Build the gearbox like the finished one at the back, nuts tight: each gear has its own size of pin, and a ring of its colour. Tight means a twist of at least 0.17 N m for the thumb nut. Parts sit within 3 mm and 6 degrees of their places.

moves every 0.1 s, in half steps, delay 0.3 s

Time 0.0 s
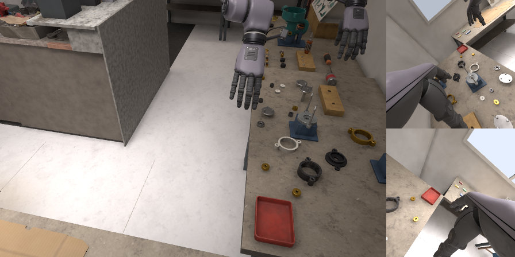C540 R542605413500600500480500402096t515488623i526605624m505606625r484606622l460602603e524534514 L629597476500600500520500598096t515512623i526395624m505394625r484394622l460398603e650542579

hold
R500506500 L500504500
R500518500e500518500 L500518500e500518500
R500532500e501538502 L500534500e500536500
R501548502e500546500 L500548500e500546500
R500556500e497540493 L500554500e494546501
R499552498e497540495 L500552500e496546500
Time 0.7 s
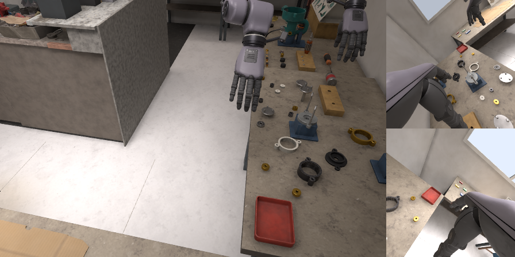C540 R542607413500600500480500402096t515488623i526605624m505606625r484606622l460602603e524534513 L629599476500600500520500598096t515512623i526395624m505394625r484394622l460398603e650543579

R499544498e499542498 L498546501e498544501
R502542499e501546502 L500542500e500544500
R501542502e501546502 L500542500e502544499
R500540500e502546504 L500540500e504542500
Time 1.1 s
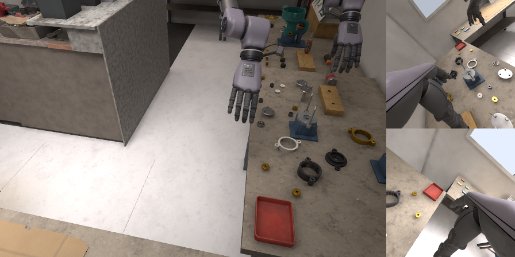C540 R541618413500600500480500402096t515488623i526605624m505606625r484606622l460602603e523543513 L629611476500600500520500598096t515512623i526395624m505394625r484394622l460398603e649553579

R500528500e503546507 L500528500e507538501
L500512500
hold
hold
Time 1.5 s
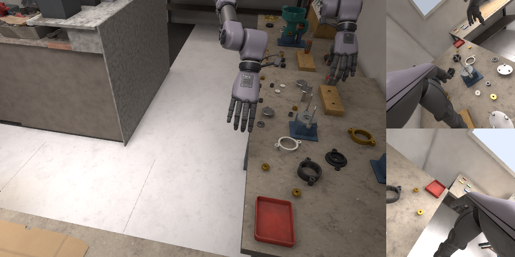C540 R542626413500600500480500402096t515488623i526605624m505606625r484606622l460602603e523553513 L629618476500600500520500598096t515512623i526395624m505394625r484394622l460398603e649562579

hold
hold
R500502500t501500500i500501500
Rt520512503i501507497m500504500r500501500
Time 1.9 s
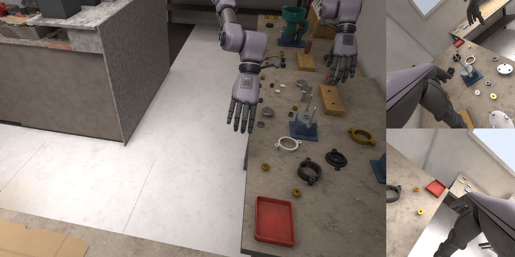C540 R542627413500600500480500402096t515488623i526605624m505606625r484606622l460602603e524556514 L629620476500600500520500598096t515512623i526395624m505394625r484394622l460398603e650564579

Rt550542495i502517492m500514497r499509497l499502499
Rt558571477i504531479m500534488r498516494l498509494
Rt534588458i503530478m500534485r497530483l497515488
Rt494578456m500528482l496516486
Rr498515488
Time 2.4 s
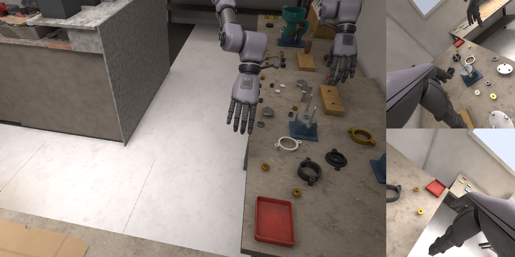C540 R542628413500600500480500402096t527494625i526608623m505609625r484607622l460602603e524556514 L629620476500600500520500598096t515512623i526395624m505394625r484394622l460398603e650564579

Rt482519490i500501498m500508493r499506495l499505494
Rt494501502i497476515m500492507r500499500l500501499
Rt498488513i493427514m500441523r503473516l502489509
Rt492477520i492407479m500397498r507420510l511450517
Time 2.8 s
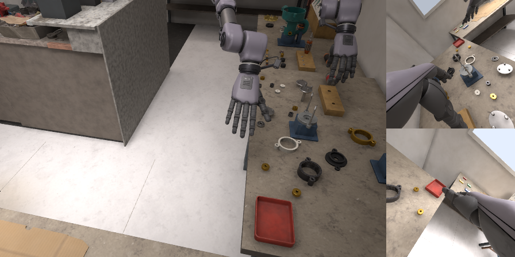C540 R542628413500600500480500402037t571592580i530640602m505648608r481637606l457617591e524556514 L629620476500600500520500598096t515512623i526395624m505394625r484394622l460398603e650564579

Rt479470521i495431447m500406454r508403470l517421492
Rt479476514m500449439r505432442l513432457
Rt484486507m500489461r501476448
Rt494493504i500501494
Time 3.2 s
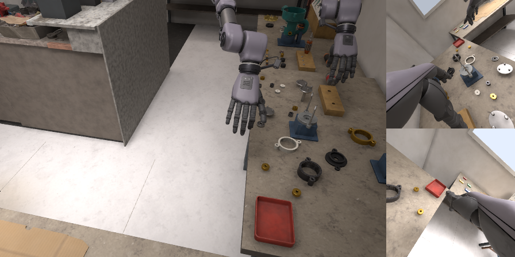C540 R542628413500600500480500402000t558591587i523568614m505590626r484606620l460603600e524556514 L629620476500600500520500598096t515512623i526395624m505394625r484394622l460398603e650564579

Rt498499498i500500498m500501496r500501492
Rt498499500i500500499l500501496
R499502498499502498500i500500499
R496504497494506496500
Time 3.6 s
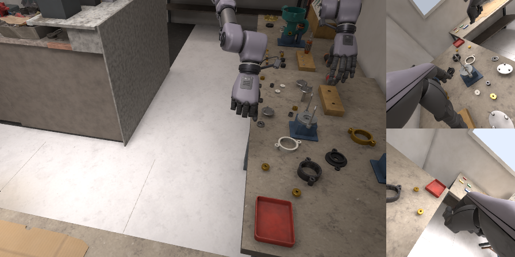C540 R542628413500600500480500402000t537567602i522541565m505540566r489537562l473535559e524556514 L629620476500600500520500598096t515512623i526395624m505394625r484394622l460398603e650564579

R492508493489510494500t499500500
R489512490483514492500
R481510482478518490500
R474504472468518488500
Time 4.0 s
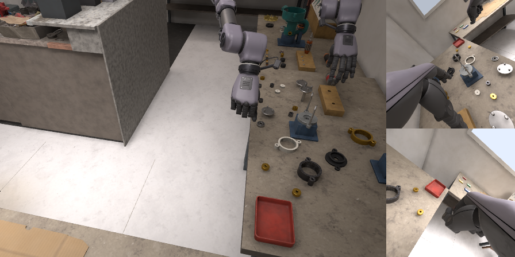C540 R541628413501600498478499402000t535565602i522542564m505541564r489538558l473536555e524556514 L629620476500600500520500598096t515512623i526395624m505394625r484394622l460398603e650564579

R471494465460514490500
R471486465453510489500
R479480468449504486500
R488476475450496482500
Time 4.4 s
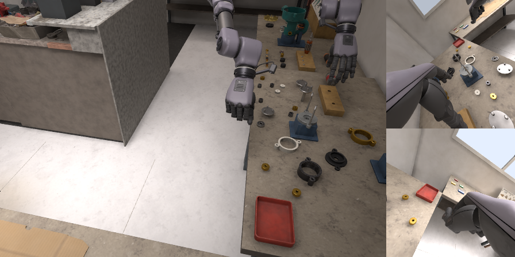C540 R538629409507598482467485407000t535565602i522542564m505541564r489538558l473536555e522558515 L629620476500600500520500598096t515512623i526395624m505394625r484394622l460398603e650564579

R500472485450488477500
R512468497452476478500
R525456497456460490500
R531442495456446509500
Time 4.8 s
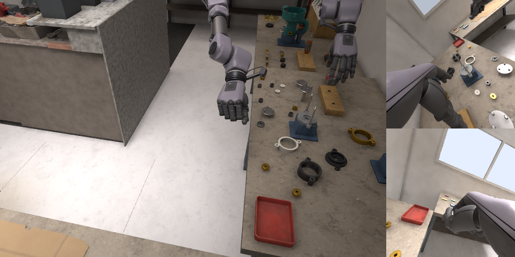C540 R534625400515585450461458418000t535565602i522542564m505541564r489538558l473536555e519561518 L629620476500600500520500598096t515512623i526395624m505394625r484394622l460398603e650564579

R542440500460436523500
R543458517471430529500
R538482533484430532500
R528500546494430534500
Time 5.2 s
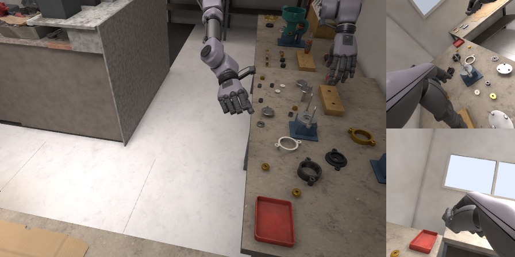C540 R539616399536564432478435427000t535565602i522542564m505541564r489538558l473536555e515562519 L629620476500600500520500598096t515512623i526395624m505394625r484394622l460398603e650564579

R515514555504434531500
R500526562513440532500
R482530561518446534500
R471532562522452534500
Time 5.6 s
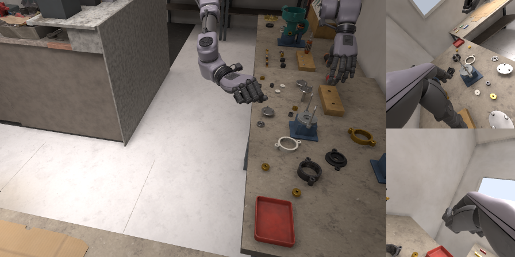C540 R547611405553565446528426439000t535565602i522542564m505541564r489538558l473536555e513560516 L629620476500600500520500598096t515512623i526395624m505394625r484394622l460398603e650564579

R462528555524460533500
R459522550522468529500
R459516541521476526500
R467512533518482520500
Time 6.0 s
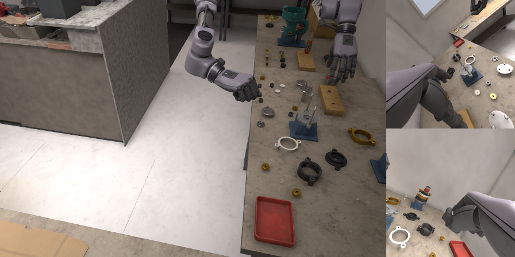C540 R546617418553580472562441448000t535565602i522542564m505541564r489538558l473536555e510558514 L629620476500600500520500598096t515512623i526395624m505394625r484394622l460398603e650564579

R476508520513488514500
R485504511509492509500
hold
hold
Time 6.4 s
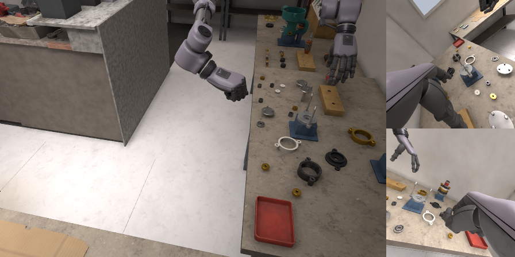C540 R537622430539592497582464456000t535565602i522542564m505541564r489538558l473536555e509557512 L629620476500600500520500598096t515512623i526395624m505394625r484394622l460398603e650564579

R500500500
hold
hold
Lr500502500
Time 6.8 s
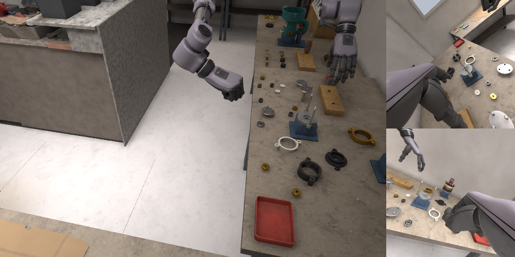C540 R534623432535594502585469457000t535565602i522542564m505541564r489538558l473536555e509556511 L629620476500600500520500598096t515512623i526395624m505394625r484394622l460398603e650564579

Lr502520501l502508504
Lr504552487l508536505
Lr505562457l512560485
Lr503541447l510553458
Lr500514460l505527455
hold
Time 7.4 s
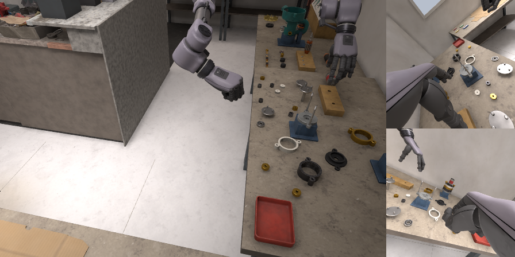C540 R534623432535594502585469457000t535565602i522542564m505541564r489538558l473536555e509556511 L629620476500600500520500598096t515512623i526395624m505394625r487433617l466422610e650564579

Lr500500495l500499490
Ll500499496 B500499500
B503491503
B508478508
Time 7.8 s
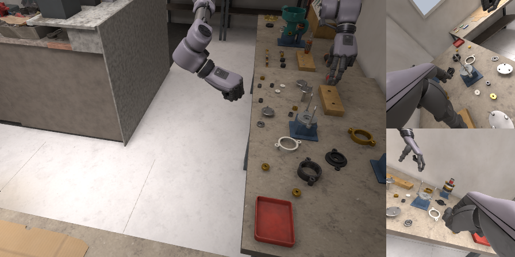C540 R534623432535594502585469457000t535565602i522542564m505541564r489538558l473536555e509556511 L629620476500600500520500598096t515512623i526395624m505394625r489460567l473463563e650564579

B514463513
B517452517
B519448518
B517453517
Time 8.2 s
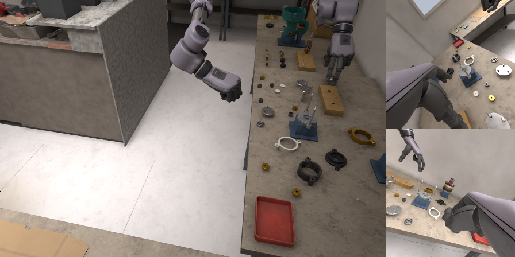C540 R533623431535594503585469458000t535565602i522542564m505541564r489538558l473536555e505556510 L627620476500600500519500598096t515512623i526395624m505394625r489460566l473463560e646564579

B513463513
B508478508
hold
hold
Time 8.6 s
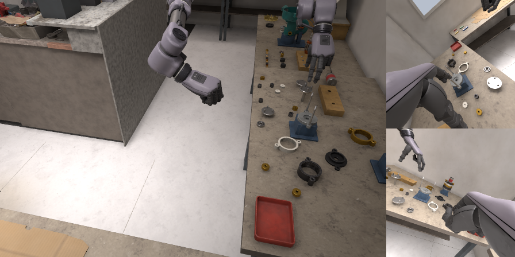C540 R516623426535594504588469463000t535565602i522542564m505541564r489538558l473536555e487556504 L608620476500600500514500599096t515512623i526395624m505394625r489460566l473463560e624564580

hold
hold
hold
hold
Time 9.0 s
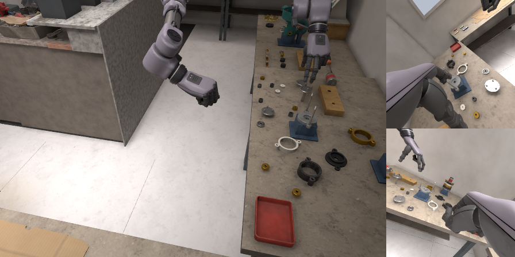C540 R514623425535594505588469464000t535565602i522542564m505541564r489538558l473536555e482556502 L605620476500600500513500599096t515512623i526395624m505394625r489460566l473463560e618564580

hold
hold
L485502496500504500500t500497501i500503501m500503500
L470506492500510500500t500494501i499506501m500507500
L449512486500516500500t500491501i499509501m500510500
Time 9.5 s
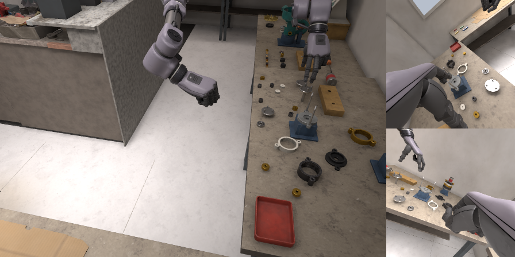C540 R514623425535594505588469464000t535565602i522542564m505541564r489538558l473536555e482556502 L605620476500600500513500599096t515512623i526395624m505394625r489460566l473463560e619564580

L438516480500520500500t500490501i499510500m500510500
L423522476500524500500t500489500i499510500m500510500
L414528472500526500500t500489500i499510500m500511500
L416534462500524500500t500489500i499510500m500511500
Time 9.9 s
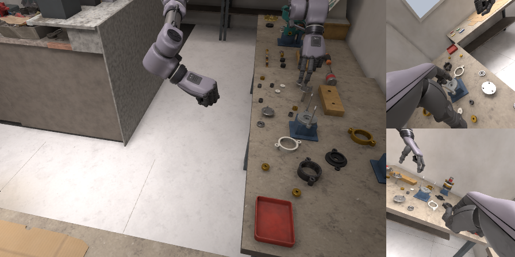C540 R514623425535594505588469464000t535565602i522542564m505541564r489538558l473536555e482556502 L601621475500600500518500598094t515508624i525400626m505399625r489460566l473463560e611568578

L423542452500522500500t500490500i499510500m500511500
L435550446500520500500t500497500i500500499m500502500l500500499
L443556445501518502500t501483498i500507499m500508498r500500498l500500498
L451554448501516502500t499500500i500503500m500502500r500500499l500500499
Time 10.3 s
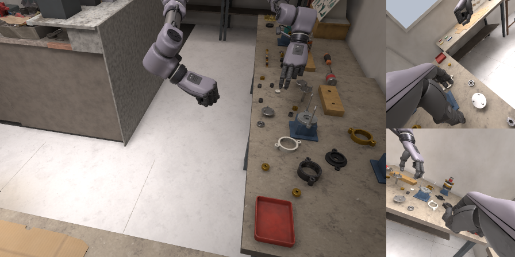C540 R514623425535594505588469464000t535565602i522542564m505541564r489538558l473536555e482556502 L583627468500600500536500593064t515493625i524414626m505414625r489460566l473463560e590574571

L457552454500514500500t500499500i500505500m500504500r500500501
L466552470498510501500t500493499i500505500m500504500r500500501
L478556481t500499500i500501500m500501500l500500501
L491552491t500501500
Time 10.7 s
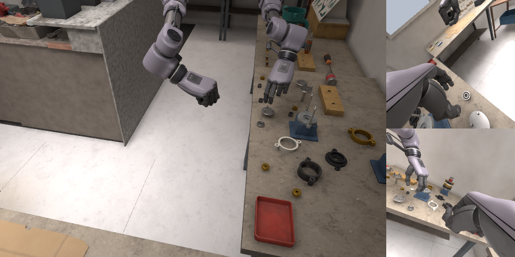C540 R514623425535594505588469464000t535565602i522542564m505541564r489538558l473536555e482556502 L572637459500600501547499588046t516482624i523420625m505421624r489460565l473462559e581577556

L497544495
L499534498i500499500
L500526500
L500514500
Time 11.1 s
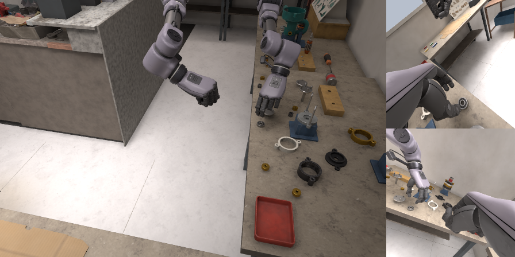C540 R514623425535594505588469464000t535565602i522542564m505541564r489538558l473536555e482556502 L565648453500600500552500585041t515480624i523424625m505424625r489460566l473463559e578577549

L500506500
hold
hold
hold
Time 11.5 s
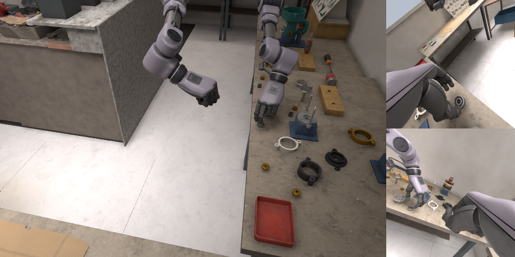C540 R514623425535594505588469464000t535565602i522542564m505541564r489538558l473536555e482556502 L565655452500600500552500585045t515483624i523423625m505423625r489460566l473462560e579578547

L503512501
L503524501
L504532500501502497500
L503534501
L500530500500500500500
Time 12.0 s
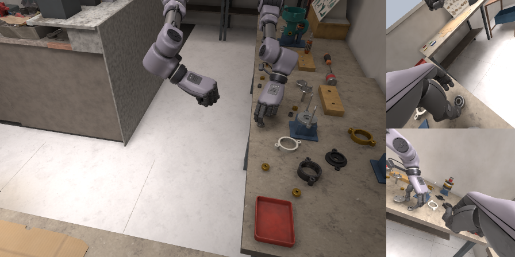C540 R514623425535594505588469464000t535565602i522542564m505541564r489538558l473536555e482556502 L565655452500600500552500585045t515483624i523423625m505423625r489460566l473462560e579578546

L500520500
L502510499
hold
hold
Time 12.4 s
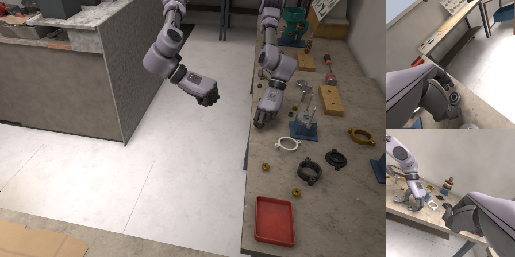C540 R514623425535594505588469464000t535565602i522542564m505541564r489538558l473536555e482556502 L566662452500600500553499585045t515483624i523423625m505423625r489460566l473462560e579578543

hold
Lt500496500i500503500m500503500
Lt500495500i500505500m500504500
Lm500504500
Lt500496500i500504500m500504500
Lt500496500i500504500m500504500
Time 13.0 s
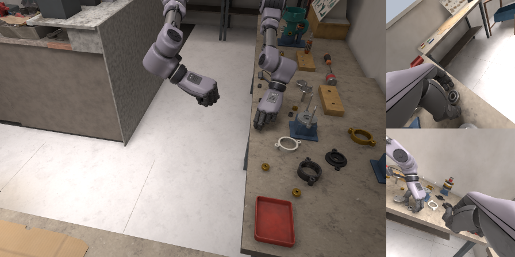C540 R514623425535594505588469464000t535565602i522542564m505541564r489538558l473536555e482556502 L566664452500600500552500585045t515483624i523423625m505423625r489460566l473462560e580578543

Lt500496500i500504500m500504500
Lt500496500i500504500m500504500
Lt500495500i500504500m500504500
Lt500495500i500505500m500504500
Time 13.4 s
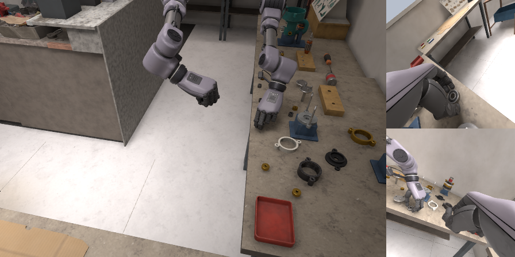C540 R514623425535594505588469464000t535565602i522542564m505541564r489538558l473536555e482556502 L566663452500600500552500585035t515479624i523429625m505429625r489460566l473462560e580578543

Lt500495500i500505500m500504500
Lt500499500i500499500m500504501
Lt500497499i500502499m500499500
Lt501491498i500504499m500502499r500500499l500500499
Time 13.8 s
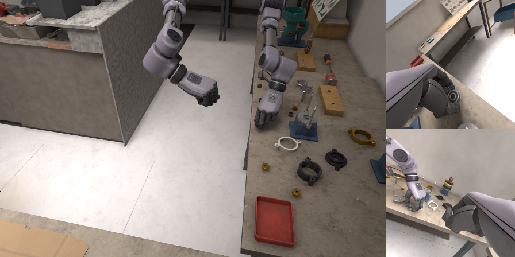C540 R514623425535594505588469464000t535565602i522542564m505541564r489538558l473536555e482556502 L566663452500600500552499585027t515476625i522433625m505434625r489460566l473462560e580578543

Lt501485496i499508498m500504497r500500497l500500497
Lt501485496m500506497
Lt501485497i499508498m500506498r500500497
L500494500t502488497i499507498m500505498r500500497l500500498
L502478499t502490498m500504499l500500498
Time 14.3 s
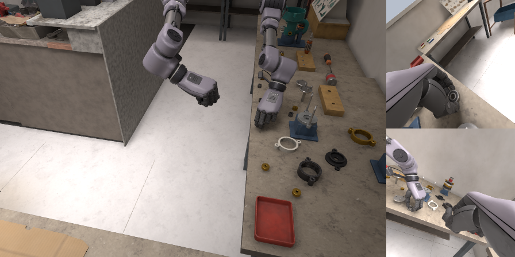C540 R514623425535594505588469464000t535565602i522542564m505541564r489538558l473536555e482556502 L566663452500600500552500585025t515474624i522434625m505435625r489460565l473462558e580578543

L505458497r500500497l500500498
L508442498l500500498
L514436496500496500500i499506499r500499497l500499498
L520440495500488500500t501488497i499507498r500499497l500499498
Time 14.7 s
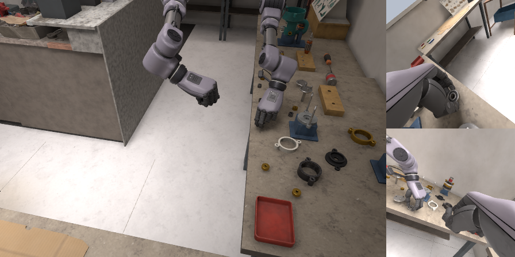C540 R514623425535594505588469464000t535565602i522542564m505541564r489538558l473536555e482556502 L566662452500600500552500585024t515474624i522434625m505435625r489460561l473462556e580578544

L525448493500480500500t501486497i499508498m500505498l500499498
L528460494500472500500t501488497i499507498r500499498
L531468495500466500500m500504498l500499499
L532470494500464500500r500498499l500499499
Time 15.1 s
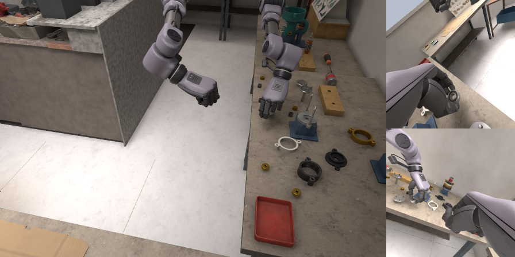C540 R514623425535594505588469464000t535565602i522542564m505541564r489538558l473536555e482556502 L569649452500600500549500587025t515474624i522434625m505435625r488459558l473462553e580578548

L536470492500464500500t501489498m500504499l500499499
L538470491500464500500t501488497l500499499
L538470491499464498500t501490498
L535470490499466498500t502489497
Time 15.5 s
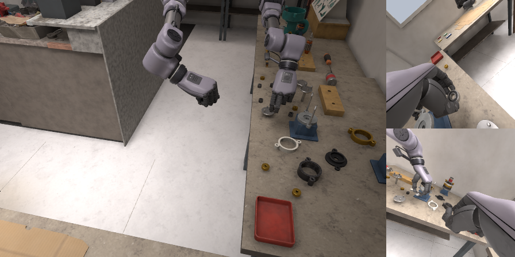C540 R514623425535594505588469464000t535565602i522542564m505541564r489538558l473536555e482556502 L575642450500600500529500596024t515474624i522434625m505435625r488458556l472461551e581577552

L533472491500466500500
L535472490500466500500t502489498
L536476492499464498500
L536480492501464497500t501489498
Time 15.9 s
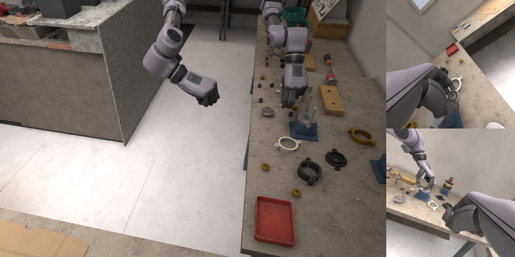C540 R514623425535594505588469464000t535565602i522542564m505541564r489538558l473536555e482556502 L583636448500600500503500600025t515474624i522434625m505435625r488457555l472460551e582577553

L539486493502466499500t501488497m500504498
L546488490500466500500t501487497i499507498m500505498
L549494491500464500500t501489497m500504498
L544498491499466498500
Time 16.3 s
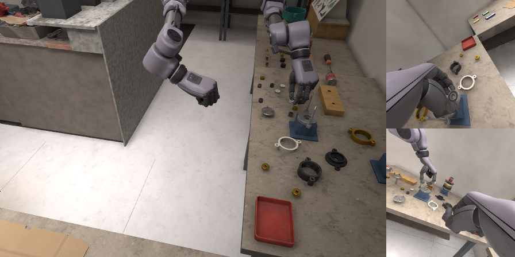C540 R514623425535594505588469464000t535565602i522542564m505541564r489538558l473536555e482556502 L589631447500600500481500598025t515474625i522434625m505435625r488457555l472460551e583578551

L537502489499468498500
L532504492500470500500i499506499
L524514495502476499500
L518532496
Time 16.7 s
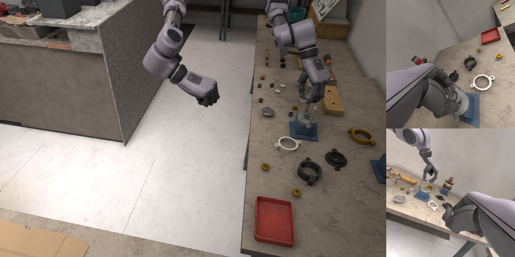C540 R514623425535594505588469464000t535565602i522542564m505541564r489538558l473536555e482556502 L599629445500600500454500589024t515474624i522434625m505436625r488457555l472460551e587578548

L512544497500496500500m500504499
L506546499500498500500
L500538500t502488498i499508498
L497530499t501490498i499507498
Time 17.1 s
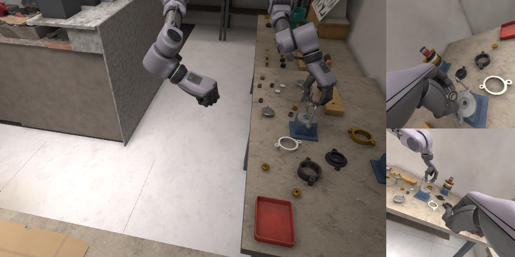C540 R514623425535594505588469464000t535565602i522542564m505541564r489538558l473536555e482556502 L605632443500600500440500580025t515474624i522434626m505435625r488457555l472460550e588578544

L500518500
hold
hold
hold
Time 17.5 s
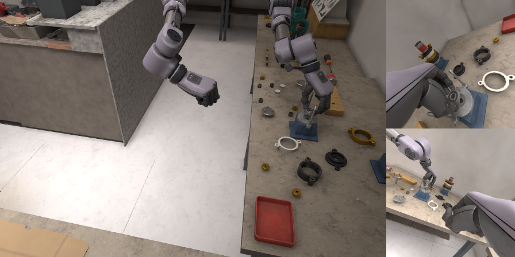C540 R514623425535594505588469464000t535565602i522542564m505541564r489538558l473536555e482556502 L605641443500600501439500579025t515474624i522434626m505435625r488457555l472460550e589578543

L500508500496500502500
L499516503495500503500
L499520503
L498516501496500502500
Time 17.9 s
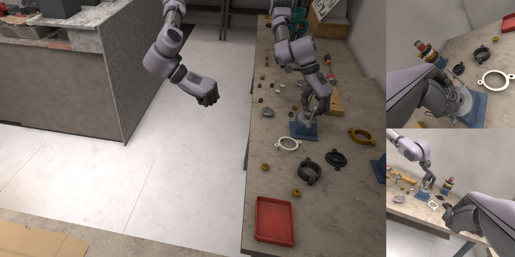C540 R514623425535594505588469464000t535565602i522542564m505541564r489538558l473536555e482556502 L606642443500600500439500580025t515474624i522434626m505435625r488457555l472460550e589578543

L499514498
L500510500
L500506500
Lt502488497
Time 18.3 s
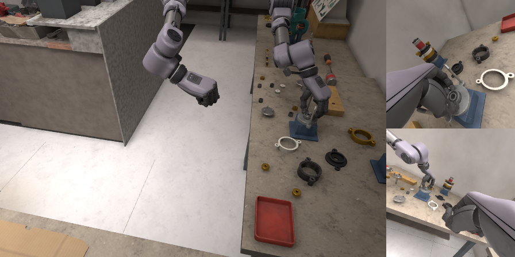C540 R514623425535594505588469464000t535565602i522542564m505541564r489538558l473536555e482556502 L605645443499600497439501580025t515474624i522434626m505435625r488457555l472460550e589578543

Lt503486497i499507498m500505498
Lt503485497i499508498
Lm500506498
Lt502484496
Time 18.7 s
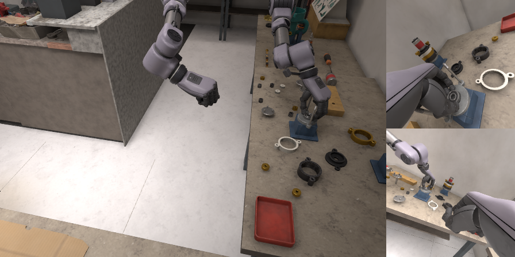C540 R514623425535594505588469464000t535565602i522542564m505541564r489538558l473536555e482556502 L605646443498600497439501580025t514475624i522434625m505436625r488457555l472460550e589578543

Lt502488497i499506498m500504498
Lt501496499i500502499m500501499
Lt500501500i500499500m500499500
hold
Lt500501500i500499500m500499500
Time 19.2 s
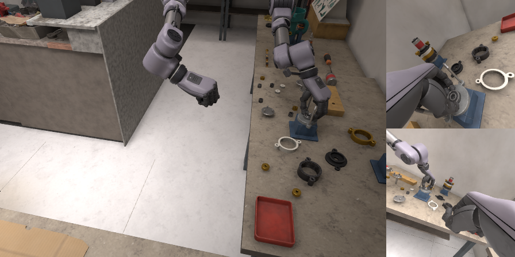C540 R514623425535594505588469464000t535565602i522542564m505541564r489538558l473536555e482556502 L605646443498600497439501580024t515474625i522434625m505436625r488457555l472460550e589578543

Lt500501500i500499500m500499500
Lt500504500i500497500m500497500
Lt501506500i500495500m500494500r500501503l500501502
Lr500503506l501502505
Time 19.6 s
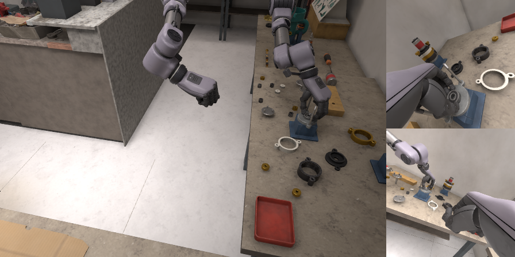C540 R514623425535594505588469464000t535565602i522542564m505541564r489538558l473536555e482556502 L605646443498600497439501580028t514475624i522432625m505434625r488457555l472460550e589578543

Lt501506501i500498500r500503506l501502506
Lr500502506l500502505
Lr500500505l500501504
Lt500504500
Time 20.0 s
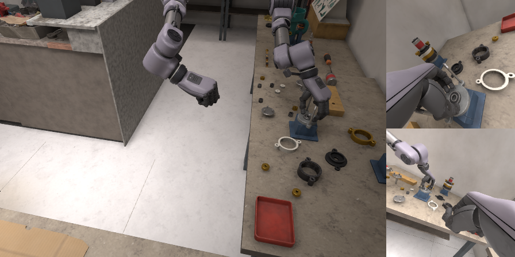C540 R514623425535594505588469464000t535565602i522542564m505541564r489538558l473536555e482556502 L605646443498600497439502580036t515478624i523427626m505428625r488459560l473461554e589578543

Lr500500502
Ll500500501
hold
Lt500503501
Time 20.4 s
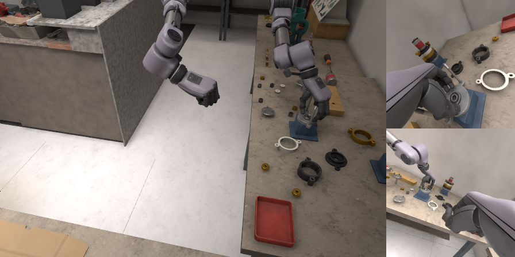C540 R514623425535594505588469464000t535565602i522542564m505541564r489538558l473536555e482556502 L605646443498600497439502580037t515480624i523428626m505428625r489460566l473463559e589578543

L499502503t500506501i500497500m500497501
L499488503502500499500t500510501i501494500m500494501
L499472503t500514500i501491500m500491500
L499448503501500497500i501490500m500489500
L499432503504500498500t500508500i501489500m500489500
L495418503504500498500t500503500m500492500
L494418501504502498500
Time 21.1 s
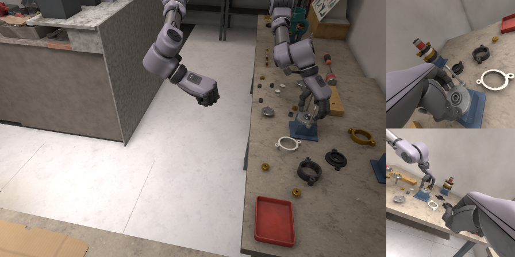C540 R514623425535594505588469464000t535565602i522542564m505541564r489538558l473536555e482556502 L605643443499600497439501580052t515489625i523422626m505422626r489460566l473463559e589578544

L498430514504508498500
L505452529504518498500
L512478545502526499500
L515496555500532500500
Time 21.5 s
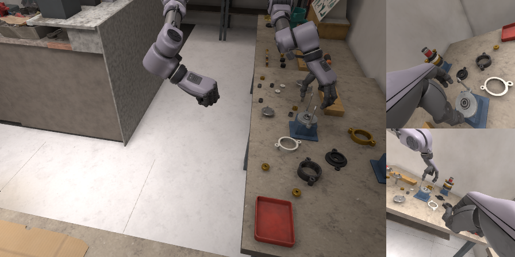C540 R514623425535594505588469464000t535565602i522542564m505541564r489538558l473536555e482556502 L605628444500600499440501580070t515496625i524411626m505411626r489460566l473463559e588578546

L514504558501534502500
L514504559501536502500
L517504560500536500500
L519504560500534500500
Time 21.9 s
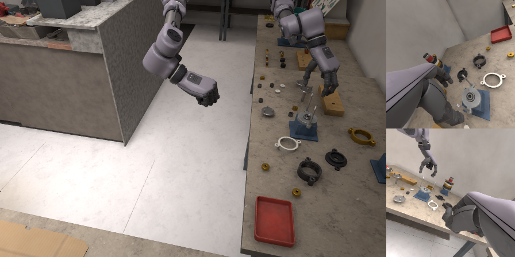C540 R514623425535594505588469464000t535565602i522542564m505541564r489538558l473536555e482556502 L606621452501600500454500589070t515496625i524411626m505411626r489460566l473463559e594577555

L518504558501534502500
L519502555501534502500
L516504552501536502500
L511508548501534502500
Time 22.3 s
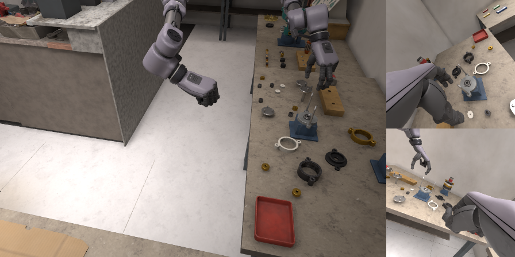C540 R514623425535594505588469464000t535565602i522542564m505541564r489538558l473536555e482556502 L609622463501600500475500597070t515496625i524411626m505411626r489460566l473463559e608572569

L514518553500534500500
L519526564498534501500
L521534569498534501500
L521540565499532503500
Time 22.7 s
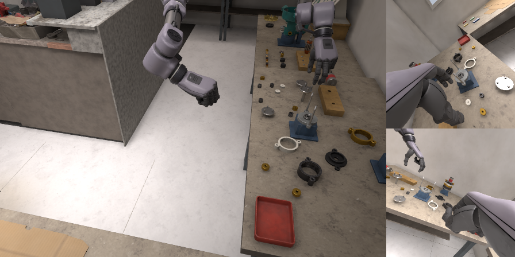C540 R514623425535594505588469464000t535565602i522542564m505541564r489538558l473536555e482556502 L613623475501600501503499600070t515496625i524411626m505411626r489460566l473463559e624562579

L516546552499530503500
L511546539498526501500
L506548526498516501500
L506552517
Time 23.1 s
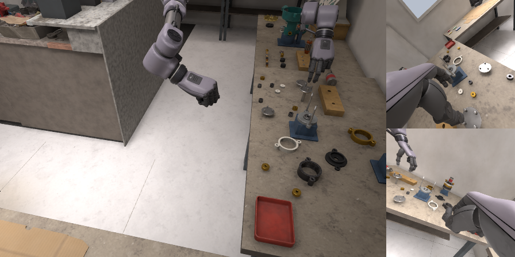C540 R514623425535594505588469464000t535565602i522542564m505541564r489538558l473536555e482556502 L616629487501600499524500597070t515496625i524411626m505410626r489460566l473463559e636550586

L504550509
L502544504
L501534502
L501526502
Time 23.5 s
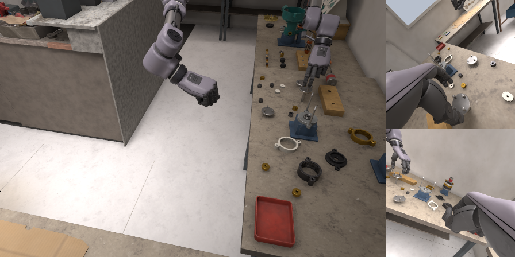C540 R514623425535594505588469464000t535565602i522542564m505541564r489538558l473536555e482556502 L619640495500600498539502592070t515496625i524411626m505410626r489460566l473463559e636550586

L502514499
hold
L500500500
hold
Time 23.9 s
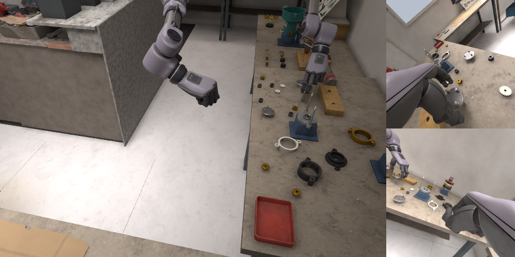C540 R514623425535594505588469464000t535565602i522542564m505541564r489538558l473536555e482556502 L619648495500600498539502592070t515496625i524411626m505410626r489460566l473463559e632554585

hold
hold
L503504501i500501500m500502500
L504508500t500496500i500504500m500504500
L504508498
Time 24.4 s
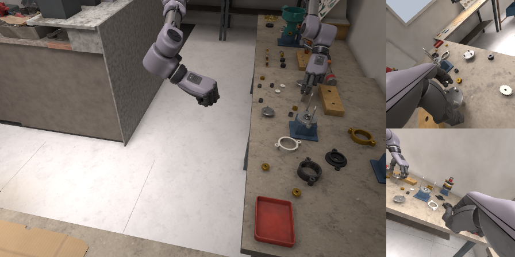C540 R514623425535594505588469464000t535565602i522542564m505541564r489538558l473536555e482556502 L619648495500600498539502592070t515496625i524411626m505410626r489460566l473463559e631555584

hold
Lt500498500m500502500
Lt500493500i500504500m500505499r500500498l500499498
Lt500499500i500502500m500502500r500500501l500499500
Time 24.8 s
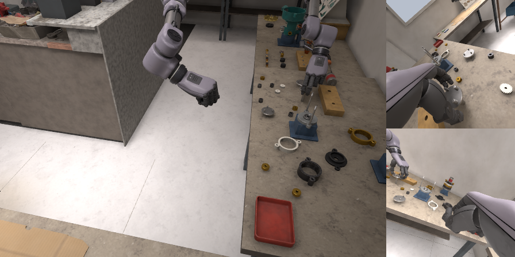C540 R514623425535594505588469464000t535565602i522542564m505541564r489538558l473536555e482556502 L620650495500600498539502592064t515493625i524414626m505414626r489460566l473463559e631555584

Lt500497500i500504500m500504500r500500501l500500501
Lt500497500i500505500m500505500r500500501
hold
Lt500496500i500505500m500505500
Lt500501500i500505500m500501500
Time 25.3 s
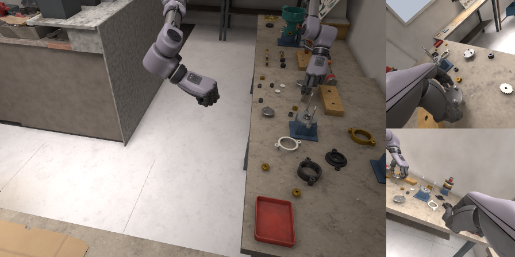C540 R514623425535594505588469464000t535565602i522542564m505541564r489538558l473536555e482556502 L620650495500600498539502592057t515489625i524417626m505418625r489460566l473462559e631555584

Li499505500m500499500
Lt500495499i500502499m500502499l500500499
Lt501486498i500503499m500506499r500500497l500500498
Lt501480497i500506499m500509498l500500497
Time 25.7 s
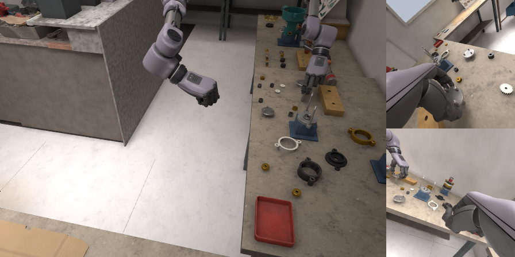C540 R514623425535594505588469464000t535565602i522542564m505541564r489538558l473536555e482556502 L620650495500600498539502592050t515487625i523423626m505422625r489460566l473463560e631555584

Li499508499r500500497
Li499510499m500510498r500500497l500500497
Lr500500497
Lr500500497l500500498
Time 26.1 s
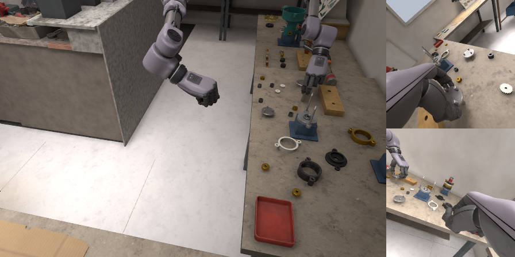C540 R514623425535594505588469464000t535565602i522542564m505541564r489538558l473536555e482556502 L620650495500600498539502592048t515486624i523423625m505422625r489460565l473462559e631555584

Lr500500497l500500498
hold
Lt501482498r500499497l500499498
L500496500
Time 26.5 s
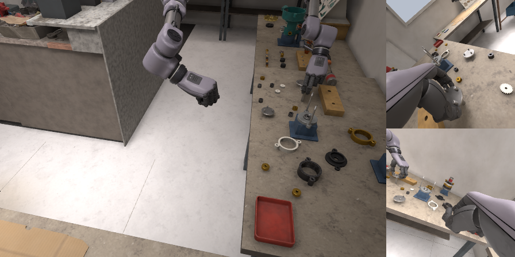C540 R514623425535594505588469464000t535565602i522542564m505541564r489538558l473536555e482556502 L620650495500600498539502592047t515485624i523424625m505423625r489460560l473463555e631555584

L500484500
L499470498t502482497r500499499l500499498
L499452498
L497436495500498500500
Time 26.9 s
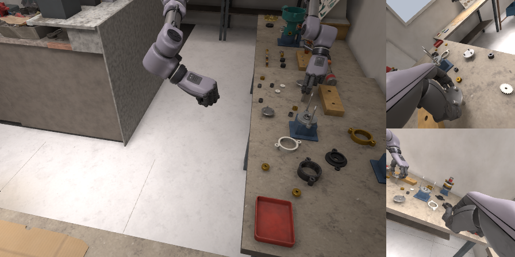C540 R514623425535594505588469464000t535565602i522542564m505541564r489538558l473536555e482556502 L620649495500600498538502592047t515486625i523424625m505423625r488459557l473462553e631555584

L491436486500492500500
L482444475500486500500r500499500l500499500
L473456466500478500500
L470464459500470500500
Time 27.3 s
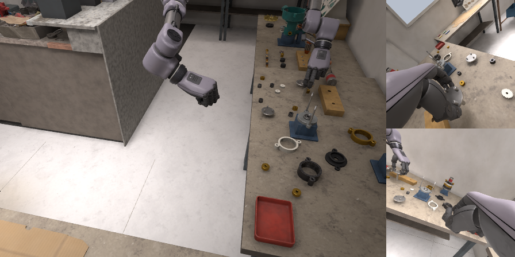C540 R514623425535594505588469464000t535565602i522542564m505541564r489538558l473536555e482556502 L620640495500600499538501592047t515485625i523424625m505423625r488458556l472461551e636550586

L467470453500466500500
L466472452500466500500
L466472450500466500500
L466476450500466500500
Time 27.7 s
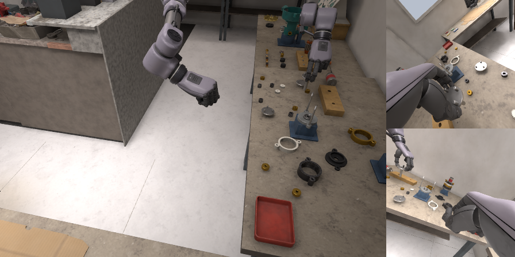C540 R514623425535594505588469464000t535565602i522542564m505541564r489538558l473536555e482556502 L616631489500600499527501596047t515485625i523424625m505423625r488457556l472460551e632552587

L465478448499466498500
L467478447499466498500
L471478443500466500500
L476478438500466500500
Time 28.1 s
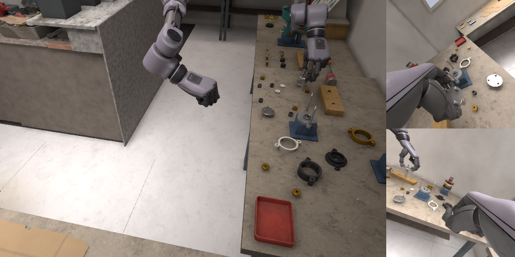C540 R514623425535594505588469464000t535565602i522542564m505541564r489538558l473536555e482556502 L609626480500600499502501600047t515485625i523424625m505423625r488457556l472460551e615564583

L477482431499466498500
L476488430499466498500
L480496428500466500500
L488500431500468500500
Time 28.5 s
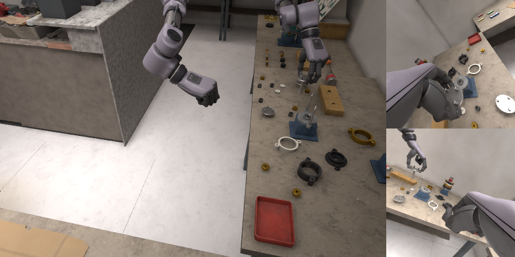C540 R514623425535594505588469464000t535565602i522542564m505541564r489538558l473536555e482556502 L602621467500600499475501597047t515485625i523424625m505423625r488457556l472460551e595573572

L503502439499470498500
L518504450499474498500
L536510463500480500500
L544514475500486500500
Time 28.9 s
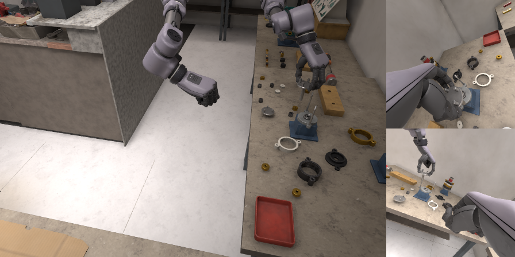C540 R514623425535594505588469464000t535565602i522542564m505541564r489538558l473536555e482556502 L598620454500600499454501589047t515485625i523424625m505423625r488457556l472460551e583577555

L533524489
L514532498
L501532502
L501524502
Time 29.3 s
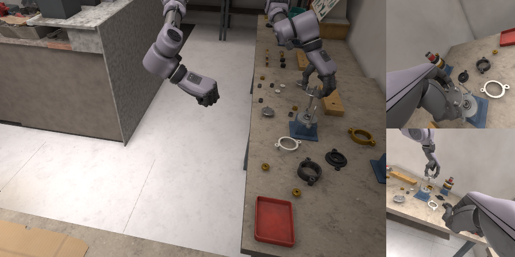C540 R514623425535594505588469464000t535565602i522542564m505541564r489538558l473536555e482556502 L604622444501600499439501579047t515485625i523424625m505423625r488457556l472460551e586578545

L500512500
L500504500500498500500
Lt501482497i499510498m500510497
Lt500491498i499507499m500507499
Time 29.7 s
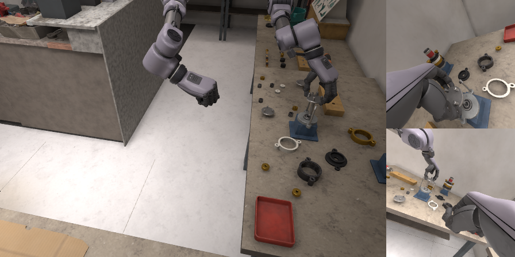C540 R514623425535594505588469464000t535565602i522542564m505541564r489538558l473536555e482556502 L605628443501600499438501579047t515485625i523424625m505423625r488457556l472460551e588578545

Lt500493499i499506499m500506500
Lt499509503i500496502m500496503r500503510l501503509
Lt499508504i500497502m500497503
Lt499504503i500500502m500501502
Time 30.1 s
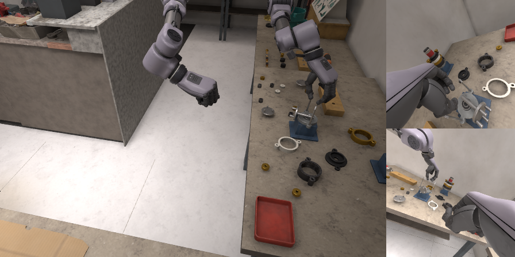C540 R514623425535594505588469464000t535565602i522542564m505541564r489538558l473536555e482556502 L605628443501600499438501578018t516467622i522434624m505434623r488457556l472460551e588578545

Lt499497500i500505500
Lt500493500i499506500m500506500
Lt500494500i499506500m500506500
Li499506500m500506500
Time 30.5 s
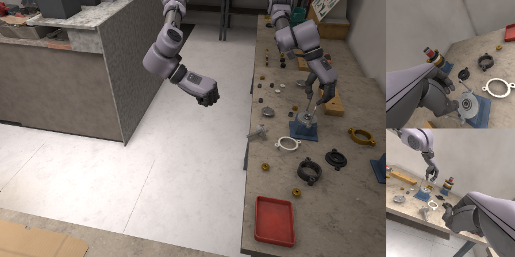C540 R514623425535594505588469464000t535565602i522542564m505541564r489538558l473536555e482556502 L605628443501600499438501578022t515471625i522434626m505434626r489460565l473463559e588578545

Lt500495500i499506500m500506500
Lt500495500i499507500m500506500
Lt500495500m500506500
Lt500496499i500503499m500502499
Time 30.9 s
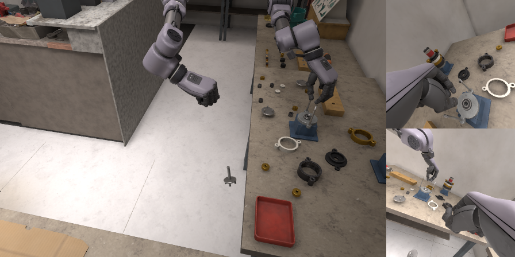C540 R514623425535594505588469464000t535565602i522542564m505541564r489538558l473536555e482556502 L605628443501600499438501578008t515464625i521442626m505442626r489460566l473463560e588578545

Lt501492498i500506498m500505498r500500499l500499499
Lt501486495i499508497m500507497r500500497l500500497
Lt502482493i499510496m500509496
Li499510496m500507496r500500497l500500497
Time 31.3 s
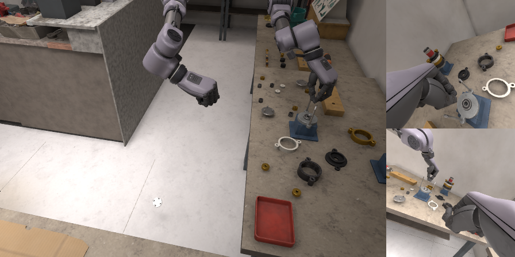C540 R514623425535594505588469464000t535565602i522542564m505541564r489538558l473536555e482556502 L605628443501600499438501578000t515460625i521448626m505448626r489460566l473463560e588578545

Lt502485494i499509496m500505497r500500497l500500498
Lm500505497r500500497l500500498
Lt502485494i499510496r500500497l500500498
Lm500506497r500499497l500500498
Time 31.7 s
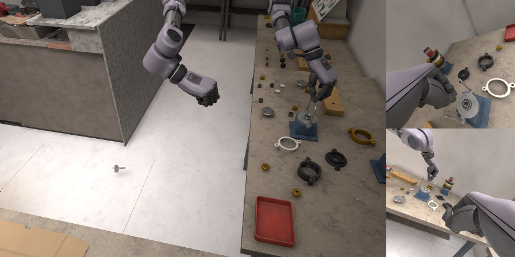C540 R514623425535594505588469464000t535565602i522542564m505541564r489538558l473536555e482556502 L605628443501600499438501578000t515457624i521449626m505451624r489460563l473463557e588578545

Lr500499497l500499498
Ll500499498
Lm500505497r500499498
Li499509496l500499499
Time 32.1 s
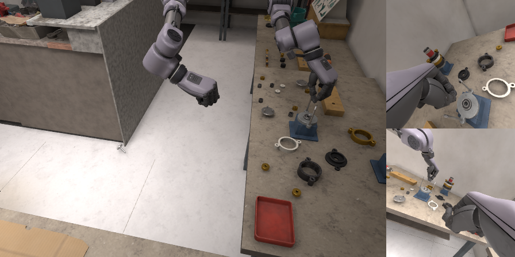C540 R514623425535594505588469464000t535565602i522542564m505541564r489538558l473536555e482556502 L605628443501600499438501578000t515457624i521448626m505451624r489460559l473463554e588578545

Lr500498499l500499499
Li499510496l500499499
Lm500506497l500499499
Ll500499499
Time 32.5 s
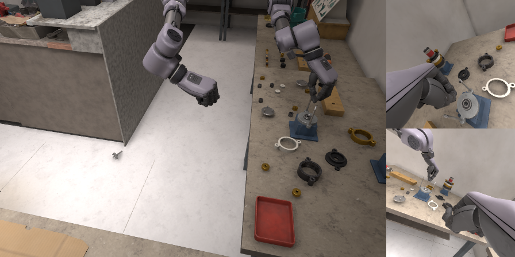C540 R514623425535594505588469464000t535565602i522542564m505541564r489538558l473536555e482556502 L605628443501600499438501578000t515457624i521449626m505451624r488459556l473462552e588578545

hold
hold
Li499509496m500505497
hold
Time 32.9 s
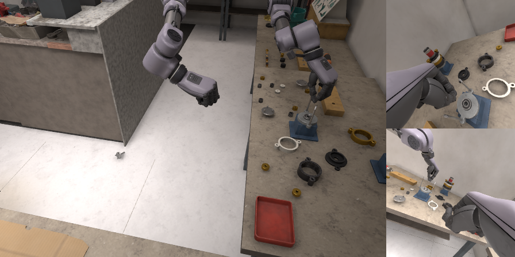C540 R514623425535594505588469464000t535565602i522542564m505541564r489538558l473536555e482556502 L605628443501600499438501578000t515457624i521449626m505451624r488457556l472460551e588578545

hold
Li499510496m500506497
Lt502485494
hold
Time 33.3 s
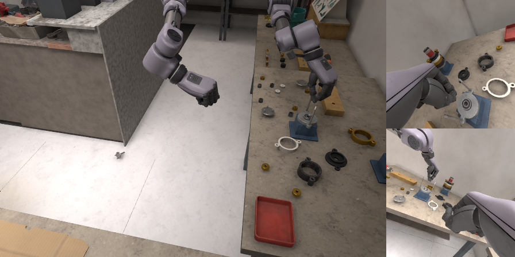C540 R514623425535594505588469464000t535565602i522542564m505541564r489538558l473536555e482556502 L605628443501600499438501578000t515457624i521448625m505451624r488457556l472460551e588578545

hold
hold
hold
hold
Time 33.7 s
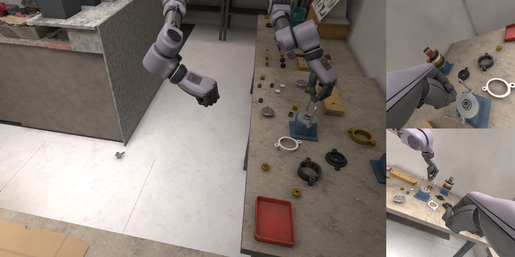C540 R514623425535594505588469464000t535565602i522542564m505541564r489538558l473536555e482556502 L605628443501600499438501578000t515457624i521448625m505451624r488457556l472460551e588578545

hold
hold
R498500501
R491506504501496506500
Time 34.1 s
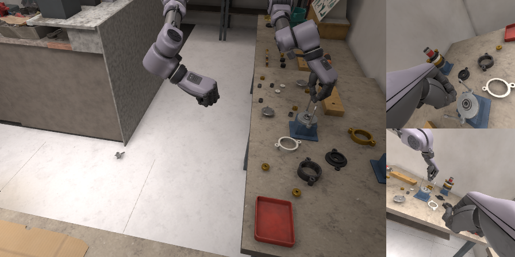C540 R514623425535594505588469464000t535565602i522542564m505541564r489538558l473536555e482556502 L605628443501600499438501578000t515457624i521448625m505451624r488457556l472460551e588578545

R476516511500492515500
R458526519503486525500
R437534530504480538500
R415532535507476548500
R399528538510474555500
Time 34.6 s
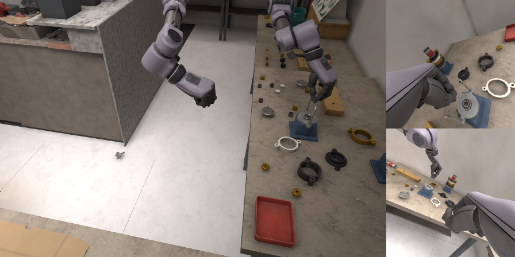C540 R510625426528596506591476467000t535565602i522542564m505541564r489538558l473536555e482556502 L605628443501600499438501578000t515457624i521448625m505451624r488457556l472460551e588578545

R383518541514472559500
R377502539517470560500
R376488538518472562500
R382474535520476561500
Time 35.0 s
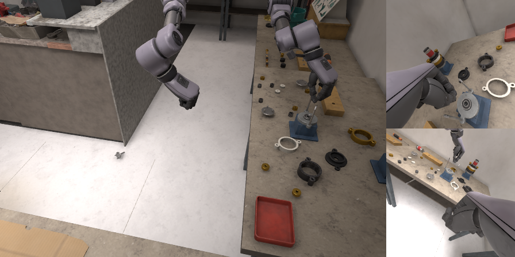C540 R493631433498599513598505481000t535565602i522542564m505541564r489538558l473536555e482556503 L605628443501600499438501578000t515457624i521448625m505451624r488457556l472460551e588578545

R396464533521480554500
R414460524519484546500
R433462518516488539500
R455470512511492528500
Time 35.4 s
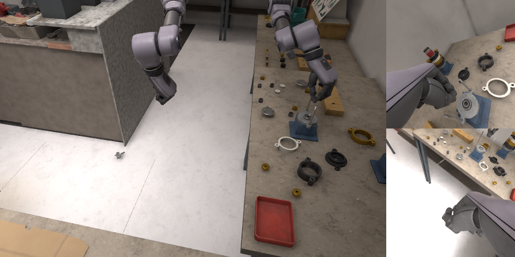C540 R467629442455587520589546502000t535565602i522542564m505541564r489538558l473536555e482556503 L605628443501600499438501578000t515457624i521448625m505451624r488457556l472460551e588578545

R477484506507496515500
R492494502503498505500
hold
hold
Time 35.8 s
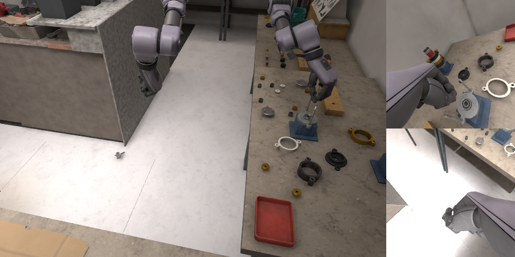C540 R452621446432570524573566515000t535565602i522542564m505541564r489538558l473536555e482556502 L605628443501600499438501578000t515457624i521448625m505451624r488457556l472460551e588578545

hold
L501486497t502486494i499509496m500504497
L503470496t501497498i500500499m500496499r500501503l500501503
L503450496t501512500i501486501m500485501r500502508l501503506
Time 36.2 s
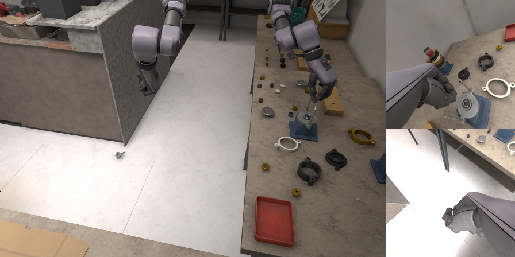C540 R451620446430568524572568517000t535565602i522542564m505541564r489538558l473536555e482556502 L605628443501600499438501578000t515457624i521448625m505451624r488457556l472460551e588578545

L498436501502502499500t500519501i501488499m500481501r500501507l500501505
L492428511503504501500i501486500r500501506l500501505
L486430518503508501500r500501504l500500504
L487454519501520502500
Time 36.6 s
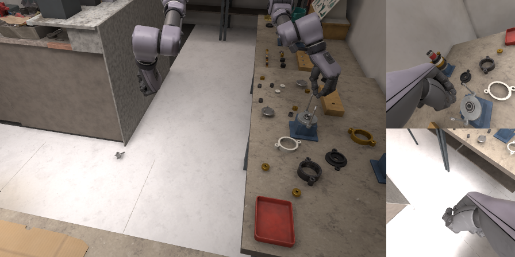C540 R451620446430568524572568517000t535565602i522542564m505541564r489538558l473536555e482556502 L606621443501600499438501578004t515461623i521442626m505442624r488459561l473462555e588578544

L490476516500532500500i500498500
L493490514500538500500
L492494512500538500500
L493494514500538500500
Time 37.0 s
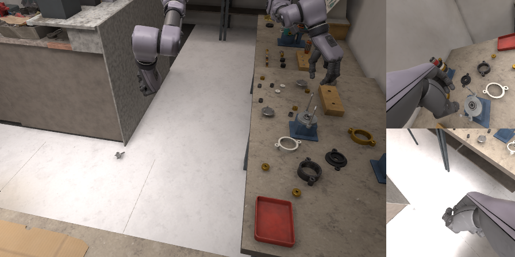C540 R450620446430568524572568517000t535565602i522542564m505541564r489538558l473536555e482556502 L603609446500600500446500584029t515475624i522431625m505431625r489460566l473462559e587578546

L492494517501538502500
L491492519501538502500
L490492522500538500500
L489494523500540500500
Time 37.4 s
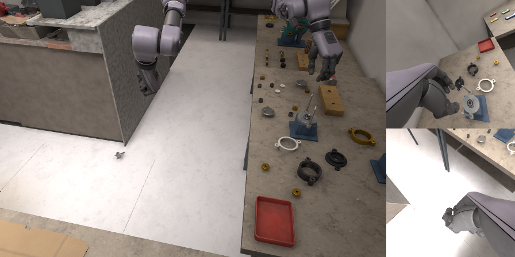C540 R451620446430568524572568517000t535565602i522542564m505541564r489538558l473536555e482556502 L602608449501600500471500596030t515475624i522431625m505431625r489460566l473462560e593578551

L489496523501538502500
L489494523501538502500
L489494523501538502500
L489494523500538500500
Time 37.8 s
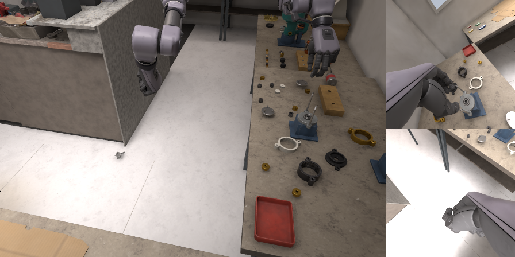C540 R451620446430568524572568517000t535565602i522542564m505541564r489538558l473536555e482556502 L600607453501600500495500600030t515476624i522431625m505431625r489460566l473462560e601576556

L489494523500538500500
L489496523501538502500
L489496523501538502500
L489496523501538502500
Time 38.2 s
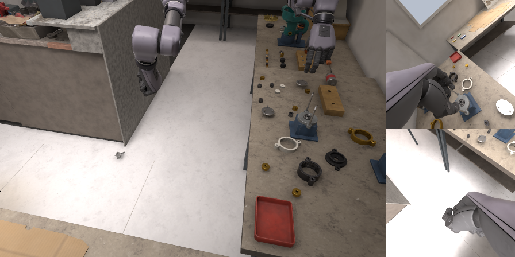C540 R451620446430568524572568517000t535565602i522542564m505541564r489538558l473536555e482556502 L598605458501600500522500598030t515475624i522431625m505431625r489460566l473462560e611573560

L488496521501538502500
L488496521500538500500
L488494521500538500500
L487494524501538502500
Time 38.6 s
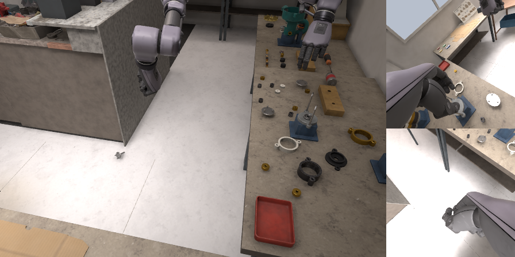C540 R451620446430568524572568517000t535565602i522542564m505541564r489538558l473536555e482556502 L595604463501600500548500588030t515476624i522431625m505431625r489460566l473462560e622569562

L490494520503538501500
L491496519503536501500
R500500500 L491496518500534500500
L491496518500534500500
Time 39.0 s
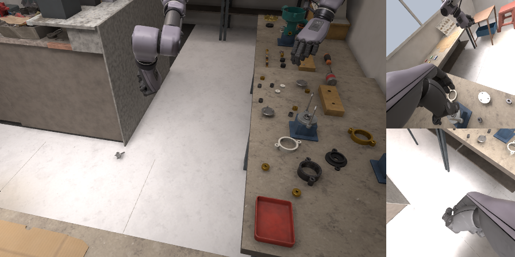C540 R451620446430568524572568517000t535565602i522542564m505541564r489538558l473536555e482556502 L592603468501600500573500569030t515476624i522431625m505431625r489460566l473462560e630565561

L491496518501530502500
L492496515501526502500
L493498514500524500500
L492496511500520500500
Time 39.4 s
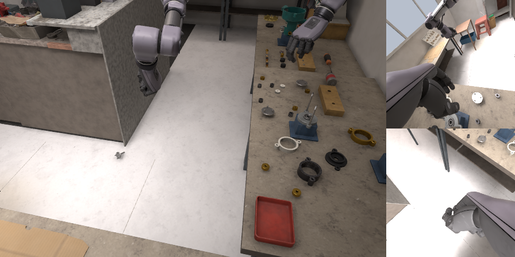C540 R451621447430568524572568517000t535565602i522542564m505541564r489538558l473536555e482556502 L591603472501600500586499551030t515476624i522431625m505431625r489460566l473462560e636562559

L493496508501516502500
L496498506503510501500
hold
L500500500500500500500
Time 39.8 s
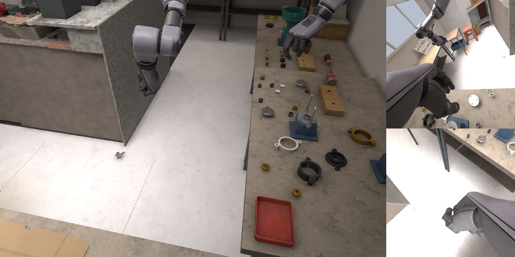C540 R451620446430568524572568517000t535565602i522542564m505541564r489538558l473536555e482556502 L589602475501600499594500534030t515475624i522431625m505431625r489460566l473462560e638561557

hold
hold
Ri500500501
Rt499494506i499495512m500499504
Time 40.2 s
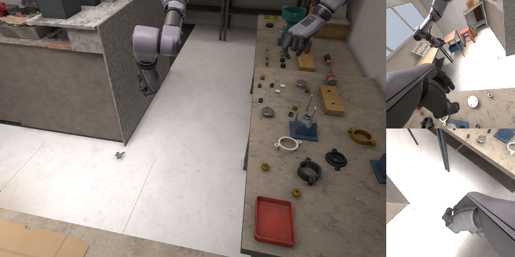C540 R451620446430568524572568517000t535565602i522542564m505541564r489538558l473536555e482556502 L588601475500600500595500531030t515475624i522431625m505431625r489460566l473462560e638561556

Rt498476518i499500540m500500523r500500502
Rt491449524i501529559m500526553r500501504l500500501
Rt486439515i505567547m500559554r500502506l500501503
Rt485448503i505559522m500558535r500502506l500501504
Rt488470497i504537500l500501504
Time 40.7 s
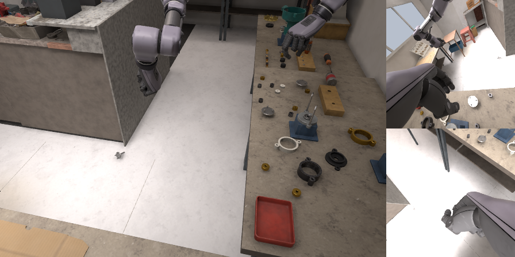C540 R451620446430568524572568517000t535561606i521538570m505540567r489538558l473536555e482556502 L588601475500600500595500531030t515475624i522431625m505431625r489460566l473462560e638560556

Rt493486497i501512498m500518500
hold
hold
hold
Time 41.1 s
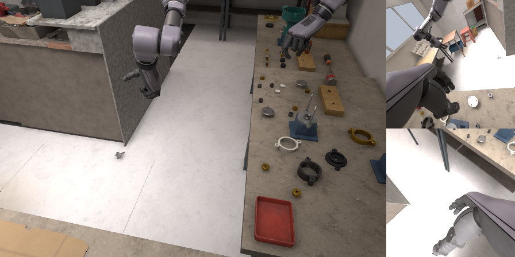C540 R451620446430568524572568517084t521496625i525598626m505594626r489540565l473537558e482556502 L588601475500600500595500531030t515476624i522431625m505431625r489460566l473462560e638560556

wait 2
R501506502499500498500
R506520504496502495500
R514540507490504489500
R522560510485506483500
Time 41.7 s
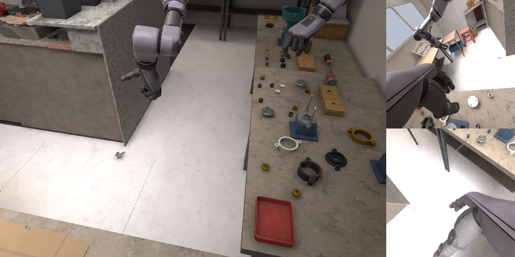C540 R451620446430568524572568517096t516488623i526603625m505606625r489540566l473537560e482556502 L588601475500600500595500531030t515475624i522431625m505431625r489460566l473462560e638560556

R531576514480510476500
R542590518475514470500
R550598521471518465500
R557600524466524461500
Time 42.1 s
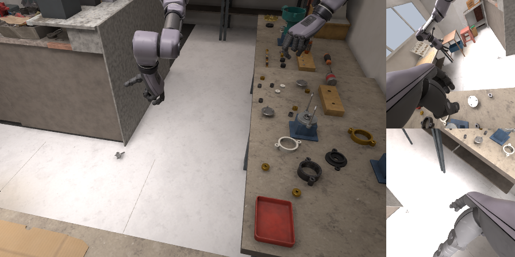C540 R454628447436574522577563511096t516488623i526603625m505606625r489540566l473537560e482559505 L588601475500600500595500531030t515475624i522431625m505431625r489460566l473462560e638560556

R564598528464534455500
R563588530463542453500
R560578534461550454500
R550562536462558456500
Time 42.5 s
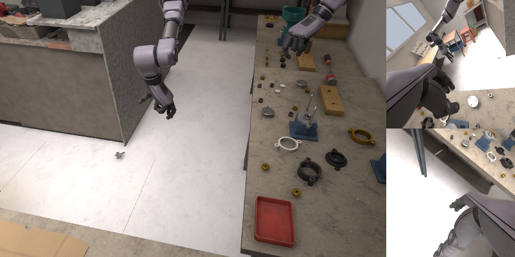C540 R463646450454588514588547493096t515488623i526603625m505606625r489540566l473537560e481566516 L588601475500600500595500531030t515475624i522431625m505431625r489460566l473462560e638560556

R536548540464564455500
R517532545466572456500
R497522554470578459500
R479514565476582463500
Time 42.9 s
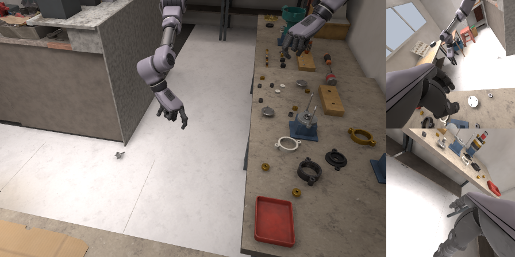C540 R478665457489599496587508451096t515488623i526603625m505606625r489540566l473537560e479574535 L588601475500600500595500531030t515475624i522431625m505431625r489460566l473462560e638560556

R462508575482584466500
R447506586488584470500
R438506599494584472500
R433506608499582474500
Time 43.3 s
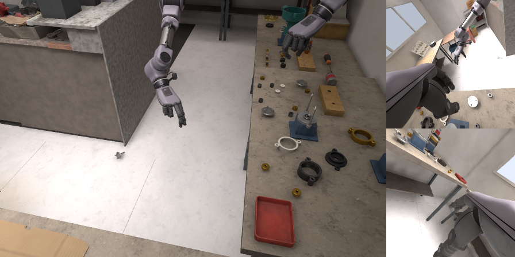C540 R480670465508597478553477419096t515488623i526603625m505606625r489540566l473537560e476578558 L588601475500600500595500531030t515476624i522431625m505431625r489460566l473462560e638560556

R434506614503576479500e487474594
R441506616507570481500
R449506612510564484500
R459504605509554487500
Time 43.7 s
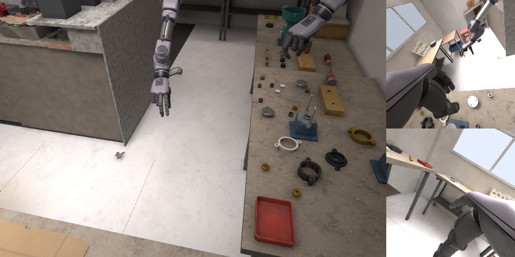C540 R468671486510593465486466407096t515488623i526603625m505606625r489540566l473537560e474575580 L588601475500600500595500531030t515475624i522431625m505431625r489460566l473462560e638560556

R467504595511546490500
R475504580510538493500
R483502559508528494500
R490502540506518495500
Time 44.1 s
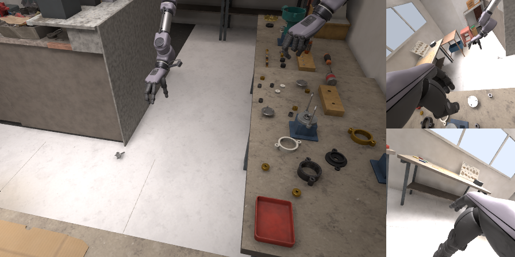C540 R458672506506594466446475420096t515488623i526603625m505606625r489540566l473537560e472570596 L588601475500600500595500531030t515475624i522431625m505431625r489460566l473462560e638560556

R496502520
hold
hold
hold
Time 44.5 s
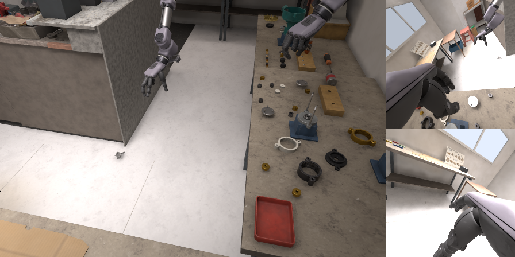C540 R453673523504596471426483435096t515488623i526603625m505606625r489540566l473537560e471566603 L588601475500600500595500531030t515475624i522431625m505431625r489460566l473462560e638560556

hold
B501498497
B504489488
B509476475
L493500499 B513463463
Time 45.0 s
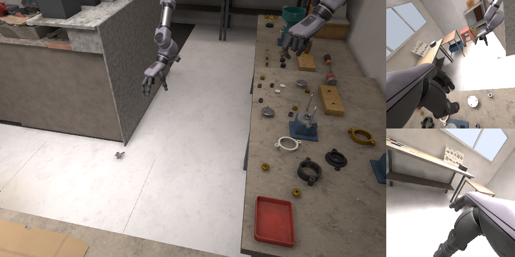C540 R453673523503596472425484435096t515488623i526603625m505606625r489540566l473537560e471566603 L588601475500600500595500531030t515475624i522431625m505431625r489460566l473462560e638560556

B516453452
B518445444
B520440439
B520437436
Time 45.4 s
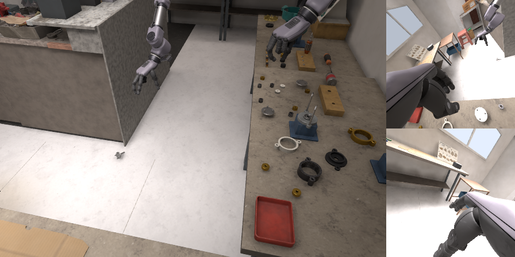C540 R439673527501596472420484442096t515488623i526603625m505606625r489540566l473537560e465566605 L570601469500600500597500524030t515476624i522431625m505431625r489460566l473462560e629560548

B520437436
B519441440
B517449447
B514459457
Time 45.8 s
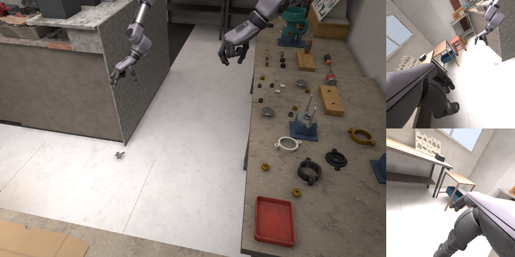C540 R408673541496596472411484457096t515488623i526603625m505606625r489540566l473537560e448566612 L527601460500600500600500506030t515476624i522431625m505431625r489460566l473462560e600561528

R504500500 B510470469
B506482481
B503494491
B504501492
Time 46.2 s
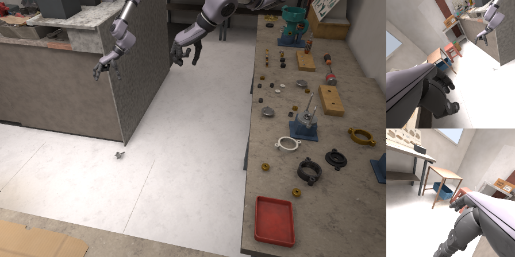C540 R385673556492596473406484470096t515488623i526603625m505606625r489540566l473537560e434566621 L491601458500600500600500491030t515475624i522431625m505431625r489460566l473462560e570561514

B508502483
B514502470
B520501459
B525502450
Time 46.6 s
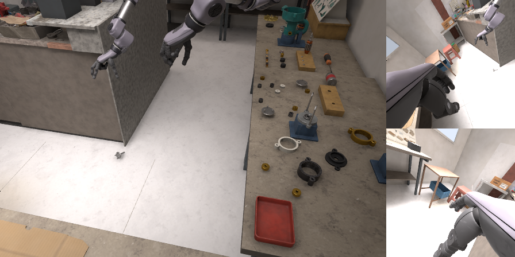C540 R383673559492596473405484473096t515488623i526603625m505606625r489540566l473537560e432566623 L484601458500600500599500488030t515475624i522431625m505431625r489460566l473462560e564561511

B528502441
B532502432
B535501427
B537501423
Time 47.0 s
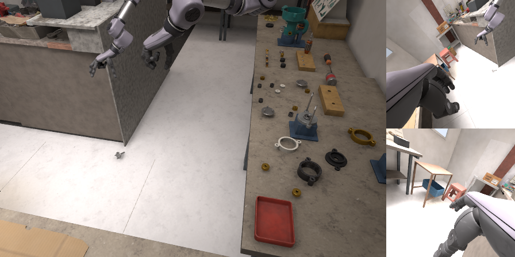C540 R379673562488596474402484485096t515488623i526603625m505606625r489540566l473537560e435566621 L467601449500600500597500476030t515475624i522431625m505431625r489460566l473462560e555561495

B538502419
B540502416
B539502417
B539502419
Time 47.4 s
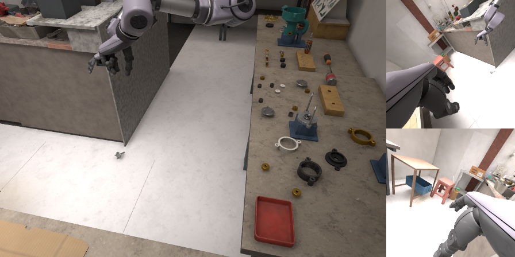C540 R373673569483596477401484506096t515488623i526603625m505606625r489540566l473537560e441566615 L436601440500600500590500456030t515475624i522431625m505431625r489460566l473462560e532561467

B537502422
B535502425
B532502431
B529502439
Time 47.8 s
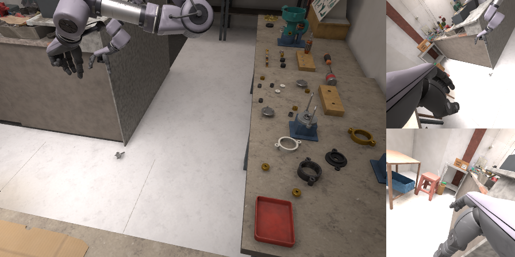C540 R370673577479596481405484526096t515488623i526603625m505606625r489540566l473537560e447566606 L405601438500600500579499438030t515475624i522431625m505431625r489460566l473462560e500561441

B524502450
B520501459
B515501468
B509501480
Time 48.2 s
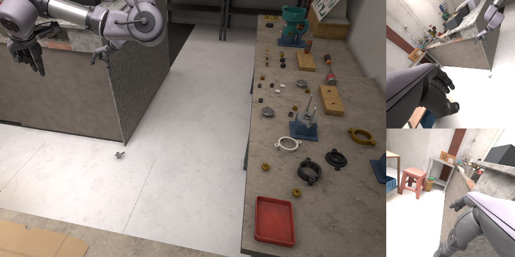C540 R369673585475596486412484545096t515488623i526603625m505606625r489540566l473537560e449566599 L374601442500600500564499424030t515475624i522431625m505431625r489460566l473462560e468561426

B504501490
hold
hold
hold
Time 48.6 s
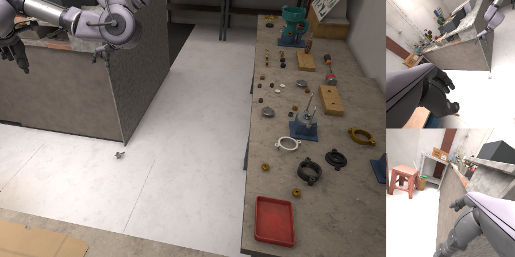C540 R368673590474596489417484553096t515488623i526603625m505606625r489540566l473537560e450566595 L360601446500600500557500418030t515475624i522431625m505431625r489460566l473462560e452561421

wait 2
R500502500 L500502500
R500508500e500508500 L500508500e500508500
R500516500e500516500 L500516500e500516500
R500524500e501524502 L500524500e499524498
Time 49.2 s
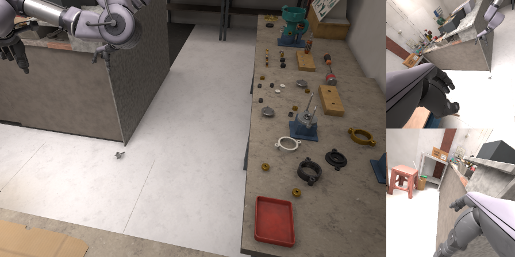C540 R369673590474596489417484554096t515488623i526603625m505606625r489540566l473537560e450566595 L360601446500600500557500418030t515475624i522431625m505431625r489460566l473462560e452561421

R500530500e501530502 L500528500e499530498
R500534500e501536502 L500534500e499536498
R500540500e500540500 L500540500e500542500
R500548500e498544496 L500548500e500546504
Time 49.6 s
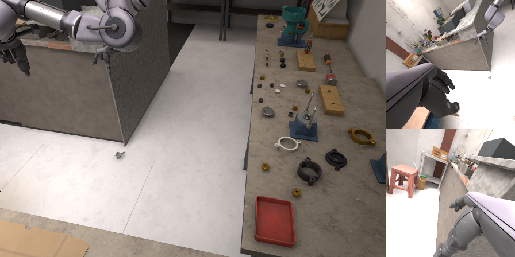C540 R369676590474596489417484554096t515488623i526603625m505606625r489540566l473537560e450569594 L360605446500600500557500418030t515475624i522431625m505431625r489460566l473462560e452564421

R500554500e495548494 L500554500e500550509
R500554500e496548495 L500554500e500550509
R500548500e498546496 L500548500e500548504
R502542499e500542500 L500542500e500542500
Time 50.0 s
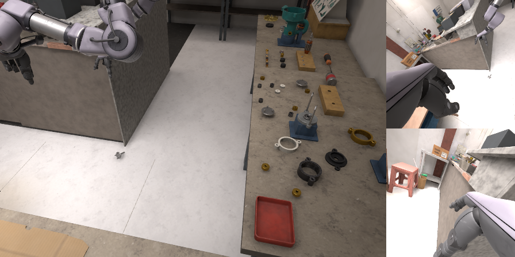C540 R369685590474596489417484554096t515488623i526603625m505606625r489540566l473537560e450577594 L360613446500600500557500417030t515475624i522431625m505431625r489460566l473462560e452572422

R502542499e500542500 L500542500e500542500
R501542502e500542500 L500542500e500542500
R501542502e501542502 L500540500e499542498
R500542500e501542502 L500542500e499542498
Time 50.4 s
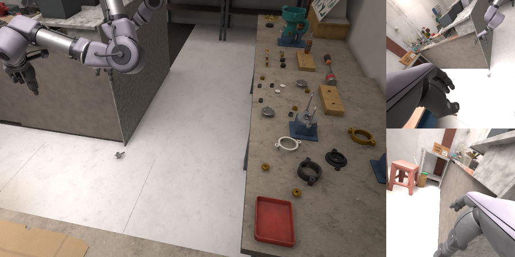C540 R369695590474596489417484554096t515488623i526603625m505606625r489540566l473537560e449587594 L360623446500600500556500417030t515475624i522431625m505431625r489460566l473462560e452582423

R500544500e500544500 L500544500e500544500
R500544500e500544500 L500544500e500544500
R500544500e500544500 L500544500e500544500
R500542500e500542500 L500542500e500542500
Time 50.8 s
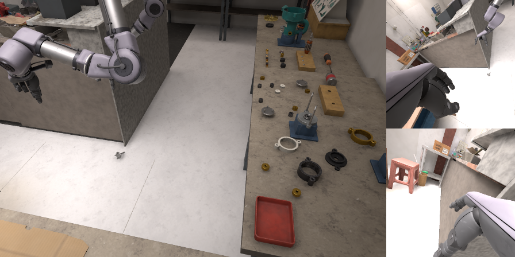C540 R369703590474596489417484554096t515488623i526603625m505606625r489540566l473537560e449596594 L360631446500600500556500417030t515475624i522431625m505431625r489460566l473462560e452590423

R500542500e500542500 L500542500e500542500
R500542500e500542500 L500542500e499542498
R500542500e503542501 L500542500e499542498
R500544500e500544500 L500544500e500544500
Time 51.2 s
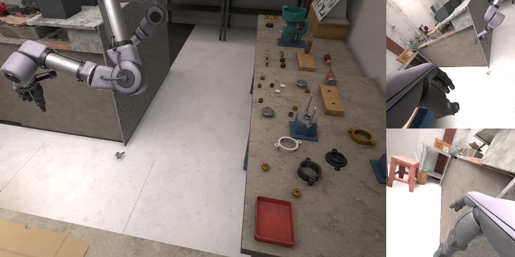C540 R369713590474596489417484554096t515488623i526603625m505606625r489540566l473537560e449605594 L360641446500600500557500417030t515475624i522431625m505431625r489460566l473462560e452600423

R500544500e500544500 L500544500e500544500
R500542500e500542500 L500542500e499542498
R500542500e501542502 L500542500e499542498
R500544500e500544500 L500544500e500544500
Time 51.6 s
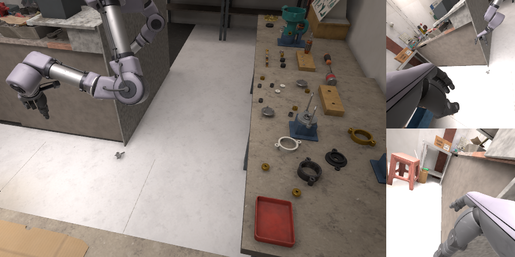C540 R369721590474596489417484554096t515488623i526603625m505606625r489540566l473537560e449614594 L360649446500600500556500417030t515475624i522431625m505431625r489460566l473462560e452609423

R500544500e500544500 L500544500e500544500
R500542500e502542499 L500542500e499542498
R500542500e500542500 L500542500e500542500
R500542500e500542500 L500542500e500542500
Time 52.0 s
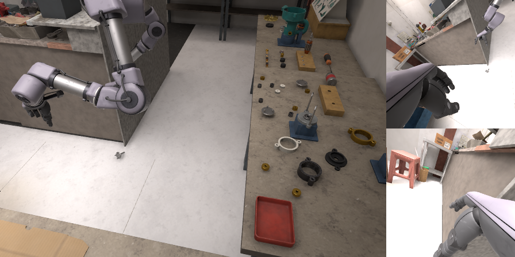C540 R369730590474596489417484554096t515488623i526603625m505606625r489540566l473537560e449623594 L360658446500600500556500417030t515475624i522431625m505431625r489460566l473462560e452618423

R500544500e500542500 L500544500e500544500
R500544500e500544500 L500544500e500544500
R502546499e500546500 L500546500e500546500
R500544500e500544500 L500544500e499544498
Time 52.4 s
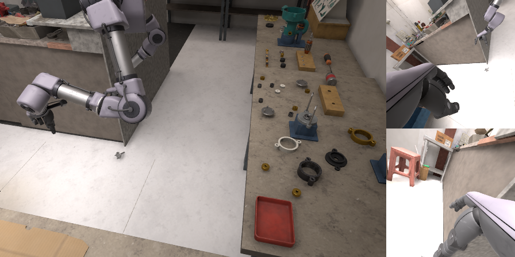C540 R369740590474596489417484554096t515488623i526603625m505606625r489540566l473537560e449632594 L360668446500600500557500418030t515475624i522431625m505431625r489460566l473462560e452627423

R500542500e501544502 L500542500e499544498
R500542500e500544500 L500542500e500544500
R500544500e500544500 L500544500e500544500
R500548500e499546498 L500548500e501546502
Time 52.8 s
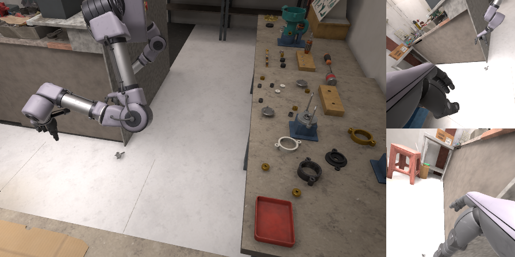C540 R369749590474596489417484554096t515488623i526603625m505606625r489540566l473537560e449641594 L360677446500600500557500417030t515475624i522431625m505431625r489460566l473462560e452636423

R500544500e500544500 L500544500e499544498
R500542500e500542500 L500542500e500542500
R500542500e500542500 L500542500e500542500
R500542500e500542500 L500542500e500542500
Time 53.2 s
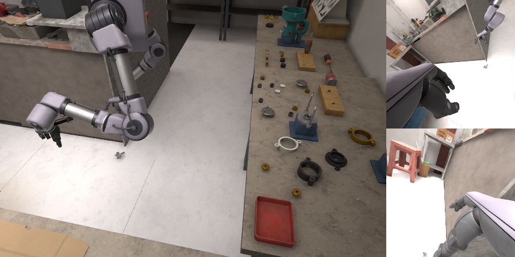C540 R369759590474596489417484554096t515488623i526603625m505606625r489540566l473537560e449650594 L360687446500600500557500418030t515475624i522431625m505431625r489460566l473462560e452645423

R500538500e504540503 L500538500e500540496
R500530500e507536506 L500530500e499536489
R500526500e507532506 L500526500e499530489
R500518500 L500518500
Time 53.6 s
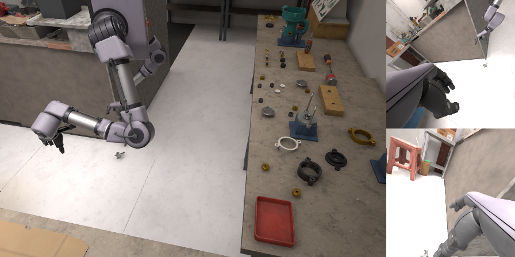C540 R369767590474596489417484554096t515488623i526603625m505606625r489540566l473537560e449659594 L360696446500600500557500418030t515475624i522431625m505431625r489460566l473462560e452654423

R500510500e500510500 L500510500e500510500
hold
hold
R500502500 L500502500
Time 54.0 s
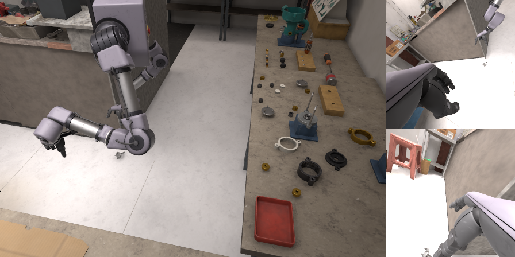C540 R369773590474596489417484554096t515488623i526603625m505606625r489540566l473537560e450665595 L360701446500600500557500418030t515475624i522431625m505431625r489460566l473462560e452660421

hold
hold
hold
R500506500e500506500 L500506500e500506500
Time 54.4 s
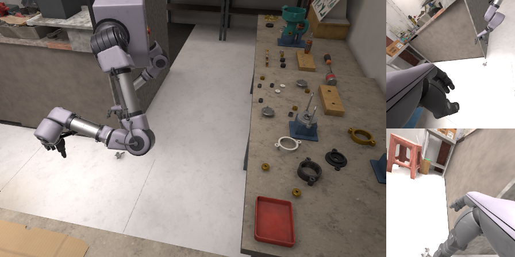C540 R369773590474596489417484554096t515488623i526603625m505606625r489540566l473537560e450666595 L360701446500600500557500417030t515475624i522431625m505431625r489460566l473462560e452660421

R500514500e500516500 L500514500e500516500
R500524500e500526500 L500524500e499526498
R500534500e500534500 L500534500e499534498
R500542500e500542500 L500542500e500540500
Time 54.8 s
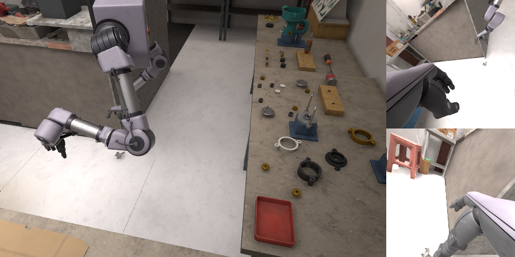C540 R369774590474596489417484554096t515488623i526603625m505606625r489540566l473537560e450666595 L360702446500600500557500418030t515475624i522431625m505431625r489460566l473462560e452661421

R500550500e496548497 L500550500e501548506
R500554500e493548494 L500554500e500550509
R500552500e496546495 L500552500e502548508
R500546500e499546498 L500546500e501546502
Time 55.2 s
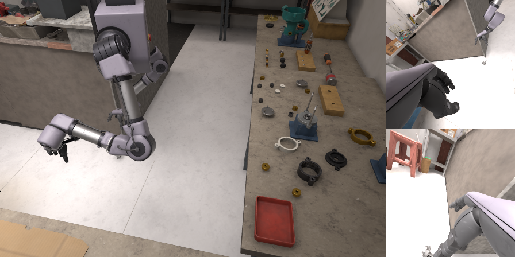C540 R369780590474596489417484554096t515488623i526603625m505606625r489540566l473537560e450673595 L360709446500600500557500418030t515475624i522431625m505431625r489460566l473462560e452668421

R502542499e503542501 L500542500e499542498
R502544499e500544500 L502542499e500544500
R500546500e499544498 L500546500e500544500
R500544500e497544499 L500544500e501544502
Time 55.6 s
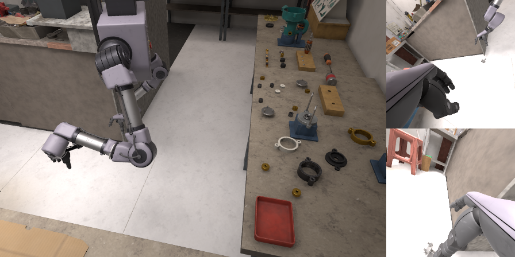C540 R369792590474596489417484554096t515488623i526603625m505606625r489540566l473537560e449683594 L360720446500600500557500417030t515475624i522431625m505431625r489460566l473462560e452678423

R500544500e500544500 L500544500e500544500
R500544500e500544500 L500544500e500544500
R500542500e501542502 L500542500e500544500
R500542500e501542502 L500542500e499544498
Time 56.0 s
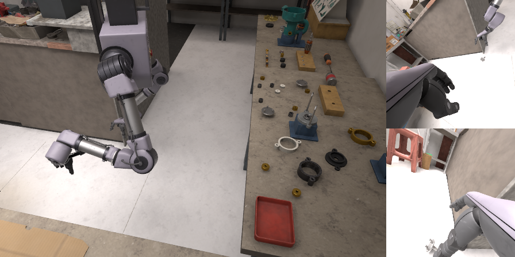C540 R369801590474596489417484554096t515488623i526603625m505606625r489540566l473537560e449692594 L360729446500600500557500418030t515475624i522431625m505431625r489460566l473462560e452687423

R501542502e501542502 L500542500e499542498
R501546502e499544498 L500546500e501544502
R500544500e500544500 L500544500e500544500
R499542498e500544500 L500542500e499544498
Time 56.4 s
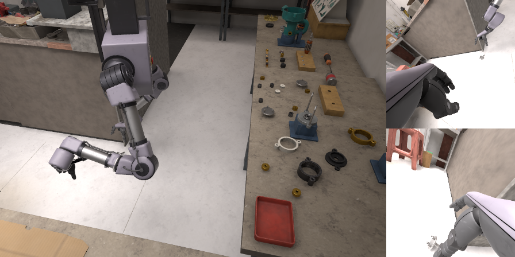C540 R369810590474596489417484553096t515488623i526603625m505606625r489540566l473537560e449701594 L360738446500600500556500417030t515475624i522431625m505431625r489460566l473462560e452696423

R500542500e501542502 L500542500e499542498
R500542500e500542500 L500544500e500544500
R500544500e500542500 L500544500e500542500
R500544500e500544500 L500544500e500544500
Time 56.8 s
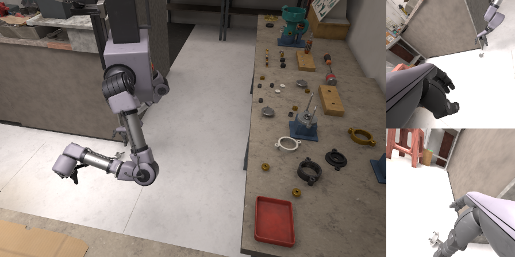C540 R369819590474596489417484554096t515488623i526603625m505606625r489540566l473537560e449710594 L360747446500600500556500417030t515475624i522431625m505431625r489460566l473462560e452705423

R500542500e500544500 L500542500e499542498
R500542500e501542502 L500542500e499542498
R500544500e500544500 L500544500e500544500
R500540500e501542502 L500540500e499542498
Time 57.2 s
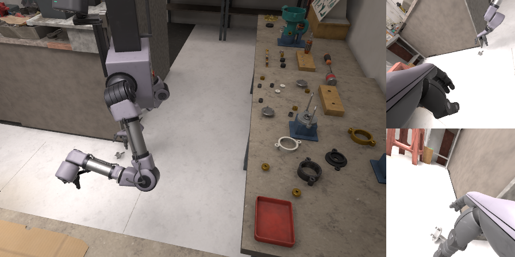C540 R369828590474596489417484554096t515488623i526603625m505606625r489540566l473537560e449719594 L360756446500600500557500418030t515475624i522431625m505431625r489460566l473462560e452714423

R500536500e504540505 L500536500e499538494
R500526500e508532507 L500526500e499530489
R500516500 L500516500
hold
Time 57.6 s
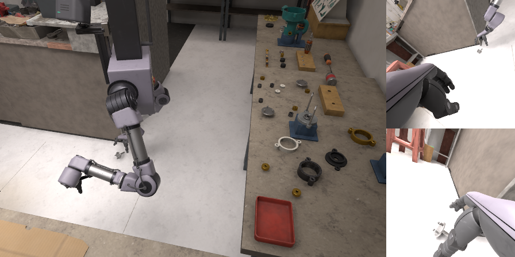C540 R369837590474596489417484554096t515488623i526603625m505606625r489540566l473537560e449728594 L360765446500600500557500418030t515475624i522431625m505431625r489460566l473462560e452723422

hold
hold
hold
hold
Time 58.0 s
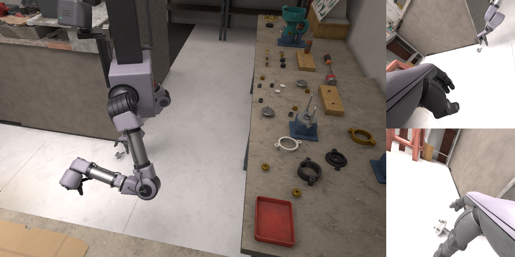C540 R369839590474596489417484554096t515488623i526603625m505606625r489540566l473537560e450732595 L360768446500600500557500418030t515475624i522431625m505431625r489460566l473462560e452727421

R498510510t500506501i500499500m500498500
R495518522t500510501i500495500m500495500
R489522534t499512501i499493500m500492500
R490524540500502500500t499511500i499493499m500490500
R488528536t500511500m500489500
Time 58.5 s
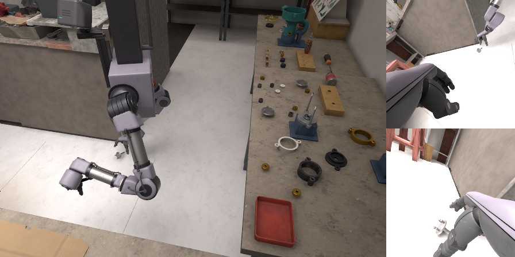C540 R369840590474596489417484554096t516489623i526602625m505606625r489540566l473537560e449732595 L360768446500600500557500418030t515475624i522431625m505431625r489460566l473462560e452727422

R488532530t500511500i500495499m500489500
R487536519t500511500i499493500m500489500
R487542510t500511500i499491500m500489500
R491542500t500511500i499489500m500489500
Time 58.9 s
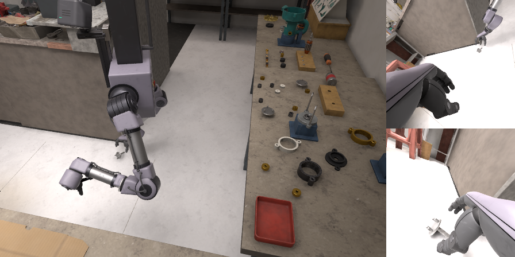C540 R367845597474596489417484554077t515502624i525593626m505596625r489540566l473537560e444735597 L360768446500600500557500418030t515475624i522431625m505431625r489460566l473462560e452727422

R492540493t500510500i499489500m500489500
R495534494502502499500i499489500m500489500
R495528494t500502500i500495500m500495500e463516473
R496516497t500502500i500495500m500496500
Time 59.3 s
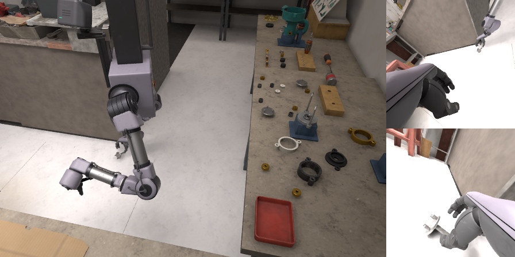C540 R364853600474596488417484554049t515517624i524582626m505580625r489540566l473537560e435739592 L360768446500600500557500418030t515475624i522431625m505431625r489460566l473462560e452727422

Rt500502499m500498499
Rt501510498i499494499m500494498r500500498l500500498
Rt500499500i500498500m500499500r500500499l500500499
Rt500498501m500501501r500500501l500500501
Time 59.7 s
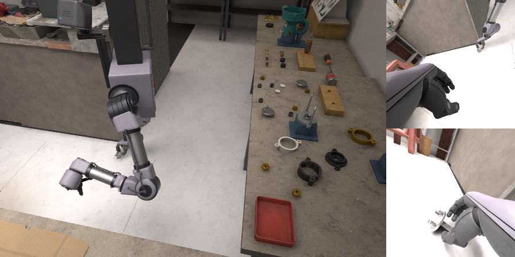C540 R363859599474596489418484555034t515523624i523573626m505571625r489540566l473537560e427742587 L360768446500600500557500418030t515475624i522431625m505431625r489460566l473462560e452727421

Rr500500501l500500501
hold
hold
R499506503499500503500
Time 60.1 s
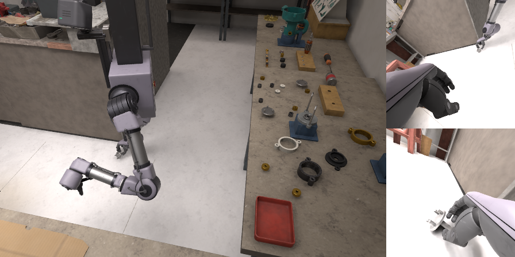C540 R363859599474596489418484555028t515526624i522569625m505568625r489540565l473537559e427742587 L360768446500600500557500418030t515475624i522431625m505431625r489460566l473462560e452727421

R496512500497498504500
R492514497495498503500
R491512495
R496506497498500501500
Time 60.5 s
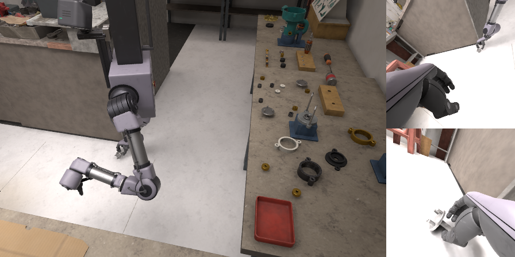C540 R363860600473596489418483555030t515525625i522569626m505569625r489540566l473537560e426742586 L360768447500600500557500418030t515475624i522431625m505431625r489460566l473462560e452727421

hold
hold
hold
hold
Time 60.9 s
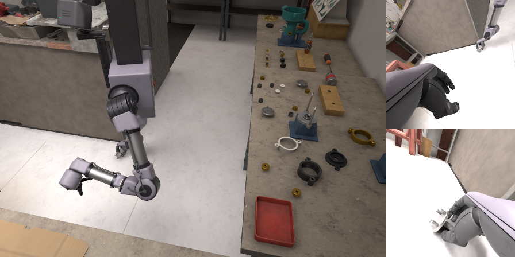C540 R361861599472595486418484554030t515525625i522569626m505569625r489540566l473537560e419744583 L360768446500600500557500418030t515475624i522431625m505431625r489460566l473462560e452727421

R497500499
hold
R497500499
hold
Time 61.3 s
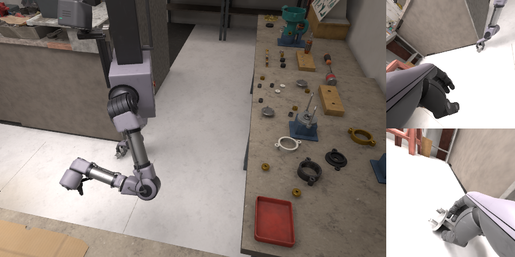C540 R362861599472595486418484554030t515525625i522569626m505569625r489540566l473537560e419744583 L360768446500600500557500418030t515475624i522431625m505431625r489460566l473462560e452727421

hold
Rt500505500i500496500m500496500
Rt500506500i499494500m500495500
Rt500506500i499494500m500495500
Rt500505500i499494500m500495500
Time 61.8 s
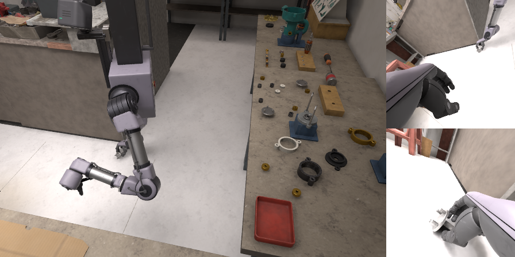C540 R361861599472595486418484554029t515525625i522569626m505569625r489540566l473537560e419744583 L360768446500600500557500418030t515475624i522431625m505431625r489460566l473462560e452727421

Rt500504500i499494500m500495500
Rt500504500i499494500m500495500
Ri499493500m500494500
Rt500499500i499493500m500494500
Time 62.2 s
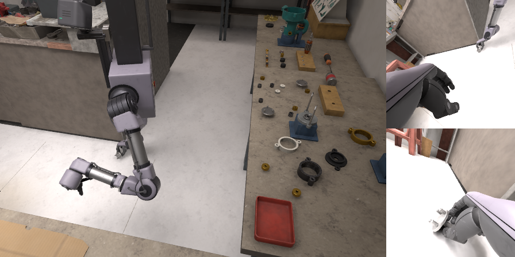C540 R361861599472595486418484554017t515531625i522562626m505563626r489540566l473537560e419744583 L360768446500600500557500418030t515475624i522431625m505431625r489460566l473462560e452727421

Ri500498499m500494500
Rt500506498i500496498m500499499
Rt501513497i500495498m500499498r500500498l500500498
Rt501518495i499493498m500497497r500500497
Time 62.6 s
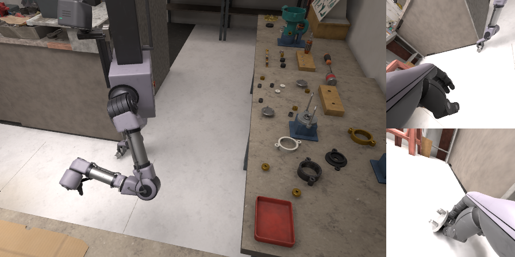C540 R361861599472595486418484554009t515532625i521556627m505556626r489540566l473537560e419744583 L360768446500600500557500418030t515475624i522431625m505431625r489460566l473462560e452727421

Ri499491497m500495497r500500497l500500497
Rt501514496m500493497r500500497
R498500501i499490496r500500497l500500498
Rr500500497l500500498
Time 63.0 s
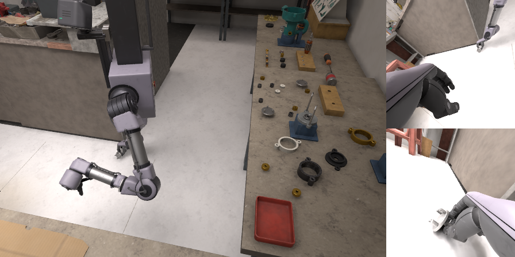C540 R361861599472595486418484554007t515534624i521556626m505557625r489540564l473537558e419744583 L360768446500600500557500418030t515475624i522431625m505431625r489460566l473462560e452727421

Rt502514495m500494497r500500497l500500498
hold
Rr500501497l500501498
hold
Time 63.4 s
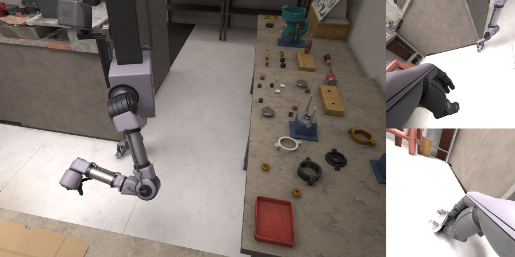C540 R361861599472595486418484554007t515534625i521555626m505556625r489540561l473537555e419744583 L360768446500600500557500418030t515475624i522431625m505431625r489460566l473462560e452727421

hold
Ri499492497m500495498r500501499l500501498
hold
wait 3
R503500501
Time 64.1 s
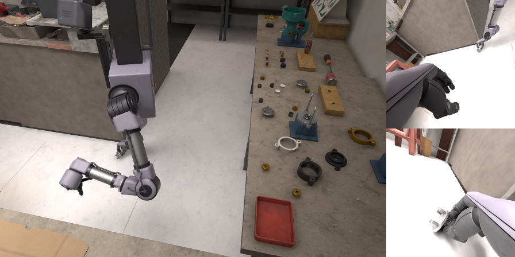C540 R361861599472595486418484554007t515534624i521555626m505556625r488542556l473539552e419744583 L360768446500600500557500418030t515475624i522431625m505431625r489460566l473462560e452727421

hold
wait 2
R503494501
R502486499
R504482498
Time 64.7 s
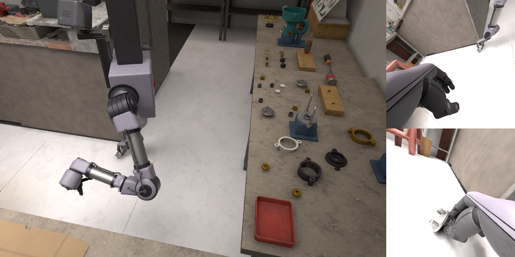C540 R362862599472595486418484554007t515534624i521556626m505556625r488542556l472539551e419744583 L360768446500600500557500418030t515475624i522431625m505431625r489460566l473462560e452727421

R503480496
R503480496
R501480497
hold
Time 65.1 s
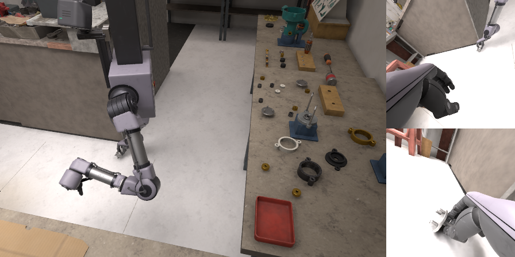C540 R362859599472595486418484554007t515534624i521556626m505556625r488542556l472539551e425743585 L360768446500600500557500418030t515475624i522431625m505431625r489460566l473462560e452727421

hold
hold
hold
hold
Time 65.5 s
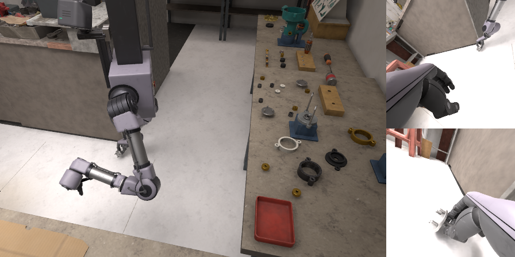C540 R362856598472595487418484554007t515534624i521556626m505556625r488542556l472539551e431741588 L360768446500600500557500418030t515475624i522431625m505431625r489460566l473462560e452727421

hold
R500498500
hold
Rt503514496i499491497r500501499l500501500
hold
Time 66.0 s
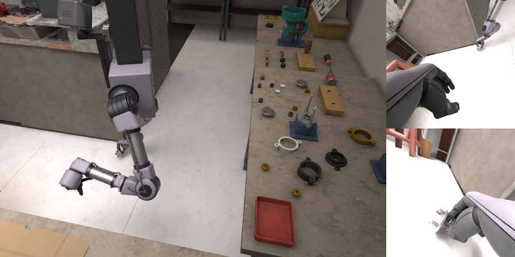C540 R362856598472595486418484554007t515534624i521556626m505556625r488542556l472539551e431741588 L360768446500600500557500417030t515475624i522431625m505431625r489460566l473462560e452727421

hold
hold
hold
hold
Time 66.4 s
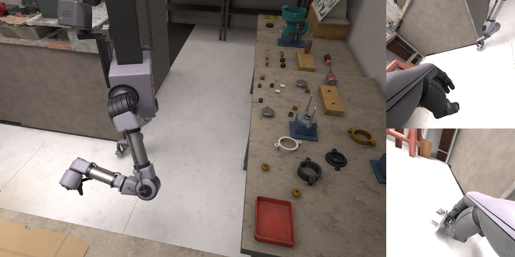C540 R362856598472595486418484554007t515534624i521556626m505556625r488543555l472540551e431741588 L360768446500600500557500418030t515475624i522431625m505431625r489460566l473462560e452727421

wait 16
R500494500
R498486496
R496478495
R495472494
R488470492497500504500
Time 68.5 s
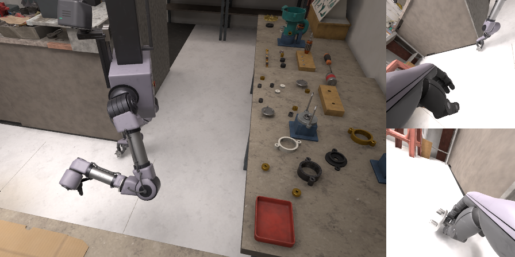C540 R362855598472595486418484554007t516534624i521556626m505556625r488543555l472540551e432741589 L360768446500600500557500418030t515475624i522431625m505431625r489460566l473462560e452727421

R481472491494502507500
R466472489491506513500
R456470490490510516500
R447470490488510517500
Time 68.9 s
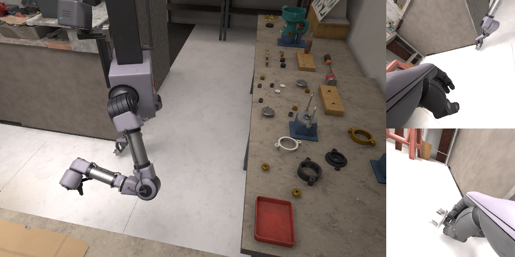C540 R361850596471595486418483555007t516534624i521556626m505556625r488543555l472540551e437739592 L360768447500600500557500417030t515475624i522431625m505431625r489460566l473462560e452727421

R445472490486510518500
R443470491487510519500
R444468489489510518500
R447466485489510518500
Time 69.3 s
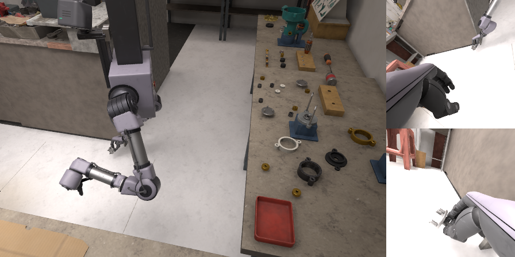C540 R351844594460590481424479561007t516534624i521556626m505556625r488543555l472540551e436739592 L360768446500600500557500418030t515475624i522431625m505431625r489460566l473462560e452727421

R450468483487512519500t501514496
R454468486488510517500
R452464487487508515500
R451458490487508515500
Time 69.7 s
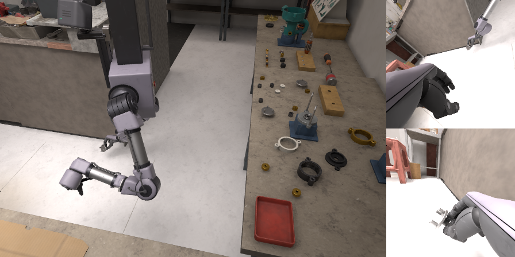C540 R340838592449583477430475567007t516534624i521556626m505556625r488543555l472540551e432741589 L360768446500600500557500418030t515475624i522431625m505431625r489460566l473462560e452727421

R451454490488508517500
R455452488488508517500
R458450486488508517500
R463450486487508515500
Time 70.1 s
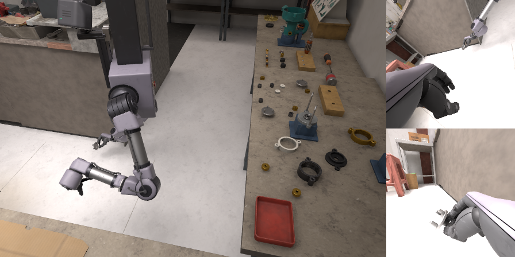C540 R330830589438574474438475574007t515534625i521556626m505556625r488543555l472540551e430742587 L360768446500600500557500418030t515475624i522431625m505431625r489460566l473462560e452727421

R463448486485508516500
R466446489485508516500
R468444493486508518500
R469444495486506518500
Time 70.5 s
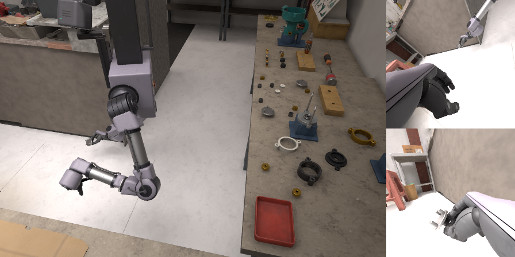C540 R321820586429564472445474580007t515534625i521556626m505556625r488543555l472540551e429742585 L360768446500600500557500418030t515475624i522431625m505431625r489460566l473462560e452727421

R469444495483506517500
R470446496485506516500
R468446497485506516500
R470444496484506518500
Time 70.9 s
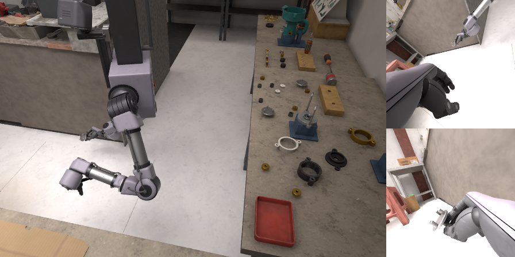C540 R313807584419551470453477586007t515534625i521555626m505556625r488543555l472540551e429742585 L360768446500600500557500418030t515475624i522431625m505431625r489460566l473462560e452727421

R472444497483506517500
R478446495485506516500
R479444492485506516500
R482446491485504516500
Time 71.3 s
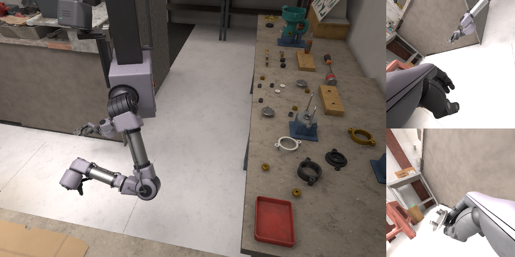C540 R306795584413537468460482590007t515534625i521555626m505556625r488543555l472540551e428742585 L360768446500600500557500418030t515475624i522431625m505431625r489460566l473462560e452727421

R485448492487504515500
R486452493486504513500
R487452495488504512500t503514496
R485454496488502512500
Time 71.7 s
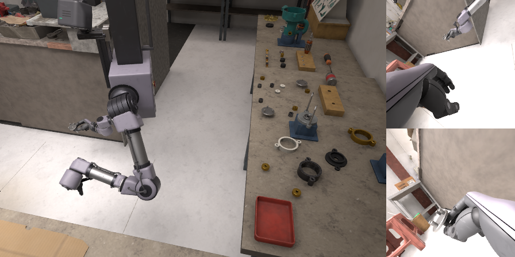C540 R302785582409526469464487593007t515534625i521555626m505556625r488543555l472540551e428742584 L360768446500600500557500418030t515475624i522431625m505431625r489460566l473462560e452727421

R488460497490502511500
R488464499491502509500
R491468500491502509500
R494470501491502509500
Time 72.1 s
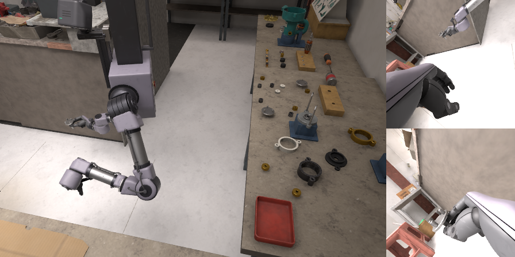C540 R299773581406513469468493594007t515534625i521556626m505556625r488543555l472540551e428742583 L360768446500600500557500418030t515475624i522431625m505431625r489460566l473462560e452727421

R495474498493502508500
R495474498494502507500
R495478498495502504500
R496482500495500504500
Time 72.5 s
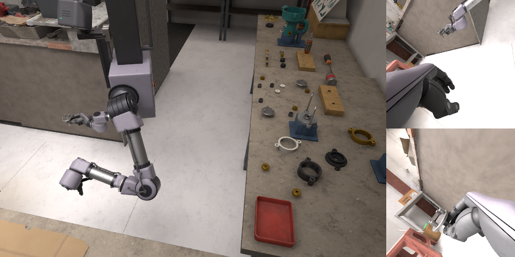C540 R298767581405506470470497595007t515534625i521556626m505556625r488543555l472540551e427742583 L360768446500600500557500418030t515475624i522431625m505431625r489460566l473462560e452727421

R496486500497500504500
hold
hold
hold
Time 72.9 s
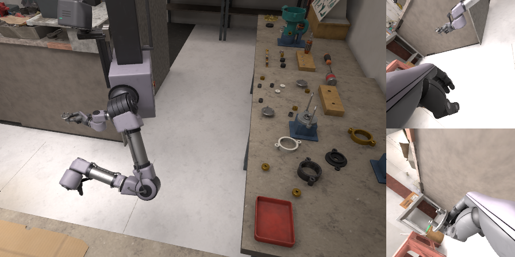C540 R297763581404501471471499596007t515534625i521556626m505556625r488543555l472540551e427743582 L360768446500600500557500418030t515475624i522431625m505431625r489460566l473462560e452727421

R500498500 L500498500
R500494500e500494500 L500494500e500494500
R500486500e500486500 L500488500e500486500
R500480500e499478498 L500480500e500480500
R500474500e500472500 L500474500e500474500
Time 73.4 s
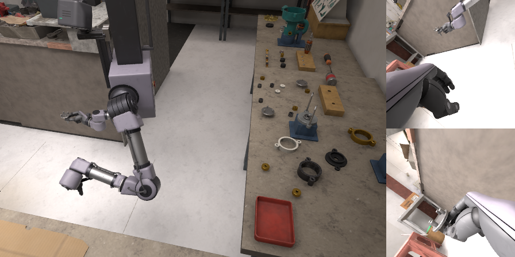C540 R296762581404501471471499596007t515534625i521556626m505556625r488543555l472540551e427743582 L360768446500600500557500418030t515475624i522431625m505431625r489460566l473462560e452727421

R500468500e500466500 L500468500e500468500
R500460500e500460500 L500460500e500460500
R498454501e500458500 L500456500e499456498
R498448501e502456504 L498448501e499452494
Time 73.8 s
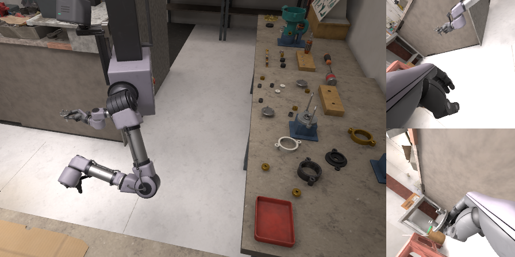C540 R297757581404501471471499596007t515534625i521556626m505556625r488543555l472540551e427739582 L360763446500600500557500417030t515475624i522431625m505431625r489460566l473462560e452723421

R500444500e503456505 L498446501e498450490
R500454500e501458502 L500454500e500456496
R500454500e500458500 L500456500e501456497
R500458500e500458500 L500458500e500458500
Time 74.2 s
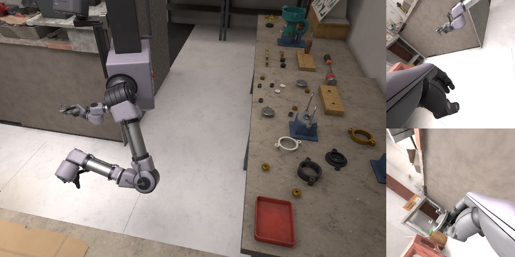C540 R296747581404501471471499596007t515534625i521556626m505556625r488543555l472540551e427730583 L360753446500600500557500417030t515475624i522431625m505431625r489460566l473462560e452714420

R500456500e500456500 L500456500e500456500
R498458501e500456500 L500458500e500458500
R498458501e499456498 L500460500e499458503
R500456500e500456500 L500458500e499458503
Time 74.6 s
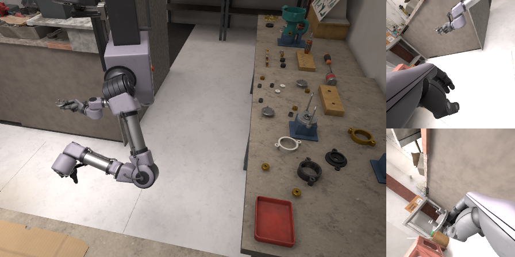C540 R297738581404501471471499596007t515534625i521556626m505556625r488543555l472540551e427721583 L360744446500600500557500418030t515475624i522431625m505431625r489460566l473462560e452705419

R500454500e500456500 L498456501e499456498
R500456500e500456500 L500456500e500456500
R500454500e500456500 L500454500e500456500
R500456500e500456500 L500458500e500458500
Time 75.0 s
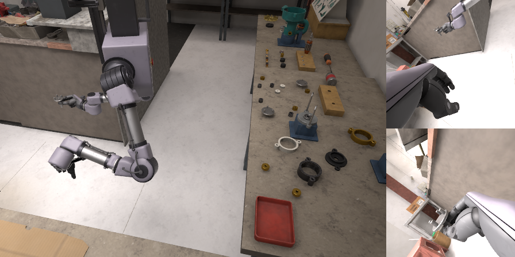C540 R296730581404501471471499596007t515534625i521556626m505556625r488543555l472540551e427712583 L360736446500600500556500417030t515475624i522431625m505431625r489460566l473462560e452696420

R500456500e500458500 L500458500e500458500
R500460500e499458498 L500460500e501460502
R500456500e500458500 L500456500e499456498
R498456501e498458501 L500456500e499456498
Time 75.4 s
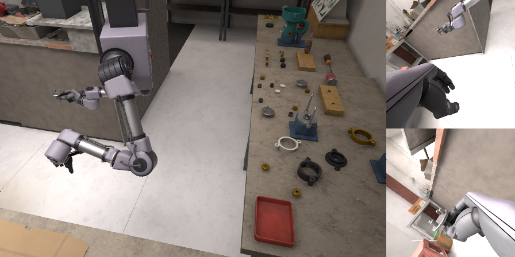C540 R297719581404501471471499596007t515534625i521556626m505556625r488543555l472540551e427703583 L360726446500600500557500417030t515475624i522431625m505431625r489460566l473462560e452686419

R498456501e498458501 L498458501e500458500
R500456500e500456500 L498458501e499458503
R500458500e499456498 L500458500e499458503
R500456500t503515495m500496498e500456500 L500456500e500456500
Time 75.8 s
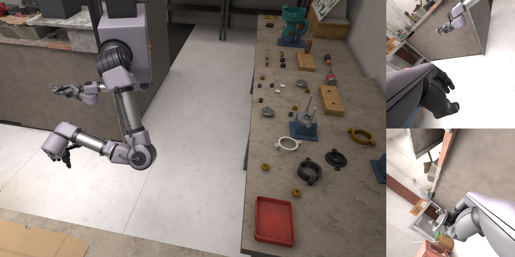C540 R296711581404501471471499596007t515534625i521556626m505556625r488543555l472540551e427694583 L360717446500600500557500418030t515475624i522431625m505431625r489460566l473462560e452678419

R500454500e500456500 L500456500e500456500
R500454500e500456500 L500454500e499456498
R500458500e500458500 L500458500e500456500
R500458500e499458498 L500460500e501458502
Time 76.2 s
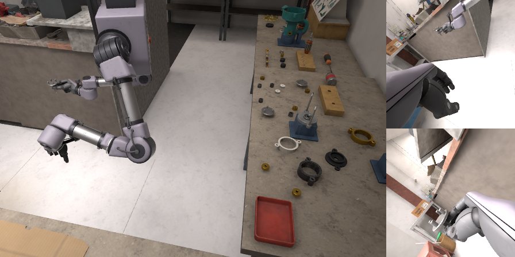C540 R296702581404501471471499596007t515534625i521556626m505556625r488543555l472540551e427685583 L360708446500600500557500418030t515475624i522431625m505431625r489460566l473462560e452669420

R500456500e500456500 L500458500e501458502
R498456501e500458500 L500456500e500458500
R498454501e500456500 L500454500e499456498
R500456500e500456500 L500456500e500456500
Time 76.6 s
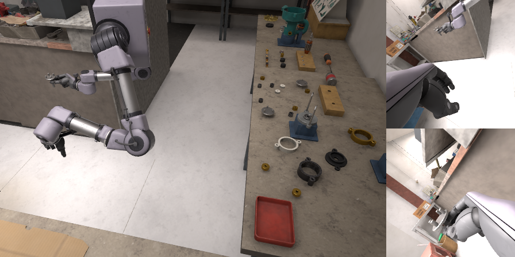C540 R297693581404501471471499596007t515535625i521556626m505557625r488543555l472540551e427676583 L360699446500600500556500417030t515475624i522431625m505431625r489460566l473462560e452660419

R500458500e499456498 L500458500e499458503
R500456500e499456498 L500458500e499458503
R500456500e500456500 L498456501e498456501
R500456500e500458500 L498456501e499456498
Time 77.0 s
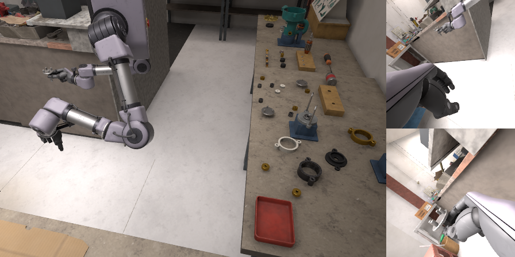C540 R296685581404501471471499596007t515535625i521556626m505557625r488543555l472540551e427667583 L360691446500600500557500418030t515475624i522431625m505431625r489460566l473462560e452651419

R500454500e500456500 L500454500e499456498
R500454500e500456500 L500456500e500454500
R498456501e500456500 L500458500e500458500
R498458501e499456498 L500460500e501458502
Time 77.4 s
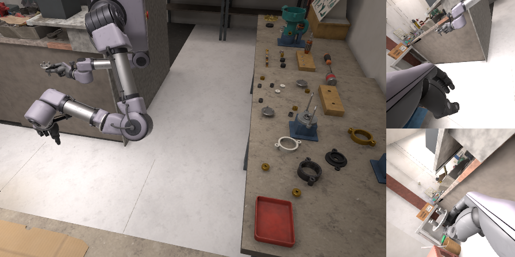C540 R297676581404501471471499596007t515535625i521556626m505557625r488543555l472540551e427658583 L360682446500600500557500418030t515475624i522431625m505431625r489460566l473462560e452642420

R500464500e498458496 L500466500e502462508
R500472500e499462494 L500472500e501468511
R500480500e498472496 L500478500e501476506
R500486500 L500486500
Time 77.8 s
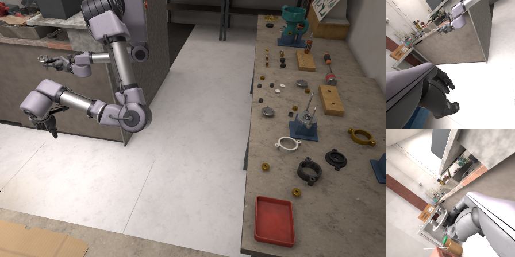C540 R296666581404501471471499596007t515535625i521556626m505557625r488543555l472540551e427649583 L360672446500600500556500417030t515475624i522431625m505431625r489460566l473462560e452633420

L500492500
R500496500 L500496500
hold
hold
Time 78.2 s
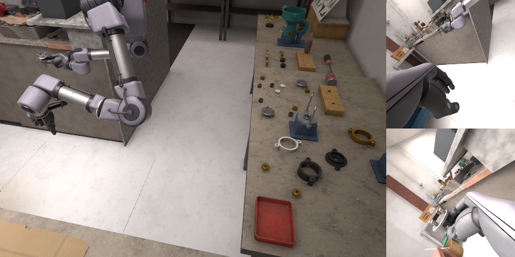C540 R296662581404501471471499596007t515535625i521556626m505557625r488543555l472540551e427643582 L360668446500600500557500418030t515475624i522431625m505431625r489460566l473462560e452627421

hold
R500494500e499492498 L500494500e500494504
R500484500e499482498 L500484500e500484504
R500470500e499470498 L498472501e500472504
R500460500e500462500 L498462501e500462500
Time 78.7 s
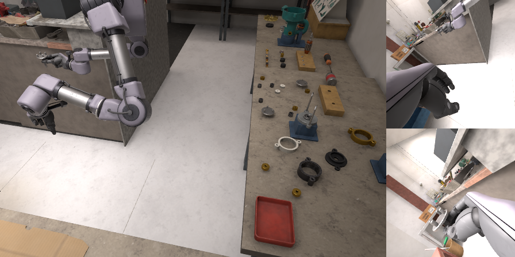C540 R296662581404501471471499596007t515535625i521556626m505557625r488543555l472540551e427643583 L360668446500600500557500418030t515475624i522431625m505431625r489460566l473462560e452627420

R500448500e502456504 L500448500e498452492
R500446500e501456506 L500446500e499450489
R500450500e500456504 L500450500e499452494
R498456501e500458500 L500458500e500456500
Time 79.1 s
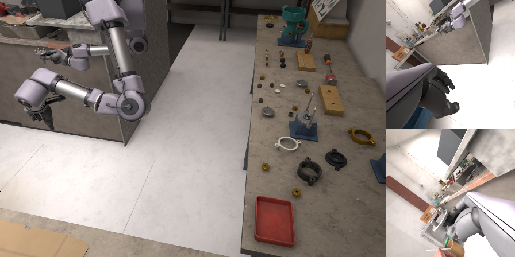C540 R297655581404501471471499596007t515535625i521556626m505557625r488543555l472540551e427638582 L360661446500600500557500418030t515475624i522431625m505431625r489460566l473462560e452622421

R498456501e500458500 L500458500e500456500
R500454500e500456500 L500456500e500456500
R500456500e500456500 L500456500e500456500
R500458500e500458500 L500458500e500458500
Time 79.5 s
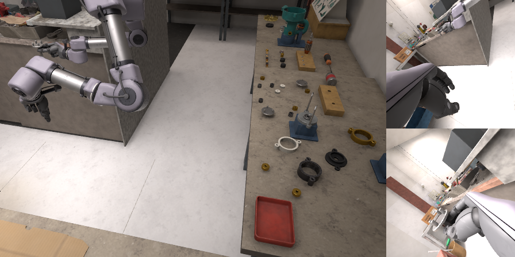C540 R296645581404501471471499596007t515535625i521556626m505557625r488543555l472540551e427628583 L360651446500600500557500418030t515475624i522431625m505431625r489460566l473462560e452612420

R500456500e500458500 L500458500e500458500
R500458500e499458498 L500460500e499460503
R500456500e500456500 L500456500e500458500
R500458500e500458500 L500458500e500458500
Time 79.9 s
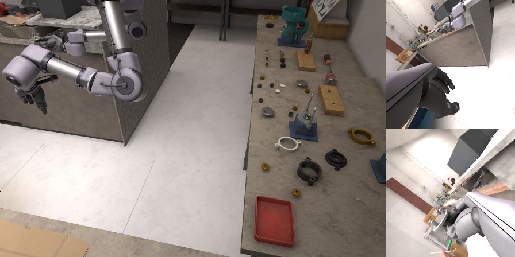C540 R296636581404501471471499596007t515535625i521556626m505557625r488543555l472540551e427619583 L360642446500600500557500417030t515475624i522431625m505431625r489460566l473462560e452603419

R498456501e500458500 L500458500e500458500
R500462500e498456496 L500462500e501460506
R500474500e497462493 L498474501e500470513
R500486500 L500488500
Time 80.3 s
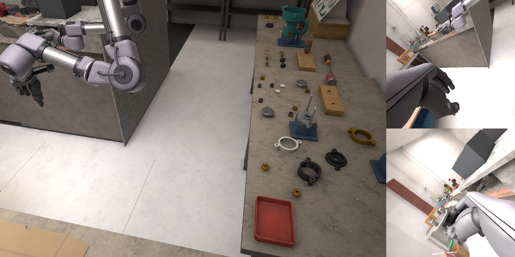C540 R297627581404501471471499596007t515535625i521556626m505557625r488543555l472540551e427611583 L360633446500600500557500418030t515475624i522431625m505431625r489460566l473462560e452594419

hold
hold
hold
hold
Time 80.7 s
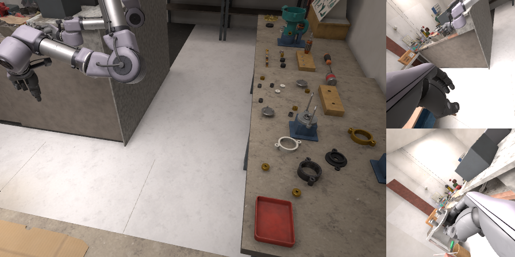C540 R296623581404501471471499596007t515535625i521556626m505557625r488543555l472540551e427603582 L360629446500600500557500418030t515475624i522431625m505431625r489460566l473462560e452588421

hold
R500500500 B499500504
B497499511
B494498520
B491498528
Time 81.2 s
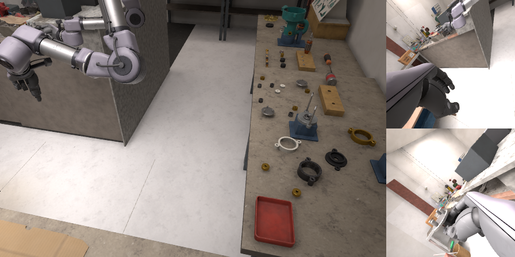C540 R296623581404501471471499596007t515535625i521556626m505557625r488543555l472540551e427604583 L360629446500600500557500418030t515475624i522431625m505431625r489460566l473462560e452588421

B489498537
B487497545
B485496553
B483495559
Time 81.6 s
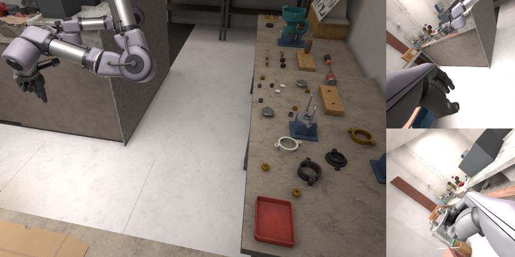C540 R296623575406501466466499594007t515535625i521556626m505557625r488543555l472540551e426604583 L366629444500600500561500420030t515475624i522431625m505431625r489460566l473462560e459588423

B481494565
B479494571
B478494575
B477493581
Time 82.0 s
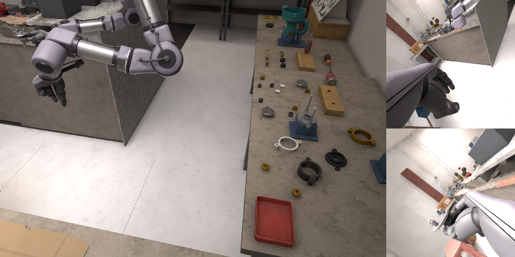C540 R295623555413501451451499587007t515535625i521556626m505557625r488543555l472540551e423604585 L387629437500600500573500432030t515475624i522431625m505431625r489460566l473462560e479588431

B477493583
B476493585
B476493585
B475492587
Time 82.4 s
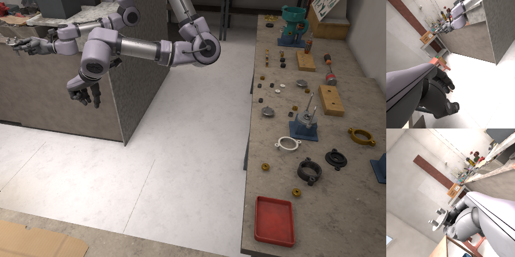C540 R299623532424501435435499576007t515535625i521556626m505557625r488543555l472540551e418604586 L412629435500600500585500447030t515475624i522431625m505431625r489460566l473462560e506588448

B475492586
Rt502514495i499490496 L498500501 B476492584
B476493583
B477493580
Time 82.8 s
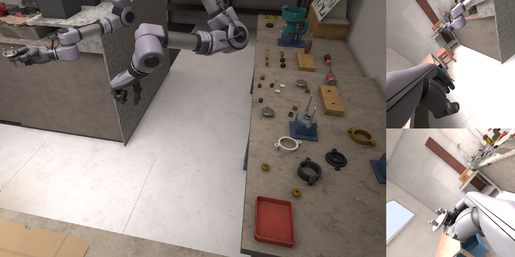C540 R311623505442501418418499558007t515535625i521556626m505557625r488543555l472540551e412604587 L444629438500600500595500470030t515475624i522431625m505431625r489460566l473462560e532588475

B479494575
B480494571
B482495564
B483495558
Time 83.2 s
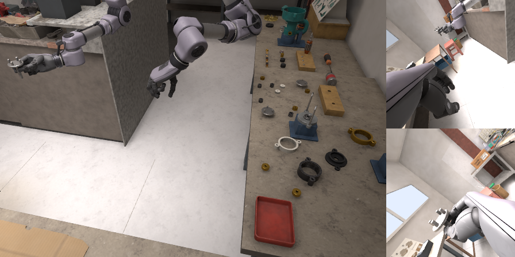C540 R330623480466501406406499534007t515535624i521555626m505557625r488543555l472540551e407604586 L475629451500600500600500496030t515475624i522431625m505431625r489460566l473462560e549588506

B485496552
B487497544
B490498536
B492498528
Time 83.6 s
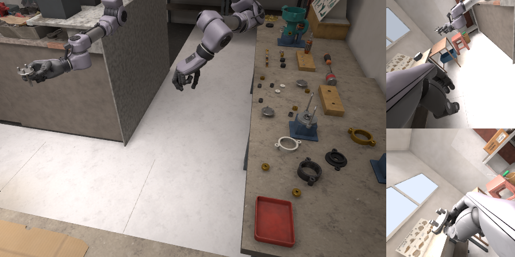C540 R346623467484501401401499516007t515535624i521555626m505557625r488543555l472540551e403604584 L495629464500600500599500514030t515475624i522431625m505431625r489460566l473462560e557588533

B494499519
B497499510
B499500505
B501503507
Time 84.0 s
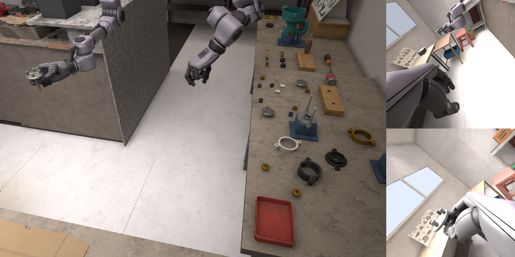C540 R356623460494501400400499506007t515535624i521555626m505557625r488543555l472540551e400604583 L504629473500600500597500524030t515475624i522431625m505431625r489460566l473462560e560588549

B501506515
B501509524
B502513534
B502516541
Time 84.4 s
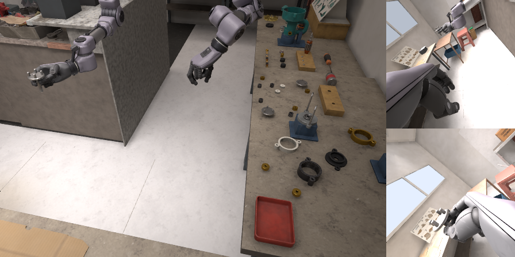C540 R359623458496501400400499504007t515535624i521555626m505557625r488543555l472540551e400604583 L506629474500600500596500526030t515475624i522431625m505431625r489460566l473462560e561588552

B503518548
B503520555
B503523563
B503526568
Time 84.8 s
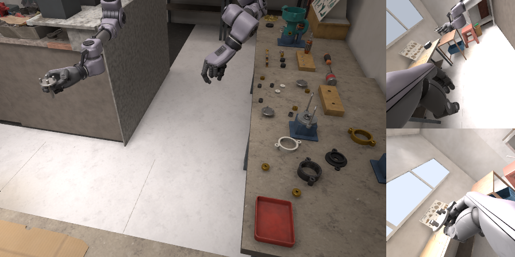C540 R375623447506501400400499494007t515535624i521555626m505557625r488543555l472540551e403604576 L521629478500600500593500536030t515475624i522431625m505431625r489460566l473462560e566588560

B503528574
B503530578
B503531580
B504532584
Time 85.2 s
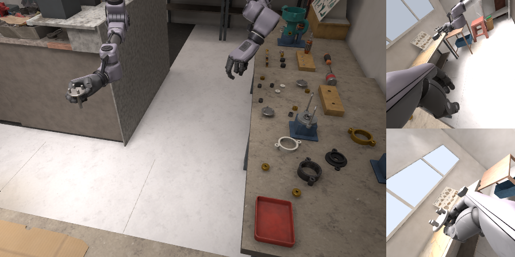C540 R407623432524501403403499476006t515535624i521555626m505557625r488543555l472540551e411604564 L545629488500600500585500552030t515475624i522431625m505431625r489460566l473462560e574588576

B504532585
B503532586
B503532586
B503533586
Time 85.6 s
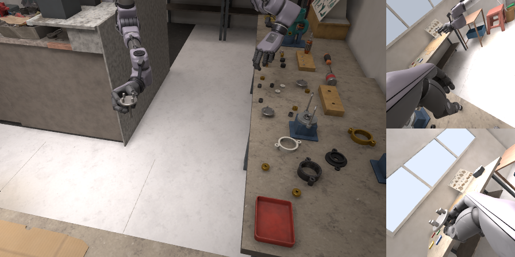C540 R453623421546501411411499454006t515535624i521555626m505557625r488543555l472540551e425604550 L573629508500600500570500571030t515475624i522431625m505431625r489460566l473462560e581588600

B504533586
B503531581
B503529578
B503528574
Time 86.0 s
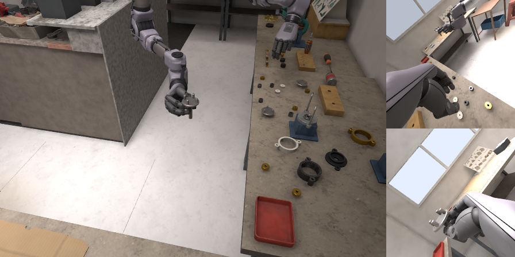C540 R496623420565501424424499435006t515535624i521555626m505557625r488543555l472540551e443604540 L594629532500600500553500585030t515475624i522431625m505431625r489460566l473462560e581588627

B503526569
B503524564
B503521557
B503519552
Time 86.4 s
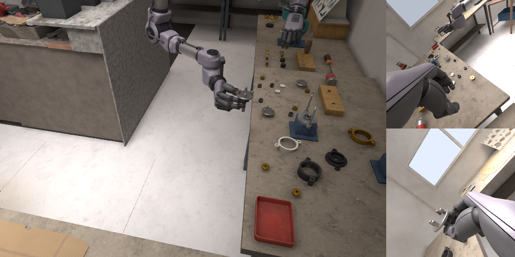C540 R540623430580501440440499420006t515535624i521555626m505557625r488543555l472540551e461604534 L610629562500600500532500595030t515475624i522431625m505431625r489460566l473462560e576588650

B502516544
B502514536
B502511527
B502508520
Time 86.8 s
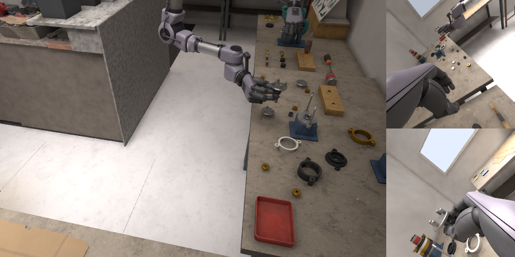C540 R574623445590501457457499410006t515535624i521555626m505557625r488543555l472540551e475604532 L617629587500600500514500599030t515475624i522431625m505431625r489460566l473462560e568588667

B501504511
hold
hold
hold
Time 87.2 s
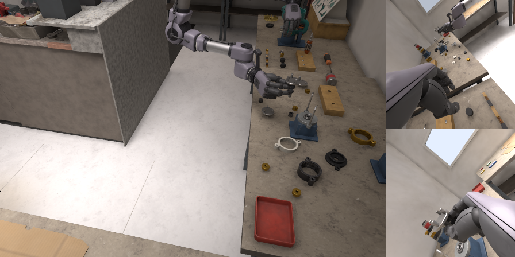C540 R586623453593501463463499407006t515535624i521555626m505557625r488543555l472540551e482604533 L619629598500600500507500600030t515475624i522431625m505431625r489460566l473462560e563588675

hold
hold
hold
R507502497t504514496
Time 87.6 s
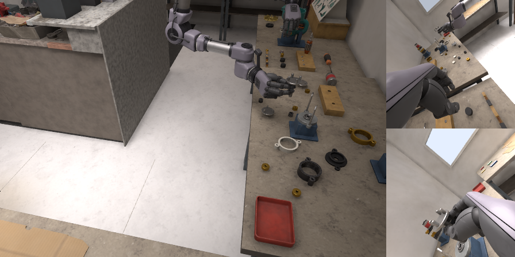C540 R586623453593501464464499407006t515535624i521555626m505557625r488543555l472540551e482604533 L619629598500600500507500600030t515475624i522431625m505431625r489460566l473462560e563588675

R515506493
R524510489503500501500
R528512485
R535514479503500501500
R537516476505500502500
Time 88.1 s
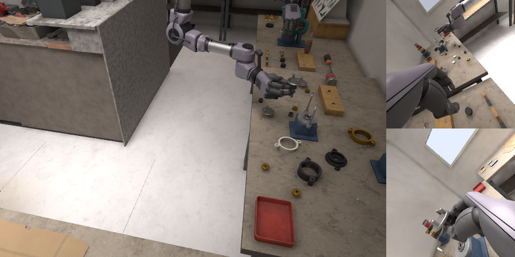C540 R587623453593501464464499407006t516535624i521555626m505557625r488543555l472540551e484604532 L619629598500600500507500600030t515475624i522431625m505431625r489460566l473462560e563588675

R538516478
R536518479504500503500
R533520485
R527520487503500501500
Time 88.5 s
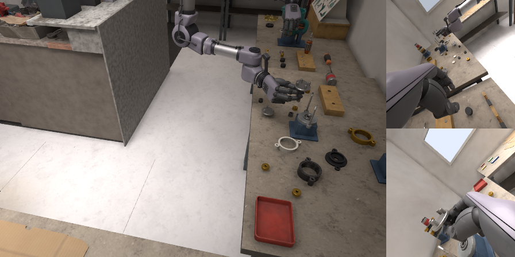C540 R594626449593502464464501407006t516535624i521555626m505557625r488543555l472540551e491605528 L619629598500600500507500600030t515475624i522431625m505431625r489460566l473462560e563588675

R521524488t502513495
R517526490
R513524494
R508520498
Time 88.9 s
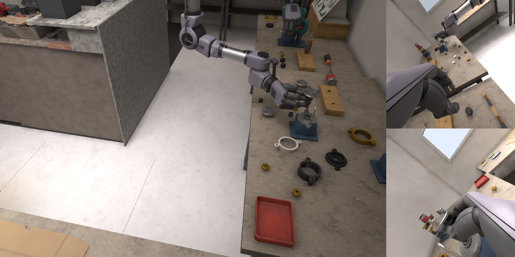C540 R601630445593504464464503407006t516535624i521556626m505556625r488543555l472540551e498605524 L619629598500600500507500600030t515475624i522431625m505431625r489460566l473462560e563588675

R504516498
R502512499
hold
hold
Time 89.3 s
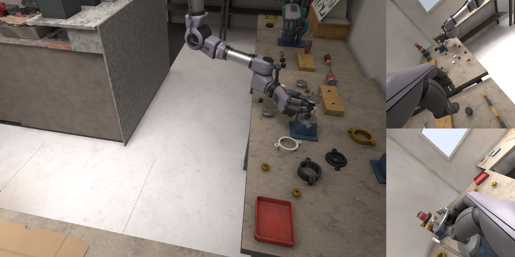C540 R604635444593504464464503407006t515535624i521555626m505557625r488543555l472540551e504605523 L619629598500600500507500600030t515475624i522431625m505431625r489460566l473462560e563588675

hold
hold
hold
R500500500498500501500
R501502497
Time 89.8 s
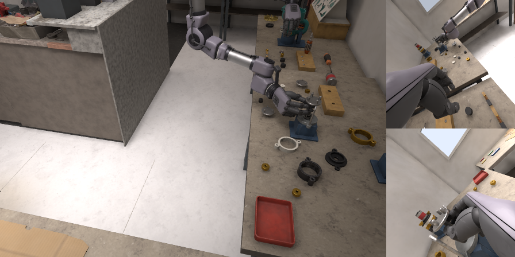C540 R604637444593504464464503407006t515535624i521555626m505557625r488543555l472540551e505605523 L619629598500600500507500600030t515475624i522431625m505431625r489460566l473462560e563588675

R501502497497500499500
R501502497496500500500
R502504499
R502506499
hold
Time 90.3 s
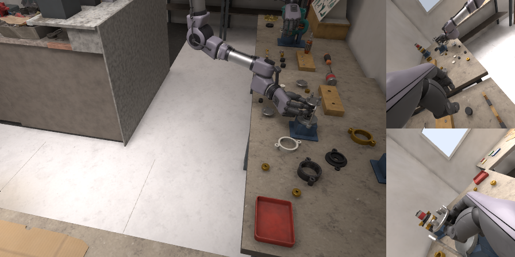C540 R604637443593504464464502407006t515535624i521555626m505557625r488543555l472540551e505605523 L619629598500600500507500600030t515475624i522431625m505431625r489460566l473462560e563588675

hold
hold
R500502500
R499504498
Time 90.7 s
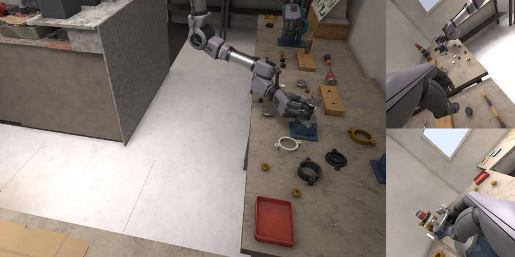C540 R604638443593504464464501407006t515535624i521555626m505557625r488543555l472540551e507605524 L619629598500600500507500600030t515475624i522431625m505431625r489460566l473462560e563588675

R499506498
R499506498
R499508498t501513496
R501508497
R502510499
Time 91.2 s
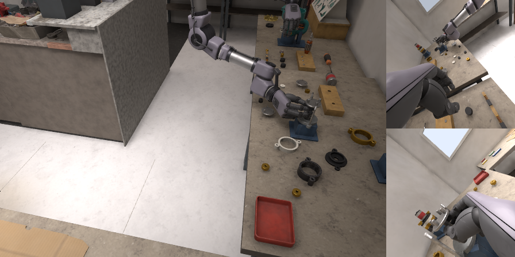C540 R604639443593504464464501407006t515535624i521555626m505556625r488543555l472540551e507605523 L619629598500600500507500600030t515475624i522431625m505431625r489460566l473462560e563588675

R502508499
R502508499
R501506497
hold
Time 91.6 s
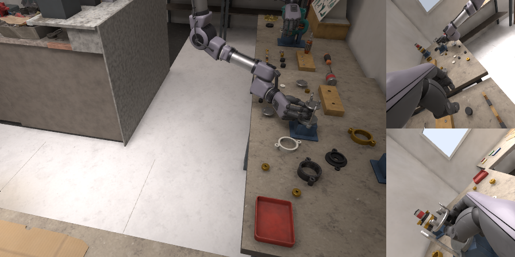C540 R604641443593504464464501407006t515535624i521555626m505556625r488543555l472540551e508605523 L619629598500600500507500600030t515475624i522431625m505431625r489460566l473462560e563588675

hold
hold
hold
hold
hold
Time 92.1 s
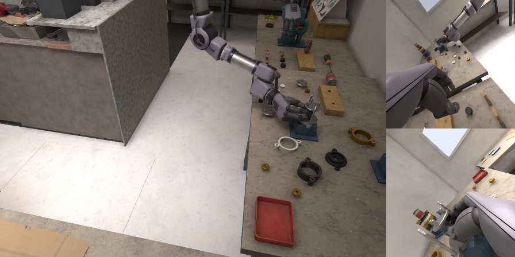C540 R604642443593504464464501407006t515534624i521555626m505556625r488543555l472540551e509605523 L619629598500600500507500600030t515475624i522431625m505431625r489460566l473462560e563588675

hold
R499500498t501507498i500495498m500498499
Rt500501500i500499500m500499500
R500500500t500499500i500501500m500501500
R498500501i500501500
R491500504t500500499i500501500m500502500
R481500507t500500499i500502500
R473498508t501496500i501506500m500505500r500500501
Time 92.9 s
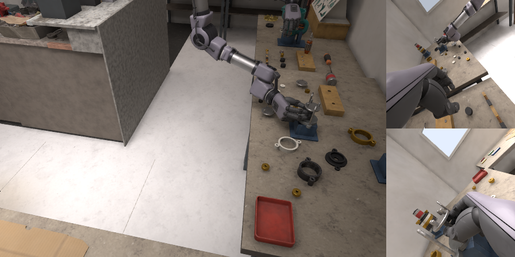C540 R604642443593504464464501407009t514532624i521556626m505557625r488543555l472540551e509605523 L619629598500600500507500600030t515475624i522431625m505431625r489460566l473462560e563588675

R473496508t501492500i501513499m500508500r500498505l500499504
R473498508t500494501i501513499r500499505
R473498508t500498500i501510498r500499505l500499505
R472500511i500503499r500499505l500499504
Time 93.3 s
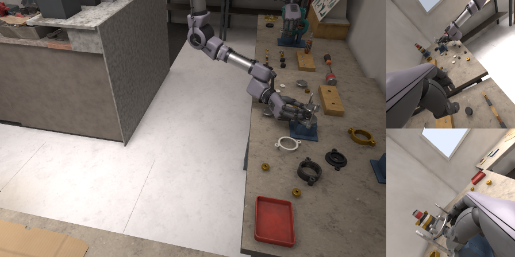C540 R601642444593504464464501407013t515531624i521558626m505559625r488543555l472540551e506605524 L619629598500600500507500600030t515475624i522431625m505431625r489460566l473462560e563588675

R474498510t500502500i500497501r500499505l500499504
R476494511r500499504
R476488511i500496501
R476484511
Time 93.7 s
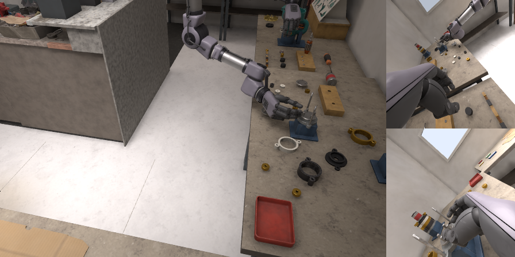C540 R595642446593504464464501407027t515526624i523571624m505566625r489541563l473538557e500605527 L619629598500600500507500600030t515475624i522431625m505431625r489460566l473462560e563588675

R477482508
R483484506
R486486504
R491492504
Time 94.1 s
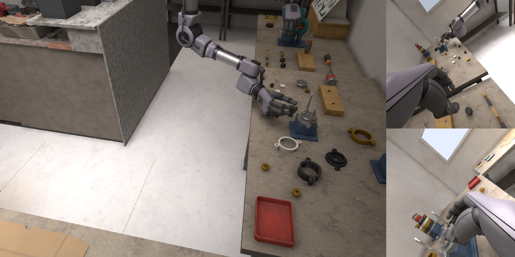C540 R590640448593504464464501407024t515527624i522567626m505566625r489540566l473538559e494605529 L619629598500600500507500600030t515475624i522431625m505431625r489460566l473462560e563588675

hold
hold
hold
R500496500 L500496500
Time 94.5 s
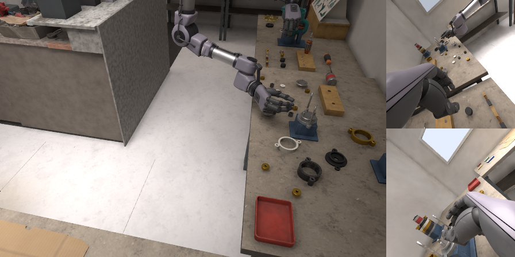C540 R587637449593504464464501407024t515527624i522566625m505566625r489540566l473538559e489605530 L619629598500600500507500600030t515475624i522431625m505431625r489460566l473462560e563588675

R500486500e500486500 L500486500e500486500
R500470500e502468499 L500470500e499470498
R500454500e500456500 L500456500e500456500
R500446500e495456498 L500446500e506450508
R500446500e495456498 L500446500e508450507
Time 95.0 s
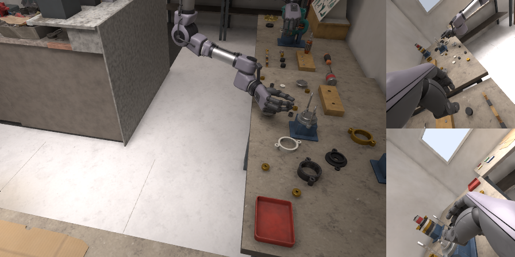C540 R587636449593504464464501407024t515527624i522566625m505566625r489540566l473538559e489604530 L619628598500600500507500600030t515475624i522431625m505431625r489460566l473462560e563587675

R500454500e499456498 L500454500e504454503
R500460500e503458501 L500460500e499458498
R500458500e503456501 L500458500e500456500
R500456500e500458500 L500456500e500456500
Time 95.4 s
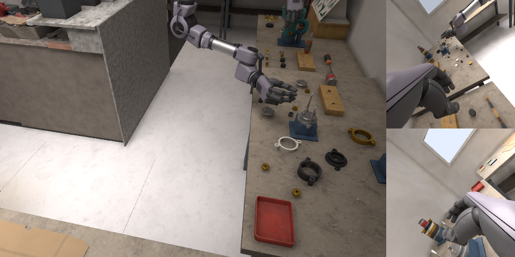C540 R587627449593504464464501407024t515527624i522566625m505566625r489540566l473538559e488595530 L619618598500600500507500600030t515475624i522431625m505431625r489460566l473462560e564577676

R500456500e500456500 L500456500e500456500
R500462500e503458501 L500460500e496460497
R500468500e508458503 L500468500e491464491
R500482500 L500484500
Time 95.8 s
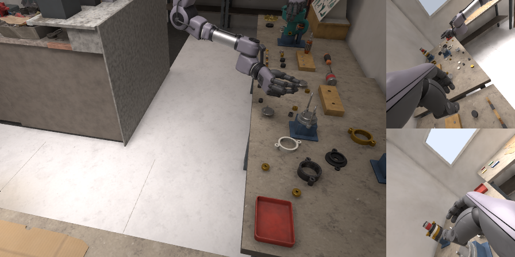C540 R587618449593504464464501407024t515527624i522566625m505566625r489540566l473538559e488586530 L619609598500600500507500600030t515475624i522431625m505431625r489460566l473462560e564568676

L500496500
hold
hold
hold
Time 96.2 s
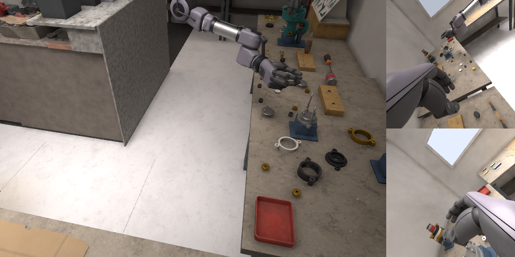C540 R587610449593504464464500407024t515527624i522566625m505566625r489540566l473538559e489578530 L619602598500600500507500600030t515475624i522431625m505431625r489460566l473462560e563561675

hold
B500500497
B501500491
B503501482
B504501474
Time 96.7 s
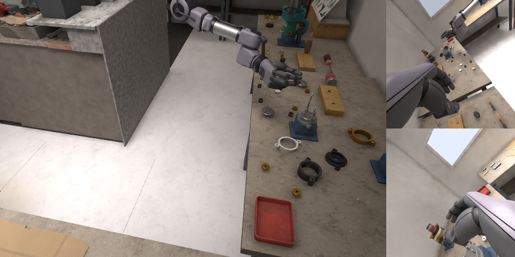C540 R587610449593504464464501407024t515527624i522566625m505566625r489540566l473538559e489578530 L619602598500600500507500600030t515475624i522431625m505431625r489460566l473462560e563561675

B505501465
B506501458
B507502450
B508502442
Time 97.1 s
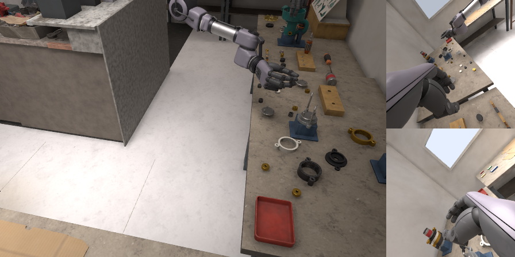C540 R582610446591504460460501408024t515527624i522566625m505566625r489540566l473538559e488578531 L621602593500600500511500599030t515475624i522431625m505431625r489460566l473462560e568561673

B508502437
B509502431
B510502425
B511502422
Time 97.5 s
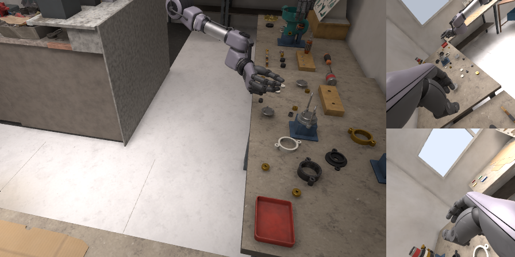C540 R568610439586504449449501414024t515527624i522566625m505566625r489540566l473538559e484578535 L624602580500600500523500597030t515475624i522431625m505431625r489460566l473462560e584561664

B511502419
B512502415
B512502414
B512502414
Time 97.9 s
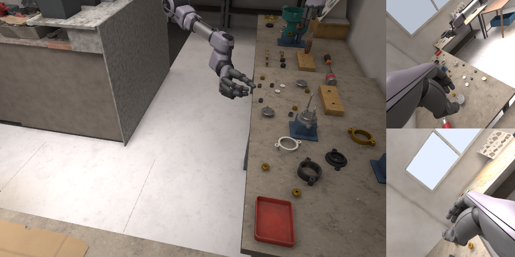C540 R539610429572504431431501428024t515527624i522566625m505566625r489540566l473538559e479578542 L626602554500600500545500589030t515475624i522431625m505431625r489460566l473462560e603561647

B512503412
B512503415
B511502417
B511502420
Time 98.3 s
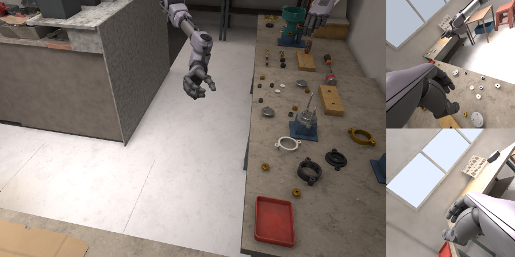C540 R505610427553504415415501447024t515527624i522566625m505566625r489540566l473538559e475578551 L620602527500600500565500576030t515475624i522431625m505431625r489460566l473462560e622561621

B511502423
B510502429
B509502432
B508502439
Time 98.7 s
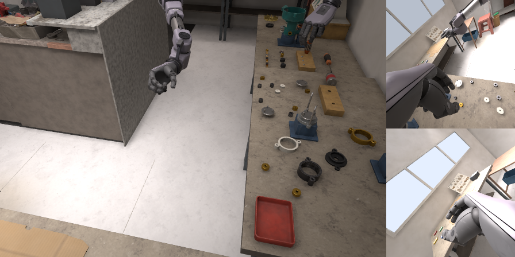C540 R477610432534504406406501466024t515527624i522566625m505566625r489540566l473538559e474578560 L611602504500600500580499560030t515475624i522431625m505431625r489460566l473462560e634561593

B508502446
B507501452
B505501461
B504501468
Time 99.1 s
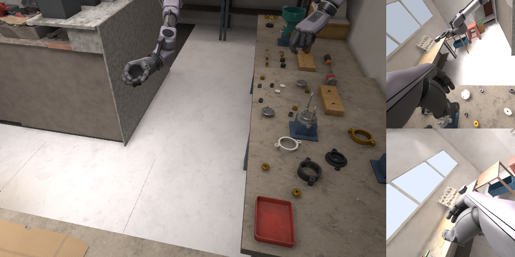C540 R452610442514504401401501486024t515527624i522566625m505566625r489540566l473538559e475578568 L597602486500600500591500542030t515475624i522431625m505431625r489460566l473462560e638561569

B503501476
B502501485
hold
hold
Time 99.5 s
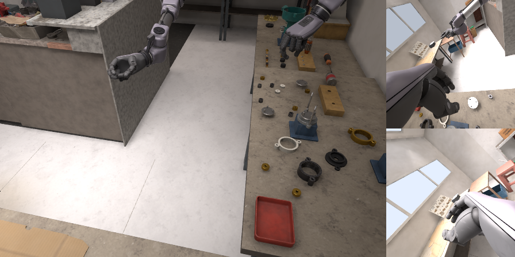C540 R435610452499504400400501501024t515527624i522566625m505566625r489540566l473538559e476578572 L586602475500600500596500529030t515475624i522431625m505431625r489460566l473462560e638561554

hold
hold
hold
R501500497
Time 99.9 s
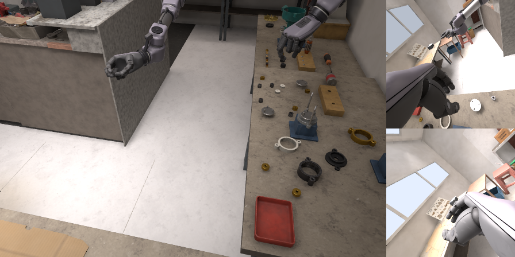C540 R433610454497504400400501503024t515527624i522566625m505566625r489540566l473538559e476578573 L584602473500600500596500527030t515475624i522431625m505431625r489460566l473462560e638561551

R507502490504496503500
R519506474508488507500
R532512454513480514500
R546516437519470522500
R560522426524462528500
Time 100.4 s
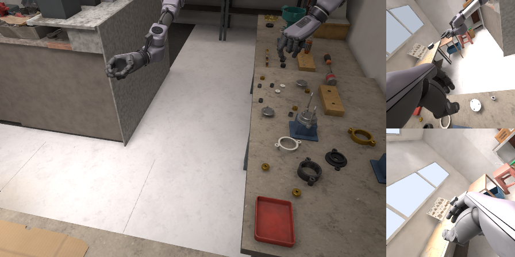C540 R433610453498505400400500502024t515527624i522566625m505566625r489540566l473538559e476578573 L584602473500600500596500527030t515475624i522431625m505431625r489460566l473462560e638561551

R576526416527454534500
R589528412528446540500
R603532413528438546500
R611534417528432551500
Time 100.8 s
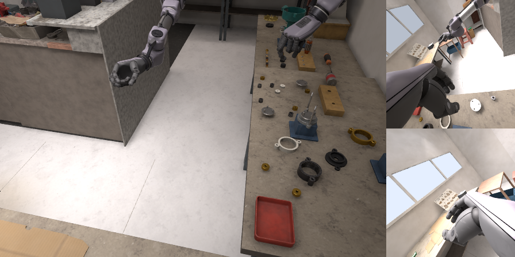C540 R443614441516518403403486482024t515527624i522566625m505566625r489540566l473538559e477579565 L584602473500600500596500527030t515475624i522431625m505431625r489460566l473462560e638561551

R617534430523426555500
R619530442520420557500
R612524461515416557500
R608518476510412555500
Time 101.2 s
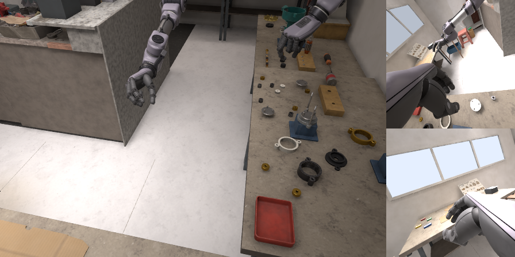C540 R461620426539542418421469446024t515527624i522566625m505566625r489540566l473538559e478578549 L584602473500600500596500527030t515475624i522431625m505431625r489460566l473462560e638561551

R595510491504412551500
R584504505500412547500
R570496514497414541500
R554490521498420534500
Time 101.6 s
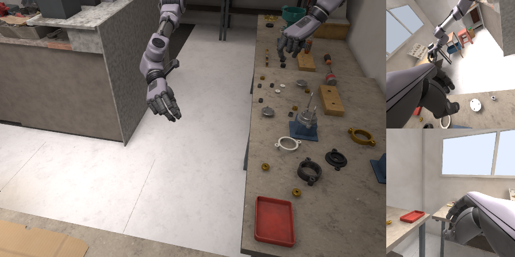C540 R488628416554573458488457411024t515527624i522566625m505566625r489540566l473538559e478573531 L584602473500600500596500527030t515475624i522431625m505431625r489460566l473462560e638561551

R539484526496426529500
R530482526495434522500
R521484526496446515500
R513484523498454510500
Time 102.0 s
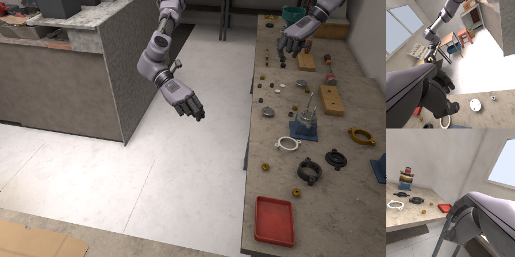C540 R503628419546588487551462423024t515527624i522566625m505566625r489540566l473538559e479565516 L584602473500600500596500527030t515475624i522431625m505431625r489460566l473462560e638561551

R505486515499468507500
R502490508500480504500
R503496505
R501500502500498500500
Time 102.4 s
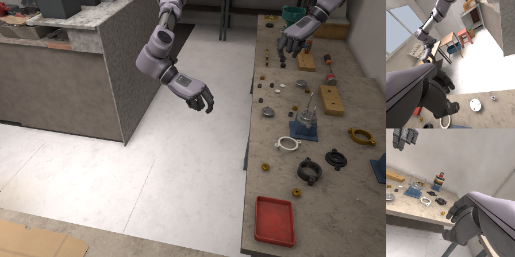C540 R507625425537593500582468452024t515527624i522566625m505566625r489540566l473538559e479559507 L584602473500600500596500527030t515475624i522431625m505431625r489460566l473462560e638561551

hold
R500500500
L500502500t500501500i500499500m500499500
L498512505500496500500t500502500i500498500m500498500
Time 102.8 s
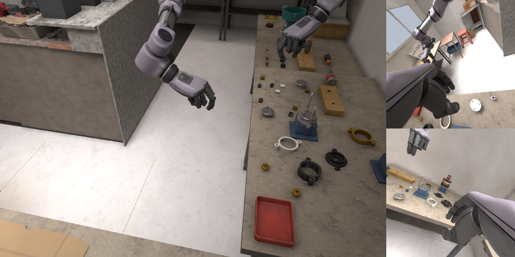C540 R507624426535594503586469460024t515527624i522566625m505566625r489540566l473538559e480557505 L584602473500600500596500527030t515475624i522431625m505431625r489460566l473462560e638561551

L496524511500490500500
L492542517500484500500
L490554522498480501500m500499500
L485566529498476501500
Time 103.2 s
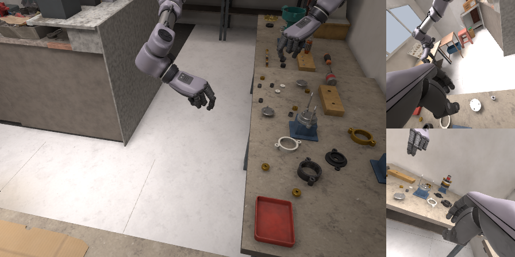C540 R507624426535594503586469460024t515527624i522566625m505566625r489540566l473538559e479557505 L584603473500600500596500527031t515476624i523430625m505430625r489460566l473462560e637562552

L481572535498472501500
L478578539499468503500
L479580541499468503500
L482582537498468501500
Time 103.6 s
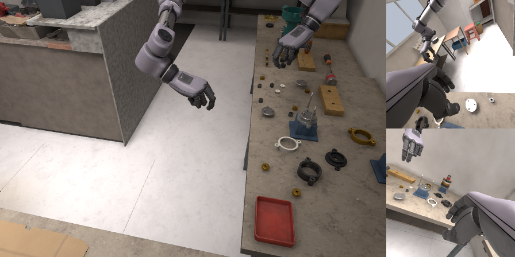C540 R507624426535594503586469460024t515527624i522566625m505566625r489540566l473538559e479557505 L582611476500600500592500538033t515477624i523429625m505429625r489460566l473462560e626566562

L480584533498470501500
L480576529498470501500
L482566524498472501500
L486560522497480499500
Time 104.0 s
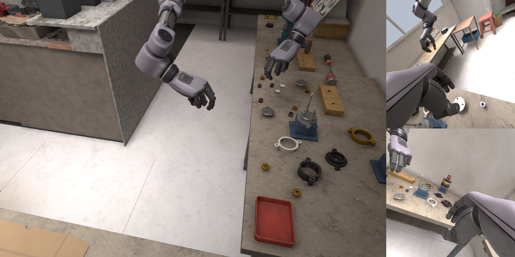C540 R507624426535594503586469460024t515527624i522566625m505566625r489540566l473538559e480557505 L578630485498600499580502560034t515477624i523429625m505429625r489460566l473462560e608569577

L491562519
L496560515500498500500
L497552508
L497544504
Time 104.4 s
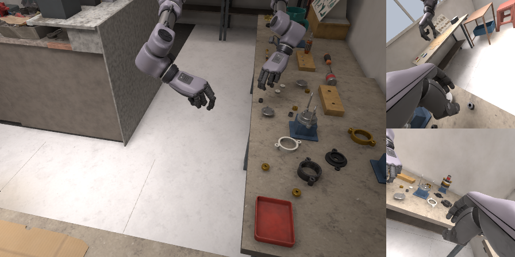C540 R507624426535594503586469460024t515527624i522566625m505566625r489540566l473538559e480557505 L574643490497600498568504573034t515477624i523429625m505429625r489460566l473462560e595568583

L497540504
L499530503
L501522502
L500514500
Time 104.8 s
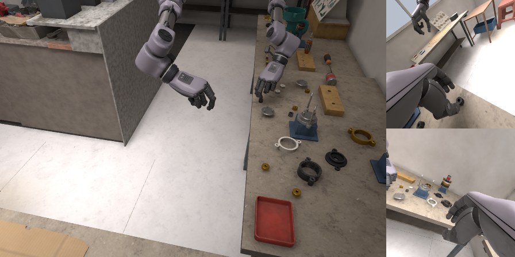C540 R507624426535594503586469460024t515527624i522566625m505566625r489540566l473538559e480557505 L573656493497600498567504575034t515477624i523429625m505429625r489460566l473462560e594570581

L500506500
hold
hold
L500506500t500497500i500503500m500503500
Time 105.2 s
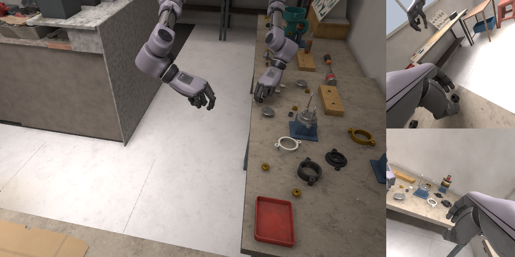C540 R507624426535594503586469460024t515527624i522566625m505566625r489540566l473538559e480557505 L573661493497600497567504575034t515477624i523429625m505429625r489460566l473462560e593571579

L501512502499498498500i500501500m500501500
L503510501t501492498i500504499m500503499r500500498l500500499
L500504500t500498500i500502500m500502500r500500499l500501500
Lt500497500i500502500
Lt501493498i500504499m500503499r500500499l500500498
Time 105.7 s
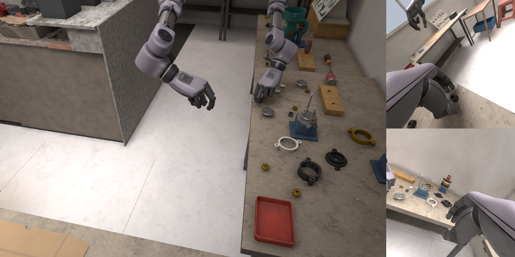C540 R507624426535594503586469460024t515527624i522566625m505566625r489540566l473538559e480557505 L573662493498600497566503575030t515475624i523430625m505430625r489460566l473462560e593571578

Lt500500501i500502500m500501500r500500501l500499500
Lt500498501i500503501m500504501
Li500502501m500503501
Lt500496500i500505500m500504500l500500501
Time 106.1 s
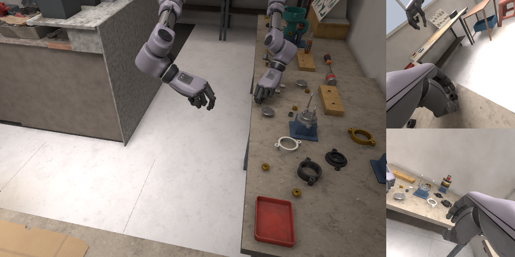C540 R507624426535594503586469460024t515527624i522566625m505566625r489540566l473538559e480557505 L573663493498600497566503575022t515470624i522433625m505433625r489460565l473463559e593571578

Lt500495500i499506500m500505500
Lt500495500i499506500m500505500
Lt500495500i499506500m500505500
Lt500500499i500501500m500505500
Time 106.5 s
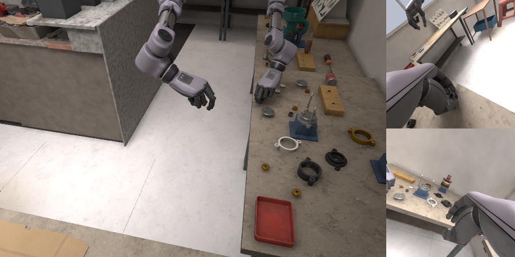C540 R507624426535594503586469460024t515527624i522566625m505566625r489540566l473538559e480557505 L573663493498600497566503575016t515468625i522437625m505436625r489460566l473462559e593571578

Lt500498499i500502499m500501500
Lt501492498i500505498m500502499r500500499l500500499
Lt501488497i499506498m500502498r500500497l500500497
Lt501491498
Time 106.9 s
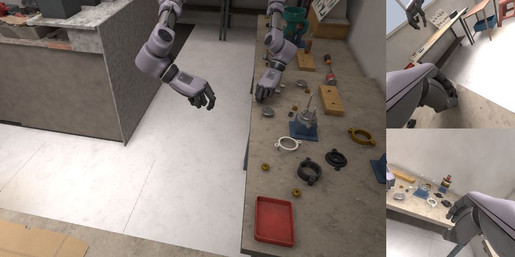C540 R507624426535594503586469460024t515527624i522566625m505566625r489540566l473538559e480557505 L573663493498600497566503575010t515466625i521441626m505441626r489460566l473462560e593571578

Lr500500497
Lr500500497l500500498
Ll500500498
Lr500499497l500500498
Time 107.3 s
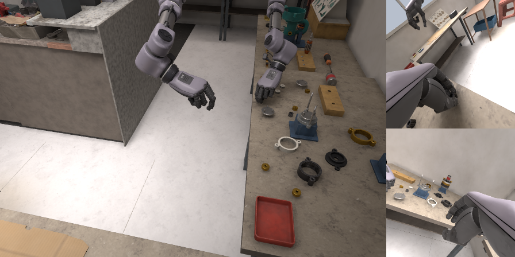C540 R507624426535594503586469460024t515527624i522566625m505566625r489540566l473538559e480557505 L573663493498600497566503575009t515465625i521441626m505441625r489460564l473462557e593571578

hold
Ll500499498
hold
hold
L500496500
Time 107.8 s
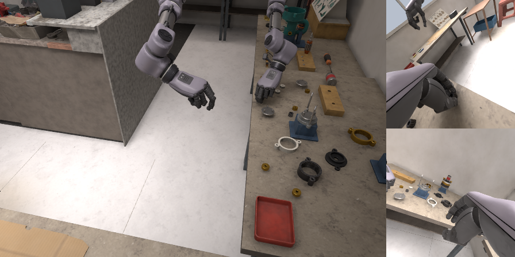C540 R507624426535594503586469460024t515527624i522566625m505566625r489540566l473538559e480557505 L573663493498600497566503575009t515465625i521441626m505442625r488459559l473462554e593571578

L500494500
L500492500
L501492502
L501492502
L503494501
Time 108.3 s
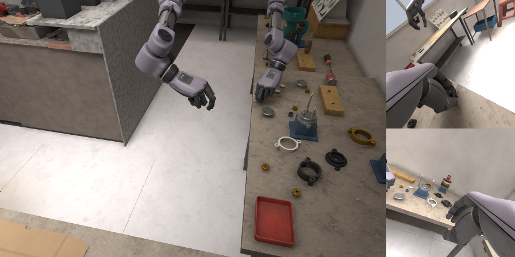C540 R507624426535594503586469460024t515527624i522566625m505566625r489540566l473538559e480557505 L573662493498600497566503575009t515465625i521441626m505442625r488459559l473461553e593571578

hold
hold
hold
hold
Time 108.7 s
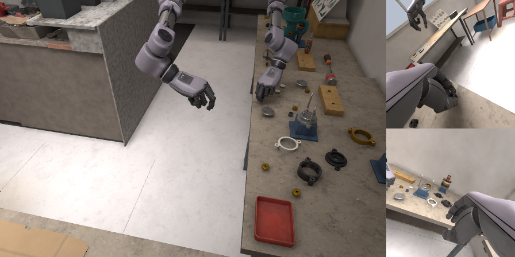C540 R507624426535594503586469460024t515527624i522566625m505566625r489540566l473538559e480557505 L573661493498600497566503575009t515465625i521441626m505442625r488459559l473461553e593570579

hold
L502484495
L504466489500498500500
L508448485500496500500
L512436483500494500500
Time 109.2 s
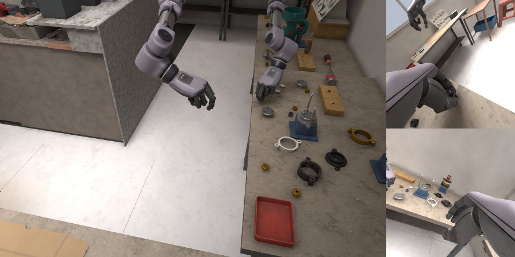C540 R507624426535594503586469460024t515527624i522566625m505566625r489540566l473538559e480557505 L574661493498600497566503575009t515465625i521441626m505442625r488459559l473461553e593570579

L516426482502492499500
L519422475502492499500
L524426467500492500500t502491497m500503499r500499499
L532436459500492500500t502490497r500499498l500499499
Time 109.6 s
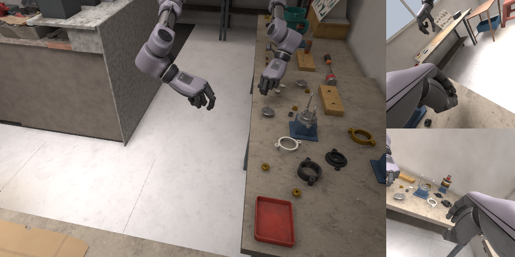C540 R507624426535594503586469460024t515527624i522566625m505566625r489540566l473538559e479557505 L575649490498600497563503577009t515465625i521441626m505442625r488459559l473461553e595569582

L537450452500490500500i499506498
L543460445500486500500i499507498l500499499
L545472440500486500500m500504498r500499499l500500499
L547480434500488500500
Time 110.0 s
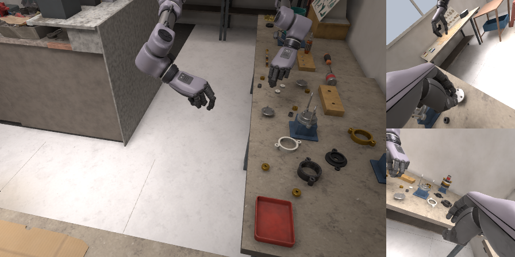C540 R507624426535594503586469460024t515527624i522566625m505566625r489540566l473538559e479557505 L581634483499600497559503581008t515465625i521441626m505441625r488458558l472461553e601568581

L547480434500490500500
L548478433498488501500
L549478435497488499500
L550480437499488498500
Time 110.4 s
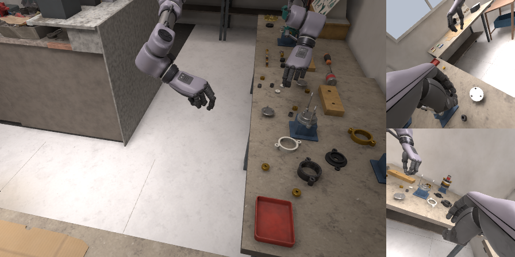C540 R507624426535594503586469460024t515527624i522566625m505566625r489540566l473538559e480557505 L589629472499600498552503586008t515465625i521441626m505442625r488457557l472460552e612569572

L549480435500488500500
L548482438500488500500
L545494441500490500500
L541514450499492498500
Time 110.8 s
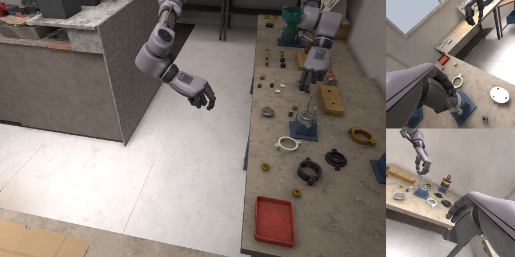C540 R507624426535594503586469460024t515527624i522566625m505566625r489540566l473538559e480557505 L599625458499600497544503590008t515465625i521441626m505442625r488457556l472460552e623569560

L525536468
L510548489t501490497m500503499
L501552502500498500500l500499499
L499546503r500500499
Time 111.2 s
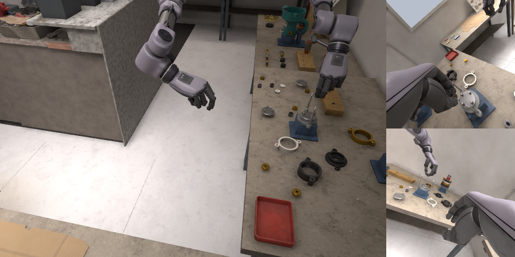C540 R507624426535594503586469460024t515527624i522566625m505566625r489540566l473538559e480557505 L609625445499600497537503593008t515465625i521441626m505442625r488457556l472460552e629567549

L500536500
L500528500
L499514498
hold
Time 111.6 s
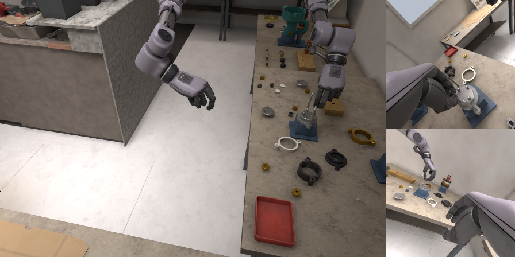C540 R507624426535594503586469460024t515527624i522566625m505566625r489540566l473538559e480557505 L610634444499600497536503593008t515465625i521441626m505442625r488457556l472460551e624570547

L500500500
hold
hold
hold
L501502497501500502500
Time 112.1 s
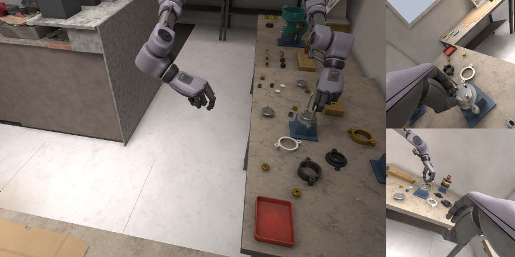C540 R507624426535594503586469460024t515527624i522566625m505566625r489540566l473538559e480557505 L610638444499600497536503593008t515465625i521441626m505442625r488457556l472459551e622571546

L500502496502500504500
L500502496
L502502499501500502500
L501504502
L500506500
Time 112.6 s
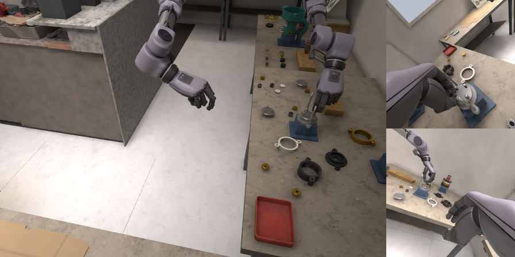C540 R507624426535594503586469460024t515527624i522566625m505566625r489540566l473538559e480557505 L610638444498600498536503593008t515465625i521441626m505442625r488457556l472459551e622571546

L499506498
L499506498
L500504500
hold
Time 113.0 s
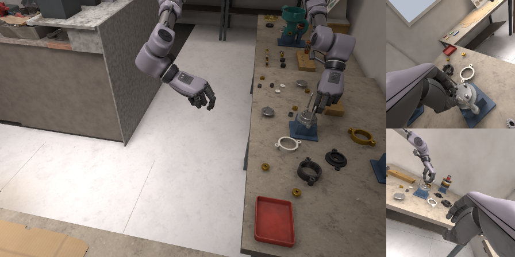C540 R507624426535594503586469460024t515527624i522566625m505566625r489540566l473538559e480557505 L610639444497600498536503593008t515465625i521441626m505442625r488457556l472459551e622571545

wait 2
Lt500495499i500504499m500502499
L500502500t501500500i500501500m500501500
Lt500501500i500499500m500499500
hold
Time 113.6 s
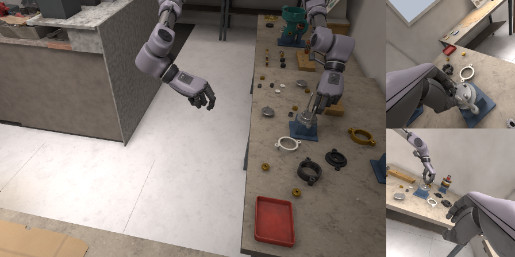C540 R507624426535594503586469460024t515527624i522566625m505566625r489540566l473538559e480557505 L610640444497600498536503593008t515465625i521441626m505442625r488457556l472459551e622571545

Lt500500499i500499500m500498500
Lt500501500i500499500m500498500
Lt500505500i501494500m500495500r500500501
Li501495499m500495500r500502505l500501504
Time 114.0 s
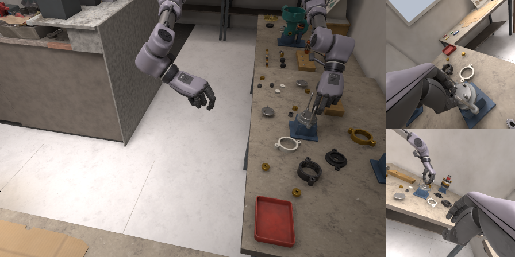C540 R507624426535594503586469460024t515527624i522566625m505566625r489540566l473538559e480557505 L610640444497600498536503593011t515467625i522440626m505441625r488457556l472459551e622571545

Lt500503500i500497499m500497500r500501505
Lr500501505l500501504
Lr500501505l500501504
Lr500501505l500501504
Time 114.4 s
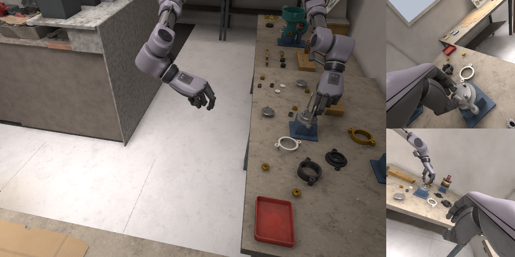C540 R507624426535594503586469460024t515527624i522566625m505566625r489540566l473538559e480557505 L610640444497600498536503593019t515470625i522436626m505436625r488458557l472460551e622571545

Lr500501504l500501503
Ll500501502
hold
hold
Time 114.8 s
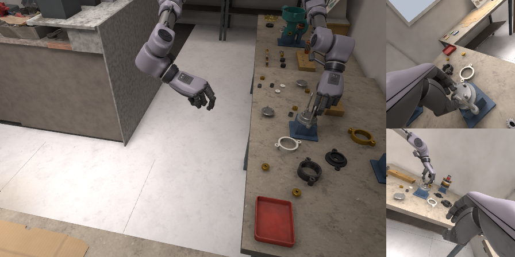C540 R507624426535594503586469460024t515527624i522566625m505566625r489540566l473538559e480557505 L610640444497600498536503593021t515471625i522435625m505435625r489459564l473461557e622571545

L500484500t500503500i500497500m500497500
L500468500t500506500i501494500m500495500
L501448497t500505500m500495500
L502438499i500497500
L497430508500504500500
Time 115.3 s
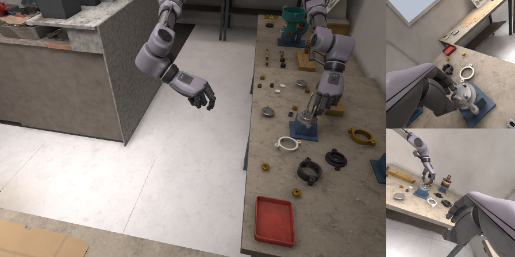C540 R507624426535594503586469460024t515527624i522566625m505566625r489540566l473538559e480557505 L610639444497600498536503593022t515472625i522435625m505435625r489460566l473462559e622571545

L489436525500508500500
L481468549500518500500
L472502568500528500500
L466524578500534500500
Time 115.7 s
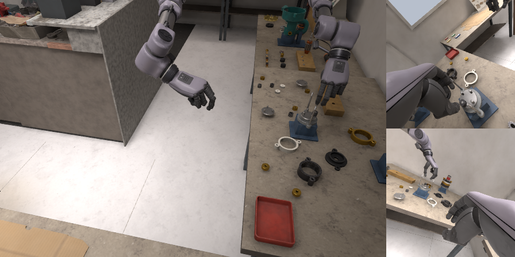C540 R507624426535594503586469460024t515527624i522566625m505566625r489540566l473538559e479557505 L610628443497600498536503593032t515476625i523430625m505430625r489460566l473462559e628568547

L462530584501536502500
L463530586501536502500
L466528589500536500500
L467528590500536500500
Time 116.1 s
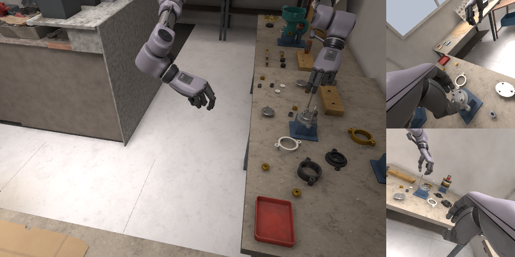C540 R507624426535594503586469460024t515527624i522566625m505566625r489540566l473538559e479557505 L605624456498600498553503585032t515476625i523430625m505430625r489460566l473462559e634564556

L465528591501536502500
L464528589501536502500
L463526586500534500500
L463524586500534500500
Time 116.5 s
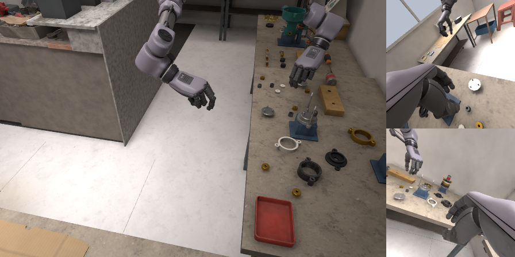C540 R507624426535594503586469460024t515527624i522566625m505566625r489540566l473538559e479557505 L598630475498600498573503569032t515476625i523430625m505430625r489460566l473462559e633561567

L462524588500536500500
L465528585500534500500
L465530582501534502500
L467532577503536501500
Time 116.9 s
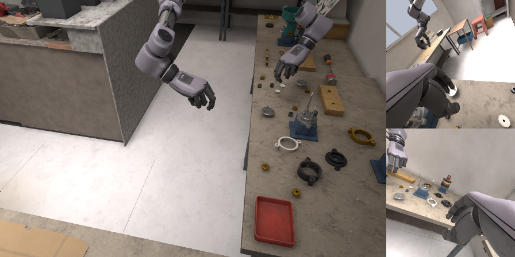C540 R507624426535594503586469460024t515527624i522566625m505566625r489540566l473538559e480557505 L591635491497600498586503551032t515476625i523430625m505430625r489460566l473462559e629559577

L474530567502532499500
L477538555500522500500
L481548549500512500500
L486554535
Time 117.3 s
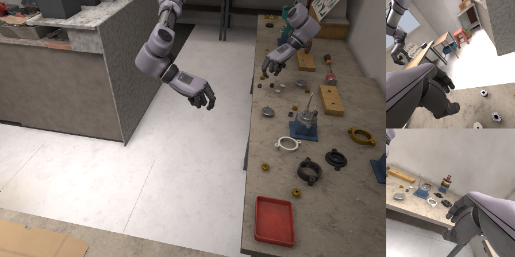C540 R507624426535594503586469460024t515527624i522566625m505566625r489540566l473538559e480557505 L583641511497600499597503525032t515476625i523430625m505430625r489460566l473462559e621559586

L491556524
L496550515
L497540512
L498530510
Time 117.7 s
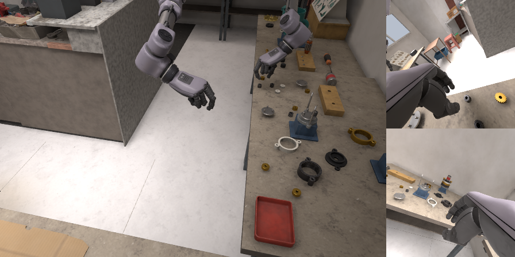C540 R507624426535594503586469460024t515527624i522566625m505566625r489540566l473538559e480557505 L579649520497600499599503514032t515476625i523430625m505430625r489460566l473462559e612560589

L496524506
L497514504
hold
hold
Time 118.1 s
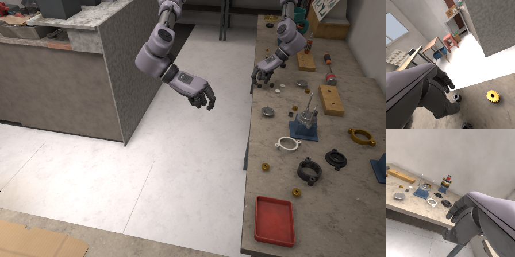C540 R507624426535594503586469460024t515527624i522566625m505566625r489540566l473538559e480557505 L578659524497600499599503514032t515476625i523430625m505430625r489460566l473462559e608563588

hold
hold
L503504501t500497500i500503500m500503500
L504508503t500494499i500502500m500502500
L501506502t500498500i500501500m500501500
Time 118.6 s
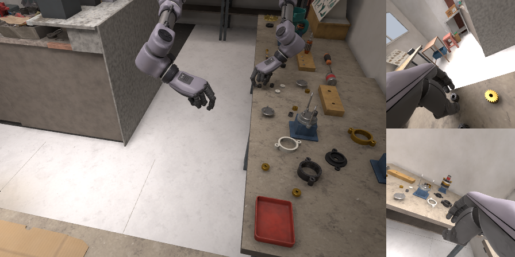C540 R507624426535594503586469460024t515527624i522566625m505566625r489540566l473538559e480557505 L578661524497600499599503514032t515476625i523430625m505430625r489460566l473462559e607563587

L498502501503500501500i500501500m500501500
hold
L500500500500500500500
hold
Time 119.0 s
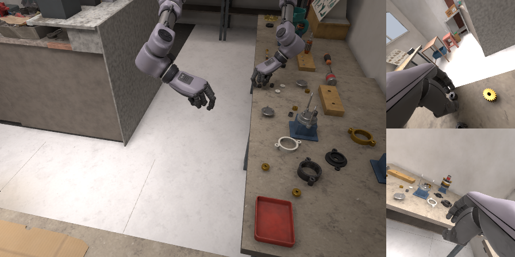C540 R507624426535594503586469460024t515527624i522566625m505566625r489540566l473538559e480557505 L578662524497600499599503514026t515472624i522431625m505432625r489460566l473462559e607563587

L500500500
Lt500498500i500501500m500502500
Lt500495500i500505500m500505500
Lt500494500m500505500
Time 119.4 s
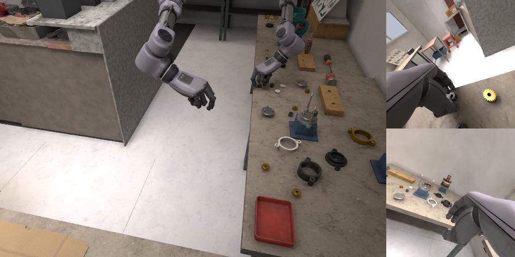C540 R507624426535594503586469460024t515527624i522566625m505566625r489540566l473538559e480557505 L578662525497600500599503514026t515474625i522432625m505433625r489460566l473462559e607564587

Lt500495500i500505500m500505500
Lt500495500i500505500m500505500
Lt500495500i500505500m500505500
Lt500495500i500505500m500505500
Lt500498499i500501499m500501499
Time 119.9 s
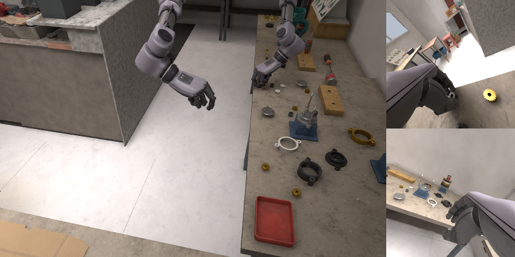C540 R507624426535594503586469460024t515527624i522566625m505566625r489540566l473538559e480557505 L578662524497600500599503514017t515469625i522437625m505437625r489460566l473462559e607564587

Lt501494498i500502499m500502498r500500499
Lt501490496i500504498m500504497r500500497l500500497
Lm500504498
Lr500500497
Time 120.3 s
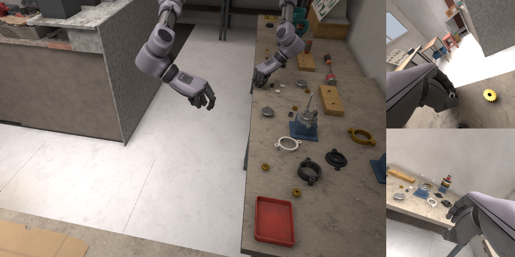C540 R507624426535594503586469460024t515527624i522566625m505566625r489540566l473538559e480557505 L578662524497600500599503514010t515466625i522441626m505441626r489460566l473462559e607564587

Lt501492498r500500497l500500498
Ll500500498
Lr500500497l500500498
hold
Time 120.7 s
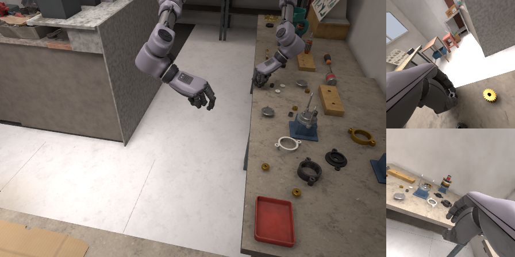C540 R507624426535594503586469460024t515527624i522566625m505566625r489540566l473538559e480557505 L578662524497600500599503514009t515464624i522441625m505441625r489460563l473462556e607564587

Lr500499497l500499498
hold
hold
L502486495t500492498m500504499r500499498l500499498
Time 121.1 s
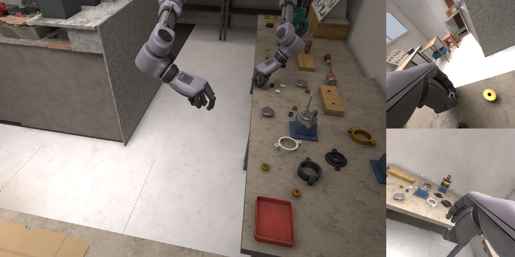C540 R507624426535594503586469460024t515527624i522566625m505566625r489540566l473538559e480557505 L578662524497600500599503514009t515465624i522441625m505441625r489460559l473462554e607564587

L505470491500504500500
L507452486500506500500
L507440481500508500500
L508430474500508500500
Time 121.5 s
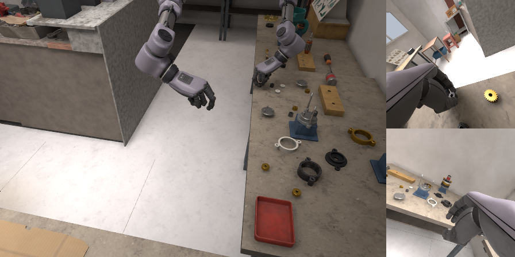C540 R507624426535594503586469460024t515527624i522566625m505566625r489540566l473538559e480557505 L578660524497600500599503514009t515465624i522441625m505441625r488458557l472461552e608563587

L507426468500508500500
L510428460500508500500
L511434453501510502500
L515442442501512502500
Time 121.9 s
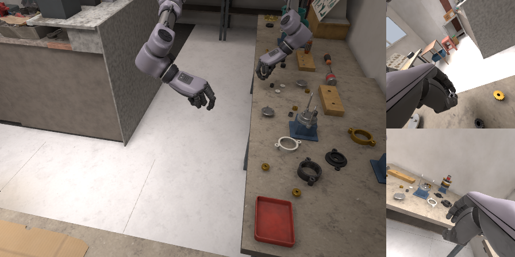C540 R507624426535594503586469460024t515527624i522566625m505566625r489540566l473538559e479557505 L580647519497600500600503509009t515465624i522441625m505441625r488458556l472461551e613561588

L519454436500512500500
L523466430500512500500
L524474425500512500500
L525480420500512500500
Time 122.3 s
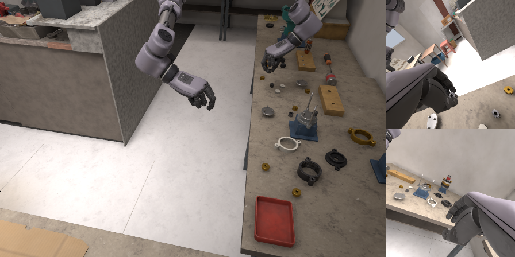C540 R507624426535594503586469460024t515527624i522566625m505566625r489540566l473538559e480557505 L582634509497600500600503501009t515465624i522441625m505441625r488458556l472461551e623560582

L523484421500512500500
L522486419500510500500
L522490419500510500500
L524490418500512500500
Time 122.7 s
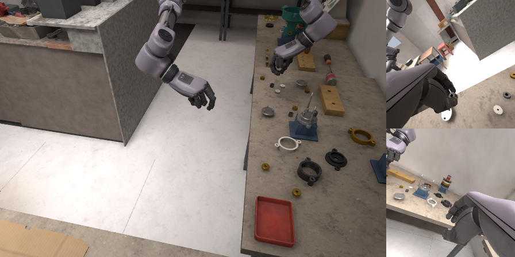C540 R507624426535594503586469460024t515527624i522566625m505566625r489540566l473538559e480557505 L587629496497600500600503493009t515465624i522441625m505441625r488458556l472461551e631563566

L522486419500512500500
L523484421500510500500
L523486425500510500500
L523486425500512500500
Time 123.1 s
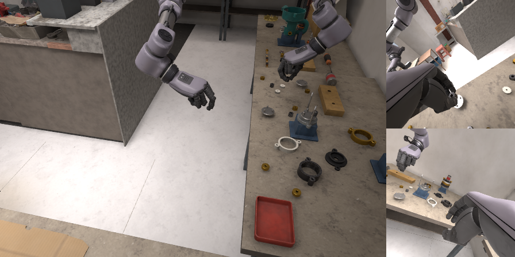C540 R507624426535594503586469460024t515527624i522566625m505566625r489540566l473538559e480557505 L592627477497600501599504484009t515465624i522441625m505441625r488458556l472461551e631566549

L521486422499512498500
L520486420499510498500t502492497r500499500l500499500
L518488425499510498500
L516502435500510500500
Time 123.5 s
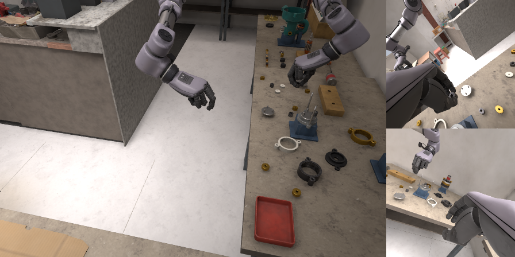C540 R507624426535594503586469460024t515527624i522566625m505566625r489540566l473538559e480557505 L596624461496600501597504476009t515465624i522441625m505441625r488458556l472461551e628567533

L514520445500508500500
L508538470
L502550490499502498500
L499550503
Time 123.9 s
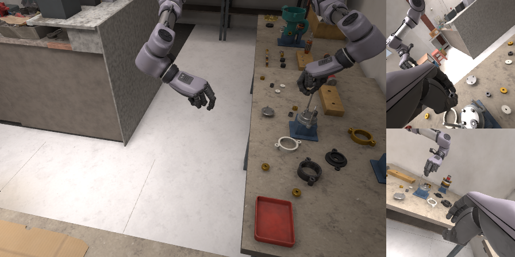C540 R507624426535594503586469460024t515527624i522566625m505566625r489540566l473538559e480557505 L600623446496600502595504469008t515464624i522441625m505441625r488457556l472460551e621567515

L498544501
L501534497
L501524497
L500514500
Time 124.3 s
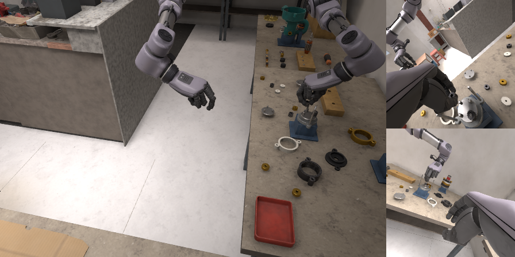C540 R507624426535594503586469460024t515527624i522566625m505566625r489540566l473538559e480557505 L600632444496600502595504468008t516464624i522441625m505441625r488457556l472460551e615567509

hold
hold
Lt500492498
hold
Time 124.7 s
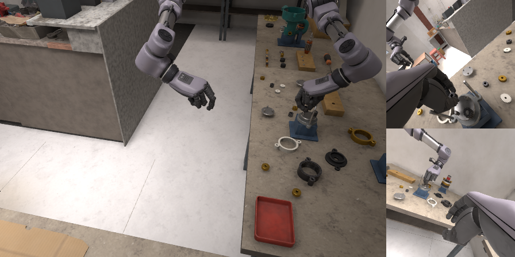C540 R507624426535594503586469460024t515527624i522566625m505566625r489540566l473538559e480557505 L600637443497600502595504468008t516464624i522441625m505441625r488457556l472460551e613567507

hold
L501502497497500504500
L500502496494500505500
L501502497495500504500
L500502500
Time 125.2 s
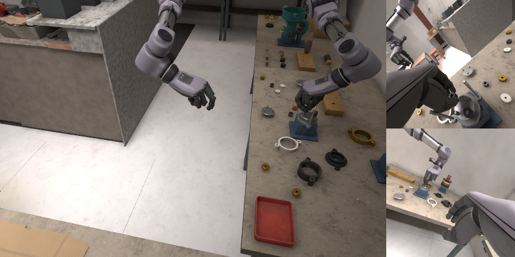C540 R507624426535594503586469460024t515527624i522566625m505566625r489540566l473538559e480557505 L600637443497600501595503468009t515465624i522441625m505441625r488457556l472460551e613567507

L500504500
L500506500
L500506500
L500506500
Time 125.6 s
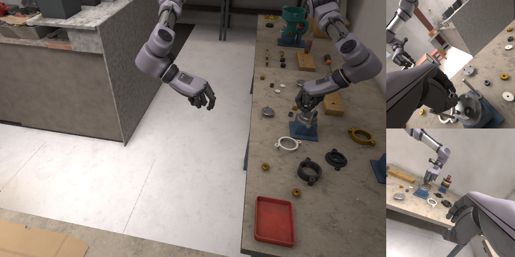C540 R507624426535594503586469460024t515527624i522566625m505566625r489540566l473538559e480557505 L600638443494600499595505468009t515465624i522441625m505441625r488457556l472460551e613566507

hold
hold
L500500500
hold
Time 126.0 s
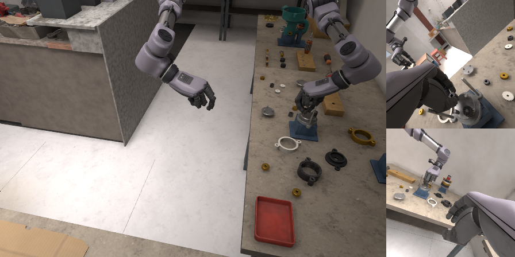C540 R507624426535594503586469460024t515527624i522566625m505566625r489540566l473538559e480557505 L600639443494600499595505468009t515465624i522441625m505441625r488457556l472460551e613566507

hold
L500502500t500496499i500502500m500502499
L500504500t501500500i500501500m500501500
L500506500t500501500i500499500m500499500
hold
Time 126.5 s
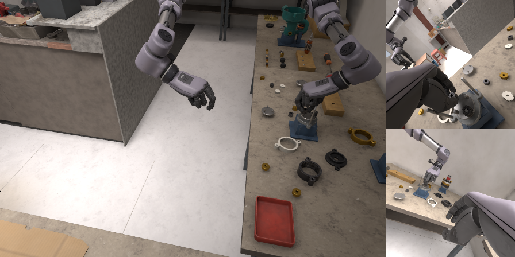C540 R507624426535594503586469460024t515527624i522566625m505566625r489540566l473538559e480557505 L600639443494600499595505468009t515465624i522441625m505441625r488457556l472460551e613566507

L500502500t500501500i500499500m500498500
Li500498500
Lt500504500i500496500m500496500
Lr500501502l500501501
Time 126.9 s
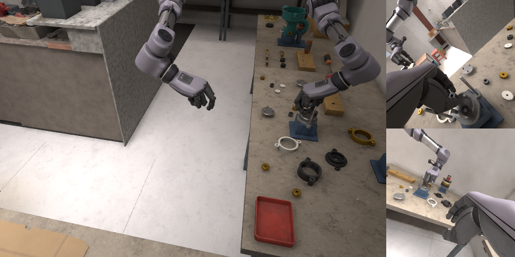C540 R507624426535594503586469460024t515527624i522566625m505566625r489540566l473538559e480557505 L600640443494600499595505468012t515466625i522440625m505440626r488457556l472460551e613566506

Li500498500r500501505l500501504
Lr500503506l501503506
Lr500502506l501502506
Lr500501505l500501504
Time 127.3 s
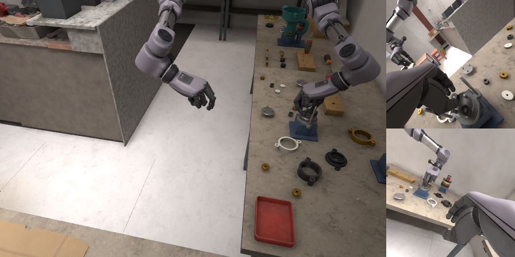C540 R507624426535594503586469460024t515527624i522566625m505566625r489540566l473538559e480557505 L600640443494600499595505468016t515468625i522437625m505437626r488457556l472460551e613566506

L500498500t500501500i500499500m500499500
L500486500t500505500i500495500m500495500r500500502l500500502
L500468500l500500501
L500450500t500504500
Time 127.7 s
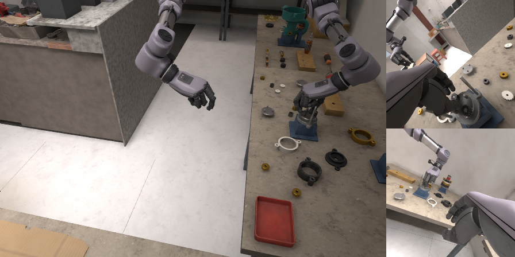C540 R507624426535594503586469460024t515527624i522566625m505566625r489540566l473538559e480557505 L600640443494600499595505468020t515470624i522436625m505436626r489460564l473463558e613566506

L501436502
L499428512500496500500
L496436530500494500500
L492470563503488501500
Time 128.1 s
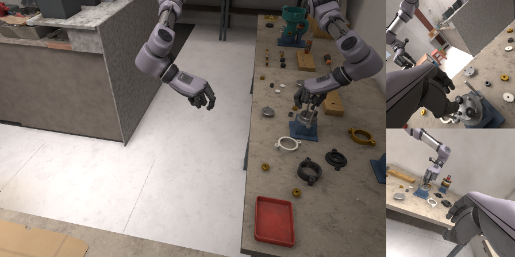C540 R507624426535594503586469460024t515527624i522566625m505566625r489540566l473538559e479557505 L600634443494600499595505468029t515475624i522431625m505431626r489460566l473462559e615567509

L489508589503482501500
L487528601503480501500
L488530598501480502500
L488528594501480502500
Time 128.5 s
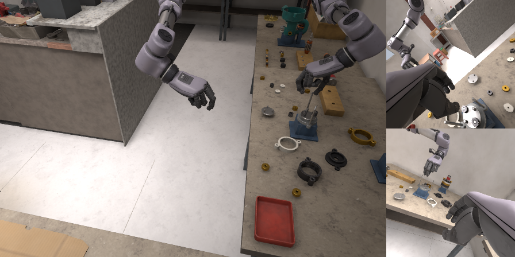C540 R507624426535594503586469460024t515527624i522566625m505566625r489540566l473538559e479557505 L600622447495600498595504471030t515475624i522431625m505431626r489460566l473462559e624566519

L490528597503480501500
L490528597502480499500
L492530596500480500500
L495534597500482500500
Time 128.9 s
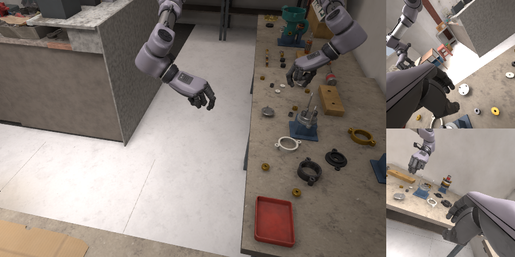C540 R507624426535594503586469460024t515527624i522566625m505566625r489540566l473538559e479557505 L597628469495600498599504486030t515475624i522431625m505431626r489460566l473462559e634565541

L497534594500482500500
L494532596502480499500
L490528597502480499500
L488528592500480500500
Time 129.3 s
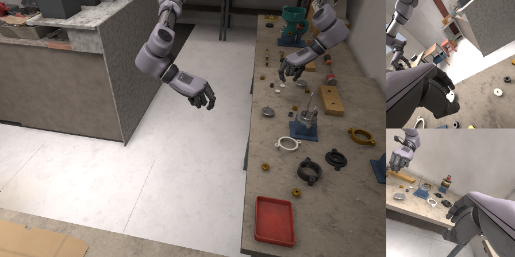C540 R507624426535594503586469460024t515527624i522566625m505566625r489540566l473538559e479557505 L596634489496600498600504500030t515475624i522431625m505431626r489460566l473462559e638559561

L489532589500480500500
L489540576500484500500
L492548559502490499500
L494554538
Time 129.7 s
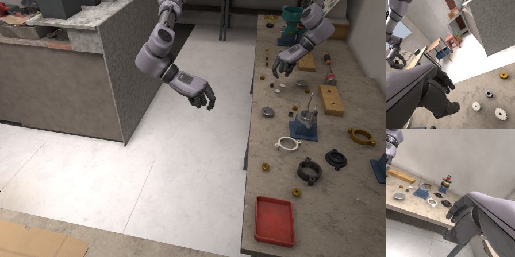C540 R507624426535594503586469460024t515527624i522566625m505566625r489540566l473538559e479557505 L594640509497600499599503515030t515475624i522431625m505431626r489460566l473462559e636553578

L498554523
L500548513
L501542511
L499534507
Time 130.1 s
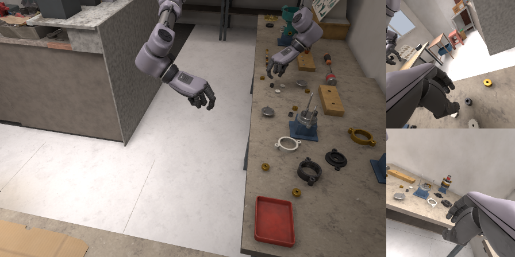C540 R507624426535594503586469460024t515527624i522566625m505566625r489540566l473538559e479557505 L593648521497600499597503523030t515475624i522431625m505431626r489460566l473462559e628553588

L498524505
L499514503
hold
L500500500
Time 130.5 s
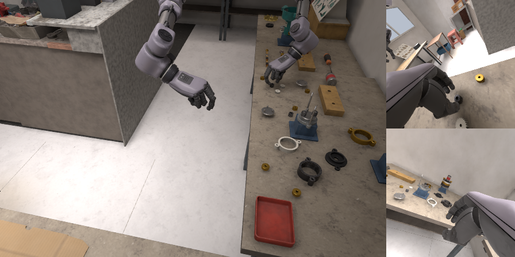C540 R507624426535594503586469460024t515527624i522566625m505566625r489540566l473538559e480557505 L593659524497600499597503523030t515475624i522431625m505431626r489460566l473462559e623557586

hold
hold
hold
L504504503t500497500i500503500m500503500
L504508505501498502500t500494499i500502500m500503499
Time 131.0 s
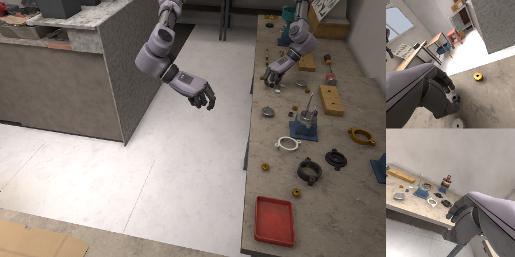C540 R507624426535594503586469460024t515527624i522566625m505566625r489540566l473538559e480557505 L592661525497600499597503523030t515475624i522431625m505431626r489460566l473462559e622558586

Lt500498500i500501500m500502500
Li500501500
L499500498
hold
Lt500499500i500501500m500502500
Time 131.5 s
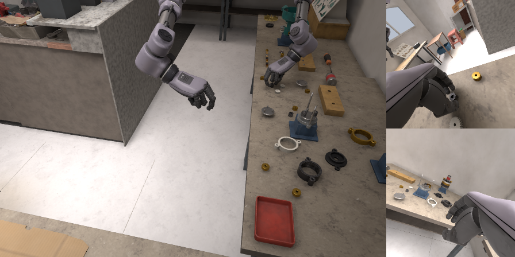C540 R507624426535594503586469460024t515527624i522566625m505566625r489540566l473538559e480557505 L593662526496600500597504524023t515471624i522433625m505434625r489460566l473462559e623558586

Lt500495500i500505500m500506500
hold
Lt500495500i500505500m500506500
Lt500496500i500505500m500506500
Lt500496500i500505500m500506500
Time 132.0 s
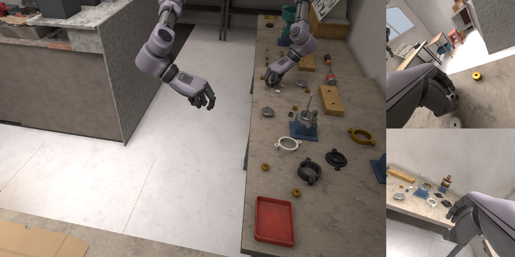C540 R507624426535594503586469460024t515527624i522566625m505566625r489540566l473538559e480557505 L593662525496600499597504524019t515470624i522436625m505437626r489460566l473462559e623558586

Lt500501500i499506500m500501499
Lt501495498i500502499m500502498
Lt501490497i500503498m500503498r500500498l500500498
Lt501490497i500501499r500500497
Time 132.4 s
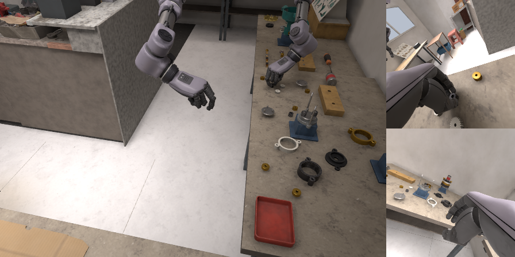C540 R507624426535594503586469460024t515527624i522566625m505566625r489540566l473538559e480557505 L593662525496600499597504524011t515467625i522440626m505442626r489460566l473462559e623558586

Lt500494498i500502499l500500497
Lt500495499r500500497
Li500504499r500500497l500500498
Li500503499l500500498
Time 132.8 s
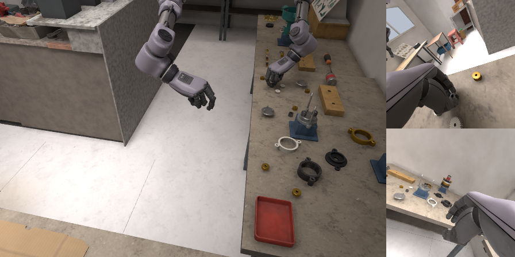C540 R507624426535594503586469460024t515527624i522566625m505566625r489540566l473538559e480557505 L593662525496600499597504524009t515465624i522440626m505442625r489460563l473462558e623558586

Lt500494498r500499498
Lr500499498l500499498
hold
Li500503499r500499498
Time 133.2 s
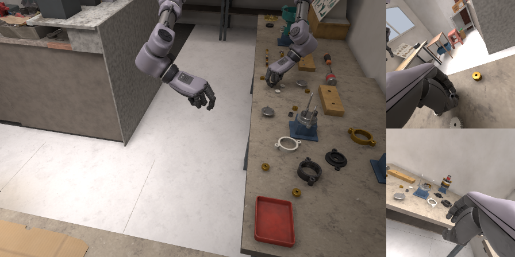C540 R507624426535594503586469460024t515527624i522566625m505566625r489540566l473538559e480557505 L593662525496600499597504524009t515466624i522441625m505443625r489460560l473462555e623558586

Ll500499499
Lt500493498
Ll500499499
L500498500
L501488497500502500500i500504499r500499499
L503474492500504500500l500500499
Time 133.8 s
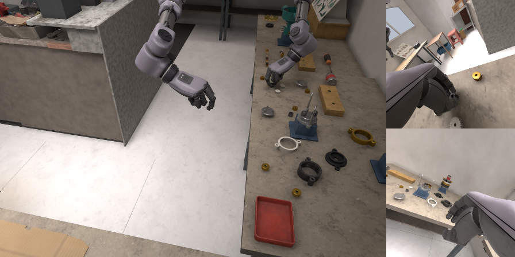C540 R507624426535594503586469460024t515527624i522566625m505566625r489540566l473538559e480557505 L593662525496600499597504524009t515466624i522441625m505443625r488458557l472461553e623558586

L505454487500506500500m500504498
L505438482500508500500
L505428478500508500500t500492498
L505422473500510500500
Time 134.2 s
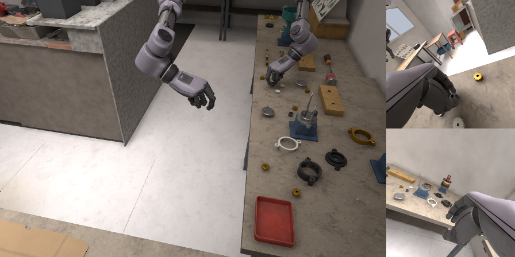C540 R507624426535594503586469460024t515527624i522566625m505566625r489540566l473538559e479557505 L593660525496600499597504523009t515466624i522441625m505443625r488458557l472460552e624557586

L507424464500510500500
L509428452500510500500
L510444440500510500500
L511460429498514501500
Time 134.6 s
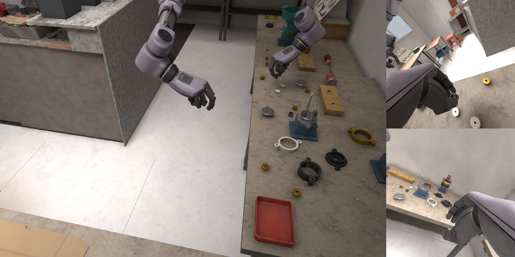C540 R507624426535594503586469460024t515527624i522566625m505566625r489540566l473538559e479557505 L594645520497600500599503517009t515466624i521441625m505443625r488457557l472460551e634551585

L511474420499514503500
L512482417501514502500
L516484415500512500500
L518484416500512500500
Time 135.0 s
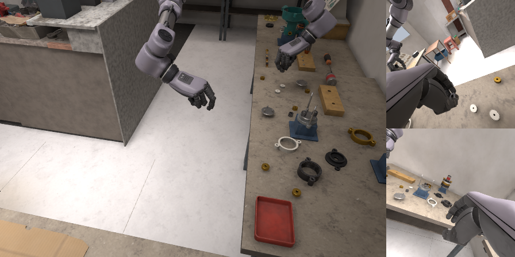C540 R507624426535594503586469460024t515527624i522566625m505566625r489540566l473538559e480557505 L596633508497600499600503508009t515466624i521441625m505443625r488457556l472460551e645547575

L519484418500512500500
L517484419500512500500
L517482417500512500500
L516480415499512498500
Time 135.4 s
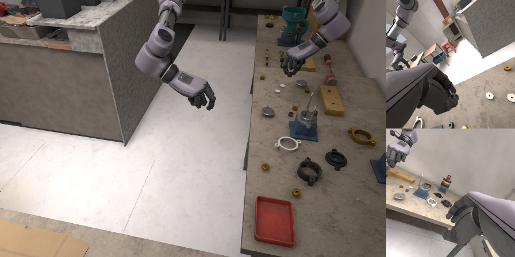C540 R507624426535594503586469460024t515527624i522566625m505566625r489540566l473538559e480557505 L599629491496600500600504499009t515466624i521441625m505443625r488457556l472460551e646552560

L510480418499512498500
L507480420500512500500
L507480420500512500500
L509482421500512500500
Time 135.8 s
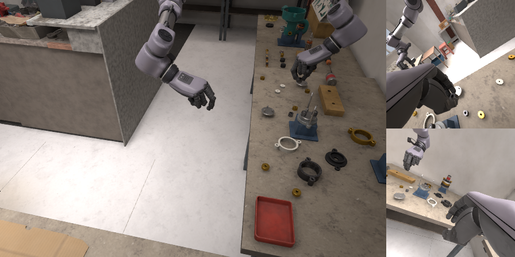C540 R507624426535594503586469460024t515527624i522566625m505566625r489540566l473538559e480557505 L602625474496600500599504490009t515466624i521441625m505443625r488457556l472460551e642558545

L510496427499512498500
L510514436499510498500
L505538464
L503552488
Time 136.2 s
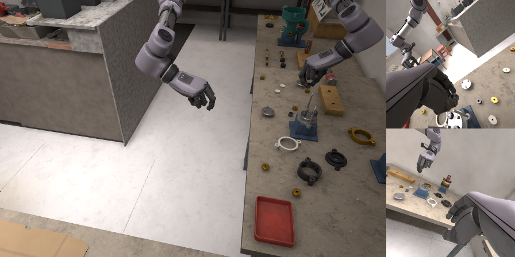C540 R507624426535594503586469460024t515527624i522566625m505566625r489540566l473538559e480557505 L604621457496600500598504481009t515466624i521441625m505443625r488457556l472460551e634563528

L501554502
L501546502
L501536502
L501526502
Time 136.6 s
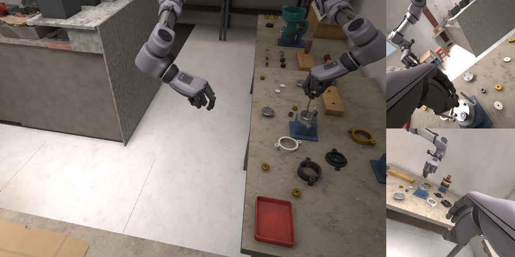C540 R507624426535594503586469460024t515527624i522566625m505566625r489540566l473538559e480557505 L605628449496600501597504477009t515465624i521441625m505443625r488457556l472460551e625566517

L501514502
hold
hold
hold
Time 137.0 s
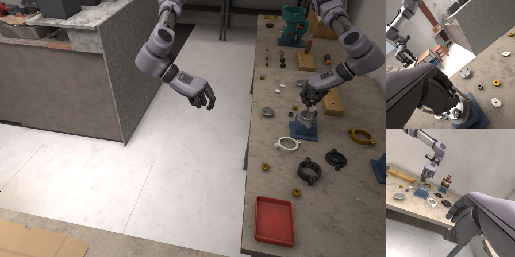C540 R507624426535594503586469460024t515527624i522566625m505566625r489540566l473538559e480557505 L605635449496600500597504477009t515465624i521441625m505443625r488457556l472460551e621567516

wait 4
L500502496497500508500
L499504494494500516500
L500502496495500513500
L499502498t500493498i500505498m500503499r500500499l500499499
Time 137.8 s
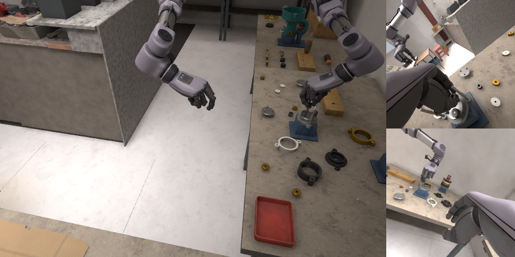C540 R507624426535594503586469460024t515527624i522566625m505566625r489540566l473538559e480557505 L605636449496600500597503477009t515465624i521441625m505443625r488457556l472460551e621567516

L498504501
L500504500
L501506502
L502506499
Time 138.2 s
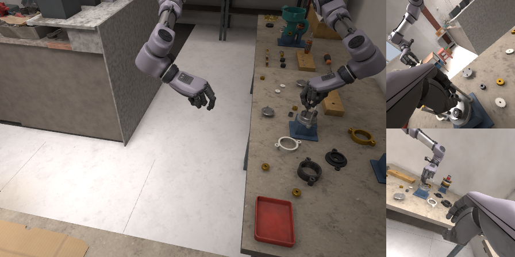C540 R507624426535594503586469460024t515527624i522566625m505566625r489540566l473538559e480557505 L605637448489599497597511477009t515465624i521441625m505443625r488457556l472460551e622566515

hold
hold
Lt501494498i500503499
Lt501496499i500502499m500502499r500500501l500501501
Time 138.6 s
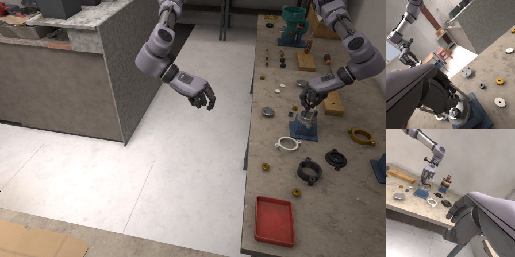C540 R507624426535594503586469460024t515527624i522566625m505566625r489540566l473538559e480557505 L605638448489599497597511477008t514465624i521442625m505442626r488457556l472459550e622566515

Lr500501502l500501502
hold
hold
hold
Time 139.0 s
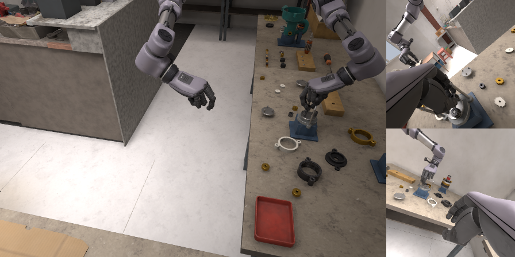C540 R507624426535594503586469460024t515527624i522566625m505566625r489540566l473538559e480557505 L605638448489599497597511477009t515465624i521441625m505442626r488457556l472460551e622566514

Lt500496499m500503499r500500501
Lt500497499m500502499
Lt500499500i500501500m500501500
Lt500501500i500499500m500499500r500500499
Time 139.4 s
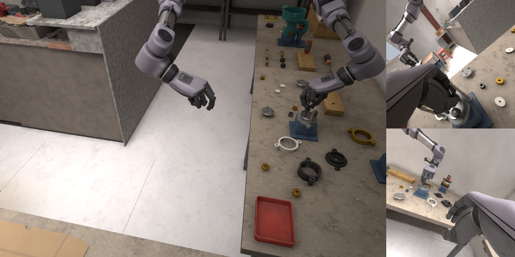C540 R507624426535594503586469460024t515527624i522566625m505566625r489540566l473538559e480557505 L605638448489599497597511477007t515464624i521442624m505443625r488458557l472460552e622566514

Lr500500499
Lt500501500i500499500m500498500
Lt500501500i500498500m500498500
Lt500503500i500497500m500497500
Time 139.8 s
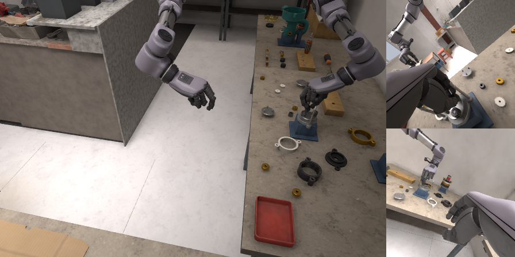C540 R507624426535594503586469460024t515527624i522566625m505566625r489540566l473538559e480557505 L605638448489599497597511477007t515465624i521442624m505443625r488458558l472460552e622566514

Lm500497500r500500501
Lt500503500i500498500m500496500r500501504l500501503
Li500498501r500501505l500502505
Lm500498500r500501505l500502505
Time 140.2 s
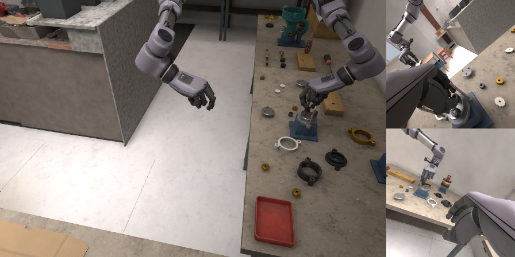C540 R507624426535594503586469460024t515527624i522566625m505566625r489540566l473538559e480557505 L605638448489599497597511477011t515466624i522440624m505441625r488458557l472460552e622566514

Lt500501500m500499500r500501505l500501504
hold
hold
Ll500500501
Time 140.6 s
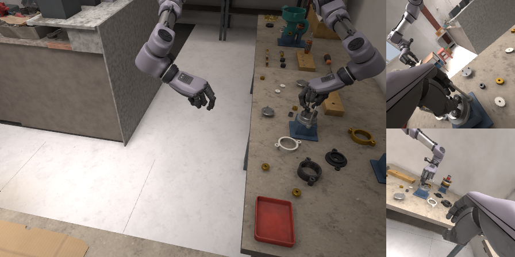C540 R507624426535594503586469460024t515527624i522566625m505566625r489540566l473538559e480557505 L605638448489599497597511477017t515469624i522437625m505437625r489459562l473462556e622566514

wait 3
L499486498501500497500t500504501i500496500m500496500
L499470498502498495500t500506501i501494500m500494500
L500448500502494490500
L499436503504492489500
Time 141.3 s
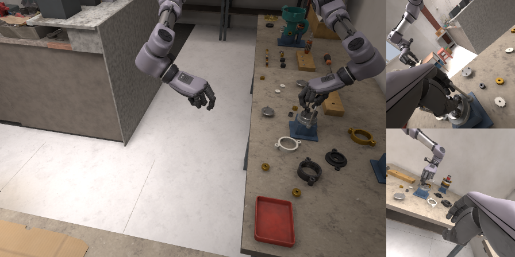C540 R507624426535594503586469460024t515527624i522566625m505566625r489540566l473538559e480557505 L605638448489599497597511477018t515470624i522436625m505436625r489460566l473462560e622566514

L498428505504488489500
L494432507504482489500
L494454511503472492500
L494484511502466499500
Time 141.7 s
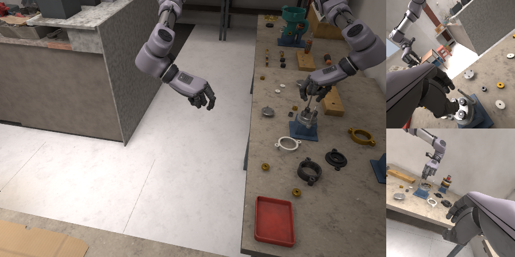C540 R507624426535594503586469460024t515527624i522566625m505566625r489540566l473538559e479557505 L605629448495600499598505480030t515475625i522431625m505431625r489460566l473462560e626566519

L496498511501462502500
L497498508501460502500
L498498510500460500500
L497502512500460500500
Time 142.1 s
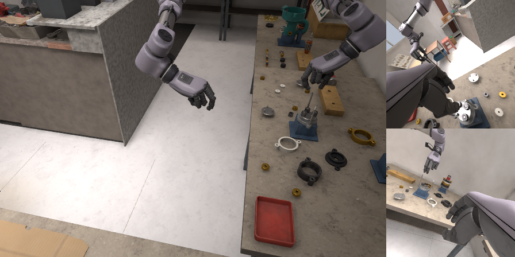C540 R507624426535594503586469460024t515527624i522566625m505566625r489540566l473538559e479557505 L604619450501600500600499498030t515475625i522431625m505430625r489460566l473462560e633563526

L496504515500460500500
L496504515498460501500
L496502515498462501500
L496502515500460500500
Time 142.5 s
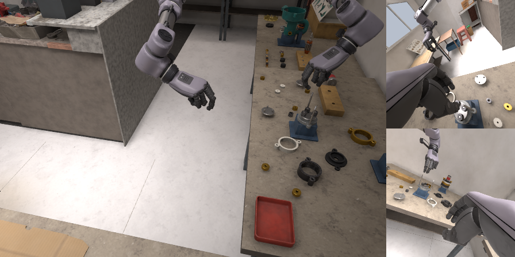C540 R507624426535594503586469460024t515527624i522566625m505566625r489540566l473538559e479557505 L604619452500600501596499527030t515475625i522431625m505430625r489460566l473462560e638561535

L495500513500460500500
L495500513500460500500
L498500514499462498500
L498500514499462498500
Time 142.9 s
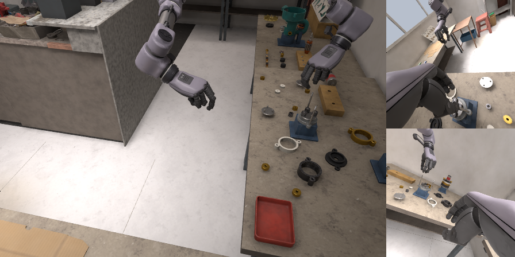C540 R507624426535594503586469460024t515527624i522566625m505566625r489540566l473538559e479557505 L603619455500600501587500550030t515475625i522431625m505430625r489460566l473462560e640560544

L496502515500462500500
L495504513500460500500
L495504513500460500500
L494504511499460498500
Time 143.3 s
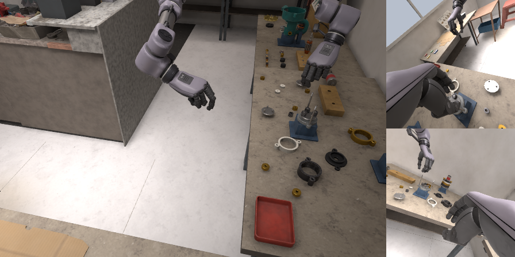C540 R507624426535594503586469460024t515527624i522566625m505566625r489540566l473538559e479557505 L602619458500600501566499575030t515475625i522431625m505430625r489460566l473462560e637561553

L496504511499460498500
L494504511499460498500
L496504511500460500500
L497506508500462500500
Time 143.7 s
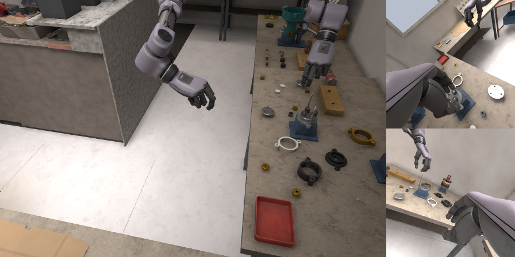C540 R507624426535594503586469460024t515527624i522566625m505566625r489540566l473538559e479557505 L601620461500600501542499591030t515475625i522431625m505430625r489460566l473462560e629565561

L499506507499460498500
L497508508499460498500
L496508506499460498500
L498506505499462498500
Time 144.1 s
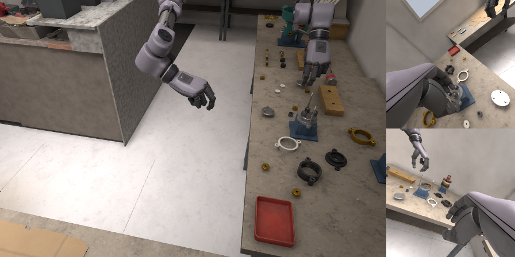C540 R507624426535594503586469460024t515527624i522566625m505566625r489540566l473538559e480557505 L601621463499600501515500599030t515475625i522431625m505430625r489460566l473462560e617569567

L498506505499462498500
L500506504499460498500
L500508504499460498500
L500510504499460498500
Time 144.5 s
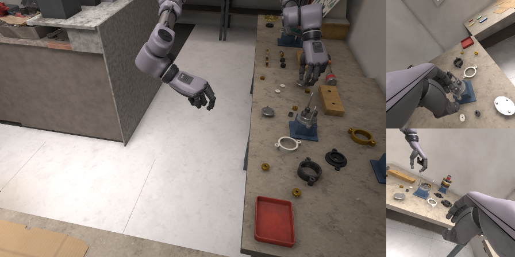C540 R507624426535594503586469460024t515527624i522566625m505566625r489540566l473538559e480557505 L600622464500600500486500599030t515475625i522431625m505430625r489460566l473462560e604573570

L500510504499462498500
L497510504499460498500
L499510503499462498500
L499510503499462498500
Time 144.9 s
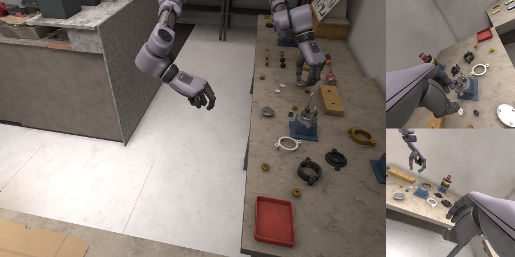C540 R507624426535594503586469460024t515527624i522566625m505566625r489540566l473538559e480557505 L600623465501600499462501592030t515475625i522431625m505430625r489460566l473462560e593574569

L501510502499462498500
L500512504500460500500
L500512504500460500500
L498512505499460498500
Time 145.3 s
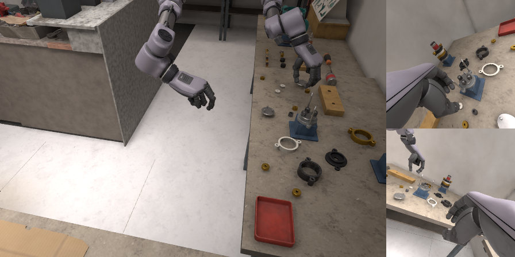C540 R507624426535594503586469460024t515527624i522566625m505566625r489540566l473538559e480557505 L600626466502600499435502576030t515475625i522431625m505430625r489460566l473462560e585575567

L499514503499460498500
L499518503500464500500
L501544502500476500500
L501572502
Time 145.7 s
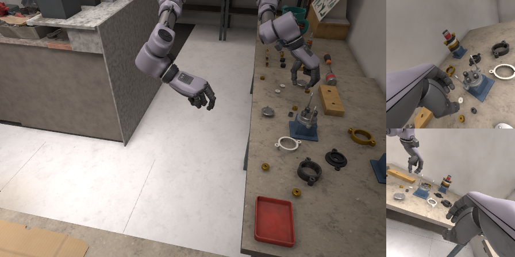C540 R507624426535594503586469460024t515527624i522566625m505566625r489540566l473538559e480557505 L600628467503600499416503554030t515475625i522431625m505430625r489460566l473462560e579576563

L501586502500498500500
L500584500
L498570501500500500500
L500558500
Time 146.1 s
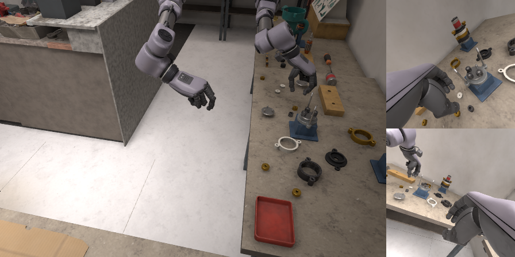C540 R507624426535594503586469460024t515527624i522566625m505566625r489540566l473538559e480557505 L600637467503600499407503537030t515475625i522431625m505430625r489460566l473462560e578577558

L500552500
L500544500
L498534501
L500524500
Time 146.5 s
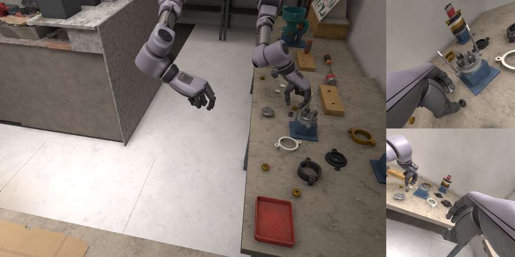C540 R507624426535594503586469460024t515527624i522566625m505566625r489540566l473538559e480557505 L600652467503600499407503537030t515475625i522431625m505430625r489460566l473462560e580578554

L503514501
hold
L500500500
hold
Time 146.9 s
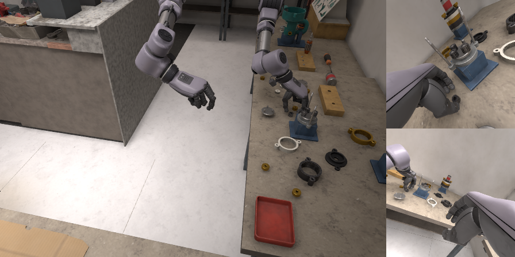C540 R507624426535594503586469460024t515527624i522566625m505566625r489540566l473538559e480557505 L600660467503600499407503537030t515475625i522431625m505430625r489460566l473462560e580578551

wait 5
L498506501t500497500i500501500m500501500
L496512502500498500500t500496499
L496510500t501492498i500503499m500502499r500500499l500500499
Lt500499500i500501500m500501500r500500501l500500499
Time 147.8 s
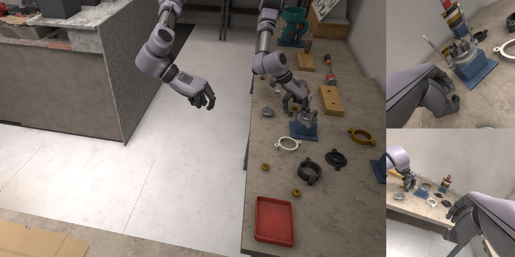C540 R507624426535594503586469460024t515527624i522566625m505566625r489540566l473538559e480557505 L600661467503600499407503537030t515475625i522431625m505430625r489460566l473462560e580578551

L500500500t500499500r500500501l500499500
Lt500497500i500502500m500502500r500500499l500500499
Lt501493498i500504499m500504499r500500497l500500497
Lt500503500i500501500m500501500r500499500l500500501
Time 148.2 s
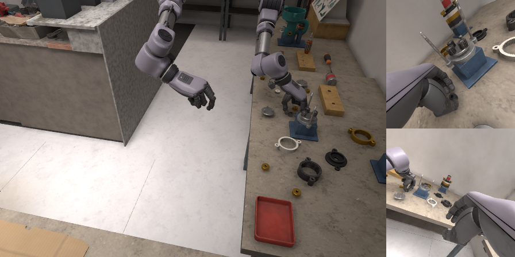C540 R507624426535594503586469460024t515527624i522566625m505566625r489540566l473538559e480557505 L600662467503600499407503536023t515470624i522432625m505432625r489460566l473462559e580578550

Lt500501501i500501501m500502501r500500501l500500502
Lt499500502i500502501m500503501r500500502
Li500505500m500504500
Lt500495500i499506500m500506500
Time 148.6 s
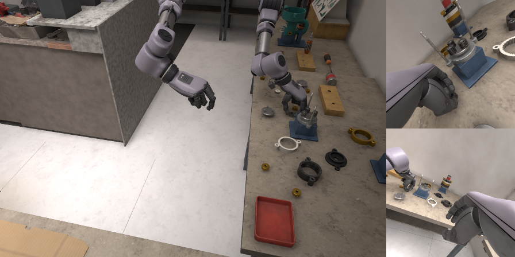C540 R507624426535594503586469460024t515527624i522566625m505566625r489540566l473538559e480557505 L600662467503600499407503536019t515469623i522435625m505434625r489460565l473462558e580578550

Lt500493500i499506500m500505500
Li499506500m500505500
Lt500497499i500503499m500501499
Lt501493497i500504498m500503498r500500499l500500499
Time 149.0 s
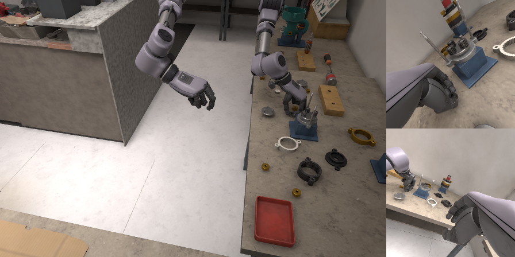C540 R507624426535594503586469460024t515527624i522566625m505566625r489540566l473538559e480557505 L600662467503600499407503536012t515466625i522439626m505440625r489460566l473462560e580578550

Lt502489496i500506498m500504498r500500497l500500497
hold
Lr500500497
Lr500500497l500500498
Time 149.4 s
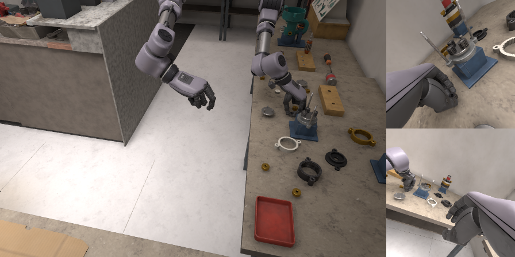C540 R507624426535594503586469460024t515527624i522566625m505566625r489540566l473538559e480557505 L600662467503600499407503536010t514466625i522440626m505441625r489460566l473462560e580578550

Ll500500498
Lr500500497l500500498
Ll500500498
Lr500499497l500499498
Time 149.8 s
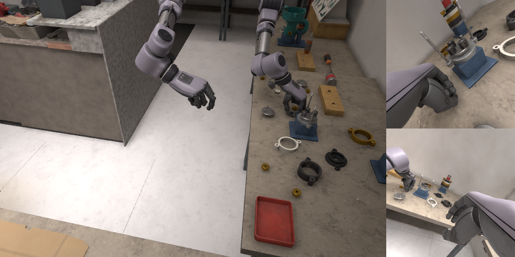C540 R507624426535594503586469460024t515527624i522566625m505566625r489540566l473538559e480557505 L600662467503600499407503536009t515465625i522440626m505441625r489460562l473462556e580578550

hold
L500492500r500499498l500499498
L499478498
L499462498i499507498r500499498l500499498
L497448499
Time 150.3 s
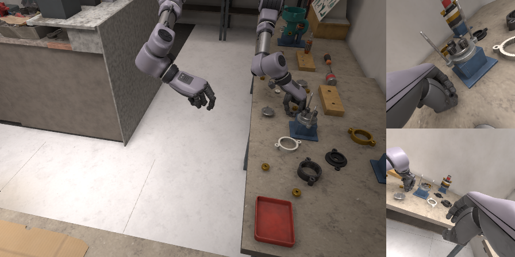C540 R507624426535594503586469460024t515527624i522566625m505566625r489540566l473538559e480557505 L600662467503600499407503536009t515465625i522440626m505441625r488459558l473461553e580578550

L497434499
L500424500
L503420501
L504418503
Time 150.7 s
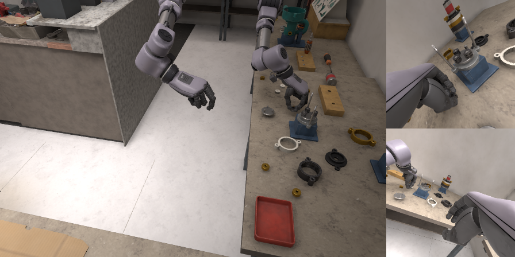C540 R507624426535594503586469460024t515527624i522566625m505566625r489540566l473538559e479557505 L599655467503600499407503536009t515465625i522440626m505442625r488458556l472460551e579578553

L501418502
L500418500
L501424493
L505428482
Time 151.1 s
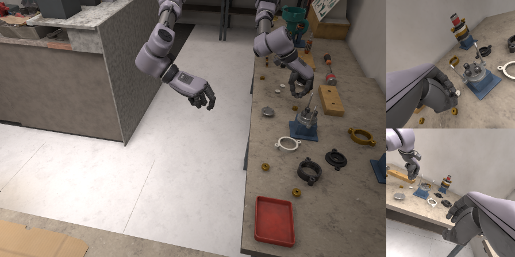C540 R507624426535594503586469460024t515527624i522566625m505566625r489540566l473538559e479557505 L600639467503600499407503537009t515465625i522440626m505442625r488458556l472460551e578577558

L509444463
L512472441
L514488425
L514496421
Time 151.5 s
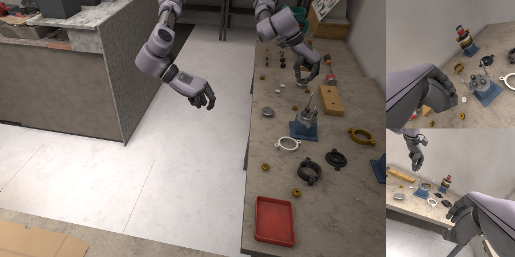C540 R507624426535594503586469460024t515527624i522566625m505566625r489540566l473538559e479557505 L600621465503600499407503537009t515465625i522440626m505442625r488458556l472460551e576577558

L517498422
L516502424
L513516434
L507540453
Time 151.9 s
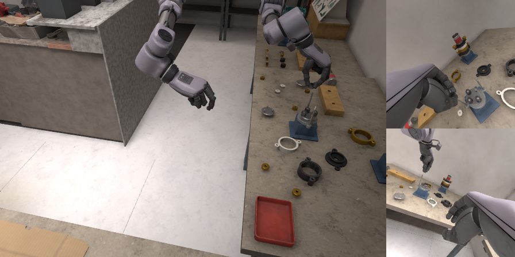C540 R507624426535594503586469460024t515527624i522566625m505566625r489540566l473538559e480557505 L603618452503600499407503536009t515465625i522440626m505442625r488458556l472460551e579579543

L501554479
L498558496
L499552503
L499546503
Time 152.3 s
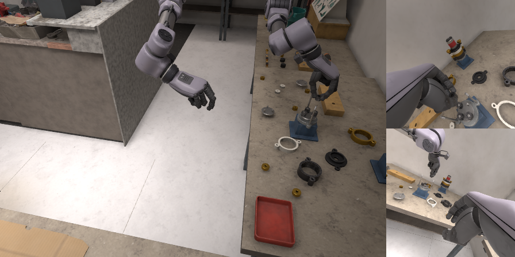C540 R507624426535594503586469460024t515527624i522566625m505566625r489540566l473538559e480557505 L605622439503600500407503536009t515465625i522440626m505442625r488458556l472460551e582578530

L498536501
L499526498
L499516498
L500508500
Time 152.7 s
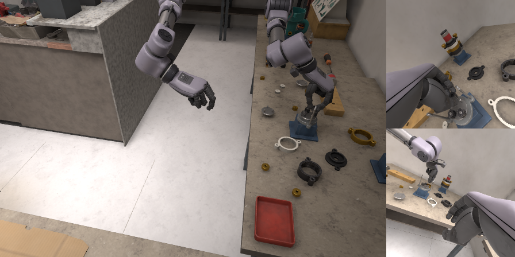C540 R507624426535594503586469460024t515527624i522566625m505566625r489540566l473538559e480557505 L605633438503600499407503536009t515465625i522440626m505442625r488458556l472460551e583578529

hold
hold
hold
hold
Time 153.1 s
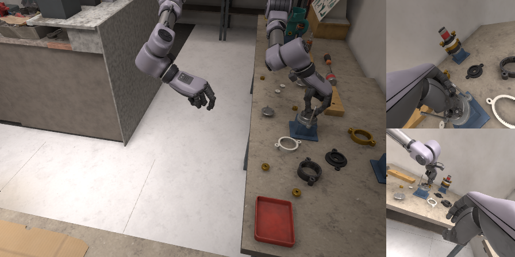C540 R507624426535594503586469460024t515527624i522566625m505566625r489540566l473538559e480557505 L605637438503600499407503536009t515465625i522440626m505442625r488458556l472460551e582578529

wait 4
L502502499495500503500
L502502499491500504500
L500502500493500503500
hold
L499500498i499507497m500502499r500499500l500499500
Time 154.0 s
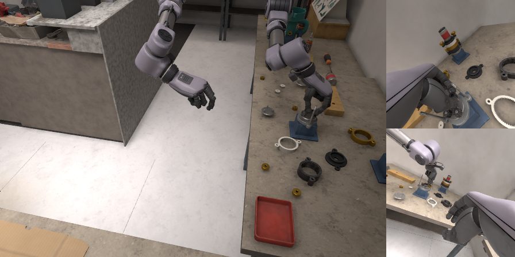C540 R507624426535594503586469460024t515527624i522566625m505566625r489540566l473538559e480557505 L605637438502600497407503536009t515465625i522440626m505442625r488458556l472460551e583578529

L502504499
L500506500
L500506500
hold
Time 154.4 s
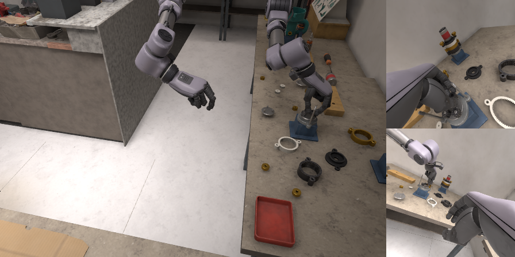C540 R507624426535594503586469460024t515527624i522566625m505566625r489540566l473538559e480557505 L605638438501600495407503536009t515465625i522440626m505442625r488457556l472460551e583578531

hold
hold
hold
hold
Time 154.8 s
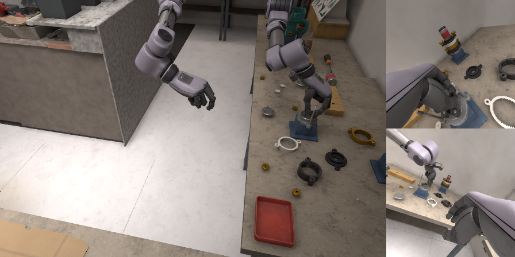C540 R507624426535594503586469460024t515527624i522566625m505566625r489540566l473538559e480557505 L605639438501600495407503536009t515465625i522440626m505441625r488457556l472459551e583578530

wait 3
Lt501495499i500504499m500501500
Lt500499500i500501500m500501500
L499502498t500501500i500499500m500499500
hold
Lt500501500i500499500m500498500
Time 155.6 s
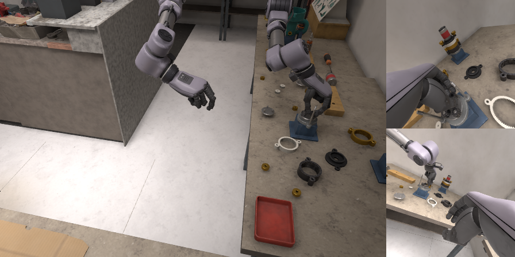C540 R507624426535594503586469460024t515527624i522566625m505566625r489540566l473538559e480557505 L605639438501600495407503536010t515466625i522440626m505441625r488457556l472459551e583578530

Li500499500
Lt500503500i500496500m500496500
Li500497500
Li500499500m500498500r500502505l500502504
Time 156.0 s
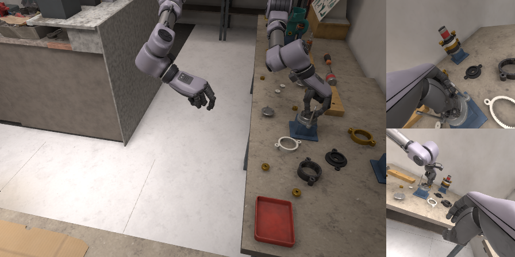C540 R507624426535594503586469460024t515527624i522566625m505566625r489540566l473538559e480557505 L605639438501600495407503536013t514467625i522439626m505440625r488457556l472459551e583578530

Lr500501505l500501504
Lr500501505l500501504
Lr500501505l500501504
L498500501r500501505l500501504
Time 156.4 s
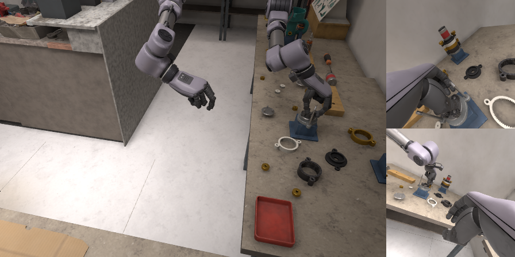C540 R507624426535594503586469460024t515527624i522566625m505566625r489540566l473538559e480557505 L605639438501600495407503536019t514470625i522436626m505437625r488458557l472460552e583578530

Lr500501504l500501503
Ll500501502
hold
hold
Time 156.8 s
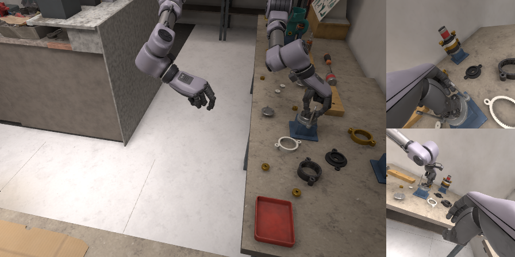C540 R507624426535594503586469460024t515527624i522566625m505566625r489540566l473538559e480557505 L605639438501600495407503536018t514470625i522437626m505437625r489459564l473462558e583578530

hold
L500488500t501502500i500498500m500498500
L498470501t501505500i500495500m500495500
L497452499t500508500i501492500m500492500
L497438499t500510500i501490500m500490500
L497424493t500511500i501489500m500489500
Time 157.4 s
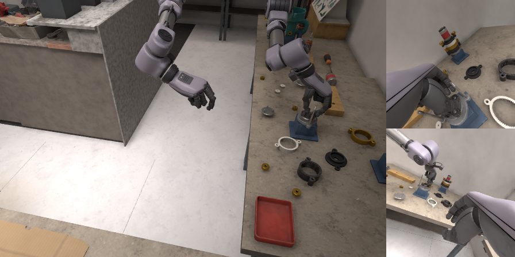C540 R507624426535594503586469460024t515527624i522566625m505566625r489540566l473538559e480557505 L605638438501600495407503536019t515470625i522436626m505436625r489460566l473463559e583578530

L496422482500502500500t500511500i501489500m500489500
L492444455502512499500t500512500i501489500m500489500
L489478430502522499500t500512500i501489500m500489500
L485502412504526498500t500512500i501489500m500489500
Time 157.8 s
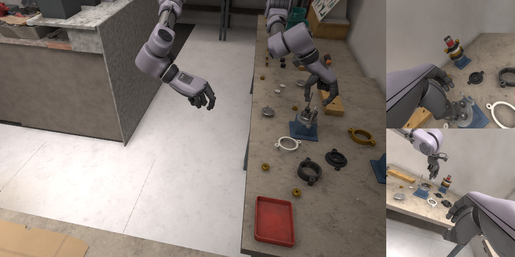C540 R507624426535594503586469460024t515527624i522566625m505566625r489540566l473538559e480557505 L604626437501600494407503536041t515481625i523425626m505425625r489460566l473463559e582578531

L484512408502528499500t500511500i501489500m500489500
L481514407502528499500t500509499i501491499m500491499
L479512413502526499500m500494499
L475512419502524499500m500497500
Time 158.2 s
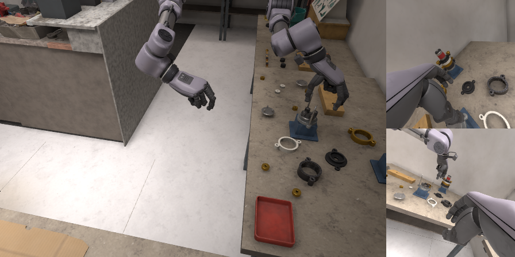C540 R507624426535594503586469460024t515527624i522566625m505566625r489540566l473538559e480557505 L601619422501600496413503550073t515497625i525409626m505409626r489460566l473463559e582576521

L475510428500522500500i500499500
L480510439500520500500
L485508445500516500500
L488508450500514500500
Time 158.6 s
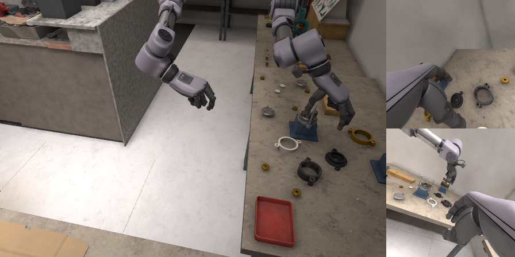C540 R507624426535594503586469460024t515527624i522566625m505566625r489540566l473538559e480557505 L597622405501600498424502565087t515504624i525402625m505402625r489460566l473463559e580570505

L492506460500512500500
L494504468500510500500
L497502475500508500500
L498500486
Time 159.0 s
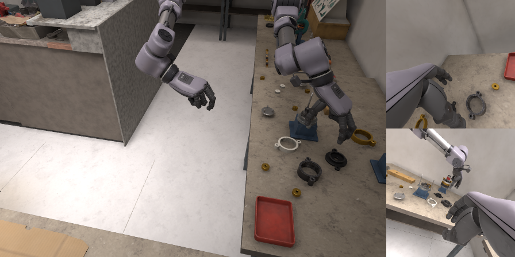C540 R507624426535594503586469460024t515527624i522566625m505566625r489540566l473538559e480557505 L594624394501600499432502573088t515504624i525402625m505401625r489460566l473463559e578564494

hold
hold
hold
hold
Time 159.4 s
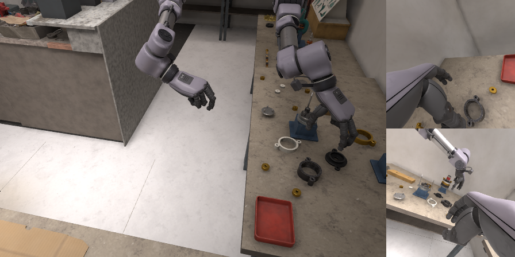C540 R507624426535594503586469460024t515527624i522566625m505566625r489540566l473538559e480557505 L593624389501600499435501576088t515504624i525402625m505401625r489460566l473463559e578560489

R500498500 L500504500
Re503514505 L500510500e500510500
Re504526509 L500516500e500520500
Re505534511 L500524500e501528502
Re507538510 L500528500e500530500
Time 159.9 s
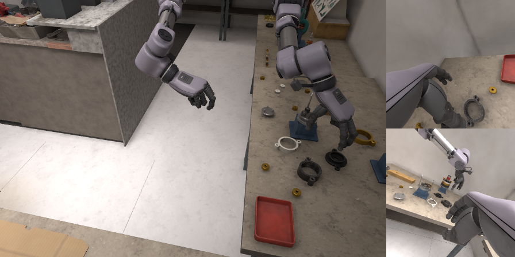C540 R507624426535594503586469460024t515527624i522566625m505566625r489540566l473538559e480557505 L593624389501600499435502576088t515504624i525402625m505401625r489460566l473463559e578560489

Re507542510 L500532500e500534500
Re507546510 L500536500e501540502
Re506548508 L500542500e500544500
Re506550508 L500544500e500544500
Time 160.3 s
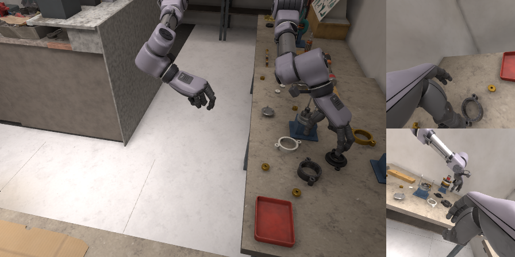C540 R507624426535594503586469460024t515527624i522566625m505566625r489540566l473538559e481563507 L593630389501600499435502576088t515504624i525402625m505401625r489460566l473463559e578565489

Re507546506 L500542500e500542500
Re506544504 L500542500e500544500
Re505542502 L500540500e500544500
Re504540500 L500538500e500542500
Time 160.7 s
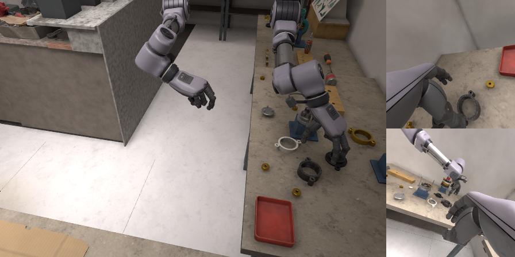C540 R507624426535594503586469460024t515527624i522566625m505566625r489540566l473538559e482574509 L593638389501600499435502576088t515504624i525402625m505401625r489460566l473463559e578573489

Re504534498 L500534500e500536500
Re504528498 L500530500e500530500
Re502522499 L500524500e500524500
R500502500 L500518500
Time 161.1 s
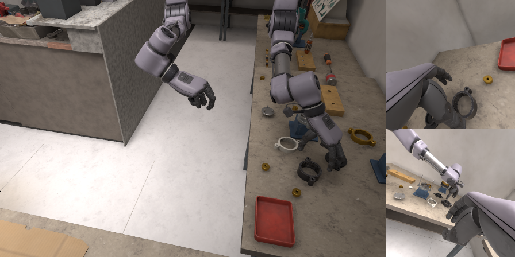C540 R507624426535594503586469460024t515527624i522566625m505566625r489540566l473538559e483583510 L593647389501600499435502576088t515504624i525402625m505401625r489460566l473463559e578582489

Re499510498 L500510500e500510500
hold
hold
hold
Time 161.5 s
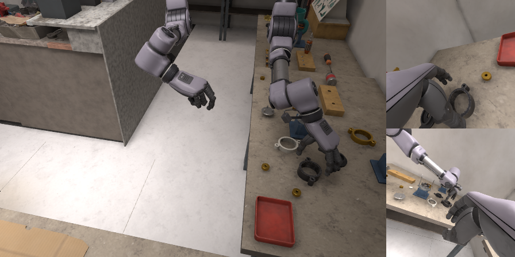C540 R507624426535594503586469460024t515527624i522566625m505566625r489540566l473538559e484588510 L593651390501600499435502576088t515504624i525402625m505401625r489460566l473463559e578587489

hold
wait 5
L500514500t500497500i500503500m500502500
L498530501i500502500m500501500
L499538503t500492501i500504501m500504500r500500499l500500499
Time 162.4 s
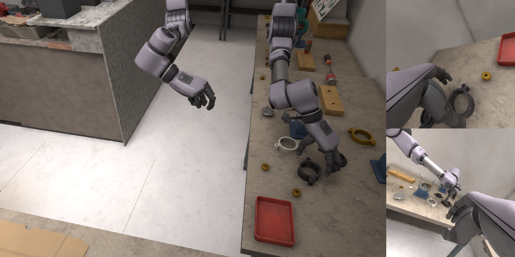C540 R507624426535594503586469460024t515527624i522566625m505566625r489540566l473538559e484588510 L593651389501600499435502576088t515504624i525402625m505401625r489460566l473463559e578588489

L502538504t500499500i500502500m500503500r500500501l500499500
L504532503t500496500i500503500m500502500r500501500
L503524501t500502500i500501500m500501500r500500501l500500501
L500512500t500502500
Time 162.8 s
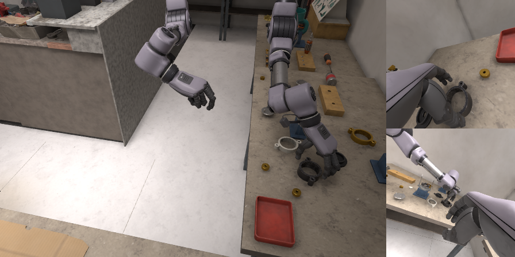C540 R507624426535594503586469460024t515527624i522566625m505566625r489540566l473538559e484588510 L593655390501600499435501576083t515501624i525404625m505403625r489460566l473463559e578586488

Li500499500
hold
hold
Lt500499500i500501500m500502500
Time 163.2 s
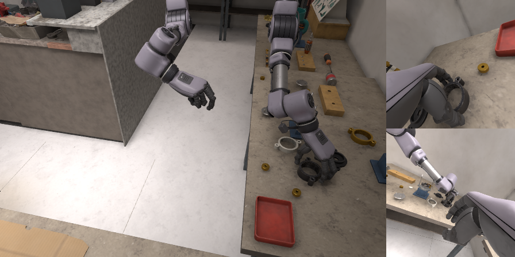C540 R507624426535594503586469460024t515527624i522566625m505566625r489540566l473538559e484588510 L593661390501600499435502576079t515500625i525406626m505405625r489460566l473462560e578585486

Lt500496500i500504500m500505500
Li500504500m500505500
Lt500496500i500504500m500505500
Lt500496500i500504500m500505500
Li500504500m500505500
Lt500496500i500504500m500505500
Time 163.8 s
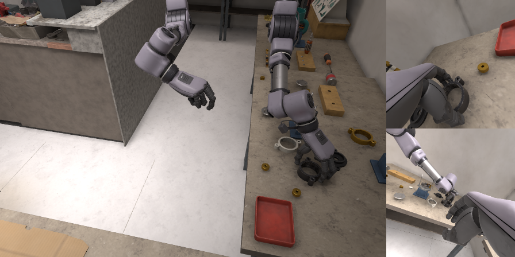C540 R507624426535594503586469460024t515527624i522566625m505566625r489540566l473538559e484588510 L593661390501600499435502576073t515497625i525409626m505410625r489460566l473462560e578585486

Lt500501500i500505500m500499500
Lt500501500i500499500m500501500
Lt500494500i500502500m500504499r500500499l500500499
Lt501486500i500506500m500507499r500500497l500500497
Lt501482499i499509500m500509499
Lm500509499r500500497l500500497
Lt501482499i499509500m500510499r500500497l500500498
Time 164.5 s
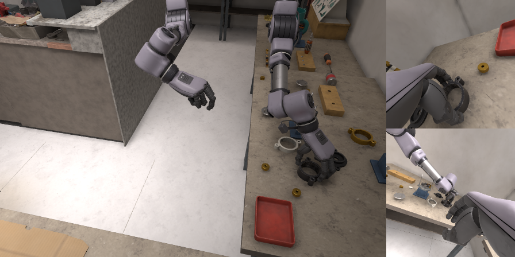C540 R507624426535594503586469460024t515527624i522566625m505566625r489540566l473538559e484588510 L593661390501600499435502576065t515494625i524414625m505414625r489460566l473462559e578585486

Lr500500497l500500498
Lr500500497l500500498
Lr500500497l500500498
L500498500
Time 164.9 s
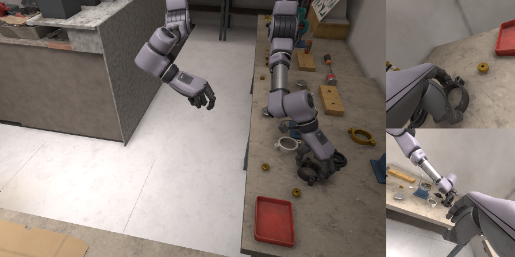C540 R507624426535594503586469460024t515527624i522566625m505566625r489540566l473538559e484588510 L593661390501600499435502576063t515493625i524415626m505415625r489460562l473462556e578585486

L503486501r500499497l500499498
L505470502
L506446504
L503430505r500499499l500499499
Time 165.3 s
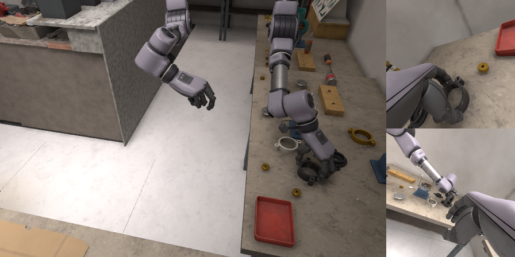C540 R507624426535594503586469460024t515527624i522566625m505566625r489540566l473538559e484588510 L593661390501600499435502576063t515493625i524415626m505415625r489460559l473462554e578585486

L502420508
L502418508
L504418509
L506420508
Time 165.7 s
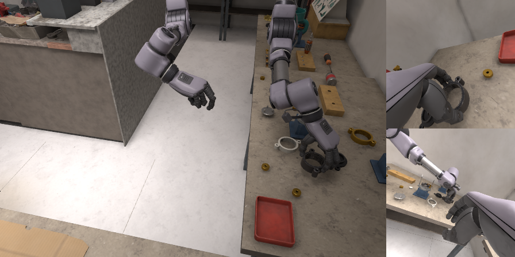C540 R507624426535594503586469460024t515527624i522566625m505566625r489540566l473538559e484588510 L594650392501600499435502576063t515493625i524415626m505415625r488458556l473461552e579589491

L502422514500502500500
L499422522
L502430537
L510440550
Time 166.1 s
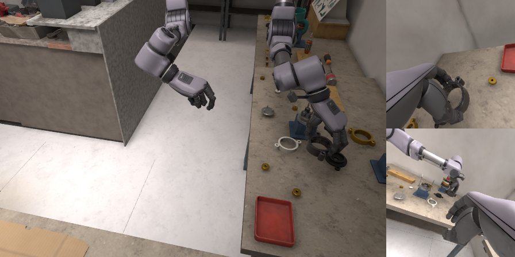C540 R507624426535594503586469460024t515527624i522566625m505566625r489540566l473538559e484588510 L595636394501600499435502576063t515493625i524415626m505415625r488458556l472461552e580592495

L514460564
L516478572
L513490576502502499500
L513494576
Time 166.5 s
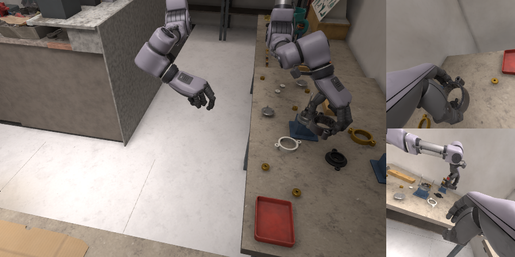C540 R507624426535594503586469460024t515527624i522566625m505566625r489540566l473538559e484588510 L596621402501600498436502577063t515493625i524415626m505415625r488458556l472461552e580595500

L514494573
L515496575
L517498574
L517498574501502502500
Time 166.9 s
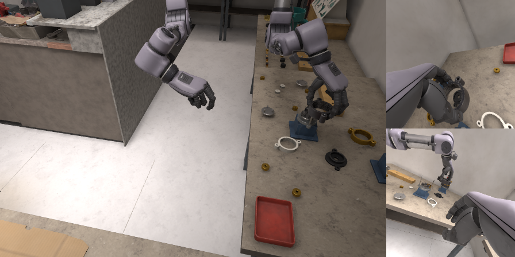C540 R507624426535594503586469460024t515527624i522566625m505566625r489540566l473538559e484588510 L599619418501600498437502577063t515493625i524415626m505415625r488458556l472461552e583601512

L516498568
L514498559
L511504548
L508510536502500499500
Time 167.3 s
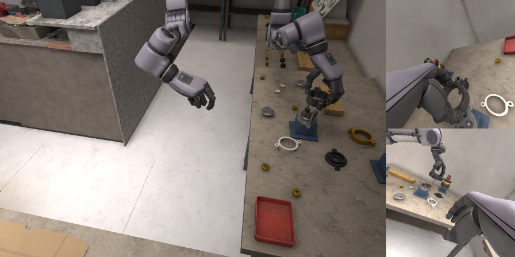C540 R507624426535594503586469460024t515527624i522566625m505566625r489540566l473538559e484588510 L602618432501600498437502578063t515493625i524415626m505415625r488458556l472461552e587605526

L507516519
L503518505
L502512499
hold
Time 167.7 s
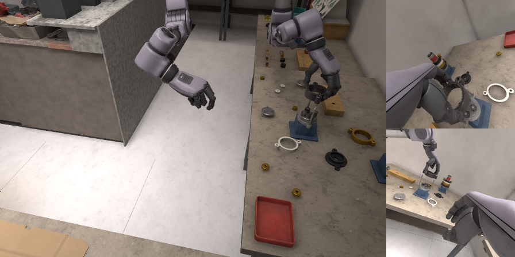C540 R507624426535594503586469460024t515527624i522566625m505566625r489540566l473538559e484588510 L604619442501600499438502578063t515493625i524415626m505415625r488458556l472461552e591606536

hold
hold
hold
hold
hold
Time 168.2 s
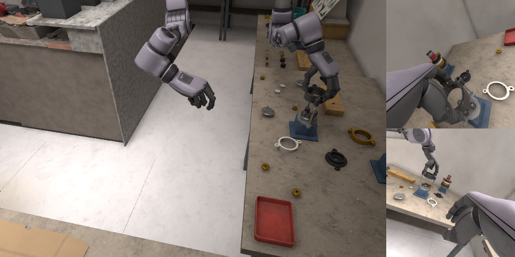C540 R507624426535594503586469460024t515527624i522566625m505566625r489540566l473538559e484588510 L605622443501600499438501578063t515493625i524415626m505415625r488458556l472461552e592606538

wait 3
L502498499
L504500498501502502500
hold
L503500496
L501500497
L500502500
L501502502
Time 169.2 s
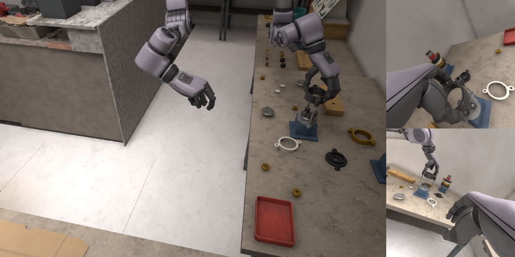C540 R507624426535594503586469460024t515527624i522566625m505566625r489540566l473538559e484588510 L605623443500600499438501579063t515493625i524415626m505415625r488458556l472461552e593606538

L503504501
L502504499
L502504499
hold
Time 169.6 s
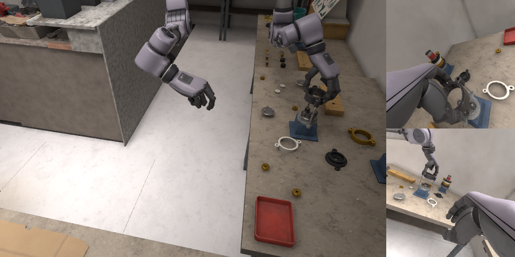C540 R507624426535594503586469460024t515527624i522566625m505566625r489540566l473538559e484588510 L605623443500600499438501579063t515493625i524415626m505415625r488458556l472461552e593606538

hold
hold
L500498500
hold
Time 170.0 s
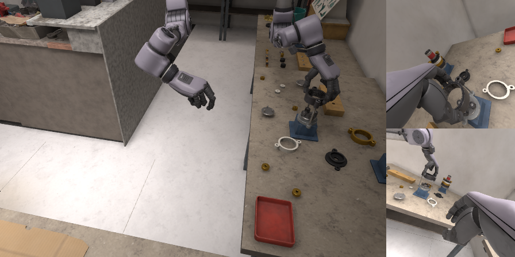C540 R507624426535594503586469460024t515527624i522566625m505566625r489540566l473538559e484588510 L605624443500600499438501579063t515493625i524415626m505416625r488458556l472461552e594606539

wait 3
L502504499
L502510499
L500518500
L500520500
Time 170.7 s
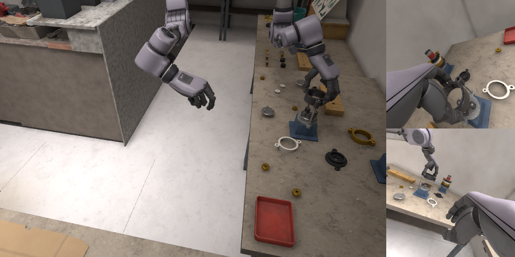C540 R507624426535594503586469460024t515527624i522566625m505566625r489540566l473538559e484588510 L605624443500600499438501579063t515493625i524415626m505416625r488458556l472461552e594606539

L500522500
L500524500499500498500
L500522500
L502522499
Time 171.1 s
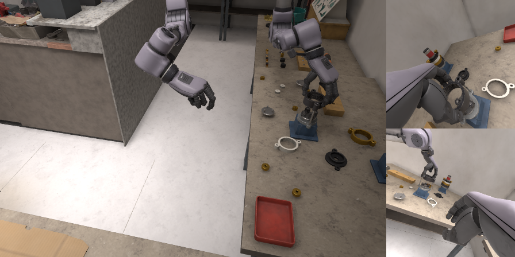C540 R507624426535594503586469460024t515527624i522566625m505566625r489540566l473538559e484588510 L605628443500600499438501579063t515493625i524415626m505416625r488458556l472461552e594606540

L502518499
L502516499
L500514500
L500510500
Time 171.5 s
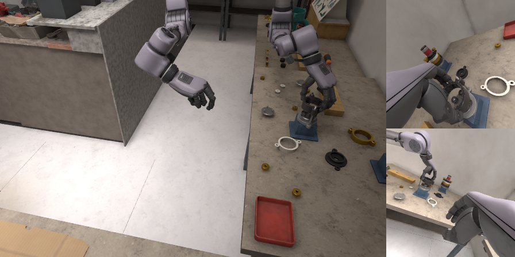C540 R507624426535594503586469460024t515527624i522566625m505566625r489540566l473538559e484588510 L605633443501600499438501579063t515493625i524415626m505416625r488458556l472461552e593606542

L500510500
L502508499
hold
hold
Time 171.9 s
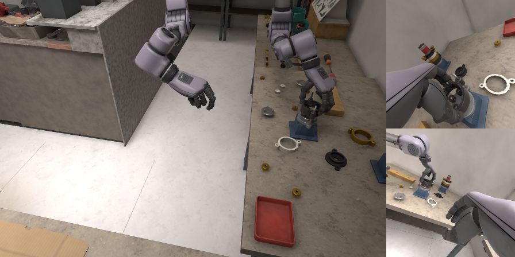C540 R507624426535594503586469460024t515527624i522566625m505566625r489540566l473538559e484588510 L605637443501600499438501579063t515493625i524415626m505416625r488458556l472461552e593606543

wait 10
L502502499
L502508499
L502512499
L502514499
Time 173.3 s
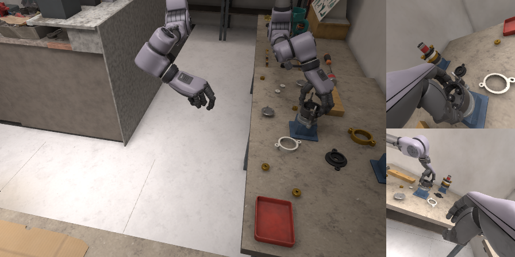C540 R507624426535594503586469460024t515527624i522566625m505566625r489540566l473538559e484588510 L605638443501600499438501579063t515493625i524415626m505416625r488458556l472461552e593606543

L502514499
L500512500
L499510498
L501508497501500502500
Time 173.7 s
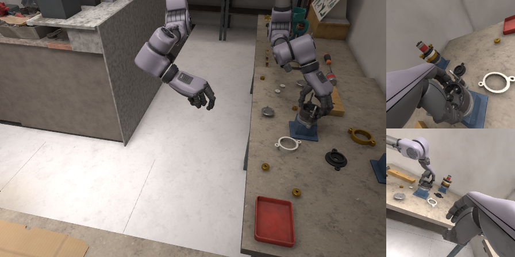C540 R507624426535594503586469460024t515527624i522566625m505566625r489540566l473538559e484588510 L605641443501600499438501579063t515493625i524415626m505416625r488458556l472461552e593606543

L501504497
hold
hold
L500500500t500491500i500504500m500504500
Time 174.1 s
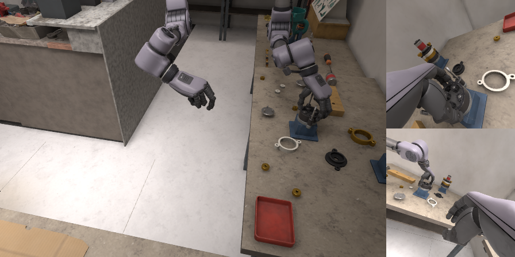C540 R507624426535594503586469460024t515527624i522566625m505566625r489540566l473538559e484588510 L605643443501600499438501579063t515493625i524415626m505416625r488458556l472461552e593606544

Lt501500500i500500501m500501500
Lt500501500i500499500m500499500
hold
L500500500t499500500i500499500m500499500
Lt500501500i500499500m500499500
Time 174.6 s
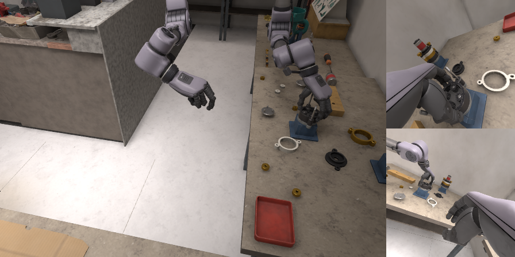C540 R507624426535594503586469460024t515527624i522566625m505566625r489540566l473538559e484588510 L605643443500600499438501579066t515495625i524414626m505415626r488458556l472461552e593606544

Lt500505500i500495500m500494500
Lt500507500i501493500m500491500r500501505l500501504
Lt500505500m500493500r500502506l500502505
Lt500501500r500502507l500502505
Lr500501505l500501504
Lr500500504
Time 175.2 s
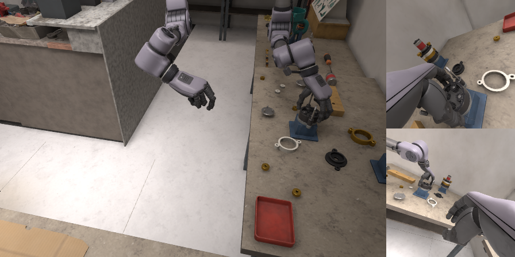C540 R507624426535594503586469460024t515527624i522566625m505566625r489540566l473538559e484588510 L605643443500600499438501579079t514501625i525408626m505407626r488459559l473461554e593606544

hold
Ll500500501
hold
hold
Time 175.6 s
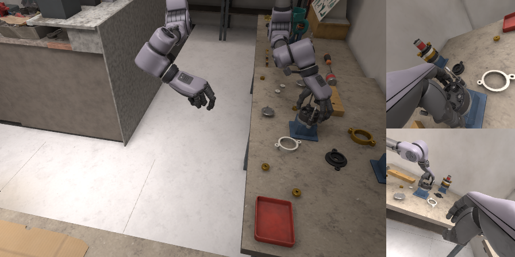C540 R507624426535594503586469460024t515527624i522566625m505566625r489540566l473538559e484588510 L605643443500600499438501579080t515501625i525406626m505406626r489460566l473463559e593606544

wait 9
L500486500t500498500m500503500
L500470500t500496500i500502500m500504500
L501450497
L501434497t500497500
L499418498i500502500
L495416503t500498500i500499500m500502500
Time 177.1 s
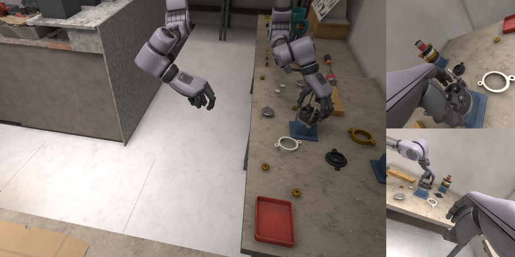C540 R507624426535594503586469460024t515527624i522566625m505566625r489540566l473538559e484588510 L605642443500600499438501579078t515500625i525406626m505407626r489460566l473463559e593606543

L486442509502514499500t501492500i500502500m500505499r500500498l500499498
L479472516500528500500t500500499i500500499m500500499r500500501l500499500
L474498525500536500500t500499500i500499500m500499500r500500501
L471510529500536500500t500504500i500500499m500497501r500500501l500500501
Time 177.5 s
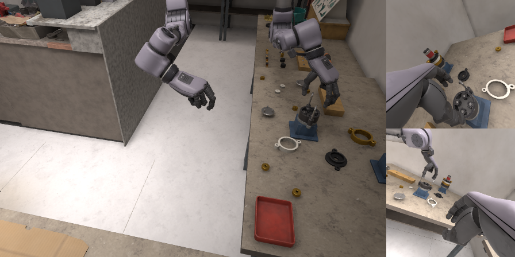C540 R507624426535594503586469460024t515527624i522566625m505566625r489540566l473538559e484588510 L605625443500600499438501579072t515496625i525409626m505410626r489460566l473463559e593606539

L467514529500538500500t500503500i500501500m500498500
L467516529500540500500m500499500
L471516527500540500500t500501500
L473516528501538502500
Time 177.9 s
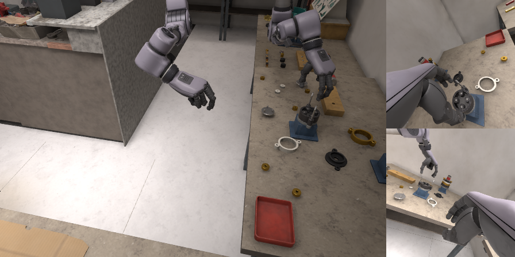C540 R507624426535594503586469460024t515527624i522566625m505566625r489540566l473538559e484588510 L601622446500600499454501589070t515494624i525408626m505411625r489460566l473462559e593606545

L473514528501538502500
L469514528500540500500
L467514529500540500500
L465512529499538503500
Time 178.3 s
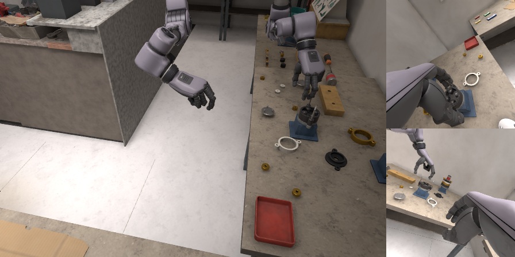C540 R507624426535594503586469460024t515527624i522566625m505566625r489540566l473538559e484588510 L594626453501600499484501599072t515497624i524410626m505409625r489460566l473462559e593605553

L470512530499538503500
L470512530501540502500
L472512526500538500500
L473512522500538500500
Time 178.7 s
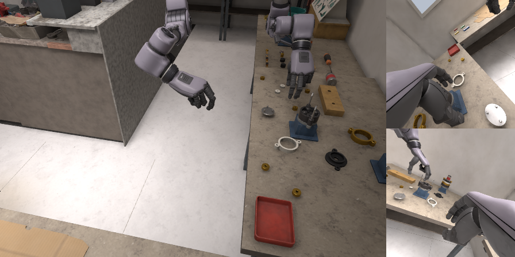C540 R507624426535594503586469460024t515527624i522566625m505566625r489540566l473538559e484588510 L588628458501600499509501600072t515497624i524410626m505409625r489460566l473462559e594604560

L476516520501538502500
L478520519501538502500
L480530523500532500500
L480544523500524500500
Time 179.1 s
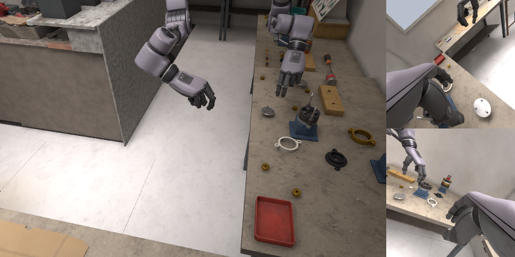C540 R507624426535594503586469460024t515527624i522566625m505566625r489540566l473538559e484588510 L582630464500600498536501593072t515497624i524410626m505409625r489460566l473462559e596603564

L483560515501512502500
L490570507501504502500
L497570504
L499562503
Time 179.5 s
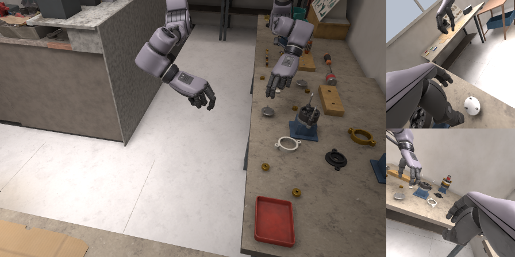C540 R507624426535594503586469460024t515527624i522566625m505566625r489540566l473538559e484588510 L577637469500600498559501581072t515497624i524410626m505409625r489460566l473462559e598602567

L500552500
L499544498
L502534499
L502526499
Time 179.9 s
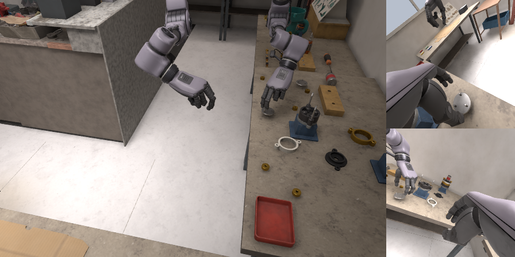C540 R507624426535594503586469460024t515527624i522566625m505566625r489540566l473538559e484588510 L576649470499600499561501579072t515497624i524410626m505409625r489460566l473462559e596602568

hold
L500504500
hold
hold
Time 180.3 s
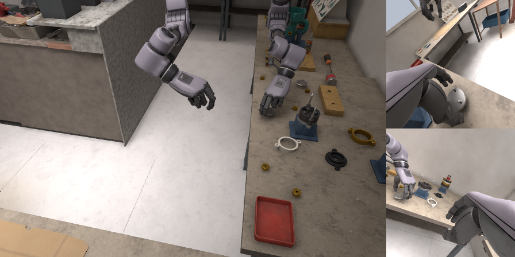C540 R507624426535594503586469460024t515527624i522566625m505566625r489540566l473538559e484588510 L576659470499600499561501579072t515497624i524410626m505409625r489460566l473462559e596602568

L500500500
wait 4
L501504502t500497500i500502500m500503500
L499508503t500495500i500504500m500505500
L499510503m500505500
L498510501t500496500i500504500m500505500
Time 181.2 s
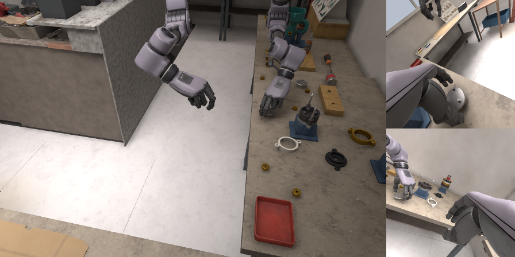C540 R507624426535594503586469460024t515527624i522566625m505566625r489540566l473538559e484588510 L576659470499600499561502579072t515497624i524410626m505409625r489460566l473462559e596602568

L500506500t500500499i500500499m500501500
Lt500495500i500502500m500502500r500500499
Lt500499500r500499500
Lt500496500i500503500r500500501
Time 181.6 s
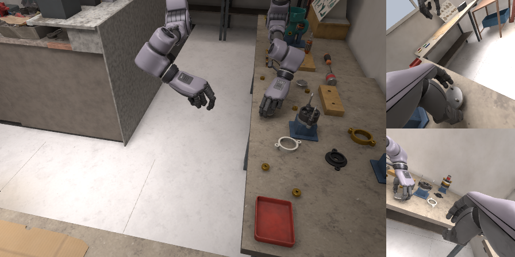C540 R507624426535594503586469460024t515527624i522566625m505566625r489540566l473538559e484588510 L576661470499600499561501579062t515492624i524414626m505415625r489460566l473462559e595602568

Lt499500500i500502500r500500501
Lt499500500
Lt500501500
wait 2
Lt500498500i500501500m500502500
Lt500495500i500505500m500505500
Lt500495500m500505500
Lt500495500i500505500m500505500
Lt500501500i500505500m500501500
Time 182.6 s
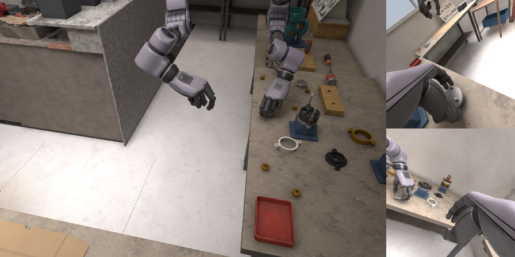C540 R507624426535594503586469460024t515527624i522566625m505566625r489540566l473538559e484588510 L576661470499600499561502579057t515489624i524417625m505417625r489460567l473462559e595602568

Lt500499500i500501500
Lt501494500i500502500m500503499r500500498l500500499
Lt501488499i500503500m500505499r500500497l500500497
Lr500500497
Lt501489499i500505499m500506499r500500497
Li500506499r500500497l500500498
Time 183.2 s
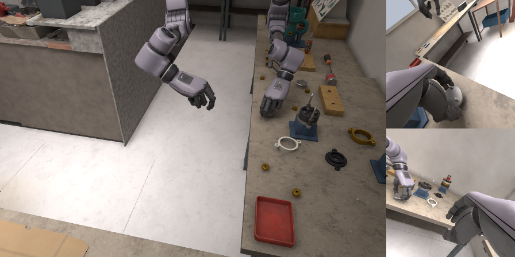C540 R507624426535594503586469460024t515527624i522566625m505566625r489540566l473538559e484588510 L576661470499600499561502579050t515486624i523422625m505422625r489460566l473462559e595602568

Lr500500497l500500498
Lr500500497l500500498
Lr500499497l500499498
hold
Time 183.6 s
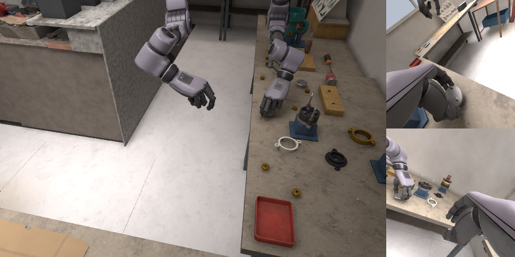C540 R507624426535594503586469460024t515527624i522566625m505566625r489540566l473538559e484588510 L576661470499600499561502579048t515485624i523423625m505422625r489460562l473462556e596602568

Lr500499497l500499498
hold
hold
L500496500t500489499r500499499l500499499
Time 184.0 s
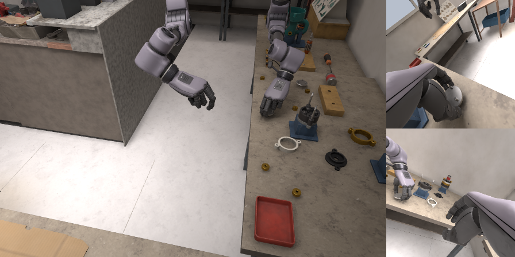C540 R507624426535594503586469460024t515527624i522566625m505566625r489540566l473538559e484588510 L576661470499600499561501579048t515485624i523423625m505422625r488459558l473461553e595602568

L500494500
L502492499
L502490499
hold
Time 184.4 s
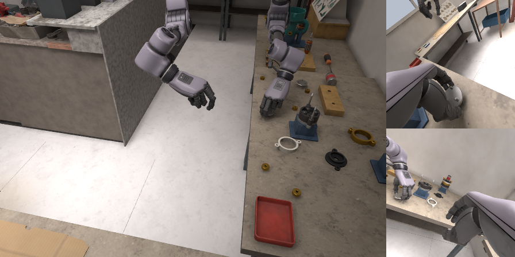C540 R507624426535594503586469460024t515527624i522566625m505566625r489540566l473538559e484588510 L576661470499600499561501579048t515485625i523423625m505422625r488458556l472461552e595602568

hold
L500498500500502500500
hold
hold
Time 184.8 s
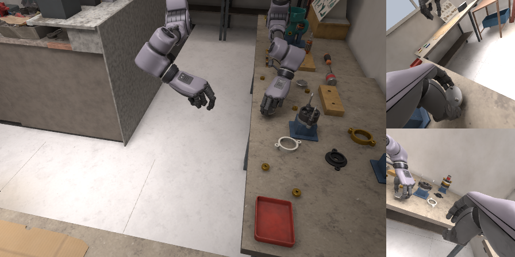C540 R507624426535594503586469460024t515527624i522566625m505566625r489540566l473538559e484588510 L576660470499600499561502580048t514485625i523423625m505422625r488458556l472460551e596602568

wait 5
L502492499500494500500
L502484499500488500500
L502474499500484500500
L504468498500480500500
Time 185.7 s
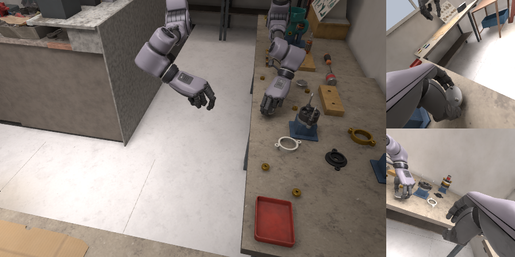C540 R507624426535594503586469460024t515527624i522566625m505566625r489540566l473538559e484588510 L576660470499600499561502579048t514485625i523423625m505422625r488458556l472460551e596602568

L505460496499476498500
L504454494499472498500t502489499l500500499
L505448491500468500500
L508446489500466500500
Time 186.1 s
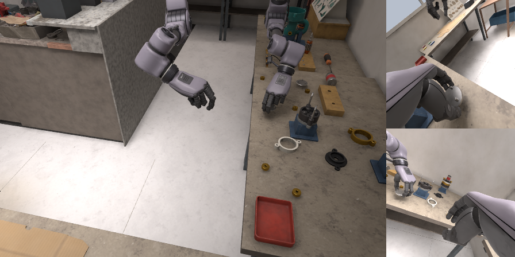C540 R507624426535594503586469460024t515527624i522566625m505566625r489540566l473538559e484588510 L576656470499600499554502584048t514485625i523423625m505422625r488458556l472460551e594601570

L510444489500466500500
L510444489501466497500
L512446488501468497500
L515450484500468500500
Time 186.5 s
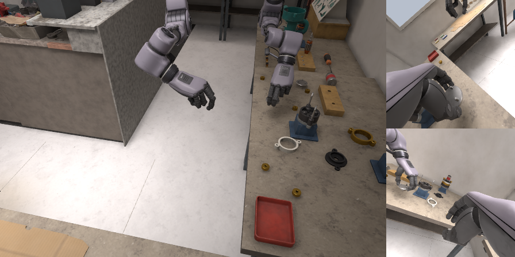C540 R507624426535594503586469460024t515527624i522566625m505566625r489540566l473538559e484588510 L577646469499600498535502594048t515485625i523423625m505422625r488458556l472460551e586601572

L520456482500466500500
L523462478499466498500
L524466476501466497500
L527470472501466497500
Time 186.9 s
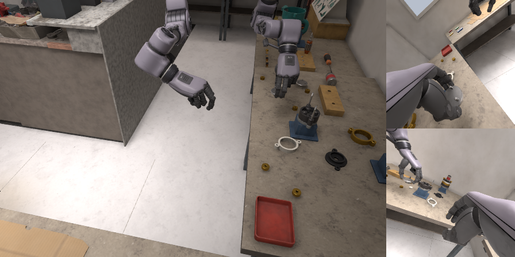C540 R507624426535594503586469460024t515527624i522566625m505566625r489540566l473538559e484588510 L580634466500600499509501600047t515485625i523423625m505422625r488458556l472460550e578602569

L530474470500466500500
L530478470500468500500
L534478469499468498500t500489498
L533478467499468498500
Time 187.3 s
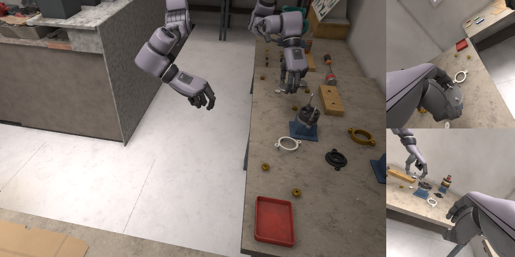C540 R507624426535594503586469460024t515527624i522566625m505566625r489540566l473538559e484588510 L584627462501600499487501599047t515485625i523423625m505422625r488458556l472460550e575603562

L536476468500466500500
L538478467502466499500
L536478468501466497500
L531484472499468498500
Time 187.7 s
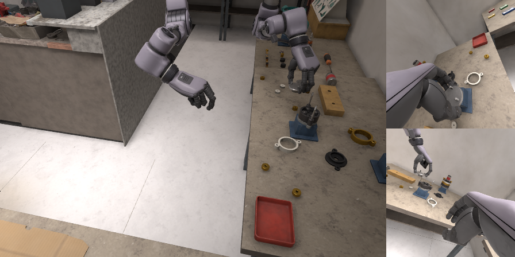C540 R507624426535594503586469460024t515527624i522566625m505566625r489540566l473538559e484588510 L592622454501600499462502592047t515485624i523423625m505422625r488458556l472460550e578605552

L527494477500470500500
L523506478500476500500
L520522482501486497500
L516538486
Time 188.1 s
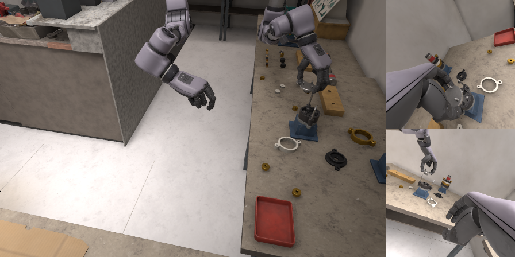C540 R507624426535594503586469460024t515527624i522566625m505566625r489540566l473538559e484588510 L599618448502600500440502580047t515485624i523423625m505422625r488458556l472460550e583606541

L511546490500500500500
L506544495
L505540497
L502534499
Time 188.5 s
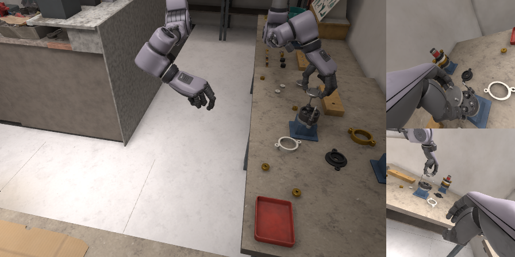C540 R507624426535594503586469460024t515527624i522566625m505566625r489540566l473538559e484588510 L603623444503600500431501573047t515485624i523423625m505422625r488458556l472460550e587606537

L502528499
L501522497
L501518497
L499514498
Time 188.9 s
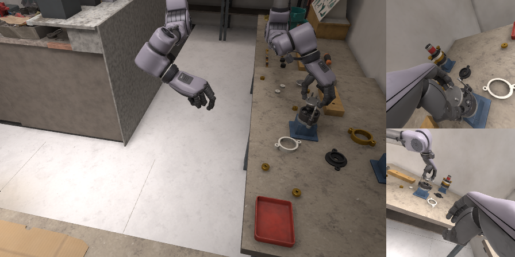C540 R507624426535594503586469460024t515527624i522566625m505566625r489540566l473538559e484588510 L605631443502600500432501573047t515485624i523423625m505422625r488458556l472460550e589606540

L500508500
hold
hold
hold
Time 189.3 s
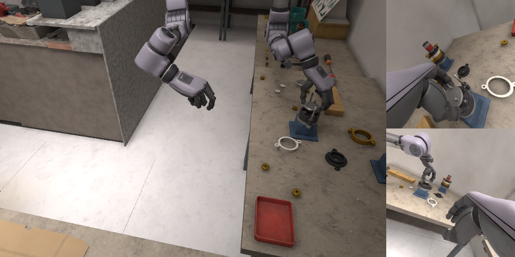C540 R507624426535594503586469460024t515527624i522566625m505566625r489540566l473538559e484588510 L605635443502600500432501573047t515485624i523423625m505422625r488458556l472460550e589606541

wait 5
L500500500
L500504500499500498500
L500506500
L500508500
L500508500
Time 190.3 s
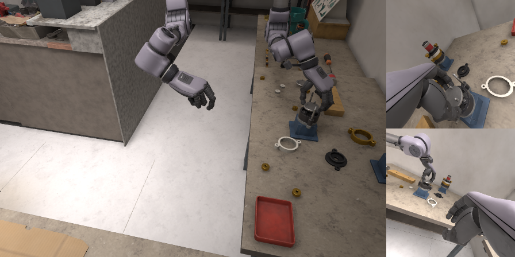C540 R507624426535594503586469460024t515527624i522566625m505566625r489540566l473538559e484588510 L605636443502600500432502573047t515485624i523423625m505422625r488458556l472460550e589606541

L500508500
L500506500
L500504500
hold
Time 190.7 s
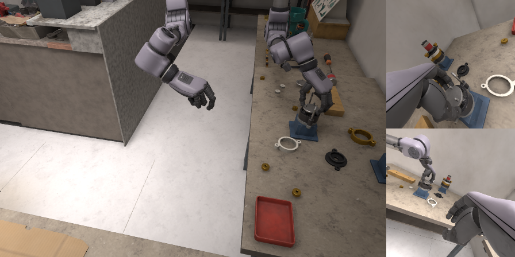C540 R507624426535594503586469460024t515527624i522566625m505566625r489540566l473538559e484588510 L605638443503600500432502573047t515485624i523423625m505422625r488458556l472460550e589606541

hold
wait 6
L501500497t500494500i500503500m500503500
Lt500499500i500501500m500501500
L500498496t500501500i500499500m500499500
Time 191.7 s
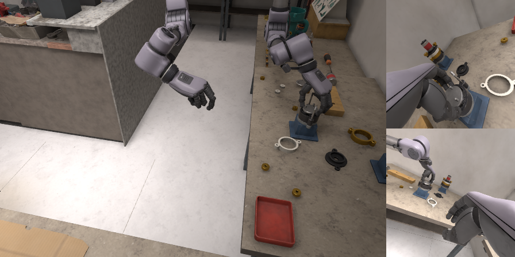C540 R507624426535594503586469460024t515527624i522566625m505566625r489540566l473538559e484588510 L605639443503600500432502573047t515485624i523423625m505422625r488458556l472460550e589606542

hold
Lt500501500i500499500m500499500
Lt500503500i500496500m500496500r500501503l500501503
Lt500505500i501494500m500494500r500501505l501502505
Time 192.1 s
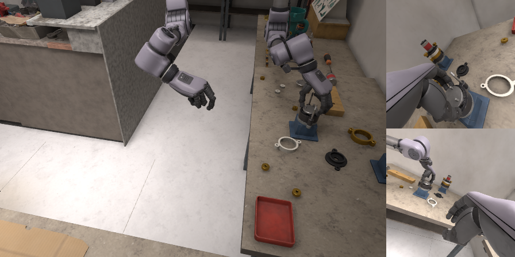C540 R507624426535594503586469460024t515527624i522566625m505566625r489540566l473538559e484588510 L605639442503600500432502573050t515486624i523422625m505421626r488458556l472460550e589606541

Lr500501506l501502506
Lr500501506l500501505
Lr500501505l500500504
hold
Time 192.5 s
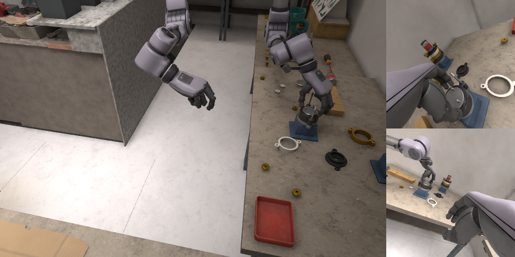C540 R507624426535594503586469460024t515527624i522566625m505566625r489540566l473538559e484588510 L605638442503600500432502573058t515489624i524417625m505417626r488459559l473462554e589606541

hold
Lr500500501
hold
hold
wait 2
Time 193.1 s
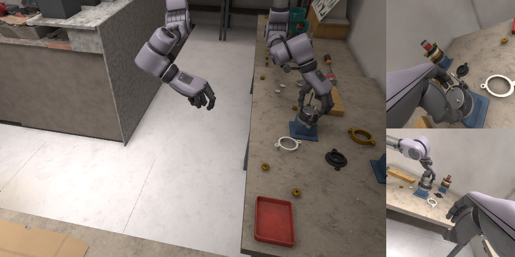C540 R507624426535594503586469460024t515527624i522566625m505566625r489540566l473538559e484588510 L605639442503600500432502573061t514491624i524416625m505415626r489460566l473462559e589606541

hold
L500498500
R500502500e500492500 L500492500e500492500
Re497484499 L500484500e500484500
Re497474499 L500476500e500474500
Re496468500 L500470500e500468500
Re496462500 L500464500e500462500
Re495460498 L500462500e500462500
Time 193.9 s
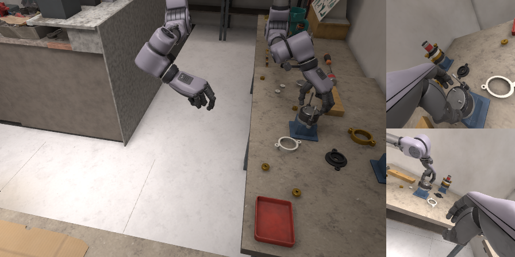C540 R507624426535594503586469460024t515527624i522566625m505566625r489540566l473538559e484587510 L605636442503600500432502573061t514491624i524416625m505415626r489460566l473462559e589605541

Re494458496 L500462500e500460500
Re496460495 L500464500e500462500
Re496462495 L500466500e500466500
R500500500e496470495 L500472500e500472500
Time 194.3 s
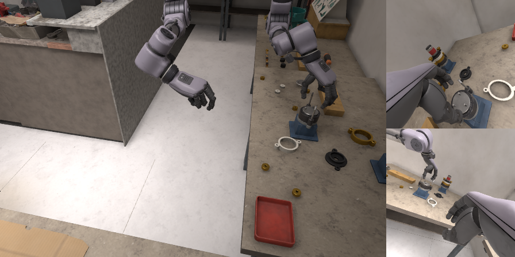C540 R507624426535594503586469460024t515527624i522566625m505566625r489540566l473538559e483579510 L605630442503600500432502573061t514491624i524416625m505415626r489460566l473462559e589597541

R500498500e496476497 L500480500e500480500
L500488500
hold
hold
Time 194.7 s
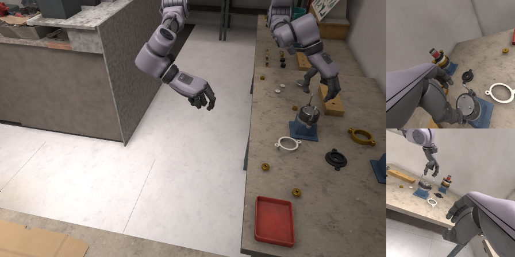C540 R507624426535594503586469460024t515527624i522566625m505566625r489540566l473538559e482571509 L605622442503600500432502573061t514491624i524416625m505415626r489460566l473462559e589590541

hold
L501496513500496500500t501498500i500501500m500502500
L500496529500492500500t501495500i500505500m500505500
L500498548498486501500t500492500i499508500m500508500
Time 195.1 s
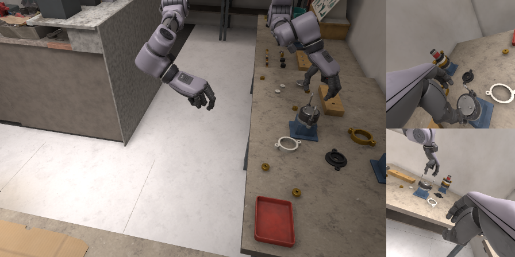C540 R507624426535594503586469460024t515527624i522566625m505566625r489540566l473538559e482570508 L605621442503600500432502573061t514491624i524416625m505415626r489460566l473462559e589589541

L503498563498482501500t500490500i499510500m500510500
L505496577500478500500t500491500i500505500m500506500
L504498584500478500500t500497500i500505500m500506500
L503512587497478499500t500497500
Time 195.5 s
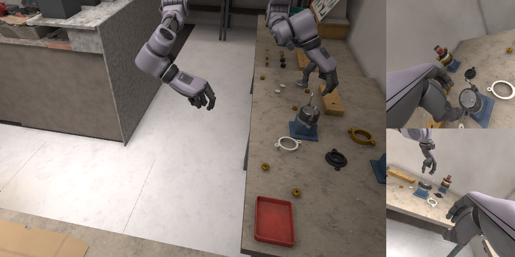C540 R507624426535594503586469460024t515527624i522566625m505566625r489540566l473538559e482570508 L605621449503600499426503568049t515485624i523422625m505421626r489460566l473462559e588589545

L502534585497480499500m500503499
L502560570500486500500t500493499i500504500m500504499r500500498l500500498
L501578550t500499500i500501500m500499500r500501500l500501500
L502586537m500499500r500500501
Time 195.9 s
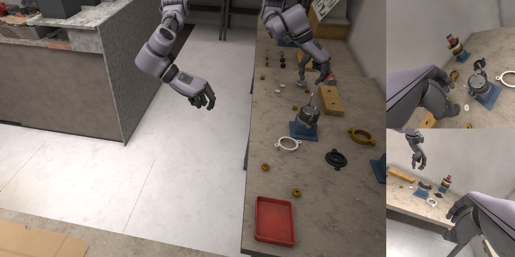C540 R507624426535594503586469460024t515527624i522566625m505566625r489540566l473538559e482570508 L606621464503600498418503557037t515480624i523427625m505428626r489460566l473462559e585587560

L501584530r500500501
L500578520i500499500l500500501
L501574511
L500564504
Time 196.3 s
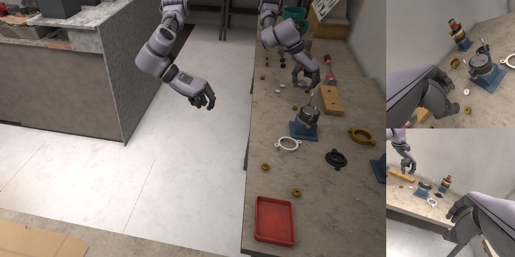C540 R507624426535594503586469460024t515527624i522566625m505566625r489540566l473538559e482570508 L606638477503600498415503552033t515477624i523429625m505429625r489460566l473463559e584584572

L501556502
L501546502
L501540502
L500530500
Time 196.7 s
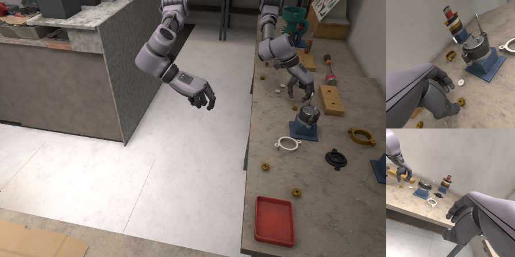C540 R507624426535594503586469460024t515527624i522566625m505566625r489540566l473538559e482570508 L606651479503600498415503552034t515477624i523429625m505429625r489460566l473463560e586584572

L502522499
L502512499
hold
hold
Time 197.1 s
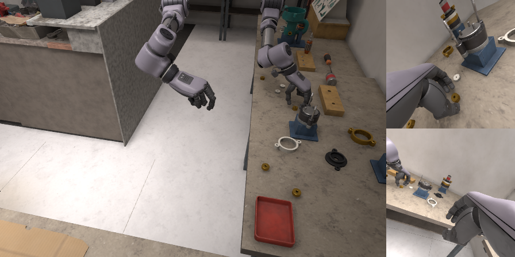C540 R507624426535594503586469460024t515527624i522566625m505566625r489540566l473538559e482570508 L607659479503600498415503552034t515477624i523429625m505429625r489460566l473463560e587585570

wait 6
L502508499t500497500i500503500m500503500
L504514500i500502500m500501500
Lt500492498i500504499m500503499r500500498l500499498
L502504499t500499500i500502500m500501500r500500501l500499500
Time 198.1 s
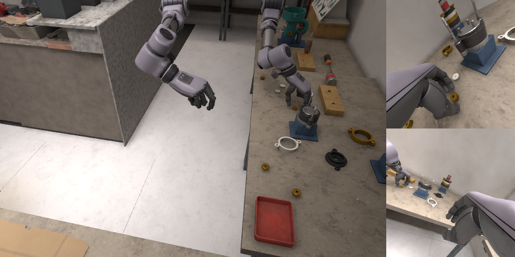C540 R507624426535594503586469460024t515527624i522566625m505566625r489540566l473538559e482570508 L607661479503600498415503552034t515477624i523429625m505429625r489460566l473463560e587585569

Lt500498500i500502500m500501500r500501500
Lt500503501i500500501m500500501r500500501l500500501
Lt500499500i500501500m500501500
Lt500500501i500501500
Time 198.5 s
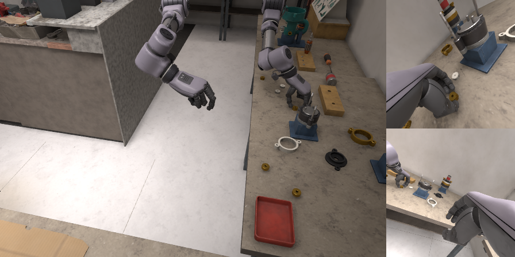C540 R507624426535594503586469460024t515527624i522566625m505566625r489540566l473538559e482570508 L607663479503600498415503552026t515472624i522432625m505431624r489460565l473462559e588585569

Lt500496500i500505500m500504500
Lt500496500i499505500m500504500
Lt500495500i499506500m500504501
Lt500496500i499506500m500505500
Lt500496500i499506500m500505500
Lt500501500i500501500m500506500
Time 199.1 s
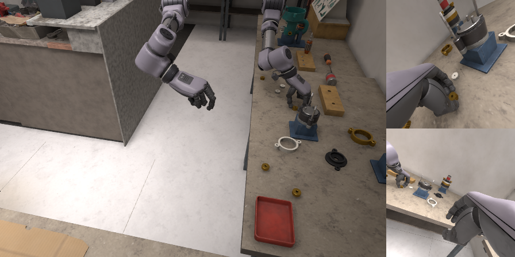C540 R507624426535594503586469460024t515527624i522566625m505566625r489540566l473538559e482570508 L607663479503600498415503552020t515471624i522436626m505435625r489460566l473462560e588585569

Li500500499m500505500
Lt500495499i500505499m500501500
L500500500t501489497i499507498m500501498r500500498l500500498
Lr500500497
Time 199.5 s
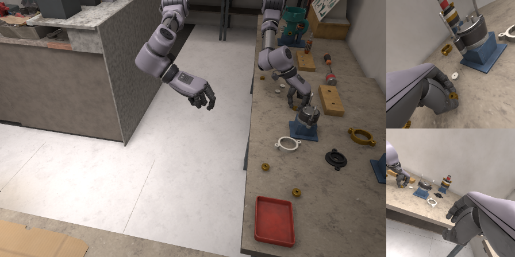C540 R507624426535594503586469460024t515527624i522566625m505566625r489540566l473538559e482570508 L607663479503600498415503552014t515469625i522440626m505440625r489460566l473462560e588585569

Lt501491498r500500497l500500497
Lr500500497
Lr500500497l500500498
hold
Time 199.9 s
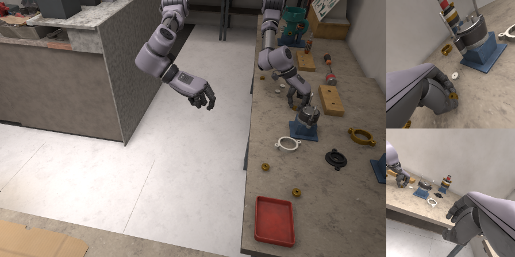C540 R507624426535594503586469460024t515527624i522566625m505566625r489540566l473538559e482570508 L607663479503600498415503552012t515468625i521441626m505441625r489460565l473462558e588585569

Lr500499497l500500498
Ll500500498
hold
L500498500t501491497r500499499l500499498
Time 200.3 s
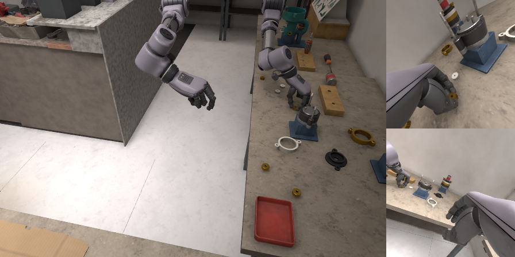C540 R507624426535594503586469460024t515527624i522566625m505566625r489540566l473538559e482570508 L607663479503600498415503552012t515468625i521441626m505441625r489460561l473462556e588585569

L502484499r500499499
L502468499i499507498m500503499
L502448499t502491498r500499499l500499499
L500434500
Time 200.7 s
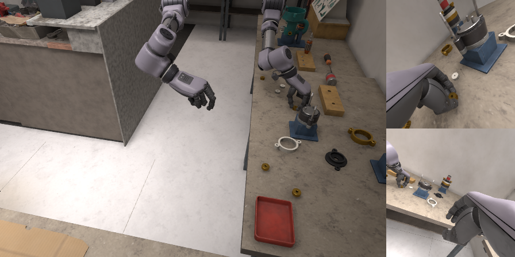C540 R507624426535594503586469460024t515527624i522566625m505566625r489540566l473538559e482570508 L607663479503600498415503552012t515468625i521441626m505441625r488459559l473462554e588585569

L502422499500498500500r500500499
L504418498t501490497r500500499
L503418496500498500500l500500499
L501418493500498500500
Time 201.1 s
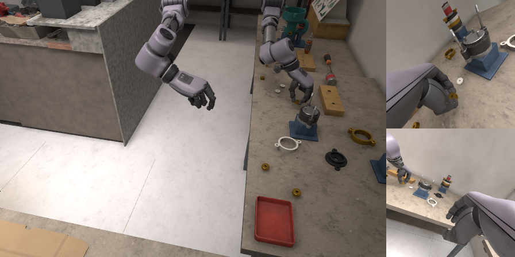C540 R507624426535594503586469460024t515527624i522566625m505566625r489540566l473538559e482570508 L608653479503600498415503552012t515468625i521441626m505441625r488457557l472460552e587584572

L499422494502496499500
L496420491
L496428473500496500500
L498442453500496500500
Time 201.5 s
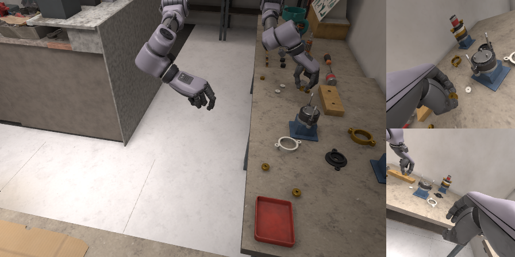C540 R507624426535594503586469460024t515527624i522566625m505566625r489540566l473538559e482570508 L608636478503600498414503551012t515468624i521441626m505441625r488457556l472460551e587583574

L497466433500494500500
L498486424502494499500
L497496418502494499500
L498496415500494500500
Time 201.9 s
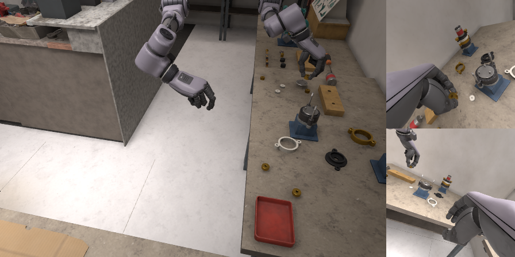C540 R507624426535594503586469460024t515527624i522566625m505566625r489540566l473538559e482570508 L608623475503600498413503549012t515468624i521441626m505441625r488457556l472460551e584586567

L496496416500494500500
L495498418499494498500
L498502424499494498500
L499510432498494501500
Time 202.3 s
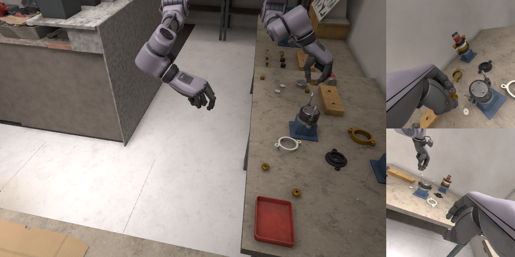C540 R507624426535594503586469460024t515527624i522566625m505566625r489540566l473538559e482570509 L607619457503600499410503544012t515468624i521441626m505441625r488457556l472460551e584589548

L500528453
L501544478
L500548496
L500540500
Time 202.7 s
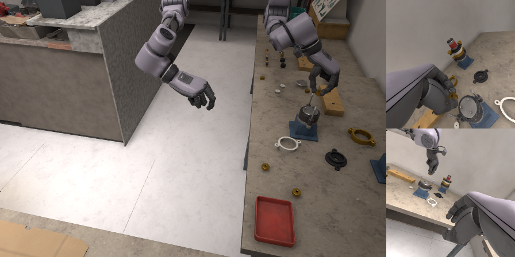C540 R507624426535594503586469460024t515527624i522566625m505566625r489540566l473538559e482570509 L606620442504600499409504541012t515468624i521441626m505441625r488457556l472460551e583588532

L503532501
L503526501
hold
L500504500t502491498i499508497r500500499
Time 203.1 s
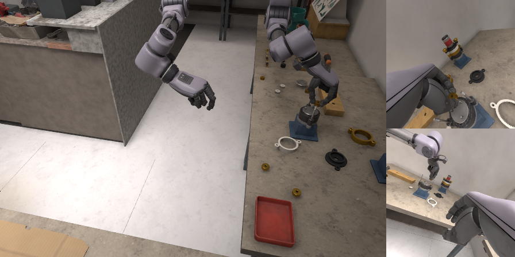C540 R507624426535594503586469460024t515527624i522566625m505566625r489540566l473538559e482570508 L606629438503600499408503540012t515468624i521441626m505441625r488457556l472460551e584588530

hold
hold
hold
hold
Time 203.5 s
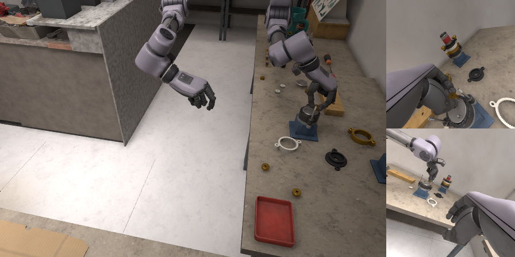C540 R507624426535594503586469460024t515527624i522566625m505566625r489540566l473538559e482570508 L607632438503600499408503540012t515468624i521441626m505441625r488457556l472460551e584588530

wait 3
L500504500497500504500
L501506502495500504500m500501500
L502506504
L501506502498500501500
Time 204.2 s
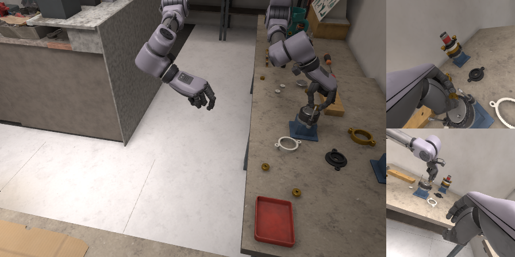C540 R507624426535594503586469460024t515527624i522566625m505566625r489540566l473538559e482570508 L607632438503600499408503540012t515468625i521442626m505441625r488457555l472460551e584588530

L500506500
L500506500
L500508500
L500508500
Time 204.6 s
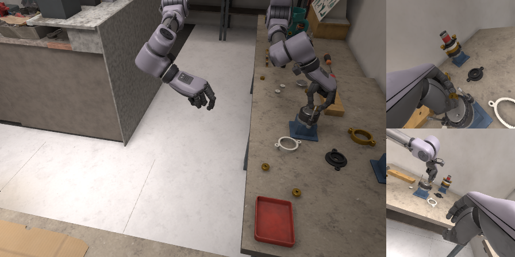C540 R507624426535594503586469460024t515527624i522566625m505566625r489540566l473538559e482570508 L607633438501600496408502540012t515468625i521442626m505441625r488457555l472460551e585588532

hold
hold
hold
hold
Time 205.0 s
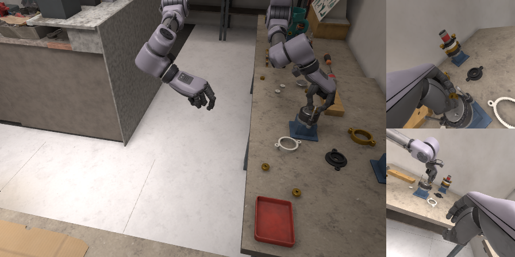C540 R507624426535594503586469460024t515527624i522566625m505566625r489540566l473538559e482570508 L607635438501600496408502540012t515468625i521442626m505441625r488457555l472460551e585588532

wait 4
Lt501495499i500504499
L500502500t500499500i500501500m500501500
Lt500501500i500499500m500499500
L500502500
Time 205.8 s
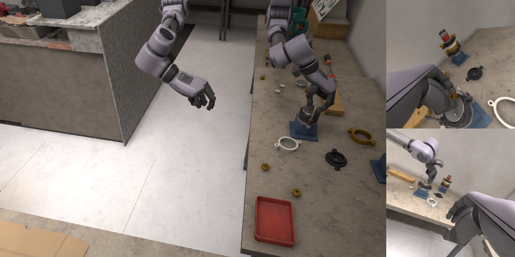C540 R507624426535594503586469460024t515527624i522566625m505566625r489540566l473538559e482570508 L607635438501600496408502540012t515468625i521442626m505441625r488457555l472460551e585589532

Lt500501500i500499500m500498500
Li500499500m500498500
Lt500504500i500496500m500495500
Li501494500r500502505l500501504
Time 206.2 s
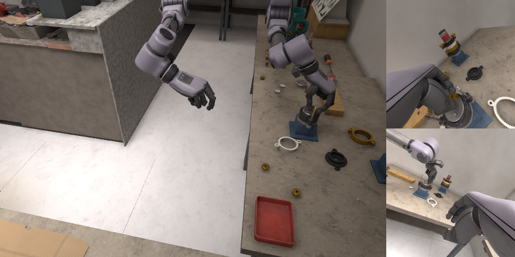C540 R507624426535594503586469460024t515527624i522566625m505566625r489540566l473538559e482570508 L607635438501600496408502540015t515470625i522440626m505440625r488457555l472460551e585589532

Lt500501500r500503506
Li500498500r500502508l500501505
Lr500500506l500501505
Lr500500504
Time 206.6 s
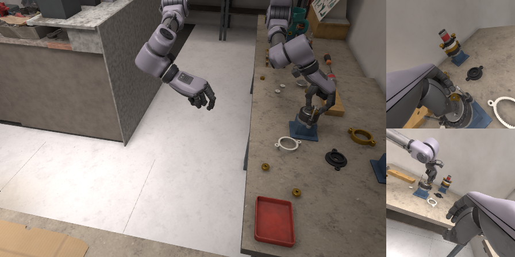C540 R507624426535594503586469460024t515527624i522566625m505566625r489540566l473538559e482570508 L607636438501600496408502540023t515473625i522435626m505435625r488459558l473461553e585589532

L500498500l500501503
L500488500t500503500i500496500m500496500r500500501
L500472500t500505500i501494500m500494500
L500450500
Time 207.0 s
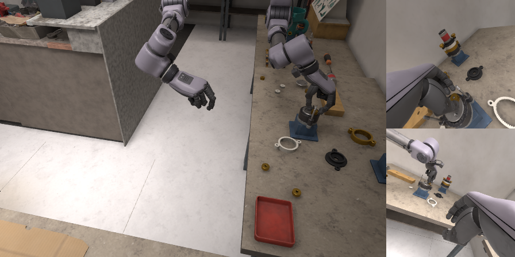C540 R507624426535594503586469460024t515527624i522566625m505566625r489540566l473538559e482570508 L607635438501600496408502540023t515472625i522435626m505435625r489460565l473462559e585589532

L499436503
L506436522
L517450545502502499500
L527476571502504499500
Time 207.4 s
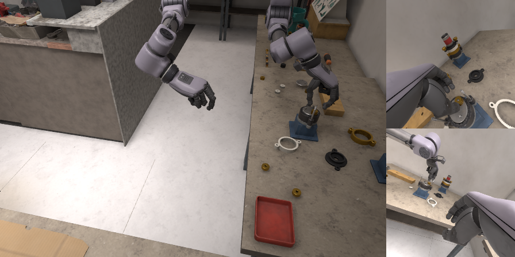C540 R507624426535594503586469460024t515527624i522566625m505566625r489540566l473538559e482570508 L607628438501600496408502540033t515477625i523429626m505429625r489460566l473463560e585588532

L530500588502504499500
L531514596502504499500
L530520592502504499500
L526524589502504499500
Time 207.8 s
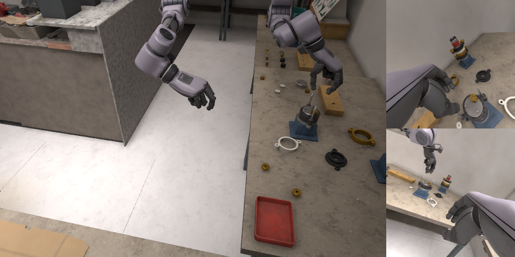C540 R507624426535594503586469460024t515527624i522566625m505566625r489540566l473538559e482570508 L610620449501600496409503542034t515477625i523429626m505429625r489460566l473463560e588589539

L523526587
L524534586502504499500
L527540587
L529542586502504499500
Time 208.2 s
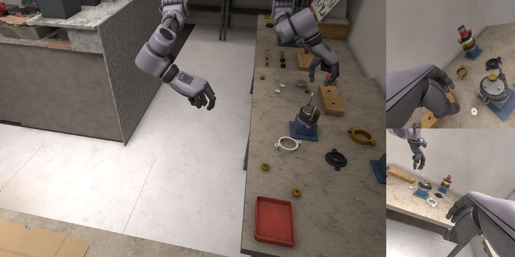C540 R507624426535594503586469460024t515527624i522566625m505566625r489540566l473538559e482570508 L616624467502600497410503544034t515477625i523429626m505429625r489460566l473463560e596587559

L530542583
L528542580500502500500
L528544580499504498500
L526544579
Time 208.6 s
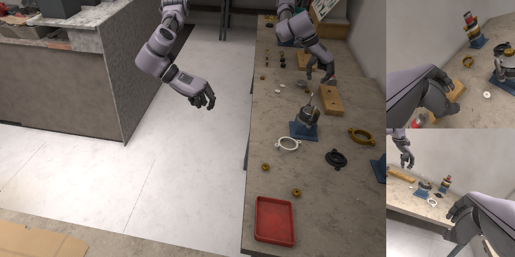C540 R507624426535594503586469460024t515527624i522566625m505566625r489540566l473538559e482570508 L622632485502600498412503546034t515477625i523429626m505429625r489460566l473463560e604579578

L525544577502502499500
L520546566502502499500
L516550552
L510556535500502500500
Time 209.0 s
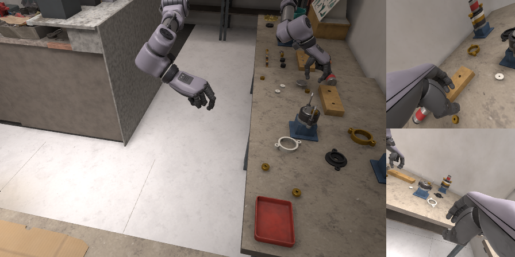C540 R507624426535594503586469460024t515527624i522566625m505566625r489540566l473538559e482570508 L627640500503600498412504548034t515477625i523429626m505429625r489460566l473463560e611570591

L508556523
L506548513
L503540507
L501532506
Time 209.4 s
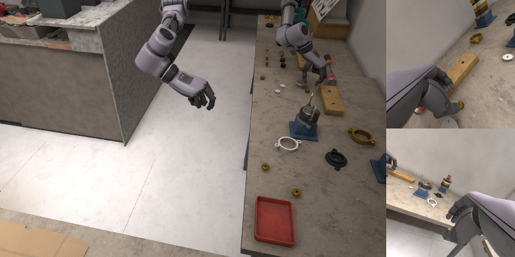C540 R507624426535594503586469460024t515527624i522566625m505566625r489540566l473538559e482570508 L631652512504600499413504550034t515477625i523429626m505429625r489460566l473463560e613565596

L500524504
L501512502
hold
hold
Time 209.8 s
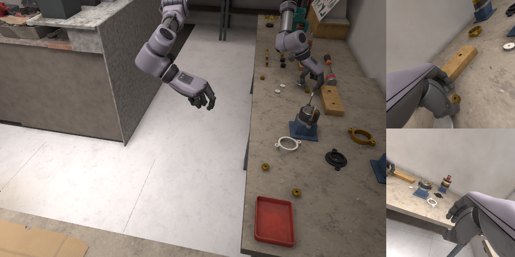C540 R507624426535594503586469460024t515527624i522566625m505566625r489540566l473538559e482570508 L632660513503600499413504549034t515477625i523429626m505429625r489460566l473463560e611567594

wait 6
L501510502t500497500i500504500m500502500
L499518503t500495499i500503499m500501499
L498514501499500503500t501491498i500505499m500503499r500500499l500500499
Lt500499500i500501500m500503500r500500501l500499500
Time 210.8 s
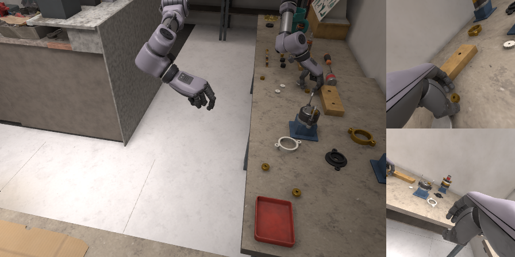C540 R507624426535594503586469460024t515527624i522566625m505566625r489540566l473538559e482570508 L632661513503600499413504550034t515477625i523429626m505429625r489460566l473463560e611568594

Lt500501500r500500501
Ll500500501
Lt500499500i500502500m500501500
Lt500496500i499506500m500504500r500500499
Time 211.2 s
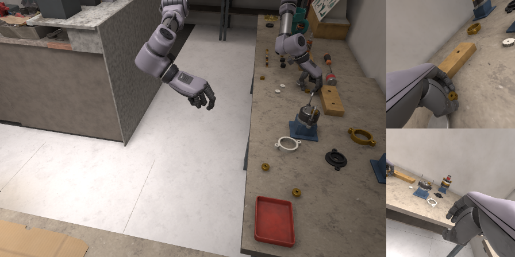C540 R507624426535594503586469460024t515527624i522566625m505566625r489540566l473538559e482570508 L631663513502600498413503550024t515471624i522433625m505431625r489460566l473463559e611568593

Li499506500m500505500
Lt500496500i499506500m500505500
Lt500496500i499507499m500505500
Lt500496500i500505499m500505500
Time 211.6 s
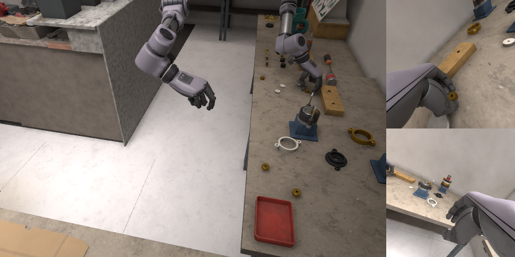C540 R507624426535594503586469460024t515527624i522566625m505566625r489540566l473538559e482570508 L631663513502600498413503550022t515472624i522434626m505434625r489460567l473462560e611568593

Lt500501500i500501499m500505500
Lt500498499i500502499m500501499
Lt501493498i500504499m500501499l500500499
Lt501488497i500506499m500502498r500500497l500500497
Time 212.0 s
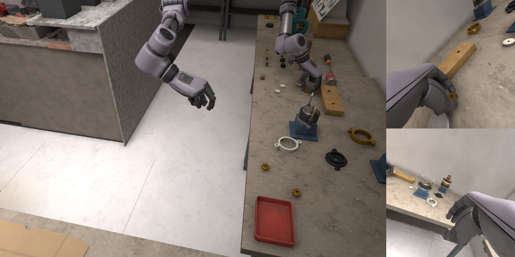C540 R507624426535594503586469460024t515527624i522566625m505566625r489540566l473538559e482570508 L632663513502600498413503550014t515469625i522440626m505440625r489460566l473462560e611568593

Lm500503499
Lm500504498r500500497l500500497
Lt501491498r500500497l500500498
Ll500500498
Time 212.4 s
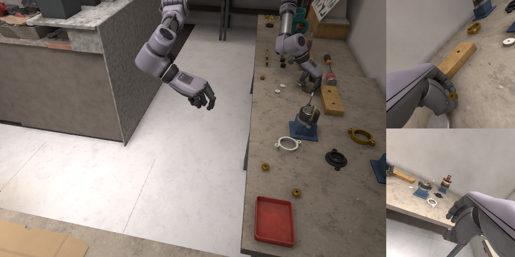C540 R507624426535594503586469460024t515527624i522566625m505566625r489540566l473538559e482570508 L632663514502600498413503550012t515468624i522440626m505441625r489460564l473462558e611568593

Lr500500497l500500498
hold
Lr500499497l500499498
L500498500
L498486496
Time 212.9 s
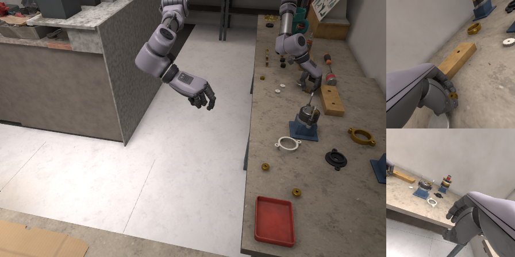C540 R507624426535594503586469460024t515527624i522566625m505566625r489540566l473538559e482570508 L631663513502600498413503550012t515468625i522441626m505441625r489460560l473462555e611568593

L498470490m500503499r500499498l500499498
L496448482
L496434478500498500500
L494424474
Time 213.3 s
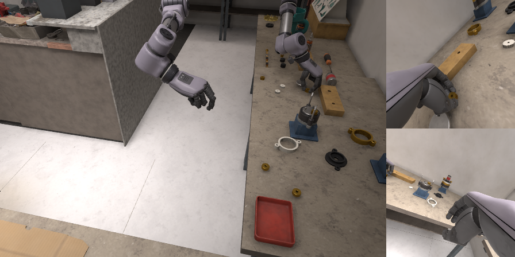C540 R507624426535594503586469460024t515527624i522566625m505566625r489540566l473538559e482570508 L631661513502600498413503549012t515468625i522441626m505441625r488459557l473461553e611568593

L492420473
L487422467
L483426459
L479436446
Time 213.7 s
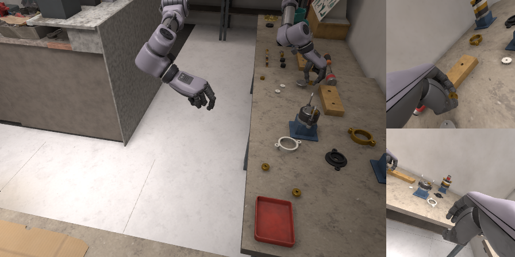C540 R507624426535594503586469460024t515527624i522566625m505566625r489540566l473538559e482570508 L630648508502600498413503549012t515468624i522440626m505441625r488458556l472461551e613565595

L479450437
L477460427500498500500
L477470422
L474476421
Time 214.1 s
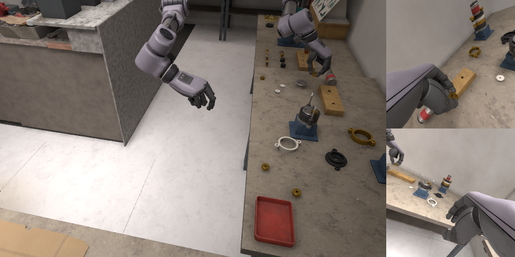C540 R507624426535594503586469460024t515527624i522566625m505566625r489540566l473538559e482570508 L627634501502600498413503549012t515468624i522440626m505441625r488458556l472461551e614567593

L474480420500498500500
L473482422
L472484420
L470482417
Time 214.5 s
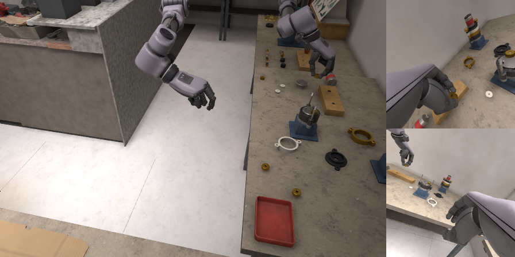C540 R507624426535594503586469460024t515527624i522566625m505566625r489540566l473538559e482570508 L622627485502600498412503548012t515467624i522440626m505441625r488458556l472461551e607578580

L471482419
L471482423500498500500
L472484425
L475488423
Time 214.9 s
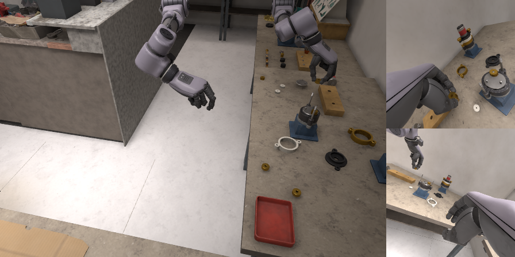C540 R507624426535594503586469460024t515527624i522566625m505566625r489540566l473538559e482570509 L615623467502600498412503547012t515467624i522440626m505441625r488458556l472461551e598586563

L480498428
L487520453
L494542477
L500552496
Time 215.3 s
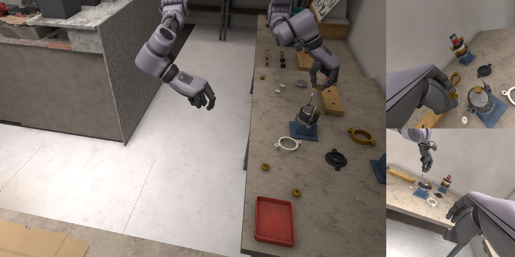C540 R507624426535594503586469460024t515527624i522566625m505566625r489540566l473538559e482570508 L610621451502600499411503546012t515467624i522440626m505441625r488458556l472461551e589589545

L500548500
L501538502
L498528501
L500514500
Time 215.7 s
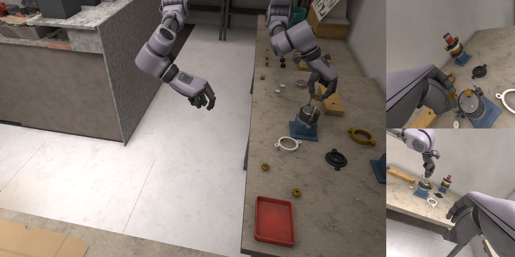C540 R507624426535594503586469460024t515527624i522566625m505566625r489540566l473538559e482570508 L608629446502600499411503546012t515467624i522440626m505441625r488458556l472461551e587589540

hold
hold
Li499507498r500499500l500499499
L500500500
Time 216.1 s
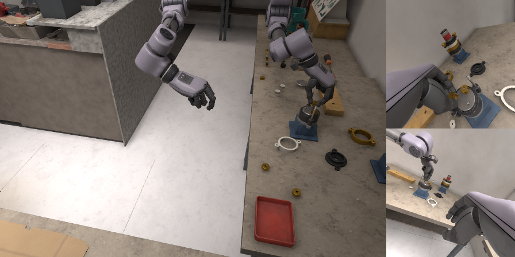C540 R507624426535594503586469460024t515527624i522566625m505566625r489540566l473538559e482570508 L608634446502600498411503546012t515467624i522440626m505441625r488458556l472461551e587589540

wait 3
L498500501496500502500
L497500499495500503500
L498502501
hold
L501502502
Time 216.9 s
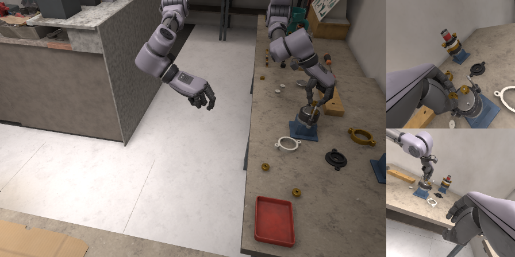C540 R507624426535594503586469460024t515527624i522566625m505566625r489540566l473538559e482570508 L608634446502600497411503546012t515468625i521441626m505441625r488457556l472460550e587589541

L501506502
L500508500
L498508501
hold
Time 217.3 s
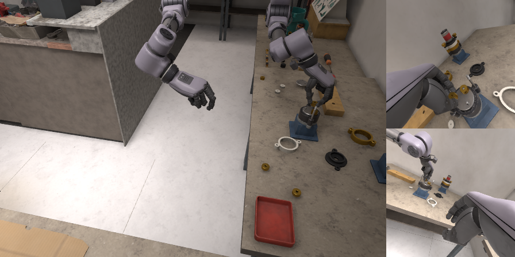C540 R507624426535594503586469460024t515527624i522566625m505566625r489540566l473538559e482570508 L608634446501600496411503546012t515468625i521441626m505441625r488457556l472460550e588589542

hold
hold
hold
hold
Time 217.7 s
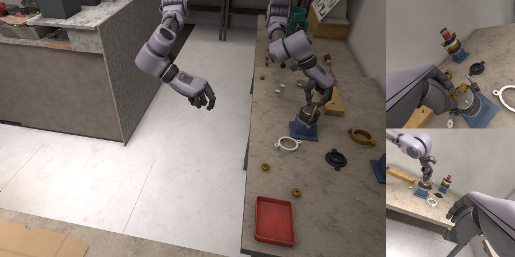C540 R507624426535594503586469460024t515527624i522566625m505566625r489540566l473538559e482570508 L608635446501600496411503546012t515468625i521441626m505441625r488457556l472460550e587589542

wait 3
Lt500495499i500504499m500502500
Lt500499500i500501500m500501500
Lt500501500i500499500m500499500
hold
Lt500501500i500499500m500499500
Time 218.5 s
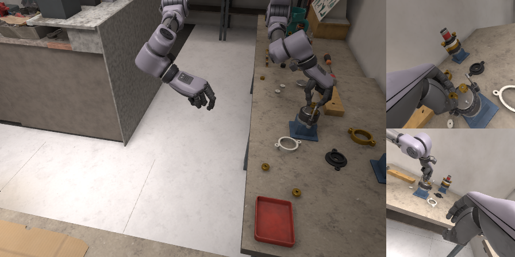C540 R507624426535594503586469460024t515527624i522566625m505566625r489540566l473538559e482570508 L608635446501600496411503546012t514468625i522441626m505441626r488457556l472460550e587589542

Li500499500m500499500
Lt500504500i500495500m500495500
Li501494499r500502504l500502504
Lt501502500i500496500r500501505l501503505
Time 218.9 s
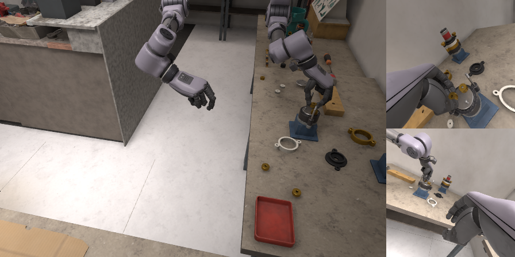C540 R507624426535594503586469460024t515527624i522566625m505566625r489540566l473538559e482570508 L608635446501600496411503546015t514470625i522439626m505439626r488457556l472460550e587589542

Li500499500r500501505l501502506
Lr500501506l500501505
hold
Lr500501504l500500502
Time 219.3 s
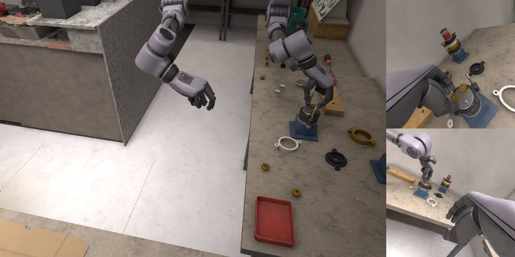C540 R507624426535594503586469460024t515527624i522566625m505566625r489540566l473538559e482570508 L608635446501600496411503546024t515473625i522434626m505435626r488458560l473462555e587589542

L499502498l500500501
hold
L500500500
hold
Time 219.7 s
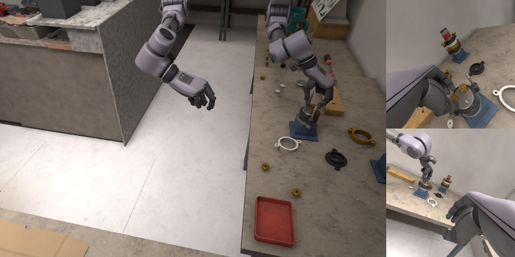C540 R507624426535594503586469460024t515527624i522566625m505566625r489540566l473538559e482570508 L608635446501600496411503546023t515472625i522434626m505434626r489460565l473463559e587589542

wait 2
L500484500t500501500i500498500m500498500
L500468500t500505500i501495500m500495500
L502448499m500495500
L500436500m500496500
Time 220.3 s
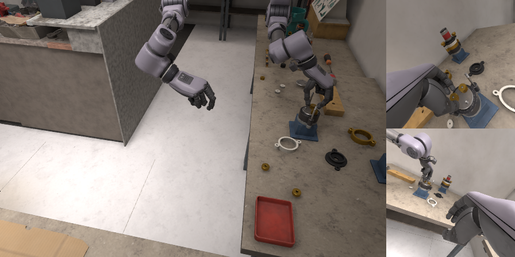C540 R507624426535594503586469460024t515527624i522566625m505566625r489540566l473538559e482570508 L608636446501600496411503546023t515472625i522434626m505434626r489460566l473463559e587589542

L498438510500508500500
L493454523500518500500
L491476537500528500500
L488496541499534498500
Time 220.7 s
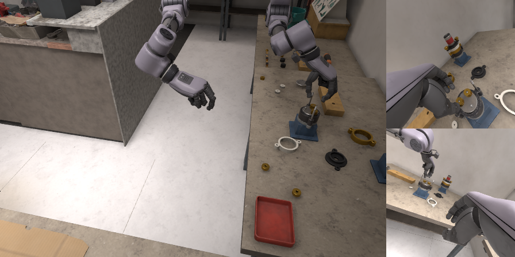C540 R507624426535594503586469460024t515527624i522566625m505566625r489540566l473538559e482570508 L608626446501600496411503546033t515477625i523429626m505429626r489460566l473463559e587589541

L485506544499538498500
L484508545500540500500
L484508547500540500500
L488508550500538500500
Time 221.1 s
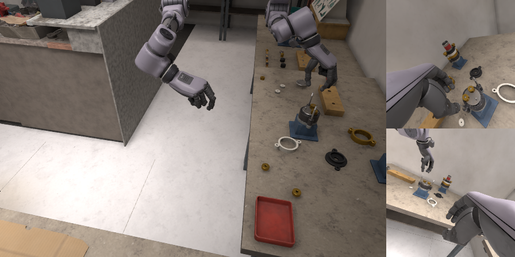C540 R507624426535594503586469460024t515527624i522566625m505566625r489540566l473538559e482570508 L606620452501600495421504562033t515477625i523429626m505429626r489460566l473463559e588589550

L486510555500538500500
L484514560500538500500
L487512557500538500500
L491510551500538500500
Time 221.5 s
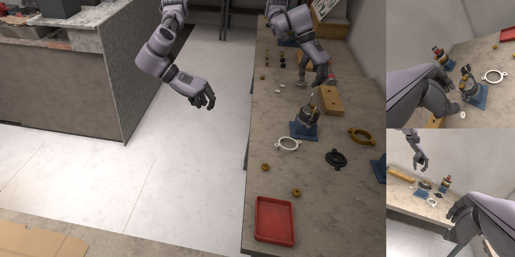C540 R507624426535594503586469460024t515527624i522566625m505566625r489540566l473538559e482570508 L603621462500600495442504581033t515477625i523429626m505429626r489460566l473463559e591586566

L493510541498538501500
L491512542501538502500
L489514547501540502500
L491514551500540500500
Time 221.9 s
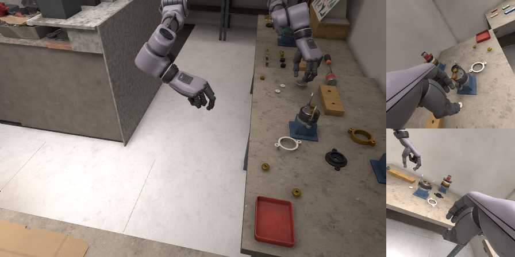C540 R507624426535594503586469460024t515527624i522566625m505566625r489540566l473538559e482570508 L600624474500600495466504594033t515477625i523429626m505429626r489460566l473463559e596580581

L491516553500538500500
L490518553500538500500
L489520552500538500500
L487518548500538500500
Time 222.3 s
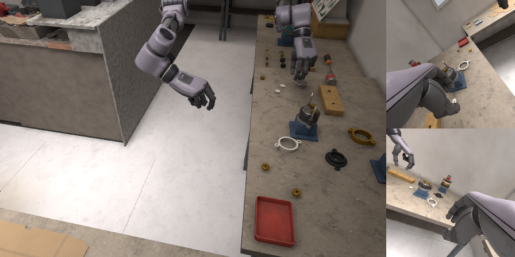C540 R507624426535594503586469460024t515527624i522566625m505566625r489540566l473538559e482570508 L598626482499600496491504599033t515477625i523429626m505429626r489460566l473463559e605572590

L485518549500540500500
L486516551501540502500
L487516552501540502500
L490516553500538500500
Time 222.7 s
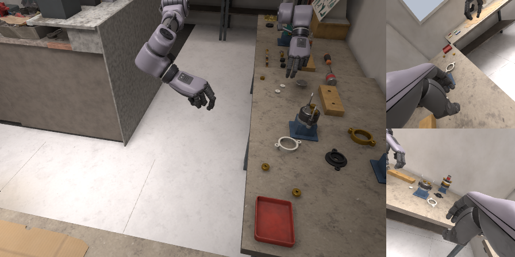C540 R507624426535594503586469460024t515527624i522566625m505566625r489540566l473538559e482570508 L596630494498600496522504598033t515477625i523429626m505429626r489460566l473463559e613564597

L490518553500538500500
L490520553500540500500
L490518553502540499500
L488518554503538501500
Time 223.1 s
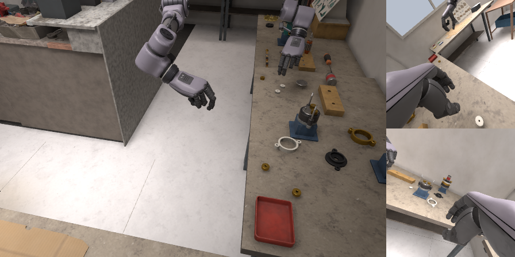C540 R507624426535594503586469460024t515527624i522566625m505566625r489540566l473538559e482570508 L593634505497600496548504588033t515477625i523429626m505429626r489460566l473463559e620556601

L487518552501538502500
L487520552500540500500
L486518551502540499500
L484516551502540499500
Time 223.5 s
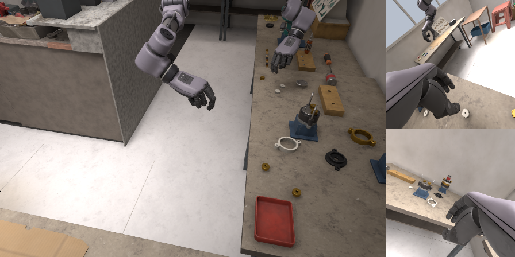C540 R507624426535594503586469460024t515527624i522566625m505566625r489540566l473538559e482570508 L591637516497600497570504571033t515477625i523429626m505429626r489460566l473463559e626551602

L486514551502540499500
L488512550501538502500
L489514543501538502500
L494516534502536499500
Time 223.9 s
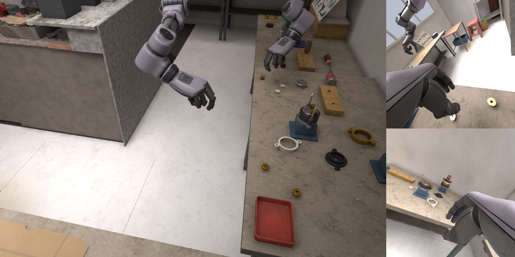C540 R507624426535594503586469460024t515527624i522566625m505566625r489540566l473538559e482570508 L588641527497600498588504548033t515477625i523429626m505429626r489460566l473463559e628548602

L490526531502528499500
L489536534502518499500
L490546527
L492550517500502500500
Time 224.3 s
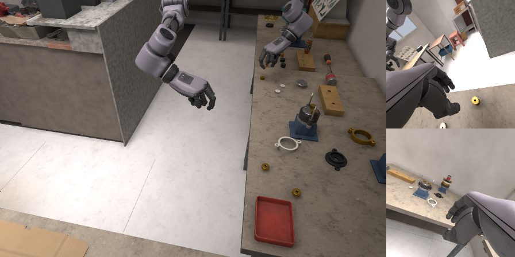C540 R507624426535594503586469460024t515527624i522566625m505566625r489540566l473538559e482570508 L586644536497600499597503523033t515477625i523429626m505429626r489460566l473463559e628549602

L495548509
L499542507
L501534506
L502526504
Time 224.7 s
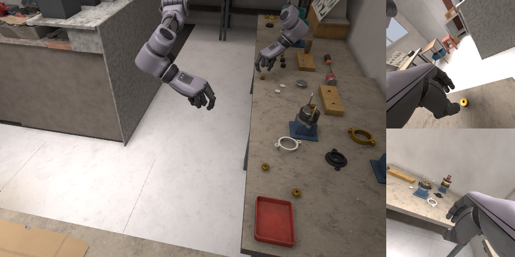C540 R507624426535594503586469460024t515527624i522566625m505566625r489540566l473538559e482570508 L584653542497600499599503515033t515477625i523429626m505429626r489460566l473463559e620554603

L501514502
hold
hold
hold
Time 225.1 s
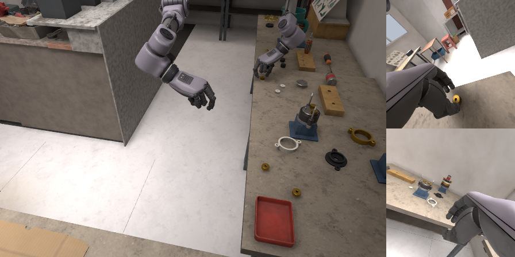C540 R507624426535594503586469460024t515527624i522566625m505566625r489540566l473538559e482570508 L584660543497600499599503515033t515477625i523429626m505429626r489460566l473463559e617557602

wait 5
L505504502t500497499i500503499m500501499
L508506503m500503500
L505510502t500498500i500502500
L500512500
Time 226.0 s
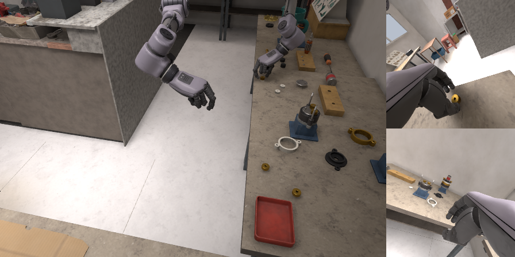C540 R507624426535594503586469460024t515527624i522566625m505566625r489540566l473538559e482570508 L584661543497600499599503515033t515477625i523429626m505429626r489460566l473463559e617558602

L499510498
L500504500
hold
hold
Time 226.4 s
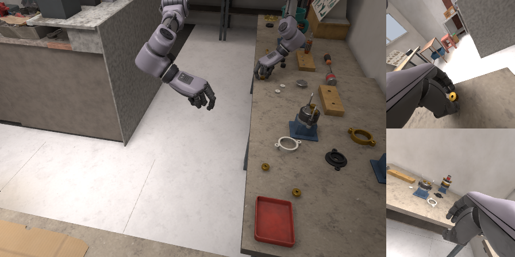C540 R507624426535594503586469460024t515527624i522566625m505566625r489540566l473538559e482570508 L585663543497600499599503515028t515475625i522432626m505431626r489460566l473463559e617558601

Lt500498500i500503500m500502500
Lt500495500i499506500m500506500
Li499507500
Lt500495500i499507500m500506500
Lt500495500i499507500m500506500
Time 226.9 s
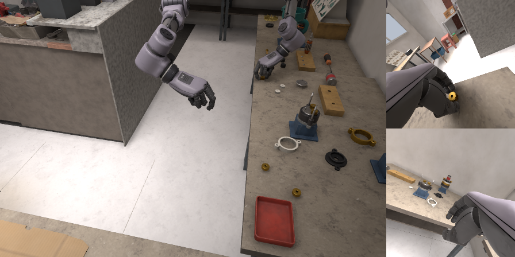C540 R507624426535594503586469460024t515527624i522566625m505566625r489540566l473538559e482570508 L585663543497600499599503515028t515474625i522432626m505431626r489460566l473463559e617559601

Lt500495500i499507500m500506500
Lt500499499i500502499m500506499
Lt500495499i500504499m500502499
Lt501490497i500506498m500502498r500500498l500500499
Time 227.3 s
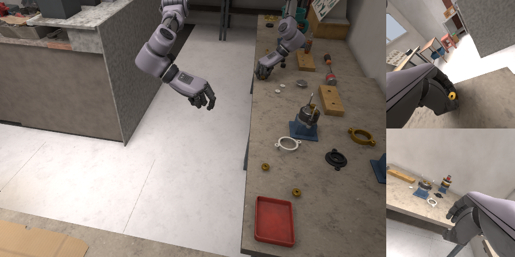C540 R507624426535594503586469460024t515527624i522566625m505566625r489540566l473538559e482570508 L585663543497600499599503515015t515470625i522440626m505439626r489460566l473463559e617559601

Lt501487497i499507498m500503498r500500497l500500497
hold
Lt501489497r500500497
Lr500500497l500500498
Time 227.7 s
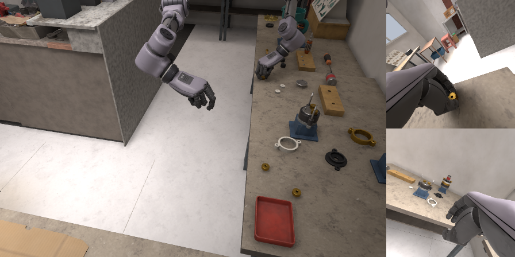C540 R507624426535594503586469460024t515527624i522566625m505566625r489540566l473538559e482570508 L585663543497600499599503515013t515470625i521442626m505442626r489460566l473463559e617559601

hold
Lr500500497l500500498
hold
Lt502490497r500499497l500499498
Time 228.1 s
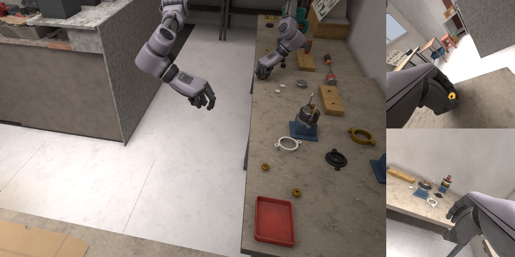C540 R507624426535594503586469460024t515527624i522566625m505566625r489540566l473538559e482570508 L585663543497600499599503515012t515469625i521442626m505441625r489460562l473463556e617559601

L500498500
L502486495500494500500
L503472488500486500500r500499499l500499498
L508456479500478500500
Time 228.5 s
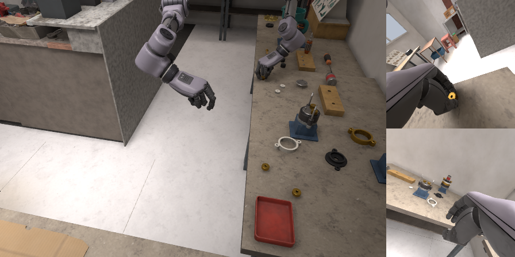C540 R507624426535594503586469460024t515527624i522566625m505566625r489540566l473538559e482570508 L585663543497600499599503515012t515469625i521442626m505442625r488459558l473462553e617559601

L509444472500470500500
L507432468500464500500r500499499l500499499
L505426469500462500500
L502426466500462500500
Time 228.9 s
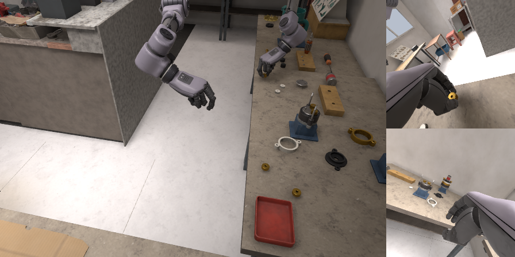C540 R507624426535594503586469460024t515527624i522566625m505566625r489540566l473538559e482570508 L586656540497600499596503526012t515469624i521442626m505442625r488458557l473461551e620555602

L503430463498462501500
L505438454498462501500
L507448444500464500500
L506460433499462498500
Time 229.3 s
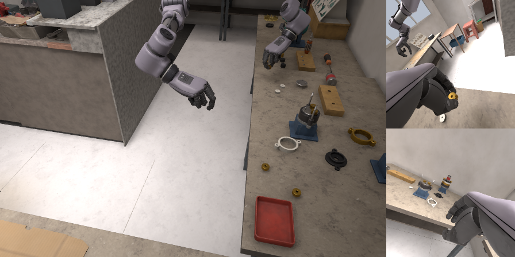C540 R507624426535594503586469460024t515527624i522566625m505566625r489540566l473538559e482570508 L587641533497600499586503551012t515469624i521442626m505442625r488457556l472460550e624547607

L505472429499462498500
L504478428500464500500
L504480423500466500500
L506482418499466498500
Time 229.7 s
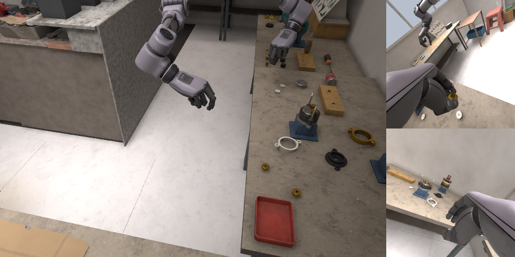C540 R508624426535594503586469460024t515527624i522566625m505566625r489540566l473538559e482570508 L588632523498600498571503570012t515469624i521442626m505442625r488457556l472460550e623546608

L507484415499466498500
L508486417499468498500
L510484418499468498500
L510482418499466498500
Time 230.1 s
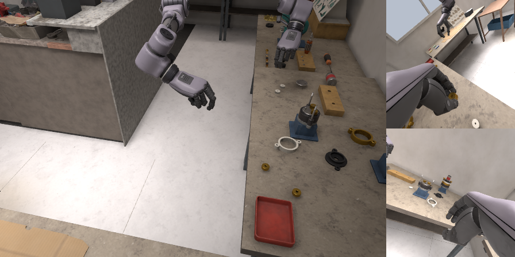C540 R507624426535594503586469460024t515527624i522566625m505566625r489540566l473538559e482570508 L589627504498600498549503587012t515469624i521442626m505442625r488457556l472460550e615556604

L512480422499468498500
L512482422500466500500
L515486423500464500500
L513488428499462498500
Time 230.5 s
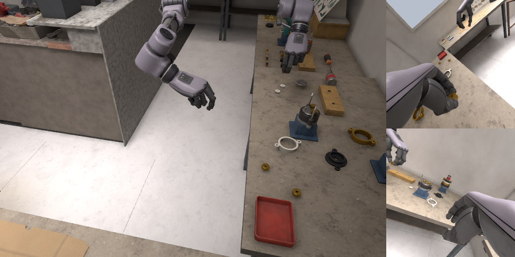C540 R507624426535594503586469460024t515527624i522566625m505566625r489540566l473538559e482570508 L591624488499600497527503596012t515469624i521442626m505442625r488457556l472460550e609569593

L512490435499462498500
L511492442499462498500
L513494448499462498500
L511496453499462498500
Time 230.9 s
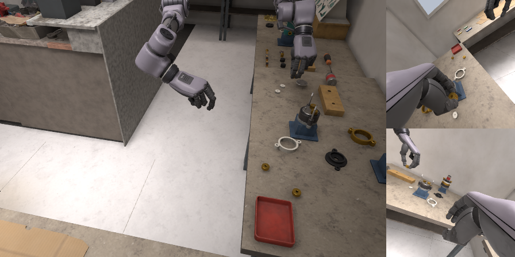C540 R507624426535594503586469460024t515527624i522566625m505566625r489540566l473538559e482570508 L594621472500600497501503600012t515469624i521442626m505442625r488457556l472460550e602579580

L511498453499460498500
L509500454500460500500
L511500457502462499500
L510498460502462499500
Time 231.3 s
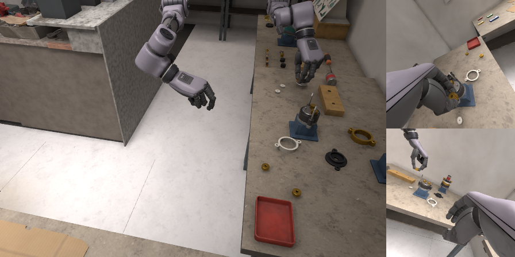C540 R507624426535594503586469460024t515527624i522566625m505566625r489540566l473538559e482570508 L596620463501600497477503597012t515469624i521442626m505442625r488457556l472460550e593585568

L509498463499462498500
L509498463499462498500
L509500463499462498500
L508504465500464500500
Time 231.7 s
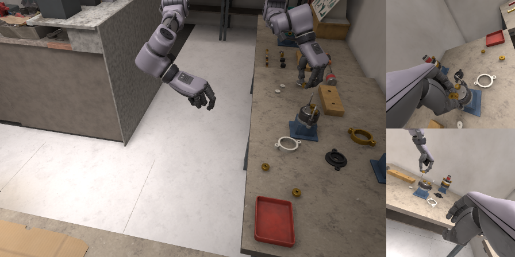C540 R507624426535594503586469460024t515527624i522566625m505566625r489540566l473538559e482570508 L598619452501600498448503586012t515469624i521442626m505442625r488457556l472460550e587588556

L505514473502470499500t503490498
L505532482502482499500
L504546489
L504550494
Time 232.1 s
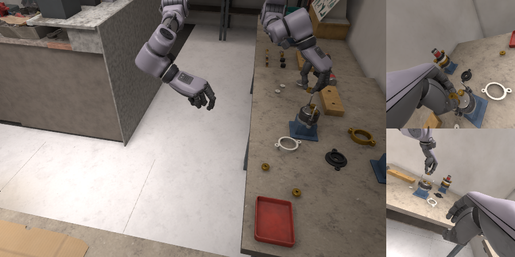C540 R507624426535594503586469460024t515527624i522566625m505566625r489540566l473538559e482570508 L600620446502600498429503571012t515469624i521442626m505442625r488457556l472460550e582589545

L502544499
L500534500
L498526501
L500514500
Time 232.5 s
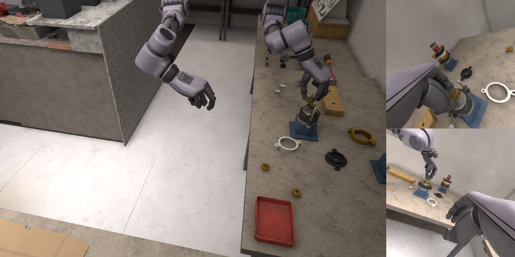C540 R507624426535594503586469460024t515527624i522566625m505566625r489540566l473538559e482570508 L601629443503600499424503565012t516469625i521442626m505442625r488457556l472460550e582589541

hold
hold
Lt500490497i499508497m500503499
hold
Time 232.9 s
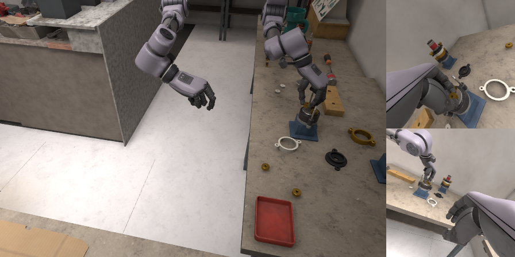C540 R507624426535594503586469460024t515527624i522566625m505566625r489540566l473538559e482570508 L600633443503600499424503565012t516469625i521442626m505442625r488457556l472460550e583589542

hold
hold
hold
hold
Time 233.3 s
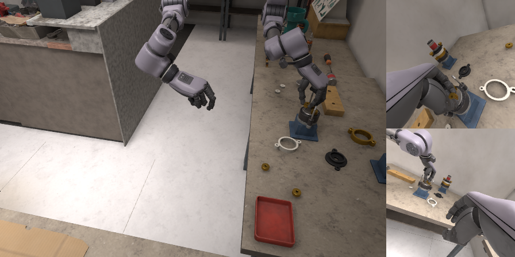C540 R507624426535594503586469460024t515527624i522566625m505566625r489540566l473538559e482570508 L601633443502600499424503565012t515469625i521443626m505442625r488457556l472460550e583589542

hold
L498502501
hold
L500504500
L500504500
L500504500
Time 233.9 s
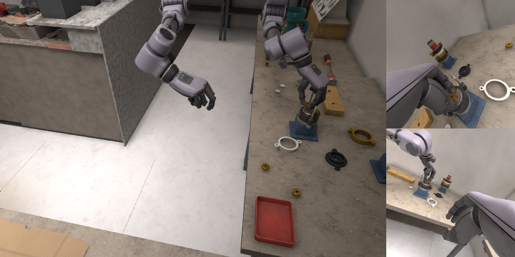C540 R507624426535594503586469460024t515527624i522566625m505566625r489540566l473538559e482570508 L600634443502600499424503565012t514469625i521443626m505442625r488457556l472460550e583589542

hold
L500504500t503489497i499506498
hold
hold
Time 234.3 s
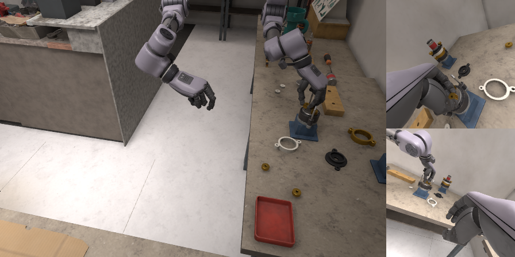C540 R507624426535594503586469460024t515527624i522566625m505566625r489540566l473538559e482570508 L600634443502600499424503565012t514469625i521443626m505442625r488457556l472460550e583589542

hold
hold
hold
hold
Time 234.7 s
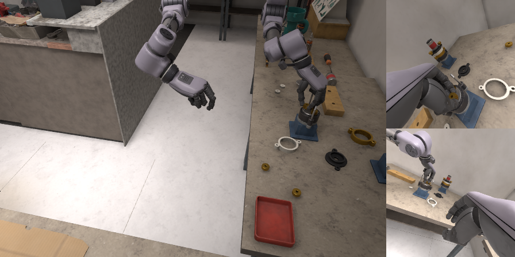C540 R507624426535594503586469460024t515527624i522566625m505566625r489540566l473538559e482570508 L600635443502600499424503565012t516469625i521442626m505442625r488457556l472460550e583589542

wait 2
Lt501494499i500504499m500502500
Lt500499500i500501500m500501500
Lt500501500i500499500m500499500
hold
Lt500501500i500499500m500499500
Li500499500m500498500
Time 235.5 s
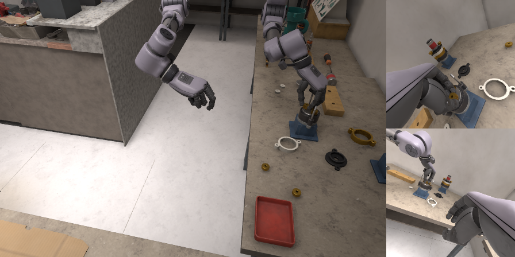C540 R507624426535594503586469460024t515527624i522566625m505566625r489540566l473538559e482570508 L600635443502600499424503565013t515470625i521441626m505441626r488457556l472460550e583589542

Lt500504500i500496500m500496500
Lt500503499r500501502l500501501
Lt500500499i500496499r500501505l500501504
Lt500497499r500503506l500501504
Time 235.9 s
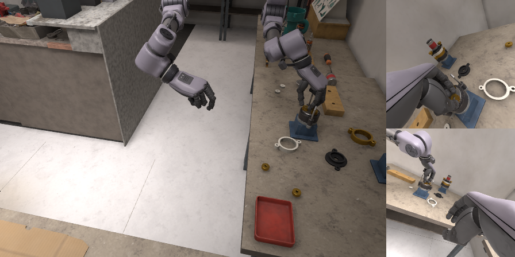C540 R507624426535594503586469460024t515527624i522566625m505566625r489540566l473538559e482570508 L600635443503600499424503565016t515471625i522440626m505439626r488457556l472460550e583589542

Lt500497500r500502506l500501505
Lr500501505l500501505
Ll500501504
Lr500500502
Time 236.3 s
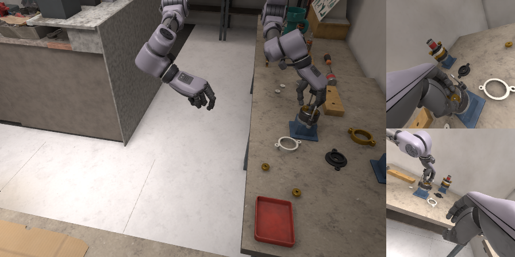C540 R507624426535594503586469460024t515527624i522566625m505566625r489540566l473538559e482570508 L600635443502600499424503565020t515472624i522436625m505437626r489460561l473461554e583589542

Ll500500501
Li500501500r500500501l500500501
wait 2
L501486502t500503500i500497500m500497499
L501470506t500507500i501493500m500493499
L501452511t500510500i501490500m500490500
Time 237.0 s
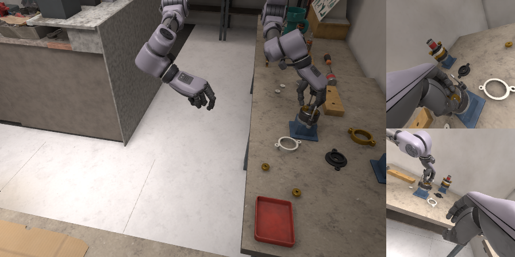C540 R507624426535594503586469460024t515527624i522566625m505566625r489540566l473538559e482570508 L600635443502600499424503565019t515470624i522436625m505437626r489460566l473462559e583589542

L503442512t500511500i501489500m500489500
L517438508501494502500t500511500i501489500m500489500
L534444502501488502500t500511500i501489500m500489500
L555466494501480502500t500511500i501489500m500489500
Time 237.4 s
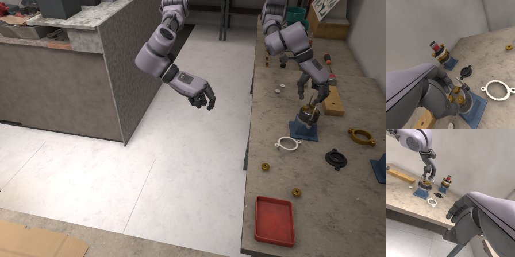C540 R507624426535594503586469460024t515527624i522566625m505566625r489540566l473538559e482570508 L600629444502600498424503565031t515476624i523430625m505430625r489460566l473462560e582589543

L570488489501470502500t500511500i501489500m500489500
L578502483503466501500t500511500i501489500m500489500
L580508478503466501500t500511500i501490500m500489500
L582512477500466500500t500508500
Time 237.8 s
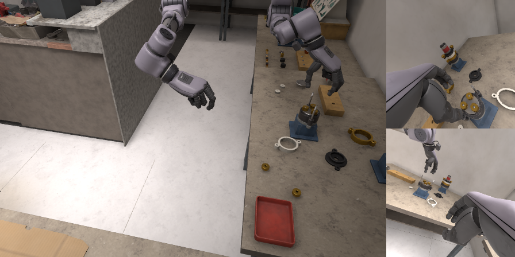C540 R507624426535594503586469460024t515527624i522566625m505566625r489540566l473538559e482570508 L609619445501600499417502556062t515492624i524414625m505414625r489460566l473462560e588589540

L581518480500466500500
L579530481500472500500i500499500
L576542482500478500500
L577552486499480498500
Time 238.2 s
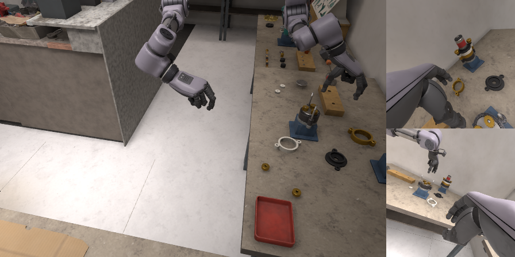C540 R507624426535594503586469460024t515527624i522566625m505566625r489540566l473538559e482570508 L623620441500600500407500537085t515503624i525403626m505403625r489460566l473462560e603587531

L576554487499482498500
L571554487499482498500
L569556488498484496500
L558560491499486498500
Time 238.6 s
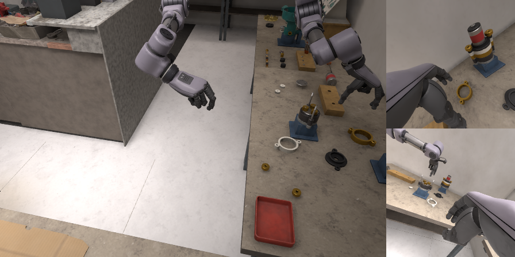C540 R507624426535594503586469460024t515527624i522566625m505566625r489540566l473538559e482570508 L642630437500600500402500518088t515505624i525402625m505402625r489460566l473462560e612583525

L541562494499490498500
L522560496
L506558499
L500550500
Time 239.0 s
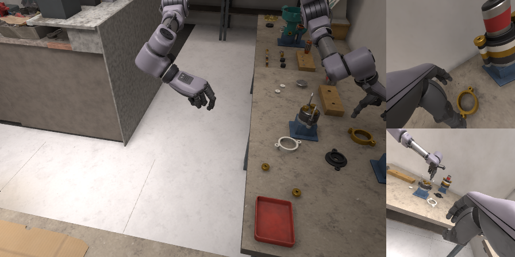C540 R507624426535594503586469460024t515527624i522566625m505566625r489540566l473538559e482570508 L654640435501600500400501508088t515505624i525402625m505402625r489460566l473462560e615580517

L497540499
L497530499
L497522499
L497514499
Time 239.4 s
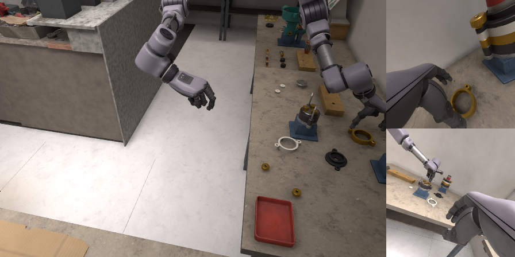C540 R507624426535594503586469460024t515527624i522566625m505566625r489540566l473538559e482570508 L657653434501600500400501506088t515505624i525402625m505402625r489460566l473462560e612579512

hold
L500500500
hold
hold
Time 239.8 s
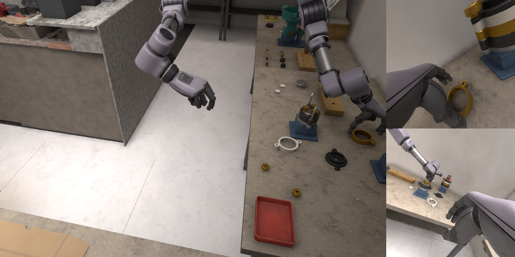C540 R507624426535594503586469460024t515527624i522566625m505566625r489540566l473538559e482570508 L657657434502600500400502506088t515505624i525402625m505402625r489460566l473462560e610579509

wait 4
L499512498t500499500i500501500m500501500
L500524496502500499500t500498500i500502500
L497530495t500495501m500503500r500500499l500500499
L498524496t500499500m500501500r500500501l500501500
L500514500r500500501l500500501
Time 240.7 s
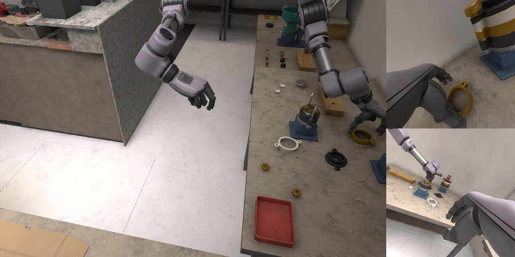C540 R507624426535594503586469460024t515527624i522566625m505566625r489540566l473538559e482570508 L657657434502600499400502506088t515505624i525402625m505402625r489460566l473462560e610579509

Lt500495500i500503500m500503500r500500499l500500499
Lt500501500i500501500m500502500r500500499l500499500
Lt500499500
Li500501500m500501500r500500501
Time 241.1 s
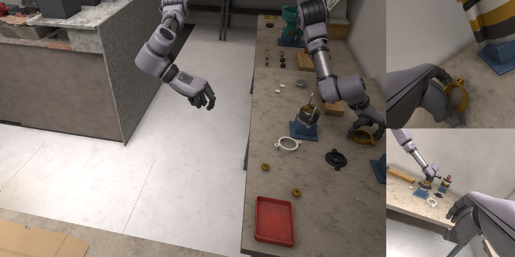C540 R507624426535594503586469460024t515527624i522566625m505566625r489540566l473538559e482570508 L657662433502600500400502506083t515502625i525404626m505404625r489460566l473463559e607577504

Lt500497500i500505500m500505500
hold
Lt500497500i500505500m500505500
Lt500497500i500505500m500505500
Li500505500m500505500
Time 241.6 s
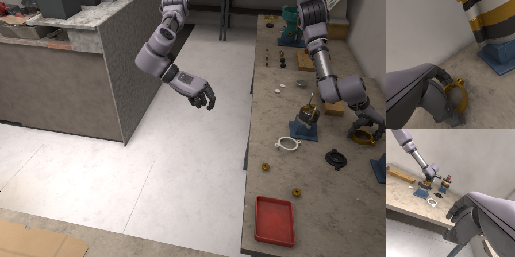C540 R507624426535594503586469460024t515527624i522566625m505566625r489540566l473538559e482570508 L657663433502600500400502506078t515500625i525407626m505407625r489460566l473462560e607577504

Lt500497500i500505500m500505500
Li500505500m500505500
Lt500501500i500501500m500501500
Lt500494500i500503500m500503500r500500499l500500499
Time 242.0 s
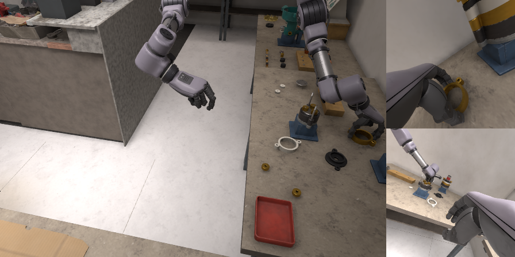C540 R507624426535594503586469460024t515527624i522566625m505566625r489540566l473538559e482570508 L657663433502600500400502506068t515496625i524414625m505414625r489460566l473462560e607577504

Lt500486500i500505500m500505499r500500497l500500497
Lt500482500i499508500m500508499
Lr500500497
Lt501483499i499509499m500509498r500500497l500500498
Lr500500497l500500498
Lr500500497l500500498
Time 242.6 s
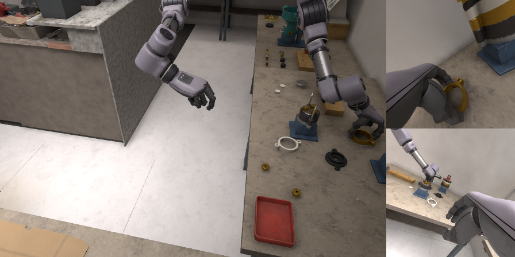C540 R507624426535594503586469460024t515527624i522566625m505566625r489540566l473538559e482570508 L657663433502600500400502506064t515495625i524416626m505416625r489460564l473462557e607577504

Lr500500497l500500498
L499498498
L497486499500502500500r500499497l500499498
L496468500500504500500
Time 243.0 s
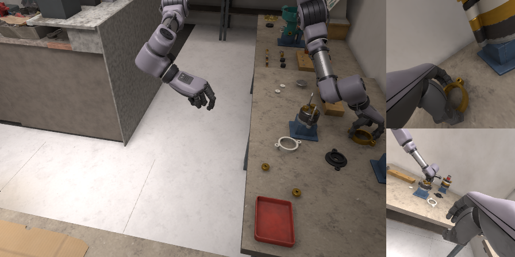C540 R507624426535594503586469460024t515527624i522566625m505566625r489540566l473538559e482570508 L657663433502600500400502506063t515495625i524416625m505417625r489460560l473462555e607577504

L495446504500508500500
L494432505500510500500t502482499r500498499l500499498
L491422504500514500500
L491420500500514500500
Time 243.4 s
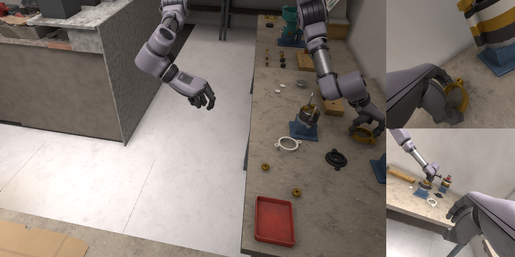C540 R507624426535594503586469460024t515527624i522566625m505566625r489540566l473538559e482570508 L656659433502600500400502508063t515495625i524417625m505417625r488459557l473461552e608578507

L491418500500514500500
L489418501501514502500
L487422501501514502500
L483424501500514500500
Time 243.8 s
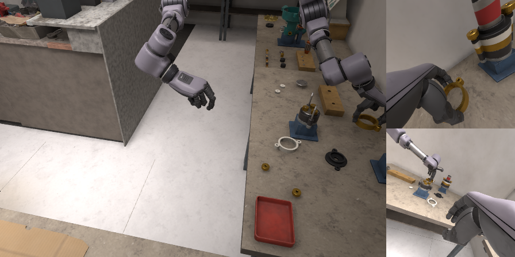C540 R507624426535594503586469460024t515527624i522566625m505566625r489540566l473538559e482570508 L654643434502600500401502517063t515494625i524416625m505417625r488457556l472460551e614581518

L470430501500518500500
L453446502503522501500
L436462505503526501500
L426478512500530500500
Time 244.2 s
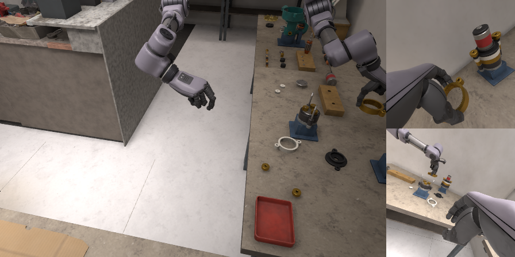C540 R507624426535594503586469460024t515527624i522566625m505566625r489540566l473538559e482570508 L651627435502600499404503527063t516494625i524416625m505417625r488457556l472460551e621580524

L422490517500530500500
L422496517500528500500
L422498512500528500500
L424498511501528502500
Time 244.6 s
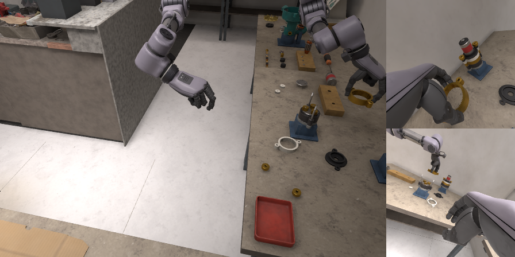C540 R507624426535594503586469460024t515527624i522566625m505566625r489540566l473538559e482570508 L640620436502600500410502543063t516494625i524416625m505417625r488457556l472460551e618582529

L422498512501528502500
L428498511500526500500
L434498511500524500500
L443498506500522500500
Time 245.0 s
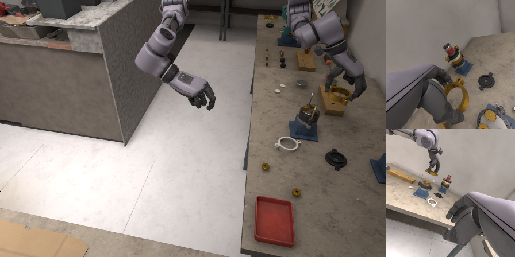C540 R507624426535594503586469460024t515527624i522566625m505566625r489540566l473538559e482570508 L621620440502600499422502562063t516494625i524416625m505417625r488457556l472460551e607586536

L456504505499516503500
L469510504499512503500
L484516503
L496518500500502500500
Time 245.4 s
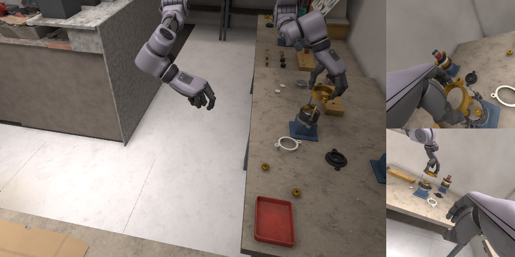C540 R507624426535594503586469460024t515527624i522566625m505566625r489540566l473538559e482570508 L608620442503600499433503575063t516494625i524416625m505417625r488457556l472460551e595589540

hold
hold
hold
hold
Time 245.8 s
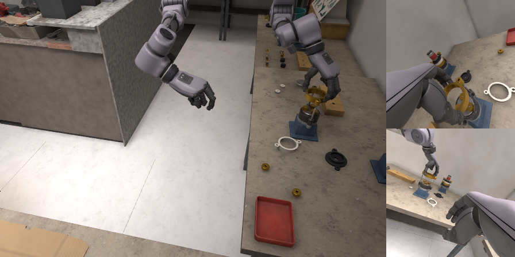C540 R507624426535594503586469460024t515527624i522566625m505566625r489540566l473538559e482570508 L605623442502600499436502577063t516494625i524416625m505417625r488457556l472460551e591589543

L500500500
hold
Lt500483499l500499500
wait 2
L502498499
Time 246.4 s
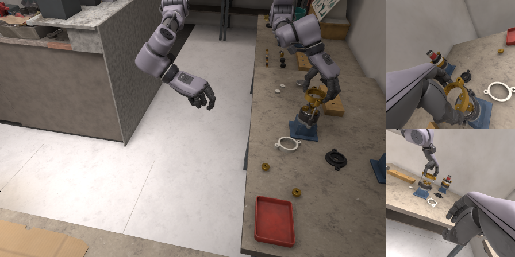C540 R507624426535594503586469460024t515527624i522566625m505566625r489540566l473538559e482570508 L605623442502600499436502577063t516494625i524416625m505417625r488457556l472460551e591589543

L502500499503502501500
hold
L500502500
L499504503
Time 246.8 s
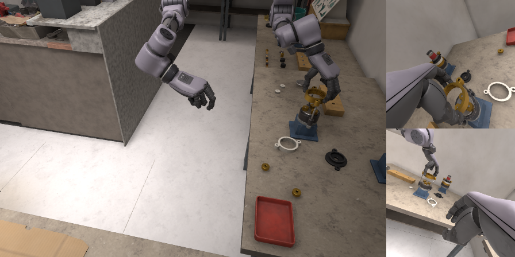C540 R507624426535594503586469460024t515527624i522566625m505566625r489540566l473538559e482570508 L605624442502600499436502577063t515495625i524416625m505417625r488457556l472459551e591589543

L499506503
L500506500
L500506500
hold
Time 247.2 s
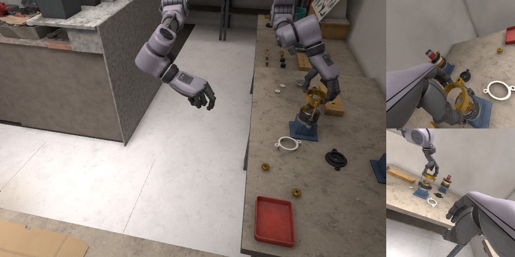C540 R507624426535594503586469460024t515527624i522566625m505566625r489540566l473538559e482570508 L605624442501600500437501578063t515495625i524416625m505417625r488457556l472459551e592589543

hold
L500500500500500500500
hold
Lt502483499
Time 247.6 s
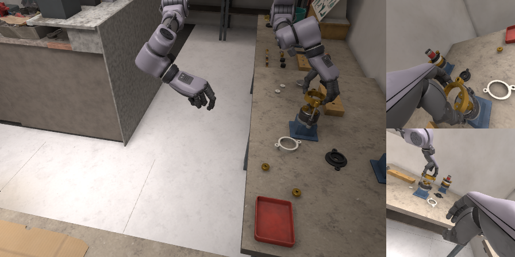C540 R507624426535594503586469460024t515527624i522566625m505566625r489540566l473538559e482570508 L605625443502600500437501578063t515494625i524416625m505417625r488457556l472459551e592589543

L499498498
hold
hold
hold
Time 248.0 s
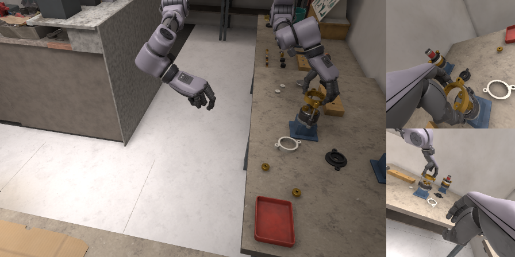C540 R507624426535594503586469460024t515527624i522566625m505566625r489540566l473538559e482570508 L605626443502600500437501578063t515495625i524416625m505417625r488457556l472459551e592589543

L500502500
L500508500
L502514499
L501518497
L499518498500498500500
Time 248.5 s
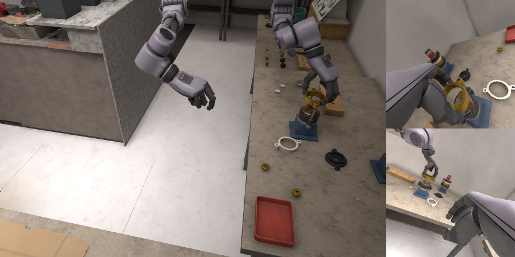C540 R507624426535594503586469460024t515527624i522566625m505566625r489540566l473538559e482570508 L605626443502600500437501578063t515495625i524416625m505417625r488457556l472459551e592589543

L498516501
L497516499
L499516498
L499514498
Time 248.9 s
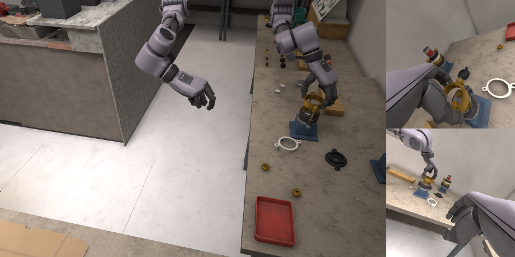C540 R507624426535594503586469460024t515527624i522566625m505566625r489540566l473538559e482570508 L605630442502600500437501577063t515495624i524417625m505417625r488457556l472459551e592589543

L501510497
L501508497
L501506497t503482499
hold
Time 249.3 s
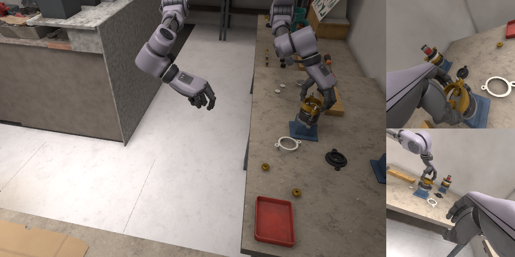C540 R507624426535594503586469460024t515527624i522566625m505566625r489540566l473538559e482570508 L605633442502600500436501577063t515495624i524417625m505417625r488457556l472459551e591589543

hold
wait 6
L501504497
L501510497
L501510497
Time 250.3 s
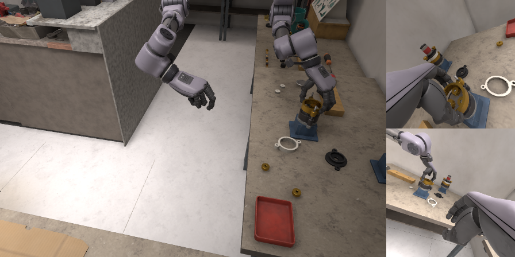C540 R507624426535594503586469460024t515527624i522566625m505566625r489540566l473538559e482570508 L605635442502600500436501577063t515495624i524417625m505417625r488457556l472459551e592589543

L501510497
L501510497
L500508500
hold
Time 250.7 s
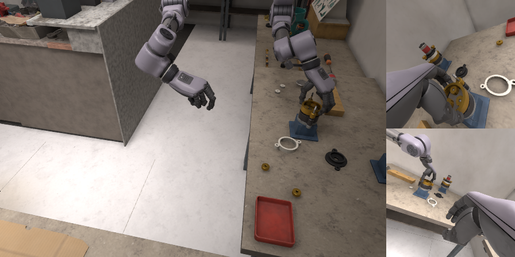C540 R507624426535594503586469460024t515527624i522566625m505566625r489540566l473538559e482570508 L605636442501600500436501577063t515495624i524417625m505417625r488457556l472459551e592589543

hold
L499502498t502486500i500506500m500506500
Lt501495500i500502500m500502500
Lt500501500i500499500m500499500
Li500497500m500497500
L500500500t500502500i500497500m500497500
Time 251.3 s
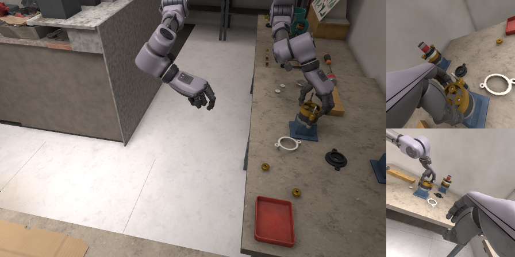C540 R507624426535594503586469460024t515527624i522566625m505566625r489540566l473538559e482570508 L605638442502600500436501577060t515494624i524418625m505419625r488457556l472459551e591589543

Lt500502500
Lt500504500i500496500m500496500
Lt500506500i501492500m500492500r500501504l500502503
Lt500504500r500501505l501503505
Lt500501500m500495500r500501505l501502505
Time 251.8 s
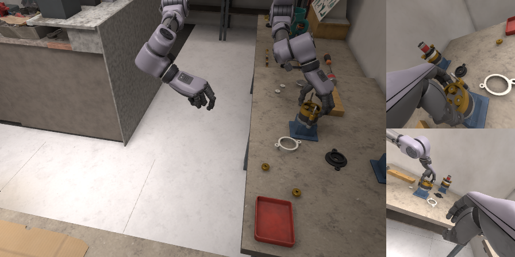C540 R507624426535594503586469460024t515527624i522566625m505566625r489540566l473538559e482570508 L605638442501600500436501577067t515497624i524415625m505415625r488457556l472459551e591589543

Lt500498500r500501505l500501505
Lr500501505l500500504
Lr500501504
hold
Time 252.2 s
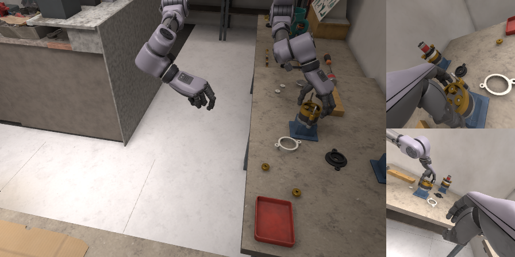C540 R507624426535594503586469460024t515527624i522566625m505566625r489540566l473538559e482570508 L605638442501600500436501577079t515502624i525407625m505408625r488458561l473462555e591589543

hold
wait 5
L500486500t500497500i500503500m500503500
L498470501t500495500
L496448502t500499500m500501500
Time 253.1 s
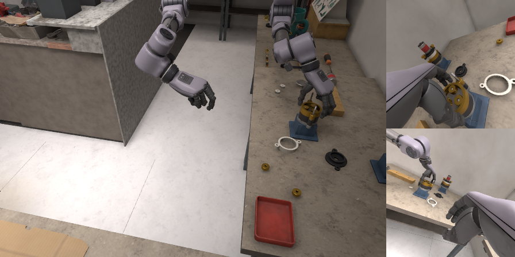C540 R507624426535594503586469460024t515527624i522566625m505566625r489540566l473538559e482570508 L605638442502600500436501577078t515500624i525407625m505407625r489460566l473462559e591589543

L495434504t500499500m500501500
L501422511500498500500
L507422525500496500500
L516450554502492499500
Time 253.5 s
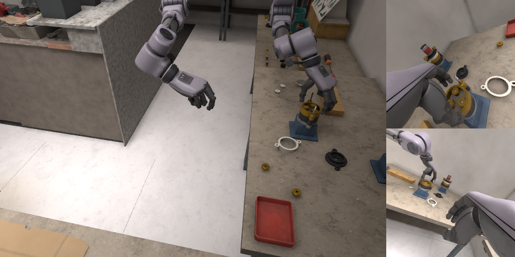C540 R507624426535594503586469460024t515527624i522566625m505566625r489540566l473538559e482570508 L605634442502600500436501577072t515497624i524410625m505409625r489460566l473462559e591589544

L523488582503488501500
L525510596501486502500
L522514595501486502500
L522518594500486500500
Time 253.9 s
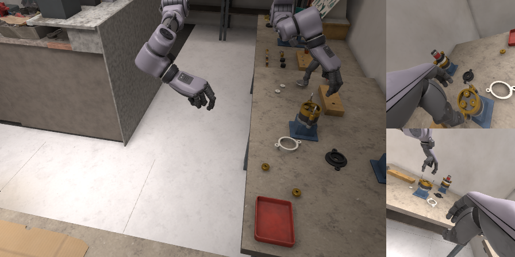C540 R507624426535594503586469460024t515527624i522566625m505566625r489540566l473538559e482570508 L606619446502600499435502576072t515497624i524410625m505410625r489460566l473462559e593589547

L523522593500488500500
L524526595500488500500
L524526590500488500500
L523532588500488500500
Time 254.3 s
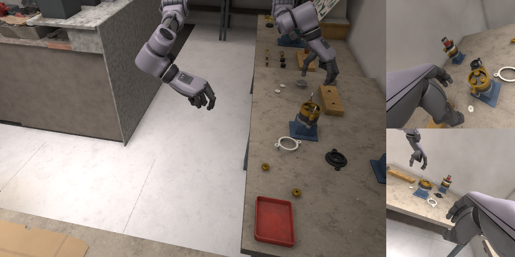C540 R507624426535594503586469460024t515527624i522566625m505566625r489540566l473538559e482570508 L611621468501600499427501568072t515497624i524410625m505410625r489460566l473462559e598585566

L526540589500488500500
L526544589502488499500
L524542584500488500500
L524540586500488500500
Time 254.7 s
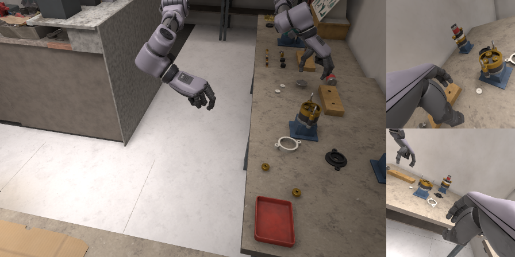C540 R507624426535594503586469460024t515527624i522566625m505566625r489540566l473538559e482570508 L616626486501600499421501562072t515497624i524410625m505410625r489460566l473462559e603577584

L527538591499488498500
L527536591499488498500
L523538587500488500500
L518546571500490500500
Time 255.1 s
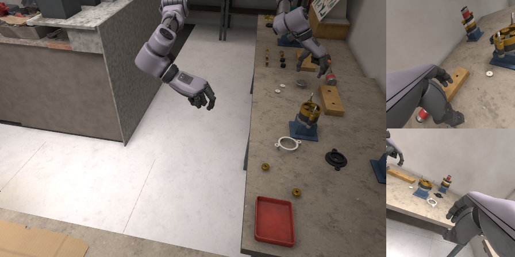C540 R507624426535594503586469460024t515527624i522566625m505566625r489540566l473538559e482570508 L622635505501600499416501555072t515497624i524410625m505410625r489460566l473462559e607566598

L515552555500494500500
L512556536500496500500
L510556522
L507552510
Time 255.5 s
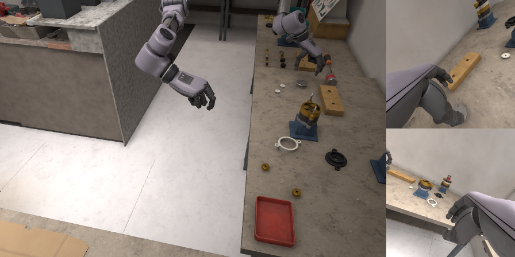C540 R507624426535594503586469460024t515527624i522566625m505566625r489540566l473538559e482570508 L627643522502600499412502548072t515497624i524410625m505410625r489460566l473462559e610556606

L503544505
L503534505
L500524504
L500512504
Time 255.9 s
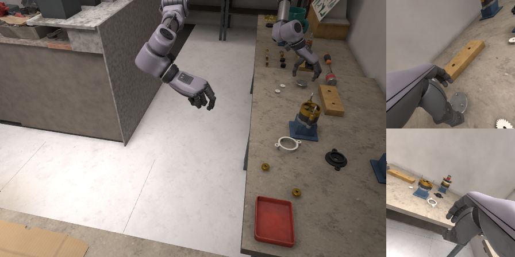C540 R507624426535594503586469460024t515527624i522566625m505566625r489540566l473538559e482570508 L629655528502600499411502546072t515497624i524410625m505410625r489460566l473462559e610558605

hold
hold
L500500500
hold
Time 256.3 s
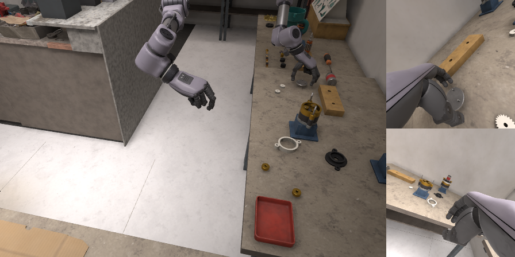C540 R507624426535594503586469460024t515527624i522566625m505566625r489540566l473538559e482570508 L629660529502600499411502546072t515497624i524410625m505410625r489460566l473462559e609560603

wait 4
L500504500t500499500i500503500m500501500
L499506498t500495500i499506500m500505500
L499508498i499506500
L500508500t500495500i500505500m500505500
Lt500499500i500502500m500501500
Lt500493500i500504500m500503500r500500499l500500499
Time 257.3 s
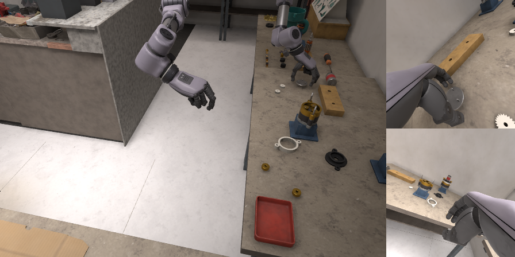C540 R507624426535594503586469460024t515527624i522566625m505566625r489540566l473538559e482570508 L629661529502600499411502546068t515495624i524413625m505411625r489460566l473462559e609561602

Lt500498500i500500501m500502500r500500501l500500501
Lt500495500i500502500m500503500r500501500l500501500
Lt500501500i500499500m500501500r500500501l500500501
hold
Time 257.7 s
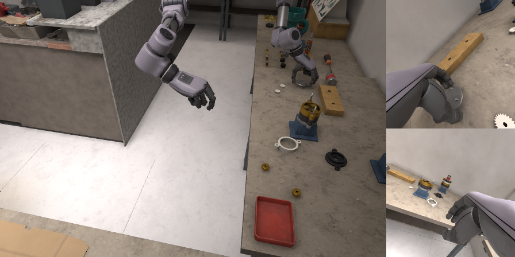C540 R507624426535594503586469460024t515527624i522566625m505566625r489540566l473538559e482570508 L629662528502600499411502546059t515490624i524418625m505416625r489460566l473462559e608561602

L500500500500502500500m500499500
Li500499500
hold
Lt500499500i500501500m500501500
Lt500495500i500505500m500505500
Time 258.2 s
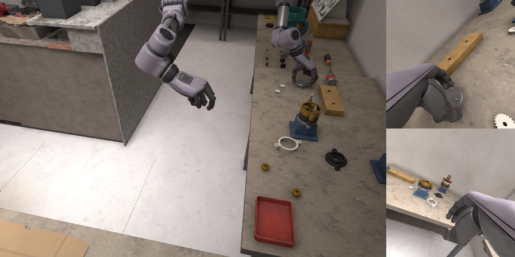C540 R507624426535594503586469460024t515527624i522566625m505566625r489540566l473538559e482570508 L629662529502600499412502547056t515489624i524418625m505418625r489460566l473462560e608561602

hold
Lt500495500i500505500m500505500
Lt500501500i500501500m500500501
Lt500496500i500502500m500502500r500500499l500500499
Lt501491499i500504500m500504499r500500497l500500497
Lt501489499
Lt501489499i500506500m500505499r500500497
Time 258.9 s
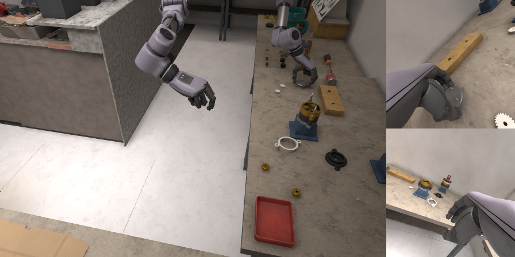C540 R507624426535594503586469460024t515527624i522566625m505566625r489540566l473538559e482570508 L629662529502600499412502547050t515486625i523421625m505421625r489460566l473462560e609561602

Li500507499m500506499r500500497l500500498
Lr500500497l500500498
Lr500500497l500500498
Lt500489499m500505499r500500497l500500498
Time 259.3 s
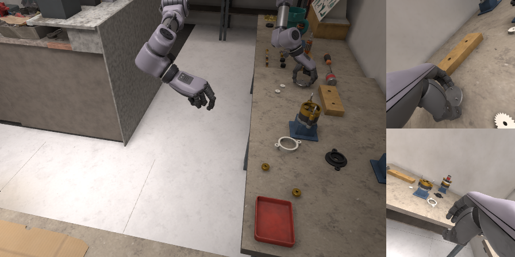C540 R507624426535594503586469460024t515527624i522566625m505566625r489540566l473538559e482570508 L629662529502600499412502547048t515485625i523422626m505422625r489460563l473462557e609561602

hold
Lr500499497l500499498
hold
hold
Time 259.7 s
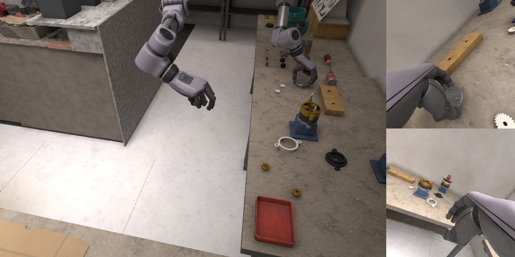C540 R507624426535594503586469460024t515527624i522566625m505566625r489540566l473538559e482570508 L629662529502600499412502547048t515485625i523422625m505422625r489460559l473462554e609561602

L498498501t501489499i500505500r500499499l500499498
L498494501
L498490501
L500490500
hold
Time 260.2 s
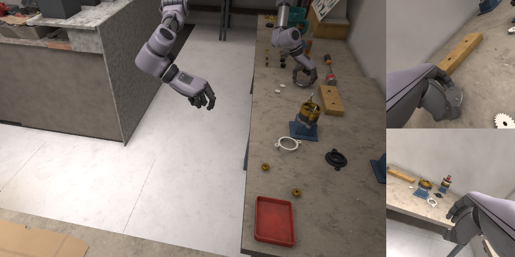C540 R507624426535594503586469460024t515527624i522566625m505566625r489540566l473538559e482570508 L629662528502600499412502547048t515485625i523422625m505422625r488459557l473461553e608561602

L500496500
hold
hold
hold
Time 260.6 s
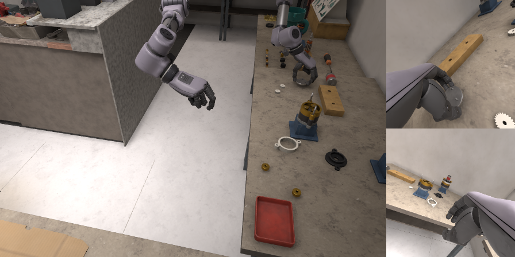C540 R507624426535594503586469460024t515527624i522566625m505566625r489540566l473538559e482570508 L629660529502600499412502547048t515485625i523422626m505422625r488458556l472461551e608560603

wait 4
L500492496t502489499r500499500l500499500
L498482492500502500500
L498472486500504500500
L497466484500504500500
L495458476500506500500
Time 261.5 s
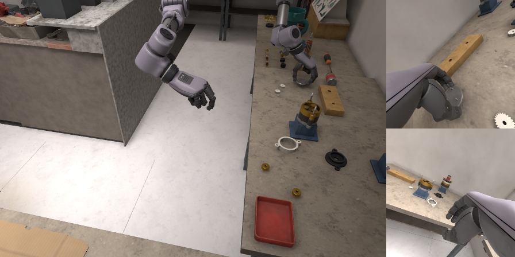C540 R507624426535594503586469460024t515527624i522566625m505566625r489540566l473538559e482570508 L629660528502600499412502547048t515485625i523422626m505422625r488458556l472460551e609560603

L494452472500508500500
L492448468500508500500
L491446467500508500500
L489444467498508501500
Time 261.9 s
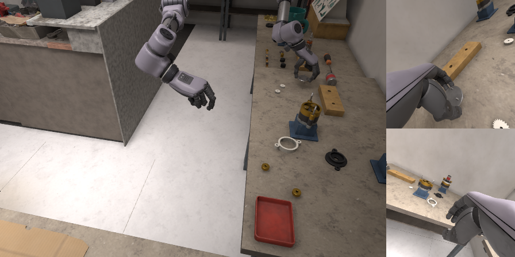C540 R507624426535594503586469460024t515527624i522566625m505566625r489540566l473538559e482570508 L628653525502600499413502550048t516485625i523422626m505422625r488457556l472460551e610558604

L489446467498508501500
L488448464500508500500
L487452458500506500500
L486458451500506500500
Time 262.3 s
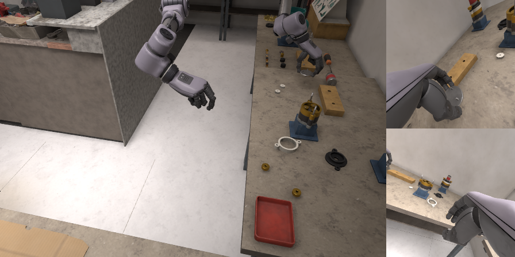C540 R507624426535594503586469460024t515527624i522566625m505566625r489540566l473538559e482570508 L626642518501600499416502555048t516485625i523422626m505422625r488457556l472460551e612557605

L487466449500508500500
L486474442
L484478437498506501500
L481480436t500489498i500506499
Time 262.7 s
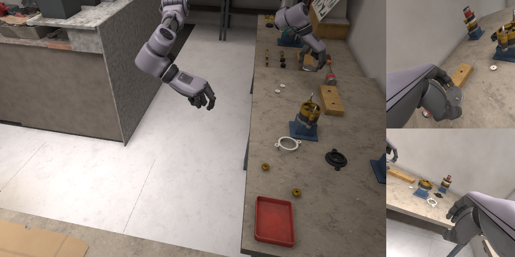C540 R507624426535594503586469460024t515527624i522566625m505566625r489540566l473538559e482570508 L623632510501600499419502559048t516485625i523422626m505422625r488457556l472460551e612559603

L479482437499506498500
L481484436
L483484435500504500500
L483484435498506501500
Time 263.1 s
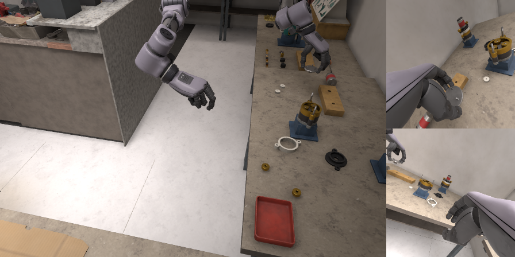C540 R507624426535594503586469460024t515527624i522566625m505566625r489540566l473538559e482570508 L620627497501600498422502562048t516485625i523422626m505422625r488457556l472460551e609567595

L484484437
L483486440500504500500
L484486437500506500500
L482486438500506500500
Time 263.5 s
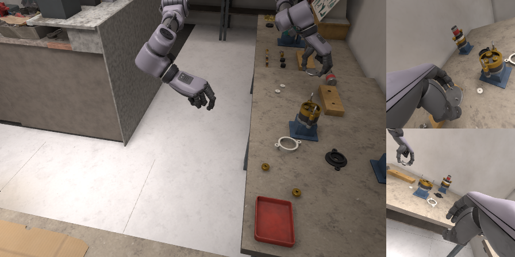C540 R507624426535594503586469460024t515527624i522566625m505566625r489540566l473538559e482570508 L616624486501600498424502564048t515485624i523422626m505422625r488457556l472460551e604577583

L483486440500504500500
L482486438498504501500
L484486437498504501500
L486486436500506500500
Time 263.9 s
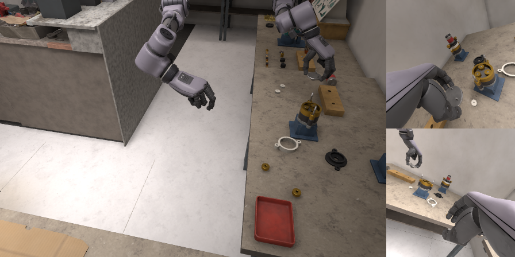C540 R507624426535594503586469460024t515527624i522566625m505566625r489540566l473538559e482570508 L612621471501600498427502568048t515485624i523422626m505422625r488457556l472460551e599583571

L484486437500506500500
L485490439500506500500
L485496445498506501500
L489510452
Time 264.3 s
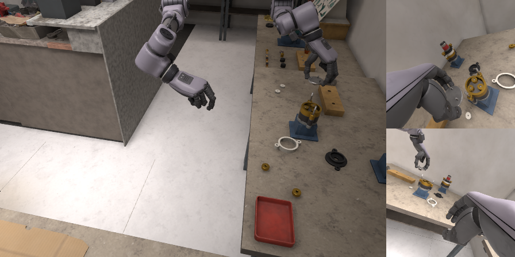C540 R507624426535594503586469460024t515527624i522566625m505566625r489540566l473538559e482570508 L609619460500600497428502570048t515485624i523422626m505422625r488457556l472460551e595587557

L491522462
L496534478
L499536487
L499536494
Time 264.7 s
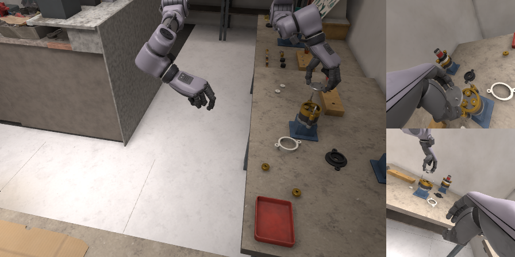C540 R507624426535594503586469460024t515527624i522566625m505566625r489540566l473538559e482570508 L606618446500600497431502573048t515485624i523422626m505422625r488457556l472460551e592589546

L498532496
L496528497
L497522499
L498516501
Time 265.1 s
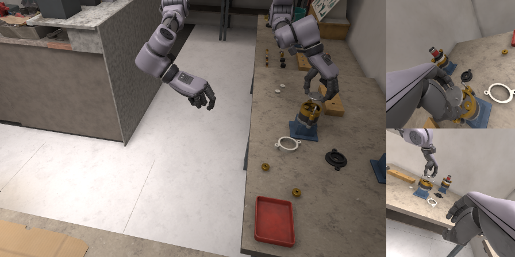C540 R507624426535594503586469460024t515527624i522566625m505566625r489540566l473538559e482570508 L605625443500600497431502573048t515485624i523422626m505422625r488457556l472460551e591589544

L500514500
L500508500
hold
hold
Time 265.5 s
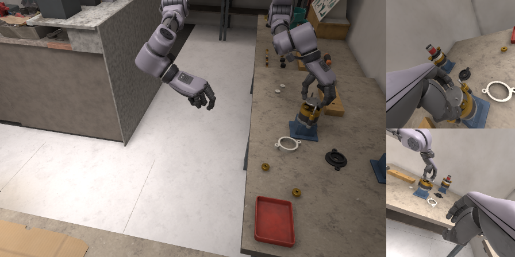C540 R507624426535594503586469460024t515527624i522566625m505566625r489540566l473538559e482570508 L604630443500600497431502573048t515485624i523422626m505422625r488457556l472460551e590589544

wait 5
L500502500503500496500
L501506502504500494500
L500506500
L500504500
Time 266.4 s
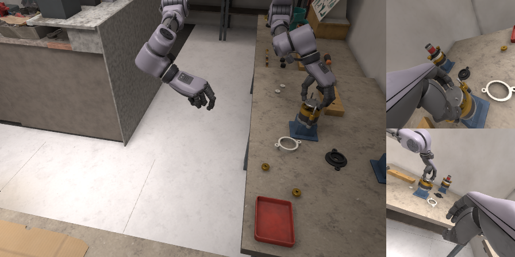C540 R507624426535594503586469460024t515527624i522566625m505566625r489540566l473538559e482570508 L604631443500600496431502573048t515485624i523422626m505422625r488457556l472460551e590589544

L500504500
L500504500
L500504500
L500504500
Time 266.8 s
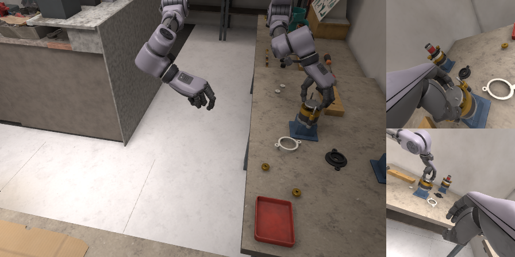C540 R507624426535594503586469460024t515527624i522566625m505566625r489540566l473538559e482570508 L605633443503600498432503573048t515485624i523422626m505422625r488457556l472460551e589589544

hold
hold
hold
hold
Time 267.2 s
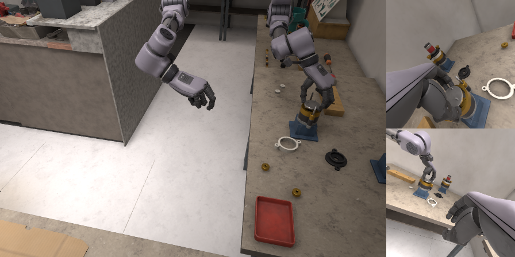C540 R507624426535594503586469460024t515527624i522566625m505566625r489540566l473538559e482570508 L605634443502600498432503573048t515485624i523422626m505422625r488457556l472460551e589589544

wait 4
Lt500494499i500503499m500503499
L502500499t500499500i500501500m500501500
Lt500501500i500499500m500499500
L502498499
Lt500501500i500499500m500499500
Lt500502500i500497500m500497500r500501502l500501502
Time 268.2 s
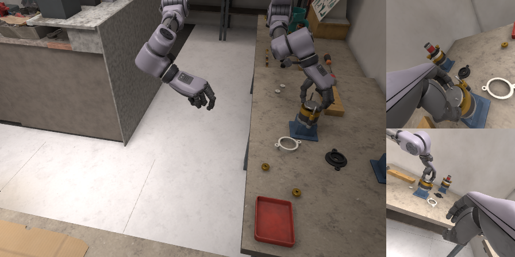C540 R507624426535594503586469460024t515527624i522566625m505566625r489540566l473538559e482570508 L605634443502600498432503573049t515486624i523422625m505422625r488457556l472460551e589589544

Lt500505500i501495500m500494500r500502506l501502505
Lt500504500r500503507l501503506
Lr500502506l500501505
Lr500501504l500500504
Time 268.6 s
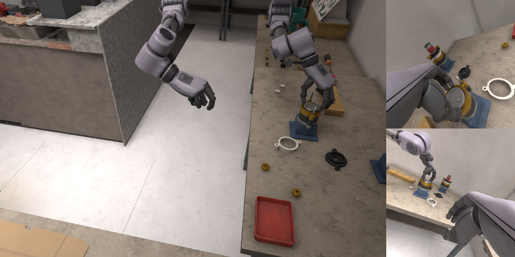C540 R507624426535594503586469460024t515527624i522566625m505566625r489540566l473538559e482570508 L605634443503600498432503573051t515487624i523421625m505421625r488457556l472460551e589589544

Ll500500502
Lr500500502
Ll500500501
hold
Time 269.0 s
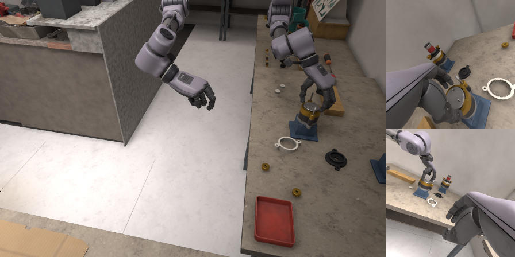C540 R507624426535594503586469460024t515527624i522566625m505566625r489540566l473538559e482570508 L605634443503600498432503573060t515491624i524416625m505416625r489460564l473462558e589589544

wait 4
L500488500t500499500
L501472502t501494500i500502500m500503500r500500499l500500499
L499452503t500498500i500501500m500502500r500499500l500501500
L498440505t500497500i500502500r500499500
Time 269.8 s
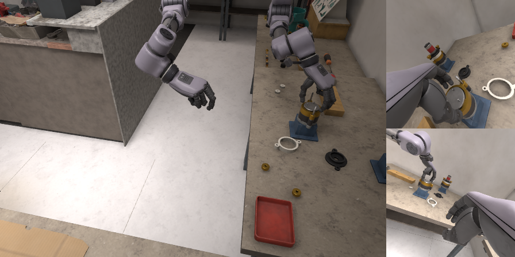C540 R507624426535594503586469460024t515527624i522566625m505566625r489540566l473538559e482570508 L605634443503600498432503573060t515491624i524416625m505416625r489460566l473462560e589589544

L502436514500494500500t500501500m500501500r500500501
L512446530502486499500
L521466550502476499500
L528490564500470500500
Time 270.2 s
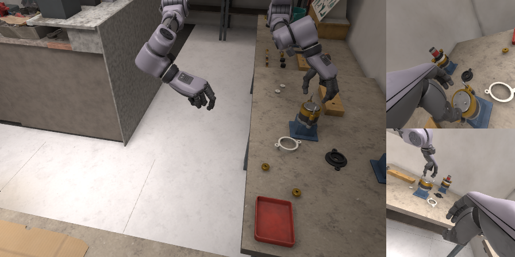C540 R507624426535594503586469460024t515527624i522566625m505566625r489540566l473538559e482570508 L605623444502600498431503573055t515488624i524418625m505417625r489459566l473463560e589589544

L530504570500466500500
L529510568500466500500
L528518560502468499500
L521532550502474499500
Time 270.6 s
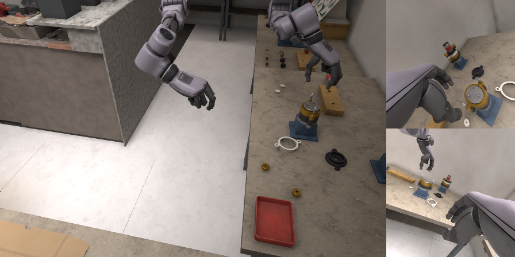C540 R507624426535594503586469460024t515527624i522566625m505566625r489540566l473538559e482570508 L609617455503600498419503559055t515488624i524418625m505418625r489460567l473463560e590589549

L513558532502484499500
L507582515
L504592503
L501590497
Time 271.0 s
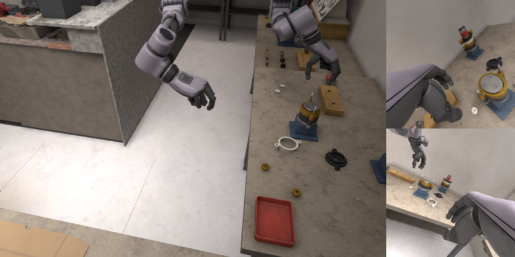C540 R507624426535594503586469460024t515527624i522566625m505566625r489540566l473538559e482570508 L615622466503600499409503541055t515488624i524418625m505418625r489460567l473463560e593588557

L499586498
L501578497
L503566496
L503558496
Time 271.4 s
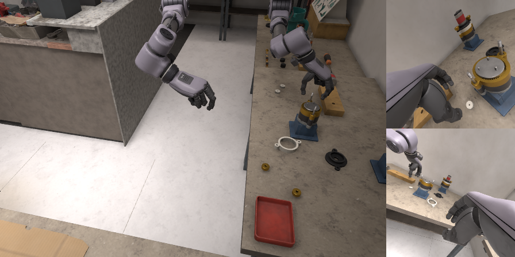C540 R507624426535594503586469460024t515527624i522566625m505566625r489540566l473538559e482570508 L615641467503600500408503540055t515488624i524418625m505418625r489460567l473463560e593587559

L501550497
L499540498
L499530498
L498524501
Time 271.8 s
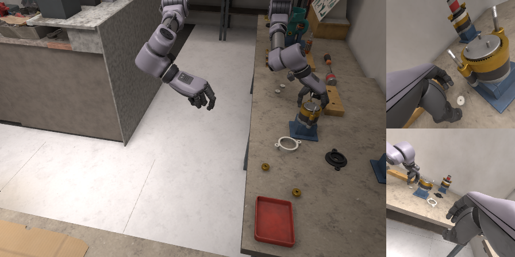C540 R507624426535594503586469460024t515527624i522566625m505566625r489540566l473538559e482570508 L616655466503600500408503540055t515488624i524418625m505418625r489460567l473463560e593588557

L498514501
hold
hold
hold
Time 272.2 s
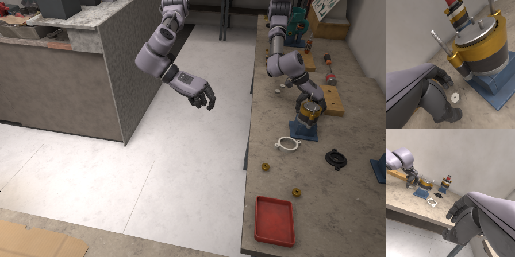C540 R507624426535594503586469460024t515527624i522566625m505566625r489540566l473538559e482570508 L615661466503600500409503540055t515488624i524418625m505418625r489460567l473463560e592588554

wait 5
L502504499497500499500t500497500i500503500m500503500
L502508499t500493500i499507500m500507500
L500508500498500501500t500490500i499509500m500510500
L499506498t500489500m500505500
Lt500497500i500505500m500505500
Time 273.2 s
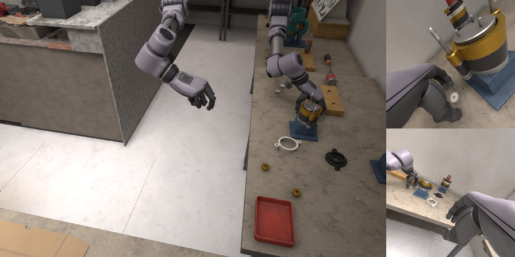C540 R507624426535594503586469460024t515527624i522566625m505566625r489540566l473538559e482570508 L615662466504600499408504540054t515488624i524419625m505419625r489460567l473463560e592588554

Lt500497500i500504500m500504500
Lt500500499i500501500m500502500r500500499l500499500
Lt500494499i500503499m500503499r500500498l500499498
Lt500499500i500501500m500501500r500500499l500499500
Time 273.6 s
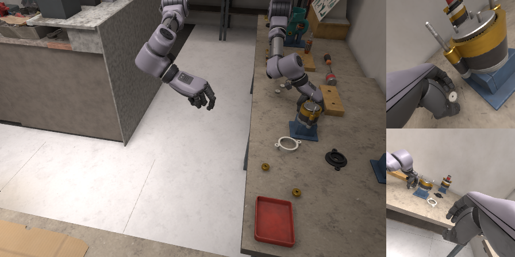C540 R507624426535594503586469460024t515527624i522566625m505566625r489540566l473538559e482570508 L615663466503600498408504540034t515478624i523429625m505428626r489460567l473463560e592588554

Lt500499500i500502500m500502500
Lt500502500i500499500m500500501r500500501l500500501
Lt500500501i500500501
Li500499500
Lt500500501i500501500m500503499
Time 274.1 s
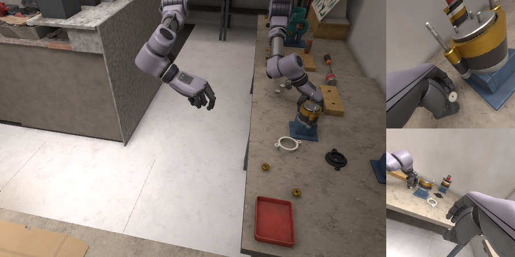C540 R507624426535594503586469460024t515527624i522566625m505566625r489540566l473538559e482570508 L615663466503600498408504540030t515476624i522431626m505431626r489460566l473462560e592588554

L500502500t500497500i500504500m500506500
L500504500t500494500i500505500m500506500
Lt500494500i499506500m500505500
Lt500494500i499506500m500506500
Lt500493500i499506500m500506500
Lt500497499i499506499m500501499
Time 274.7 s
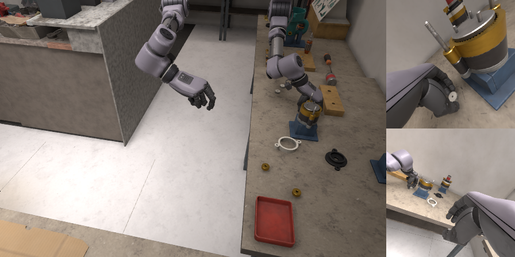C540 R507624426535594503586469460024t515527624i522566625m505566625r489540566l473538559e482570508 L615663466503600498408504540023t515473625i522435626m505437626r489460566l473462560e592588554

Lt501495499i500502500m500503499
Lt501490497i500503499m500504498r500500499l500500499
Lt501486497i500504499m500506498r500500497l500500497
Li500505498
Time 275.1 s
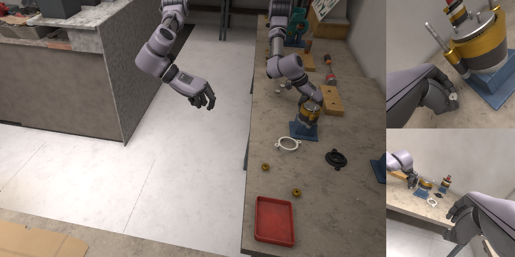C540 R507624426535594503586469460024t515527624i522566625m505566625r489540566l473538559e482570508 L615663466503600498408503540017t514472625i522440626m505440626r489460566l473462560e592588554

Lt501488497r500500497
Lr500500497l500500498
L501502502l500500498
L501488502r500500497l500500498
L502472504l500500498
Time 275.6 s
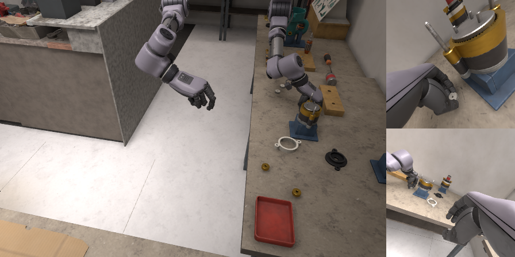C540 R507624426535594503586469460024t515527624i522566625m505566625r489540566l473538559e482570508 L615663466503600498408504540015t514470625i522440626m505440626r489460563l473462557e592588554

L503448501r500499497l500499498
L502432499
L501420497r500499498l500499498
L500416500
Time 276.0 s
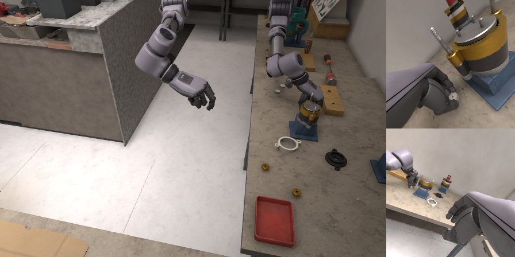C540 R507624426535594503586469460024t515527624i522566625m505566625r489540566l473538559e482570508 L615660466503600498408504540015t515470625i522440626m505440626r489460559l473462554e592588555

L499416498
L497414495r500499499l500499499
L498416492
L498418492
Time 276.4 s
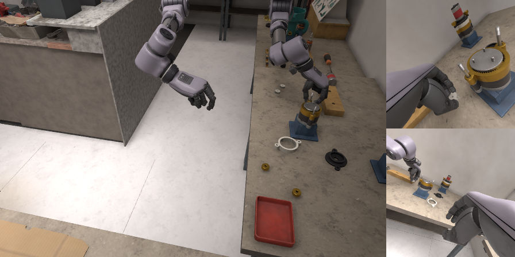C540 R507624426535594503586469460024t515527624i522566625m505566625r489540566l473538559e482570508 L616645466503600498408504540015t515470625i522440626m505440626r488459557l472461552e594587559

L494428477
L487442458
L479462435
L474484426
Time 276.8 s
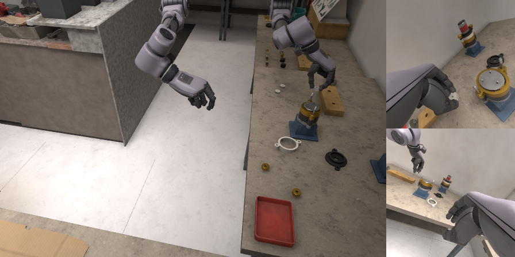C540 R507624426535594503586469460024t515527624i522566625m505566625r489540566l473538559e482570508 L615629465503600498408504540015t515470625i522440626m505440626r488458556l472460551e594587558

L474494421
L476498425
L481512436
L486528456
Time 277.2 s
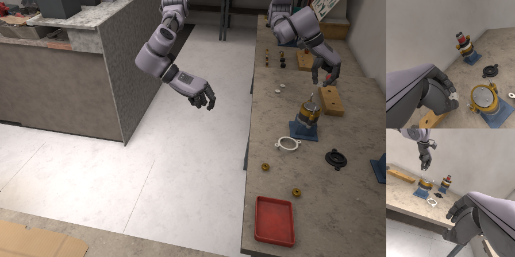C540 R507624426535594503586469460024t515527624i522566625m505566625r489540566l473538559e482570508 L612619453503600498408504540015t515470625i522440626m505440626r488458556l472460551e589589544

L492540477
L496540491
L499534498
L498526501
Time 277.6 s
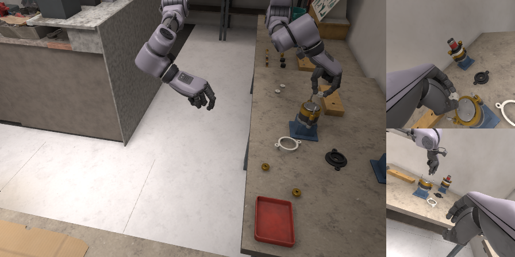C540 R507624426535594503586469460024t515527624i522566625m505566625r489540566l473538559e482570508 L607621440503600499408504540015t515470625i522440626m505440626r488458556l472460551e585588532

L500516500
L500506500498500501500
hold
hold
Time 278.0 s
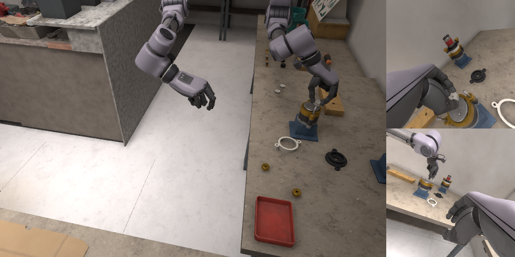C540 R507624426535594503586469460024t515527624i522566625m505566625r489540566l473538559e482570508 L607628439503600498408504540015t515470625i522440626m505440626r488458556l472460551e584588531

hold
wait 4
L499502498502500495500
L496504497502500490500
L496504497
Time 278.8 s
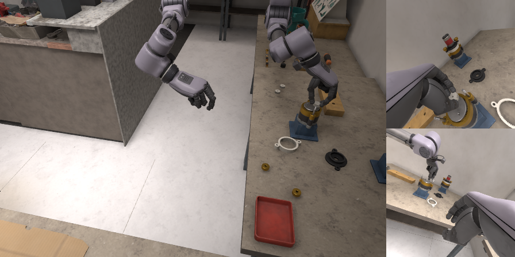C540 R507624426535594503586469460024t515527624i522566625m505566625r489540566l473538559e482570508 L607629439503600498408504540015t515470625i522440626m505440626r488458556l472460551e584588532

L497504499
L502504499
L499506498
L499506498
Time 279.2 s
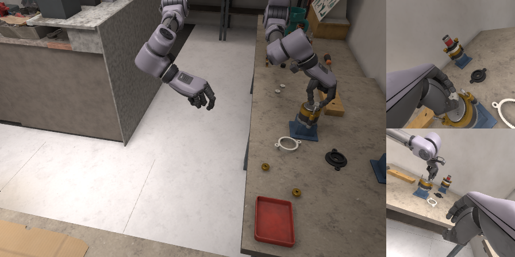C540 R507624426535594503586469460024t515527624i522566625m505566625r489540566l473538559e482570508 L606630439507600499409507540015t515470625i522440626m505440626r488458556l472460551e583588531

L499506498
hold
Lm500506497r500499500
hold
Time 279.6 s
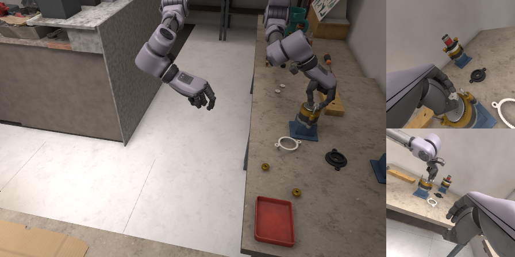C540 R507624426535594503586469460024t515527624i522566625m505566625r489540566l473538559e482570508 L606631438507600499409507540014t515470625i522440625m505440626r488458556l472460551e583588531

hold
hold
hold
hold
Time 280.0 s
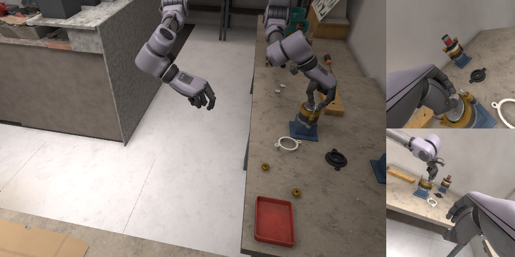C540 R507624426535594503586469460024t515527624i522566625m505566625r489540566l473538559e482570508 L606631438507600498409507540011t515467624i521442625m505441626r488457556l472460551e583588531

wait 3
Lt501495499i500501500m500503499
Lt500499500i500501500m500501500
Lt500501500i500499500m500499500
hold
Lt500501500i500498500m500498500
Lt500501500i500498500
Lt500505500i501494500m500495500
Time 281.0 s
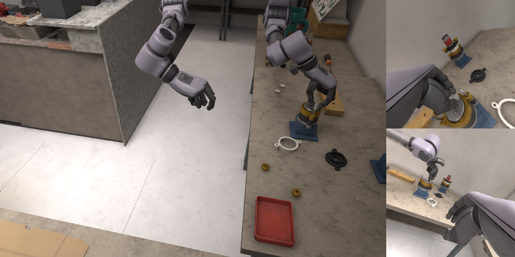C540 R507624426535594503586469460024t515527624i522566625m505566625r489540566l473538559e482570508 L606631438507600498409507540012t515468625i521443625m505441626r488457556l472460551e583588531

Lt500505500i501491501m500493500r500502504l500502504
Lt500503500i501491501m500495500r500503506l501502505
Lt501500500i500496501m500498500r500503507l501502506
Li500500501r500501505l500501504
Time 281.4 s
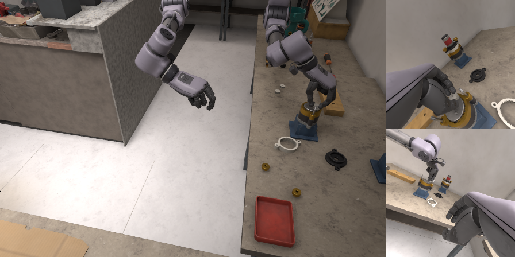C540 R507624426535594503586469460024t515527624i522566625m505566625r489540566l473538559e482570508 L606631438507600498409507540017t514471625i522440624m505438626r488457556l472460551e583588531

Li500501500r500500504l500500503
Ll500500502
hold
hold
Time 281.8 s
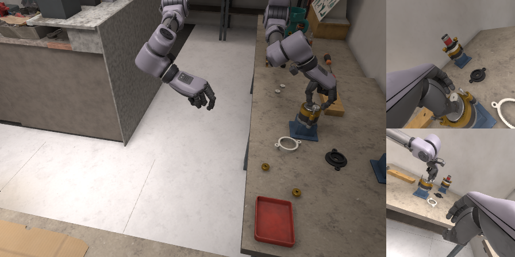C540 R507624426535594503586469460024t515527624i522566625m505566625r489540566l473538559e482570508 L606631438507600499409507540025t515473625i522432626m505433626r489460563l473463557e583588531

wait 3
L500486500t500503500i500497500m500498500
L500468500t500506500i501494500m500494500
L500448500t500506500
L500440509i500496500
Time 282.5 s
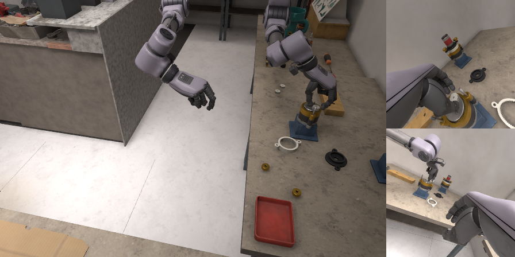C540 R507624426535594503586469460024t515527624i522566625m505566625r489540566l473538559e482570508 L606631438507600499409507540025t515473625i522433625m505433626r489460566l473463559e583588531

L500456538503506501500
L498482572503512501500
L498502596501514502500
L498512600501514502500
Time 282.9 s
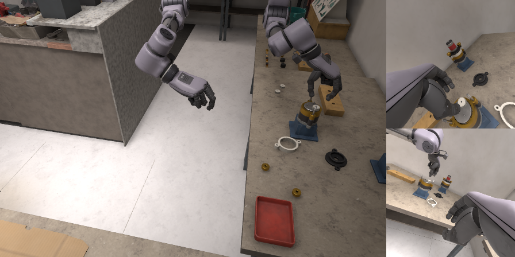C540 R507624426535594503586469460024t515527624i522566625m505566625r489540566l473538559e482570508 L606620439507600498409507540037t515479625i523427625m505427626r489460566l473463559e582588531

L498516596502512504500
L496520597502512504500
L494526596501514502500
L496532590501514502500
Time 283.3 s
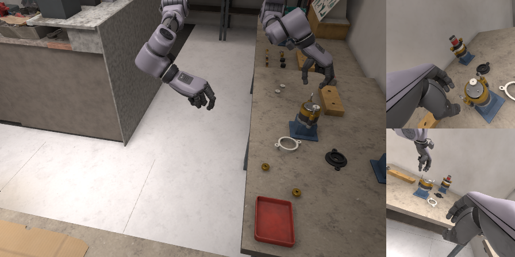C540 R507624426535594503586469460024t515527624i522566625m505566625r489540566l473538559e482570508 L606620458506600498413506549037t515479625i523427625m505427626r489460566l473463559e583589549

L497538592501512502500
L500542595501512502500
L498544596502512504500
L499542593502512504500
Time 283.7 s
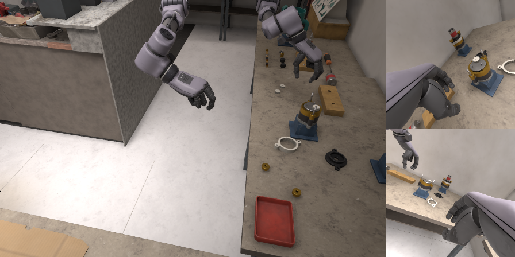C540 R507624426535594503586469460024t515527624i522566625m505566625r489540566l473538559e482570508 L605626478504600499418504557037t515479625i523427625m505427626r489460566l473463559e582584572

L499540589501512502500
L501540588501512502500
L500538590501512502500
L500536586501512502500
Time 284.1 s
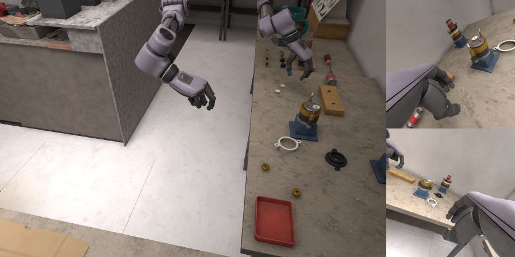C540 R507624426535594503586469460024t515527624i522566625m505566625r489540566l473538559e482570508 L605635497502600500423502564037t515479625i523427625m505427626r489460566l473463559e583574592

L499544573501510502500
L499552555501508502500
L499556536
L499558522
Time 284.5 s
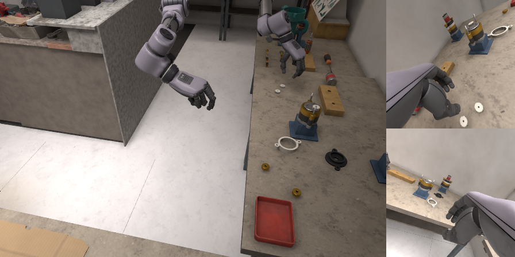C540 R507624426535594503586469460024t515527624i522566625m505566625r489540566l473538559e482570508 L605642513502600500429501570037t515479625i523427625m505427626r489460566l473463559e586562606

L500550509
L501542506
L500532504
L501526506
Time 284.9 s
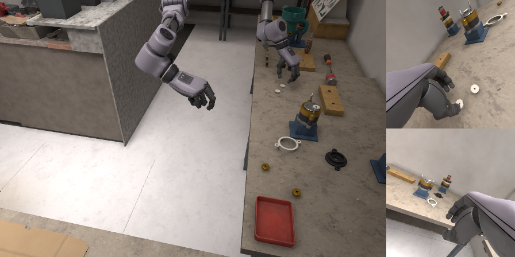C540 R507624426535594503586469460024t515527624i522566625m505566625r489540566l473538559e482570508 L605653522501600500431500573037t515479625i523427625m505427626r489460566l473463559e589560607

L502514504
hold
hold
hold
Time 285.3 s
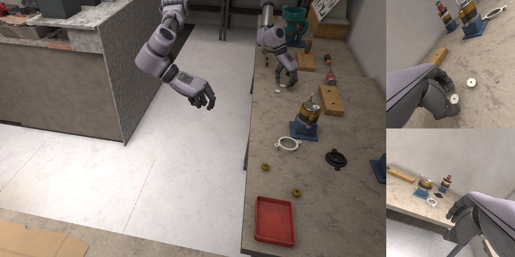C540 R507624426535594503586469460024t515527624i522566625m505566625r489540566l473538559e482570508 L605661524501600500431500572037t515479625i523427625m505427626r489460566l473463559e591562605

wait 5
L498508501499500503500t500495500i500503500m500504500
L499514503i500505500m500505500
L499512503t500498500i500501500m500501500
L498508501t500494499i500503500m500503499r500500499l500500499
Lt500499500m500501500r500500501l500500501
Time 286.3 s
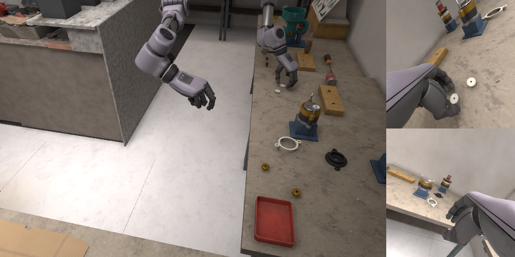C540 R507624426535594503586469460024t515527624i522566625m505566625r489540566l473538559e482570508 L605662524500600500431500572036t515478625i523427625m505428626r489460566l473463559e592563604

Ll500500501
Lt500498500i500502500m500501500r500500501l500500501
Lt500501500i500501500
hold
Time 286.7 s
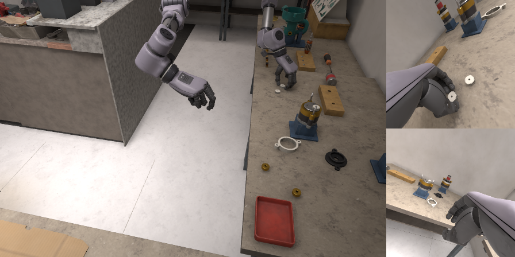C540 R507624426535594503586469460024t515527624i522566625m505566625r489540566l473538559e482570508 L605663524500600500431500573026t515473624i522431625m505432625r489460566l473463559e592563604

Lt500502500
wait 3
Lt500499500i500502500m500501500
Lt500495500i499505500m500505500
Li499506500
Lt500495500i499506500m500505500
Lt500496500i499506500m500505500
Lt500501500i499507500m500501500
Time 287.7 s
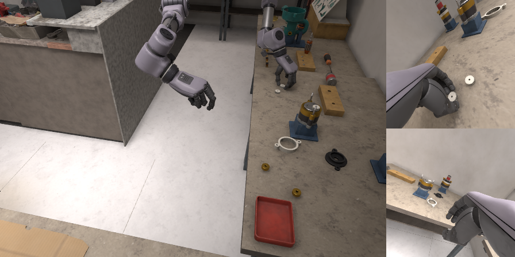C540 R507624426535594503586469460024t515527624i522566625m505566625r489540566l473538559e482570508 L605663524500600500431500573022t515472624i522435626m505435625r489460566l473463560e592563604

hold
Lt500494499i500503499m500503499r500500499l500500499
Lt501488497i500503498m500505498r500500497l500500497
Lm500504498
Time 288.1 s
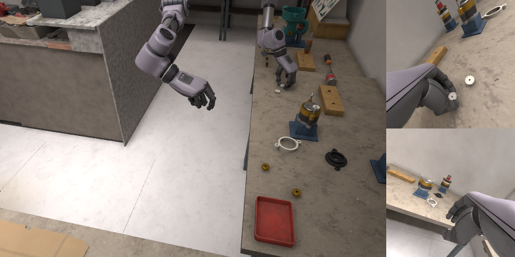C540 R507624426535594503586469460024t515527624i522566625m505566625r489540566l473538559e482570508 L605663524500600500431500573017t515471625i522440627m505438626r489460566l473463560e592563604

Li500505498m500505498r500500497l500500497
Lr500500497l500500498
Ll500500498
L500500500r500500497l500500498
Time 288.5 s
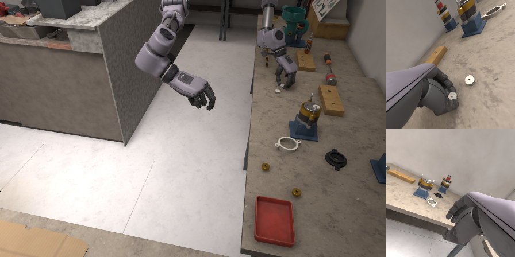C540 R507624426535594503586469460024t515527624i522566625m505566625r489540566l473538559e482570508 L605663524500600500431500573015t515469624i522440626m505439625r489460564l473462558e592563604

L500488496
L502472490500498500500r500499497l500499498
L503454483500494500500
L501442479500492500500
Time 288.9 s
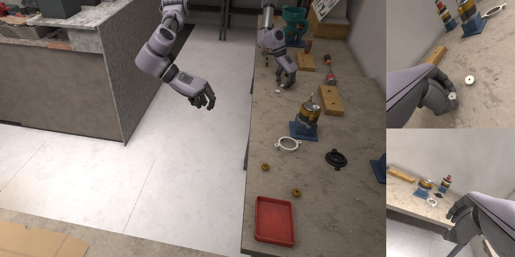C540 R507624426535594503586469460024t515527624i522566625m505566625r489540566l473538559e482570508 L605663524500600500431500573015t515469624i522440626m505439625r489460560l473462555e592563604

L500432476500492500500r500499498l500499498
L499428474500492500500
L500426467500490500500
L501424460500490500500
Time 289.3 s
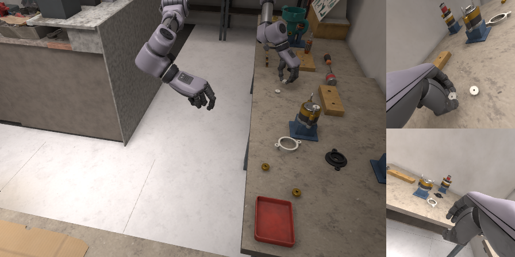C540 R507624426535594503586469460024t515527624i522566625m505566625r489540566l473538559e482570508 L605653520499600500428500570015t515469624i522440626m505439625r488459558l473462553e590561606

L504430452499490498500
L508442446501490497500
L507462453502492499500
L503484474500496500500
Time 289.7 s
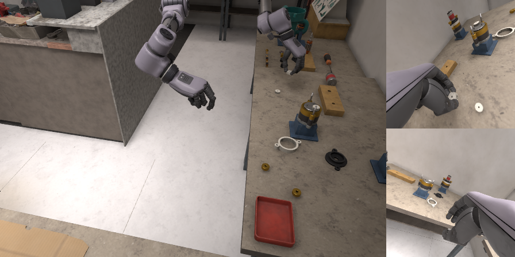C540 R507624426535594503586469460024t515527624i522566625m505566625r489540566l473538559e482570508 L605638513499600500424499565015t515469624i522440626m505439625r488458556l472461551e584561606

hold
L498500501
hold
hold
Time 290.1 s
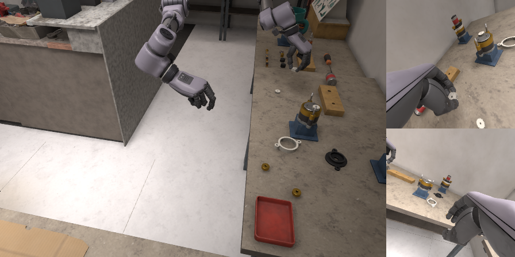C540 R507624426535594503586469460024t515527624i522566625m505566625r489540566l473538559e482570508 L606631505499600500421500561015t515469624i522440626m505439625r488458556l472461551e583566601

hold
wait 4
L506494489500498500500
L513488476
L521480459500496500500
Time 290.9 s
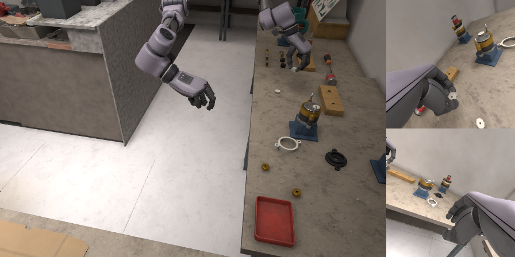C540 R507624426535594503586469460024t515527624i522566625m505566625r489540566l473538559e482570508 L606631505499600500421500561015t515469624i522440626m505439625r488458556l472461551e583566601

L526476451500496500500
L527472439500496500500
L526472433502494499500
L520476425502490499500
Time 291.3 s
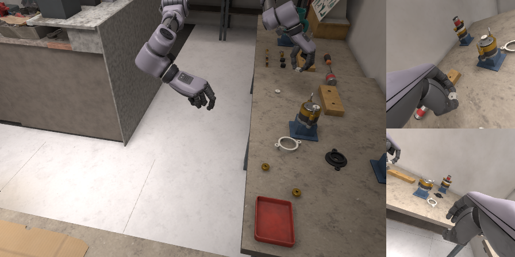C540 R507624426535594503586469460024t515527624i522566625m505566625r489540566l473538559e482570508 L609628500499600499420500559015t515469624i522440626m505439625r488458556l472461551e587569597

L511482420500486500500
L500490419500484500500
L493496419500484500500
L489496419499484498500
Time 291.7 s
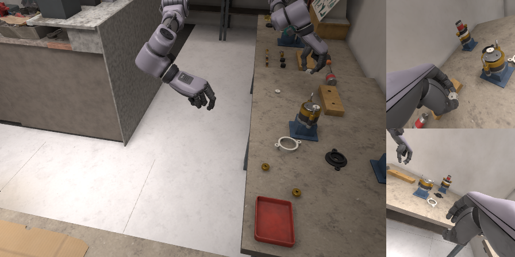C540 R507624426535594503586469460024t515527624i522566625m505566625r489540566l473538559e482570509 L613623487499600500417499556015t515469624i522440626m505439625r488458556l472461551e597578583

L488494422499484498500
L486494423500484500500
L486494427500484500500
L486496436500486500500
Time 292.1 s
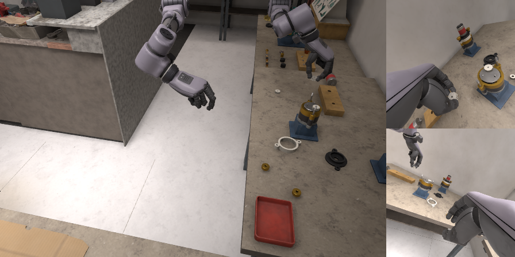C540 R507624426535594503586469460024t515527624i522566625m505566625r489540566l473538559e482570508 L612622469500600499411500545015t515469624i522440626m505439625r488458556l472461551e594586563

L486496442500488500500
L489498452500490500500
L492498460500492500500
L495498469500494500500
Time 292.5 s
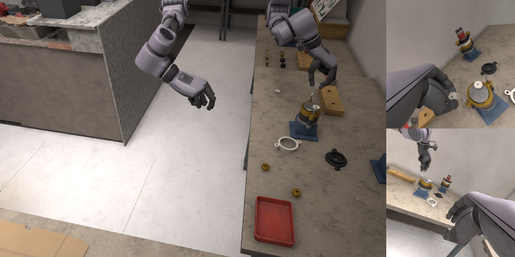C540 R507624426535594503586469460024t515527624i522566625m505566625r489540566l473538559e482570509 L609621454499600500406500535015t515469624i522440626m505439625r488458556l472461551e588589545

L499496478500494500500
L499496489
hold
L500500500
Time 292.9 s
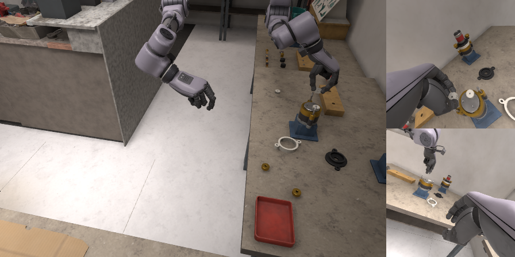C540 R507624426535594503586469460024t515527624i522566625m505566625r489540566l473538559e482570508 L608620446499600500404499529015t515469624i522440626m505439625r488458556l472461551e585589535

hold
L502502499
L501512502
L501526502
L501534502
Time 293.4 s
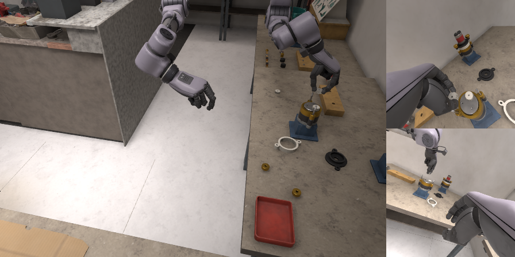C540 R507624426535594503586469460024t515527624i522566625m505566625r489540566l473538559e482570508 L608620445499600500404499528015t515469624i522440626m505439625r488458556l472461551e585589533

L501534502
L500530500
L500524500
L500512500
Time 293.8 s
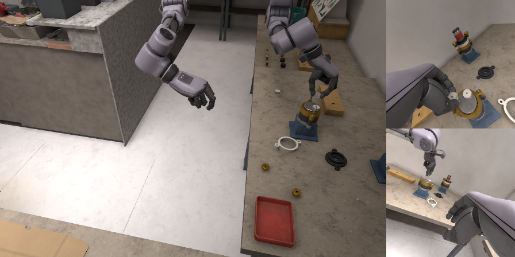C540 R507624426535594503586469460024t515527624i522566625m505566625r489540566l473538559e482570508 L608624445499600500404499528014t515469624i522440626m505439625r488458556l472461551e585589534

L500504500
hold
hold
hold
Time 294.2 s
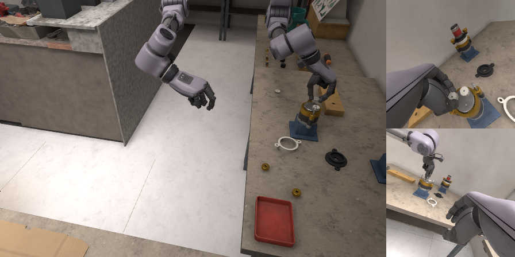C540 R507624426535594503586469460024t515527624i522566625m505566625r489540566l473538559e482570508 L608629446499600500404499528014t515469624i522440626m505439625r488458556l472461551e586589534

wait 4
L500502500
L500504500
L498506501
hold
L501502502
hold
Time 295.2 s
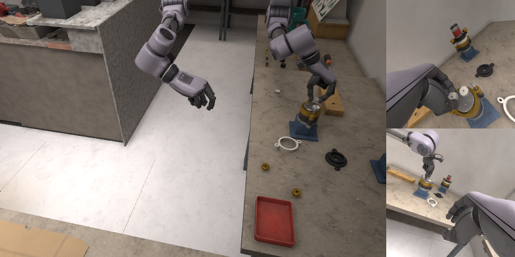C540 R507624426535594503586469460024t515527624i522566625m505566625r489540566l473538559e482570508 L608630445499600500404500528014t515469624i522440626m505439625r488458556l472461551e585589534

L500500500
hold
hold
hold
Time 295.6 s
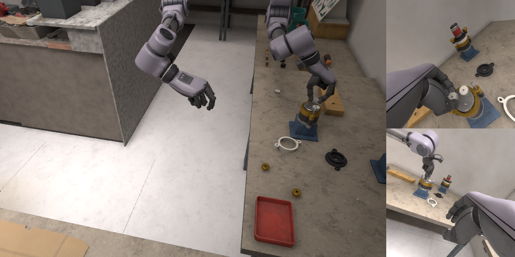C540 R507624426535594503586469460024t515527624i522566625m505566625r489540566l473538559e482570508 L608630446499600500404500528014t515469624i522440626m505439625r488458556l472461551e585589535

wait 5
L500502500
L500504500
L500506500
hold
L498504501
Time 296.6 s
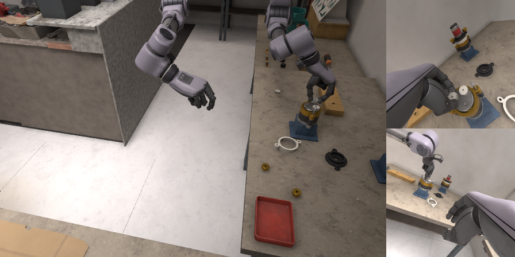C540 R507624426535594503586469460024t515527624i522566625m505566625r489540566l473538559e482570508 L608630446499600500404499528014t515469624i522440626m505439625r488458556l472461551e585589535

hold
hold
hold
hold
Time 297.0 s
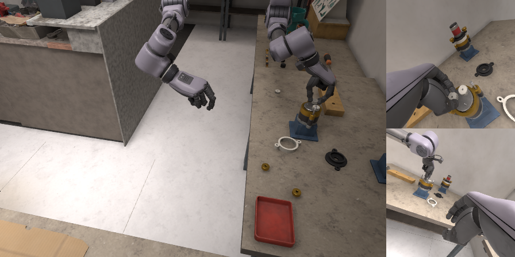C540 R507624426535594503586469460024t515527624i522566625m505566625r489540566l473538559e482570508 L608631446499600500404500528014t515469624i522440626m505439625r488458556l472461551e585589535

hold
hold
hold
hold
L501502502
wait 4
Lt501496499i500502499m500503499
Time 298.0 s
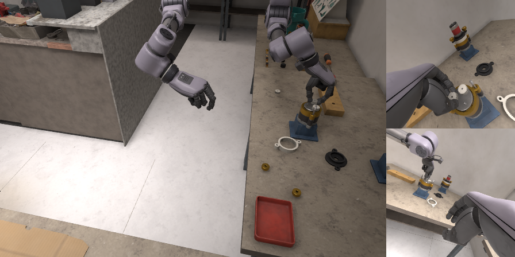C540 R507624426535594503586469460024t515527624i522566625m505566625r489540566l473538559e482570508 L608632446499600500404499528014t515469624i522440626m505439625r488458556l472461551e585589535

Lt500499500i500501500m500501500
Lt500501500i500499500m500499500
Li500499500m500499500
Lt500501500i500499500m500499500
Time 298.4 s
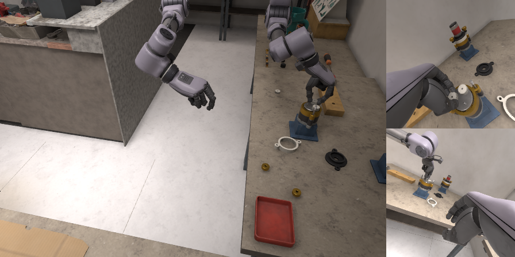C540 R507624426535594503586469460024t515527624i522566625m505566625r489540566l473538559e482570508 L608632446499600500404499528015t515469624i522440626m505439625r488458556l472461551e585589535

Li500498500m500498500
Lt500503500i500496500m500496500
Li500497500m500497500
Lt500501500i500497500r500501504l500501503
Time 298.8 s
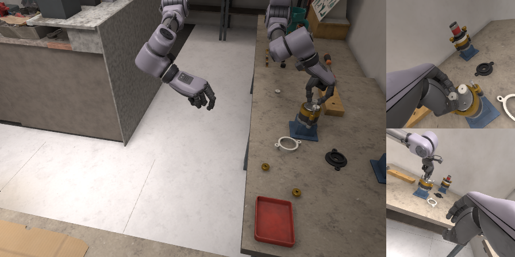C540 R507624426535594503586469460024t515527624i522566625m505566625r489540566l473538559e482570508 L608632446499600500404500528018t515471625i522439626m505438626r488458556l472461551e585589535

Lt500499500r500501505l500501505
Lr500501505
Lr500501505l500501505
Lr500501505
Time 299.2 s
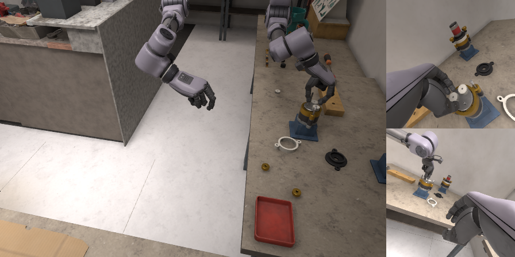C540 R507624426535594503586469460024t515527624i522566625m505566625r489540566l473538559e482570508 L608632446499600500404500528024t515473625i522435626m505434626r488458557l473461552e585589535

hold
Ll500500501
hold
hold
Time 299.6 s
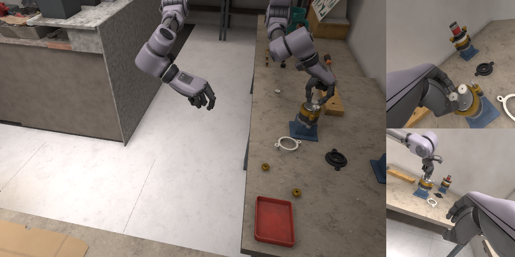C540 R507624426535594503586469460024t515527624i522566625m505566625r489540566l473538559e482570508 L608632446499600500404499528023t515472625i522434626m505434626r489460564l473463558e585589535

hold
L500486500t500503500i500498500m500497500
L500468500t500506500i501494500m500494500
L500446500t500507500i501493500m500493500
L499436503500502500500
L499448516500512500500
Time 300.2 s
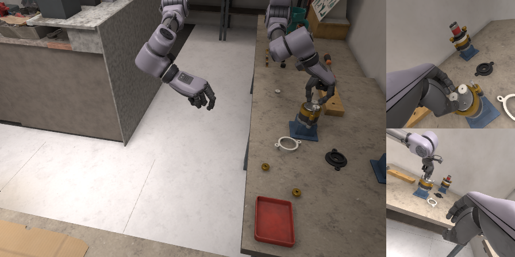C540 R507624426535594503586469460024t515527624i522566625m505566625r489540566l473538559e482570508 L608631446499600500404499528024t515473625i522434626m505434626r489460566l473463559e585589535

L498470529500526500500
L501492544502534499500
L502502547502538499500
L502506547500538500500
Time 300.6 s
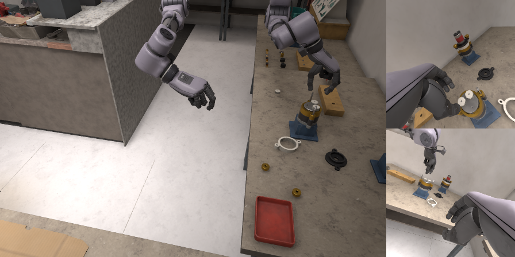C540 R507624426535594503586469460024t515527624i522566625m505566625r489540566l473538559e482570508 L607620446499600499405500530037t515479625i523427626m505427626r489460566l473463559e585589535

L501508546500538500500
L501512550500540500500
L501512550500540500500
L500512548500538500500
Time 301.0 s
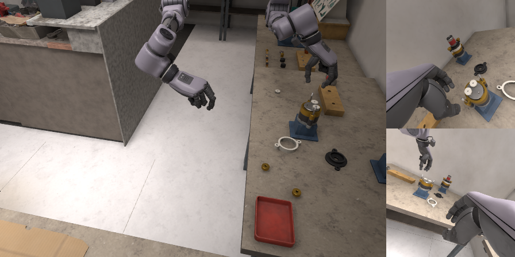C540 R507624426535594503586469460024t515527624i522566625m505566625r489540566l473538559e482570508 L608619456500600500416500555038t515479625i523427626m505427626r489460566l473463559e589589550

L500512547500538500500
L497514550501538502500
L496516553501538502500
L491520553498540501500
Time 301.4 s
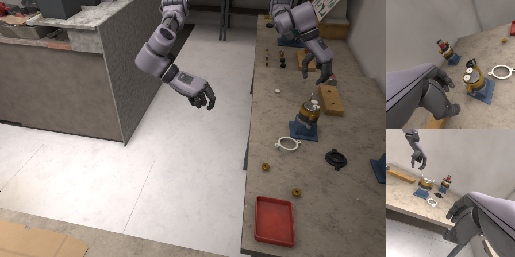C540 R507624426535594503586469460024t515527624i522566625m505566625r489540566l473538559e482570508 L608621466501600501435500576038t515479625i523427626m505427626r489460566l473463559e596585566

L491524551498540501500
L486530551501540502500
L486534551501538502500
L485536549500538500500
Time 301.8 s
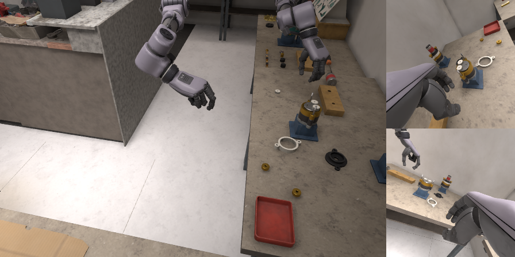C540 R507624426535594503586469460024t515527624i522566625m505566625r489540566l473538559e482570508 L607624477501600500459500591038t515479625i523427626m505427626r489460566l473463559e605578580

L483536550500538500500
L483538550499538503500
L482540552499538503500
L485540553500540500500
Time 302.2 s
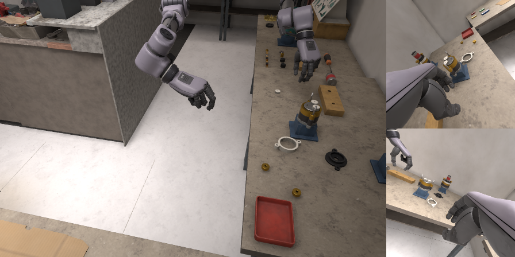C540 R507624426535594503586469460024t515527624i522566625m505566625r489540566l473538559e482570508 L604631487501600501486499599038t515479625i523427626m505427626r489460566l473463559e610570591

L483538554500540500500
L484536551501538502500
L484536551501536502500
L487534539501532502500
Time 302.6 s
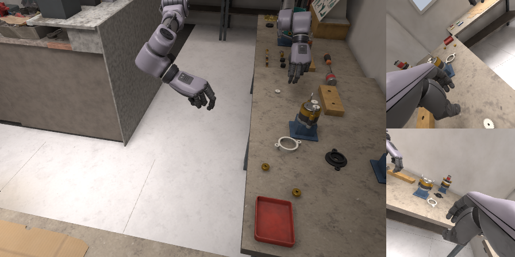C540 R507624426535594503586469460024t515527624i522566625m505566625r489540566l473538559e482570508 L601639498501600500514500599038t515479625i523427626m505427626r489460566l473463559e613564598

L489536529501528502500
L492542521500516500500
L492550517500506500500
L492550512
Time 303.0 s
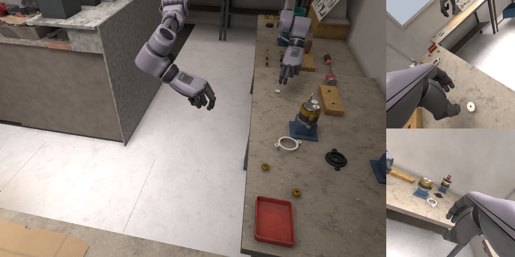C540 R507624426535594503586469460024t515527624i522566625m505566625r489540566l473538559e482570508 L598646508500600500539500592038t515479625i523427626m505427626r489460566l473463559e615560601

L496544506
L499534503
L497524504
L498512501
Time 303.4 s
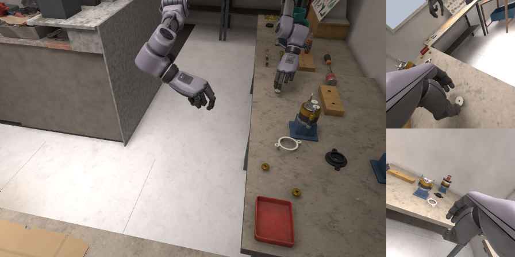C540 R507624426535594503586469460024t515527624i522566625m505566625r489540566l473538559e482570508 L596655512500600500546500589038t515479625i523427626m505427626r489460566l473463559e613562599

hold
hold
hold
hold
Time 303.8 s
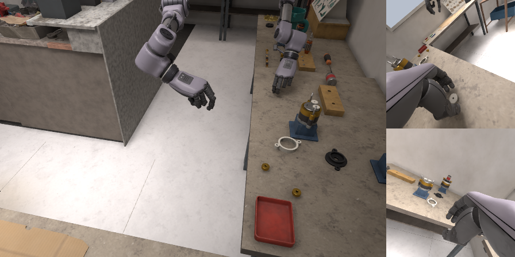C540 R507624426535594503586469460024t515527624i522566625m505566625r489540566l473538559e482570508 L596661513500600500546500589038t515479625i523427626m505427626r489460566l473463559e610565598

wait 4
L502504499t500495500i500505500m500504500
L505508497t500496499i500502499m500502499
L505510497t500492499i500504499m500504499r500500498l500500499
L502508499t500498500i500502500m500503500r500500501l500500501
Lt500499500m500501500r500500501l500499500
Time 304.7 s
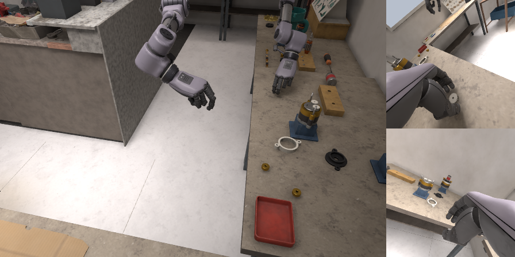C540 R507624426535594503586469460024t515527624i522566625m505566625r489540566l473538559e482570508 L596662512500600500546500589034t515477625i523429626m505429626r489460566l473463559e611565597

Lt500495499i500504499m500503499r500500498l500499498
L500500500t500501500i500501500m500501500r500499500l500501500
Lr500500501l500501501
Lr500500502
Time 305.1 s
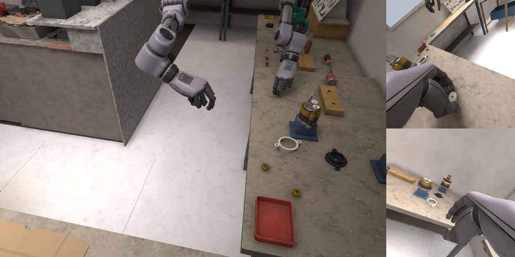C540 R507624426535594503586469460024t515527624i522566625m505566625r489540566l473538559e482570508 L596663512500600500546500589027t515473624i522431625m505431625r489460566l473462559e611565597

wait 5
Lt500499500i500501500m500501500
Lt500496500i500505500m500505500
hold
Lt500496500i500505500m500505500
Lt500496500i500505500m500505500
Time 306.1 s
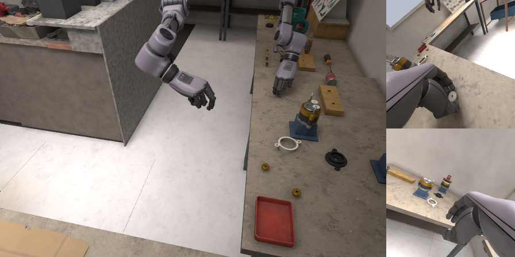C540 R507624426535594503586469460024t515527624i522566625m505566625r489540566l473538559e482570508 L596663512500600500546500589027t515474624i522432625m505432625r489460566l473463560e611565597

Lt500499500i499505500m500505500
Li500501500m500501500
Lt500494499i500502499m500501499r500500498l500500499
Lt501490497i500503498m500502498r500500497l500500497
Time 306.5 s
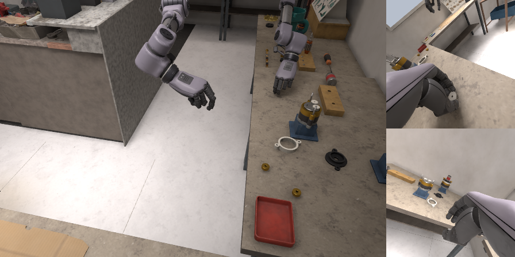C540 R507624426535594503586469460024t515527624i522566625m505566625r489540566l473538559e482570508 L596663512500600500546500589018t515471624i522437626m505438625r489460566l473463560e611565597

Lt501491498
Lt501492498i500505499m500504499r500500497l500500497
Lr500500497l500500498
Ll500500498
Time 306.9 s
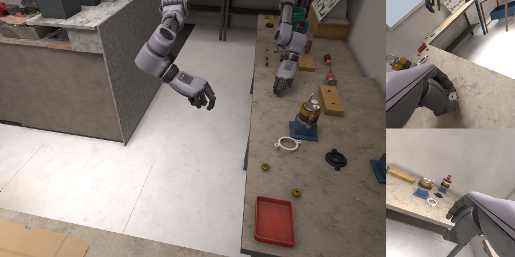C540 R507624426535594503586469460024t515527624i522566625m505566625r489540566l473538559e482570508 L596663512500600500546500589017t515470624i522438626m505439625r489460565l473463559e611565597

Lr500500497l500500498
hold
Lm500504498r500499497l500499498
hold
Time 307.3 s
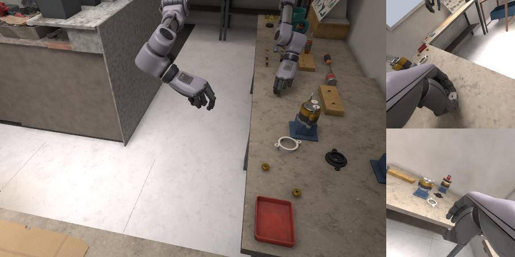C540 R507624426535594503586469460024t515527624i522566625m505566625r489540566l473538559e482570508 L596663512500600500546500589015t515469624i522439626m505439625r489460561l473463555e611565597

L501500497
L500488496r500499499l500499499
L500474491
L502454486
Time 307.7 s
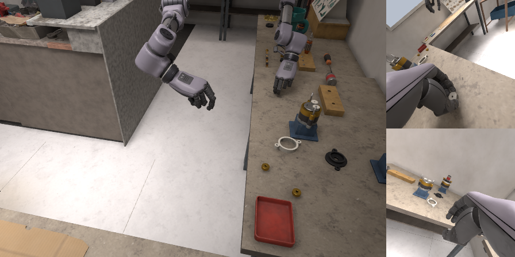C540 R507624426535594503586469460024t515527624i522566625m505566625r489540566l473538559e482570508 L596663512500600500546500589015t515469624i522439626m505440625r488459558l473462553e611565597

L503440479
L503428474
L502424471
L504424470
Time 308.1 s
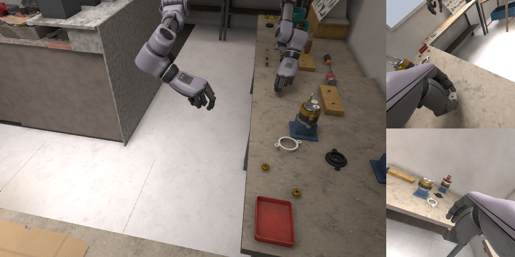C540 R507624426535594503586469460024t515527624i522566625m505566625r489540566l473538559e482570508 L596658510500600500546500589015t515470624i522439626m505440625r488458557l473461552e612564597

L505424467
L507430457
L506438446
L505454434
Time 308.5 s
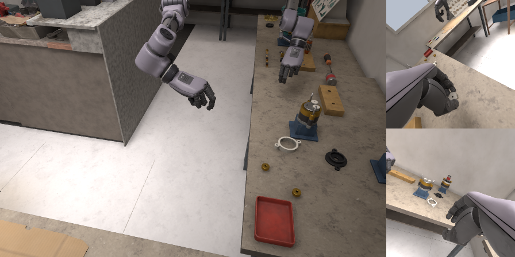C540 R507624426535594503586469460024t515527624i522566625m505566625r489540566l473538559e482570508 L597643505500600500546500589015t515470624i522439626m505440625r488458557l473461552e619560598

L504466428
L504476423t500496499i500503499m500502500r500499499l500499499
L504480419t500498500
L504482419t499504502i500500501m500499502r500502509l501502508
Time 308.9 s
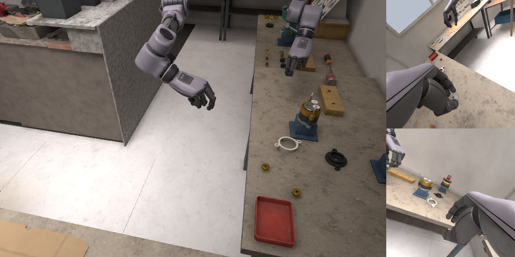C540 R507624426535594503586469460024t515527624i522566625m505566625r489540566l473538559e482570508 L598630494500600500546500589009t516466623i521442625m505442624r488458557l473461552e630560590

L504480419t499501502i500501501m500503501
L509482419t499499502i500502501
L510484418500500500500t500496500i500505500m500505500
L509484419t500494500i500505500m500504500r500500501
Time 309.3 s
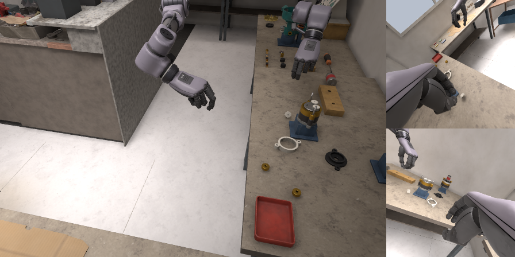C540 R507624426535594503586469460024t515527624i522566625m505566625r489540566l473538559e482570508 L599626478500600500546500589004t516463623i521444624m505444624r488458558l473461553e634567576

L503484421t500497499i500501500m500501500
L499484421t501493498i500503499m500503499r500500499l500499498
L499486426t501491497i500505498m500504498r500500497l500500497
L503504439
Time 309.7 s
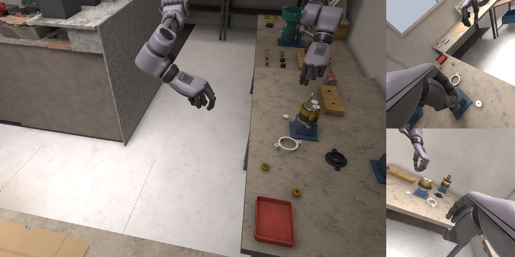C540 R507624426535594503586469460024t515527624i522566625m505566625r489540566l473538559e482570508 L600622461500600501546499589000t515461624i521448626m505448625r489460566l473463560e634572560

L505524458r500500497l500500498
L503538479r500500497l500500498
L502538490l500500498
L501534497r500500497l500500498
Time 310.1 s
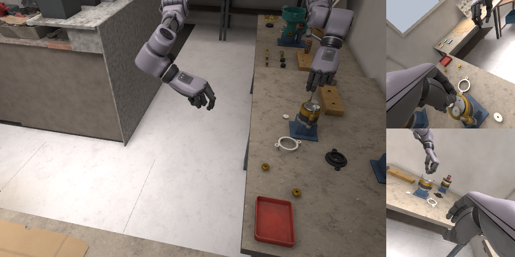C540 R507624426535594503586469460024t515527624i522566625m505566625r489540566l473538559e482570509 L600620446500600500546500589000t515458624i521448625m505450625r489460564l473463557e629578546

L501524502r500499497l500500498
L501514502l500499498
L501506502r500499498l500499498
Lr500499498
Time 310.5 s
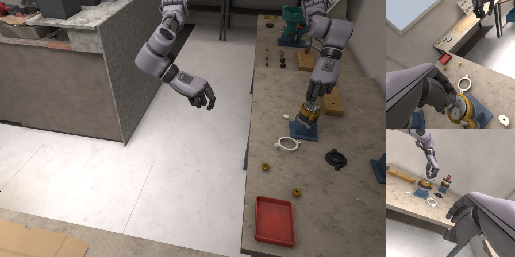C540 R507624426535594503586469460024t515527624i522566625m505566625r489540566l473538559e482570508 L601627443500600501546499589000t515458624i521448625m505450625r489460561l473463555e624581543

Ll500499499
Lr500499499l500499499
Ll500499499
hold
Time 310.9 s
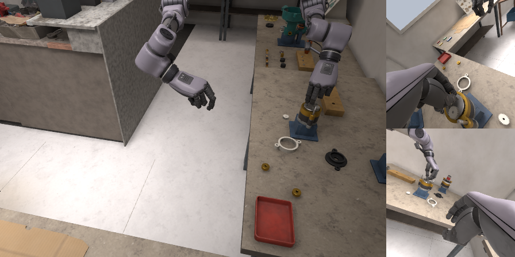C540 R507624426535594503586469460024t515527624i522566625m505566625r489540566l473538559e482570508 L601630443500600500546500589000t515458624i521448625m505450625r488458557l473462552e623581544

Ll500499500
hold
L500498500
L500486500t501498499i500500499m500498500r500501502l500501501
L499472498t500509501i501489501m500488501r500501505l500501504
L502454504t500519501i502479502m500481501r500502508l500501504
L508444512t500520500i502483500m500481500r500502507l500501505
L510454517500488500500t500513500i501490499m500488500r500501505l500501504
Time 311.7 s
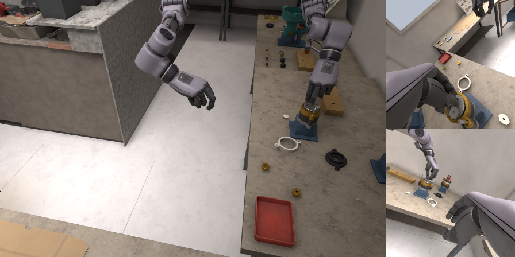C540 R507624426535594503586469460024t515527624i522566625m505566625r489540566l473538559e482570508 L601628443500600500546500589000t515458624i521447625m505449625r488458557l472460552e624581544

L509478515500472500500t500506500l500501504
L503494516500464500500t500502500
L505498520500462500500
L510498522500460500500
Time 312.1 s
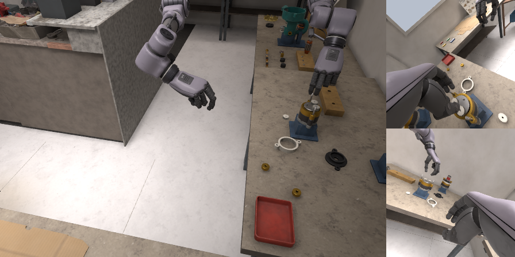C540 R508624426535594503586469460024t515527624i522566625m505566625r489540566l473538559e482570508 L602619445500600500544500590032t515477624i523429626m505429625r489460565l473462557e630577545

L512502525502460499500
L509502524502462499500
L509502524500462500500
L511502524499462498500
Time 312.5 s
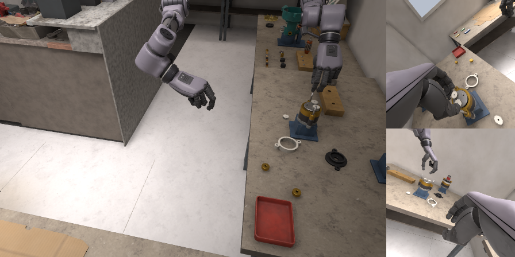C540 R507624426535594503586469460024t515527624i522566625m505566625r489540566l473538559e482570508 L604618449500600500514500599036t515478624i523428625m505428625r489460566l473462560e625579551

L512502525499460498500
L510500526500460500500
L511500524500462500500
L511502524502462499500
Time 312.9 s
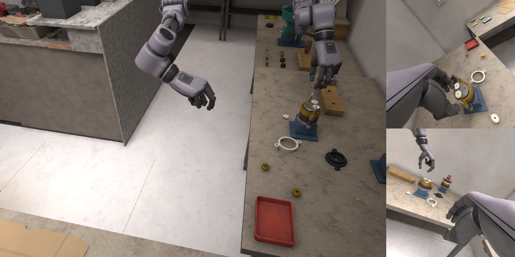C540 R507624426535594503586469460024t515527624i522566625m505566625r489540566l473538559e482570508 L606618454500600500490500600036t515478624i523428625m505428625r489460566l473462560e618582557

L509506524502462499500
L506508523502462499500
L506510523501462497500
L503512521499462498500
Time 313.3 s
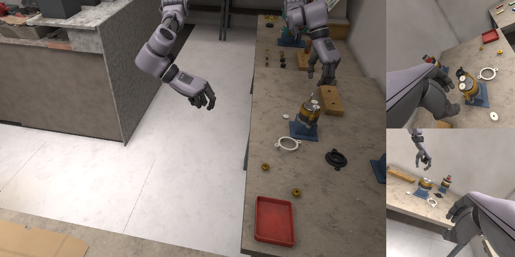C540 R507624426535594503586469460024t515527624i522566625m505566625r489540566l473538559e482570508 L608618459499600500459499591036t515478624i523428625m505428625r489460566l473462560e610584562

L501516522500462500500
L500524520500462500500
L499532521502462499500
L494544516502462499500
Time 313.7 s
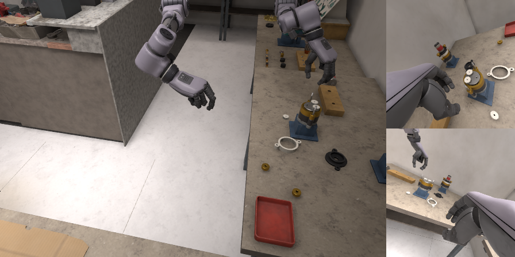C540 R507624426535594503586469460024t515527624i522566625m505566625r489540566l473538559e482570508 L610620464500600500436500576036t515478624i523428625m505428625r489460566l473462560e601585564

L491552509500462500500
L488556503500462500500
L485558505500462500500
L478558501499466498500
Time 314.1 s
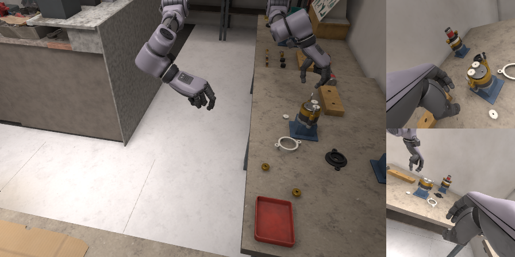C540 R507624426535594503586469460024t515527624i522566625m505566625r489540566l473538559e482570508 L609627468500600501419499558036t515478624i523428625m505428625r489460566l473462560e592586564

L472562497500474500500
L467560491500484500500
L460558485
L459552484
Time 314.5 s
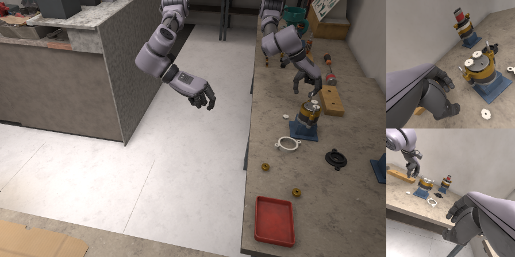C540 R507624426535594503586469460024t515527624i522566625m505566625r489540566l473538559e482570508 L606639469500600500406500535036t515478624i523428625m505428625r489460566l473462560e584587559

L466548483
L475546485
L484540490
L491534495
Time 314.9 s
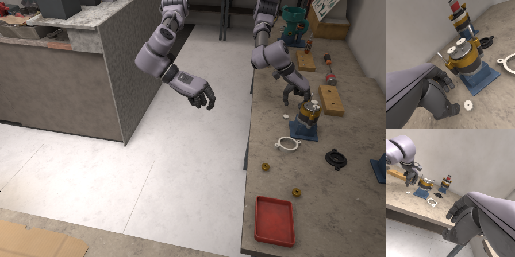C540 R507624426535594503586469460024t515527624i522566625m505566625r489540566l473538559e482570508 L598652466500600500404500528036t515478624i523428625m505428625r489460566l473462560e577588554

L496528497
L500518500
hold
hold
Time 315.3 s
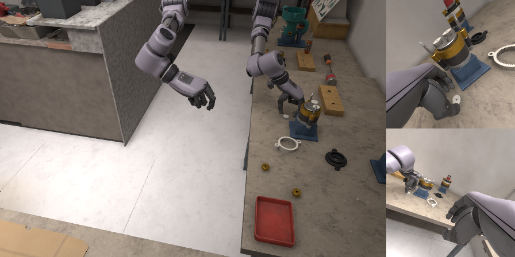C540 R507624426535594503586469460024t515527624i522566625m505566625r489540566l473538559e482570508 L594660464500600500404500528036t515478624i523428625m505428625r489460566l473462560e575588549

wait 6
L498504501t500498500i500503500m500503500
L496508502t500499500i500501500m500501500
L496508500t500494499i500503499m500502499r500500499l500500499
L497508499t500499500i500501500m500501500r500500501
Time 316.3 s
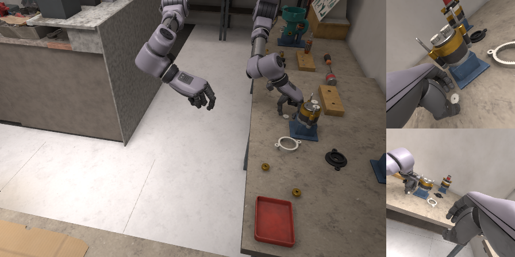C540 R507624426535594503586469460024t515527624i522566625m505566625r489540566l473538559e482570508 L594661464500600500404500528036t515478624i523428625m505428625r489460566l473462560e575588549

L499508498r500500501
Lt500497500i500502500m500502500r500500499
L500502500t500500501i500501500m500501500r500500499l500500501
Lt500499500
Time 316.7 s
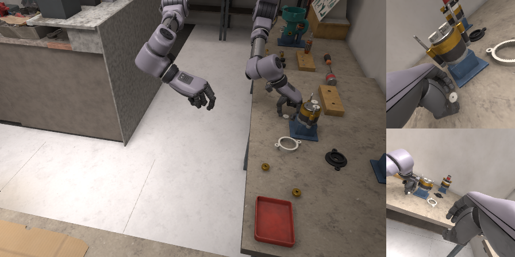C540 R507624426535594503586469460024t515527624i522566625m505566625r489540566l473538559e482570508 L594663464500600500404500528029t515475624i522431625m505430625r489460566l473462559e575588548

Lt500494498i500503499m500504499r500500499l500500499
Lt501488497i499507499m500507498r500500497l500500497
Lt501489497
Lt500505502i500498501m500498501r500500502l500500501
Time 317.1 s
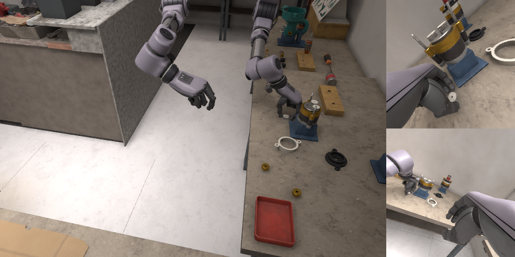C540 R507624426535594503586469460024t515527624i522566625m505566625r489540566l473538559e482570508 L594663464500600500404500528028t515474624i522432625m505431625r489460565l473462560e575588548

Lt499508502i500496501m500496502
Lt499509502i500496501
Lt500503500
Lt500501500i500499500m500500499
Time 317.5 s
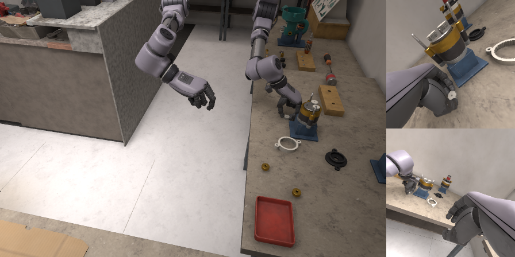C540 R507624426535594503586469460024t515527624i522566625m505566625r489540566l473538559e482570508 L594663464500600500404500528020t515469624i522435625m505435625r489460564l473462558e575588548

L502500499
L504500500t500499500
L504498500
Lm500500501
Li500501500
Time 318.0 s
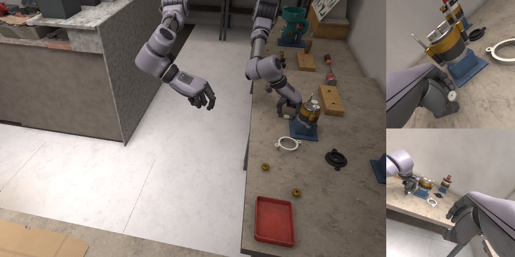C540 R507624426535594503586469460024t515527624i522566625m505566625r489540566l473538559e482570508 L594663464500600500404500528027t515475624i522432626m505432625r489460566l473462559e575588548

hold
hold
hold
hold
hold
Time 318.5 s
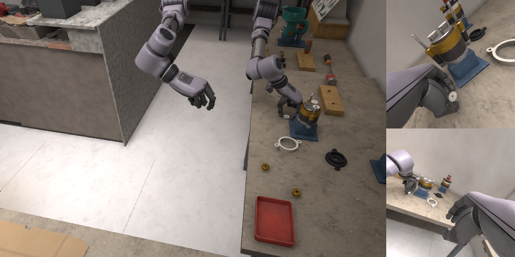C540 R507624426535594503586469460024t515527624i522566625m505566625r489540566l473538559e482570508 L594663464500600500404500528026t515474624i522433625m505432626r489460566l473462559e575588548

hold
L502500499501500502500t500499500i500501500m500502500
L502502499503500505500t500496500i500505500m500505500
Lt500495500m500506500
Li499506500m500506500
Lt500496500i499506500m500506500
Lt500501500i500504500m500501500
Lt500495499i500502499m500502499r500500499
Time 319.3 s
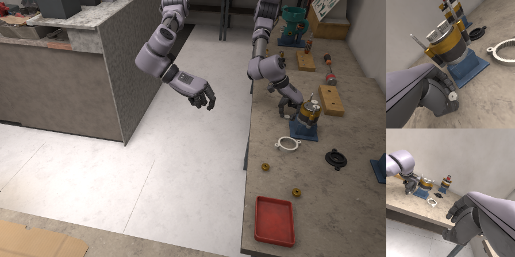C540 R507624426535594503586469460024t515527624i522566625m505566625r489540566l473538559e482570508 L595663464498600501404497528021t515472624i522435626m505436626r489460566l473462559e576588548

Lt501492498m500502498r500500497l500500497
hold
Lt501491498i500504499m500504499r500500497
Lt501492498m500505499r500500497l500500498
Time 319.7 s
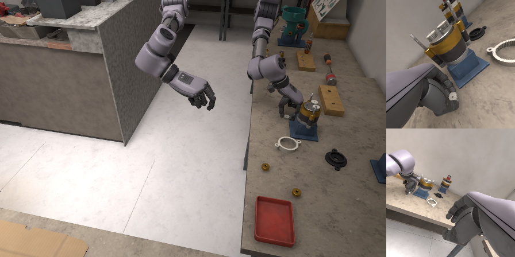C540 R507624426535594503586469460024t515527624i522566625m505566625r489540566l473538559e482570508 L595663464498600501404497528017t515471625i522439626m505439626r489460566l473462559e576588548

Ll500500498
Lr500500497l500500498
hold
L501500502r500499498l500499499
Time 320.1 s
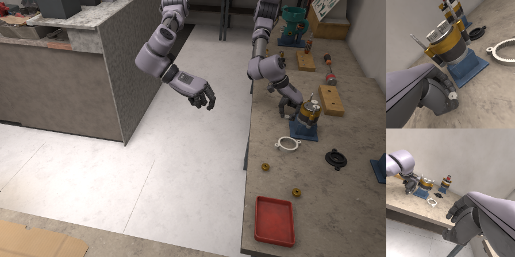C540 R507624426535594503586469460024t515527624i522566625m505566625r489540566l473538559e482570508 L595663464498600501404497528015t515469624i522439626m505439626r489460563l473462556e576588548

L501498502
L500494500
L499492498
L499492498
L500494500
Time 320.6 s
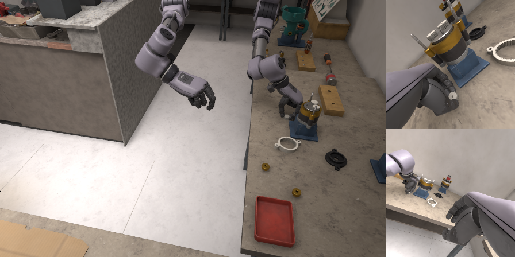C540 R507624426535594503586469460024t515527624i522566625m505566625r489540566l473538559e482570508 L595663464497600501404497528015t515469624i522439626m505440626r488459559l473462554e576588548

hold
hold
hold
hold
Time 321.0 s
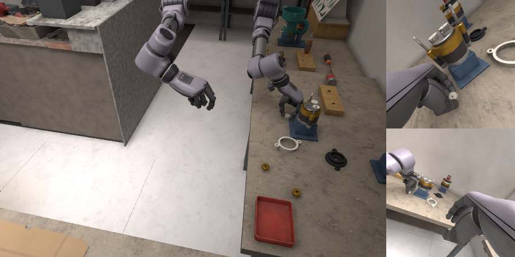C540 R507624426535594503586469460024t515527624i522566625m505566625r489540566l473538559e482570508 L595662464497600501404497528015t515469624i522439626m505440626r488459559l473461554e576588548

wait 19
L500492500
L501484502
L504474503
L507464506
L514456507500502500500
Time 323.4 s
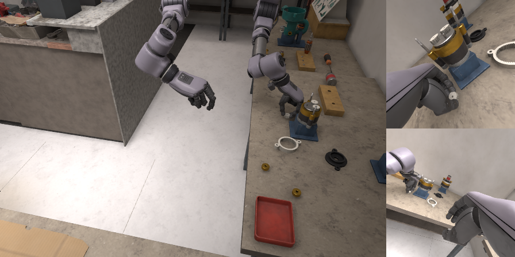C540 R507624426535594503586469460024t515527624i522566625m505566625r489540566l473538559e482570508 L595661464498600501404497528015t515469624i522439626m505440626r488459559l473461554e576588549

L519452509500504500500t500493498m500504498r500499499l500499499
L527450510499506498500
L527446512499506498500
L523448507500508500500
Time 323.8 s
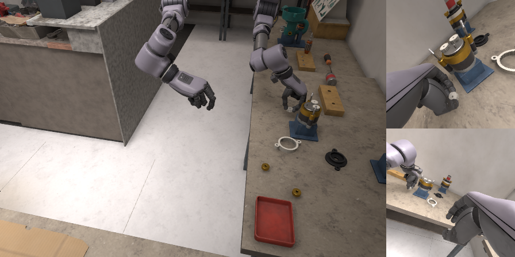C540 R507624426535594503586469460024t515527624i522566625m505566625r489540566l473538559e482570508 L596654465497600501404497529015t515469624i522439626m505440626r488459559l473461554e576588552

L520450500500512500500
L515456495499520498500
L514460496501528497500
L512464497502530499500
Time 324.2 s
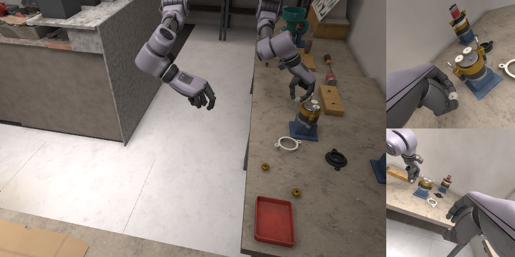C540 R507624426535594503586469460024t515527624i522566625m505566625r489540566l473538559e482570508 L602642466498600501406498535015t515470624i522439626m505440626r488458558l472460553e580588556

L511464495500530500500
L508464494497530499500
L506464493497530499500
L505468491500530500500
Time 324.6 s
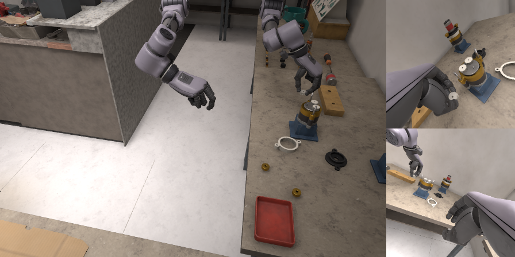C540 R507624426535594503586469460024t515527624i522566625m505566625r489540566l473538559e482570508 L605633465499600501414498552015t515469624i522439626m505440626r488458558l472460553e584587559

L505472487500530500500
L504476485500528500500
L502478486500528500500
L500484485500530500500
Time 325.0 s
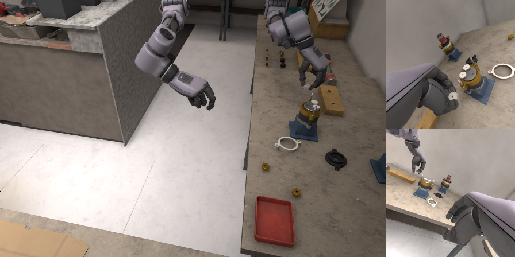C540 R507624426535594503586469460024t515527624i522566625m505566625r489540566l473538559e482570508 L606626464500600501428499569015t515469624i522439626m505440626r488458558l472460553e589587562

L500488485498530501500
L499492487498530501500
L499492487500530500500
L496494486500530500500
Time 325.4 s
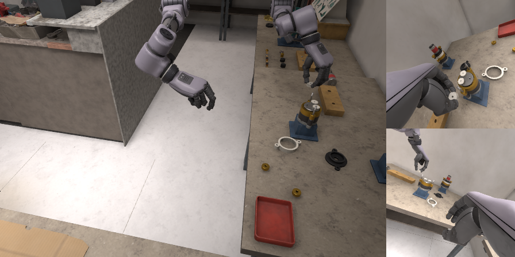C540 R507624426535594503586469460024t515527624i522566625m505566625r489540566l473538559e482570508 L606622461500600501444499583015t515469624i522439626m505440626r488458558l472460553e596586562

L495494485500530500500
L495496485500530500500
L494496483500530500500
L496496482499530503500
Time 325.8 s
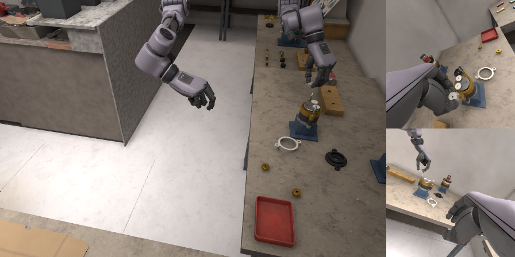C540 R507624426535594503586469460024t515527624i522566625m505566625r489540566l473538559e482570508 L605621458500600500464500593015t515469624i522439626m505440626r488458558l472460553e603585561

L496498482499530503500
L496498482500530500500
L493500481500530500500
L492500484500528500500
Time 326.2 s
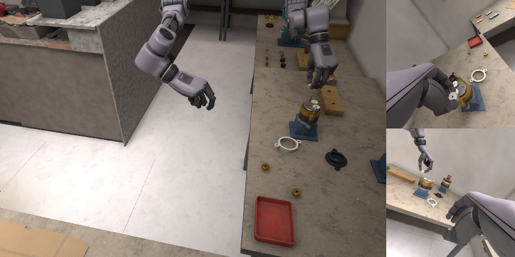C540 R507624426535594503586469460024t515527624i522566625m505566625r489540566l473538559e482570508 L604620454500600500485500599015t515469624i522439626m505440626r488458558l472460553e611584559

L495500485500528500500
L494500483500530500500
L493500479499530503500
L493500479499530503500
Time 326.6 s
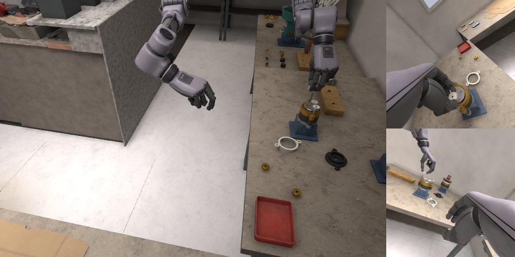C540 R507624426535594503586469460024t515527624i522566625m505566625r489540566l473538559e482570508 L603620451501600500506499600015t515469624i522439626m505440626r488458558l472460553e617582555

L494500483500530500500
L494502487500528500500
L495500489500524500500
L498502492501522502500
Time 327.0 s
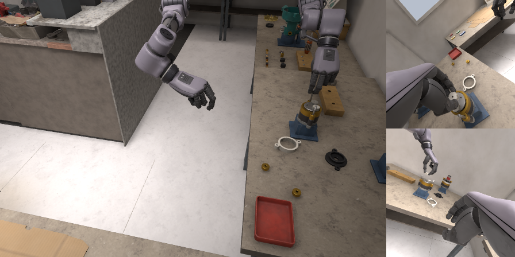C540 R507624426535594503586469460024t515527624i522566625m505566625r489540566l473538559e482570508 L601620447500600500527500596015t515469624i522439626m505440626r488458558l472460553e623581550

L500506491501518502500
L500518491500510500500
L496526491t502492498
L496532495
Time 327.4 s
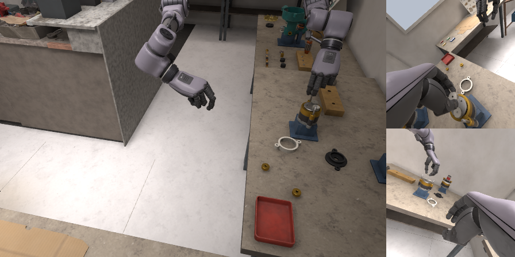C540 R507624426535594503586469460024t515527624i522566625m505566625r489540566l473538559e482570508 L601621445500600501544499590015t515469624i522439626m505440626r488458558l472460553e627579545

L499528498
L503524501
L501520502
hold
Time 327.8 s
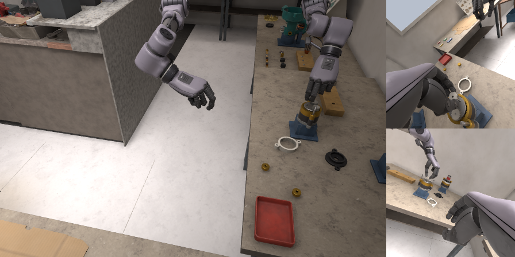C540 R507624426535594503586469460024t515527624i522566625m505566625r489540566l473538559e482570508 L600625443500600501546500589015t515469624i522439626m505440626r488458558l472460553e624580544

hold
hold
L500500500
hold
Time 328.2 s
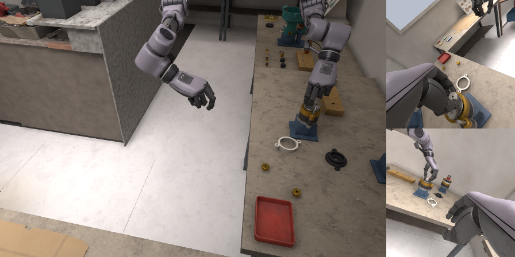C540 R507624426535594503586469460024t515527624i522566625m505566625r489540566l473538559e482570508 L600629443500600500546500589015t516469624i522439626m505440625r488458558l472460553e623581544

hold
Lt500492498m500503499
hold
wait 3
L501502502
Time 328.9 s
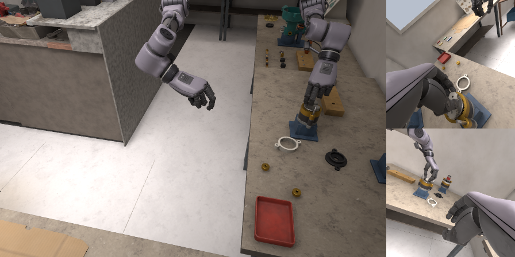C540 R507624426535594503586469460024t515527624i522566625m505566625r489540566l473538559e482570508 L600629443500600500546500589015t515469624i522439626m505440626r488458558l472460553e623581544

hold
hold
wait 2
L500502500
hold
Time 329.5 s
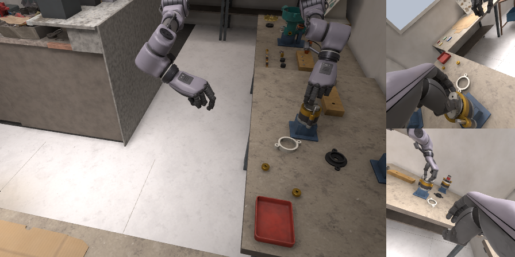C540 R507624426535594503586469460024t515527624i522566625m505566625r489540566l473538559e482570508 L601630444500600500546500589015t515469624i522439626m505440626r488458558l472460553e623581545

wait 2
L500502500
L498504501
L500504500
L502504499
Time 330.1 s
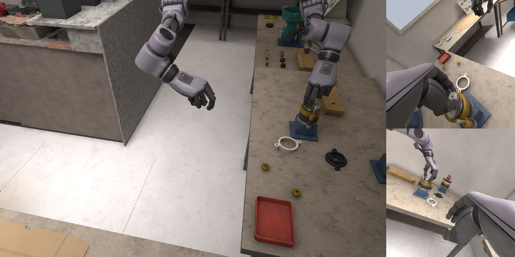C540 R507624426535594503586469460024t515527624i522566625m505566625r489540566l473538559e482570508 L601630444500600500546500589015t515469624i522439626m505440626r488458558l472460553e623581545

L501504497
hold
hold
L500500500
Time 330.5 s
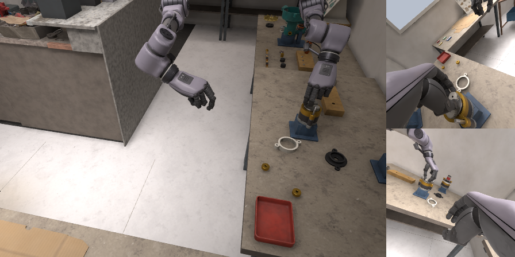C540 R507624426535594503586469460024t515527624i522566625m505566625r489540566l473538559e482570508 L601631444500600500546500589015t515469624i522439626m505440626r488458558l472460553e622581545

hold
hold
hold
hold
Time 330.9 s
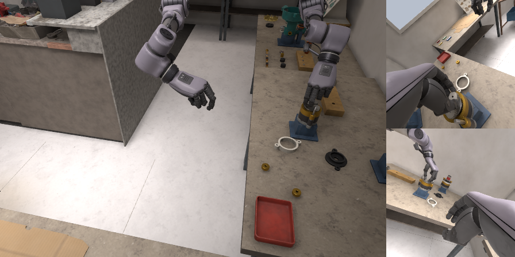C540 R507624426535594503586469460024t515527624i522566625m505566625r489540566l473538559e482570508 L601631443500600500546499589015t515469624i522439626m505440626r488458558l472460553e622581544

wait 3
Lt500496499i500502499m500502499
Lt500499500i500501500m500501500
Lt500501500i500499500m500499500
hold
Lt500501500i500499500m500499500
Lt500501500i500498500m500498500
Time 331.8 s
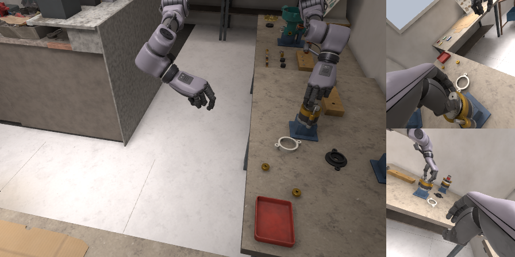C540 R507624426535594503586469460024t515527624i522566625m505566625r489540566l473538559e482570508 L601631443500600500546500589015t515470624i522439625m505440626r488458558l472460553e622581544

Lt500503500i500497500m500496500
Lt500502500i500497500r500500501l500500501
Lt500501500r500501504l500501503
Lt500499500r500501505l500501504
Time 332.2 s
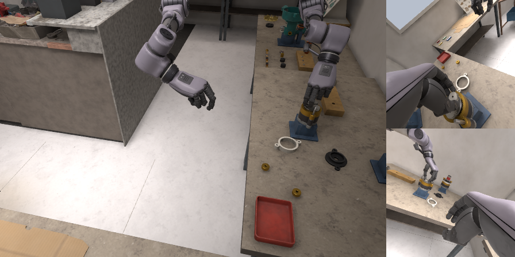C540 R507624426535594503586469460024t515527624i522566625m505566625r489540566l473538559e482570508 L601631443500600500546500589019t515471625i522437626m505438626r488458558l472460553e622581544

Lr500501505l500501504
Lr500501504l500501504
Lr500501503
hold
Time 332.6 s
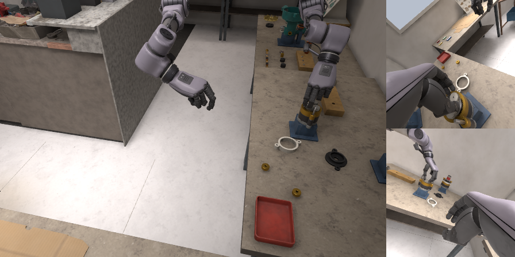C540 R507624426535594503586469460024t515527624i522566625m505566625r489540566l473538559e482570508 L601631443500600500546500589023t515473625i522435626m505435626r488459560l473461555e622581544

Lr500500501
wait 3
L500490500
L498480501
L497468499
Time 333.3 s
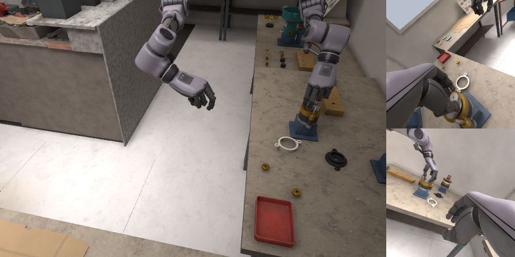C540 R507624426535594503586469460024t515527624i522566625m505566625r489540566l473538559e482570508 L601631443500600500546500589023t515472625i522435626m505435626r489460566l473462559e622581544

L496466497500502500500
L494468492
L492474493
L493484494
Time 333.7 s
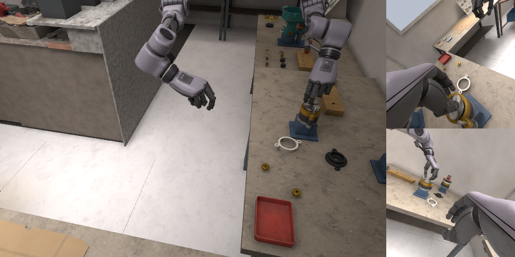C540 R507624426535594503586469460024t515527624i522566625m505566625r489540566l473538559e482570508 L600628444500600500546500589023t515472625i522435626m505435626r489460566l473462559e623581544

hold
hold
hold
L496500491500494500500t500502500i500497500m500497500
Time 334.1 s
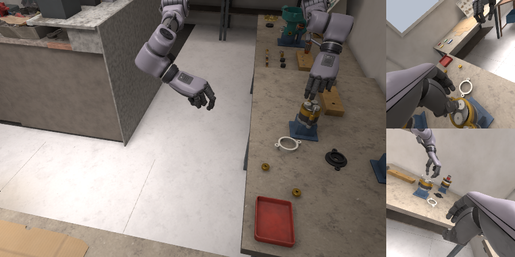C540 R507624426535594503586469460024t515527624i522566625m505566625r489540566l473538559e482570508 L599622442500600500547500588023t515472625i522435626m505435626r489460566l473462559e624580542

L490500483500488500500t500506500i501494500m500494500
L482500475500482500500t500509500i501491500m500491500
L479500468500478500500t500511500i501490500m500489500
L472502460500472500500t500511500i501489500m500489500
L467502453499470498500t500511500i501489500m500489500
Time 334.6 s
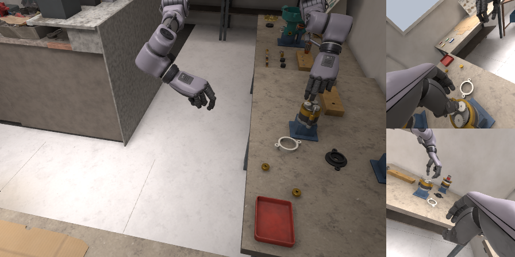C540 R508624426535594503586469460024t515527624i522566625m505566625r489540566l473538559e482570508 L598622440500600500543500590027t515474625i522432626m505432626r489460566l473462559e621582541

L466508456499466498500t500511500i501489500m500489500
L469514462499466498500t500511500i501489500m500489500
L470528463499466498500t500512500i501489500m500489500
L473542466497466499500t500510499i501491499m500490499
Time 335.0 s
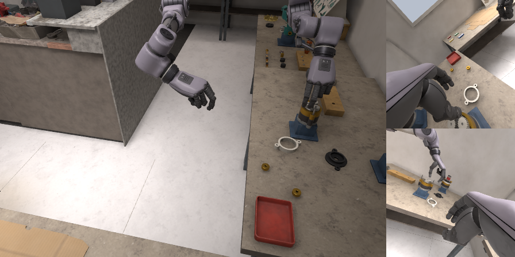C540 R507624426535594503586469460024t515527624i522566625m505566625r489540566l473538559e482570508 L593622433500600500525500597054t515487625i524418626m505418626r489460566l473462559e605587535

L479562474497466499500
L486574484497470499500t500503500i500497500
L490578493497478499500
L494576496497484499500
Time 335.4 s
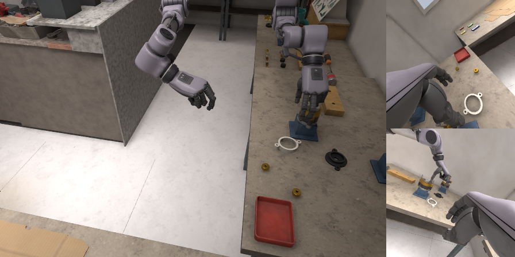C540 R507624426535594503586469460024t515527624i522566625m505566625r489540566l473538559e482570508 L586628425500600500501500600082t515501625i525405626m505405626r489460566l473462559e589588530

L497572499
L502562499
L504552500
L504542500
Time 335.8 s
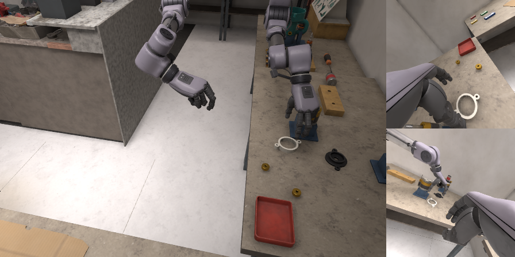C540 R507624426535594503586469460024t515527624i522566625m505566625r489540566l473538559e482570508 L584643423500600499484501599088t514505624i525401626m505401625r489460566l473462559e582588528

L503532501
L502524499
L500512500
L500504500
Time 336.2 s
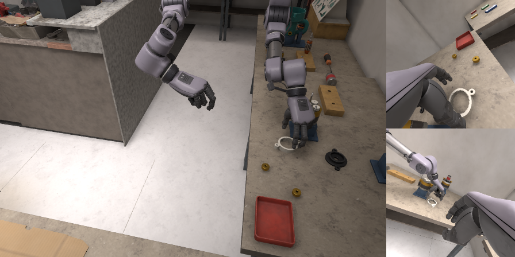C540 R507624426535594503586469460024t515527624i522566625m505566625r489540566l473538559e482570508 L584654422500600499483501599088t514504625i525402626m505401625r489460566l473462559e582587526

hold
hold
hold
hold
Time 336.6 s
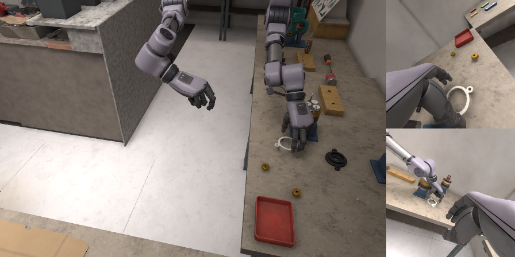C540 R507624426535594503586469460024t515527624i522566625m505566625r489540566l473538559e482570508 L584657422500600498483502599088t514504625i525402626m505401625r489460566l473462559e582587525

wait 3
L500512500t501498500i500502500m500504500
L498522501500498500500t501496500i500504500
L498526501t501500500i500499500m500501500
L500522500t500495500i500502500m500503500r500500499
Lt500499500i500501500m500501500r500500501
L503504501i500501500m500502500r500500501
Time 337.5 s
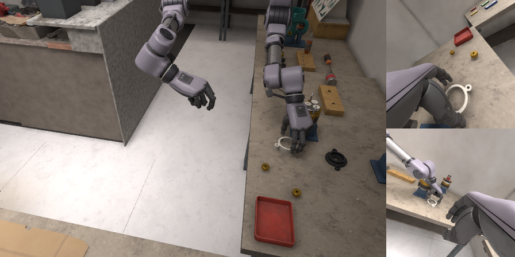C540 R507624426535594503586469460024t515527624i522566625m505566625r489540566l473538559e482570508 L584660422500600498483502598083t515502625i525404626m505404625r489460566l473462559e582587524

Lt500493500i500503500m500504500r500500499l500500499
Lt500501499i500501499m500499500r500500499l500501500
Lt500501499i500500499m500501500r500501500
Lt499500500i500501500m500504500r500500501l500500501
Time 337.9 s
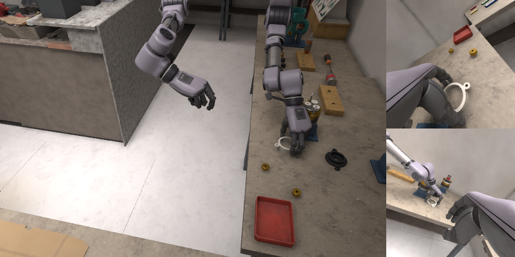C540 R507624426535594503586469460024t515527624i522566625m505566625r489540566l473538559e482570508 L585663422500600498482502598080t515500625i525405626m505406625r489460566l473462559e582587523

Lt500494500i499505500
Li499506500m500505500
Lt500495500i500505500m500505500
Lt500495500i499506500m500505500
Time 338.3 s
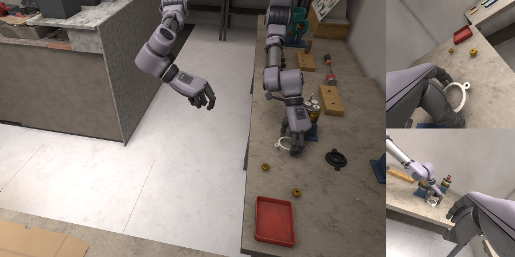C540 R507624426535594503586469460024t515527624i522566625m505566625r489540566l473538559e482570508 L585663422500600498482502598077t515499624i525406625m505408625r489460566l473463559e582587523

Lt500499500i499506500m500500501
Li500501500m500501500
Lt500492500i500502500m500503499r500500499l500500499
Lt501484500i500505500m500507499r500500497l500500497
Lt501480499i499509500m500509499
Lr500500497
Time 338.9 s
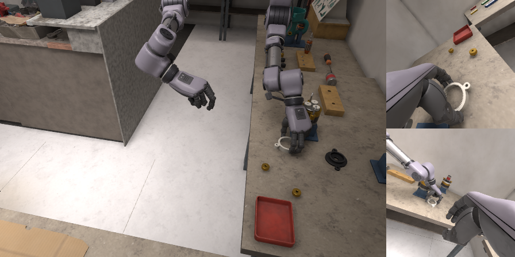C540 R507624426535594503586469460024t515527624i522566625m505566625r489540566l473538559e482570508 L585663422500600498482502598066t515494624i524414625m505413626r489460566l473462560e582587523

Li499510500m500510499r500500497l500500498
Ll500500498
Lr500500497l500500498
L500498500l500500498
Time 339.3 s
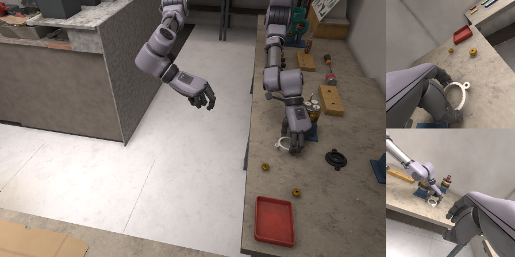C540 R507624426535594503586469460024t515527624i522566625m505566625r489540566l473538559e482570508 L584663422500600498482502598063t515492624i524414625m505414625r489460563l473462557e582587523

L500486500500496500500r500499497l500499498
L500470500500492500500
L501450502500488500500r500499498l500499498
L501436502500486500500
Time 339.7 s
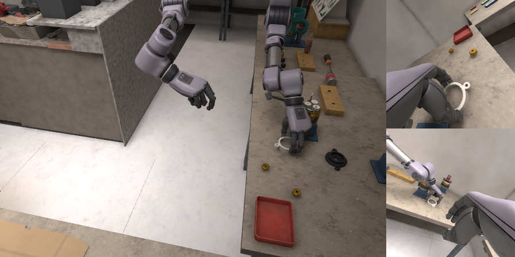C540 R507624426535594503586469460024t515527624i522566625m505566625r489540566l473538559e482570508 L585662422500600498482502598063t515492624i524414625m505414625r489460559l473462554e582587523

L504426503500484500500r500499498l500499498
L506424504502482499500
L507420506502482499500
L506422504500482500500
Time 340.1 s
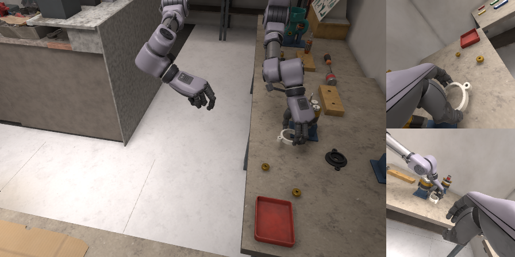C540 R507624426535594503586469460024t515527624i522566625m505566625r489540566l473538559e482570508 L585651423500600498473502596063t515492624i524414625m505414625r488459557l473461552e581588527

L505420506500480500500
L504426509500478500500
L509436514500476500500
L513450518502472499500
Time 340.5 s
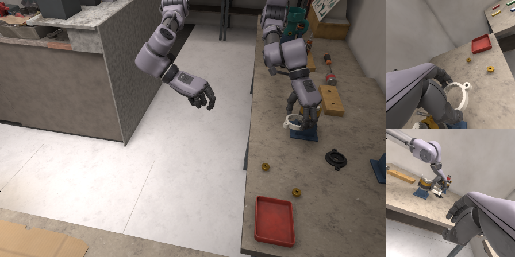C540 R507624426535594503586469460024t515527624i522566625m505566625r489540566l473538559e482570508 L586635424500600498461502592063t515492624i524414625m505414625r488458556l472460551e580588529

L520464519502468499500
L522476519500466500500
L521484521500466500500
L521488526502464499500
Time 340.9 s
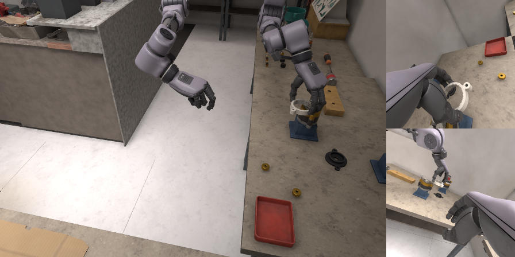C540 R507624426535594503586469460024t515527624i522566625m505566625r489540566l473538559e482570508 L588624427501600498447502585063t515492624i524414625m505414625r488458556l472460551e577588529

L522494527502466499500
L524496528500466500500
L527498529500466500500
L530498526500466500500
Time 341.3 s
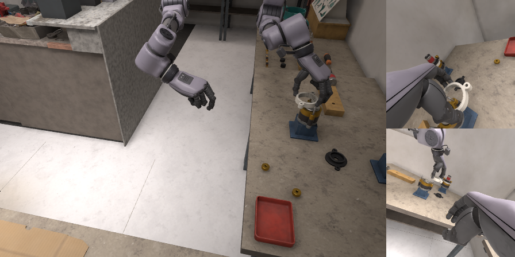C540 R507624426535594503586469460024t515527624i522566625m505566625r489540566l473538559e482570508 L592619431501600499427502569063t515492624i524414625m505414625r488458556l472460551e576588529

L529498524500466500500
L528500522502468499500
L524500522502470499500
L519502518502472499500
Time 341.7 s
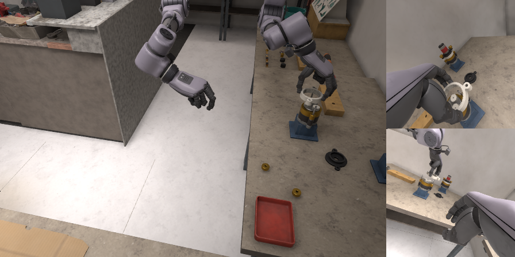C540 R507624426535594503586469460024t515527624i522566625m505566625r489540566l473538559e482570508 L599619438501600498411502546063t515492624i524414625m505414625r488458556l472460551e577588530

L515506513500480500500
L511512510500488500500
L506518508
L502520504
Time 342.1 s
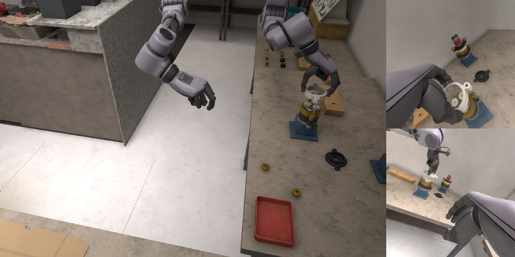C540 R507624426535594503586469460024t515527624i522566625m505566625r489540566l473538559e482570508 L603619442501600499404501528063t515492624i524414625m505414625r488458556l472460551e580588529

L498512501
L500504500
hold
hold
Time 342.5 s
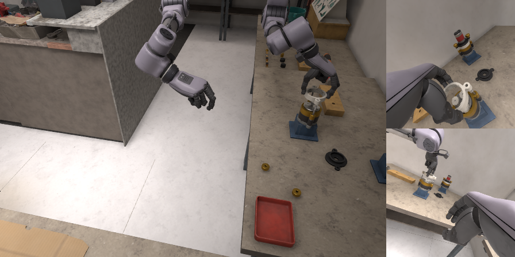C540 R507624426535594503586469460024t515527624i522566625m505566625r489540566l473538559e482570508 L604623443501600499403501523063t515492624i524414625m505414625r488458556l472460551e581588530

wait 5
L502502499501498502500
L502506499
L502508499t502481499m500509499r500499500l500499500
L500508500
L501508502
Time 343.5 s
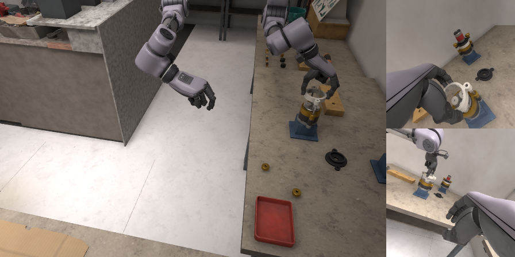C540 R507624426535594503586469460024t515527624i522566625m505566625r489540566l473538559e482570508 L605623443501600499403501523063t515492624i524414625m505414625r488458556l472460551e581588530

L503506501
L502506499
L499506498
hold
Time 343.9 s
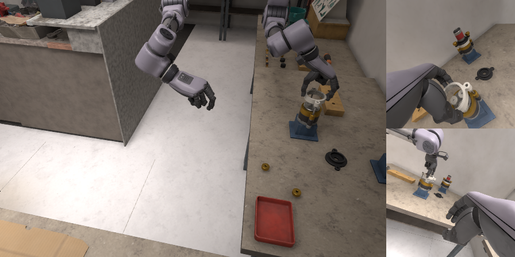C540 R507624426535594503586469460024t515527624i522566625m505566625r489540566l473538559e482570508 L605624443501600499403501522063t515492625i524414625m505414625r488457556l472460551e581588530

hold
hold
hold
hold
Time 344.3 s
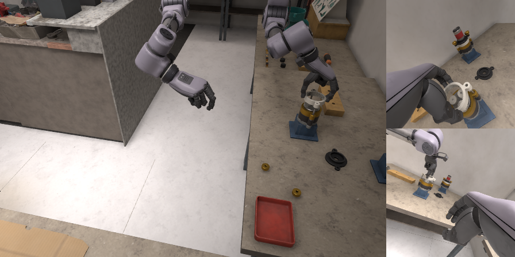C540 R507624426535594503586469460024t515527624i522566625m505566625r489540566l473538559e482570508 L605626443501600499403501522063t515492625i524414625m505414625r488457556l472460551e582588530

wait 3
L500504500
L501510502
L501512502
L500512500501502497500
L500512500
L500512500
L500512500
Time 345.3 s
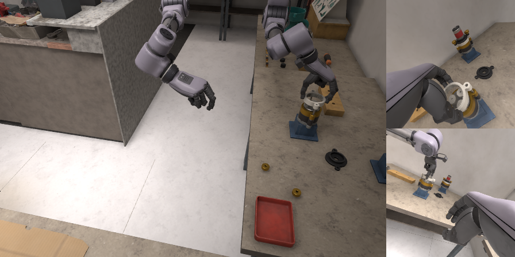C540 R507624426535594503586469460024t515527624i522566625m505566625r489540566l473538559e482570508 L605627443500600499403501522063t515492625i524414625m505414625r488457556l472460551e582588531

L500508500
L500504500
hold
hold
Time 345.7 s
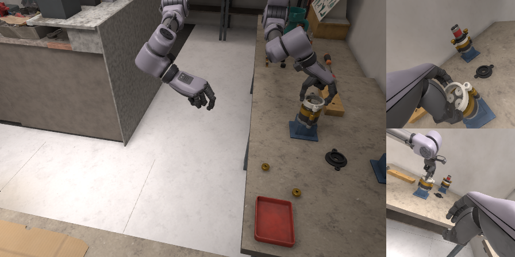C540 R507624426535594503586469460024t515527624i522566625m505566625r489540566l473538559e482570508 L605630443502600500403502523063t515492625i524414625m505414625r488457556l472460551e581588531

L500500500
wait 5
L500504500
L500510500
L500512500
L499510498
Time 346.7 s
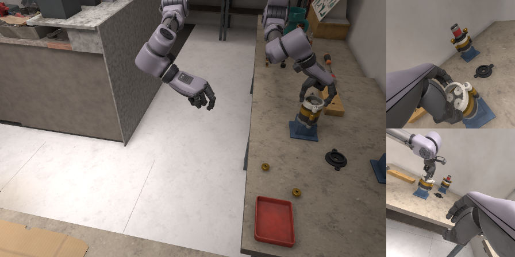C540 R507624426535594503586469460024t515527624i522566625m505566625r489540566l473538559e482570508 L605630443502600500403502523063t515492625i524414625m505414625r488457556l472460551e581588531

L499510498
L500508500
L500506500
hold
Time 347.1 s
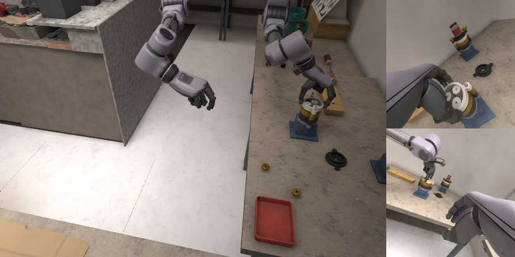C540 R507624426535594503586469460024t515527624i522566625m505566625r489540566l473538559e482570508 L605633443502600500403502523063t515492625i524414625m505414625r488457556l472460551e582588531

hold
Lt500482498i500509499m500509499
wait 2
Lt501482498i499509500m500509499
Lt502482498i499510500m500510498
hold
Lt501485499i499508500m500508499
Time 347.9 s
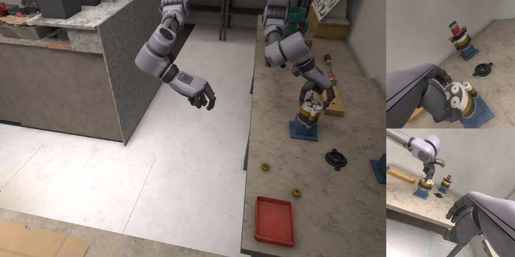C540 R507624426535594503586469460024t515527624i522566625m505566625r489540566l473538559e482570508 L605634443502600500403502523056t515488625i524417625m505417625r488457556l472460551e582588531

Lt500495500i500503500m500503500
Lt500501500i500499500m500499500
hold
Lt500501500i500499500m500499500
Li500499500m500499500
Lt500503500i500497500m500497500
Lt500506500i501493500m500493500r500501503l500501502
Lt500507500i501492500m500493500r500502506l501502505
Lr500503507l501503506
Li500498500r500502506l500502505
Lr500501504l500501504
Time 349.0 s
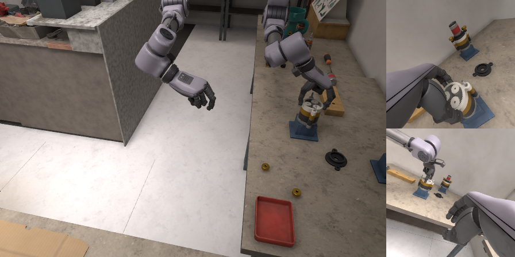C540 R507624426535594503586469460024t515527624i522566625m505566625r489540566l473538559e482570508 L605634443502600500403502523066t515493625i524413626m505412625r488457556l472460551e582588531

Lr500500503
hold
hold
hold
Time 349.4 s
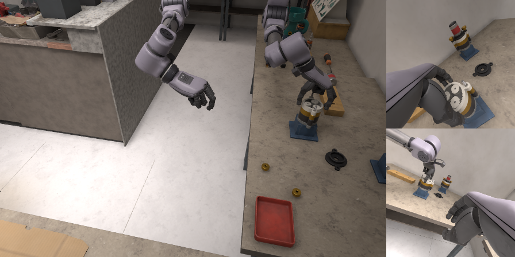C540 R507624426535594503586469460024t515527624i522566625m505566625r489540566l473538559e482570508 L605634443502600500403502523076t515498625i525407626m505408625r489460564l473463557e582588531

L501486502
L501470502
L505454496
L507448486501502502500
L512458473501512502500
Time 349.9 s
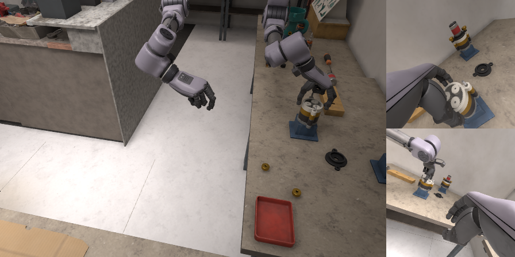C540 R507624426535594503586469460024t515527624i522566625m505566625r489540566l473538559e482570508 L605633443502600500403502523076t515499625i525407626m505408625r489460566l473463559e582588531

L520474462502522499500
L525490453502530499500
L527498445501534502500
L531504439499536503500
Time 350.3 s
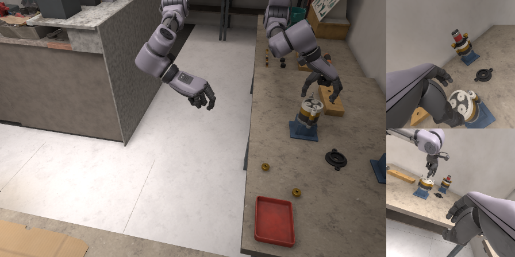C540 R507624426535594503586469460024t515527624i522566625m505566625r489540566l473538559e482570508 L606624441501600500403501525076t515499625i525407626m505407625r489460566l473463559e583588528

L534504436498534501500
L531506439500534500500
L530506442500534500500
L528510447498534501500
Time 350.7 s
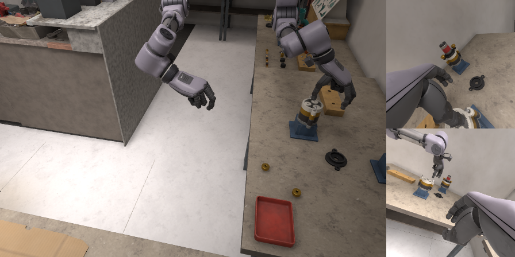C540 R507624426535594503586469460024t515527624i522566625m505566625r489540566l473538559e482570508 L611622431500600501411500545076t515499625i525407626m505407625r489460566l473463559e591587522

L526518451498534501500
L519538456498534501500
L516554457498534501500
L511562466497534499500
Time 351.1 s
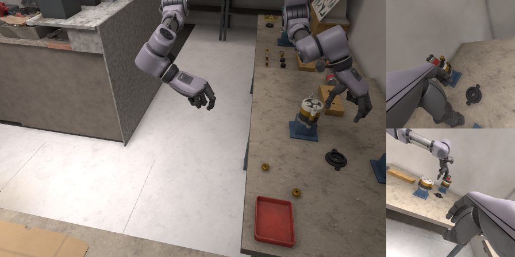C540 R507624426535594503586469460024t515527624i522566625m505566625r489540566l473538559e482570508 L618624417500600501427500568076t515499625i525407626m505407625r489460566l473463559e599584515

L505562473496532500500
L501568484496522500500
L499570489497512499500
L498566496
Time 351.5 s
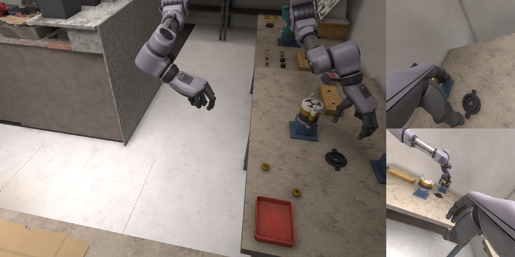C540 R507624426535594503586469460024t515527624i522566625m505566625r489540566l473538559e482570508 L621633408500600501445500584076t515499625i525408626m505407625r489460566l473463559e602581510

L496562500
L497552504
L499546503
L501534502
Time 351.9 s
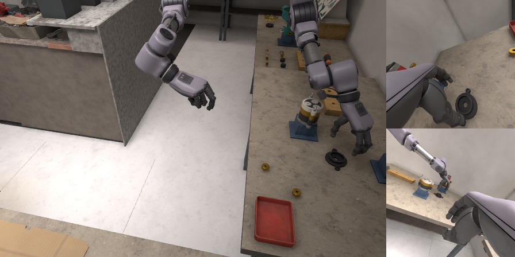C540 R507624426535594503586469460024t515527624i522566625m505566625r489540566l473538559e482570508 L622647405501600499455501589076t515499625i525408626m505407625r489460566l473463559e601580506

L500524500
L500514500
hold
hold
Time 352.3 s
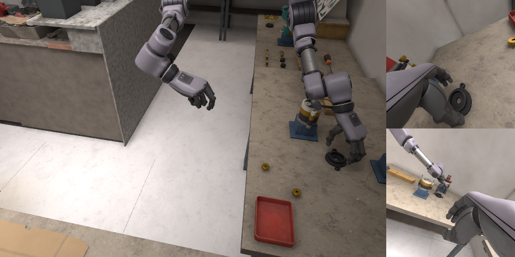C540 R507624426535594503586469460024t515527624i522566625m505566625r489540566l473538559e482570508 L622657406501600499455501589076t515499625i525408626m505407625r489460566l473463559e598578503

hold
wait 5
L500506500501500502500t500498500i500502500m500503500
L500510500t500496500i500504500m500505500
L500512500
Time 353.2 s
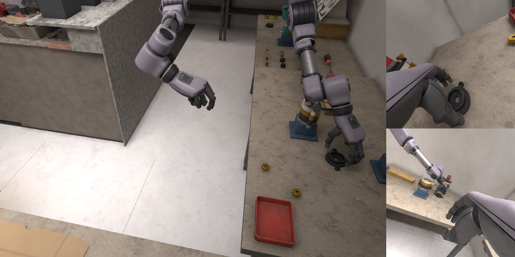C540 R507624426535594503586469460024t515527624i522566625m505566625r489540566l473538559e482570508 L622658406501600499455501589076t515499625i525408626m505407625r489460566l473463559e598578502

L501510502503502501500t501500500i500499500m500501500
L502508499t501496500i500501500m500502500r500500499
L504504498t500500499i500501500m500501500r500500501
L502504499t500499500i500500499r500500501
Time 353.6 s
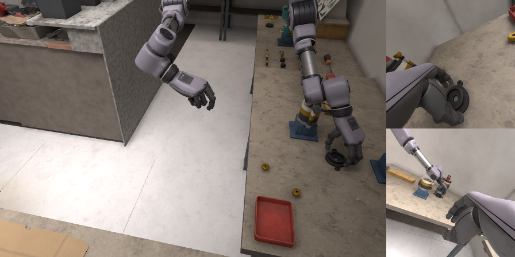C540 R507624426535594503586469460024t515527624i522566625m505566625r489540566l473538559e482570508 L622660406500600500455500589069t515495625i524411626m505412625r489460566l473463559e597577500

Lt500493500i500503500m500504499r500500499l500500499
Lt500499500i500501500m500500499r500500499l500499500
Lm500499500r500500499
Lr500500501l500500501
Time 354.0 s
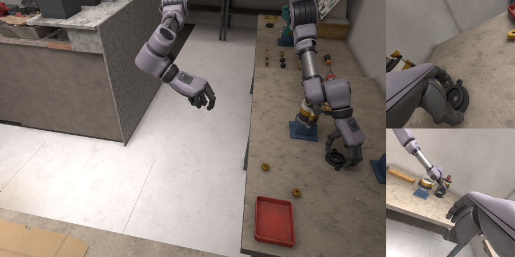C540 R507624426535594503586469460024t515527624i522566625m505566625r489540566l473538559e482570508 L622661406500600500456499590067t515494624i524411625m505413625r489460566l473463559e597576499

hold
Lt500501500
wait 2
L501500502503500501500t500498500i500501500m500501500
Lt500494500i500505500m500505500
L502500499
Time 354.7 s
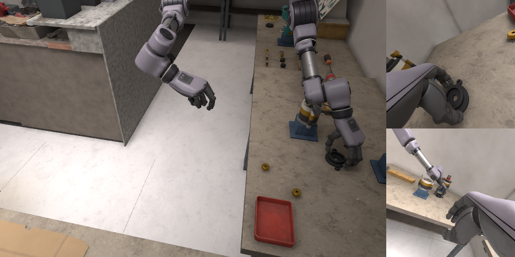C540 R507624426535594503586469460024t515527624i522566625m505566625r489540566l473538559e482570508 L622661406500600500456499590066t515493624i524412625m505413625r489460566l473462560e597576499

Lt500495500i500505500m500505500
Lt500496500i500505500m500505500
Lt500496500i500505500m500505500
Lt500496500i500505500m500499500
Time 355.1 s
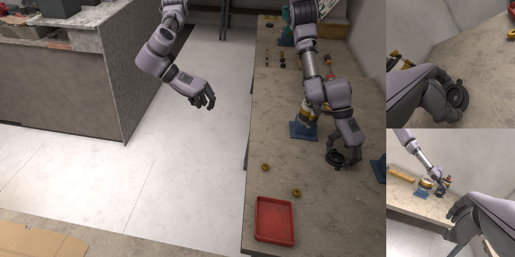C540 R507624426535594503586469460024t515527624i522566625m505566625r489540566l473538559e482570508 L622662406499600502456498590057t515488624i524417625m505417625r489460566l473462560e597576498

Lt500501500i500505500m500499500
Li500505500
Lt500498500i500501500m500502500
Lt500491499i500501499m500504499r500500498l500500498
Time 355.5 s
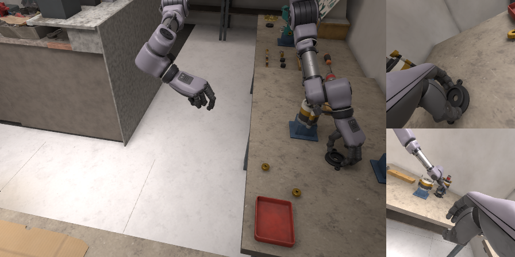C540 R507624426535594503586469460024t515527624i522566625m505566625r489540566l473538559e482570508 L622661406499600501456498590050t515486624i523422625m505419625r489460566l473462560e597576498

Lt501487499i500503499m500506499r500500497
Lt501489499m500505499l500500497
Li500505500m500506499r500500497
Lt501491499i499508500r500500497l500500498
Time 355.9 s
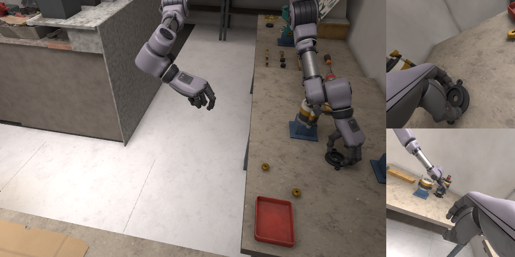C540 R507624426535594503586469460024t515527624i522566625m505566625r489540566l473538559e482570508 L622661406499600501456498590049t515486624i523424625m505419625r489460565l473462559e597576498

Lt501490499l500500498
Lr500500497l500500498
hold
L500500500i499506499r500499497l500499498
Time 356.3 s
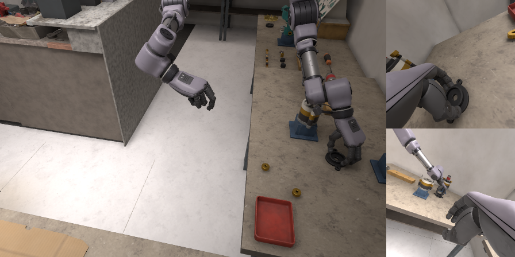C540 R507624426535594503586469460024t515527624i522566625m505566625r489540566l473538559e482570508 L622661406499600501456498590046t515484624i523423625m505423625r489460562l473462556e597576498

L500496500
L500492500
L500490500i499507499r500499498l500499498
L500490500
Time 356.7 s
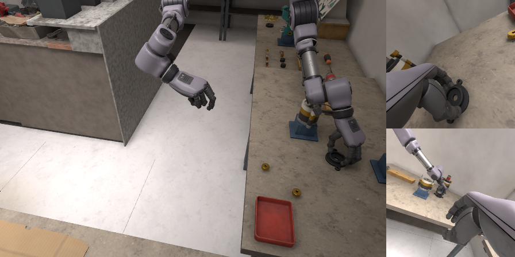C540 R507624426535594503586469460024t515527624i522566625m505566625r489540566l473538559e482570508 L622661406499600501456498590046t515484624i523423626m505423625r488459558l473462554e597576498

L500488500
L499488498
L501490497
hold
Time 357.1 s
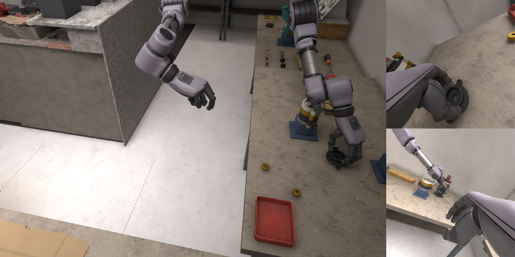C540 R507624426535594503586469460024t515527624i522566625m505566625r489540566l473538559e482570508 L622659406499600502456498590046t515484624i523423626m505423625r488458556l472461552e598577500

hold
hold
L500498500
hold
hold
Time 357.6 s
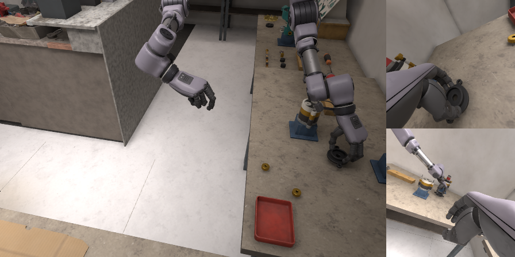C540 R507624426535594503586469460024t515527624i522566625m505566625r489540566l473538559e482570508 L622658406499600502456498590046t515484624i523423626m505423625r488458556l472461551e598577501

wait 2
L498494501
L499486503
L499478503
L499472503
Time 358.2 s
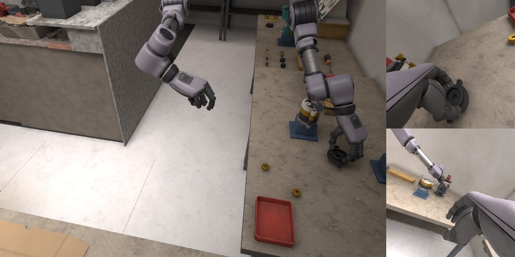C540 R507624426535594503586469460024t515527624i522566625m505566625r489540566l473538559e482570508 L622658406499600502456498590046t515484624i523423626m505423625r488458556l472461551e599577501

L499466503
L498460505
L496454506
L495448509
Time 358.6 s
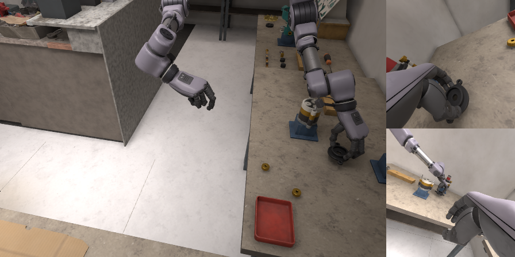C540 R507624426535594503586469460024t515527624i522566625m505566625r489540566l473538559e482570508 L622654406499600501456498590046t515484624i523423626m505423625r488458556l472461551e600579504

L496444506
L498444505
L499442503
L499444507
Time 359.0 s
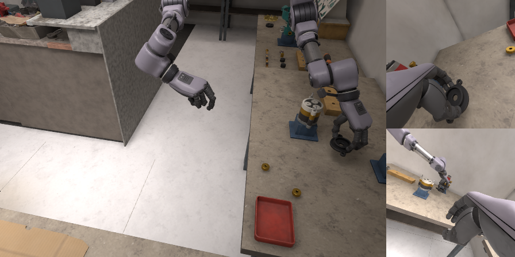C540 R507624426535594503586469460024t515527624i522566625m505566625r489540566l473538559e482570508 L621644408499600501456499590046t515484624i523423626m505423625r488458556l472461551e602581509

L498446510
L494448516
L489452525
L487458535501498502500
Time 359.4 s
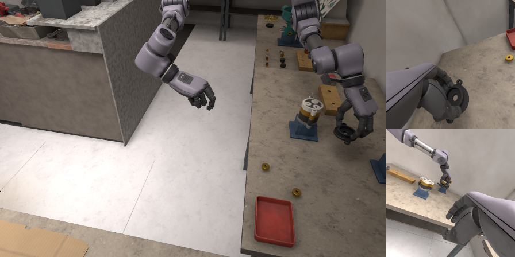C540 R507624426535594503586469460024t515527624i522566625m505566625r489540566l473538559e482570508 L621632409499600501456499590046t515484624i523423626m505423625r488458556l472461551e605581512

L484468543
L481478544501496502500
L478488548
L477494546500496500500
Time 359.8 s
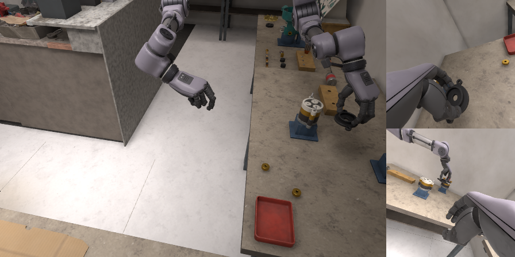C540 R507624426535594503586469460024t515527624i522566625m505566625r489540566l473538559e482570508 L619623413499600501456499590046t515484624i523423626m505423625r488458556l472461551e607582517

L475498547
L475502547499498503500
L479502545499498503500
L482500542
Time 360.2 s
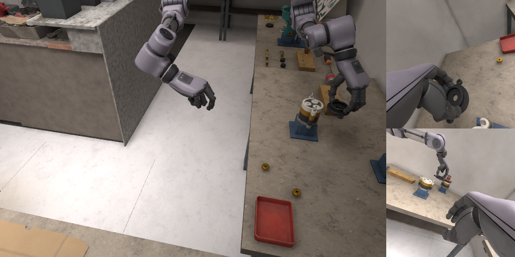C540 R507624426535594503586469460024t515527624i522566625m505566625r489540566l473538559e482570508 L615619423499600501453499588046t515484624i523423626m505423625r488458556l472461551e607585525

L482498537500498500500
L485500534500498500500
L488502530
L488502527501498502500t502490499r500499500l500499499
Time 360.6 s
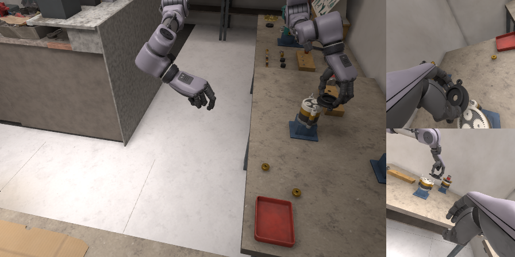C540 R507624426535594503586469460024t515527624i522566625m505566625r489540566l473538559e482570508 L611619432498600500452499588046t515484624i523423626m505423625r488458556l472461551e605587535

L489500525
L490500522500498500500
L492504517
L494508511
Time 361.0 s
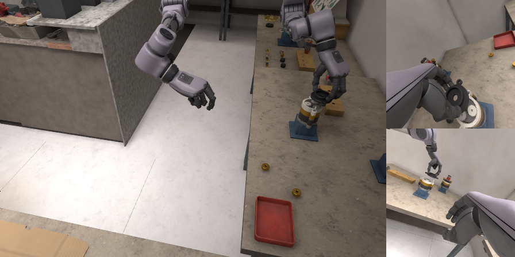C540 R507624426535594503586469460024t515527624i522566625m505566625r489540566l473538559e482570508 L608619439498600500451499587046t515484624i523423626m505423625r488458556l472461551e602588541

L496510506
L498510501
hold
hold
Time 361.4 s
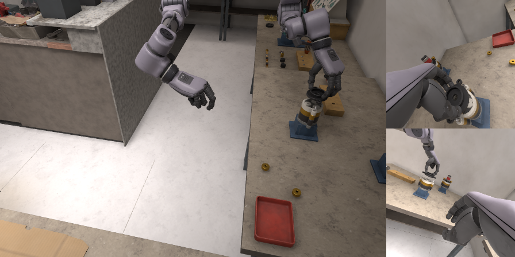C540 R507624426535594503586469460024t515527624i522566625m505566625r489540566l473538559e482570508 L606620443497600500450499586046t516484624i523423626m505423625r488457556l472460551e600588545

hold
hold
hold
hold
hold
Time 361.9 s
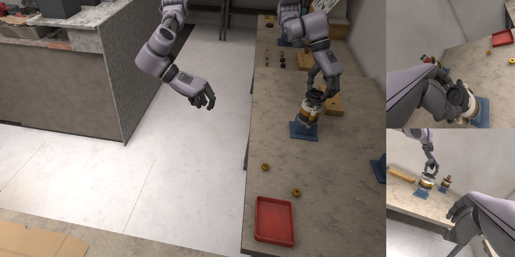C540 R507624426535594503586469460024t515527624i522566625m505566625r489540566l473538559e482570508 L606621443497600500450499587046t516484624i523423626m505423625r488457556l472460551e599588545

hold
L497504499
L497508499
L497508499500502500500
L499504498
L499504498
L499506498
L500506500
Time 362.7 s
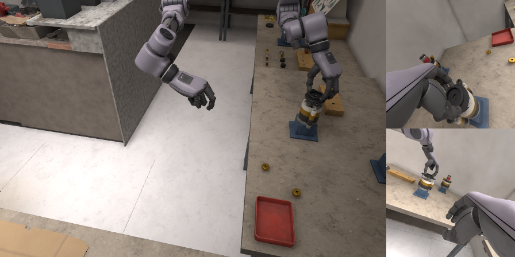C540 R507624426535594503586469460024t515527624i522566625m505566625r489540566l473538559e482570508 L605623443497600500450499587046t516484624i523423626m505423625r488457556l472460551e599588545

L500504500
L500502500
hold
Lt500490499m500502500
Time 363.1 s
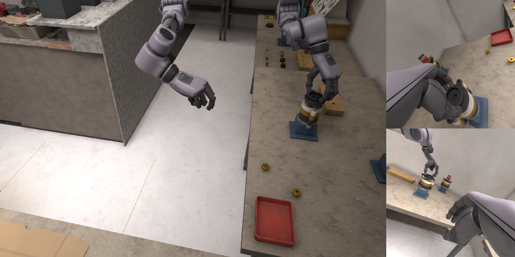C540 R507624426535594503586469460024t515527624i522566625m505566625r489540566l473538559e482570508 L605624443497600500451499587046t516484624i523423626m505423625r488457556l472460551e599588545

hold
hold
hold
hold
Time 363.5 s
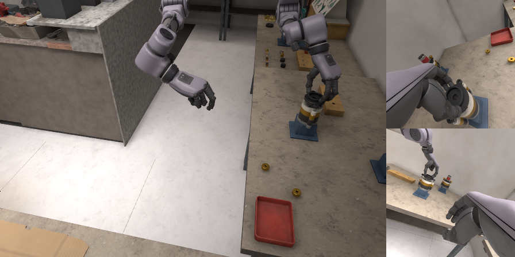C540 R507624426535594503586469460024t515527624i522566625m505566625r489540566l473538559e482570508 L605624443497600500451499587046t515484624i523423626m505423625r488457556l472460551e599588545

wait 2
L500504500
L498510501500498500500
L498512501
L498510501
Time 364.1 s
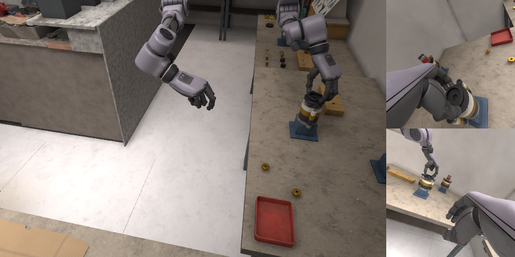C540 R507624426535594503586469460024t515527624i522566625m505566625r489540566l473538559e482570508 L605624443497600500451499587046t515484624i523423626m505423625r488457556l472460551e599588545

L500510500
L500510500502498499500
L500508500
L499506498
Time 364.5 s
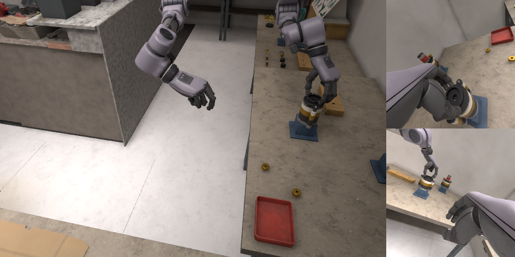C540 R507624426535594503586469460024t515527624i522566625m505566625r489540566l473538559e482570508 L605626443497600500450499586046t515484624i523423626m505423625r488457556l472460551e598588545

hold
L500502500
hold
hold
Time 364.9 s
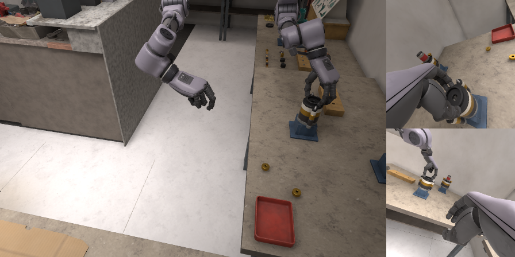C540 R507624426535594503586469460024t515527624i522566625m505566625r489540566l473538559e482570508 L605628443498600501449498586046t515484624i523423626m505423625r488457556l472460551e597588545

hold
hold
Lt502490499
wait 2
Lt501495500i500504500m500502500
Lt500499500i500501500m500501500
Lt500501500i500499500m500499500
hold
Lt500501500i500499500m500498500
Lt500501500i500499500
Lt500505500i500495500m500495500
Lt500504500m500496500r500502504l500502504
Lr500501505l500501504
Lr500500506l500501505
Lr500501506l500501505
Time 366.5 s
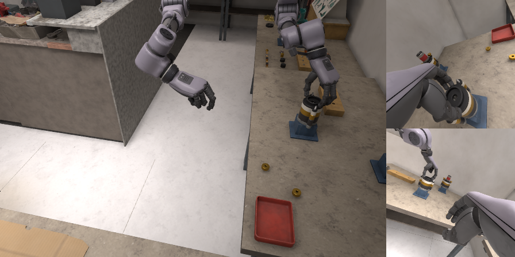C540 R507624426535594503586469460024t515527624i522566625m505566625r489540566l473538559e482570508 L605628443498600501449498586052t514487625i523420626m505420625r488457556l472460551e597588545

hold
Lr500501503l500501503
hold
Lr500500501
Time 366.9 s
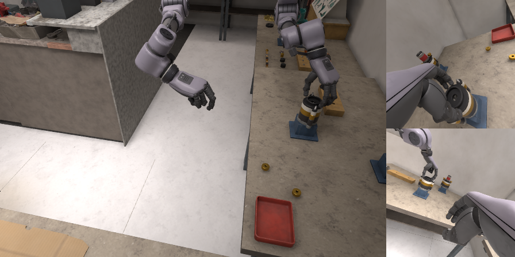C540 R507624426535594503586469460024t515527624i522566625m505566625r489540566l473538559e482570508 L605628443498600501449498586058t514490625i524417626m505417625r489459564l473462557e597588545

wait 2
L500484500
L498468501
L492454493500502500500
L482454480500506500500
L465468459500516500500
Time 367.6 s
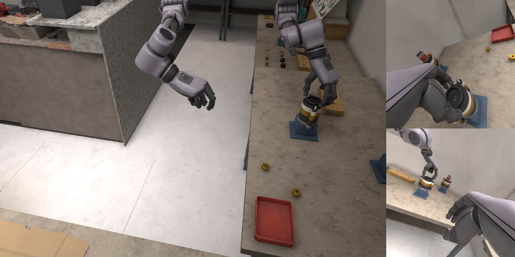C540 R507624426535594503586469460024t515527624i522566625m505566625r489540566l473538559e482570508 L605627443498600501449498586058t514490625i524417626m505417625r489460566l473463559e597588545

L451488443500526500500
L440500433500530500500
L436502428499532498500
L433504427499530498500
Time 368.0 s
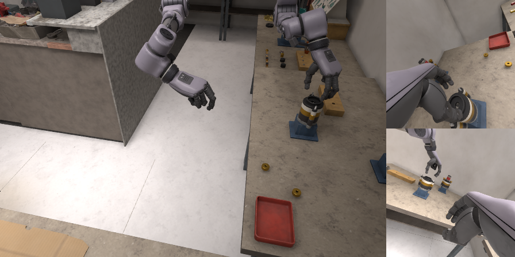C540 R507624426535594503586469460024t515527624i522566625m505566625r489540566l473538559e482570508 L601619439498600501454498589058t514490625i524417626m505417625r489460566l473463559e594589540

L433508427497530499500
L433508427498532501500
L436508428498532501500
L438514434497530499500
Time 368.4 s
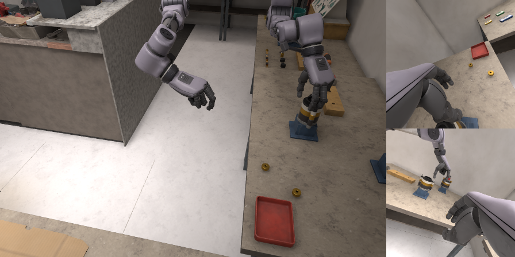C540 R507624426535594503586469460024t515527624i522566625m505566625r489540566l473538559e482570508 L588619425499600501474499597058t514490625i524417626m505417625r489460566l473463559e584588527

L439528440497526499500
L447542448500520500500
L457552450500516500500
L467550458498512501500
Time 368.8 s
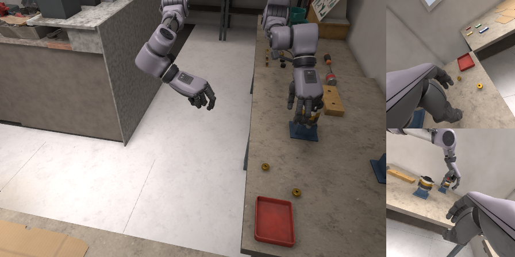C540 R507624426535594503586469460024t515527624i522566625m505566625r489540566l473538559e482570508 L576621412499600501494499600058t514490625i524417626m505417625r489460566l473463559e576584514

L471546467498512501500
L475540474498510501500
L480534481498508501500
L485524487500506500500
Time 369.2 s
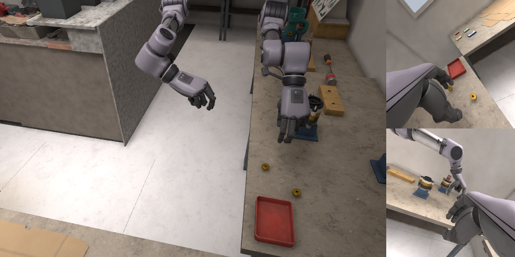C540 R507624426535594503586469460024t515527624i522566625m505566625r489540566l473538559e482570508 L565631400500600501509499600058t514490625i524417626m505417625r489460566l473463559e572579504

L488518492500504500500
L491510495
hold
hold
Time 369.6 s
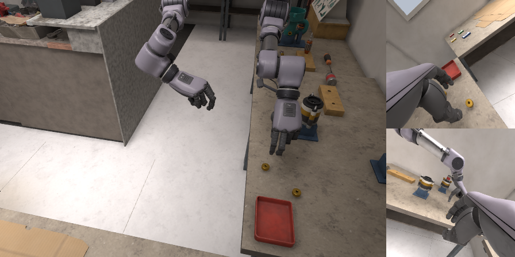C540 R507624426535594503586469460024t515527624i522566625m505566625r489540566l473538559e482570508 L560638395500600501516499599058t514490625i524417626m505417625r489460566l473463559e571575498

hold
L502502499
R500498500e501506502 L502508499e502506499
Re504518503 L500516500e500516500
Re504530505 L499526503e501528502
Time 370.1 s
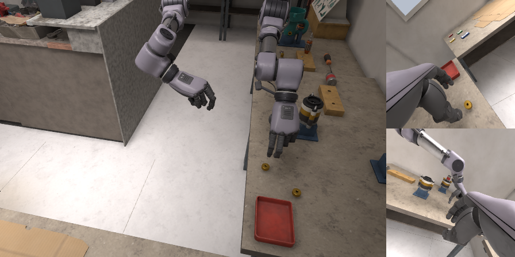C540 R507624426535594503586469460024t515527624i522566625m505566625r489540566l473538559e482570508 L559639395500600500516500599058t514490625i524417626m505417625r489460566l473463559e570574497

Re504536505 L499532503e501534502
Re506540504 L500536500e500538500
Re505540502 L499538498e500540500
Re504540500 L500538500e500540500
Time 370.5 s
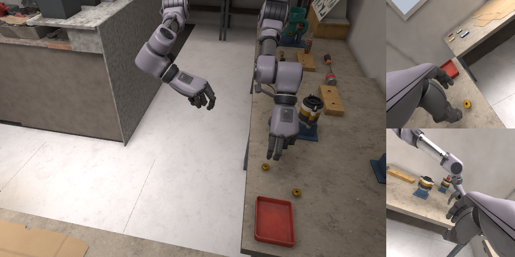C540 R507624426535594503586469460024t515527624i522566625m505566625r489540566l473538559e482573509 L559642395500600500516500599058t514490625i524417626m505417625r489460566l473463559e570577497

R500500500e504536500 L500534500e500536500
Re504530498 L500530500e500532500
Re502522499 L500522500e500524500
L500516500
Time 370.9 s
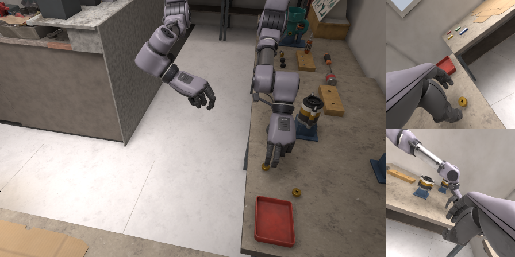C540 R507624426535594503586469460024t515527624i522566625m505566625r489540566l473538559e483582510 L559650395500600500516500599058t514490625i524417626m505417625r489460566l473463559e570585497

R500502500
hold
hold
R500500500
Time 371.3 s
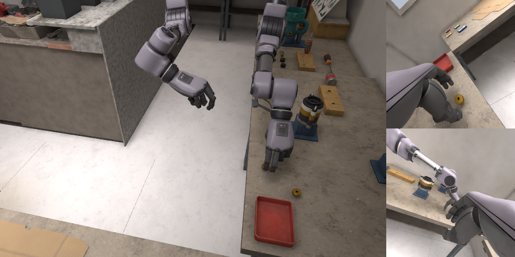C540 R507624426535594503586469460024t515527624i522566625m505566625r489540566l473538559e484587510 L559655395500600501516500599058t514490625i524417626m505417625r489460566l473463559e570590497

hold
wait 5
L498508501t501499500i500501500m500502500
L498518501t501495500i500505500m500505500
L498522501t500492500i499508500m500508500
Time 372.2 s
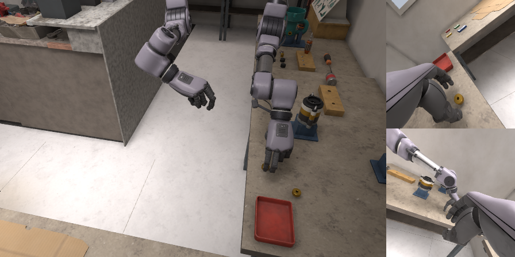C540 R507624426535594503586469460024t515527624i522566625m505566625r489540566l473538559e484587510 L559655395500600500516500599058t514490625i524417626m505417625r489460566l473463559e570590497

L498520501t500489500i499510500m500510500
L499518498t500496500i500505500m500505500
L499516498t500496500i500505500m500504500
L499512498t500499500m500501500
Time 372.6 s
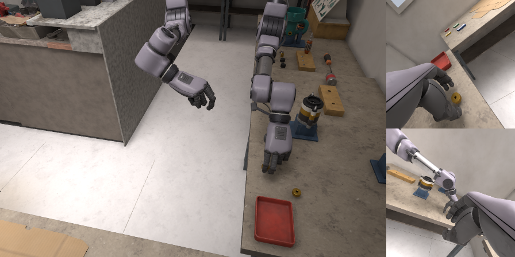C540 R507624426535594503586469460024t515527624i522566625m505566625r489540566l473538559e484587510 L559658395500600501516499599049t515486625i523421626m505422625r489460566l473463559e570589496

L500508500t500494499i500505499m500503499r500500499l500500499
L498504501t500498500i500501500m500501500r500501500l500500501
hold
Lr500500501l500500501
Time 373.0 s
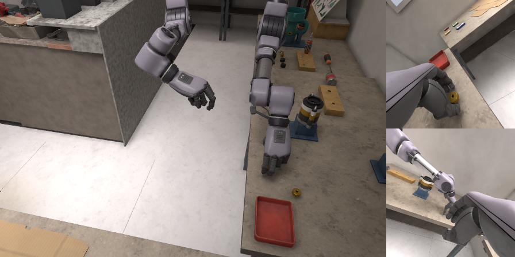C540 R507624426535594503586469460024t515527624i522566625m505566625r489540566l473538559e484587510 L559662395500600501516499599036t515479625i523429626m505428625r489460566l473463559e570588495

Li500499500
L500502500t500498500i500504500m500501500
Lt500494500i499507500m500505500
Lt500494500
Lt500494499i499507499m500505500
Lt500495499i499507499m500505500
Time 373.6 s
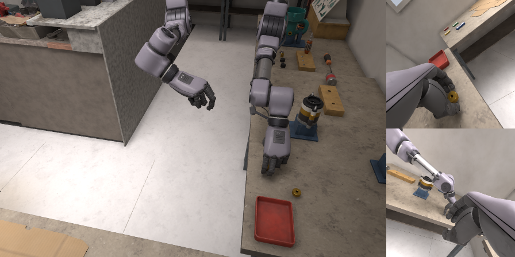C540 R507624426535594503586469460024t515527624i522566625m505566625r489540566l473538559e484587510 L558662395500600500516500599033t515477625i523430626m505429625r489460566l473463560e570588494

Lt500500499i500502500m500505500
Lt500501500m500505500
Lt501497499i500503499m500500499
Lt501491499i500505499m500501499r500500498l500500498
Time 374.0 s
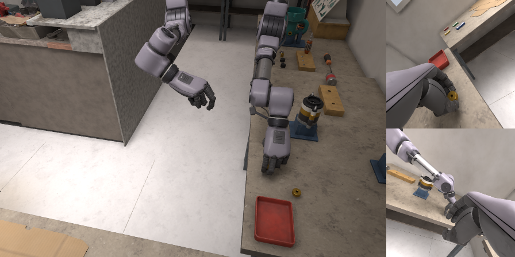C540 R507624426535594503586469460024t515527624i522566625m505566625r489540566l473538559e484587510 L558662395500600500516500599021t515472624i522437626m505435625r489460566l473463560e570588494

Lt501490498r500500497
Lt501492498m500502499r500500497l500500497
Li500505498m500503499r500500497
Li500506498r500500497l500500498
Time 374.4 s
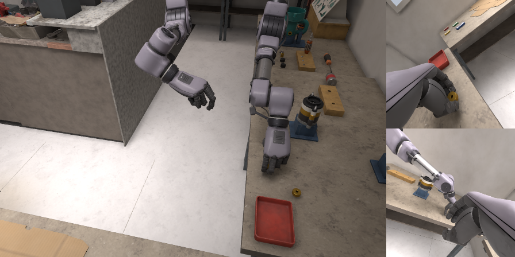C540 R507624426535594503586469460024t515527624i522566625m505566625r489540566l473538559e484587510 L558662395500600500516500599019t515472624i522439626m505437625r489460566l473463559e570588494

Lr500500497l500500498
Lt501492498r500500497l500500498
Lr500499497l500500498
Lt501491498m500503499l500499498
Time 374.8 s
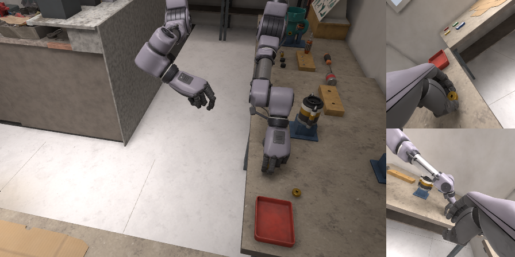C540 R507624426535594503586469460024t515527624i522566625m505566625r489540566l473538559e484587510 L558662395500600500516500599018t515471624i522439626m505437625r489460562l473463556e570588494

Lr500499498l500499498
Lr500499498l500499498
hold
L500498500r500499499l500499499
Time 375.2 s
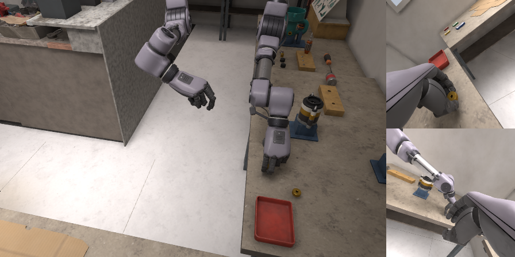C540 R507624426535594503586469460024t515527624i522566625m505566625r489540566l473538559e484587510 L558662395500600500516500599018t515471624i522439626m505437625r488459558l473462554e570588494

L503486501
L504470503
L506450504500498500500l500499499
L510434507500496500500
L512422508500496500500
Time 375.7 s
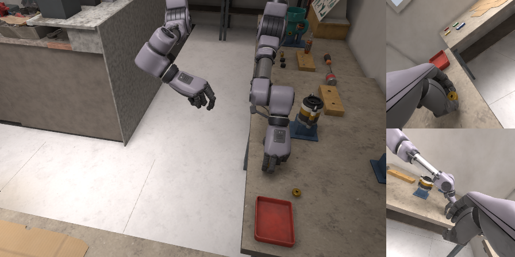C540 R507624426535594503586469460024t515527624i522566625m505566625r489540566l473538559e484587510 L559660395500600500516500599018t515471624i522439626m505437625r488458556l472461552e570589495

L514420507500496500500t501490498i499507498m500504499
L517416512500494500500
L523414520500492500500
L531428528502486499500
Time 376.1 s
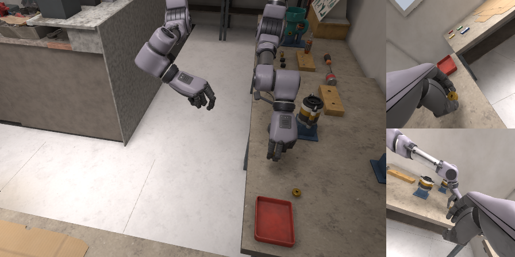C540 R507624426535594503586469460024t515527624i522566625m505566625r489540566l473538559e484587510 L561647396500600500514500599018t515471624i522439626m505437625r488457556l472460551e570592500

L539444528502480499500
L545458530502472499500
L546466534502466499500
L552472540502464499500
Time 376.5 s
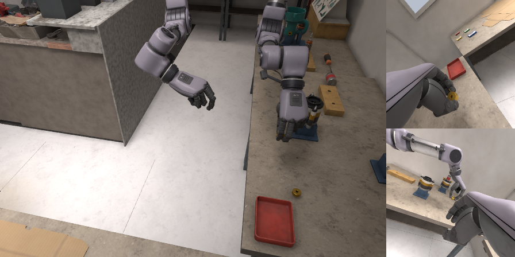C540 R507624426535594503586469460024t515527624i522566625m505566625r489540566l473538559e484587510 L566631401500600500506500600018t514471624i522439626m505438625r488457556l472460551e571594504

L556476545500464500500
L560480547500464500500
L557482546502464499500
L552482544502464499500
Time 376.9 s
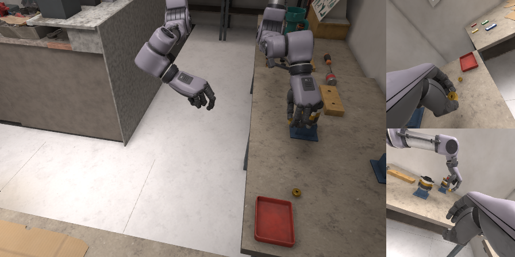C540 R507624426535594503586469460024t515527624i522566625m505566625r489540566l473538559e484587510 L574624407500600500486500599018t514471624i522439626m505438625r488457556l472460551e573597509

L550482545502464499500
L546486547502466499500
L542490547502466499500
L535494546500464500500
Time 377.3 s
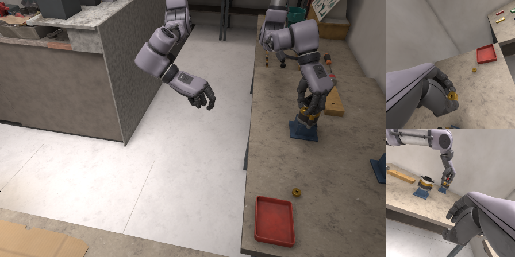C540 R507624426535594503586469460024t515527624i522566625m505566625r489540566l473538559e484587510 L587620418499600500458500591018t514471624i522439626m505438625r488457556l472460551e578600515

L527498545499464498500
L524500546501464497500
L521502545502466499500
L521502545502464499500
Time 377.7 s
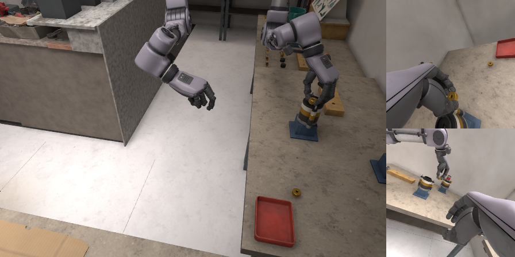C540 R507624426535594503586469460024t515527624i522566625m505566625r489540566l473538559e484587510 L596618427499600499436500577018t514471624i522439626m505438625r488457556l472460551e581602521

L524502546500464500500
L525502548500464500500
L525502548502466499500
L521502545502466499500
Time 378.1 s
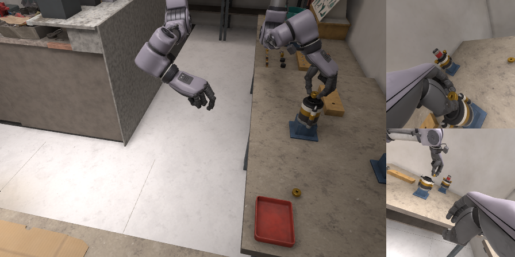C540 R507624426535594503586469460024t515527624i522566625m505566625r489540566l473538559e484587510 L600618436500600500421500561018t514471624i522439626m505438625r488457556l472460551e580603526

L516500539501468502500
L512500534501472502500
L510500531502476499500
L507506525502482499500
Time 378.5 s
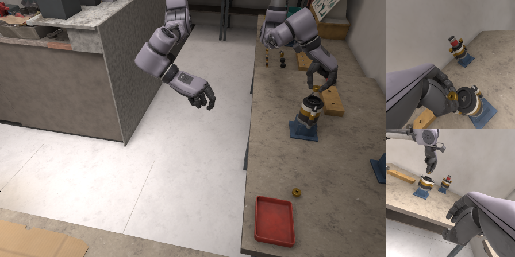C540 R507624426535594503586469460024t515527624i522566625m505566625r489540566l473538559e484587510 L605618446500600499408500539018t514471624i522439626m505438625r488457556l472460551e582604530

L504514518502488499500
L502520510
L502522504
L502516499
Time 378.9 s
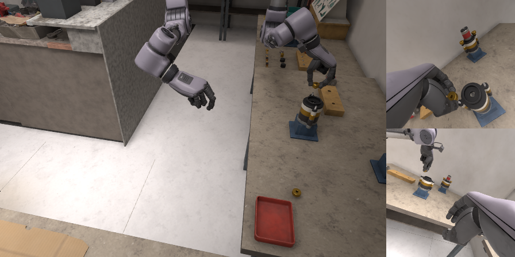C540 R507624426535594503586469460024t515527624i522566625m505566625r489540566l473538559e484587510 L607619452500600500402500522018t514471624i522439626m505438625r488457556l472460551e582604532

hold
hold
hold
hold
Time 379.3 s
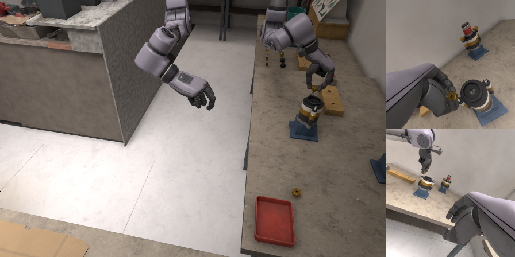C540 R507624426535594503586469460024t515527624i522566625m505566625r489540566l473538559e484587510 L608623453500600500402500520018t514471624i522439626m505438625r488457556l472460551e583604534

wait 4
L499502498
L499504498
L499504498
L499504498
L499504498
L500504500
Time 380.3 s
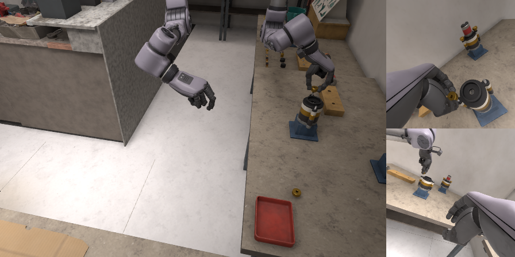C540 R507624426535594503586469460024t515527624i522566625m505566625r489540566l473538559e484587510 L607623453500600500402500521018t514471624i522439626m505438625r488457556l472460551e583604534

hold
L500504500
L500504500
L500504500
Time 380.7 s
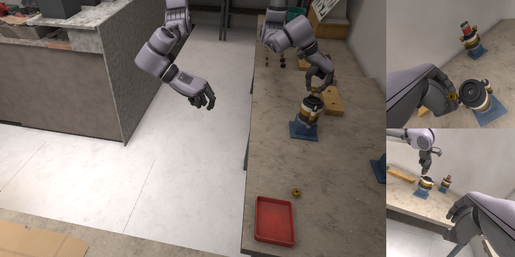C540 R507624426535594503586469460024t515527624i522566625m505566625r489540566l473538559e484587510 L607624453500600500402500520018t514471624i522439626m505438625r488457556l472460551e583604534

hold
hold
hold
hold
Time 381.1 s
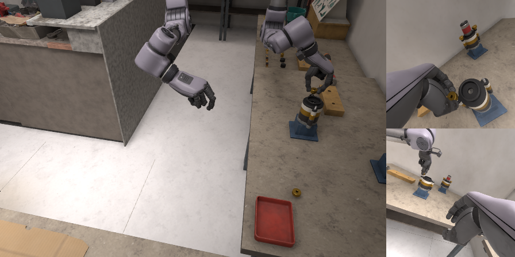C540 R507624426535594503586469460024t515527624i522566625m505566625r489540566l473538559e484587510 L607625453500600500402500520018t514471624i522439626m505438625r488457556l472460551e583604535

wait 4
L498502501
L498504501
L498506501
L499506498
hold
hold
hold
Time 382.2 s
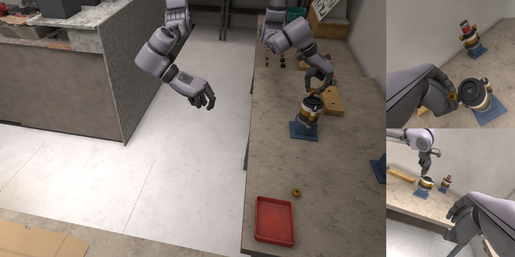C540 R507624426535594503586469460024t515527624i522566625m505566625r489540566l473538559e484587510 L607626453500600500402500521018t514471624i522439626m505437625r488457556l472460551e583604535

hold
Lt502493498i500504499m500503498
Ll500500501
Lr500500501
Lt502492498
Lt502491498i500505499m500504499
L500500500t502490497i500506498m500505498r500500499l500500499
hold
L498502501t502493499i500504499m500503499
hold
L497502499r500500501l500500501
Lt501492498i500505498m500504499
Lt501491497i500506498
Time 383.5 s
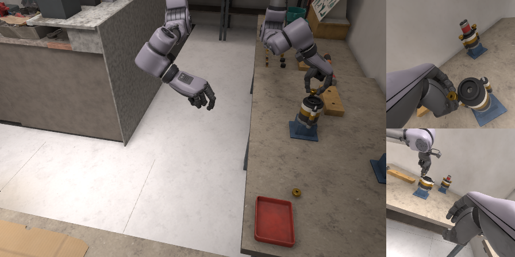C540 R507624426535594503586469460024t515527624i522566625m505566625r489540566l473538559e484587510 L607626453500600500402500521018t515471624i522439626m505437625r488458556l472460551e583604535

Lt502490497m500505498
Lr500500499l500500499
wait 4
Lt501494499i500504499m500503499
Lt500499500i500501500m500501500
Lt500501500i500499500m500499500
hold
Lt500501500i500499500m500499500
Lt500501500i500499500m500499500
Lt500504500i500496500m500497500
Lt500503500m500496500
Lt500501500i500498500m500498500
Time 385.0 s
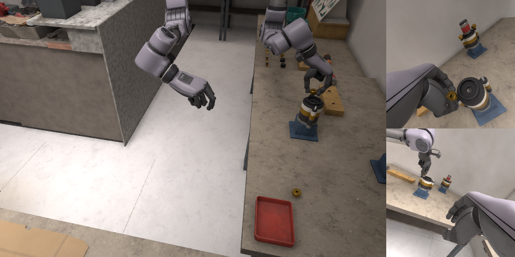C540 R507624426535594503586469460024t515527624i522566625m505566625r489540566l473538559e484587510 L607626453500600500402500521021t514472624i522437626m505435625r488458556l472460551e582604535

Li500497500r500502504l500502504
L501500502500496500500t501500500r500503506l500501504
L499498503500490500500i500499500r500502508l500501504
L499496503500484500500l500501505
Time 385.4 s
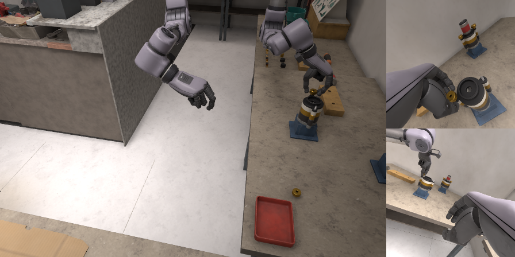C540 R507624426535594503586469460024t515527624i522566625m505566625r489540566l473538559e484587510 L607627453500600500402500521027t514474624i522433626m505432625r488458556l472460551e582604535

L499496503500480500500r500500504
L501496502500482500500l500501503
hold
Ll500500501
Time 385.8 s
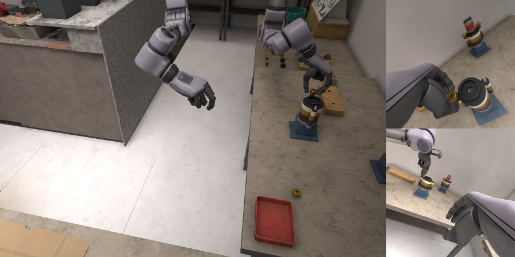C540 R507624426535594503586469460024t515527624i522566625m505566625r489540566l473538559e484587510 L607626453500600500401500512028t515474624i522432626m505432625r489460564l473462557e582604534

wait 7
Lt500498500i500504499m500502500
L500498500t500496500i499507499m500505500
hold
Lt500496500i500499500m500505500
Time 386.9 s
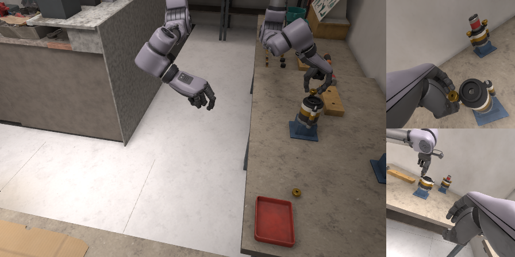C540 R507624426535594503586469460024t515527624i522566625m505566625r489540566l473538559e484587510 L607626453500600500400500507028t515474624i522432626m505432625r489460566l473462559e582604532

L500500500t500496500i500499500m500505500
Lt500501500i500501500m500501500
Lt500497499i500505499m500502498r500500499l500500499
Li500504499m500502498r500500497l500500497
Lt500495499
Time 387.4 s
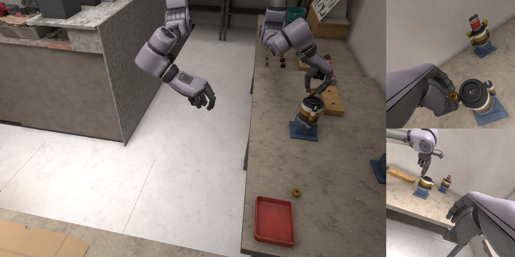C540 R507624426535594503586469460024t515527624i522566625m505566625r489540566l473538559e484587510 L607625453500600500400500507020t515470624i522434625m505437626r489460566l473462559e582604532

Lm500503499r500500497
Lt500494499i500504500r500499498l500499498
Lr500499498
Lt501495499i500504499r500499498l500499498
Lr500499498l500499498
Lr500499498
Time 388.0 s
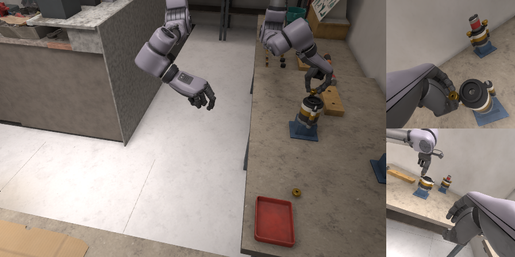C540 R507624426535594503586469460024t515527624i522566625m505566625r489540566l473538559e484587510 L607625453500600500400500507018t515470624i522436626m505437625r489460561l473462556e582604532

Lt501494498
Ll500500499
L500500500500502500500m500504499r500500499
L500498500500512500500i500504499
L500498500500526500500
L498498501500544500500t500494499
L498498501498556501500t499495499m500502499
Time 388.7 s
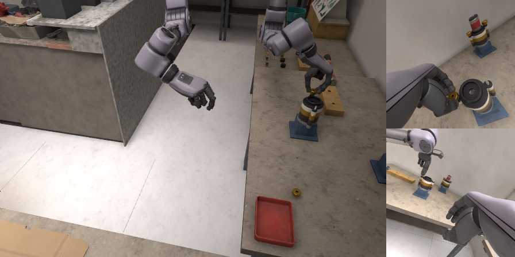C540 R507624426535594503586469460024t515527624i522566625m505566625r489540566l473538559e484587510 L607625453500600500400500507018t515470624i522436625m505437625r488458559l472461553e582604532

L500498500498560501500m500503499
L501498502500562500500t500494499i500505499
L500498500500562500500t500493498m500504498r500499499
L500498500498562501500l500499499
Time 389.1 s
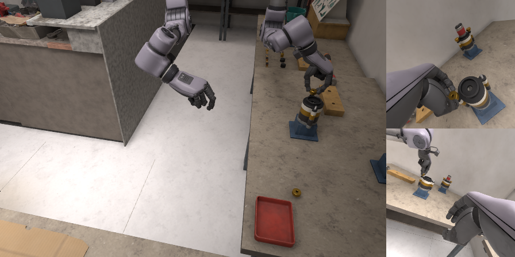C540 R507624426535594503586469460024t515527624i522566625m505566625r489540566l473538559e484587510 L607625454500600500404500529018t516470624i522436626m505438625r488458558l472461553e584605539

L502498499498562501500r500499499
L503498501498562501500r500500499l500499499
L500498500500562500500r500500499l500500499
L500498500500562500500
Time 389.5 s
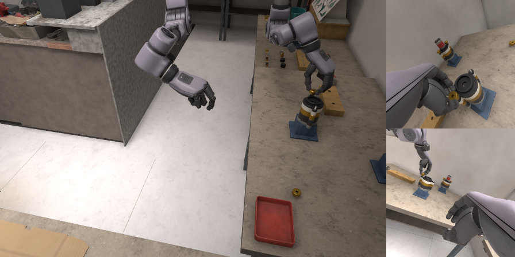C540 R507624426535594503586469460024t515527624i522566625m505566625r489540566l473538559e484587510 L607625454500600501426500567018t516469624i522436626m505438625r488458557l472461553e593604548

L500498500498562501500
L500498500499562503500
L500500500501562502500
L500500500501562502500
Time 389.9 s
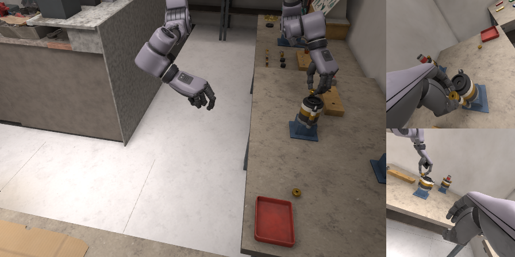C540 R507624426535594503586469460024t515527624i522566625m505566625r489540566l473538559e484587510 L607625454501600500468500595018t515470624i522436626m505438625r488457556l472460551e611600554

L500500500499562503500
L502498499499562503500
L500498500500562500500
L500500500500562500500
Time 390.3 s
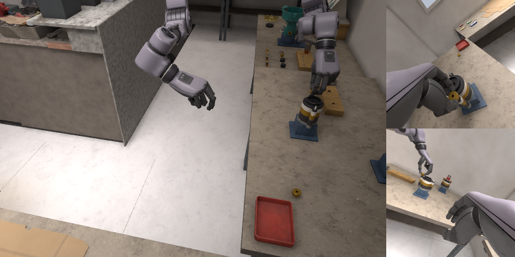C540 R507624426535594503586469460024t515527624i522566625m505566625r489540566l473538559e484587510 L607625454501600500507500600018t515470624i522436626m505438625r488457556l472460551e636588555

L499500498501562502500
L499500498501562502500m500503499
L499500498501562502500t500494499
L500500500500562500500r500500501l500500501
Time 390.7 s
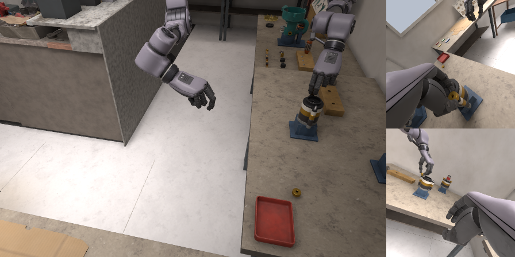C540 R507624426535594503586469460024t515527624i522566625m505566625r489540566l473538559e484587510 L607625454501600500549500587018t515470624i522437626m505438625r488457556l472460551e654571548

L500500500500562500500t501492498m500503499
L500500500501562502500r500499500
L500500500501562502500r500500499l500500499
L500500500500558500500t500492498
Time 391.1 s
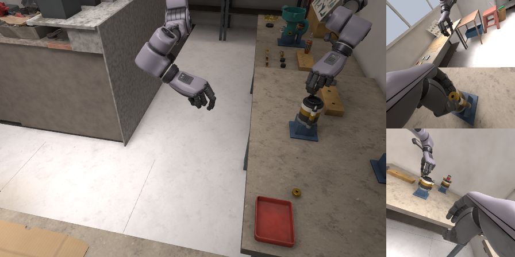C540 R507624426535594503586469460024t515527624i522566625m505566625r489540566l473538559e484587510 L607625454500600500585500553018t515470624i522437625m505438625r488457556l472460551e660564539

L498500501502548499500
L498500501502532499500
hold
L500500500
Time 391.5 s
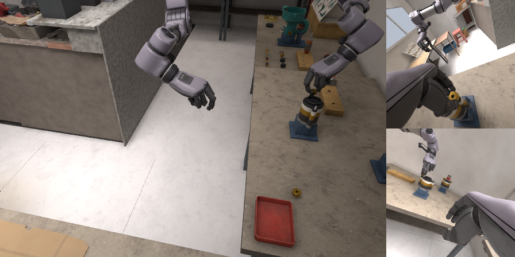C540 R507624426535594503586469460024t515527624i522566625m505566625r489540566l473538559e484587510 L607625454500600499599501512018t516470624i522437626m505438625r488457556l472460551e654570531

Lt500493499
Lt499495499i500503499m500502500r500500501l500500501
hold
Lr500501502l500501502
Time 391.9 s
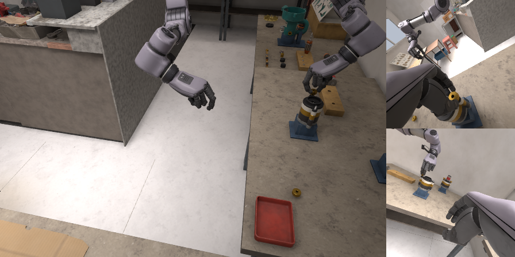C540 R507624426535594503586469460024t515527624i522566625m505566625r489540566l473538559e484587510 L607625454500600500600500498018t515470624i522437626m505438625r488457556l472460551e651574528

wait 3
Lt500496499i500502499m500501499
Lt500499500i500501500m500501500
Lt500501500i500499500m500499500
hold
Lt500501500i500499500m500499500
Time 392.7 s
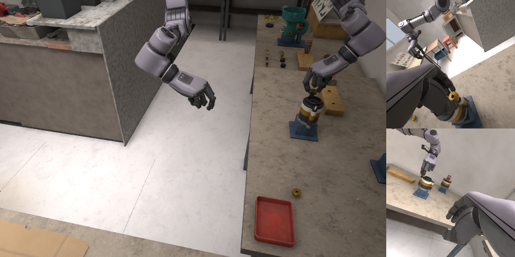C540 R507624426535594503586469460024t515527624i522566625m505566625r489540566l473538559e484587510 L607625454500600500600500498020t515471625i522436626m505437626r488458558l472461553e651574528

Lt500501500i500499500m500498500
Lt500504500i500496500m500496500
Lt500505500i501495500m500493500r500501503l500501502
Lm500495500r500501505l500501504
Lt500501500r500501506l500501505
Lr500501505l500501504
hold
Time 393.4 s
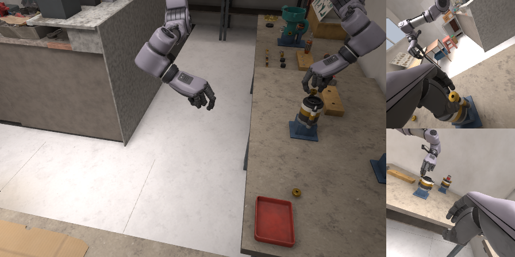C540 R507624426535594503586469460024t515527624i522566625m505566625r489540566l473538559e484587510 L607625454500600500600500498029t515476625i522431625m505431626r488459560l473461554e651574528

L500498500
L500490500r500500501l500500501
L503482501
L514480502500498504500
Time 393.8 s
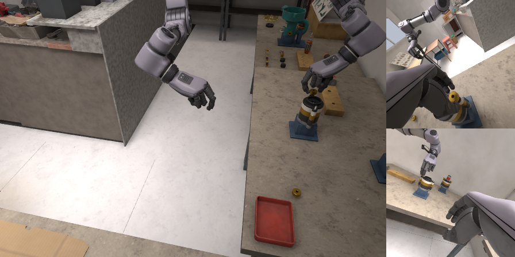C540 R507624426535594503586469460024t515527624i522566625m505566625r489540566l473538559e484587510 L607625454500600500600500498031t515476625i523430626m505430626r489460565l473463558e651574528

L526486503501498511500
L539496504501496517500
L544502504500494520500
L543504502499492518500
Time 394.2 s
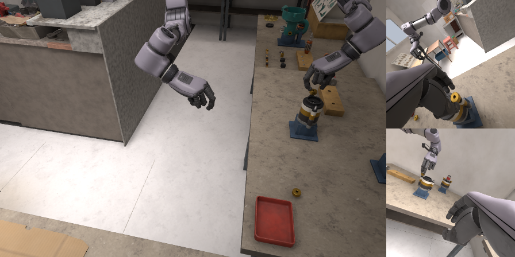C540 R507624426535594503586469460024t515527624i522566625m505566625r489540566l473538559e484587510 L609622454498600500600502499031t515476625i523430626m505430626r489460566l473463559e654570528

L542506500499494516500
L537508498500496509500
L533510496
L525510497
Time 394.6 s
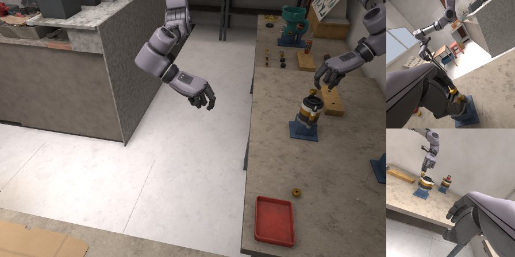C540 R507624426535594503586469460024t515527624i522566625m505566625r489540566l473538559e484587510 L617622455485599500599515503031t515476625i523430626m505430626r489460566l473463559e662558528

L516508497
hold
hold
hold
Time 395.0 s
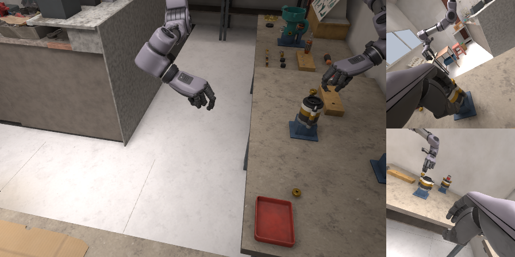C540 R507624426535594503586469460024t515527624i522566625m505566625r489540566l473538559e484587510 L623624454483598499598518504031t515476625i523430626m505430626r489460566l473463559e663556528

Li500499500
Lt518494500i501486501m500494502r500500502
Lt541473491i504463496m500470504r500500519l500501508
Lt550453475i506445485m500447497r498470549l499491530
Lt532440460i506447475m500436483r494418544l491453543
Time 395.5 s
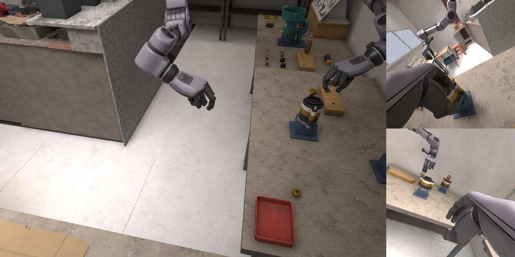C540 R507624426535594503586469460024t515527624i522566625m505566625r489540566l473538559e484587510 L624624454483598499598517504031t516476625i523429626m505430626r489460566l473463559e662556528

Lt501444459i504467480m500448474r491400511l483419519
Lr493425481l485429497
Lt489486490i500496496m500490491l492463484
Lt495499502i500503503m500509507r499494495l498492493
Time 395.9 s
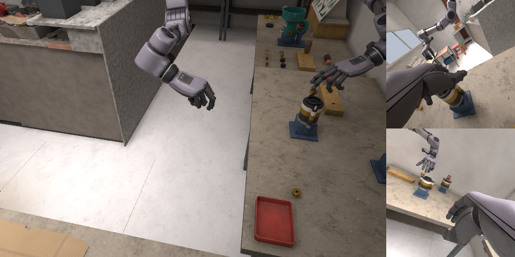C540 R507624426535594503586469460024t515527624i522566625m505566625r489540566l473538559e484587510 L624624454483599499598517504040t572423594i529369608m505367619r485408622l469438602e662556528

Lt495508510i499510508m500553523r503531519l502509507
Lt488515515i498521516m500598499r508584513l511549514
Lt479519514i497524515m500595451r509601470l516578488
Lt481515509i498518510m500555442r505569442l513567461
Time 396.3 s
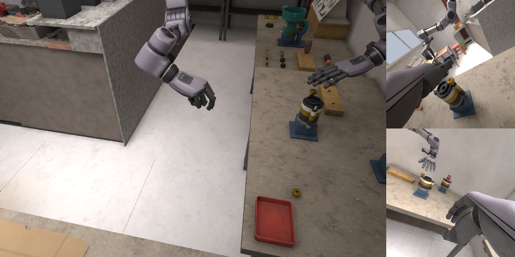C540 R507624426535594503586469460024t515527624i522566625m505566625r489540566l473538559e484587510 L624624454483599499598517504026t559400579i530363604m505356611r480358600l457383590e662556528

Lt486509503l506531453
Lt494504501r500502481
Lt497502500m500499494r500500494
Lt499501499r500499496l500500497
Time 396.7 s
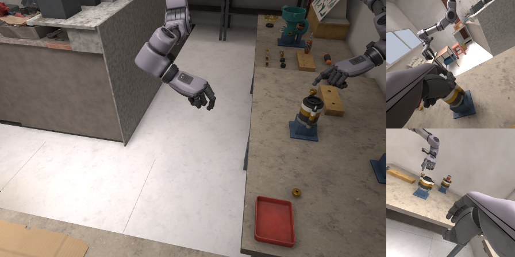C540 R507624426535594503586469460024t515527624i522566625m505566625r489540566l473538559e484587510 L624624454483599499598517504000t537419594i527388620m505461572r489464572l473464572e662556528

Lt499501500
Lr500499498
hold
hold
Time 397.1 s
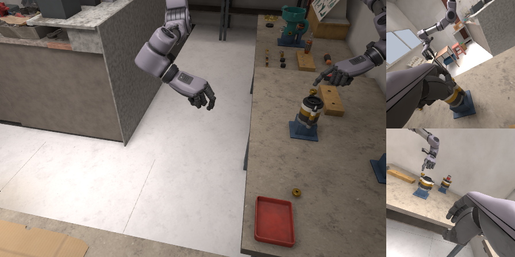C540 R507624426535594503586469460024t515527624i522566625m505566625r489540566l473538559e484587510 L624624454483599499598517504000t533422594i527389621m505460565r489463560l473464555e662556528

L502508499
L500516500
L498516501
L497512499
L501508497
hold
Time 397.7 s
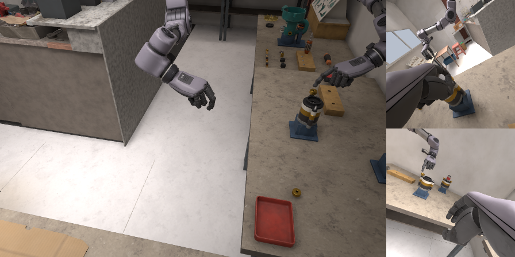C540 R507624426535594503586469460024t515527624i522566625m505566625r489540566l473538559e484587510 L624625454483599500598517504000t532422594i527389621m505460564r489462559l473464555e661558528

L505502497
L509502496i500501501
L509502491i500502501
L506500489
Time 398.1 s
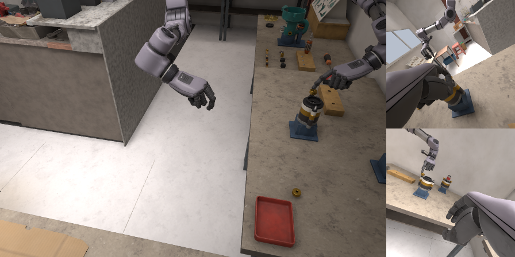C540 R507624426535594503586469460024t515527624i522566625m505566625r489540566l473538559e484587510 L624627453483598499598517504000t532422594i527389621m505460564r489462559l473464555e660560528

L503500488i500504502
L500500487
L495502489
L490502489i500502501
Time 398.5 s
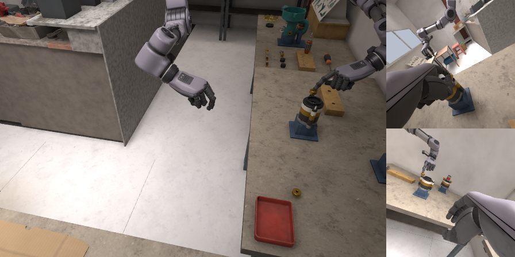C540 R507624426535594503586469460024t515527624i522566625m505566625r489540566l473538559e484587510 L625628452482598500598518504000t532422594i527388621m505460564r489462559l473464555e659562527

L488502492
L485502496i500501500
L486502502
L487504506
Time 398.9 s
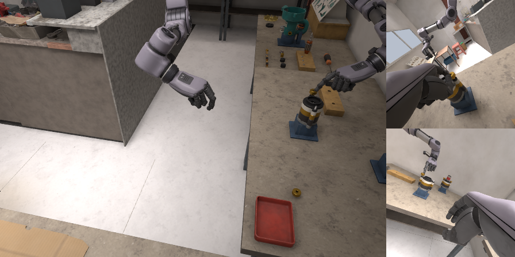C540 R507624426535594503586469460024t515527624i522566625m505566625r489540566l473538559e484587510 L625627450482598500598518504000t532422594i526390622m505460564r489462559l473464555e657564525

L489504510i500501500
L491502513i500501500
L496504515
L499504518i500499500
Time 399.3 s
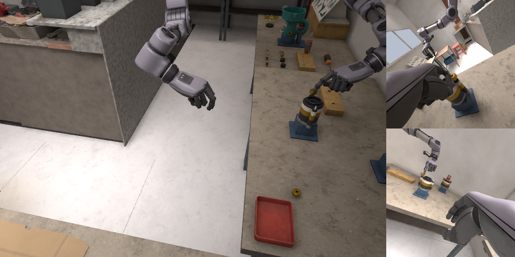C540 R508624426535594503586469460024t515527624i522566625m505566625r489540566l473538559e484587510 L622627450482598499598518504000t532422594i526391622m505460564r489462559l473464555e657565525

L505502515
L509504514
L511502508
L513502505i500503501
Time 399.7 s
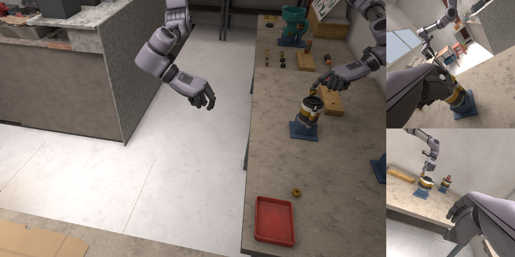C540 R507624426535594503586469460024t515527624i522566625m505566625r489540566l473538559e484587510 L621627452482598499598518504000t532422594i526390621m505460564r489462559l473464555e658563527

L513502500
L511502495i500504501
L509502491i500505501
L508502488i500505502
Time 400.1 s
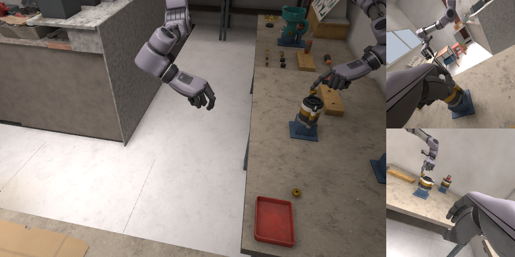C540 R507624426535594503586469460024t515527624i522566625m505566625r489540566l473538559e484587510 L623628454482598499598518504000t532422594i527388621m505460564r489462559l473464555e660561528

L503502488
L498502486
L494502487i499506502
L490500487
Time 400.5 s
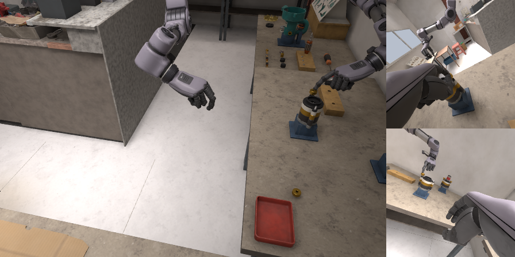C540 R507624426535594503586469460024t515527624i522566625m505566625r489540566l473538559e484587510 L625628452482598500598518504000t532422594i527388620m505460564r489462559l473464555e659562527

L489502490
L486502493
L484502499
L484504503i500503501
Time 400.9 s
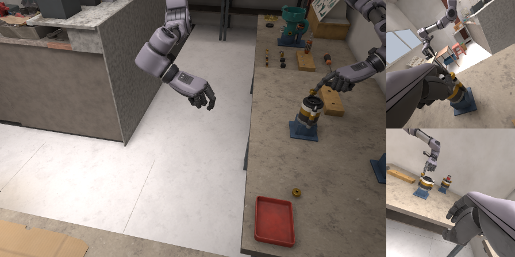C540 R507624426535594503586469460024t515527624i522566625m505566625r489540566l473538559e484587510 L625628450482598500598518503000t532422594i526390621m505460564r489462559l473464555e657565525

L486504509
L490504511
L493506514i500499500
L497506517
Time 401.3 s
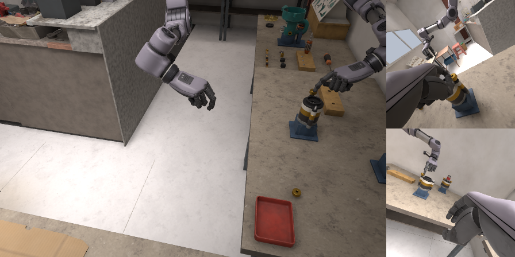C540 R508624426535594503586469460024t515527624i522566625m505566625r489540566l473538559e484587510 L622627449482598500598518503000t532422594i526394622m505460564r489462559l473464555e656566525

L502506519i500498500
L506506517i500497500
L510504511i500498500
L512502508
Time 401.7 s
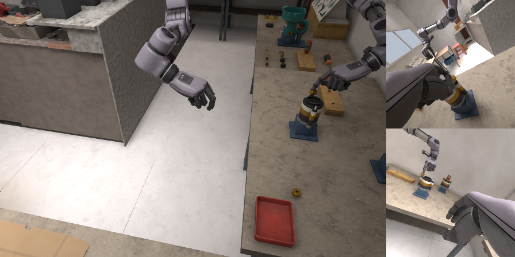C540 R507624426535594503586469460024t515527624i522566625m505566625r489540566l473538559e484587510 L621627451482598499598518504000t532422594i526393622m505460564r489462559l473464555e658564527

Li500501500
hold
Li500503501
Li500502501
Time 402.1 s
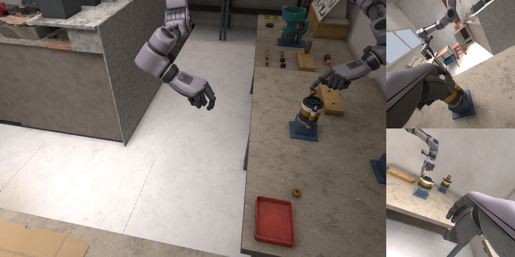C540 R507624426535594503586469460024t515527624i522566625m505566625r489540566l473538559e484587510 L623628453482598499598518504000t532422594i527388621m505460564r489462559l473464555e660561528

Li500503501
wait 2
Li500504501
Li500505502
L502502499
L506502499
L512504497i500505502
L513506494
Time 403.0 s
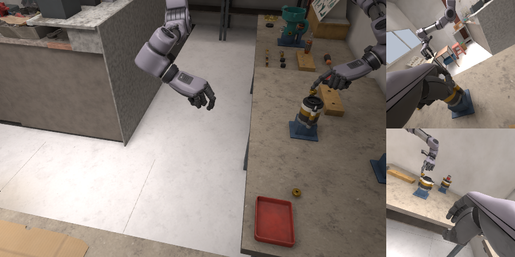C540 R507624426535594503586469460024t515527624i522566625m505566625r489540566l473538559e484587510 L623628454482598499598518504000t532422594i527388621m505460564r489462559l473464555e660561528

L509506491i499506502
L508504489
L507504486i499508503
L500504487i499509503
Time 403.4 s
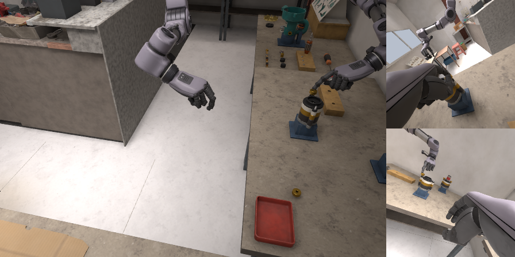C540 R507624426535594503586469460024t515527624i522566625m505566625r489540566l473538559e484587510 L625628453482598500598518504000t532422594i527387620m505460564r489462559l473464555e660561527

L497504488i499510503
L495504489
L493504490i499509503
L489504492i499509503
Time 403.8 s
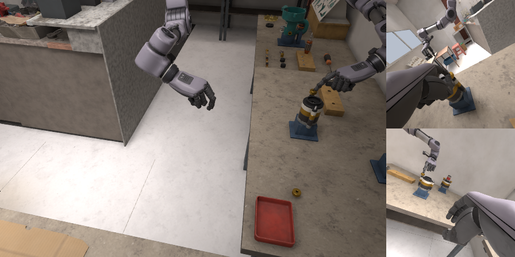C540 R507624426535594503586469460024t515527624i522566625m505566625r489540566l473538559e484587510 L625628451482598500598518503000t532422594i527388620m505460564r489462559l473464555e658564526

L489504494i499509503
L488506499
L488506503
L488508508
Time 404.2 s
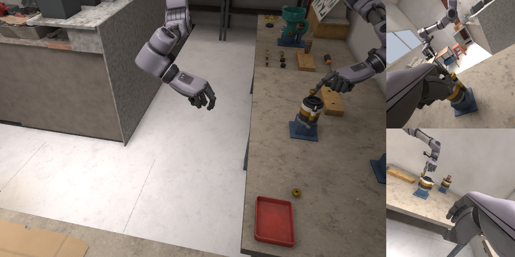C540 R508624426535594503586469460024t515527624i522566625m505566625r489540566l473538559e484587510 L624628450481598500598519503000t532422594i526391621m505460564r489462559l473464555e656566525

L489510510
L491510513
L492510517i500502501
L497512517i500500501
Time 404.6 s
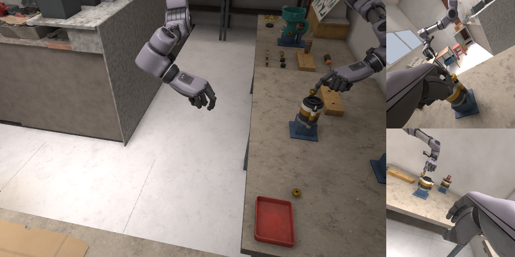C540 R508624426535594503586469460024t515527624i522566625m505566625r489540566l473538559e484587510 L622627450481598500598519504000t532422594i526396623m505460564r489462559l473464555e657565525

L500512515i500499500
L501512517i500498500
L505508515i500499500
L508506512i500499500
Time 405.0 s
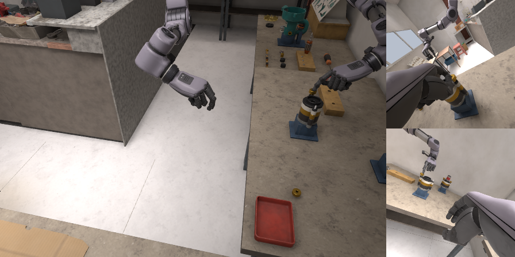C540 R508624426535594503586469460024t515527624i522566625m505566625r489540566l473538559e484587510 L622627451481598499598519505000t532422594i526395623m505460564r489462559l473464555e658563527

L509506509
Li501500500
hold
Li500504501
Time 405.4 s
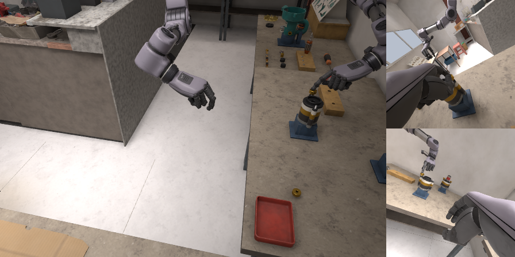C540 R507624426535594503586469460024t515527624i522566625m505566625r489540566l473538559e484587510 L623628453482598499598518505000t532422594i527389621m505460564r489462559l473464555e660561528

hold
hold
Li500506502
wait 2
L502504504i499506503
hold
L502496504i499508503
L502488504i499508503
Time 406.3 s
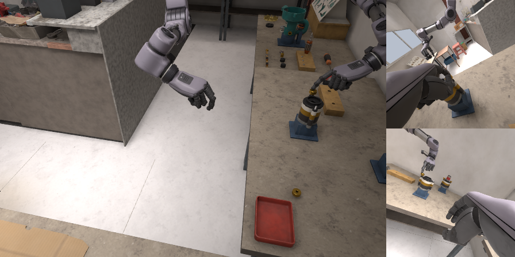C540 R507624426535594503586469460024t515527624i522566625m505566625r489540566l473538559e484587510 L624628453482598499598518504000t532422594i527388620m505460564r489462559l473464555e660561528

L504482503
L503480501
L501480497i500497499
L499484498i501495498
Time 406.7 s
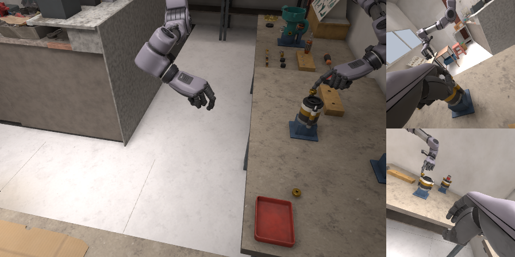C540 R507624426535594503586469460024t515527624i522566625m505566625r489540566l473538559e484587510 L624627454482598499598518504000t532422594i526392622m505460564r489462559l473464555e661559528

L500490500
hold
hold
hold
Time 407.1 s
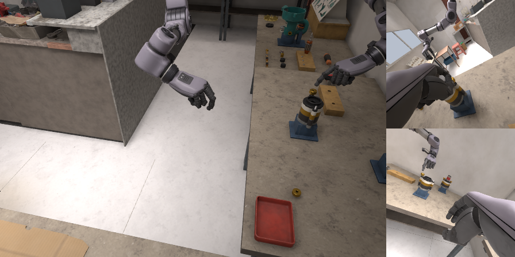C540 R507624426535594503586469460024t515527624i522566625m505566625r489540566l473538559e484587510 L624623454483599499598517504000t532422594i526392622m505460564r489462559l473464555e663555528

hold
Lt500504505m500501502
Lt498524522i500502501m500503517r500500501
Lt492552531i500503502m500481548r500499503l500499501
Lt487575524i500504503m500451556r500498506l500499503
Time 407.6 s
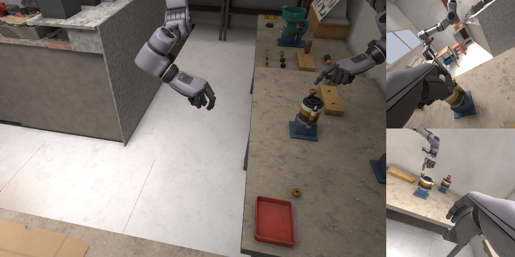C540 R507624426535594503586469460024t515527624i522566625m505566625r489540566l473538559e484587510 L624623454483599499598517504000t532422594i526390621m505460564r489462559l473464555e663554528

Lt485566508m500439541r500498506l500499504
Lt489542497m500455513l500499504
Lt495519496m500474501
Lt498507498
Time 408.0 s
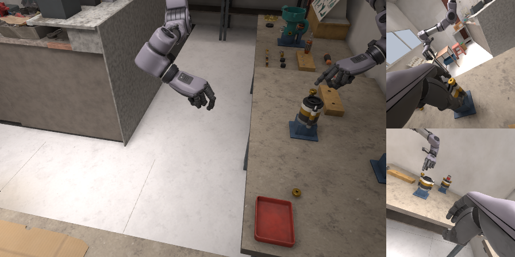C540 R507624426535594503586469460024t515527624i522566625m505566625r489540566l473538559e484587510 L624623454483599499598517504056t523483628i526392624m505431620r489461563l473463557e663554528

hold
hold
hold
hold
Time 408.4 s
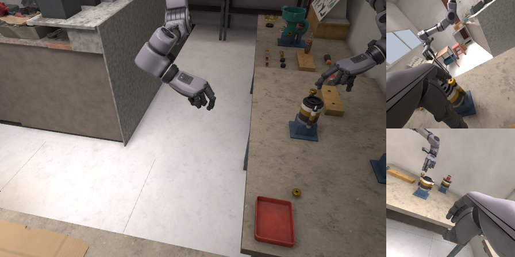C540 R507624426535594503586469460024t515527624i522566625m505566625r489540566l473538559e484587510 L624623454483599499598517504096t515512623i526394624m505394626r489460566l473463560e663554528

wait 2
L486498498501498497500t500495501i500501500m500501499
L468496497499496494500t500490502i500504501m500504500
L445496499499494489500t500488501i499507501m500507500
L432496501500492487500t500488500i499509500m500510500
L434494500501486488500t500489500i499510500m500511500
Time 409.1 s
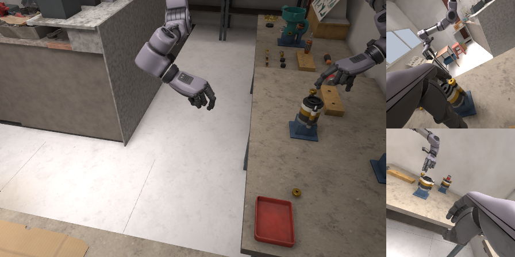C540 R507624426535594503586469460024t515527624i522566625m505566625r489540566l473538559e484587510 L624623454483599500599517504096t515511623i526395624m505394625r489460566l473463560e663555528

L442492498501478488500t500489500i499510500m500511500
L467494500501470493500t500489500i499510500m500511500
L487496500499464498500t500489500i499510500m500511500
L503500501498462501500t500489500i499510500m500511500
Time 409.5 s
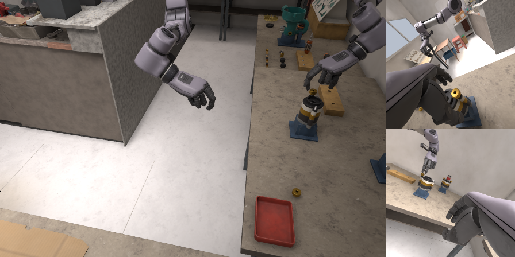C540 R507624426535594503586469460024t515527624i522566625m505566625r489540566l473538559e484587510 L610621454493600499599507513073t515495624i525407625m505407625r489460566l473463560e661560530

L503500501498462501500t500490500i499511500m500511500
L500500500500462500500t500497500i499511500m500511500e524450509
L498500501500460500500t500498500i500505500m500505500
L498500501498460501500t500498500i500505500m500504500
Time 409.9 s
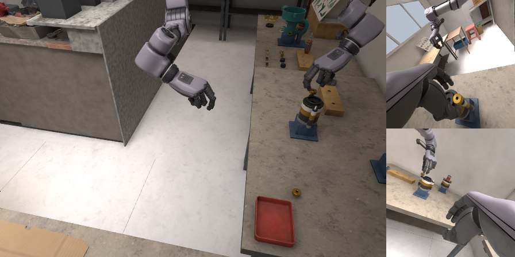C540 R507624426535594503586469460024t515527624i522566625m505566625r489540566l473538559e484587510 L607621453495600498594505534049t515483624i524418625m505419625r489460566l473463560e663556533

L498500501498460501500i500501500m500501500
L498500501499462503500t500501500i500501500
L498500501498462501500t500499500i500501500m500501500
L501500502498460501500t500494499i500504499m500503499r500500499l500500499
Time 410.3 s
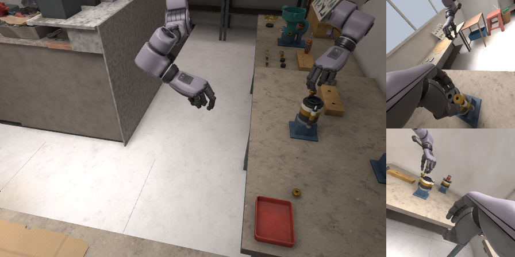C540 R507624426535594503586469460024t515527624i522566625m505566625r489540566l473538559e484587510 L607621454496600496578505562034t515477624i523429625m505429625r489460566l473463560e667548535

L501502502500460500500t500499500i500501500m500501500r500500501l500500499
L500502500500462500500l500499500
L497500499500462500500r500500501l500500501
L498502501500460500500t500501500
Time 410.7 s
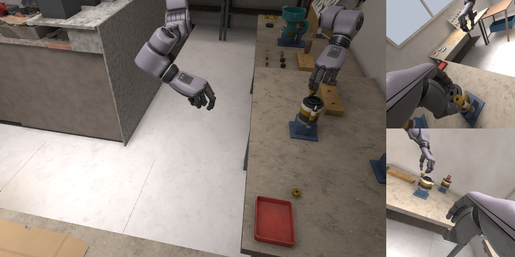C540 R507624426535594503586469460024t515527624i522566625m505566625r489540566l473538559e484587510 L607620454496600495561506579031t515476624i523430625m505430625r489460566l473463560e666553542

L500502500499460498500
L499500498497462499500
L499500498500462500500
L500502500500462500500
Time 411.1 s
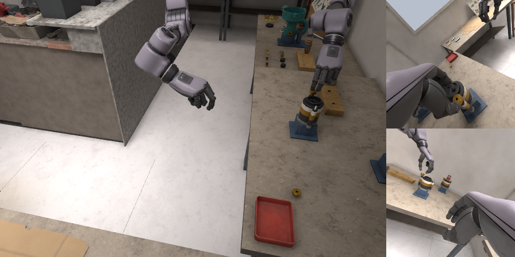C540 R507624426535594503586469460024t515527624i522566625m505566625r489540566l473538559e484587510 L607621454497600494536506593031t515476624i523430625m505430625r489460566l473462560e656569551

L500502500500460500500
L498502501499460498500
L498502501499462498500
L498502501502462499500
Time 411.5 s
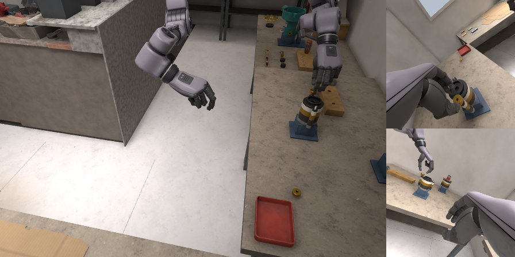C540 R507624426535594503586469460024t515527624i522566625m505566625r489540566l473538559e484587510 L607621453499600493505507600031t515476624i523430625m505430625r489460566l473462560e640585556

L500502500502462499500
L501502497499462498500
L502504499499462498500
L500504500502460499500
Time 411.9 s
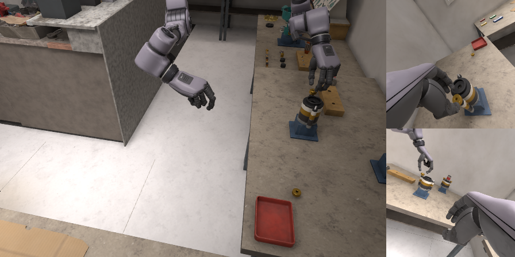C540 R507624426535594503586469460024t515527624i522566625m505566625r489540566l473538559e484587510 L607621454501600494477506597031t515476624i523430625m505430625r489460566l473462560e620597557

L500502500502460499500
L499500498499460498500
L500500500499462498500
L500502500502462499500
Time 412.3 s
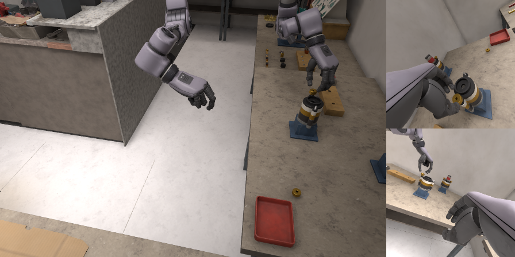C540 R507624426535594503586469460024t515527624i522566625m505566625r489540566l473538559e484587510 L607622454503600494451506587031t515476624i523430625m505430625r489460566l473462560e604603555

L499502498502462499500
L498502496500460500500
L499502498500462500500
L500502500502462499500
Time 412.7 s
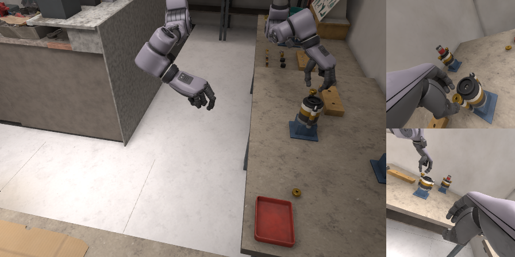C540 R507624426535594503586469460024t515527624i522566625m505566625r489540566l473538559e484587510 L607622454505600495429507570031t515476624i523430625m505430625r489460566l473462560e591605550

L500500500502460499500
L499500498500460500500
L500502500499462498500
L500504500500466500500
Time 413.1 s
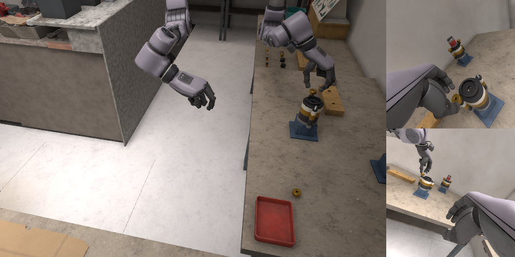C540 R507624426535594503586469460024t515527624i522566625m505566625r489540566l473538559e484587510 L607622453506600497414507551031t515476624i523430625m505430625r489460566l473462560e583606544

L500506500500468500500
L501508497502472499500
L501512497502476499500
L501512497500480500500
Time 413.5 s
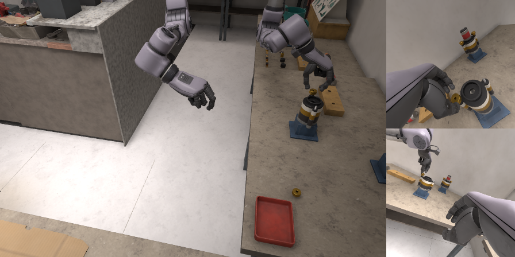C540 R507624426535594503586469460024t515527624i522566625m505566625r489540566l473538559e484587510 L607623454506600498403507523031t515476624i523430625m505430625r489460566l473462560e580605537

L500510500500482500500
L501506502500486500500
L501504502500490500500
hold
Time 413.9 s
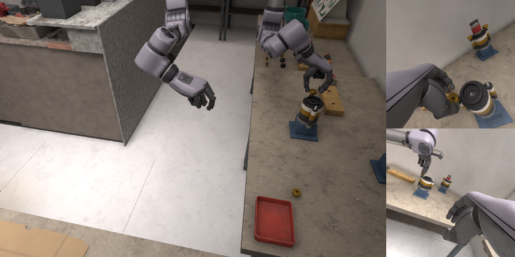C540 R507624426535594503586469460024t515527624i522566625m505566625r489540566l473538559e484587510 L607625453507600499400507506031t515476624i523430625m505430625r489460566l473462560e579605533

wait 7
Lt500497500i500503500m500503500
L498500501500504500500t500495500i500505500m500505500
L498500501500510500500m500505500
L499500503500514500500t500496500i500505500m500505500
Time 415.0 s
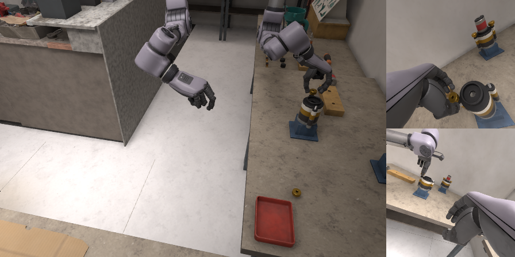C540 R507624426535594503586469460024t515527624i522566625m505566625r489540566l473538559e484587510 L607626453507600500400507500031t515476624i523430625m505430625r489460566l473462560e579605531

L501500502500520500500t500501500i500505500m500505500
L501500502500528500500i500505500m500505500
L501502502500542500500i499506500m500502500
L498502501500556500500t500494499i500501499r500500499l500500499
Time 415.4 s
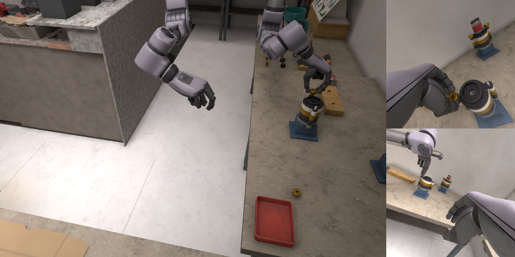C540 R507624426535594503586469460024t515527624i522566625m505566625r489540566l473538559e484587510 L607626454507600500400507506022t515472624i522435625m505436625r489460566l473462560e579605533

L498500501500564500500t500489498i500503499m500502499r500500497l500500498
L498500501500566500500t501486497i500505498m500504498l500500497
L500500500498566501500r500500497
L500500500498564501500t500490498i499508498m500505498r500500497l500500498
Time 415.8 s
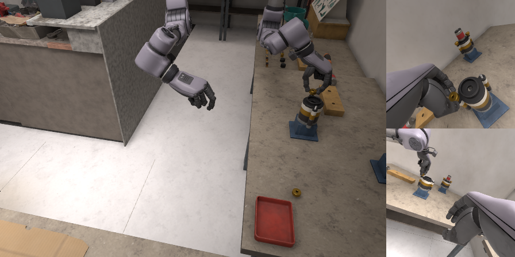C540 R507624426535594503586469460024t515527624i522566625m505566625r489540566l473538559e484587510 L607626454507600498406507534020t515474624i522438626m505439626r489460566l473462560e581605541

L500498500498564501500t500492498i499507498m500504498r500500497l500500498
L501500497500564500500t500491498r500500497l500500498
L502500499501564502500t501491498r500500497l500500498
L500498500499564503500l500500498
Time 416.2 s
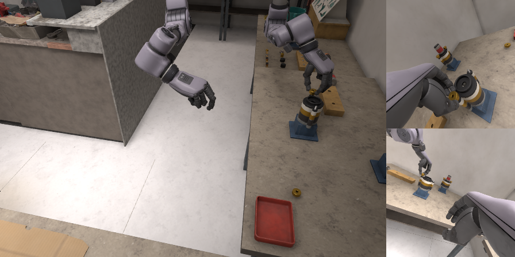C540 R507624426535594503586469460024t515527624i522566625m505566625r489540566l473538559e484587510 L607626454505600495436507577018t515471624i522437626m505439625r489460562l473462556e590605552

L500498500499564503500t501489497r500499498l500499498
L501498502498566501500t501488497i499507498m500504499r500499498l500499498
L501500502500564500500t501489497i499506498l500499498
L501500502501566502500t501488497i499507498r500499499
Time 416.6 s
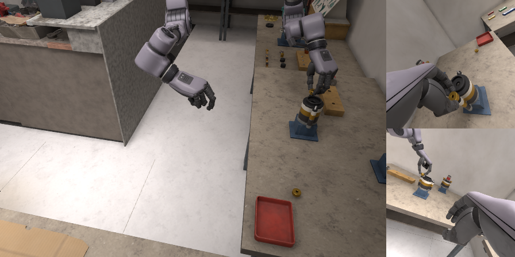C540 R507624426535594503586469460024t515527624i522566625m505566625r489540566l473538559e484587510 L607626454502600493478507597018t515472625i522438626m505439625r489460558l473462554e612600558

L502500499501564502500i499508498m500506498l500499499
L503500501501564502500t502488497r500498499
L502500499501566502500i499509497l500499499
L502502499501564502500
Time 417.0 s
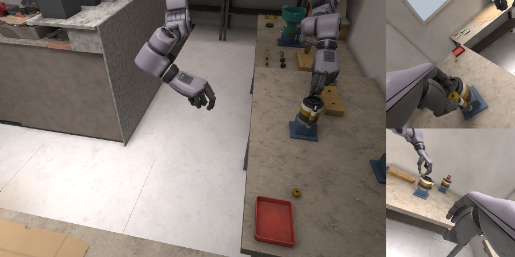C540 R507624426535594503586469460024t515527624i522566625m505566625r489540566l473538559e484587510 L607626454500600493519507598018t515471624i522437626m505439625r488459557l473461552e641585557

L503502501501562502500
L503502501501564502500
L502502499500566500500
L500502500500564500500
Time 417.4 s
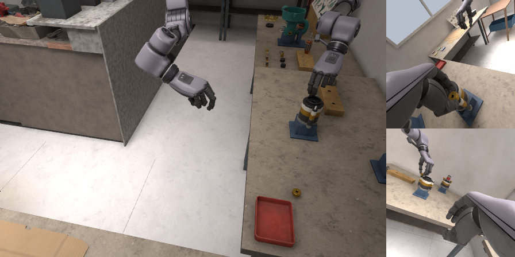C540 R507624426535594503586469460024t515527624i522566625m505566625r489540566l473538559e484587510 L607626454496600495565507576017t516471624i522438626m505439625r488457556l472460551e660565547

L500502500502566499500
L500500500503566501500
L498500501503566501500
L500500500502566499500
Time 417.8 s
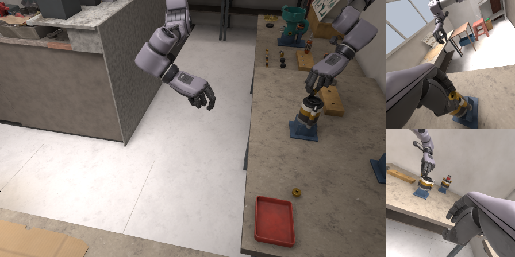C540 R507624426535594503586469460024t515527624i522566625m505566625r489540566l473538559e484587510 L607626454494600496592507539017t516471624i522437626m505440625r488457556l472460551e662560537

L500500500500568500500
L500500500500566500500
L500500500502552499500
L500500500502536499500
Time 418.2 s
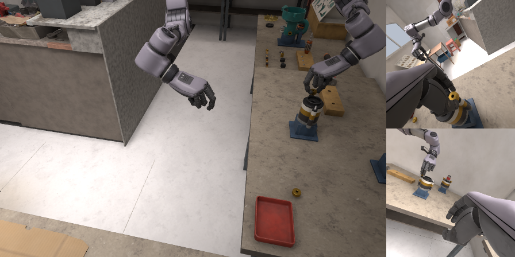C540 R507624426535594503586469460024t515527624i522566625m505566625r489540566l473538559e484587510 L607626454493600500600507493017t516471624i522437626m505440625r488457556l472460551e653572528

L500500500502522499500
L500500500501512497500
L500500500501506497500t499488497m500504498
hold
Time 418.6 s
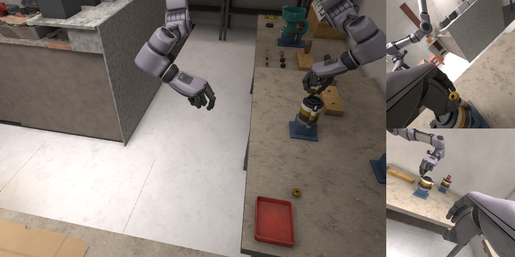C540 R507624426535594503586469460024t515527624i522566625m505566625r489540566l473538559e484587510 L607626454492600502591508460017t516471624i522438626m505440625r488457556l472460551e642581519

hold
hold
hold
hold
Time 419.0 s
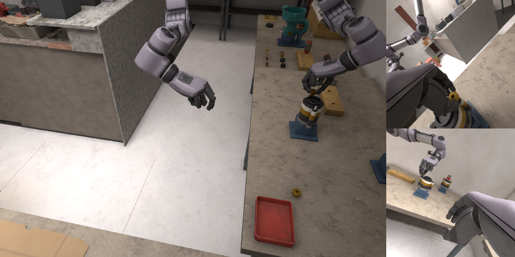C540 R507624426535594503586469460024t515527624i522566625m505566625r489540566l473538559e484587510 L607626454494600503590507457017t515471624i522438626m505440625r488457556l472460551e640583518

hold
hold
hold
L500498500
L500496500
hold
L500496500t502488497i499508498
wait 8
L500498500500498500500t501493498i500504498m500502499
L500498500500496500500t500499500i500501500m500501500
L501498502500490500500t500501500i500499500m500499500
L503498501500482500500
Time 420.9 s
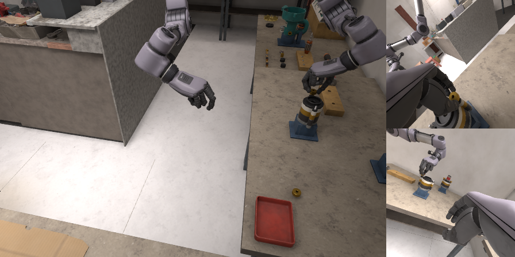C540 R507624426535594503586469460024t515527624i522566625m505566625r489540566l473538559e484587510 L607625454494600503590507457018t515471625i522438626m505440625r488457556l472460551e640582518

L503500501500468500500t500500499i500499500m500499500
L502502499500452500500t500501500i500499500m500499500
L502502499500432500500t500504500i500496500m500495500
L503502501500414500500t500505500i501493499m500491499r500502504l500501504
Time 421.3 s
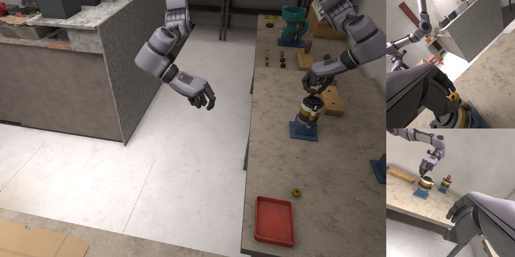C540 R507624426535594503586469460024t515527624i522566625m505566625r489540566l473538559e484587510 L607625454494600503593507463021t515473625i522437626m505438626r488457556l472460551e642581520

L503502501498406501500t500503500m500493500r500501505l501502505
L501502502498404501500t500500499i500497500r500501505l501502507
L496500502498406501500t500499500r500501506
L495498503496410502500t500499500m500501500l500500503
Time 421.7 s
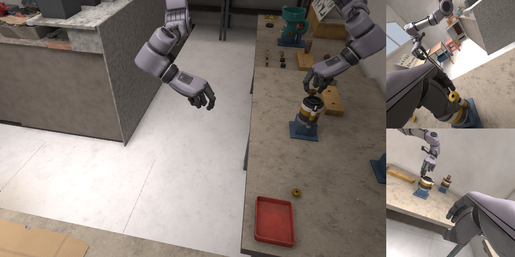C540 R507624426535594503586469460024t515527624i522566625m505566625r489540566l473538559e484587510 L607626454494600500600506508028t515476625i522433626m505433625r488458557l472460551e655570530

L494498501496408502500r500501504
L494498501496408502500l500500501
L496498500497406499500
L500500500497404499500
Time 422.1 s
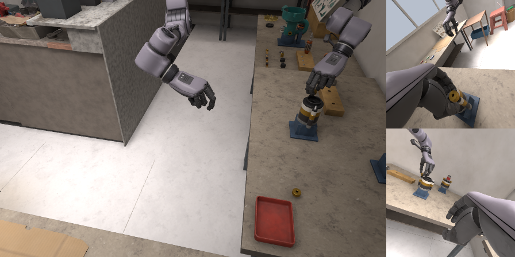C540 R507624426535594503586469460024t515527624i522566625m505566625r489540566l473538559e484587510 L608626454496600497578505562032t515477624i523430626m505429626r489459563l473463558e663560542

L500500500499402498500
L500500500501404497500
L499502498501402497500
L497502499501406497500
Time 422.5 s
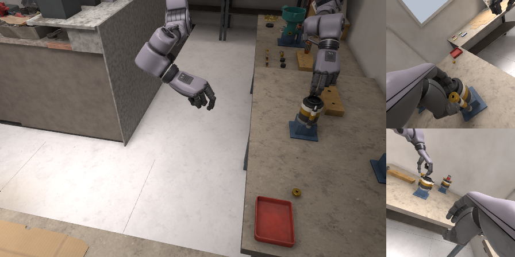C540 R507624426535594503586469460024t515527624i522566625m505566625r489540566l473538559e484587510 L607625454498600494524507597031t515476624i523430626m505430625r489460566l473463559e641585557

L498502501501404497500
L497500499501404497500
L497500499501402497500
L499500498504406498500
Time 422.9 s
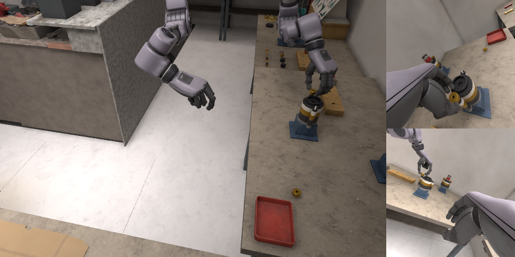C540 R507624426535594503586469460024t515527624i522566625m505566625r489540566l473538559e484587510 L607625453502600494450507586031t515476624i523430626m505430625r489460566l473463559e601603555

L500500500504418498500
L500500500501434497500
L498502501502456499500
L500502500502472499500
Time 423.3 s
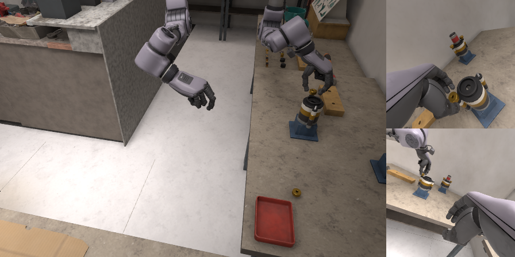C540 R507624426535594503586469460024t515527624i522566625m505566625r489540566l473538559e484587510 L607626453505600497407506537031t515476624i523430626m505430625r489460566l473463559e582606541

L502500499502486499500
hold
hold
hold
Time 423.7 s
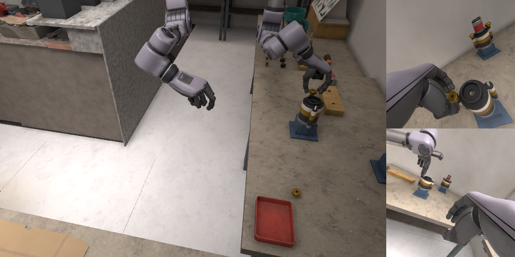C540 R507624426535594503586469460024t515527624i522566625m505566625r489540566l473538559e484587510 L607626453507600500400507502031t515476624i523430626m505430625r489460566l473463559e579605532

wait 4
L500500500500502500500t500499500i500502500m500501500
L500500500500504500500t500495500i499506500m500505500
L500500500500508500500m500505500
L500500500500514500500t500495500i499506500m500506500
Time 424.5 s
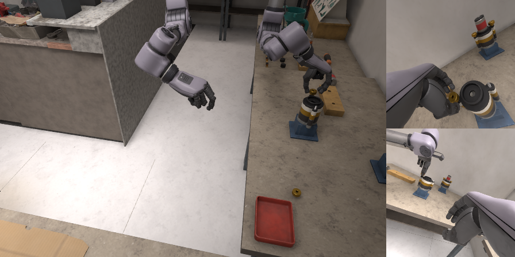C540 R507624426535594503586469460024t515527624i522566625m505566625r489540566l473538559e484587510 L607626453507600500400507500031t515476624i523430626m505430625r489460566l473463559e579605531

L500500500500520500500t500501500i499507500m500506500
L501500502500528500500t500501500i499507500m500506500
L499500503500546500500m500501500
L499500503500564500500t500493499i500503499m500501499
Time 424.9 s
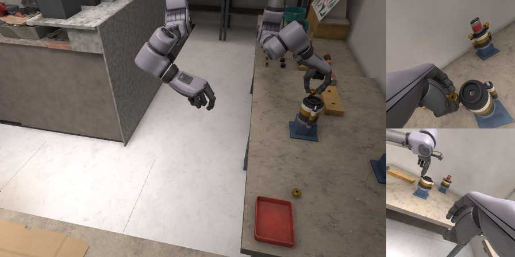C540 R507624426535594503586469460024t515527624i522566625m505566625r489540566l473538559e484587510 L607626453507600500401507508021t515473625i522437626m505437626r489460566l473463559e579605532

L499500503498574501500t500488497i500504498m500502498r500500498l500500498
L499502503498578501500t501486496i500506497m500505497r500500497
L501500502500578500500i499507497l500500497
L501500502500576500500t501489497i499508497r500500497
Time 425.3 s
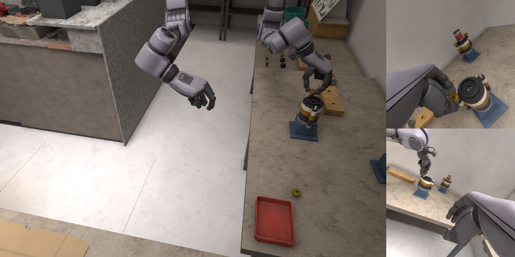C540 R507624426535594503586469460024t515527624i522566625m505566625r489540566l473538559e484587510 L607626453507600498410507542019t515473625i522439626m505439626r489460566l473463559e581605541

L500500500498576501500r500500497l500500498
L503500501498578501500l500500498
L503500501501578502500r500500497l500500498
L501498502501578502500
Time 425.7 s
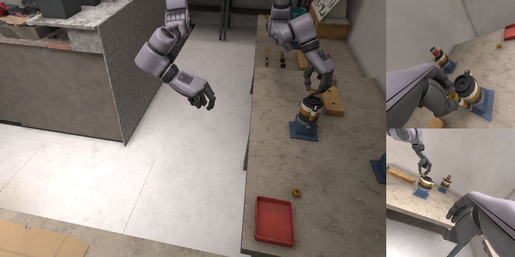C540 R507624426535594503586469460024t515527624i522566625m505566625r489540566l473538559e484587510 L607626454505600495440507579018t516471624i522439626m505439625r489460563l473462556e594605553

L501498502501576502500t500489498r500499497l500499498
L501498502499576503500
L503498501499576503500
L503498501501578502500t500489497r500499499l500499498
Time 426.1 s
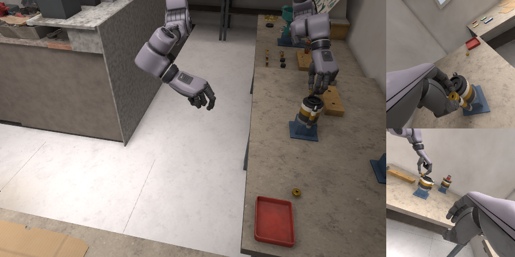C540 R507624426535594503586469460024t515527624i522566625m505566625r489540566l473538559e484587510 L607626454501600493497507600018t516471624i522438626m505439625r489460559l473462554e623596559

L502498499501578502500
L502500499501576502500
L502500499500576500500
L502500499500576500500
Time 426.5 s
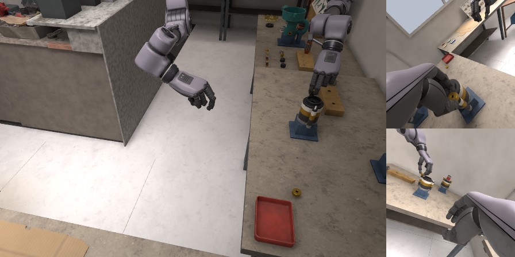C540 R507624426535594503586469460024t515527624i522566625m505566625r489540566l473538559e484587510 L607626454497600494549506587018t515471624i522438626m505438625r488458557l473461552e653573552

L504498498501576502500
L504498498501578502500
L502498499501578502500
L501498497503576501500
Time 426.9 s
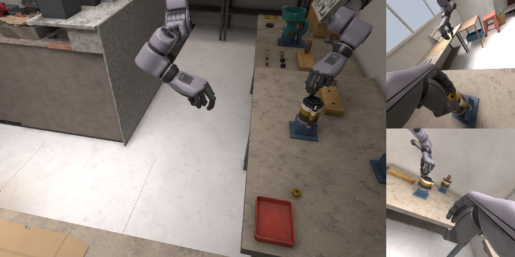C540 R507624426535594503586469460024t515527624i522566625m505566625r489540566l473538559e484587510 L607626454495600496587506549018t515471624i522439625m505438625r488458556l472461551e663559539

L501498497502578499500
L501498497502574499500
L501498497502560499500
L498498496502542499500
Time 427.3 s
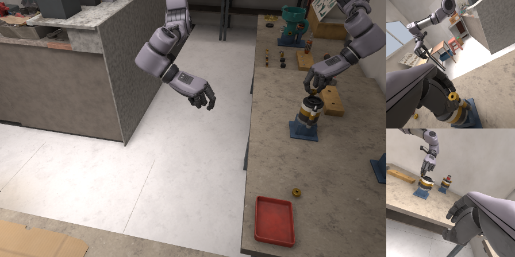C540 R507624426535594503586469460024t515527624i522566625m505566625r489540566l473538559e484587510 L607626454493600500600507497018t515471624i522439625m505438625r488458556l472461551e655571530

L499498498502524499500
L499498498500514500500
hold
hold
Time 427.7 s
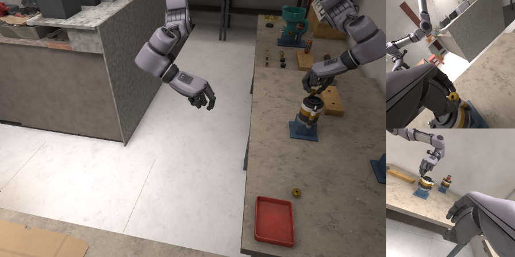C540 R507624426535594503586469460024t515527624i522566625m505566625r489540566l473538559e484587510 L607626454493600502592507462018t515471624i522439625m505439625r488458556l472461551e642581520

Lt500491498i500505498m500503499r500499499l500499500
L499498498502496499500t500497500i500502500m500501500r500499500
L499498498502490499500t500501500i500499500m500499500r500501500l500501500
L500500500500482500500r500501501l500501500
L500500500500466500500i500499500m500499500
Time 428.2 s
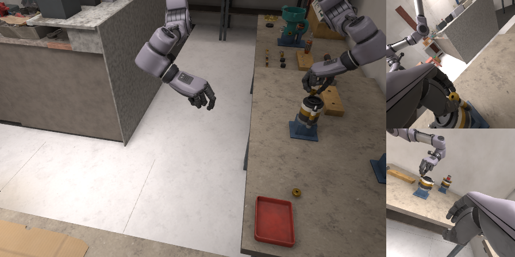C540 R507624426535594503586469460024t515527624i522566625m505566625r489540566l473538559e484587510 L607626454493600503590507457018t515472624i522439625m505439625r488458556l472461551e640582518

L501500502500450500500t500501500i500499500m500499500
L503500501500432500500t500502500i500497500m500497500
L503500501499416498500t500505500i501492500m500493500r500501502l500501502
L502500499499406498500t500504500i501493500r500501505l500501505
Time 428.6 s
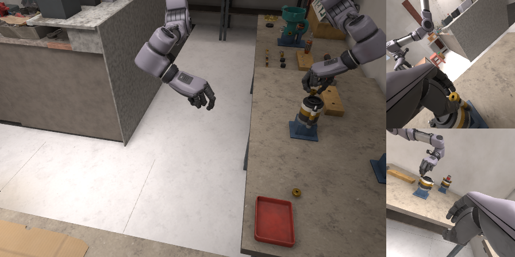C540 R507624426535594503586469460024t515527624i522566625m505566625r489540566l473538559e484587510 L607626454493600502595507470021t515474625i522437626m505438625r488458557l473461551e644580521

L498500501498404501500t500501500i500496500r500501505l500500506
L496500502496406502500r500501506l500501505
L495498503496408502500l500500504
L495498503496408502500t500499500r500500503
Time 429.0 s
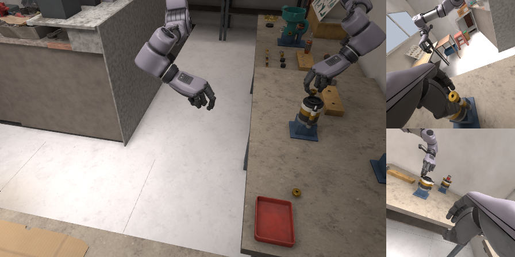C540 R507624426535594503586469460024t515527624i522566625m505566625r489540566l473538559e484587510 L608626454495600499597505525031t515478625i522431626m505432625r488459559l473462553e659565533

L496498500496406502500
L499500498497406499500r500500501
L501500497497402499500
L500500500499404498500
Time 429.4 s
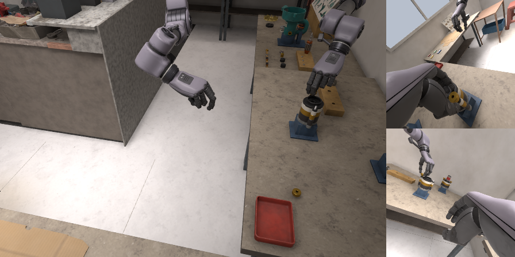C540 R508624426535594503586469460024t515527624i522566625m505566625r489540566l473538559e484587510 L607625454496600496561506579032t515477625i523430626m505431625r489460565l473462559e660564546

L501502502501402497500
L500502500501404497500
L497502499501404497500
L499500498501404497500
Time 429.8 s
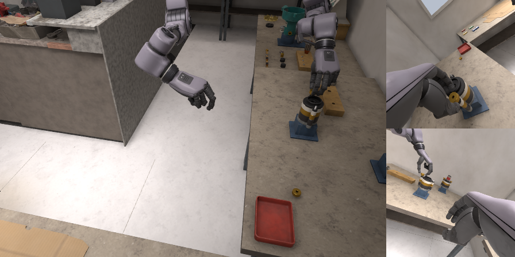C540 R507624426535594503586469460024t515527624i522566625m505566625r489540566l473538559e484587510 L607625454499600493499507600031t515476625i523430626m505431625r489460566l473462559e631592559

L499500498502402499500
L499500498502404499500
L499500498503406496500
L499500498503420496500
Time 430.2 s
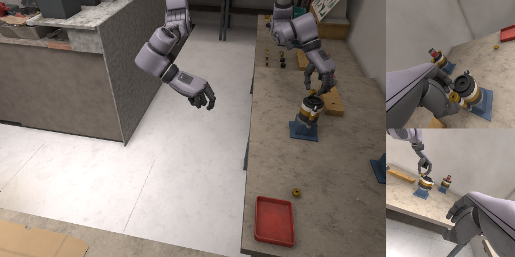C540 R507624426535594503586469460024t515527624i522566625m505566625r489540566l473538559e484587510 L607626454503600494443507582031t515476625i523430626m505431625r489460566l473462559e594605553

L500500500502436499500
L499502503502456499500
L499502503502470499500
hold
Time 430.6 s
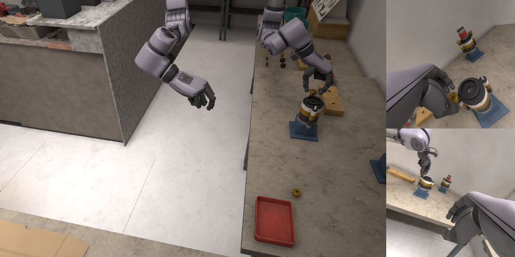C540 R507624426535594503586469460024t515527624i522566625m505566625r489540566l473538559e484587510 L607625453506600498403507523031t515476625i523430626m505431625r489460566l473462559e580605538

L500500500500494500500
hold
hold
L500500500502502499500t500498500i500502500m500501501
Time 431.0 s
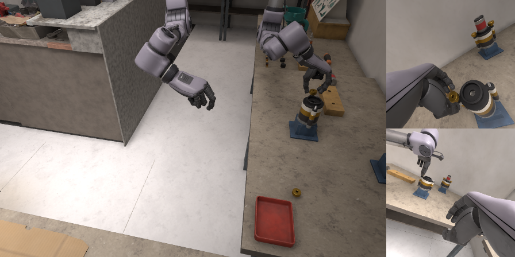C540 R507624426535594503586469460024t515527624i522566625m505566625r489540566l473538559e484587510 L607626454507600500400507500031t515476625i523430626m505431625r489460566l473462559e579605531

L500498500500506500500t500494500i499506500m500504501
L498498501500510500500m500505500
L498500501500514500500t500495500i499506500m500506500
L500500500500520500500t500500499i499506500m500506500
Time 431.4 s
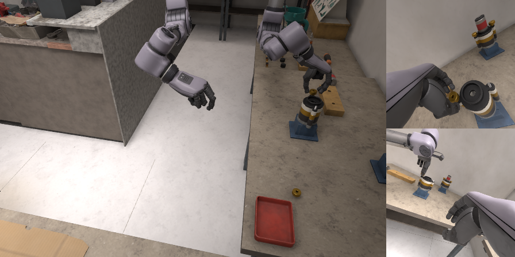C540 R507624426535594503586469460024t515527624i522566625m505566625r489540566l473538559e484587510 L607626454507600500400507500030t515476625i522430626m505431625r489460566l473462559e579605531

L500500500500528500500t500501500i500502500m500506500
L501500502500548500500i500501499m500503499
L501500502500566500500t500493499i500504499
L501500502500572500500t500489498i499507498m500503498r500500497l500500498
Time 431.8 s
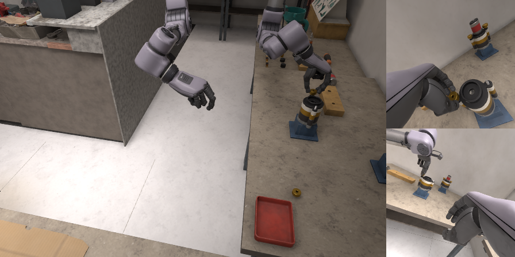C540 R507624426535594503586469460024t515527624i522566625m505566625r489540566l473538559e484587510 L607626454507600500401507507021t515472625i522436626m505436626r489460566l473462559e579605534

L498500501498574501500t501487497i499509498m500505498
L500500500498576501500r500500497l500500497
L500500500498576501500r500500497
L500500500500576500500m500505498l500500498
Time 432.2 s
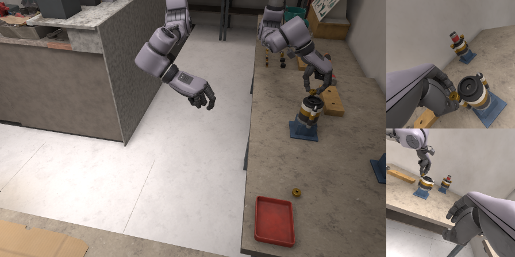C540 R507624426535594503586469460024t515527624i522566625m505566625r489540566l473538559e484587510 L607626454506600497413507549018t515471625i522437626m505439625r489460565l473462559e583606545

L500500500500576500500r500500497l500500498
L500500500501574502500
L500500500499576503500r500499497l500499498
L500500500499576503500
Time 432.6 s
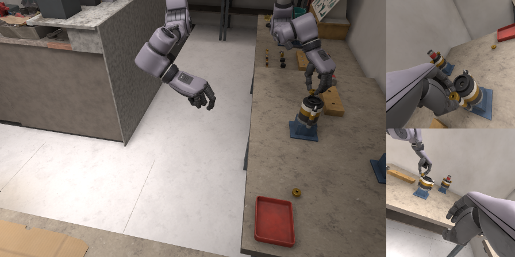C540 R507624426535594503586469460024t515527624i522566625m505566625r489540566l473538559e484587510 L607626454504600494446507584017t515471625i522438626m505440625r489460561l473462556e600603556

L498500501501576502500
L500500500501576502500r500499498l500499498
L500502500501576502500
L500502500501576502500
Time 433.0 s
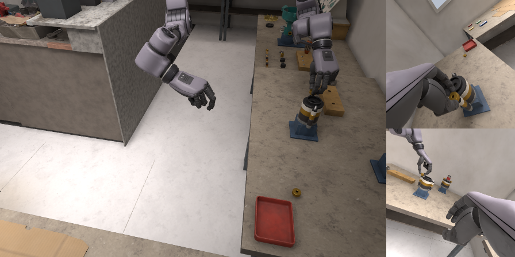C540 R507624426535594503586469460024t515527624i522566625m505566625r489540566l473538559e484587510 L607626454501600493504507600017t515471625i522438626m505440625r488459558l473461553e631591559

L500502500501576502500
L500502500501574502500
L502502499503574501500
L502502499503574501500
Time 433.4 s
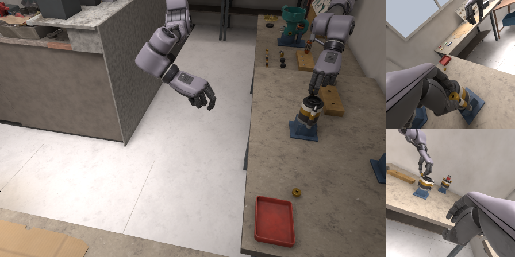C540 R508624426535594503586469460024t515527624i522566625m505566625r489540566l473538559e484587510 L607626454497600494556506583017t515471625i522438626m505440625r488458556l472460552e658567549

L500502500503576501500
L500502500501576502500
L500502500501578502500
L500502500503578501500
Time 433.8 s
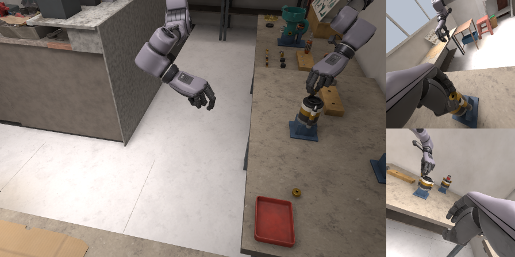C540 R507624426535594503586469460024t515527624i522566625m505566625r489540566l473538559e484587510 L607626454495600497590506543017t516471625i522438626m505440625r488458556l472460552e662560537

L500502500502574499500
L500502500502560499500
L500502500501540497500
L500502500503524496500
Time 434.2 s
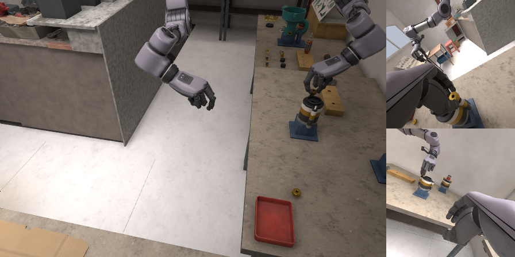C540 R507624426535594503586469460024t515527624i522566625m505566625r489540566l473538559e484587510 L607626454492600500599507490017t516471625i522438626m505440625r488458556l472460552e651574527

L500502500503514496500t500489497m500503499r500499500l500499499
L500502500502506499500
hold
hold
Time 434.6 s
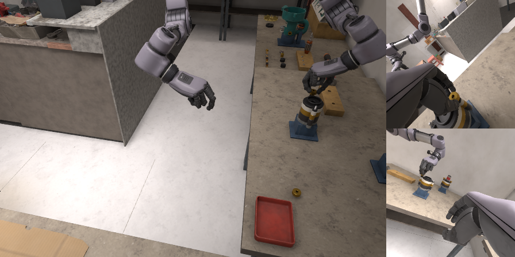C540 R507624426535594503586469460024t515527624i522566625m505566625r489540566l473538559e484587510 L607626454493600502591507459017t516471625i522438626m505440625r488458556l472460552e641582519

hold
L500502500500498500500t500491498i500506498m500503499
L498502501500494500500t500497499i500502499m500501499
L498500501500488500500t500501500i500499500m500499500
L498500501500482500500
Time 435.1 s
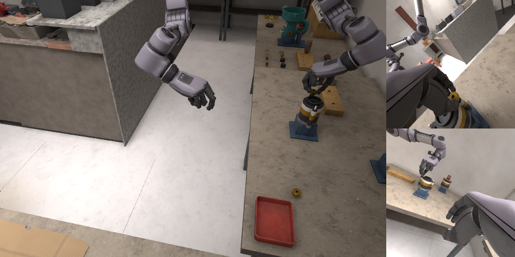C540 R507624426535594503586469460024t515527624i522566625m505566625r489540566l473538559e484587510 L607626454493600503590507456017t515471625i522438626m505440625r488457556l472459551e640582518

L501498502500468500500i500499500m500499500
L501500502500452500500t500501500i500499500m500499500
L503500501500432500500t500502500i500497500m500497500
L502500499500414500500t500506499i501491499m500492500r500501503l500501502
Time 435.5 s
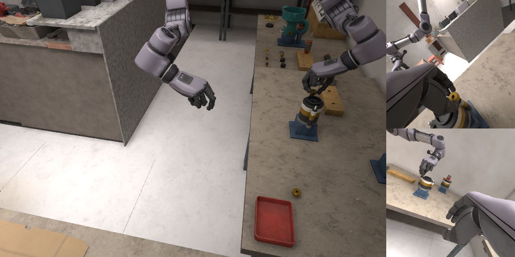C540 R507624426535594503586469460024t515527624i522566625m505566625r489540566l473538559e484587510 L607626454493600503592507462019t515472625i522437626m505439625r488457556l472459551e642581520

L503500501500406500500i501493499r500502506l500501504
L501500502498406501500t500502500i500496500r500503507l500501504
L496500502498408501500t500499500r500501506l500501505
L492498502496408502500i500501500r500500504l500501504
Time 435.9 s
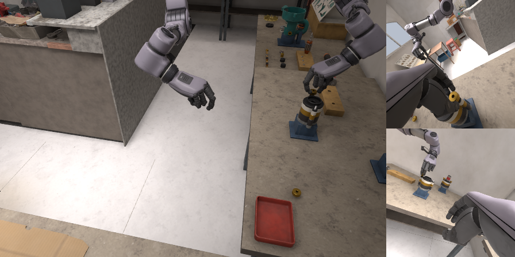C540 R507624426535594503586469460024t515527624i522566625m505566625r489540566l473538559e484587510 L607626454494600500599506509026t515475625i522433626m505435625r488458556l472460551e655570530

L492498502496410502500l500501504
L496498502496406502500l500501502
L498500501497404499500r500500501
L498500501497404499500l500501501
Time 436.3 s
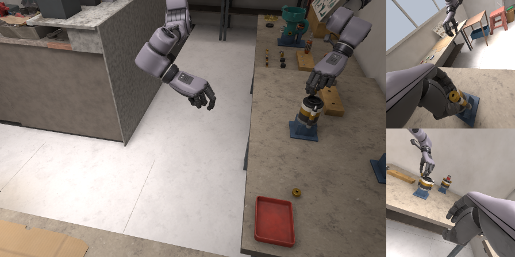C540 R508624426535594503586469460024t515527624i522566625m505566625r489540566l473538559e484587510 L608626454496600497573505568032t515477624i523429626m505430625r489460564l473461557e663559542

L497500499499404498500
L499500498499404498500
L499500498501404497500
L498500501501404497500
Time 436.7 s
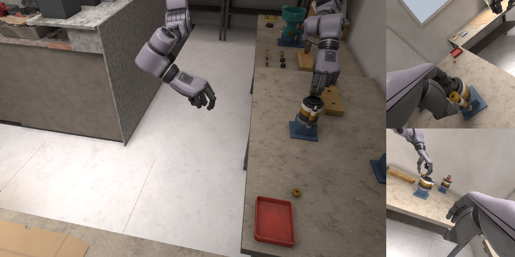C540 R507624426535594503586469460024t515527624i522566625m505566625r489540566l473538559e484587510 L607625454498600493515507599031t515476624i523430625m505430625r489460566l473462559e640585558

L498500501501404497500
L500500500501404497500
L499500498502404499500
L499500498502406499500
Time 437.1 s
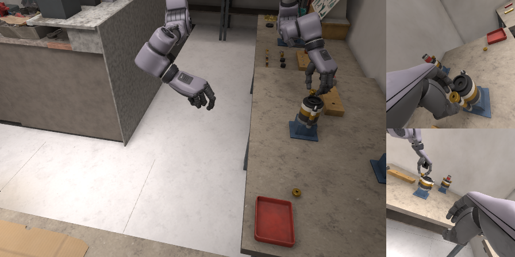C540 R507624426535594503586469460024t515527624i522566625m505566625r489540566l473538559e484587510 L607625454503600494450507586031t515476624i523430625m505430625r489460566l473463560e601603556

L497500499501418497500
L497500499501436497500
L497502499502456499500
L500500500502472499500
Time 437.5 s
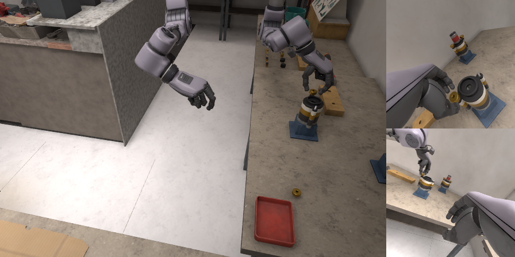C540 R507624426535594503586469460024t515527624i522566625m505566625r489540566l473538559e484587510 L608626454505600497407506536031t515476624i523430625m505430625r489460566l473463560e582606542

L500500500502486499500
hold
hold
hold
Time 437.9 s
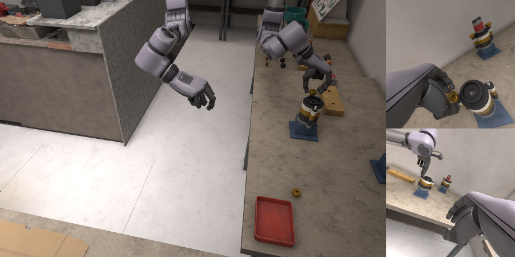C540 R507624426535594503586469460024t515527624i522566625m505566625r489540566l473538559e484587510 L607626454507600499400507502031t515476624i523430625m505430625r489460566l473463560e579605532

Lt500498500i500503500m500502500
L500500500500504500500t500496500i500505500m500504500
L500500500500510500500
L498500501500514500500t500496500i500505500m500504500
L500500500500520500500t500497500i500505500m500504500
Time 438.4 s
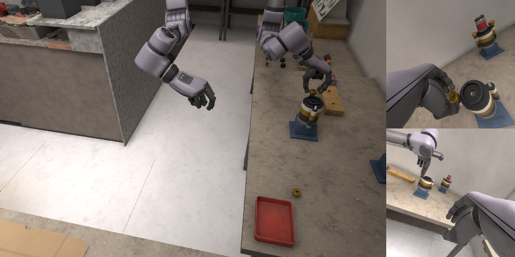C540 R507624426535594503586469460024t515527624i522566625m505566625r489540566l473538559e484587510 L607626454507600500400507500029t515476624i522431625m505431625r489460566l473463560e579605531

L500500500500528500500t500496500i500505500m500504500
L501500502500548500500t500501500i500499500m500504500
L501502502501566502500i500499500m500504500
L501502502500574500500t500498499i500503499m500500499
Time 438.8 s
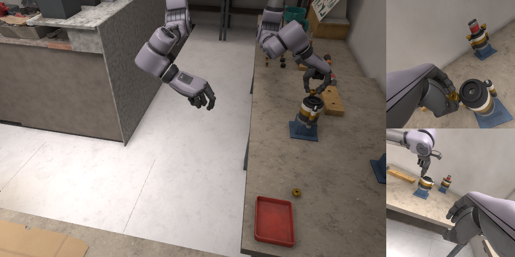C540 R507624426535594503586469460024t515527624i522566625m505566625r489540566l473538559e484587510 L607626454507600499401507510021t515472624i522436625m505436625r489460566l473463560e579605534

L500500500498574501500t500492499i499506499m500501499r500500499l500500499
L498498501498576501500t501489498i499507499m500502499r500500497l500500497
L500498500498574501500t501489497i499507498m500505498
L500498500498574501500r500500497l500500497
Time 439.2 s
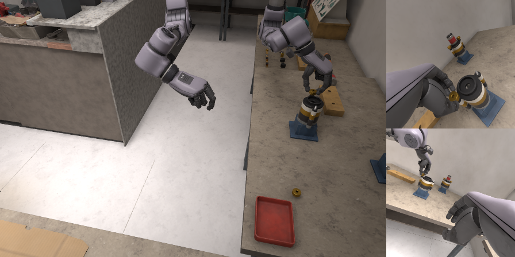C540 R507624426535594503586469460024t515527624i522566625m505566625r489540566l473538559e484587510 L607626454506600497417507555020t515472624i522437625m505439625r489460566l473463560e583606545

L502498499498578501500t501490497r500500497l500500498
L502498499501578502500l500500498
L500498500501574502500m500504499r500500497l500500498
L500498500499574503500
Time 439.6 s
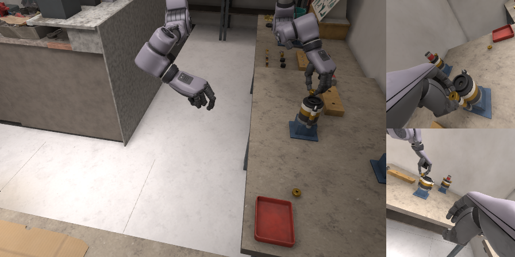C540 R507624426535594503586469460024t515527624i522566625m505566625r489540566l473538559e484587510 L607626454504600494457507590017t515471624i522437626m505439624r489459562l473463556e600604556

L501500502499576503500r500499497l500499498
L500500500501574502500
L500500500501574502500
L502500499501576502500r500499498l500499498
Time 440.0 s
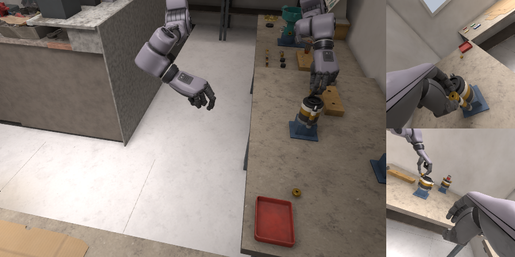C540 R507624426535594503586469460024t515527624i522566625m505566625r489540566l473538559e484587510 L607626454500600493511507599017t515471624i522438625m505439625r489459559l473463554e632591559

L502500499501576502500
L500500500501574502500
L503500501501576502500
L503500501503576501500r500499500l500499500
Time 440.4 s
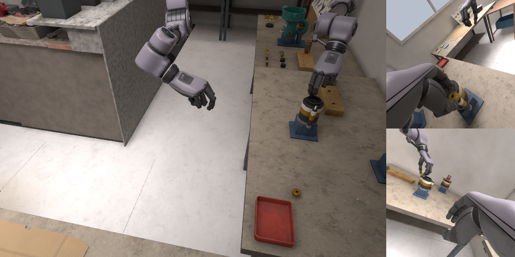C540 R508624426535594503586469460024t515527624i522566625m505566625r489540566l473538559e484587510 L607626454497600494555507583017t515471624i522438625m505439625r488458557l473461552e658567549

L500500500502576499500
L500500500501576502500
L498500501503576501500
L498500501503580501500
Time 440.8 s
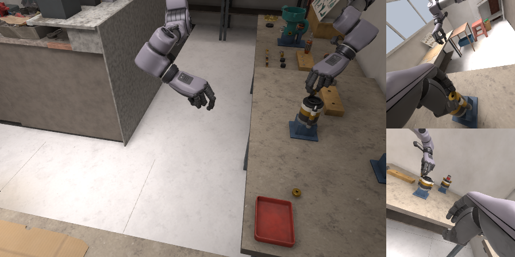C540 R507624426535594503586469460024t515527624i522566625m505566625r489540566l473538559e484587510 L607626454494600497593506536017t515470624i522437625m505439625r488457556l472460551e663559537

L498498501502576499500
L500498500502558499500
L500500500502540499500
L500500500501522497500
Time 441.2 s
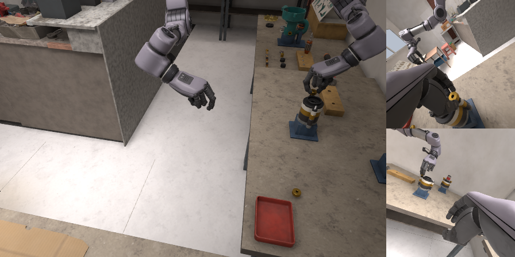C540 R507624426535594503586469460024t515527624i522566625m505566625r489540566l473538559e484587510 L607626454492600500598508483017t515471624i522438625m505439625r488457556l472460551e651574527

L498500501501514497500
hold
hold
hold
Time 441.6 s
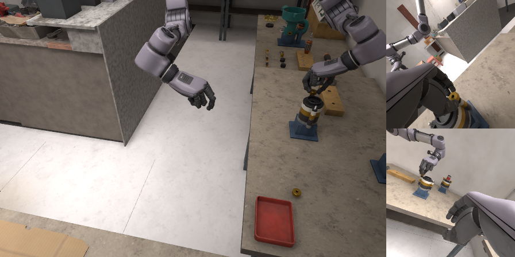C540 R507624426535594503586469460024t515527624i522566625m505566625r489540566l473538559e484587510 L607626454493600502591507458017t515471624i522438625m505439625r488457556l472460551e641581519

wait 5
L500502500502498504500t501491498i500505499m500503499
L500502500503496505500t500497499i500502499m500501499
L502500499502490504500t500500499i500499500m500499500
L500500500501482502500t500501500
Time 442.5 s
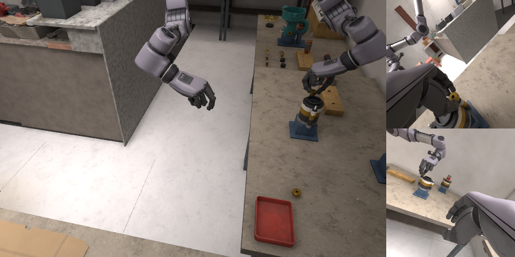C540 R507624426535594503586469460024t515527624i522566625m505566625r489540566l473538559e484587510 L607626454494600503590507457017t515471624i522438625m505439625r488457556l472460551e640582518

L500500500500468500500i500499500m500499500
L500500500500452500500t500501500i500499500m500499500
L501498502500430500500t500502500i500497500m500497500
L501498502500414500500t500505500i501493500m500493500r500501502l500501502
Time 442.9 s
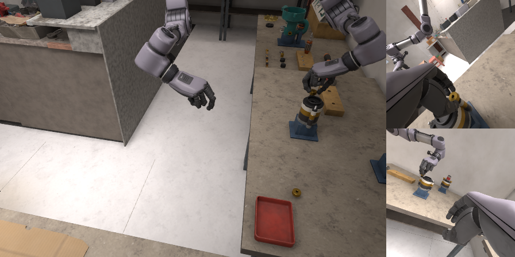C540 R507624426535594503586469460024t515527624i522566625m505566625r489540566l473538559e484587510 L607626454491600503592510463020t515472624i522437625m505438625r488457556l472460551e642581519

L504500503499406498500i501494500r500501505l500501504
L501502502497406499500t500502500r500501505l500501504
L498500501496412502500t500499500m500498500r500501505l500501505
L495498503497420504500r500501505l500501504
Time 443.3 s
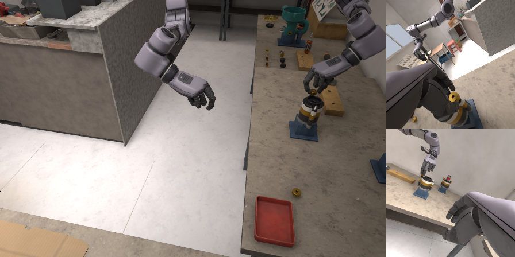C540 R507624426535594503586469460024t515527624i522566625m505566625r489540566l473538559e484587510 L607626454491600501600509500024t515474624i522435625m505436625r488457556l472460551e656569530

L495498503496420502500m500499501r500501504l500501503
L494500501496414502500r500501503
L496500500497406499500l500500501
L497500499497406499500l500500501
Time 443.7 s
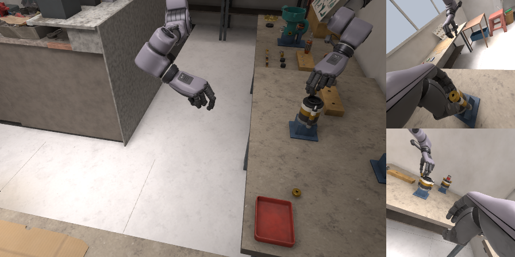C540 R507624426535594503586469460024t515527624i522566625m505566625r489540566l473538559e484587510 L608626454494600496579508560031t515477624i523430625m505431625r488458562l473462557e664556541

L499498498497402499500
L499500498499402498500
L497500499501402497500
L496500500501406497500
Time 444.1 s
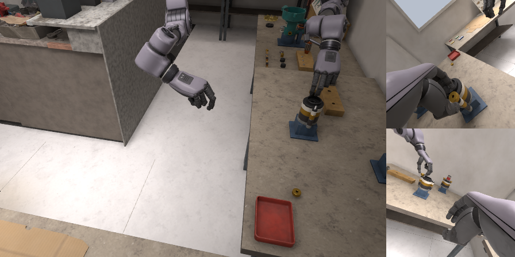C540 R507624426535594503586469460024t515527624i522566625m505566625r489540566l473538559e484587510 L607626454497600491523509597031t515476624i523430625m505430626r489460566l473462559e645581557

L498500501501404497500
L498500501501404497500
L497498499501406497500
L497498499502404499500
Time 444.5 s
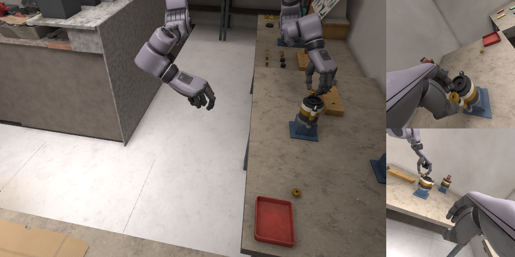C540 R507624426535594503586469460024t515527624i522566625m505566625r489540566l473538559e484587510 L607626454503600491456509589031t515476624i523430625m505430626r489460566l473462560e604602558

L497498499502410499500
L499500498504428498500
L499502498504448498500
L499502498502466499500
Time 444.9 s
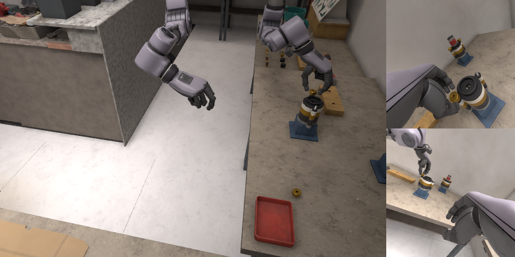C540 R507624426535594503586469460024t515527624i522566625m505566625r489540566l473538559e484587510 L607626454507600494414509550031t515476624i523430625m505430626r489460566l473462560e581605544

L499502498502480499500
L500500500
hold
hold
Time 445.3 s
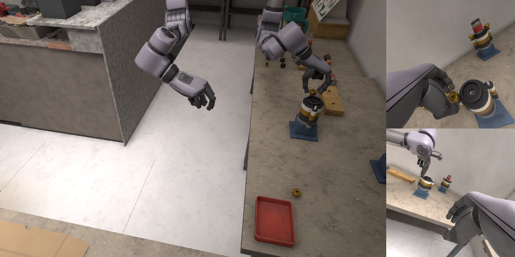C540 R507624426535594503586469460024t515527624i522566625m505566625r489540566l473538559e484587510 L607626454509600499400509503031t515476624i523430625m505430626r489460566l473462560e578605533

hold
L500500500500502500500t500498501i500503500m500504500
L500500500500504500500t500496501i500505500m500506500
L500500500500508500500t500496500m500506500
L500498500500514500500t500494500i500505500m500506500
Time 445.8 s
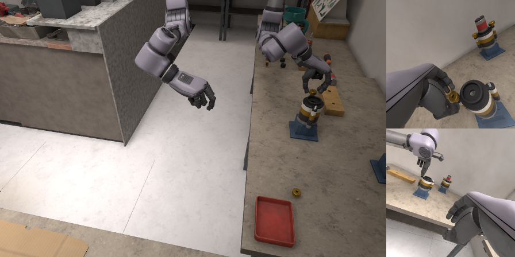C540 R507624426535594503586469460024t515527624i522566625m505566625r489540566l473538559e484587510 L607626454509600501400509500031t515476624i523430625m505430626r489460566l473462560e578605531

L501498502500520500500t500494500i500505500m500506500
L503500501500528500500t500500499i500505500m500506500
L503502501500548500500t500497499i500501500m500502499
L501502502498566501500t500492498i500502499m500503498r500500499l500500499
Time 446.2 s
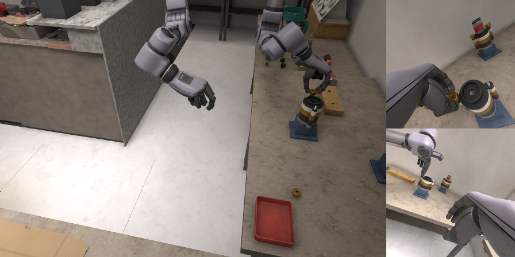C540 R507624426535594503586469460024t515527624i522566625m505566625r489540566l473538559e484587510 L607626454509600500401509504022t515472625i522434625m505436626r489460566l473462560e578605533

L499502503498574501500t501486497i500503499m500503498r500500497l500500497
L501500502498576501500t501485496i500505498m500505498
L503500501500576500500t500487496i500506498r500500497
L503500501500576500500r500500497l500500498
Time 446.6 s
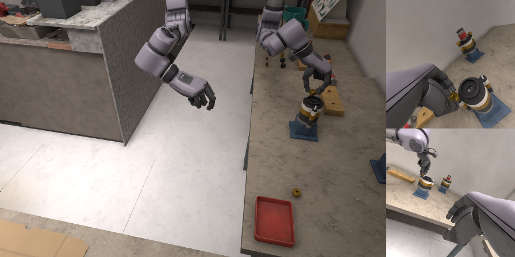C540 R507624426535594503586469460024t515527624i522566625m505566625r489540566l473538559e484587510 L607626454509600497408509537019t515472625i522437626m505439626r489460566l473462559e580605542

L500500500498576501500l500500498
L502502499498574501500r500500497l500500498
L501502497498578501500l500500498
L501500497501578502500r500499497l500499498
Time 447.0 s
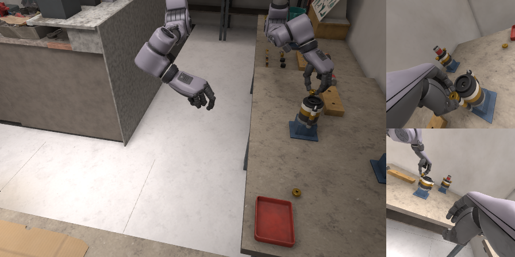C540 R507624426535594503586469460024t515527624i522566625m505566625r489540566l473538559e484587510 L607626454506600494435509575017t515470624i522437625m505439625r489460562l473462557e594604555

L500500500501576502500
L500500500501576502500r500499498l500499498
L502500499501576502500
L502502499502576504500
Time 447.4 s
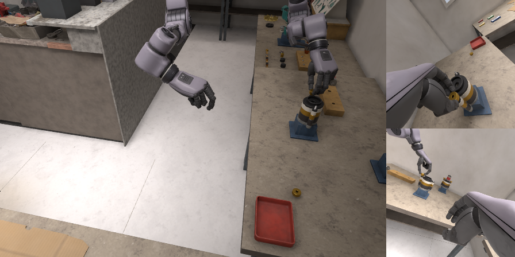C540 R507624426535594503586469460024t515527624i522566625m505566625r489540566l473538559e484587510 L607626454502600491490510599017t515470624i522437625m505439625r488459559l473462554e622596561

L502502499502578504500r500499499l500499499
L502502499501576502500
L502502499501574502500
L501502497501576502500
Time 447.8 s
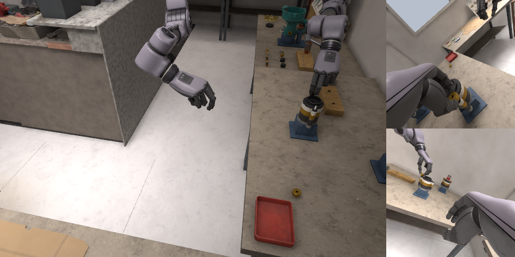C540 R508624426535594503586469460024t515527624i522566625m505566625r489540566l473538559e484587510 L607626454497600491543509590017t515470624i522438625m505439625r488458557l473461552e653572553

L501502497503574501500
L499500498502576499500
L499500498501578502500
L499500498501578502500
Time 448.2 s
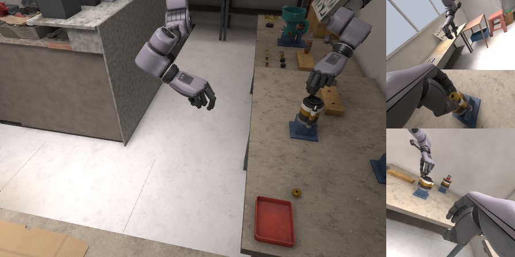C540 R508624426535594503586469460024t515527624i522566625m505566625r489540566l473538559e484587510 L607626454493600495583509554017t515470624i522437625m505439625r488458556l472460551e664556539

L499500498503578501500
L497500499502574499500
L497500499502558499500
L498500501502542499500
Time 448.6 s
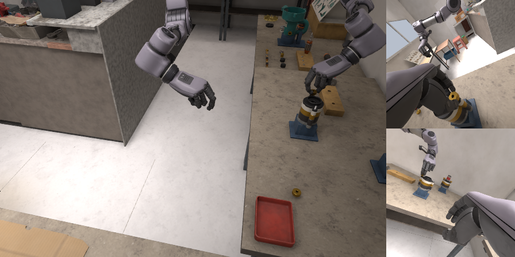C540 R508624426535594503586469460024t515527624i522566625m505566625r489540566l473538559e484587510 L607626454490600499599510503017t515470624i522437625m505439625r488458556l472460551e655570530

L498500501502524499500
L498500501501514497500
hold
L498500501502502499500
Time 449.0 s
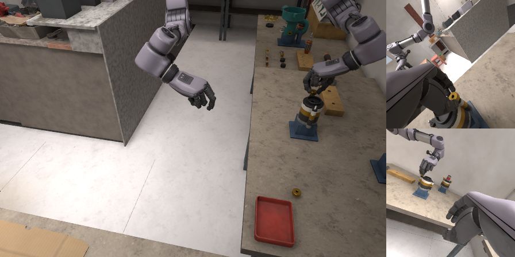C540 R507624426535594503586469460024t515527624i522566625m505566625r489540566l473538559e484587510 L607626454490599503592510462016t515470624i522438625m505440625r488458556l472460551e643580519

hold
hold
L498502501502498499500t500491498i500503499m500504498
L498502501502494499500t500497500i500501500m500501500
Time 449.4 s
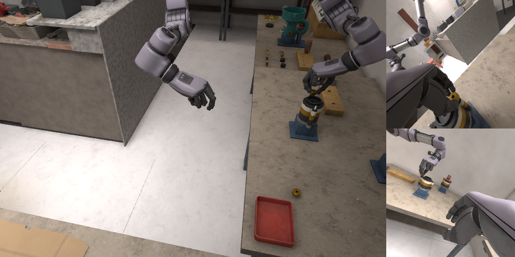C540 R507624426535594503586469460024t515527624i522566625m505566625r489540566l473538559e484587510 L607626454491600503590510457016t515470624i522438625m505440625r488458556l472460551e641582518

L498500501502488499500t500501500i500499500m500499500
L500500500501482497500
L500502500500468500500i500499500m500499500
L501500502500452500500t500500499i500498500m500499500
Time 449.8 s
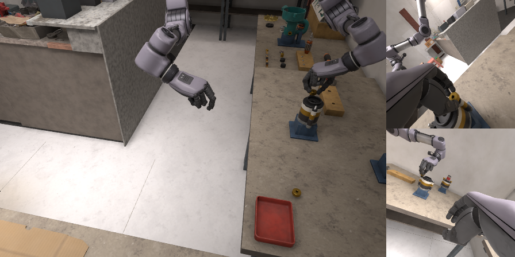C540 R507624426535594503586469460024t515527624i522566625m505566625r489540566l473538559e484587510 L607626454491599504591510459018t515471625i522438625m505440625r488458556l472460551e641582518

L502500504500432500500t500502500i500496500m500497500
L501500502500416500500t501505500i501494500m500492500r500501503l500501502
L501500502500406500500t501505500r500501505l500501504
L501500502497404499500t500502500r500501505l500501504
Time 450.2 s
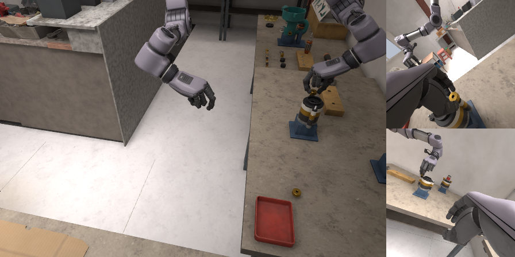C540 R507624426535594503586469460024t515527624i522566625m505566625r489540566l473538559e484587510 L607626454491600502598509485021t515473624i522436625m505438626r488458556l472460551e648577523

L498500501498410501500r500501506l500501505
L495500503497416504500r500501505l500501504
L494500501496418502500r500501504l500501504
L494498501496414500500
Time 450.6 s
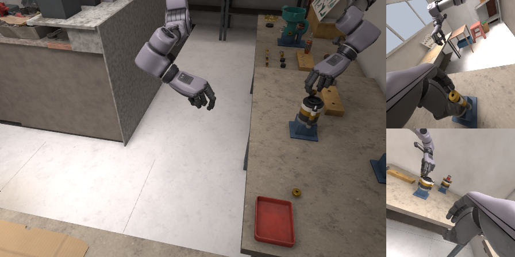C540 R507624426535594503586469460024t515527624i522566625m505566625r489540566l473538559e484587510 L608626454493600497587507548032t515477624i523430625m505430626r488459561l473461555e663559536

L497498499497410499500
L499498498497406499500
L501500497499404498500
L499500498499402498500
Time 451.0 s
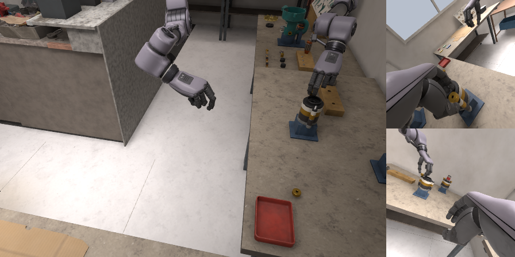C540 R507624426535594503586469460024t515527624i522566625m505566625r489540566l473538559e484587510 L607626454495600492546509589031t515477624i523430625m505430626r489460566l473463560e658566550

L499500498499402498500
L499500498501402497500
L498502501502404499500
L496502500502404499500
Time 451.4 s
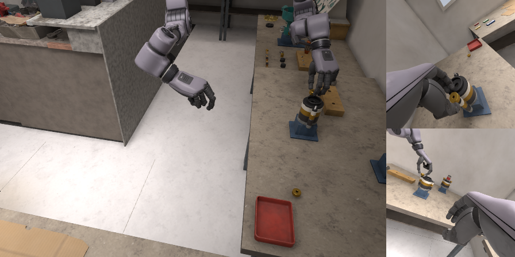C540 R507624426535594503586469460024t515527624i522566625m505566625r489540566l473538559e484587510 L607625454501600490480510598031t515477624i523430625m505430626r489460566l473463560e624595560

L498502501503404496500
L497500499503404496500
L499500498501410497500
L499500498501428497500
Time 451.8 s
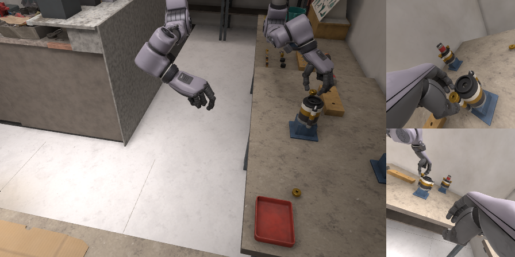C540 R507624426535594503586469460024t515527624i522566625m505566625r489540566l473538559e484587510 L607626454506600493424509564031t515477624i523430625m505430626r489460566l473463560e590605552

L502500499502448499500
L500500500502466499500
L500500500502480499500
hold
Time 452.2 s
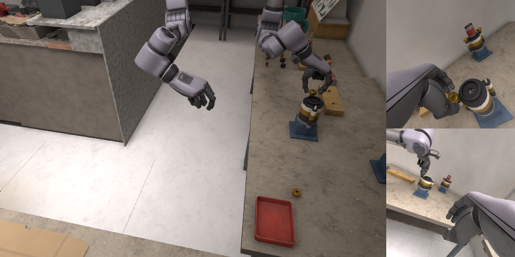C540 R507624426535594503586469460024t515527624i522566625m505566625r489540566l473538559e484587510 L607626454509600498401510512031t515477624i523430625m505430626r489460566l473463560e579605537

hold
hold
L500500500500502500500t500497500i500502500m500504499
L499498498500504500500t500495500i500504500m500506499
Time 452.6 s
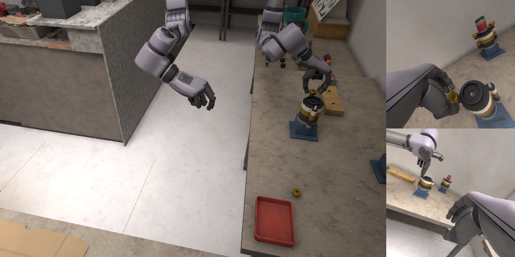C540 R507624426535594503586469460024t515527624i522566625m505566625r489540566l473538559e484587510 L607626454510600500400510500031t515477624i523430625m505430626r489460566l473463560e578605532

L500500500500508500500t500495500m500505500
L500500500500514500500t500496500i500504500m500504500
L501500502500520500500t500501500i500504500m500504500
L501500502500528500500t500501500m500505500
L501500502500548500500i500504500m500505500
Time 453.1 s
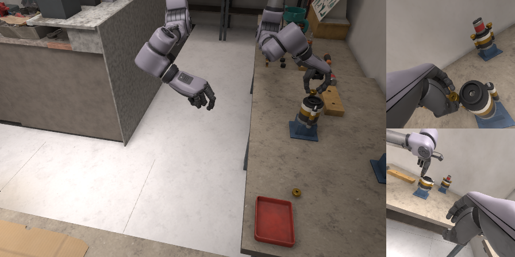C540 R507624426535594503586469460024t515527624i522566625m505566625r489540566l473538559e484587510 L607626453510600500401510503024t515473624i522434625m505435625r489460566l473463560e578605532

L501502502500566500500i500504500m500499500
L501502502500574500500i500502500
L501500502500576500500t500494499m500502499l500500499
L499498503498574501500t500490498i500503499m500506499r500500498l500500498
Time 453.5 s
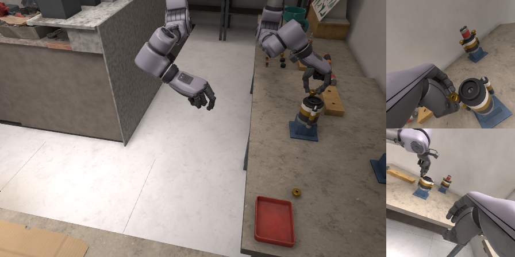C540 R507624426535594503586469460024t515527624i522566625m505566625r489540566l473538559e484587510 L607626454509600497405510531020t515474625i522438625m505440626r489460566l473463560e579605539

L499498503498576501500t501487497i500505498m500507498r500500497l500500497
L501500502499576503500t500488497
L503500501501576502500t500488497i499506498m500508497r500500497l500500498
L501500502500578500500r500500497l500500498
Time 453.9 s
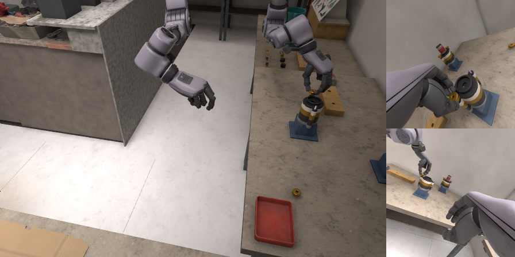C540 R507624426535594503586469460024t515527624i522566625m505566625r489540566l473538559e484587510 L607626454507600494430510571019t516472624i522438625m505439625r489460565l473462559e589605552

L501500502500578500500l500500498
L501500502501576502500r500500497l500500498
L503500501502576504500
L501500502502576504500r500499497l500499498
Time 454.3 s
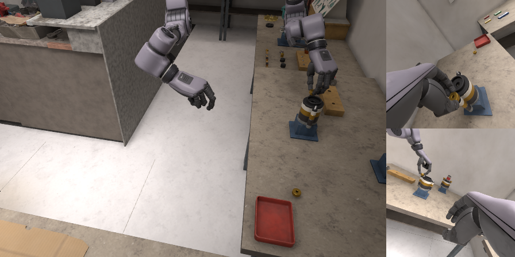C540 R507624426535594503586469460024t515527624i522566625m505566625r489540566l473538559e484587510 L607626454503600490483510598017t515472624i522439625m505440626r489460561l473462555e614599560

L501500502501576502500
L501500502501576502500
L503502501501576502500r500499499l500499498
L504502500503574501500
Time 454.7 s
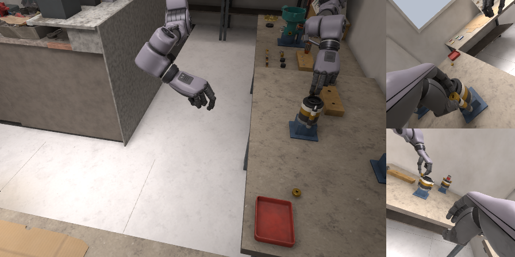C540 R508624426535594503586469460024t515527624i522566625m505566625r489540566l473538559e484587510 L607626454497600491537509592017t515471624i522439625m505440626r488459558l473462553e648578556

L504502500503574501500
L504502500503574501500r500499499l500499499
L504500500503576501500
L502500499503578501500
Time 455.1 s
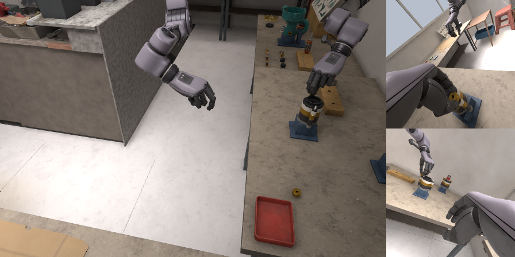C540 R507624426535594503586469460024t515527624i522566625m505566625r489540566l473538559e484587510 L607626454494600493576509565017t515471624i522439625m505440626r488458556l472461551e664557542

L500500500503580501500
L500500500502578499500
L500500500502574499500
L500500500502560499500
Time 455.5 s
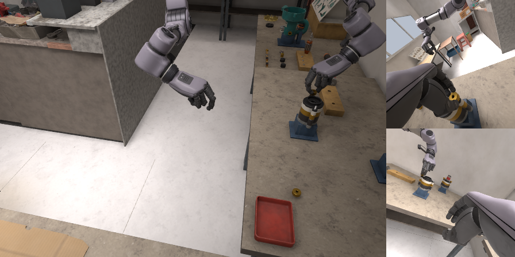C540 R507624426535594503586469460024t515527624i522566625m505566625r489540566l473538559e484587510 L607626454490600498599510510016t515471624i522439625m505440625r488457556l472460550e659565532

L502502499502540499500
L500502500502524499500
L500502500503514496500t500493498i500502500m500504498r500500501l500500501
Lr500501502l500501502
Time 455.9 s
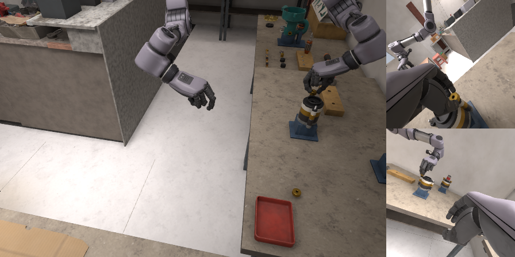C540 R507624426535594503586469460024t515527624i522566625m505566625r489540566l473538559e484587510 L607625454490599502593510465016t515471624i522440625m505441625r488457556l472460550e645579521

hold
Lr500501503l500501502
hold
L500502500500500500500
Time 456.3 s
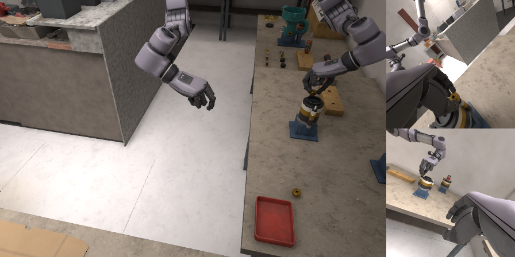C540 R507624426535594503586469460024t515527624i522566625m505566625r489540566l473538559e484587510 L607626454491600504590510457016t516472624i522439625m505441625r488458557l472461552e640582518

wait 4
L500502500502498499500t499494499i500502499m500503499l500500501
L500502500502494499500t500498500i500501500m500501500l500500501
L500502500500488500500t500501500i500499500m500499500l500500499
L501500502500482500500l500500499
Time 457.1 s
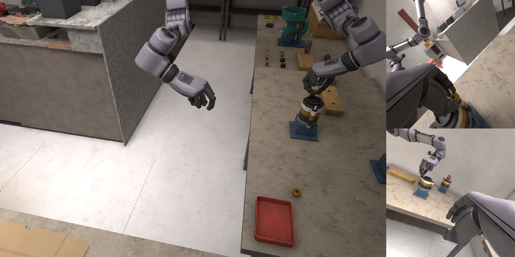C540 R507624426535594503586469460024t515527624i522566625m505566625r489540566l473538559e484587510 L607626454491600504589510456016t516472624i522439625m505441625r488459559l473461553e640582518

L503500501500468500500i500498500m500499500
L502500499502452499500t500501500m500499500
L501500502502430499500t500502500i500497500m500497500
L501502502499414498500t500505500i501492500m500491500r500501502l500500502
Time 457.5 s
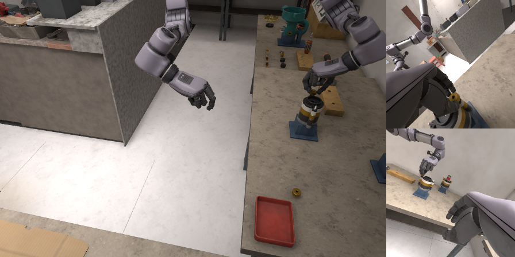C540 R507624426535594503586469460024t515527624i522566625m505566625r489540566l473538559e484587510 L607626454491600503592510463019t515474625i522439625m505440625r488459559l473461553e643580519

L502502504499406498500r500501504l500501504
L500500500498404501500t500502500r500501505l500501505
L497498499496410502500t500499500i500499500l500501504
L494498501496414502500r500500503
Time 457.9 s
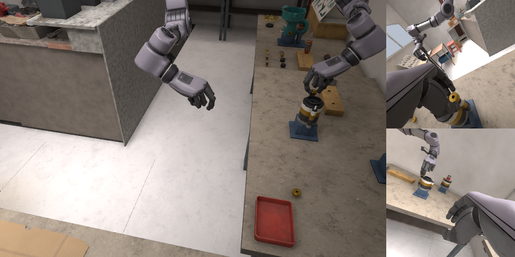C540 R507624426535594503586469460024t515527624i522566625m505566625r489540566l473538559e484587510 L607626454491600501600509500023t515475625i522436625m505438625r488459559l473461553e656569530

L492498502497418504500
L494498501496412502500l500500501
L498498501497408499500
L500500500499404498500
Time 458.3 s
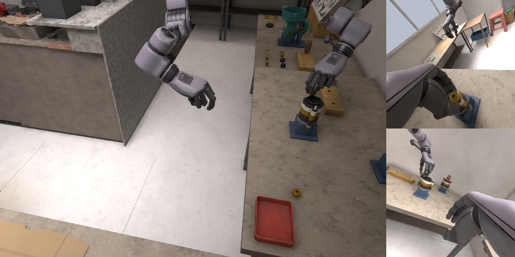C540 R508624426535594503586469460024t515527624i522566625m505566625r489540566l473538559e484587510 L607626454494600495575508566032t515477625i523430625m505430625r489460565l473462559e664558542

L502500499499404498500
L501500497499402498500
L499502498499404498500
L497502499501402497500
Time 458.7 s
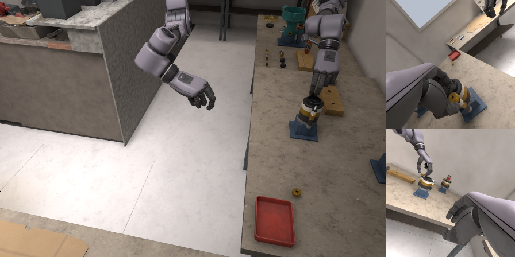C540 R507624426535594503586469460024t515527624i522566625m505566625r489540566l473538559e484587510 L607626454498600491521509597031t515477625i523430625m505430625r489460566l473462559e643582558

L497500499502402499500
L497500499502404499500
L499500498501404497500
L499500498501404497500
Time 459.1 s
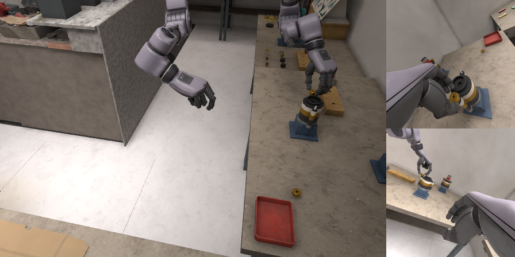C540 R507624426535594503586469460024t515527624i522566625m505566625r489540566l473538559e484587510 L607626454504600491455509589031t515477625i523430625m505430625r489460566l473462560e602603558

L498500496501414497500
L499502498502428499500
L500502500502448499500
L500502500502468499500
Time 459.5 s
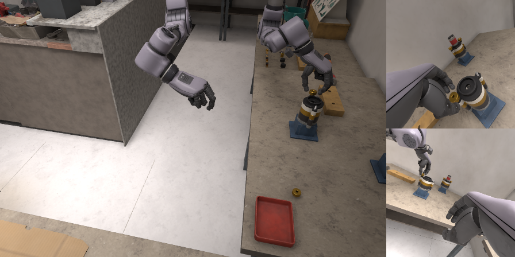C540 R507624426535594503586469460024t515527624i522566625m505566625r489540566l473538559e484587510 L607626454508600495409509541031t515477625i523430625m505430625r489460566l473462560e581605544

L500500500502482499500
hold
hold
hold
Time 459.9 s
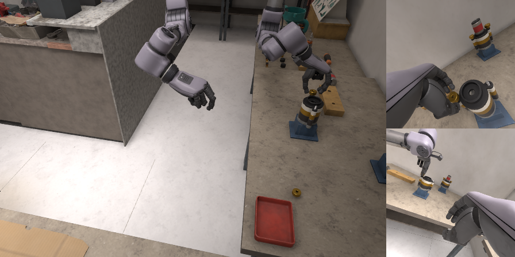C540 R507624426535594503586469460024t515527624i522566625m505566625r489540566l473538559e484587510 L607626454509600499400509503031t515477625i523430625m505430625r489460566l473462560e578605533

L500500500500502500500t500497500i500502500m500502500
L498500501500504500500t500494500i500504500m500505500
L501500502500508500500i500504500
L501500502500514500500t500495500i500505500m500505500
L502500499500520500500t500498500i500505500m500505500
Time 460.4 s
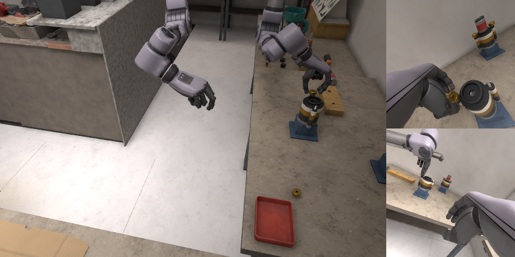C540 R507624426535594503586469460024t515527624i522566625m505566625r489540566l473538559e484587510 L607626454510600500400510500030t515476625i522431625m505431625r489460566l473462560e578605532

L500500500500528500500t499500500i500505500m500505500
L500500500500540500500i500500499m500505500
L500502500500552500500t500494498i500501499m500500499
L500500500500560500500t501489497i500503499m500501498r500500498l500500498
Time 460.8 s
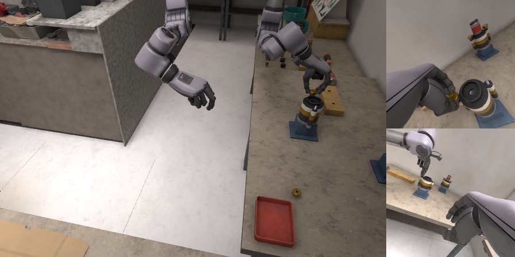C540 R507624426535594503586469460024t515527624i522566625m505566625r489540566l473538559e484587510 L607626454509600499401509508021t515472625i522435625m505436625r489460566l473462560e578605534

L500500500498562501500t501487497i500505499m500502498r500500497
L501498502498562501500t501490498l500500497
L503498501498560501500r500500497
L502498499500560500500t501489497m500504499r500500497l500500498
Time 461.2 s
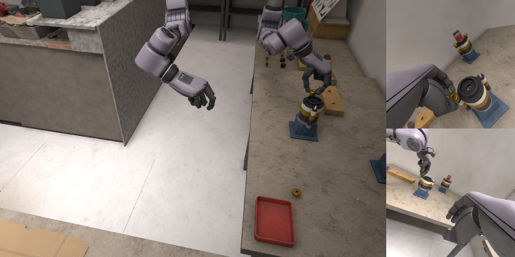C540 R507624426535594503586469460024t515527624i522566625m505566625r489540566l473538559e484587510 L607626454509600497410509543018t515471624i522437625m505438625r489460566l473462559e581605544

L502500499500560500500t501488497i500506499l500500498
L502500499498560501500r500500497l500500498
L503500501498562501500l500500498
L502500499501560502500r500499497l500499498
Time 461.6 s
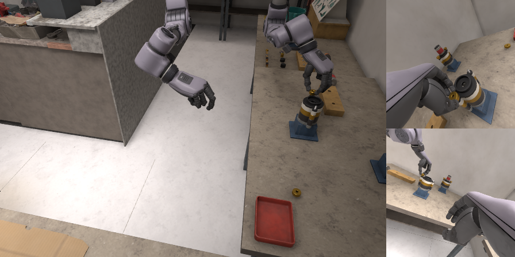C540 R507624426535594503586469460024t515527624i522566625m505566625r489540566l473538559e484587510 L607626454506600493433509573017t515470625i522437625m505439624r489460562l473462556e592605554

L502500499501562502500
L502500499501560502500
L502500499501560502500r500499498l500499498
L502500499501560502500
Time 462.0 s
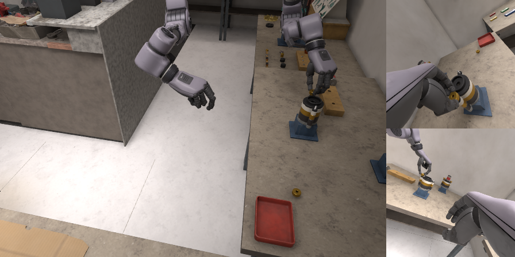C540 R507624426535594503586469460024t515527624i522566625m505566625r489540566l473538559e484587510 L607626454503600491476510597017t516470625i522438625m505439625r488459558l473462554e614599560

L502500499501560502500
L501500497501560502500t500487496i500506498m500505498r500499500l500499499
L501502497501560502500
L501502497501558502500
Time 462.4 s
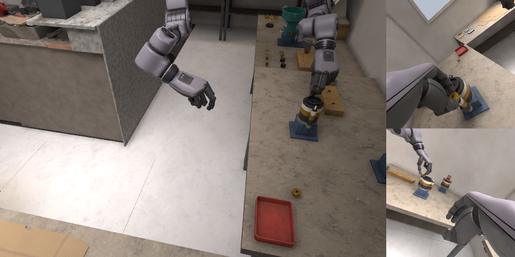C540 R508624426535594503586469460024t515527624i522566625m505566625r489540566l473538559e484587510 L607626454499600491519509598017t516470625i522438625m505439625r488458556l472461551e641584559

L502500499500560500500
L504502498500560500500
L504502500500560500500
L502502499502560499500t502488497
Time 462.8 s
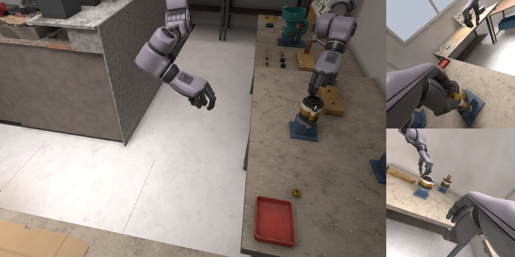C540 R508624426535594503586469460024t515527624i522566625m505566625r489540566l473538559e484587510 L607626454495600492558509581015t515469624i522439625m505440624r488457556l472460551e660564548

L502504499502562499500
L500502500503562501500
L500502500503562501500
L498502501503562501500
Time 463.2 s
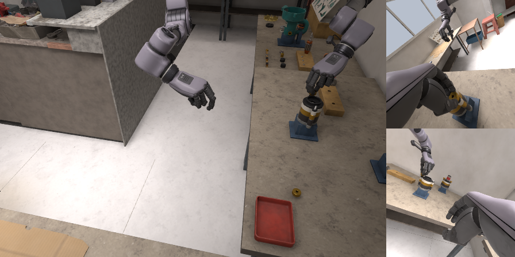C540 R507624426535594503586469460024t515527624i522566625m505566625r489540566l473538559e484587510 L607626454493600494584509553015t515468624i522438625m505439625r488457556l472460551e664556538

L498502501503562501500
L497502499502562499500
L497502499502558499500
L497502499502548499500t500490497m500505498
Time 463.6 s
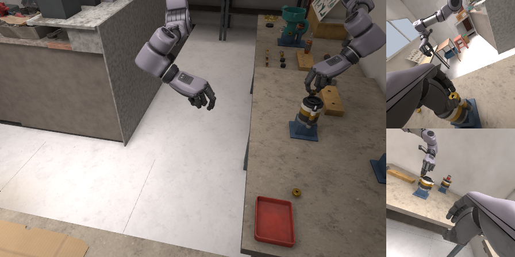C540 R507624426535594503586469460024t515527624i522566625m505566625r489540566l473538559e484587510 L607626454491600499599510507014t516468624i522438625m505439625r488457556l472460551e656568530

L498502501502536499500t499494499i500503500m500503499r500500501l500500501
L498502501502524499500r500501502l500501502
L498502501502514499500
hold
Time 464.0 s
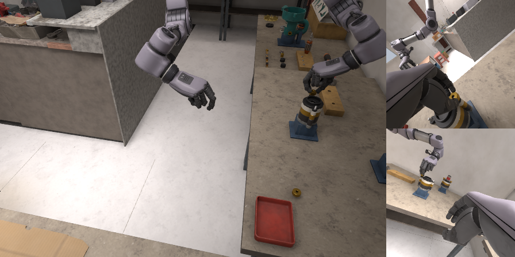C540 R507624426535594503586469460024t515527624i522566625m505566625r489540566l473538559e484587510 L607626454490600502594510468014t517468624i522439625m505440625r488457556l472460551e645579521

L498504501502502499500t498492498i500502499r500501502l500500502
hold
hold
hold
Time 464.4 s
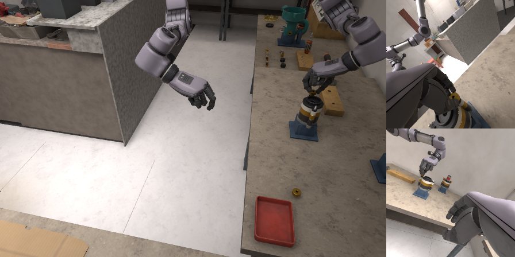C540 R507624426535594503586469460024t515527624i522566625m505566625r489540566l473538559e484587510 L607625454491600504590510457014t517469625i522439626m505440625r488458558l472461552e641582518

hold
hold
hold
hold
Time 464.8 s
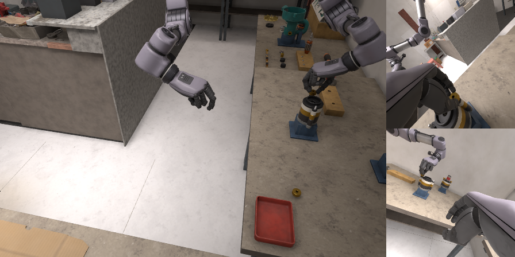C540 R508624426535594503586469460024t515527624i522566625m505566625r489540566l473538559e484587510 L607625454491599504590510457014t516469625i522439625m505440625r488459559l472461554e640582518

Lt499494498m500502499
Lt500498500i500501500m500501500
Lt500501500i500499500m500499500
hold
Lt500501500i500499500m500498500
L500502500i500498500m500498500
Lt500502500i500497500m500496500
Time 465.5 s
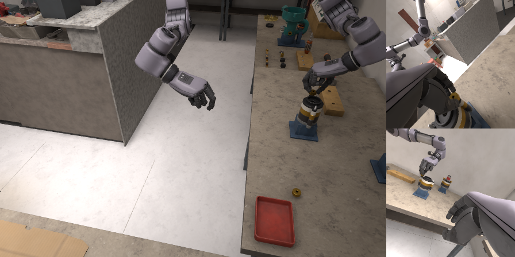C540 R507624426535594503586469460024t515527624i522566625m505566625r489540566l473538559e484587510 L607626454491599504590510457016t517470625i522439625m505440625r488459559l472461554e640582518

Lt499506499i501493500m500493500r500500502l500501501
Lt499510499i501491500m500491501r500501504l500501503
Lt499506499r500501505l500501504
Lt499503500l500501504
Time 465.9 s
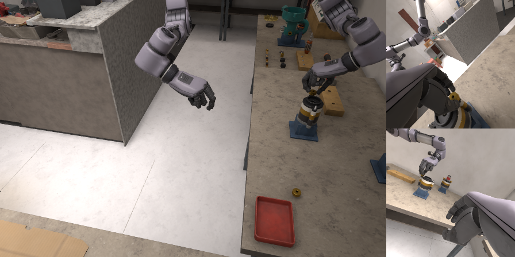C540 R507624426535594503586469460024t515527624i522566625m505566625r489540566l473538559e484587510 L607626454491599504590510457021t517472625i522436625m505436624r488459560l472461554e640582518

Lm500498500r500500502
L500498500t500499500r500500501
L500490500t500499500r500500501
L500480500
L500472500
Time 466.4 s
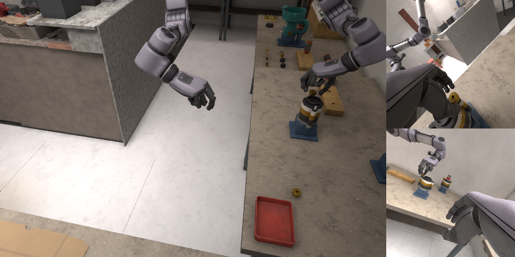C540 R507624426535594503586469460024t515527624i522566625m505566625r489540566l473538559e484587510 L607626454491600504590510457036t515479624i523428625m505429625r489460565l473462559e640582517

L500474500
L500484500
L500494500
hold
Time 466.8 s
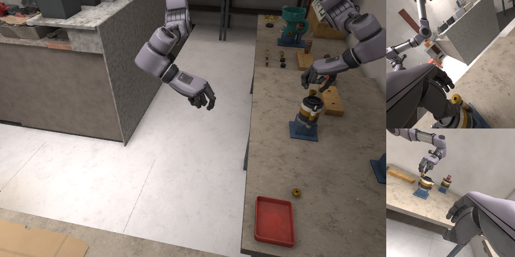C540 R507624426535594503586469460024t515527624i522566625m505566625r489540566l473538559e484587510 L607622454491600504590510457036t515479624i523428625m505428625r489460566l473462559e642580517

L500500500
hold
R500492500e500490500 L500492500e497492499
R500476500e500474500 L500476500e497476499
R500460500e500460500 L500460500e499460498
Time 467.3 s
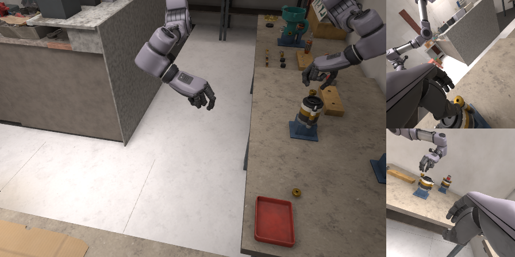C540 R507624426535594503586469460024t515527624i522566625m505566625r489540566l473538559e484587510 L607620454491600504590510457036t515479624i523428625m505428625r489460566l473462559e643579517

R500448500e500454500 L500448500e502452499
R500444500e502454499 L500444500e504450498
R500452500e502456499 L500452500e502456499
R500454500e500456500 L500454500e500456500
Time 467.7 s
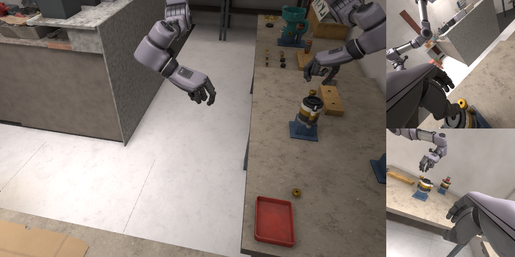C540 R507619426535594503586469460024t515527624i522566625m505566625r489540566l473538559e484583510 L607616454491600504590510457036t515479624i523428625m505428625r489460566l473462559e643575517

R500460500e500456500 L500460500e497458499
R500470500e498456501 L500470500e492464502
R500486500 L500486500
hold
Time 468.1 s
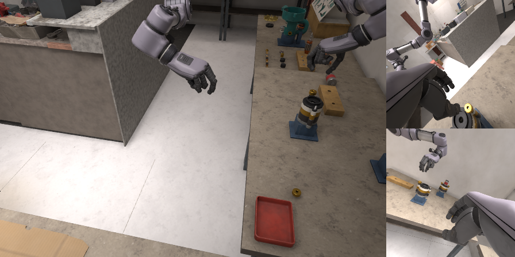C540 R507609426535594503586469460024t515527624i522566625m505566625r489540566l473538559e484574510 L607605454491600504590510457036t515479624i523428625m505428625r489460566l473462559e644565517

hold
hold
hold
B501500500
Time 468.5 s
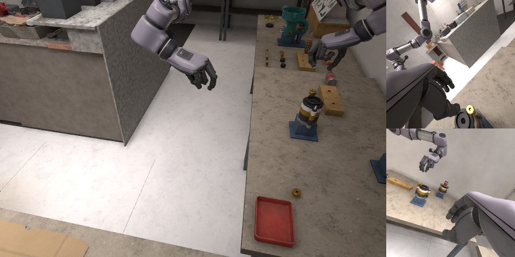C540 R507605426535594503586469460024t515527624i522566625m505566625r489540566l473538559e484568510 L607601454491599504590510457036t515479624i523428625m505428625r489460566l473462559e643560517

B509501500
B523504500
B539506499
B551508499
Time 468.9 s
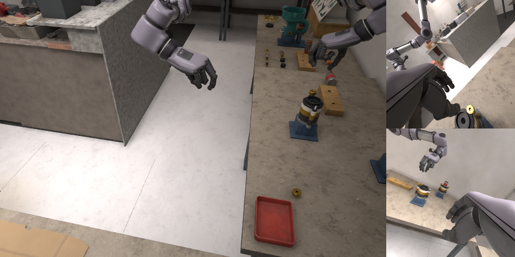C540 R507605426535594503586469460024t515527624i522566625m505566625r489540566l473538559e484568510 L607601454491600504590510457036t515479624i523428625m505428625r489460566l473462559e643560517

B557509499
B555509499
B548507499
B535505499
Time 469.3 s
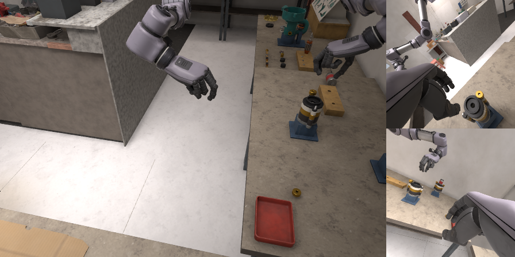C540 R507605412535594503586469459024t515527624i522566625m505566625r489540566l473538559e483568496 L607601440491600504590510457036t515479624i523428625m505428625r489460566l473462559e643560503

B519503500
hold
hold
L499500503
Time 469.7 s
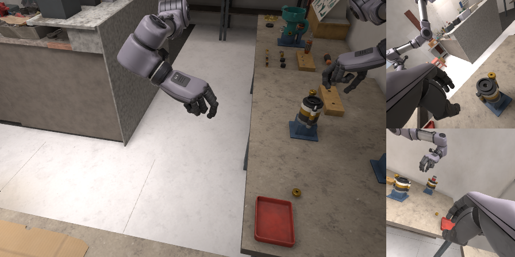C540 R506604390535594503586469459024t515527624i522566625m505566625r489540566l473538559e483568475 L605601417491600504589510456036t515479624i523428625m505428625r489460566l473462559e642560482

hold
hold
hold
hold
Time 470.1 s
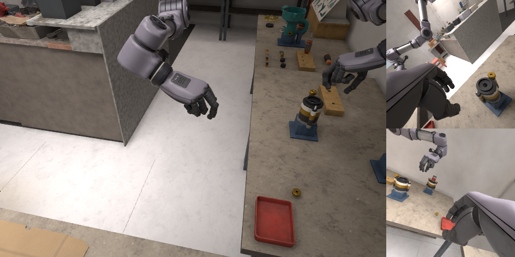C540 R506605390535594503586469459024t515527624i522566625m505566625r489540566l473538559e483568474 L606601418491600504590510457036t515479624i523428625m505428625r489460566l473462559e642560481

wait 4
L496502495500494500500
L492506488500486500500
L489510481501478497500
L486514475501472497500
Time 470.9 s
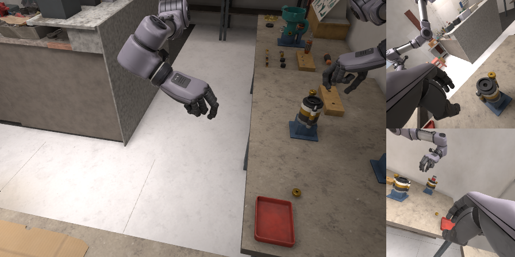C540 R506605390535594503586469459024t515527624i522566625m505566625r489540566l473538559e483568474 L606601418491600504590510457036t515479624i523428625m505428625r489460566l473462559e642560481

L482516471499466498500
L479518468499462498500
L479516468501462497500
L479516465500460496500
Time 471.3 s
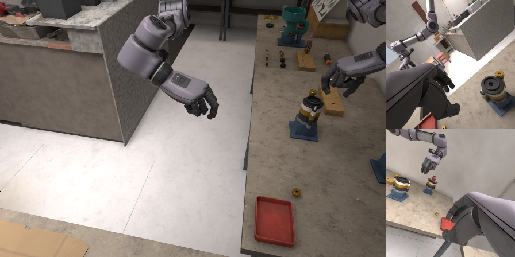C540 R506605390535594503586469459024t515527624i522566625m505566625r489540566l473538559e483568474 L604602415492600504594509467036t515479624i523428625m505428625r489460566l473462559e640561481

L480516467500460496500
L479516468498460496500
L477518469499460498500
L477520469499460498500
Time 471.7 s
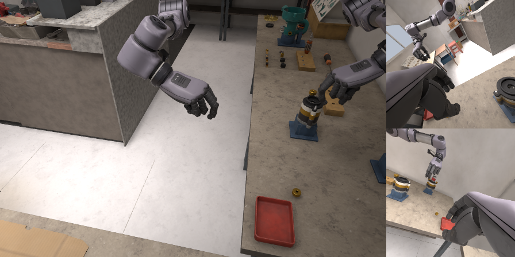C540 R506605390535594503586469459024t515527624i522566625m505566625r489540566l473538559e483568474 L599606407493600502600507497036t515479624i523428625m505428625r489460566l473462559e637565482

L477522469500460496500
L476520467500460496500
L476518467500460496500
L479518468498462496500
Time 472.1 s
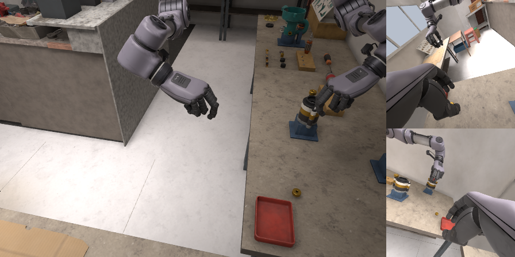C540 R506605390535594503586469459024t515527624i522566625m505566625r489540566l473538559e483568474 L595610401494600501596505526036t515479624i523428625m505428625r489460566l473462559e631570483

L481522469498460496500
L482522471500460496500
L483522473500460496500
L483522473500460496500
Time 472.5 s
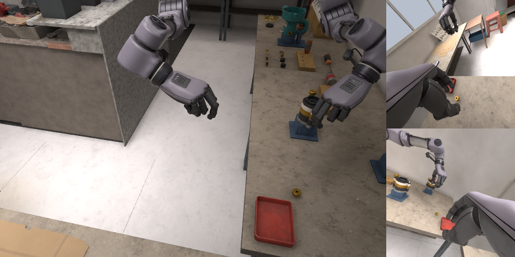C540 R506605390535594503586469459024t515527624i522566625m505566625r489540566l473538559e483568474 L591613395497600501587503549036t515479624i523428625m505428625r489460566l473462559e620575484

L482528471501462497500
L478532466499460498500
L477542460499460498500
L478550457499460498500
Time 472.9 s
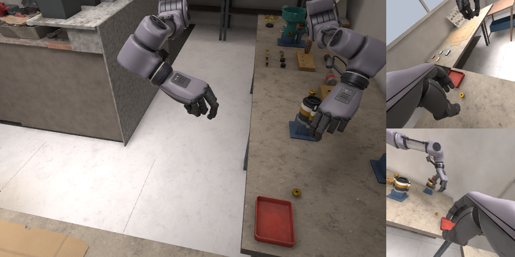C540 R506605390535594503586469459024t515527624i522566625m505566625r489540566l473538559e483568474 L587619388499600500567500574036t515479624i523428625m505428625r489460566l473462559e609580484

L482556457499460498500
L483556459499460498500
L484556466499460498500
L483554468499460498500
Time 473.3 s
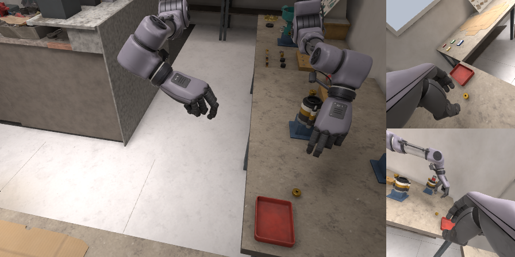C540 R506605390535594503586469459024t515527624i522566625m505566625r489540566l473538559e483568474 L582627380499600501544500590036t515479624i523428625m505428625r489460566l473462559e595582481

L484552474499464498500
L488548479499472498500
L493552485499484498500
L498554492
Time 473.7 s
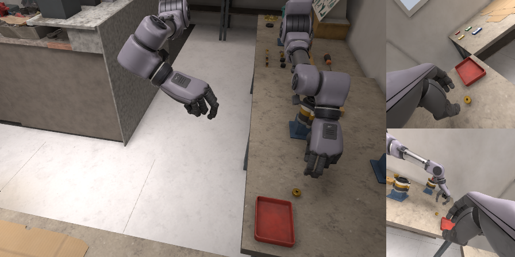C540 R506605390535594503586469459024t515527624i522566625m505566625r489540566l473538559e483568474 L579637373499600501519499598036t515479624i523428625m505428625r489460566l473462559e584581476

L501552497
L501544497
L500534500
L500524500
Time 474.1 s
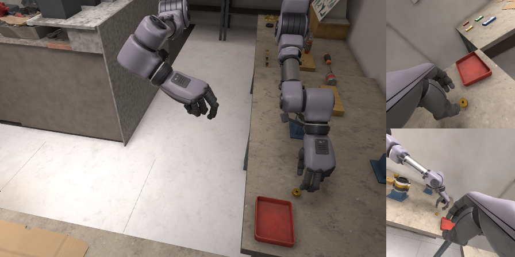C540 R506605390535594503586469459024t515527624i522566625m505566625r489540566l473538559e483568474 L577648369500600501503499600036t515479624i523428625m505428625r489460566l473462559e580578471

L499514503
hold
hold
hold
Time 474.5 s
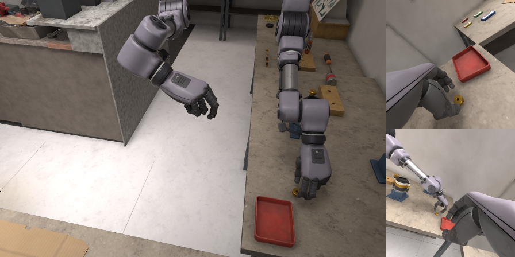C540 R506605390535594503586469459024t515527624i522566625m505566625r489540566l473538559e483568474 L577657369500600501503499600036t515479624i523428625m505428625r489460566l473462559e579577467

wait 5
L500508500t500498500i500502500m500503500
L498516501t500496500i500501500m500502500
L498520501t500499500m500501500
L498518501t500499500m500501500
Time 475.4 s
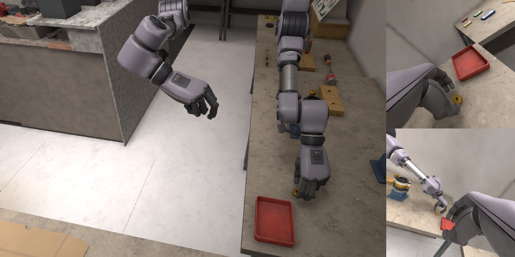C540 R506605390535594503586469459024t515527624i522566625m505566625r489540566l473538559e483568474 L577657369500600500503500600036t515479624i523428625m505428625r489460566l473462559e579576467

L498516501497500499500t500494499i500503500m500504499r500500499l500500499
L498512501t499500500i500499500m500501500r500500501l500500501
Lt500501500i500501500
Lr500500501l500500501
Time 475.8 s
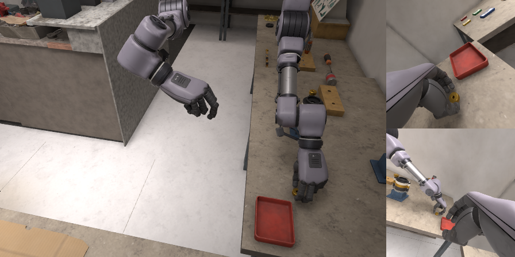C540 R506605390535594503586469459024t515527624i522566625m505566625r489540566l473538559e483568474 L577661369500600500503500600032t515476624i523429625m505430625r489460566l473462559e578575465

Lm500499500
hold
Lt500499500i500501500m500502500
Lt500496500i500504500m500505500
hold
Lt500496500i500504500m500505500
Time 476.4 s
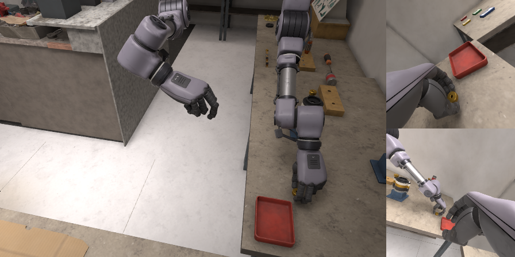C540 R506605390535594503586469459024t515527624i522566625m505566625r489540566l473538559e483568474 L576662369500600499503501600031t515476624i523430625m505430625r489460566l473462560e578575464

Lt500497500i500504500m500505500
Lt500497500i500504500m500505500
Lt500501500i500504500m500500499
Li500505500m500499499
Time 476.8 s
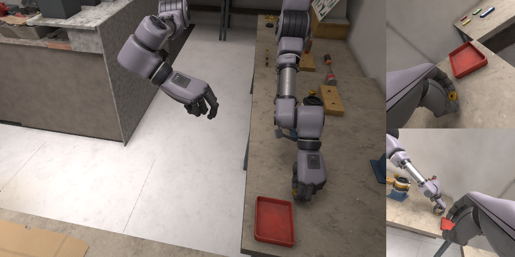C540 R506605390535594503586469459024t515527624i522566625m505566625r489540566l473538559e483568474 L576662369500600499503501600022t515472624i522435625m505436625r489460566l473462560e578575464

Lt500497500i500501500m500502500
Lt500491498i500501499m500505499r500500498l500500498
Lt500492498r500500497
Lt501494499m500503499r500500497l500500497
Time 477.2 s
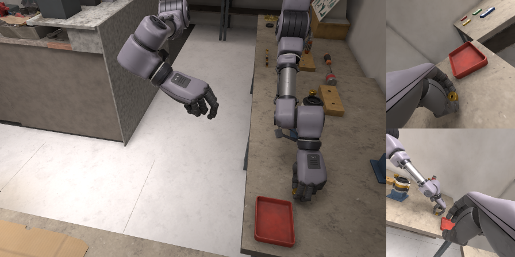C540 R506605390535594503586469459024t515527624i522566625m505566625r489540566l473538559e483568474 L576662369500600499503501600021t515473624i522438626m505437625r489460566l473462560e578575464

Lt501494499i500502500m500504499r500500497
Lt501493498i500503499r500500497l500500498
Lt500493498r500500497l500500498
Lm500504498r500500497l500500498
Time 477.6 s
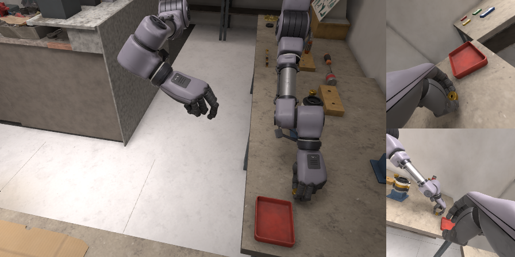C540 R506605390535594503586469459024t515527624i522566625m505566625r489540566l473538559e483568474 L577662369500600499503501600019t515471624i522437625m505438625r489460563l473462557e578575464

Lt500493498m500505498r500499497l500500498
Ll500499498
Lt500492498r500499498l500499498
Lr500499498l500499498
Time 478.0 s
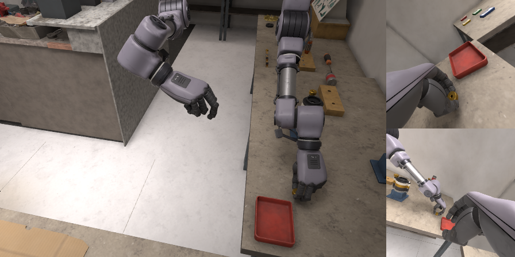C540 R506605390535594503586469459024t515527624i522566625m505566625r489540566l473538559e483568474 L577662369500600499503501600018t515471624i522438625m505438626r489460560l473462555e578575464

L500498500
L502486504500496500500r500499499l500499499
L504470505500494500500t500491498l500499499
L504452509500490500500
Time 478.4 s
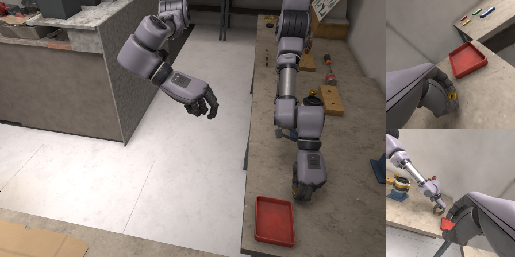C540 R506605390535594503586469459024t515527624i522566625m505566625r489540566l473538559e483568474 L577662369500600499503501600018t515471624i522438625m505438625r488458557l473461552e578575464

L505434511500488500500i500503499m500506498l500499499
L507420515500486500500t501491498i500504499
L509414515500484500500m500506497
L512416521502484499500
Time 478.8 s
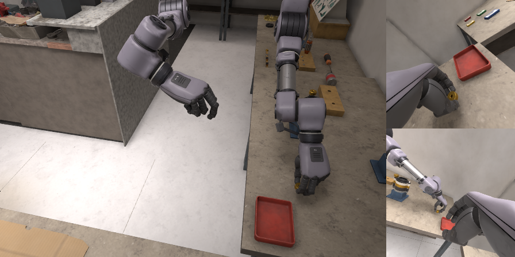C540 R506605390535594503586469459024t515527624i522566625m505566625r489540566l473538559e483568474 L577656370500600499499501600018t515471624i522438625m505438626r488458556l472460551e578578469

L513420527503482501500
L515438533503478501500
L516452534500470500500
L515466537500466500500
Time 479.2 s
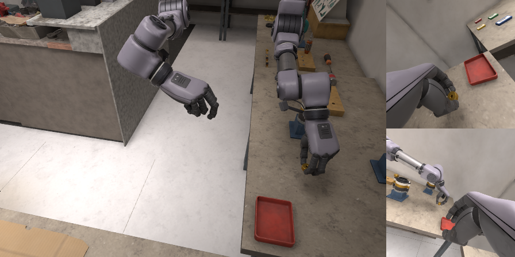C540 R506605390535594503586469459024t515527624i522566625m505566625r489540566l473538559e483568474 L579639374500600499488501599018t515471624i522438625m505439625r488458556l472460551e579582479

L514474540502464499500
L518478544502464499500
L522482547500464500500
L524482551500464500500
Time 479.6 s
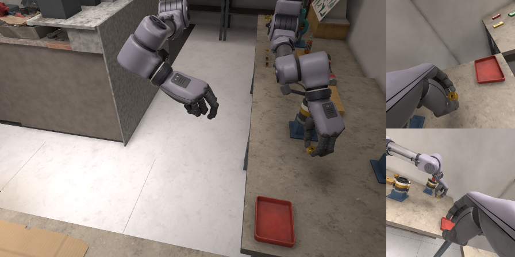C540 R506605390535594503586469459024t515527624i522566625m505566625r489540566l473538559e483568474 L582628382500600499466501594018t515471624i522438625m505439625r488458556l472460551e578583486

L522482547502464499500
L523482549502464499500
L523484549502464499500
L521486550502464499500
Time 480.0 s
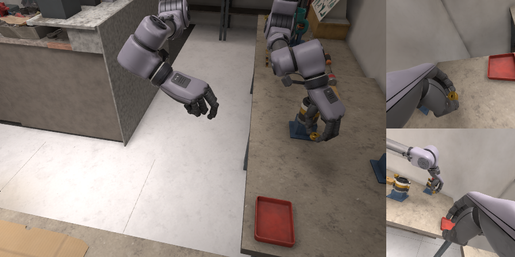C540 R506605390535594503586469459024t515527624i522566625m505566625r489540566l473538559e483568474 L586624391500600499446501584018t515471624i522438625m505439625r488458556l472460551e576585493

L519490546502464499500
L519492546500464500500
L520494548500464500500
L519498555502466499500
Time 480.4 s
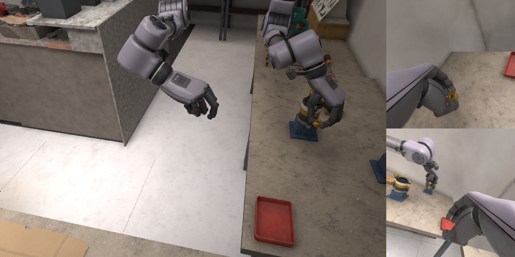C540 R506605390535594503586469459024t515527624i522566625m505566625r489540566l473538559e483568474 L592620402500600499423500564018t515471624i522438625m505439625r488458556l472460551e575585498

L519500560502464499500
L518500558502464499500
L518500553500464500500
L516500550500466500500
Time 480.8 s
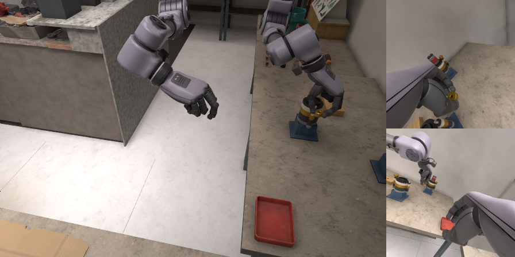C540 R506605390535594503586469459024t515527624i522566625m505566625r489540566l473538559e483568474 L596619413500600499410500543018t515471624i522438625m505439625r488458556l472460551e574585504

L516500548502468499500
L514500544502472499500
L516500539502474499500
L514504531500478500500
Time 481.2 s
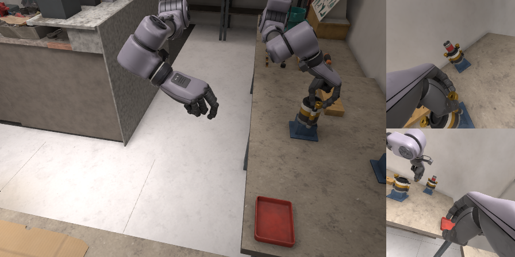C540 R506605390535594503586469459024t515527624i522566625m505566625r489540566l473538559e483568474 L600619424500600499402500518018t515471624i522438625m505439625r488458556l472460551e574586509

L510508522500486500500
L504514514501492502500
L501518506
L501514502
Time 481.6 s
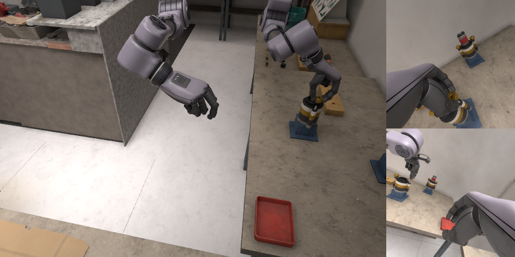C540 R506605390535594503586469459024t515527624i522566625m505566625r489540566l473538559e483568474 L603620431500600499400500501018t515471624i522438625m505439625r488458556l472460551e576586512

hold
hold
hold
hold
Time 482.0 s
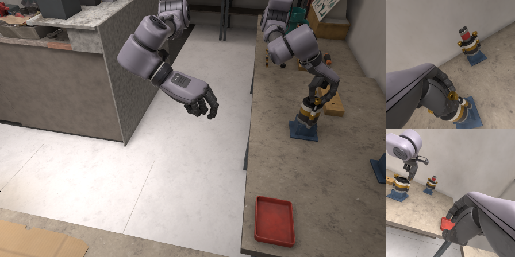C540 R506605390535594503586469459024t515527624i522566625m505566625r489540566l473538559e483568474 L603623433500600500400500499018t515471624i522438625m505439625r488458556l472460551e577586514

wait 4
L498502496
L499504494t499490498i500503500
L500506496
L502506499
hold
L500504500
L500504500
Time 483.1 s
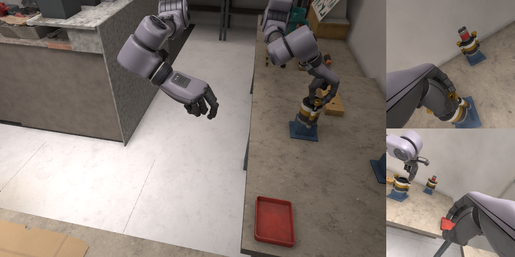C540 R506605390535594503586469459024t515527624i522566625m505566625r489540566l473538559e483568474 L603623432500600500400500499018t515471624i522438625m505439625r488458556l472460551e577586513

L500506500
Lt501491498i500503499
L500504500
hold
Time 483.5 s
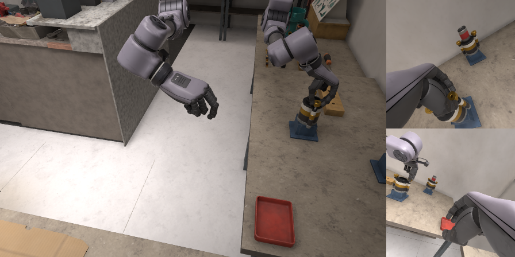C540 R506605390535594503586469459024t515527624i522566625m505566625r489540566l473538559e483568474 L603624432500600500400500499018t514471624i522438626m505438625r488458556l472460551e577586513

hold
hold
hold
hold
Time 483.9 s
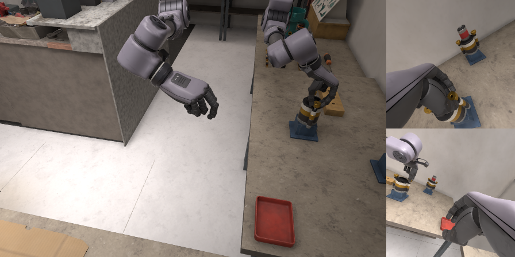C540 R506605390535594503586469459024t515527624i522566625m505566625r489540566l473538559e483568474 L603625432500600500400500499018t514471624i522438625m505438625r488458556l472460551e577586513

hold
Lt502490497
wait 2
L500502500
L500504500
L500504500t500493498i500505498m500506498
L500504500500502500500
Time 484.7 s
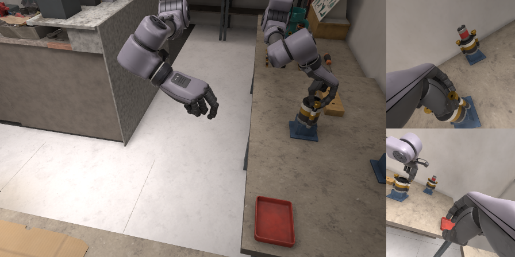C540 R506605390535594503586469459024t515527624i522566625m505566625r489540566l473538559e483568474 L603625432500600500400500499017t516470624i522438625m505438625r488458556l472460551e577586513

L500502500500508500500
L499500498500516500500t500492498i500503499
L499498498500522500500t500493499i500502500m500504499
L499498498500528500500
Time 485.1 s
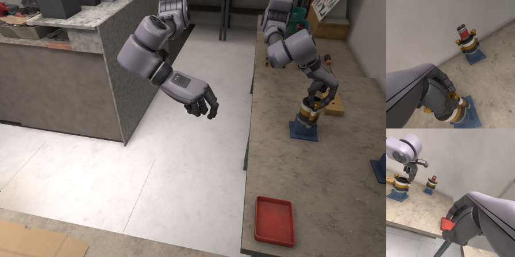C540 R506605390535594503586469459024t515527624i522566625m505566625r489540566l473538559e483568474 L603626432500600500400500500015t516469624i522439625m505440625r488458556l472460551e577586514

L500500500500534500500
L500502500500538500500t500493498i500503499m500505498
L500502500498540501500
L500500500498538501500
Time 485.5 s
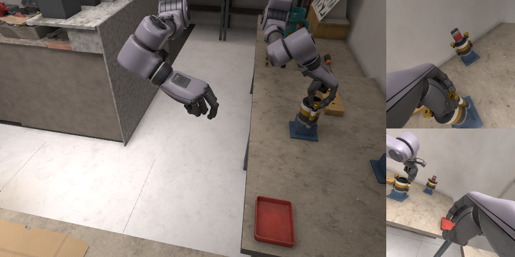C540 R506605390535594503586469459024t515527624i522566625m505566625r489540566l473538559e483568474 L603626432500600500401500511015t515469624i522439625m505440625r488458556l472460551e578585517

L498500501500538500500t500491498m500505498
L498500501500538500500
L500500500500536500500i500503499
L500500500500532500500t500492498
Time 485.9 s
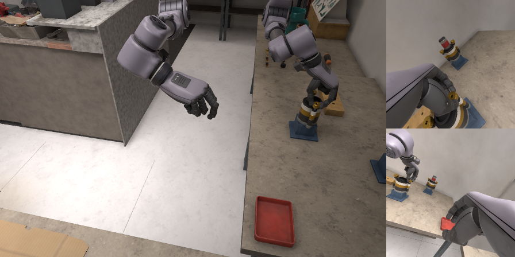C540 R506605390535594503586469459024t515527624i522566625m505566625r489540566l473538559e483568474 L603626432500600500409500541015t515469624i522439625m505440625r488458556l472460551e580584524

L500500500498526501500
L500500500498518501500
hold
hold
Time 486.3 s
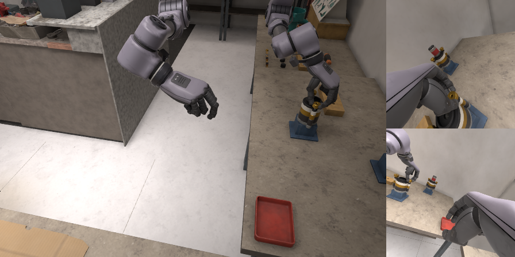C540 R506605390535594503586469459024t515527624i522566625m505566625r489540566l473538559e483568474 L603626432500600500422500563015t515469624i522439625m505440625r488458556l472460551e584583529

hold
hold
hold
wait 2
L502500499507500506500t499493498
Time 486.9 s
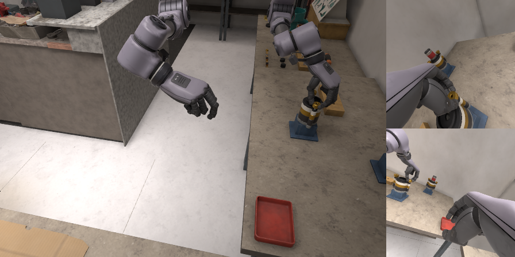C540 R506605390535594503586469459024t515527624i522566625m505566625r489540566l473538559e483568474 L603626432500600500427500569015t516469624i522439625m505440625r488458556l472460551e586583531

L504500498513496509500t500497499i500501500m500502499
L504500498511492508500t500501500i500500499m500499500
L500498500504486505500i500499500
L501498502501476502500i500498500
L500498500500466500500t500501500m500499500
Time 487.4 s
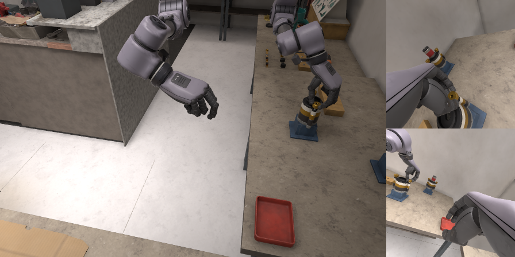C540 R506605390535594503586469459024t515527624i522566625m505566625r489540566l473538559e483568474 L603626432496600505426493567016t515470624i522439625m505440625r488458556l472460551e588583529

L500498500499454498500t500502500i500498500m500498500
L500498500500446500500t500506500i501494500m500493500r500501502l500501502
L500500500500442500500t500506500i501492500m500492500r500501505l501502505
L500500500502440499500t500503500i500495501m500494500r500501505l501503506
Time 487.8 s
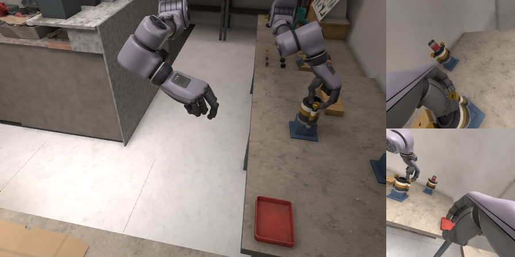C540 R506605390535594503586469459024t515527624i522566625m505566625r489540566l473538559e483568474 L603626432493600505417492555019t515471625i522436625m505438625r488458556l472460551e586584525

L498500501502440499500r500501506l500502505
L500500500500446500500i500501500r500501505l500500504
L500502500500458500500r500501504
L500502500502472499500
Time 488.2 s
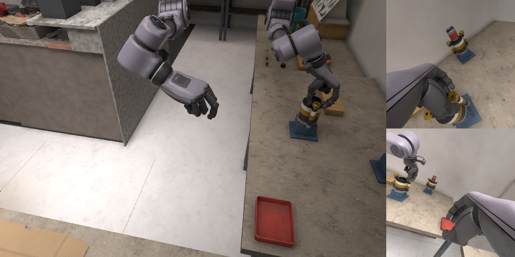C540 R506605390535594503586469459024t515527624i522566625m505566625r489540566l473538559e483568474 L603626432492600502402492517032t515477625i523429625m505431625r488459560l473462555e581585517

L500502500502482499500l500500501
hold
L502500499500498500500
L500500500
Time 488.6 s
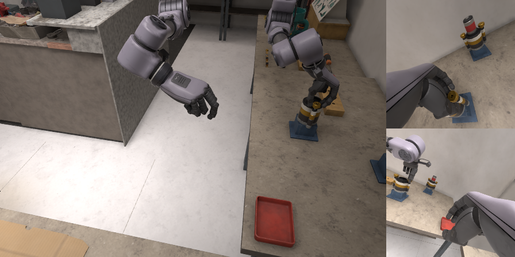C540 R506605390535594503586469459024t515527624i522566625m505566625r489540566l473538559e483568474 L603626432492600499401492486031t515477625i523430625m505430625r489460566l473462559e580586510

hold
hold
hold
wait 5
L500500500500502500500t500498500i500501500m500501500
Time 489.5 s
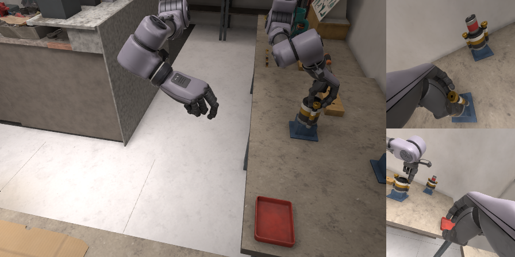C540 R506605390535594503586469459024t515527624i522566625m505566625r489540566l473538559e483568474 L603626432493600499402492482031t515477625i523430625m505430625r489460566l473462560e580586509

L500500500500504500500t500495500i500504500m500505500
L501498502500508500500t500495500
L500498500500512500500t500495500i500504500m500505500
L500500500500520500500t500495500i500504500m500505500
L500500500500530500500t499500500i500504500m500505500
L501500502500548500500i500505500m500501500
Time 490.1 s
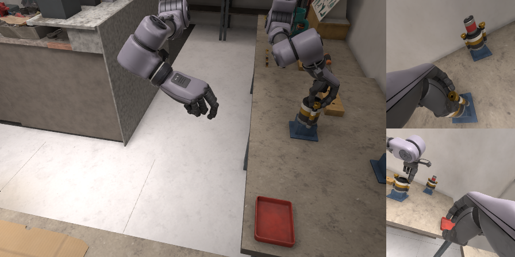C540 R506605390535594503586469459024t515527624i522566625m505566625r489540566l473538559e483568474 L603626432493600499401492486023t515473625i522434625m505434625r489460566l473462560e580586510

L500502500500564500500t500495499i500501500m500501499
L499500498500574500500t501489497i500502499m500502498r500500498l500500498
L499500498500576500500t501485496i500504498m500504498r500500497
L499500498498578501500t501487496m500505498l500500497
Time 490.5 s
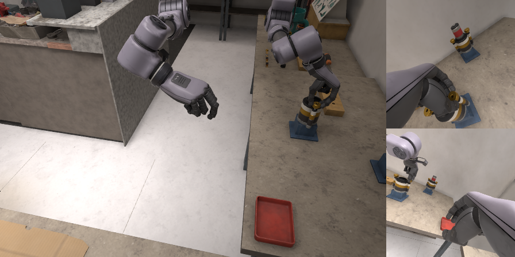C540 R506605390535594503586469459024t515527624i522566625m505566625r489540566l473538559e483568474 L603626432492600501401492508020t515472625i522437626m505438626r489460566l473462560e581586515

L499498498499578503500t501488497i500505499r500500497
L499498498499576503500r500500497l500500498
L501498497498576501500l500500498
L499498498498576501500r500500497l500500498
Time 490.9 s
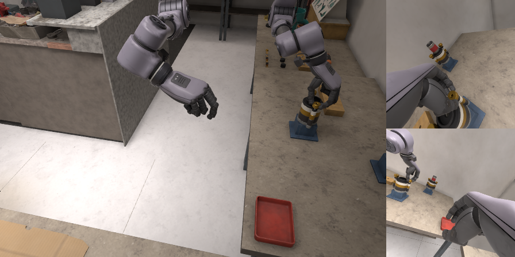C540 R506605390535594503586469459024t515527624i522566625m505566625r489540566l473538559e483568474 L603626433495600506423492563018t515469624i522436625m505437625r489460563l473462557e586584526

L498500496501576502500
L499500498501576502500r500499497l500499498
L499498498499576503500
L497498499499576503500
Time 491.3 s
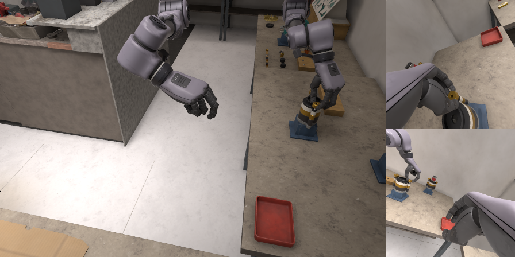C540 R506605390535594503586469459024t515527624i522566625m505566625r489540566l473538559e483568474 L603626433498600508468492594018t515470624i522437625m505438625r489460559l473462555e601581533

L497498499501576502500r500499499l500499498
L497500499501576502500
L500500500501576502500
L500500500501576502500r500499499l500499499
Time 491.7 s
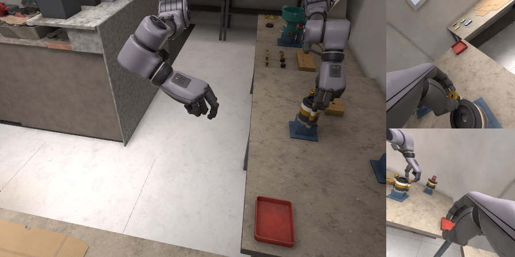C540 R506605390535594503586469459024t515527624i522566625m505566625r489540566l473538559e483568474 L603626433503600508522491597018t515470624i522437625m505438625r488459557l473461553e622574532

L500500500501578502500
L498500501501576502500
L500500500501576502500
L498500501501578502500
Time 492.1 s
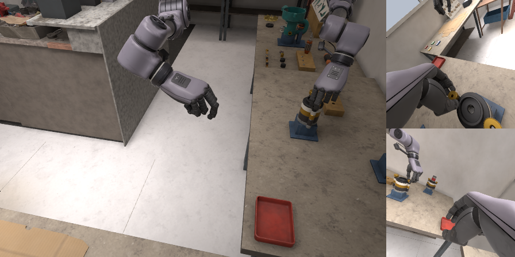C540 R506605390535594503586469459024t515527624i522566625m505566625r489540566l473538559e483568474 L603626433507600506570491571018t515470625i522437625m505438625r488458556l472460551e639565524

L498500501503578501500
L500500500503578501500
L500500500503578501500
L500500500502576499500
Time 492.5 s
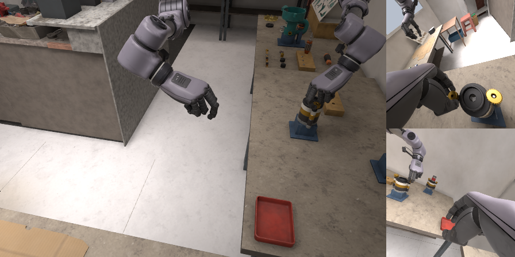C540 R506605390535594503586469459024t515527624i522566625m505566625r489540566l473538559e483568474 L603626433508600501597492524017t515470625i522437625m505438625r488457556l472460551e645562513

L498500501502574499500
L498500501502558499500
L496498502502540499500
L496498502502524499500
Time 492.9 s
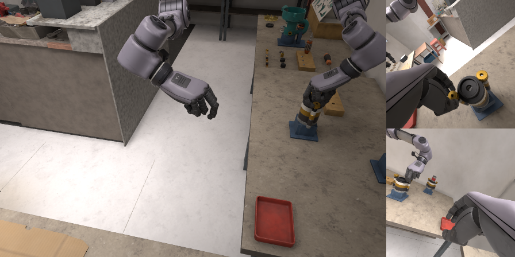C540 R506605390535594503586469459024t515527624i522566625m505566625r489540566l473538559e483568474 L603626433508600497595492470017t516470624i522436625m505438625r488457556l472460551e638568503

L496498502502514499500
hold
hold
L498500501502498499500t500491497m500503499
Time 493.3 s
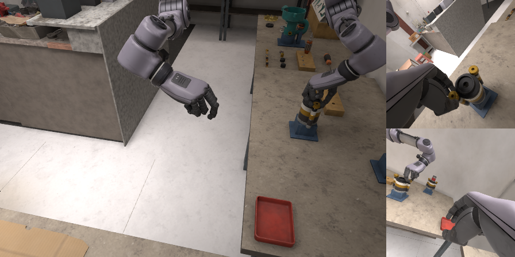C540 R506605390535594503586469459024t515527624i522566625m505566625r489540566l473538559e483568474 L603626433506600495584492447018t516470625i522437625m505438625r488457556l472460551e630573498

L499500503502494499500t500497500i500501500m500501500
L499498503502488499500t500501500i500499500m500499500
L499498503502482499500
L500498500500468500500i500498500m500499500
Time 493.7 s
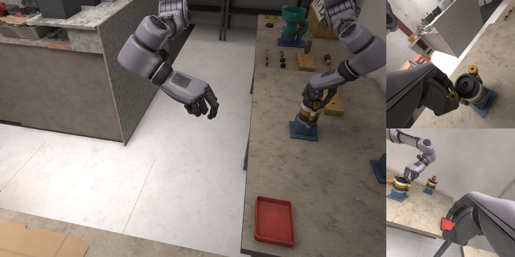C540 R506605390535594503586469459024t515527624i522566625m505566625r489540566l473538559e483568474 L603626433506600496583492445018t516470625i522437625m505438625r488457556l472460551e629574497

L502500499499450498500t501500500m500499500
L502500499499426498500t501502500i500497500m500497500
L500500500500408500500t500505500i500495500m500494500r500501503l500501502
L500500500498398501500r500501505l501502505
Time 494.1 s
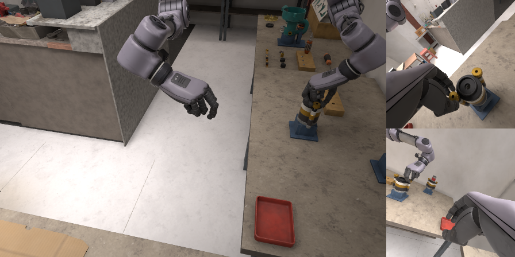C540 R506605390535594503586469459024t515527624i522566625m505566625r489540566l473538559e483568474 L603625433507600497592492461021t516472625i522435626m505437625r488457556l472460551e633572499

L499502498498394501500t499502499m500496500r500501506l501503506
L499502498498394501500r500501506l500502505
L499500498497394499500r500501505l500500504
L500500500497396499500r500501504
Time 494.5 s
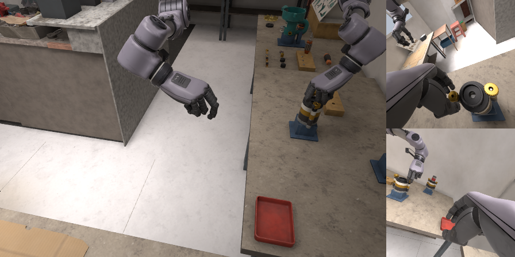C540 R506605390535594503586469459024t515527624i522566625m505566625r489540566l473538559e483568474 L603625433509600503597491524031t516477625i522430626m505431625r488458559l473461554e644563509

L500500500497394499500
L502502499499394498500l500500501
L504500498499394498500
L502500499498394496500
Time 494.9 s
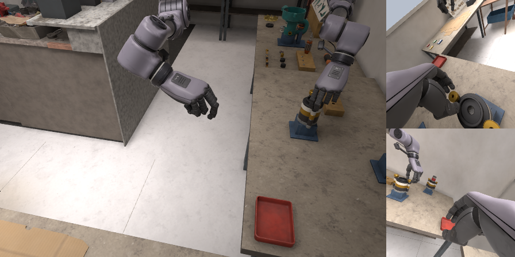C540 R506605390535594503586469459024t515527624i522566625m505566625r489540566l473538559e483568474 L603625433504600508554491584031t515476624i523430626m505430625r489460565l473462559e639565524

L502500499498394496500
L500502500501394497500
L500502500501394497500
L500500500501392497500
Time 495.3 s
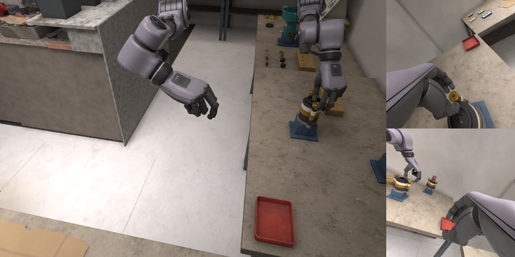C540 R506605390535594503586469459024t515527624i522566625m505566625r489540566l473538559e483568474 L603625432498600508483491598031t515476624i523430626m505430625r489460566l473462560e615577533

L501500502501394497500
L503500501501394497500
L501500502503396496500
L498500501503414496500
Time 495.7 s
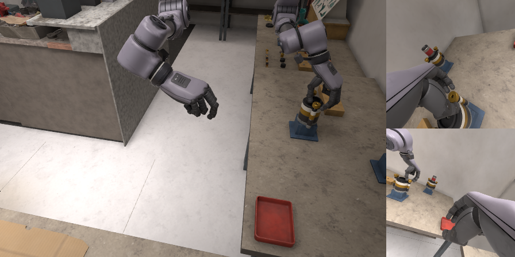C540 R506605390535594503586469459024t515527624i522566625m505566625r489540566l473538559e483568474 L603626432493600506426491567031t515476624i523430626m505430625r489460566l473462560e590583528

L500500500501436497500
L501502502501458497500
L501500502502472499500
L500500500502486499500
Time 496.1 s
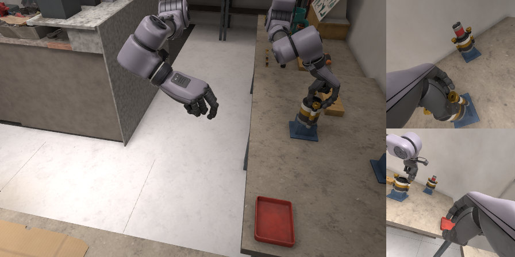C540 R506605390535594503586469459024t515527624i522566625m505566625r489540566l473538559e483568474 L603626432492600500400492504031t515476624i523430626m505430625r489460566l473462560e581586515

L500500500
hold
hold
L500500500500502500500t500499500i500503499m500501500
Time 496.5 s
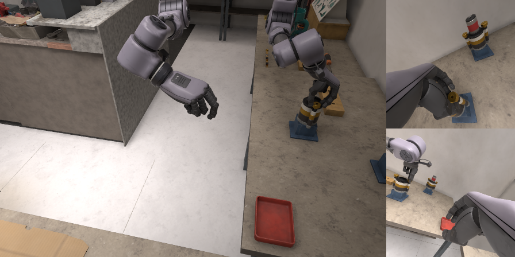C540 R506605390535594503586469459024t515527624i522566625m505566625r489540566l473538559e483568474 L603626432493600499402493482031t515476624i523430626m505430625r489460566l473462560e581586510

L500498500500504500500t500496500i499506499m500504500
L501498502500508500500i500505500
L500498500500514500500i500503500m500504500
L500500500500520500500t500497500i500504500m500504500
L499500498500528500500t500502500i500504500m500504500
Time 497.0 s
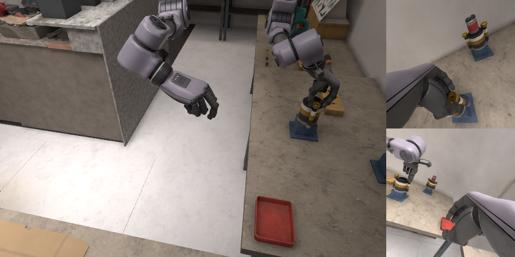C540 R506605390535594503586469459024t515527624i522566625m505566625r489540566l473538559e483568474 L603626432493600499402493483028t515475624i522433625m505431625r489460566l473462560e581586510

L499500498500548500500i500504500m500505500
L500500500501566502500i500499500m500505500
L498500501501574502500t500497500i500501500m500500499
L497500499498578501500t500492499i500504499m500501499r500500498l500500498
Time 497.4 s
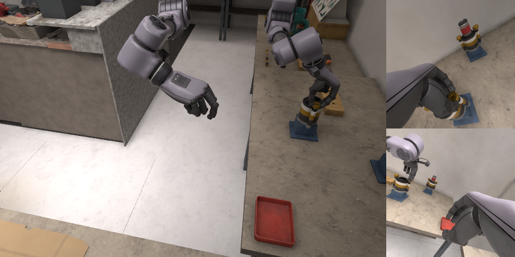C540 R506605390535594503586469459024t515527624i522566625m505566625r489540566l473538559e483568474 L603626432493600500400493497021t516473624i522437625m505437625r489460566l473462560e581586513

L496500497498578501500t501488497i499506498m500503498r500500497
L499500498498578501500l500500497
L499500498498576501500t500490498i499507498m500505498r500500497
L499500498498576501500r500500497l500500498
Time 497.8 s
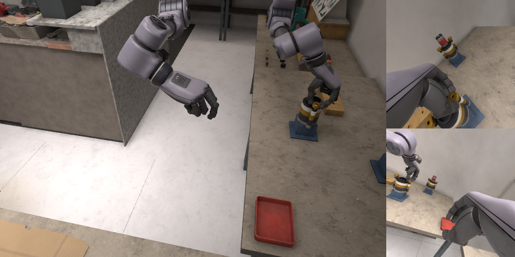C540 R506605390535594503586469459024t515527624i522566625m505566625r489540566l473538559e483568474 L603626432493600505408492539021t515473624i522436626m505439625r489460566l473462560e584585523

L500500500501576502500l500500498
L498500501501576502500r500500497l500500498
L498500501501576502500
L498500501499574503500r500499497l500499498
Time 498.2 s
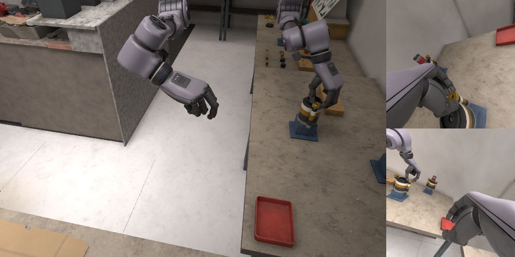C540 R506605390535594503586469459024t515527624i522566625m505566625r489540566l473538559e483568474 L603626432497600507449492586017t515471624i522438625m505439624r489460562l473462556e597582531

L500500500501576502500
L500500500501578502500
L501502502501576502500t501490497r500499499l500499498
L501500502501578502500
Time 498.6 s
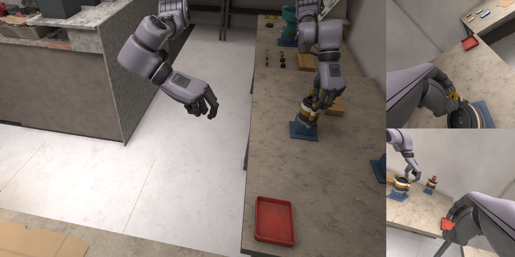C540 R506605390535594503586469459024t515527624i522566625m505566625r489540566l473538559e483568474 L602626432501600508501492600017t515471624i522438625m505439624r488459558l473462554e616576533

L501500502501576502500
L500500500501576502500
L500500500501576502500
L498500501503578501500
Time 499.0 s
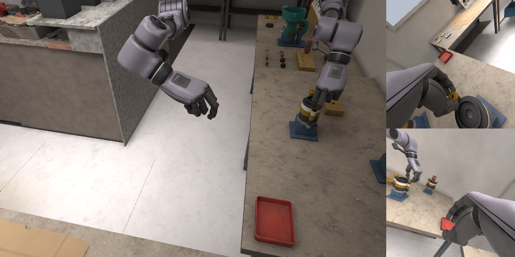C540 R506605390535594503586469459024t515527624i522566625m505566625r489540566l473538559e483568474 L602626432505600507554491584017t515471624i522438625m505439624r488458557l472460552e636567526

L498500501503576501500
L498500501501578502500
L500500500501578502500
L500502500503578501500
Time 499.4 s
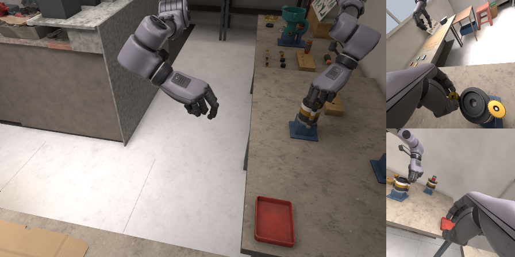C540 R506605390535594503586469459024t515527624i522566625m505566625r489540566l473538559e483568474 L602626433508600503590491543017t515471624i522438625m505439624r488458557l472460551e644562515

L501502502502576499500r500499499l500499499
L501500502502572499500
L501500502502558499500
L500500500502542499500
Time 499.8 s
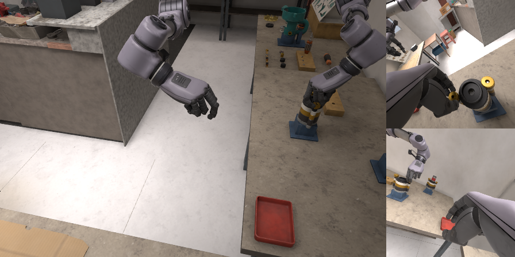C540 R506605390535594503586469459024t515527624i522566625m505566625r489540566l473538559e483568474 L602626433508600499600492496017t516471624i522438625m505440624r488458557l472460551e640567505

L500500500502524499500
L500500500502514499500
hold
hold
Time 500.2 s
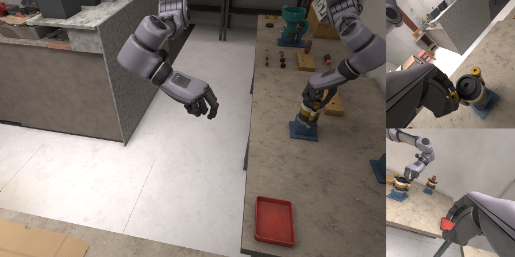C540 R506605390535594503586469459024t515527624i522566625m505566625r489540566l473538559e483568474 L602626433507600496586492450017t516471624i522438625m505440624r488457556l472459550e631573498

hold
hold
hold
hold
hold
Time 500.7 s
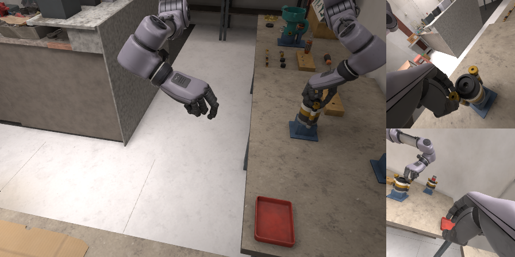C540 R506605390535594503586469459024t515527624i522566625m505566625r489540566l473538559e483568474 L602626433507600496583492445017t516471624i522438625m505440624r488457556l472459550e629574497

L500502500500498500500t500491498i500504499m500503499
L500502500500496500500t500497500i500502500m500501500
L500500500500490500500t500501500i500499500m500499500
L500500500500482500500
L500500500500468500500t500501500i500499500m500499500
L500500500500450500500i500499500m500499500
L502500499500428500500t500502500i500497500m500497500
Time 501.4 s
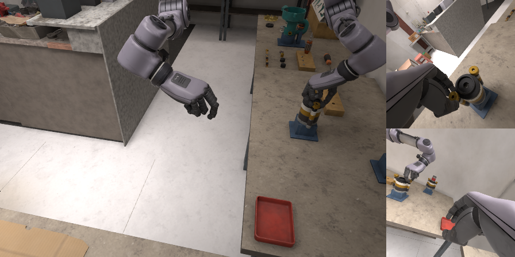C540 R506605390535594503586469459024t515527624i522566625m505566625r489540566l473538559e483568474 L602626433507600496585492448019t516472624i522438626m505439625r488457556l472459550e630573498

L502500499500408500500t500505500i501493500m500494500r500501502l500501502
L499500498500398500500t500504500m500494501r500502506l501502505
L499500498497394499500t500502500i500496500r500503507l501502506
L499500498497396499500t500499500r500502506l500502506
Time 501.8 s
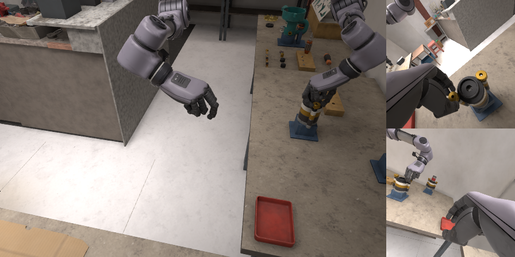C540 R506605390535594503586469459024t515527624i522566625m505566625r489540566l473538559e483568474 L603626433508600499597492479022t515474624i522436626m505437625r488457556l472459550e638568503

L498500501498396501500m500499500r500501505l500501504
L499500498496396500500m500499500r500500503
L499500498497394499500l500500501
L500500500497394499500l500500501
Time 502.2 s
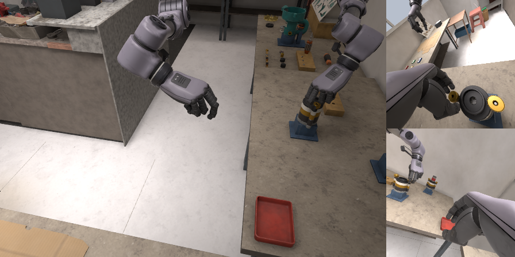C540 R506605390535594503586469459024t515527624i522566625m505566625r489540566l473538559e483568474 L603626433508600506586490551032t515477624i523430626m505431625r489460563l473462557e644562516

L502500499498394496500
L503500501498394496500
L502500499499394498500
L503500501501396497500
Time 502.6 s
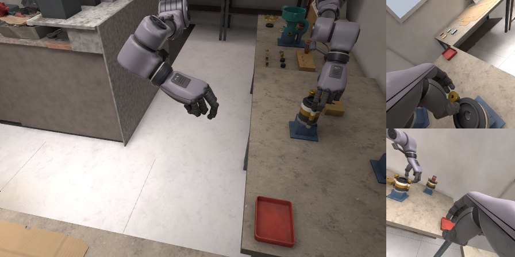C540 R506605390535594503586469459024t515527624i522566625m505566625r489540566l473538559e483568474 L602626432502600509538491592031t515476624i523430626m505431625r489460566l473462559e628571530

L503500501501394497500
L500500500501394497500
L500500500501394497500
L500500500503394496500
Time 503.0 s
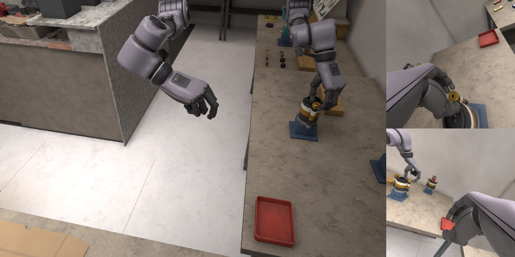C540 R506605390535594503586469459024t515527624i522566625m505566625r489540566l473538559e483568474 L603626432496600508465491593031t515476624i523430626m505430625r489460566l473462560e601581532

L501500502503396496500
L501500502501414497500
L501500502501436497500
L499502503502456499500
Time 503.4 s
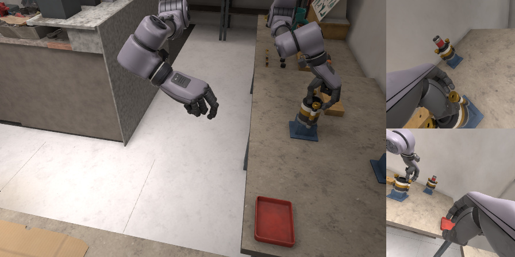C540 R506605390535594503586469459024t515527624i522566625m505566625r489540566l473538559e483568474 L603626433492600503407491536031t515476624i523430626m505430625r489460566l473462560e584585522

L497500499502472499500
L500500500502488499500
L500500500
hold
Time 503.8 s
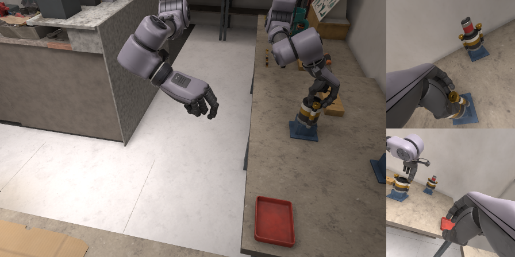C540 R506605390535594503586469459024t515527624i522566625m505566625r489540566l473538559e483568474 L603626433492600499401492488031t515476624i523430626m505430625r489460566l473462560e581586511

hold
hold
hold
hold
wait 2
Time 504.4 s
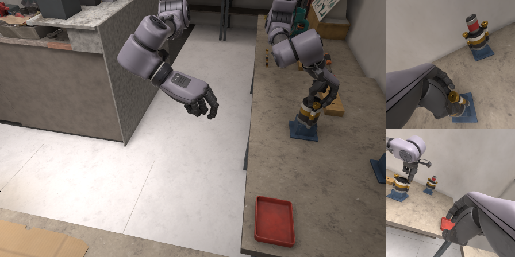C540 R506605390535594503586469459024t515527624i522566625m505566625r489540566l473538559e483568474 L603626433493600499402493482031t515476624i523430626m505430625r489460566l473462560e580586510

L500500500500502500500t500497500i500504500m500504500
L500500500500504500500t500495500i499506500m500505500
L500500500500508500500m500505500
L499500498500512500500t500496500i499506500m500506500
L499500498500520500500t500501500i499506500m500505500
L500500500500530500500i500502500m500506500
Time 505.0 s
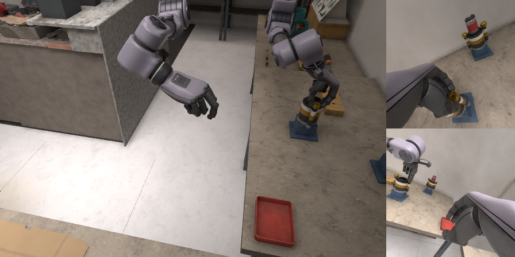C540 R506605390535594503586469459024t515527624i522566625m505566625r489540566l473538559e483568474 L603626433493600499402493484024t515473624i522434626m505434626r489460566l473462560e580586510

L500500500500548500500t500497499i500503499m500501499
L499500498501566502500t500492498i500505498m500503498r500500499l500500499
L499498498499574503500t500488497i499507497m500504497r500500497l500500497
L499498498498576501500
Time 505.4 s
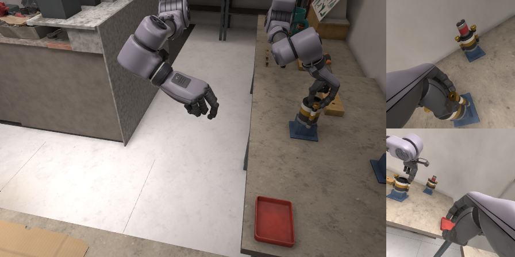C540 R506605390535594503586469459024t515527624i522566625m505566625r489540566l473538559e483568474 L603626433493600501400493498020t515473625i522437626m505439626r489460566l473462560e580586513

L497498499498578501500m500505498r500500497
L497498499498578501500r500500497l500500498
L498498501498578501500t501490498l500500498
L498498501500578500500r500500497l500500498
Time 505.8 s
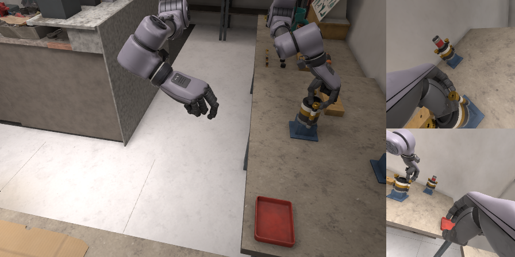C540 R506605390535594503586469459024t515527624i522566625m505566625r489540566l473538559e483568474 L603626432493600505411492545018t515471624i522438625m505439625r489460563l473462557e585585523

L498500501501576502500i499508498r500499497l500500498
L497500499501576502500
L497500499499576503500r500499498l500499498
L497500499499576503500
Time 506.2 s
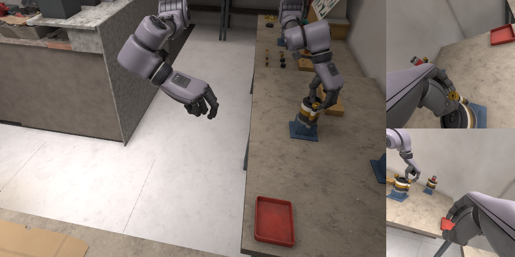C540 R506605390535594503586469459024t515527624i522566625m505566625r489540566l473538559e483568474 L603626432497600508450492586018t515471624i522437625m505439625r489460560l473462555e596582532

L498500501501576502500
L498498501501576502500t502489497i499507498r500499499l500499499
L498498501501578502500
L497498504501576502500
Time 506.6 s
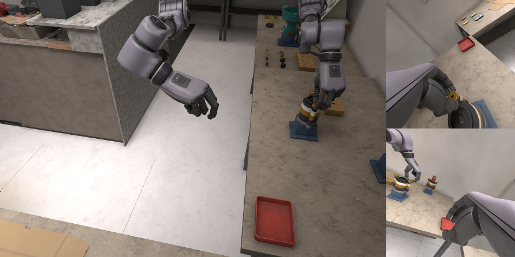C540 R506605390535594503586469459024t515527624i522566625m505566625r489540566l473538559e483568474 L603626432501600508501492600018t515471624i522438625m505439625r488459557l473462553e616576533

L497498504501576502500r500499499l500499499
L499498503501576502500
L499498503501576502500
L499500503501576502500
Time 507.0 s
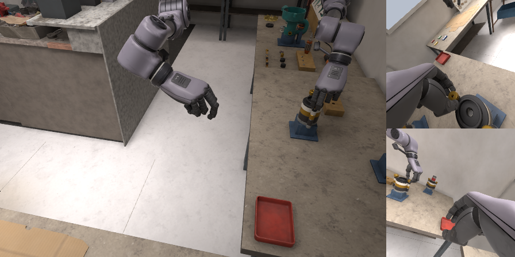C540 R506605390535594503586469459024t515527624i522566625m505566625r489540566l473538559e483568474 L603626432506600507554491584017t515471624i522438625m505439625r488458556l472461552e635567526

L499500503503578501500
L499500503503576501500
L499498503503578501500
L502498504501578502500
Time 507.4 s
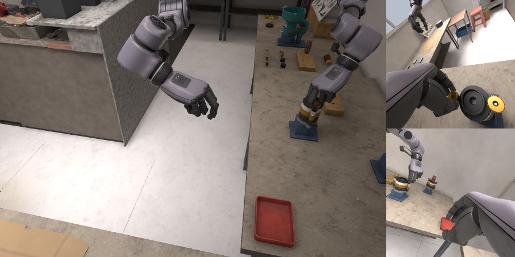C540 R506605390535594503586469459024t515527624i522566625m505566625r489540566l473538559e483568474 L603626433508600503592491537017t515471624i522438626m505439625r488457555l472460551e644562516

L501500502501576502500
L501500502502572499500
L501498502502556499500
L500500500502538499500
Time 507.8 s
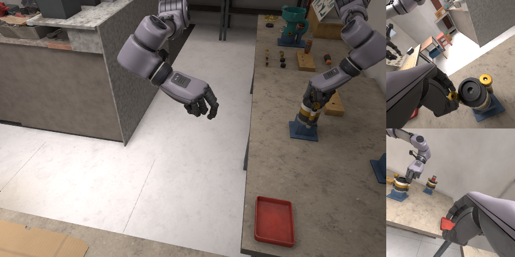C540 R506605390535594503586469459024t515527624i522566625m505566625r489540566l473538559e483568474 L603626433508600498598492482017t515471624i522438625m505439625r488457555l472460551e640567505

L500500500502524499500
L500500500500514500500
L500500500500506500500
hold
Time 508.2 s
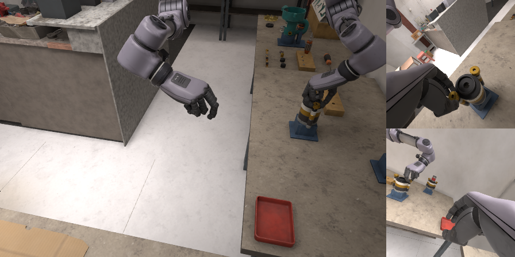C540 R506605390535594503586469459024t515527624i522566625m505566625r489540566l473538559e483568474 L603626433507600496585492448017t516471624i522438625m505439625r488457555l472460551e631573498

hold
hold
hold
hold
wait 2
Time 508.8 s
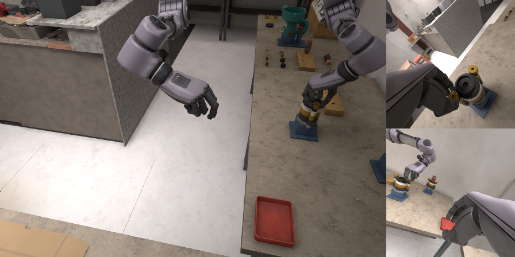C540 R506605390535594503586469459024t515527624i522566625m505566625r489540566l473538559e483568474 L603626433507600496583492445017t516471624i522438625m505439625r488457555l472460551e629574497

L500500500500498500500t500491498i500505499m500503499
L500500500500496500500t500497499i500502499m500501499
L500500500500490500500t500501500i500499500m500499500
L499498498500482500500
L500498500500468500500t500501500i500499500m500499500
L500498500500452500500i500499500m500499500
L501500502499426498500t500503500i500498500m500497500
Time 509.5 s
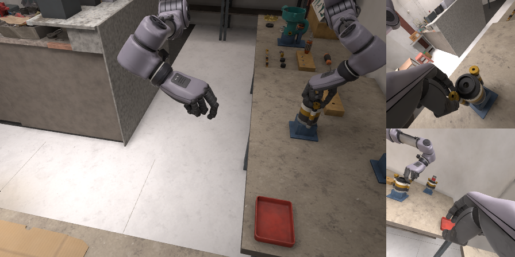C540 R506605390535594503586469459024t515527624i522566625m505566625r489540566l473538559e483568474 L603626433507600496585492448019t516472624i522437625m505439625r488457555l472460551e630573497

L500500500499406498500t500505500i501494500m500493500r500501503l500501502
L500500500498398501500t500504500r500501505l500501504
L501498497498396501500t500501500r500501505l500501504
L501498497498396501500m500498500r500501505l500501505
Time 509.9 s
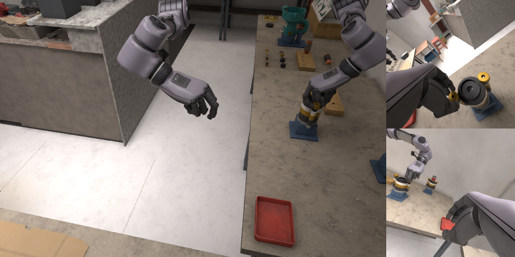C540 R506605390535594503586469459024t515527624i522566625m505566625r489540566l473538559e483568474 L603626433509600499598491480023t516474624i522435626m505437625r488457555l472460551e638569503

L499500498497396499500r500501505l500501504
L498502501497394499500r500501505l500501504
L498500501497396499500t499500500r500501503
L502500499497396499500
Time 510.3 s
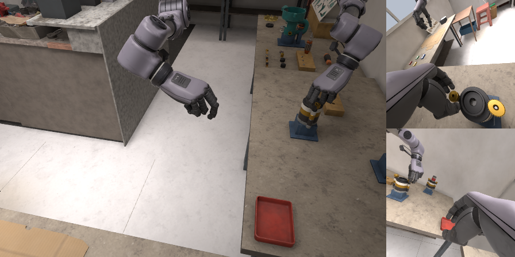C540 R506605390535594503586469459024t515527624i522566625m505566625r489540566l473538559e483568474 L603625432507600506581491558032t516477624i523430626m505430625r489459562l473462556e645562516

L502500499496394497500
L500502500498394496500
L500502500501396497500
L500500500501392497500
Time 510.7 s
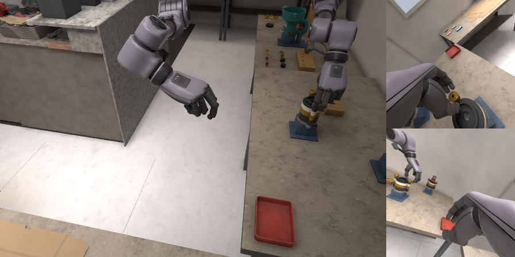C540 R506605390535594503586469459024t515527624i522566625m505566625r489540566l473538559e483568474 L603625432501600509520491598032t515477624i523430626m505430625r489460566l473462559e629571530

L500500500501394497500
L500500500501394497500
L502500499501396497500
L502500499501394497500
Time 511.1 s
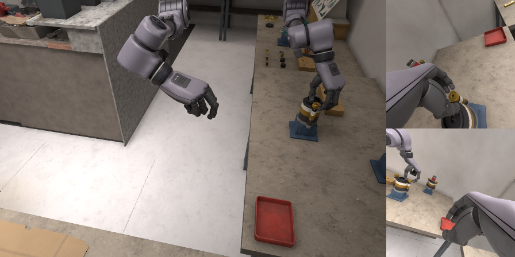C540 R506605390535594503586469459024t515527624i522566625m505566625r489540566l473538559e483568474 L603626433495600507448491585032t515477624i523430626m505430625r489460566l473462559e601581532

L500500500501396497500
L498500501503414496500
L498500501503436496500
L499502503502458499500
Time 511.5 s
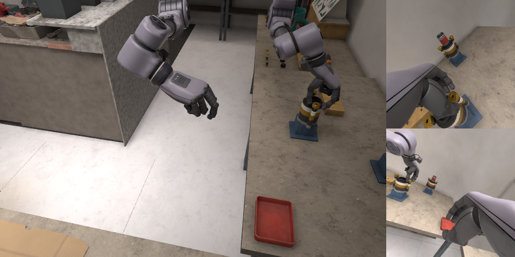C540 R506605390535594503586469459024t515527624i522566625m505566625r489540566l473538559e483568474 L603626432491600503407491536032t515477624i523430626m505430625r489460566l473462559e584585522

L501500502502472499500
hold
L500500500
hold
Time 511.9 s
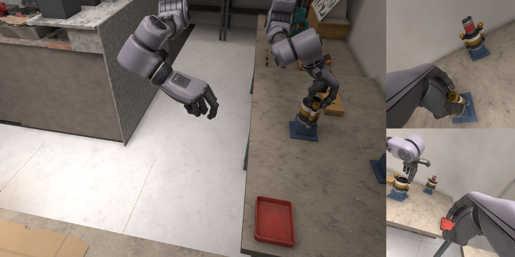C540 R506605390535594503586469459024t515527624i522566625m505566625r489540566l473538559e483568474 L603626432492600499401492485032t515477624i523430626m505430625r489460566l473462559e580586511

hold
Lt500498500i500503500m500501500
L500500500500504500500t500495500i499506500m500505500
L500500500500508500500
L500500500500514500500t500495500i499506500m500505500
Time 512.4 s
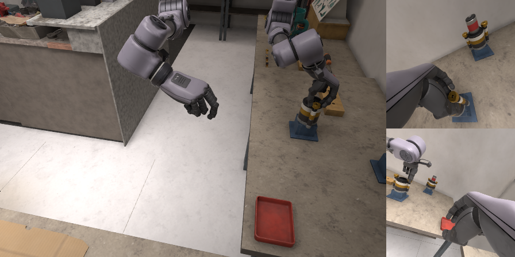C540 R506605390535594503586469459024t515527624i522566625m505566625r489540566l473538559e483568474 L603626432493600499402493482032t515477624i523430626m505430625r489460566l473462559e580586510

L500500500500520500500t500496500i499506500m500505500
L500500500500528500500t500501500i499507500m500505500
L500500500500548500500t500501500i500501499m500505500
L498500501500566500500t500495499i500504498m500501499
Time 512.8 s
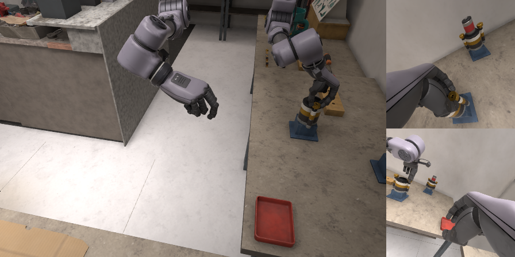C540 R506605390535594503586469459024t515527624i522566625m505566625r489540566l473538559e483568474 L603626432493600500401493490021t515472625i522436626m505436625r489460566l473462559e580586511

L498500501499576503500t501489498i500505498m500501499r500500498l500500498
L499500498499576503500t501485496i499509498m500503498r500500497
L499500498498576501500t501487497m500504498l500500497
L499500498498578501500i499510497m500505498r500500497
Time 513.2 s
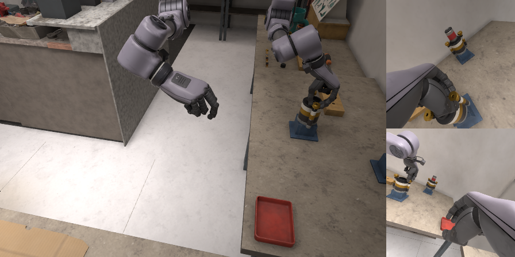C540 R506605390535594503586469459024t515527624i522566625m505566625r489540566l473538559e483568474 L603626433493600503402493520020t515473625i522437626m505439626r489460566l473462559e581585518

L499500498500576500500r500500497l500500498
L499500498500576500500t501489497i499509498m500504499l500500498
L497500499498578501500t501488497r500500497l500500498
L497500499499576503500t501489497i499508498m500503499l500500498
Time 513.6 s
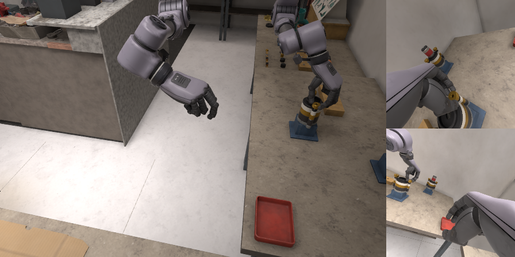C540 R506605390535594503586469459024t515527624i522566625m505566625r489540566l473538559e483568474 L603626432495600507432492573018t515471625i522438626m505438625r489460562l473462556e590583528

L498502501501578502500i499507498m500502499r500499497l500499498
L498502501501578502500i499508497m500503498l500499498
L498502501501576502500t502489497i499507498m500502499l500499498
L498502501501576502500t502488497m500503499r500499499
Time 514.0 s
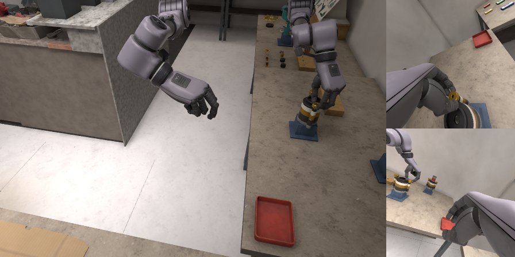C540 R506605390535594503586469459024t515527624i522566625m505566625r489540566l473538559e483568474 L603626432499600508481492598018t514471625i522438626m505438625r489460559l473462554e606579533

L498500501501576502500t502487497i499508498l500499499
L498500501501576502500t502486496r500499499
L498500501501576502500i499509497m500504498r500499499l500499499
L498500501501576502500t502487496
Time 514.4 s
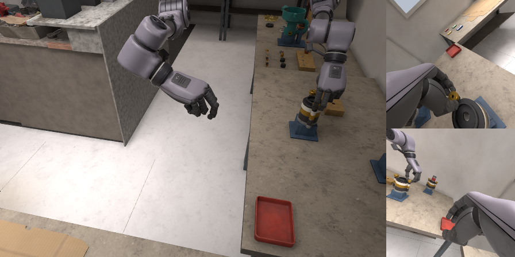C540 R506605390535594503586469459024t515527624i522566625m505566625r489540566l473538559e483568474 L603626432503600508529491595018t514471625i522438626m505438625r488459557l473461552e626572530

L498500501501576502500
L498500501501576502500
L499498503501576502500
L499498503503578501500
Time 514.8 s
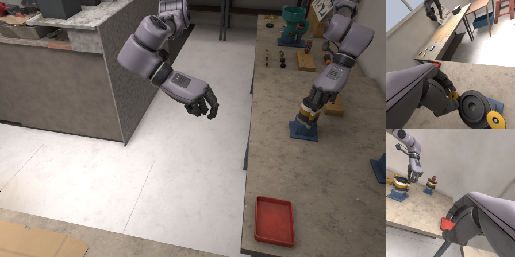C540 R506605390535594503586469459024t515527624i522566625m505566625r489540566l473538559e483568474 L603626432507600505579491561018t515471624i522438626m505439625r488457556l472460551e642564521

L499500503503578501500
L498500501501578502500
L499500503501576502500
L499500503502574499500
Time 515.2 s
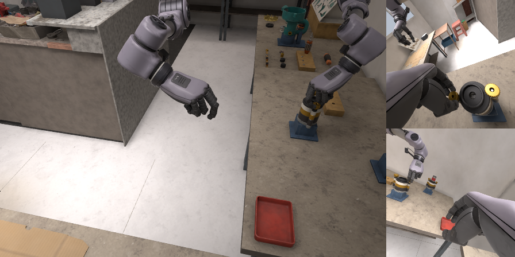C540 R506605390535594503586469459024t515527624i522566625m505566625r489540566l473538559e483568474 L602626433509600501599491510018t515471624i522438626m505438625r488457556l472460551e644563510

L499500503502558499500
L498500501502540499500
L501500502502522499500m500502500
L500500500500512500500
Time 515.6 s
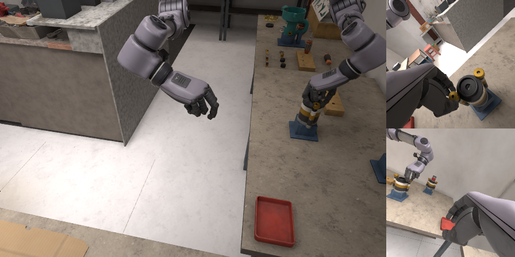C540 R506605390535594503586469459024t515527624i522566625m505566625r489540566l473538559e483568474 L602626433507600497591492458018t515471624i522438626m505439624r488457556l472460551e635571501

L501500502499506498500
Lt501490498i499507498m500501500
hold
hold
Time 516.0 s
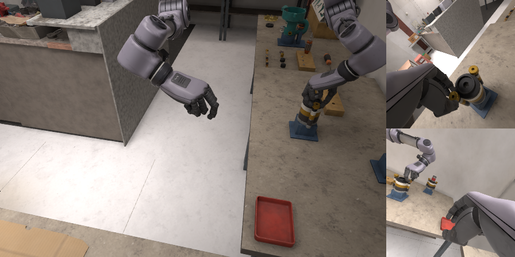C540 R506605390535594503586469459024t515527624i522566625m505566625r489540566l473538559e483568474 L602626433506600496583493445018t515471624i522438626m505439625r488457556l472460551e629574497

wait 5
L499502503500498500500t501495499i500504499
L499502503500494500500t500499500i500501500m500501500
L501500502501490502500t500501500i500499500m500499500
L500500500503482501500
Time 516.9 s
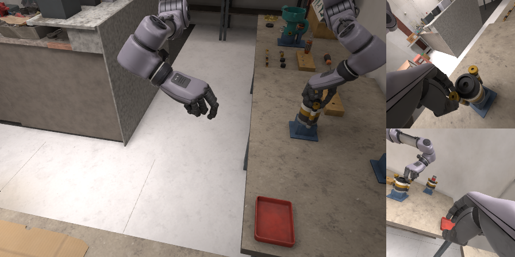C540 R506605390535594503586469459024t515527624i522566625m505566625r489540566l473538559e483568474 L602626433507600496583492445018t515471625i522438626m505439625r488457556l472460551e629574497

L500500500500468500500i500498500m500498500
L497500499499450498500t500501500i500498500m500498500
L500500500500428500500t501504500i500495500m500494500r500500501
L500498500498408501500t501505500i501493500m500493500r500502505l500501504
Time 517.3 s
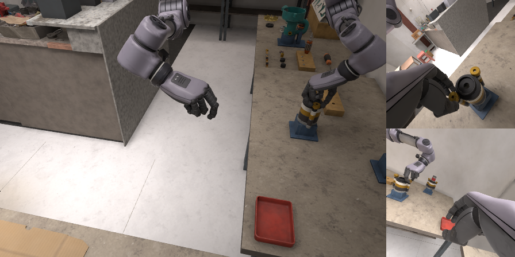C540 R506605390535594503586469459024t515527624i522566625m505566625r489540566l473538559e483568474 L602626433507600497588492453022t514474625i522437626m505438625r488457556l472460551e631573498

L502498499498396501500i501495499m500495500r500503506l501503505
L500500500498396501500t500500499r500502507l501502506
L498500496498396501500r500501505l500501505
L499498498497396499500r500500504
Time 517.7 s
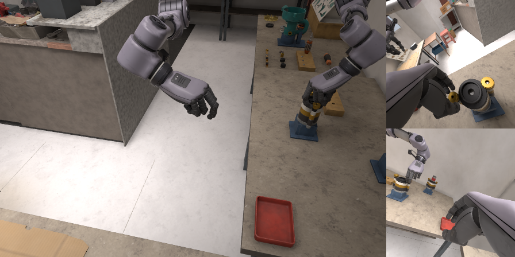C540 R506605390535594503586469459024t515527624i522566625m505566625r489540566l473538559e483568474 L602626433509600501600491497030t515477625i522432626m505432625r488458557l472460551e641566506

L499498498497394499500t500499500l500500502
L500500500497396499500l500500501
L501500497497394499500i500501500
L502500499496396497500
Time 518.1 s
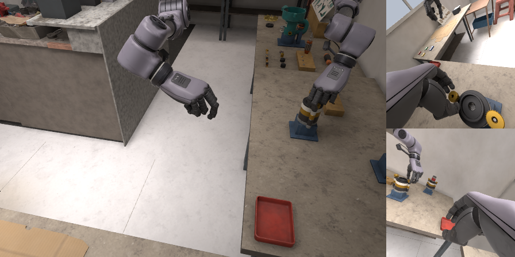C540 R506605390535594503586469459024t515527624i522566625m505566625r489540566l473538559e483568474 L603626433506600507569491572032t515477624i523430625m505430625r489460565l473462559e642563520

L502500499498394496500
L502502499499396498500
L502500499501394497500
L502500499501392497500
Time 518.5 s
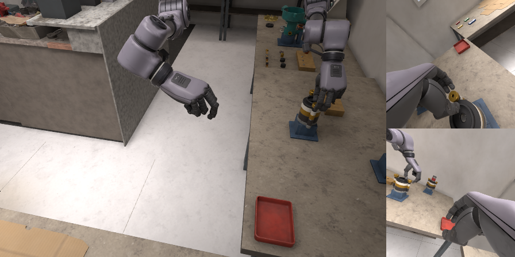C540 R506605390535594503586469459024t515527624i522566625m505566625r489540566l473538559e483568474 L603626433499600509501491600031t515476624i523430625m505430625r489460566l473462559e621574532

L500498500500396496500
L501498502500396496500
L501498502501394497500
L500500500501396497500
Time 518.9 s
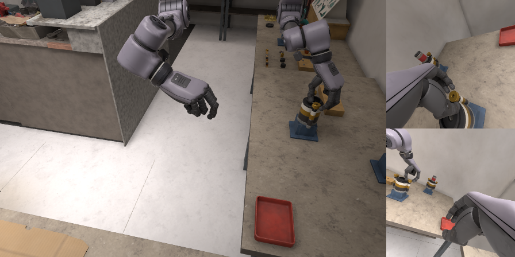C540 R506605390535594503586469459024t515527624i522566625m505566625r489540566l473538559e483568474 L603626433494600506433491574031t515476624i522430625m505430625r489460566l473462559e595582531

L500500500501414497500
L498502501502436499500
L498502501502456499500
L500500500502474499500
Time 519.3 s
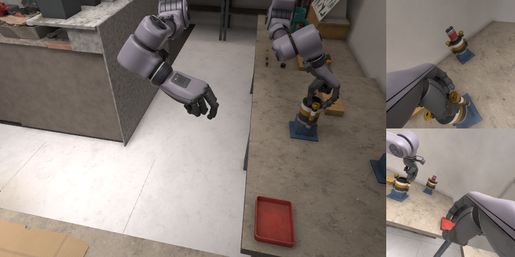C540 R506605390535594503586469459024t515527624i522566625m505566625r489540566l473538559e483568474 L603626433492600501402492519031t515476624i522430625m505430625r489460566l473462559e582585518

L500500500502488499500
hold
hold
hold
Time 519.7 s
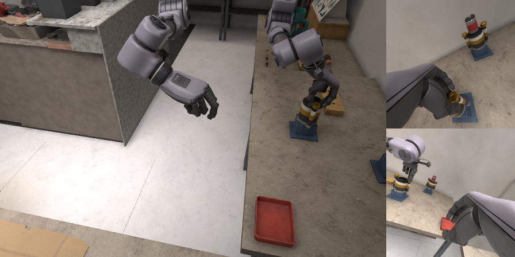C540 R506605390535594503586469459024t515527624i522566625m505566625r489540566l473538559e483568474 L603626433492600499402492483031t515476624i522430625m505430625r489460566l473462559e581586510

L498500501500502500500t500499500i500501500m500502500
L498498501500504500500t500496500i500504500m500505500
L500498500500508500500i500504500m500505500
L500500500500514500500t500496500i500504500m500506499
L500500500500520500500t500497500i500505500m500506500
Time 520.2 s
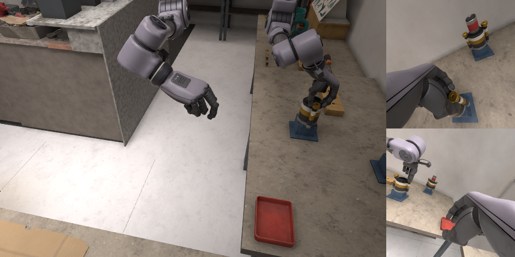C540 R506605390535594503586469459024t515527624i522566625m505566625r489540566l473538559e483568474 L603626433493600499402493483030t515476624i522431625m505431626r489460566l473462559e580586510

L500500500500528500500t500501500m500505500
L502500499500548500500i500505500m500505500
L499502498500566500500t500496499i500501499m500501499
L497500499499576503500t500491498i500503498m500502498r500500498l500500499
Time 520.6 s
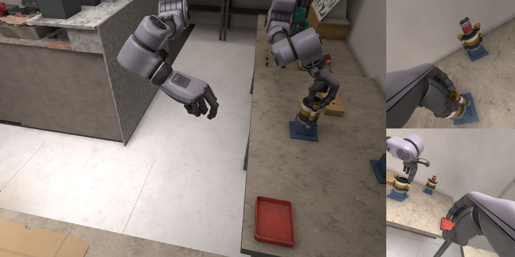C540 R506605390535594503586469459024t515527624i522566625m505566625r489540566l473538559e483568474 L603626433493600500400493494020t516472624i522436625m505438626r489460566l473462559e580586512

L497500499499576503500t500488497i500505498m500503498r500500497l500500497
L499500498498576501500i499507498
L499500498500576500500t501492498m500505498r500500497
L497498499500578500500r500500497l500500498
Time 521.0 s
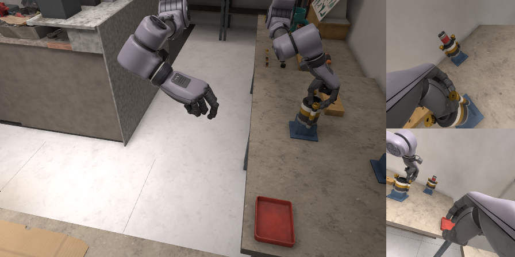C540 R506605390535594503586469459024t515527624i522566625m505566625r489540566l473538559e483568474 L603626433493600504409492540018t515471624i522436625m505439625r489460565l473462559e583585521

L497498499498576501500l500500498
L497500499499578503500r500500497l500500498
L497500499499576503500l500499498
L497500499501576502500
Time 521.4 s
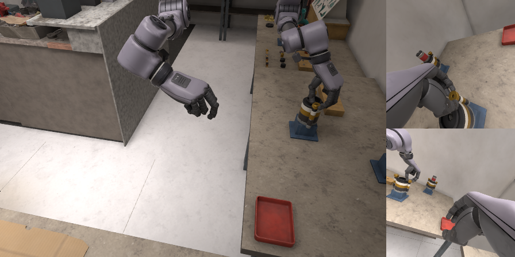C540 R506605390535594503586469459024t515527624i522566625m505566625r489540566l473538559e483568474 L603626433496600507437492578017t515470624i522436625m505440625r489460561l473462556e593583530

L496500500501576502500t501491498r500499498l500499498
L496500500501576502500
L496500502499576503500
L497500504499578503500r500499499l500499499
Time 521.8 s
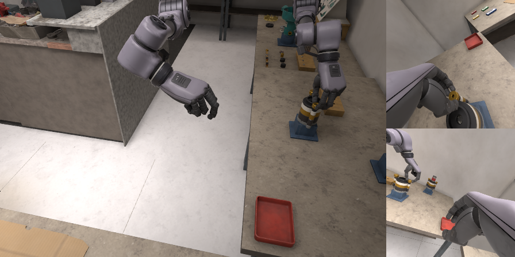C540 R506605390535594503586469459024t515527624i522566625m505566625r489540566l473538559e483568474 L603626432500600509488492599017t515471624i522437625m505440625r489460558l473462553e611578533

L497500504501576502500
L497500504501576502500
L497500504501576502500r500499499l500499499
L497500504501576502500
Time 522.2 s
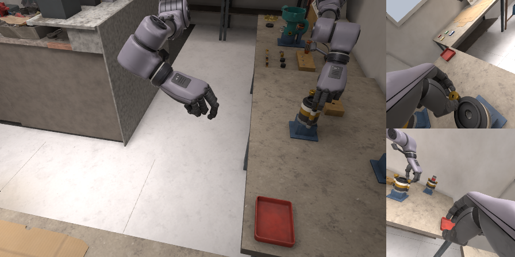C540 R506605390535594503586469459024t515527624i522566625m505566625r489540566l473538559e483568474 L603626432505600507548492587017t515470624i522437625m505440625r488458556l472461552e631569529

L497500504503576501500
L500500504503576501500
L500500504503576501500
L500502504501576502500
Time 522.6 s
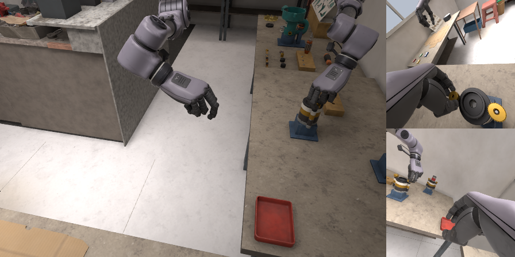C540 R506605390535594503586469459024t515527624i522566625m505566625r489540566l473538559e483568474 L603626432508600504583491555017t515470624i522437625m505440625r488457556l472460551e643563518

L499502503501576502500
L499500503503578501500
L500500504502574499500
L502500504502556499500
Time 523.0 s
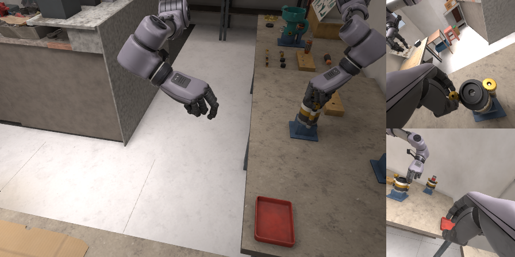C540 R506605390535594503586469459024t515527624i522566625m505566625r489540566l473538559e483568474 L603626433508600499600492496017t515470624i522437625m505439625r488457555l472460551e642565508

L501500502502538499500
L501500502502524499500
L499502503500514500500
hold
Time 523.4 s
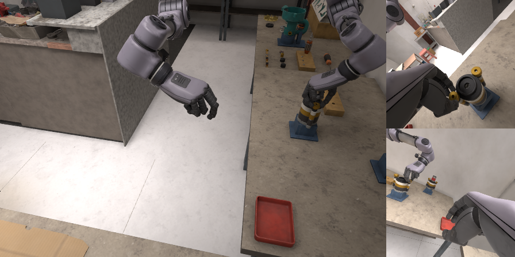C540 R506605390535594503586469459024t515527624i522566625m505566625r489540566l473538559e483568474 L602626433507600496589492455017t515471624i522437625m505440625r488457555l472460551e632572499

hold
L501500502502500499500
hold
hold
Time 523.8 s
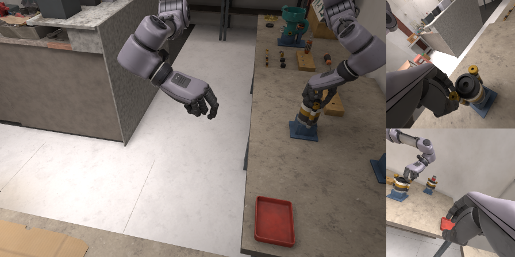C540 R506605390535594503586469459024t515527624i522566625m505566625r489540566l473538559e483568474 L602626433507600496583492445017t515471624i522438625m505440624r488457555l472460551e629574497

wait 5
L502500504500498500500t501492498i500504499m500503499
L502500504500494500500t500497500i500501500m500501500
L502500504500488500500t500501500i500499500m500499500
L501500502500480500500
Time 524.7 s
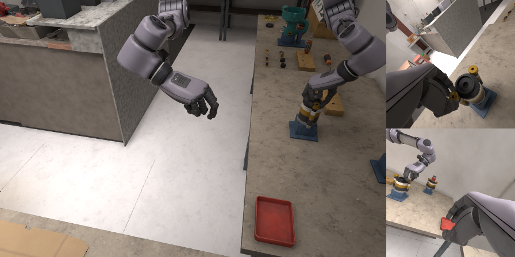C540 R506605390535594503586469459024t515527624i522566625m505566625r489540566l473538559e483568474 L602626433507600496583492444017t515471624i522438625m505440625r488457555l472460551e628574497

L501500502500466500500t501501500i500499500
L500498500500450500500i500499500m500499500
L500500500500426500500t501502500i500497500m500497500
L501500497499408498500t500504500i500495500m500493500r500501503l500501502
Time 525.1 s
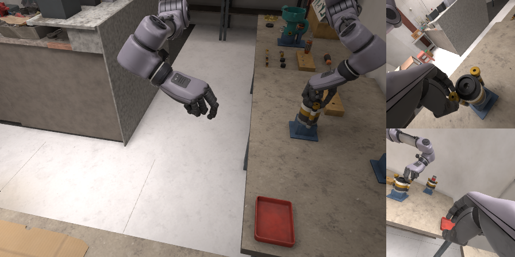C540 R506605390535594503586469459024t515527624i522566625m505566625r489540566l473538559e483568474 L602626433507600497588492453020t515473624i522437625m505439625r488457555l472460551e631573498

L501500497497396499500m500492500r500502506l500501504
L501500497498394501500t499501500i500497500m500493500r500503507l500501504
L499498498496392502500m500498500r500501506l500501505
L498498496496396502500i500499500r500500504l500501504
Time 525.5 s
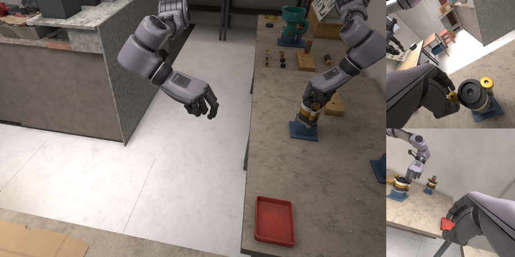C540 R506605390535594503586469459024t515527624i522566625m505566625r489540566l473538559e483568474 L603626433509600501600491497026t516475624i522434625m505435625r488458556l472460551e641566506

L496498497496394500500r500500503l500501504
L497498499497396499500
L499498498497394499500
L501498497497394499500
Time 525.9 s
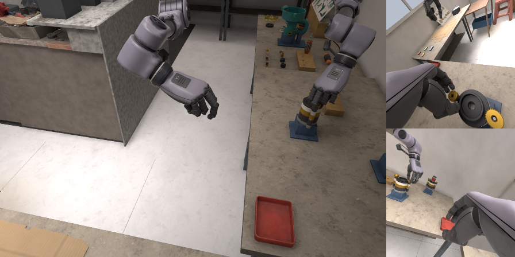C540 R506605390535594503586469459024t515527624i522566625m505566625r489540566l473538559e483568474 L603626433506600507569491572031t515476624i522431625m505430625r489460564l473462557e643563520

L501498497496394497500
L500498500498396496500
L500498500499396498500
L502500499499396498500
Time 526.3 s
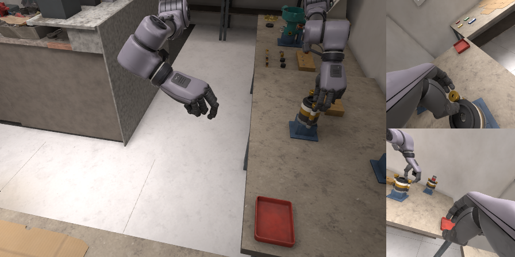C540 R506605390535594503586469459024t515527624i522566625m505566625r489540566l473538559e483568474 L603626433500600509501491600031t515476624i523430625m505430625r489460566l473462559e621574532

L502500499498394496500
L500500500498394496500
L500498500499394498500
L502498499499398498500
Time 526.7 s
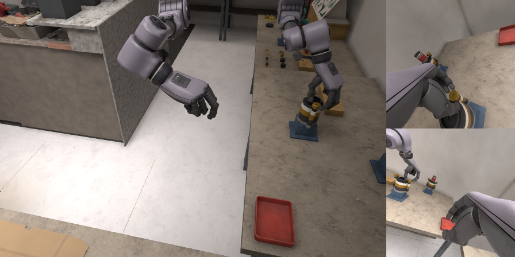C540 R506605390535594503586469459024t515527624i522566625m505566625r489540566l473538559e483568474 L603626433494600507433491574031t515476624i523430625m505430625r489460566l473462559e595582531

L501498497501416497500
L501500497501436497500
L501500497501456497500
L502500499499474498500
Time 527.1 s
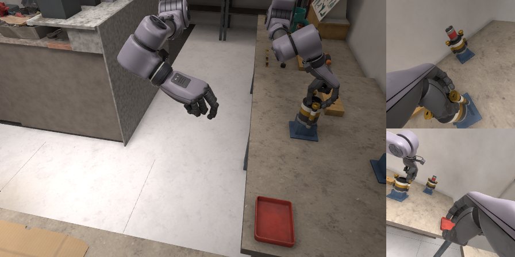C540 R506605390535594503586469459024t515527624i522566625m505566625r489540566l473538559e483568474 L603626433491600502402491519031t515476624i523430625m505430625r489460566l473462559e582585519

L500500500500486500500
hold
hold
hold
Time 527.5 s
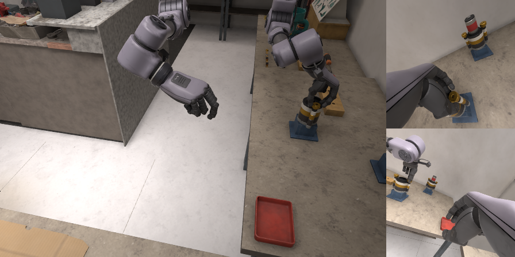C540 R506605390535594503586469459024t515527624i522566625m505566625r489540566l473538559e483568474 L603626433493600499402493483031t515476624i523430625m505430625r489460566l473462559e580586510

L501500502500502500500t500496500i500502500m500503500
L500500500500506500500t500495500i500504500m500505500
L500500500500510500500t500495500
L498500501500512500500t500495500i500504500m500505500
L498498501500520500500t500501500i500504500m500505500
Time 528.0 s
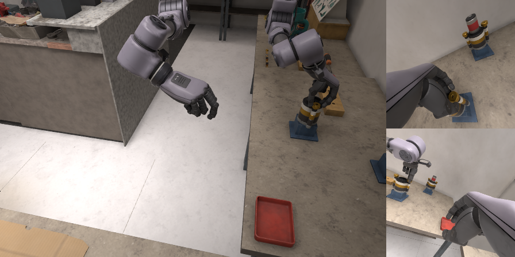C540 R506605390535594503586469459024t515527624i522566625m505566625r489540566l473538559e483568474 L603626433492600499402492483028t515474624i522431625m505431625r489460566l473462559e581586510

L500498500500528500500t500501500i500504500m500505500
L502500499500546500500i500499500m500505500
L501502497500566500500m500505500
L499500498500576500500t500496499i500502499m500500499
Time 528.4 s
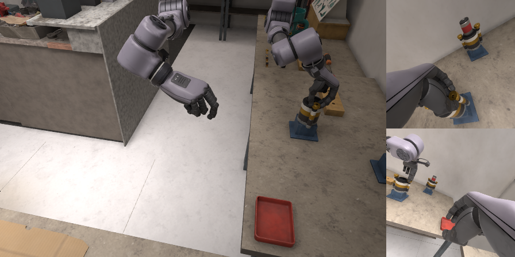C540 R506605390535594503586469459024t515527624i522566625m505566625r489540566l473538559e483568474 L603626433492600500400492495021t515472625i522435625m505437625r489460566l473462559e580586512

L499498498498578501500t501491498i500505499m500501499r500500499l500500499
L498498496498578501500t501489497i500506499m500502498r500500497l500500497
L498498496498576501500m500504498
L498498496499578503500t501493498r500500497
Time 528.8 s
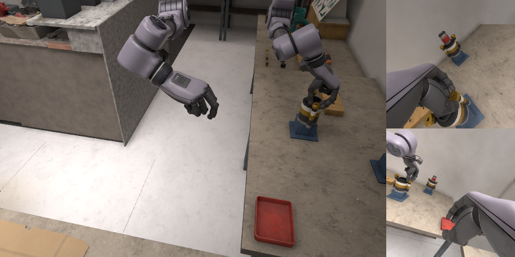C540 R506605390535594503586469459024t515527624i522566625m505566625r489540566l473538559e483568474 L603626433493600504406492533020t515473625i522435625m505441625r489460566l473462559e583585521

L498498496499576503500t501492499r500500497l500500498
L496500497499576503500l500500498
L496500500500576500500t501491498i500506499r500500497l500500498
L496500500500578500500r500499497l500499498
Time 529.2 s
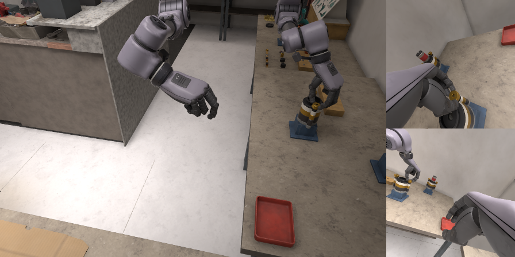C540 R506605390535594503586469459024t515527624i522566625m505566625r489540566l473538559e483568474 L603626433496600508444492582017t515470624i522436625m505440625r489460562l473462556e593583530

L496500500501576502500t502490497m500505498l500499498
L496500502502574504500r500499498l500499498
L495500503499576503500r500499498l500499498
L495500503499578503500t502491498
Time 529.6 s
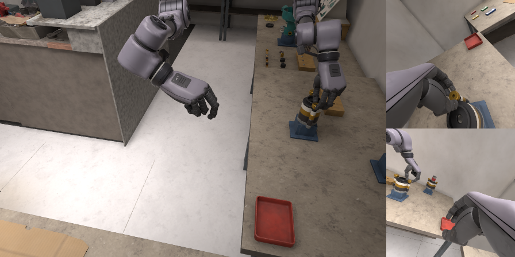C540 R506605390535594503586469459024t515527624i522566625m505566625r489540566l473538559e483568474 L603626433501600509495492600017t514470624i522436626m505439625r488460558l473461553e611578533

L494500501501576502500t503490497i499507498r500499499l500499499
L496502502503576501500r500499499
L495502503502576504500
L497500504502578504500r500499500
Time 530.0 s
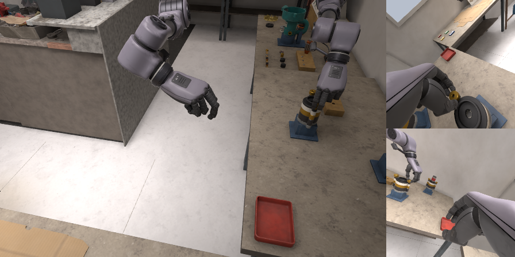C540 R506605390535594503586469459024t515527624i522566625m505566625r489540566l473538559e483568474 L603626432505600507548492587017t514470624i522436626m505439625r488458556l472460551e632569529

L498500505501576502500
L496500506501576502500
L496500506503576501500
L498502505503578501500
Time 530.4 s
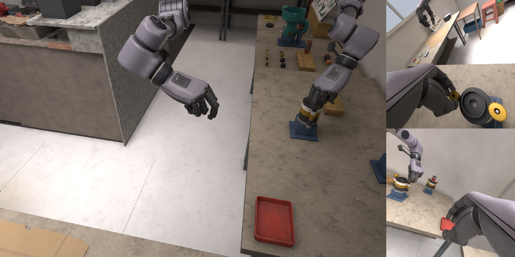C540 R506605390535594503586469459024t515527624i522566625m505566625r489540566l473538559e483568474 L603626432508600504587491549017t515470624i522437626m505440625r488457556l472460551e644562518

L498502505503576501500
L501502506503576501500
L501502506502574499500
L500502504502558499500
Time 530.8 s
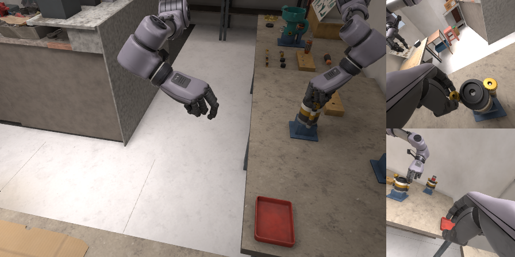C540 R506605390535594503586469459024t515527624i522566625m505566625r489540566l473538559e483568474 L603626432509600500600491503017t515470624i522437626m505440625r488457556l472460551e642565508

L500500504502538499500
L502500504502522499500m500503499
L502500504502512499500
hold
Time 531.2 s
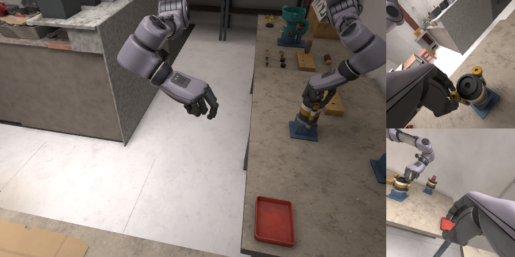C540 R506605390535594503586469459024t515527624i522566625m505566625r489540566l473538559e483568474 L602626432507600496587492452016t515470624i522437626m505441625r488457556l472460551e632572499

hold
L502502504t501492498i500504498m500502499
L500502504499494498500t500497500i500502500m500501500
L500502504499488498500t500501500i500499500m500499500
L502500504502480499500
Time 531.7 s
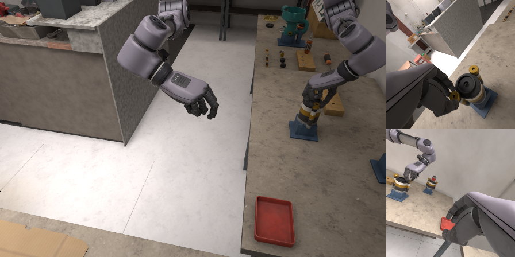C540 R506605390535594503586469459024t515527624i522566625m505566625r489540566l473538559e483568474 L602626433506600496583493445016t515470624i522437626m505441625r488457556l472460551e629574497

L503500501502466499500i500498500m500499500
L503500501500450500500t501500500i500498500m500499500
L503502501499426498500t501502500i500497500m500497500
L502502499499404498500t501506500i501494500m500491500r500501503l500501502
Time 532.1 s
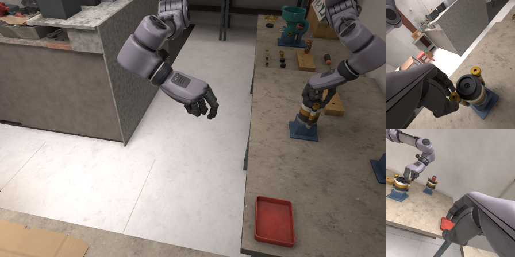C540 R506605390535594503586469459024t515527624i522566625m505566625r489540566l473538559e483568474 L602626433507600497588492453020t514473624i522436625m505439625r488457556l472460551e631573498

L501500497497396499500t500505500m500490500r500502506l500501504
L501498497498392501500t500502500i500497500m500494500r500503507l500501504
L499498498498394501500t500499500m500499500r500502506l500501505
L499500498497392499500r500501504l500501504
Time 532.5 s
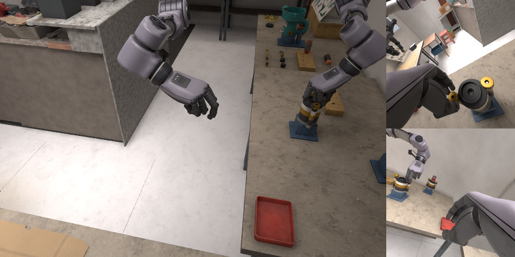C540 R506605390535594503586469459024t515527624i522566625m505566625r489540566l473538559e483568474 L603626433509600501600491496026t515475624i522433625m505435625r488457556l472460551e640566506

L499500498496392500500l500501504
L499500498496396500500r500500502l500501502
L501500497497392499500
L501500497497392499500
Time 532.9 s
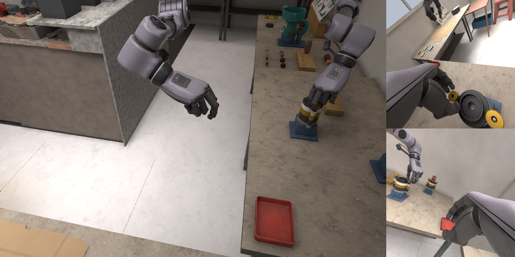C540 R506605390535594503586469459024t515527624i522566625m505566625r489540566l473538559e483568474 L603626433506600508569490572032t515476624i523430626m505430625r489460565l473462558e642563520

L501498497496394497500
L504498498498392496500
L502498499498392496500
L502498499498394496500
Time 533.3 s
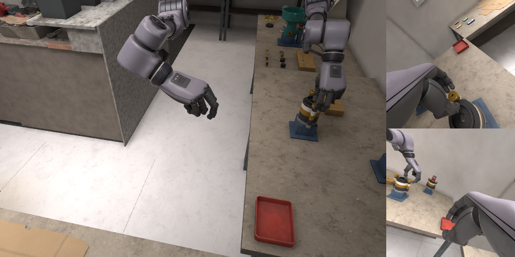C540 R506605390535594503586469459024t515527624i522566625m505566625r489540566l473538559e483568474 L603626433499600509502491600031t515476624i523430626m505430625r489460566l473462559e622574532

L500498500498394496500
L500498500498394496500
L502496499501392497500
L504496498501398497500
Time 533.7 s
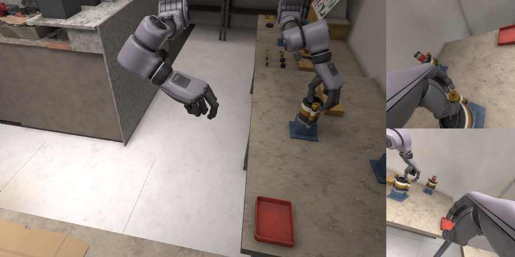C540 R506605390535594503586469459024t515527624i522566625m505566625r489540566l473538559e483568474 L603626433494600507434491574031t515476624i523430626m505430625r489460566l473462559e595582531

L503496496500414496500
L500498500498436496500
L499500503499456498500
L501502502499472498500
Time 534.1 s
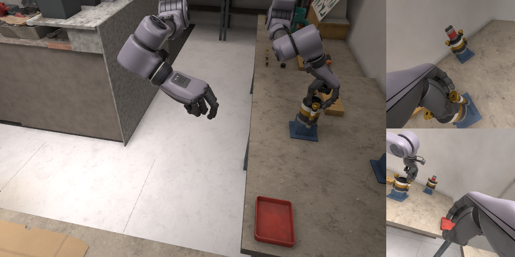C540 R506605390535594503586469459024t515527624i522566625m505566625r489540566l473538559e483568474 L603626433491600502401491511031t515476624i523430626m505430625r489460566l473462559e582585518

L502500499502488499500
L500500500502496499500
hold
hold
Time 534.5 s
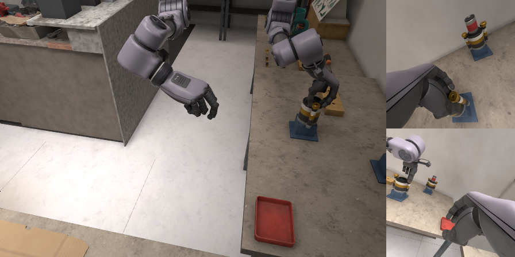C540 R506605390535594503586469459024t515527624i522566625m505566625r489540566l473538559e483568474 L603626433492600499402492484031t515476624i523430626m505430625r489460566l473462559e580586511

L500500500500502500500t500496500i500504500m500504500
L500500500500504500500t500495500i499506500m500505500
L500500500500508500500t500495500m500505500
L500500500500512500500t500496500i499506500m500505500
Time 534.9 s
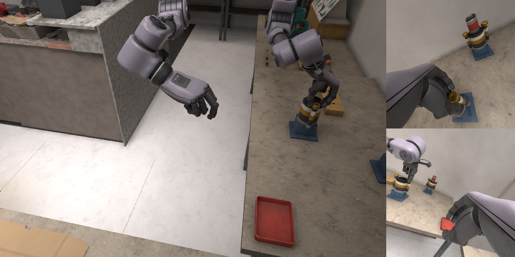C540 R506605390535594503586469459024t515527624i522566625m505566625r489540566l473538559e483568474 L603626433493600499402493482031t515476624i523430625m505430625r489460566l473462559e580586510

L500500500500520500500t500501500i499506500m500505500
L500500500498528501500t500501500i500501500m500505500
L500500500498544501500m500503500
L498500501500558500500t500493499i500505499m500501499r500500499
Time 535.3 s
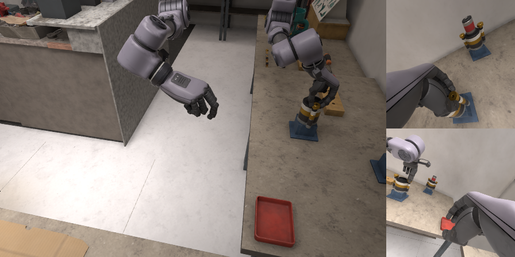C540 R506605390535594503586469459024t515527624i522566625m505566625r489540566l473538559e483568474 L603626433493600500401493489020t515472625i522436626m505436625r489460566l473462559e580586511

L497500499500564500500t500489498i499508498m500503498r500500497l500500498
L499500498500566500500
L499500498498566501500i499509497m500504498r500500497l500500497
L499500498498568501500t501493498i499508498m500503499r500500497
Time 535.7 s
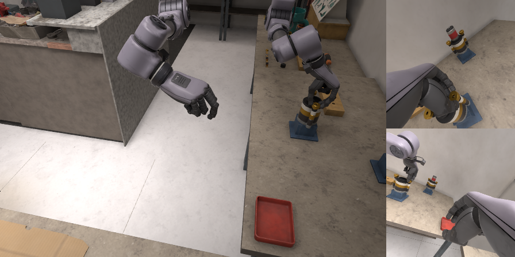C540 R506605390535594503586469459024t515527624i522566625m505566625r489540566l473538559e483568474 L603626433493600502402492517020t515472625i522436626m505439626r489460566l473462559e581585518

L498500501501566502500t502492498r500500497l500500498
L498500501501566502500t502490497m500504498r500500497l500500498
L498500501498566501500t502492498r500499497l500500498
L498500501498566501500i499509497l500499498
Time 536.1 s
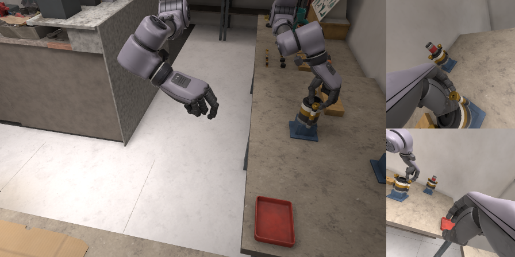C540 R506605390535594503586469459024t515527624i522566625m505566625r489540566l473538559e483568474 L603626433495600506425492566017t514470624i522437626m505439625r489460562l473462556e587584527

L498500501501566502500t501491498i499510497r500499498l500499498
L498500501501564502500t501490497r500499498l500499498
L498500501501566502500l500499498
L496500502501566502500r500499499
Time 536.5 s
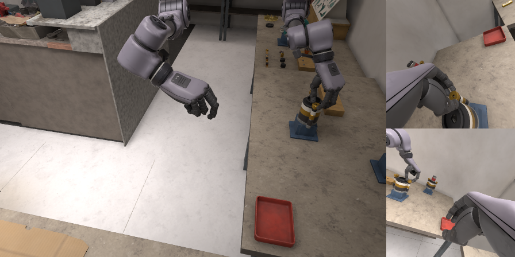C540 R506605390535594503586469459024t515527624i522566625m505566625r489540566l473538559e483568474 L603626433498600508463492593017t516470624i522436626m505440625r488459558l473462554e600581533

L498500501501568502500
L497500504501566502500
L497500504501566502500
L497500504501566502500
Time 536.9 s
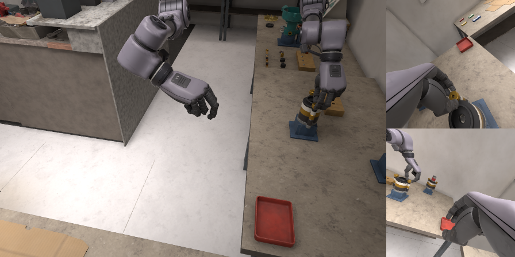C540 R506605390535594503586469459024t515527624i522566625m505566625r489540566l473538559e483568474 L603626433502600509510491599017t515470624i522437626m505439625r488458556l472461551e617576533

L497500504501566502500
L497500504501568502500
L499500503501566502500
L499500503503566501500
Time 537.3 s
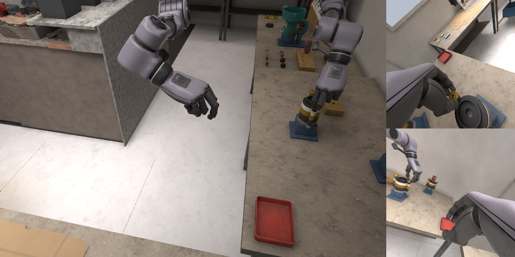C540 R506605390535594503586469459024t515527624i522566625m505566625r489540566l473538559e483568474 L603626433505600507549491587017t515469624i522437626m505439625r488458556l472461551e634568528

L499500503503566501500
L499500503501566502500
L499500503501566502500
L499500503501568502500
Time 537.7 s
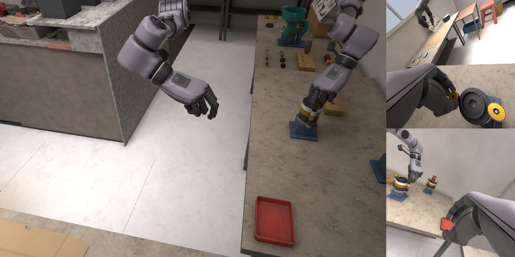C540 R506605390535594503586469459024t515527624i522566625m505566625r489540566l473538559e483568474 L603626433508600504584491554016t515470624i522437626m505439625r488458556l472461551e644562518

L499500503503568501500
L501500502502566499500
L501502502500564500500
L501502502500564500500m500503499r500499499l500499499
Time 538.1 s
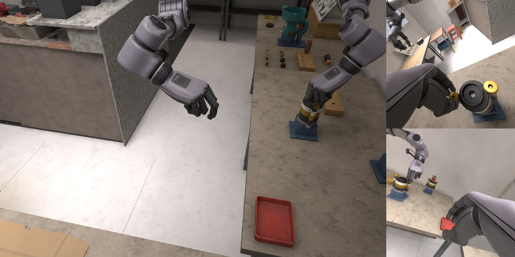C540 R506605390535594503586469459024t515527624i522566625m505566625r489540566l473538559e483568474 L602626433508600500600492502016t515470624i522438626m505440624r488458556l472461551e643564509

L501502502502550499500
L501502502502536499500
L501502502502522499500
L501502502502514499500
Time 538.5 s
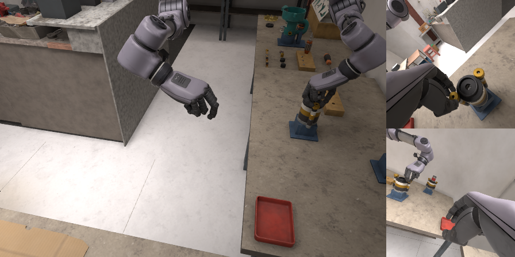C540 R506605390535594503586469459024t515527624i522566625m505566625r489540566l473538559e483568474 L602626433507600496590492458016t515470624i522438626m505440624r488457556l472460551e634571501

hold
hold
hold
hold
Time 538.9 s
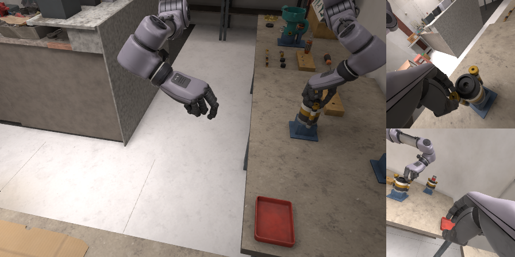C540 R506605390535594503586469459024t515527624i522566625m505566625r489540566l473538559e483568474 L602626433507600496583492444016t516470624i522438626m505440624r488457555l472460550e629574497

Lm500502500
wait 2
L501502502500498500500t501492498i499507498
L503502501500494500500t500497499i500503499m500501499
L503502501500488500500t500501500i500499500m500499500
L502502499500482500500
L500500500500468500500t500501500i500499500m500499500
L500498500500452500500i500499500m500499500
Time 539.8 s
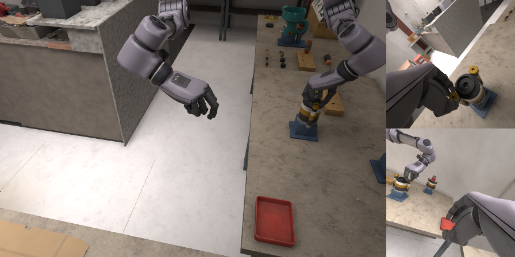C540 R506605390535594503586469459024t515527624i522566625m505566625r489540566l473538559e483568474 L602626433507600496584492446017t515470624i522438626m505440625r488457555l472460550e629574497

L500498500500428500500t501502500i500498500m500497500
L501500497497410499500t501506500i501493500m500492500r500501502l500501502
L501500497497402499500t500506500i501494499m500491500r500501505l501502505
L501498497498400501500t500503500m500495500r500501505l501503506
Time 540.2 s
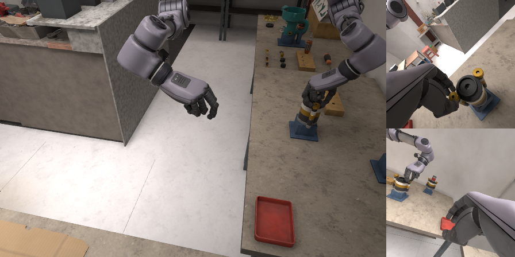C540 R506605390535594503586469459024t515527624i522566625m505566625r489540566l473538559e483568474 L603626433508600498593492465021t515472624i522436626m505438625r488457555l472460550e634571501

L499498498498400501500t499500500m500499500r500501505l500502505
L500498500496400502500r500501505l500500504
L498500501496402502500t500499500r500501504
L499500498497402499500i500501500r500501503
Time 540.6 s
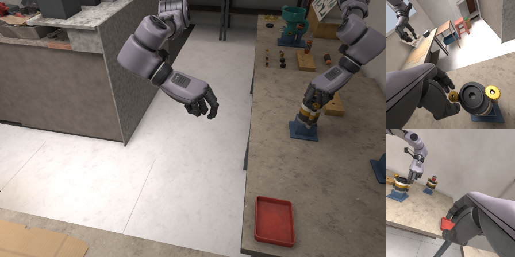C540 R506605390535594503586469459024t515527624i522566625m505566625r489540566l473538559e483568474 L603626433509600504595490531033t515478624i523430625m505429625r488458560l473462555e644563512

L499500498497400499500r500501502l500500501
L499498498497398499500
L500498500499398498500
L501500497498400496500
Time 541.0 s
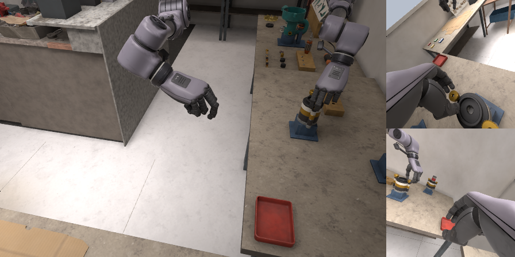C540 R506605390535594503586469459024t515527624i522566625m505566625r489540566l473538559e483568474 L603626433505600508559491580032t515477624i523429625m505430625r489459564l473462559e637566526

L501500497498398496500
L500500500499400498500
L500498500499418498500
L500500500501436497500
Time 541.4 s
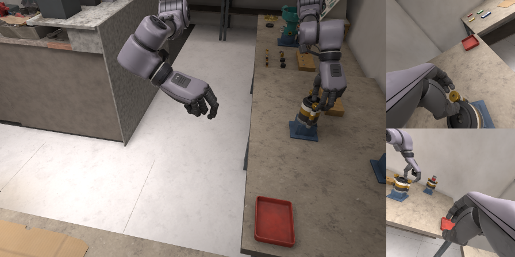C540 R506605390535594503586469459024t515527624i522566625m505566625r489540566l473538559e483568474 L603626433498600509484491598031t515477624i523430625m505430625r489460566l473462559e611578533

L499500498501456497500
L499500498499472498500
hold
hold
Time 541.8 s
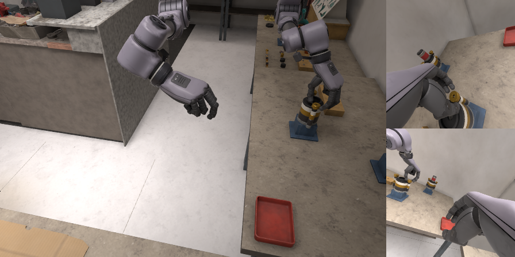C540 R506605390535594503586469459024t515527624i522566625m505566625r489540566l473538559e483568474 L603626433494600506432491573031t515477624i523430625m505430625r489460566l473462559e592583529

hold
hold
hold
Lt500499500i500501500m500501500
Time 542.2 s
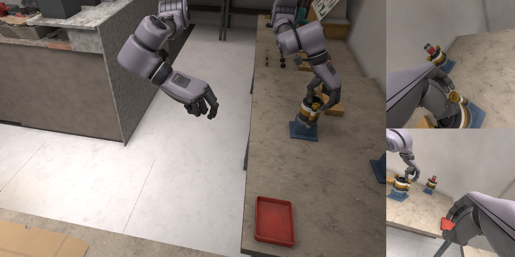C540 R506605390535594503586469459024t515527624i522566625m505566625r489540566l473538559e483568474 L603626432494600505424492564031t515477624i523430625m505430625r489460566l473462559e588584528

L500500500500504500500t500496500i500504500m500505500
L500500500500508500500
L501500502500514500500t500496500i500504500m500505500
L500498500500520500500t500497500i500504500m500505500
L498498501500528500500t500497500i500504500m500505500
L497500499500540500500t500496500i500504500m500505500
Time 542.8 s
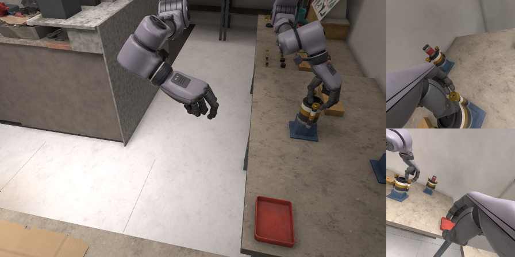C540 R506605390535594503586469459024t515527624i522566625m505566625r489540566l473538559e483568474 L603626433494600506425492566025t515474624i522433625m505434625r489460566l473462559e589583528

L497500499500554500500t499500500i500501500m500501500
L497500499501560502500t500496499i500502499m500502499r500500499
L498502501501560502500t500492498i500504499m500503498r500500497l500500497
L498502501501560502500t501490497i500506498m500505497
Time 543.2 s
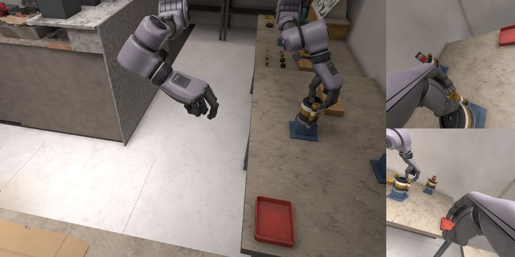C540 R506605390535594503586469459024t515527624i522566625m505566625r489540566l473538559e483568474 L603626433496600507440492580019t515471624i522436626m505438626r489460566l473462559e593582531

L498500501501560502500r500500497
L498500501499560503500t501491497i499507498m500506498r500500497l500500498
L499502503498560501500t500491498l500500498
L499502503500560500500r500500497l500500498
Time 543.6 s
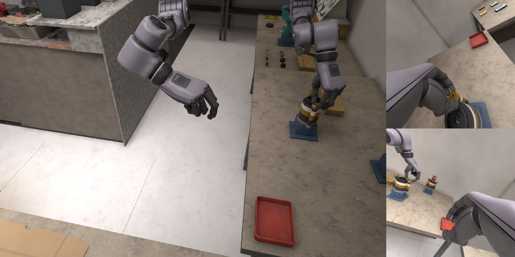C540 R506605390535594503586469459024t515527624i522566625m505566625r489540566l473538559e483568474 L603626433500600509484491598016t515469624i522437625m505439625r489460563l473462557e607579533

L499502503501560502500m500505498r500499497l500500498
L499502503501560502500
L499502503501562502500r500499498l500499498
L498502501501560502500
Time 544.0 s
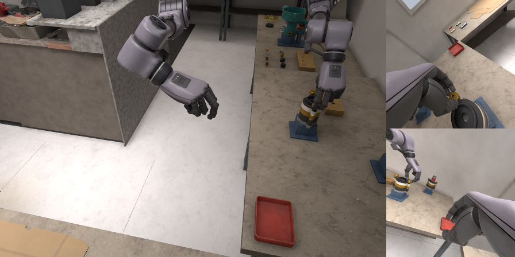C540 R506605390535594503586469459024t515527624i522566625m505566625r489540566l473538559e483568474 L603626433503600508527491596016t516469624i522437625m505439625r489460560l473462555e624573532

L500502500501560502500r500499498l500499498
L498502501501560502500
L499502503501560502500
L499502503501562502500r500499499l500499499
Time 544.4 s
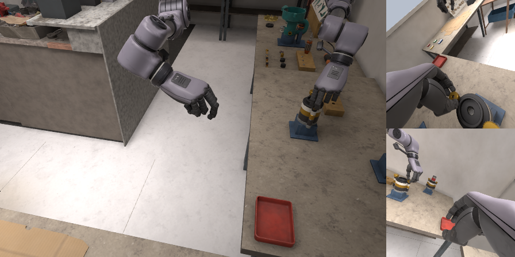C540 R506605390535594503586469459024t515527624i522566625m505566625r489540566l473538559e483568474 L602626433506600506565491575016t515469624i522437625m505439625r488459557l473461552e638566525

L500502504501562502500
L500502504500560500500
L502502504500560500500
L502502504503560501500
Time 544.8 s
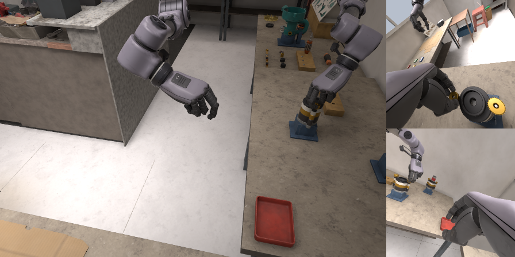C540 R506605390535594503586469459024t515527624i522566625m505566625r489540566l473538559e483568474 L602626433508600504589492545016t516469624i522438625m505439625r488458556l472461551e645562516

L502502504503560501500
L502502504502560499500
L500502504500560500500
L500502504500548500500
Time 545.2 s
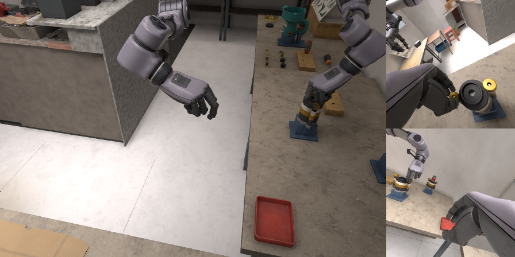C540 R506605390535594503586469459024t515527624i522566625m505566625r489540566l473538559e483568474 L603626433508600500600492504015t516469624i522437625m505439625r488457555l472460551e643564508

L499504503502536499500
L501504502502522499500t497495499i500503500m500502500r500500501l500500501
L500504500500512500500r500501502l500500502
L502504499500506500500
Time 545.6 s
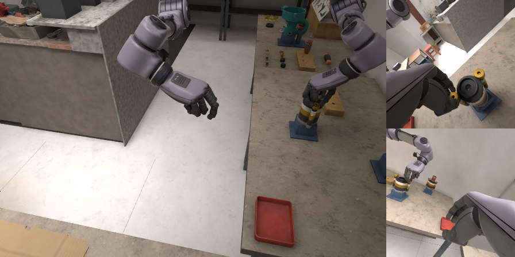C540 R506605390535594503586469459024t515527624i522566625m505566625r489540566l473538559e483568474 L603626433507600497592492462015t517469624i522439625m505440624r488457555l472460551e635570501

Lt496495498r500501503l500501502
hold
L500504500
hold
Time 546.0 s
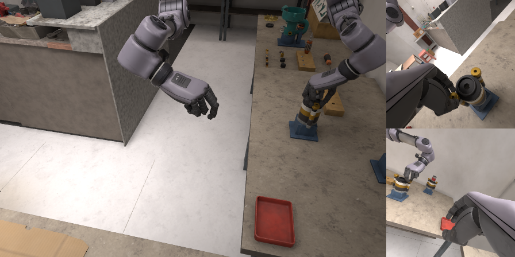C540 R506605390535594503586469459024t515527624i522566625m505566625r489540566l473538559e483568474 L603626433507600497588493453015t517469624i522438626m505439625r488458557l472460552e632572499

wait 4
L501504497503498505500t496496499i500502499
L503504496505494511500t499498500i500501500m500501500
L503504496504488509500t500499500i500499500m500499500
L499504498502480504500t500501500
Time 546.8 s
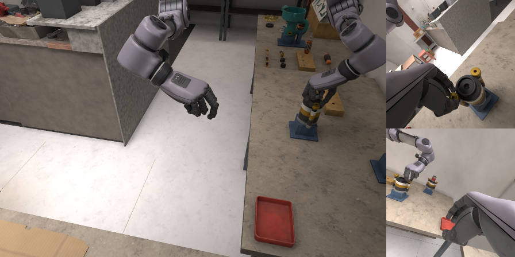C540 R506605390535594503586469459024t515527624i522566625m505566625r489540566l473538559e483568474 L603626433507600497588493453016t517470624i522438626m505440625r488458559l473461553e632572499

L500504500500470500500i500499500m500499500
L500504500499460498500t499502500i500499500m500499500
L500506500499446498500t500503500i500497500m500497500
L499504498498434501500t500506500i501494500m500493500r500501502l500500502
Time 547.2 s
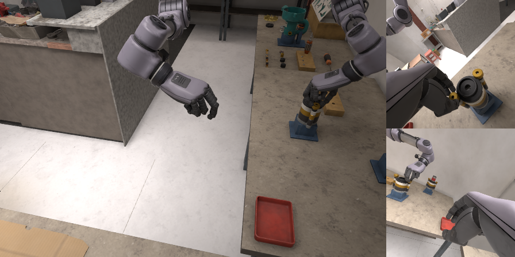C540 R506605390535594503586469459024t515527624i522566625m505566625r489540566l473538559e483568474 L603626433502600500592498462018t517470624i522437626m505438625r488458559l473461553e635570499

L502504499498430501500t499507500m500493500r500501504l500501504
L500502500498432501500t499503501m500496500r500501505l500501504
L497500499498442501500r500501504l500501503
L499500498498454501500t499498500r500500503l500500502
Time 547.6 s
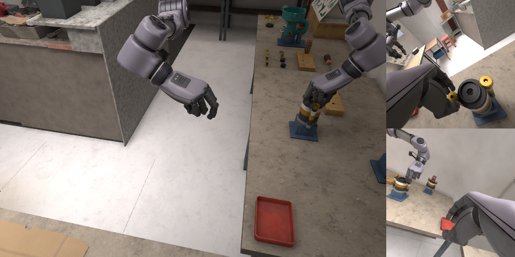C540 R506605390535594503586469459024t515527624i522566625m505566625r489540566l473538559e483568474 L603627433503600501600497494025t517474624i522434626m505434625r488459560l473461554e643564505

L498500496498468501500
L499500498498480501500r500500501l500500501
L497500499497488499500
L500500500499492498500
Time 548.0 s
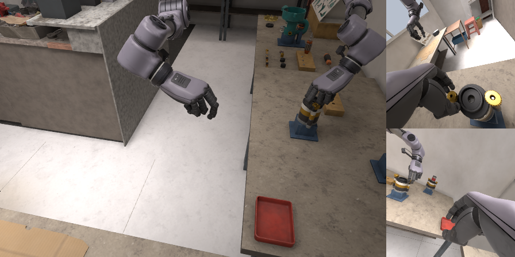C540 R506605390535594503586469459024t515527624i522566625m505566625r489540566l473538559e483568474 L603627433502600502593498537031t515477625i522431626m505430625r489460565l473462558e648559513

L500500500500496500500
hold
hold
hold
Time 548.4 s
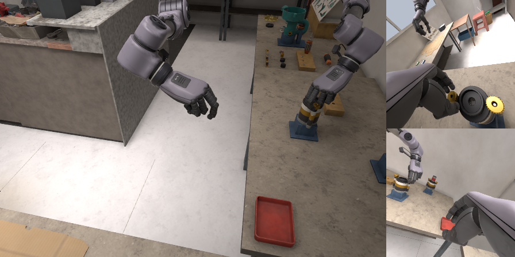C540 R506605390535594503586469459024t515527624i522566625m505566625r489540566l473538559e483568474 L603627433502600501590497544031t515476624i522431626m505430625r489460566l473462559e647559516

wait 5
Lt500499500i500503500m500502500
Lt500496500i499506500m500505500
Li499507500m500505500
Lt500496500i499507499m500505500
Lt500496500i499507499m500505500
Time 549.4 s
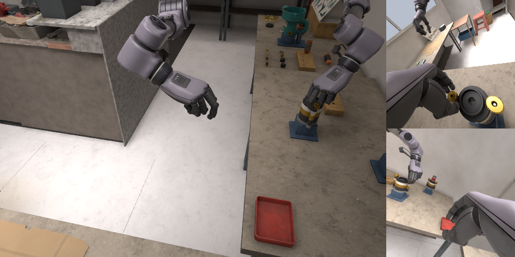C540 R506605390535594503586469459024t515527624i522566625m505566625r489540566l473538559e483568474 L603627433502600501590498544029t515476624i522432626m505431625r489460566l473462559e648559516

Lt500496500i500502499m500505500
L500500500t500497499i500503499m500502499
Lt501489497i499507498m500505497r500500498l500500499
Lt501484495i499510497m500507496r500500497l500500497
Lr500500497
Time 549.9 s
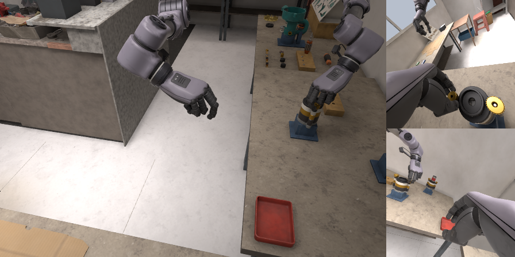C540 R506605390535594503586469459024t515527624i522566625m505566625r489540566l473538559e483568474 L602627433502600501590498544019t515472625i522438626m505437626r489460566l473462559e647559516

Li499510497m500507497r500500497
Lr500500497l500500498
L502498499500502500500r500500497l500500498
L502498499500504500500r500500497l500500498
L502498499500508500500t502485496r500499497l500499498
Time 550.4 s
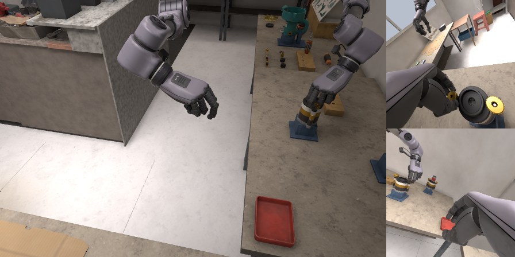C540 R506605390535594503586469459024t515527624i522566625m505566625r489540566l473538559e483568474 L602627433502600501590498544017t515470624i522439625m505438625r489460563l473462556e647559516

L502498499500512500500
L501498497500516500500r500499498l500499498
L500498500500512500500
L500498500t500484495m500508497r500499499l500499498
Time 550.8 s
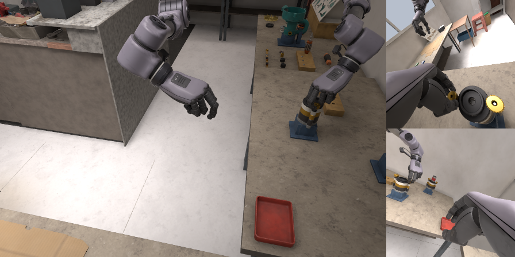C540 R506605390535594503586469459024t515527624i522566625m505566625r489540566l473538559e483568474 L603627433502600501591498542017t515470624i522439626m505438625r489460559l473462554e648559515

Lt500481494i499512496
Lt500479493i499513496m500509497r500499499l500499499
Lt500478492i499513495m500510496r500499499
hold
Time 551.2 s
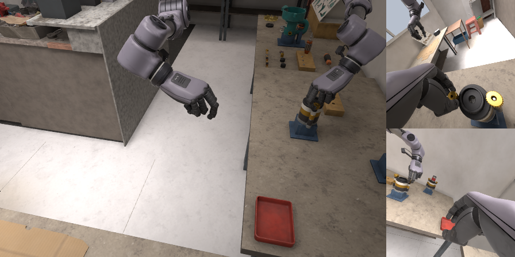C540 R506605390535594503586469459024t515527624i522566625m505566625r489540566l473538559e483568474 L603627433502600501594498535017t516470624i522438626m505438625r488458557l472461551e648559514

hold
L501498497
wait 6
Lt499479493
L501498497500504500500
L500496500500510500500
L500496500500518500500
L502498499500522500500
L502498499500522500500
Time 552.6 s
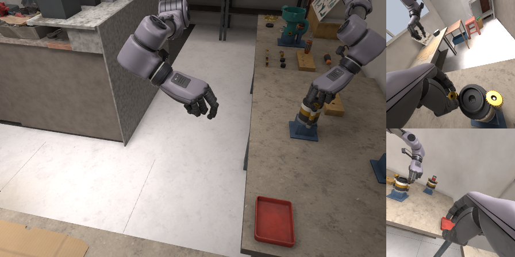C540 R506605390535594503586469459024t515527624i522566625m505566625r489540566l473538559e483568474 L603627433502600501594498534016t516470624i522438625m505438625r488457556l472460551e648559513

L502498499500518500500
L502498499500512500500t497479492i499514495m500509496
hold
hold
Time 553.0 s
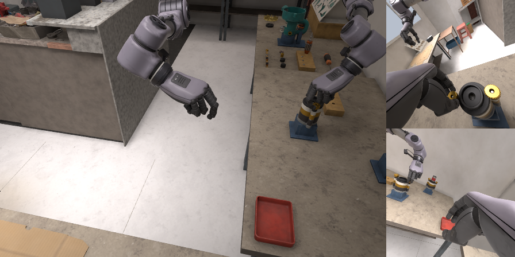C540 R506605390535594503586469459024t515527624i522566625m505566625r489540566l473538559e483568474 L603627433502600501598498520016t517470624i522438626m505439625r488457556l472460551e647560511

hold
Lt495479492
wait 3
L499496498500510500500
L499496498500518500500
L499496498500522500500
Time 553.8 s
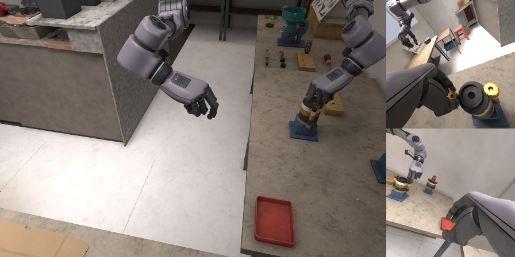C540 R506605390535594503586469459024t515527624i522566625m505566625r489540566l473538559e483568474 L603627433502600501599498517016t517469624i522438626m505439625r488457556l472460551e647561510

L499498498500524500500t494479492
L500498496500520500500
L500498496500514500500
L498498496500508500500
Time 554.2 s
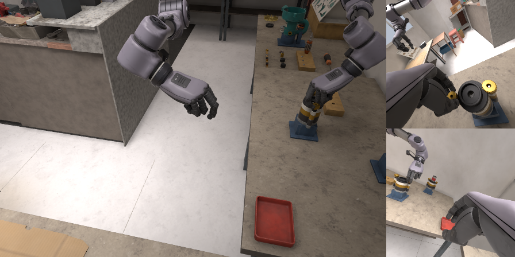C540 R506605390535594503586469459024t515527624i522566625m505566625r489540566l473538559e483568474 L603627433502600501600498506016t517469624i522439625m505438625r488457556l472460551e645562508

L499498498
Lt500480493
hold
hold
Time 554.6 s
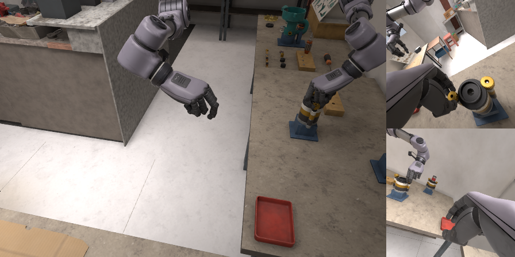C540 R506605390535594503586469459024t515527624i522566625m505566625r489540566l473538559e483568474 L603627433502600500600498497016t512469624i522438625m505439625r488457556l472460551e643564506

hold
Lt502479493
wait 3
Lt504470488i499518493m500513494
L499498498500504500500t504467485i498520492m500514493
L499498498500510500500t505466485
L500498500500516500500m500515493
L500500500500522500500
L500500500500524500500i498521492
L498500501500520500500m500514493
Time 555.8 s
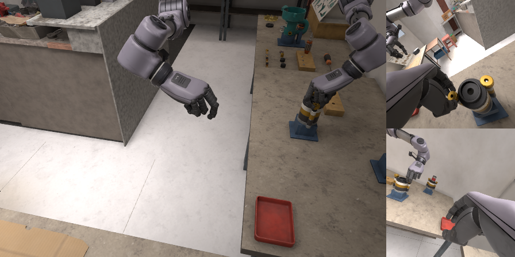C540 R506605390535594503586469459024t515527624i522566625m505566625r489540566l473538559e483568474 L603627433502600501600498493015t513469624i522438625m505439625r488457556l472460551e643564505

L499500503500516500500
L499500503500512500500
L499500503502508499500
hold
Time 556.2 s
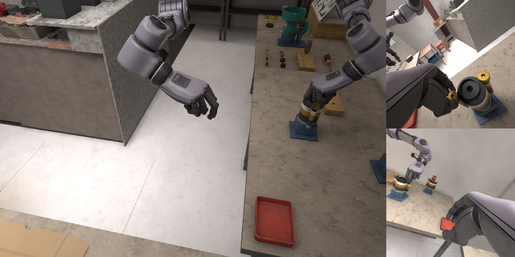C540 R506605390535594503586469459024t515527624i522566625m505566625r489540566l473538559e483568474 L603627433502600500598498480015t515469624i522438626m505440625r488457556l472460551e640567503

hold
hold
hold
hold
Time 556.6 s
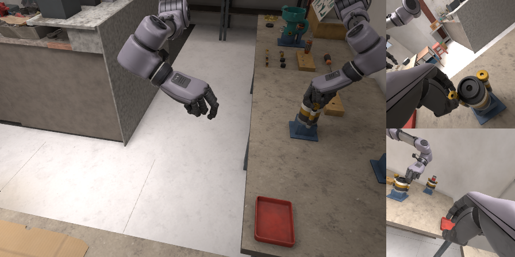C540 R506605390535594503586469459024t515527624i522566625m505566625r489540566l473538559e483568474 L603627433502600500597498475015t516469624i522438626m505440625r488457556l472460551e638568501

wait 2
L500500504500508500500
L500498504500518500500
L499498503500522500500t500467485i498522491m500513493
L499498503500524500500
L499498503500522500500
L499498503502518499500
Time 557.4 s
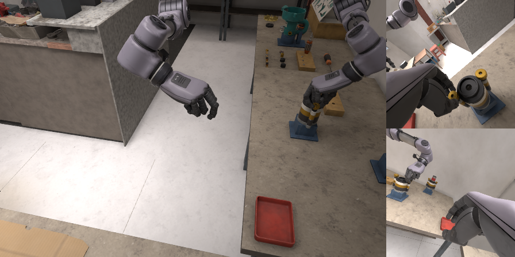C540 R506605390535594503586469459024t515527624i522566625m505566625r489540566l473538559e483568474 L603627433502600500595498468015t516469624i522438626m505440625r488457556l472460551e637568501

L499498503502512499500
hold
hold
hold
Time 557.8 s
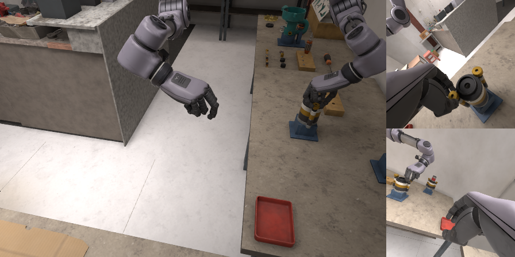C540 R506605390535594503586469459024t515527624i522566625m505566625r489540566l473538559e483568474 L603627433502600500590498456015t516469624i522438626m505440625r488457556l472460551e634571498

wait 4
Lt499473489i499518493m500510495
Lt499489497i500507498m500504498
Lt500501500i500499500m500499500
hold
Lt499500500i500499500m500499500
Lt499500500i500499500m500499500
Lt499501500i500497500m500497500
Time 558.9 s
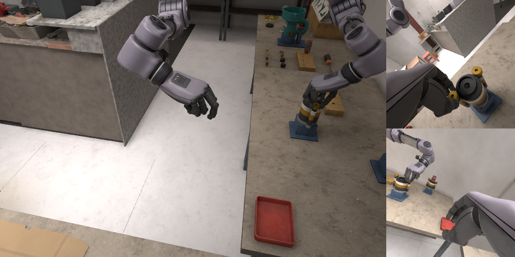C540 R506605390535594503586469459024t515527624i522566625m505566625r489540566l473538559e483568474 L603627433502600500590498455016t517470624i522437626m505440625r488457556l472460551e633571497

Lt499505500i501494500m500492500r500501502l500501502
Lm500492500r500502506l500501504
Lt499503500i500497500m500495500r500502508l500501504
Lt499499500m500499500r500502506l500501505
L500500500500496500500m500501500r500501504l500501504
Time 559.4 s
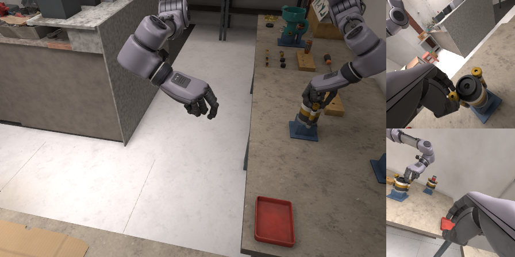C540 R506605390535594503586469459024t515527624i522566625m505566625r489540566l473538559e483568474 L603627433502600500589498455023t516473624i522435626m505436625r488457556l472460551e633571497

L500498500500490500500i500501499r500500503l500501504
L500498500500482500500
L502500499500472500500r500500501
L500502500500458500500
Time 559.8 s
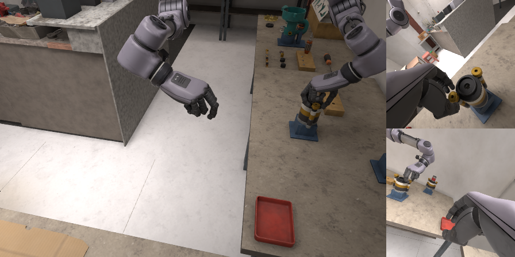C540 R506605390535594503586469459024t515527624i522566625m505566625r489540566l473538559e483568474 L602627433502600500589498455031t515476624i522430626m505430625r489460564l473462556e633571498

L500500500500448500500
L501500502498440501500
L500500500497436499500
L500500500498440501500
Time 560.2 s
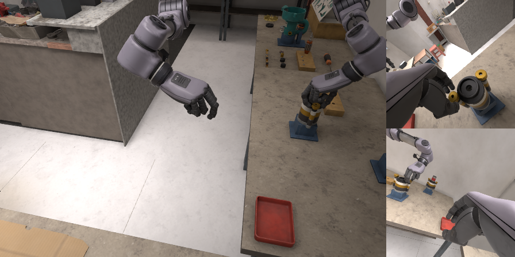C540 R506605390535594503586469459024t515527624i522566625m505566625r489540566l473538559e483568474 L602627433502600501597498474029t515475624i522432625m505431625r489460566l473462559e638568501

L499500498498452501500
L500500500498464501500
L500500500500476500500
L500500500500486500500
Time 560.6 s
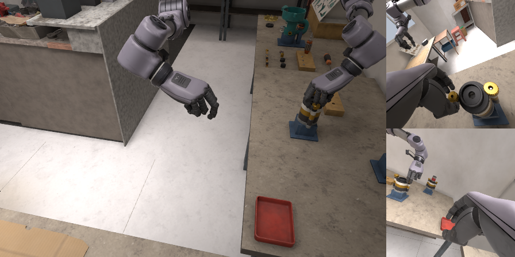C540 R506605390535594503586469459024t515527624i522566625m505566625r489540566l473538559e483568474 L602627433502600501598498517029t515475624i522431625m505431625r489460566l473462559e646561510

L500500500500492500500
hold
L500500500
hold
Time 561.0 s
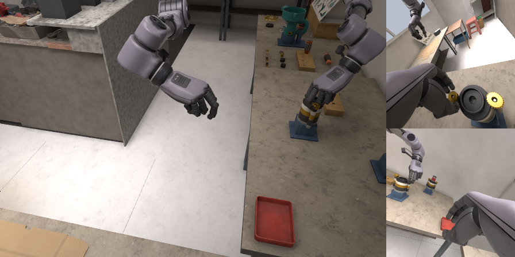C540 R506605390535594503586469459024t515527624i522566625m505566625r489540566l473538559e483568474 L602627433502600502593498536029t515475624i522431625m505431625r489460566l473462559e648559514

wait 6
Lt500499500m500501500
Lt500495500i500503500m500505500
L502500499i500504500
Lt500495500m500505500
Lt501500500i500504500m500505500
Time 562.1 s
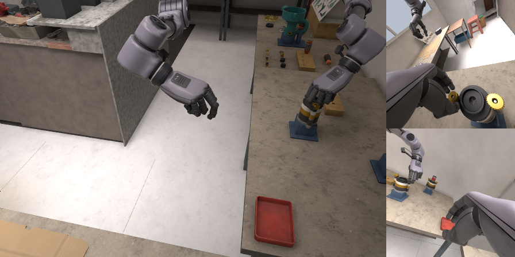C540 R506605390535594503586469459024t515527624i522566625m505566625r489540566l473538559e483568474 L602627433502600501593498537028t515475624i522432625m505432625r489460566l473462559e648559514

Lt500501500i500504500m500505500
Lt500499500i500499500m500501500
Lt501485496i500504498m500505497r500500499l500500499
Lt503471489i499511496m500511494r500500497l500500497
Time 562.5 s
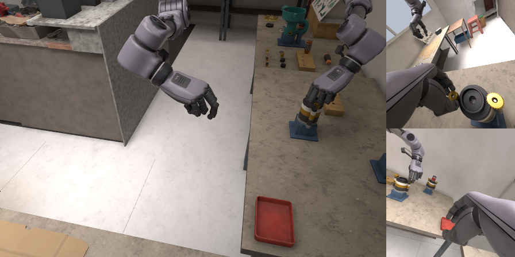C540 R506605390535594503586469459024t515527624i522566625m505566625r489540566l473538559e483568474 L603627433502600501593498537020t515472625i522436625m505438626r489460566l473462559e648559514

L500500500500502500500t503468486i499515495m500514493
L497500499500506500500t503474490i499512496m500512494r500500497
L497500499500512500500t504471488i499514495m500514493r500500497l500500498
L499498498500516500500t504467485i499516494m500516492l500500498
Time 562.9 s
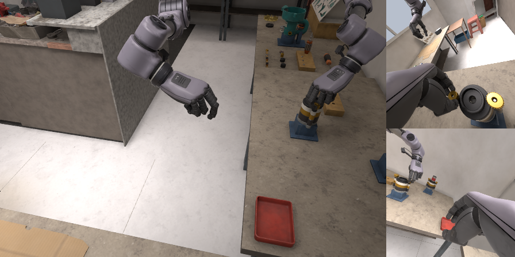C540 R506605390535594503586469459024t515527624i522566625m505566625r489540566l473538559e483568474 L603627433502600502593498537016t515469624i522437625m505439625r489460564l473462558e648559514

L500498500500526500500t504464482i499518493m500517491r500500497l500500498
L498498501500534500500t504464483r500499497l500499498
L498498501500538500500t503465483l500499498
L497498504500540500500r500499498l500499498
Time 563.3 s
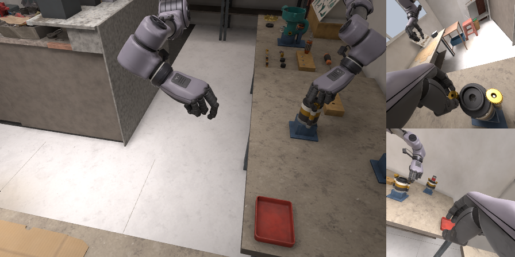C540 R506605390535594503586469459024t515527624i522566625m505566625r489540566l473538559e483568474 L603627433502600501596498529015t516468624i522437625m505439625r489460561l473462555e647560512

L497498504501540502500
L497498504503540501500t498465483m500516492r500499498l500499498
L498498505502536499500
L496498506502530499500
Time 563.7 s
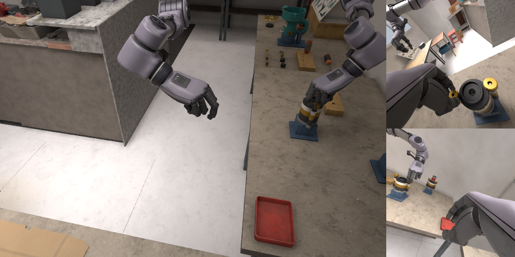C540 R506605390535594503586469459024t515527624i522566625m505566625r489540566l473538559e483568474 L603627432502600500600498502015t520468624i522436625m505440624r488459558l473461553e645562507

L498498505502522499500
L498500505502516499500t495465483r500499500l500499500
hold
hold
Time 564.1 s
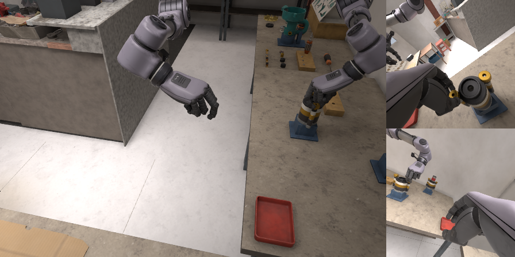C540 R506605390535594503586469459024t515527624i522566625m505566625r489540566l473538559e483568474 L603627432502600499598498480014t521468624i522436625m505441625r488458556l472460551e640566503

hold
Lt494465483m500515492
hold
hold
Lt493465483
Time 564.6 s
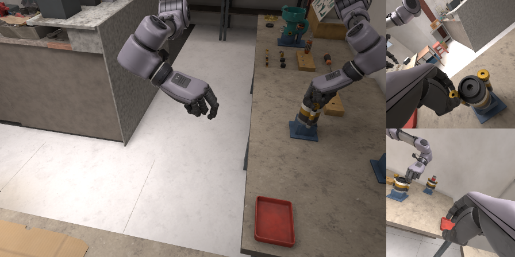C540 R506605390535594503586469459024t515527624i522566625m505566625r489540566l473538559e483568474 L603627432502600499597498476014t521468624i522436625m505441625r488457556l472459551e639568501

L498498505502504499500
L498498505502508499500
L498500505503516501500
L498500505503522501500
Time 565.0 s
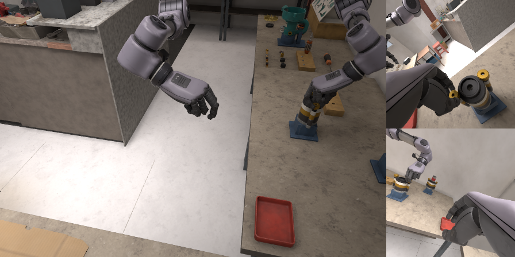C540 R506605390535594503586469459024t515527624i522566625m505566625r489540566l473538559e483568474 L603627432502600499597498476015t519468624i522436625m505441625r488457556l472459551e639568502

L498500505502524499500
L498500505502524499500t494465483
L498500505502520499500
L500500504502514499500t505467485i498521493m500516492
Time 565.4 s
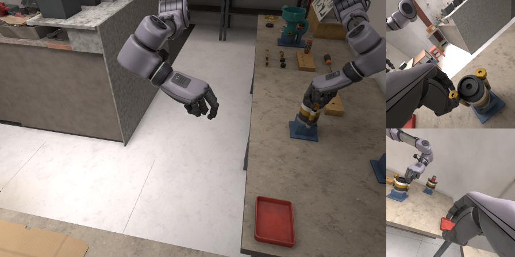C540 R506605390535594503586469459024t515527624i522566625m505566625r489540566l473538559e483568474 L603627432501600499594499466015t518468624i522436625m505440625r488457556l472459551e637569500

L506500504t513482491i499514495
Lt512483492m500514493
Lt511482491i499511496m500515493
Lt511482490m500516492
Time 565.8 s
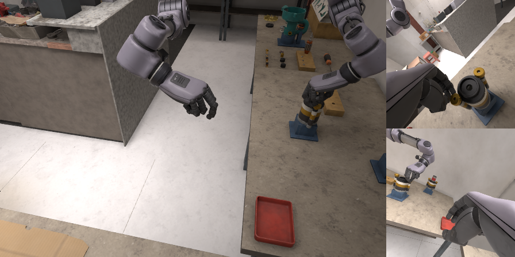C540 R505605390535594503586469459024t515527624i522566625m505566625r489540566l473538559e483568474 L601627433501600500589499455000t506449616i521447622m505445623r488457556l472459551e633571498

Lt511481490i499512495m500517492
Li499513495
Lt511480489i499513494
Lt511479488m500518491
Li499514494
Lt510485493i499510496m500515493
L509504500t509489495i499508497m500513494
L507504501t509492498i499506498m500511495
L506502504t508494499i500505499m500510496
L504502505t508496499m500509496
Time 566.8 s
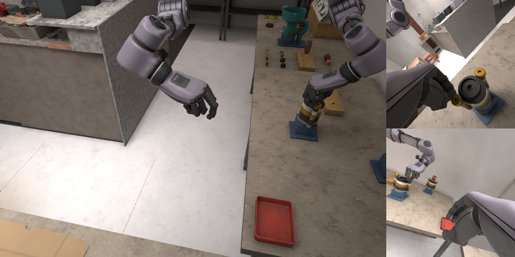C540 R506605390535594503586469459024t515527624i522566625m505566625r489540566l473538559e483568474 L601626433501600500589499455000t508449619i521448623m505446625r488457556l472459551e633571497

L505502506t508497499i500504498m500509496
L503500507t508497499i500504498
L503500507t507497500i500503499
L501498506t507497500m500508497
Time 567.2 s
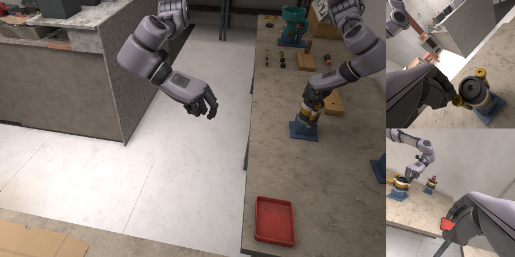C540 R506605390535594503586469459024t515527624i522566625m505566625r489540566l473538559e483568474 L601626433501600500589499455000t508450620i521448624m505445626r488457556l472459551e633572498

L501496506t507497500i500502500
L503492505t507499500i500501500m500507497
L503490505t505497499i500501499
L501488502t503496499i500502499m500506497
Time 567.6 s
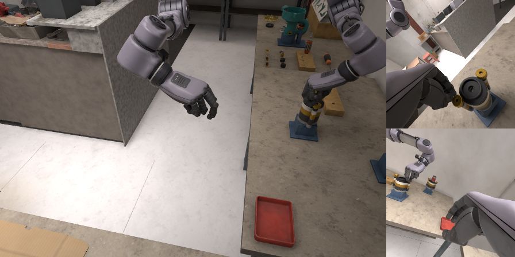C540 R506605390535594503586469459024t515527624i522566625m505566625r489540566l473538559e483568474 L600625433501600499589499455000t509452621i521449624m505446626r488457556l472459551e633572498

L499488498
L501492497
L502496499
hold
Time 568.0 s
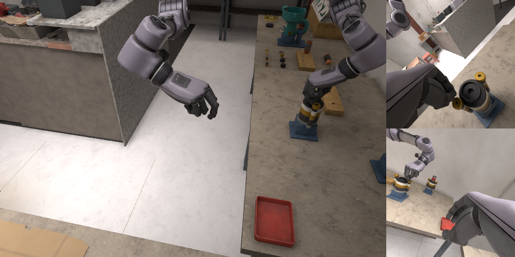C540 R506605390535594503586469459024t515527624i522566625m505566625r489540566l473538559e483568474 L600624434502600500589498455000t513452622i521449624m505449625r488457556l472459551e634571499

hold
hold
hold
hold
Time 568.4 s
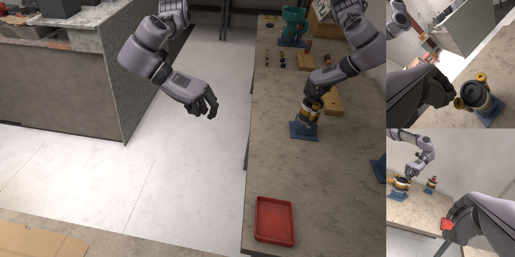C540 R506605390535594503586469459024t515527624i522566625m505566625r489540566l473538559e483568474 L600622434502600500589498455000t513452622i521449624m505449625r488457556l472459551e635570498

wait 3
L503498507500494500500t502499499i500499500m500503498
L507498515500486500500t502509501i501492501m500494499r500502504l500502503
L510498522498480501500t502520502i501485501m500485500r500503507l501503507
L511498528499476503500t501523503i502483502m500482501r500501506l500501506
L513496533499472503500i501488501r500501506l500501505
L515498537499470503500
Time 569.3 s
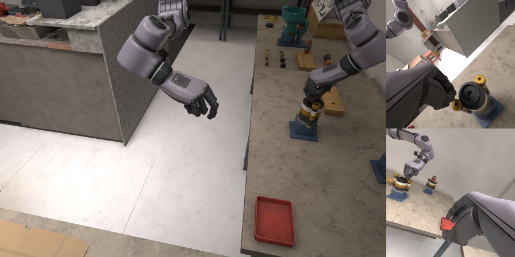C540 R506605390535594503586469459024t515527624i522566625m505566625r489540566l473538559e483568474 L601622435502600500591498459000t514453621i521448624m505448625r488458557l472460552e638568500

L516498539499468503500t500503500r500501503l500501502
L514498540499470503500
L515500537499472503500
L514502535499472503500
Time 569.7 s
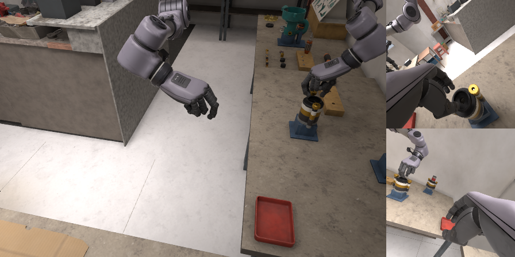C540 R506605390535594503586469459024t515527624i522566625m505566625r489540566l473538559e483568474 L604622443501600500598499480030t515475624i522430626m505430626r489460565l473462559e651556508

L510502531501476502500
L508504527501480502500
L504510518499486503500
L503516512499492503500
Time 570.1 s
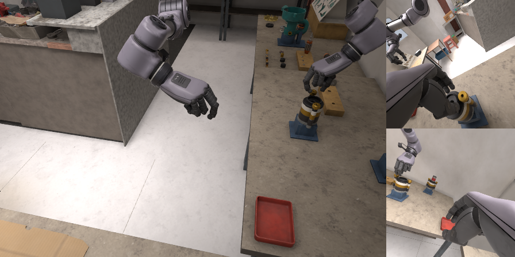C540 R506605390535594503586469459024t515527624i522566625m505566625r489540566l473538559e483568474 L607622450500600499600500501031t515476624i523430626m505430626r489460566l473463560e664535509

L500518504
L499518503
L498514501
L498512501
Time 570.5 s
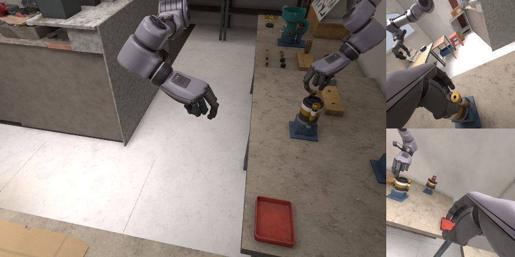C540 R506605390535594503586469459024t515527624i522566625m505566625r489540566l473538559e483568474 L608623454499600499600501509031t515476624i523430626m505430626r489460566l473463560e667527508

hold
hold
L500500500
hold
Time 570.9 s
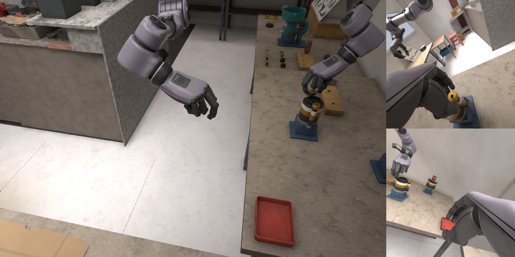C540 R506605390535594503586469459024t515527624i522566625m505566625r489540566l473538559e483568474 L607627454498600499600502509031t515476624i523430626m505430626r489460566l473463560e664534513

hold
hold
hold
hold
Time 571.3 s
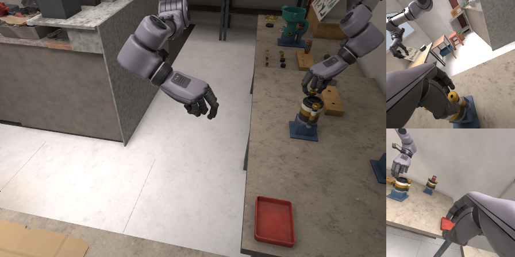C540 R506605390535594503586469459024t515527624i522566625m505566625r489540566l473538559e483568474 L607627454498600499600502509031t515476624i523430626m505430626r489460566l473463560e664535514

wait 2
Lt500498500i500502500m500502500
Lt500495500i499506500m500505500
L500502500m500506500
Lt500495500i499506500m500506500
Lt500501500i499506500m500506500
Li499506500m500506500
Lt501494499i500503499m500503499
Lt502479494i499508497m500507496r500499498l500500498
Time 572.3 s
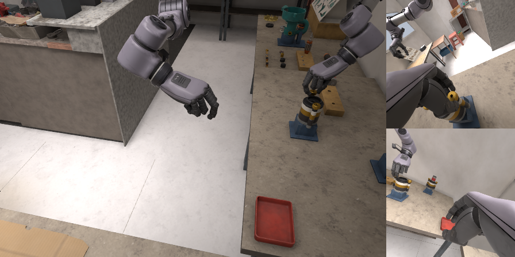C540 R506605390535594503586469459024t515527624i522566625m505566625r489540566l473538559e483568474 L607627454498600499600502509022t515472624i522436626m505435626r489460566l473463560e664535514

Lt503468488i499513494m500512493r500500497
Lt504466486i499516493m500515492r500500497l500500497
Li499518493m500516492r500500497
Lr500500497l500500498
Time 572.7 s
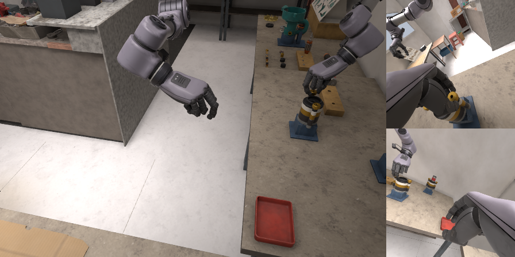C540 R506605390535594503586469459024t515527624i522566625m505566625r489540566l473538559e483568474 L607627454498600499600502509018t515472624i522438626m505438626r489460566l473463559e663536514

L501498497500502500500t503468486r500500497l500500498
L501498497500504500500r500500497l500500498
L499498498500508500500
L499498498500512500500r500499497l500499498
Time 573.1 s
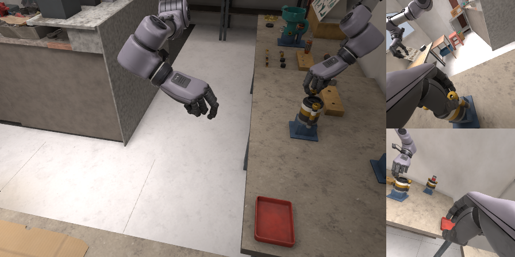C540 R506605390535594503586469459024t515527624i522566625m505566625r489540566l473538559e483568474 L607627454498600499600502509016t515470624i522439625m505439625r489460562l473463556e663536514

L499500498500516500500
L499498498500524500500
L499498498500530500500r500499499l500499498
L499498498500532500500
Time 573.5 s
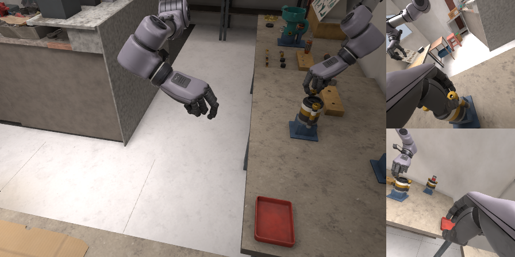C540 R506605390535594503586469459024t515527624i522566625m505566625r489540566l473538559e483568474 L607627454498600500600502506016t516470624i522439625m505439625r489460559l473463554e663537514

L499498498500532500500
L497498499500526500500
L498498501500518500500t500468487r500499499l500499499
L498498501500510500500
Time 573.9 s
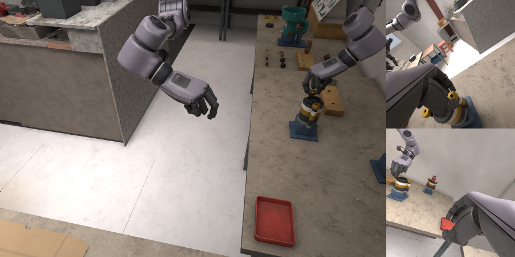C540 R506605390535594503586469459024t515527624i522566625m505566625r489540566l473538559e483568474 L607627454498600500599502488016t516469624i522438625m505439625r488458556l473461552e660543514

hold
hold
Lt498468486m500513494
hold
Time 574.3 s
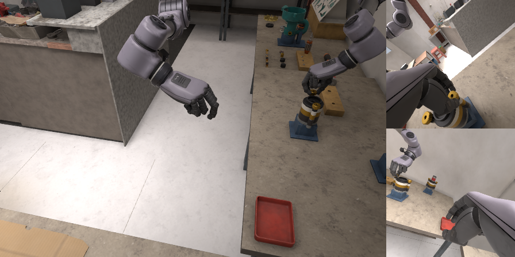C540 R506605390535594503586469459024t515527624i522566625m505566625r489540566l473538559e483568474 L607627454498600500596501472015t518469624i522438626m505441625r488457556l472460551e657548513

hold
hold
hold
hold
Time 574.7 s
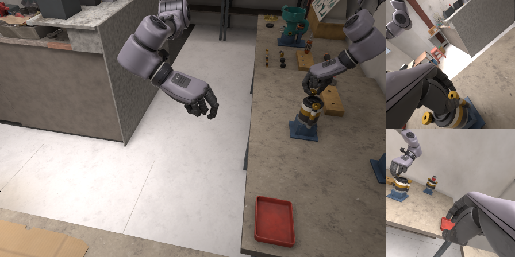C540 R506605390535594503586469459024t515527624i522566625m505566625r489540566l473538559e483568474 L607627454498600500596501472015t517469624i522438626m505440625r488457555l472460550e657548513

L498498501500508500500
L498498501500516500500
L496498502500522500500
L496498502502524499500
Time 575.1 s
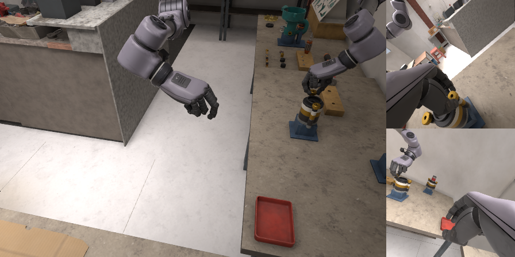C540 R506605390535594503586469459024t515527624i522566625m505566625r489540566l473538559e483568474 L607627454498600500596501472015t515469624i522438626m505440625r488457555l472460550e657548513

L496498502502522499500
L498498501500518500500
hold
Lt499469486m500514493
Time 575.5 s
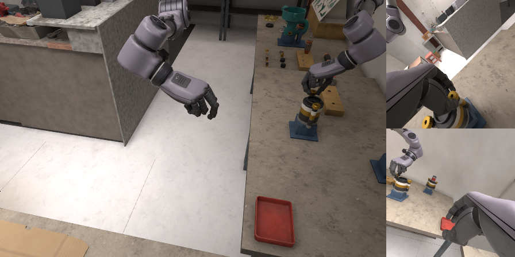C540 R506605390535594503586469459024t515527624i522566625m505566625r489540566l473538559e483568474 L607627454499600500591501460015t515469624i522438626m505440625r488457555l472460550e653553512

hold
hold
hold
hold
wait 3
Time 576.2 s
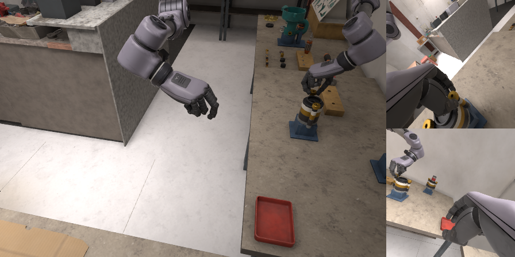C540 R506605390535594503586469459024t515527624i522566625m505566625r489540566l473538559e483568474 L607627454499600500588501453015t515469624i522438626m505440625r488457555l472460550e651555512

L499498503500510500500
L499498503500518500500
L499498503502522499500
L499498503502524499500
L499498503500522500500
L499498503500518500500
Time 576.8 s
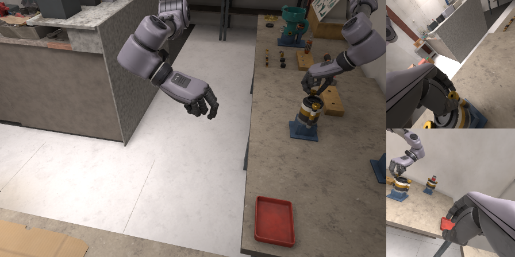C540 R506605390535594503586469459024t515527624i522566625m505566625r489540566l473538559e483568474 L607627454499600500585501448015t515469624i522438626m505440625r488457555l472460550e650557511

hold
hold
hold
hold
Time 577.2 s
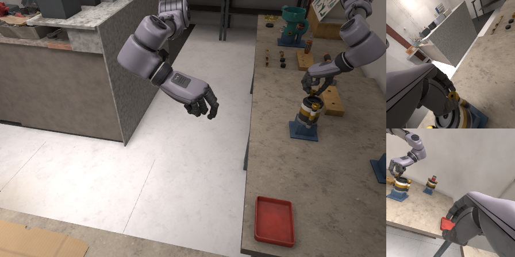C540 R506605390535594503586469459024t515527624i522566625m505566625r489540566l473538559e483568474 L607627454499600500577501436015t515470624i522438625m505441625r488457555l472460550e646562510

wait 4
Lt499482494i499511497m500507497
Lt500498500i500501500m500501500
Lt500501500i500499500m500499500
L499498503
Lt499499499i500499499m500499499
Lt499499500i500498500m500499500
Lt499503499i500495500m500495500
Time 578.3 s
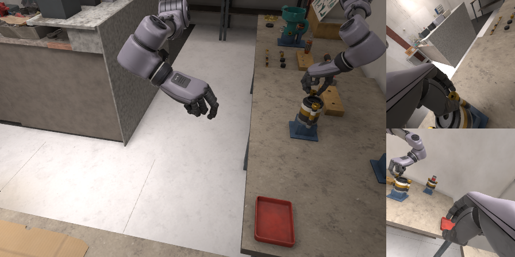C540 R506605390535594503586469459024t515527624i522566625m505566625r489540566l473538559e483568474 L607627454499600501576501435019t516473625i522437626m505439626r488457555l472460550e645562510

Lt499504499i501494500m500491500r500502505l500502504
Lr500501505l500501504
Lt500501500i500498500m500497500r500501505l500501504
Lt500499501r500501506l500501505
L500500500500496500500
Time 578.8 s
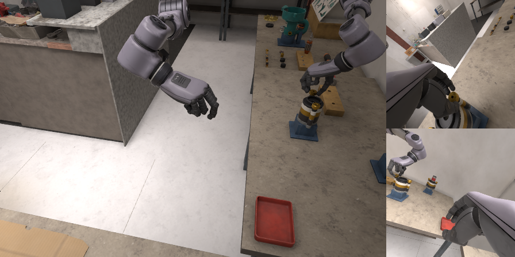C540 R506605390535594503586469459024t515527624i522566625m505566625r489540566l473538559e483568474 L607627454499600501576501435025t515474624i522434625m505436625r488457555l472460551e645562510

L500502500500488500500r500501504l500501504
L502502499500476500500
L500500500500464500500
L500500500500454500500
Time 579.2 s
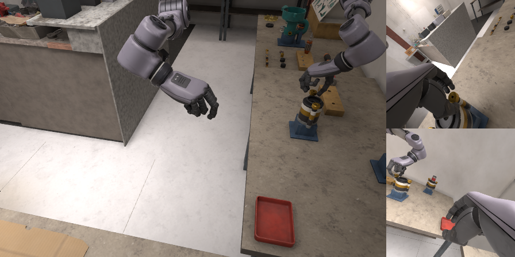C540 R506605390535594503586469459024t515527624i522566625m505566625r489540566l473538559e483568474 L607627454499600501577501436030t515476624i522431625m505431625r489460564l473462558e645562510

L500500500498446501500
L501500502499444503500
L501498502499450503500
L500500500500462500500
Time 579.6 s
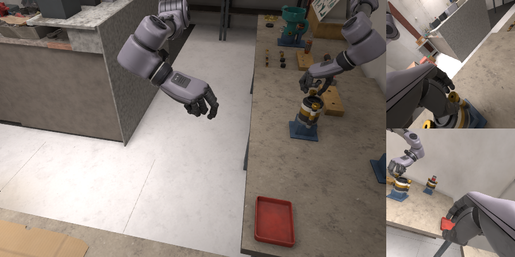C540 R506605390535594503586469459024t515527624i522566625m505566625r489540566l473538559e483568474 L607627454499600501587501452030t515476624i522431625m505431625r489460566l473463559e652555512

L500500500500476500500
L500500500498486501500
L502500499498492501500
hold
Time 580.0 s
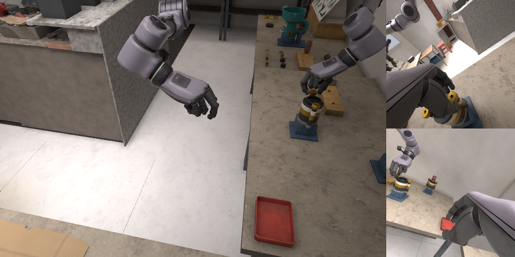C540 R506605390535594503586469459024t515527624i522566625m505566625r489540566l473538559e483568474 L607627454499600500599501486030t515476625i522431625m505431625r489460566l473463560e660542514

hold
hold
hold
hold
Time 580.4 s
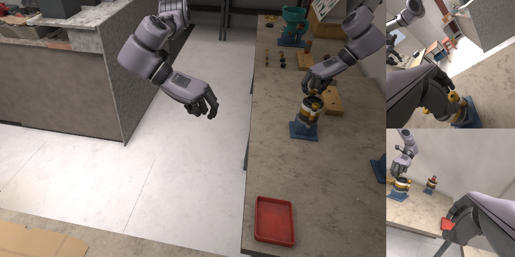C540 R506605390535594503586469459024t515527624i522566625m505566625r489540566l473538559e483568474 L607627454499600500600501496030t515476625i522431625m505431625r489460566l473463560e662539514

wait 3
Lt500499500i500501500m500501500
Lt500495500i500505500m500504500
Lt500495500m500505500
Lt500495500i500505500m500505500
Lt501500500i499505500m500505500
Li499505500m500505500
Lt500496499i500502499m500501499
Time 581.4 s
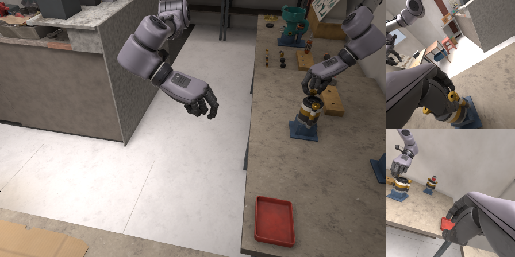C540 R506605390535594503586469459024t515527624i522566625m505566625r489540566l473538559e483568474 L607627454499600500600501496025t515473625i522434625m505433625r489460566l473463560e662539514

L500502500500502500500t501481495i499507498m500506497r500500499l500500498
L500502500t503469488i499513495m500511494r500500497
L498500501500504500500t504465484i499517493m500515492l500500497
L498500501500506500500t504466485m500515493r500500497
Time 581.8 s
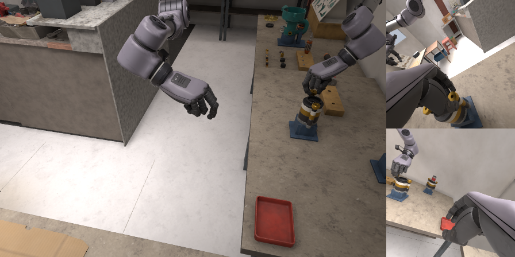C540 R506605390535594503586469459024t515527624i522566625m505566625r489540566l473538559e483568474 L607627454499600499600501496020t515473625i522438626m505438626r489460566l473463560e662539514

L498500501500510500500i499518493m500516493r500500497l500500498
L496500502500516500500l500500498
L496500502500522500500r500500497l500500498
L499502503501526502500
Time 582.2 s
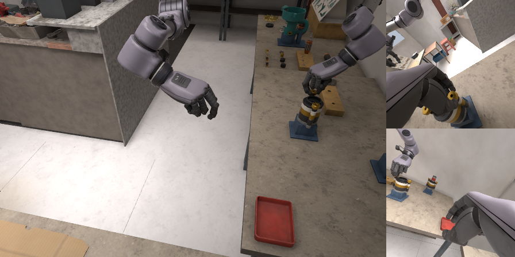C540 R506605390535594503586469459024t515527624i522566625m505566625r489540566l473538559e483568474 L607627454499600499600501493015t515469624i522438625m505439624r489460563l473463557e661540514

L499502503501526502500m500514493r500499497l500499498
L499500503502524499500
L497500504502518499500t500466485r500499498l500499498
L497500504502514499500
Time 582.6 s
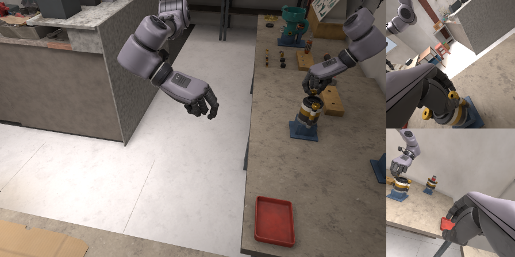C540 R506605390535594503586469459024t515527624i522566625m505566625r489540566l473538559e483568474 L607627454498600499598501479015t517469624i522438625m505440625r489460559l473463554e658545513

L497500504500510500500
Lt498466485r500498499l500499499
hold
hold
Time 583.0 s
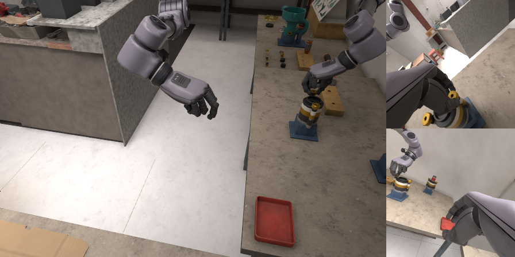C540 R506605390535594503586469459024t515527624i522566625m505566625r489540566l473538559e483568474 L607627454499600500594501467015t519469624i522438625m505440625r488459557l473462552e655550513

Lt497466485l500499499
hold
hold
hold
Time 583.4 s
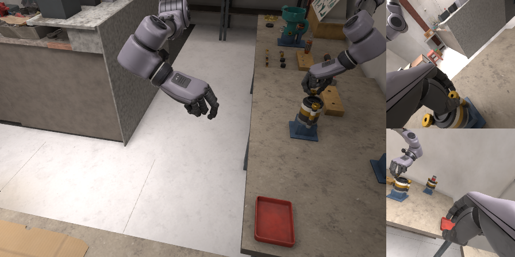C540 R506605390535594503586469459024t515527624i522566625m505566625r489540566l473538559e483568474 L607627454499600500594501465015t519469624i522438625m505440624r488457556l472461551e655551513

Lt496466485
hold
L497500504500508500500
L497500504500514500500
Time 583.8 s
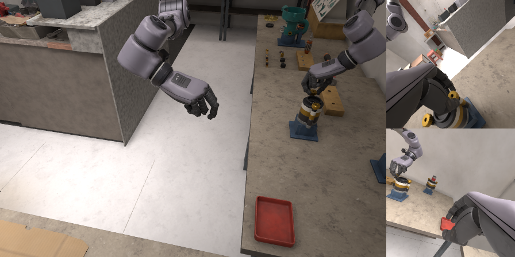C540 R506605390535594503586469459024t515527624i522566625m505566625r489540566l473538559e483568474 L607627454499600500594501465015t518469624i522438625m505440624r488457556l472460550e655551513

L496500502501518502500
L496500502501520502500
L496500502500518500500
L496500502500512500500
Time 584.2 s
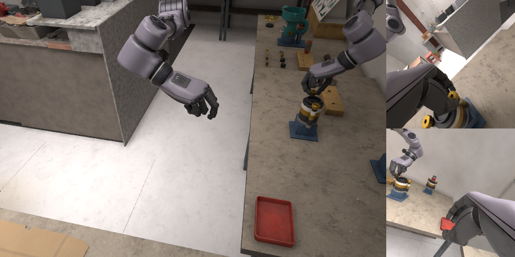C540 R506605390535594503586469459024t515527624i522566625m505566625r489540566l473538559e483568474 L607627454499600500592501460015t516469624i522438625m505440625r488457556l472460550e654552513

hold
L498500501500504500500
hold
Lt496466485
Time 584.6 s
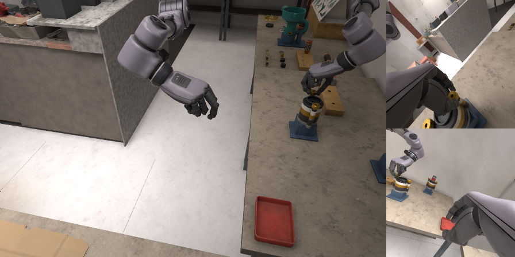C540 R506605390535594503586469459024t515527624i522566625m505566625r489540566l473538559e483568474 L607627454499600500588501452015t516469624i522438625m505440625r488457556l472460550e651555512

hold
hold
hold
hold
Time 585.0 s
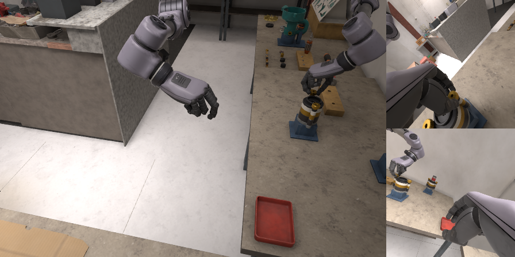C540 R506605390535594503586469459024t515527624i522566625m505566625r489540566l473538559e483568474 L607627454499600500587501451016t516469624i522438625m505440625r488457556l472460550e651556512

hold
Lt498476491i499513496m500510496
Lt499493498i500504499m500503499
Lt500501500i500499500m500499500
hold
Lt499500500i500499500m500499500
Li500499500m500499500
Lt499502500i500497500m500497500
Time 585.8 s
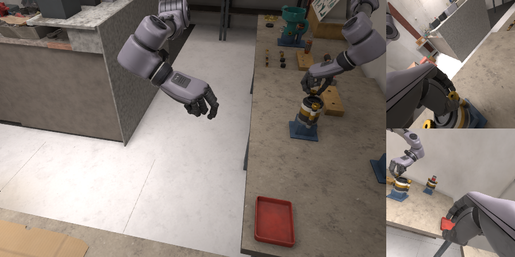C540 R506605390535594503586469459024t515527624i522566625m505566625r489540566l473538559e483568474 L607627454499600500587501451019t516472625i522437625m505438625r488457556l472460550e651556512

Lt499505499i501494500m500492500r500501503l500501503
Lt499505499m500494500r500501505l501502505
Lt499502500r500501505l501502506
L500498500r500501505l500501505
L500492500t500499500r500501505l500501504
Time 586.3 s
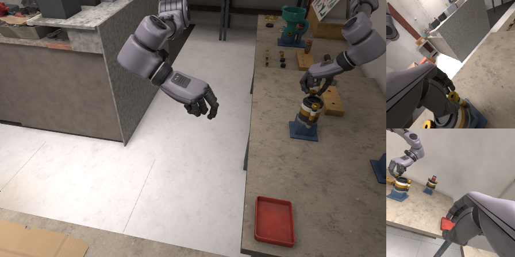C540 R506605390535594503586469459024t515527624i522566625m505566625r489540566l473538559e483568474 L607627454499600500587501451025t515474625i522434625m505434625r488457556l472460551e651556512

L500482500r500501504
L501472497r500501503
L499468494501498502500
L497478484501486502500
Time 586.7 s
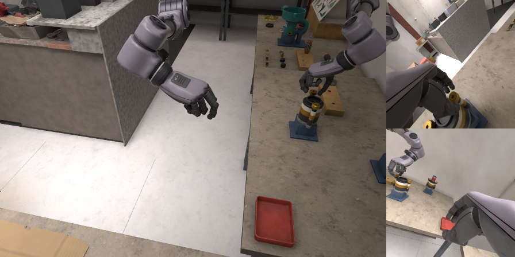C540 R506605390535594503586469459024t515527624i522566625m505566625r489540566l473538559e483568474 L607626454499600500587501451031t515477624i522430625m505431625r489459563l473462558e651555512

L494490477500474500500
L493498470500468500500
L493500466500466500500
L492500460500466500500
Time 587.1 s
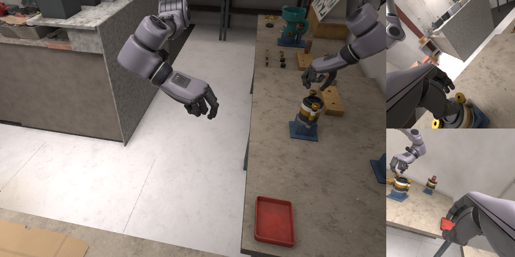C540 R506605390535594503586469459024t515527624i522566625m505566625r489540566l473538559e483568474 L607621452499600500589501454031t515476624i522430625m505431625r489460566l473463559e656549509

L492502460500466500500
L491502462498468501500
L494500463498468501500
L495500465498470501500
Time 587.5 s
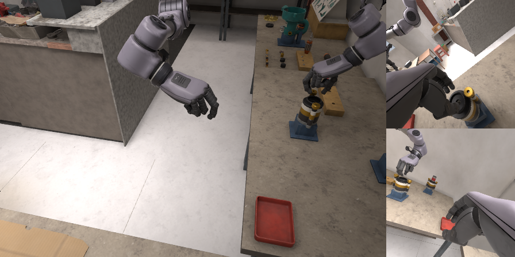C540 R506605390535594503586469459024t515527624i522566625m505566625r489540566l473538559e483568474 L605621444499600500598501479031t515476624i522430625m505431625r489460566l473463559e656549508

L496500469500472500500
L495502476500474500500
L497506484500478500500
L497514488
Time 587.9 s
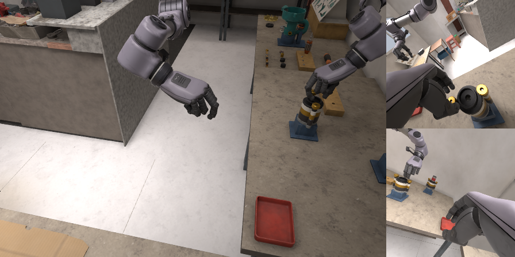C540 R506605390535594503586469459024t515527624i522566625m505566625r489540566l473538559e483568474 L604621437498600500600502499031t515476624i522430625m505431625r489460566l473463559e655551507

L497520493
L496520497
L500518500
L501516502
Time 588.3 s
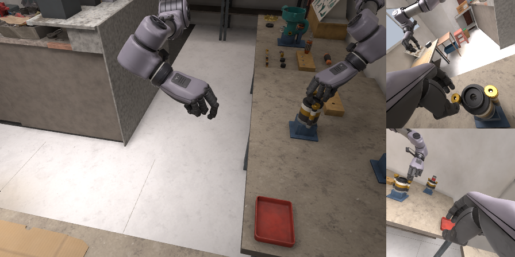C540 R506605390535594503586469459024t515527624i522566625m505566625r489540566l473538559e483568474 L603623433498600500599502514031t515476624i522430625m505431625r489460566l473463559e652554508

L498512501
L500506500500498500500
hold
hold
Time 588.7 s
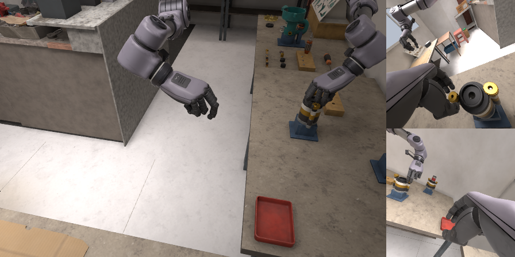C540 R506605390535594503586469459024t515527624i522566625m505566625r489540566l473538559e483568474 L603626433498600500599502514031t515476624i522430625m505431625r489460566l473463559e648559509

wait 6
L499502498t500499500i500502500m500501500
Lt500496500i499505500m500504500
L499500498500502500500i499505500
Lt500496500i499506500m500504500
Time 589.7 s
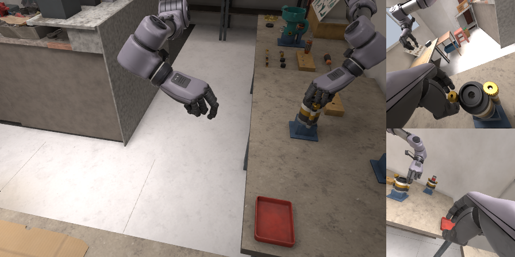C540 R506605390535594503586469459024t515527624i522566625m505566625r489540566l473538559e483568474 L603627433498600500599502515031t515476624i522430625m505431625r489460566l473463559e648559509

L499498498500504500500t500496500i499506500m500505500
L500500500500508500500i500504500
L500500500500512500500t500501500i500500499m500505500
L500500500500516500500m500502500
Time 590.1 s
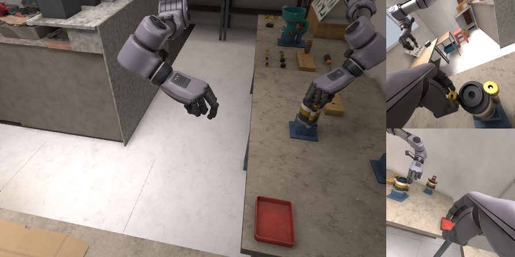C540 R506605390535594503586469459024t515527624i522566625m505566625r489540566l473538559e483568474 L603627433498600500599502514022t515473624i522436626m505435625r489460566l473463559e647560509

L499502498500522500500t501487497i499510498m500505498r500500499
L501502497500528500500t502475492i499516496m500510495r500500497l500500498
L502500499500526500500t502475492
L502500499500522500500t502473490i499516494m500510495r500500497l500500497
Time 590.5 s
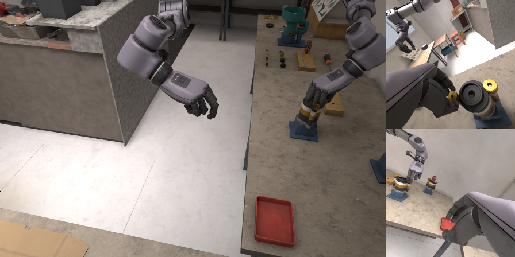C540 R506605390535594503586469459024t515527624i522566625m505566625r489540566l473538559e483568474 L603627433498600500600502508020t515473624i522436626m505439625r489460566l473463559e646561507

L500500500499516498500t503471488i499518493m500512494r500500497
L500502500499510498500t502469487i498520492m500513494l500500498
L500502500500506500500r500500497l500500498
Ll500500498
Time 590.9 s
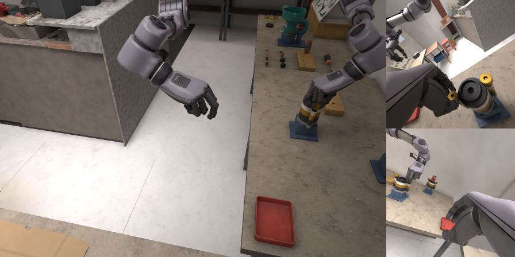C540 R506605390535594503586469459024t515527624i522566625m505566625r489540566l473538559e483568474 L603627433498600500599502488016t516470624i522438626m505440624r489460563l473463557e643564504

Lr500499497l500499498
hold
hold
Lt500469487r500499498l500499498
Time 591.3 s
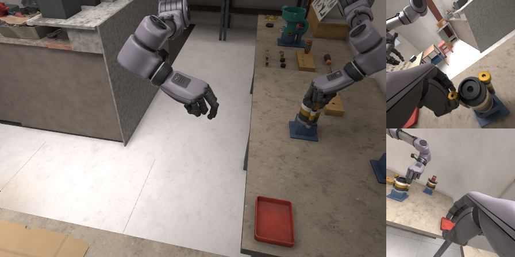C540 R506605390535594503586469459024t515527624i522566625m505566625r489540566l473538559e483568474 L603627432498600500599502483015t517470624i522438626m505441624r489460560l473463555e642565503

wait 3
L501500502500506500500m500512494r500499500l500499499
L499500503500512500500
L499502503500518500500
L500500504500518500500
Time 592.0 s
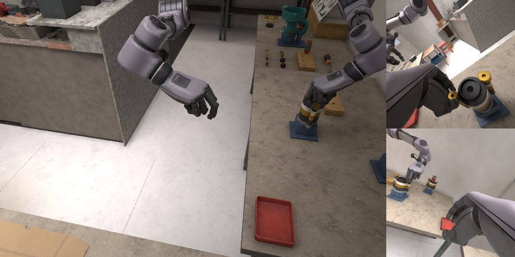C540 R506605390535594503586469459024t515527624i522566625m505566625r489540566l473538559e483568474 L603627432498600500599502483015t516470624i522438626m505441624r488458556l473461551e642565503

L500500504500518500500
L502500504502514499500
Lt498469486i498521491m500511494
hold
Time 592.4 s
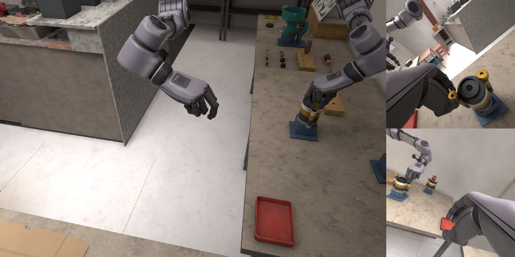C540 R506605390535594503586469459024t515527624i522566625m505566625r489540566l473538559e483568474 L603627432498600500597502474015t517470624i522438626m505441625r488457556l472460550e640567501

Lt497470487
hold
hold
Lt496470487
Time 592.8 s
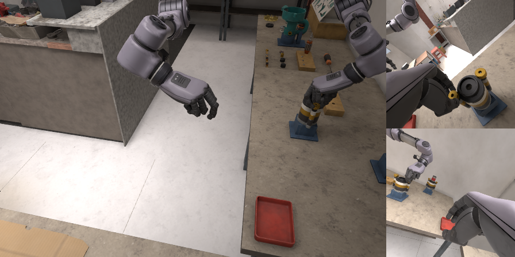C540 R506605390535594503586469459024t515527624i522566625m505566625r489540566l473538559e483568474 L603627432498600500595502469015t518469624i522437626m505441625r488457556l472460550e638568500

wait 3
Lt497476491i499518494m500509496
Lt498490497i500507498m500504498
Lt500501500i500499500m500499500
hold
Lt499501500m500499500
Li500499500m500499500
Lt499502500i500498500m500497500
Lt499506500i501493500m500492500r500501502l500501502
Lt498508500m500490500r500502506l500501504
Lt498505500i500496499r500503507l500501504
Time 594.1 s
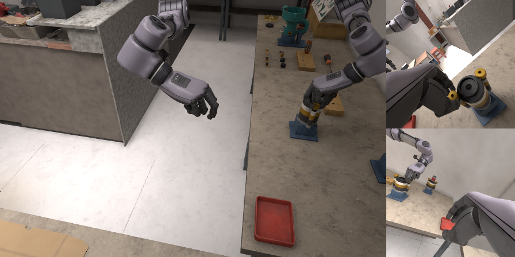C540 R506605390535594503586469459024t515527624i522566625m505566625r489540566l473538559e483568474 L603627433498600500595502468020t518472624i522435626m505439625r488457556l472460550e638568500

L499500498t498501500m500497500r500502506l500501505
Lr500501504l500501505
Lm500501500r500500503
Lt500499500
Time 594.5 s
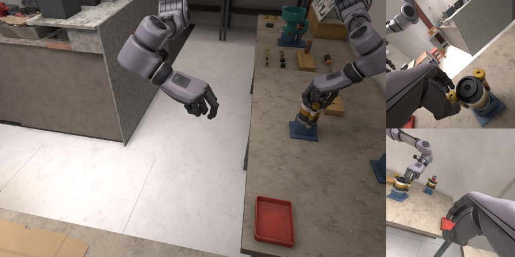C540 R506605390535594503586469459024t515527624i522566625m505566625r489540566l473538559e483568474 L603627433498600501595502468035t516478624i523429626m505429625r489459561l473461554e638568500

Ll500500501
L500490500
L497478499
L500468500
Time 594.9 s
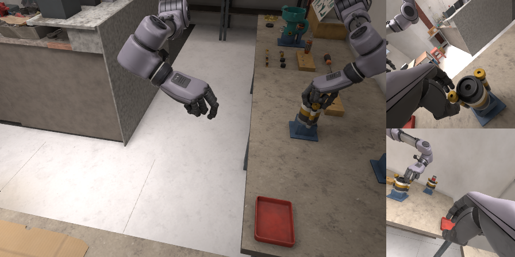C540 R506605390535594503586469459024t515527624i522566625m505566625r489540566l473538559e483568474 L603627433498600501595502468034t515477624i523429625m505429625r489460566l473462559e638568500

L501464502
L501464502
L503466501
L502480499
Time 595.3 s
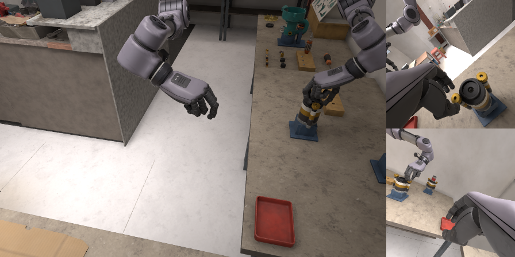C540 R506605390535594503586469459024t515527624i522566625m505566625r489540566l473538559e483568474 L603623433499600500595501468033t515477624i523429625m505429625r489460566l473462559e641566500

L502492499500500500500
hold
L500500500
hold
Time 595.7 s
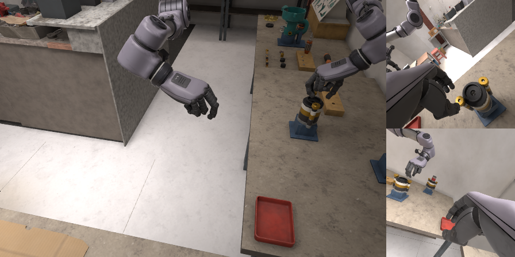C540 R506605390535594503586469459024t515527624i522566625m505566625r489540566l473538559e483568474 L603617433499600500595501468033t515477624i523429625m505429625r489460566l473462559e646561499

hold
hold
L500502500
hold
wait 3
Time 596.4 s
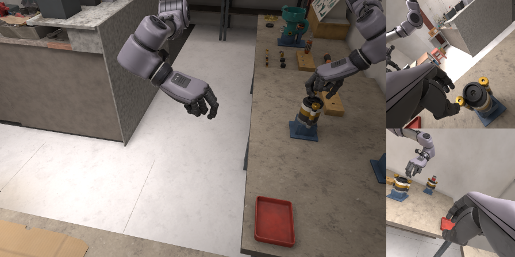C540 R506605390535594503586469459024t515527624i522566625m505566625r489540566l473538559e483568474 L603617433499600500595501468033t515477624i523429625m505429625r489460566l473462559e646561499

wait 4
B498501500
B491504500
L501500502 B481509500
B470514500
B460519500
B451523500
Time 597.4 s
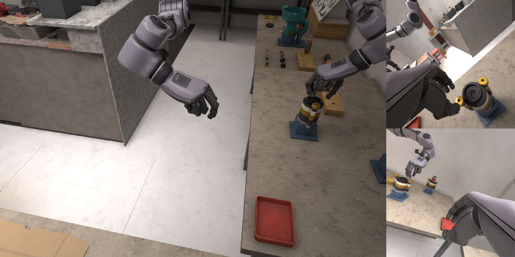C540 R506605390535594503586469459024t515527624i522566625m505566625r489540566l473538559e483568475 L603617433499600500595501468033t515477624i523429625m505429625r489460566l473462559e646561500

B445527500
B441529500
B439529500
B439529500
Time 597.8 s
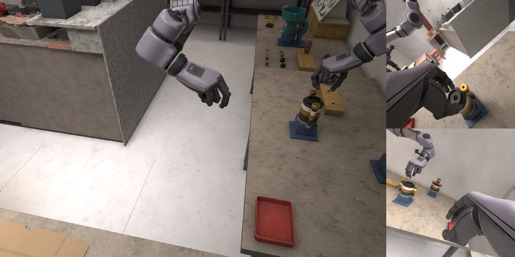C540 R515604402535594503586469459024t515527624i522566625m505566625r489540566l473538559e493568489 L612617445499600500595501468033t515477624i523429625m505429625r489460566l473462559e656561514

B442528500
B447526500
B452523500
B461518500
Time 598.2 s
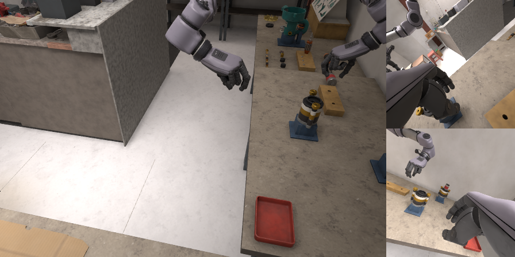C540 R533605428535594503586469459024t515527624i522566625m505566625r489540566l473538559e510568512 L630617471499600500595501468033t515477624i523429625m505429625r489460566l473462559e673561536

B471514500
B483508500
hold
hold
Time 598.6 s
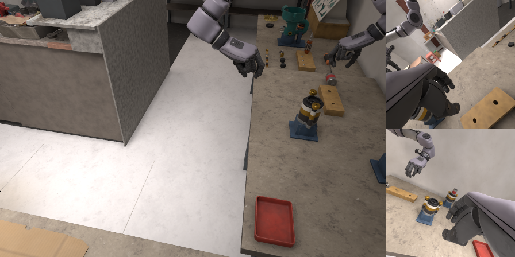C540 R547605446535594503586469459024t515527624i522566625m505566625r489540566l473538559e523568530 L644617489499600500595501468033t515477624i523429625m505429625r489460566l473462559e686561555

hold
hold
hold
hold
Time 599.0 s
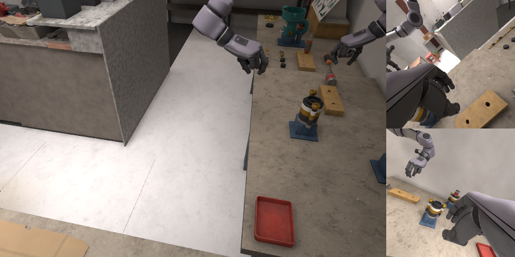C540 R549605450535594503586469459024t515527624i522566625m505566625r489540566l473538559e526568534 L646617493499600500595501468033t515477624i523429625m505429625r489460566l473462559e689561559

hold
hold
hold
hold
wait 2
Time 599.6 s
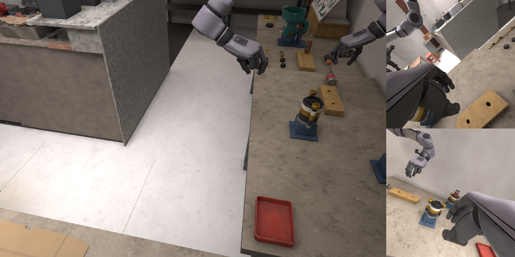C540 R549605450535594503586469459024t515527624i522566625m505566625r489540566l473538559e526568534 L646617493499600500595501468033t515477624i523429625m505429625r489460566l473462559e689561559

L506506513498498501500t500504500i500496500m500496500
L514514525497498504500t500507500i501493500m500493500
L520524544495496504500t500510500i501490500m500490500
L523530553494496507500t500511500i501489500m500489500
L529534566493494508500
L535538574491494509500t500505500
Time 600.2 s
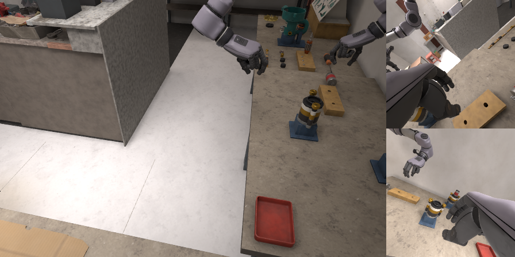C540 R549605450535594503586469459024t515527624i522566625m505566625r489540566l473538559e526568534 L648619496497600499595502469043t515482624i523424625m505424625r489460566l473462559e692558561

L539540579491492509500
L539540579491492509500
L538542577491494509500
L535544576492494511500
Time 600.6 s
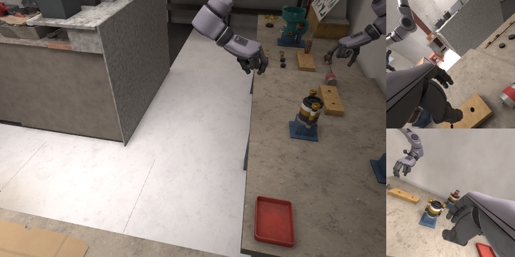C540 R549605450535594503586469459024t515527624i522566625m505566625r489540566l473538559e526568534 L653625508493600494596505472061t515491624i524415625m505415625r489460566l473462559e703543569

L531550576492492511500
L527552571491492509500
L521558559494496507500
L517562545
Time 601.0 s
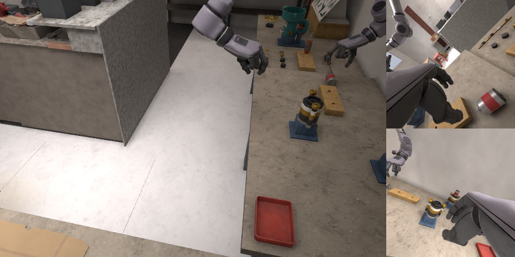C540 R549605450535594503586469459024t515527624i522566625m505566625r489540566l473538559e526568534 L661634524487598487597510477062t515492624i524415625m505415625r489460566l473462559e710529571

L510562526
L504558514
L503548505
L502540504
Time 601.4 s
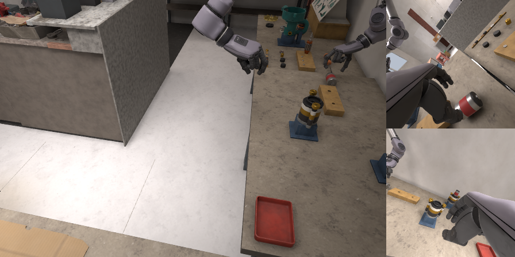C540 R549605450535594503586469459024t515527624i522566625m505566625r489540566l473538559e526568534 L666648537482597482597514480062t515492624i524415625m505415625r489460566l473462559e705536582

L504532503499500498500
L501524502
L501512502
hold
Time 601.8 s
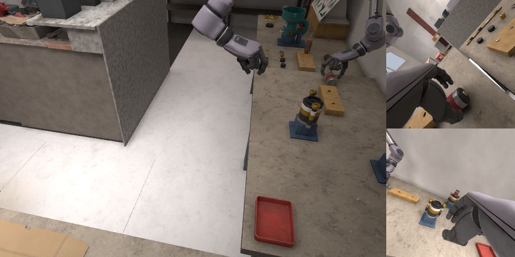C540 R549605450535594503586469459024t515527624i522566625m505566625r489540566l473538559e526568534 L666658538482597482597514480062t515492624i524415625m505415625r489460566l473462559e697549587

hold
L500500500
hold
hold
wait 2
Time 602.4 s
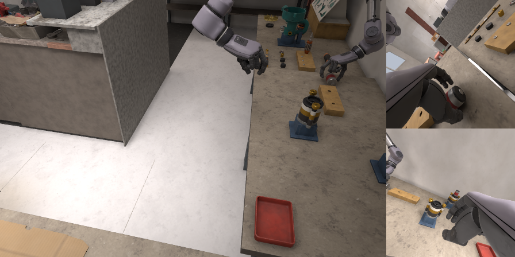C540 R549605450535594503586469459024t515527624i522566625m505566625r489540566l473538559e526568534 L667660538483597482597514480062t515492624i524415625m505415625r489460566l473462559e694552587

L499500498
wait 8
L503502501t500496500i500503500m500503500
L504502500t500497500i500501500m500501500
L504504500500498500500t500491500i500504500m500504500r500500499l500500499
L504504500t500499500i500501500m500501500r500500501l500500501
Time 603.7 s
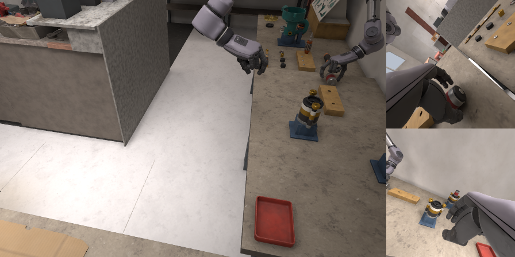C540 R549605450535594503586469459024t515527624i522566625m505566625r489540566l473538559e526568534 L666660538483597482597514480062t515492624i524415625m505415625r489460566l473462559e694552587

Lt500498500i500502500m500501500r500500501l500500501
L503500501t500490499i500506500m500506499r500500499l500500499
Lt500501500i500501500m500501500r500500499l500500499
Li500501500m500501500r500499500l500501500
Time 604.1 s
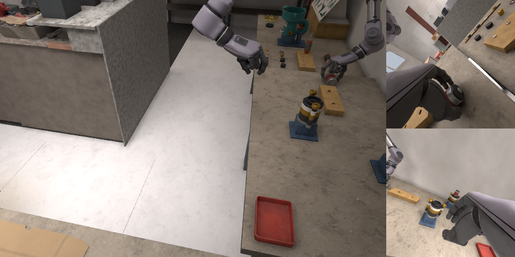C540 R549605450535594503586469459024t515527624i522566625m505566625r489540566l473538559e526568534 L667661538483597482597514481053t515485624i524418625m505418625r489460566l473462559e694552587

Lt500501500i500501500m500501500r500500501l500500501
Lt500496500i500505500m500505500
hold
Lt500496500i500505500m500504500
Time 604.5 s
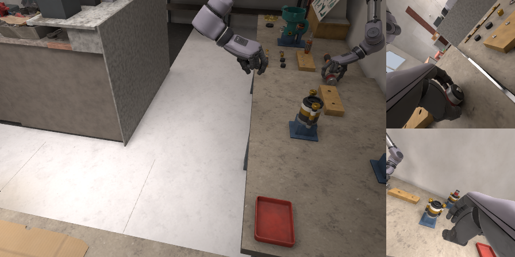C540 R549605450535594503586469459024t515527624i522566625m505566625r489540566l473538559e526568534 L668661538483597482597514481050t515485624i523420625m505420625r489460565l473462559e694552587

Lt500496500i500505500m500505500
Li500505500
Li500502500m500501500
Lt501487498i500506499m500505499r500500498l500500498
Lt502477494i499510498m500509497r500500497
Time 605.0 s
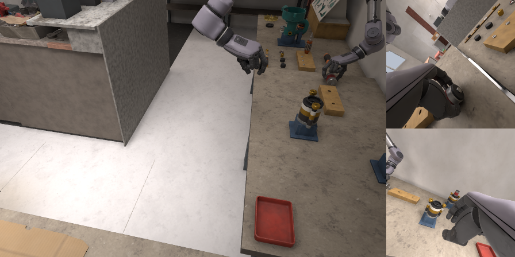C540 R549605450535594503586469459024t515527624i522566625m505566625r489540566l473538559e526568534 L668661538483597482597514481040t515480624i523426625m505425625r489460566l473462560e694552587

Lt502475493i499512497m500512496r500500497l500500497
Lt502474493i499515497m500514496r500500497
Lr500500497l500500498
Lr500500497l500500498
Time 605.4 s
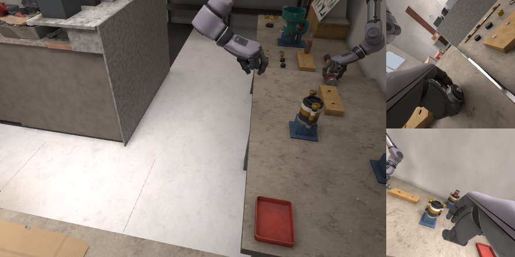C540 R549605450535594503586469459024t515527624i522566625m505566625r489540566l473538559e526568534 L668661538483597482597514481036t515478624i523427626m505426625r489460564l473462558e694552587

Lr500500497l500500498
hold
Lr500499497l500499498
hold
L499494498
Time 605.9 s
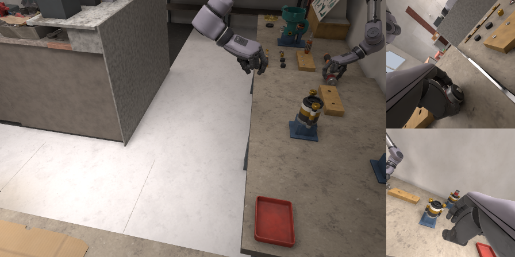C540 R549605450535594503586469459024t515527624i522566625m505566625r489540566l473538559e526568534 L668661538483597482597514481036t515478624i523428626m505427625r489460559l473462555e694552587

L499484498r500499499l500499498
L500474500
L501468502
L502464499r500499499l500499499
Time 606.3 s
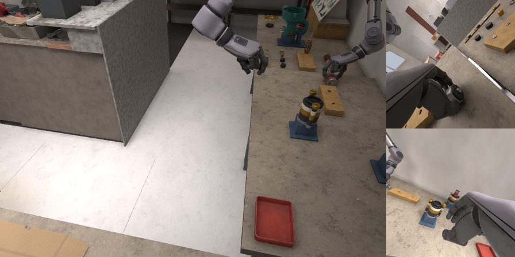C540 R549605450535594503586469459024t515527624i522566625m505566625r489540566l473538559e526568534 L668660538483597482597514481036t515478624i523428626m505427625r488459557l473461553e694552587

L501464497
L501468497
L500474500
L500484500
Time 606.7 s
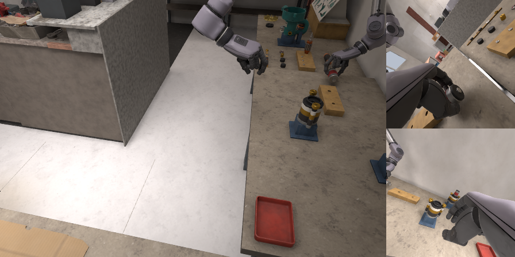C540 R549605450535594503586469459024t515527624i522566625m505566625r489540566l473538559e526568534 L668654538483597482597513481036t515478624i523428626m505427625r488458556l472460551e699545586

hold
L500498500
hold
hold
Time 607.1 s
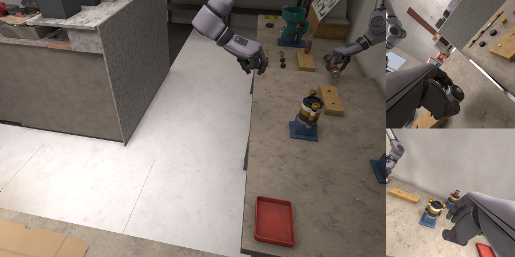C540 R549605450535594503586469459024t515527624i522566625m505566625r489540566l473538559e526568534 L668649538483597482597514481036t515478624i523428626m505427625r488457556l472460551e703539584

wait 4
L499488494504498503500
L498478490506496504500
L497466484510492507500t504474492
L493456481513488509500
L489446472516486510500
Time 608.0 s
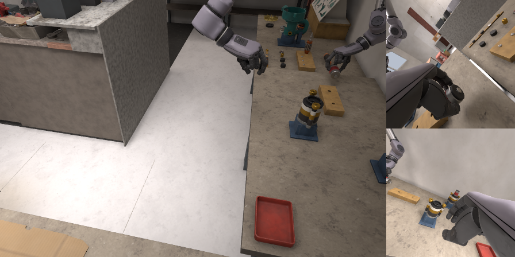C540 R549605450535594503586469459024t515527624i522566625m505566625r489540566l473538559e526568534 L667649538482597483597515481036t515478624i523428626m505427625r488457556l472460551e704538583

L486440465517484512500
L484446461518484514500
L482454462518484514500
L482464462520482515500t501474493
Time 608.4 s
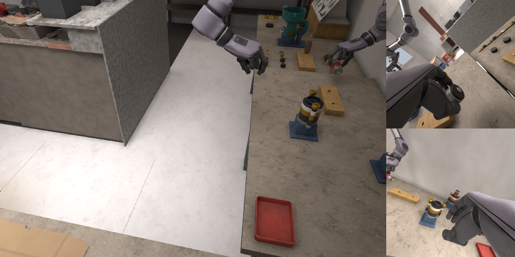C540 R549605450535594503586469459024t515527624i522566625m505566625r489540566l473538559e526568534 L666640534478597490597521490036t516478624i523428626m505427625r488457556l472460551e709531576

L482468457520482515500
L483470453520482515500
L479470450520482515500
L475468450520482515500
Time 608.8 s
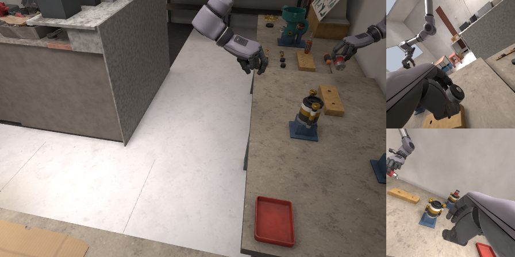C540 R549605450535594503586469459024t515527624i522566625m505566625r489540566l473538559e526568534 L662631527470595500595530506036t516478624i523428626m505428625r488457556l472460551e711526568

L472468449519480513500
L476468447519480513500
L479470450520482515500
L479470450520482515500
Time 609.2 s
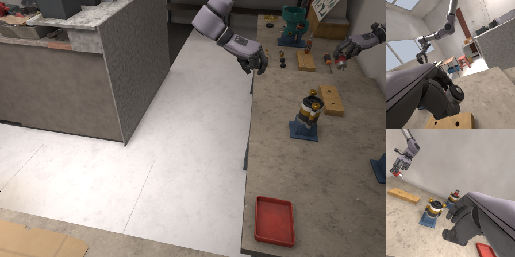C540 R549605450535594503586469459024t515527624i522566625m505566625r489540566l473538559e526568534 L657624517459591510590538523036t515479625i523428626m505428625r488457556l472460551e709530566

L478470453519482513500
L479470455519480513500
L477472456520480515500
L475474452520482515500
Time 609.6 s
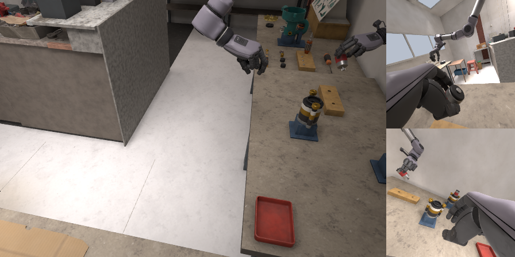C540 R549605450535594503586469459024t515527624i522566625m505566625r489540566l473538559e526568534 L652618507449584517582541540036t515479625i523429626m505428625r488457556l472460551e707535565

L471476447520482515500
L471478447519482513500
L469478448519480513500
L469480448519480513500t504473492i499512497
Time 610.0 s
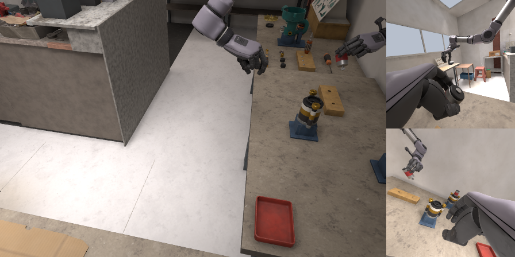C540 R549605450535594503586469459024t515527624i522566625m505566625r489540566l473538559e526568534 L646612498438576522571541557036t514479625i523429626m505428625r488457556l472460551e705540563

L466482445520480515500
L462484443520480515500
L460486443519482513500
L460488443519482513500
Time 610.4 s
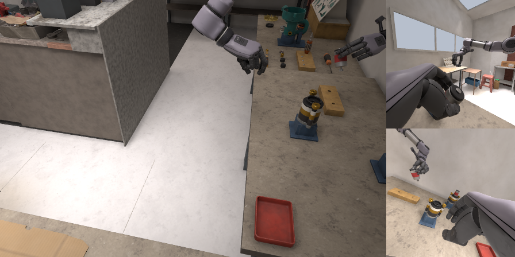C540 R549605450535594503586469459024t515527624i522566625m505566625r489540566l473538559e526568534 L639607487429566523559538572036t514479624i523429626m505428625r488457556l472460551e700548561

L460490443519480513500
L461492439520480515500
L460496437520480515500
L458498438521480512500
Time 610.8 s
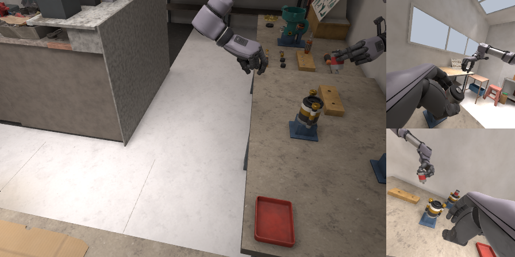C540 R549605450535594503586469459024t515527624i522566625m505566625r489540566l473538559e526568534 L631604475420555523545531583036t514479624i523428626m505428625r488457556l472460551e693557558

L456498443521482512500
L457496445519482513500
L459494446519480513500
L462494447519480513500
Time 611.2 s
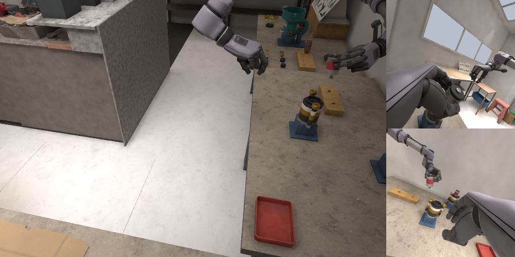C540 R549605450535594503586469459024t515527624i522566625m505566625r489540566l473538559e526568534 L622603463412543519530521593035t514478624i523428626m505428625r488457556l472460551e682567553

L464494451519482513500
L471498461517484512500
L478506473513486509500
L484522481509492505500
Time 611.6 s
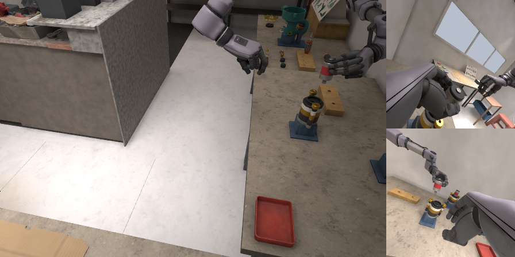C540 R549605450535594503586469459024t515527624i522566625m505566625r489540566l473538559e526568534 L613601451406532512516509598035t514478624i523428626m505428625r488457556l472460551e671573549

L487534482
L492536488
L497534495
L502530499
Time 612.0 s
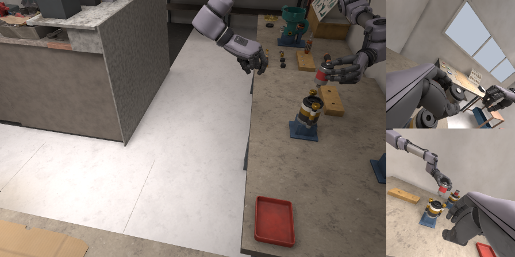C540 R549605450535594503586469459024t515527624i522566625m505566625r489540566l473538559e526568534 L608602445403525507507501600035t514478624i523428626m505428625r488457556l472460551e663577546

L502522499t505474493i499513497
L499512498
L500504500
hold
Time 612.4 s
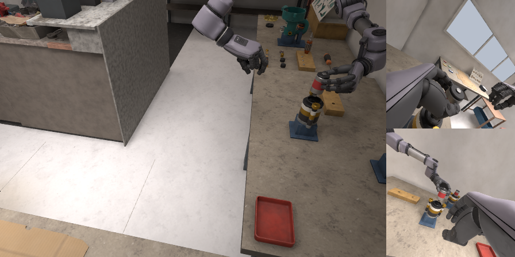C540 R549605450535594503586469459024t515527624i522566625m505566625r489540566l473538559e526568534 L607610443403525507507500600035t514478624i523428626m505428625r488457556l472460551e659577543

hold
hold
hold
hold
hold
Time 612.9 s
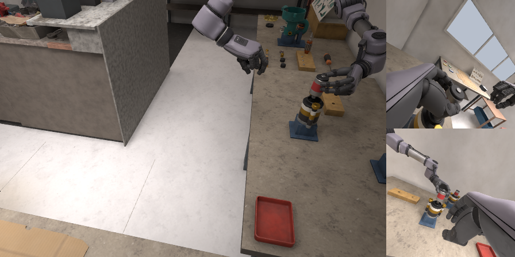C540 R549605450535594503586469459024t515527624i522566625m505566625r489540566l473538559e526568534 L607612443403525507507500600035t516478624i523428626m505428625r488457556l472460551e658577542

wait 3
L499504498498500496500
L499508498499500494500
L497508499499500494500
L498508501499500494500
L498508501499500494500
L499508498499500494500
L499502498500500496500
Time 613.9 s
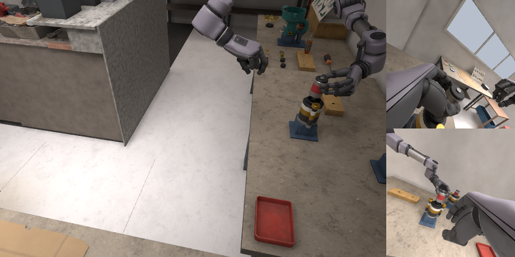C540 R549605450535594503586469459024t515527624i522566625m505566625r489540566l473538559e526568534 L606613443404528507507500600035t516478624i523428626m505428625r488457556l472460551e657578542

hold
hold
hold
Lt503474493
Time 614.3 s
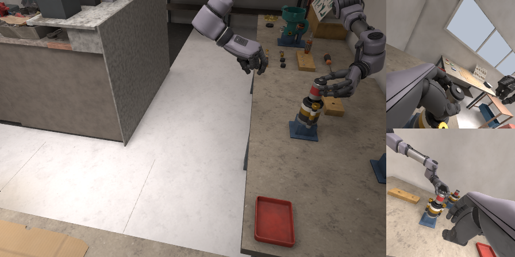C540 R549605450535594503586469459024t515527624i522566625m505566625r489540566l473538559e526568534 L606615443406532506507500600035t516478624i523428626m505428625r488457556l472460551e657578542

hold
hold
hold
hold
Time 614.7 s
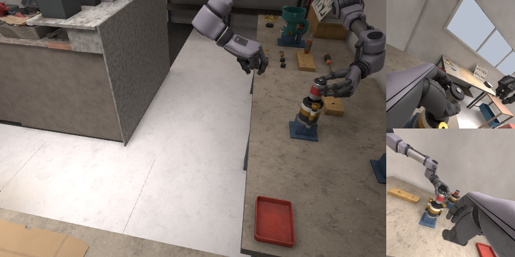C540 R549605450535594503586469459024t515527624i522566625m505566625r489540566l473538559e526568534 L606615443406532506507500600035t515479624i523428626m505428625r488457556l472460551e657578543

L502502499
L504504498
L504506498
L503506496
L501506497
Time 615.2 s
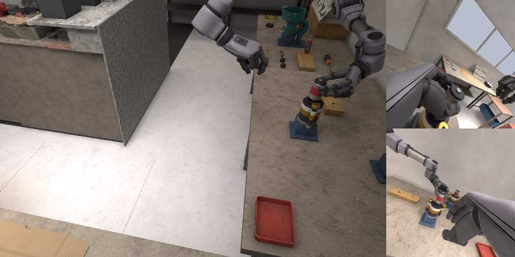C540 R549605450535594503586469459024t515527624i522566625m505566625r489540566l473538559e526568534 L606615443406532506507500600035t515479624i523428626m505428625r488457556l472460551e657578542

L499504498
hold
hold
hold
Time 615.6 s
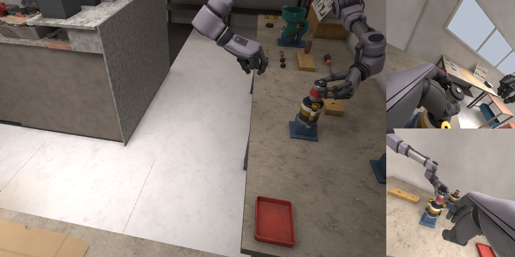C540 R549605450535594503586469459024t515527624i522566625m505566625r489540566l473538559e526568534 L607617443406532507507500600035t515479624i523428626m505428625r488457556l472460551e656578541

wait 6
L501500502
hold
L500502500
L499504498
L500504500
L500504500
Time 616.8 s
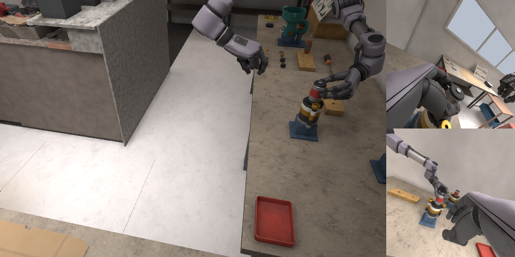C540 R549605450535594503586469459024t515527624i522566625m505566625r489540566l473538559e526568534 L607617443406532506507500600035t515479624i523428626m505428625r488457556l472460551e656578542

L502504499
L502502499
hold
hold
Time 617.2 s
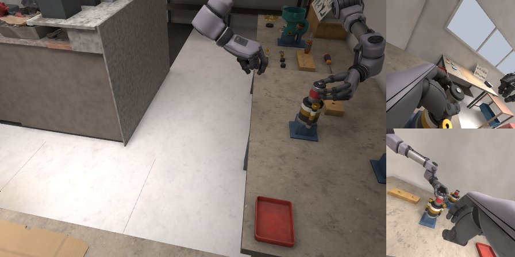C540 R549605450535594503586469459024t515527624i522566625m505566625r489540566l473538559e526568534 L607618443406532506507500600035t515479624i523428626m505428625r488457556l472460551e656578541

L500500500
hold
hold
hold
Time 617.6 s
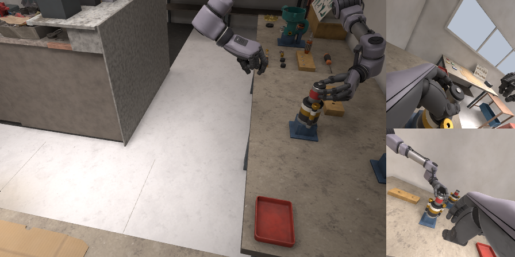C540 R549605450535594503586469459024t515527624i522566625m505566625r489540566l473538559e526568534 L607619443406532506507500600035t515479624i523428626m505428625r488457556l472460551e656578541

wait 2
L499502498
L499504498
L499504498
L500504500
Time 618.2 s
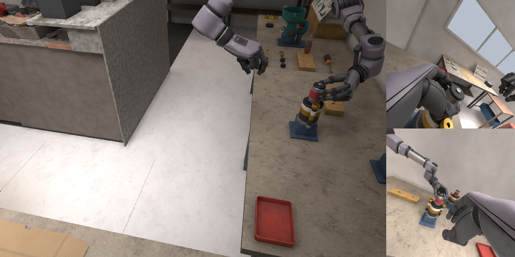C540 R549605450535594503586469459024t515527624i522566625m505566625r489540566l473538559e526568534 L607619443406532506507500600035t515479624i523428626m505428625r488457556l472460551e656578541

L500504500
L500504500
L500504500
hold
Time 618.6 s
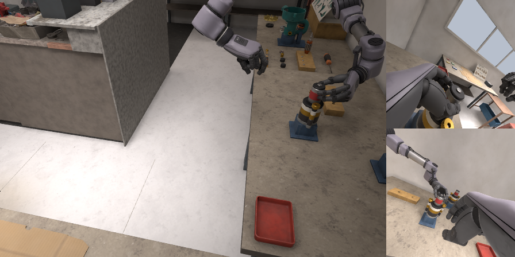C540 R549605450535594503586469459024t515527624i522566625m505566625r489540566l473538559e526568534 L607620443406532506507500600035t516479625i523428626m505428625r488457556l472460551e655578541

hold
hold
Lt501473492
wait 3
L501502502t500485497i500507499m500506498
L501500502t500499500i500501500m500501500
Lt500501500i500499500m500499500
L499500503
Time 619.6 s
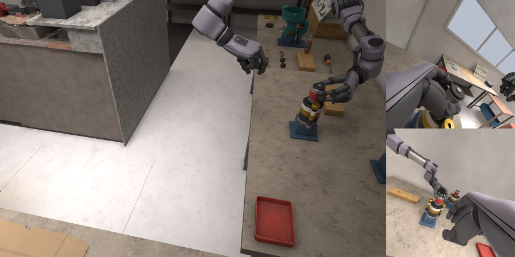C540 R549605450535594503586469459024t515527624i522566625m505566625r489540566l473538559e526568534 L606620443406532506507500600035t516479624i523428626m505428625r488457556l472460551e655578540

Lt501500500i500499500m500499500
Li500499500m500499500
Lt500504500i500496500m500496500
L500500500t499507500i501492500m500492500r500502504l500502504
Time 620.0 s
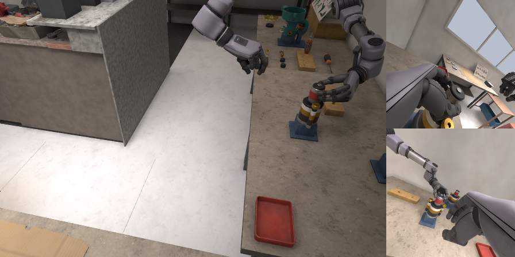C540 R549605450535594503586469459024t515527624i522566625m505566625r489540566l473538559e526568534 L607620443406532506507500600040t516481625i523426626m505426625r488457556l472460551e655578541

Lt499509500i501491500m500489500r500503506l500501504
Lt499510500i501490500m500489500r500503507l500501504
Lm500494500r500501506l500501505
hold
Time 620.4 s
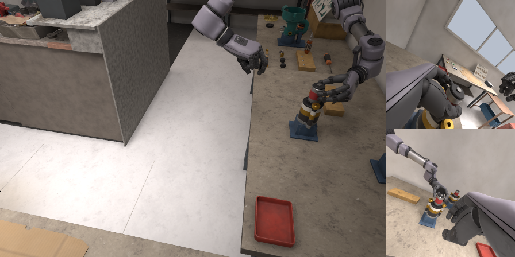C540 R549605450535594503586469459024t515527624i522566625m505566625r489540566l473538559e526568534 L606620443406532506507500600050t516486625i523420626m505420625r488459558l473461553e655578541

Lr500499503l500501503
hold
Ll500500501
Lt500498500i500501500m500504500
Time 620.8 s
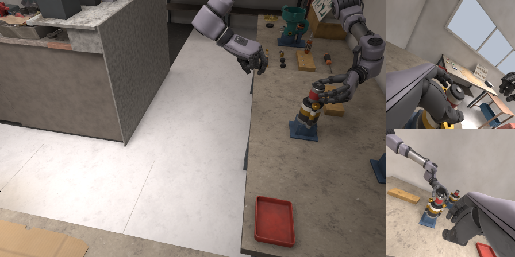C540 R549605450535594503586469459024t515527624i522566625m505566625r489540566l473538559e526568534 L606620443406532506507500600066t515494625i524413626m505412625r489461565l473462558e655578541

Lt500497500i500503500m500505500
Lm500505500
Lt500497500i500503500m500505500
Lt500497500i500503500m500505500
Lt500497500m500505500
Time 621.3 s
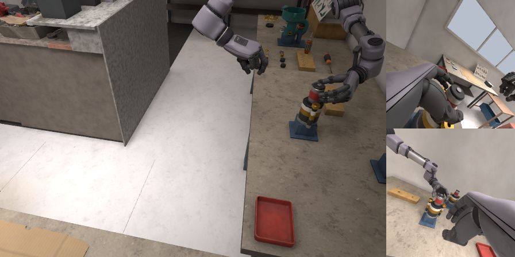C540 R549605450535594503586469459024t515527624i522566625m505566625r489540566l473538559e526568534 L607620443406532506507500600062t515492625i524414626m505416625r489460566l473462559e655578541

Lt500497500i500504500m500505500
Lt500497500i500504500m500505500
Lt500496500i500504500m500505500
Lt500496500i500505500m500505500
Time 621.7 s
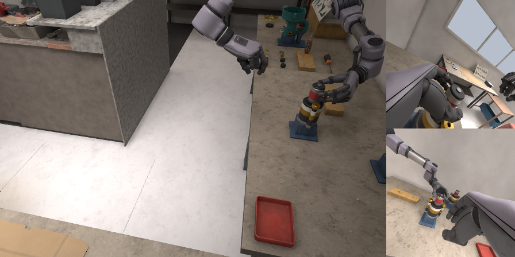C540 R549605450535594503586469459024t515527624i522566625m505566625r489540566l473538559e526568534 L607620443406532506507500600054t515489625i524417626m505422626r489460566l473462559e655578541

Lt500496500i499506500m500501500
Lt500495500i499506500
Lt500495500i499507500
Lt500495500i499507500
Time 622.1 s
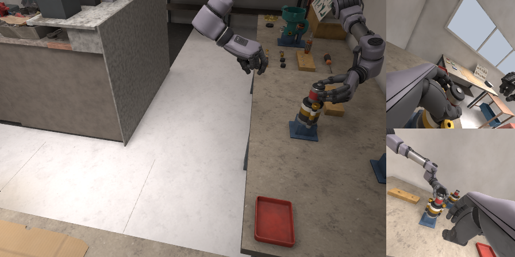C540 R549605450535594503586469459024t515527624i522566625m505566625r489540566l473538559e526568534 L607620443406532506507500600045t515485625i523423626m505427626r489460566l473462559e655578541

Lt500498499i500503499m500502499
Lt501484496i499509497m500508497r500500498l500500499
Lt503469491i499516495m500515495r500500497l500500497
Lt504460485i498521493m500519493
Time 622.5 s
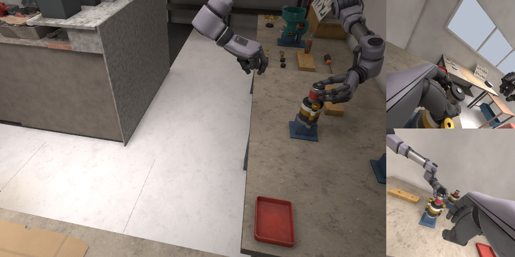C540 R549605450535594503586469459024t515527624i522566625m505566625r489540566l473538559e526568534 L607620443406532506507500600039t515481625i523428626m505427626r489460566l473462559e655578541

Lt504462486i498521494r500500497
Lt504461486i498522494r500500497l500500498
Lt504462486l500500498
Li498522493r500500497l500500498
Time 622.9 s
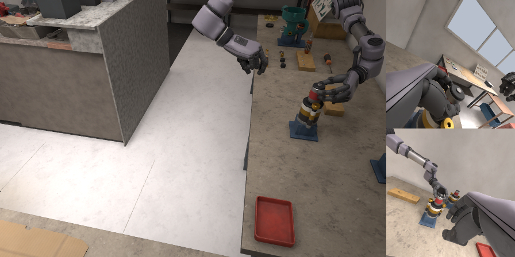C540 R549605450535594503586469459024t515527624i522566625m505566625r489540566l473538559e526568534 L606620443406532506507500600035t515479624i523429625m505429625r489460563l473462557e655578541

Ll500499498
L500502500
L501504502r500499498l500499498
hold
L502506504
Lt505461485r500499498l500499498
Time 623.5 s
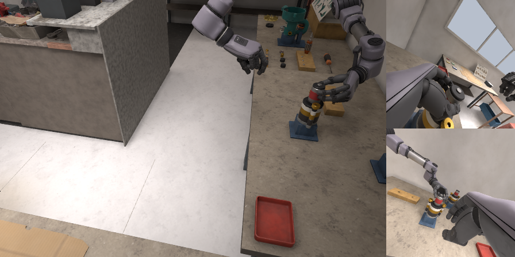C540 R549605450535594503586469459024t515527624i522566625m505566625r489540566l473538559e526568534 L606620443406532506507500600035t515479624i523430626m505429625r489460559l473461553e655578541

L500508504
L500508504
hold
hold
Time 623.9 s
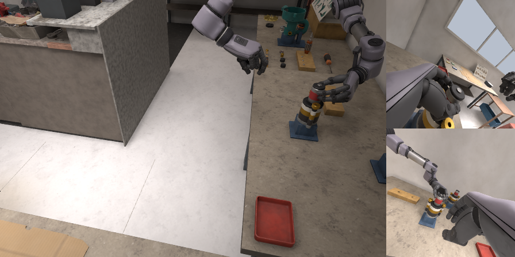C540 R549605450535594503586469459024t515527624i522566625m505566625r489540566l473538559e526568534 L607620443406532506507501600035t515479624i523429626m505429625r488458556l472460551e655578541

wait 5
L502508504
L503512505
L503514505
L503516505
Lt502462486m500518494r500499500
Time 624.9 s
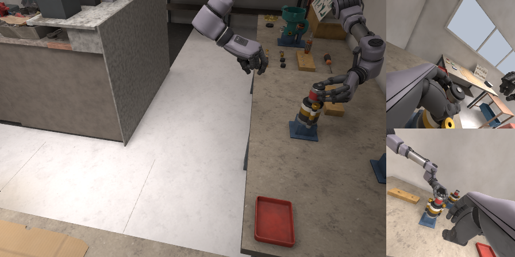C540 R549605450535594503586469459024t515527624i522566625m505566625r489540566l473538559e526568534 L607620443406532506507501600035t516479624i523429626m505429625r488458556l472460551e655578540

hold
hold
hold
hold
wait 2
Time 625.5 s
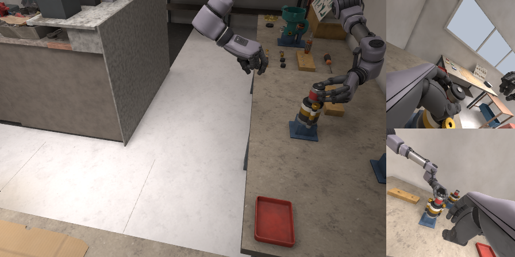C540 R549605450535594503586469459024t515527624i522566625m505566625r489540566l473538559e526568534 L607621443405532506507502600035t517479624i523429626m505429625r488457556l472460551e655578540

hold
L501512506
L500506504t501462485
L500502504
L500500504
L502498504
L502496504
hold
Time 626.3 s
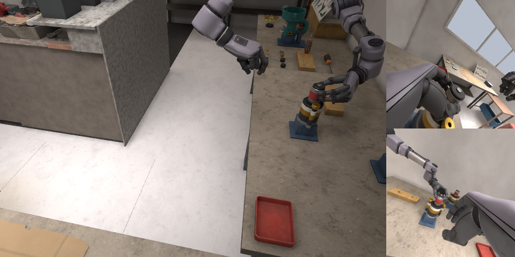C540 R549605450535594503586469459024t515527624i522566625m505566625r489540566l473538559e526568534 L607620443406532506507501600035t515479624i523429626m505429625r488457556l472460551e655578540

L501496502
hold
hold
hold
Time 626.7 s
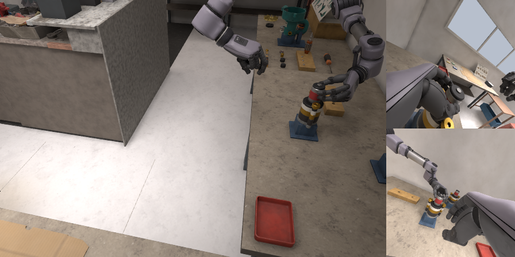C540 R549605450535594503586469459024t515527624i522566625m505566625r489540566l473538559e526568534 L607620443406533506507500600035t514478624i523429626m505429625r488457556l472460551e655578541

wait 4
L501500502
hold
L501504502
L501506502
hold
hold
Lt503471491i499517495m500514495
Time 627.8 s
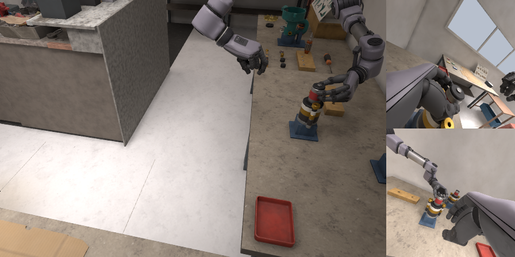C540 R549605450535594503586469459024t515527624i522566625m505566625r489540566l473538559e526568534 L607620443406532506507500600035t515478624i523429626m505429625r488457556l472460551e655578541

Lt501490498i500506499m500505499
Lt500501500i500499500m500500501
L499504503m500499500
Lt499500500
Lt499500500i500500499m500500499
Lt499502500i500498500m500498500
Lt500507500i501494500m500494500r500501503l500501502
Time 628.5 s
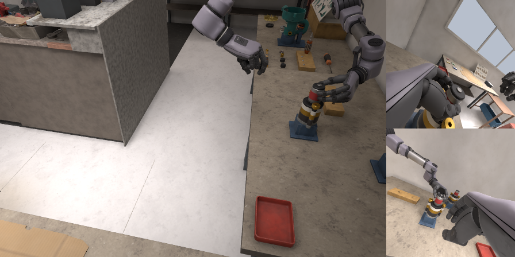C540 R549605450535594503586469459024t515527624i522566625m505566625r489540566l473538559e526568534 L607620443406532506507501600039t515481624i523427626m505427626r488457556l472460551e655578541

Lt500508500i501490500m500489500r500501505l501502505
Lt500509500i501490500m500488500r500501505l501502507
Lt500509500i501491500m500490500r500501505
Lt500507500i501494500m500494500r500501505l500500504
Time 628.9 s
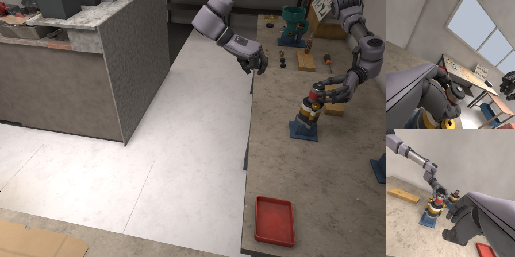C540 R549605450535594503586469459024t515527624i522566625m505566625r489540566l473538559e526568534 L606621443406532506507500600047t515485624i523423626m505422625r488458557l472461552e655578541

Lr500501504
Lm500499500r500501503
hold
Lm500501500
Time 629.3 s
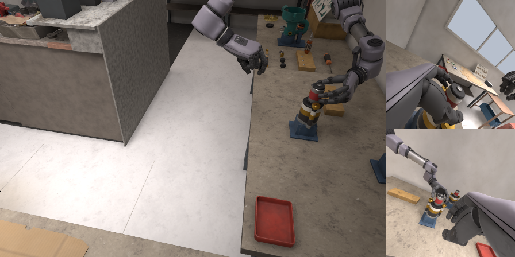C540 R549605450535594503586469459024t515527624i522566625m505566625r489540566l473538559e526568534 L606621443406532506507500600068t515494624i524412626m505410625r489459564l473462559e655578541

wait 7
L508488498t501503500i500497500m500497500
L514474498t501507500i501493500m500493500
L522460496t500510500i501491500m500490500
L525450497t500511500i501491500m500489500
L535442504t500510499i501491499m500489500
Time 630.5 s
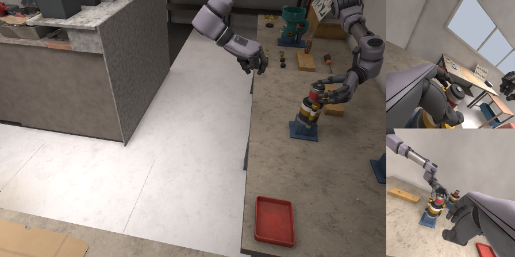C540 R549605450535594503586469459024t515527624i522566625m505566625r489540566l473538559e526568534 L607620443406532506507500600071t515496624i524410626m505410625r489460566l473462559e656578541

L541436512497502499500i501493499
L540438525491508495500
L537446536485514492500
L533454542485516492500
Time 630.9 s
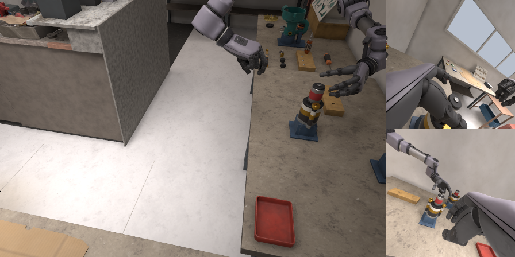C540 R549605450535594503586469459024t515527624i522566625m505566625r489540566l473538559e526568534 L611612443406533506507500600093t515507624i525399626m505399626r489460566l473462559e663576543

L533458542485514492500
L530464537488512492500
L525468530490512493500
L519472526491510495500
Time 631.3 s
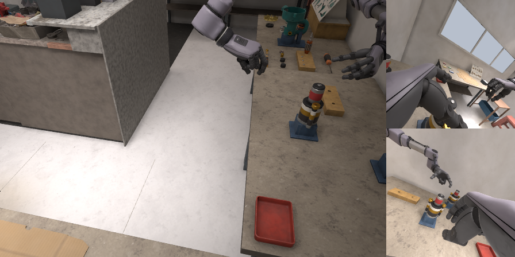C540 R549605450535594503586469459024t515527624i522566625m505566625r489540566l473538559e526568534 L620599450408538510515508599096t515512623i526396625m505394626r489460566l473462559e677570548

L515476524492508497500
L513482518494506496500
L510486511496506497500
L505492506
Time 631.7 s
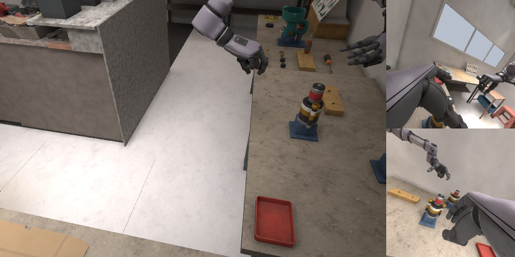C540 R549605450535594503586469459024t515527624i522566625m505566625r489540566l473538559e526568534 L626592456411544514523515596096t515512623i526396625m505394626r489460566l473462559e688561552

hold
hold
hold
hold
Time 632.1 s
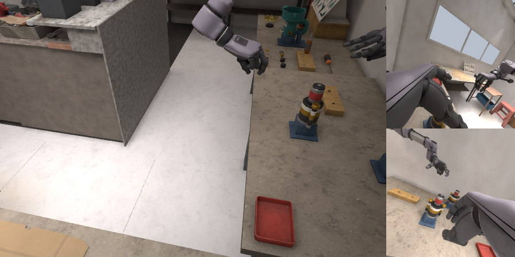C540 R549605450535594503586469459024t515527624i522566625m505566625r489540566l473538559e526568534 L628589459413547516527517595096t515512623i526396625m505394626r489460566l473462559e693556553

hold
hold
hold
hold
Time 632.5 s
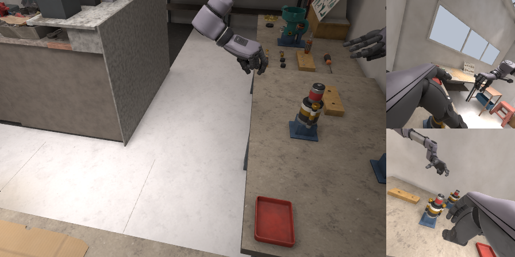C540 R549605450535594503586469459024t515527624i522566625m505566625r489540566l473538559e526568534 L628589459413546516527517595096t515512623i526396625m505394626r489460566l473462559e693556553

hold
hold
hold
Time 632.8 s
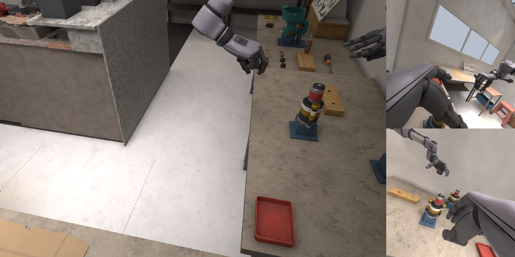C540 R549605450535594503586469459024t515527624i522566625m505566625r489540566l473538559e526568534 L628589459413546516527517595096t515512623i526396625m505394626r489460566l473462559e693556553

hold
hold
hold
hold
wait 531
done
